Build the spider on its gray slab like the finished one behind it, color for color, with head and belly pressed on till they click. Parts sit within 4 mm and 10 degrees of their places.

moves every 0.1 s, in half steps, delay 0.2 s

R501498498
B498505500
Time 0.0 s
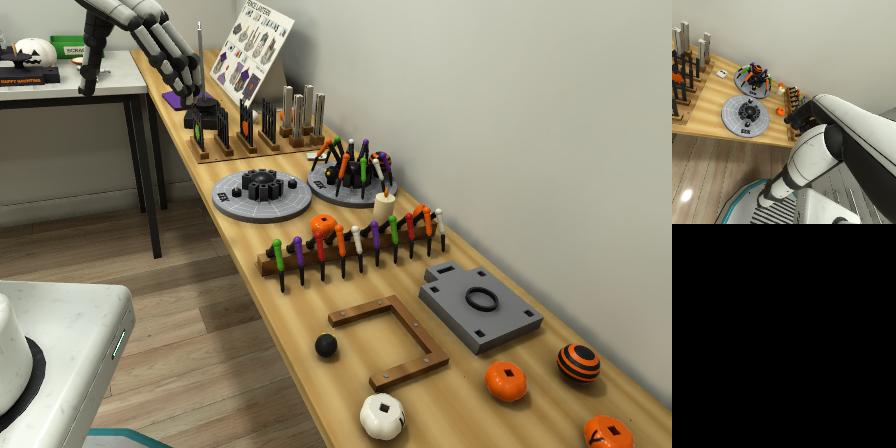C533 R428564434501600500600499505136t521485675i530648677m506649678r482650673l460647646e411478326

B493516500
B486530500
B481541500
B479546500
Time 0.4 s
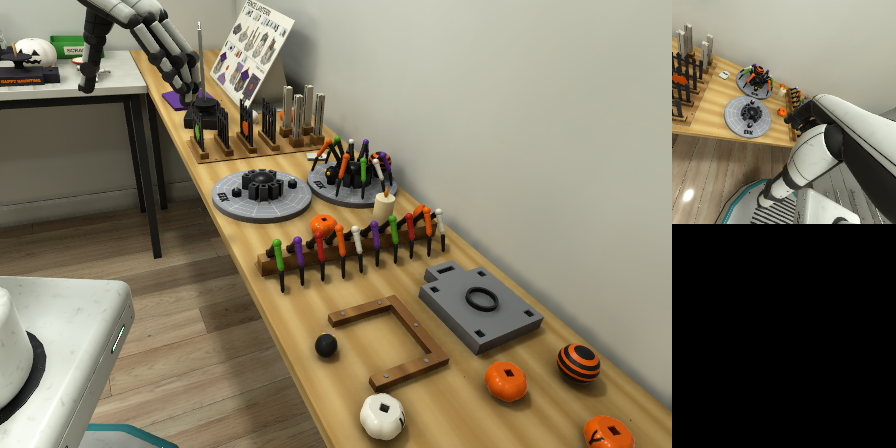C533 R426563438500600500600499506136t521485675i530648677m506649678r482650673l460647646e409478329

B480544500
B484536500
B490522500
R504498493
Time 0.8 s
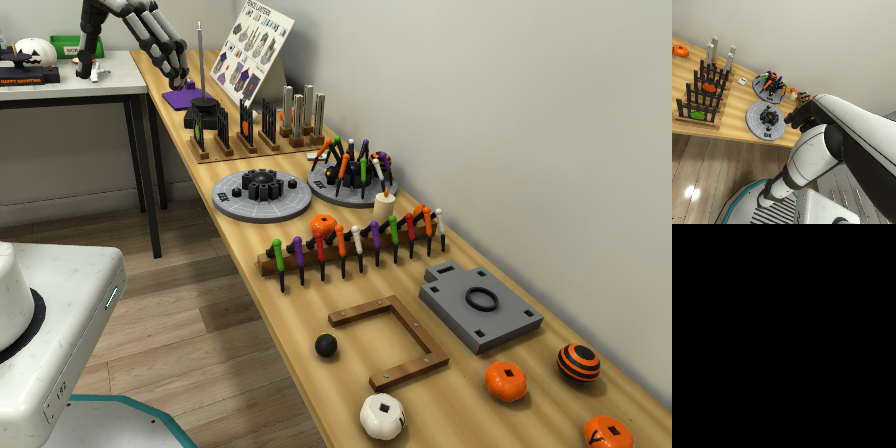C533 R415564458501600500600499505136t521485675i530648677m506649678r482650673l460647646e400478348

hold
hold
hold
hold
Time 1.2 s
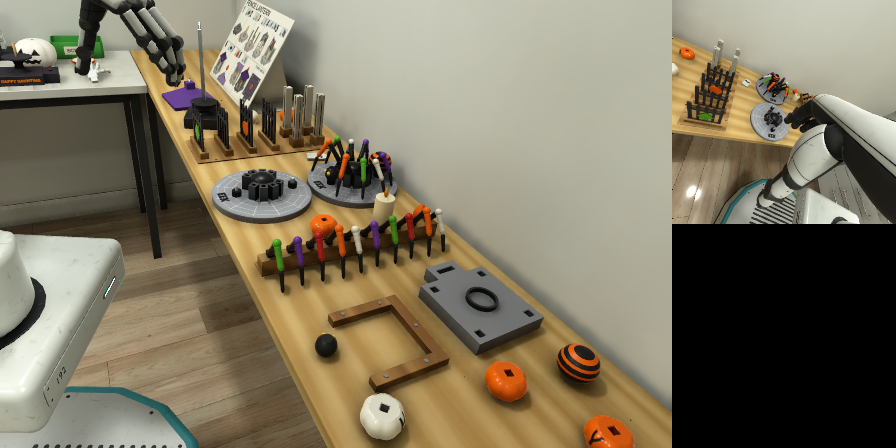C533 R414564460501600500600499505136t521484675i530648677m506649678r482650673l460647646e397478353

hold
hold
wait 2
Ri501500500m501500500r500482502l500495503
Ri503500500m502500500r500445491l503462510
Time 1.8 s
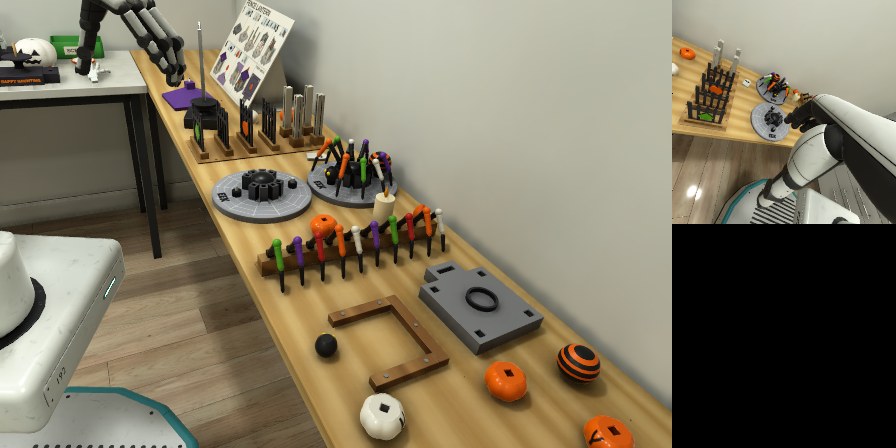C533 R414564460501600500600499505136t521484675i530648677m506649678r482650673l460647646e397478353

Ri503500500m503500500r502415454l509421491
Rr504432429l510418449
Rr502471440l505453434
Rr501495472l500492456
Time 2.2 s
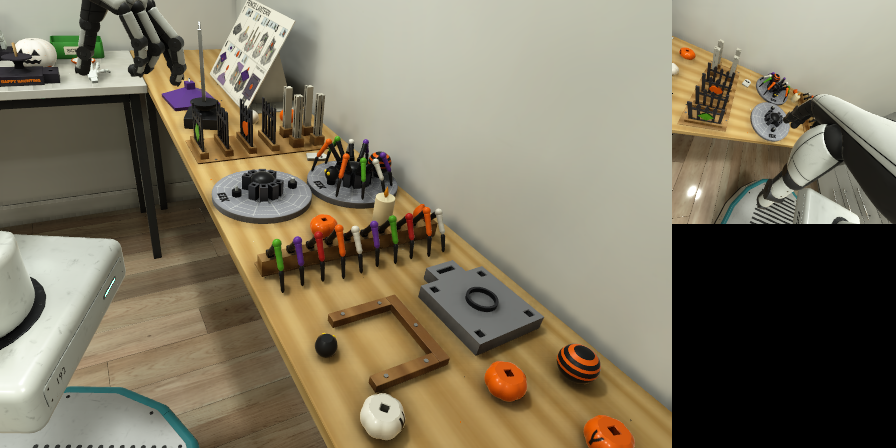C533 R414564460501600500600499505136t521485675i533648677m508649678r484571643l467581647e397478353

Rr501499494l500504485
Rt500501500i501497501m500499500r501500494l501501493
R504500497t500506501i501490501m500493500
R507502495t500511501i500486501m500488500r500501496
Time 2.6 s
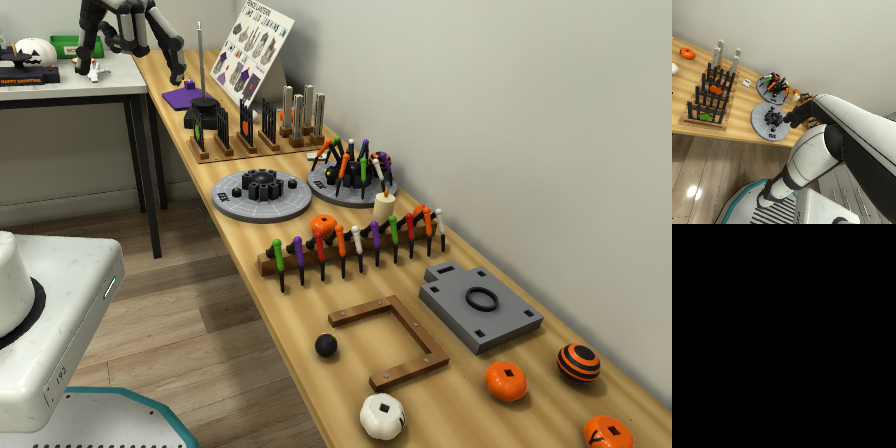C533 R414564460501600500600499505136t521484675i533648677m509649678r486556599l469556589e397478353

R520508488500498500500t500515501i500489500m500488500
R536514478t500513500i500490499m500488500
R558518467500496500500t500512500i500489500m500488500
R574524457500494500500t500513500i500488500m500488500
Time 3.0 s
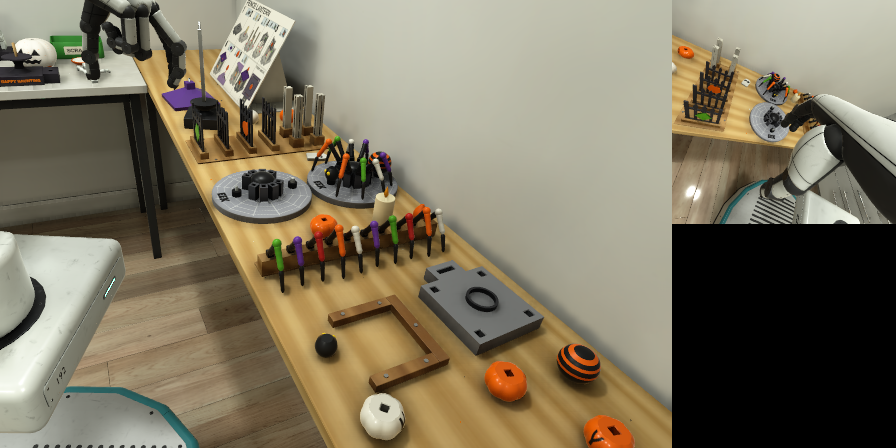C533 R417565459501600499600499506114t522499677i534633678m509636678r486557594l470555585e397478352

R586528452503494499500t500513500i500487500m500488500
R592530448501492498500t500511500i500488500m500488500
R595528447501492498500t500510500i500488500m500488500
R597528447501494498500t500510500i500495500m500489500
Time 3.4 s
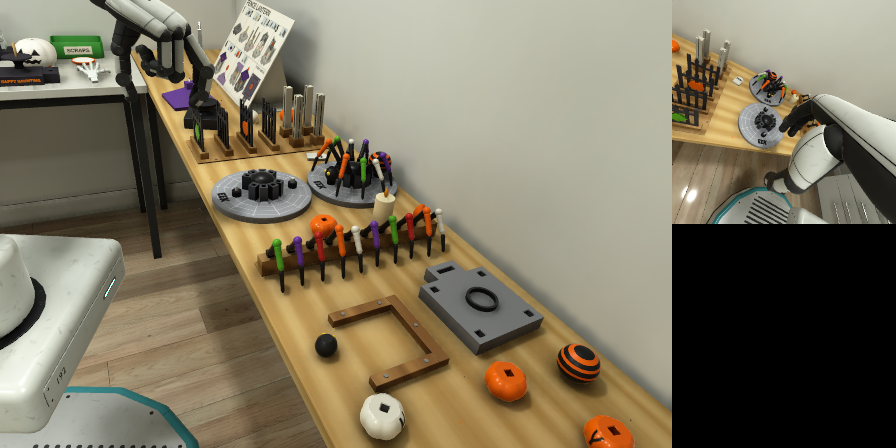C533 R433571450500600500599500511082t522515677i534616678m509620678r486557594l470555585e397479342

R595528446502494496500t500502500i500496500m500495500
R596530444500494496500t500502500m500496500
R596530444500494496500t500499500i500499500m500499500
R595528446500492496500t500512498i500494499m500494498r500500497l500501498
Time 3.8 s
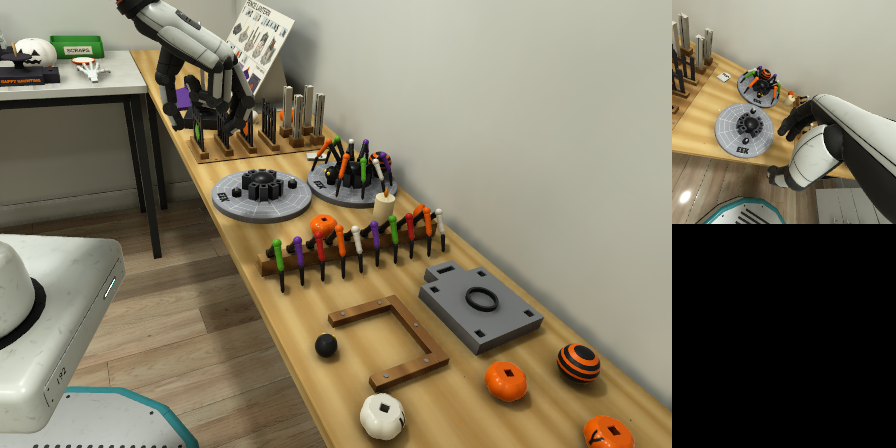C533 R454578438499600500599501517064t522523677i534608678m509609678r486557594l470555585e393480334

R593528447500492496500t500503500i500499500m500499500r499500500l500501500
R595528446500494496500i500501500m500501500l500500501
R595528446502494496500r500500501
R595530446502494496500
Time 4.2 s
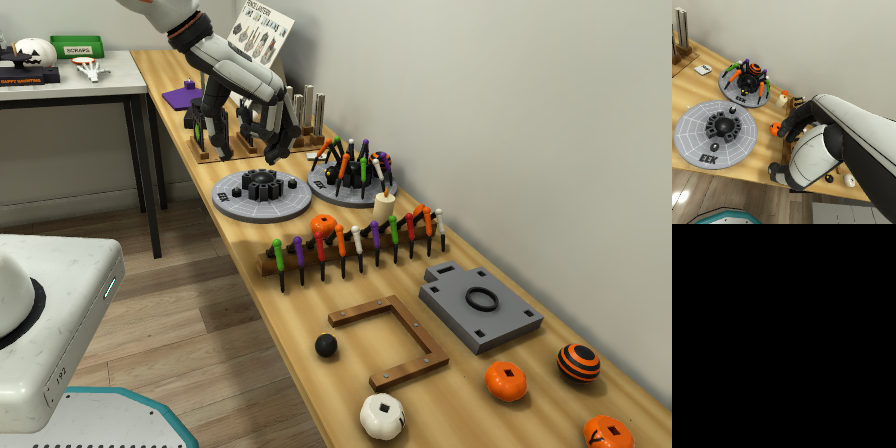C533 R474585426499600500597501523055t522529676i534605678m509605677r486557593l470556584e387480336

R595528446500494496500
R595528446500494496500
R596528444500494496500
R598526445500492496500
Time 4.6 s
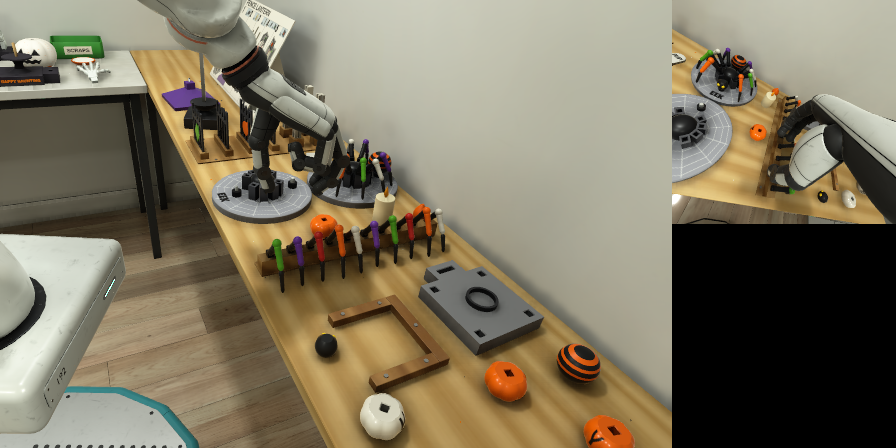C533 R495591415499600500596501529059t522526677i534607678m509607677r486557594l469555585e390479345

R595520446499492497500
R593512447499494497500
R595504446500494496500
R595500446500492496500
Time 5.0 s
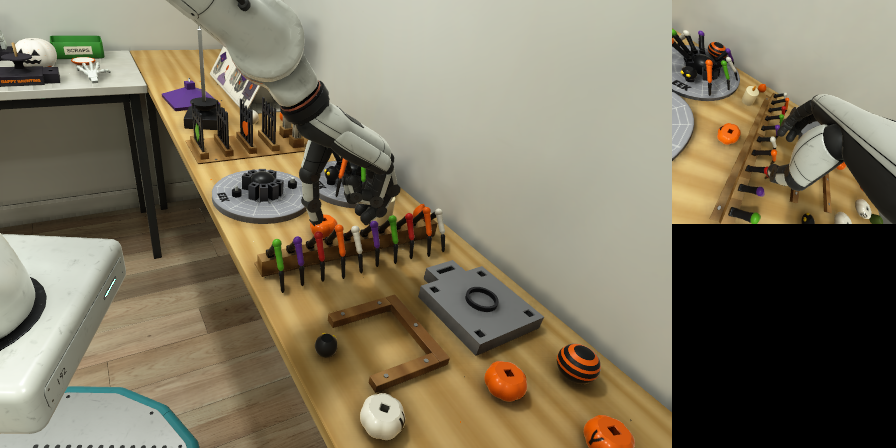C533 R515597404499600500594501534060t522526677i534607678m509607677r486557594l469555585e402478353

R595498446501492498500
R597498447501492498500
R596498448500494496500
R594498449500494496500
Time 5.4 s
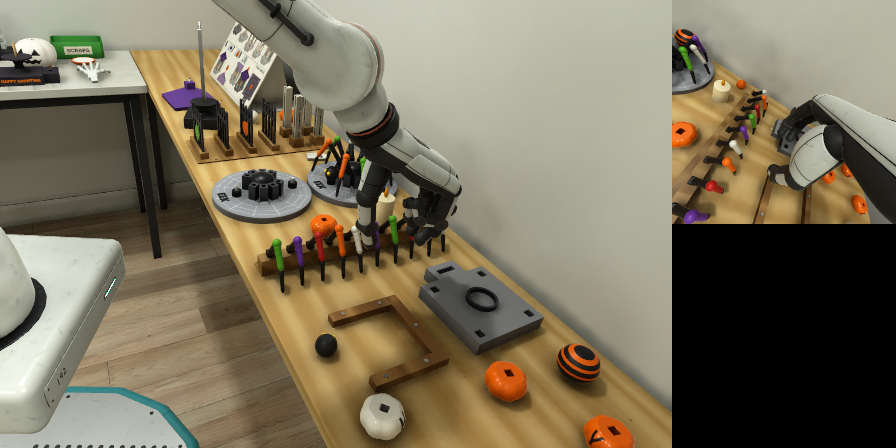C533 R536598392499600500592501540060t522526677i534607678m509607677r486557594l469555585e418481355

R595496447501492498500
R595496447501492498500
R592496448500494496500
R594498449500494496500
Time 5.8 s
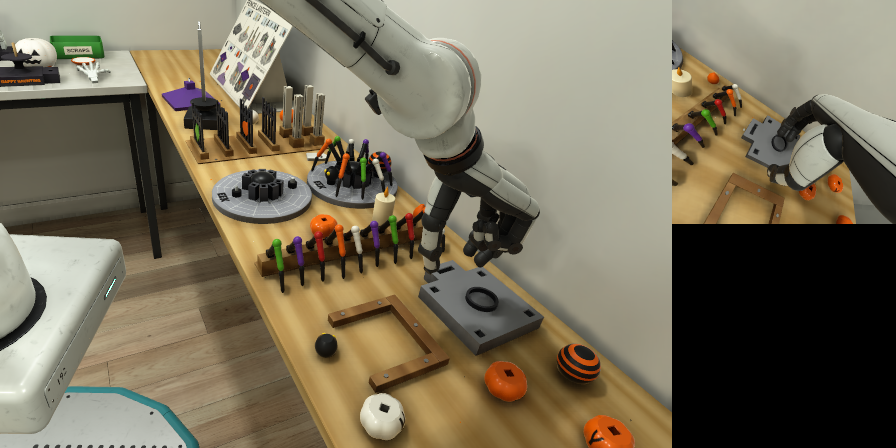C533 R557598380499600500589501545060t522526677i534607678m509607677r486557594l469555585e435487354

R592498448501492498500
R595498447501492498500
R588496451499494497500
R583496453500494496500
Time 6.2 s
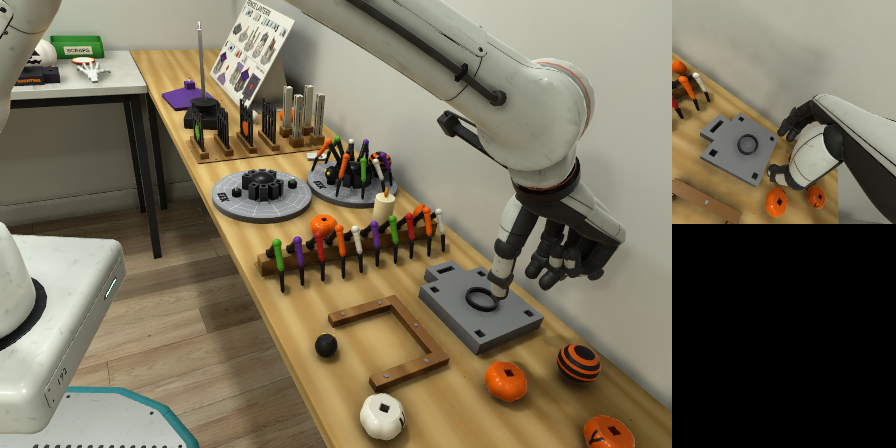C533 R577598368499600500586501550060t522526677i534607678m509607677r486557594l469555585e452497350

R569500461
R550510472501498498500
R531522484501498498500
R515538492499498497500
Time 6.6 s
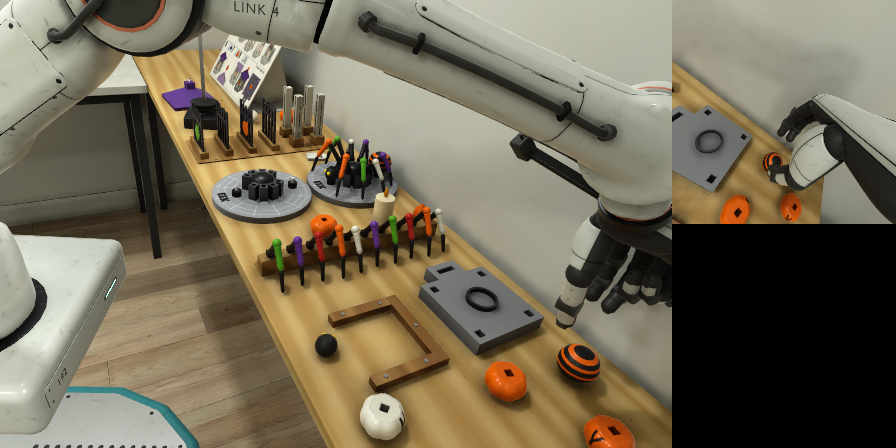C533 R594598359499600500584501554060t522526677i534607678m509607677r486557594l469555585e467512345

R507540499
R504532502m500504501
R501518503m500505501
Rm500507501
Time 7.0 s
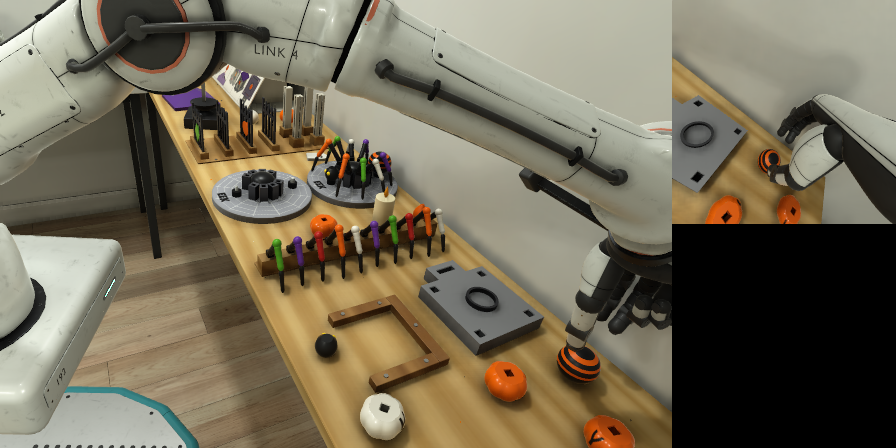C533 R597605356501600501584499555057t522526677i534607678m509603677r486557594l469555585e471518344

hold
Rm500507500
R499500506m499508500
R495500504498504504500
R488500501497508505500m499509500
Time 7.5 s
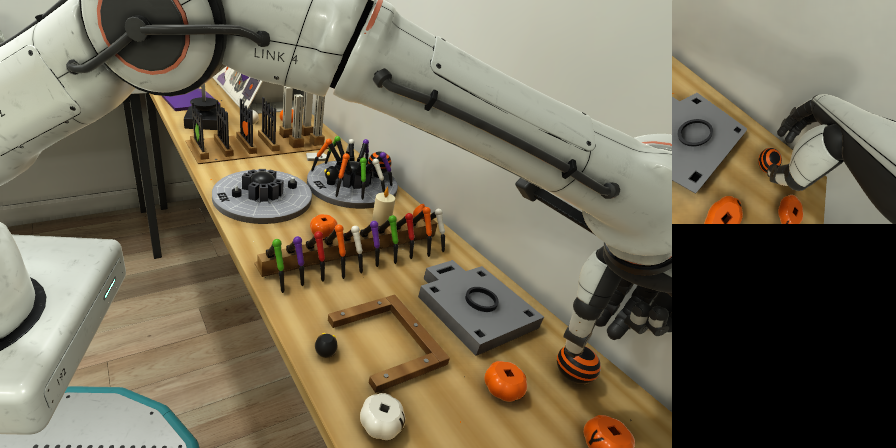C533 R597607356502600501584498555058t522526677i534607678m509604678r486557594l469555585e471518344

R487498498497522505500
R489498495498542504500
R493496496498552504500m500499500
R496496498499550502500m501495500
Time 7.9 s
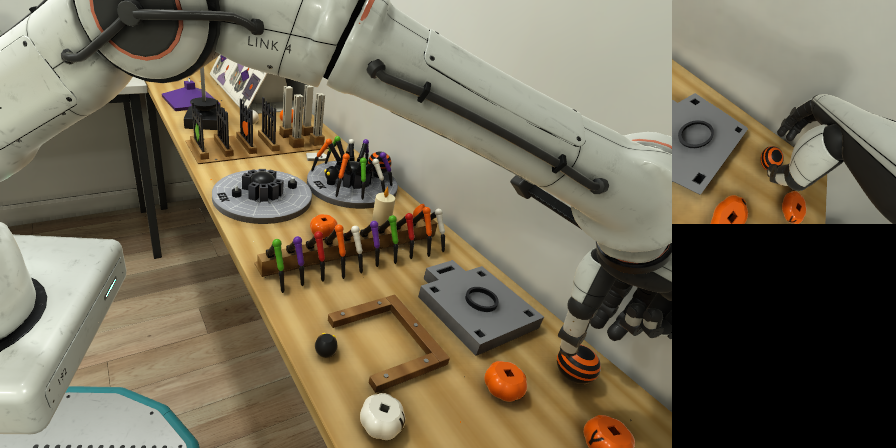C533 R596607356501600500588499548062t522526677i534607678m508612678r486557594l469555585e469515344

R500498500499546502500
R499498502497544501500m500497500
R501498503497544501500
R502496501498542499500m500499500
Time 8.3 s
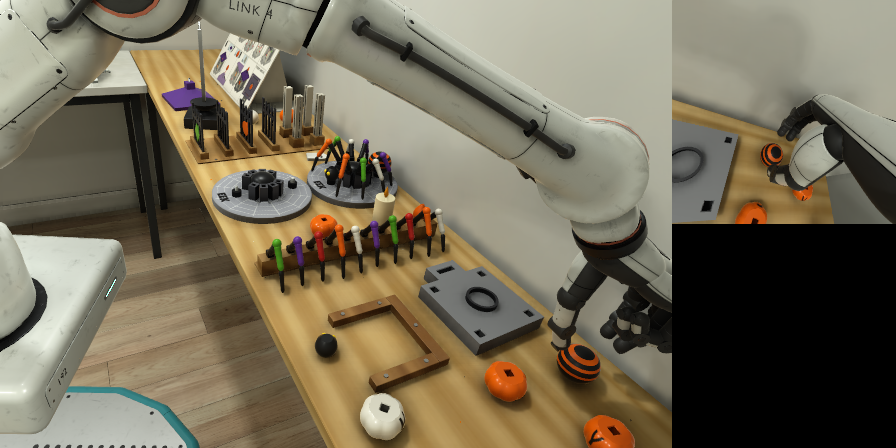C533 R596607355500600501599500517061t522526677i534607678m509609678r486557594l469555585e465510348

R502496501498532499500
R501496503496520498500
hold
hold
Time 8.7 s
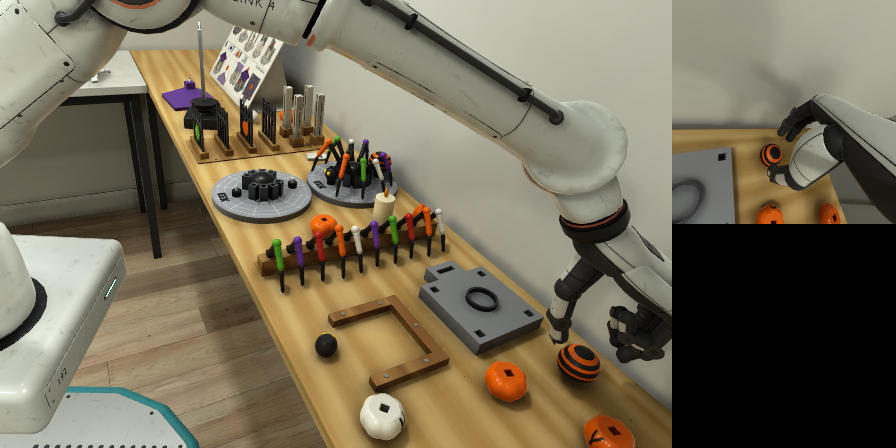C533 R596607355500600501599501485060t522526677i534607678m509607678r486557594l469555585e465509352

R496496498500500500500
hold
R498500499
R498514499
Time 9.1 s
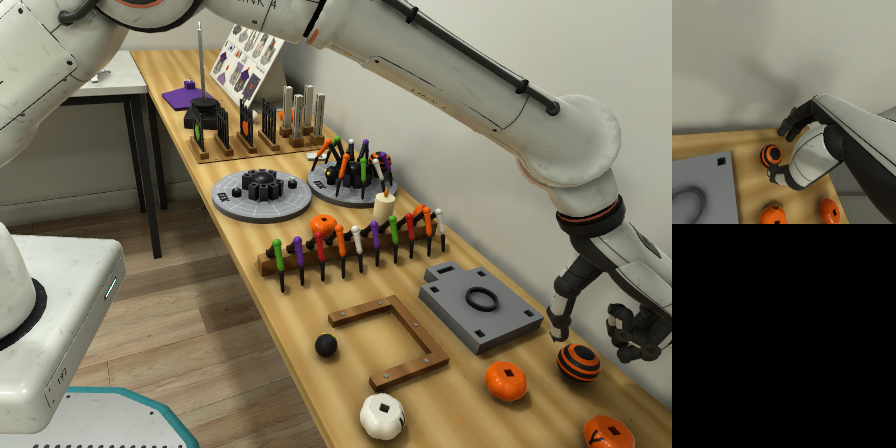C533 R597607355500600500598500479060t522526677i534607678m509607678r486557594l469555585e464509353

R496530498
R495540497499502502500
R496544498
R498534499
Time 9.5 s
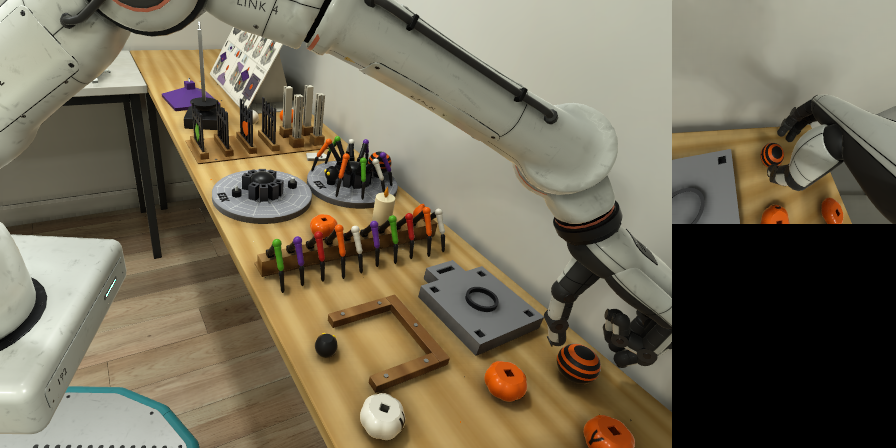C533 R596610355500600500598500479060t522526677i534607678m509607678r486557594l469555585e465510353

R498520499
R498506499
hold
R498498499
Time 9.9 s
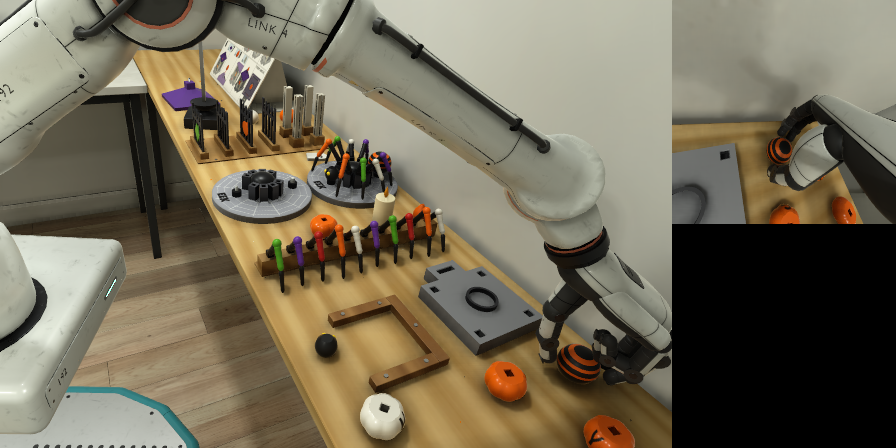C533 R596618355499600500598501479060t522526677i534607678m509607678r486557594l469555585e467513354

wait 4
R496496498
hold
hold
hold
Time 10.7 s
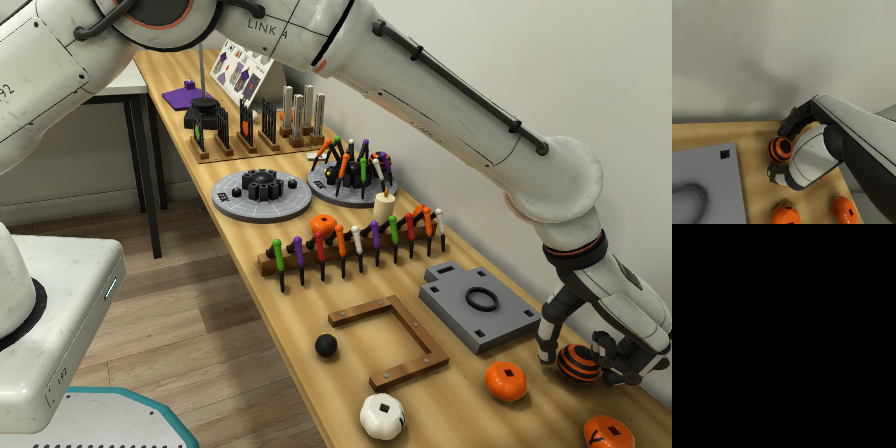C533 R596618354499600500598501479060t522526677i534607678m509607678r486557594l469555585e467512354

Rt500505500i500495500m500495500
R500500500
Ri500495500m500495500
Rt500504500i500495500m500495500
hold
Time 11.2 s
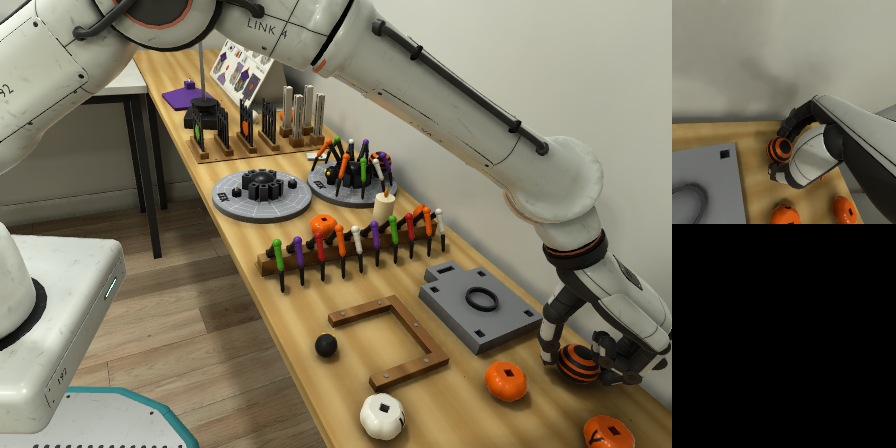C533 R596618354499600500598501479051t522530677i534603678m509602678r486557594l469555585e467512353

Rt500499500i500501500m500495500
Rt500506499i500497499m500498499
Rt501521495i499490498m500492497r500500497l501501497
R498494499t503535491i498483497m499487495r500500496l501501496
R498484499t503537489i498481496m499484494r500500496
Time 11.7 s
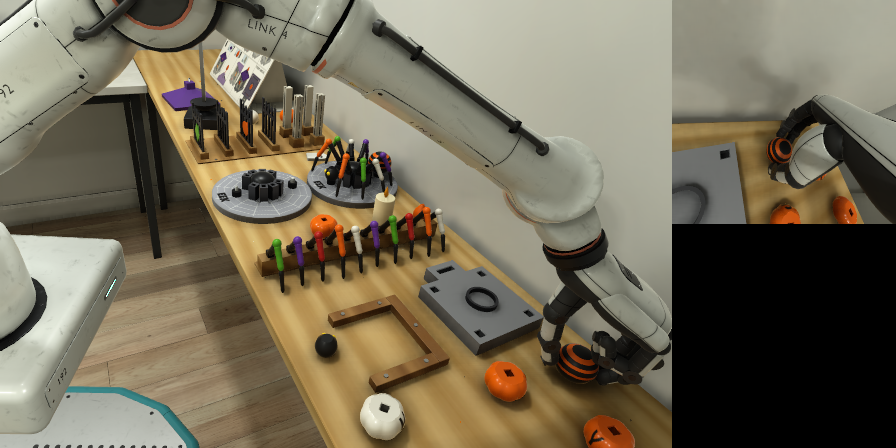C533 R596618354499600500598501479048t522530677i534601678m509598678r486557594l469555585e467513353

R498460499t503537489i498480495m499483494r500500496l501501496
R496436500m500482494r500500496
R495412502t504536489r500501496l501501497
R489402508i497480495r500501496l500501497
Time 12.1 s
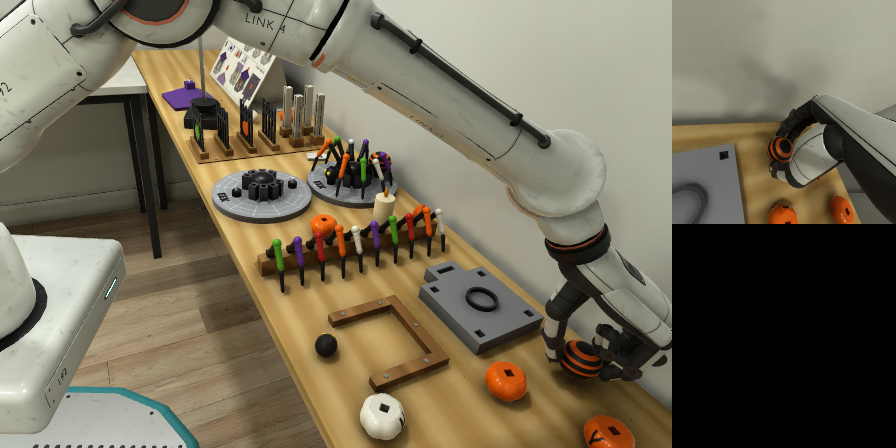C533 R596615354499600500598501479044t521534676i534600678m509598677r486557589l470557580e466511353

R477412522500502500500
R463428537500504500500r499501496l500501497
R447454556500506500500
R433476569499508502500r499501497l500501497
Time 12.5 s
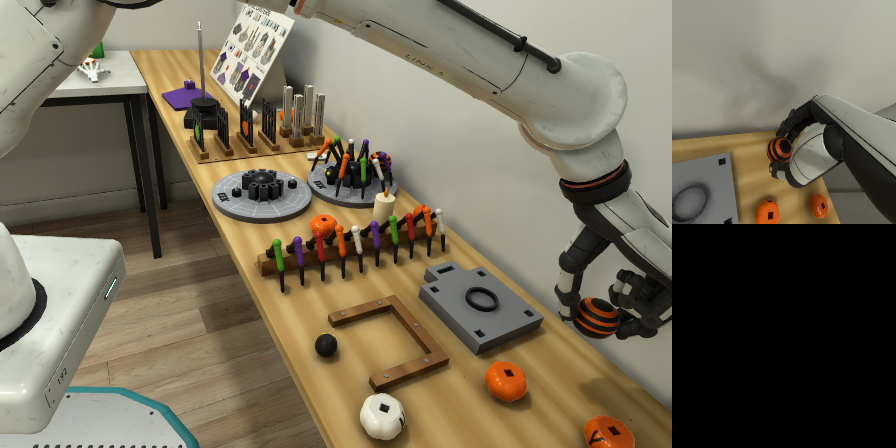C533 R594596357500600500598500478044t521534676i534600678m509598677r486558584l470558576e460504354

R424494578499508502500
R422500581499508502500r500502498
R422500581501508503500
R422500581501508503500
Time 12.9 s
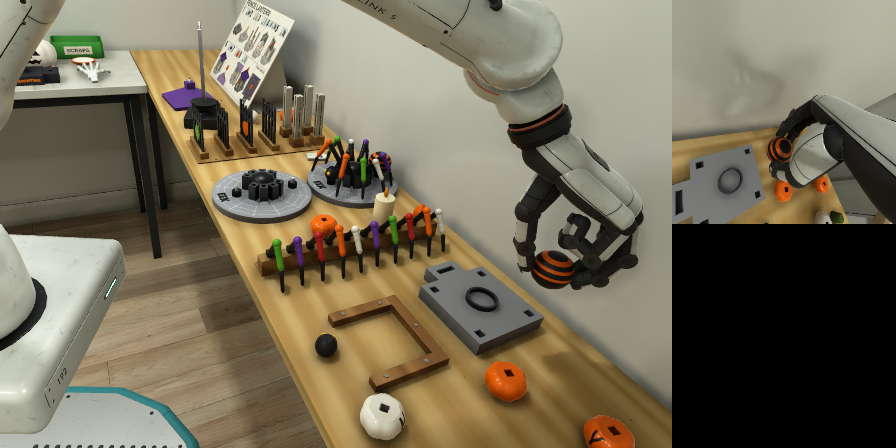C533 R581589371501600500596499473044t521534676i534600678m509598677r486559581l469559573e448495359

R419500582501508503500
R419502582499508502500
R420502580499508502500
R419500582501510503500
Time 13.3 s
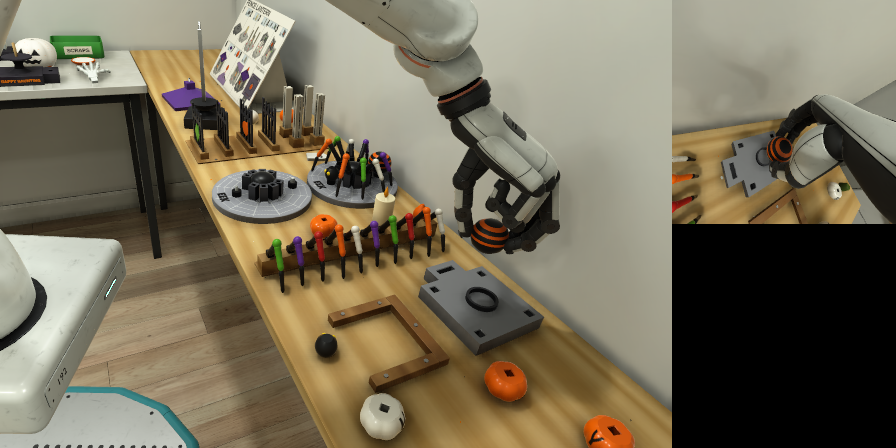C533 R564589389501600500594499467044t521534676i534600678m509598677r486560580l469559572e438489364

R420500580501510503500
R419500582501508503500
R419502582501508503500t505537489r500501499
R419500582501508503500
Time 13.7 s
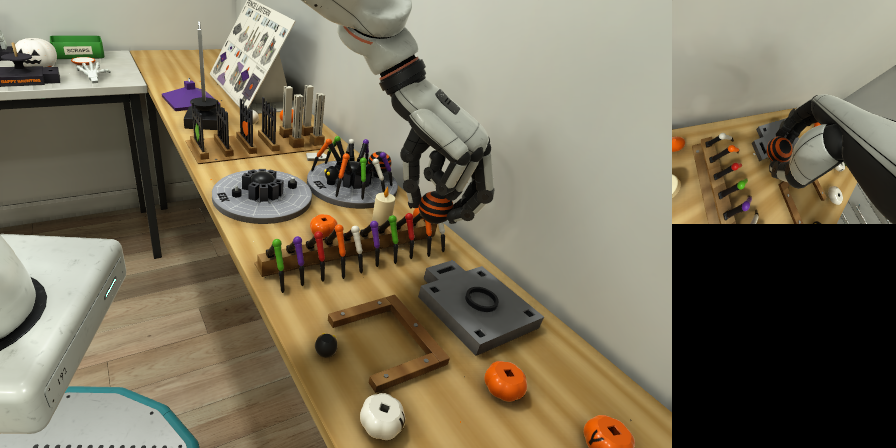C533 R548589407501600500592499460044t521534676i534600678m509598677r486560580l469559572e430486369

R421500583501508503500
R422500581501508503500
R420502580500508504500
R420500580500508504500
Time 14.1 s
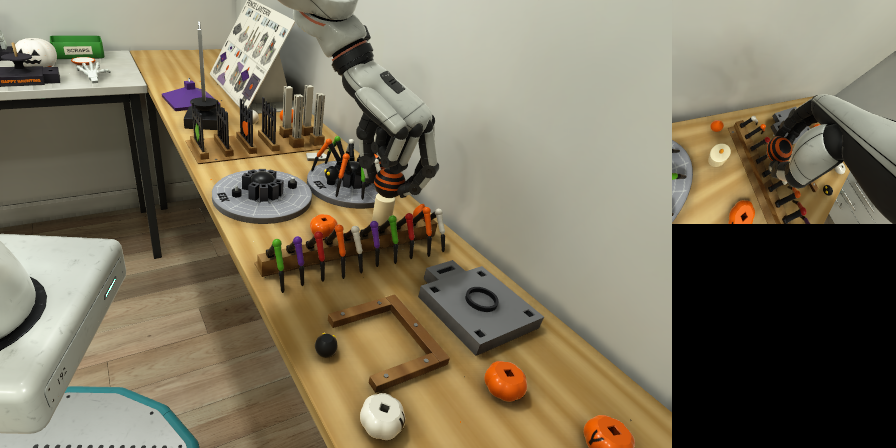C533 R531589425502600500589499454044t522534676i534600678m509597677r486561579l469559572e424486374

R420500580501508503500
R421500583501508503500
R422502581501508503500
R422502581501508503500
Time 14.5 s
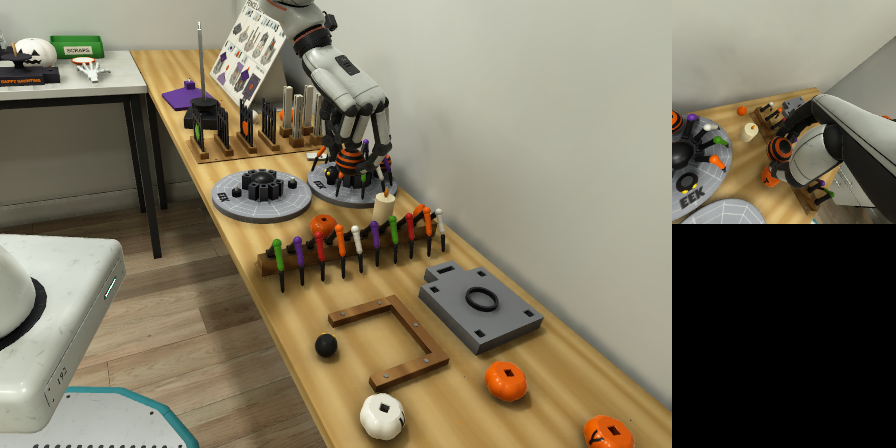C533 R514589443501600500586499448044t522534676i534600678m509597677r486561579l469559572e421487381

R424502578501508503500
R432508571501506503500
R444526557502506501500
R460546538
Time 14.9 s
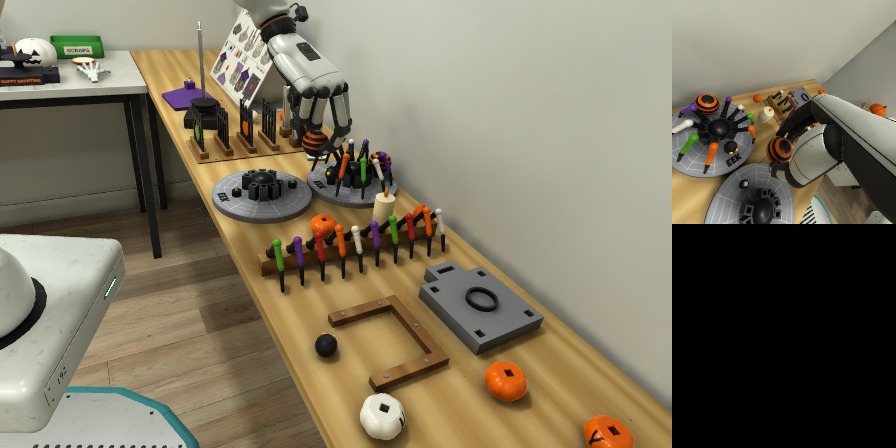C533 R500589459501600499582499443044t522534676i534600678m509597677r486561579l469559572e419491391

R477558522501502503500
R491560509
R497546501
R498524499
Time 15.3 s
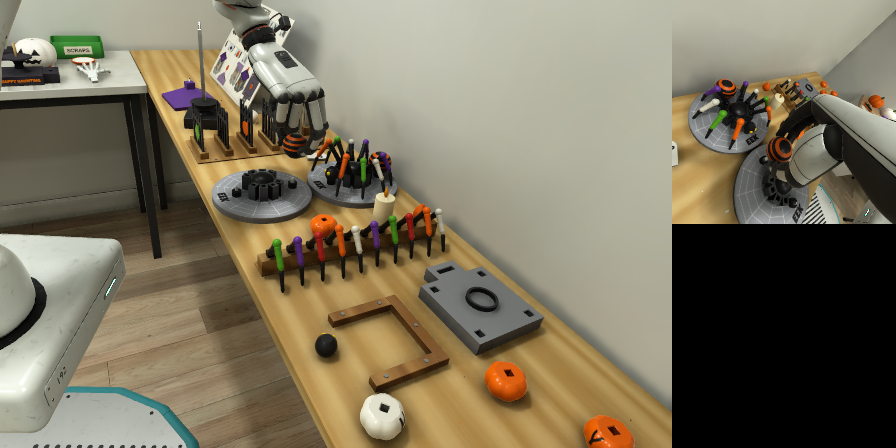C533 R489598471501600499580499440044t522534676i534600678m509597677r486561579l469559572e419496399

hold
hold
R501498498
hold
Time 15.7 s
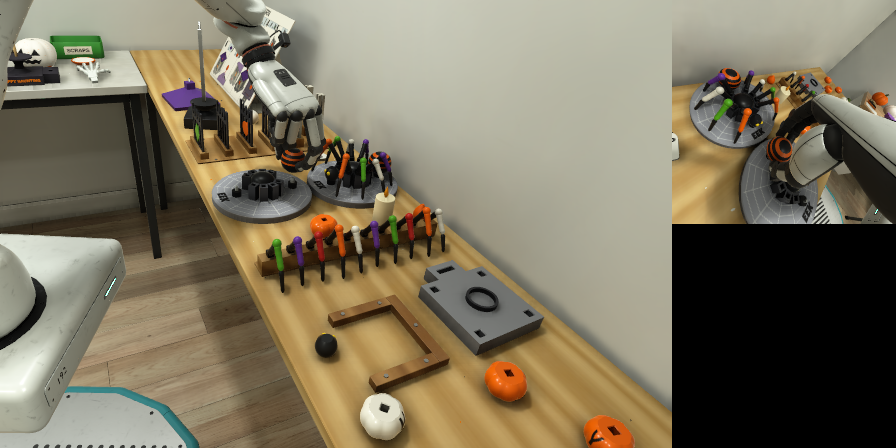C533 R488605471500600499580500440044t522534676i534600678m509597677r486561579l469559572e420497401

R499498497
hold
R498502495t506548482i496473492m499477491
R497510487501500498500t506551480i496472491m499476490
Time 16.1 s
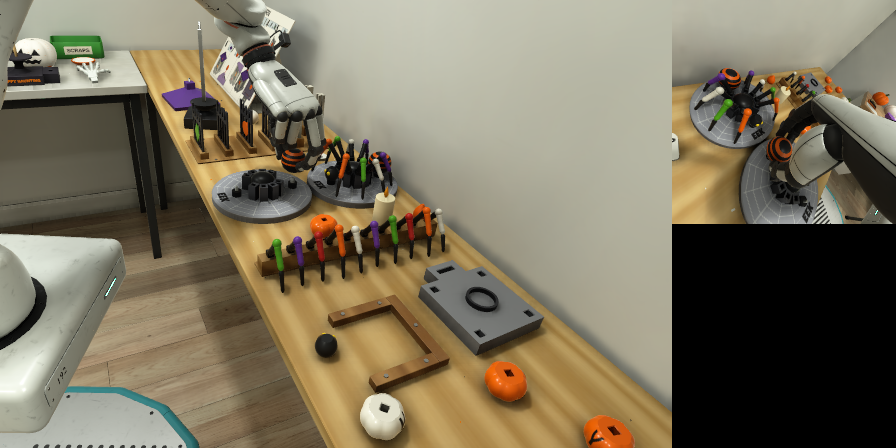C533 R489605471500600500580500440044t522534676i534600678m509597677r486561579l469559572e420497401

R498512486t506552480
R500510491i496471491
R500510496
R499510497
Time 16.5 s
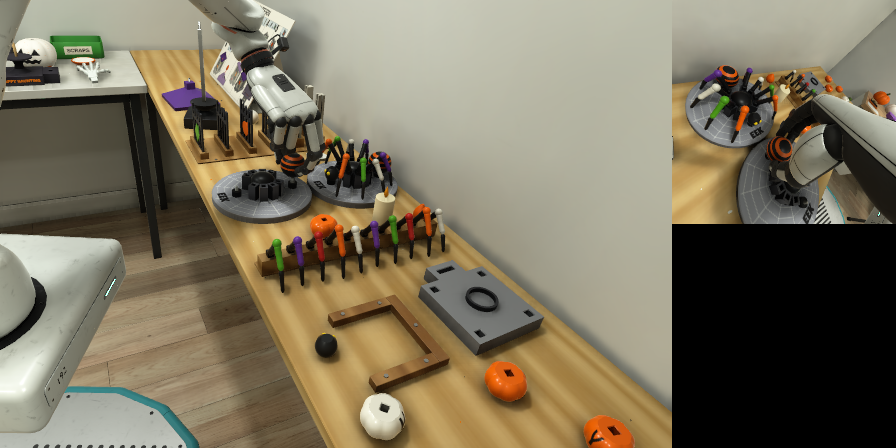C533 R488607469501600500580500440043t522534676i534600678m509597677r486561579l469559572e419497400

R498510499
R500510500
R499512497
R499512497
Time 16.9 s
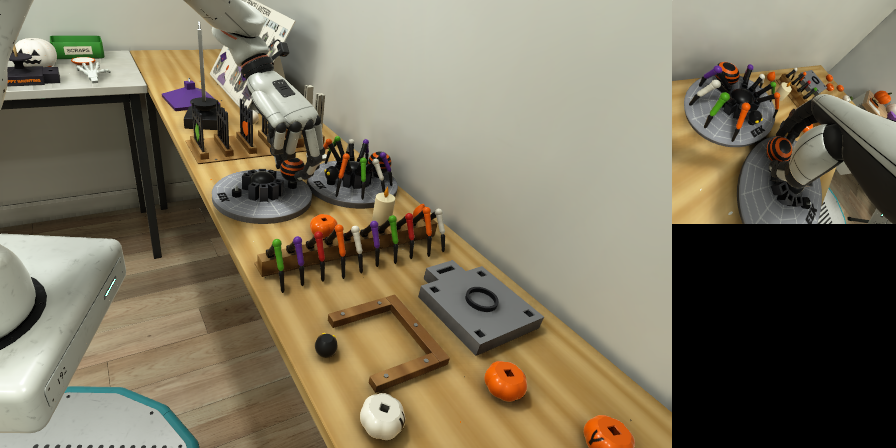C533 R488610469501600500580500440043t522534676i534600678m509597677r486561579l469559572e420497401

R499514497
R501522498
R499528497500500500500
R499534497t505552479i497473492m499476490
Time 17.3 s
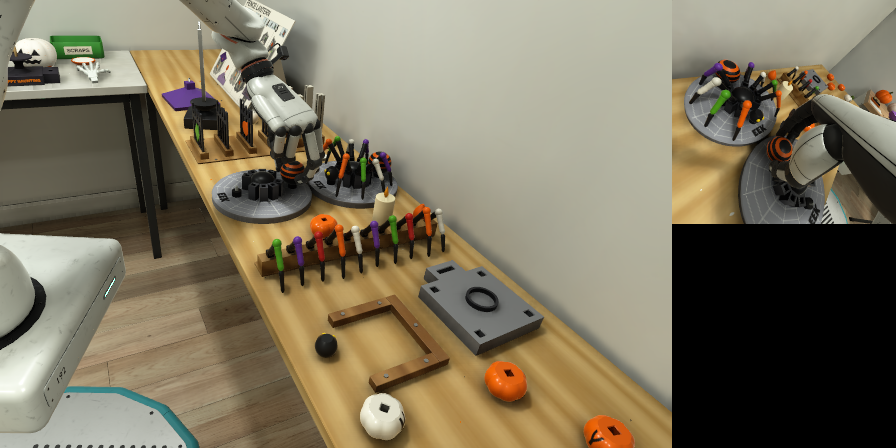C533 R489612469501600501580500440043t522534676i534599678m509597677r486561579l469559572e420498402

R499538497
hold
R499532497
R499522497
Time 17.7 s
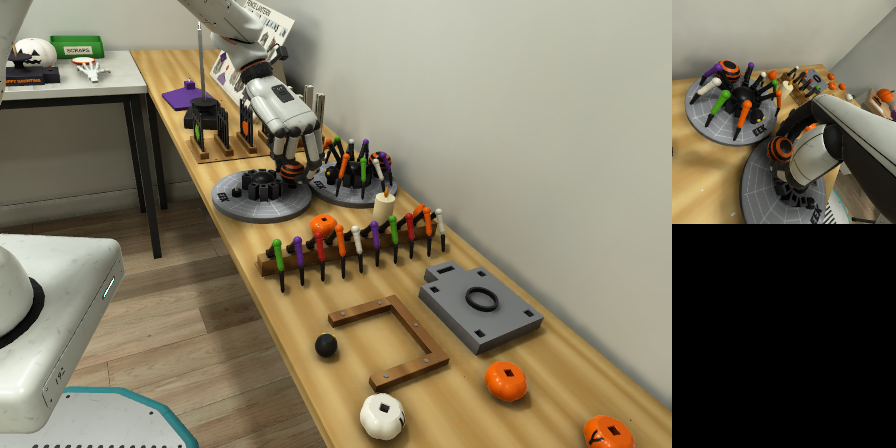C533 R489612469502600502580500440043t521534676i534599678m509597677r486561579l469559572e420498402

R499514497
R499506497
R499502497
hold
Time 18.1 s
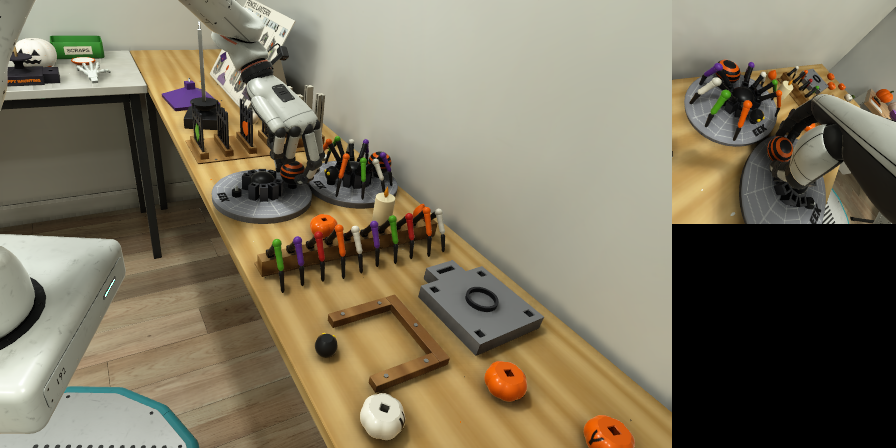C533 R488612469501600501580500440043t521534676i535599678m509598677r486561579l469559572e420498402

hold
R499502497t503527493i498486497m499487496
R499500497t499500500i500499500m500499500
Rt500499500i500501500m500501500
Rt500499500i500502500m500501500
Rt500499500i500502500m500502500
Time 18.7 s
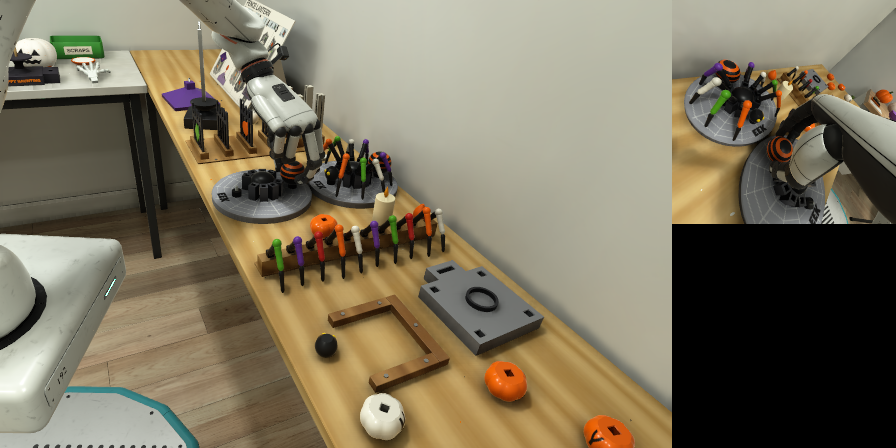C533 R489612469501600501580500440046t521532676i535600678m509598677r486561579l469559572e420498402

R499498497t500499500i500502500m500503500
R499492497t500492500i499507500m500509500r500498505l501498504
R500482500i499506500m500507500l500498504
R500460500t500496500i499502500m500503500r500498510l501497508
R500438496r500499507l500499505
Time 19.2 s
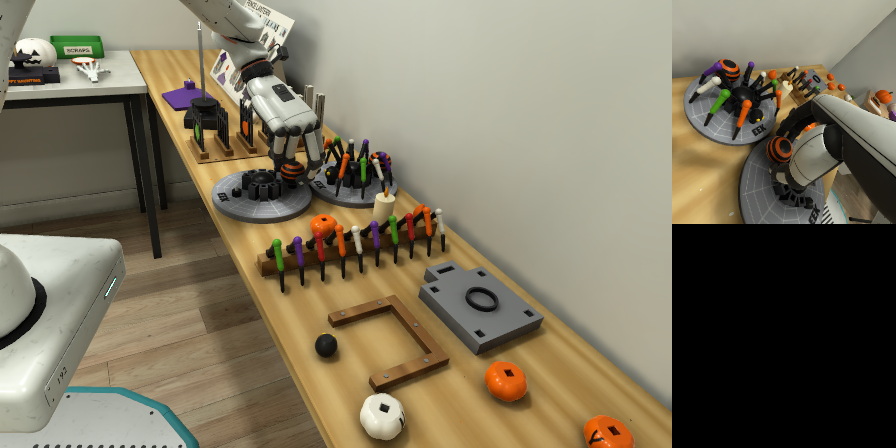C533 R488612469501600500580499440054t521529676i535605678m509603677r486560580l469559573e420498401

R500426487500508500500t500502500l500500504
R502428474500518500500r500500503l500500502
R508446454499532502500r500500503l501500502
R514466433499548502500l501500502
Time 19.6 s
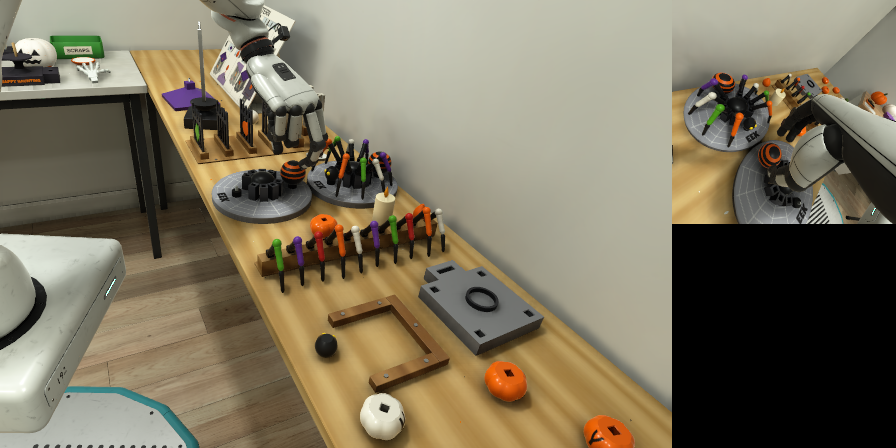C533 R489600468501600501578499438060t521525676i534607678m509607677r486558590l469556581e418494397

R519486411499564502500r500499502l501500502
R521496398499572502500l500499502
R523502390499578502500
R524502388497580501500
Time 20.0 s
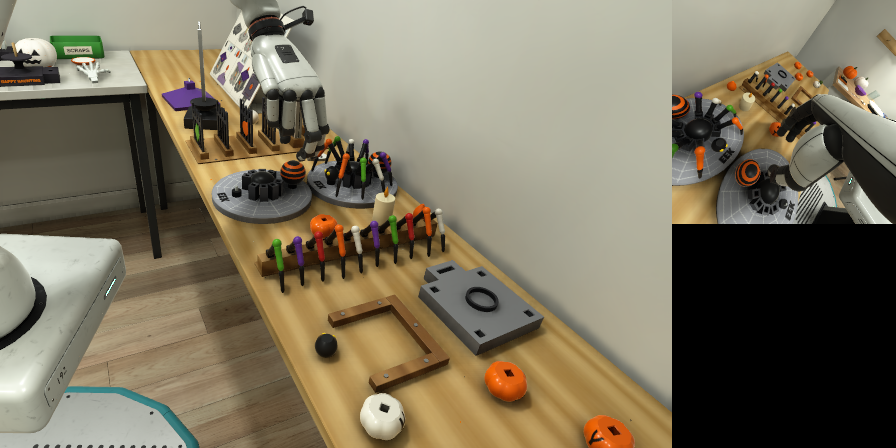C533 R491591455501600501553500415059t521526676i534607678m509607677r486558593l470556583e421493393

R524500388496580503500
R524500388496580503500l501500500
R523500390499580502500
R524502388499580502500
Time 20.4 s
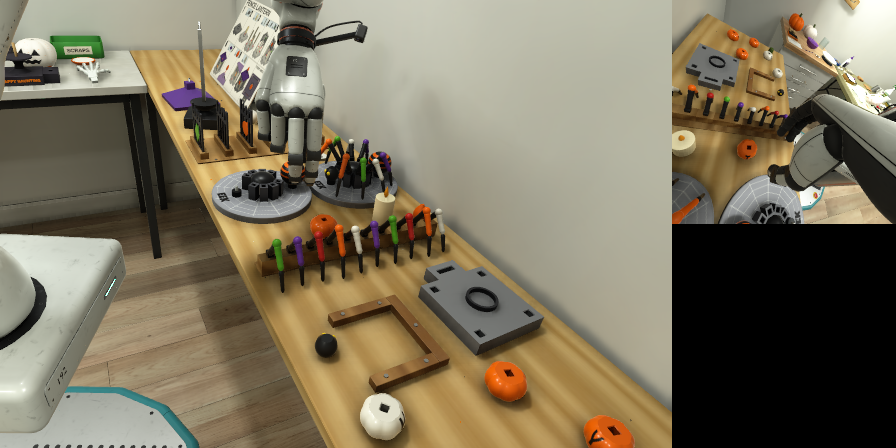C533 R496591431501600501497501400059t521526676i534607678m509607677r486557594l469555585e428493388

R524500388496580503500
R524500388496580503500
R524500388499578502500
R521500389499578502500
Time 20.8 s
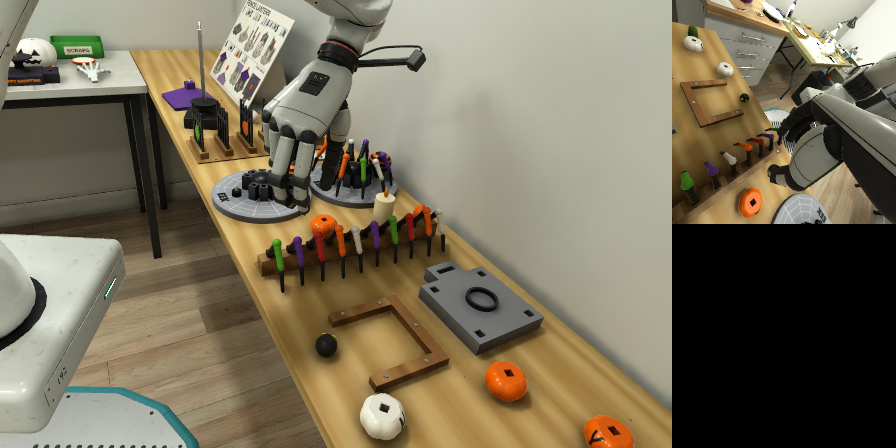C533 R501591407501600501441501420059t521526676i534607678m509607677r486557594l470555584e436493379

R521498389499578502500
R523500390500576500500
R523510395500572500500
R519522406500566500500
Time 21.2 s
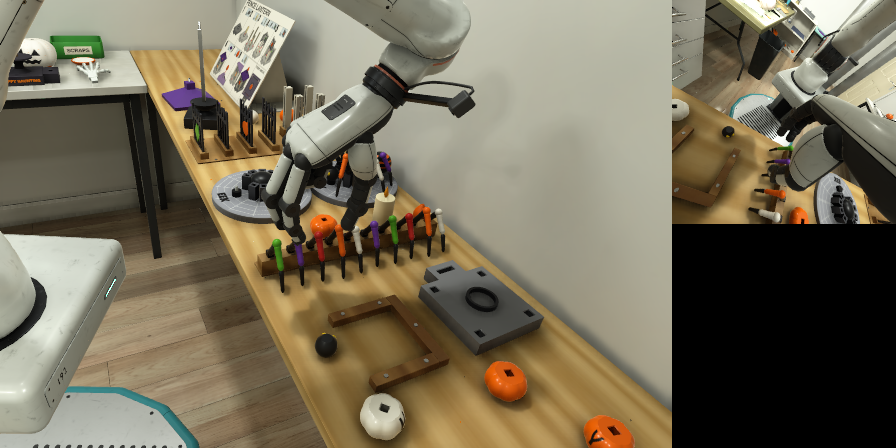C533 R506592383500600500405500468059t521526676i534607678m509607677r486557594l470555584e443493367

R513546426500552500500
R508564450500534500500
R503572472498518499500
R501564489499506497500
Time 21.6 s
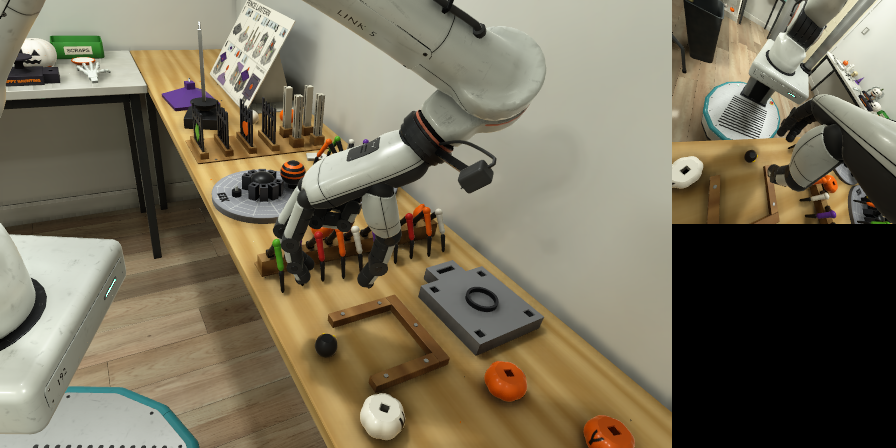C533 R510597363500600501401500517059t521526676i534607678m509607677r486557594l470555584e448494355

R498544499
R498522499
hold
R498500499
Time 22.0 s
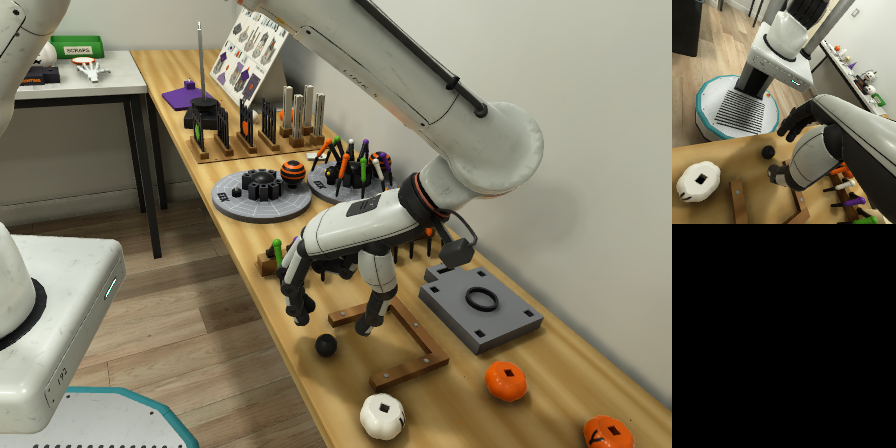C533 R511611359499600500404499527059t521526676i534607678m509607677r486557594l470555584e453498353

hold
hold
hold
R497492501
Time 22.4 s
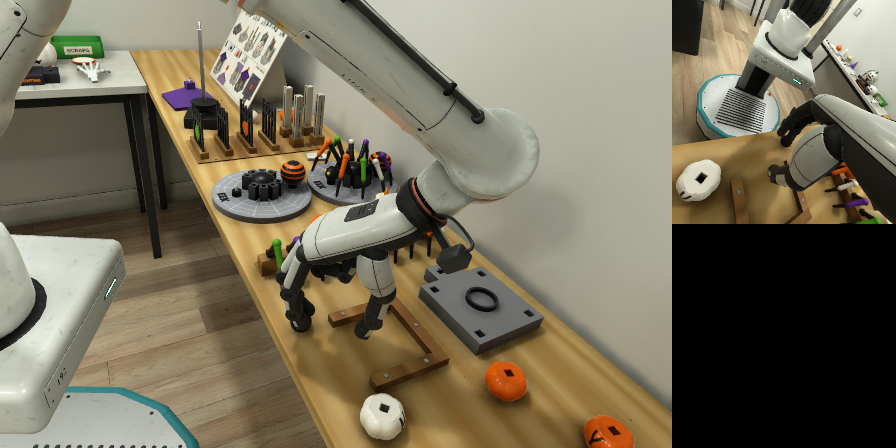C533 R511612359500600500403500526059t521526676i534607678m509607677r486557594l470555584e453498353

R495482502
R490464506
R485450512
R477448519
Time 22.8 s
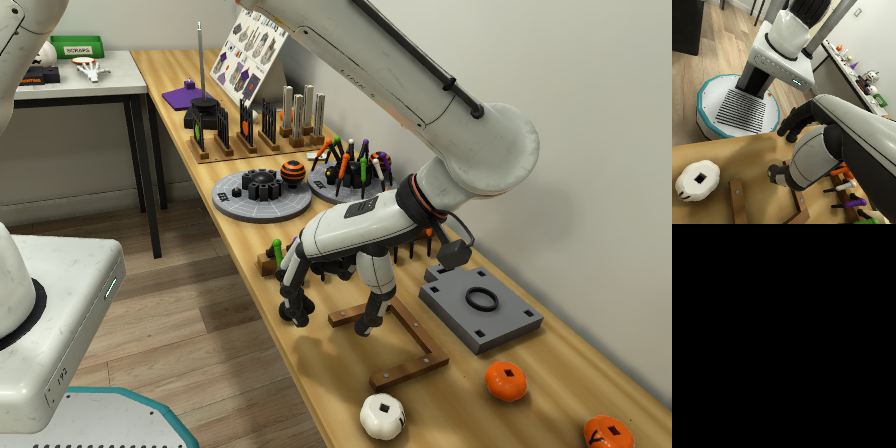C533 R510610360500600500403500526059t521526676i534607678m509607677r486557594l470555584e452497353

R470460523
R470492523
R472526524
R477550519
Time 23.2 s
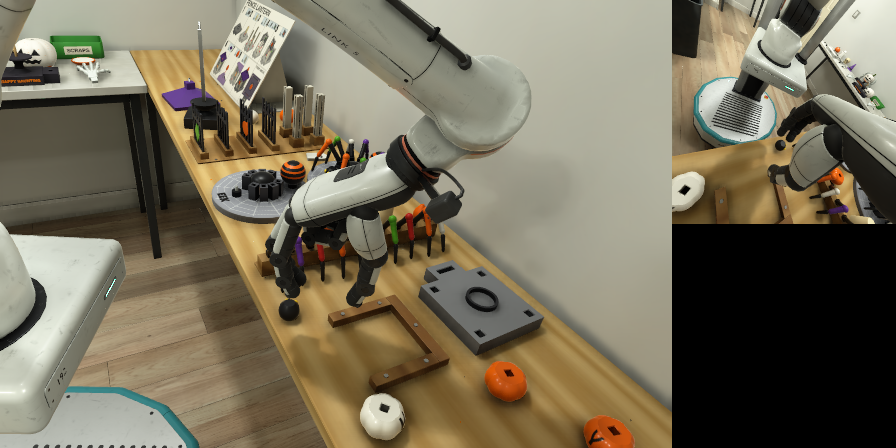C533 R506600363501600500403501526059t521526676i534607678m509607677r486557594l470555584e445492354

R482552513
R487538507
R494518504
R496506500
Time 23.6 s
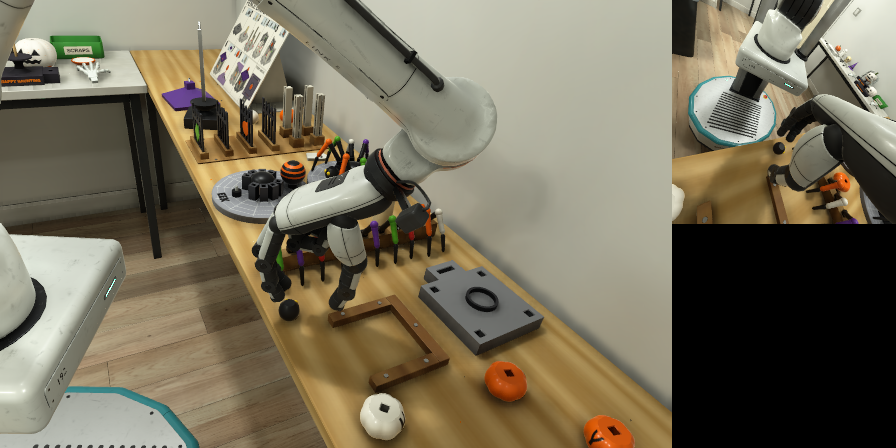C533 R501609368500600500403500526059t521526676i534607678m509607677r486557594l470555584e445493356

hold
R498498499
hold
hold
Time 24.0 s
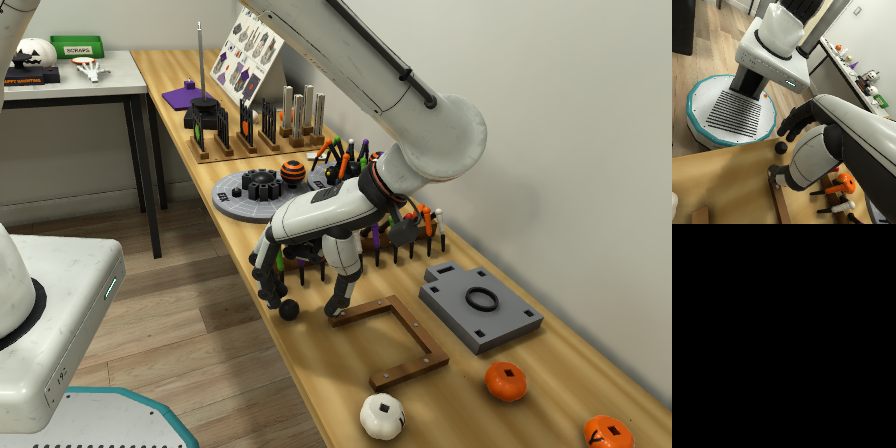C533 R500612368500600500403500526059t521526676i534607678m509607677r486557594l470555584e446493356

R496498503
R492498507500498500500
R483498516500494500500
R477498522500492500500
R479498519500494500500
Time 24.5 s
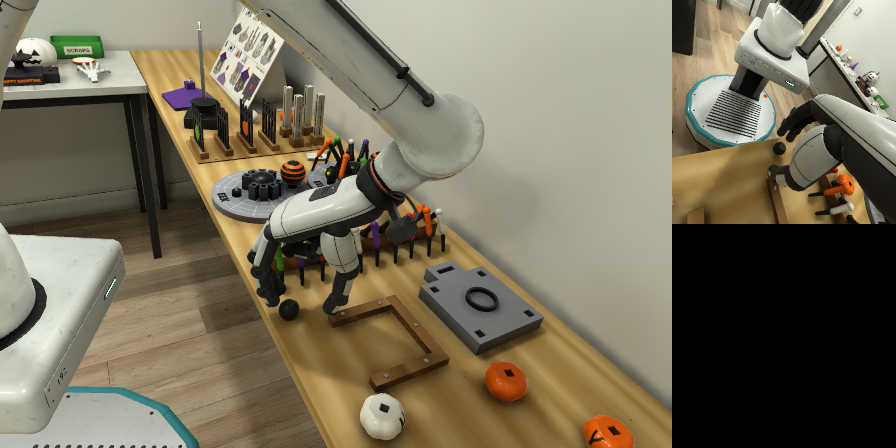C533 R500612369500600500403500525059t521526676i534607678m509607677r486557594l470555584e446493356

R486500511
R494498504
R497498501
hold
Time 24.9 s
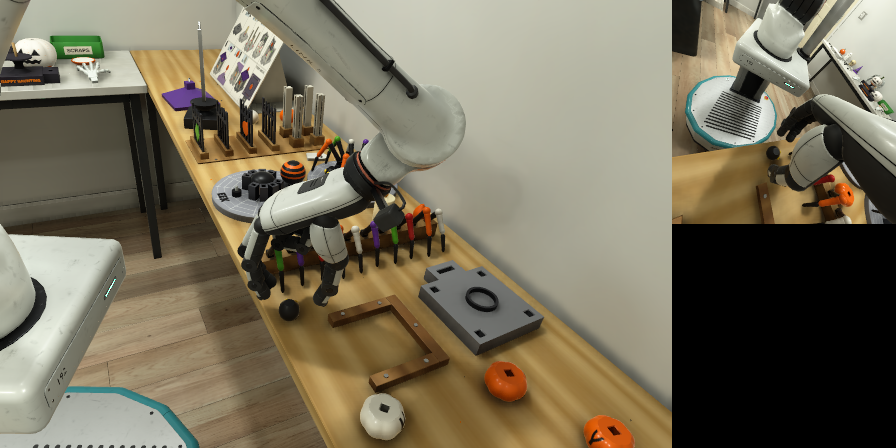C533 R496612373500600500402500521059t521526676i534607678m509607677r486557594l470555584e443491358

hold
Rt500502501i500496500m500498501
R498504499500498500500t500508501i500491500m500492501
R498508499t500512500i500488500m500488500
R498510499t501506499i499496499m500497499
R499510497t502522494i498489497m500490496r500501497l500501497
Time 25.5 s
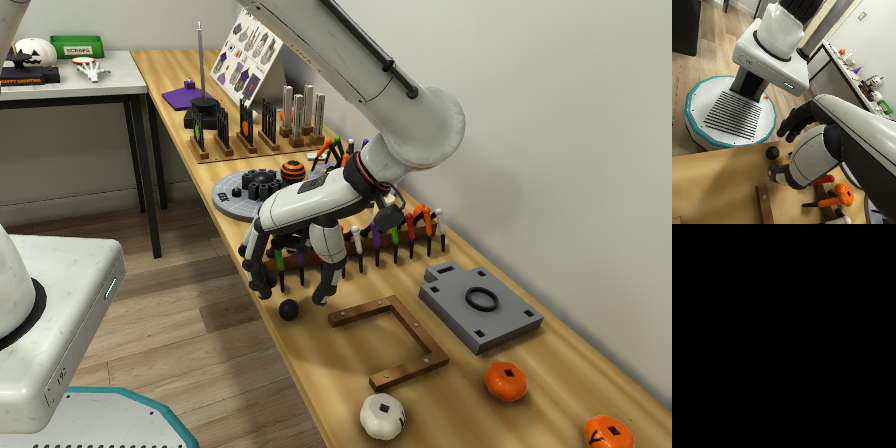C533 R496612374500600500402500521053t521529677i534602678m509604678r486557594l470555584e443492358

R499510497t500503500i500498500m500497500r499500500l500500501
R496510498t501512497i500493499m500493498r500500499l500500499
R496510498t499491503i501503502m500502502r500500502l500499502
R498510499t500506499i500497500m500497500r500500499l500500499
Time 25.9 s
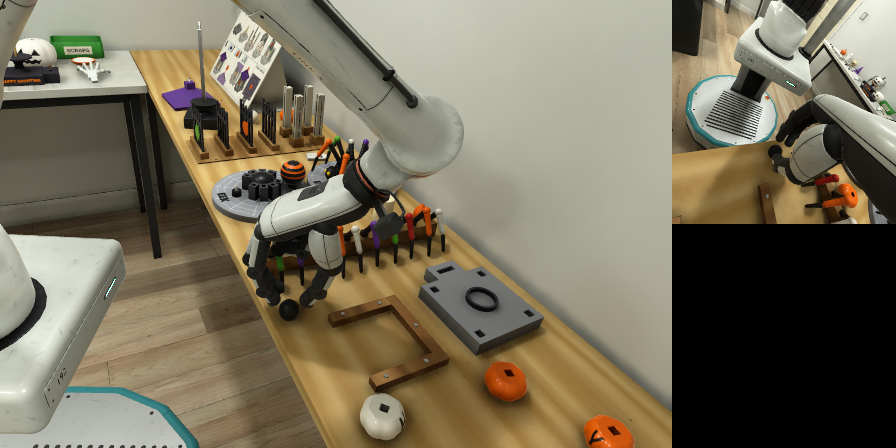C533 R496615374500600500402500520026t522546674i533592676m509594676r486557592l470556583e445492359

R498510499t499493502i500503501m500502502r500500501l500500501
R498508499i500502500
R498508499
R498510499
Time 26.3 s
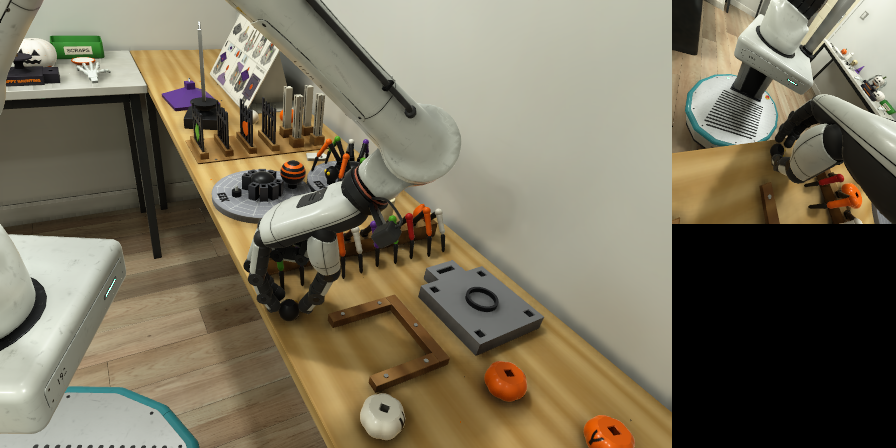C533 R496618374500600500402500520024t522546675i533591678m509591677r486557593l469555584e446493359

R498510499
R498506499
hold
hold
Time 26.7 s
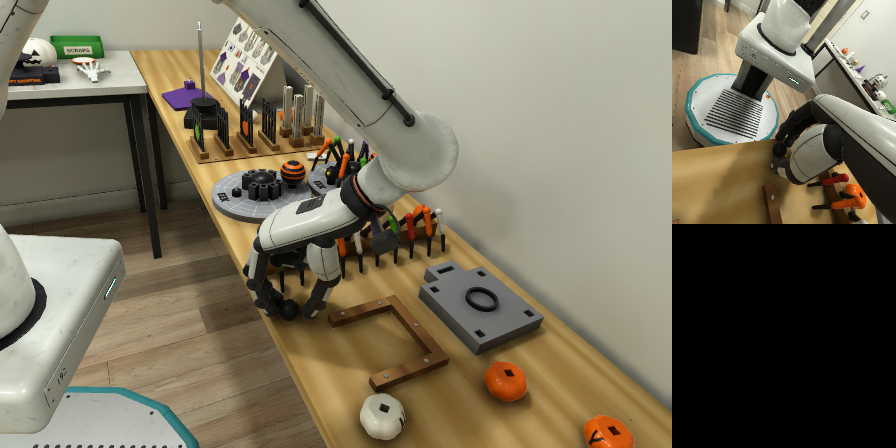C533 R496620374500600500402500520032t521540676i533594678m509593678r486557594l469555585e447494359

hold
R499500497t500505500i500495500m500495500
hold
R500500500t500505500i500495500m500495500
Rt500501500i500499500m500499500
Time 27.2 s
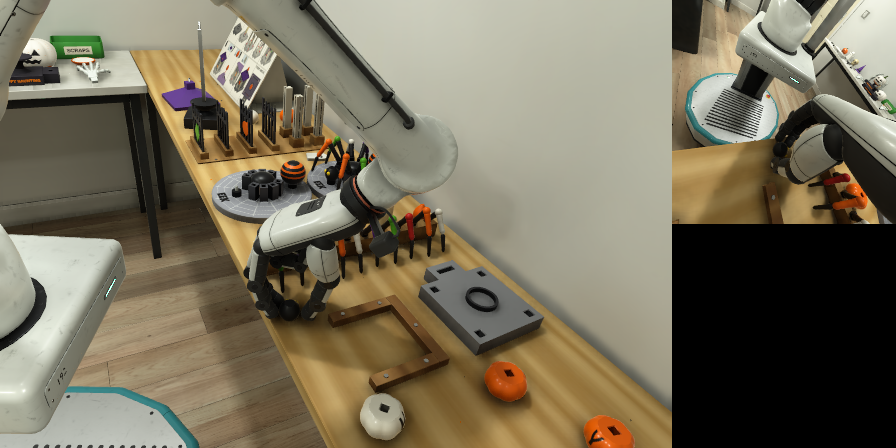C533 R496620373500600500402500520031t521541677i534593678m509592678r486557594l469555585e447494359

R498500499t501514496i499494498m500494497r500500498l501500498
Rt503528491i498488496m500488494r500500496l501501496
R498494499t504536486i497483494m499483492r500500496
R498486499r500500496l501501496
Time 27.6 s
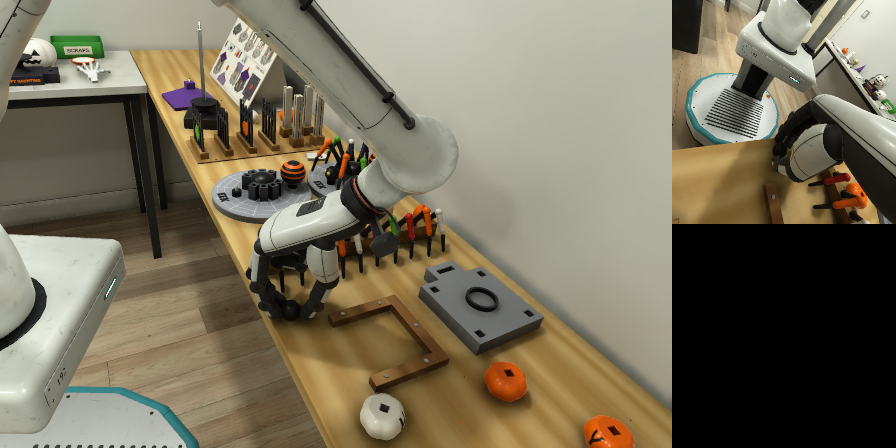C533 R496621374500600500402500520024t521544676i534589678m509589678r486557593l470556583e447494359

R498466499t504535487i497482494m499483493r500500496l501501497
R498444499r500500496l501501497
R497422501500498500500r500501496l500501497
R495410506499494502500r500501496l500501497
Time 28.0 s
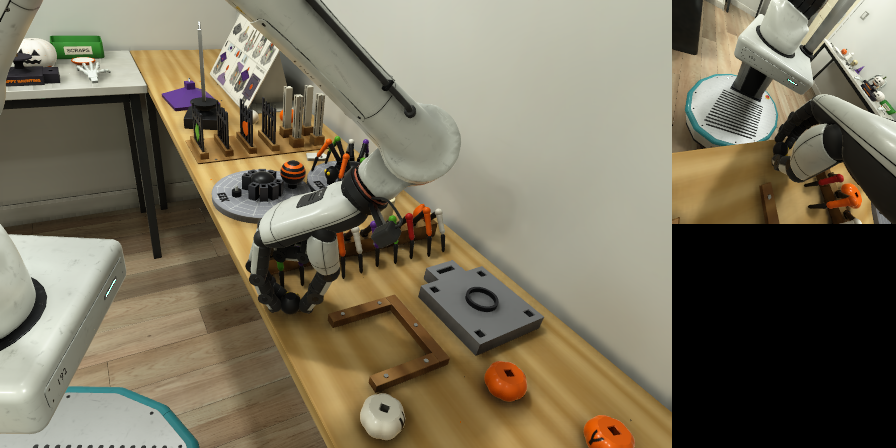C533 R496616374500600500402500520022t521546676i533589678m508588677r486557587l470557578e446493359

R487408520499484502500
R480418539500472500500r499501496l500501497
R471442561497454501500
R464466578497440501500
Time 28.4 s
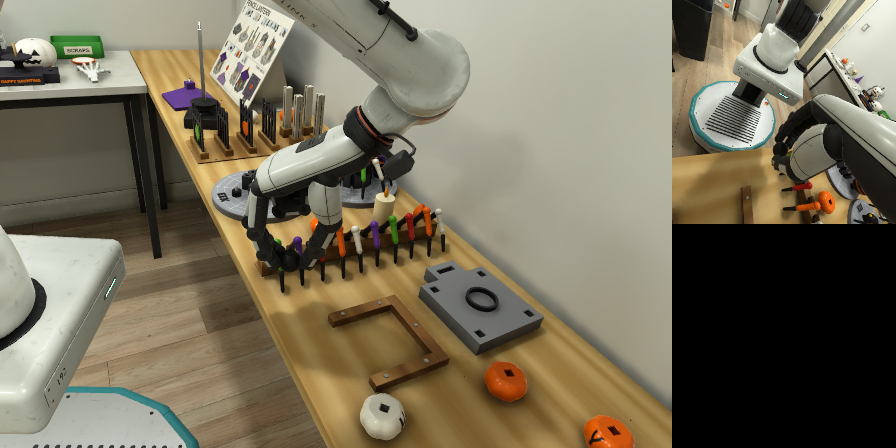C533 R494597377500600501401500512022t521546676i533589678m508588677r486558583l470558575e437488359

R460486592499432502500r500502499l500500499
R455496596499428502500
R454500598500426500500
R456500594500426500500r499502499
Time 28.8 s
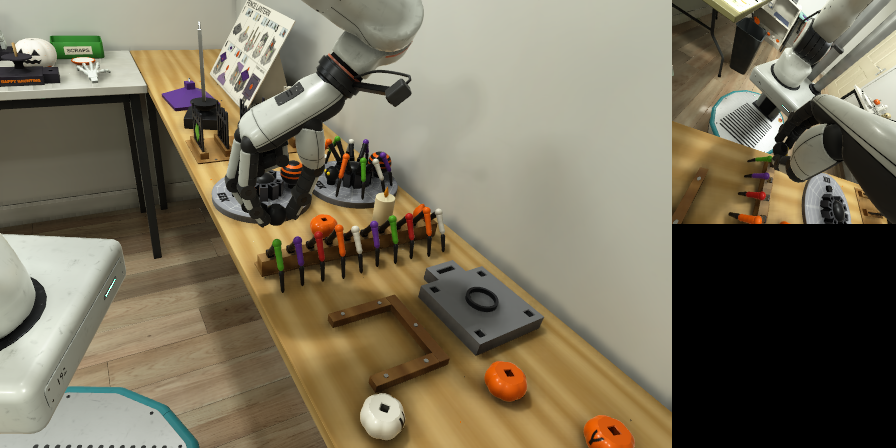C533 R487590394500600500406500466022t521546676i533589678m508588677r486559580l469559573e431486366

R453498595500426500500
R454498593500428500500
R455498596502426501500
R455500596502426501500
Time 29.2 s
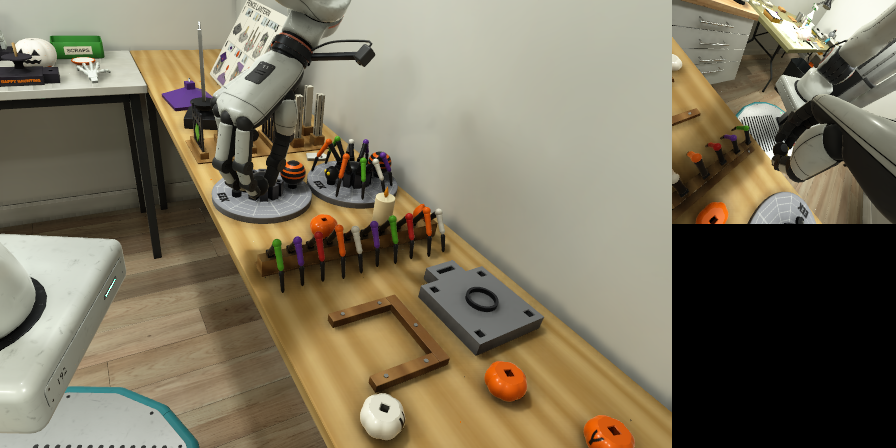C533 R478590416500600499439499421022t521546676i533589678m508588677r485561579l469559572e426487377

R456500594503428499500
R458500591503430499500
R460504587503432499500
R465516577503440499500
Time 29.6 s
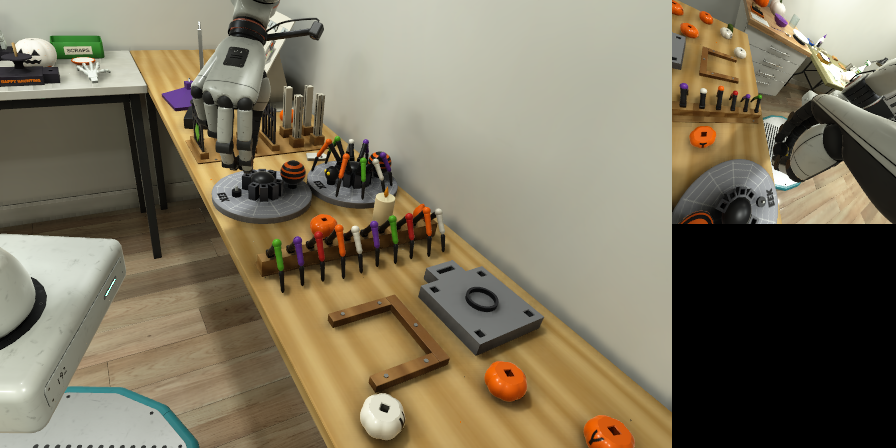C533 R469590438500600499491499400022t521546676i533589678m508588677r485561579l469559572e419489387

R474538559503454499500
R483556541504468500500
R492564520503482499500
R497558505503494499500
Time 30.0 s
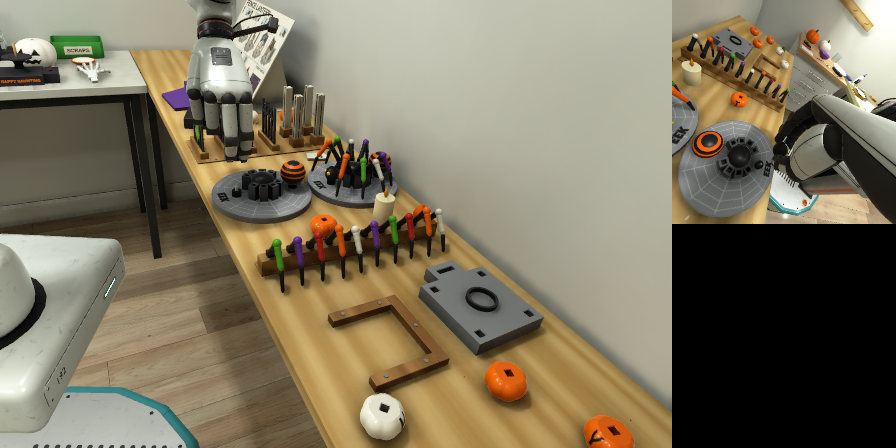C533 R462597454501600499533499405022t521546676i533589678m508588677r485561579l469559572e413491394

R501540498
R502520496
R502506496
hold
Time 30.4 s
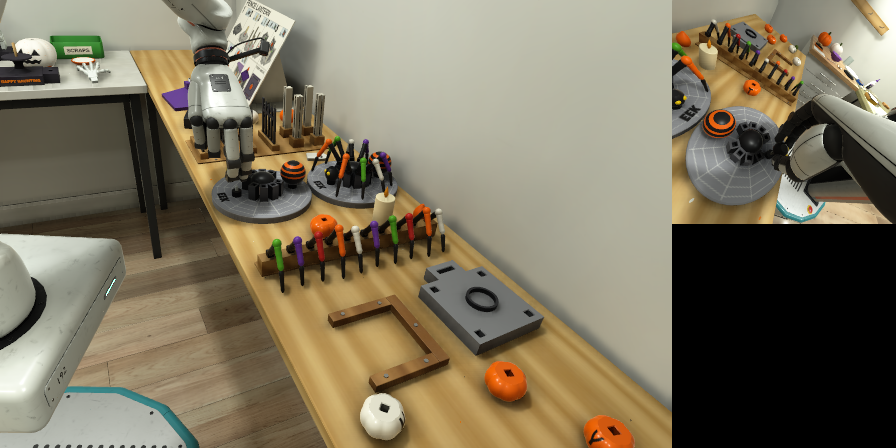C533 R461607456501600499538499407022t521546676i533589678m508588677r485561579l469559572e413494398

hold
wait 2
R500500496
hold
hold
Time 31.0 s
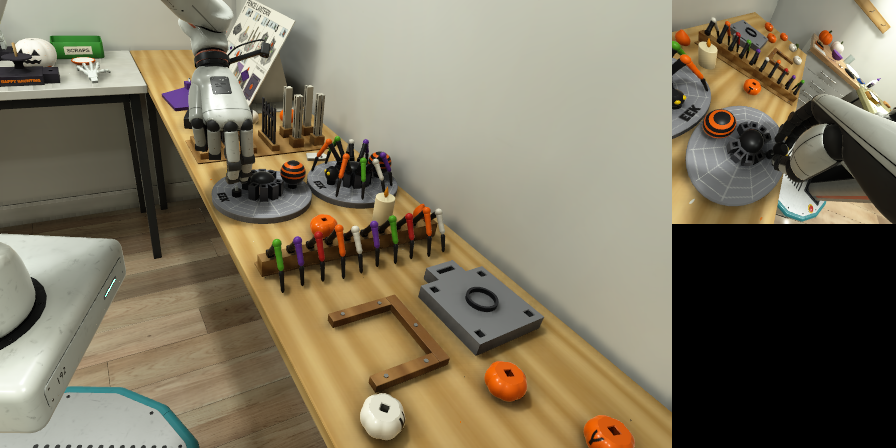C533 R461608456501600500537500407022t521546676i533589678m508588677r485561579l469559572e413494398

hold
R502506501t505546479i497475491m500478490
R502512501500498500500t506549477i496474490m499477489
R502512501t506550476i496473490m499475489
R501510498t508550476
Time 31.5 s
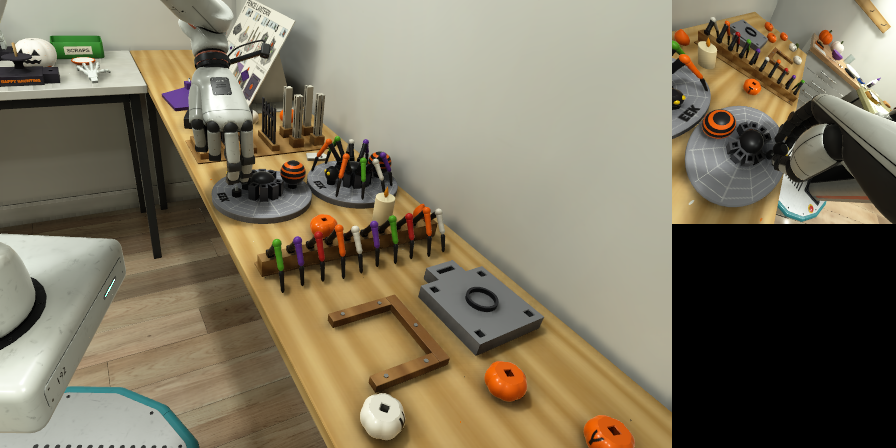C533 R461609456501600500537500407021t521546676i534588678m509588677r485561579l469559572e413494399

R499510497
R501510498
R503514499t512551476i494477490m497474487
R503516499
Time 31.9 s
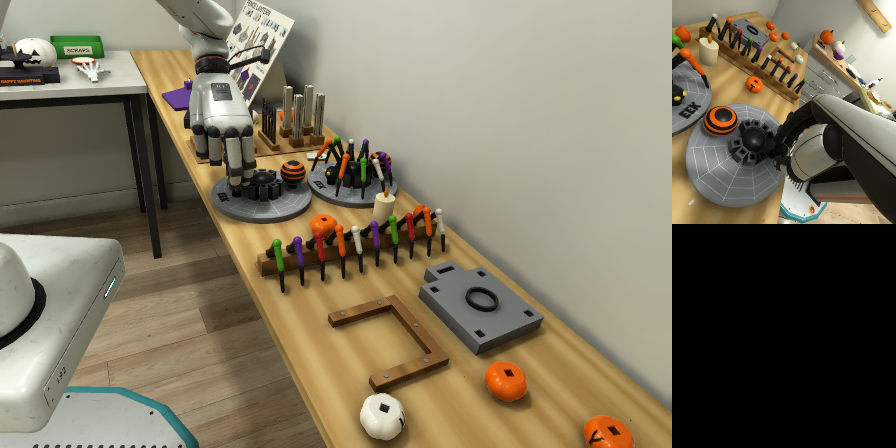C533 R461611456501600500538500407020t517546676i535586677m510589678r485561579l469559572e414495400

R503524499t515551476
R502528496t512551476
R500534496
R500538496
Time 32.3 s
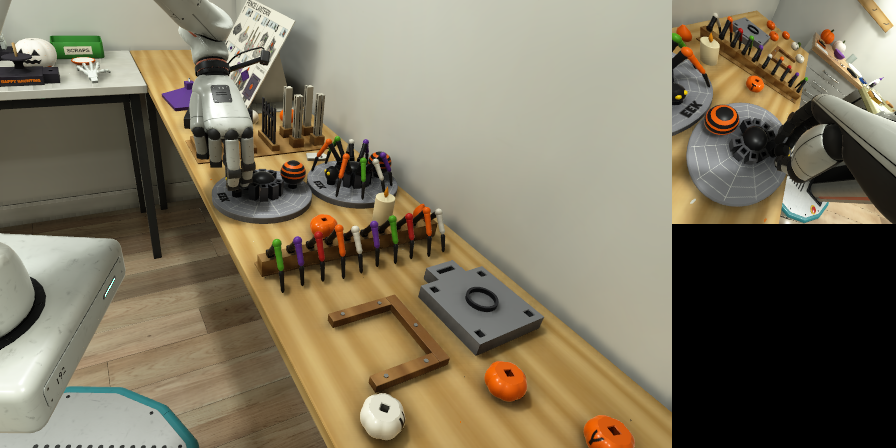C533 R461612456501600500538500408019t515546676i533585677m506587677r485561579l469559572e414495400

R500536496
R500542496
R500542496
R499524497
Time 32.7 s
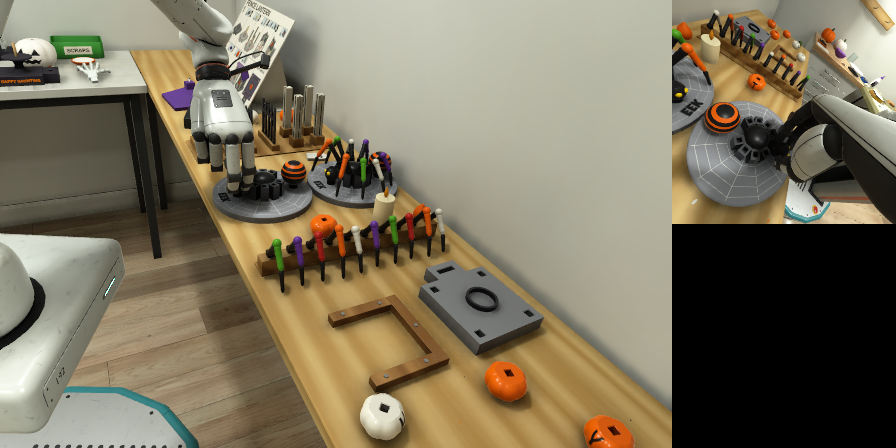C533 R461614456502600501538500407019t517546676i533587677m506585676r485561579l469559572e414496401

R500504496t510541479i497474491m501493498
R501494494
R501486494t509542479i496473490m500492497
R502482496t508542479i494471489m499490496
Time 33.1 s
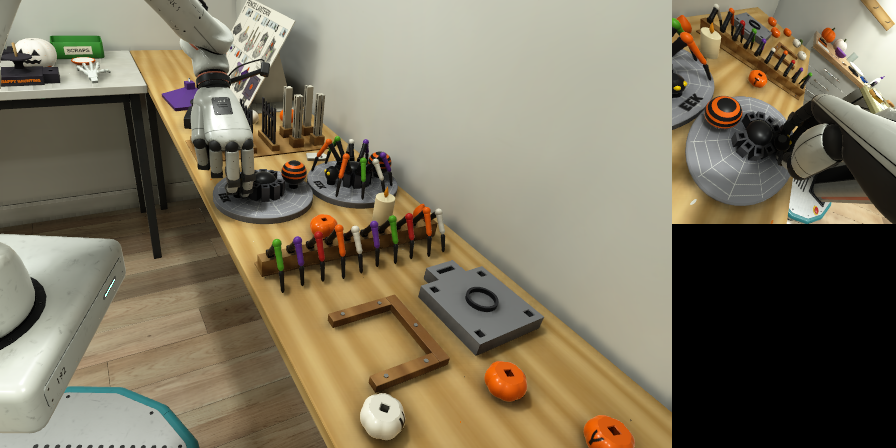C533 R461618456501600500538499407000t518557673i533586677m507569669r485561579l469559572e415497403

Rt507539479i495479492m499488495
Rt507537480i495478491m500487494
Rt505530484i494476490m500486494
Rm500487493
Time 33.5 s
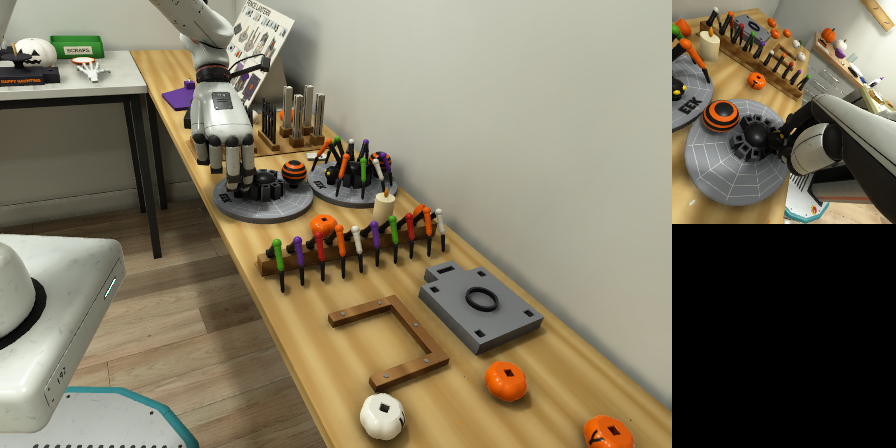C533 R461615456501600500538500408000t523570669i534580677m507571672r485561579l469559572e414496401

hold
R498498495i495474488m502495497
R498486495
R497472496
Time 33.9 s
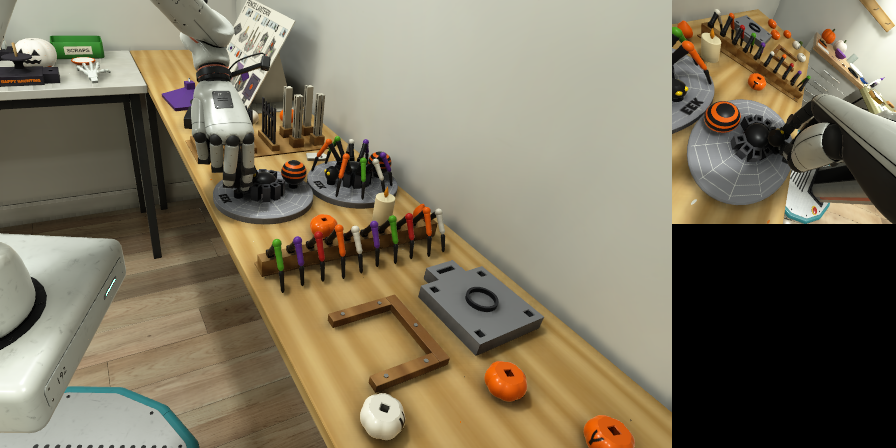C533 R462615456501600500538500408000t522574669i533581678m505563669r485561579l469559572e414496401

R499462497t505528483i497471488m500491496
R501470498
Rt497485508i499497500m501510507r500496514l501496512
Ri493498501m499509507
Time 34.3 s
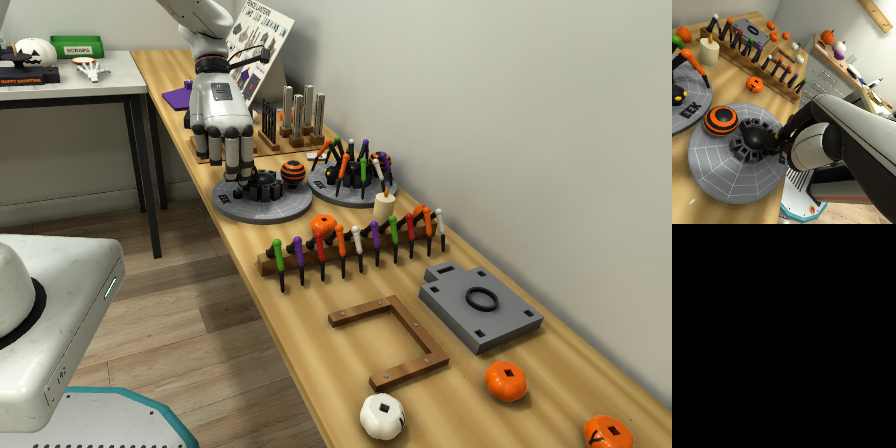C533 R461610456501600500538500408000t525574669i535580678m508564670r485561579l469559572e413494399

Rt496501500i491491497m499500502r500498509l501498508
R498498499t501521488i492477491m499490495r500501498l501501498
Rt504534478i491469486m498485490r500500496
Ri492470487r500500496l501501496
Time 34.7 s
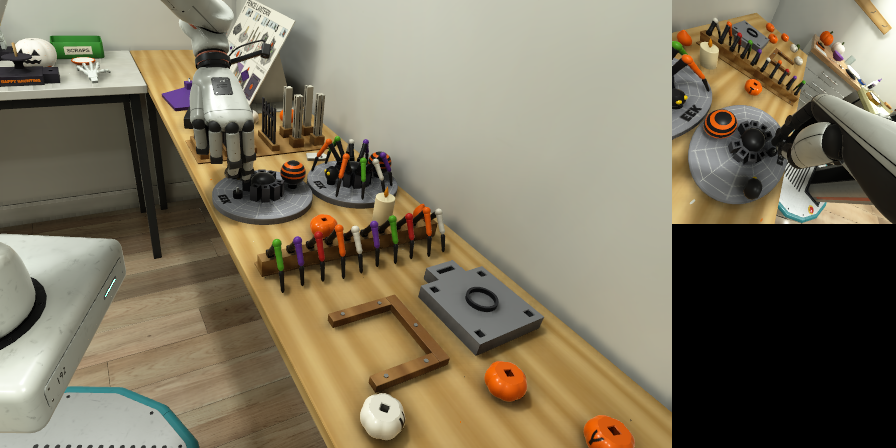C533 R461608456501600500538500408000t524572672i536580679m508565674r486557592l469555584e413494398

R501500498t501527484i493474489m497492496r500501496l501501497
Rt501520488i496477491m498497500r500501496l501501497
Rt499513492i496481493m497501502r500501496l501501497
R499498497t496505496i493489496m497504503r500501496l500501497
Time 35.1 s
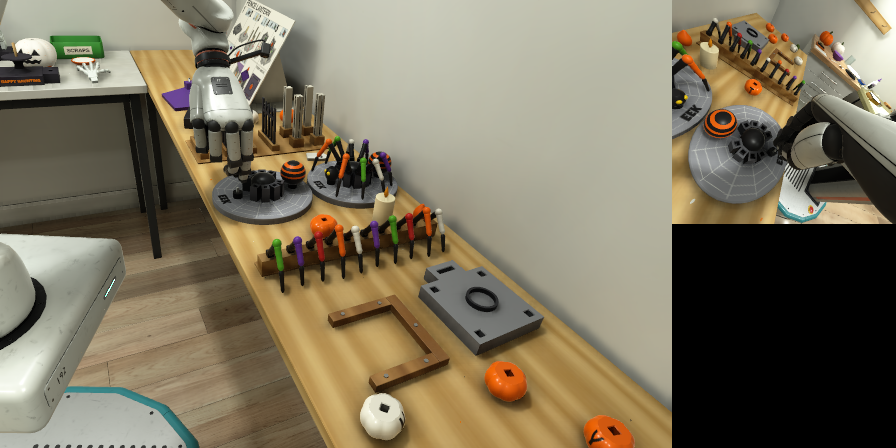C533 R461608456501600500538500408000t525573671i535580680m509560670r486558587l470557579e413494398

Rt499498499i497491498m500508505r500501496l500501497
Rt498491502i498495499m500511506r500501496l500501497
Rt496486503i499498500m500513507r500501496l500501497
Ri499499500r500502498
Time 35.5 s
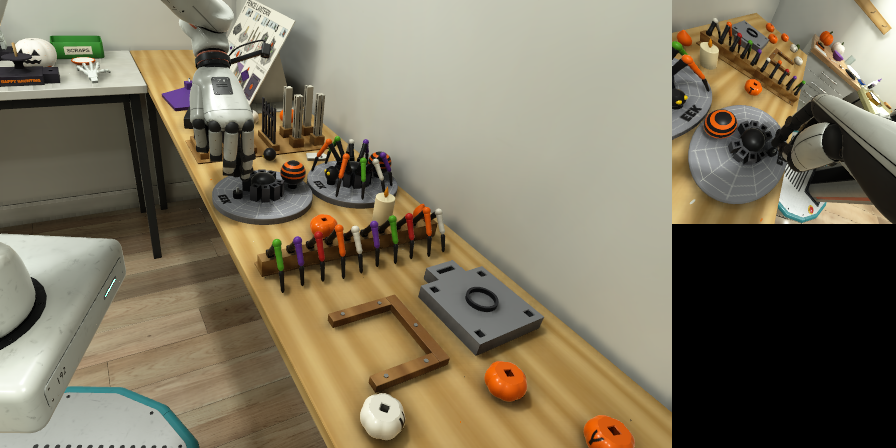C533 R461608456501600500538500408000t523572670i536577679m506559671r486559583l470558575e413494398

Rm499513507r500501502l500500502
Rt496490503i500499500r500500504l501499504
Rr500499504l501499504
Ri499498500r500499503l501499503
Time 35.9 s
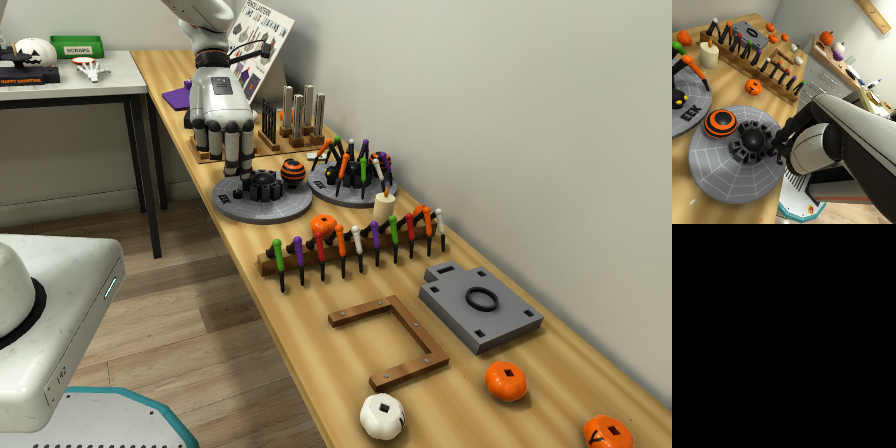C533 R461608456501600500538500408000t523566670i536577680m507565674r486560580l469559572e413494398

Rt502517494i497490495m499492495r500499503l500499502
R499496497t502517494m500492495l501499502
R499488497t501500500i500504499m501504499r499499503l501499503
R500476500t500479503i502517502m501517502r499501504l501499506
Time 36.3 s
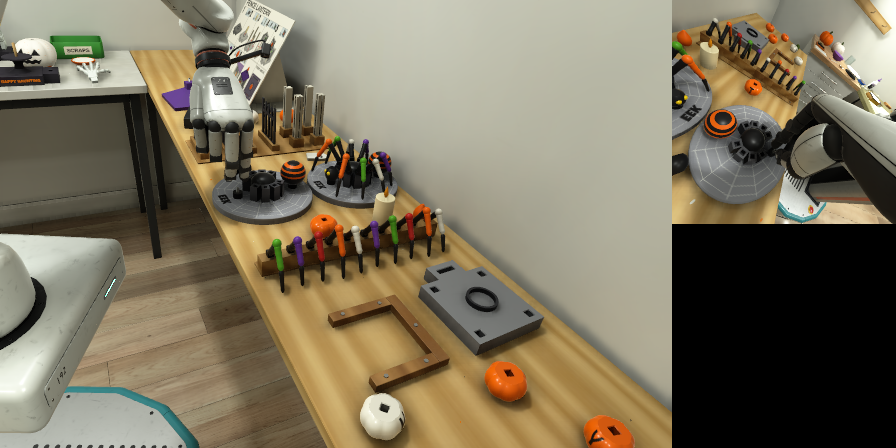C533 R461608456501600500538500408000t520561672i534572679m505572678r486559585l469557577e413494398

R502462501t499472504i500521502m500522503r499501505l500499506
R505462507499494502500i500517501m501518502r500500503l500499503
R512476520496484503500t500490502i499508500m502509501r500499502l500500502
R524490537494472504500t501498501i499502499m502502499r500499502
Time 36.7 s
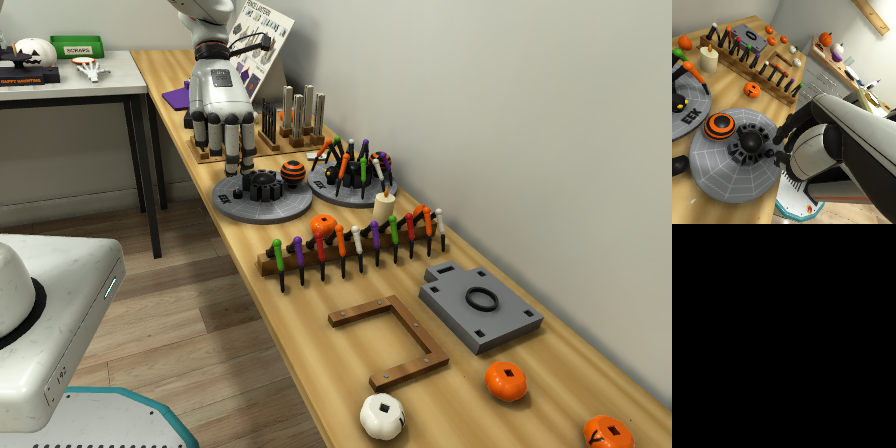C533 R461603456501600500538500408018t521547674i536587679m505586678r485559590l470556583e413493397

R537498559490458506500m502500499
R547500576487448507500r500499501l501500500
R553500590484440505500r500499501
R555500594485436503500t500501501i500499500
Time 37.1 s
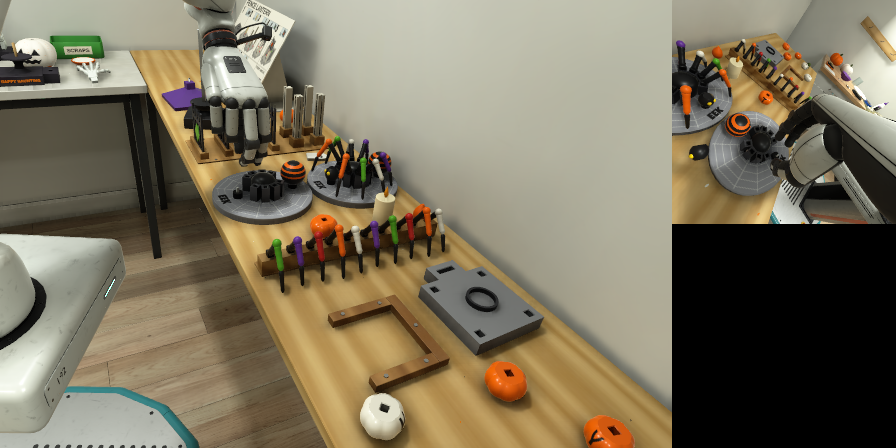C533 R466600464497600495556497417036t521538676i534595679m508594678r486558593l469556585e414496401

R553500590486438502500i499499500
R544504577487446498500
R532512557493458496500
R522526541497472496500
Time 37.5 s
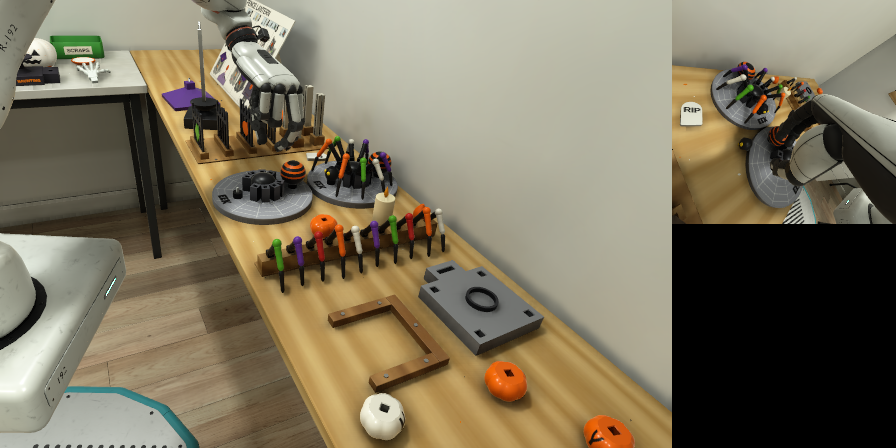C533 R478600483498598479587491452035t521538676i534594678m508594678r486557594l470556585e417507413

R511542522499486497500
R504546506501494498500
R502534501
R501516498
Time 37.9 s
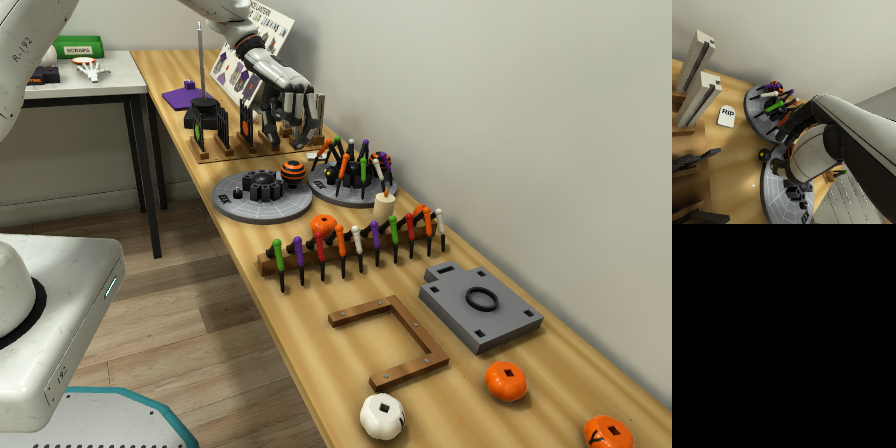C533 R484606492504596474595488473034t521539677i533594678m508594678r486557594l470556585e418514419

R499504497503500499500
hold
R498498499
hold
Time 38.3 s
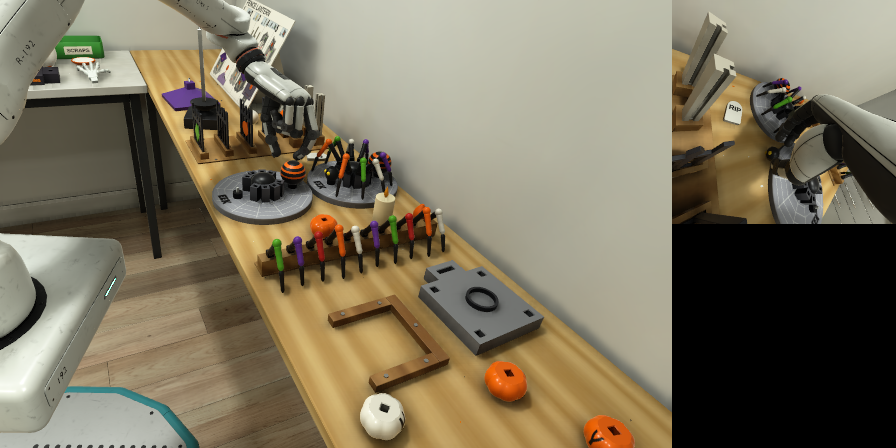C533 R484611492505597475596488474034t521539677i533594678m508594678r486557594l470556585e418515419

hold
hold
R500502496
R502506492
R502508492
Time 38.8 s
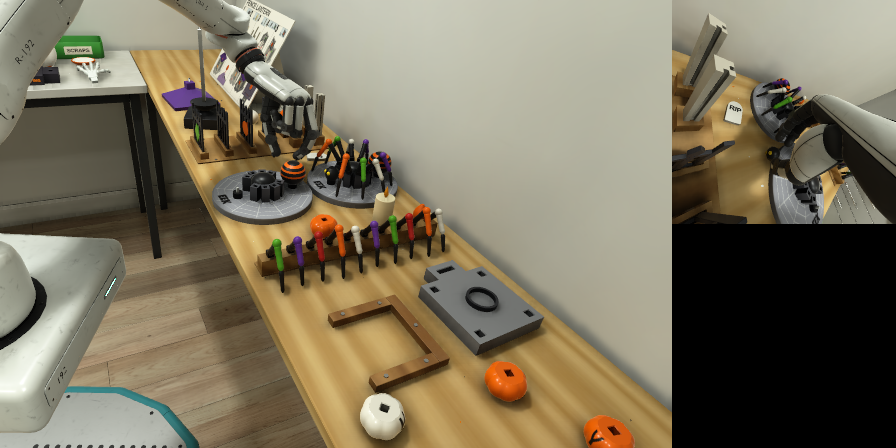C533 R484611492505597475596488474034t521539677i533594678m508594678r486557594l470556585e418515419

R501508494
R500508496
R500508496
R500508496
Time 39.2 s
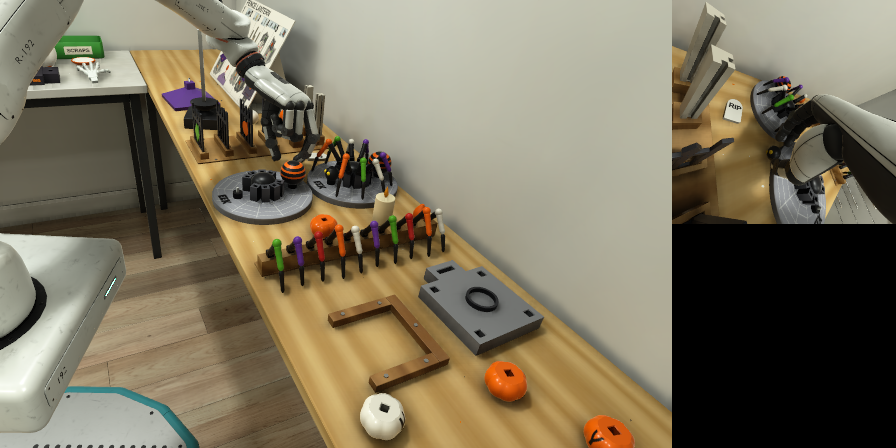C533 R485613491505597475596488474034t521539677i533594678m508594678r486557594l470556585e418514419

R500510496
R500510496
R500510496
R501508494
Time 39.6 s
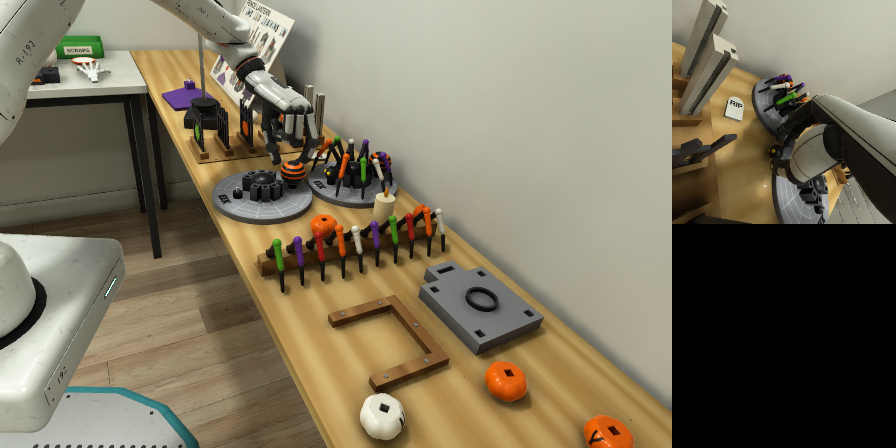C533 R485616491505597475596488473034t521539677i533594678m508594678r486557594l470556585e419515419

R501508494
R500508496
R499508497
R501506498
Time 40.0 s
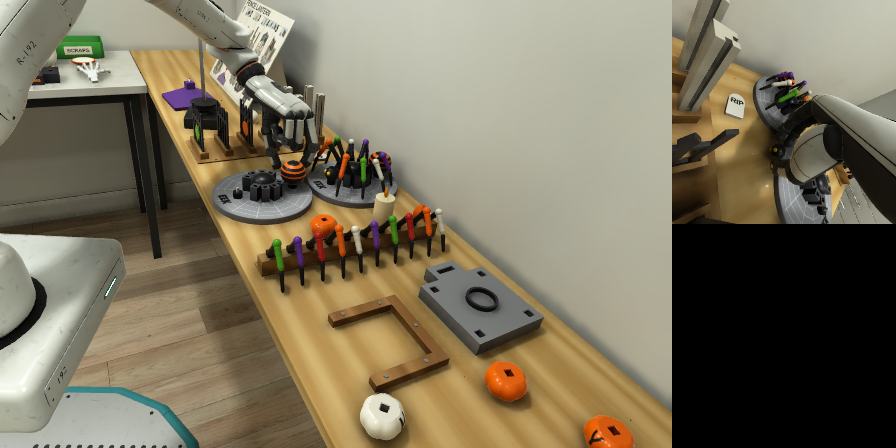C533 R485618490505597475596488474034t521539677i533594678m508594678r486557594l470556585e419515420

R501504498
hold
R499498497
hold
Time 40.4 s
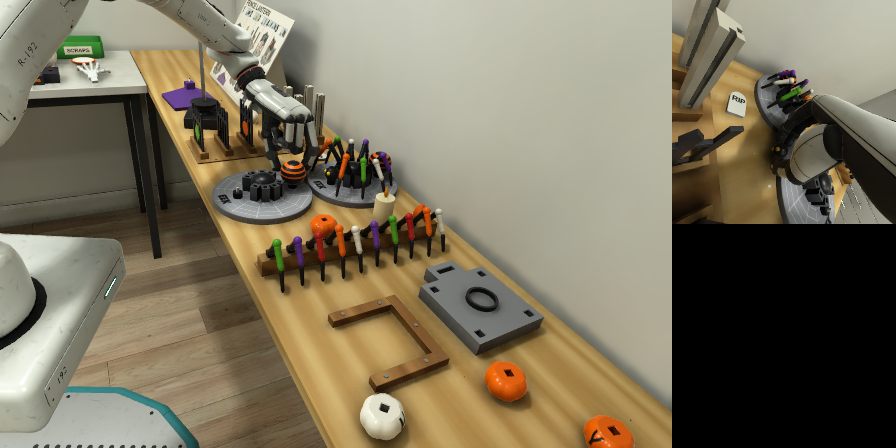C533 R485620490505597475596488473034t521539677i533594678m508594678r486557594l470556585e419516420

R499498497
hold
Rt500505500i500494500m500495500
hold
Rt500505500i500493500m500495500
Rt500501500i500498500m500494500
Rt501499500i500499499m500494499
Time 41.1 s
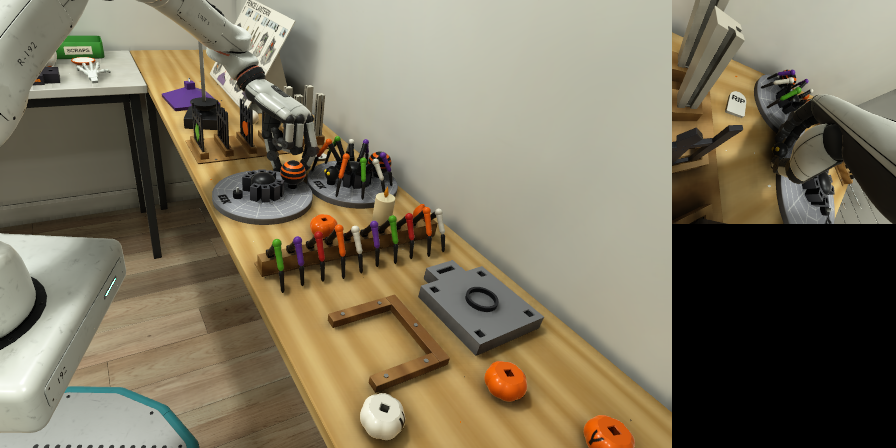C533 R485620490505597475596488474027t521542677i533590679m509591678r486557594l470556585e419516420

Rt501505499i500495499m500497499
Rt502516496i499490498m500494497r500500497l500500497
Rt502526492i498486496m500490495r500500496l501500496
Rt502525492m499489494r500500496
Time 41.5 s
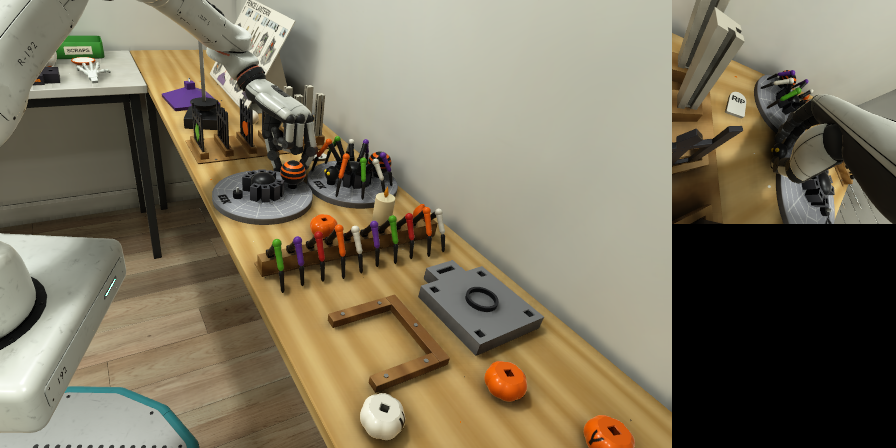C533 R485620490505597475596488474025t521542677i534588678m509588679r486557594l470556585e419516420

Rt502519495i498489496m499491496r500500496l501501496
Rt503518495r500501496
Rt504521494i498488496m500489496r500501496l501501497
R499496497t504524492i498486495m499488495r500501496l500501497
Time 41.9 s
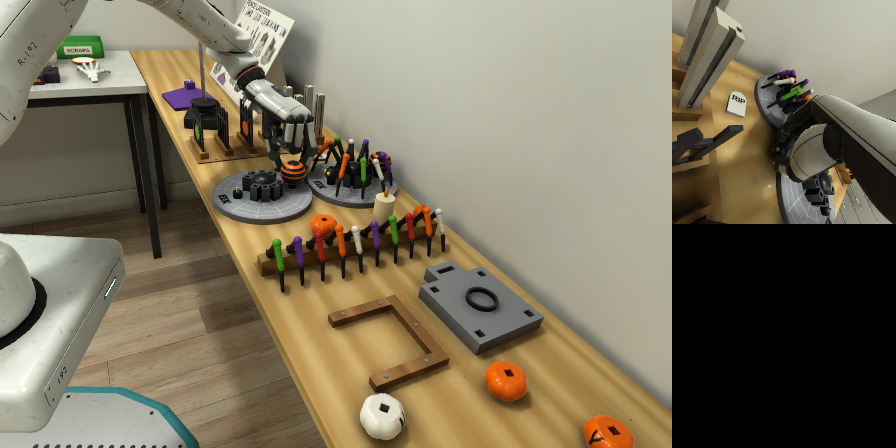C533 R485620490505597475596488474022t520545676i534587679m509588678r486557589l470556580e419516420

R498490499t503522493i498487496m499489495r500501496l500501497
R498486499t503518495i498489497m499491496r500501496l500501497
R500486500r500501497l500501497
R500476500r499501497
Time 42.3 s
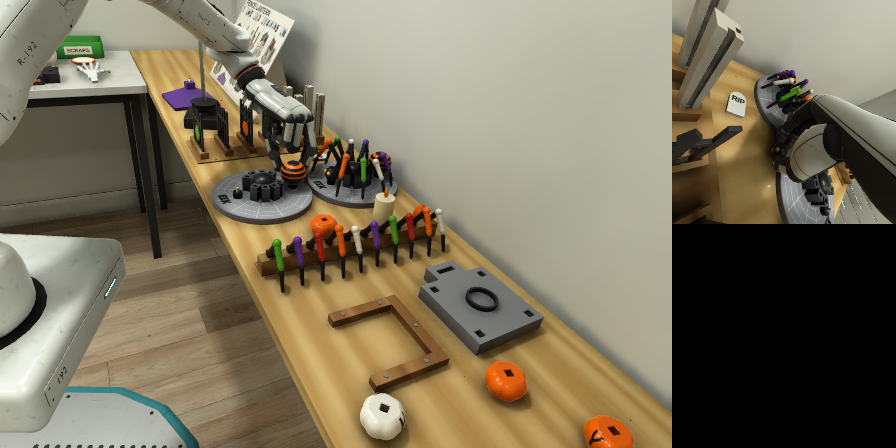C533 R485619490505597475596488474021t520545676i535586678m508588678r486558584l470558576e419516420

R498456499r499502498l500501498
R497434496
R499420493500498500500
R499416484502496501500
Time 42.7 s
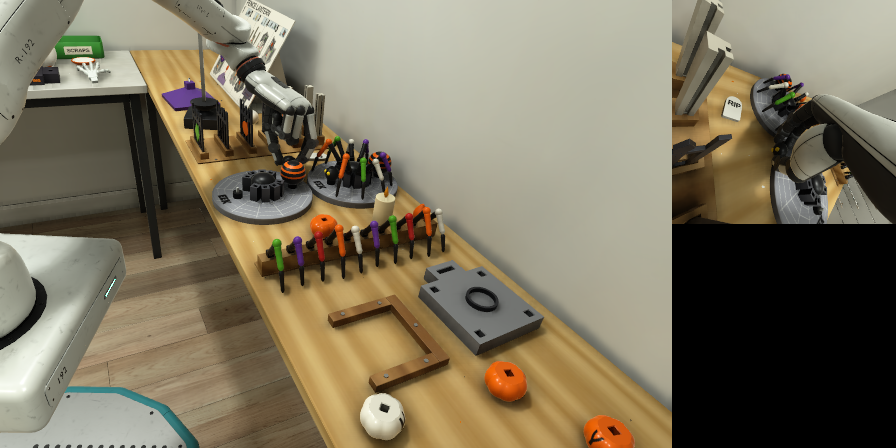C533 R485613490505597475596488473022t521545676i534587679m508588678r486559580l469559573e419514418

R499428468504494505500
R499448445507490508500t503521494i497487496m500490496r500501500
R501468424508486511500t504524493i497486495m500489496
R501484406510484512500t504526491i497484494m500488494
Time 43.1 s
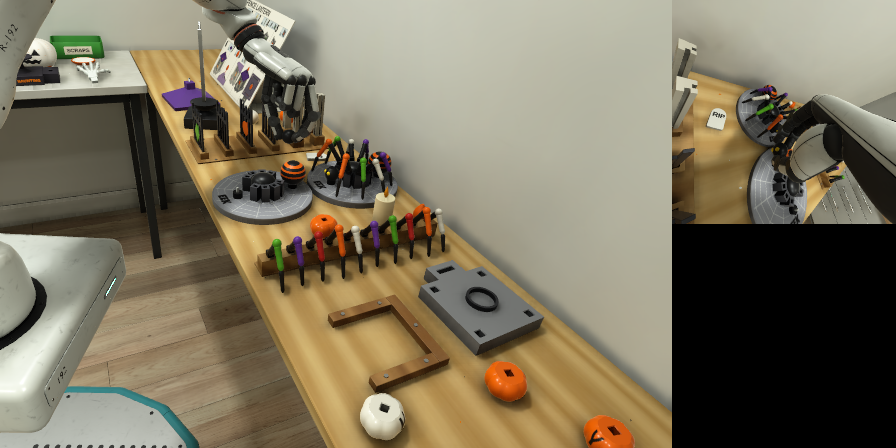C533 R485597487505597477597490476022t521545676i534587679m508588678r485560579l469559572e417504410

R501494397511482513500
R499496394512480515500m499488495
R499498392510480516500i497485495
R500498390510482516500
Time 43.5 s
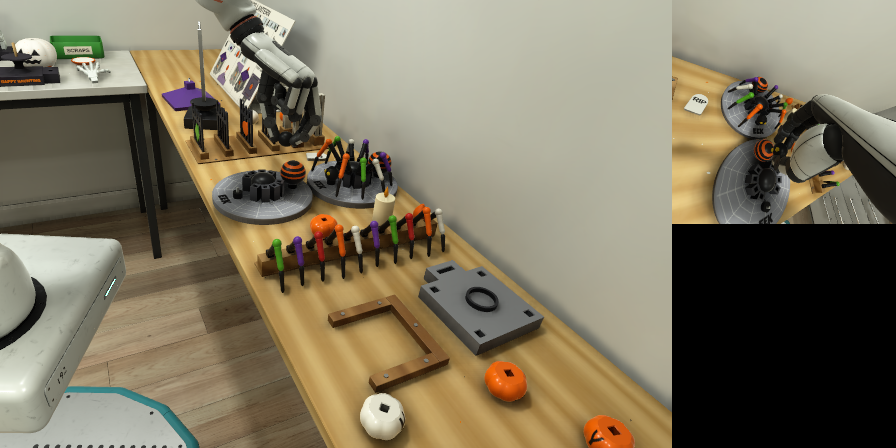C533 R484593468498599485599500488021t521545676i534586678m509588677r486561580l469559572e413488388

R502498391510482516500
R501498393510482516500
R500502399507482517500
R501514411505484516500
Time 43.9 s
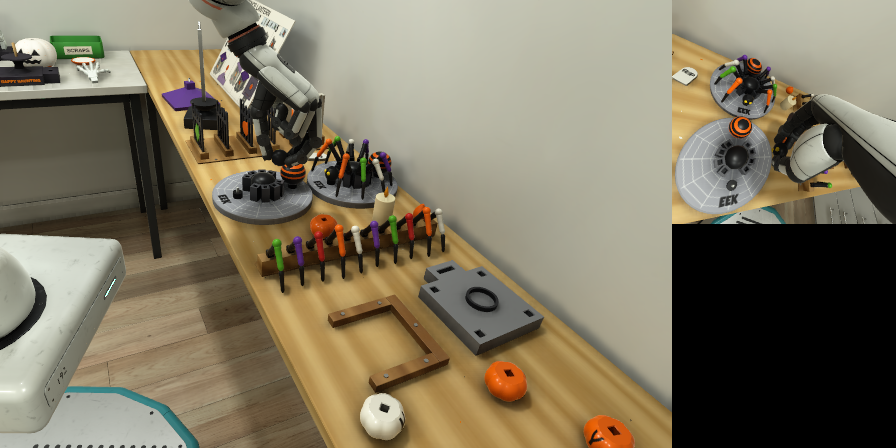C533 R484593445487599492599513504021t521545676i534587679m509588678r486561580l469559572e407480365

R502532427503488511500
R501552449501492507500
R500570469500496504500
R500576487
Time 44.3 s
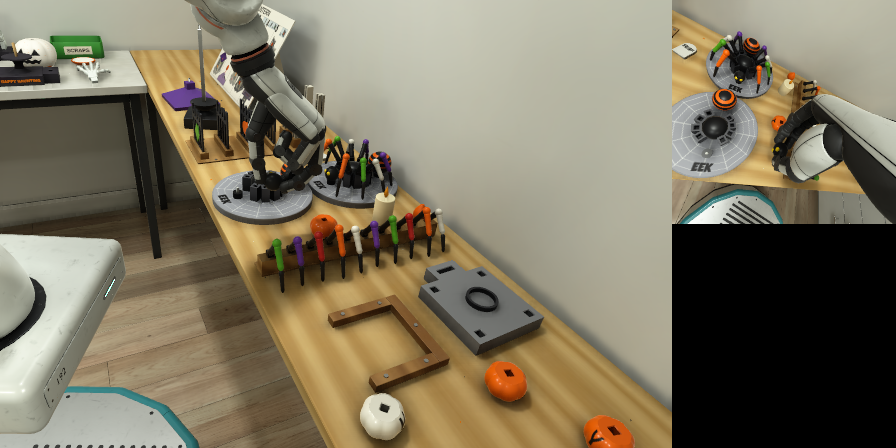C533 R483597426477597496596523517021t521545676i534587679m509588678r486561580l469559572e401478354

R501568494
R501548498
R498528499
R498510499
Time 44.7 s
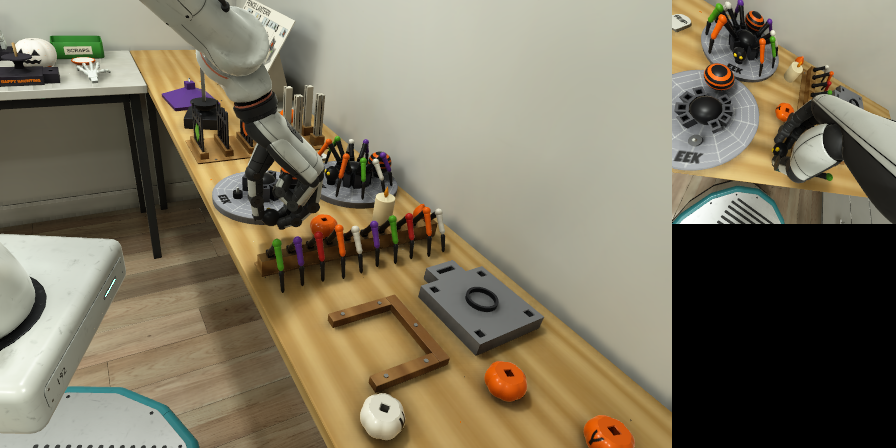C533 R483612422474597495595526519021t521545676i534587679m509588678r486561580l469559572e406479359

Rt504523493i498486495m500489496r500501499
Rt504518495i498488496m500492497
hold
Rt503518495
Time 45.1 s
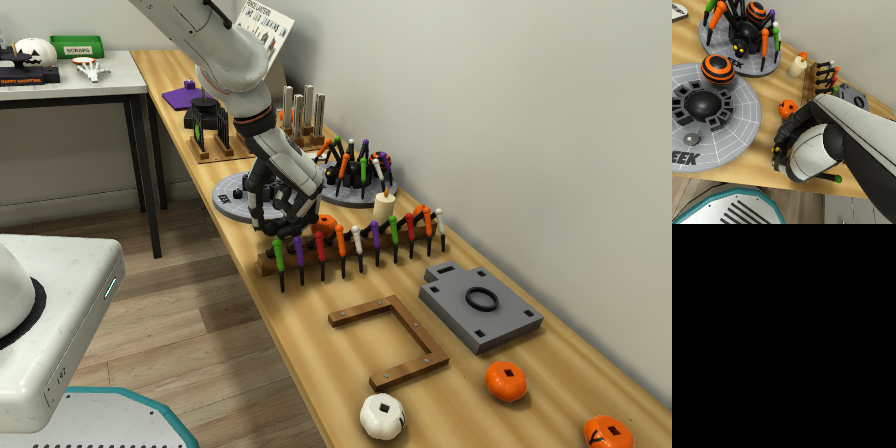C533 R483616422475597495595526519021t521545676i534587679m509588678r486561579l469559572e408479361

R499502497
R501506498
R501510498
R498510499
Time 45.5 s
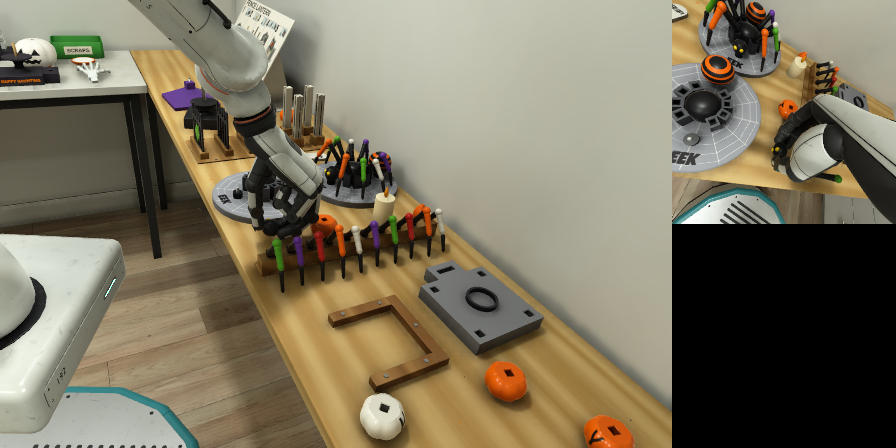C533 R483616422475597495595525519022t521545676i534587679m509588678r486562579l469559572e408480361

R498510499
R499508497
R499508497
R499508497
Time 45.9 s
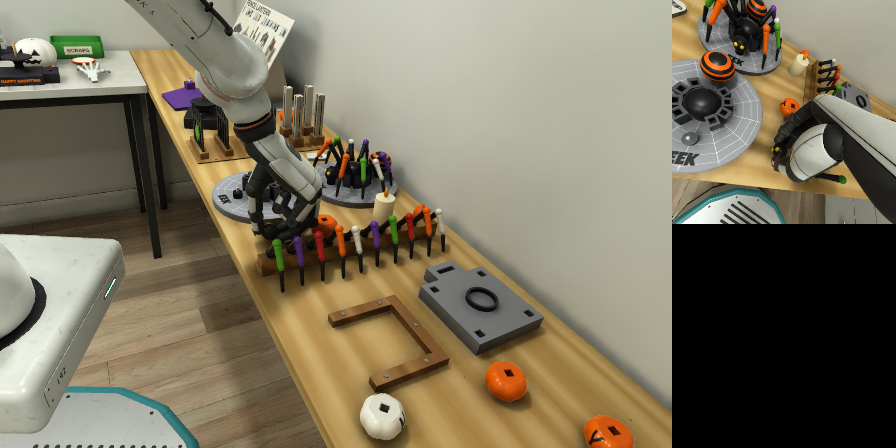C533 R483619422475597495595525519022t521545676i534587679m509588678r486562579l469559572e410480362

R499498497t504521494i498487496m499490496
Rt504523493
hold
hold
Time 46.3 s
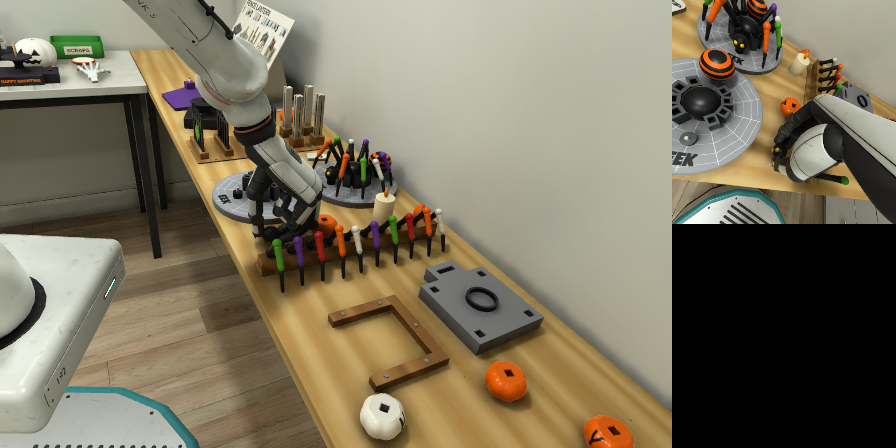C533 R483619422475597495595525519022t520544676i534586678m509588678r486562579l469559572e410480362

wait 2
Rt503518495i498489497m500492497
Rt501507499i499496499m500497499
Rt500499500i500501500m500501500
R500498500t500499500m500501500
Rt500499500i500502500m500502500
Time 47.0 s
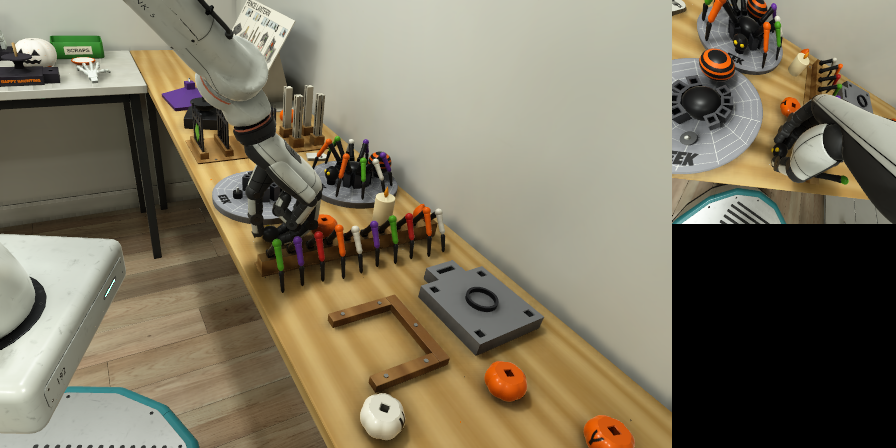C533 R483619422475597495595525519023t521543677i534587679m509588678r486562579l469559572e410480362

Rt500499500i500503500m500502500
Rt501496500i500506500m500505500r500499501l500499501
Rt501495500i500508500r500497506l501498505
Rt501498500i500508500r500498505l502496506
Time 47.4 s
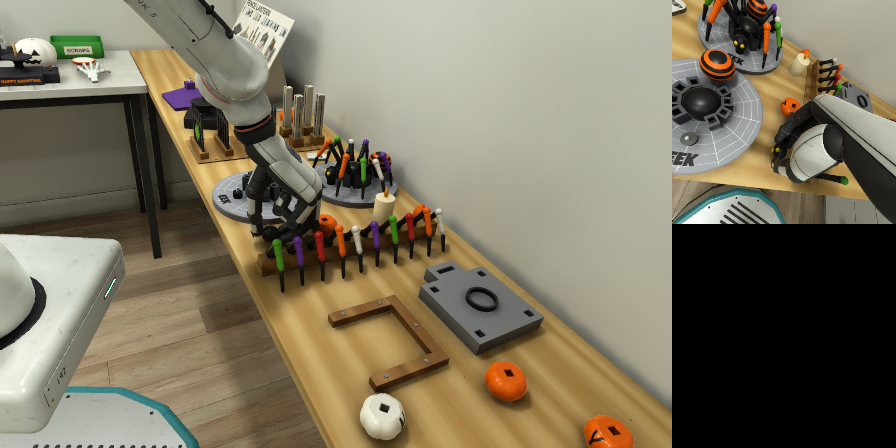C533 R483619422475597495595525519027t520541677i534589678m509591678r486562579l469559572e410480362

R499500497i500506500r500498509l501498507
Ri500504500r500500506l500499504
Rr500501505
Rr500500503l501500502
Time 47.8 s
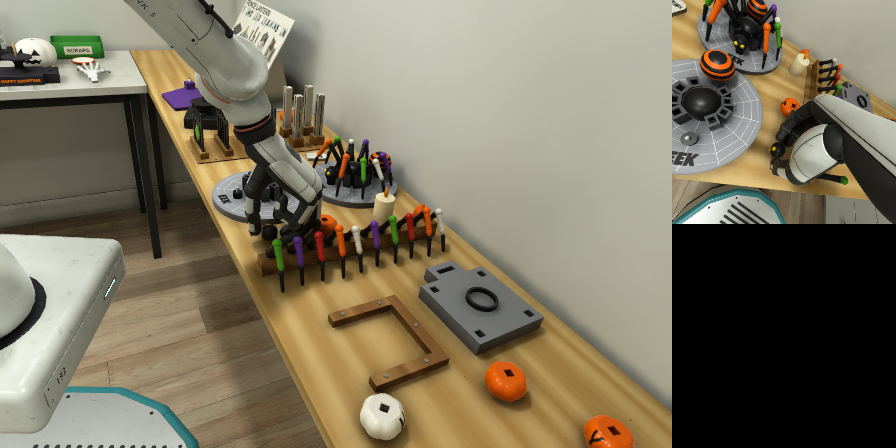C533 R483619422475597495595525519035t521538677i533595678m509594678r486558588l469556579e410480362

R499498497l501500502
Rr500499502l501500502
Ri501501501r500499502l500500503
R501498498
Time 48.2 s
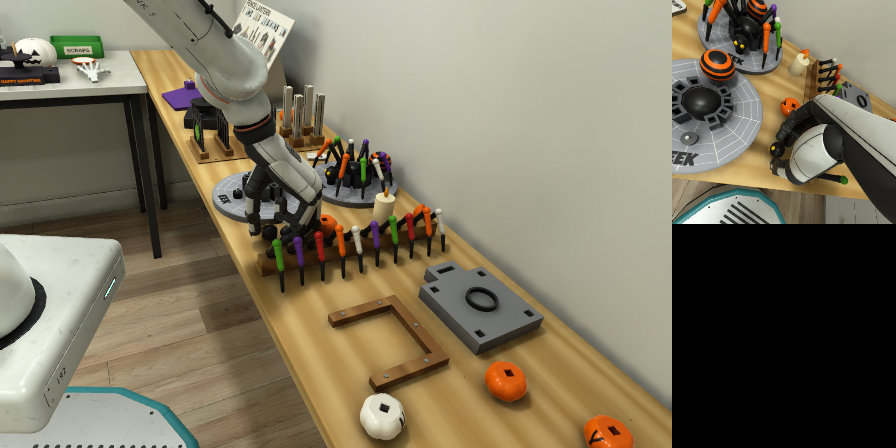C533 R483619422475597495595525519036t521538677i533597678m509594678r486558592l470556582e410480362

R503492499i501500501
R503484499i500499500
R504478500
R504474500i499498500
R503474499i500499500
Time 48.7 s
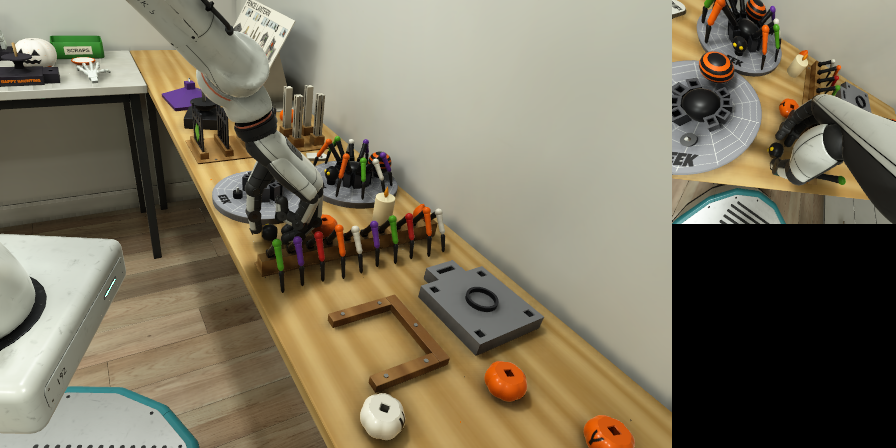C533 R484617422475597495595525519036t521538677i534596679m509594678r486557594l469556584e409480361

R500476500
R498470499502502501500
R499458497502508501500
R498464495505520498500
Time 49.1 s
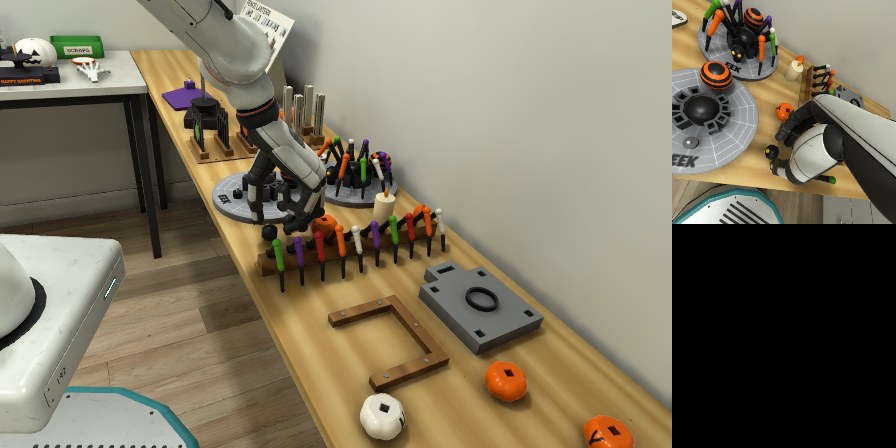C533 R484612422475597495595525519035t521538677i534595678m509594678r486557594l469556584e407479359

R494480495509534496500
R490494493511546492500
R490498493512554490500
R488500492512556490500
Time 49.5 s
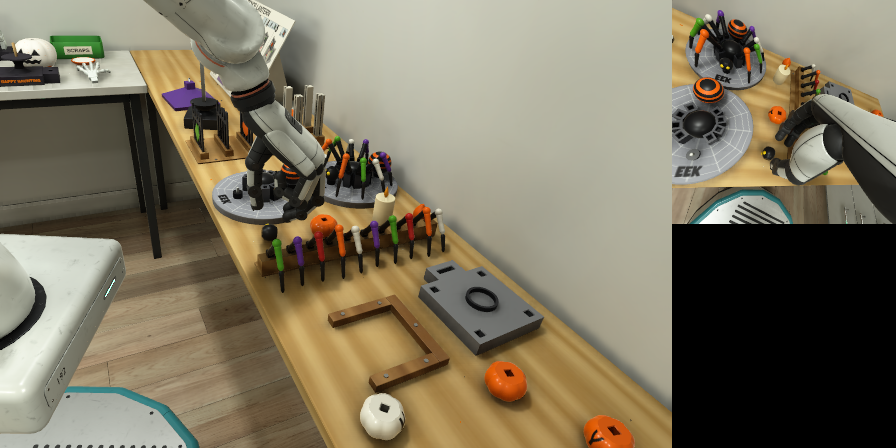C533 R484606422477597503597523505035t521538677i534595678m509594678r486557594l469556584e402479355

R488500494511556488500
R488500494512558486500
R487500495510560485500
R484502496506564483500
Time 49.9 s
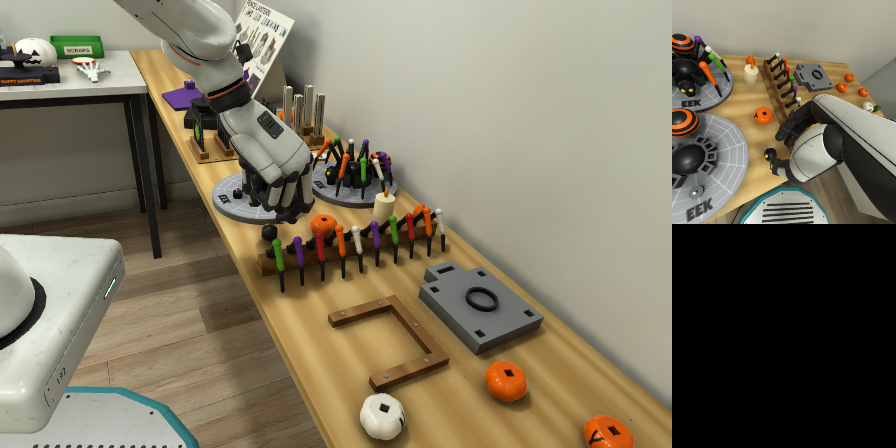C533 R482605421490597520593517466035t521538677i534595678m509594678r486557594l469556584e399478352

R482502500506570480500
R481502502504574479500
R480504503500574478500
R484512505498564481500
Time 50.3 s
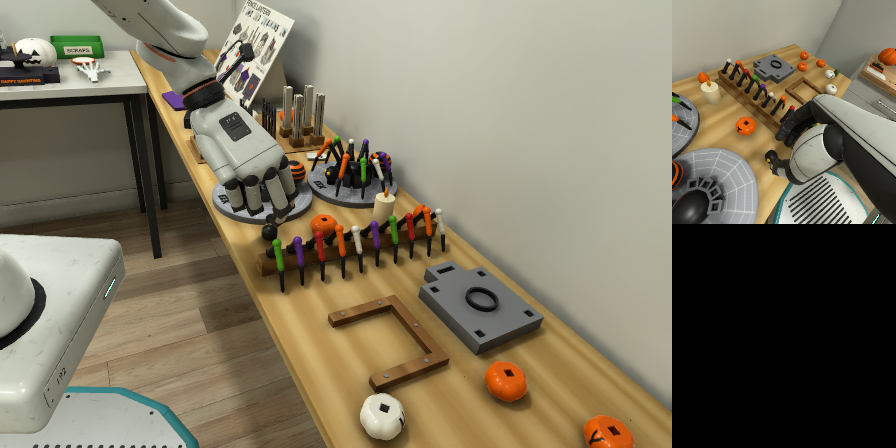C533 R480605421515595526567509427035t521538677i534595678m509594678r486557594l469556584e401479357

R487522504498550486500
R493526501497532492500
R496522500497516496500
R499514497
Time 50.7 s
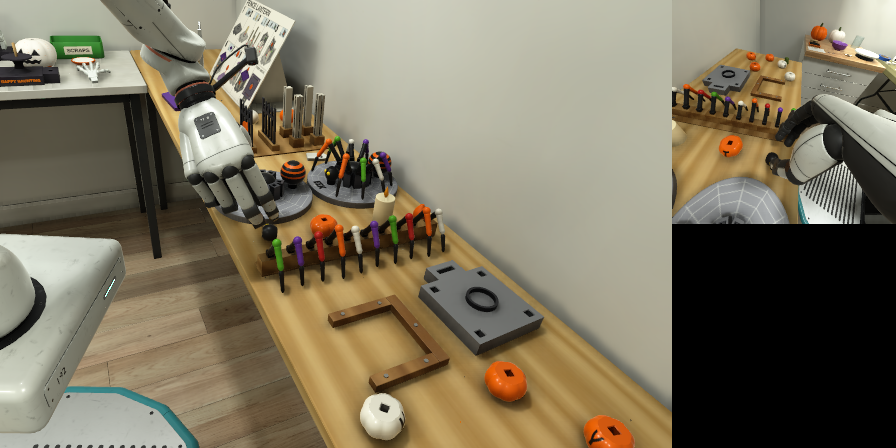C533 R478607421540591512526501404035t521538677i534595678m509594678r486557594l469556584e407482373

hold
hold
hold
R500500500t500498500i500501500m500502500
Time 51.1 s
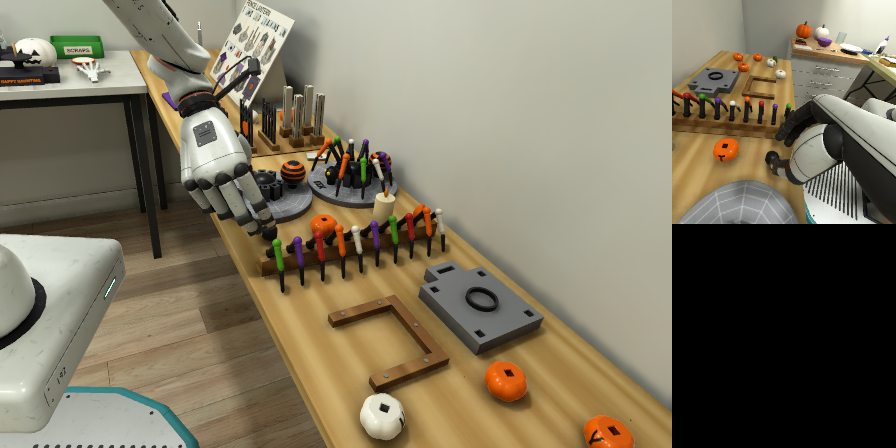C533 R478610421542590508519500402035t521538677i534595678m509594678r486557594l469556584e409484379

R498502504500502500500
R499506506501504503500
R498508508501504503500
R499506506
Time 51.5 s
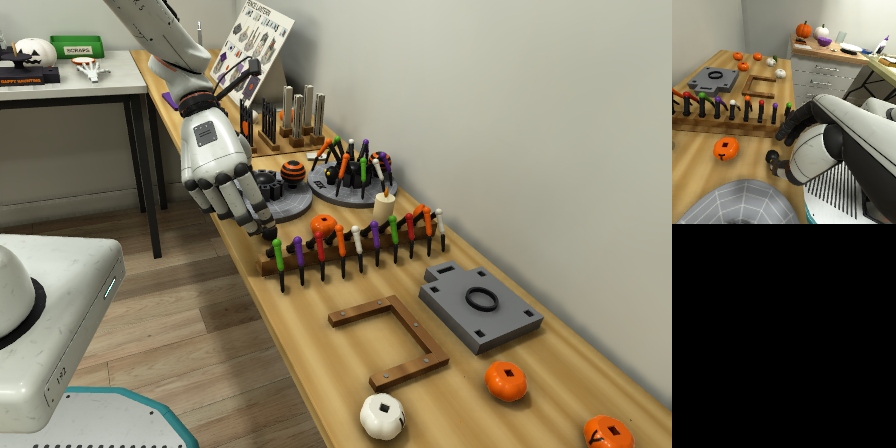C533 R478611422542591508519500402038t521537677i534596678m509596678r486557594l469556584e409484379

R501506503
R504508500
R505510498
R505510498
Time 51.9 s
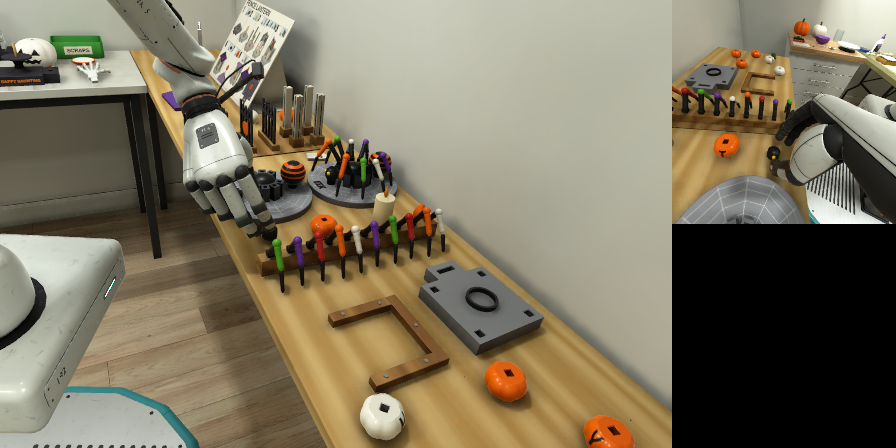C533 R478613423541591507517500401038t521536677i534596678m509596678r486557594l469556584e411485382

R505508498
R504508500
R503510499
R504510500
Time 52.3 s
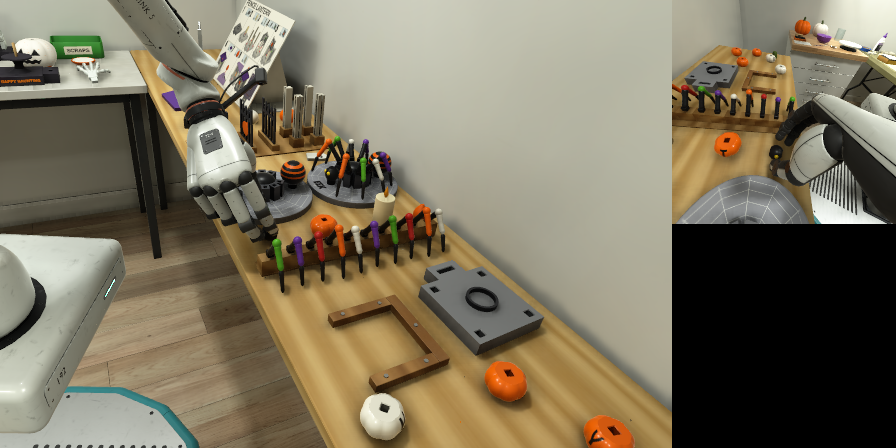C533 R479615423541591507517500401038t521536677i534596678m509596678r486557594l469556584e412486383

R504508500
R504508500
R504510497
R503508499
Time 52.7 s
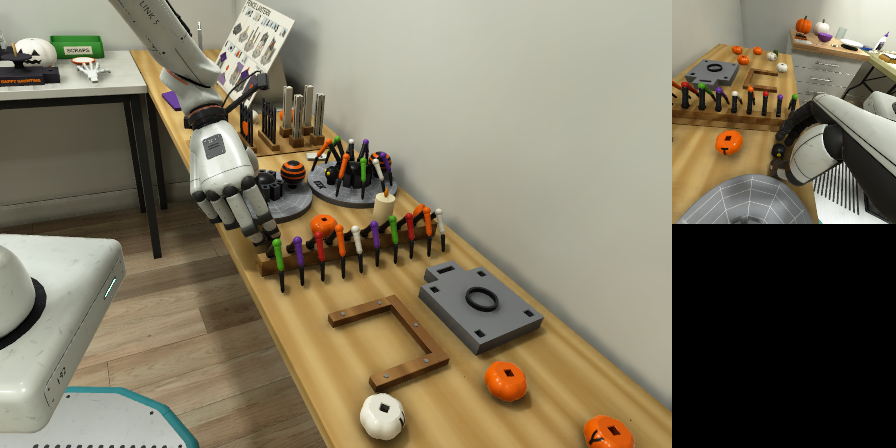C533 R480617424541591507517500401038t521536677i534596678m509596678r486557594l469556584e413487385

R501506498
R501504498
R499498497
hold
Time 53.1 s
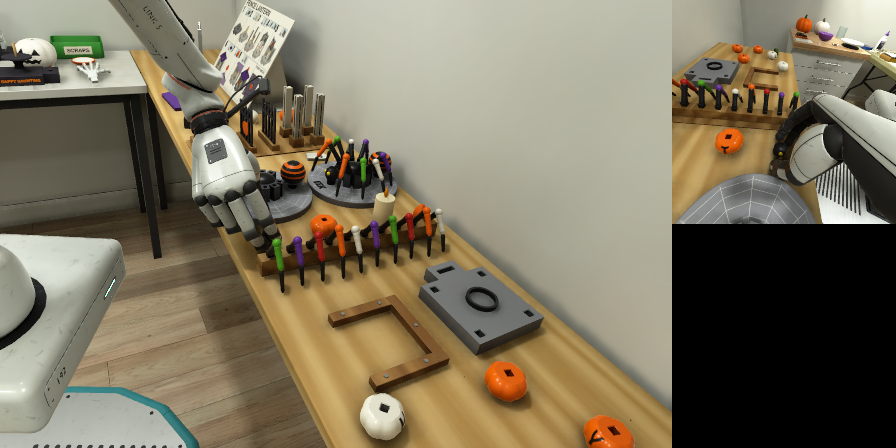C533 R481619424541591507517500401038t521536677i534596678m509596678r486557594l469556584e414487386

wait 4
Rt500502500i500498500m500499500
Rt500506500i500493500m500494500
hold
Rt500505500i500493500m500494500
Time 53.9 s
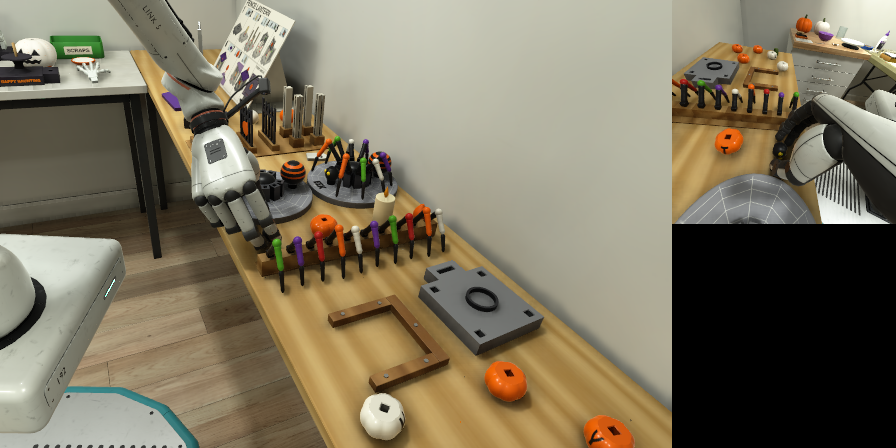C533 R481619424541591508517500402036t521538677i534594678m509596678r486557594l469556584e414487386

Rt500505500i500493500m500494500
Rt500500499i499498500m500494500
Rt500502499i499497499m500499499
Rt501512497i499493498m500496498r500500498l501500498
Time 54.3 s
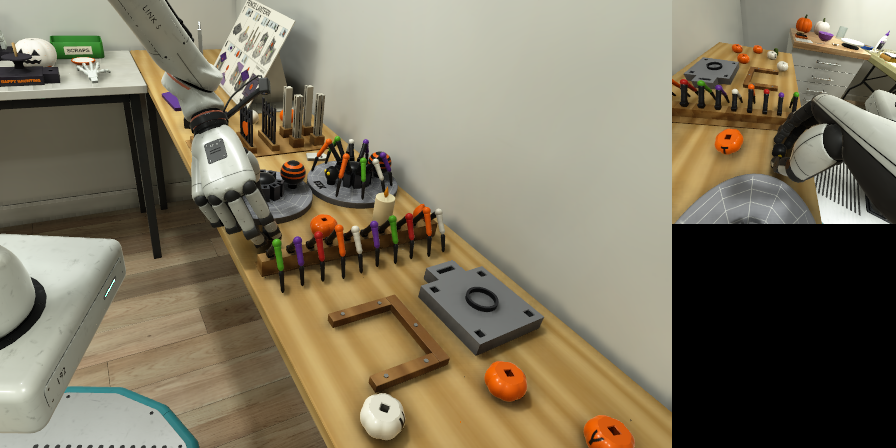C533 R481619424541591507517500401024t521542677i535587679m509588679r486557594l469556584e414487386

Rt502522494i499489496m500493496r500500496l501501496
Rt502520495i498490497r500500496
Ri498490497r500500496l501501496
Rr500500496l501501497
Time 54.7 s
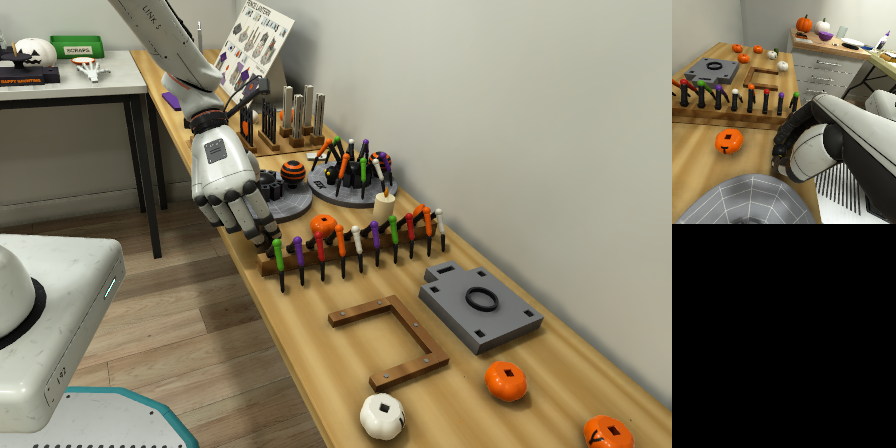C533 R481619424541591508517500402022t521543676i535586678m509587678r486557591l470556581e414487386

Rr499500496l500501497
Rr499501496l500501497
hold
Rr500501496l500501497
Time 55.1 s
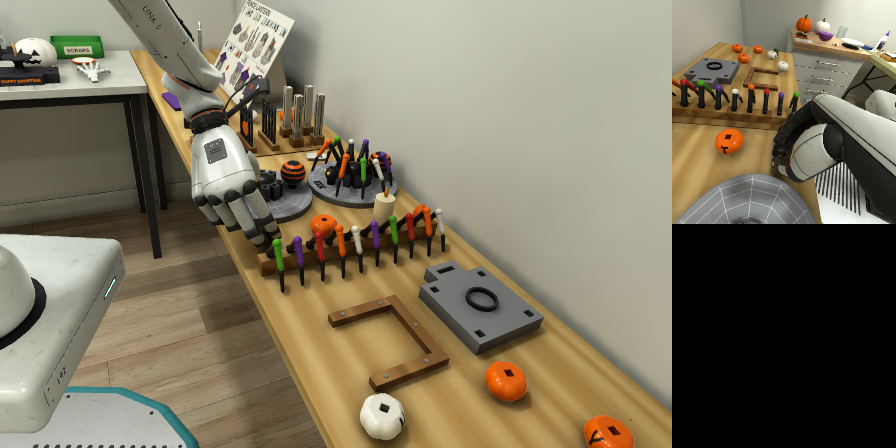C533 R481619424541591508517500402022t521544677i534586679m509587678r486558586l470558577e414487386

hold
R500494500r500501497l500501497
R500486500
R501480498t503518495r500502498
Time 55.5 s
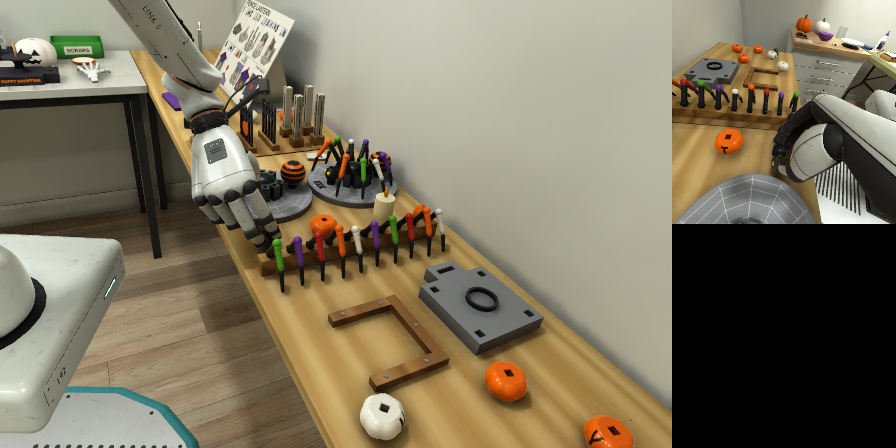C533 R481619424541591507517500402022t521544677i534586679m509587678r486558582l469559574e414487386

R499476497499498502500
R501478498498494508500
R504486497497488514500
R508496497493478526500r499501499
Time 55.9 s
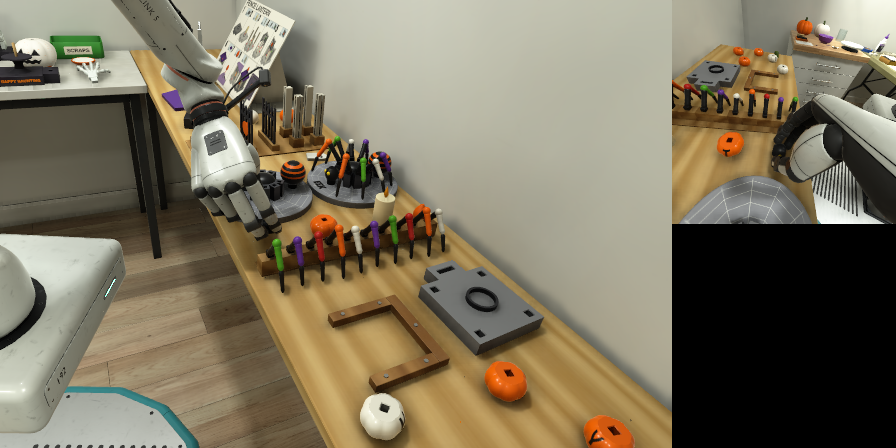C533 R481615424540592508519500402022t521544677i534586679m509587678r486560580l469559572e412486384

R510498498487466538500
R512496499481458546500t503521494i498488496m500492497
R511498501477456549500t503520494
R511498505471454548500t503523493i497487496m499491496
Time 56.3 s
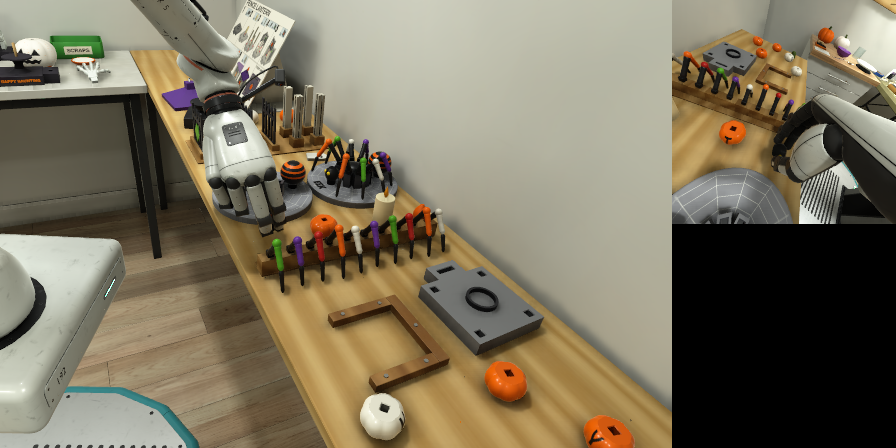C533 R481614423516599506538500407022t521544677i534586679m509587678r485561579l469559572e413485380

R510500507465450547500t504526492i497486495m499489496
R507504508461450545500
R504506509457450541500
R503506508458456533500
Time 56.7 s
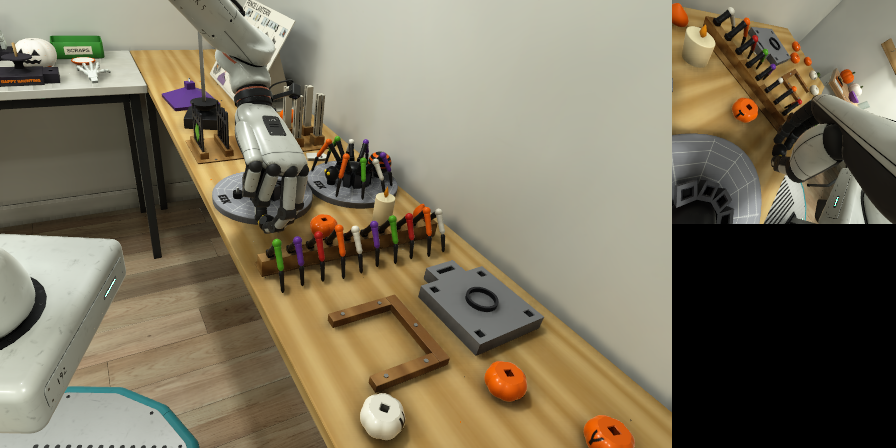C533 R482614423480596481568500427021t521544676i534586678m508586678r485561579l469559572e420488385

R499508506466464523500
R498510504477474515500
R497512501486486509500t503525492m500491496
R498512499495494502500t503518495i497489497m500494497
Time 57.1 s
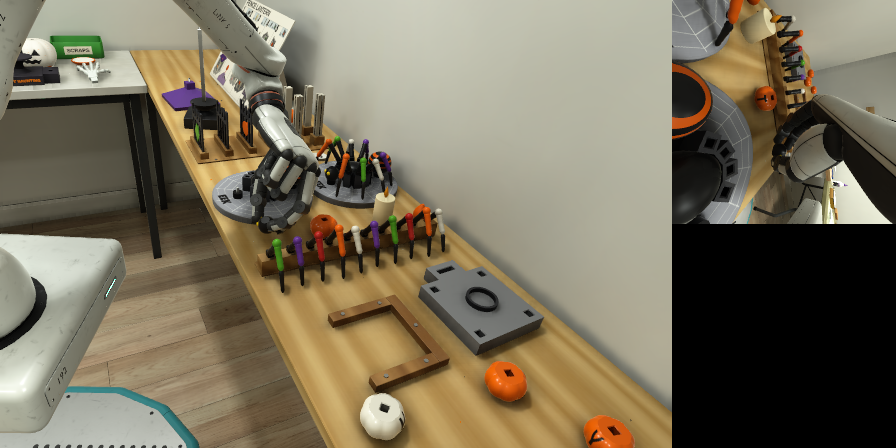C533 R482615423470580448587500450021t521544677i535586678m509586678r485561579l469559572e426497397

R498508499498498499500
hold
Rt502518495
hold
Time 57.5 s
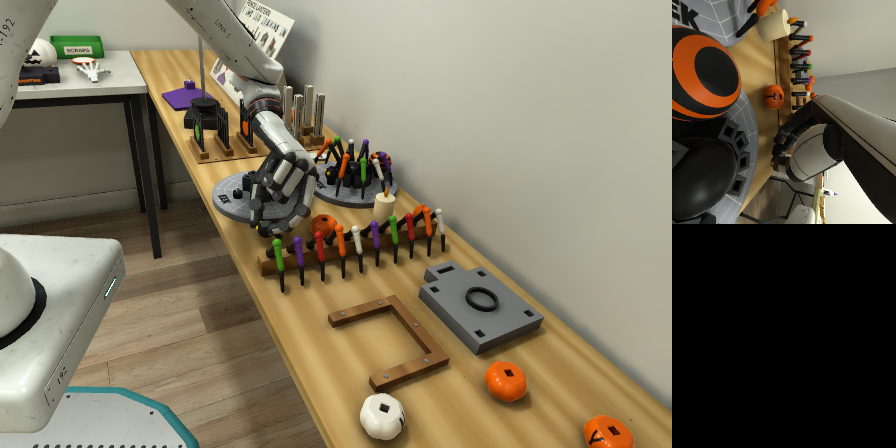C533 R482617423471577443589500454022t521544677i534586679m509587678r485561579l469559572e427500401

hold
R499502497
R499506497
R501510498
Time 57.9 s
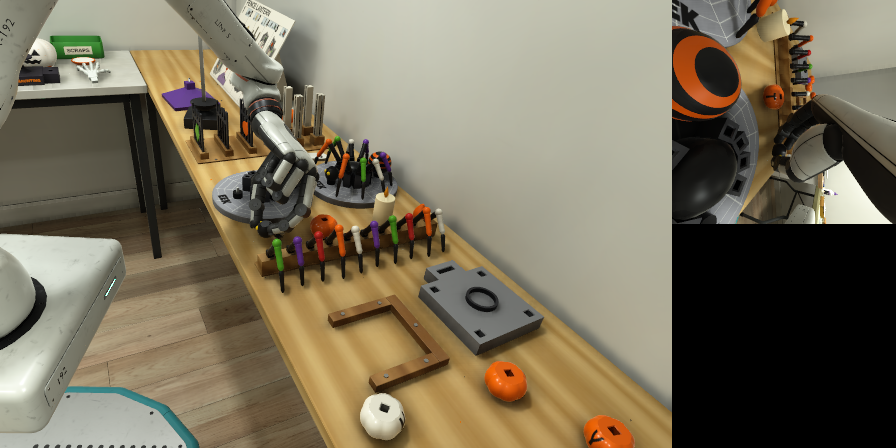C533 R482617423471577443589500454022t521544677i534586679m509587678r485561579l469559572e427500401

R501510498
R498510499
R499498497t503519494
R499498497t503521494i499488496m500492497
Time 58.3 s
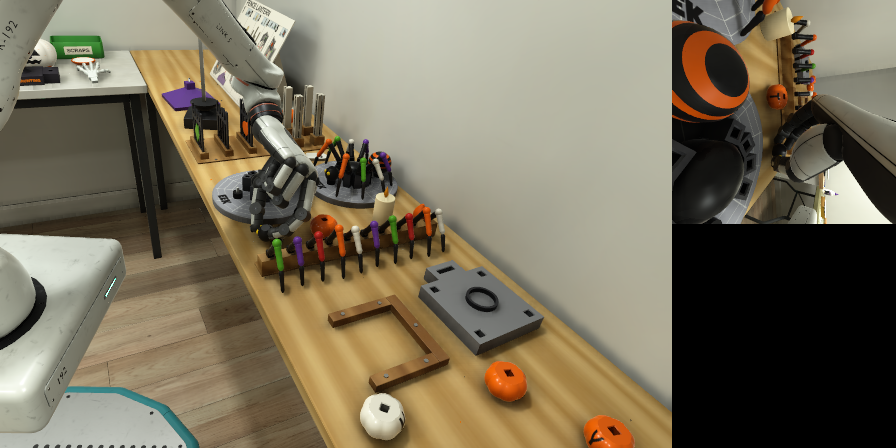C533 R482619423471577443589500454022t521544677i534586679m509587678r485561579l469559572e427501402

hold
hold
hold
hold
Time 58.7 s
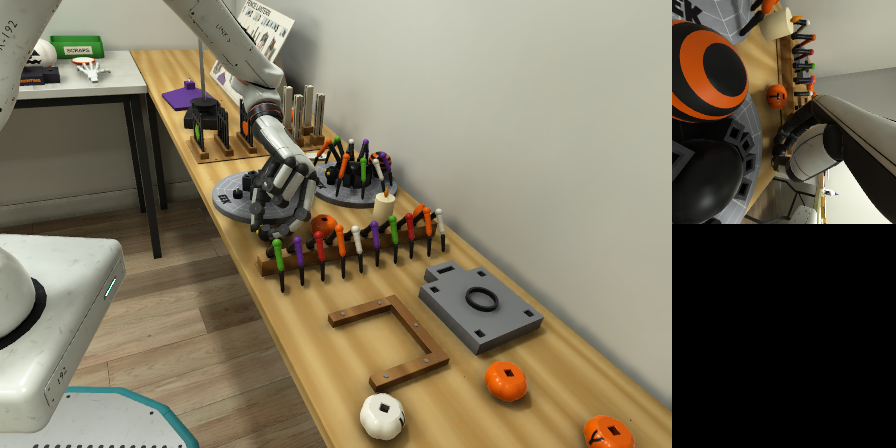C533 R482619423471577443589499454021t521544677i534586679m509587678r485561579l469559572e427501402

Rt503519494i498489496m499493497
Rt501508498i499495499m500497499
R498498499t500499500i500501500m501500500
Rt500499500m500501500
Rt500499500i500502500m500502500
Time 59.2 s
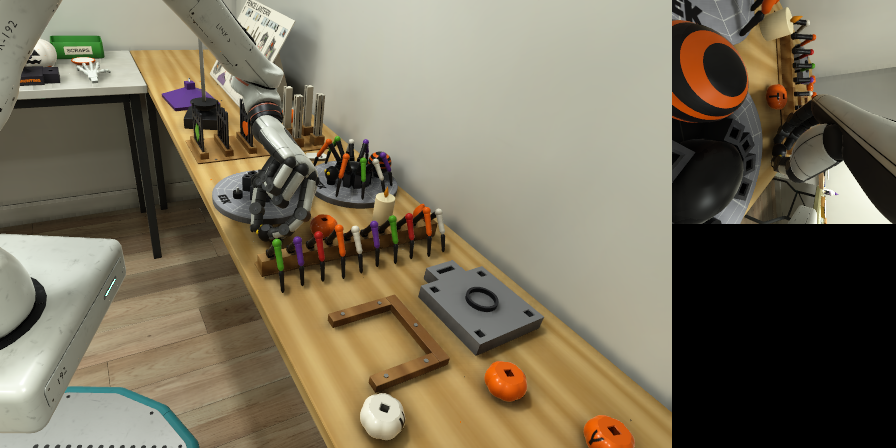C533 R482619423471577443589500454022t521543677i535586679m509587678r485561579l469559572e427501402

Rt500499500i500502500m500503500
Rt500497500i500504500m500504500
Rt500493500i499511499m500507500r500498506l501498505
Rt501496500i499509500r500498505l500498504
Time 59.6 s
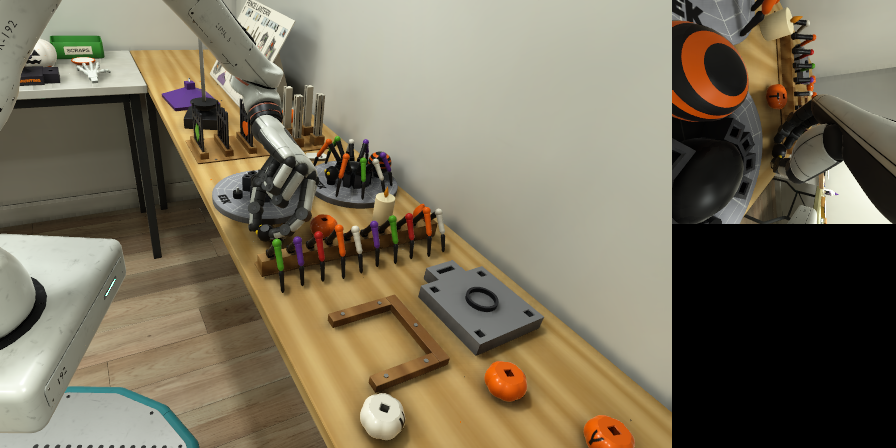C533 R482619423471577443589500454027t521541677i535588679m509590678r485561579l469559572e427501402

Ri499504500r500498510l501497508
Rl500499505
Rt500501500r500500505l500500504
R498498499499498502500r500500503l501500502
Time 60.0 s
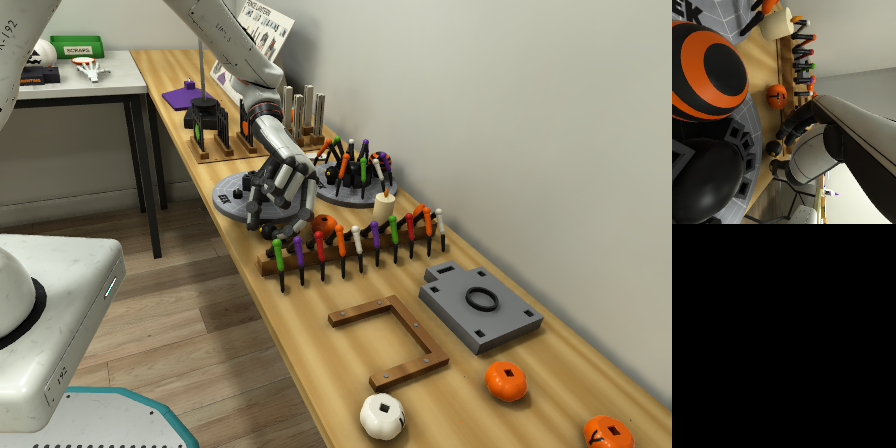C533 R482619423471577443589500454039t521536677i533597678m509596678r486558588l469556579e427501402

Rr500500503l501500502
R499498497500500500500l501500502
Rr500499502l501500502
R501496498l501499501
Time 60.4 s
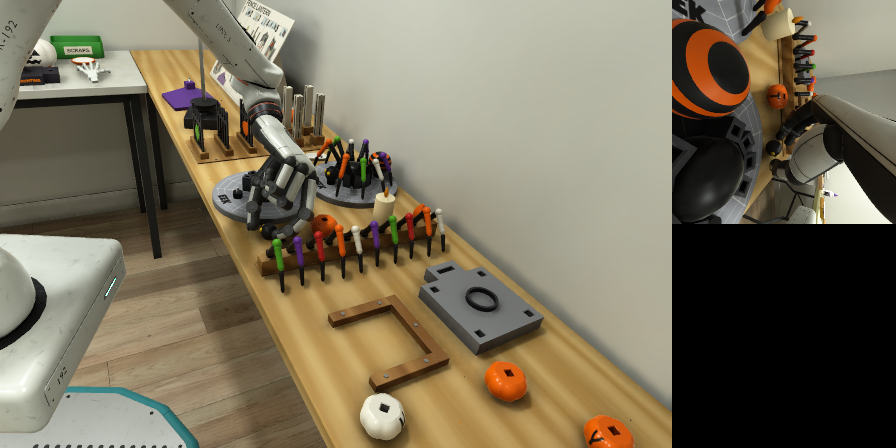C533 R482619423471576442589500455038t521537677i533596678m509596678r486558593l469556583e427501402

R501492503
R502486505
R504482509
R505478512
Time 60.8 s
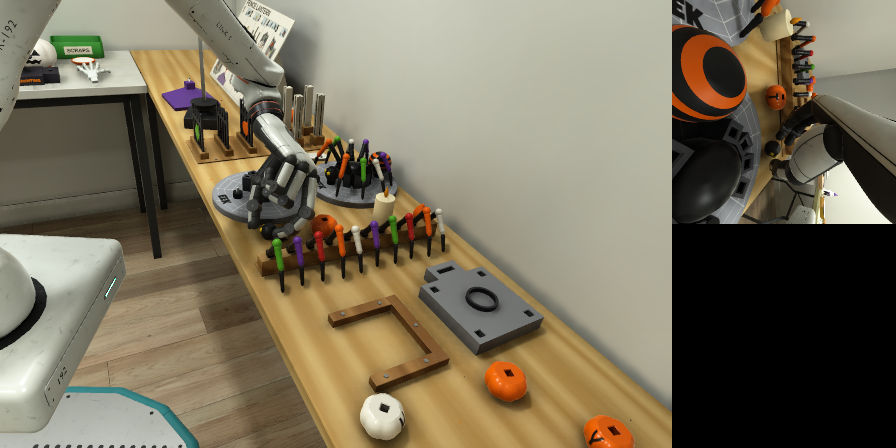C533 R482618424471576443589500455038t521537677i533596678m509596678r486557594l470555584e427501402

R503478508
R499480502
R499476497
R499468497503504499500
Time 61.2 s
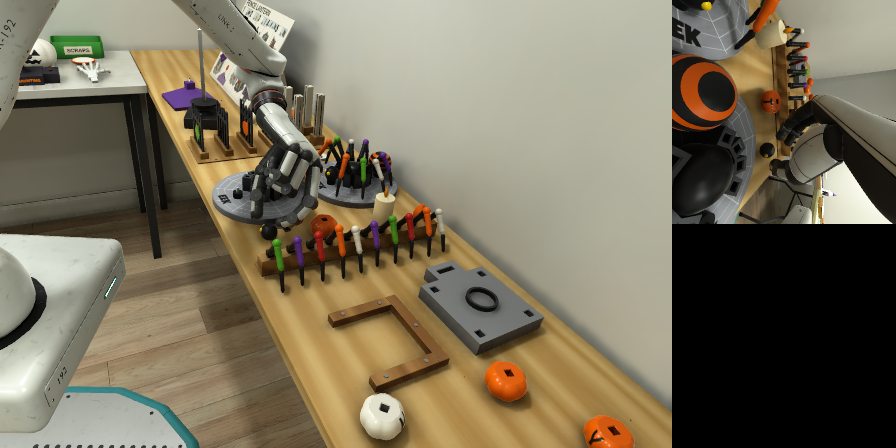C533 R483613426471577443589500455038t521537677i533596678m509596678r486557594l470555584e427500401

R500472496505512498500
R501484494509524496500
R503494490512540490500
R500494487516556486500
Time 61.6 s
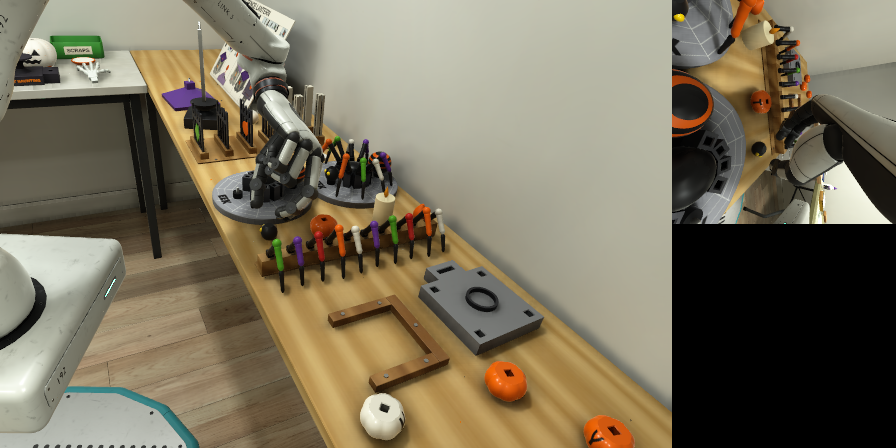C533 R483608426468578447586500449038t521537677i533596678m509596678r486557594l470555584e426498399

R499494484519568481500
R498494483519576476500
R495494484514578473500
R492496485510578471500
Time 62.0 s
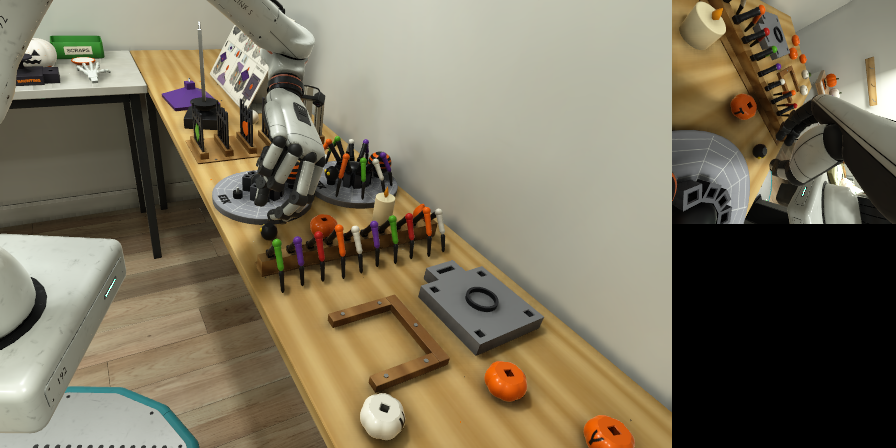C533 R483608424462589474555500417038t521537677i533596678m509596678r486557594l470555584e430497395

R491496486506578471500
R491496486501578471500
R491496491497574471500
R490498493491570473500
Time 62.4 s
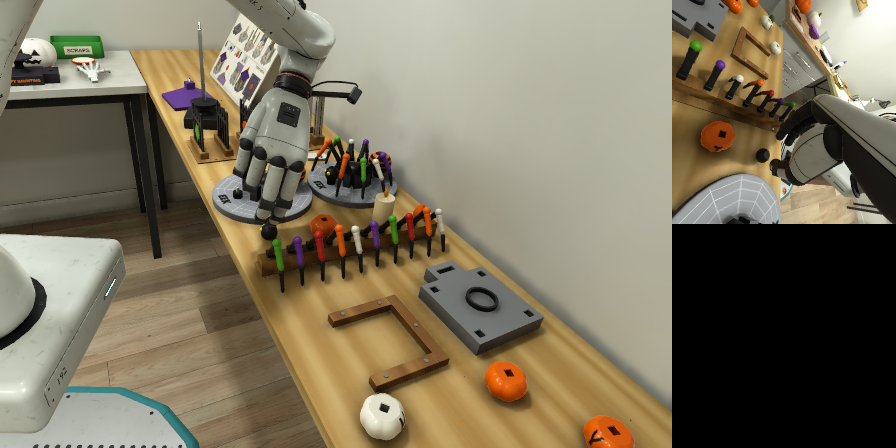C533 R482608423476597501498500400038t521537677i533596678m509596678r486557594l470555584e431494389

R490504493490558479500
R493510496492544485500
R495514497496528491500
R498516499497512496500
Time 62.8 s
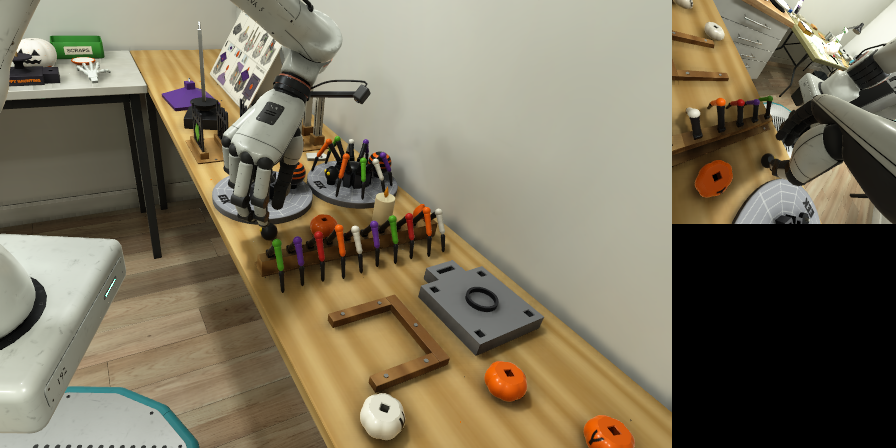C533 R481608422497600502451500413038t521537677i533596678m509596678r486557594l470555584e432494387

R499510497500504500500
hold
R499498497
R499500497500500500500
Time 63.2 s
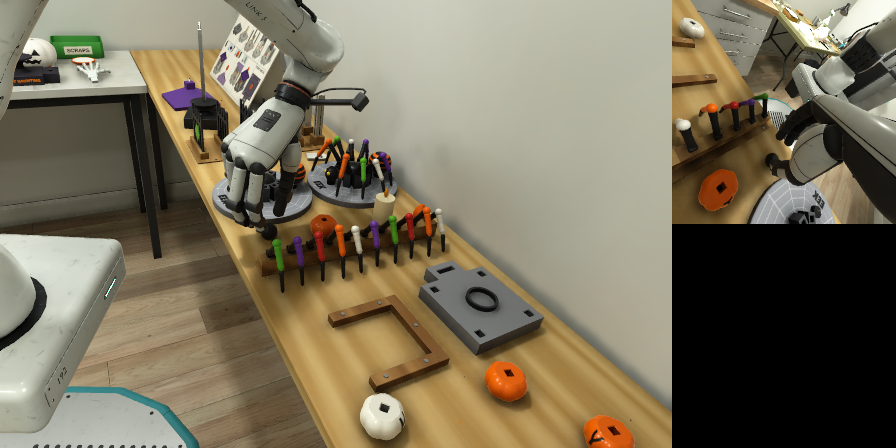C533 R481611422500600500443500418038t521537677i533596678m509596678r486557594l470555584e433495388

hold
R498498499t500502500i500498500m500499500
R501500507500490500500t500504499i500497499m500498499r500500499
R503506515500478500500t500501500i500499500m500499500
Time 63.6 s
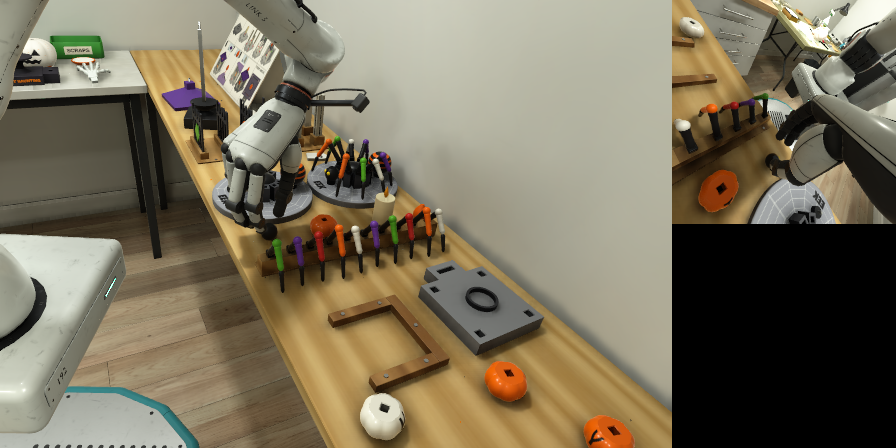C533 R481612422500600500443500418038t521537677i533596678m509596678r486557594l470555584e433495388

R502516514500476500500i500499500m500499500
R502524510501482498500l500500501
R501526507501490498500
R499526502
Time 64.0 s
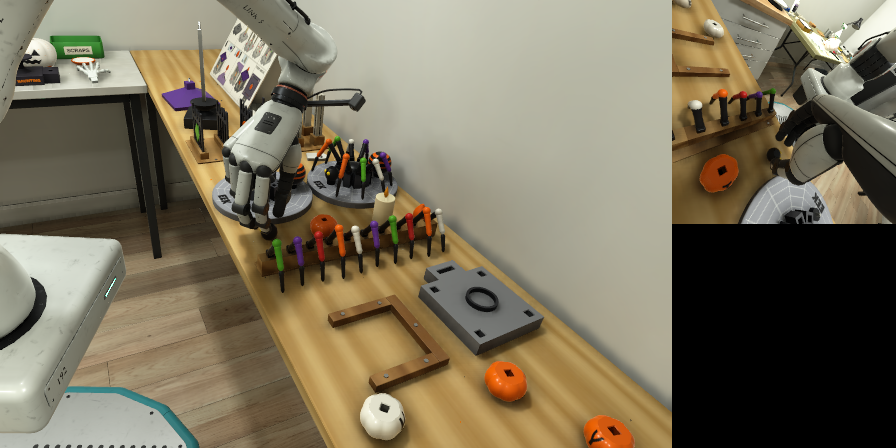C533 R482614425499600500455500411035t521538677i533594678m509595678r486557593l470555584e433496390

R499522497
R499512497
hold
R499500497
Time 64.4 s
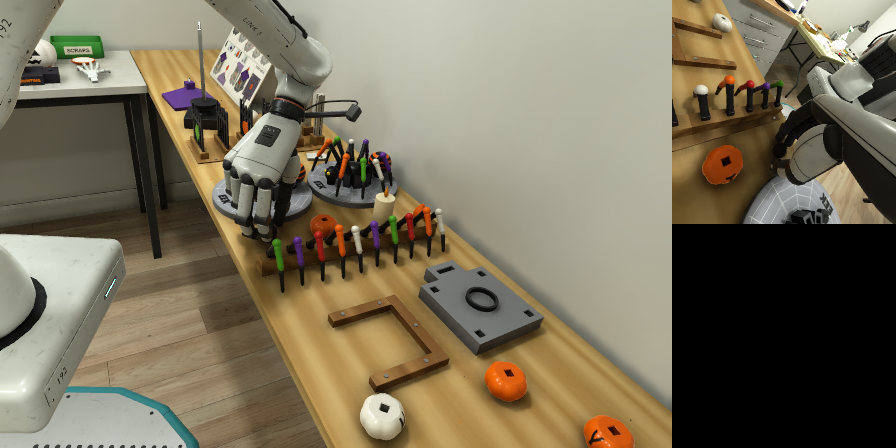C533 R482620425500600500457500410035t521538677i533594678m509594678r486557593l469555585e434498393

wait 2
Rt500502500i500499500m500499500
Rt500505500i500495500m500495500
Rt500505500i500495500
Rt500505500i500494500m500495500
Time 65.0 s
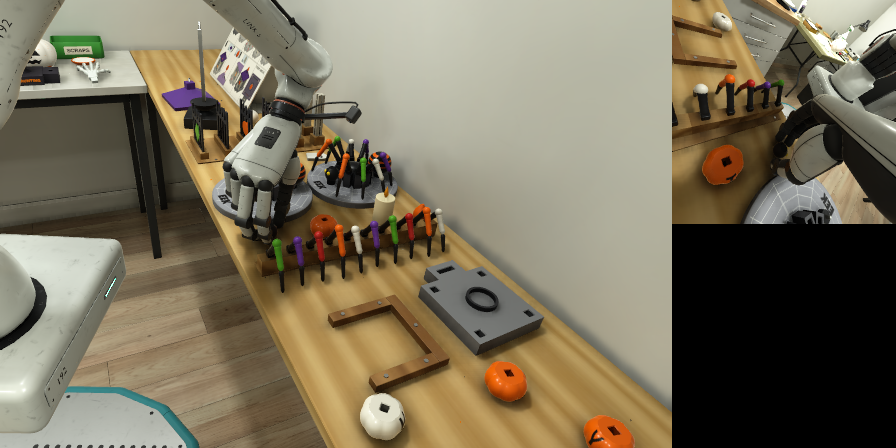C533 R482620425500600500457500410034t521539677i533594678m509594678r486557593l469555585e434498393

Rt500505500i500494500m500495500
Rt500502500i500498500m500499500
Rt501516495i499493497m499494497r500500498l501501498
Rt503530489i498487495m499488494r500500496l501501496
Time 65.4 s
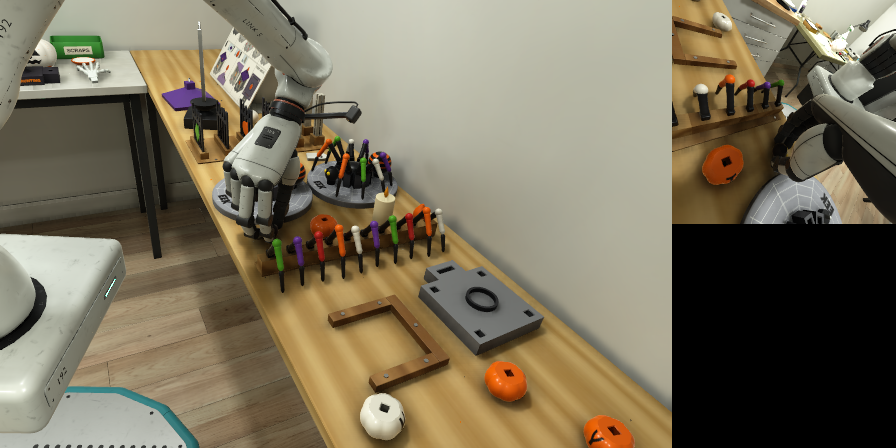C533 R482620425500600500457500410024t521543677i534587679m509588678r486557593l469555585e434498393

Rt504537485i497482493m499484492r500500496
Rt504534487r500500496l501501496
Rt504534487i497480493m499483493r500500496l501501496
Rr500501496
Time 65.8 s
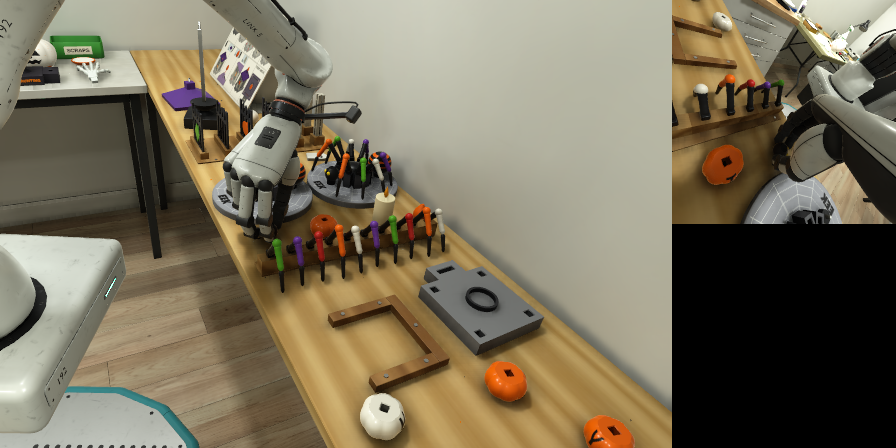C533 R482620425500600500457500410020t521547676i534588678m508588677r486557589l470556581e434498393

Rr500501496l500501497
R498494499t504535486m500484493r500501496l500501497
R498488499
R498472499r500501497l500501497
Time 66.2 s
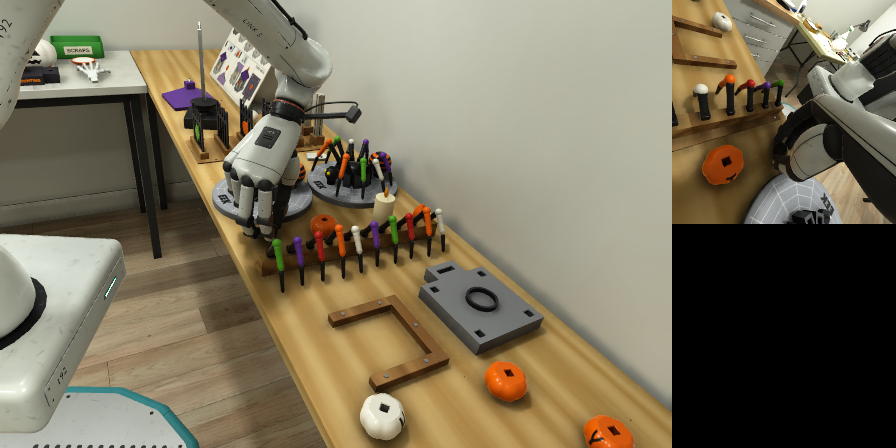C533 R482620425500600500457500410020t521546676i535587678m508587677r486558584l470558576e434498393

R498452499500498500500
R495436504500494500500r499502498l500501498
R490430511500490500500
R478444525500480500500
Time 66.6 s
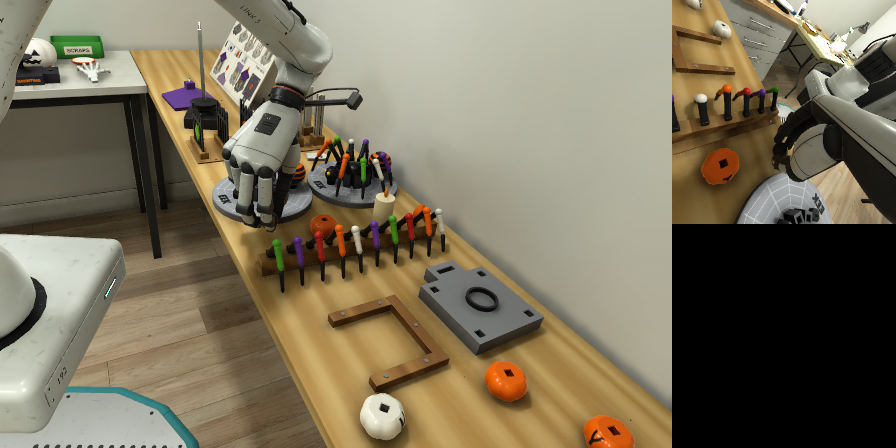C533 R482612426500600500458500409020t521546676i535587678m508587677r486559581l469559573e432496391

R467462542498468499500r500502499
R456480559498454499500
R447492572500444500500
R444498574500440500500
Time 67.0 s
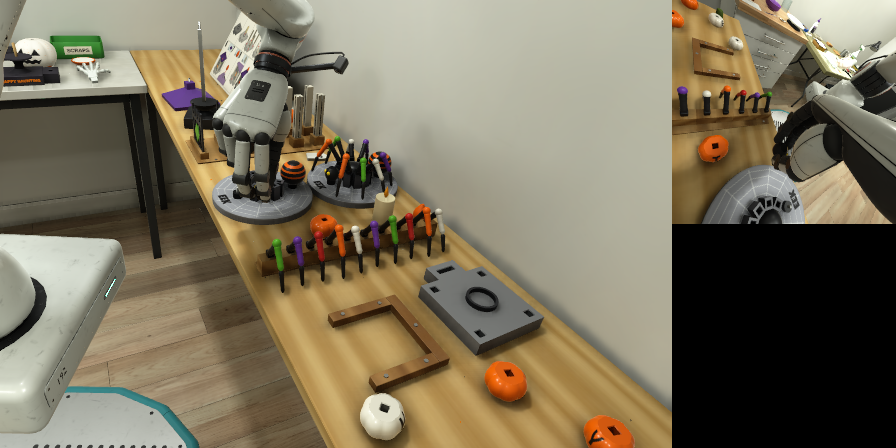C533 R478602431500600500472500404020t521546676i535587678m508587677r486560580l469560573e426493390

R447500572501442498500
R457500557501454498500
R468502540502466501500
R481512524502480501500
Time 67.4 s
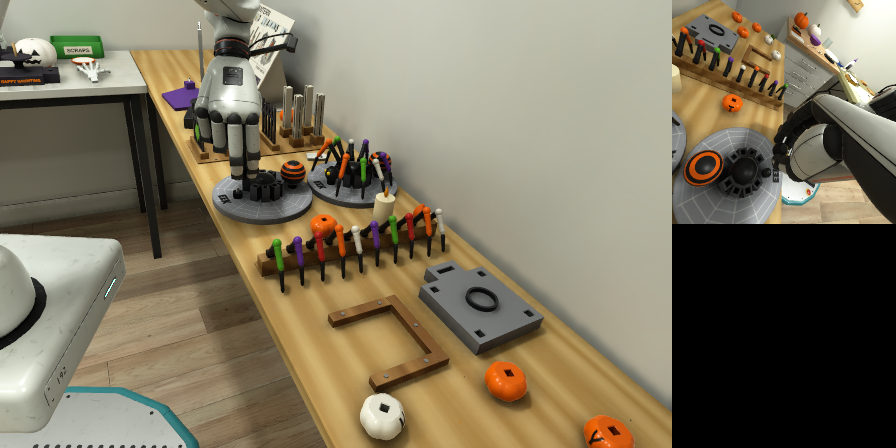C533 R466601449501600499520499402020t521546676i535587678m508587677r486561580l469560572e417492395

R493526510502492501500
R496530503502498501500
R500520500
R501510498
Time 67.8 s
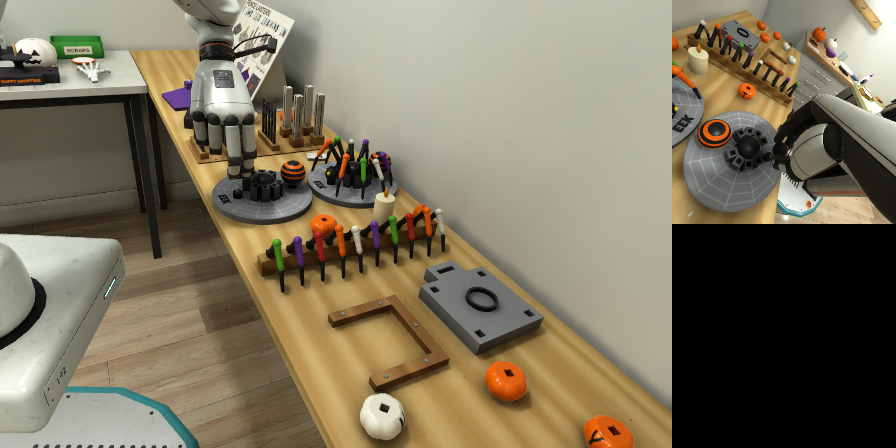C533 R462606454500600499532499405020t521546676i535587678m508587677r486561580l469560572e414493397

hold
hold
hold
Rt505535487i496480493
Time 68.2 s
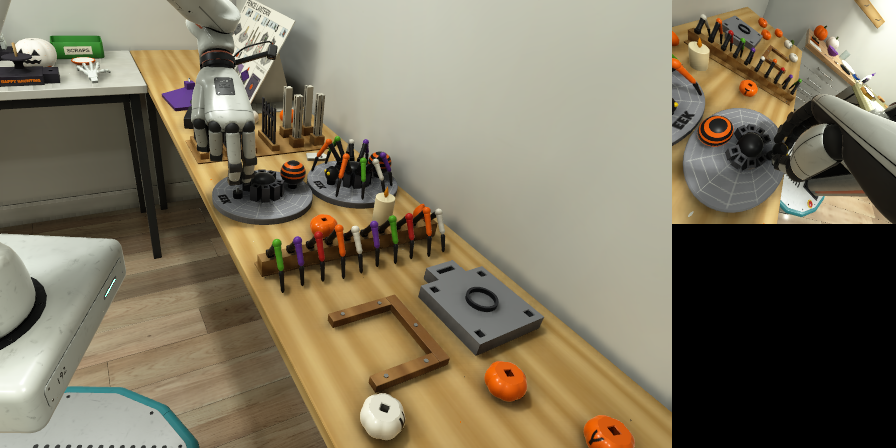C533 R462608454500600500532500405020t521546676i535587678m508587677r486561580l469560572e415494398

R498500499t506543481i495475491m499480491
R498500499501500498500t507549477i494473489m499477489
R497502501t507549476i494472488
R498506499499502497500t508551476i495471488m499476489
R499508497
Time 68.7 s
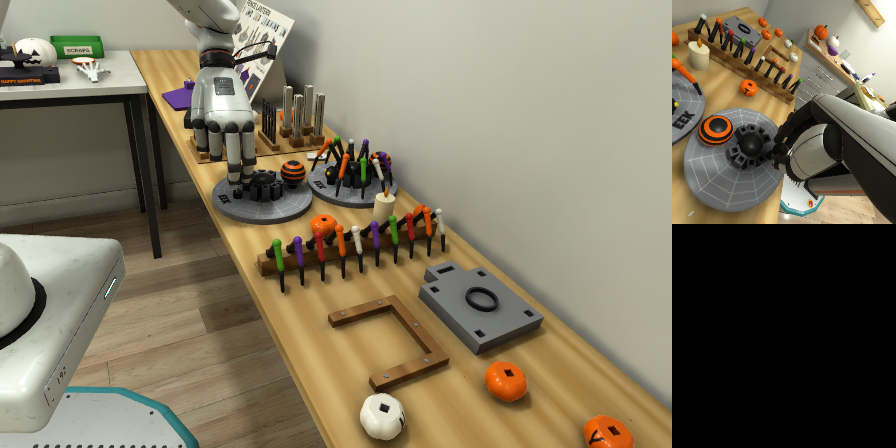C533 R462608454500600500532500405019t521546676i534587678m508587677r486561580l469560572e414494398

R501508498500500500500
R501506498
R499508497
R499508497
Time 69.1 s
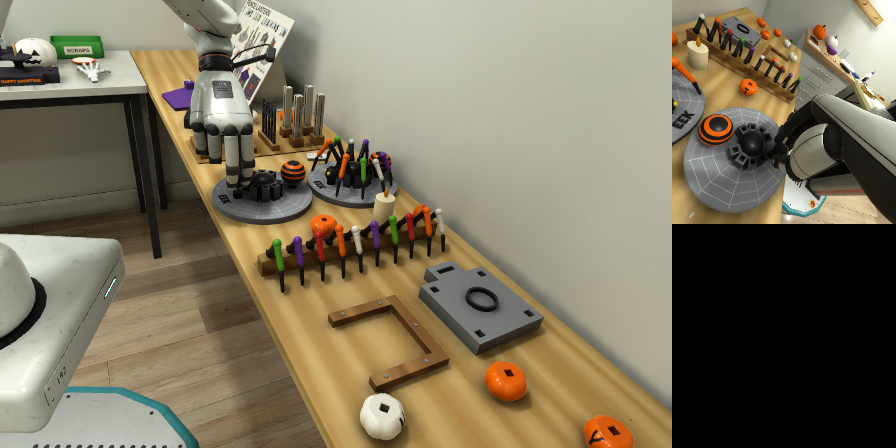C533 R462610454501600500532499405019t522547676i534587678m507586677r486561580l469560572e415495399

R498508499
R498508499
R501498498
Rt506550475i495470487
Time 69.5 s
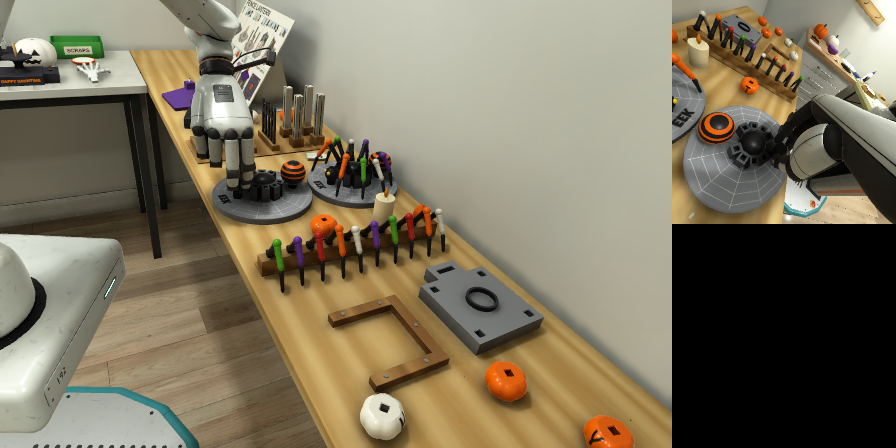C533 R462611454501600500532499405018t522547676i534587678m507586677r486561580l469560572e415495400

hold
R498500499
hold
hold
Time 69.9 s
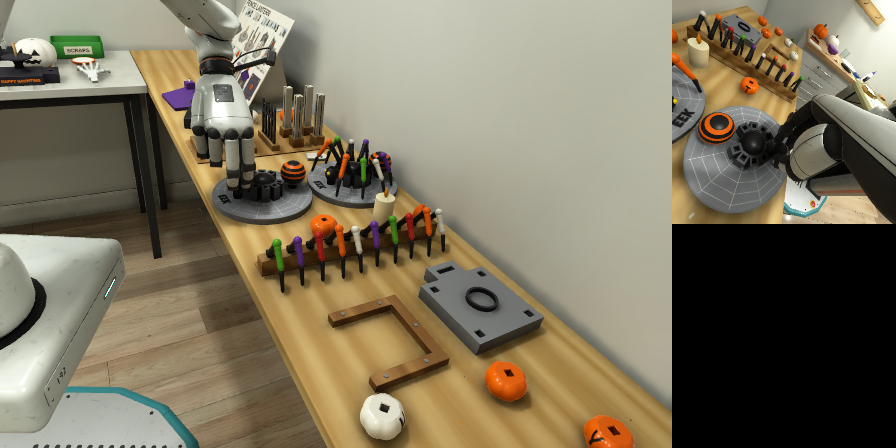C533 R462611454501600500532499405018t522547676i534587678m507586677r486561580l469560572e415495400

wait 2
R501500498
R501502498
R499506497
R499508497
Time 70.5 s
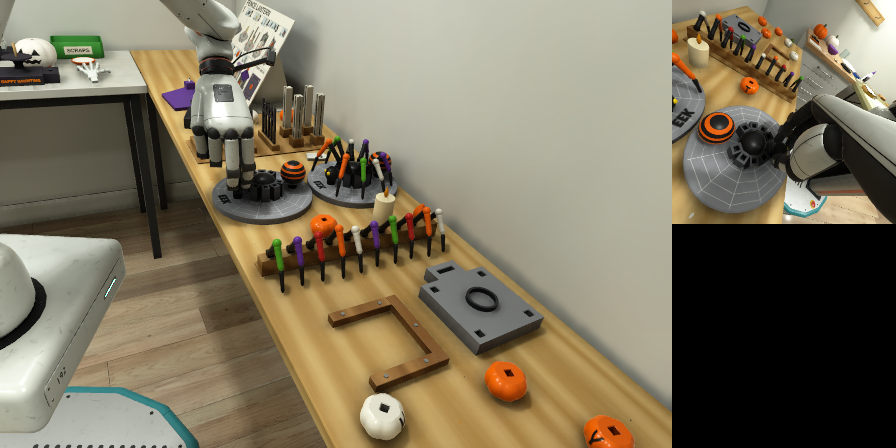C533 R462611454501600500532499405018t522547676i534587678m507586677r486561580l469560572e415495400

R501508498
R501498498
Rt505550476i495469487
hold
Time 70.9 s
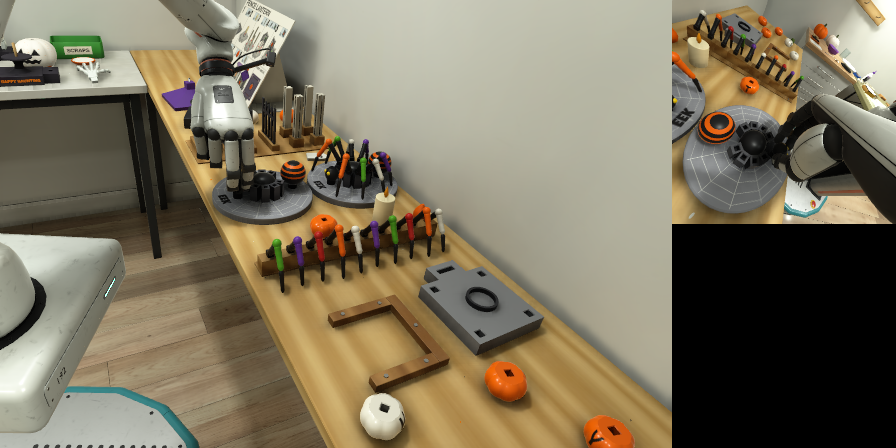C533 R462612454501600500532499405018t522547676i534587678m507586677r486561580l469560572e415495400

hold
R503502499
hold
hold
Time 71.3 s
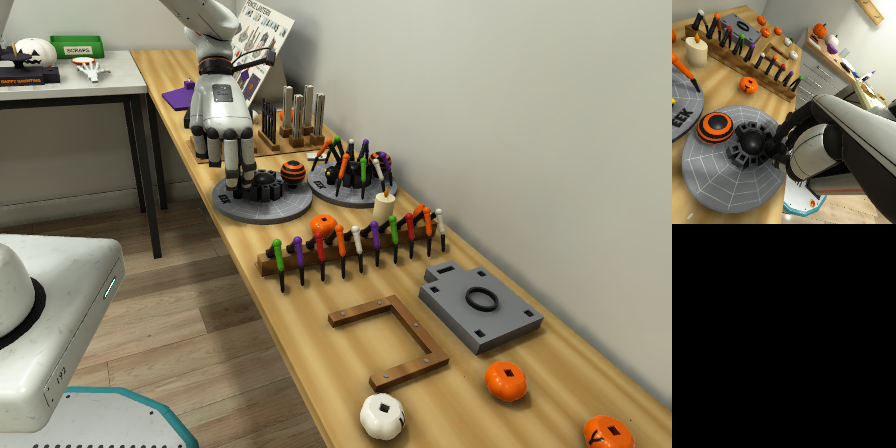C533 R462611454501600500531499405017t521547676i537585678m507585677r486561580l469560572e415495400

R504500500t507543481i491474489m501480491
R504496500t507537485i491477490m502484492r499501499l500500499
R503492499500502500500t506530489i493480492m502487494
R501492498500506500500t506526491i495482493m502489495
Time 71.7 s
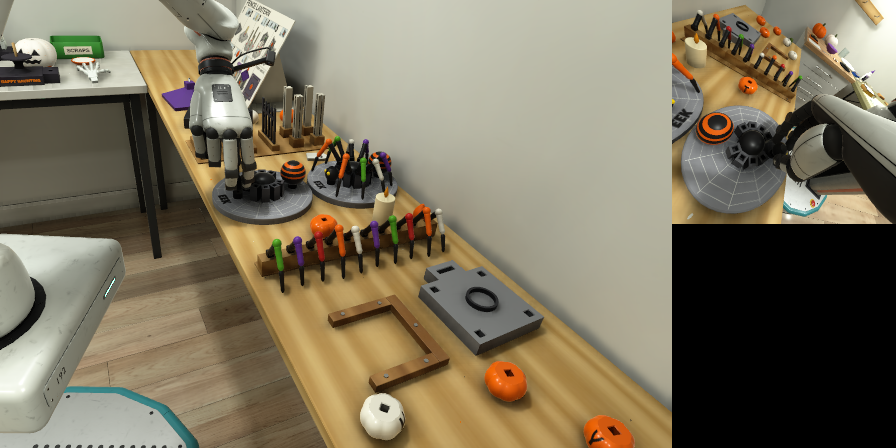C533 R462611454501600500531499405016t519547676i538584678m506585677r486561580l469560572e415495400

R500496500502506501500t507523493i497484494m500491496
Rt507521494i496485495m500492497
Rt507520494i497486495
Rt505519495i498488496m500492497
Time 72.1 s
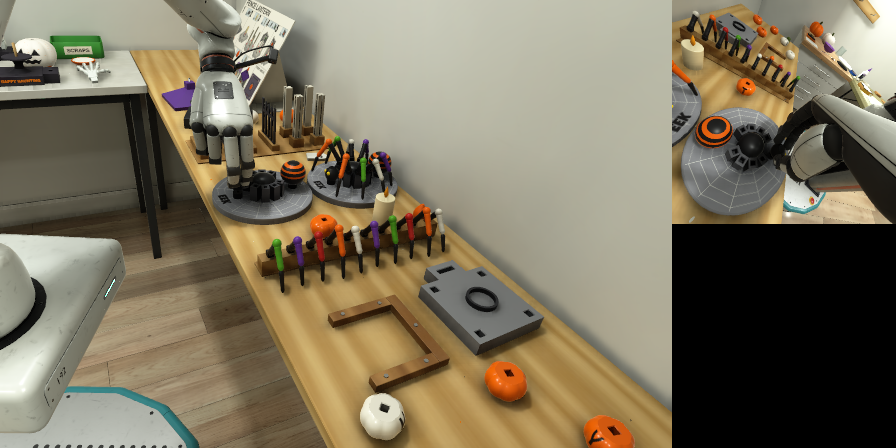C533 R462610454501600500528499404017t519547676i534585678m509586677r485562579l468560572e415495400

Rt503513497i499493498m499494498r500499501l501500501
Rt503508498i499497499m499497498r500499502l501499502
Rt502504499i500499500m499498499r500498504l502498504
Rr500498505l501498505
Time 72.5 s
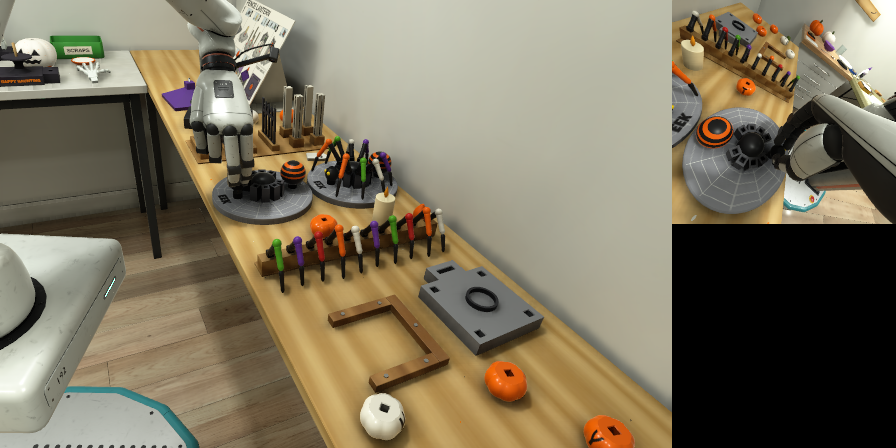C533 R462609455501600500528500404016t521547676i533583677m510586678r485562579l468560572e415495400

R501502494r500498505l501499505
Rr500499504l501499504
Rm500499500r500499503
Rt501506499r500499502
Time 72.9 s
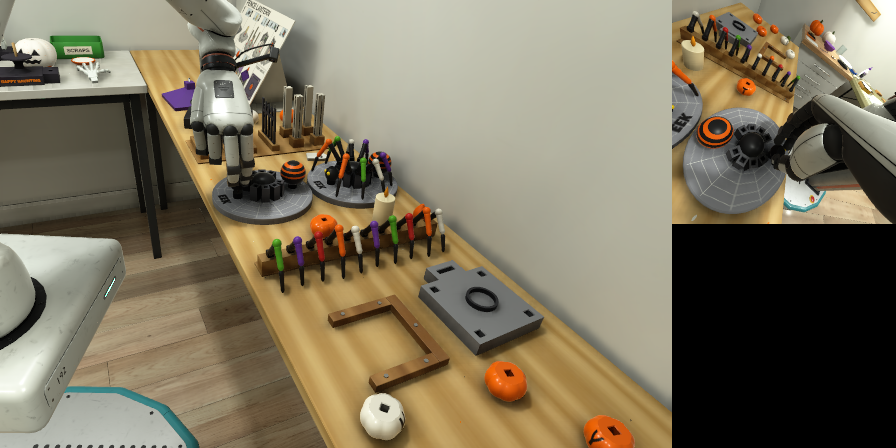C533 R462609455501600500528500404017t522547676i533584678m509585677r486559584l469557576e415495399

Rl501500501
Rr500500501
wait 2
R500506496
R499510497
R499514497t500506498
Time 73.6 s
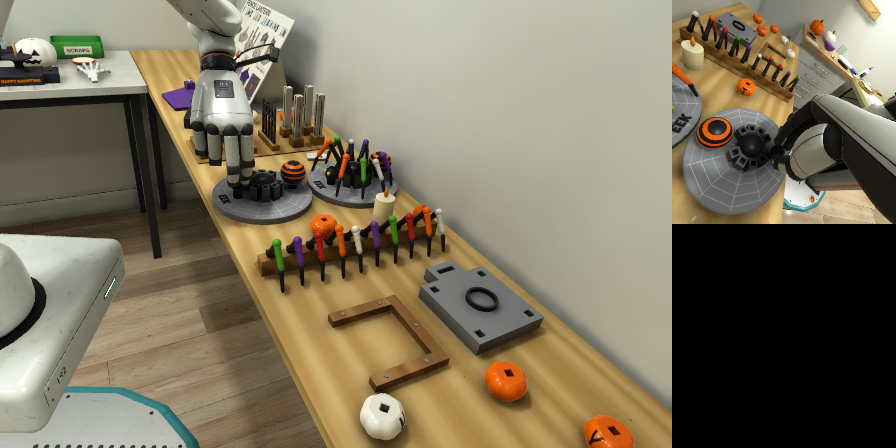C533 R462609454501600501528500404017t522546677i533584678m509585677r486558589l470556580e415495399

R500516496
R498516495
R498518495t500506499
R498520495
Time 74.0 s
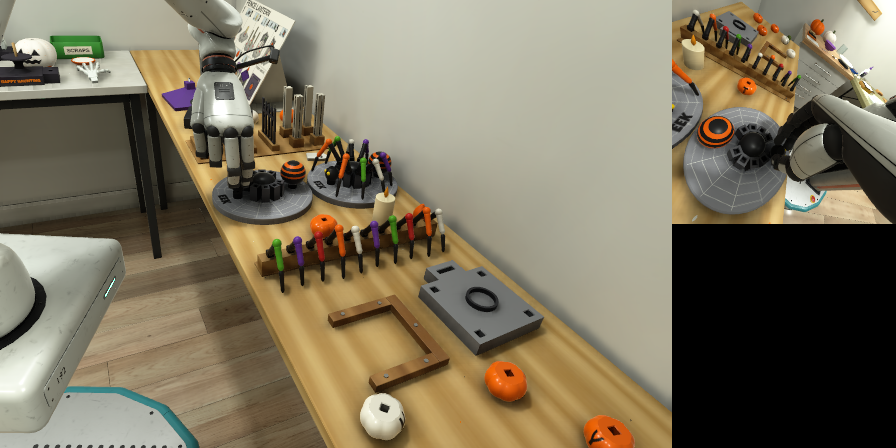C533 R463610455501600501528500404017t522546676i533584678m509585678r486558589l470556580e415495400

R501498498500500500500r500500501
R500498496l500500501
Rm500498499
hold
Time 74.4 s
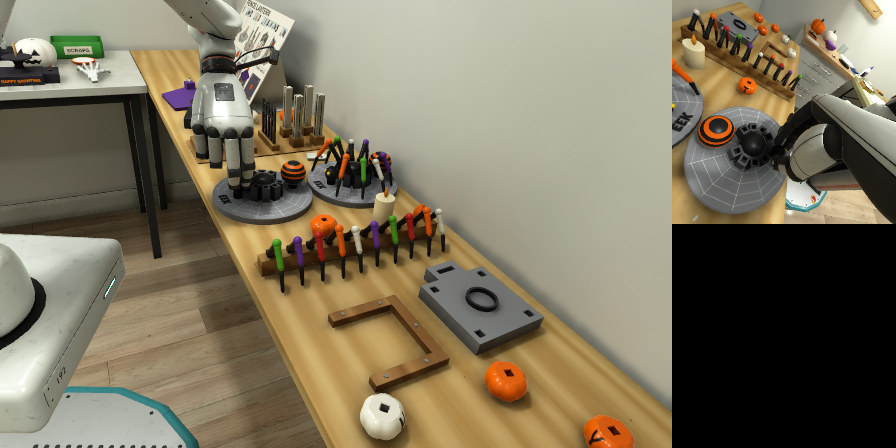C533 R463610455501600501528501404018t521546676i533584678m509586678r486558589l470556580e415495400

hold
hold
R497506496497502501500
R497508496
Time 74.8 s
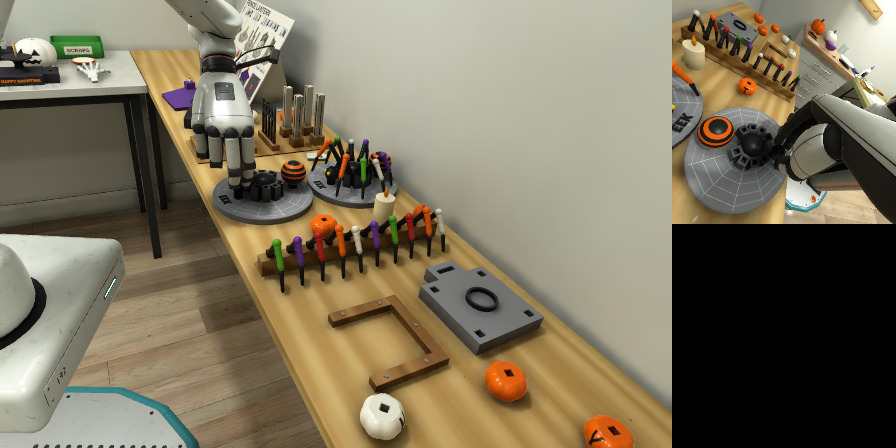C533 R463610454501600501528501404018t521546676i533584678m509586678r486558590l469556581e415495399

R497512496
R498516495
R498518495
R497522496
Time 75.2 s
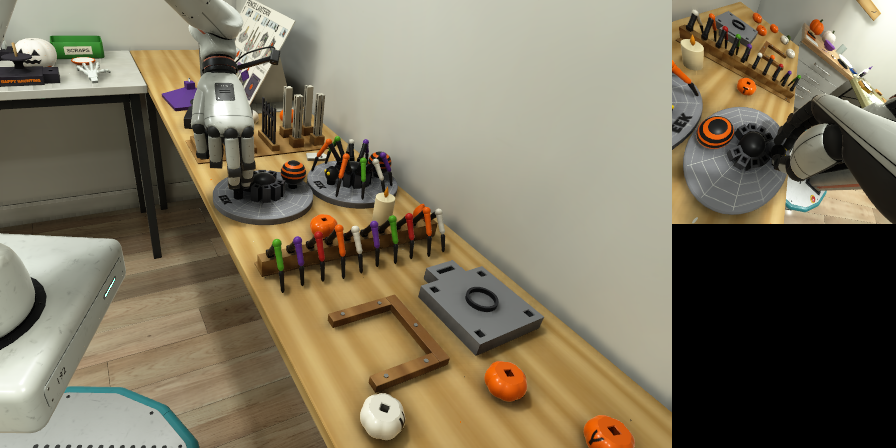C533 R463611454501600500528500404018t521546676i533584678m509586677r486558590l469556581e415495400

R497522496
R496522495
hold
hold
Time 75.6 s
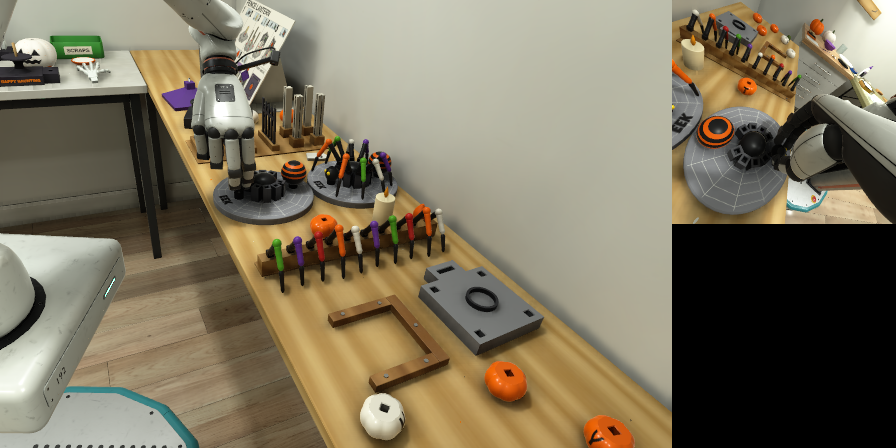C533 R463611455502600500528500404018t521546676i534584678m509586677r486558590l469556581e416496400

R496516494
R496510494
hold
R496510495
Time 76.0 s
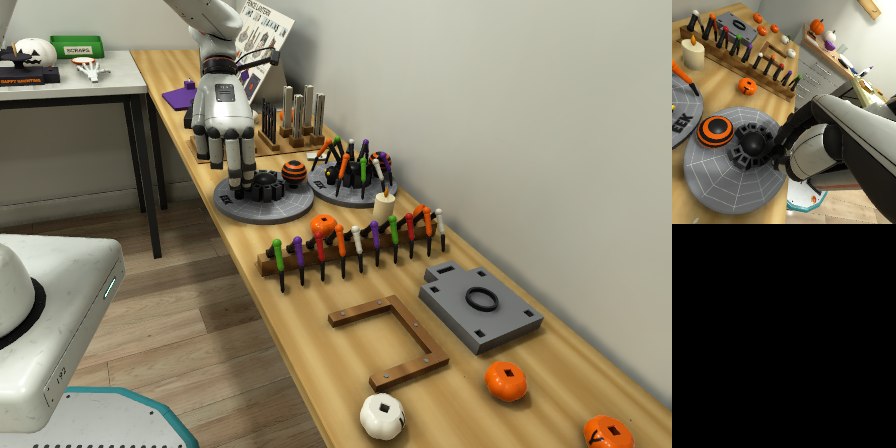C533 R463611454502600500528500404018t521546676i534584678m509586677r486558590l469556581e416496400

hold
hold
R496510495
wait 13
R497506496t500505499m500498499
R497504496t500502500i500499500m500499500
R497504496t500499500i500501500m500501500
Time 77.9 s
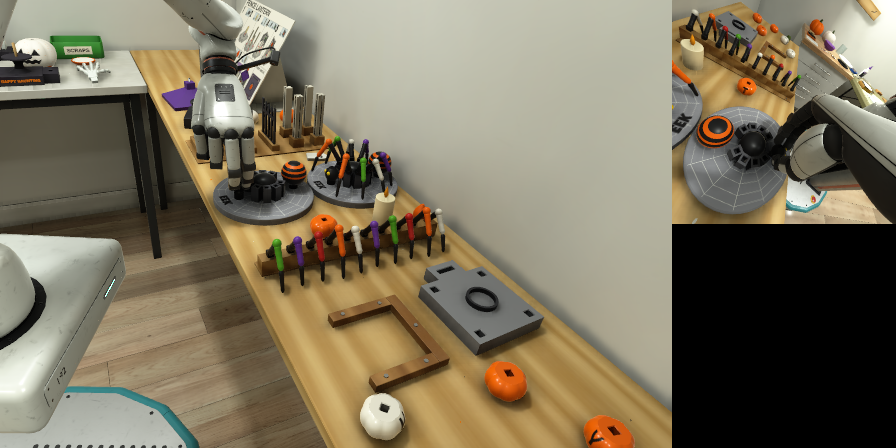C533 R463611454502600500528500404018t521546676i534584678m509586678r486558590l469556581e415495400

R497502496t500499500
Rt500498500i500502500m500502500
R499500497t500498500i500502500m500503500
Rt500496500i500505500m500505500
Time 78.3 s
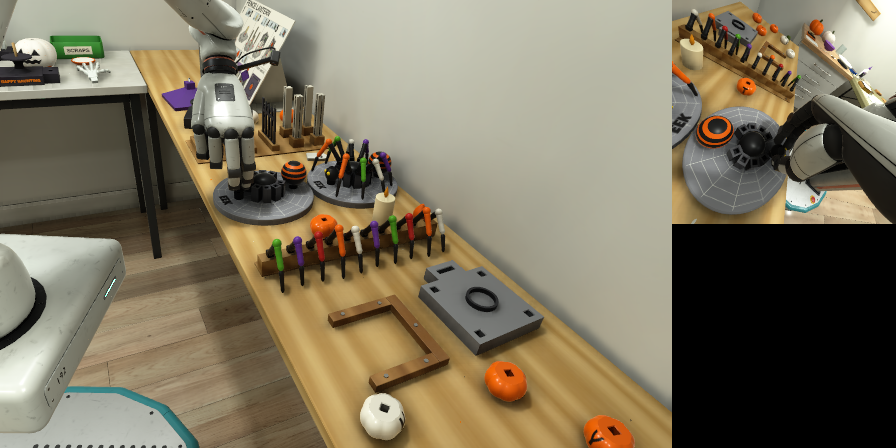C533 R463611454501600500528500404021t521544677i534586678m509587678r486558590l469556581e415495400

R498496499t500490500i500513500m500509500r500499502l500500502
R498490499t500492500m500508500r500500503
R501482498i500506500r500500503
R500476496r500500502l501499501
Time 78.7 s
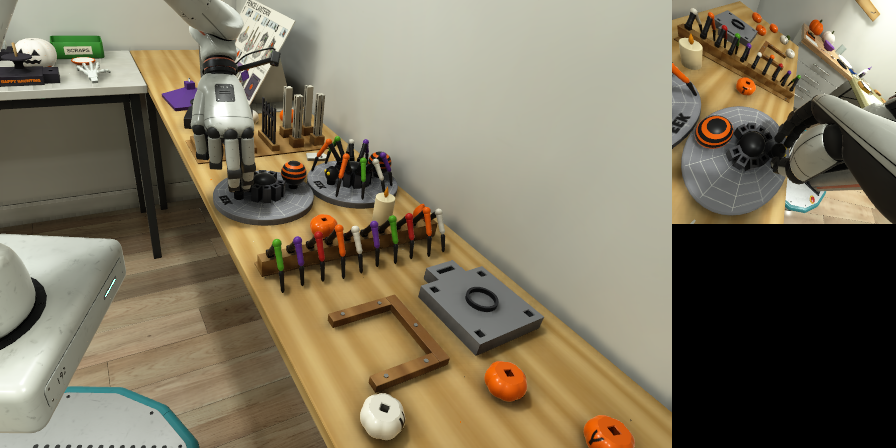C533 R463611454501600500527499404033t521539677i534593678m509593678r486558590l469556582e416495400

R500472496l501499501
R499472497
R499478497
R499490497
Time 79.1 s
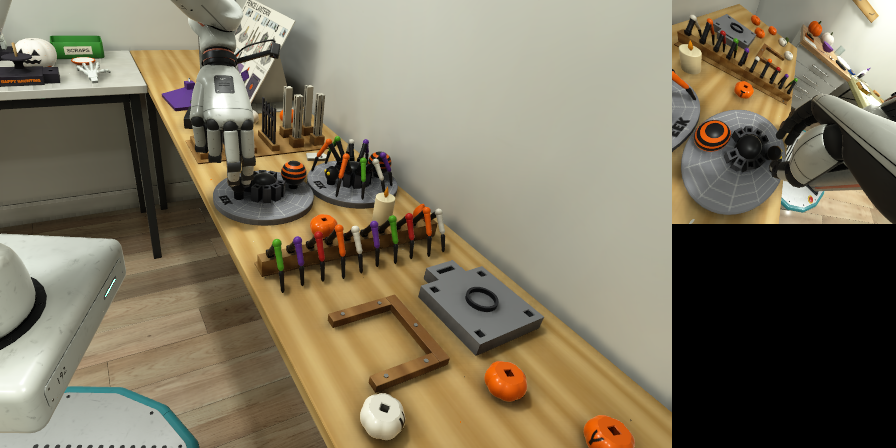C533 R463606453501600500527500404043t521534677i534599678m509598678r486557593l470555584e415494398

hold
hold
hold
Rt501501500
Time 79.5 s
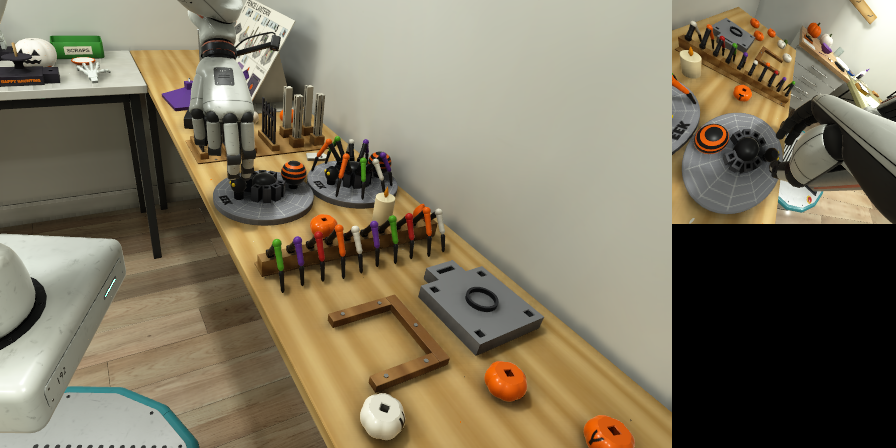C533 R463603453501600500527500404043t521534677i534599678m509598678r486557593l470555584e414493397

Rt521508500i501515501m500507502r500499502
Rt557536489i503550496m500534506r500497521l501497507
Rt570563467i503577480m499581495r495533566l495510541
Rt548581445i502581462m498599471r489606567l482560562
Rt500581438i501549470m497569470r490647515l468608533
Rt484551460i500519485m498529480l476599497
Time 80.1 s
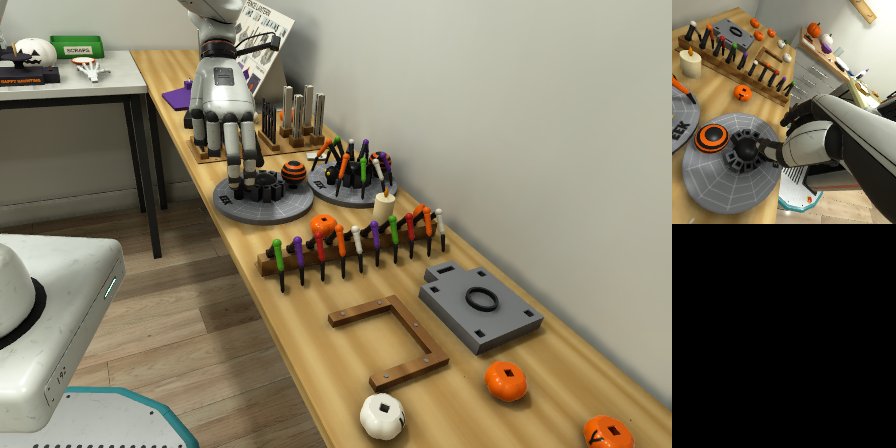C533 R463603453501600500527500404052t564555673i536634678m509623684r486554609l471553590e414493397

Rt487518487i500507493m499511489r501532483l493550481
Rt500496505i495489510m500496503r501500499l501516487
Rt497479515i487448534m499444526r501469518l503496503
Rt483460519i487402539m500375508r505402514l510445519
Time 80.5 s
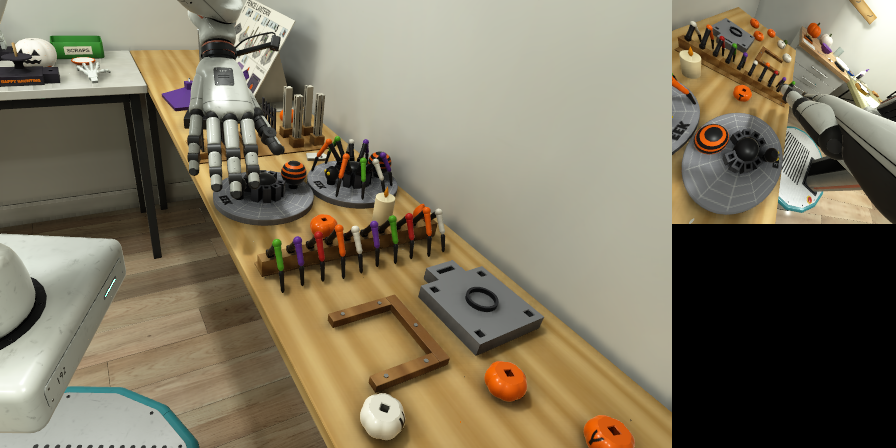C533 R463603453501600500527499404038t584646605i538700643m506710652r476700645l440665631e414493397

Rt465445510i494388519m502370454r509369466l522396495
Rt454443493i499429502m504420429r508403430l522406455
Rt467461489m502476450r504465442l506449444
Ri500495499r501496478l506489466
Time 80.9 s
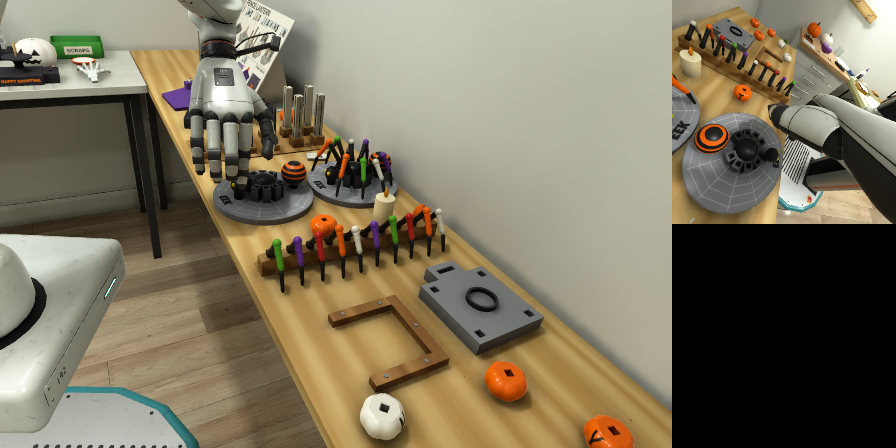C533 R463603453501600500527500404000t565606626i523604683m506585656r481592658l461605646e415493397

Rt494495497i500497499r501500492l505499490
R499498497498500499500t498497499i500496499m500500499r500501493l502501493
R496500503492500494500t498497499i500495498
R495502509482500486500i501495499
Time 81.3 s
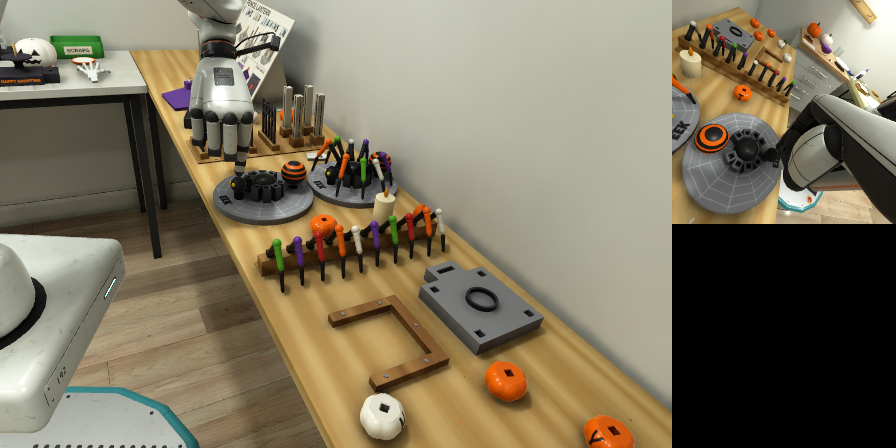C533 R463603453501600500527499404000t533566615i524574679m508561606r486556599l467554590e414493397

R493506514474500484500t498498499
R491508513472500484500i500498500
R492512512477500484500t499499500
R493512510480500485500i500499500
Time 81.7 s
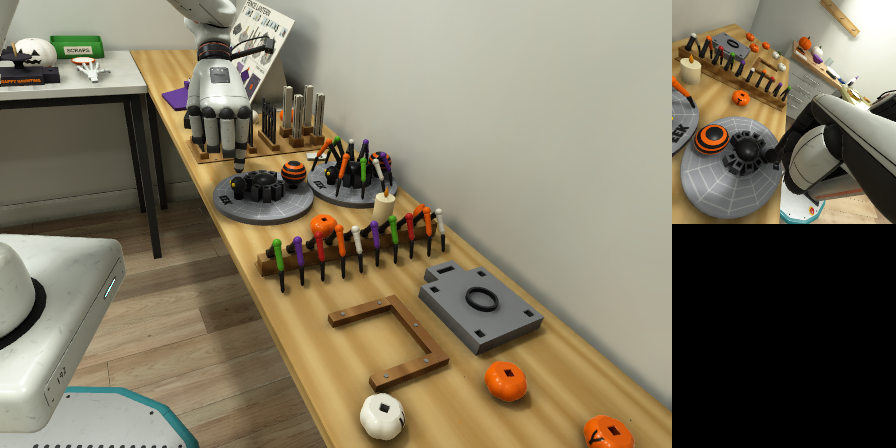C533 R462604455508599488527486405000t531563614i525568677m508562606r486558594l468555585e414498404

R497510505487500491500i500501500
R499510502
R501504498498500499500
Ri500499500
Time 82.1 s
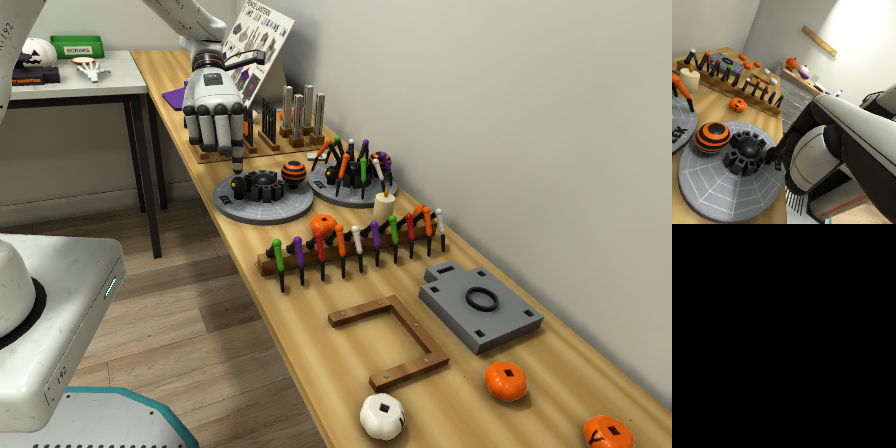C533 R461606456518595473525469408000t530562614i525567676m508562606r486558594l468555585e413506414

hold
Ri500500501
R499500497
R502500492
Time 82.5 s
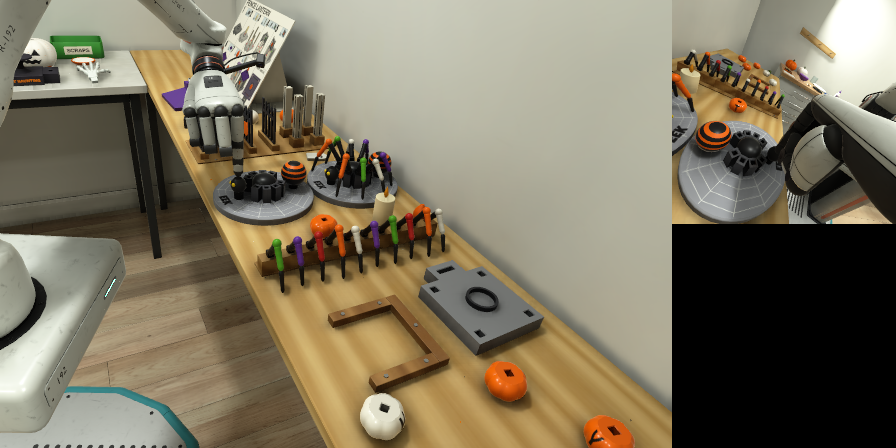C533 R461606456518594472525468408000t530562614i525567677m508562606r486558594l468555585e413507414

R503498486i500499500
R504498484i500500501
R501502489
hold
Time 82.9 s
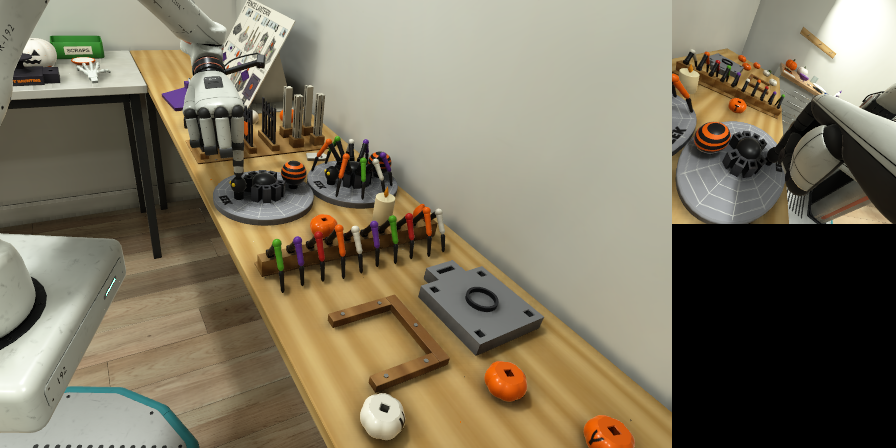C533 R462607455518594473525469408000t530562614i525568677m508562606r486558594l468555585e413506413

R499500497
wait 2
R500498496
R501498494
R501500494
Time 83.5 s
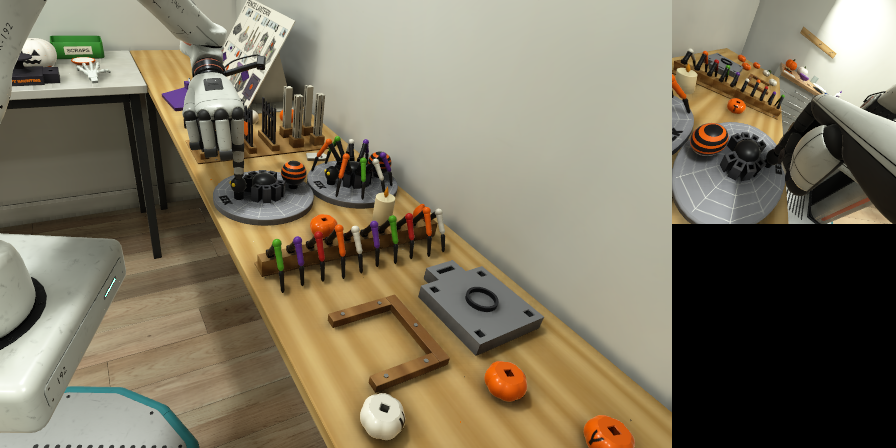C533 R462607454518594473525469408000t530562614i525566676m508562606r486558594l468555585e413506413

R499504497
R499508497
R501510498
R501514498i499502501
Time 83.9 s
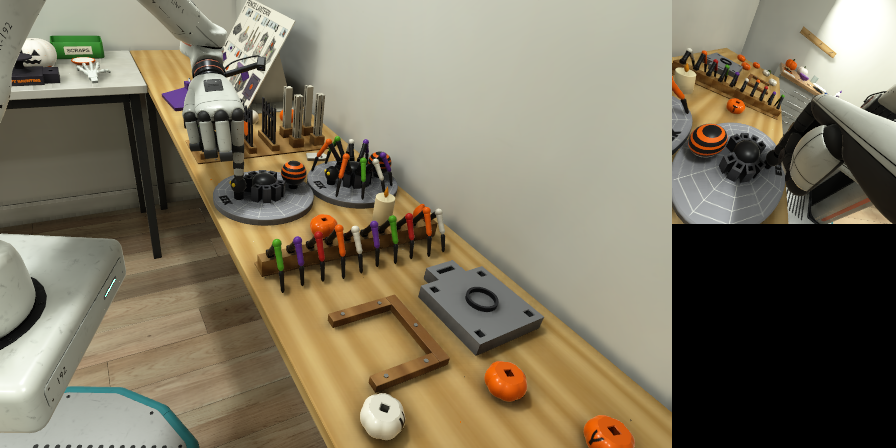C533 R462607453518594473525469408000t530562614i525566676m508562606r486558594l468555585e414505413

R500518500
R499524497i499501500
R499528497
R497528496i500498499
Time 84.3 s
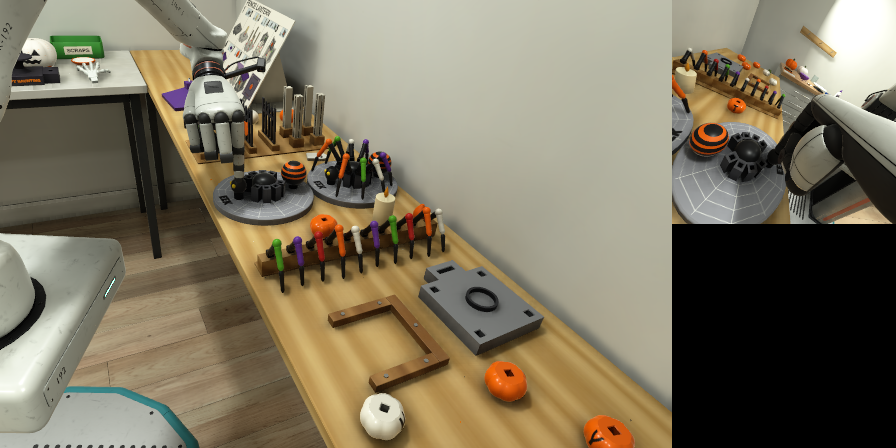C533 R462608453519594473524469408000t530562614i524571678m508562606r486558594l468555585e414506413

R497528496i500497499
Ri501494499
Ri501492498
R498516495
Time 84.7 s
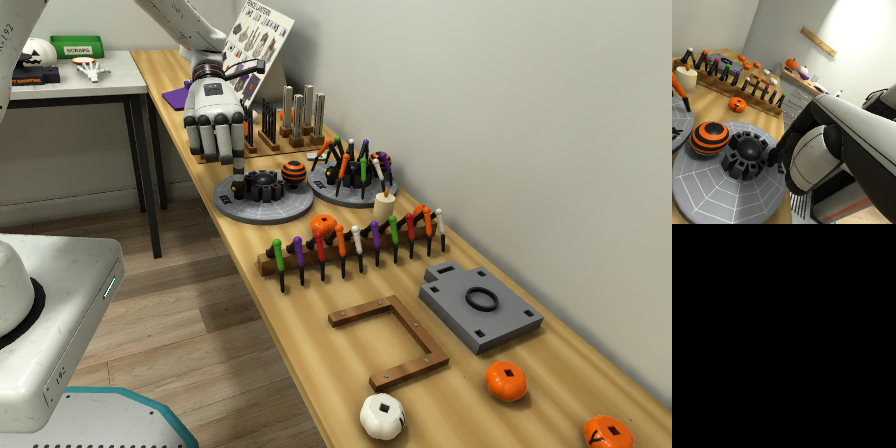C533 R463609453519594473524468408000t530562614i523576679m508562606r486558594l468555585e414507414

R498506495i501490497
R498494495i502489497
R498482495i502489496
R499472497i501492497
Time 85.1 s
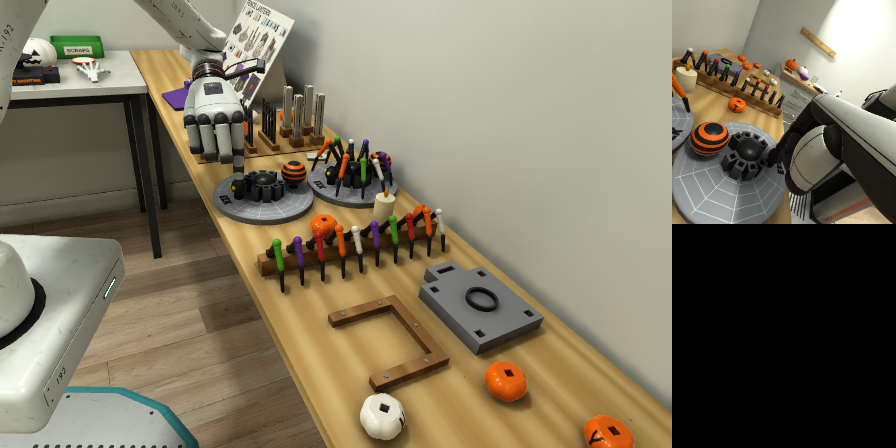C533 R462609453519594472524468408000t530562614i524573678m508562606r486558594l468555585e414506414

R501466498i500499500
R501476498i499505502
hold
Ri499503501
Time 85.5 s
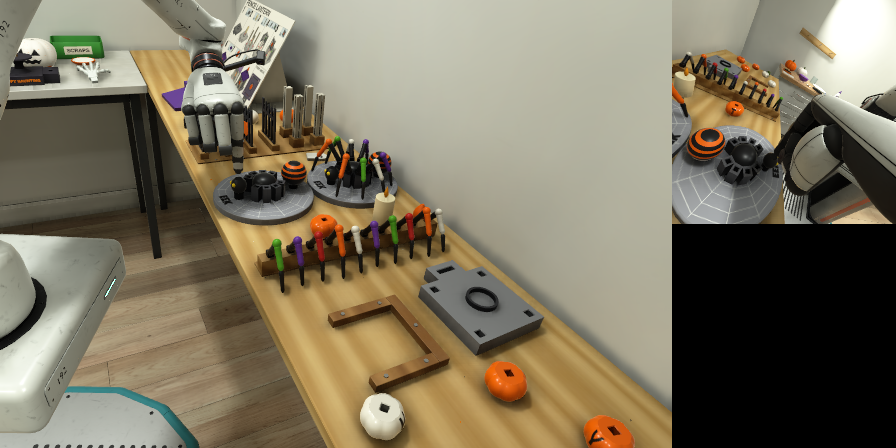C533 R462603453518594473525469408000t530562614i525562675m508562606r486558594l468555585e413504411

hold
R499502497
R500514500
R499524502
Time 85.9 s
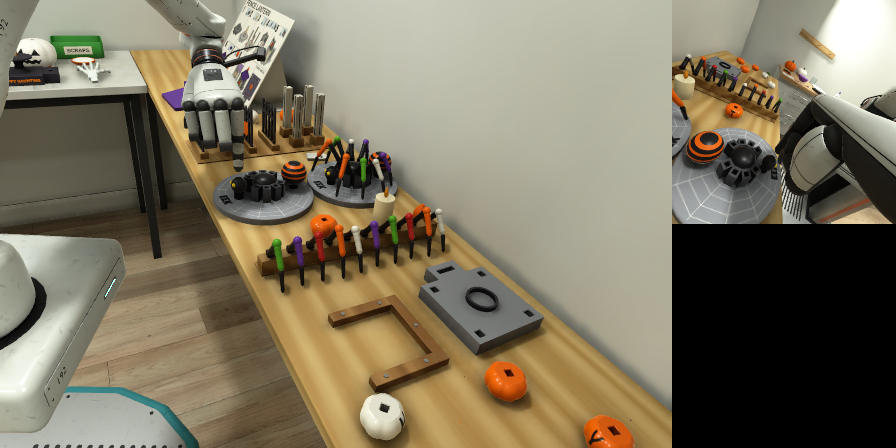C533 R462602453518594473525469408000t530562614i524567677m508562606r486558594l468555585e413504411

R499524502
R500518500
R501514498
R499514497
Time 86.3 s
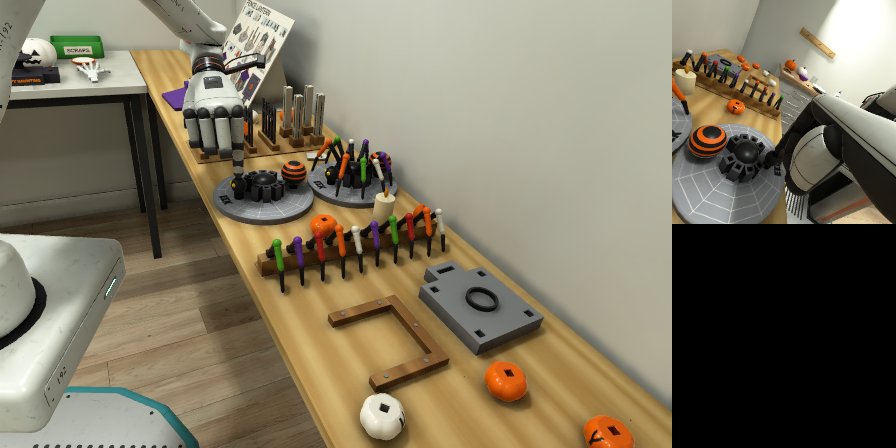C533 R462607453518594472525468408000t530562614i524568677m508562606r486558594l468555585e413506413

R499520497
R499524497
R499528497
R499532497i501496499
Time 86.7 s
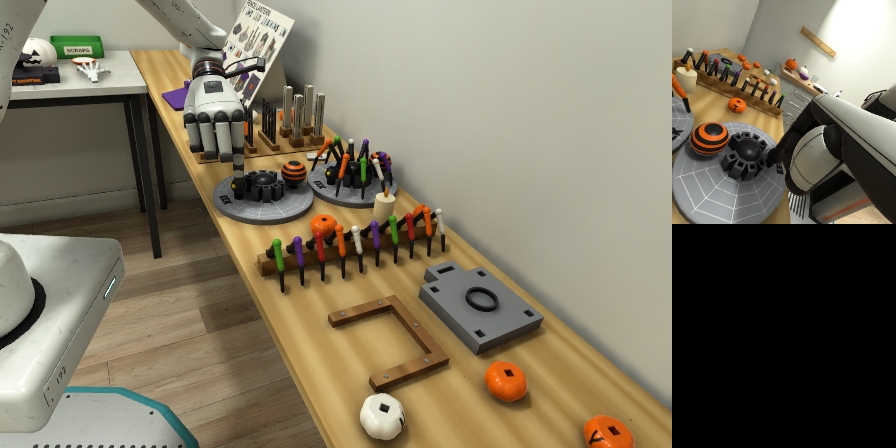C533 R462608454519594473524469408000t530562614i524571678m508562606r486558594l468555585e414506414

Ri501496499
Ri501495498
hold
hold
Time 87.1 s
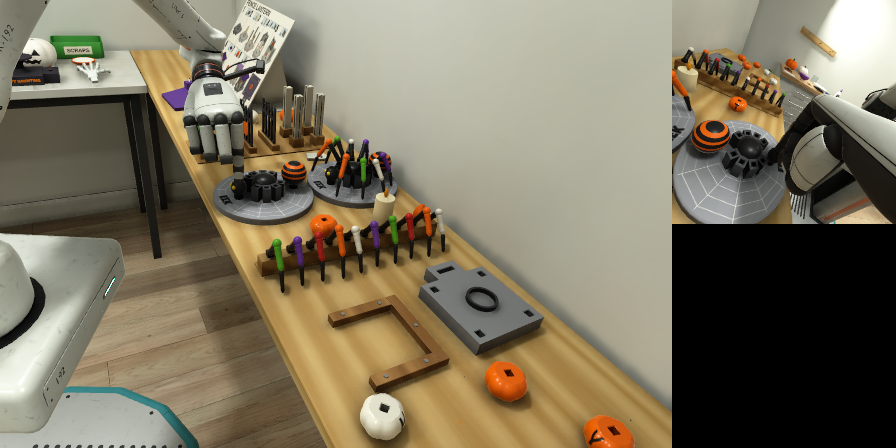C533 R462609454519594473524468408000t530562614i524571678m508562606r486558594l468555585e414507414

Ri500498500
hold
Ri500496499
hold
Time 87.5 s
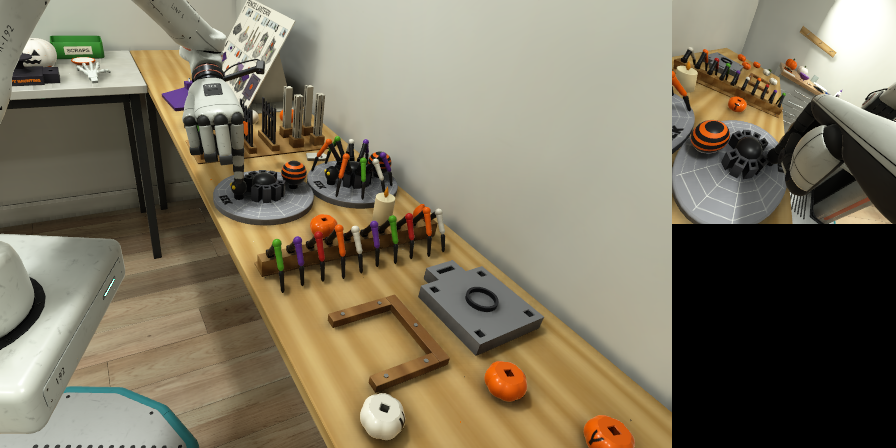C533 R462609454519594473524468408000t530562614i524569677m508562606r486558594l468555585e414507414

R501524494i501493498
R501510494
R501494494i501494498
R501474494504496505500i501494498
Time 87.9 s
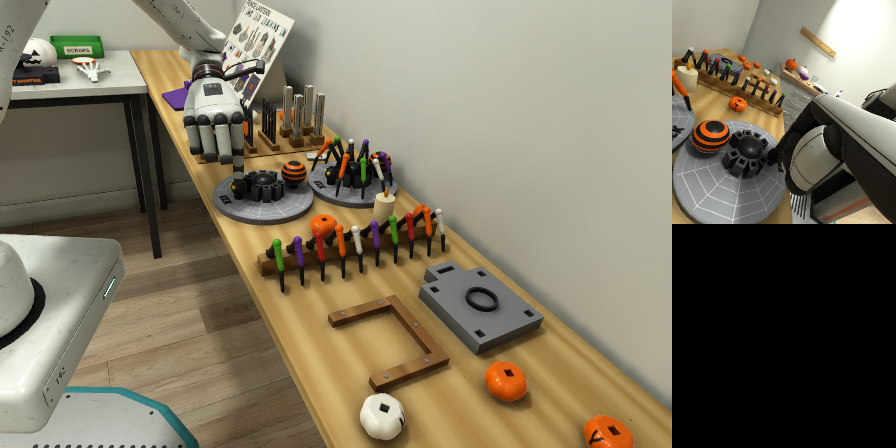C533 R462609454519594472524468408000t530562614i524570677m508562606r486558594l468555585e414507414

R504454493512492508500
R511440488518488514500i500502501
R521440481522484518500i499503501
R527448478524482519500i499503501
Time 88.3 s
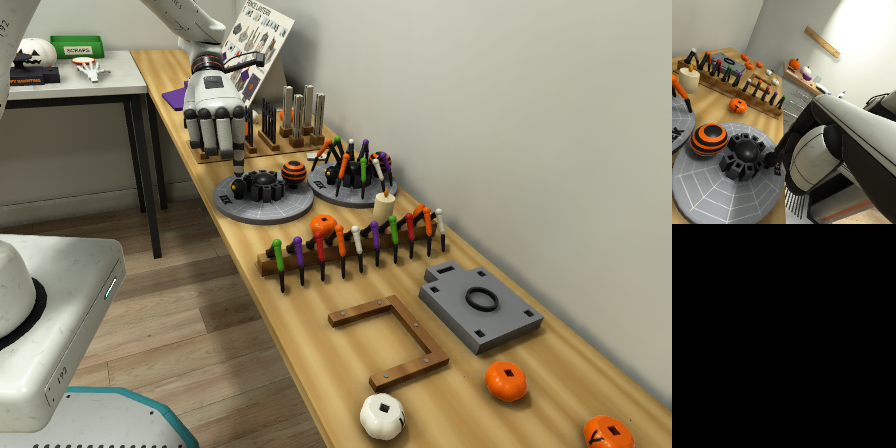C533 R462604453517596476528472408000t530562614i525564676m508562606r486558594l468555585e413502409

R527458478522482518500
R522472484517486515500
R513484489511492510500
R505492494505496503500
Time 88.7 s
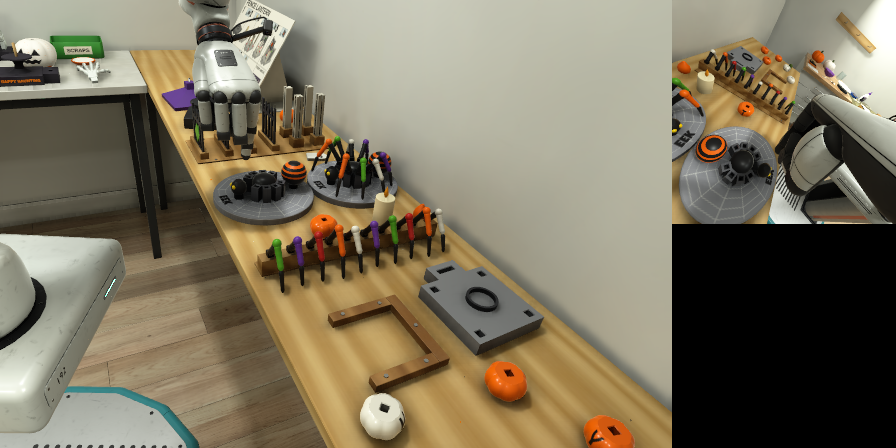C533 R467594450505600495543493410000t530562614i524567677m508562606r486558594l468555585e412490392

hold
R498500499500500500500
hold
Ri500501500
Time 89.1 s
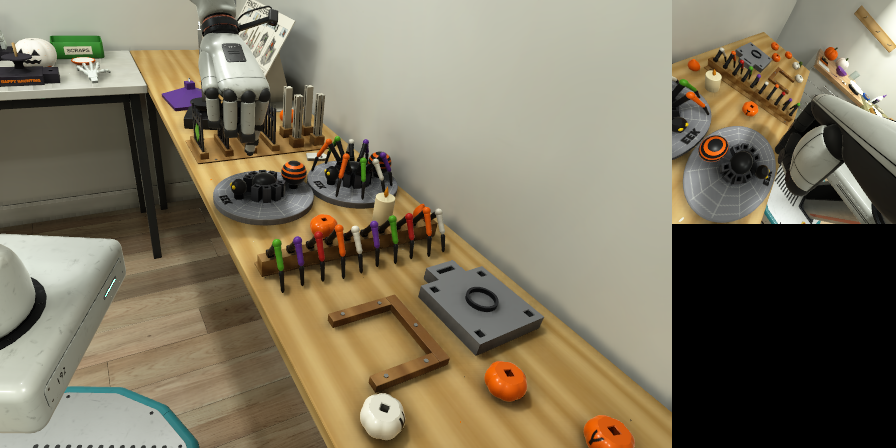C533 R469591449500600500547500412000t530562614i524568677m508562606r486558594l468555585e412487387

Rt500501511i499512503m500500505
Rt497489541i497537506m499507531
Rt494455560i504564504m498540561l501500500
Rt493430547i507563500m498574561
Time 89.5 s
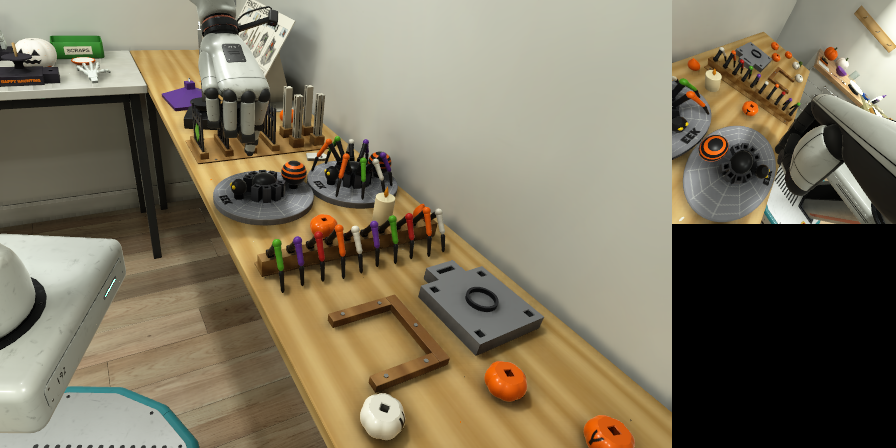C533 R468592449500600500547500412000t530563621i524572678m508561610r486558594l468555585e412487387

Rt495439519i509546495m501568535l501500500
R501498498t498465499i507526494m503543507l501500500
Rt499487497m502521500
Rm501511500
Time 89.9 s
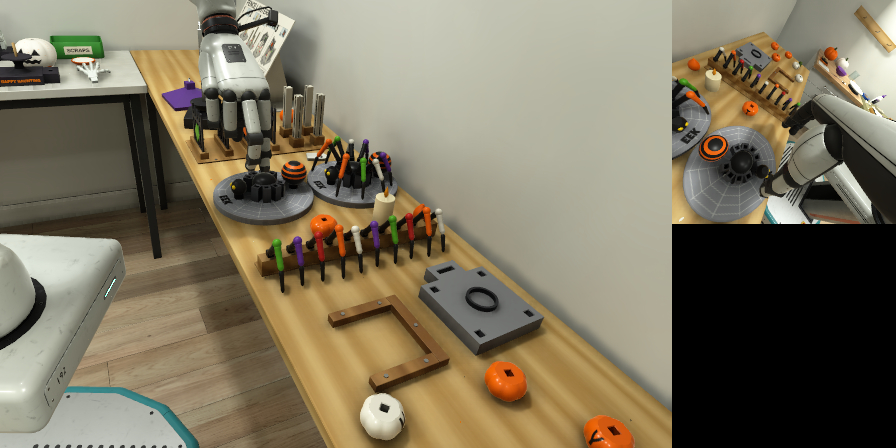C533 R468592449500600500547500411123t522493678i531640680m507634678r486557594l469555585e412487387

hold
Ri500506498
hold
Rt500504501i500499499m500495500
R503498495t500509501i500492499m500490500
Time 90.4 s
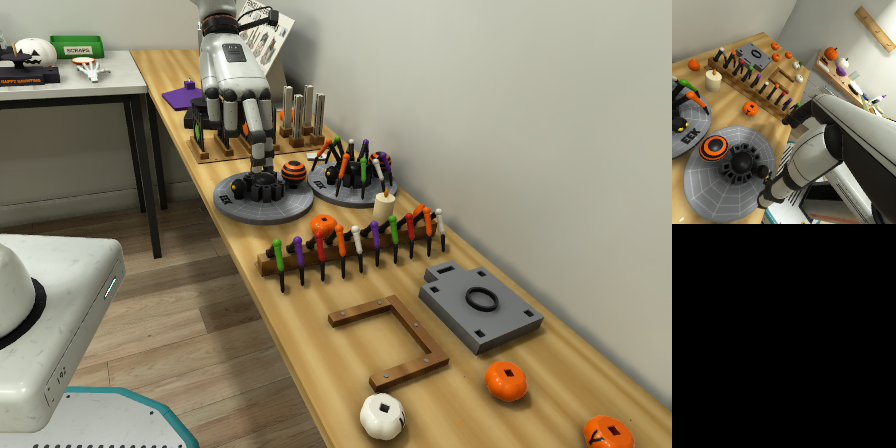C533 R469591449500600500547500411136t521485675i534643679m509649678r486557594l469555585e412487387

R512498486501500503500t500513501i500492499m500488500
R528500472502500505500t500513500m500488500
R544500458501500507500t500511500i501493499m500488500
R563498443503500508500t500512500i501488500m500488500
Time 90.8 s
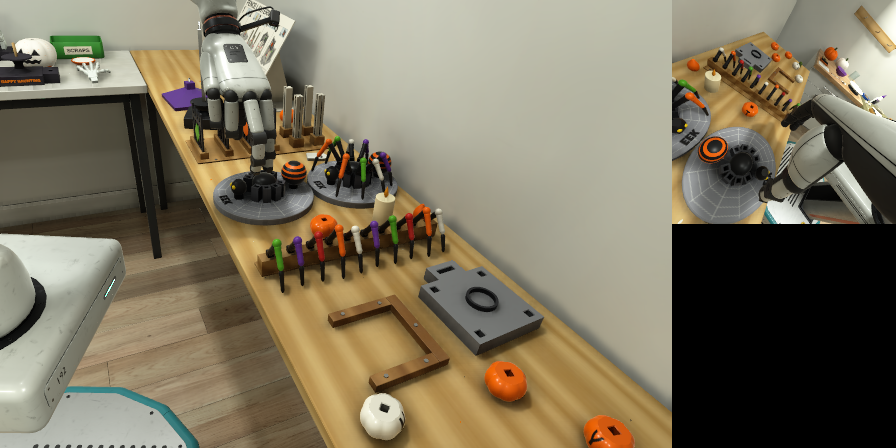C533 R470591448500600500546500411122t521494677i533635679m509639678r486557594l469555585e412487387

R576498431503500511500t500513500i500487500m500488500
R581498425503500513500t500512500i500487500m500488500
R584498424501500512500t500510500i500488500m500488500
R585500422502500510500t500510500i500488500m500488500
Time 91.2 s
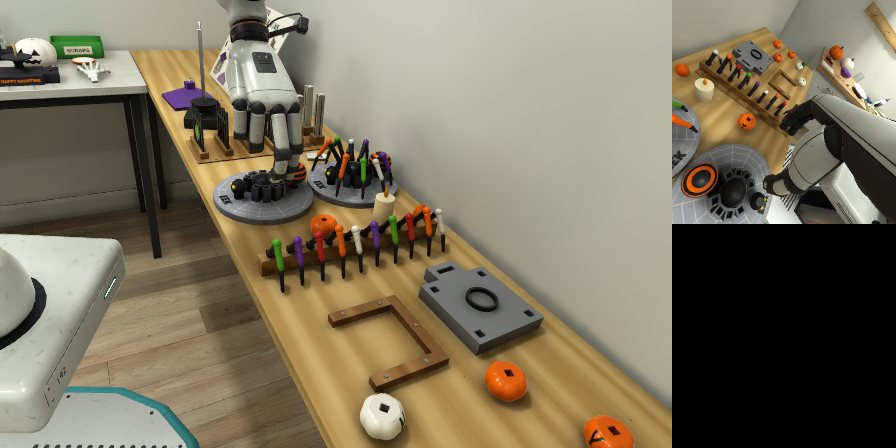C533 R482592437492600502546506412092t521510677i534623678m509623678r486557594l469555585e416486381

R582500423502498510500t500509500i500488500m500488500
R581498425502498510500t500509500i500488500m500488500
R572504434503498508500t500509500i500495500m500495500
R556514448502500505500t500508500i500496500m500496500
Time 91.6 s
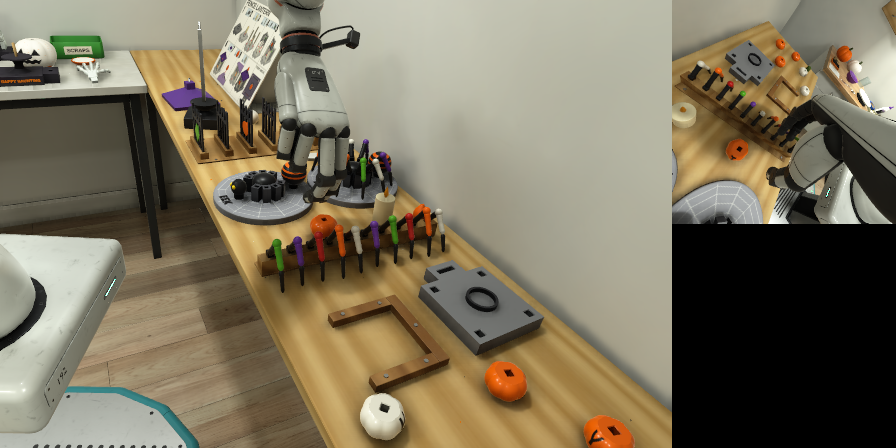C533 R500592420482598504546512412063t521523677i534608678m509608678r486557594l469555585e422486376

R540522462500500504500t501508499i499495499m500495499r500500499l501500499
R523524478t500499500i500499500m500499500r500499500l501500500
R510518489t500503500i500498500m500498500
Rt501519496i499492499m500492498r500500497l500501498
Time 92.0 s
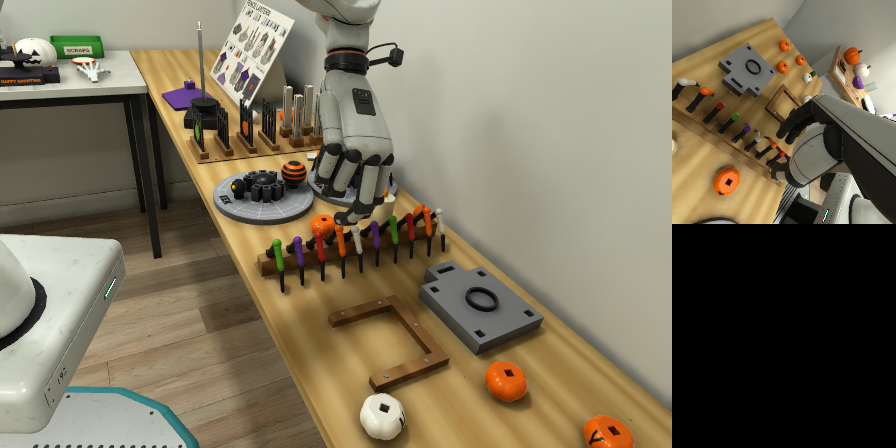C533 R512594409476597506546517413047t521532677i534601678m509601678r486557594l469555585e430488374

R498500499t500502500i500499500m500499500r500501500l500501500
Rt499495501i500503501m500503501r500500501l500500501
Rt499489502
hold
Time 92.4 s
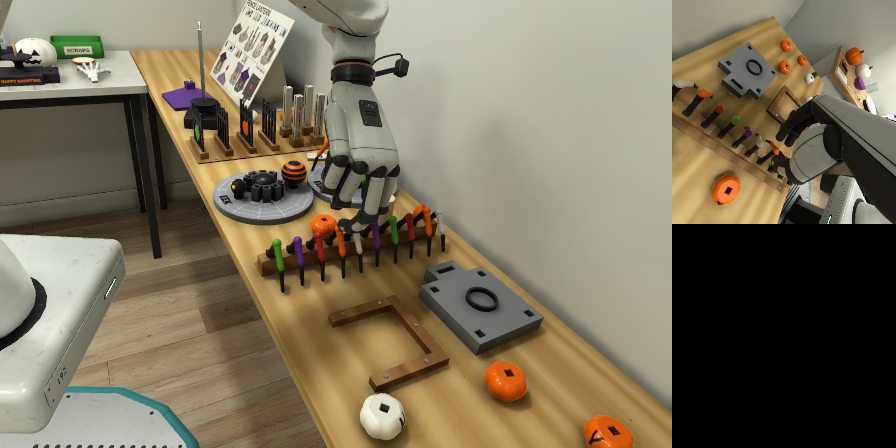C533 R514597407475597506546517413028t522545675i533594677m509594676r486557592l469556583e431489375

hold
R496498498
hold
hold
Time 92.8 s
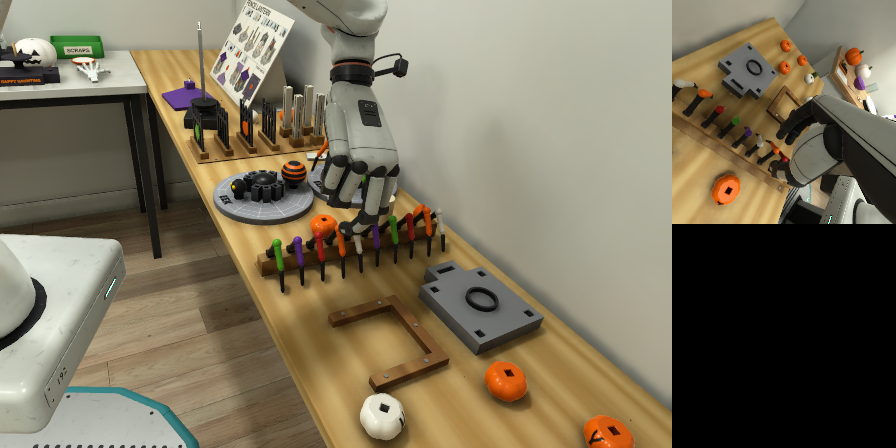C533 R514597407475597505546516413044t521534677i533599678m509599678r486557594l469555585e431489375

hold
R497500496t500505500i500494500m500495500
R495504493
R495512493t500505500i500493500m500495500
R496518494t500504500i500493500m500495500
R498520495t500504500i500493500m500495500
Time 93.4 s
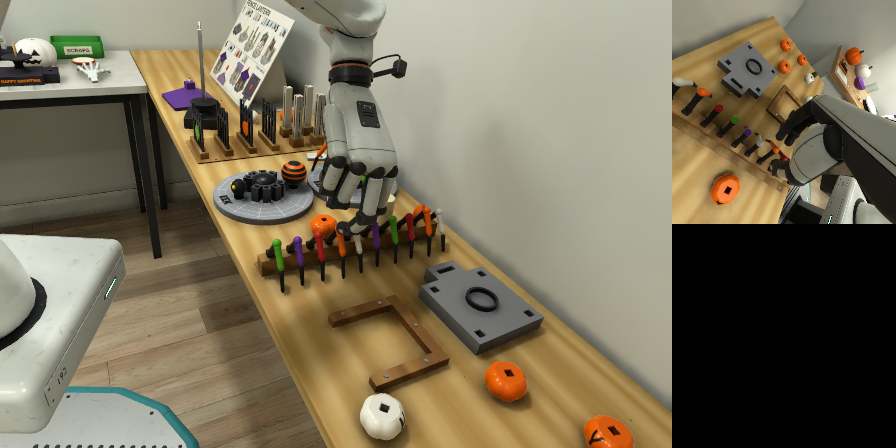C533 R513598406475597505546516413036t521538677i533594679m509595678r486557594l469555585e431488375

R499518497t500504500i500493500m500495500
R499512497t500504500i500493499m500495500
R496508498t500504500i500493499m500495500
Rt500504500m500495500
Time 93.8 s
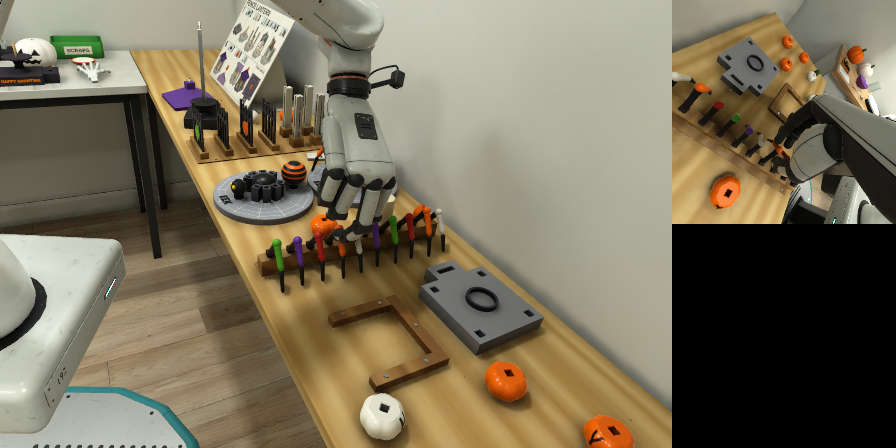C533 R513602406475597506546517413024t521542677i533586679m509589678r486557594l469555585e432489375

Rt500504500i500497500m500495500
Rt500504500m500495500
R499498497t500505500m500496500
Rt500505500
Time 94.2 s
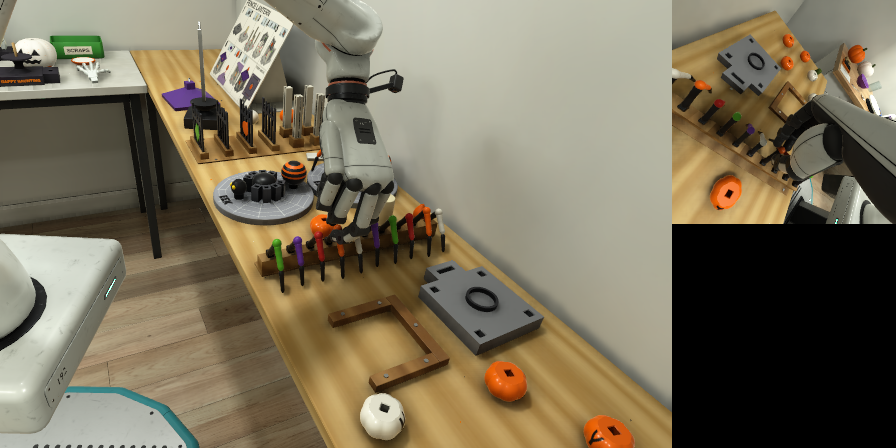C533 R513603406475597505546517413012t522547677i533579678m508583678r486557594l469555585e432489375

Rt500501500
R499496497t500503498i500498499m500497498r500500499l501500499
R499490497t500507497i499496499m500495497r500500496l501501496
R498474499t500508498i499496499
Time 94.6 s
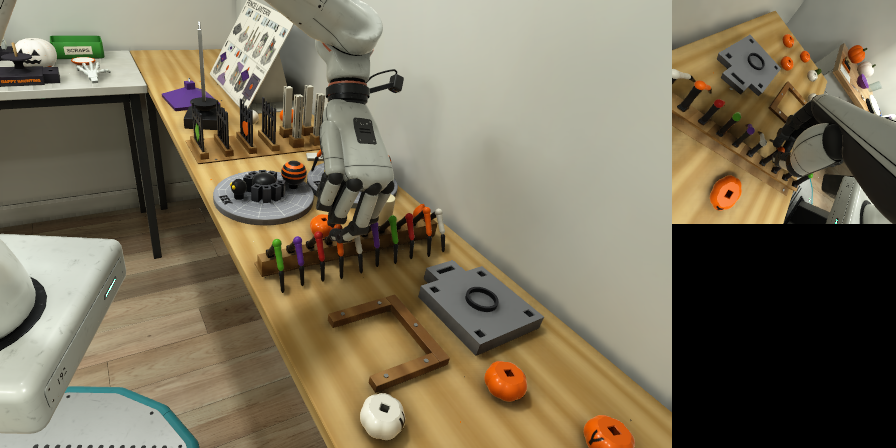C533 R513603406475597505546517413007t522551677i533579678m509580679r486557594l469555585e432489375

R498454499t500508498r500500496l501501496
R496434500t500507498r500500496l501501496
R493420501500502500500t500508498m500495498r500501496
R484420510500506500500t500507498r500501496l500501497
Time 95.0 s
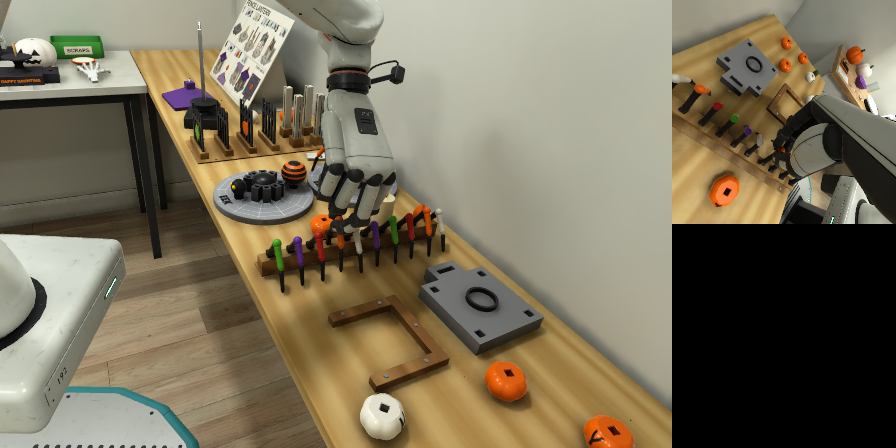C533 R513598406476597506546516413005t522552676i533577678m509579678r486557590l470556581e430488374

R469430520500514500500t500509498i499496499r500501496l500501497
R450450535500522500500t500510497m500494498r500501496l500501497
R435474548500528500500i499496498r500501496l500501497
R426492556500534500500m499493497l500501497
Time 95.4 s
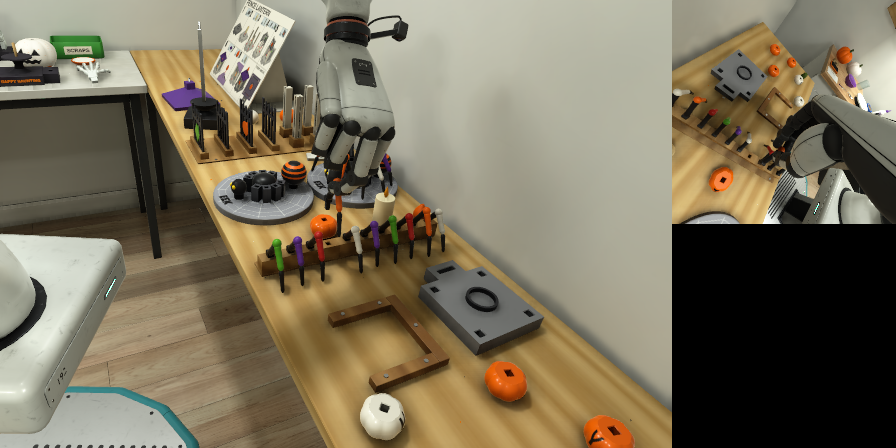C533 R510582409477597507541516410005t522552676i533577678m509579678r486558584l470558576e425486372

R419498562502538501500r499502498
R414502562501540503500
R412506562501540503500
R416520563501538503500m500494497r500502499
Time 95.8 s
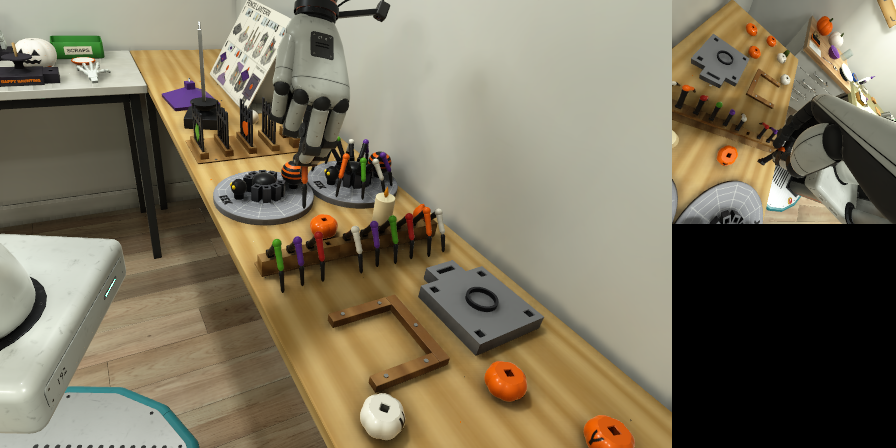C533 R495578421481597513518516403004t522552676i533577677m508579678r486559580l469559573e422485375

R420538560501536503500
R431554552501532503500
R447560538502524501500
R463552524502516501500
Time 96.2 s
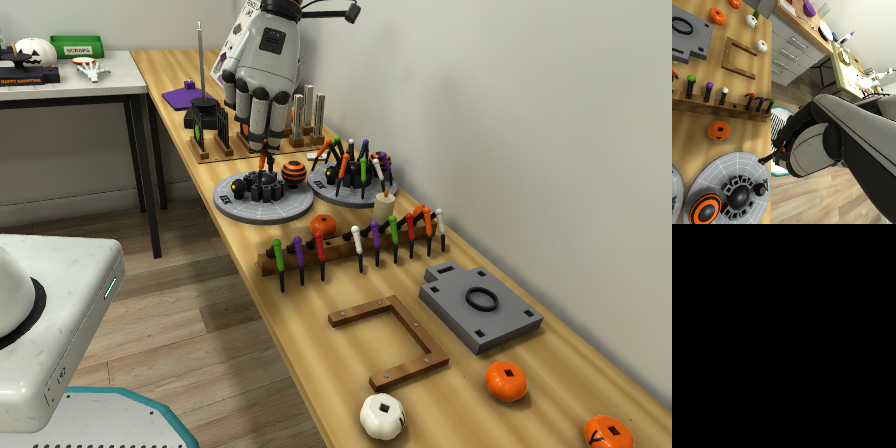C533 R477583435486598517490516402004t522552676i533576677m508579678r486561579l469559572e421487380

R480530512502510501500
R492514503
hold
Rt499506498i500498499m500496498
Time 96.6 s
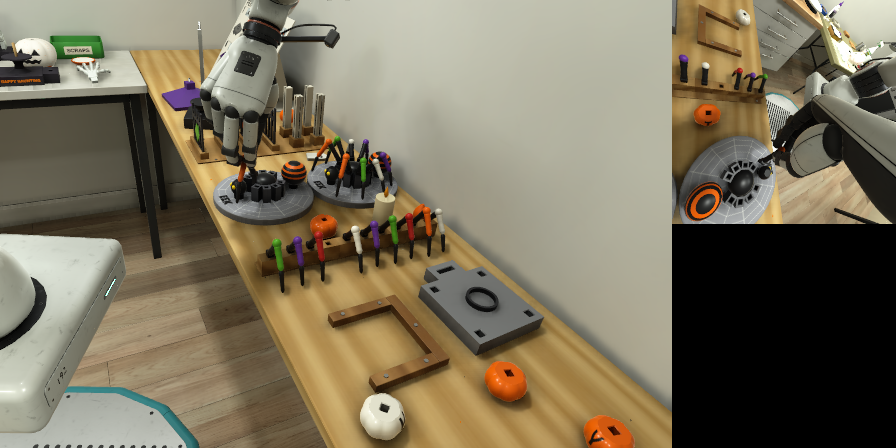C533 R469593442490598519477516404004t522552676i533576677m508579678r486561579l469559572e421488384

hold
Ri500498500
R500500500502498501500
R503502504504496502500
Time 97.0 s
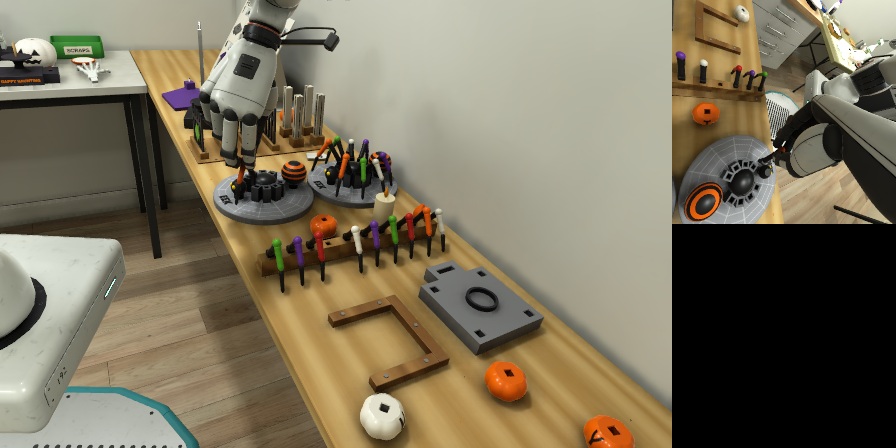C533 R469594442489597519476516404005t522552676i533577677m509579678r486561579l469559572e421488384

R504504506504496500500
R504504506504496500500
R504504506504494500500
R504504505504496500500
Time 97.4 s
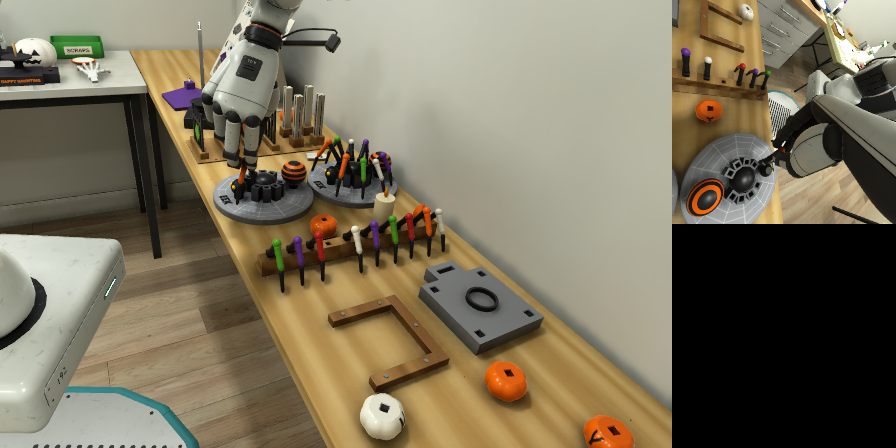C533 R470595443488597521478518404005t522552676i534576678m509579678r486561579l469559572e422489384

R502504501503498499500
R501506498
R498506499
R498506499
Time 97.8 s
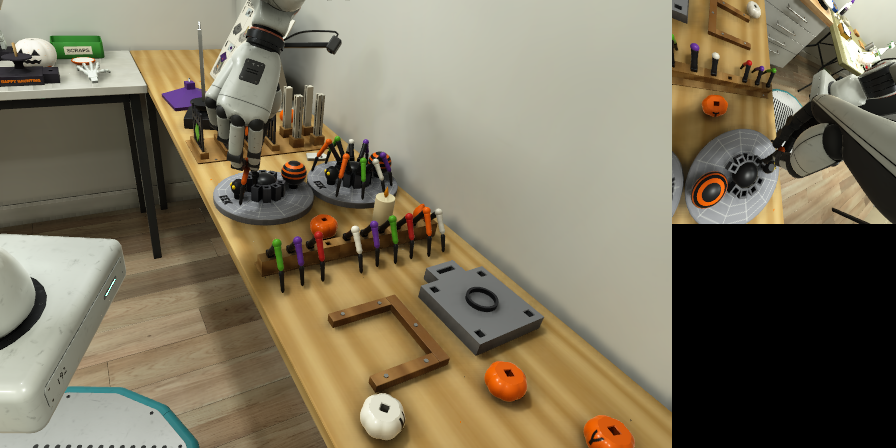C533 R470596445487596523481520404005t522552676i534576678m509579678r486561579l469559572e422489385

R499504497
R499506497
R500510500
R500512500t500507498i499497499m500494498
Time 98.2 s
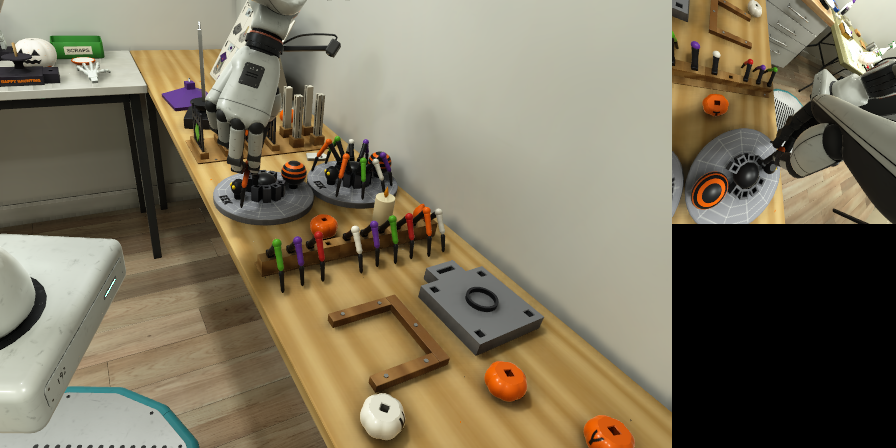C533 R470597445487596523481521404004t522552676i534577678m509580678r486561579l469559572e422489385

R500510500t501508498i499496498m500493497
R498496499t501508498m500491496
Ri499495498
hold
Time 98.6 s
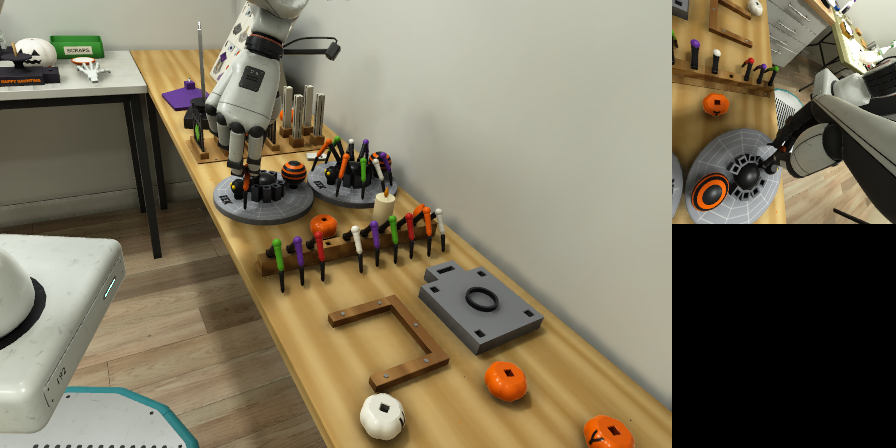C533 R470599445488596523481521404004t521554675i534577678m509581679r486561579l469559572e422489385

Ri499496499
hold
hold
R501502498500498500500
R503502499500492500500
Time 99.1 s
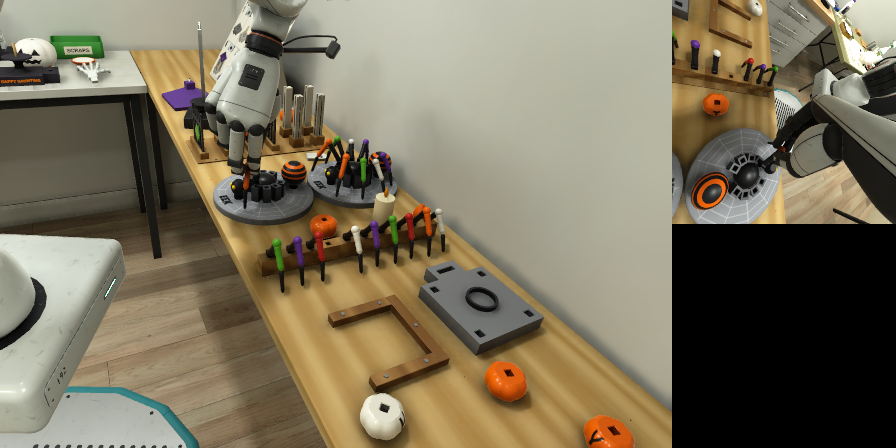C533 R470598445487596523481521404004t521553676i534576677m509580678r486561579l469559572e422489385

R503502499500488500500
R503500499500488500500
R501500498500496500500
R496502498498508499500t502509497
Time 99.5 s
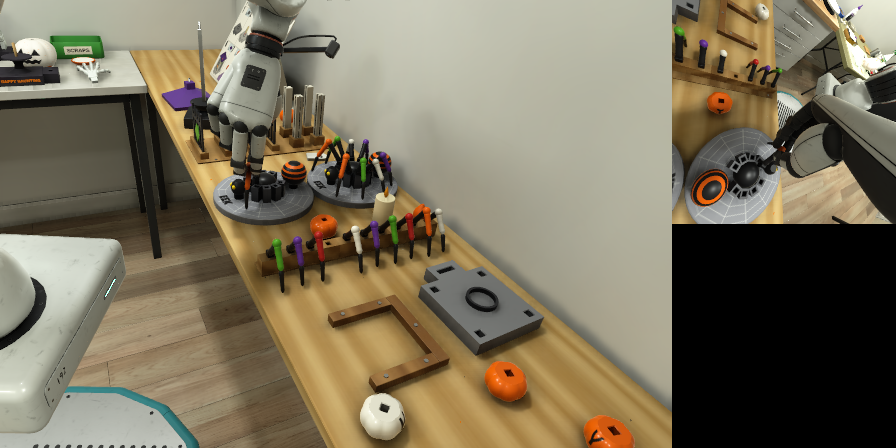C533 R471598445486596523487521403004t521553676i534576677m509580678r486561579l469559572e422489385

R495502497498516499500
R494500499500516500500
R494500499500514500500
R496502500499514502500
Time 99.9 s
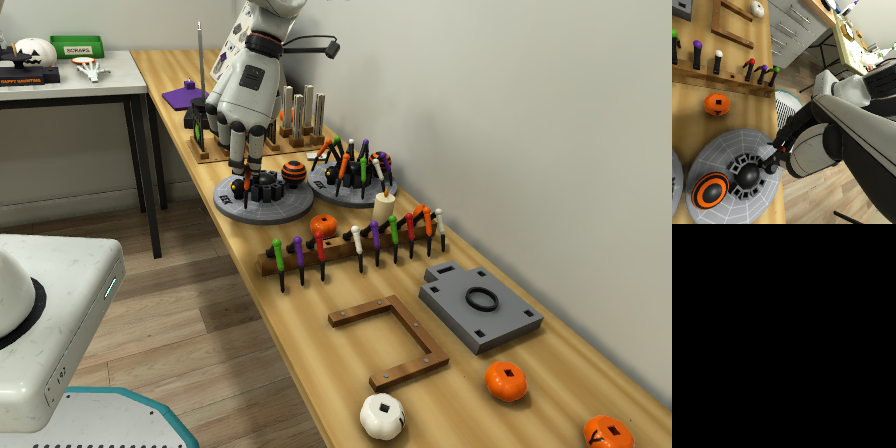C533 R471598445488597523481521404004t521553676i534576678m509580678r486561579l469559572e422489385

R498502499499506502500
R502502496500492500500
R504504497500488500500
R503506499500490500500
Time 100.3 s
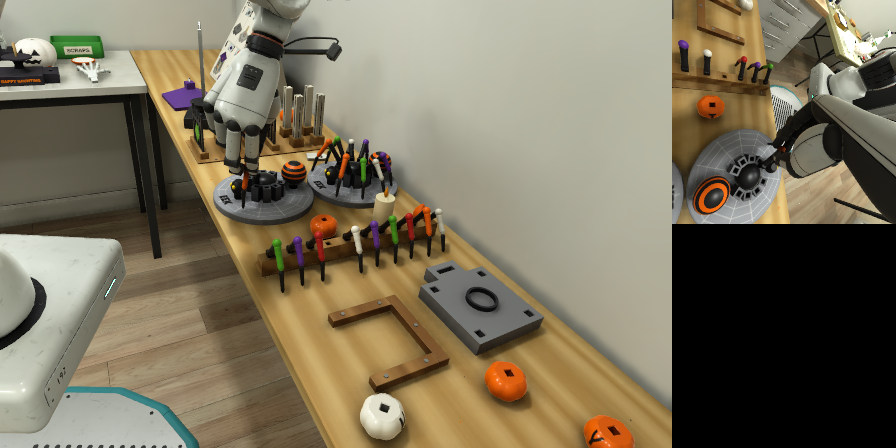C533 R470598445489596524475521405004t521553676i534576678m509580678r486561579l469559572e423489385

R502510501
R498498499500500500500
Rt502507498
hold
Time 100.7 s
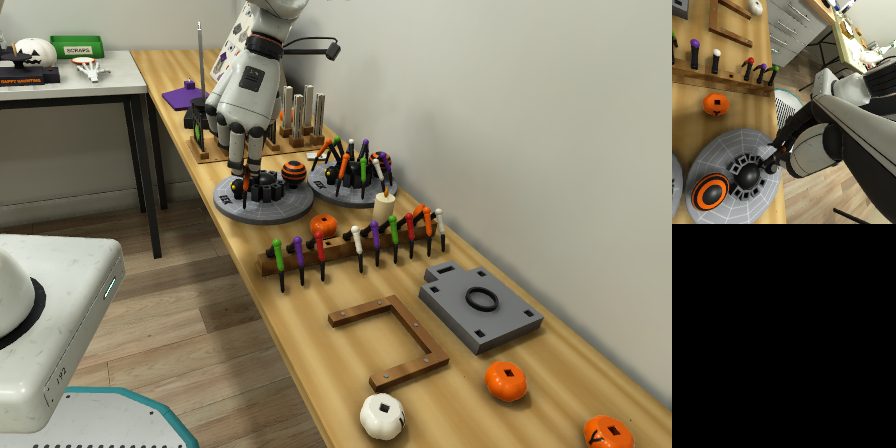C533 R470599445487596524481521404004t522554675i534576678m509581678r486561579l469559572e422489385

hold
hold
hold
R501490498500498500500
R499480497
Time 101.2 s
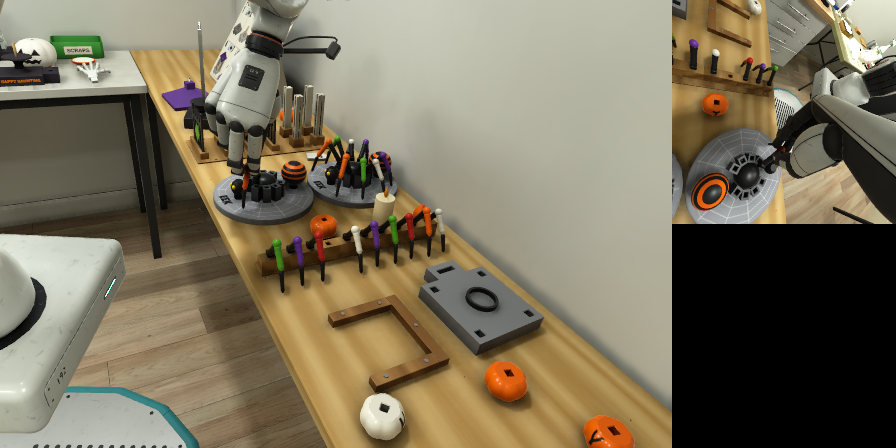C533 R470598445488596524480521404004t522553675i534576678m509580678r486561579l469559572e422489385

R495478488t501506499m499493497
R491484478499500497500t500505499i499497499m499495498
R494492481t499505499i499498499
hold
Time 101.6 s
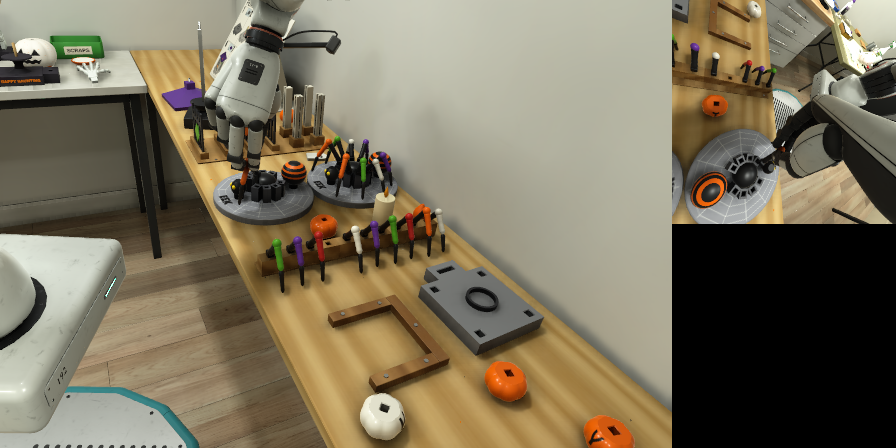C533 R470595444487596524481521404004t523552676i534576678m509579678r486561579l469559572e421488384

hold
hold
hold
R499500502498498499500
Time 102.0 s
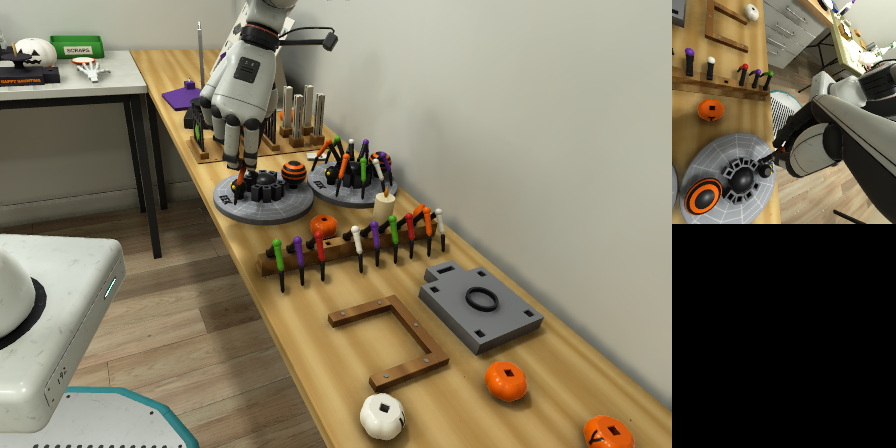C533 R469594442488597523481521404004t523552676i533576677m508578677r486561579l469559572e420487382

R500502504496494498500
R500502509496490498500
R502502510497490496500t498506498i499496499
R502502510496490495500
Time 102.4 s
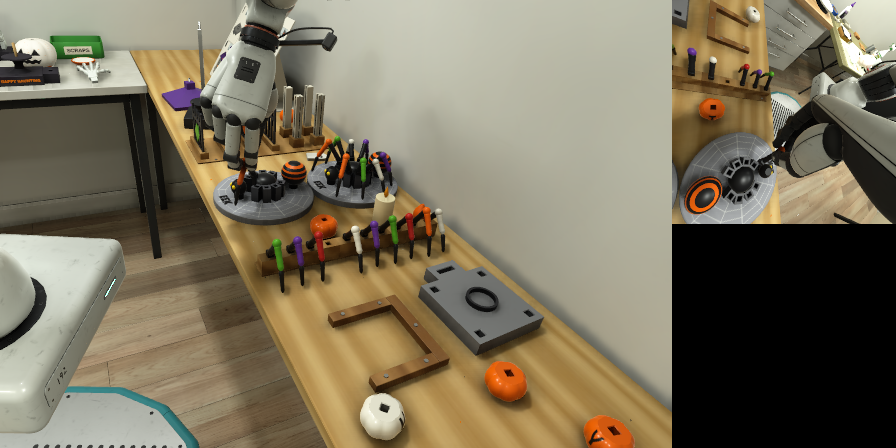C533 R469595442488597522483520404004t523552676i533576677m508578677r486561579l469559572e420488383

R501504507497492496500
R501506503
R501506498501498498500
R499506497
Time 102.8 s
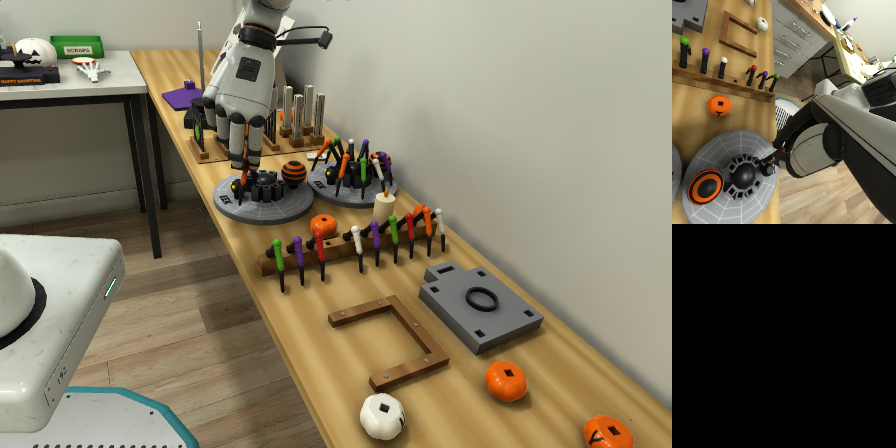C533 R470596445489598518491517402004t522552676i533576678m508578678r486561579l469559572e420489386

R498506499
R498506499
R499506497
R499508497
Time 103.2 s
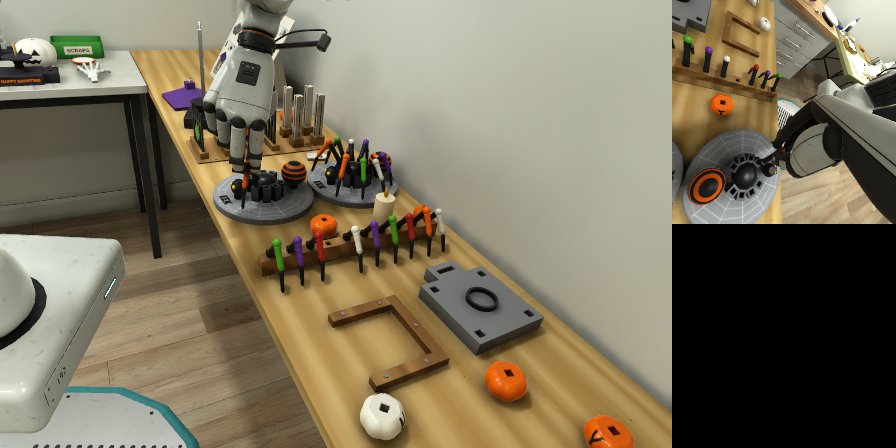C533 R470597445490598518492517402004t522552676i533576678m508579678r486561579l469559572e420489386

R498510499
R498508499
R500508500
R501506498
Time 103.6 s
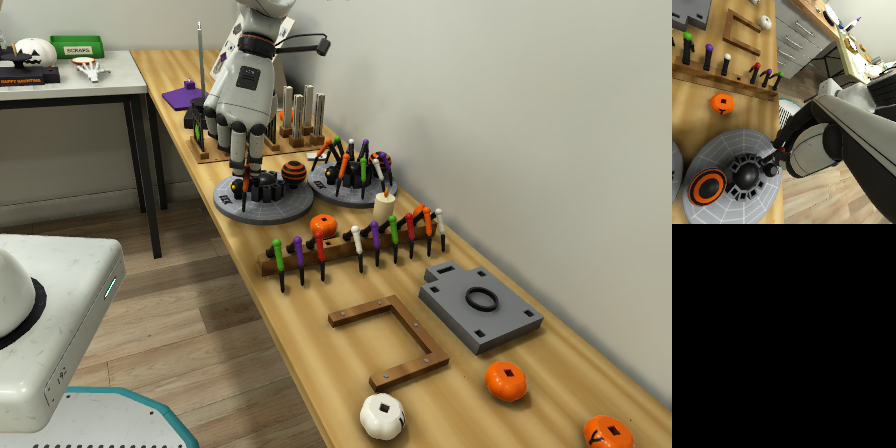C533 R470599445490598518492517402004t522552676i533576678m508579678r486561579l469559572e421489387

R499506497
Rt499508498
R499498497t499510497m500495498
hold
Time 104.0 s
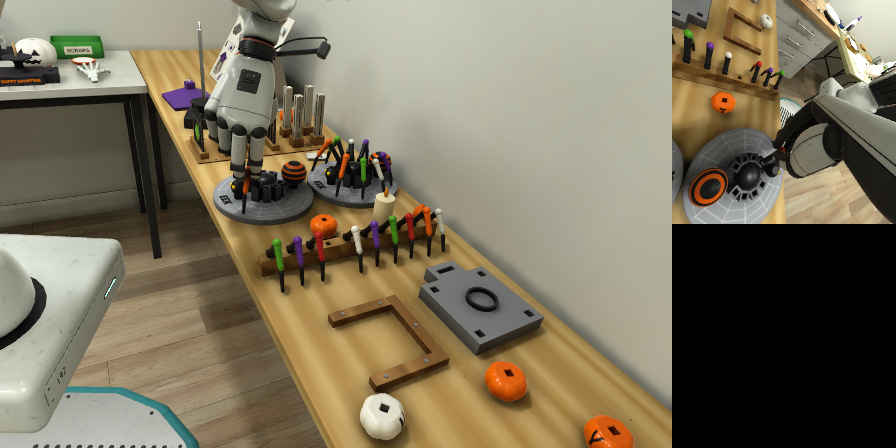C533 R470601445490598518492518402004t522552676i533575677m508578677r486561579l469559572e421490387

Ri499496498
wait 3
R498498499t499508498i500497499m500496499
Rt500503499i500499499m500498499
R499498497t500499500i500501500m500501500
R499496497
Rt500498500i500502500m500502500
R498496499t500498500i500502500m500502500
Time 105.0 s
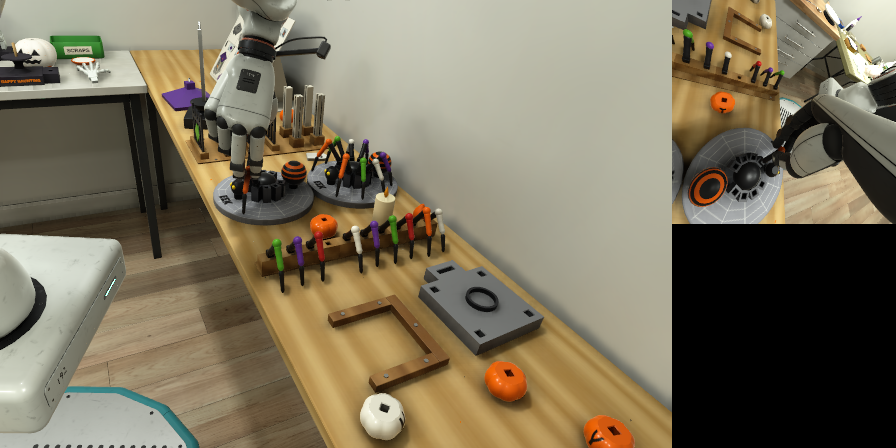C533 R470600445490598518492517402005t522551676i534576677m508579678r486561579l469559572e421490387

R498490499t500495500i500507500m500506500r500499501l500499501
R499482497t499490500i500514501m500512500r500498506l501498505
R500468496t499486500i500518501m500516500r500498505l500498504
R502460492500498500500t499490500r500498509l501498508
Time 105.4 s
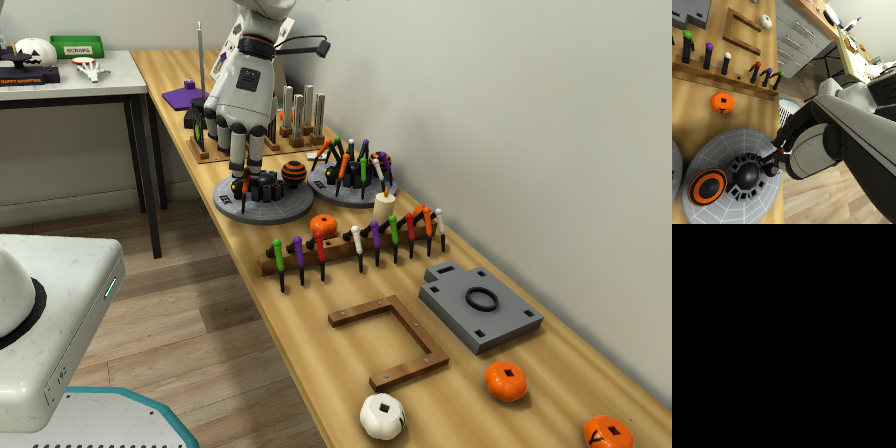C533 R470599445490598518492517402012t522548676i534579677m508582678r486561580l469559572e421489387

R507468481499494502500t500495500r500500505
R513482466499490502500i500502500m501501500r500501505l501500504
R522494444499482502500r500500503l501500503
R528498424499476502500
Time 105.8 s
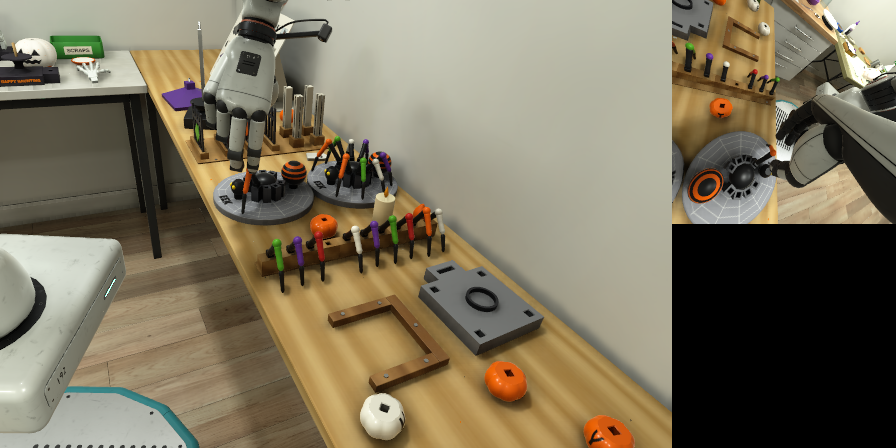C533 R471592443489598518494517402041t521535676i534597678m508598678r486558589l469556581e419488384

R535500410498472504500r500499502l500500502
R539498403498468504500r500499502l500500501
R538498400498468504500
R537498402497468501500
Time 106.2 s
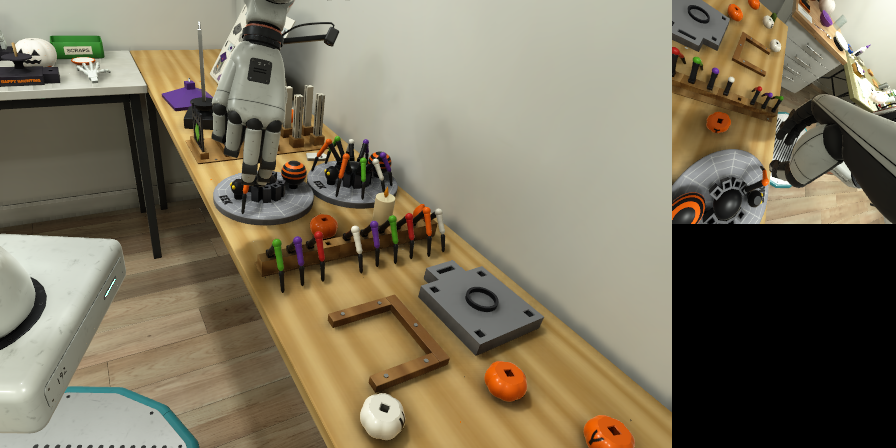C533 R476592428484597515510517402042t521535676i534598678m509598678r486558592l470556584e417484375

R535500406496470500500
R534502412496472500500
R528514429496478500500
R521524446496484500500
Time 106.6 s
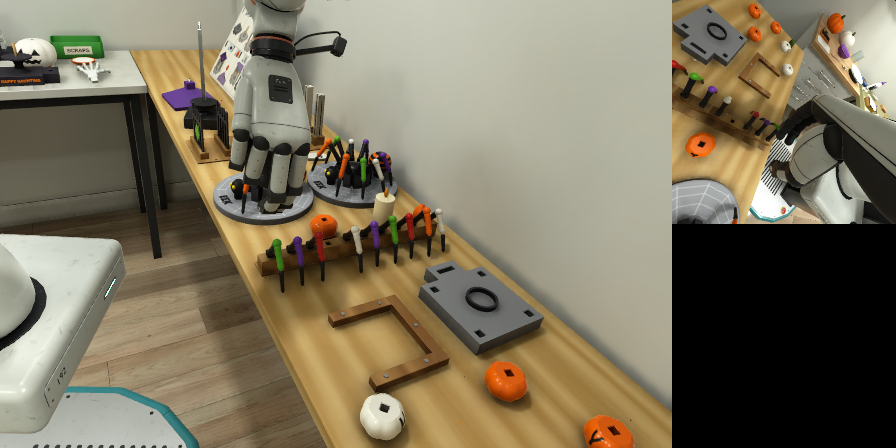C533 R484592407478597510533518407042t521535676i534598678m509598678r486558594l470556584e412481365

R512526468496490498500
R506520485498494499500
R501510494
hold
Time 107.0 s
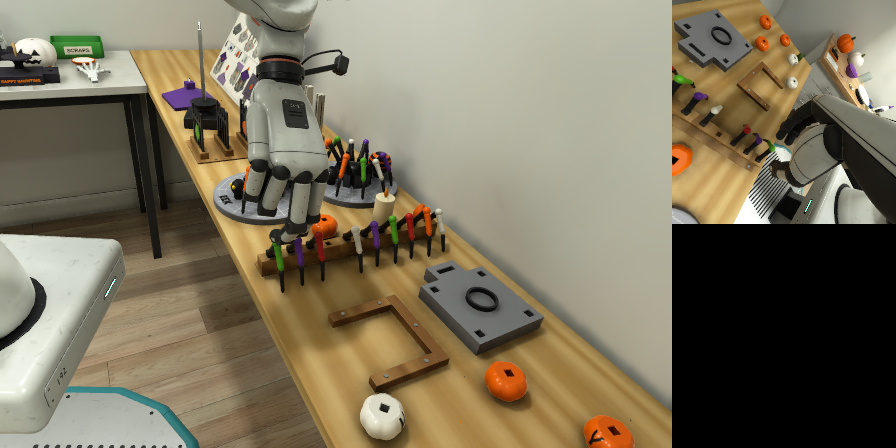C533 R488595395475597506544517412042t521535676i534598678m509598678r486558594l470556584e411480361

R498498499499500497500
hold
hold
hold
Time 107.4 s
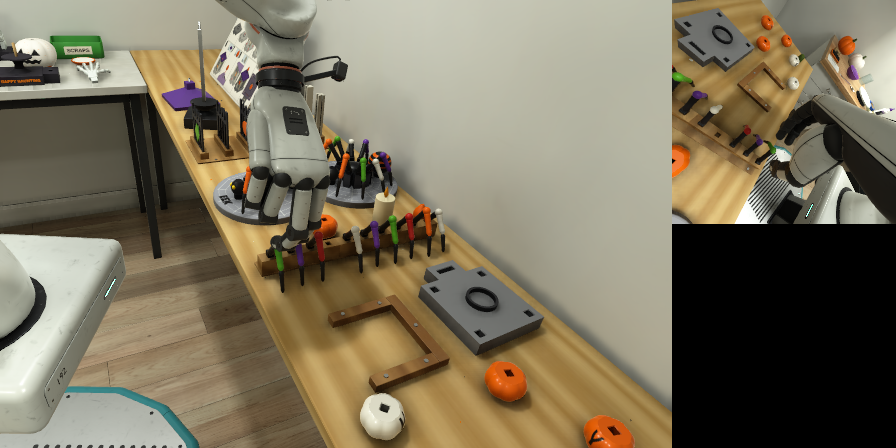C533 R489597394476597505546516413042t521535676i534598678m509598678r486558594l470556584e411480362

hold
R501510498t500504500i500495500m500495500
R501522498502502501500
R499528497t500504500i500495500m500495500
R499528497t500504500i500495500m500495500
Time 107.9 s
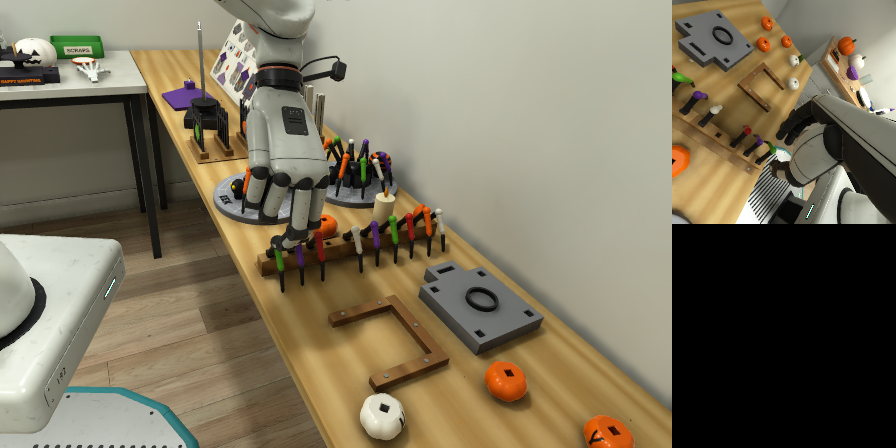C533 R489598394476597505546516413041t521535676i534597678m509598678r486558594l470556584e412480362

R498520499i500495500m500495500
R498512499t500504500i500495500m500495500
Rt500504500i500495500m500495500
Rt500504500i500495500m500495500
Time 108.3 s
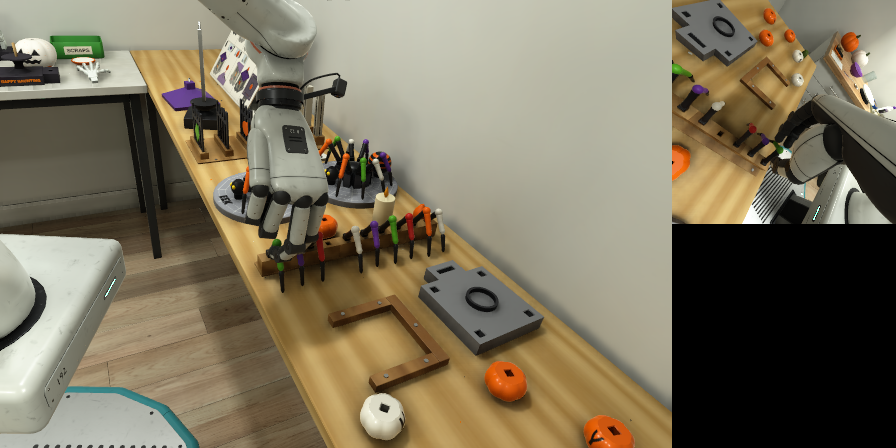C533 R489604394476597506545517412027t521541676i534589678m509589678r486558594l470556584e414481364

Rt500504500i500494500m500495500
Rt500504500i500494500m500495500
Rt500504500m500496500
Rt500504500
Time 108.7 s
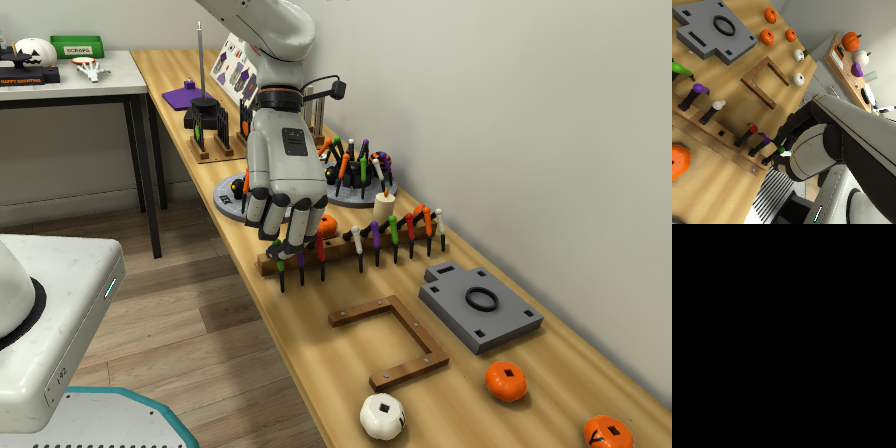C533 R489605394476597506545517412016t522546676i534583678m509583678r486558594l470556584e414481364

Rt500504500
Rt500501499i500498499m500498499
R499494497t500505498i499496498m499496498r500500498l501500498
R499486497t500509497i499495498m499494497r500500496l501500496
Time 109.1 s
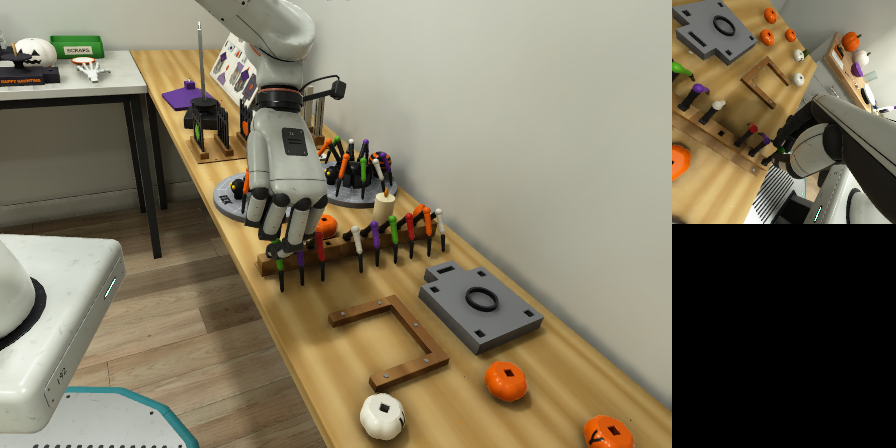C533 R489605394476597506545517412009t522550677i534579678m509580678r486558594l470556584e414481364

R500464500t500510497i499496499r500500496
R500444500r500500496l501501496
R498426504t500506499i500498500m500496499r500500496l501501496
R497420510t500507498m500495498r499500496
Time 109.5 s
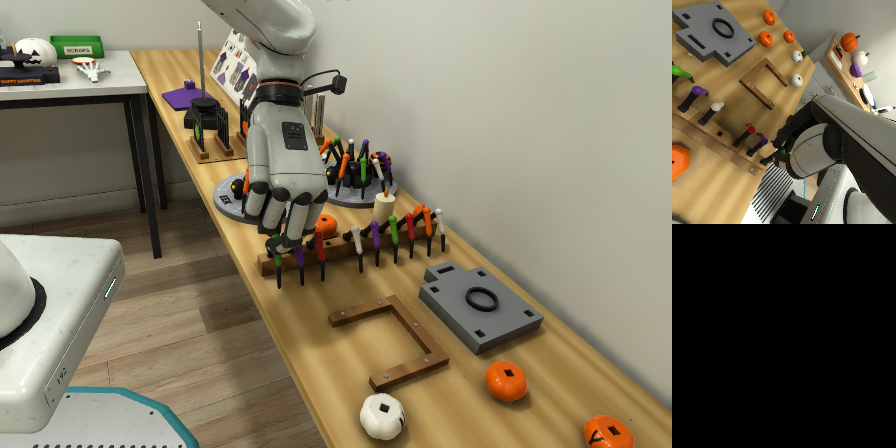C533 R489601394476597506545517412005t522551676i533576677m509579677r486557590l470556581e413480363

R492434529500502500500t500508498i499497499r499501496l500501497
R488452550500504500500t500509497i499496498m500494497r500501496l500501497
R485474573500506500500r500501496l500501497
R483490590500508500500t500510497i499496499m500493497r500501497l500501497
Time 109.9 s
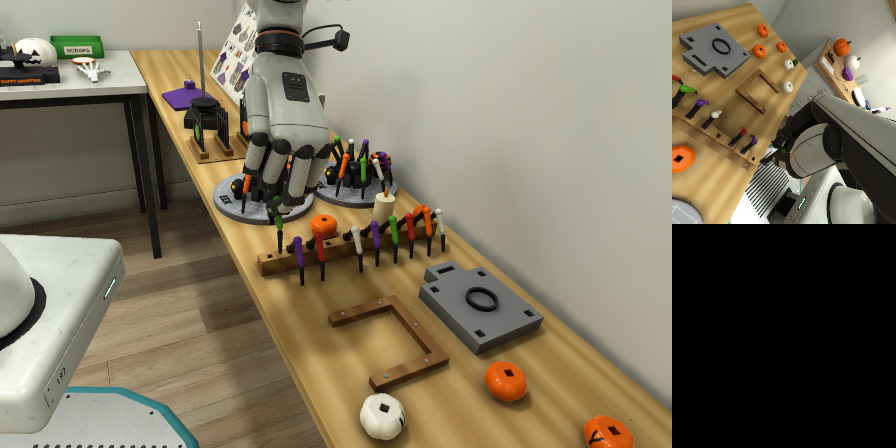C533 R488585397477597506545516412005t522551676i534576678m509579678r486557585l470557577e408479360

R479500602500508500500r499502498
R477504605502508501500
R478516604503508499500r499502498l500501499
R481532598503508499500
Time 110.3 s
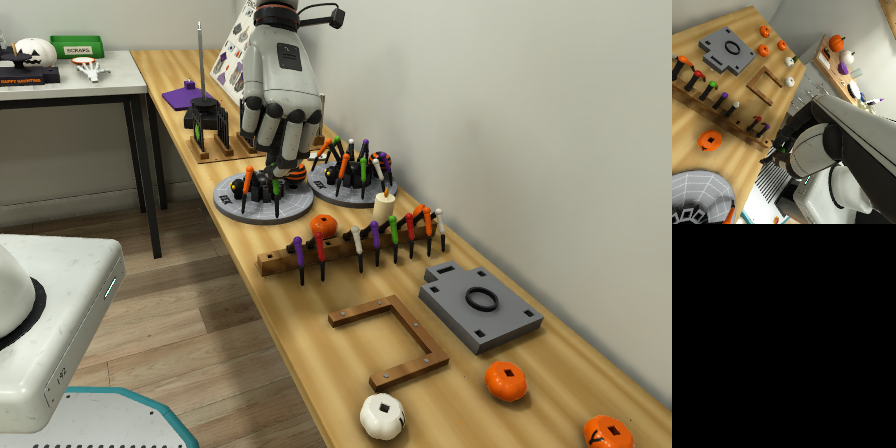C533 R485582416478597506540515410004t522551676i533575678m509578678r486559581l469559573e413481368

R484548579504506500500
R488556559504506500500
R492544534
R495526518
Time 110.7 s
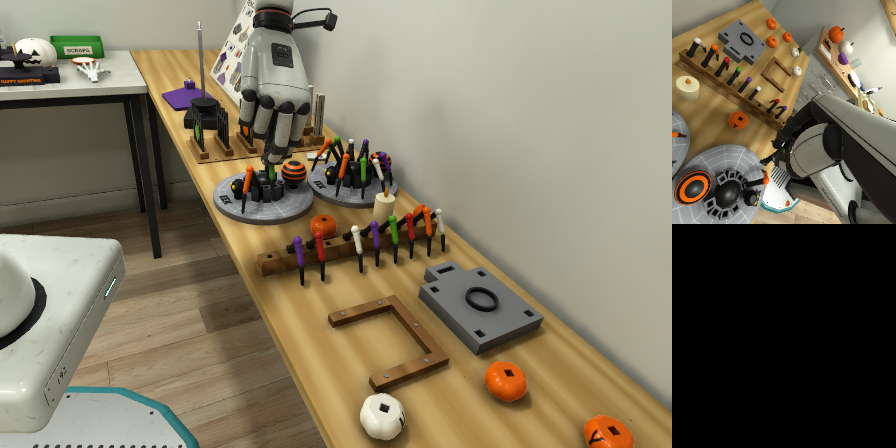C533 R481589437480598508535514407004t522551676i533575678m509578678r485561579l469560572e419487381

hold
Rt500509498i499497499m499494498
R499500497t499507498i500498499m499495498
hold
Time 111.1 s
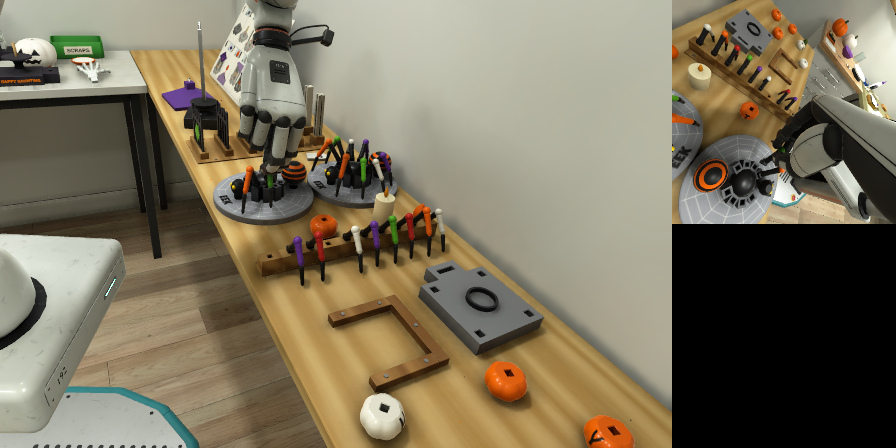C533 R480595442480598509534516407004t522551676i533575678m509578678r485561579l469560572e422489386

hold
hold
R500498500
R498500504
R496502507502498501500
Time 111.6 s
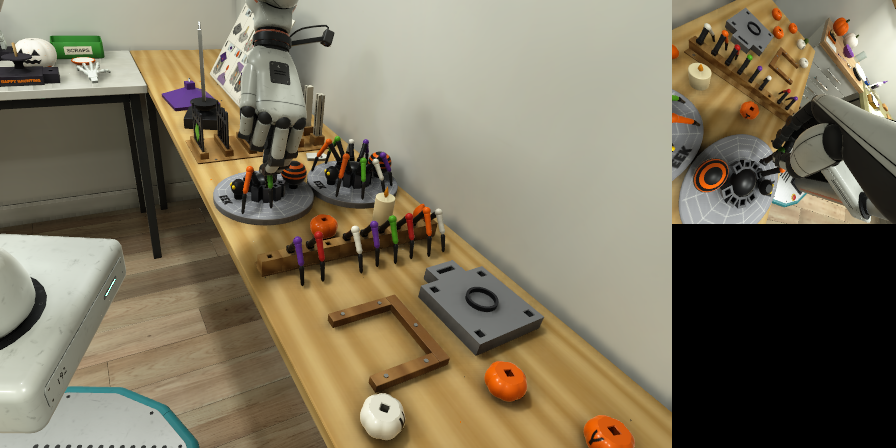C533 R480596442480597510534516407004t522551676i534575677m509578678r485561579l469560572e421489386

R497504510504498502500
R497502510504498502500t499508498
R499504506
R499504502i499497499
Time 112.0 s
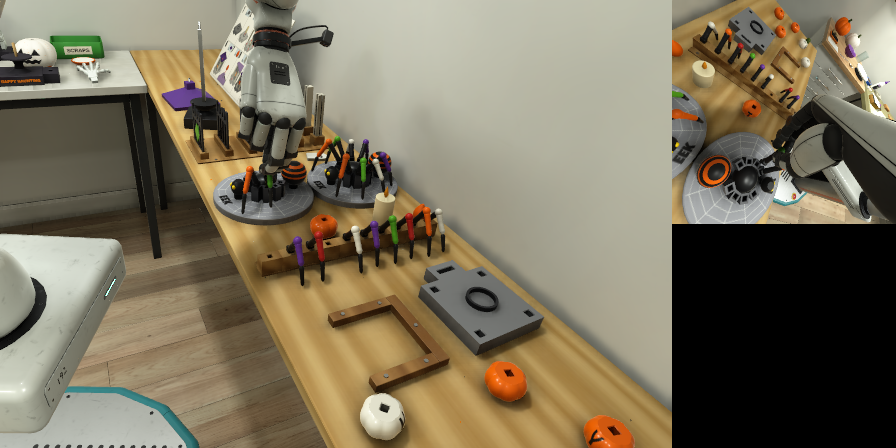C533 R480596444479597510534517408004t522551676i534575677m509578678r485561579l469560572e422490387

R499506497t500509497
R499506497m500494497
R499506497
R499504497
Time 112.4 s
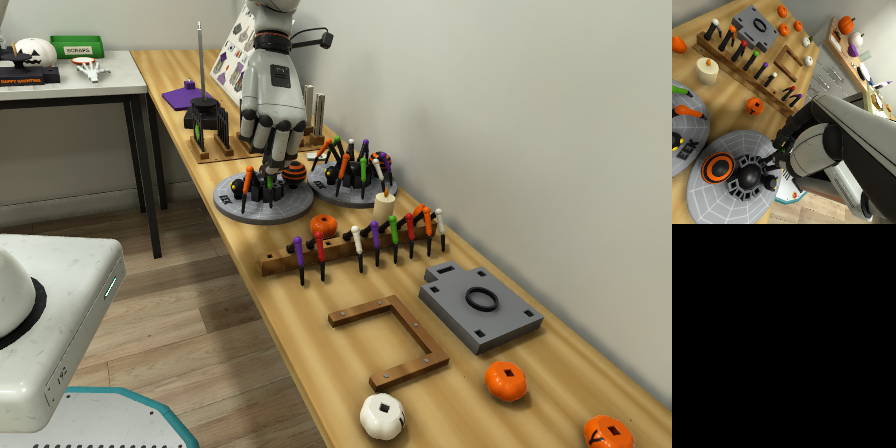C533 R480598445478597511535518408004t522551676i534575677m509578678r485561579l469560572e422490387

R499506497
R500508500
R498510499
R498508499
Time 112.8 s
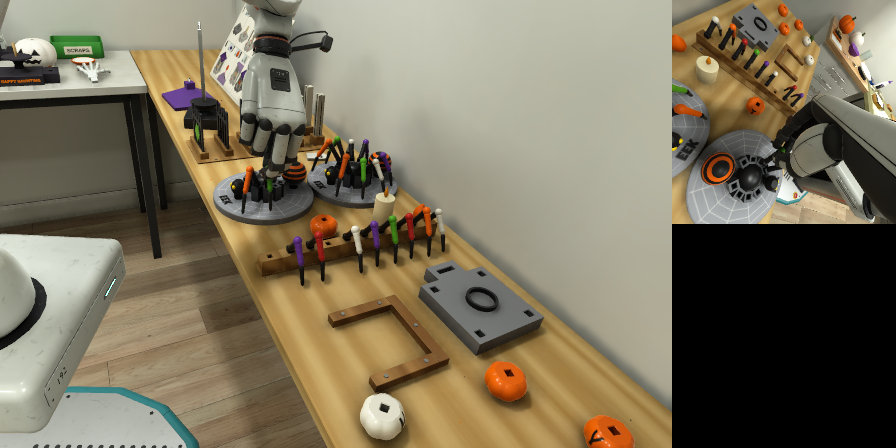C533 R480599445479597511535518408004t522551676i534575677m509578678r485561579l469560572e422490388

R499506497
R499506497
R499506497
hold
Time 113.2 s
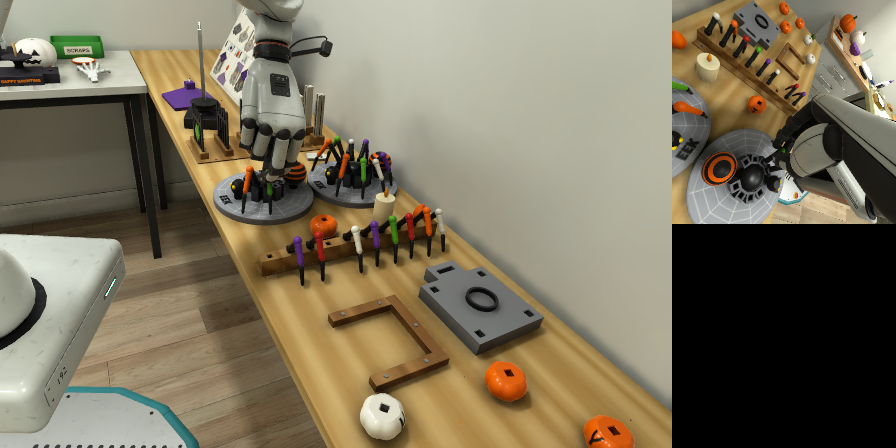C533 R480601445478597511535518408004t522551676i534575677m509578678r485561579l469560572e423491388

Rt500510497r500501500
Rt500511497i499497499
hold
Rt500505499i500498500m500497499
R498500499t500499500i501500500m500499500r500499500
Ri500501500m500501500
R499500497t500498500i500502500m500502500
R499498497t500498500i500503500m500503500
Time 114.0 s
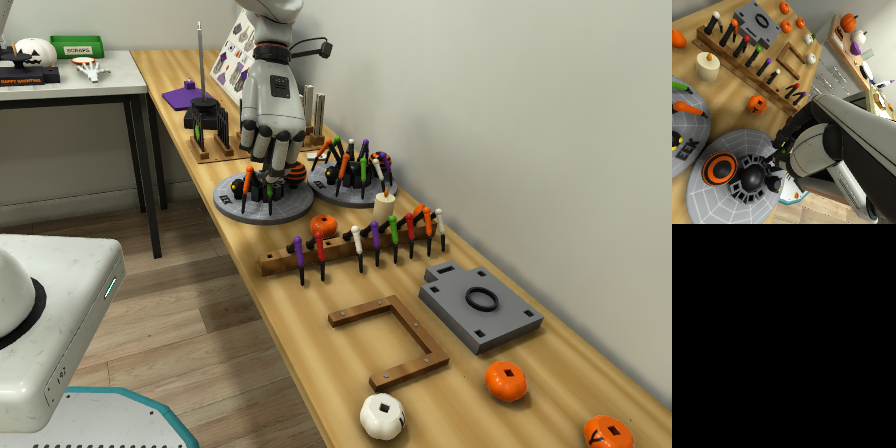C533 R480602445478597511535518408005t522551676i534575678m509578678r486561580l469560572e423491388

Rt500498500i500503500m500503500
R500494500t500492500i500513500m500511500r500499505l501498504
R500486500t500487500i500518500m500515500l500498504
R499476497t500486500i500518500m500515500r500496506l501497508
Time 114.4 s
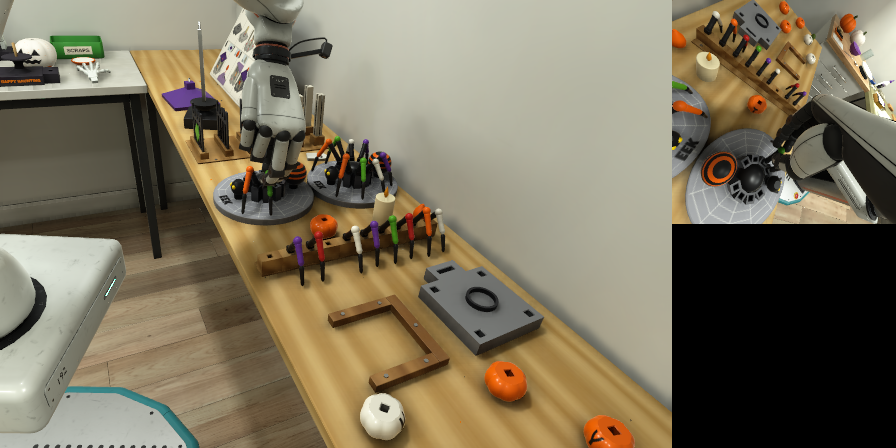C533 R480602445478597511535518408011t522548676i534578677m509581678r486560580l469560572e423491388

R500464496t500492500r500498508l500499505
R507464490m500504500l501500504
R520476483500498500500r500501505l501500502
R535490471499496502500r500500503l501500502
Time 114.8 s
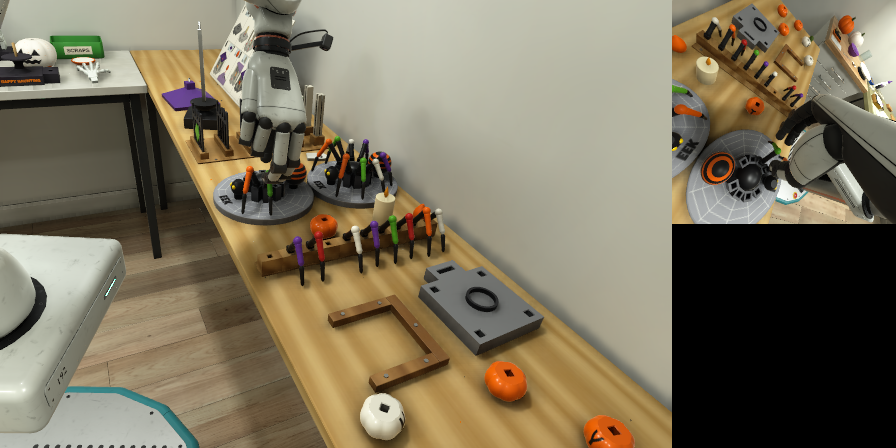C533 R480597445479597511535518408043t521534676i534598677m509598678r486556588l469556580e422490387

R551496459499494502500r500500502l500500502
R564498445500494500500l500500502
R573498436498494499500l500499502
R579498435498494499500
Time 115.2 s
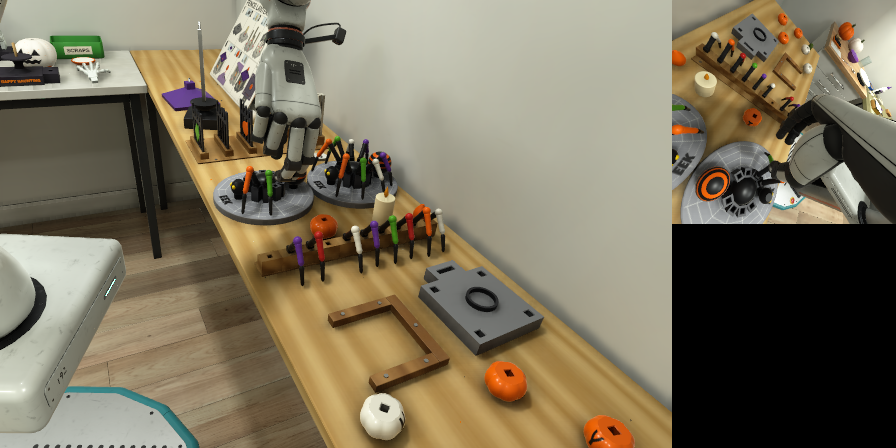C533 R487594439477597510537518409045t521533676i534599677m509599678r486557593l469557582e424489384

R580500436498494499500l501499501
R579500435498494499500
R573498436496494498500
R561500448497494496500
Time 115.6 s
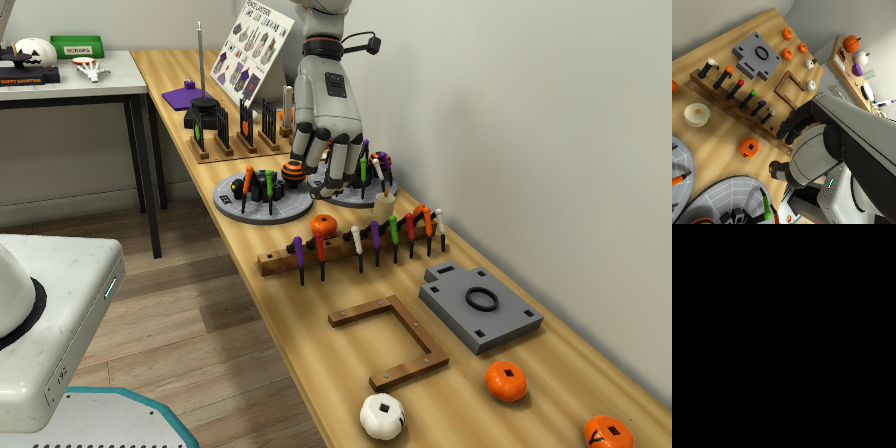C533 R504594425476597508541518411045t521533676i534599677m509599678r486557593l469555584e429490381

R547506461499496497500
R532510474
R514512485498498499500
R504512493
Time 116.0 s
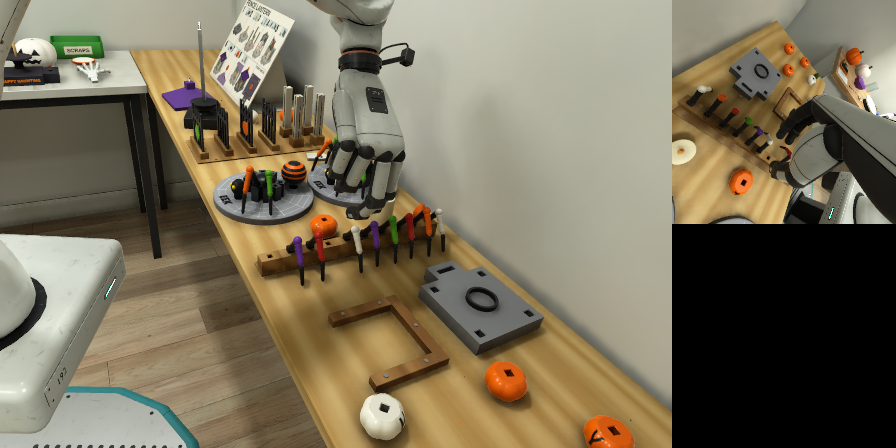C533 R518595414475597506545517412045t521533676i534599677m509599678r486557594l470555585e435491378

hold
hold
hold
R499512497499500497500t500504500i500497500m500495500
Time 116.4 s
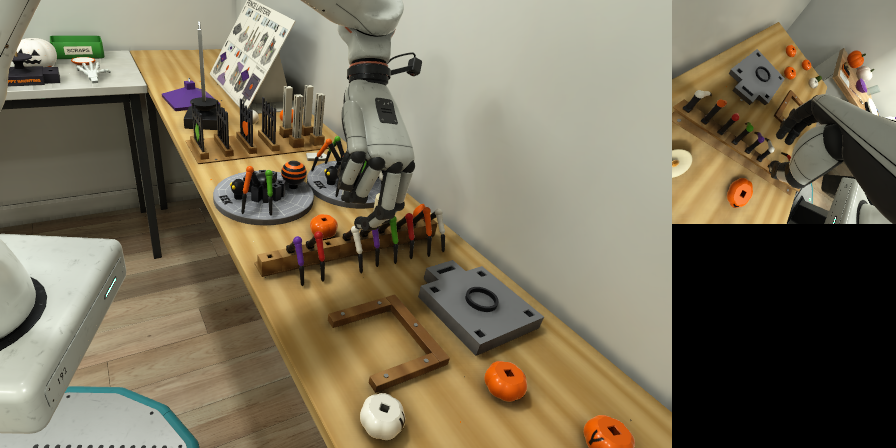C533 R520597412475597505546517413045t521533676i534599677m509599678r486557594l470555585e436492379

R499528497
R499538497t500504500i500497500m500495500
R499536497t500503500i500497500m500495500
R497526496t500503500i500497500m500495500
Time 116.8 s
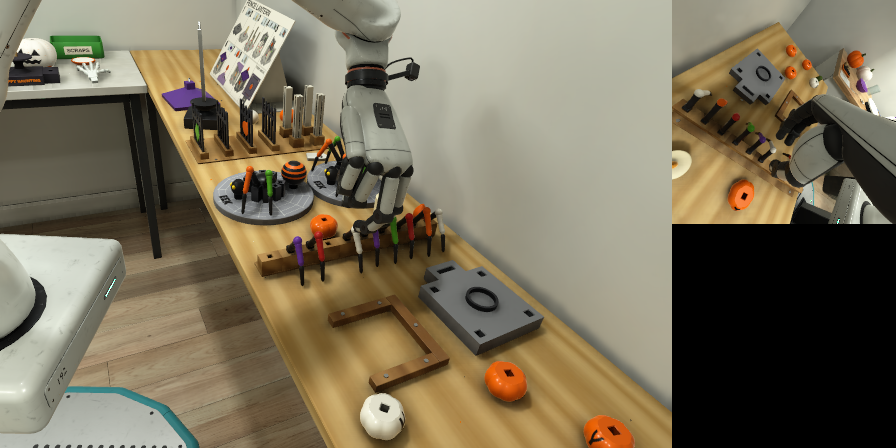C533 R520601411476597505546516413039t522536676i534597677m509596678r486557594l470555585e437493379

R497514496t500503500i500497500m500495500
R499504497t500503500i500497500m500495500
Rt500504500i500497500m500495500
Ri500497500m500495500
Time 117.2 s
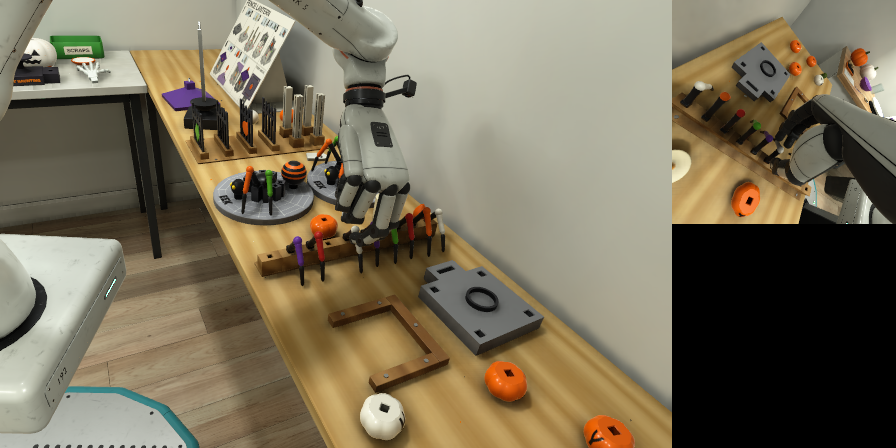C533 R520607411476597505546516413032t522539676i534594677m509590678r486557594l470555585e439494380

Rt500504500i500497500m500495500
Rt499504500i500497500m500495500
Rt499504500i500497500m500495500
Rt500504500i500497500m500497500
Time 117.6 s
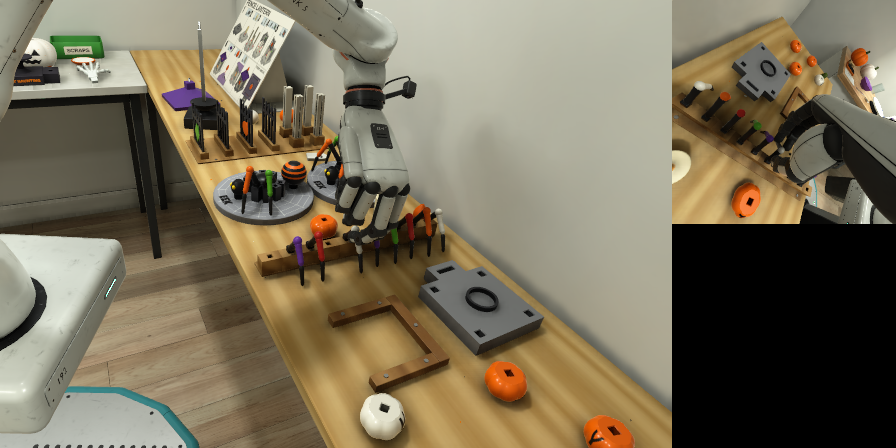C533 R520607411476597505546516413021t522544676i534589678m509583678r486557594l470555585e439494380

R498492499t500504500i500497500
R498484499t500504500i500496500
R498462499t500504500
R498444499t500504500i500496500
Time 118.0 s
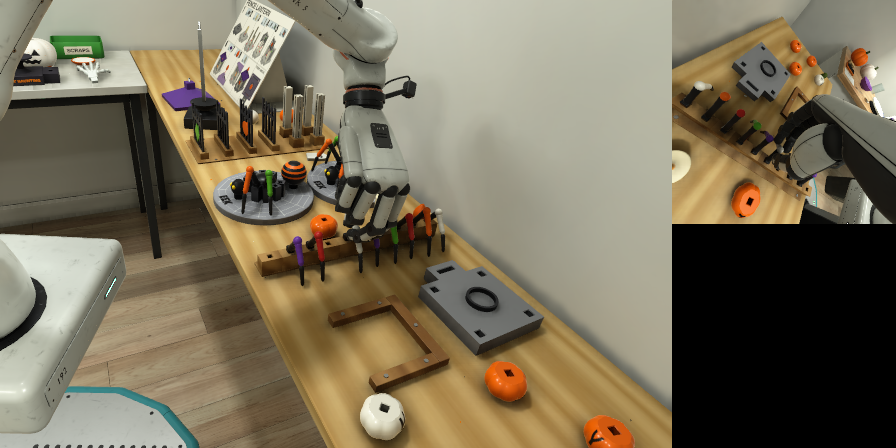C533 R520607411476597505546516413012t521549676i534586678m509579678r486557594l470555585e438494380

R495434502i500496500
R489436508500498500500t500499500i500499500
R477454522500492500500t500503499i499500500m500498499r500500499l500500499
R464474540500486500500t500501500i500499500m499500500r500500501l501500500
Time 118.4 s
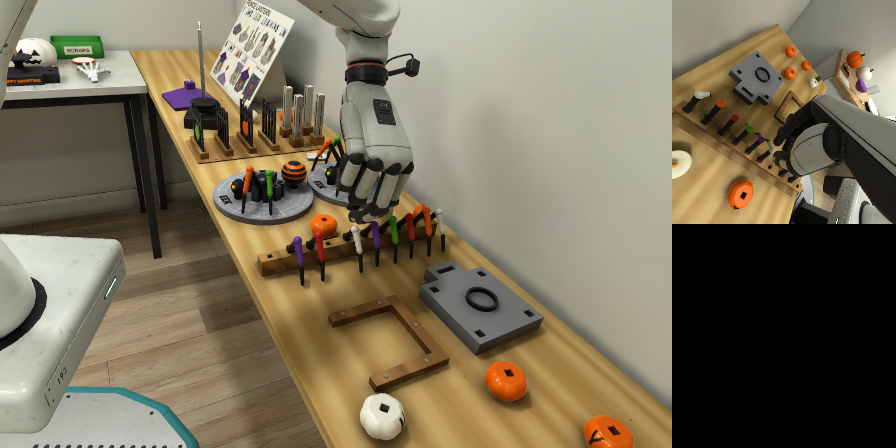C533 R520596412477597505546516413005t522554676i534581678m509579678r486557594l470555585e435492378

R448492557500478500500t500502500i500499500m500499500r500501500l501500500
R437496571501474498500t500505498i500497499m500497499r500501497l500501498
R430498579501472498500t501510497i499495499m500495498r500500496l500500496
R428500582502472501500t500498501i500499501m500502501r500500501l500500501
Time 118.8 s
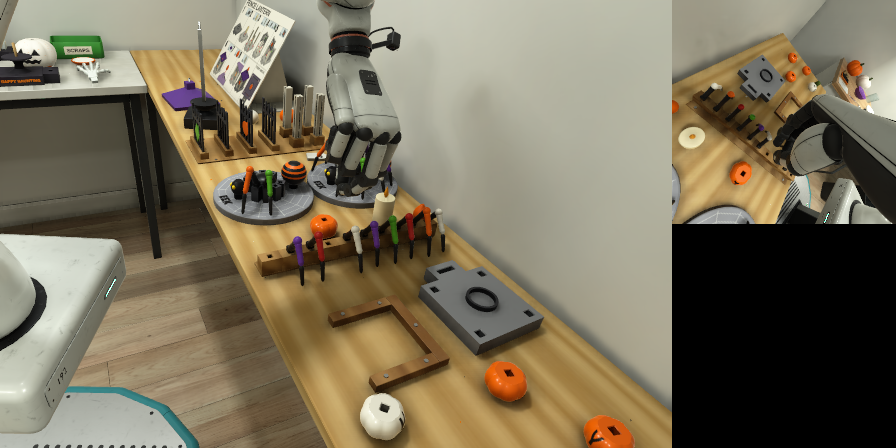C533 R513590420477597503555515418003t522555676i534580678m508578678r486557594l470555584e430489379

R431502577502474501500
R434504572502474501500m500503501
R445518559503478499500r500500501
R462534543504484500500
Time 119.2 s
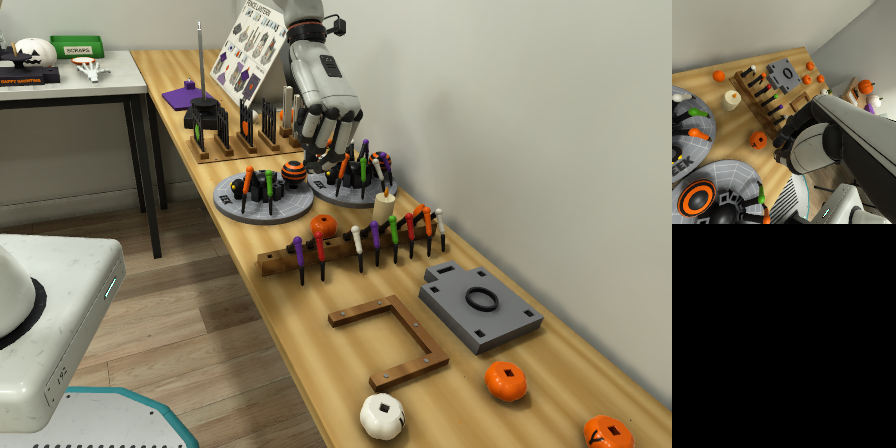C533 R498590438478597498571515431000t522556676i534578678m509578678r486557593l470556584e423488382

R477534527504490502500
R489522512
R496510503
hold
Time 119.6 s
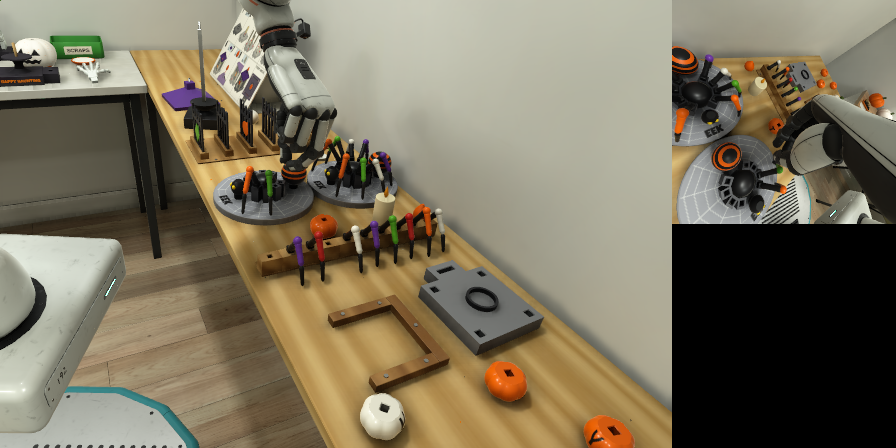C533 R489596448478597495579515441003t522554677i534578678m509578678r486557594l470556585e420489386

hold
hold
R502490496t500498500i500502500m500502500
R505482489500502500500t500493500i500508500m500508500
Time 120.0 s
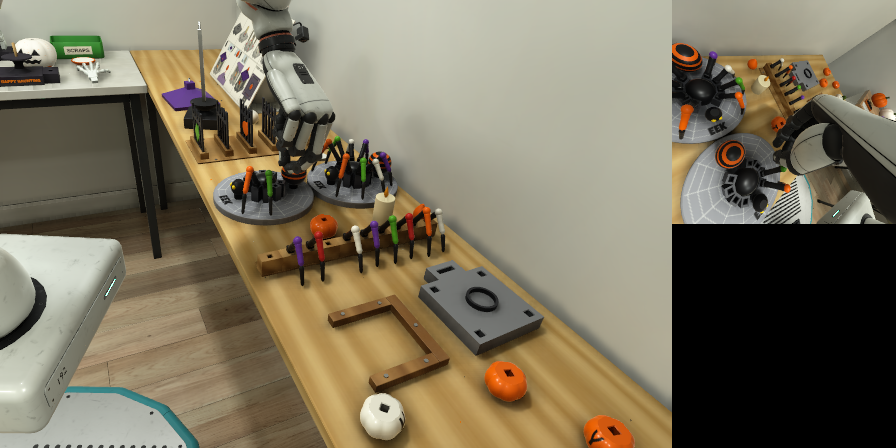C533 R489597449478597496579516441003t522554677i534578678m509578678r486557594l470556585e420489387

R517482475500508500500t500488500i500513500m500513500
R532488460500514500500t500484500i500516500m500516500
R551494441499520502500t500486500i500514500m500513500
R561498426499524502500m500508500
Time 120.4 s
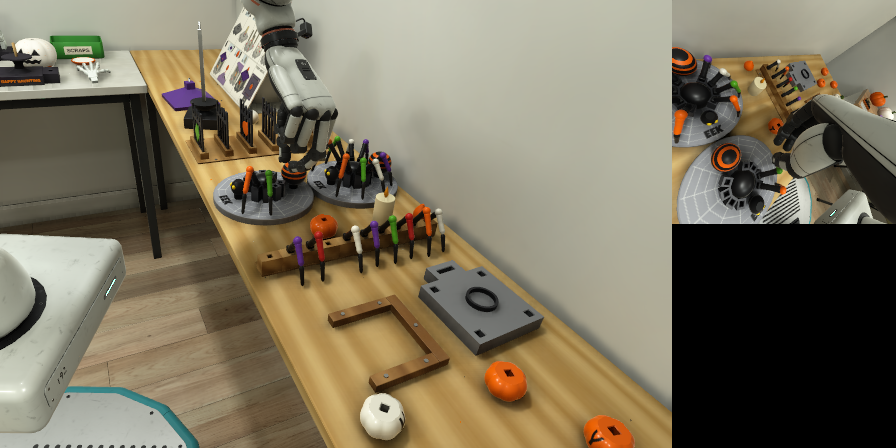C533 R491595447478597496578516439017t521548677i534586678m509586678r486557594l470556585e421489385

R567500418497528501500
R572498413497530501500
R570498417498528499500
R564500420498526499500
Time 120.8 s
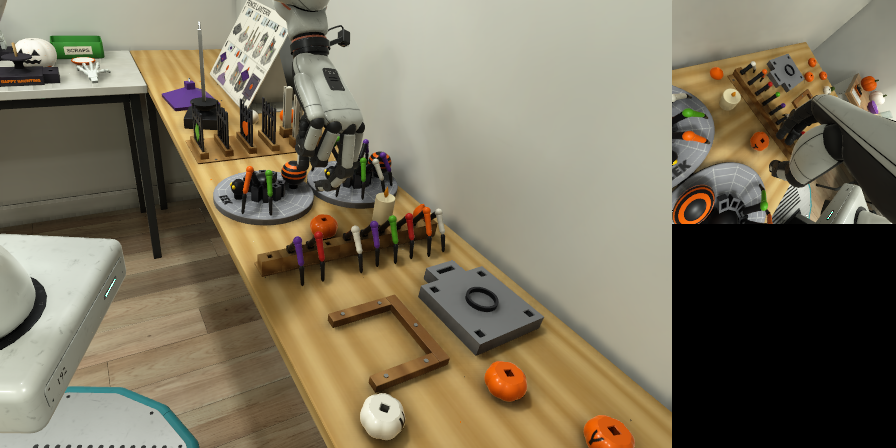C533 R503594432476597500566516426044t521534677i534599678m509599678r486557594l470556585e426489382

R552504434498522499500
R539506450498516499500
R522512471498510499500
R509514487
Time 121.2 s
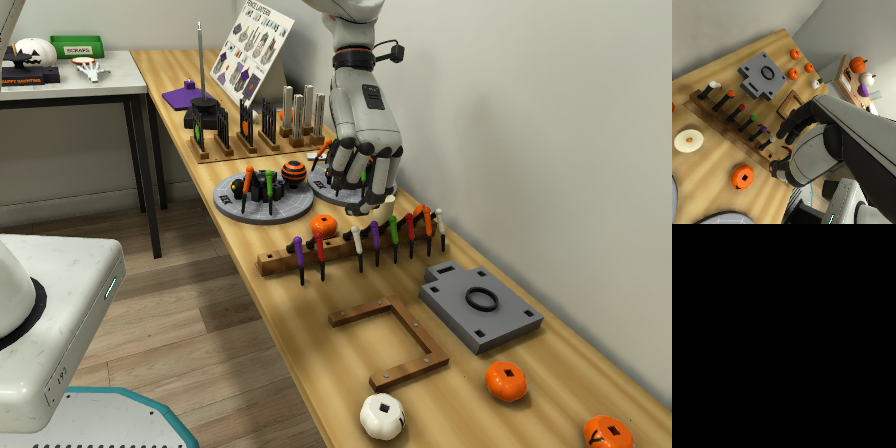C533 R517595415476597505550517415045t521534677i534600678m509599678r486557594l470556585e433491379

R503510495498500499500
hold
hold
hold
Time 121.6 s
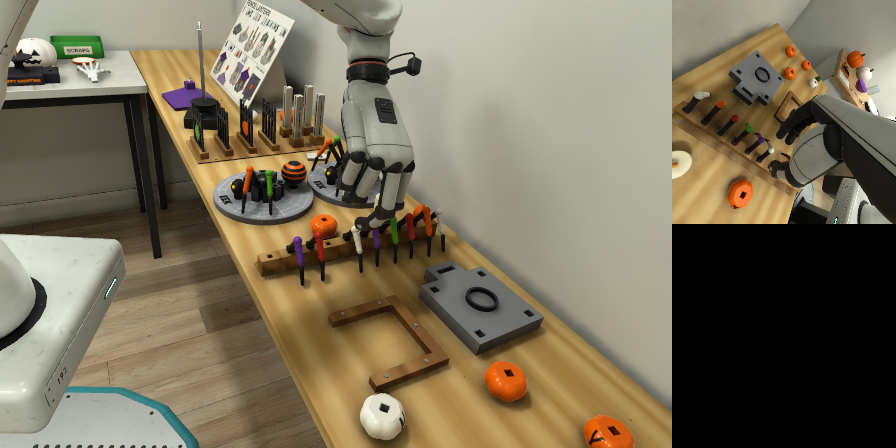C533 R520597411476597505546516413045t521534677i534600678m509600678r486557594l470556585e436492379

R496512498t500506500i500494500m500495500
R496526498
R497536496t500506500i500494500m500495500
R499536497t500505500i500494500m500495500
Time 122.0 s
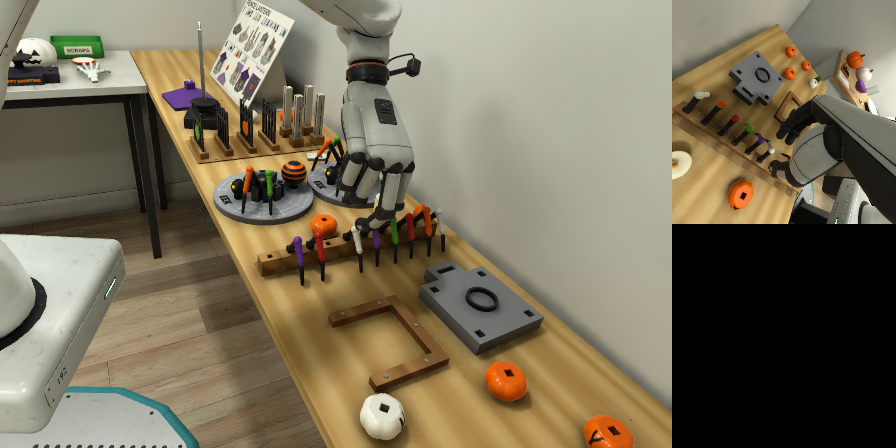C533 R520599411476597505546516412042t521535677i534598678m509598678r486557594l470556585e437493379

R499528497t500504500i500494500m500495500
R498514499t500504500i500494500m500495500
R498502499t500504500i500494500m500495500
Rt500504500i500494500m500495500
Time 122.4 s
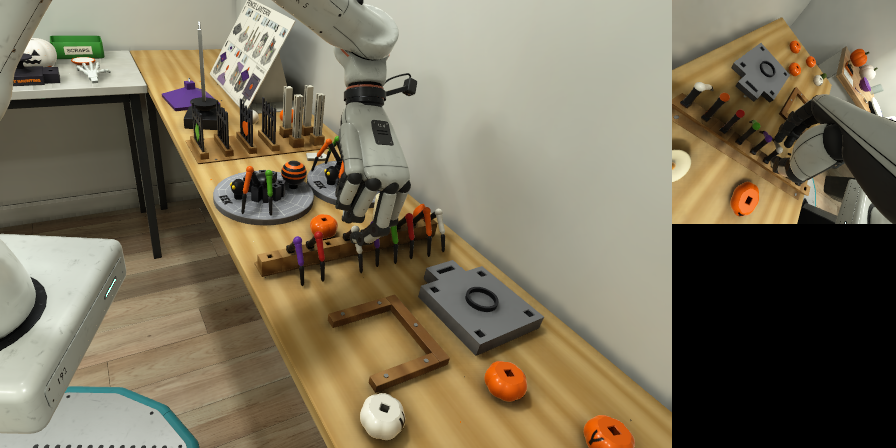C533 R520606411476597505546516413027t522543677i534590678m509591678r486557594l470556585e439494380

Rt500505500i500493500m500495500
Rt500505500m500495500
Rt500505500m500495500
Rt499505500i500498499m500495500
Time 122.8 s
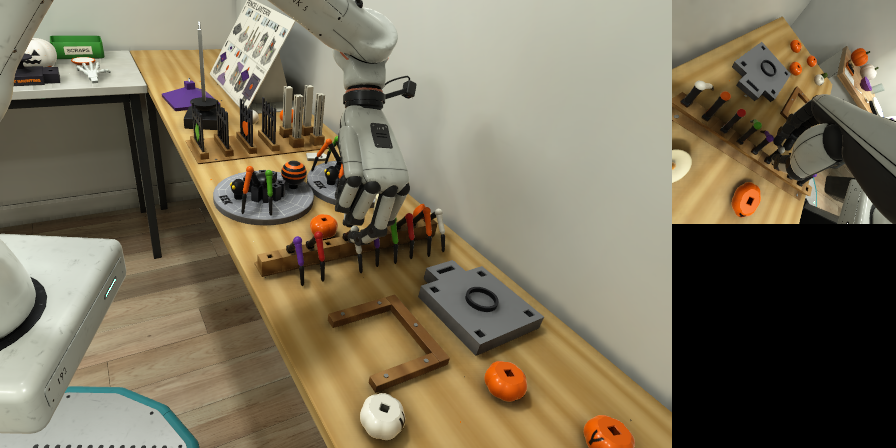C533 R520607411476597505546516413015t522548677i534582679m509585678r486557594l470556585e439494380

Rt500503499i500497499m500499499r500500499l500500499
Rt500506498i499495499m500498498r500500496l500500497
Ri499496499l501500496
Rt500507498i499496499m500496499r500500496l501501496
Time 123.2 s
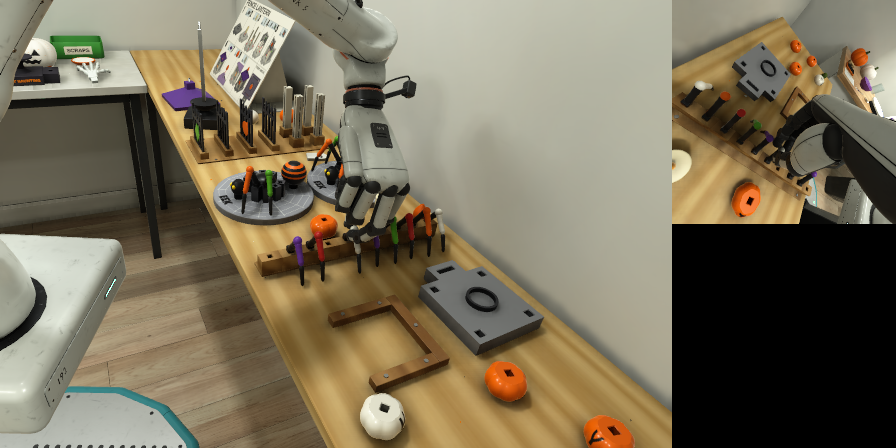C533 R520607411476597505546516413007t522552677i534578678m509581678r486557594l470556585e439494380

R497492496t501507498r500500496l501501496
R497480496t501508498i499496499m500495499r500500496
R499458497m500495498r500501496l501501497
R498442499i499496499r499501496l500501497
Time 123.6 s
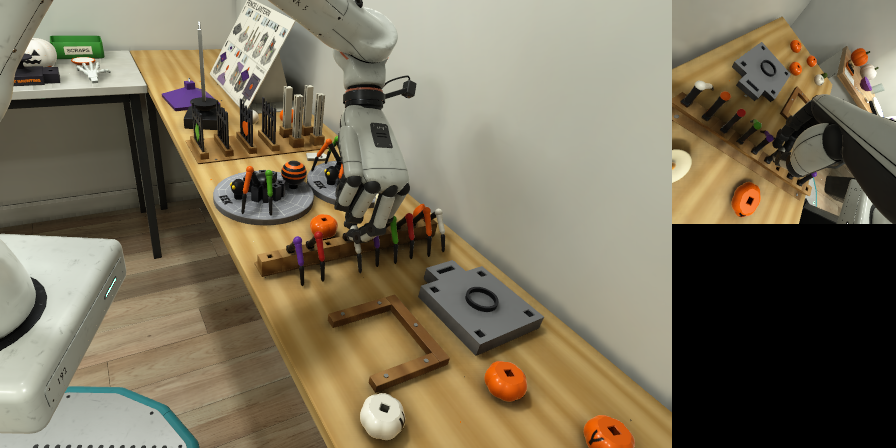C533 R520607411476597505546516413005t521552676i533576678m509581678r486557589l470556580e438494380

R494434504
R487438511500496500500r499501496l500501497
R475458527500490500500
R460480542500484500500l500501497
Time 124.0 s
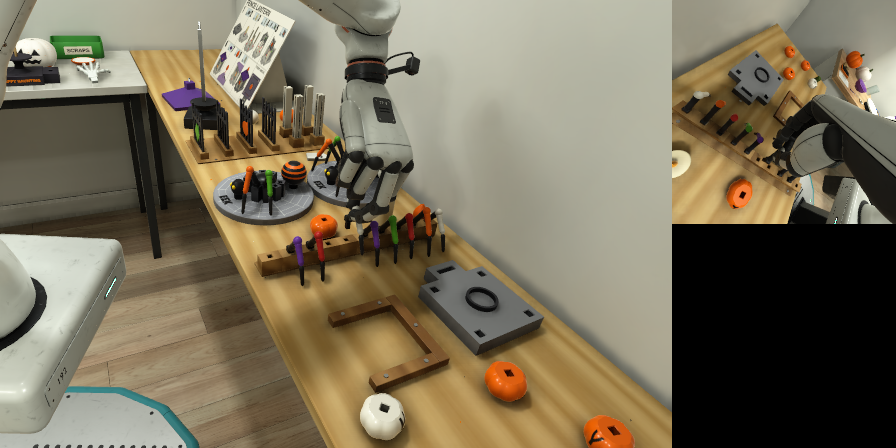C533 R520595412477597505546516413005t522552677i533576678m509580678r486558584l470558576e435492378

R445494559500478500500r500502498
R437496571501474498500t500505498i500498499m500497499r500502499l500501500
R430498579503472499500r500501501l501499502
R430498579503472499500r500500502
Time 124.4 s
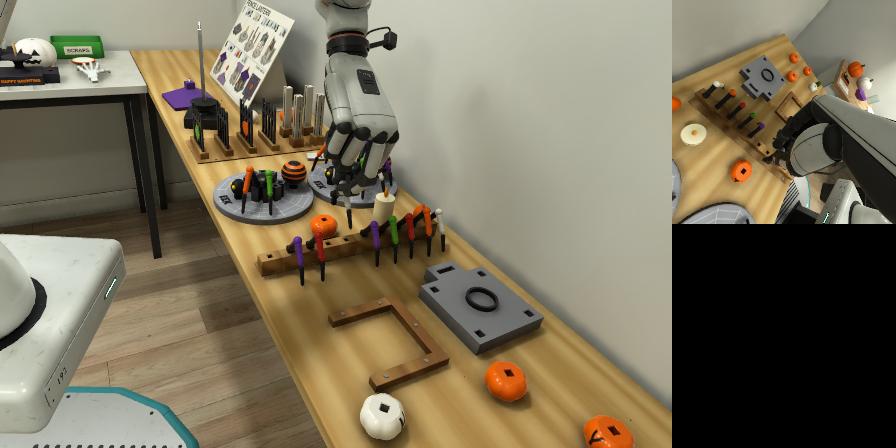C533 R512590421477597502556515418005t522552677i533576678m509580678r486559580l469559572e429489379

R431502577502474501500t501508498i499497499m500496498
R436508573502476501500t501512497i499495499m499494498r500501500
R450522558502480501500t501513496i499495498m499494497r500501498l500501499
R464534540504484502500i499494498
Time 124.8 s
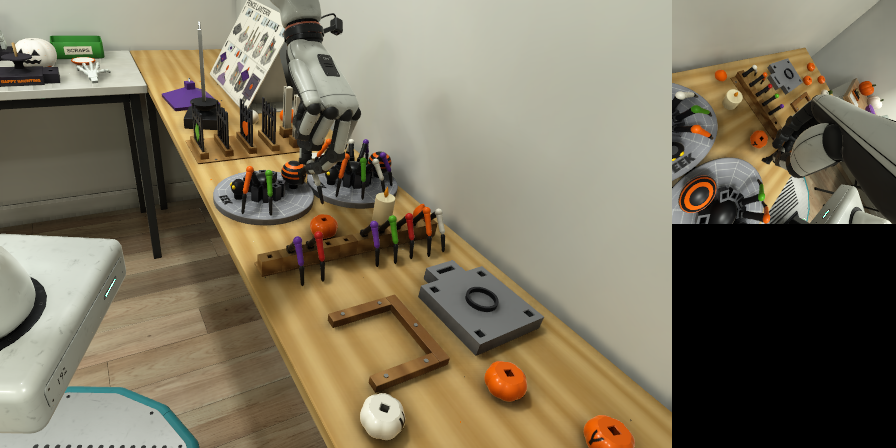C533 R497590439478597498572515432005t522552676i534576678m509580678r486560582l469558574e422488382

R477532522504492502500t501510497i499495498l500501498
R489520508i499496499r499501499
R496508503503500499500t501510497
R500502500t500507498i499498499m500495498r500501499
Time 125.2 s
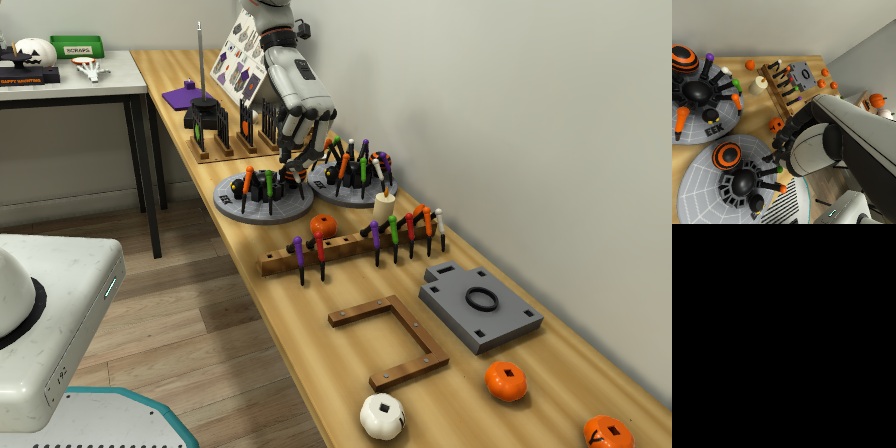C533 R489596448478597495579515441003t522554676i534574678m508580678r486561580l469559573e420489386

Rt500506498
hold
R499498497m500496498l501500501
Rt500508498i499497499m500495498
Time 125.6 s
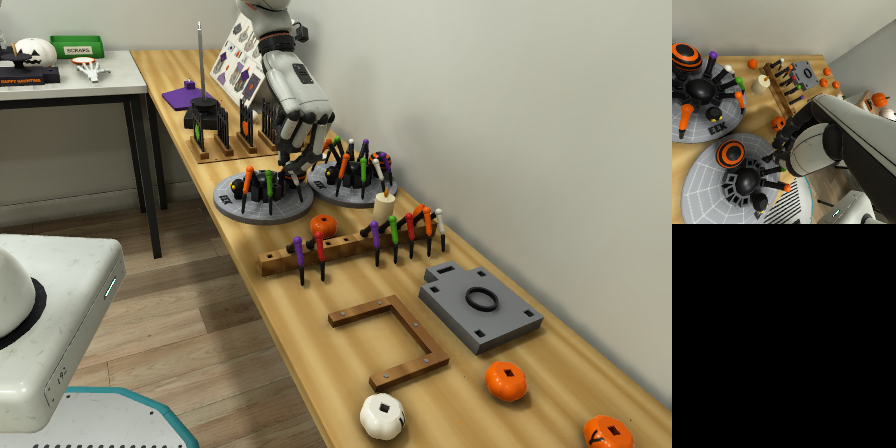C533 R489597449478597496579516441003t522553676i534575678m508580678r486561580l469559572e420489386

R497500501499498502500
R495502504498496504500
R493502505498494504500
R493502505498494504500
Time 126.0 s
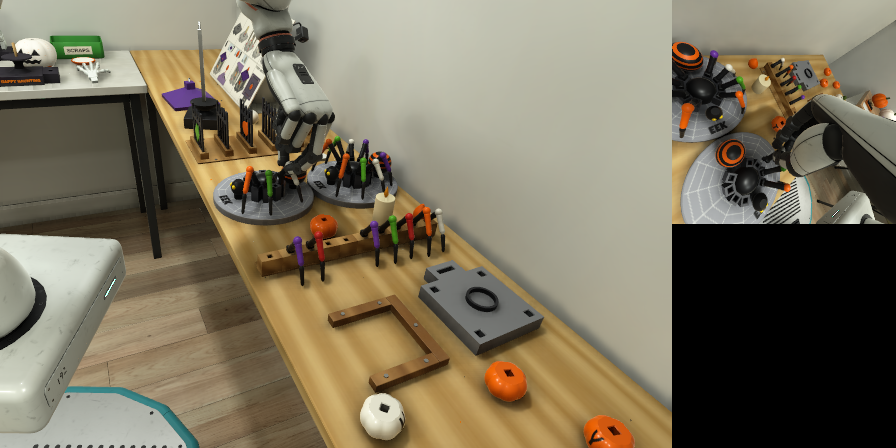C533 R488598449477597495580516442003t522553676i534575678m509580678r486561580l469559573e420489387

R493502505500494504500
R493504505500494504500t500506498m500496498
R495504504498496504500i499498499r499499500
R497506501r499499501
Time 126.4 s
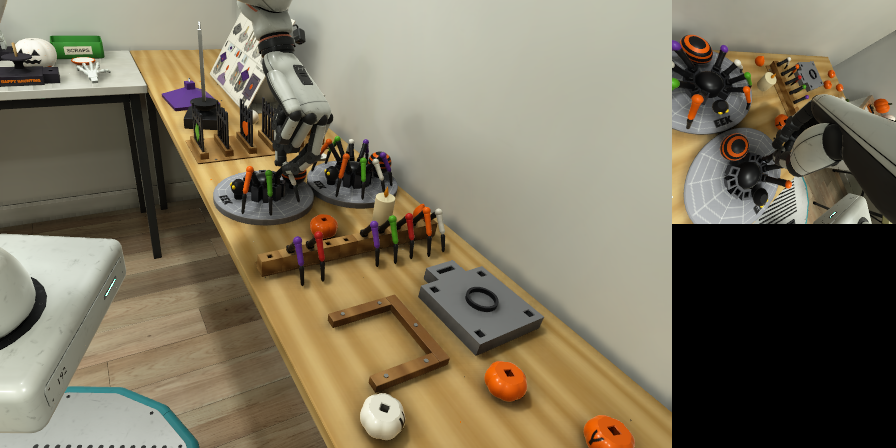C533 R487599451474596493582518446003t522553676i534575678m509580678r486561580l469559573e421490388

R499506497
R499506497t500508498i499496499m500495498
R501506498r500501499
R499506497l500500499
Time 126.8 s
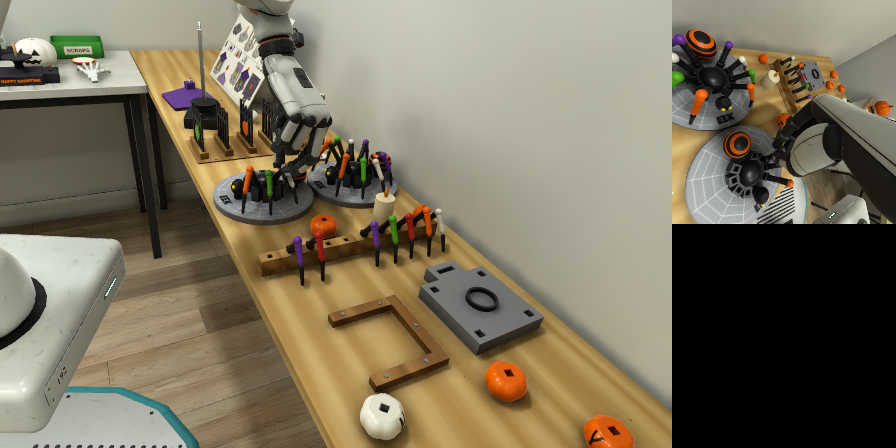C533 R486600451473596492582518446004t522553676i534575678m509581678r485560581l469559573e422491389

R499508497i499497499
R499508497t500506498m500496498
R498508499i499498499l501500500
R498508499t500505499m500496499r500499501l501499501
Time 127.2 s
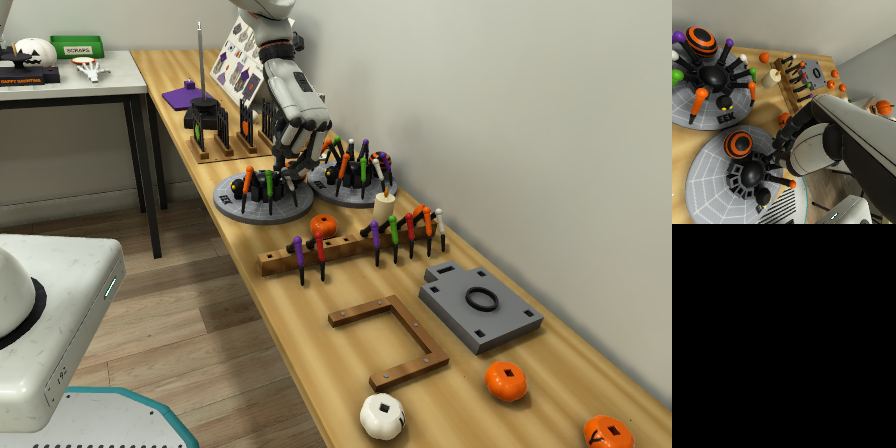C533 R487602451473596492582519446003t522553676i534575678m509581678r485561580l468559572e422491390

R499508497l501499502
R499506497t500506498m500495498
Rm500496498
hold
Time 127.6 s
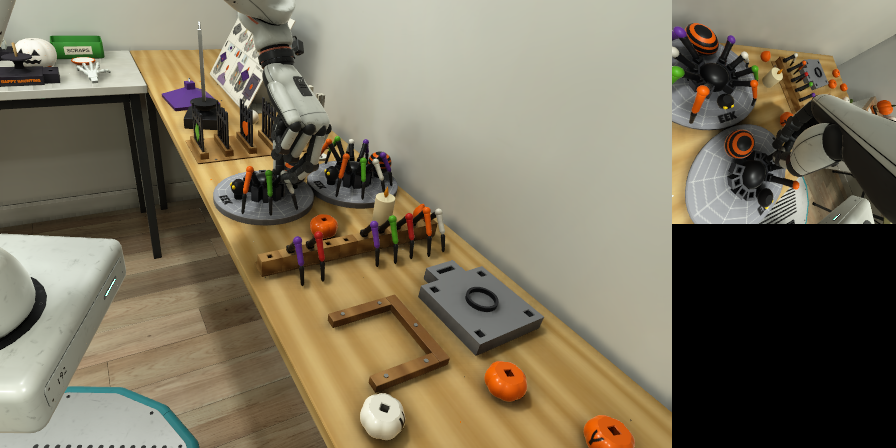C533 R486604452473596492582519446004t522552677i533574678m509580678r486560581l469558574e422492390

Rt500508498
Rt501512497i499496499m500494498l501500500
Rt501509497i500497499m500495498
Rt500503499i500499499m500498499l500501500
R499502497t500499500i500501500m500501500l499500500
R499500497t500498500i499502500m500502500l500500501
Rt500498500i500503500m500502500l501500500
Rt500498500i500503500m500503500l501500500
R499496497t500494500i500508500m500506500r500499502l501499501
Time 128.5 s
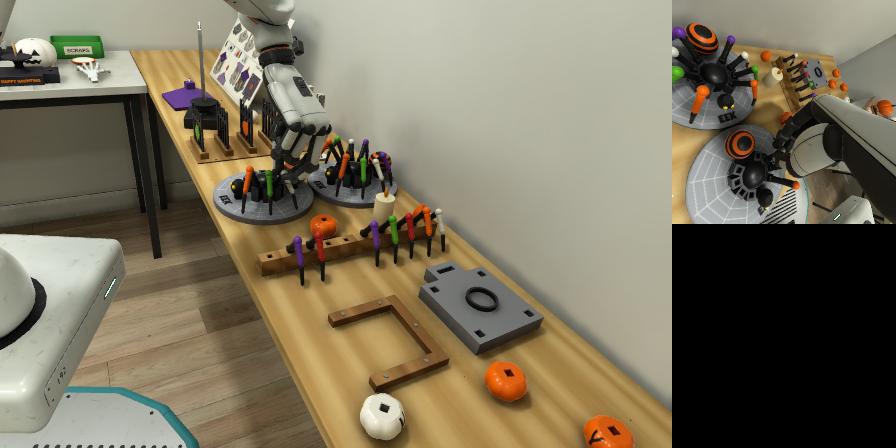C533 R486604452473596492582519446006t522551677i533575678m509581678r486560581l468559574e422492390

R498490499t500488500i501517500m500513500r500497504l500500504
R498482499t500484500i500520500m500516500r501496505l501498507
R499466497t500490500i500514501m500511500r500499508l501499505
R500454491500502500500r500500506
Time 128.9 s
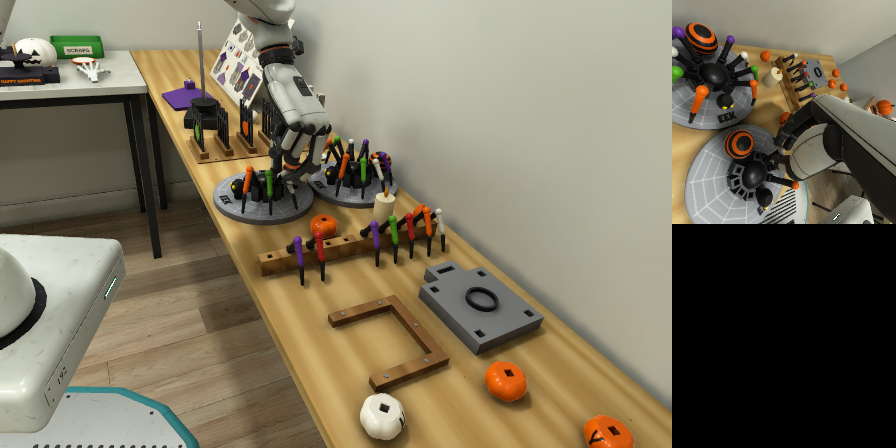C533 R486604451473596492582518446016t522546677i533581677m509586678r486559582l469558575e422491390

R504460479500506500500r500501505l500500502
R507476465500510500500r500500503l500500502
R510490442501516498500r500500503l500500502
R514496420501520498500l501500502
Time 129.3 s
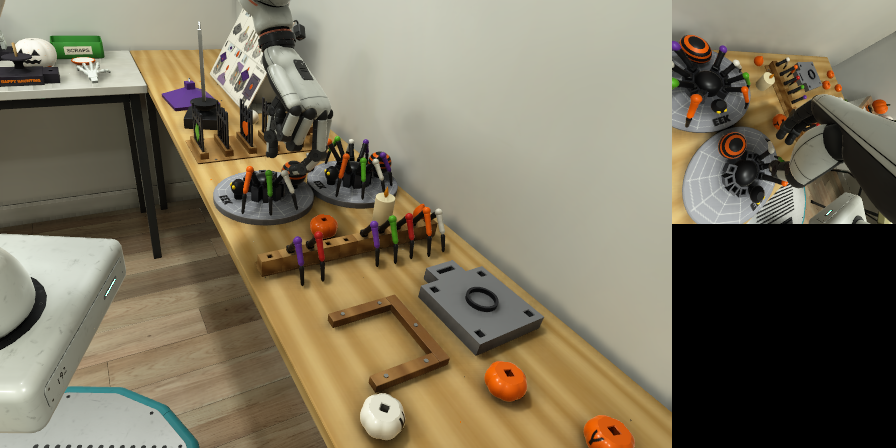C533 R487595450474596493581518445044t521534677i534599678m509599678r486557591l469557581e421489387

R517498405499524497500
R519498397498528499500l501499501
R519500393498530499500
R520500391496530498500l500499501
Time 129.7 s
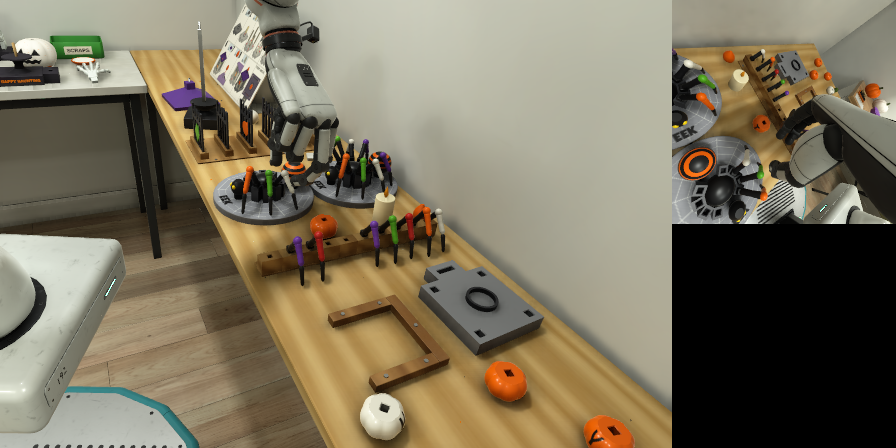C533 R490594434474597498572518433044t521534677i534599678m509599678r486557594l470557584e419486378

R518498399496526498500
R518498408496524498500
R514504424496520498500
R510510445496516498500
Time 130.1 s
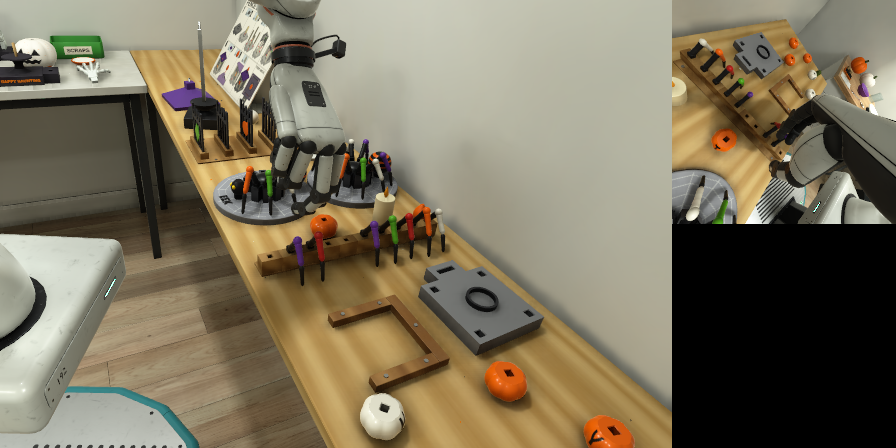C533 R494594411475597503556517419044t521534677i534599678m509599678r486557594l469555585e417483369

R506514467496510498500
R502514483
R501508494
R499502497
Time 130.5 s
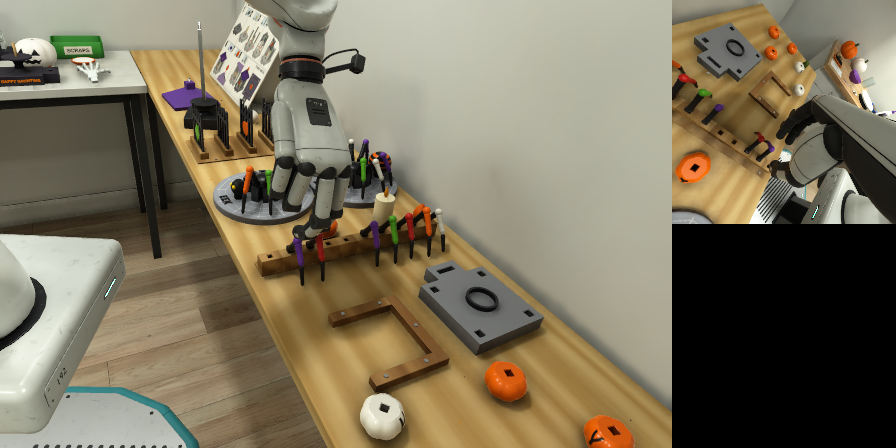C533 R496596399476597506546516413044t521534677i534599678m509599678r486557594l469555585e417482366

R498500499500500500500
hold
Rt500503500i500496500m500498500
R500510500t500505500i500494500m500496500
R500524500i500494500m500496500
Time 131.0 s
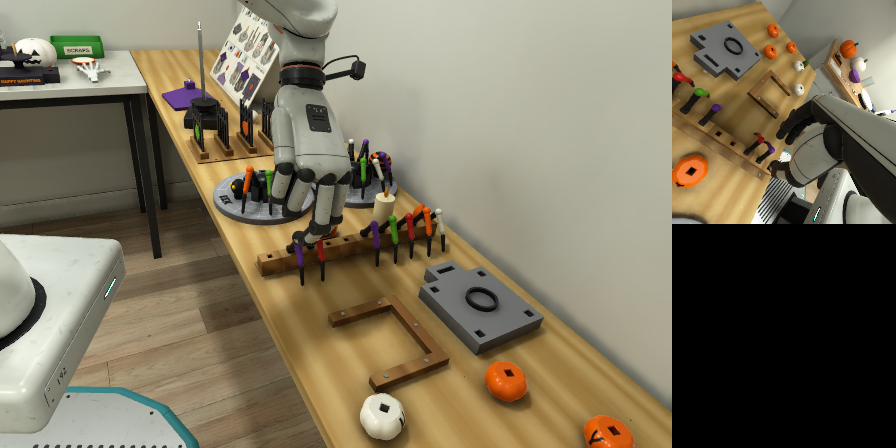C533 R496598398476597505546516413044t521534677i534599678m509599678r486557594l469555585e418482366

R498532499t500504500i500494500m500496500
R499532497t500504500i500494500m500496500
R499524497i500494500m500496500
R501514498t500504500i500494500m500496500
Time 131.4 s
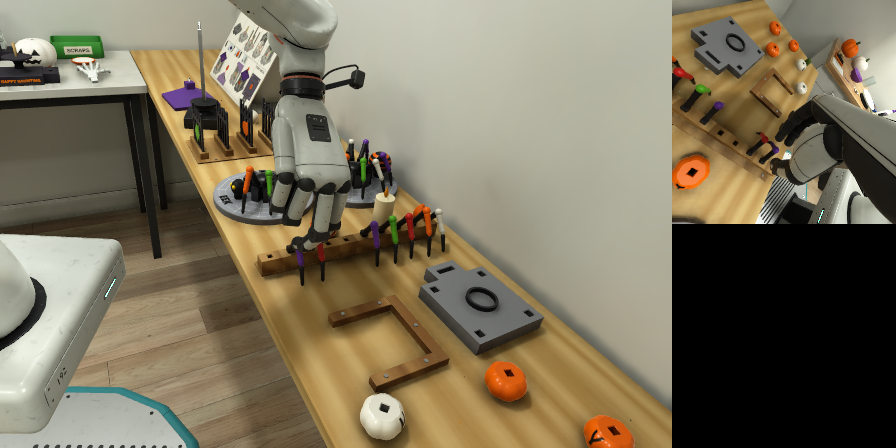C533 R497602399476597505546516413033t522539677i534592678m509595678r486557594l469555585e420483368

R498504499t500504500i500494500m500496500
Rt500504500i500494499m500496500
Rt499504500i500495499m500496500
Rt499504500m500496500
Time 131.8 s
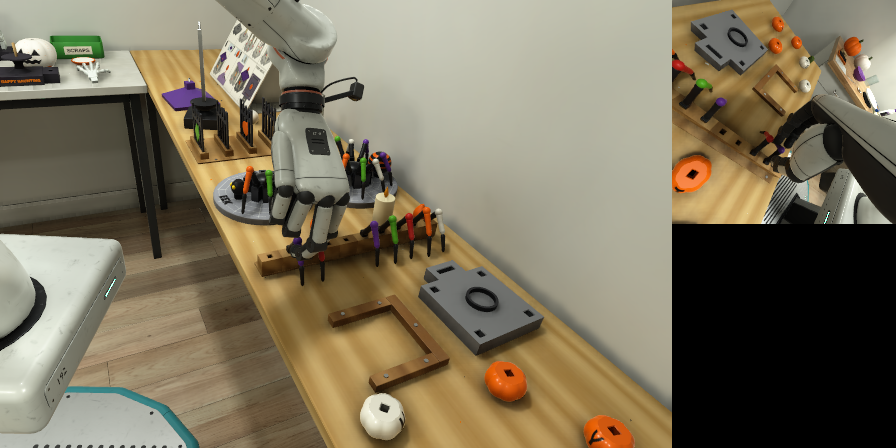C533 R497606399476597505546516412022t522544677i534584678m509589678r486557594l469555585e421483369

Rt500504500i500498500m500496500
Rt500504500m500496500
Rt500505500m500496500
Rt500502500i500501500m500499500
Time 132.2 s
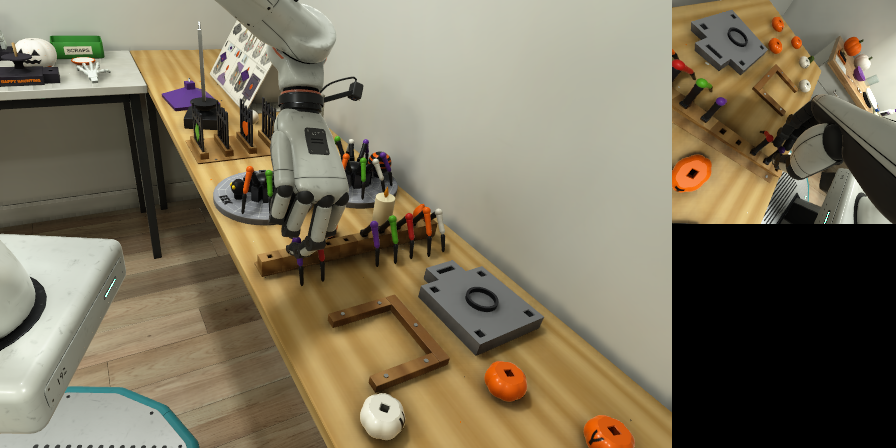C533 R496606399476597505546516413013t521548677i534579678m509585678r486557594l469555585e421483369

Rt500504499i500498500m500499499r500500499l501500499
Rt501507497i499496499m500497498r500500496l501501496
Rt501509497i499495499m500495498
Rt500506498i499497499r500500496l501501496
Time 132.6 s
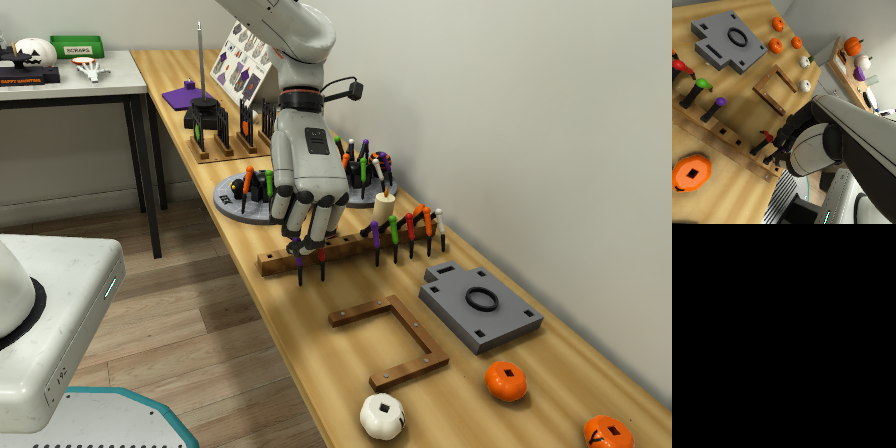C533 R496606399476597505546516413008t521552677i534579678m509582678r486557594l470555585e421483369

Rr500500496l501501497
R499494497t500507498r500500496l501501497
R499486497r500501496l500501497
R499462497r500501496l500501497
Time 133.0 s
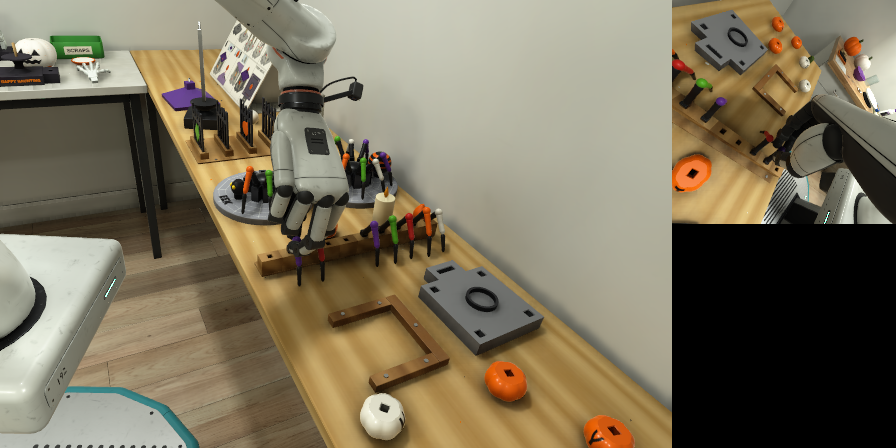C533 R496606399476597505546516413005t522553676i533577678m509581677r486557589l470557579e421483369

R498440499
R499420506502498501500r499501496l500501497
R498414513502494501500
R497422532500482500500t500509497i499496498m500495498r499501497l500501497
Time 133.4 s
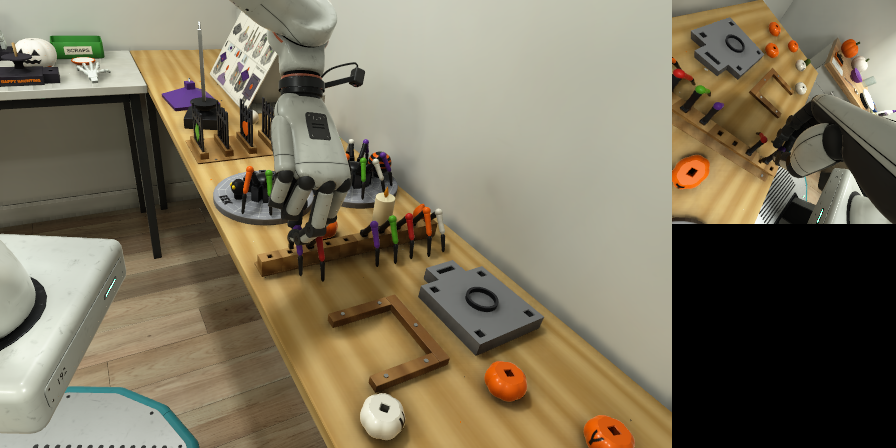C533 R497598399477597505546516413005t522553676i533577678m509581677r486558584l470558576e418482366

R494442555500472500500t501511497m500494498r500502498
R492470581500460500500
R492488599500452500500r500502499
R492496608500446500500t500510497
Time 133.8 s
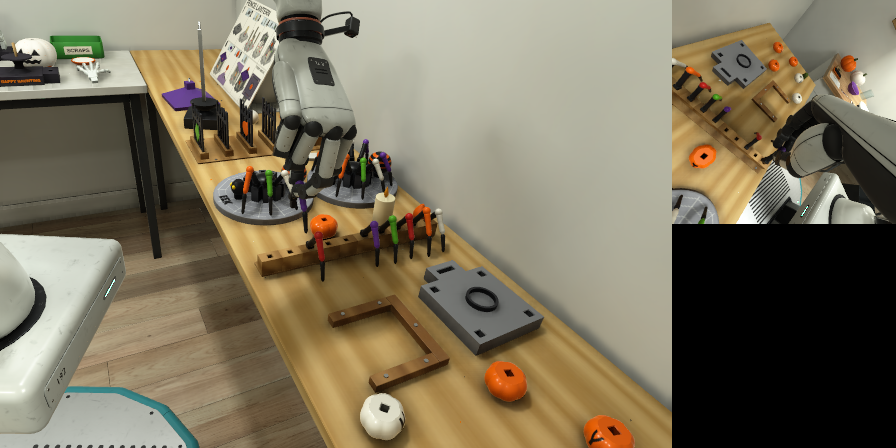C533 R496582406476597503556516419004t522553676i533576677m509581677r486559580l469559572e413481364

R491500614503444499500
R492500613504444500500
R490500612504444500500
R490500603505448498500
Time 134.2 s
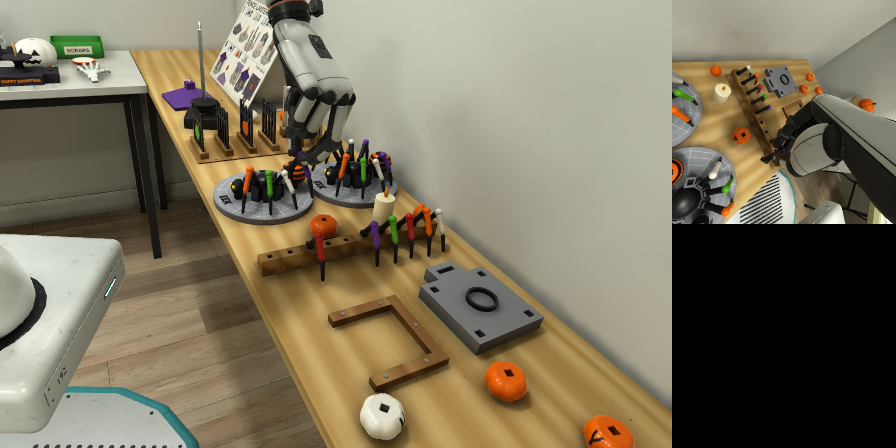C533 R495581429477597492583515446004t522554676i533577677m509581678r486561579l469559572e415482371

R490504594505454498500
R494520573505464498500
R496542547504476500500
R498558526504486500500
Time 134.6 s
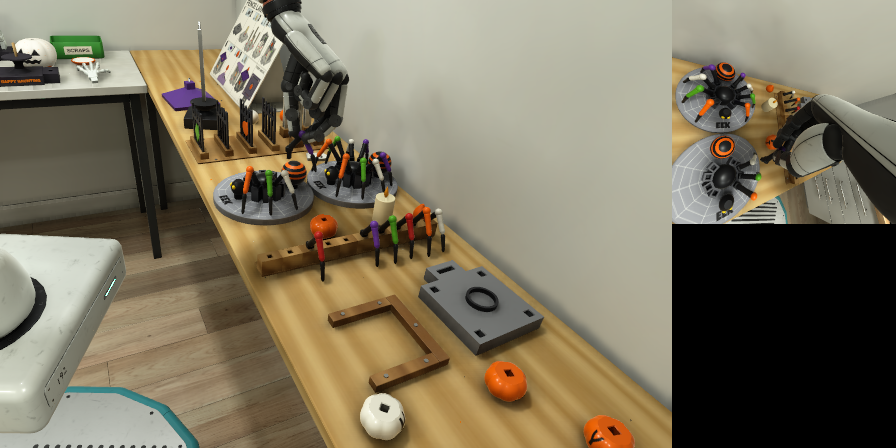C533 R493581451482597485597516482004t522554676i533577677m509581678r486561579l469559572e416485379

R500562509
R500548500
R499528497503500499500
hold
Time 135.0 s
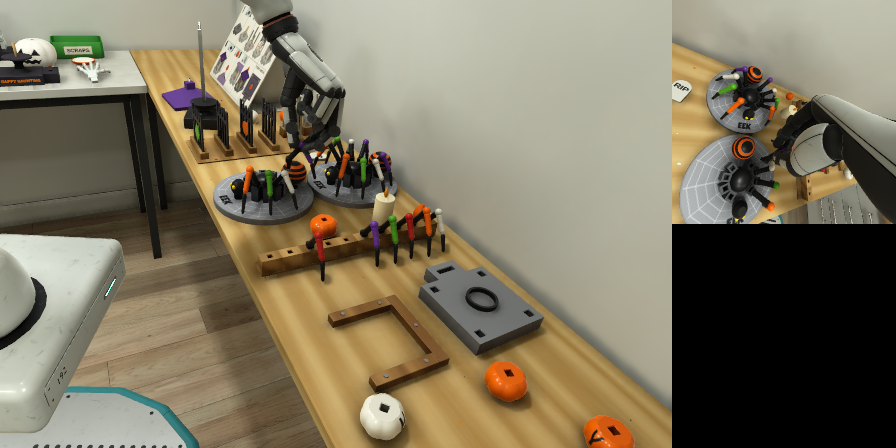C533 R493592458483597483599516494004t522554676i533577677m509581678r486561579l469559572e418487384

R498502499t499506498i500498500m499495498
hold
hold
Rm500496498
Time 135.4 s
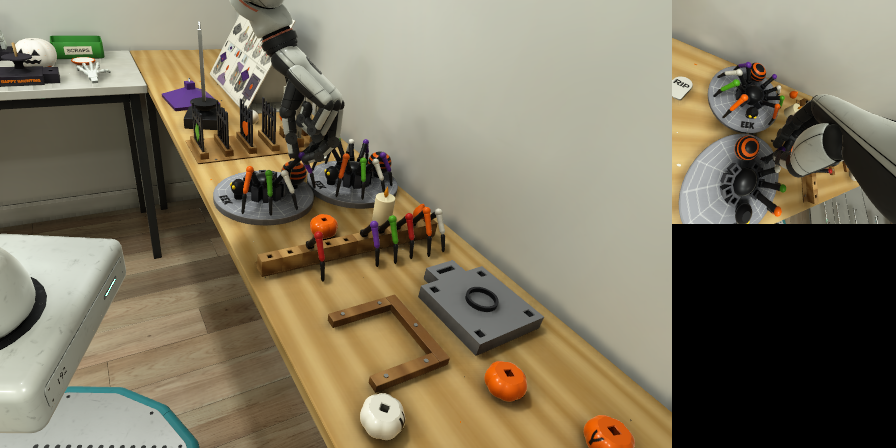C533 R493596458484597484599516495004t522554676i533577677m509581678r486561579l469559572e419488384

R496500498498498499500
R491502500497496501500
R488504501497496501500
R488504501497496501500
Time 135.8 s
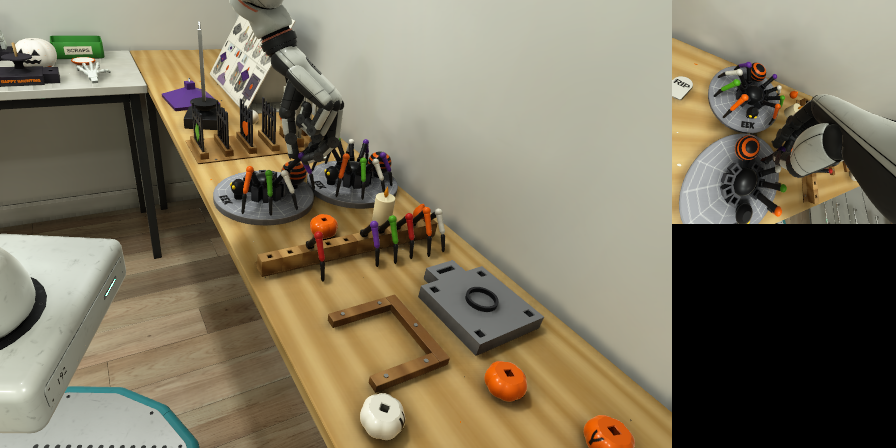C533 R493596458484597484599515495005t521553676i534577678m509581677r486561579l469559572e418488384

R488502501497496501500
R490502502497496501500
R493504501498496499500
R496506500
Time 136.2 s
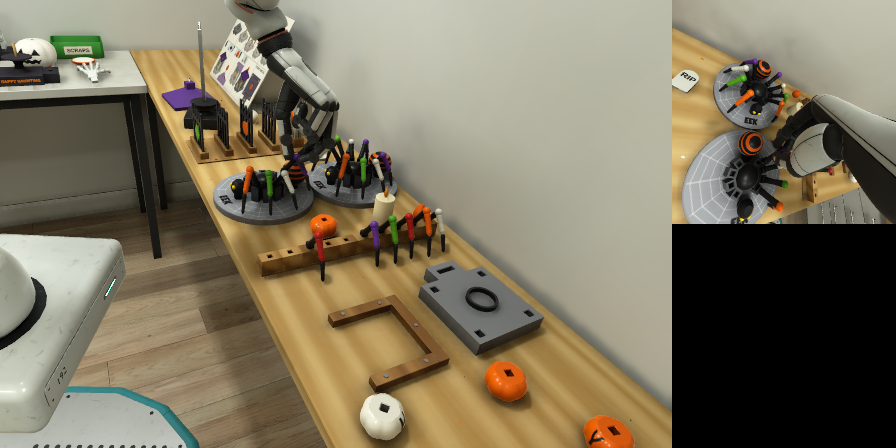C533 R491597459484597481599516498005t521553676i534577678m509581677r486561579l469559572e418488385

R498506499
R499506497
R499506497
R499506497i499498499m500494498
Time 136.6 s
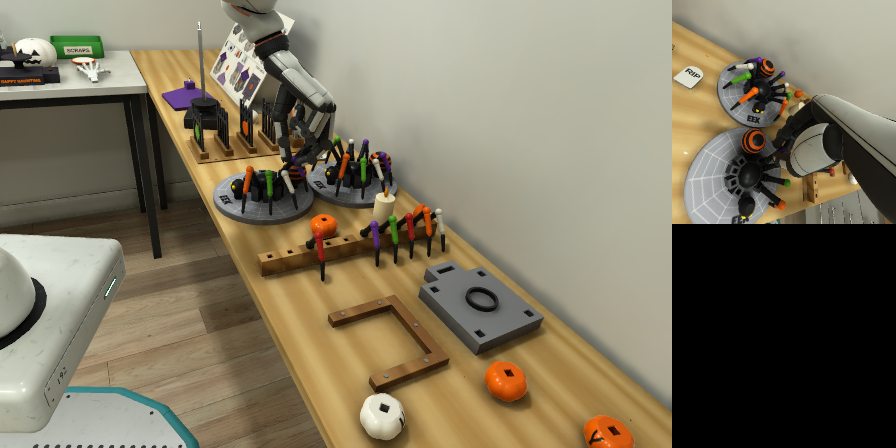C533 R490599459485597480599516499005t521553676i534577678m509581677r486561579l469559572e418488386

R499510497t500508498i499497499m500493497
R499512497t500509498i499496499m500492497
R499512497m499491496
R498498499t502509497m499490495
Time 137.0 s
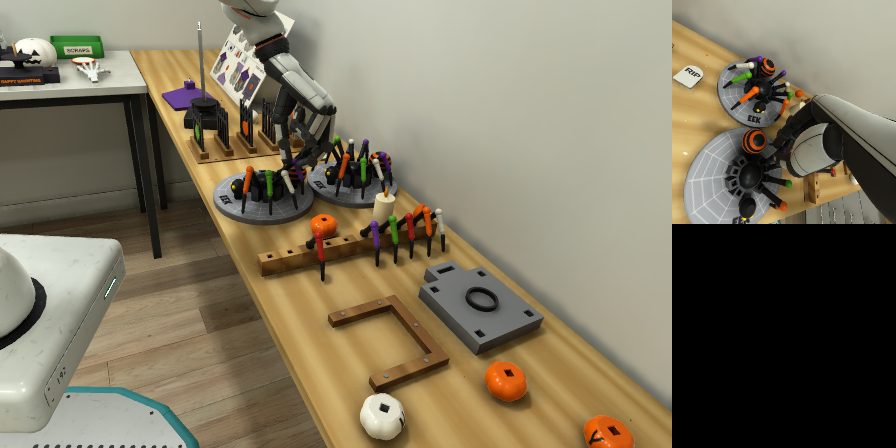C533 R490600459484597480599516499005t520554676i533577678m509583678r486561579l469559572e418488386

R496496498m500490495
Rt502508498m500489495
hold
hold
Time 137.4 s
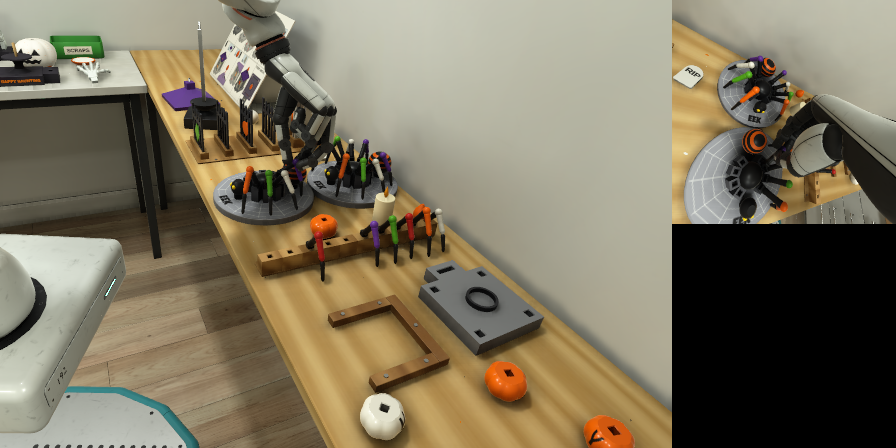C533 R490600459484597480599516499004t520555676i533576678m508583678r486561579l469559572e418488386

R499500497
R499500497500498500500
R498500499500494500500
R498502499500490500500
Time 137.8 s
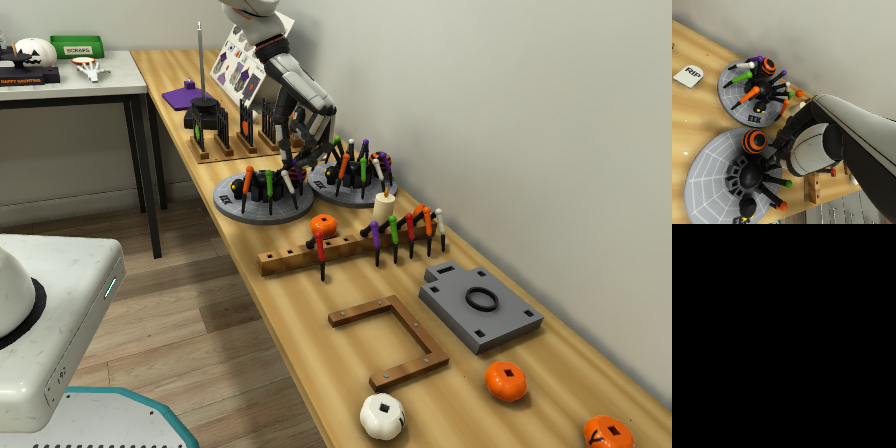C533 R490600459484597480599516499004t520554676i533576678m509583678r486561579l469559572e418488386

R498502499500488500500
hold
R499502497501504498500
R500502496501514498500
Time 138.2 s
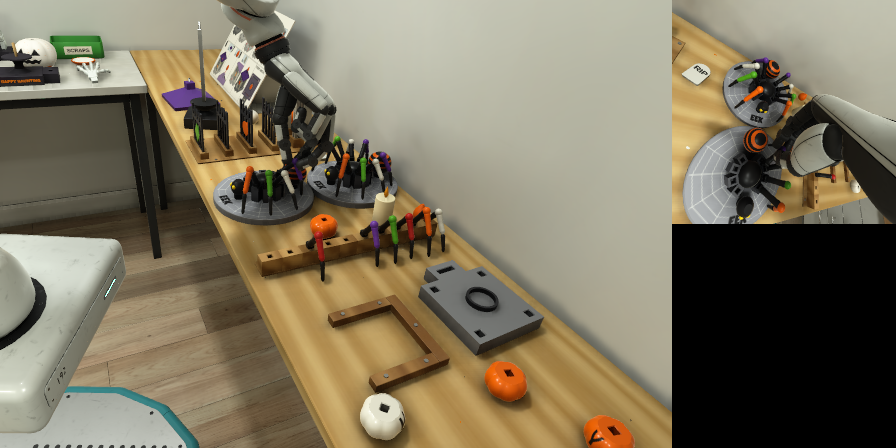C533 R490600460485597479598517506004t521554676i533576678m509583678r486561579l469559572e418488385

R499502493500518500500
R499502493500516500500
R498502495500514500500
hold
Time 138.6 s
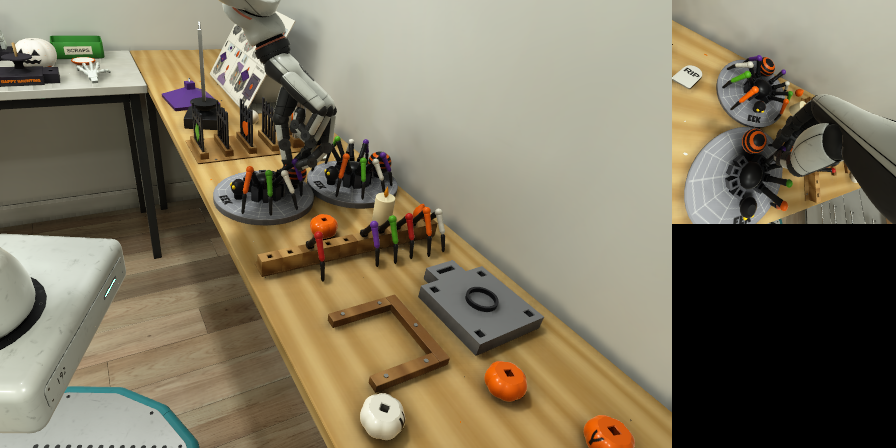C533 R490600459483597481599516497004t521554676i533576678m509583678r486561579l469559572e418488386

R498504499498496499500
R498506499498488499500
R498508499500490500500
R496510498500494500500
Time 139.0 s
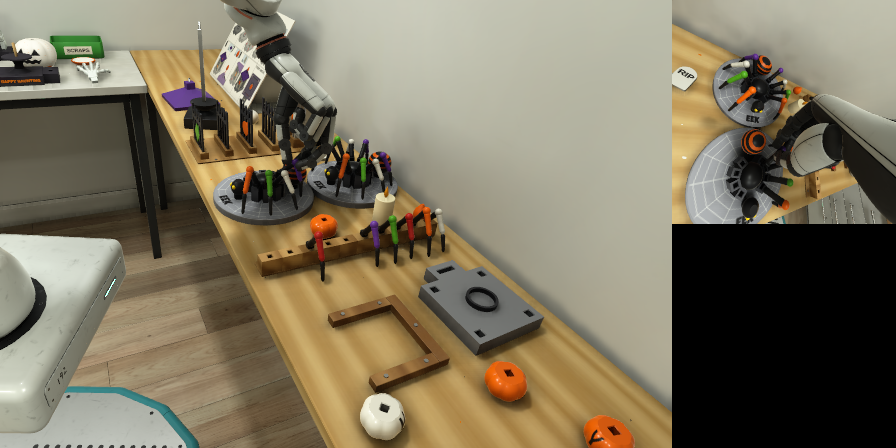C533 R490600459483597480599516495004t521554676i533576678m509583678r486561579l469559572e419489387

R496514498t503508498
R497498496
R497496496
hold
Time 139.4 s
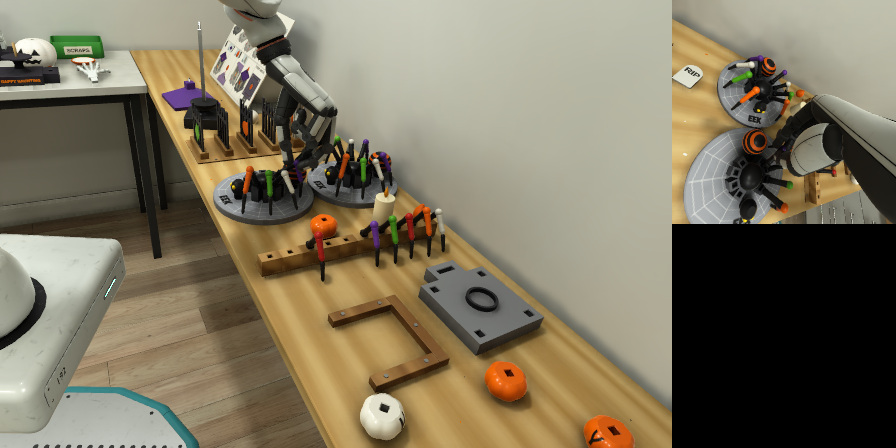C533 R490601460484597480599516499004t521555676i533576678m509583678r486561579l469559572e419489387

hold
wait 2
R497490496
R497480496
R511480497501498498500t500507498i499497499m500492496
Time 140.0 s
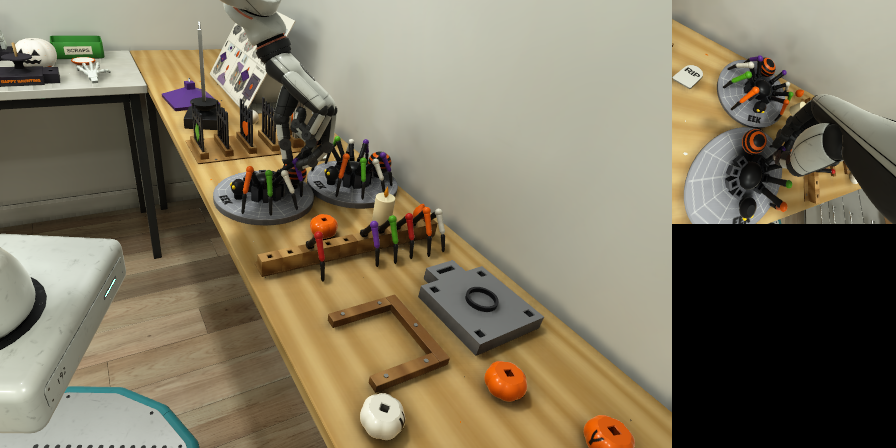C533 R490600459483596480599517499004t522554676i533576678m509582678r486561579l469559572e419489387

R522486496t499505498i500498499m500494497
R518492496t498505498m500495497
R505496498i500499499
hold
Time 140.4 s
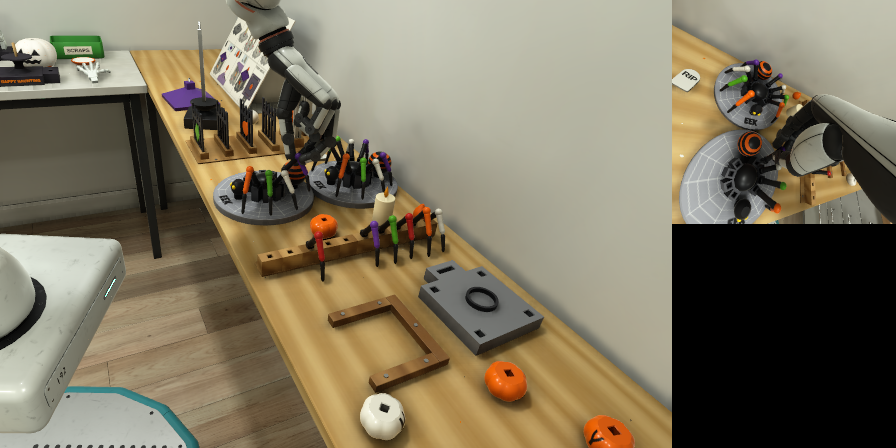C533 R492597459484597480599516500004t523553676i534576678m509580677r486561579l469559572e419488385

hold
hold
R494500499503500499500
R489502499505498498500
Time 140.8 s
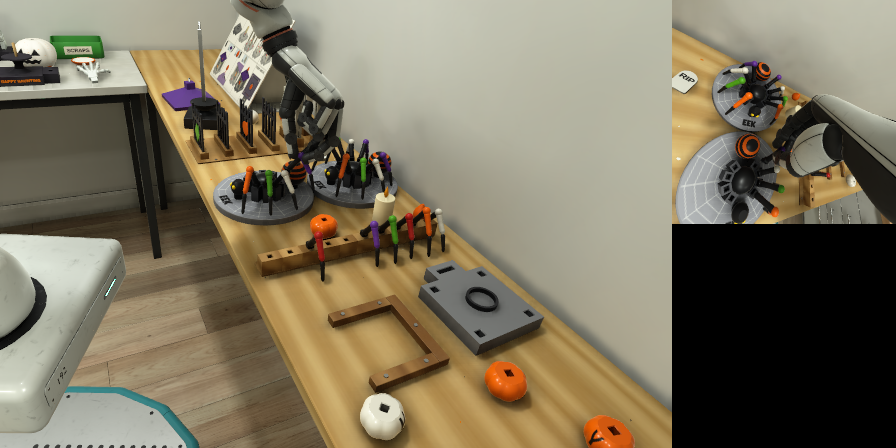C533 R493596459484597480599516500004t522553676i534576677m509580677r486561579l469559572e419488386

R487502498505496498500
R487502498504496500500
R489502499504496500500
R492504498504498500500
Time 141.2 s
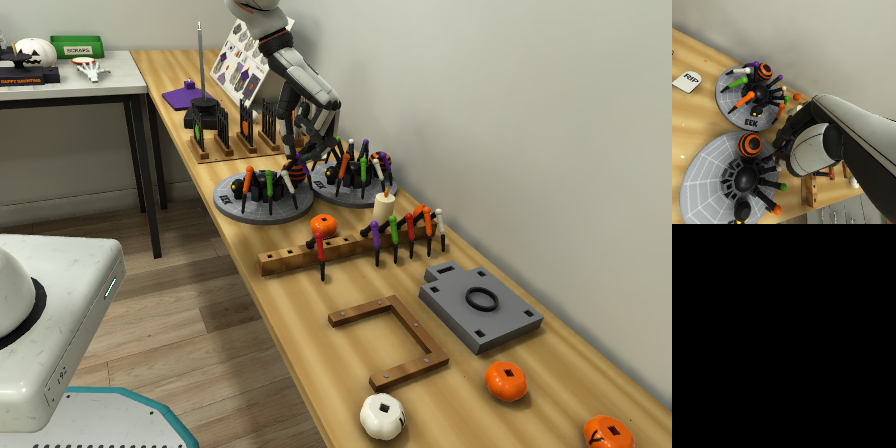C533 R492597459485597482599515501004t522553676i534576677m509580677r486561579l469559572e418487384

R495506497
R498506499
R499506497
R499506497
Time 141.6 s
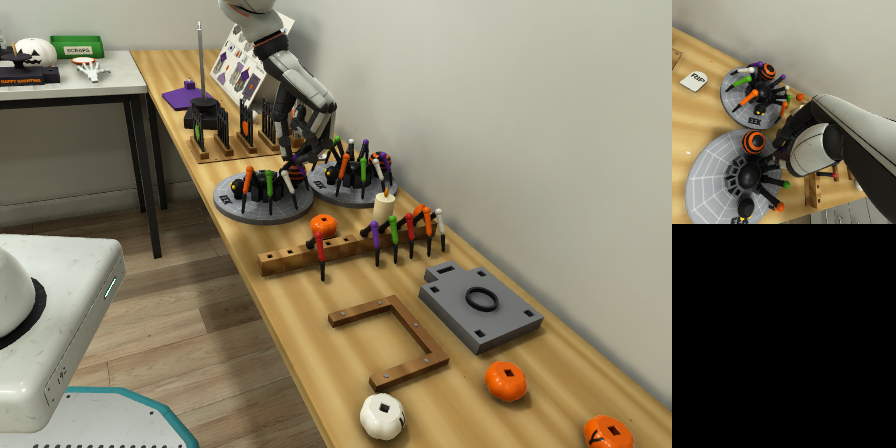C533 R490598459485598484599515504004t522553676i534576677m509580677r486561579l469559572e417486382

R499506497
R500506500
R498508499
R499508497
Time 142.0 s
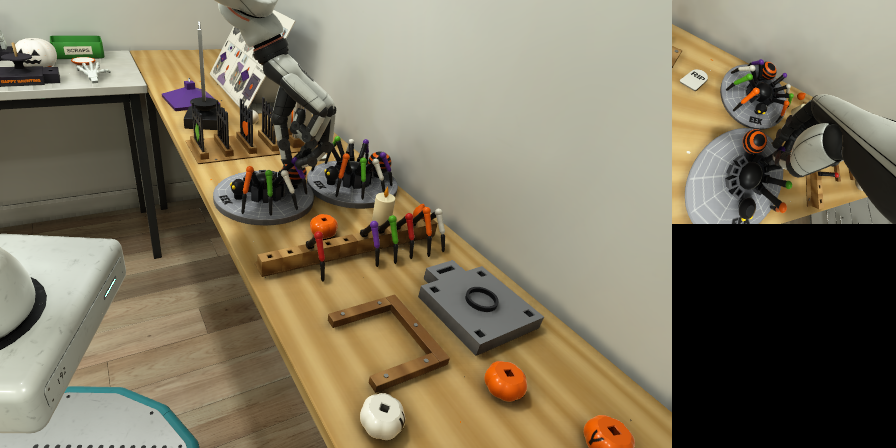C533 R490600459485598484599516503004t522553676i534576677m509580677r486561579l469559572e417487383

R499508497
R499508497
R498506499
R500504500
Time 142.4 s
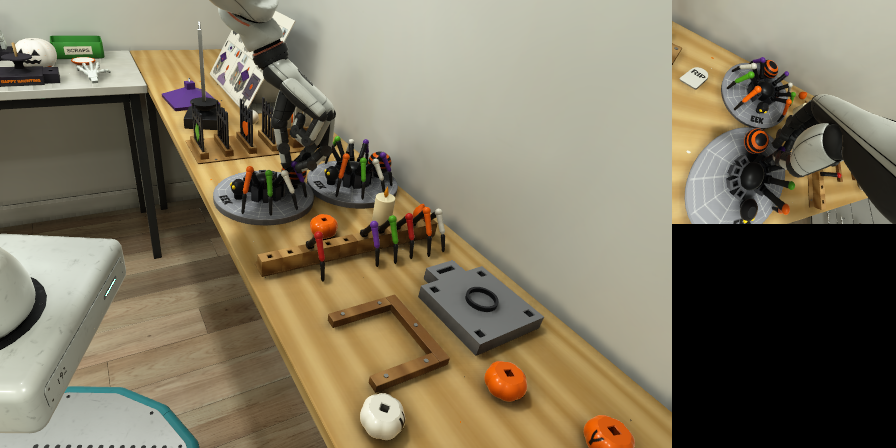C533 R490602459485598484599516504004t522553676i534576677m509580677r486561579l469559572e417487384

R501504498t498508498
Rt498510497i499498500m500495498
R499498497t499511497
Rm500494498
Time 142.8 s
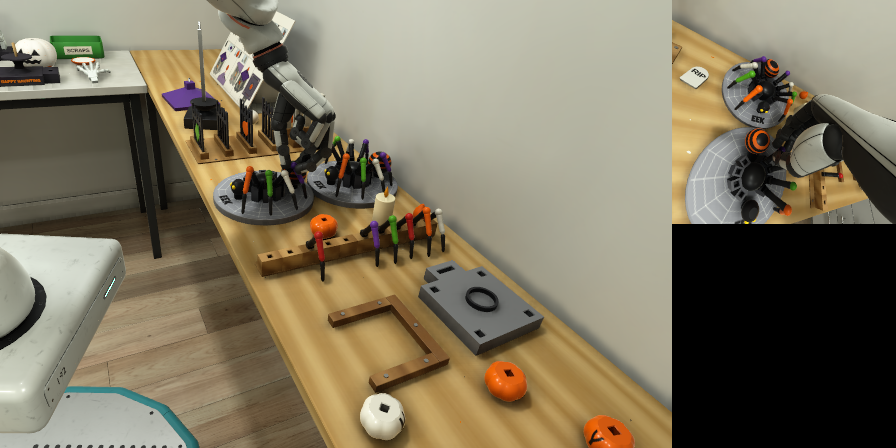C533 R490603459485598484599515504004t522553676i534575677m509580676r486561579l469559572e418487384

hold
Rt498510497i499497499
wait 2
Rt499506498i500499499m500497498
R499498497t500501500i500499500m500499500
Rt500499500i500501500m500501500
R501498498t500498500i500502500m500502500
R501498498t500498500i500503500m500502500
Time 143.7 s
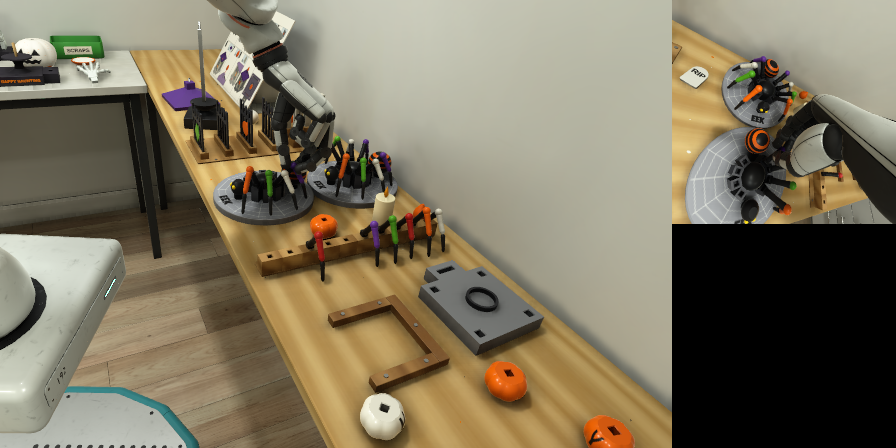C533 R490603459485598484599516503004t522553677i534576678m509581677r486561579l469559572e417487384

R499496497t500498500i500503500m500503500
R498488499t500492500i500511500m500508500r500498503l500499502
R498480499t500487499i500516500m500513500r500497509l501497508
R500466496t500486500i500517501m500514501r500499507l500498505
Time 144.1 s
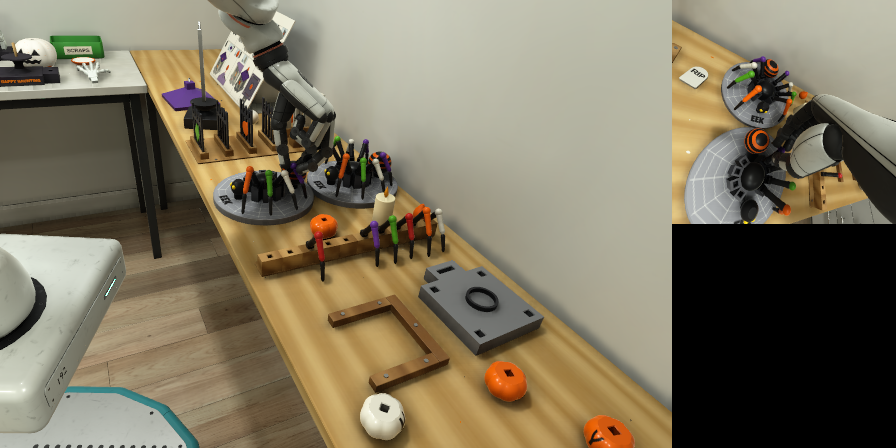C533 R490603459485598484599515503009t522550677i534578678m509583677r486561579l469559572e417487384

R504458493500504500500m500508501r500499504l501497505
R515468480500512500500i500505500r500500503l501498504
R528486467499522502500l501498504
R544496449499536502500r500500503
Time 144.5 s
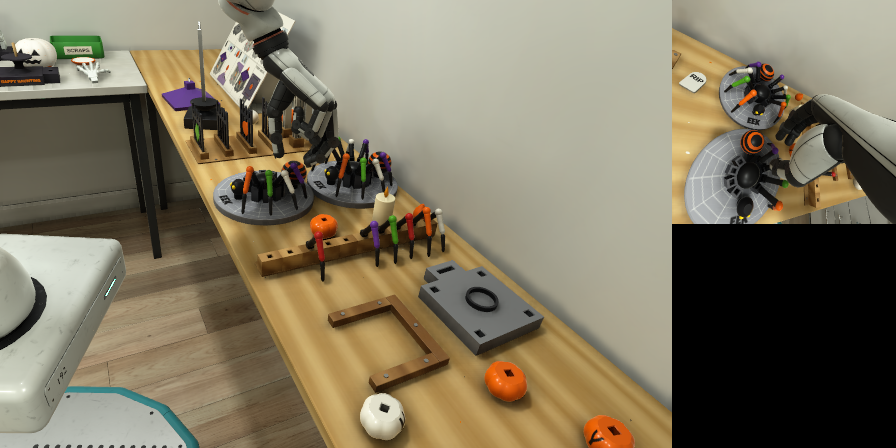C533 R490596459485598485599515502041t522535677i534597678m509598678r486558587l469556578e416486382

R559498434497548501500r500500503l500500502
R570498421497556501500r500500503
R574500417497560501500r500500503l500501502
R573500414497560501500
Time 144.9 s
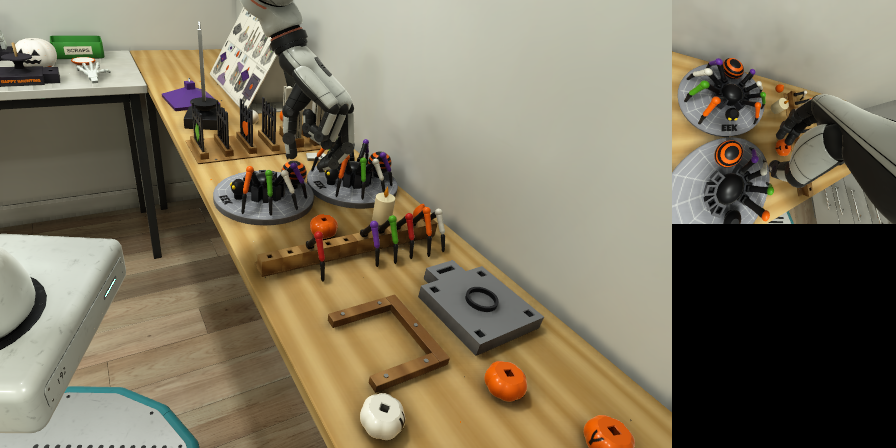C533 R499594449481598489596516477043t522534677i534599678m509598678r486558591l470554583e420487381

R573500414496560500500
R573498416497560501500
R564500423497554501500
R553504437497544501500
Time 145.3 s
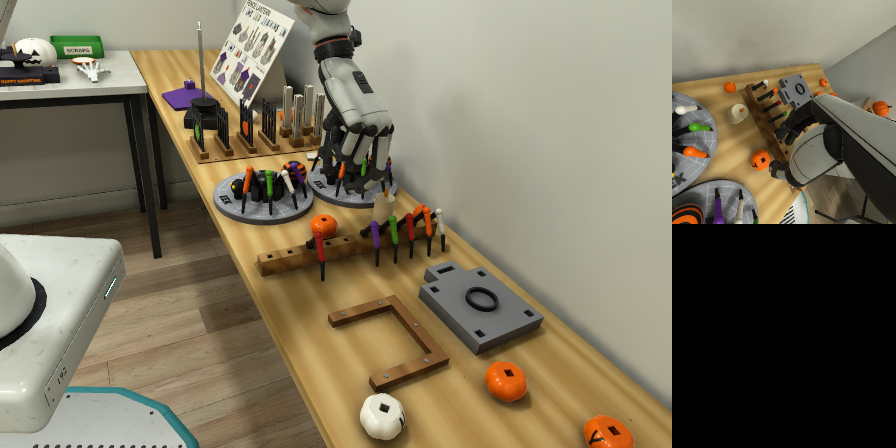C533 R515594431477597498576517437043t522534677i534599678m509598678r486558594l469555584e430491382

R538508452497534501500
R522512471497520501500
R510516485498508499500
R503510495498502499500
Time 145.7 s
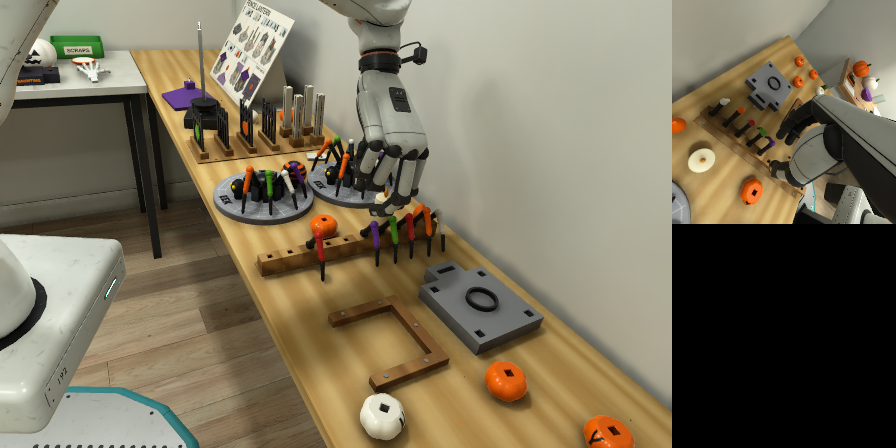C533 R527595417476597506549517415043t522534677i534599678m509598678r486558594l469555585e440496382

hold
hold
hold
R499510497t500505500i500495500m500495500
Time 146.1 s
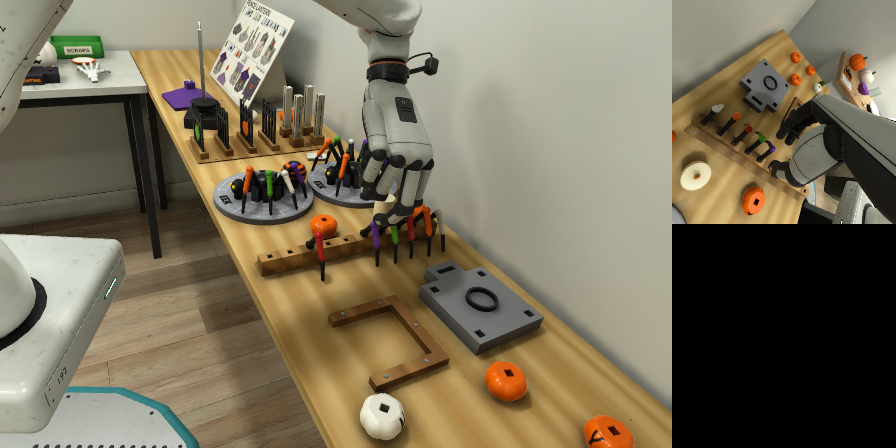C533 R528598415476597505546516412043t522534677i534599678m509598678r486558594l469555585e442497382

R500524496
R498534495t500505500i500495500m500495500
R497532496t499504500i500495500m500495500
R499524497t499504500i500495500m500495500
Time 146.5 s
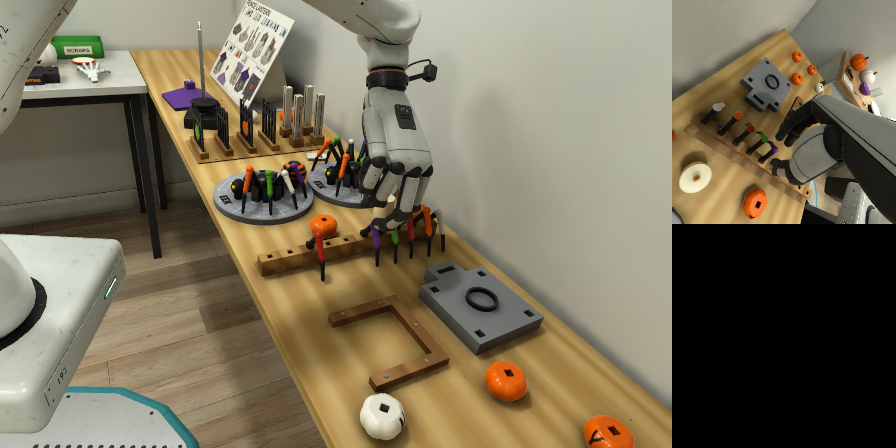C533 R529601415476597505546516413035t522538677i534594678m509594678r486558594l469555585e443498383

R499512497t500504500i500495500m500495500
R499504497t500504500i500495500m500495500
Rt500505500i500495500m500495500
Rt500505500i500495500m500495500
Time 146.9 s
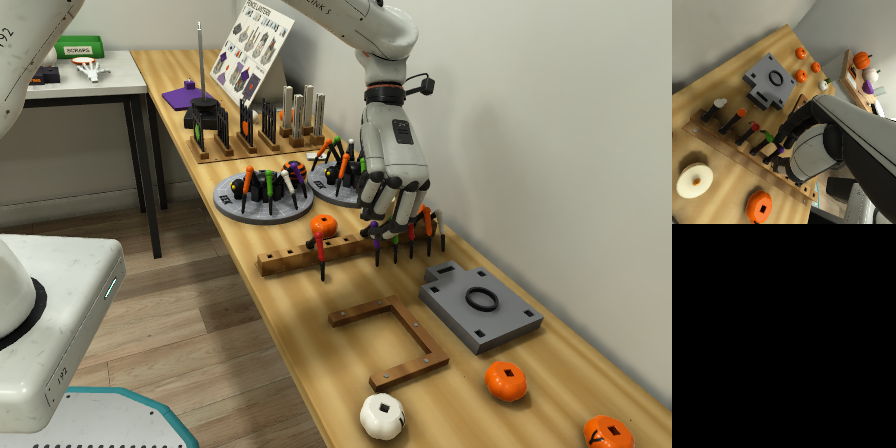C533 R529606415476597505546516413024t521543677i534588678m509588678r486558594l469555585e444499383

Rt500505500i500495500m500495500
Rt500505500i500495500m500495500
Rt500505500i500496500
Rt500501500i500499500m500499500
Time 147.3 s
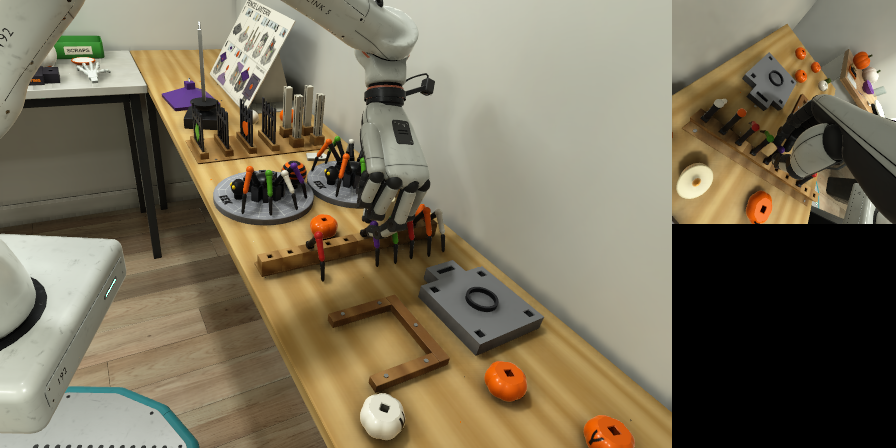C533 R529606415476597505546516413011t522549677i534582678m509581678r486558594l469555585e444499383

Rt500504498i499498499m500498498r500500499l501500499
Rt501509497i499496498m500495497r500500496l501501496
Rt501512496i499495498m500494497
R498494499r500500496l501501496
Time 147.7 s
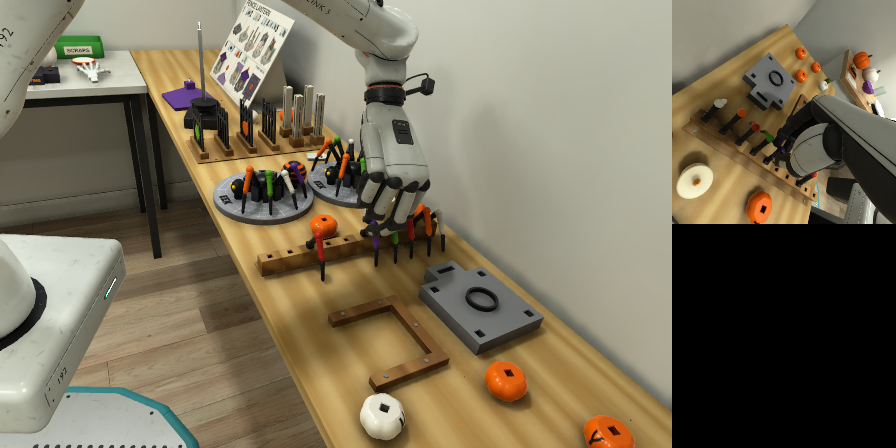C533 R529606415476597505546516413007t522551676i533579678m509580678r486558593l470555584e444499383

R498486499t500507498i499497499m500496498r499500496l501501497
R498466499r499500496l501501497
R496446498r500501496l500501497
R496426500500496500500i500498499r500501496l500501497
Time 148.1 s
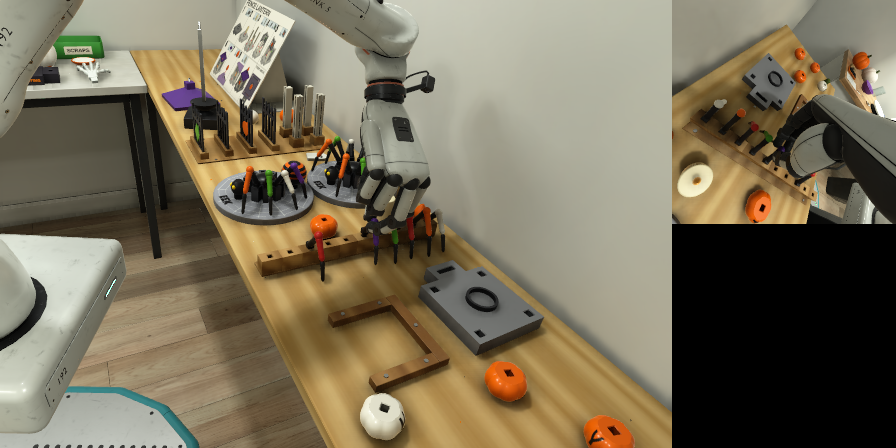C533 R528604415476597505546516413005t522552676i533578677m509579677r486558588l470557579e444499383

R493414505500490500500
R483422520500478500500t500509497i499497499m499495498r500501496l500501497
R472438537500462500500t500510497i499496499l500501497
R456464554500442500500m500494498r500501497
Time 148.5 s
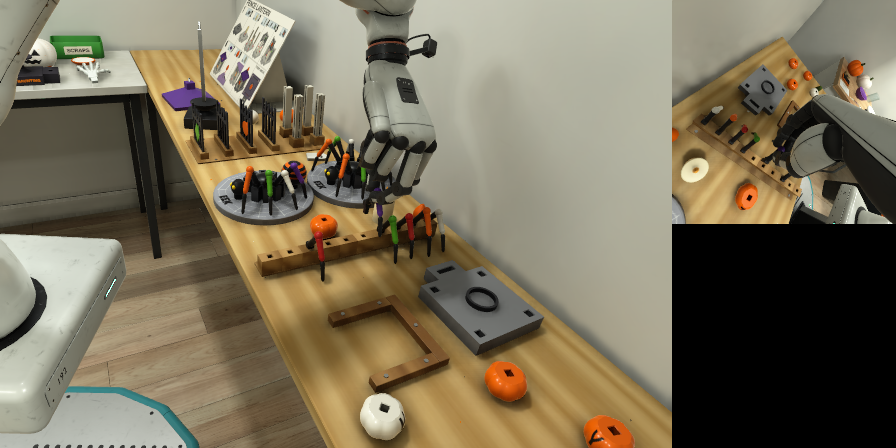C533 R528588416476597504551516415005t522552676i534579677m509579677r486558584l469558575e440495381

R445482568500426500500r499502498
R437492578501416498500t500510497
R434498581503412499500
R434500581503412499500
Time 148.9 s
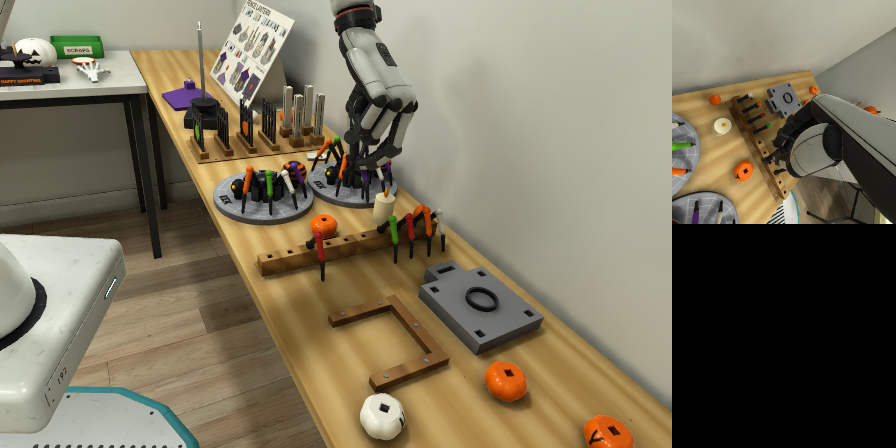C533 R520582427476597494579516441004t522553676i533578677m509579678r486560580l469559572e429489379

R433500582503412499500
R431498581504412500500
R431498581504410500500
R432500580505412503500
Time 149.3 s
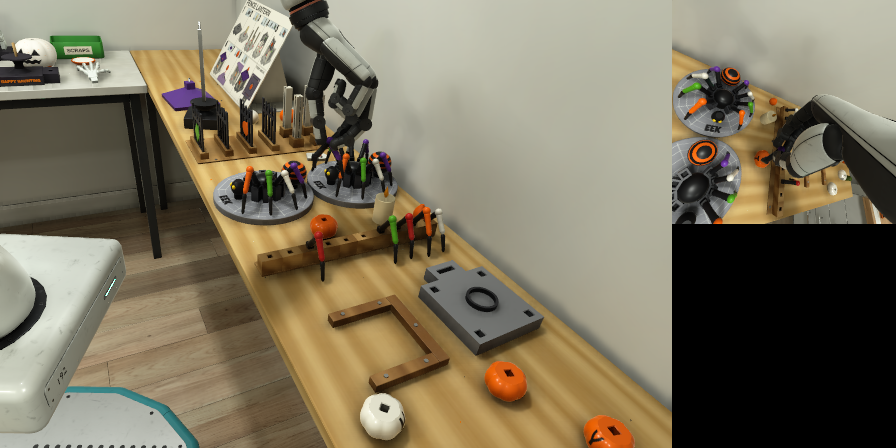C533 R504582447487597478598516511004t522553676i533578677m509579678r486561580l469559572e418484375

R432504580505412503500
R436520577505414503500
R440538568505422503500
R451554556505436503500
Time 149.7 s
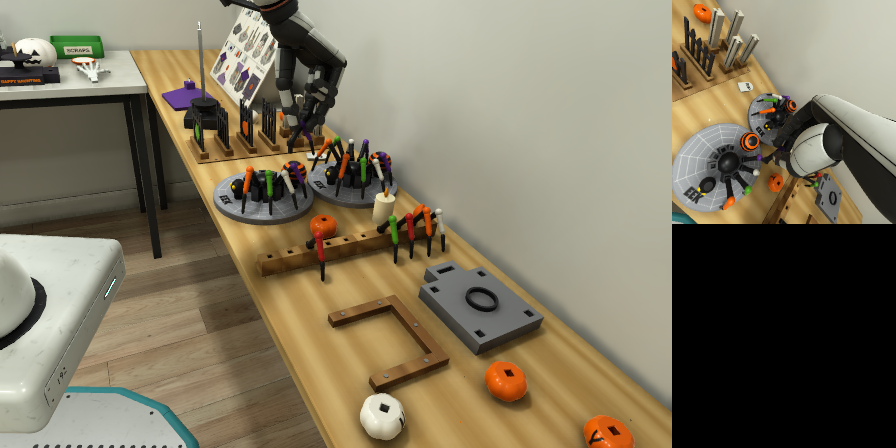C533 R491582465503597474569517571004t522553676i533578677m509579678r486561580l469559572e413483373

R461560545505450503500
R474550529505466503500
R488528514504484502500
R495512504504494502500
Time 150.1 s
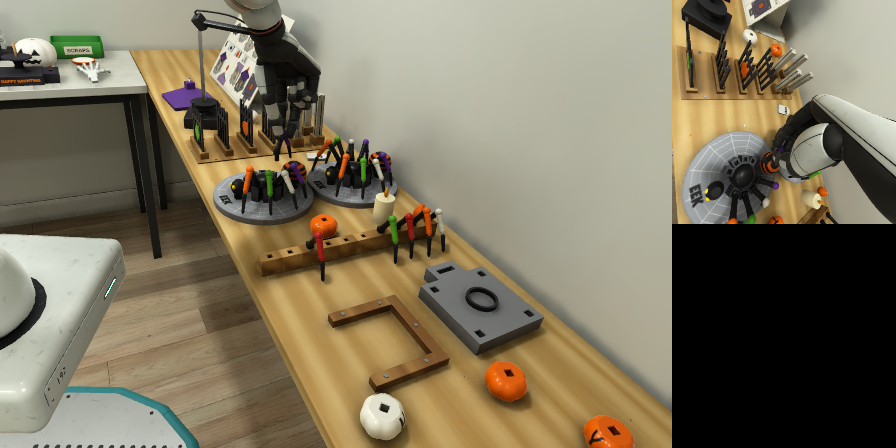C533 R481594477513597478531518593004t522553676i533578677m509579678r486561580l469559572e415484378

R498504499
hold
hold
hold
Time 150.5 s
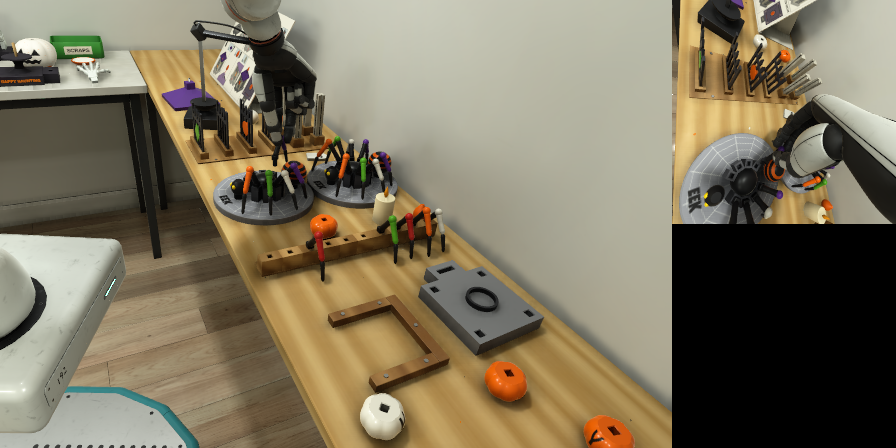C533 R481597478513597480526517595004t522553676i533578677m509579678r486561580l469559572e416485379

R498500495499500502500
R497500492498498504500
R497500489
R497502487500498504500
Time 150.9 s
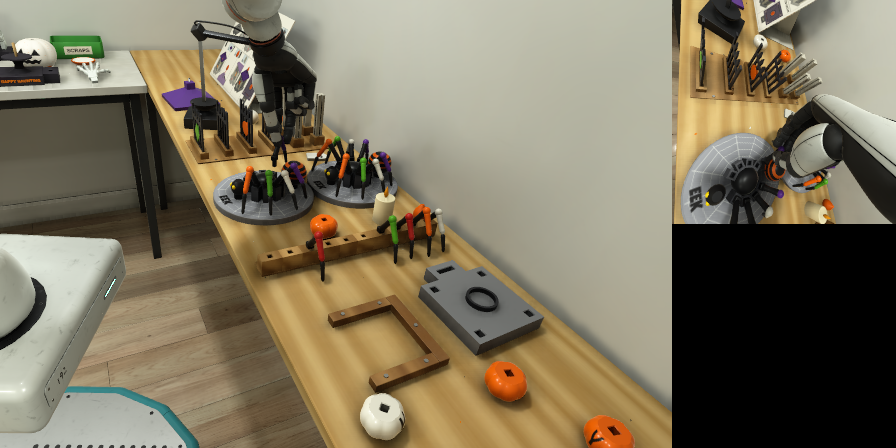C533 R480597477512597479526517595004t522553676i533578677m509579678r486561580l469559572e416485379

R497502487
R498504490499498502500
R498504495
R499506497499500502500
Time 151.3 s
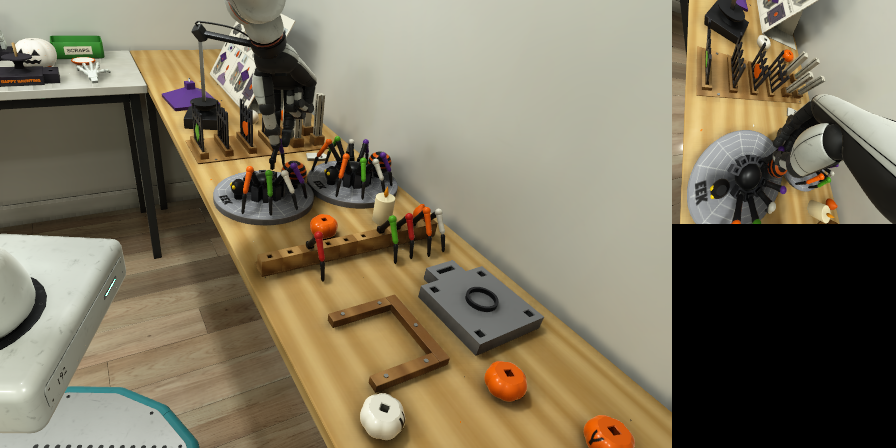C533 R480598475510597479524518595004t522553676i533578677m509579678r486561580l469559572e416485378

R499506497
R501506498
R498506499t499510497
R498506499
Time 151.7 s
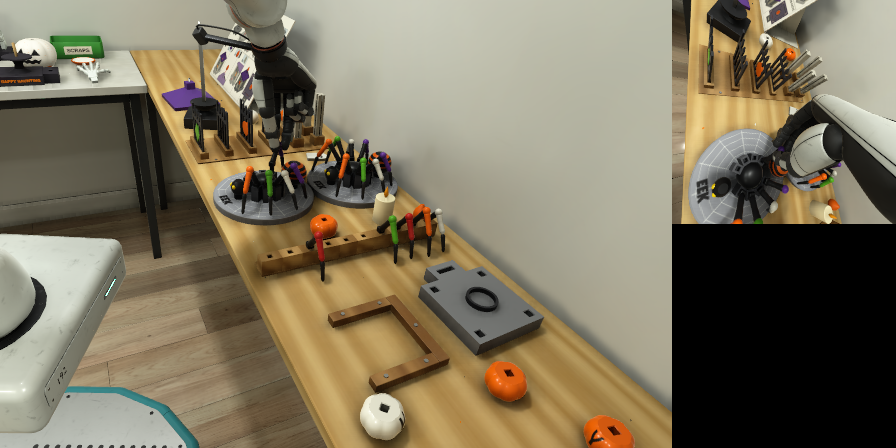C533 R480599475510597478523519595004t522553676i533578677m509579678r486561580l469559572e417485379

R499508497
R499508497
R499508497
R499508497
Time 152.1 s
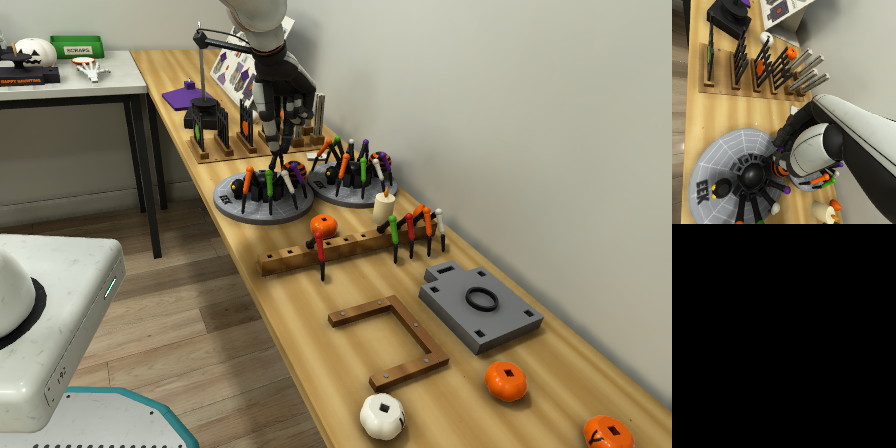C533 R480601475510597478523519595004t522553676i533578677m509579678r486561580l469559572e417485379

R499508497
R499504497
hold
hold
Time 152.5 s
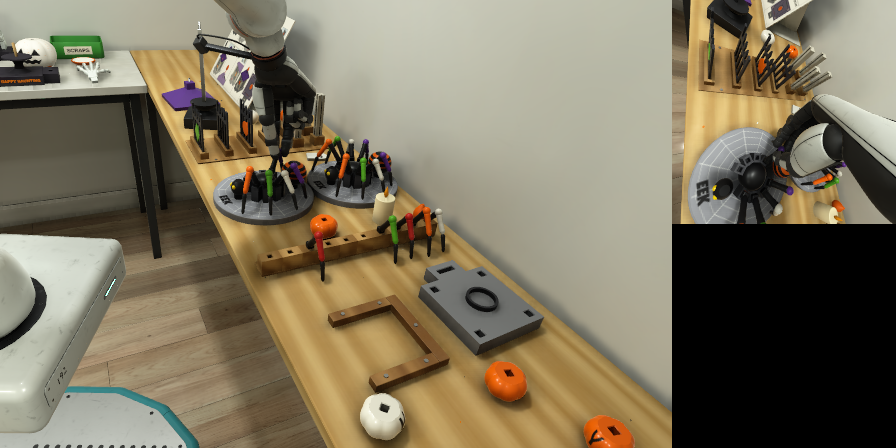C533 R480603475510597479523519595004t522553676i533578677m509579678r486561580l469559572e418486380

Rt499506499i500498500m500497499
Rt500501500i500499500m500499500
R498498499t500499500i500501500m500501500
Rt500499500i500502500m500502500
Rt500498500i500503500m500503500
R499498497t500498500i500503500m500503500
R499490497t500491500i500509500m500510500r500498503l500499502
R501480498t500486500i500514500m500514500r500499505l501497507
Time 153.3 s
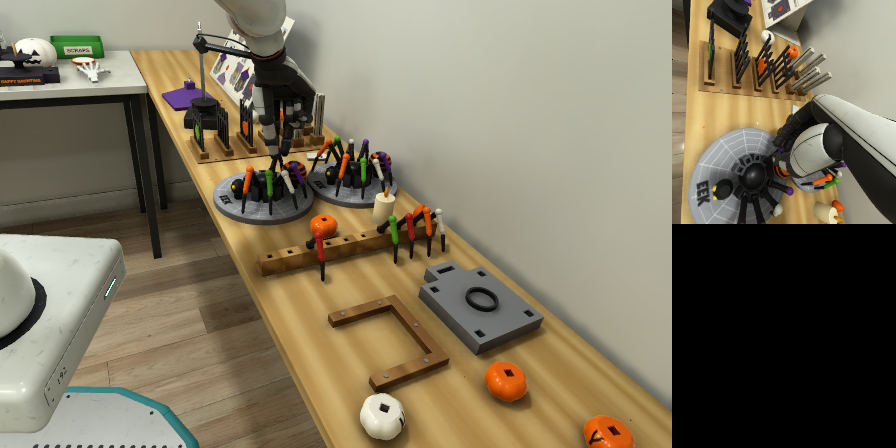C533 R480603475510597479523519595009t522550677i534580678m509581678r486561580l469559572e418486380

R502464496t500486500i500515500m500515500r500499505l500499506
R505452496500504500500i500510500r500498509l500499503
R516454490502516501500l501498504
R534468482501530503500r500499507l502498504
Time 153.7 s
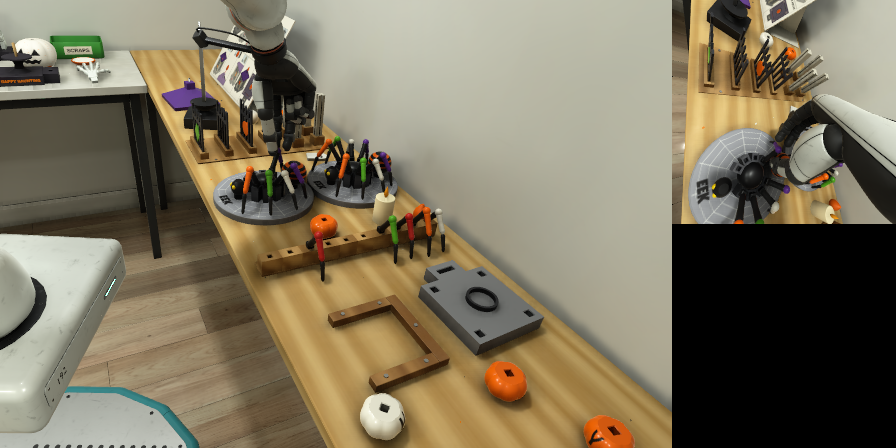C533 R480599475510597479523519595036t522537677i534594678m509595678r486559585l469557578e417485379

R556484470502546505500r500500503l501499505
R576494461503562508500
R590498452505574507500
R597498447508582506500
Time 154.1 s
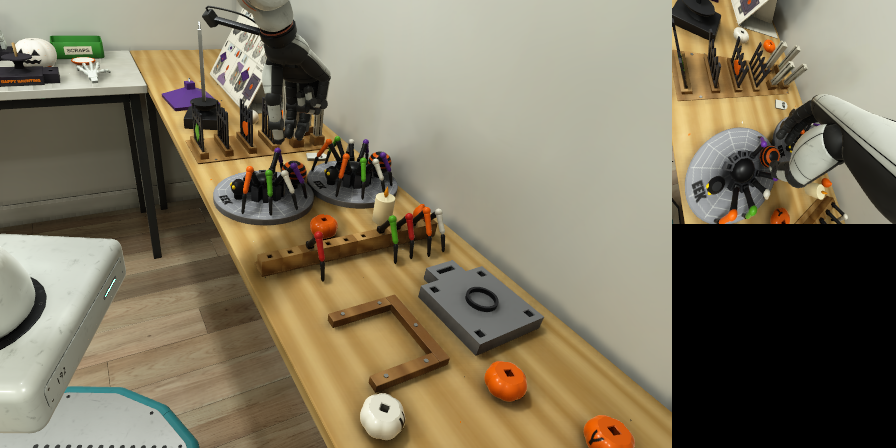C533 R487592471503598479544518588044t522534677i534599678m509599678r486557593l470555583e417484376

R601498444509586505500
R599498443508586502500
R597500442507586499500
R597498442507586499500
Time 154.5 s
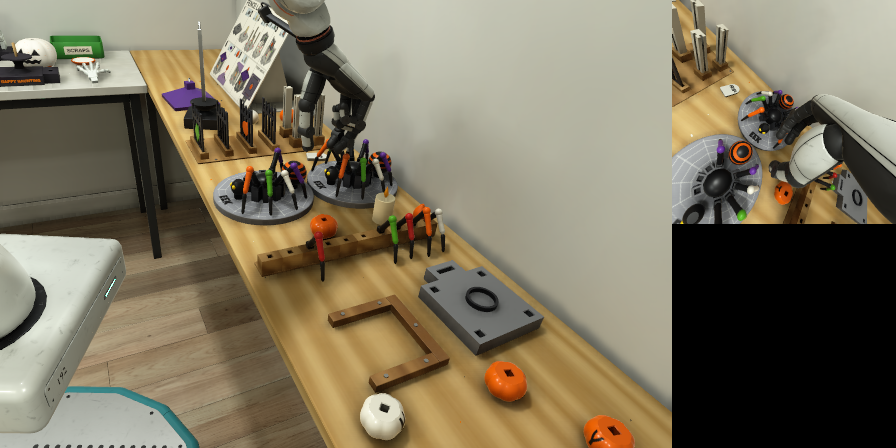C533 R506592461485598489585518550044t522533677i534599678m509600678r486557593l470555584e422486377

R594500445508584497500
R592500444507584495500
R590500443508584493500
R591498446506584492500
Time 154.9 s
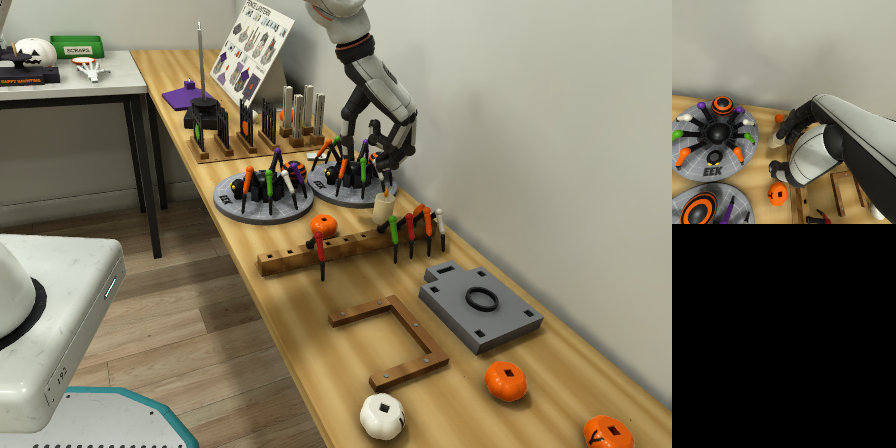C533 R525592451482598505598518497044t522533677i534599678m509600678r486557593l470555584e430489379

R585500449506580492500
R577504454504574493500
R562514462502560492500
R546526472501544494500
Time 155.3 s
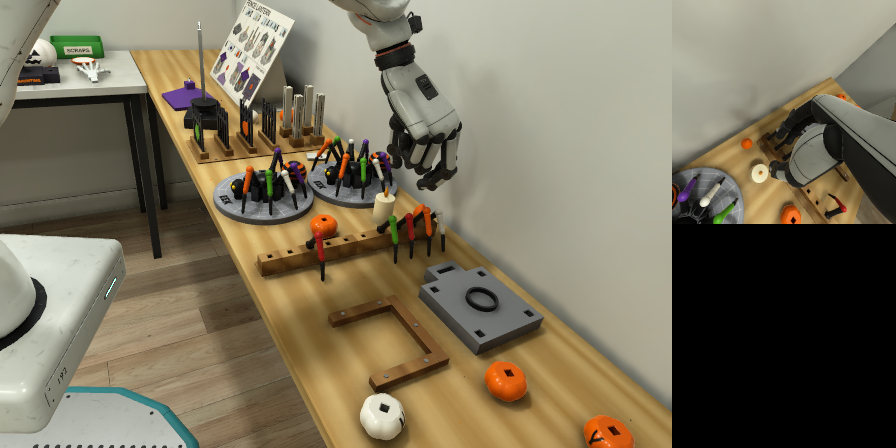C533 R548592438496598522574517435044t522533677i534599678m509600678r486557593l470555584e441497383

R526526484500526496500
R511520492499512497500
R502508496
R499502497500502500500
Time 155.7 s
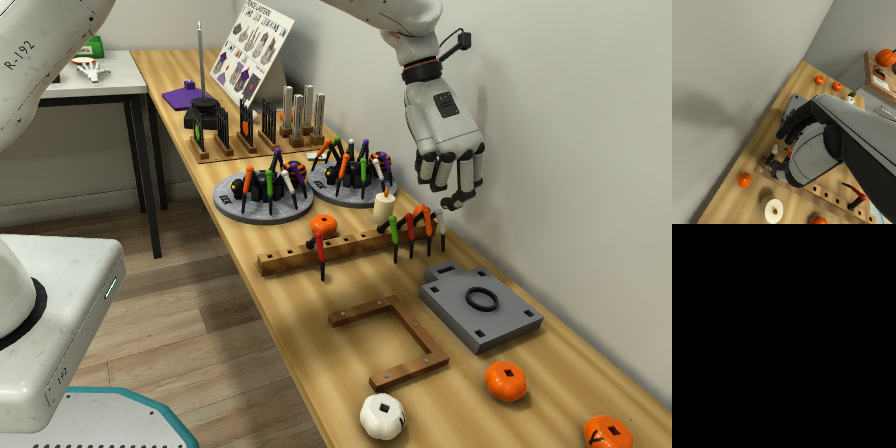C533 R559596432508597523548516414044t522533677i534599678m509600678r486557593l470555584e450505387

hold
hold
R498510499t500503500i500498500m500497500
R499526497t500505500i500496500m500495500
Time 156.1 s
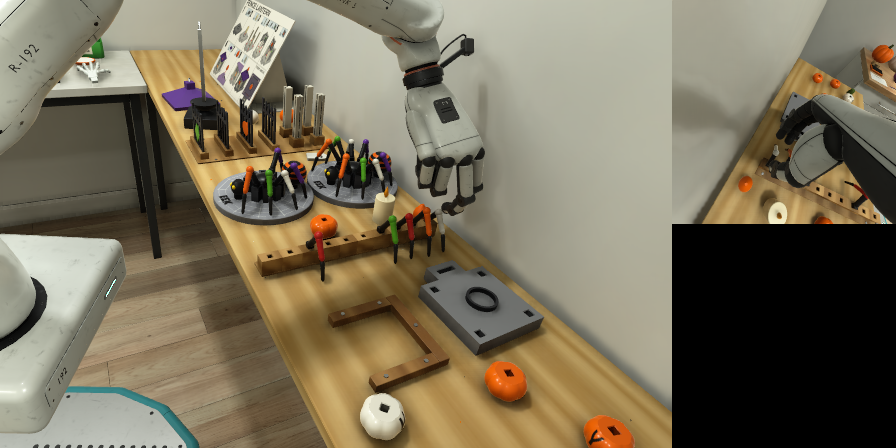C533 R559598432509597522545516412044t522533677i534599678m509600678r486557593l470555584e450506387

R499538497m500495500
R499536497t499504500i500496500m500495500
R499524497t499504500i500496500m500495500
R499512497t500504500i500496500m500495500
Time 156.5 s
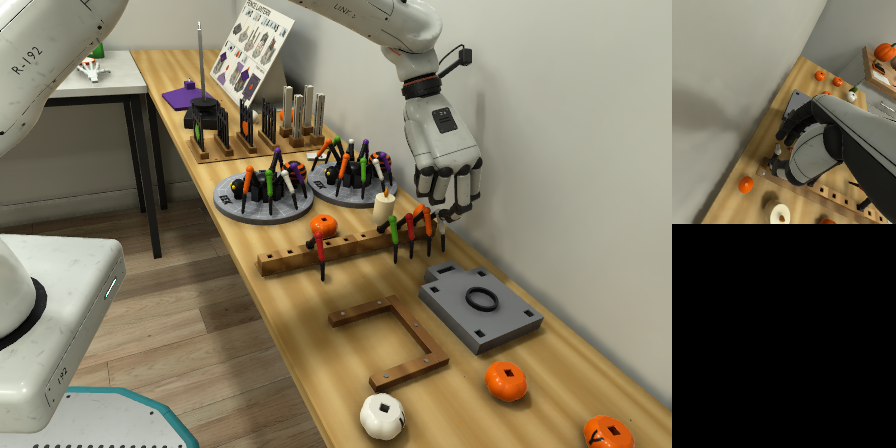C533 R560603431508597522545516412036t522538677i534595678m509595678r486557593l470555584e452507388

Rt500504500i500496500m500495500
Rt500504500i500496500m500495500
Rt500504500i500496500m500495500
Rt500504500i500496500m500495500
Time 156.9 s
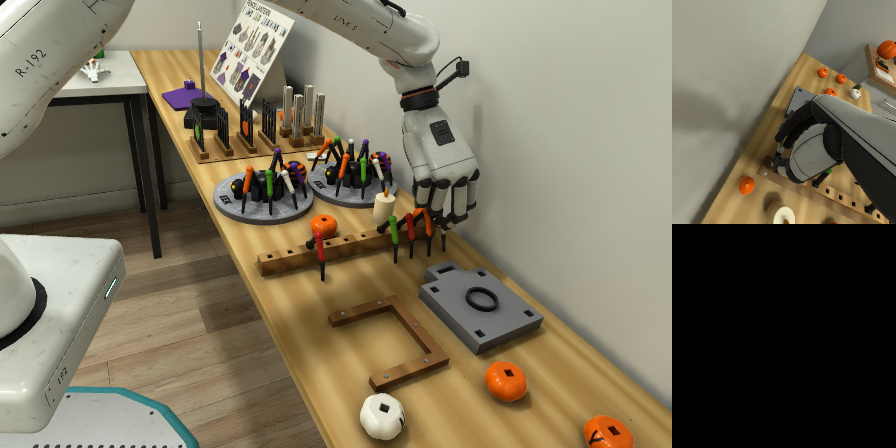C533 R560607431509597522546516412026t521542677i534590678m509589678r486557593l470555584e452508389

R498498499t500504500i500496500m500495500
Rt500504500i500496500m500495500
Rt500504500i500496500
Rt500504500i500496500
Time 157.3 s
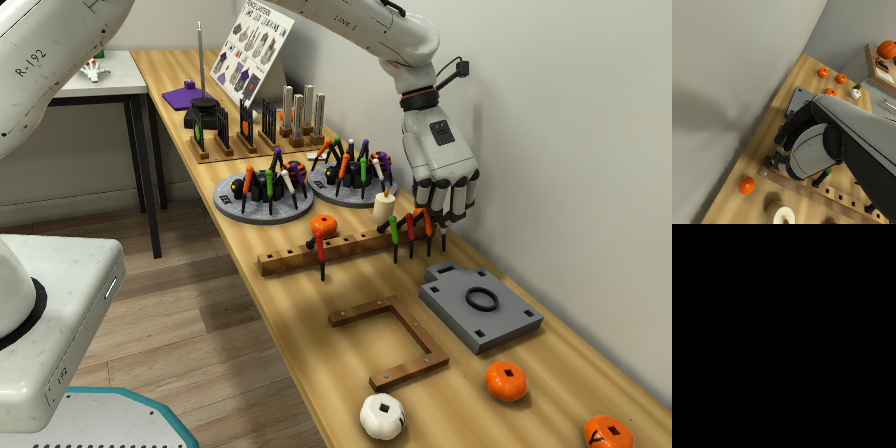C533 R560607431509597522546516412015t522547677i534585678m509582678r486557593l470555584e452508389

Rt500504500i500496500
Rt500503499i499499499m500498499
Rt500506498i499498499m500496499r500501496l501501497
Rt501508497i499497498m499495498r500500496l501501496
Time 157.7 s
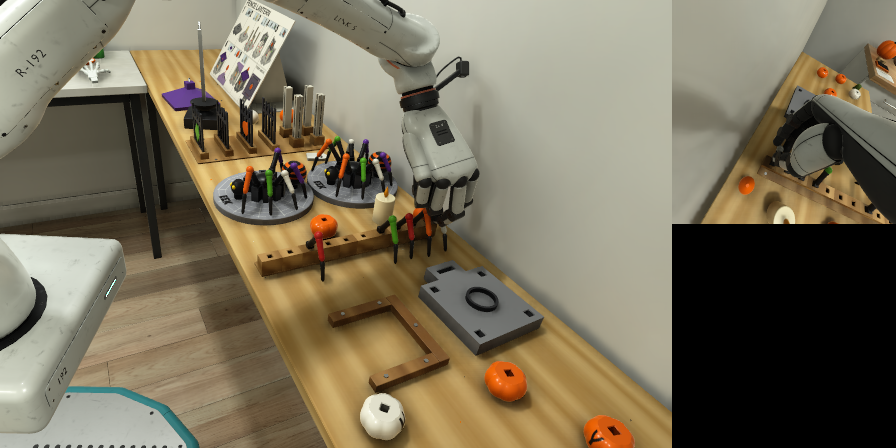C533 R560607432509597522546516412008t522551677i534581678m509579678r486557593l470555584e452508389

Ri499496499r500500496
Ri499495499r500500496l501501496
R499494497r500500496
R499488497r500501496l501501497
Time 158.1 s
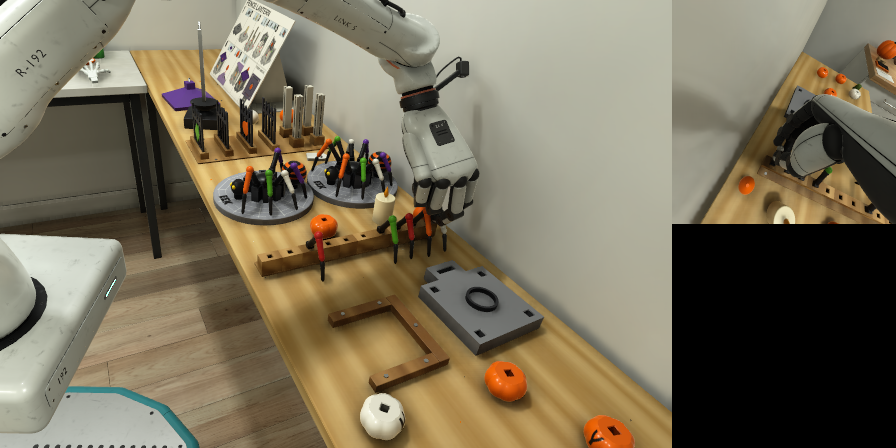C533 R560607432509597522546516412005t522553676i534582678m508577677r486557590l470556581e452508389

R496468498r500501496l500501497
R496446498
R496424500500496500500t500507498r500501496l500501497
R492412503500492500500
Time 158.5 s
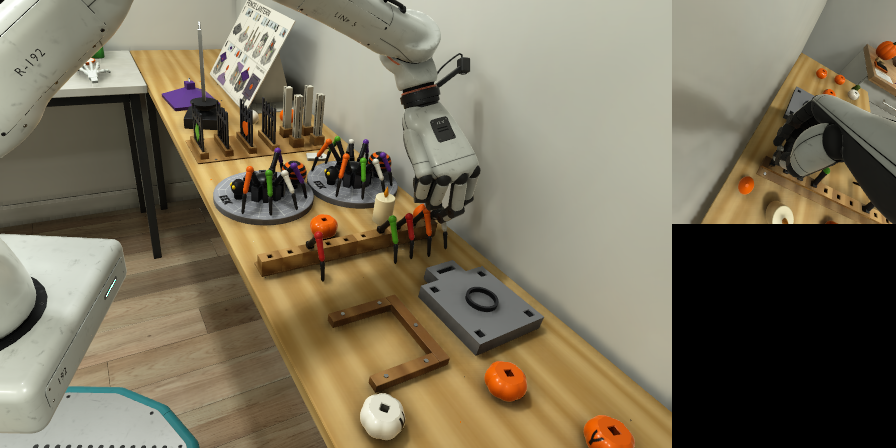C533 R560604431509597522545516412004t522553676i534581678m508576677r486558585l470558576e452508388

R478412509500480500500r499501497l500501498
R461424518500464500500t501508498i499495498r499502498
R442446529500446500500t501507498l500501499
R425468536500432500500t501509497i499494498r500502499
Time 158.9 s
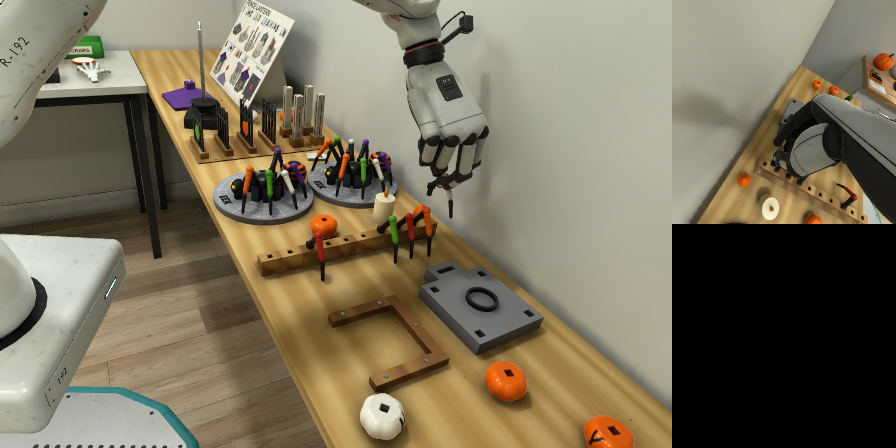C533 R558587433507597523552516416004t521553676i533581678m508576677r486559581l469559573e447502385

R415486542500420500500t501510497m500497499
R409494545502416501500
R408498547502414501500i499493498
R411498546502416501500t501510497
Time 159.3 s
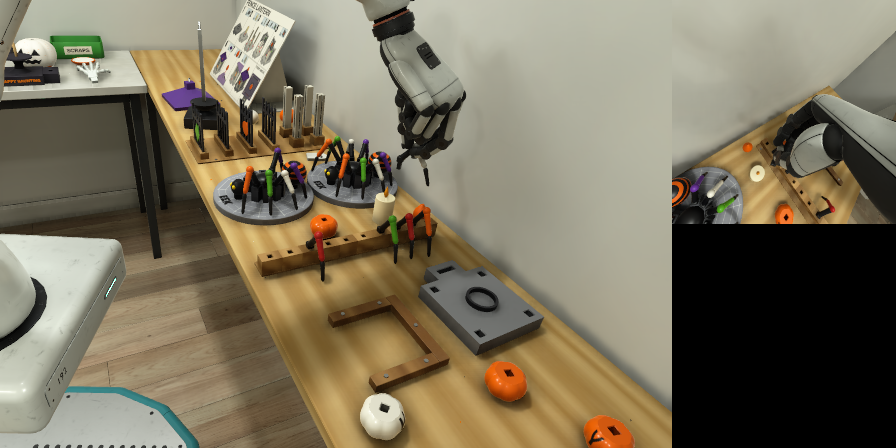C533 R545579440497597523581515444004t521553676i534581678m508576677r486561580l469560572e432490377

R414498546502420501500m500497499
R419498544502424501500
R422498543502428501500
R419498544504428502500
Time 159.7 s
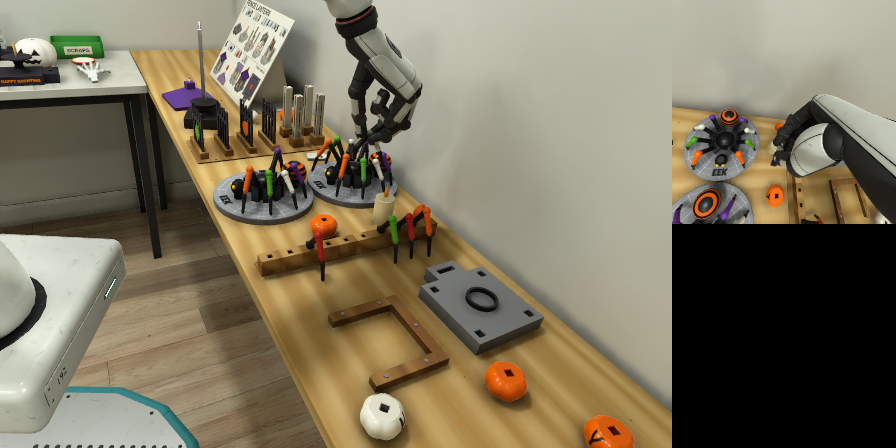C533 R522579451483598514598516511003t521554676i534581678m508576677r486561579l469560572e422484371

R419498544503426504500
R419498544503426504500
R415498546503424504500
R411498546501422503500i498492497m500497499
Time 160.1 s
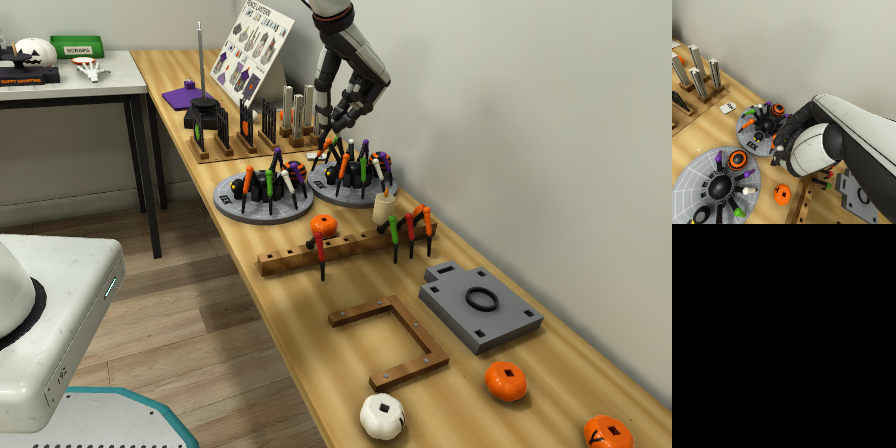C533 R505579460478598502578516561003t521554676i534581678m508576677r486561579l469560572e420483370

R407498549501418503500
R408504547503420504500
R418514541503430504500
R436534532503446504500
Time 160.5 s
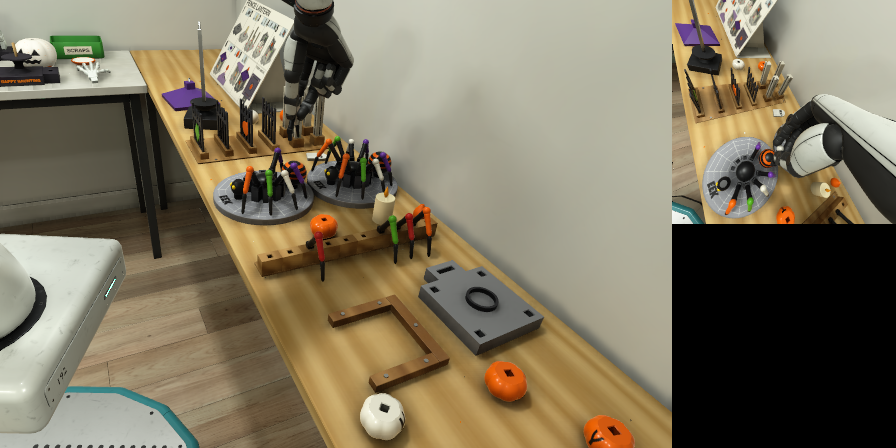C533 R486579470482598488530518594003t521554676i534580678m508575677r486561579l469560572e421485375

R458554521501464503500
R475568510500480504500
R489566503500492504500
R496552498
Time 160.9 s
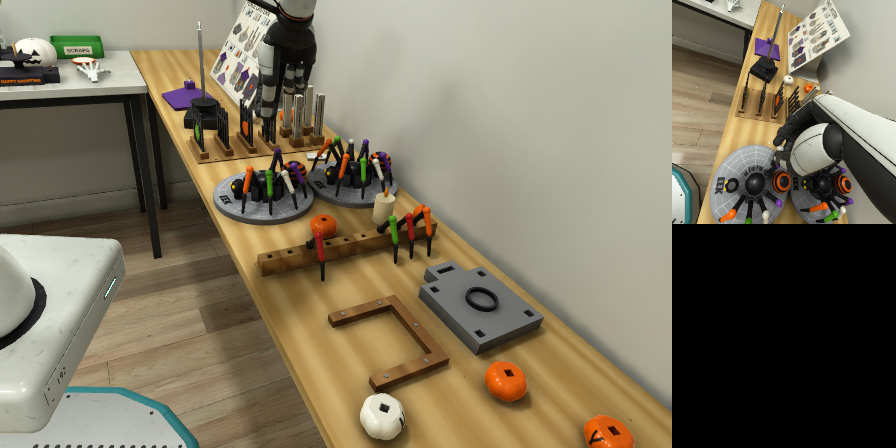C533 R474584477488598482491517598003t521554676i534580678m508575677r486561579l469560572e424489382

R498530499
R499510497
Rt502507498i498494498m500499499
hold
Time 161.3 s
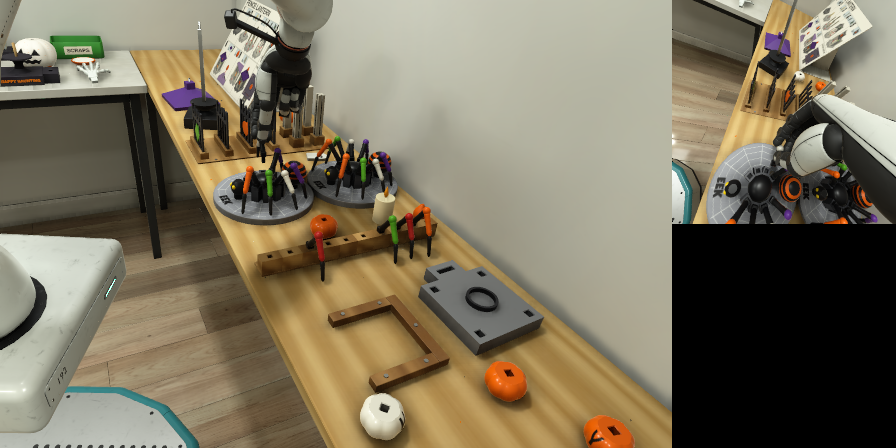C533 R471597478487597480484518597003t521554676i534580678m508575677r486561579l469560572e427491386

hold
Rm500499500
R500500496502502501500
R502502492501504503500
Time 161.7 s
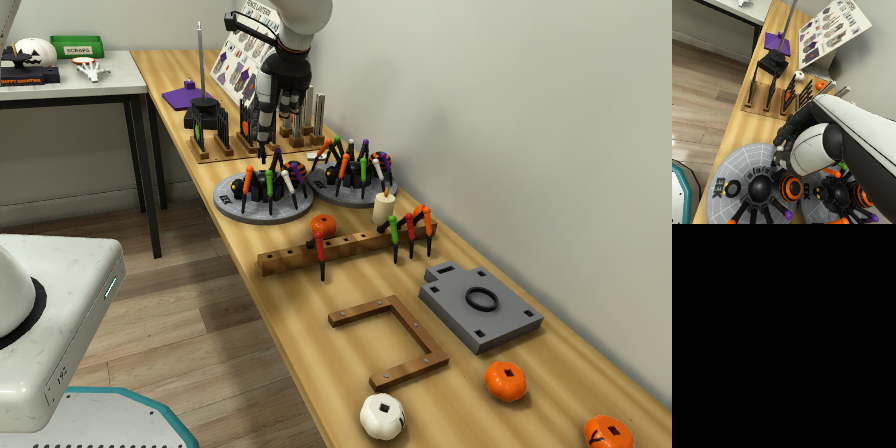C533 R471598478487597480484517597004t521553676i534581678m508576677r486561579l469560572e427491386

R505502489499506502500
R505502489498506504500
R504502488500508504500
R504502488500508504500
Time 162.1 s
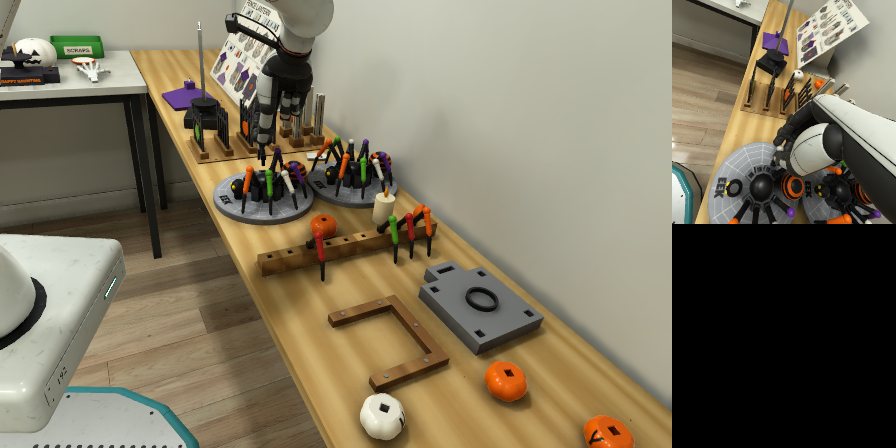C533 R472598477485597481487517598004t521553676i534581678m508576677r486561579l469560572e427491385

R503502490
R501506494499502502500
R499508497
R498506499
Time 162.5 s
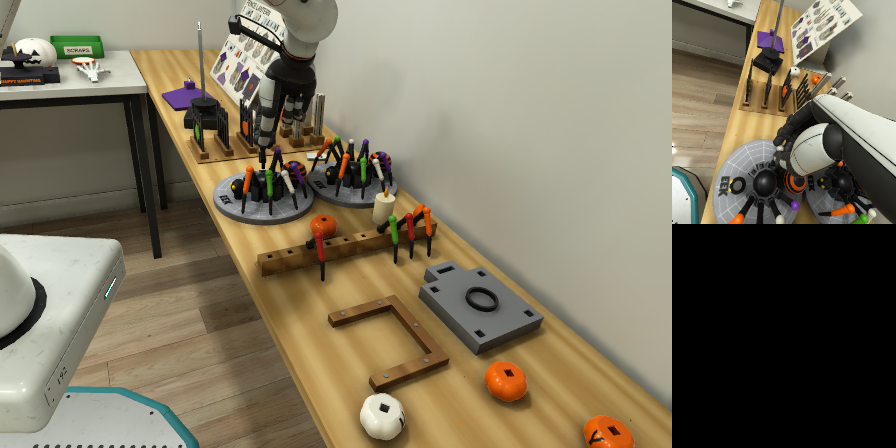C533 R473599475482597481491517598004t521553676i534581678m508576677r486561579l469560572e428491384

R498504499
R499504497
R499506497
R499508497
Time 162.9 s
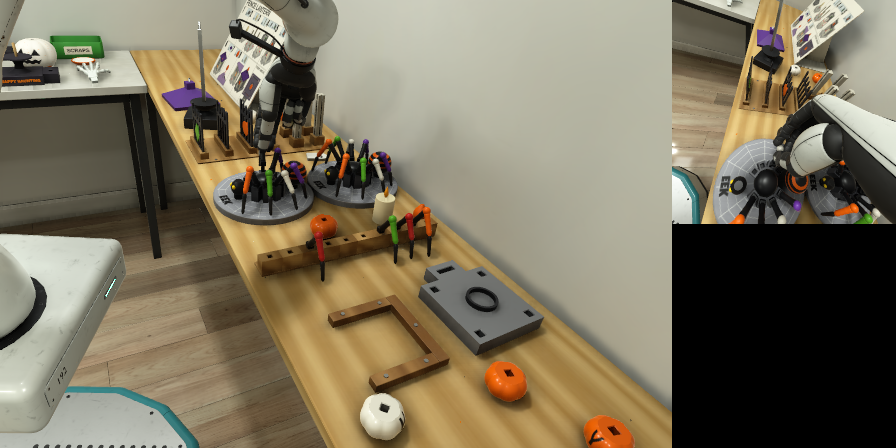C533 R473601475481596481491518598004t521553676i534581678m508576677r486561579l469560572e429491385

R499508497
R499508497
R499508497
R500506500
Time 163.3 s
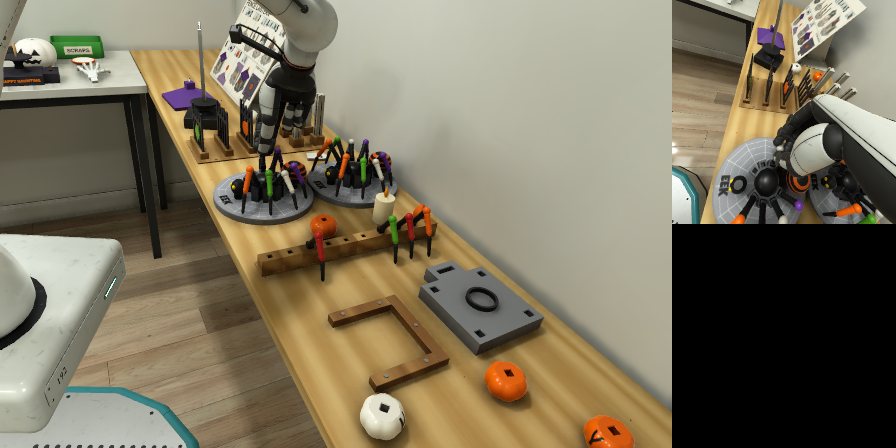C533 R473603475481596481491518598004t521553676i534581678m508576678r486561579l469560572e429492385

R500504500
hold
Rt501509498i499493498
Rt501511497m500498499
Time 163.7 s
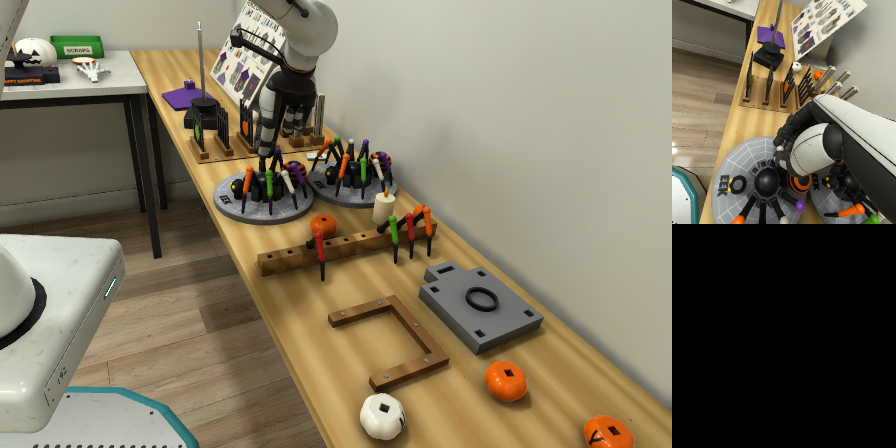C533 R473604475481596481491517598004t521553676i534580678m508575677r486561579l469560572e429492386

Ri498492497
Rt501506498i499496498m500499499
Rt500501500i499500500m500501500
R499500497t500499500i500501500
Rt500498500i500502500m500502500
Rt500498500i500502500m500503500
R498498499t500497500i500503500m500504500
R498494499t500492500i500509500m500513501r500499502l500499502
R499490497t500486500i500516500m500518501r500497509l501497507
R499476497t500487500i500513500m500516501r500499507l500498505
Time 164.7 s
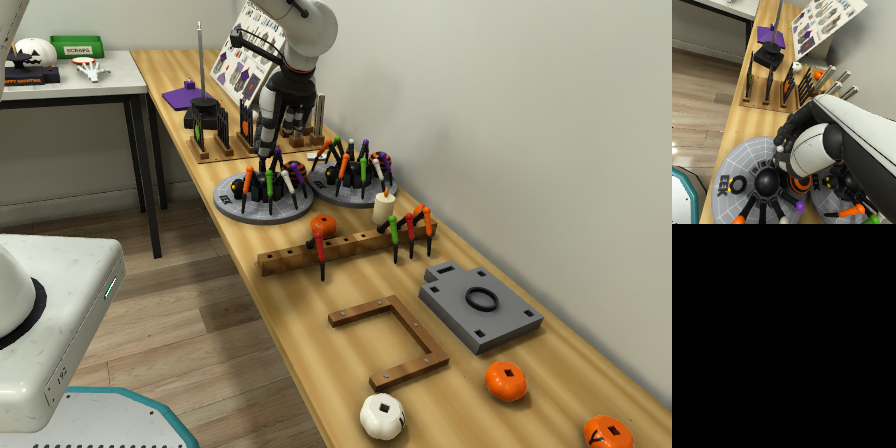C533 R473604475481596481491518598010t521549676i534583678m508578677r486561579l469560572e429492386

R499456497t500493500i500507500r500499504l501498507
R504440493501506498500i500501500r500500503l500500504
R513432484500516496500
R524440474500530496500r500500503l501500502
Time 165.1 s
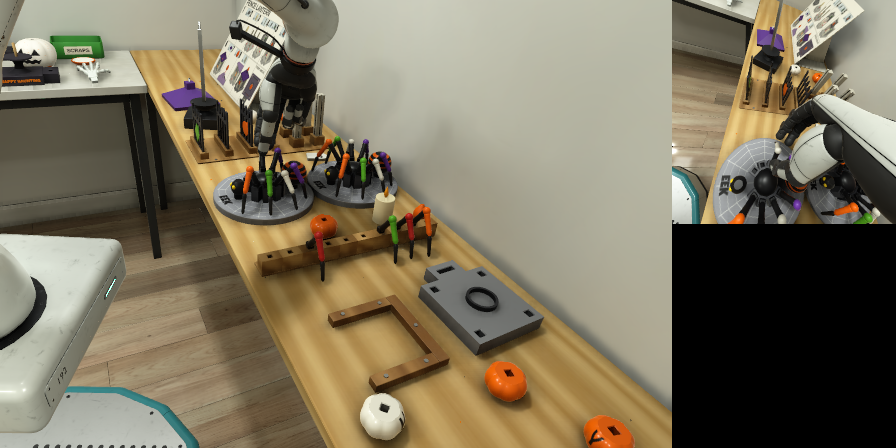C533 R473599475481596481491517598041t521536676i534598678m508597678r486559587l469557579e428491384

R540458462498548495500r500500503
R549476453497560492500r500500503l501499502
R553490449496566491500r500499502
R554498447496568491500r500499502l500499501
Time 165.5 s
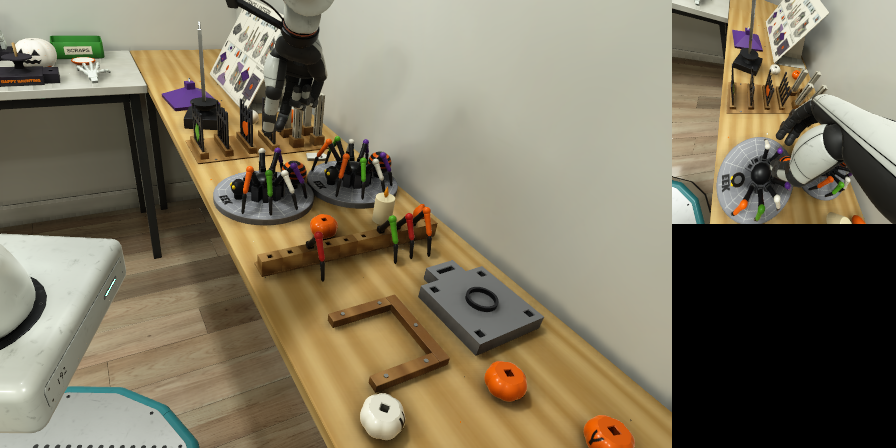C533 R479587470480597486515517597041t521535676i534598678m508598678r486558591l470556583e422486376

R552500451494564490500
R549498453494560490500
R548500455491558491500
R548500455490558493500
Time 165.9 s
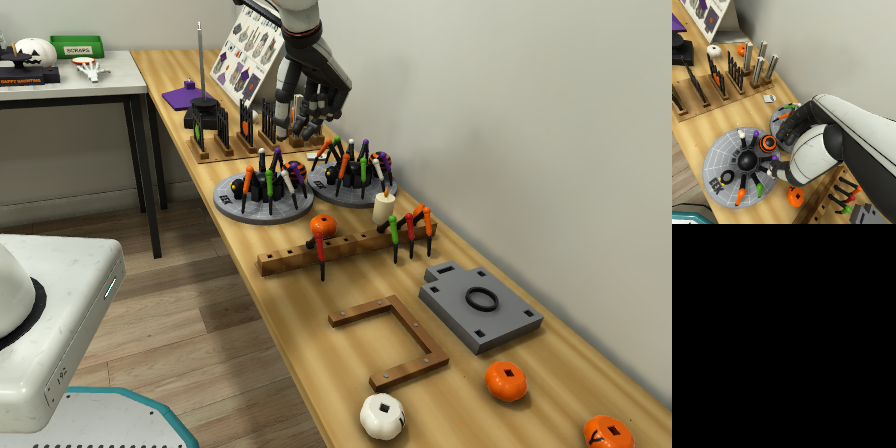C533 R490586459480598493561518578041t521535676i534598678m508598678r486557593l469555584e415482368

R551500454490560493500
R555500450488566492500
R562500444485576494500
R569500441484580496500
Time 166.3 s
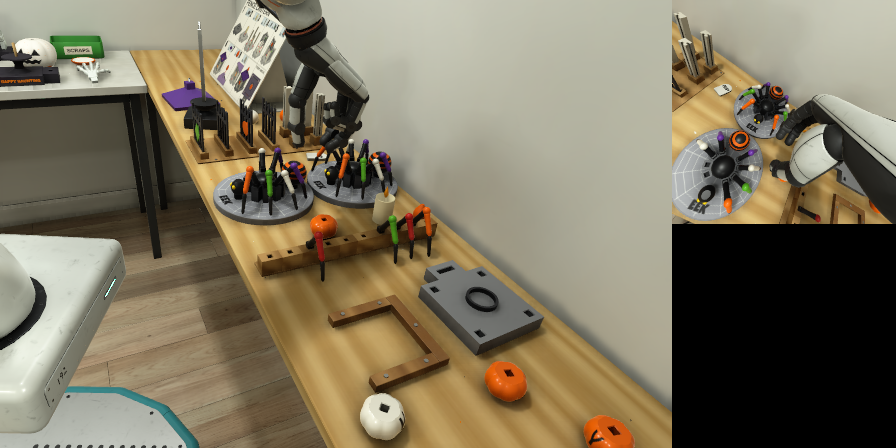C533 R501586450482598497589517542041t521535676i534598678m508598678r486557593l469555584e414481366

R571500440483582498500
R572500438484584501500
R570502439485582503500
R566510442486578506500
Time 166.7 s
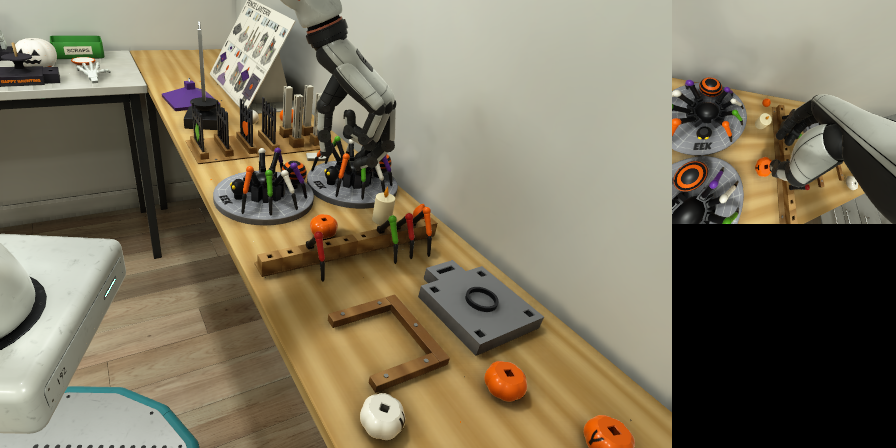C533 R515586437482598499597517483041t521535676i534598678m508598678r486557593l469555584e420484372

R564524445487576507500
R554540451489566508500
R542554461492550507500
R526548475494532504500
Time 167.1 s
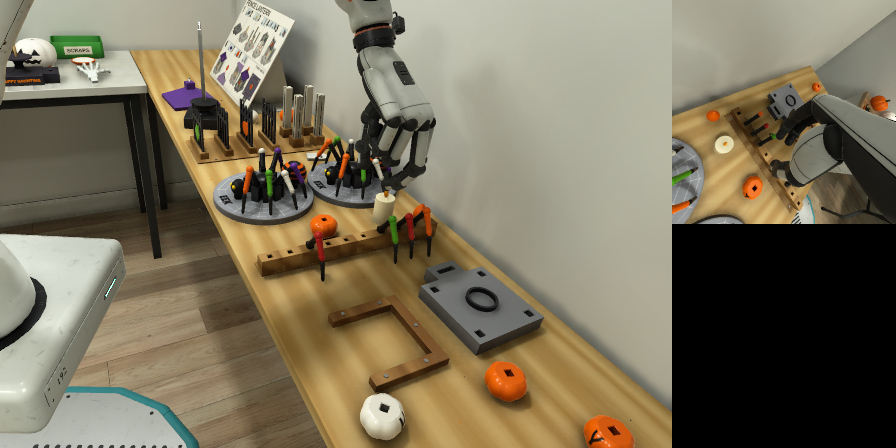C533 R530588425479598503569517429041t521535676i534598678m508598678r486557593l469555584e437493381

R512530486496516503500
R504512493499506502500
hold
hold
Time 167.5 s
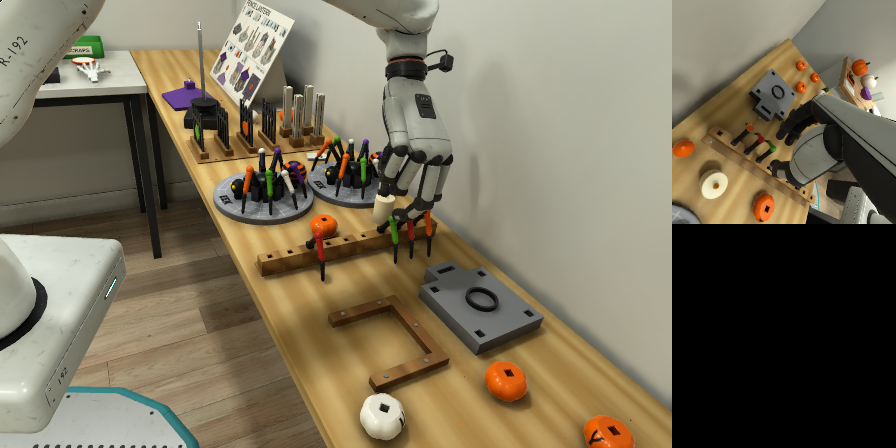C533 R537597419476597505546516413041t521535676i534598678m508598678r486557594l469555584e448503385

R498498499
hold
R498504499t500505500i500496500m501494499
R499514497
R497522496498500499500i500496500m500495500
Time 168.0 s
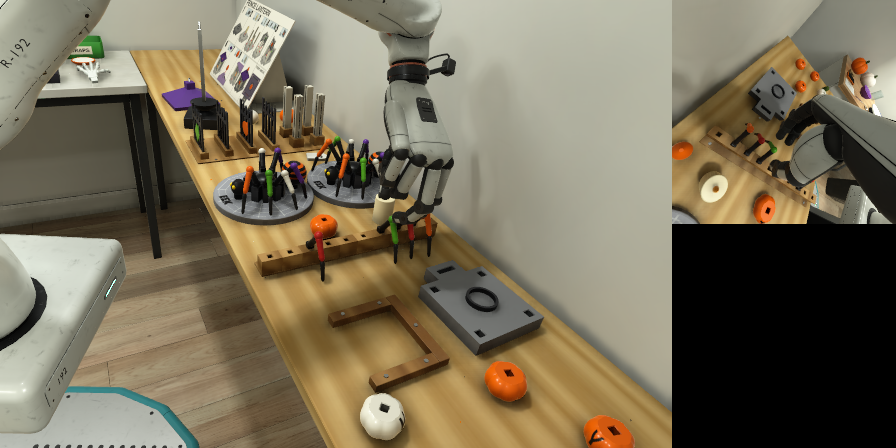C533 R537598419476597505546516413041t521535676i534598678m508598678r486557594l469555584e449504386

R497526496t500504500i500496500m500496500
R498524499i500496500m500496500
R498516499t500504500i500496500m500495500
R499506497t500504500i500496500m500496500
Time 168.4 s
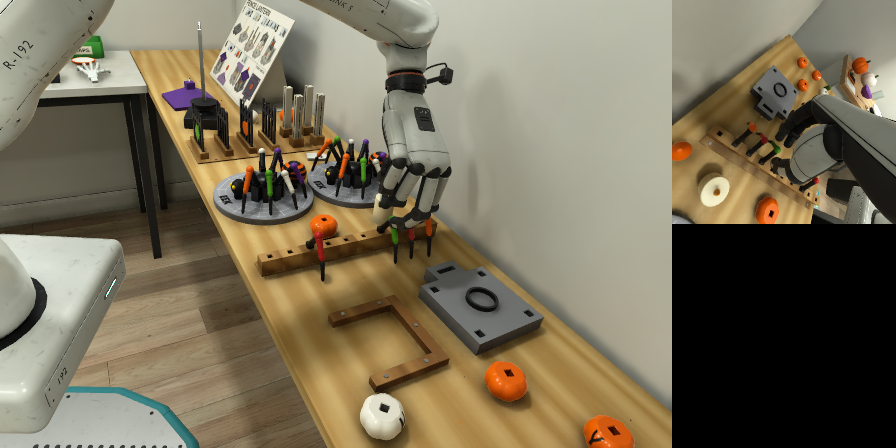C533 R537603418476597505546515412030t521541676i534593678m509591678r486557594l469555584e449505386

Rt500504500i500496500m500495500
Rt500504500i500496500m500495500
Rt500504500i500496500m500495500
Rt500504500i500496500m500495500
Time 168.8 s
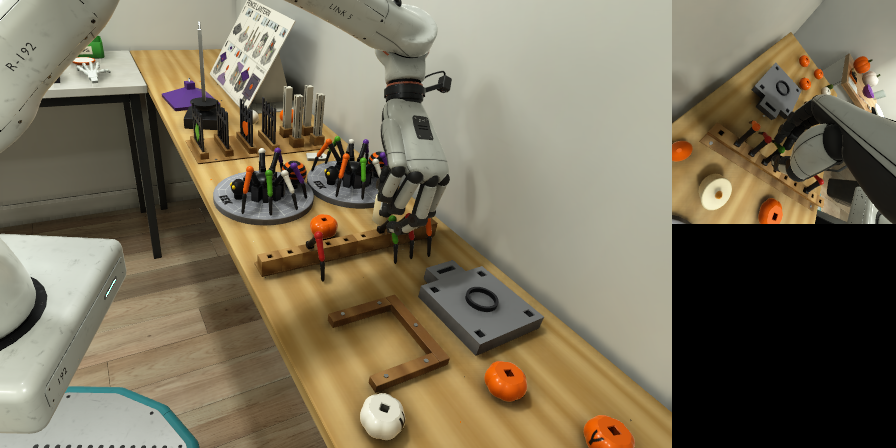C533 R537605418476597505546515412020t521545676i534588678m509586678r486557594l469555584e450505387

Rt500504500i500495500m500497500
Rt500504500i500495500
Rt500502499i499500500
Rt500505498i499500499m500497498r500500497l501501498
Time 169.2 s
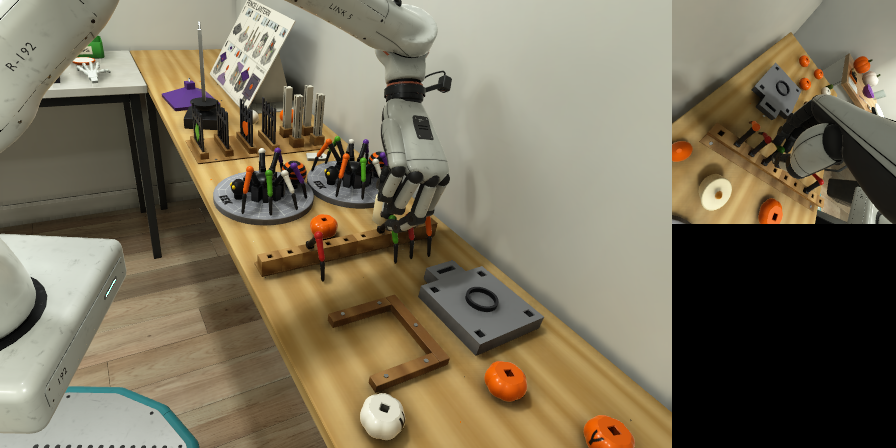C533 R537605418476597505546515412010t522550677i534582678m509580678r486557594l469555584e450505387

R498494499t501507498i499499499m499495498r500500496l501501496
R498490499t500507498r500500496
R496472498t500507498i500497499r500500496l501501496
R496450498t500507498i500496499m500495498r500500496l501501497
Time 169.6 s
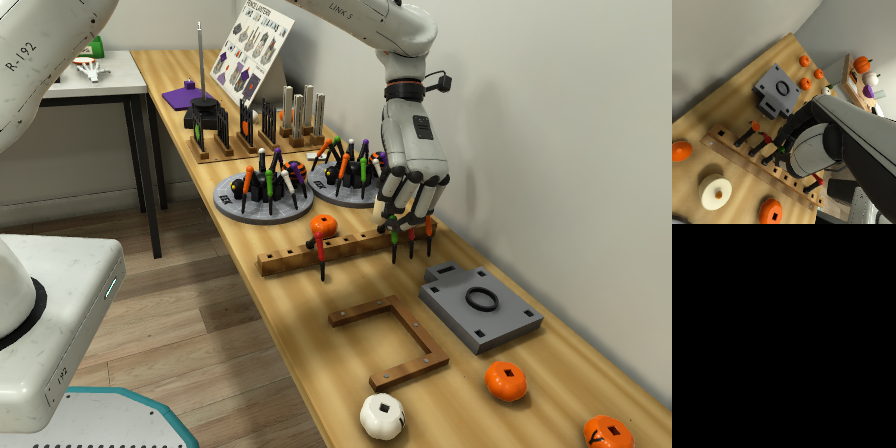C533 R537605418476597505546515412007t522552676i533581677m509579678r486557591l470556582e450505387

R496426500500498500500t500507498r500501496l501501497
R492410503500492500500t500508498r499501496l500501497
R484406510502480501500t500510497i499497499m500495498r499501496l500501497
R470420518502462501500r499501496l500501497
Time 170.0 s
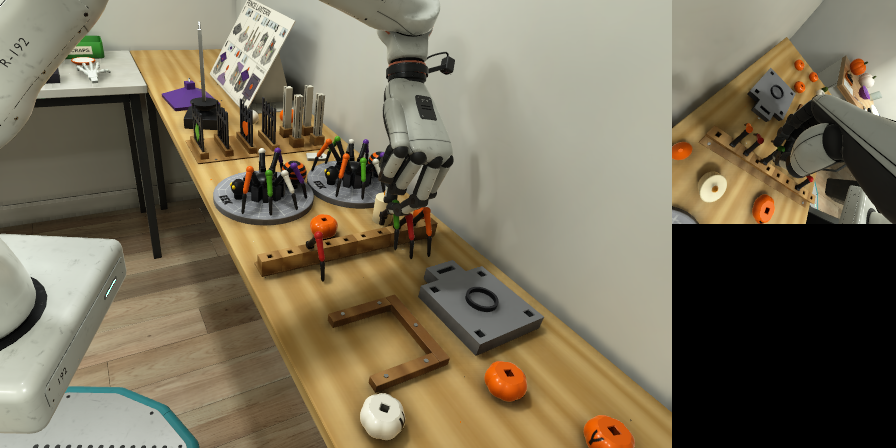C533 R537597418477597505546515412005t522552676i534580677m508578678r486557587l470557578e448503385

R455442531500442500500t499511497i499496499m500494498r500501497l500501497
R441468540500428500500t499510497r500502497
R433486547501416498500
R430494549501410498500
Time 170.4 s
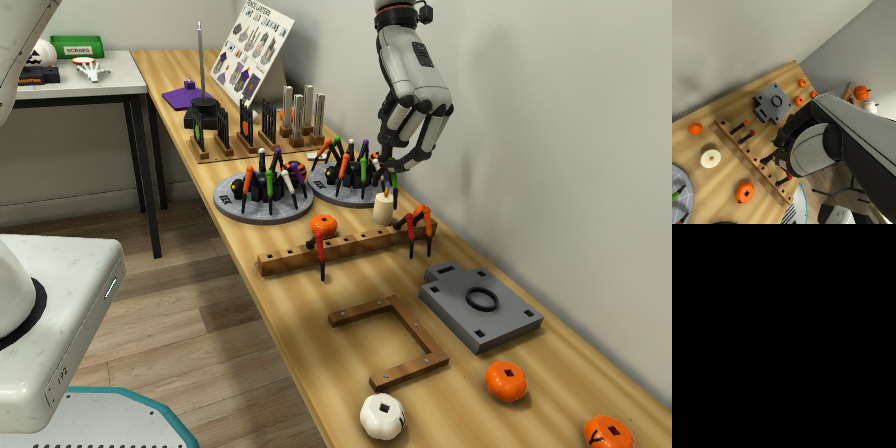C533 R531578423476597498569516429005t522553676i533580677m509578678r486559581l469559574e438494382

R427498550503408499500
R425500549503410499500
R425498549504410500500
R426498547504408502500
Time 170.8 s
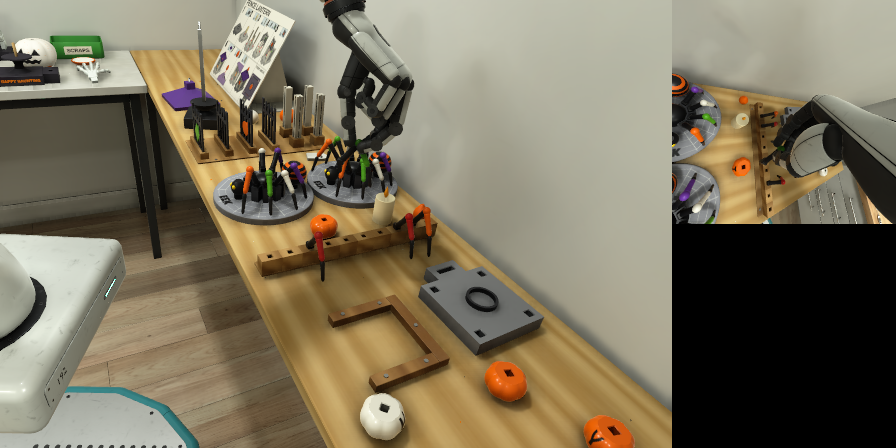C533 R519576432481597484596516478005t522553676i533579678m509578678r486560580l469559573e421485374

R430498545504412502500
R434498540504420502500
R438498538505424503500
R441500537505428503500
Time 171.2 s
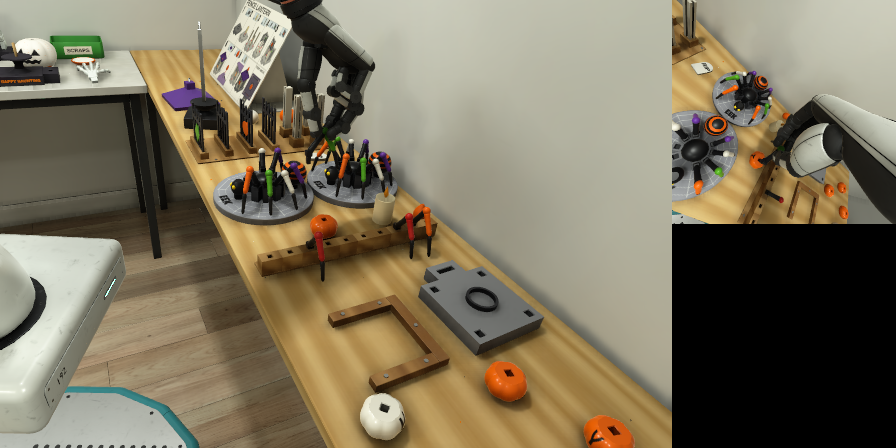C533 R502576444497597474584517552004t522553676i533579678m509578678r486560580l469559573e410480365

R444500534504432505500
R446498535503432504500
R447498533503432504500
R445500532503430504500
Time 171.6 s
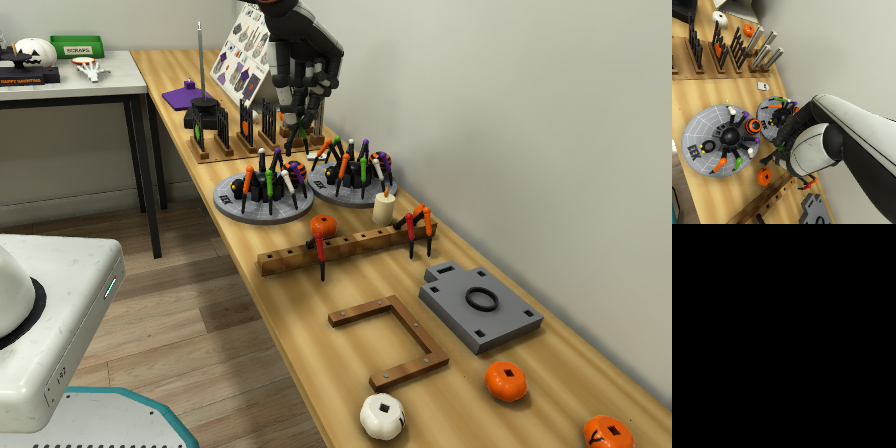C533 R489576452510597476543517589004t522553676i533579678m509578678r486560580l469559573e407479361

R441506535503426504500t498510497m499493497r499501499
R443510536502426505500
R440524539502424505500
R440548539500422504500
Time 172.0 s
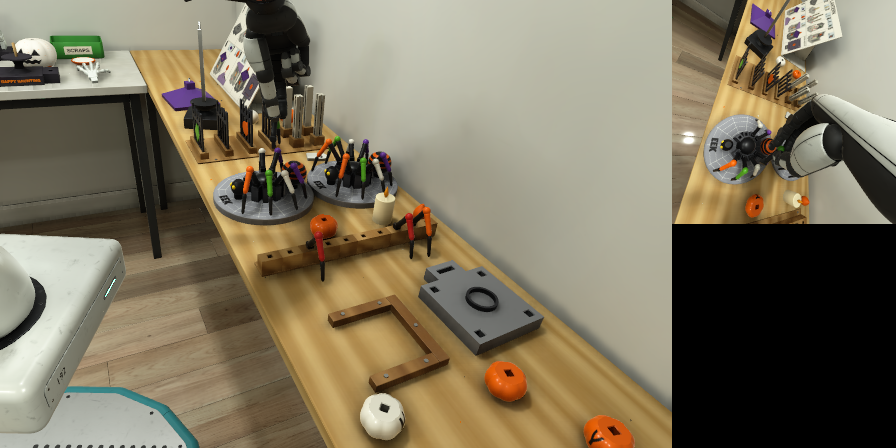C533 R478577461521596484492518598004t522553676i533579678m509578678r486560580l469559573e407480363

R441566535500424504500
R454572528500438504500
R468560519501458503500
R482538509501478503500
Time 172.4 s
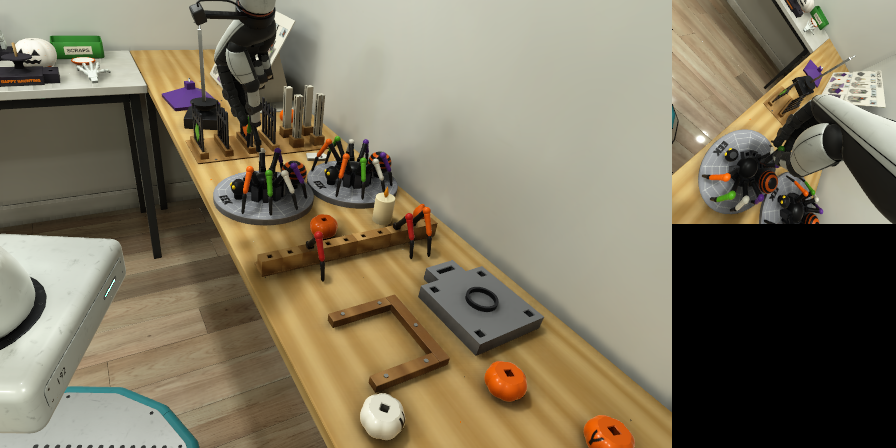C533 R466586470526597497439519577004t521553676i533579677m508578678r485560579l469559573e413482372

R492516503501490503500
hold
R500500500
hold
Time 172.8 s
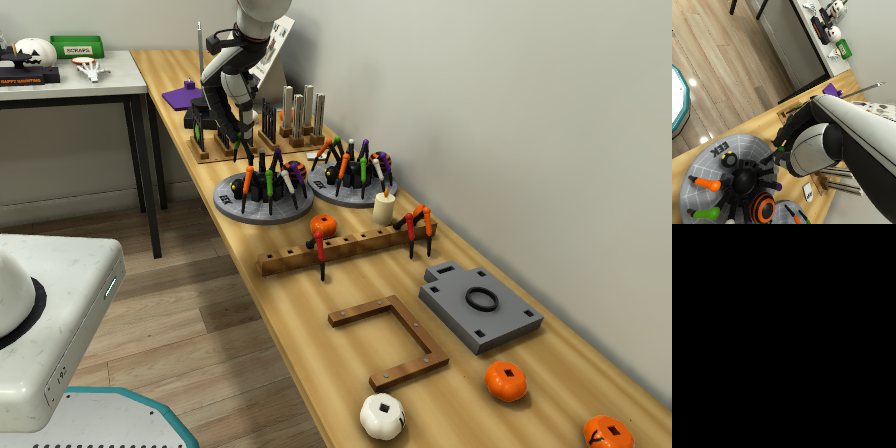C533 R461595473525597502424519562004t521553676i533579677m508578678r485560579l469559573e417485378

hold
R502498496
R505500494499500502500
R507502490498500504500
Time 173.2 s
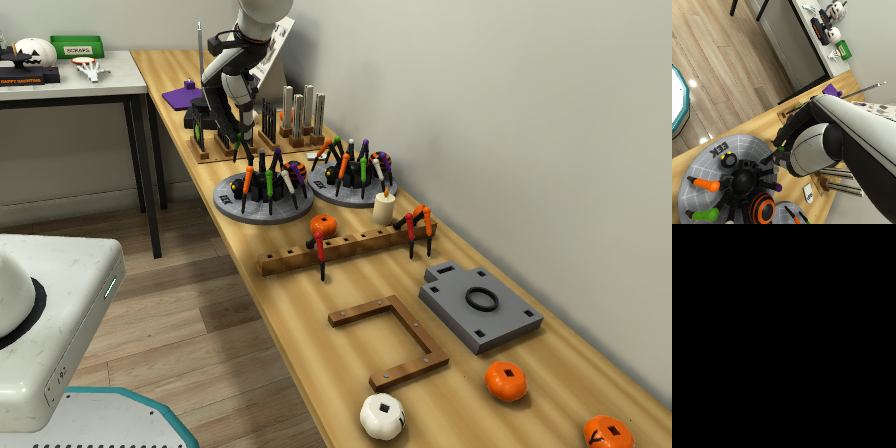C533 R461596473524597502423518561004t521553676i533579677m508578678r485560579l469559573e417485379

R507502490498498504500
R508502493496498503500
R508502493496500503500
R505502494
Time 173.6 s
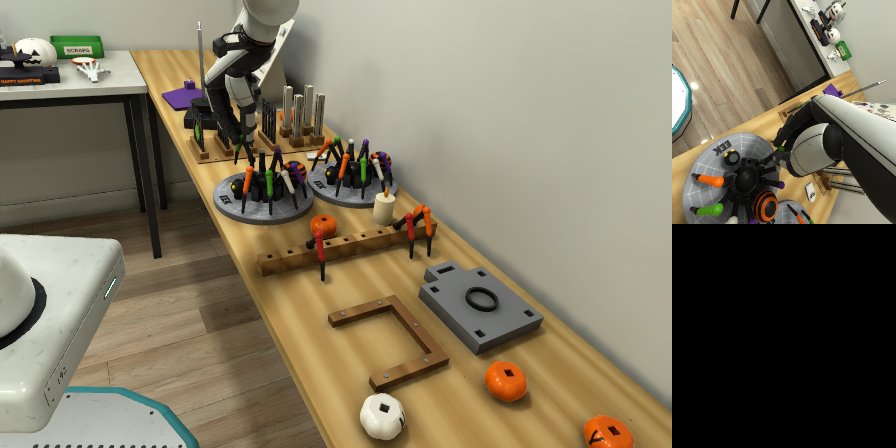C533 R462596472523597502422517561004t521553676i533579677m508578678r485560579l469559573e419486379

R503504495499500502500
R499506497
R499506497
R498506499
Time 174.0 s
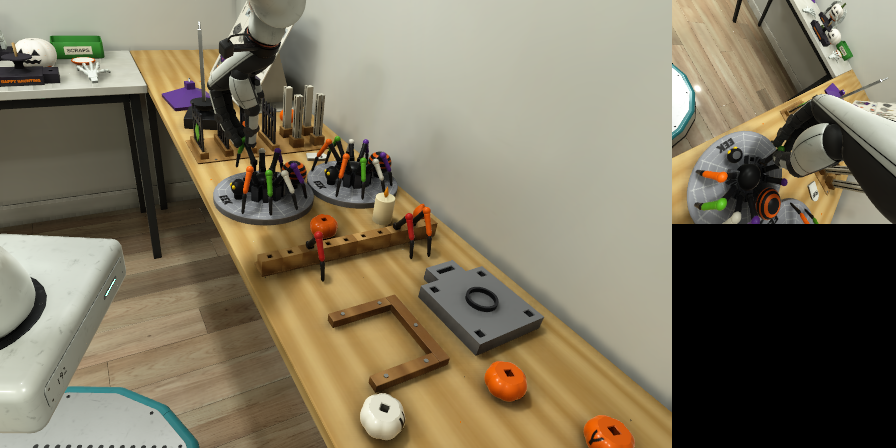C533 R464597471521598500422517560004t521553676i533579677m508578678r485560579l469559573e420486380

R498506499
R499506497
R501508498
R501508498t497510496i500498499m500493496
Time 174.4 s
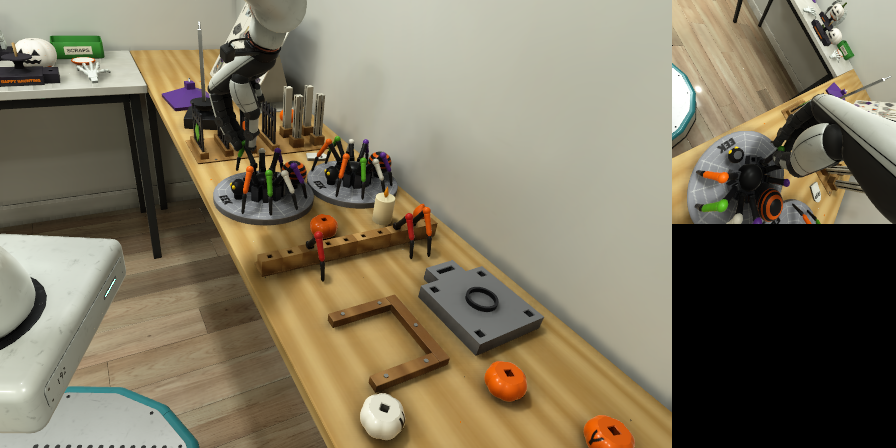C533 R464599471521598500422517560004t521553676i533579677m508578678r485560579l469559573e421487381

R499508497
R499506497
R499506497
R499504497
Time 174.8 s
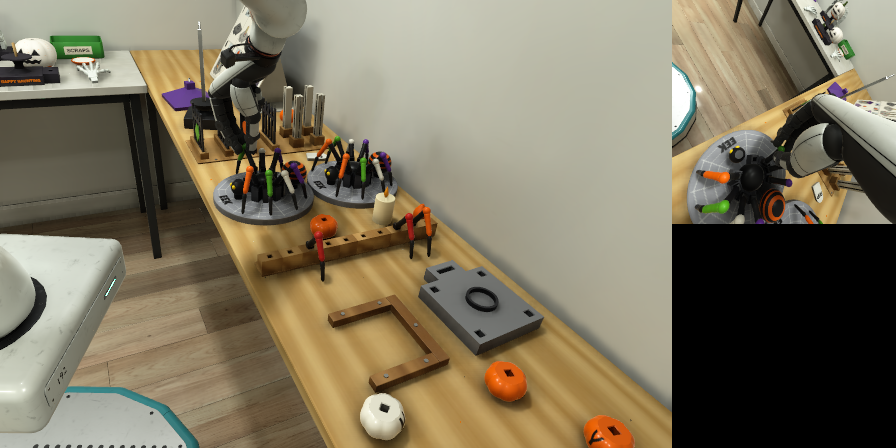C533 R464601471521598500422517560004t521553676i534579677m508578677r485560579l469559573e421487381

Rt498506499i499500500m500495498
Rt498507498
Rt498508498i499499500m500494498
Rt499509497i500498499m500494497
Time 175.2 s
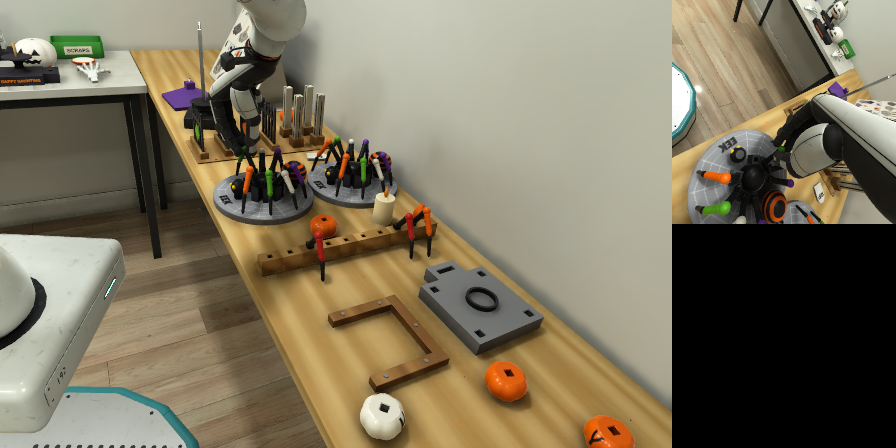C533 R464602471521598500422517560005t520553676i533579677m509578677r485560579l469559573e421487382

Rt499504499i500499500m500497499
Rt500499500i500501500m499500500l500500501
Rm500501500l500500501
R501498498t500498500i500502500m500502500l501500500
Rt500498500i500503500m500503500l501500500
Rt500497500i500504500m500504500
R498494499t500491500i500511500m500512500r500499502l500499502
R498488499t501486500i500515500m500516500r501497509l501496505
R499470497t501489500i500511500r500498506l501498504
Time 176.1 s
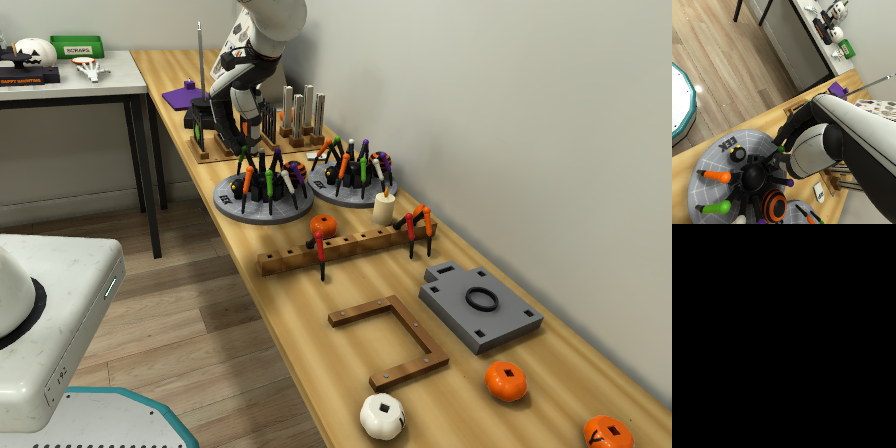C533 R464602471521598500422517560012t520549676i533583677m508582678r485561579l469559573e421487382

R500450496500502500500r500499504l501498507
R507438495500510500500r500500503
R518438491500522500500l501499505
R535452484499540502500i500500501r500500503
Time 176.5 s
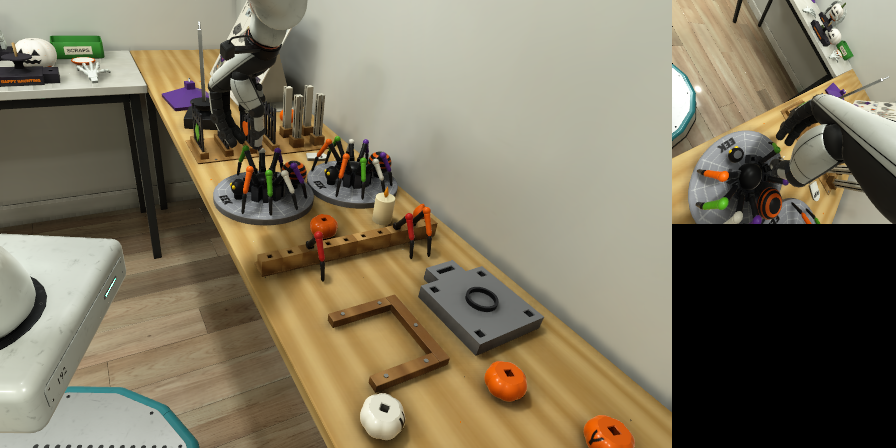C533 R464596470521598500422517561039t521537676i533597677m508597678r486558586l469556578e420486380

R550472476496558503500r500500503l501500502
R565490470496572503500r500500503
R574496466499582502500r500500503
R576498465499584502500r500499502
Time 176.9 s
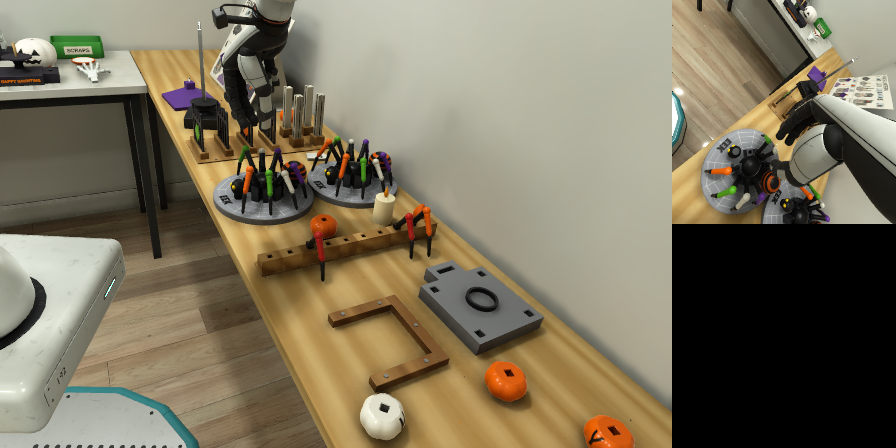C533 R471586467518598493443517580040t521536676i533597678m508598678r486558591l470555584e417484374

R575500464499584502500
R571500467500580500500
R568500468501576498500
R567498467501574498500
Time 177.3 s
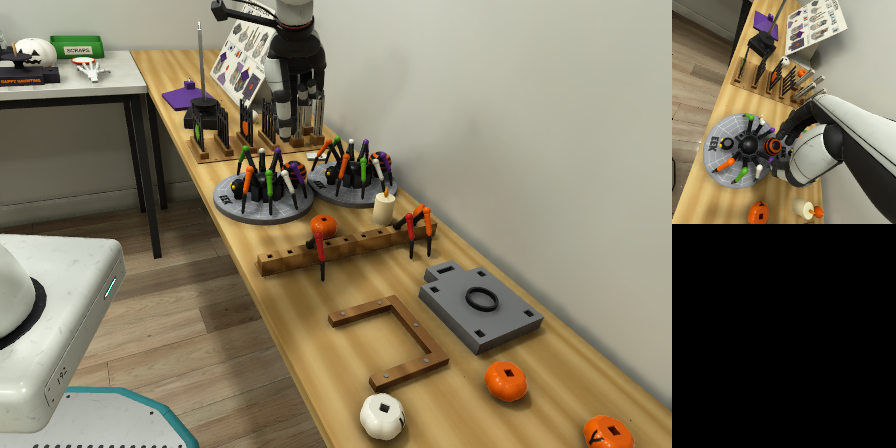C533 R487586459507598483501517599040t521536676i533597678m508598678r486557593l470555584e416482369

R564498468500572500500
R564498468500570500500
R565498466499570497500
R566498464499572497500
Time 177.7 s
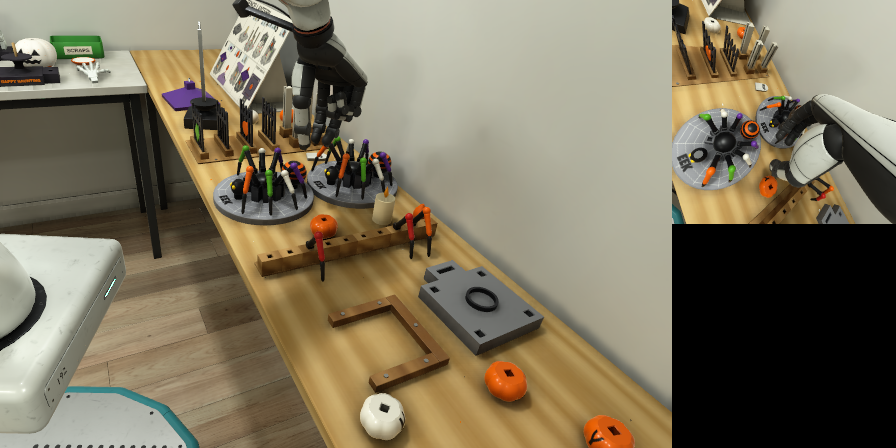C533 R501586452494598483554517582040t521536676i533597678m508598678r486557594l470555584e417482368

R565500466501574498500
R570500464501580498500
R572498461499582497500
R576498458499586497500
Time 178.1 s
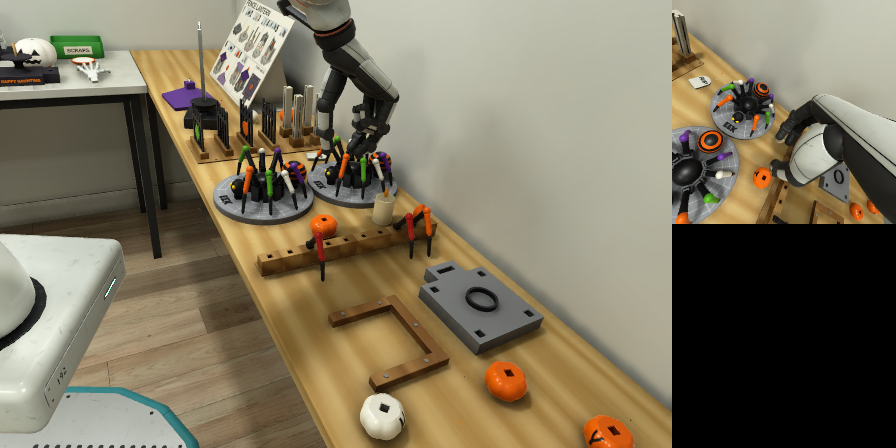C533 R515586445486599491589517542040t521536676i533597678m508598678r486557594l470555584e420483370

R576500458501588498500
R576500458501588498500
R574502457499588497500
R569514461499584497500
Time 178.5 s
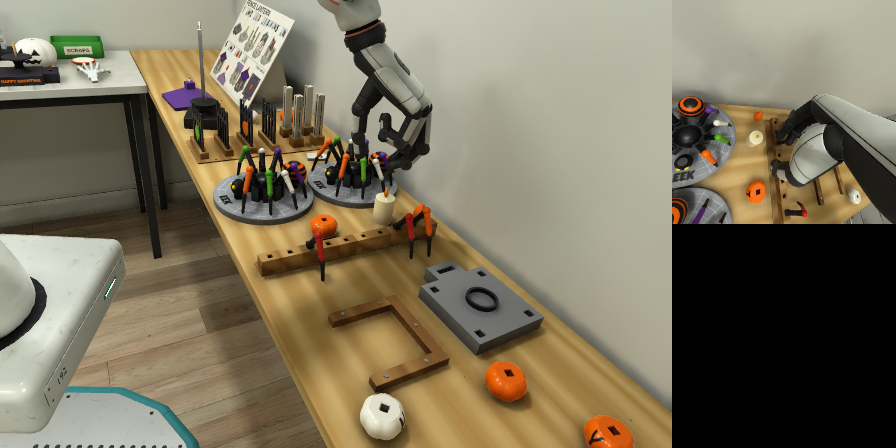C533 R531585437483599504596517480040t521536676i533597678m508598678r486557594l470555584e429488375

R563528465498576499500
R551542470498564499500
R536550478498548499500
R520542488498528499500
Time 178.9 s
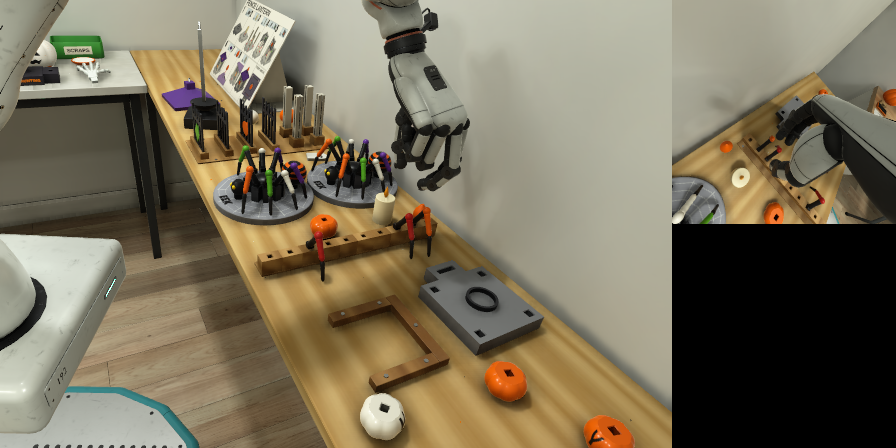C533 R547588429490599514566517427040t521536676i533597678m508598678r486557594l470555584e443498383

R511524492498512499500
R502508496
R498500499501500498500
R498498499
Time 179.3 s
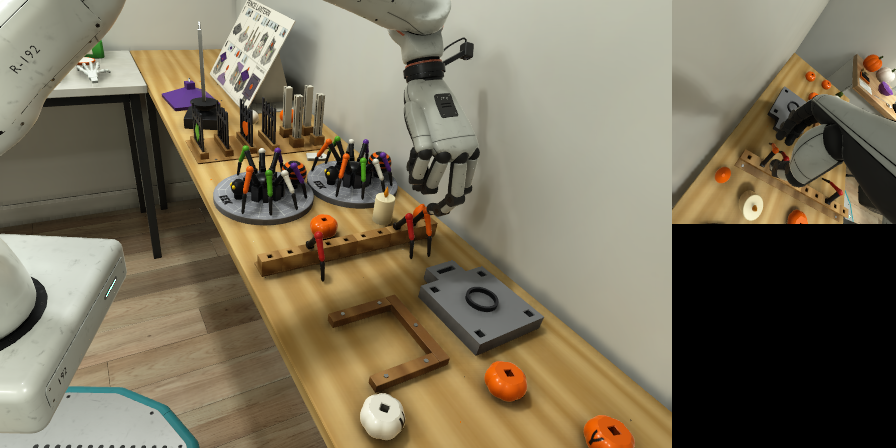C533 R553597426494599515546516413040t521536676i533597678m508598678r486557594l470555584e451507387

R497498496500500500500
Rt500502501i500496500m501497500
R499508497t500504501i500494500m501495500
R499516497t500504500i500494500m500495500
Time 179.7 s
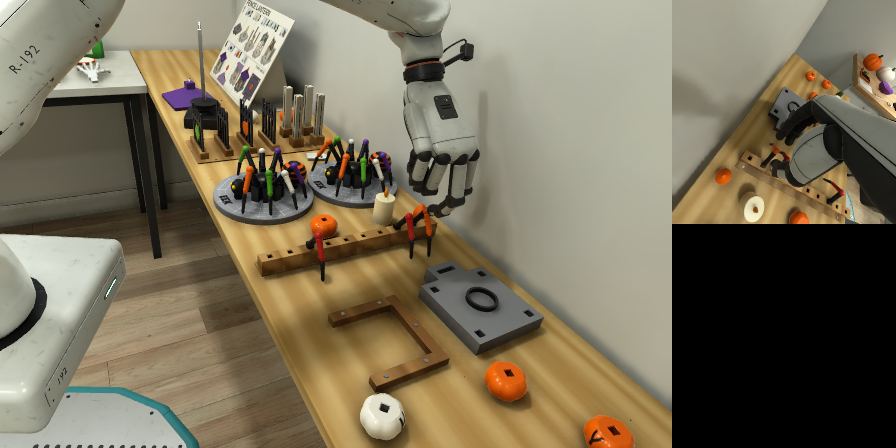C533 R553597426495599515546516412040t521536676i533597678m508598678r486557594l470555584e451506387

R499524497t500506500i500494500m500495500
R499522497t500506500i500494500m500495500
R498516499t500505500i500494500m500495500
R498508499t500505500i500494500m500495500
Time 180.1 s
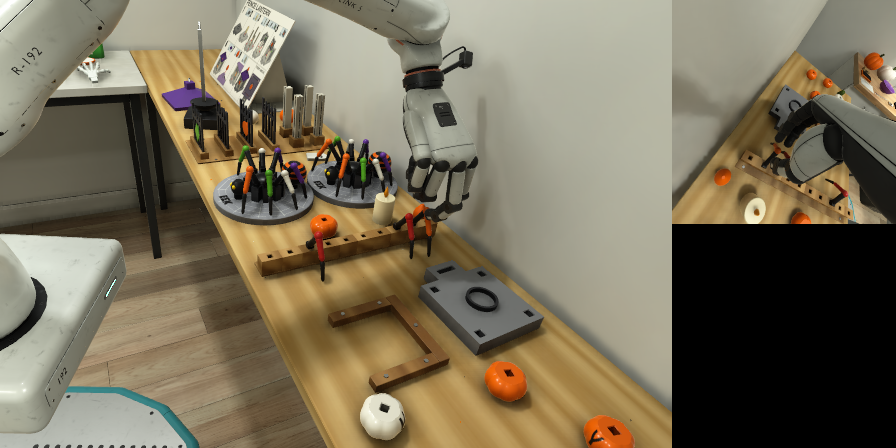C533 R553601426494599515546516412029t521541677i533590678m509592678r486557594l470555584e452507387

Rt500505500i500493500m500495500
Rt500505500m500495500
Rt500506500m500495500
Rt500501499i500498499m500499499
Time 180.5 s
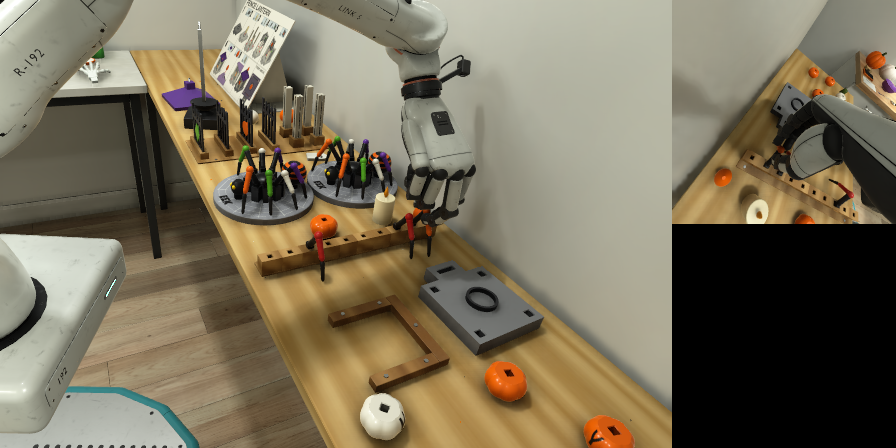C533 R553604426494599515546516412015t522547677i534582679m509585678r486557594l470555584e452508388

Rt500505498i500495499m500498499r500500499
R499492497t501509497i499493498m500496498r500500496l501501497
R499484497i499495499l501501496
R496464498r500500496
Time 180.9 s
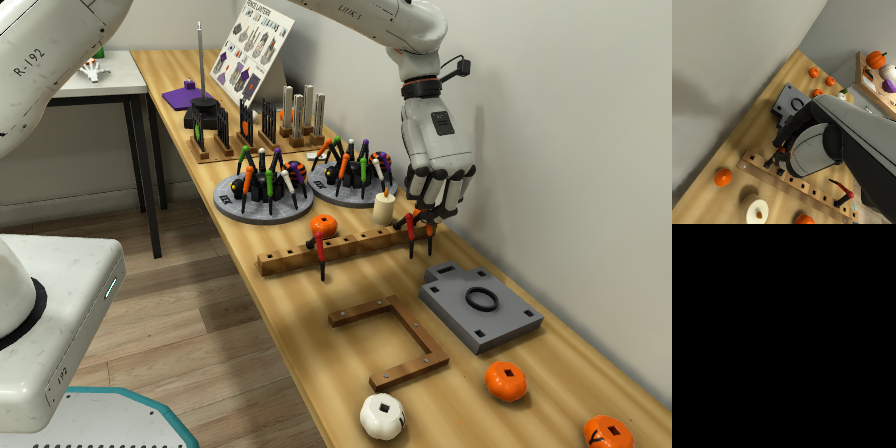C533 R553604426495599515546516412008t522551677i534579678m509582677r486557594l470555584e452508388

R496442498r500500496l501501496
R496418500500496500500i499496498r500500496
R490410502500490500500t501508497i499495498m499496498r500501496l500501497
R478414507500476500500t501510497m499495498r500501496l500500497
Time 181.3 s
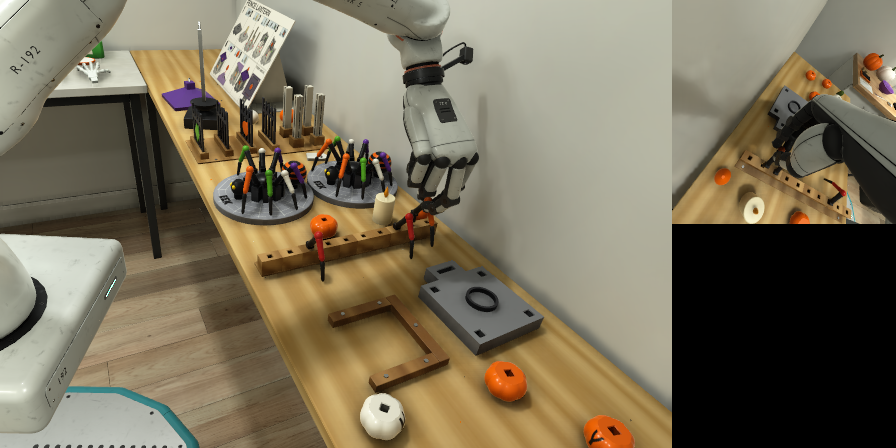C533 R553596426495599515546516412005t521553676i534577678m509581677r486557588l470556580e451506387

R465428511499458502500r500501496l500501497
R449452516500440500500t501511497i499495498m500494498r499501496l500501497
R437474522502426501500t501510497l500501497
R430490527502416501500r499502498l500501498
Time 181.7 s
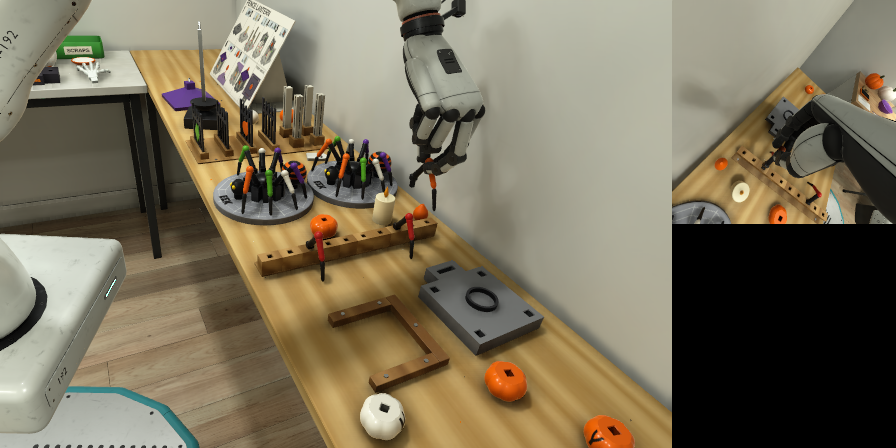C533 R548579428492599513561516423004t522553676i534576678m508581677r486558583l470557575e444499383

R427496528503412499500
R425498529503412499500
R425496529503412499500r500502499
R430498527503418499500
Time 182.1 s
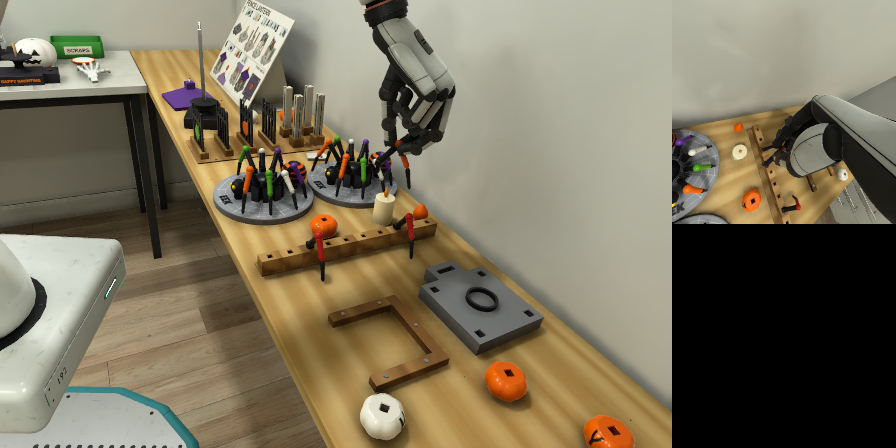C533 R534575433485599506595516472003t522554676i534575678m509581677r486559580l469559573e428487374

R435498525504424500500
R438498524504426502500
R439498523504428502500
R439498523504430502500
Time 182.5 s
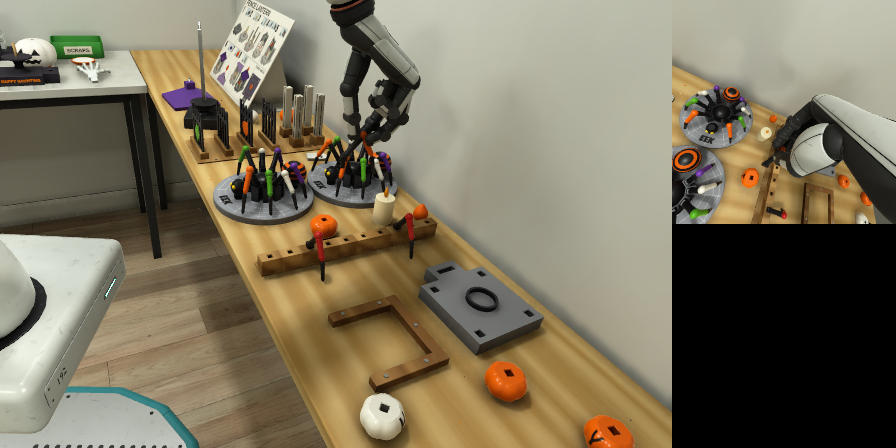C533 R519575439485599495593516533003t522554676i534575678m509581677r486561579l469559572e418482366

R439498523503430504500
R436500523503430504500
R434500524503426504500
R431498525503422504500
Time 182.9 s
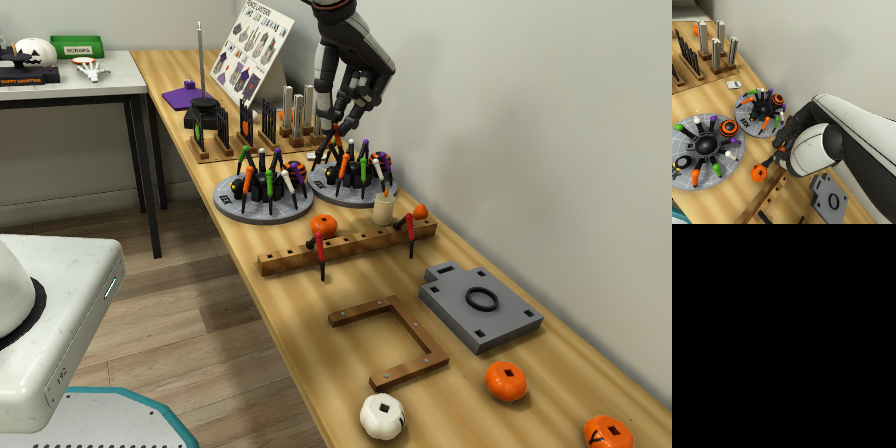C533 R508575444489599488568516572003t522554676i534575678m509581677r486561579l469559572e415481364

R428498526503418504500
R425500527502416505500
R424498526500414504500
R421500527500410504500
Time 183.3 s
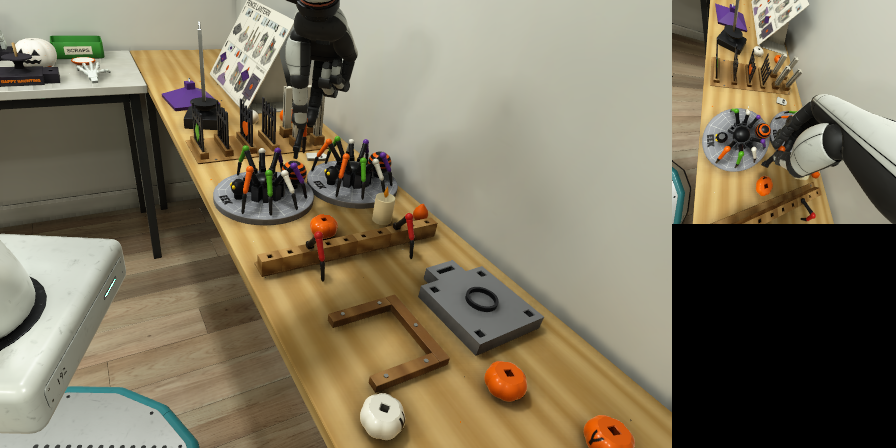C533 R492575450498599483509517598003t522554676i534575678m509581677r486561579l469559572e416481365

R421504527500410504500
R422512525498412504500
R422528525498414504500m500493497
R428552522498418504500
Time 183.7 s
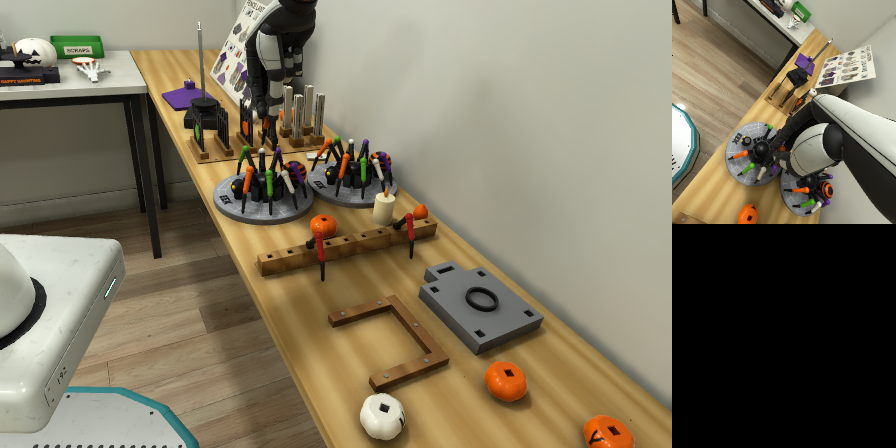C533 R476575456509598485446518582003t522554676i534575678m509581677r486561579l469559572e419483372

R436568519498426504500
R449570516498442504500
R466556509498462504500
R480534503498480504500
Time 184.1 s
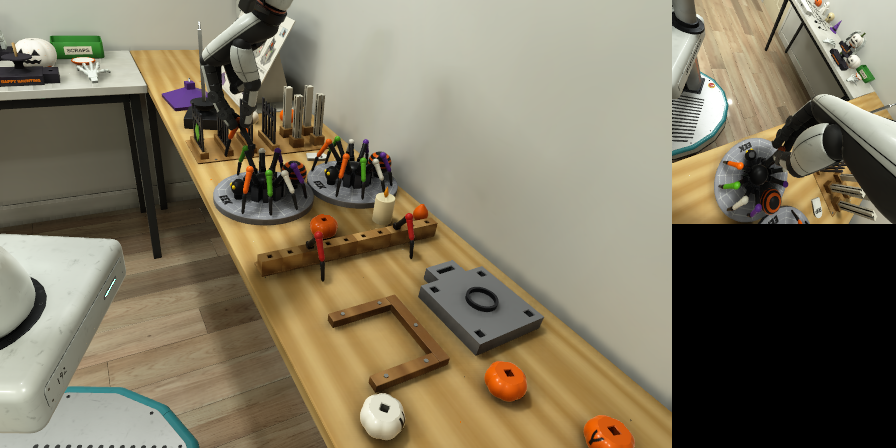C533 R463583461516598491411519541003t522554676i534575677m509581677r486561579l469559572e421487382

R491516500499492502500
hold
Rt501506498i499497499m499495497
hold
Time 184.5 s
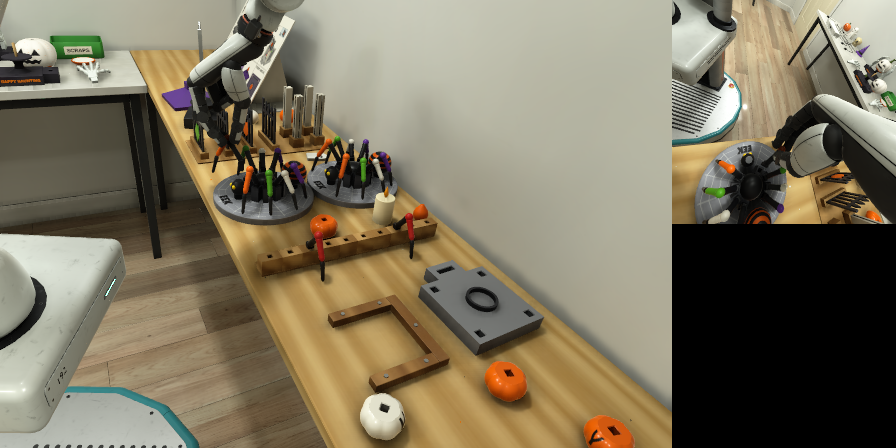C533 R456594464517598494403518516003t522554676i534575677m509580677r486561579l469559572e422490387

R498498499
R501500498502498501500
R505502496504496500500
R508502493507496499500
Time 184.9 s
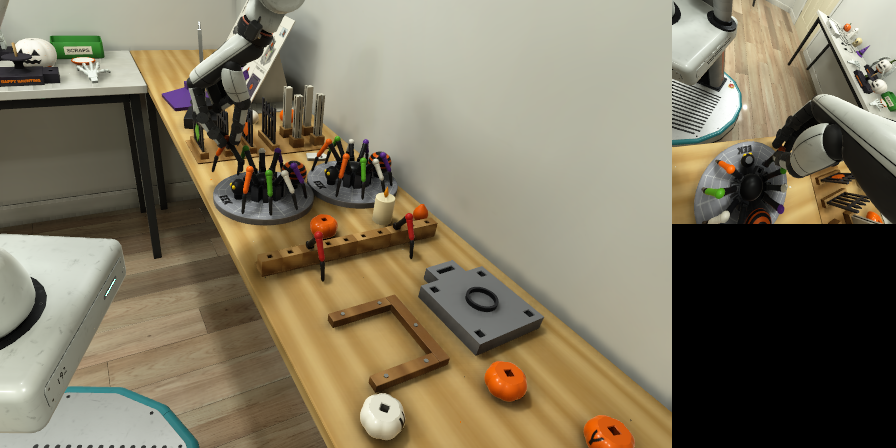C533 R456594464517598494403517516004t522553676i534576678m508580677r486561579l469559572e422490387

R508502493507496499500
R510504494506496501500
R510504494506496501500
R507504495504498500500
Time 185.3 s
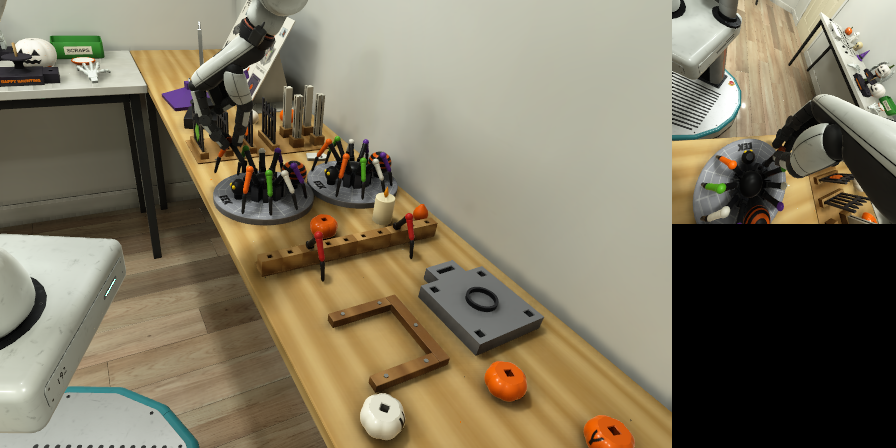C533 R458595463517599499402517514004t522553676i534576678m508580676r486561579l469559572e422489386

R502506496
R498508499
R498506499
R499506497
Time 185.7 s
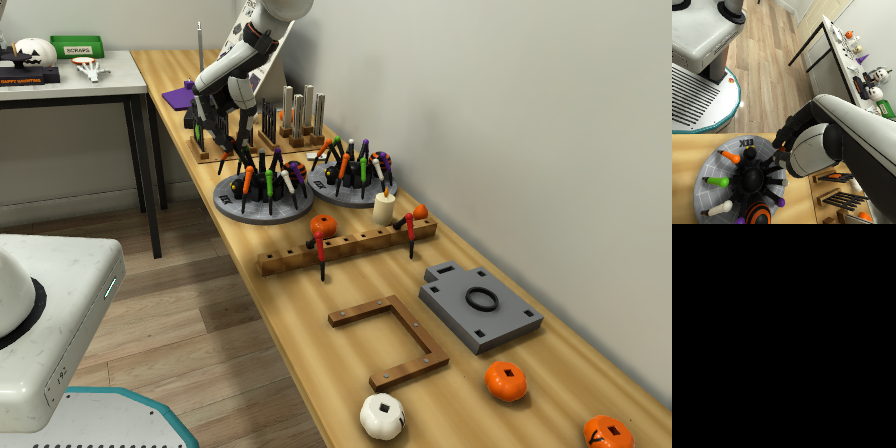C533 R459596463517599502402516513004t522553676i534576678m508580676r486561579l469559572e423489385

R499506497
R501508498
R501508498
R499508497
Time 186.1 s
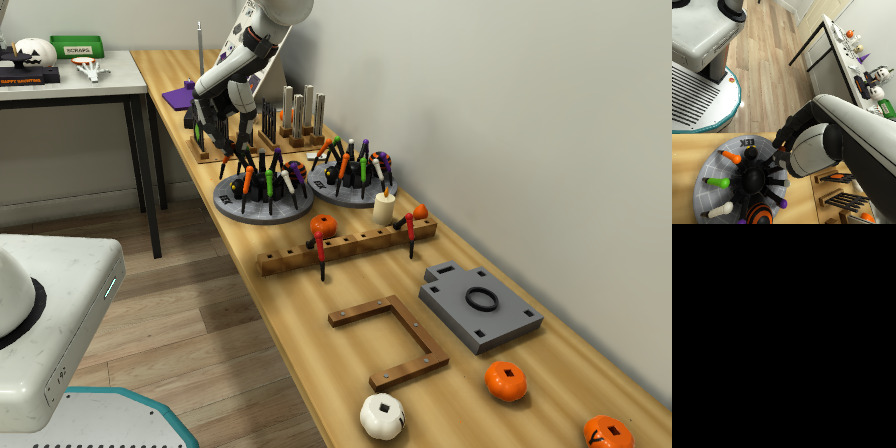C533 R459598463517599502402516513004t522553676i534576678m508580677r486561579l469559572e423490386

R499506497
R500506500t500506499m500496499
R500506500
R499506497
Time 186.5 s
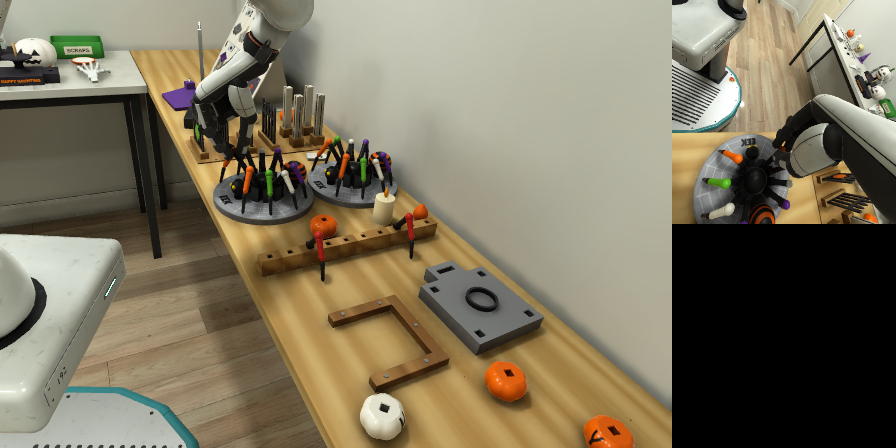C533 R459600463517599502402516513004t522553676i534576678m508580677r486561579l469559572e424490386

R499504497
R498498499t500509498i498496499m500495498
Rt500510497m500495497
R499500497
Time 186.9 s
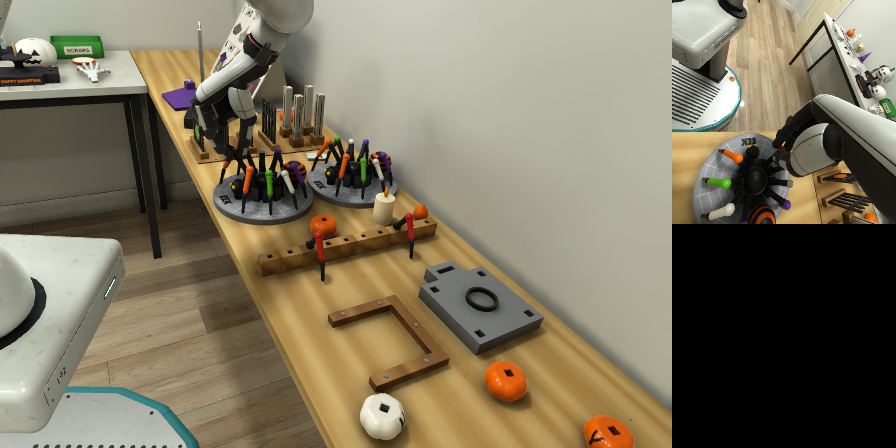C533 R459601463517599502402516513004t522553676i534575678m508580677r486561579l469559572e424490386

hold
hold
hold
R499498497t500508498m500495498
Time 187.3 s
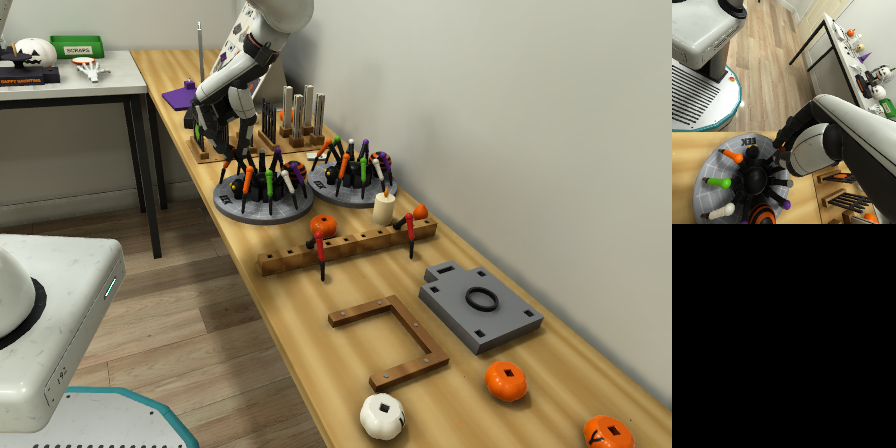C533 R459601463517599502402516513004t522553676i533576678m508580677r486561579l469559572e424490386

Rt500503499i500498499m500498499
Rt500499500i500501500m500501500
R500496500t500499500
Rt500498500i500502500m500502500
R498496499t500498500i500503500m500502500
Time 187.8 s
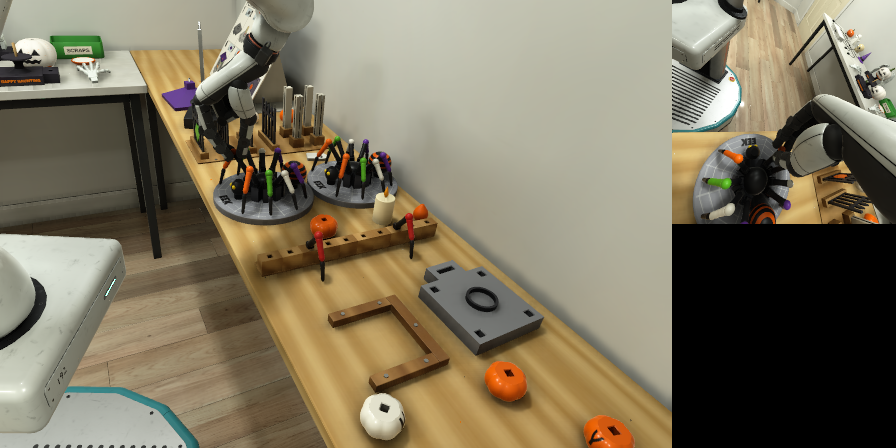C533 R459601463517599502402516513005t522552676i533576678m508581677r486561579l469559572e424490386

R499492497t500496500i500505500m500505500r500500501l500500501
R499484497t500491500i500514500m500511500r500499502l500499502
R499464497t500486500i500517500m500515501r500497509l501497507
R498442499t500483500i500519500m500517501r500498506l501498505
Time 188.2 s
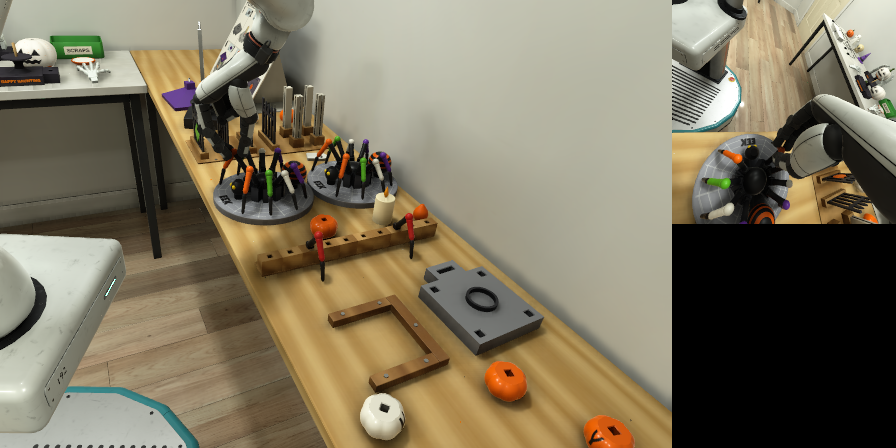C533 R459600463517599502402516513011t521549677i533580678m508584677r486561580l469559572e424490386

R499420502t500482500i500517500m500517500l502497505
R501406507t500482500i500517500m500517500r500498505l501498504
R502398519t500484500i500516500m500516500
R502404530m500509500r500499504l500500503
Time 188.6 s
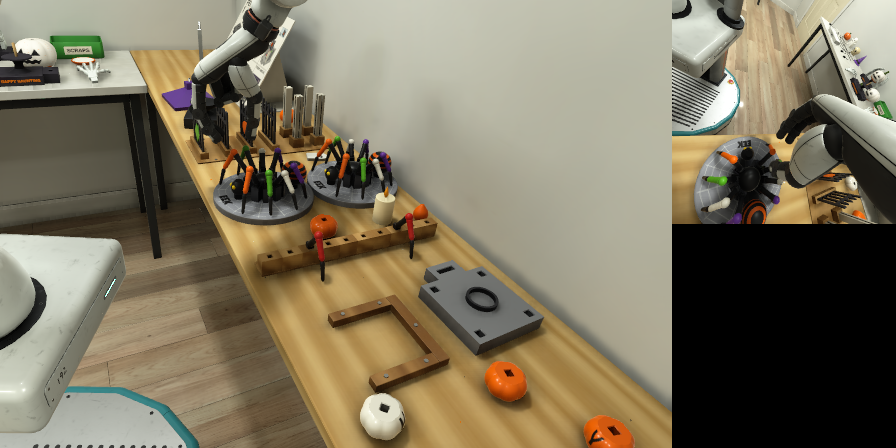C533 R459588463517599503402516513052t521531677i533602678m509605678r486558587l469556579e422488383

R504416540m500502500r500500503
R503434538r500501502l500501502
R502458526
R503480513
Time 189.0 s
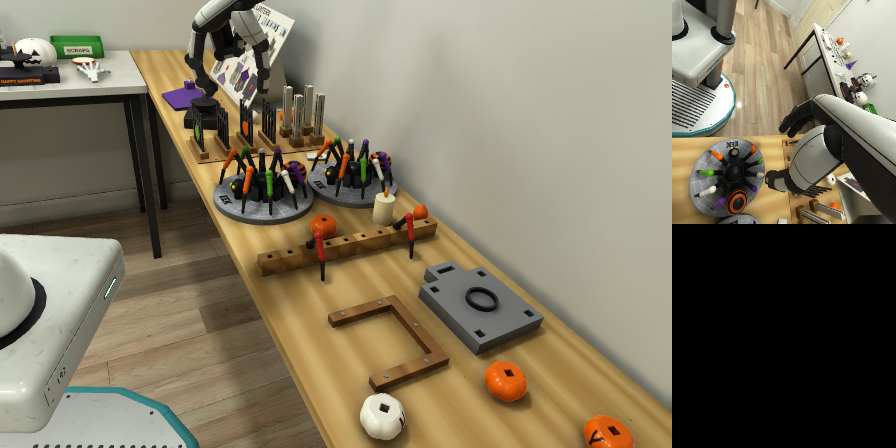C533 R460567469517599503402516513082t521515677i533618678m509619678r486556592l470555583e422489385

R500492504
hold
hold
hold
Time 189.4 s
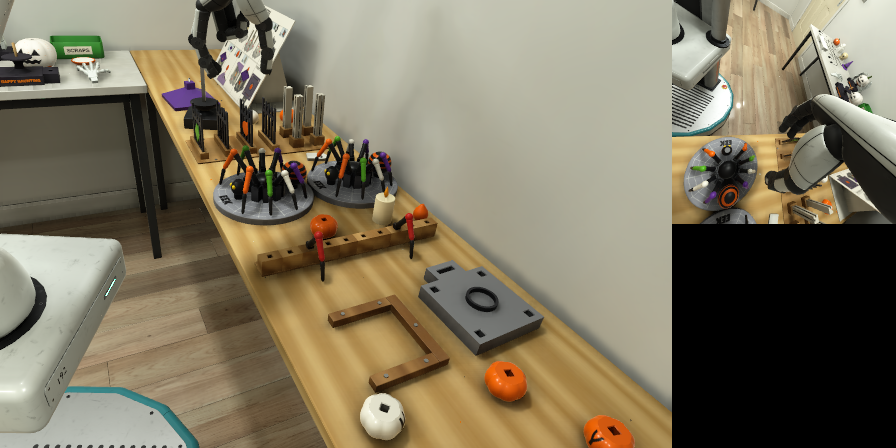C533 R461562473517599502402516513082t521514677i533618678m509618678r486557593l469555584e423491388

hold
hold
hold
hold
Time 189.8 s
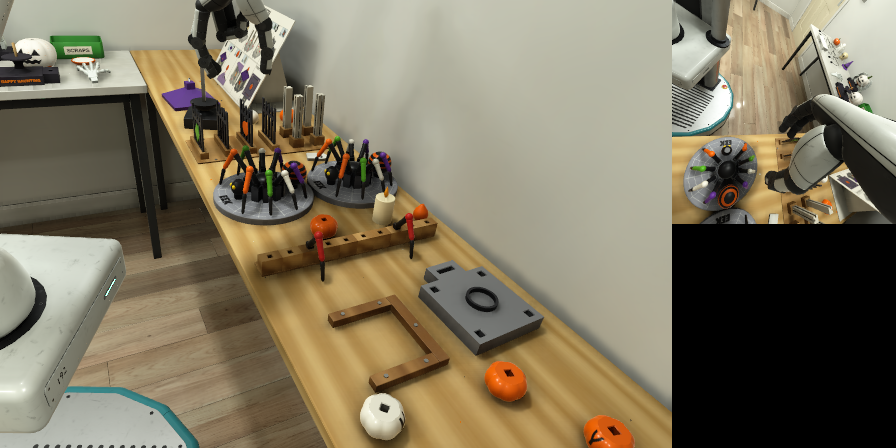C533 R461562473517599502402516513082t521514677i533618678m509618678r486557593l469555584e423491388

hold
hold
hold
hold
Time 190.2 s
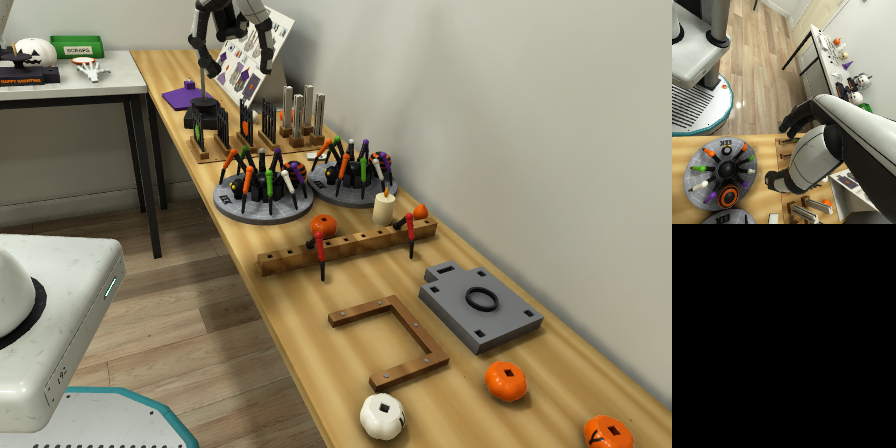C533 R461562473517599502402516513082t521514677i533618678m509618678r486557593l469555584e423491388

done
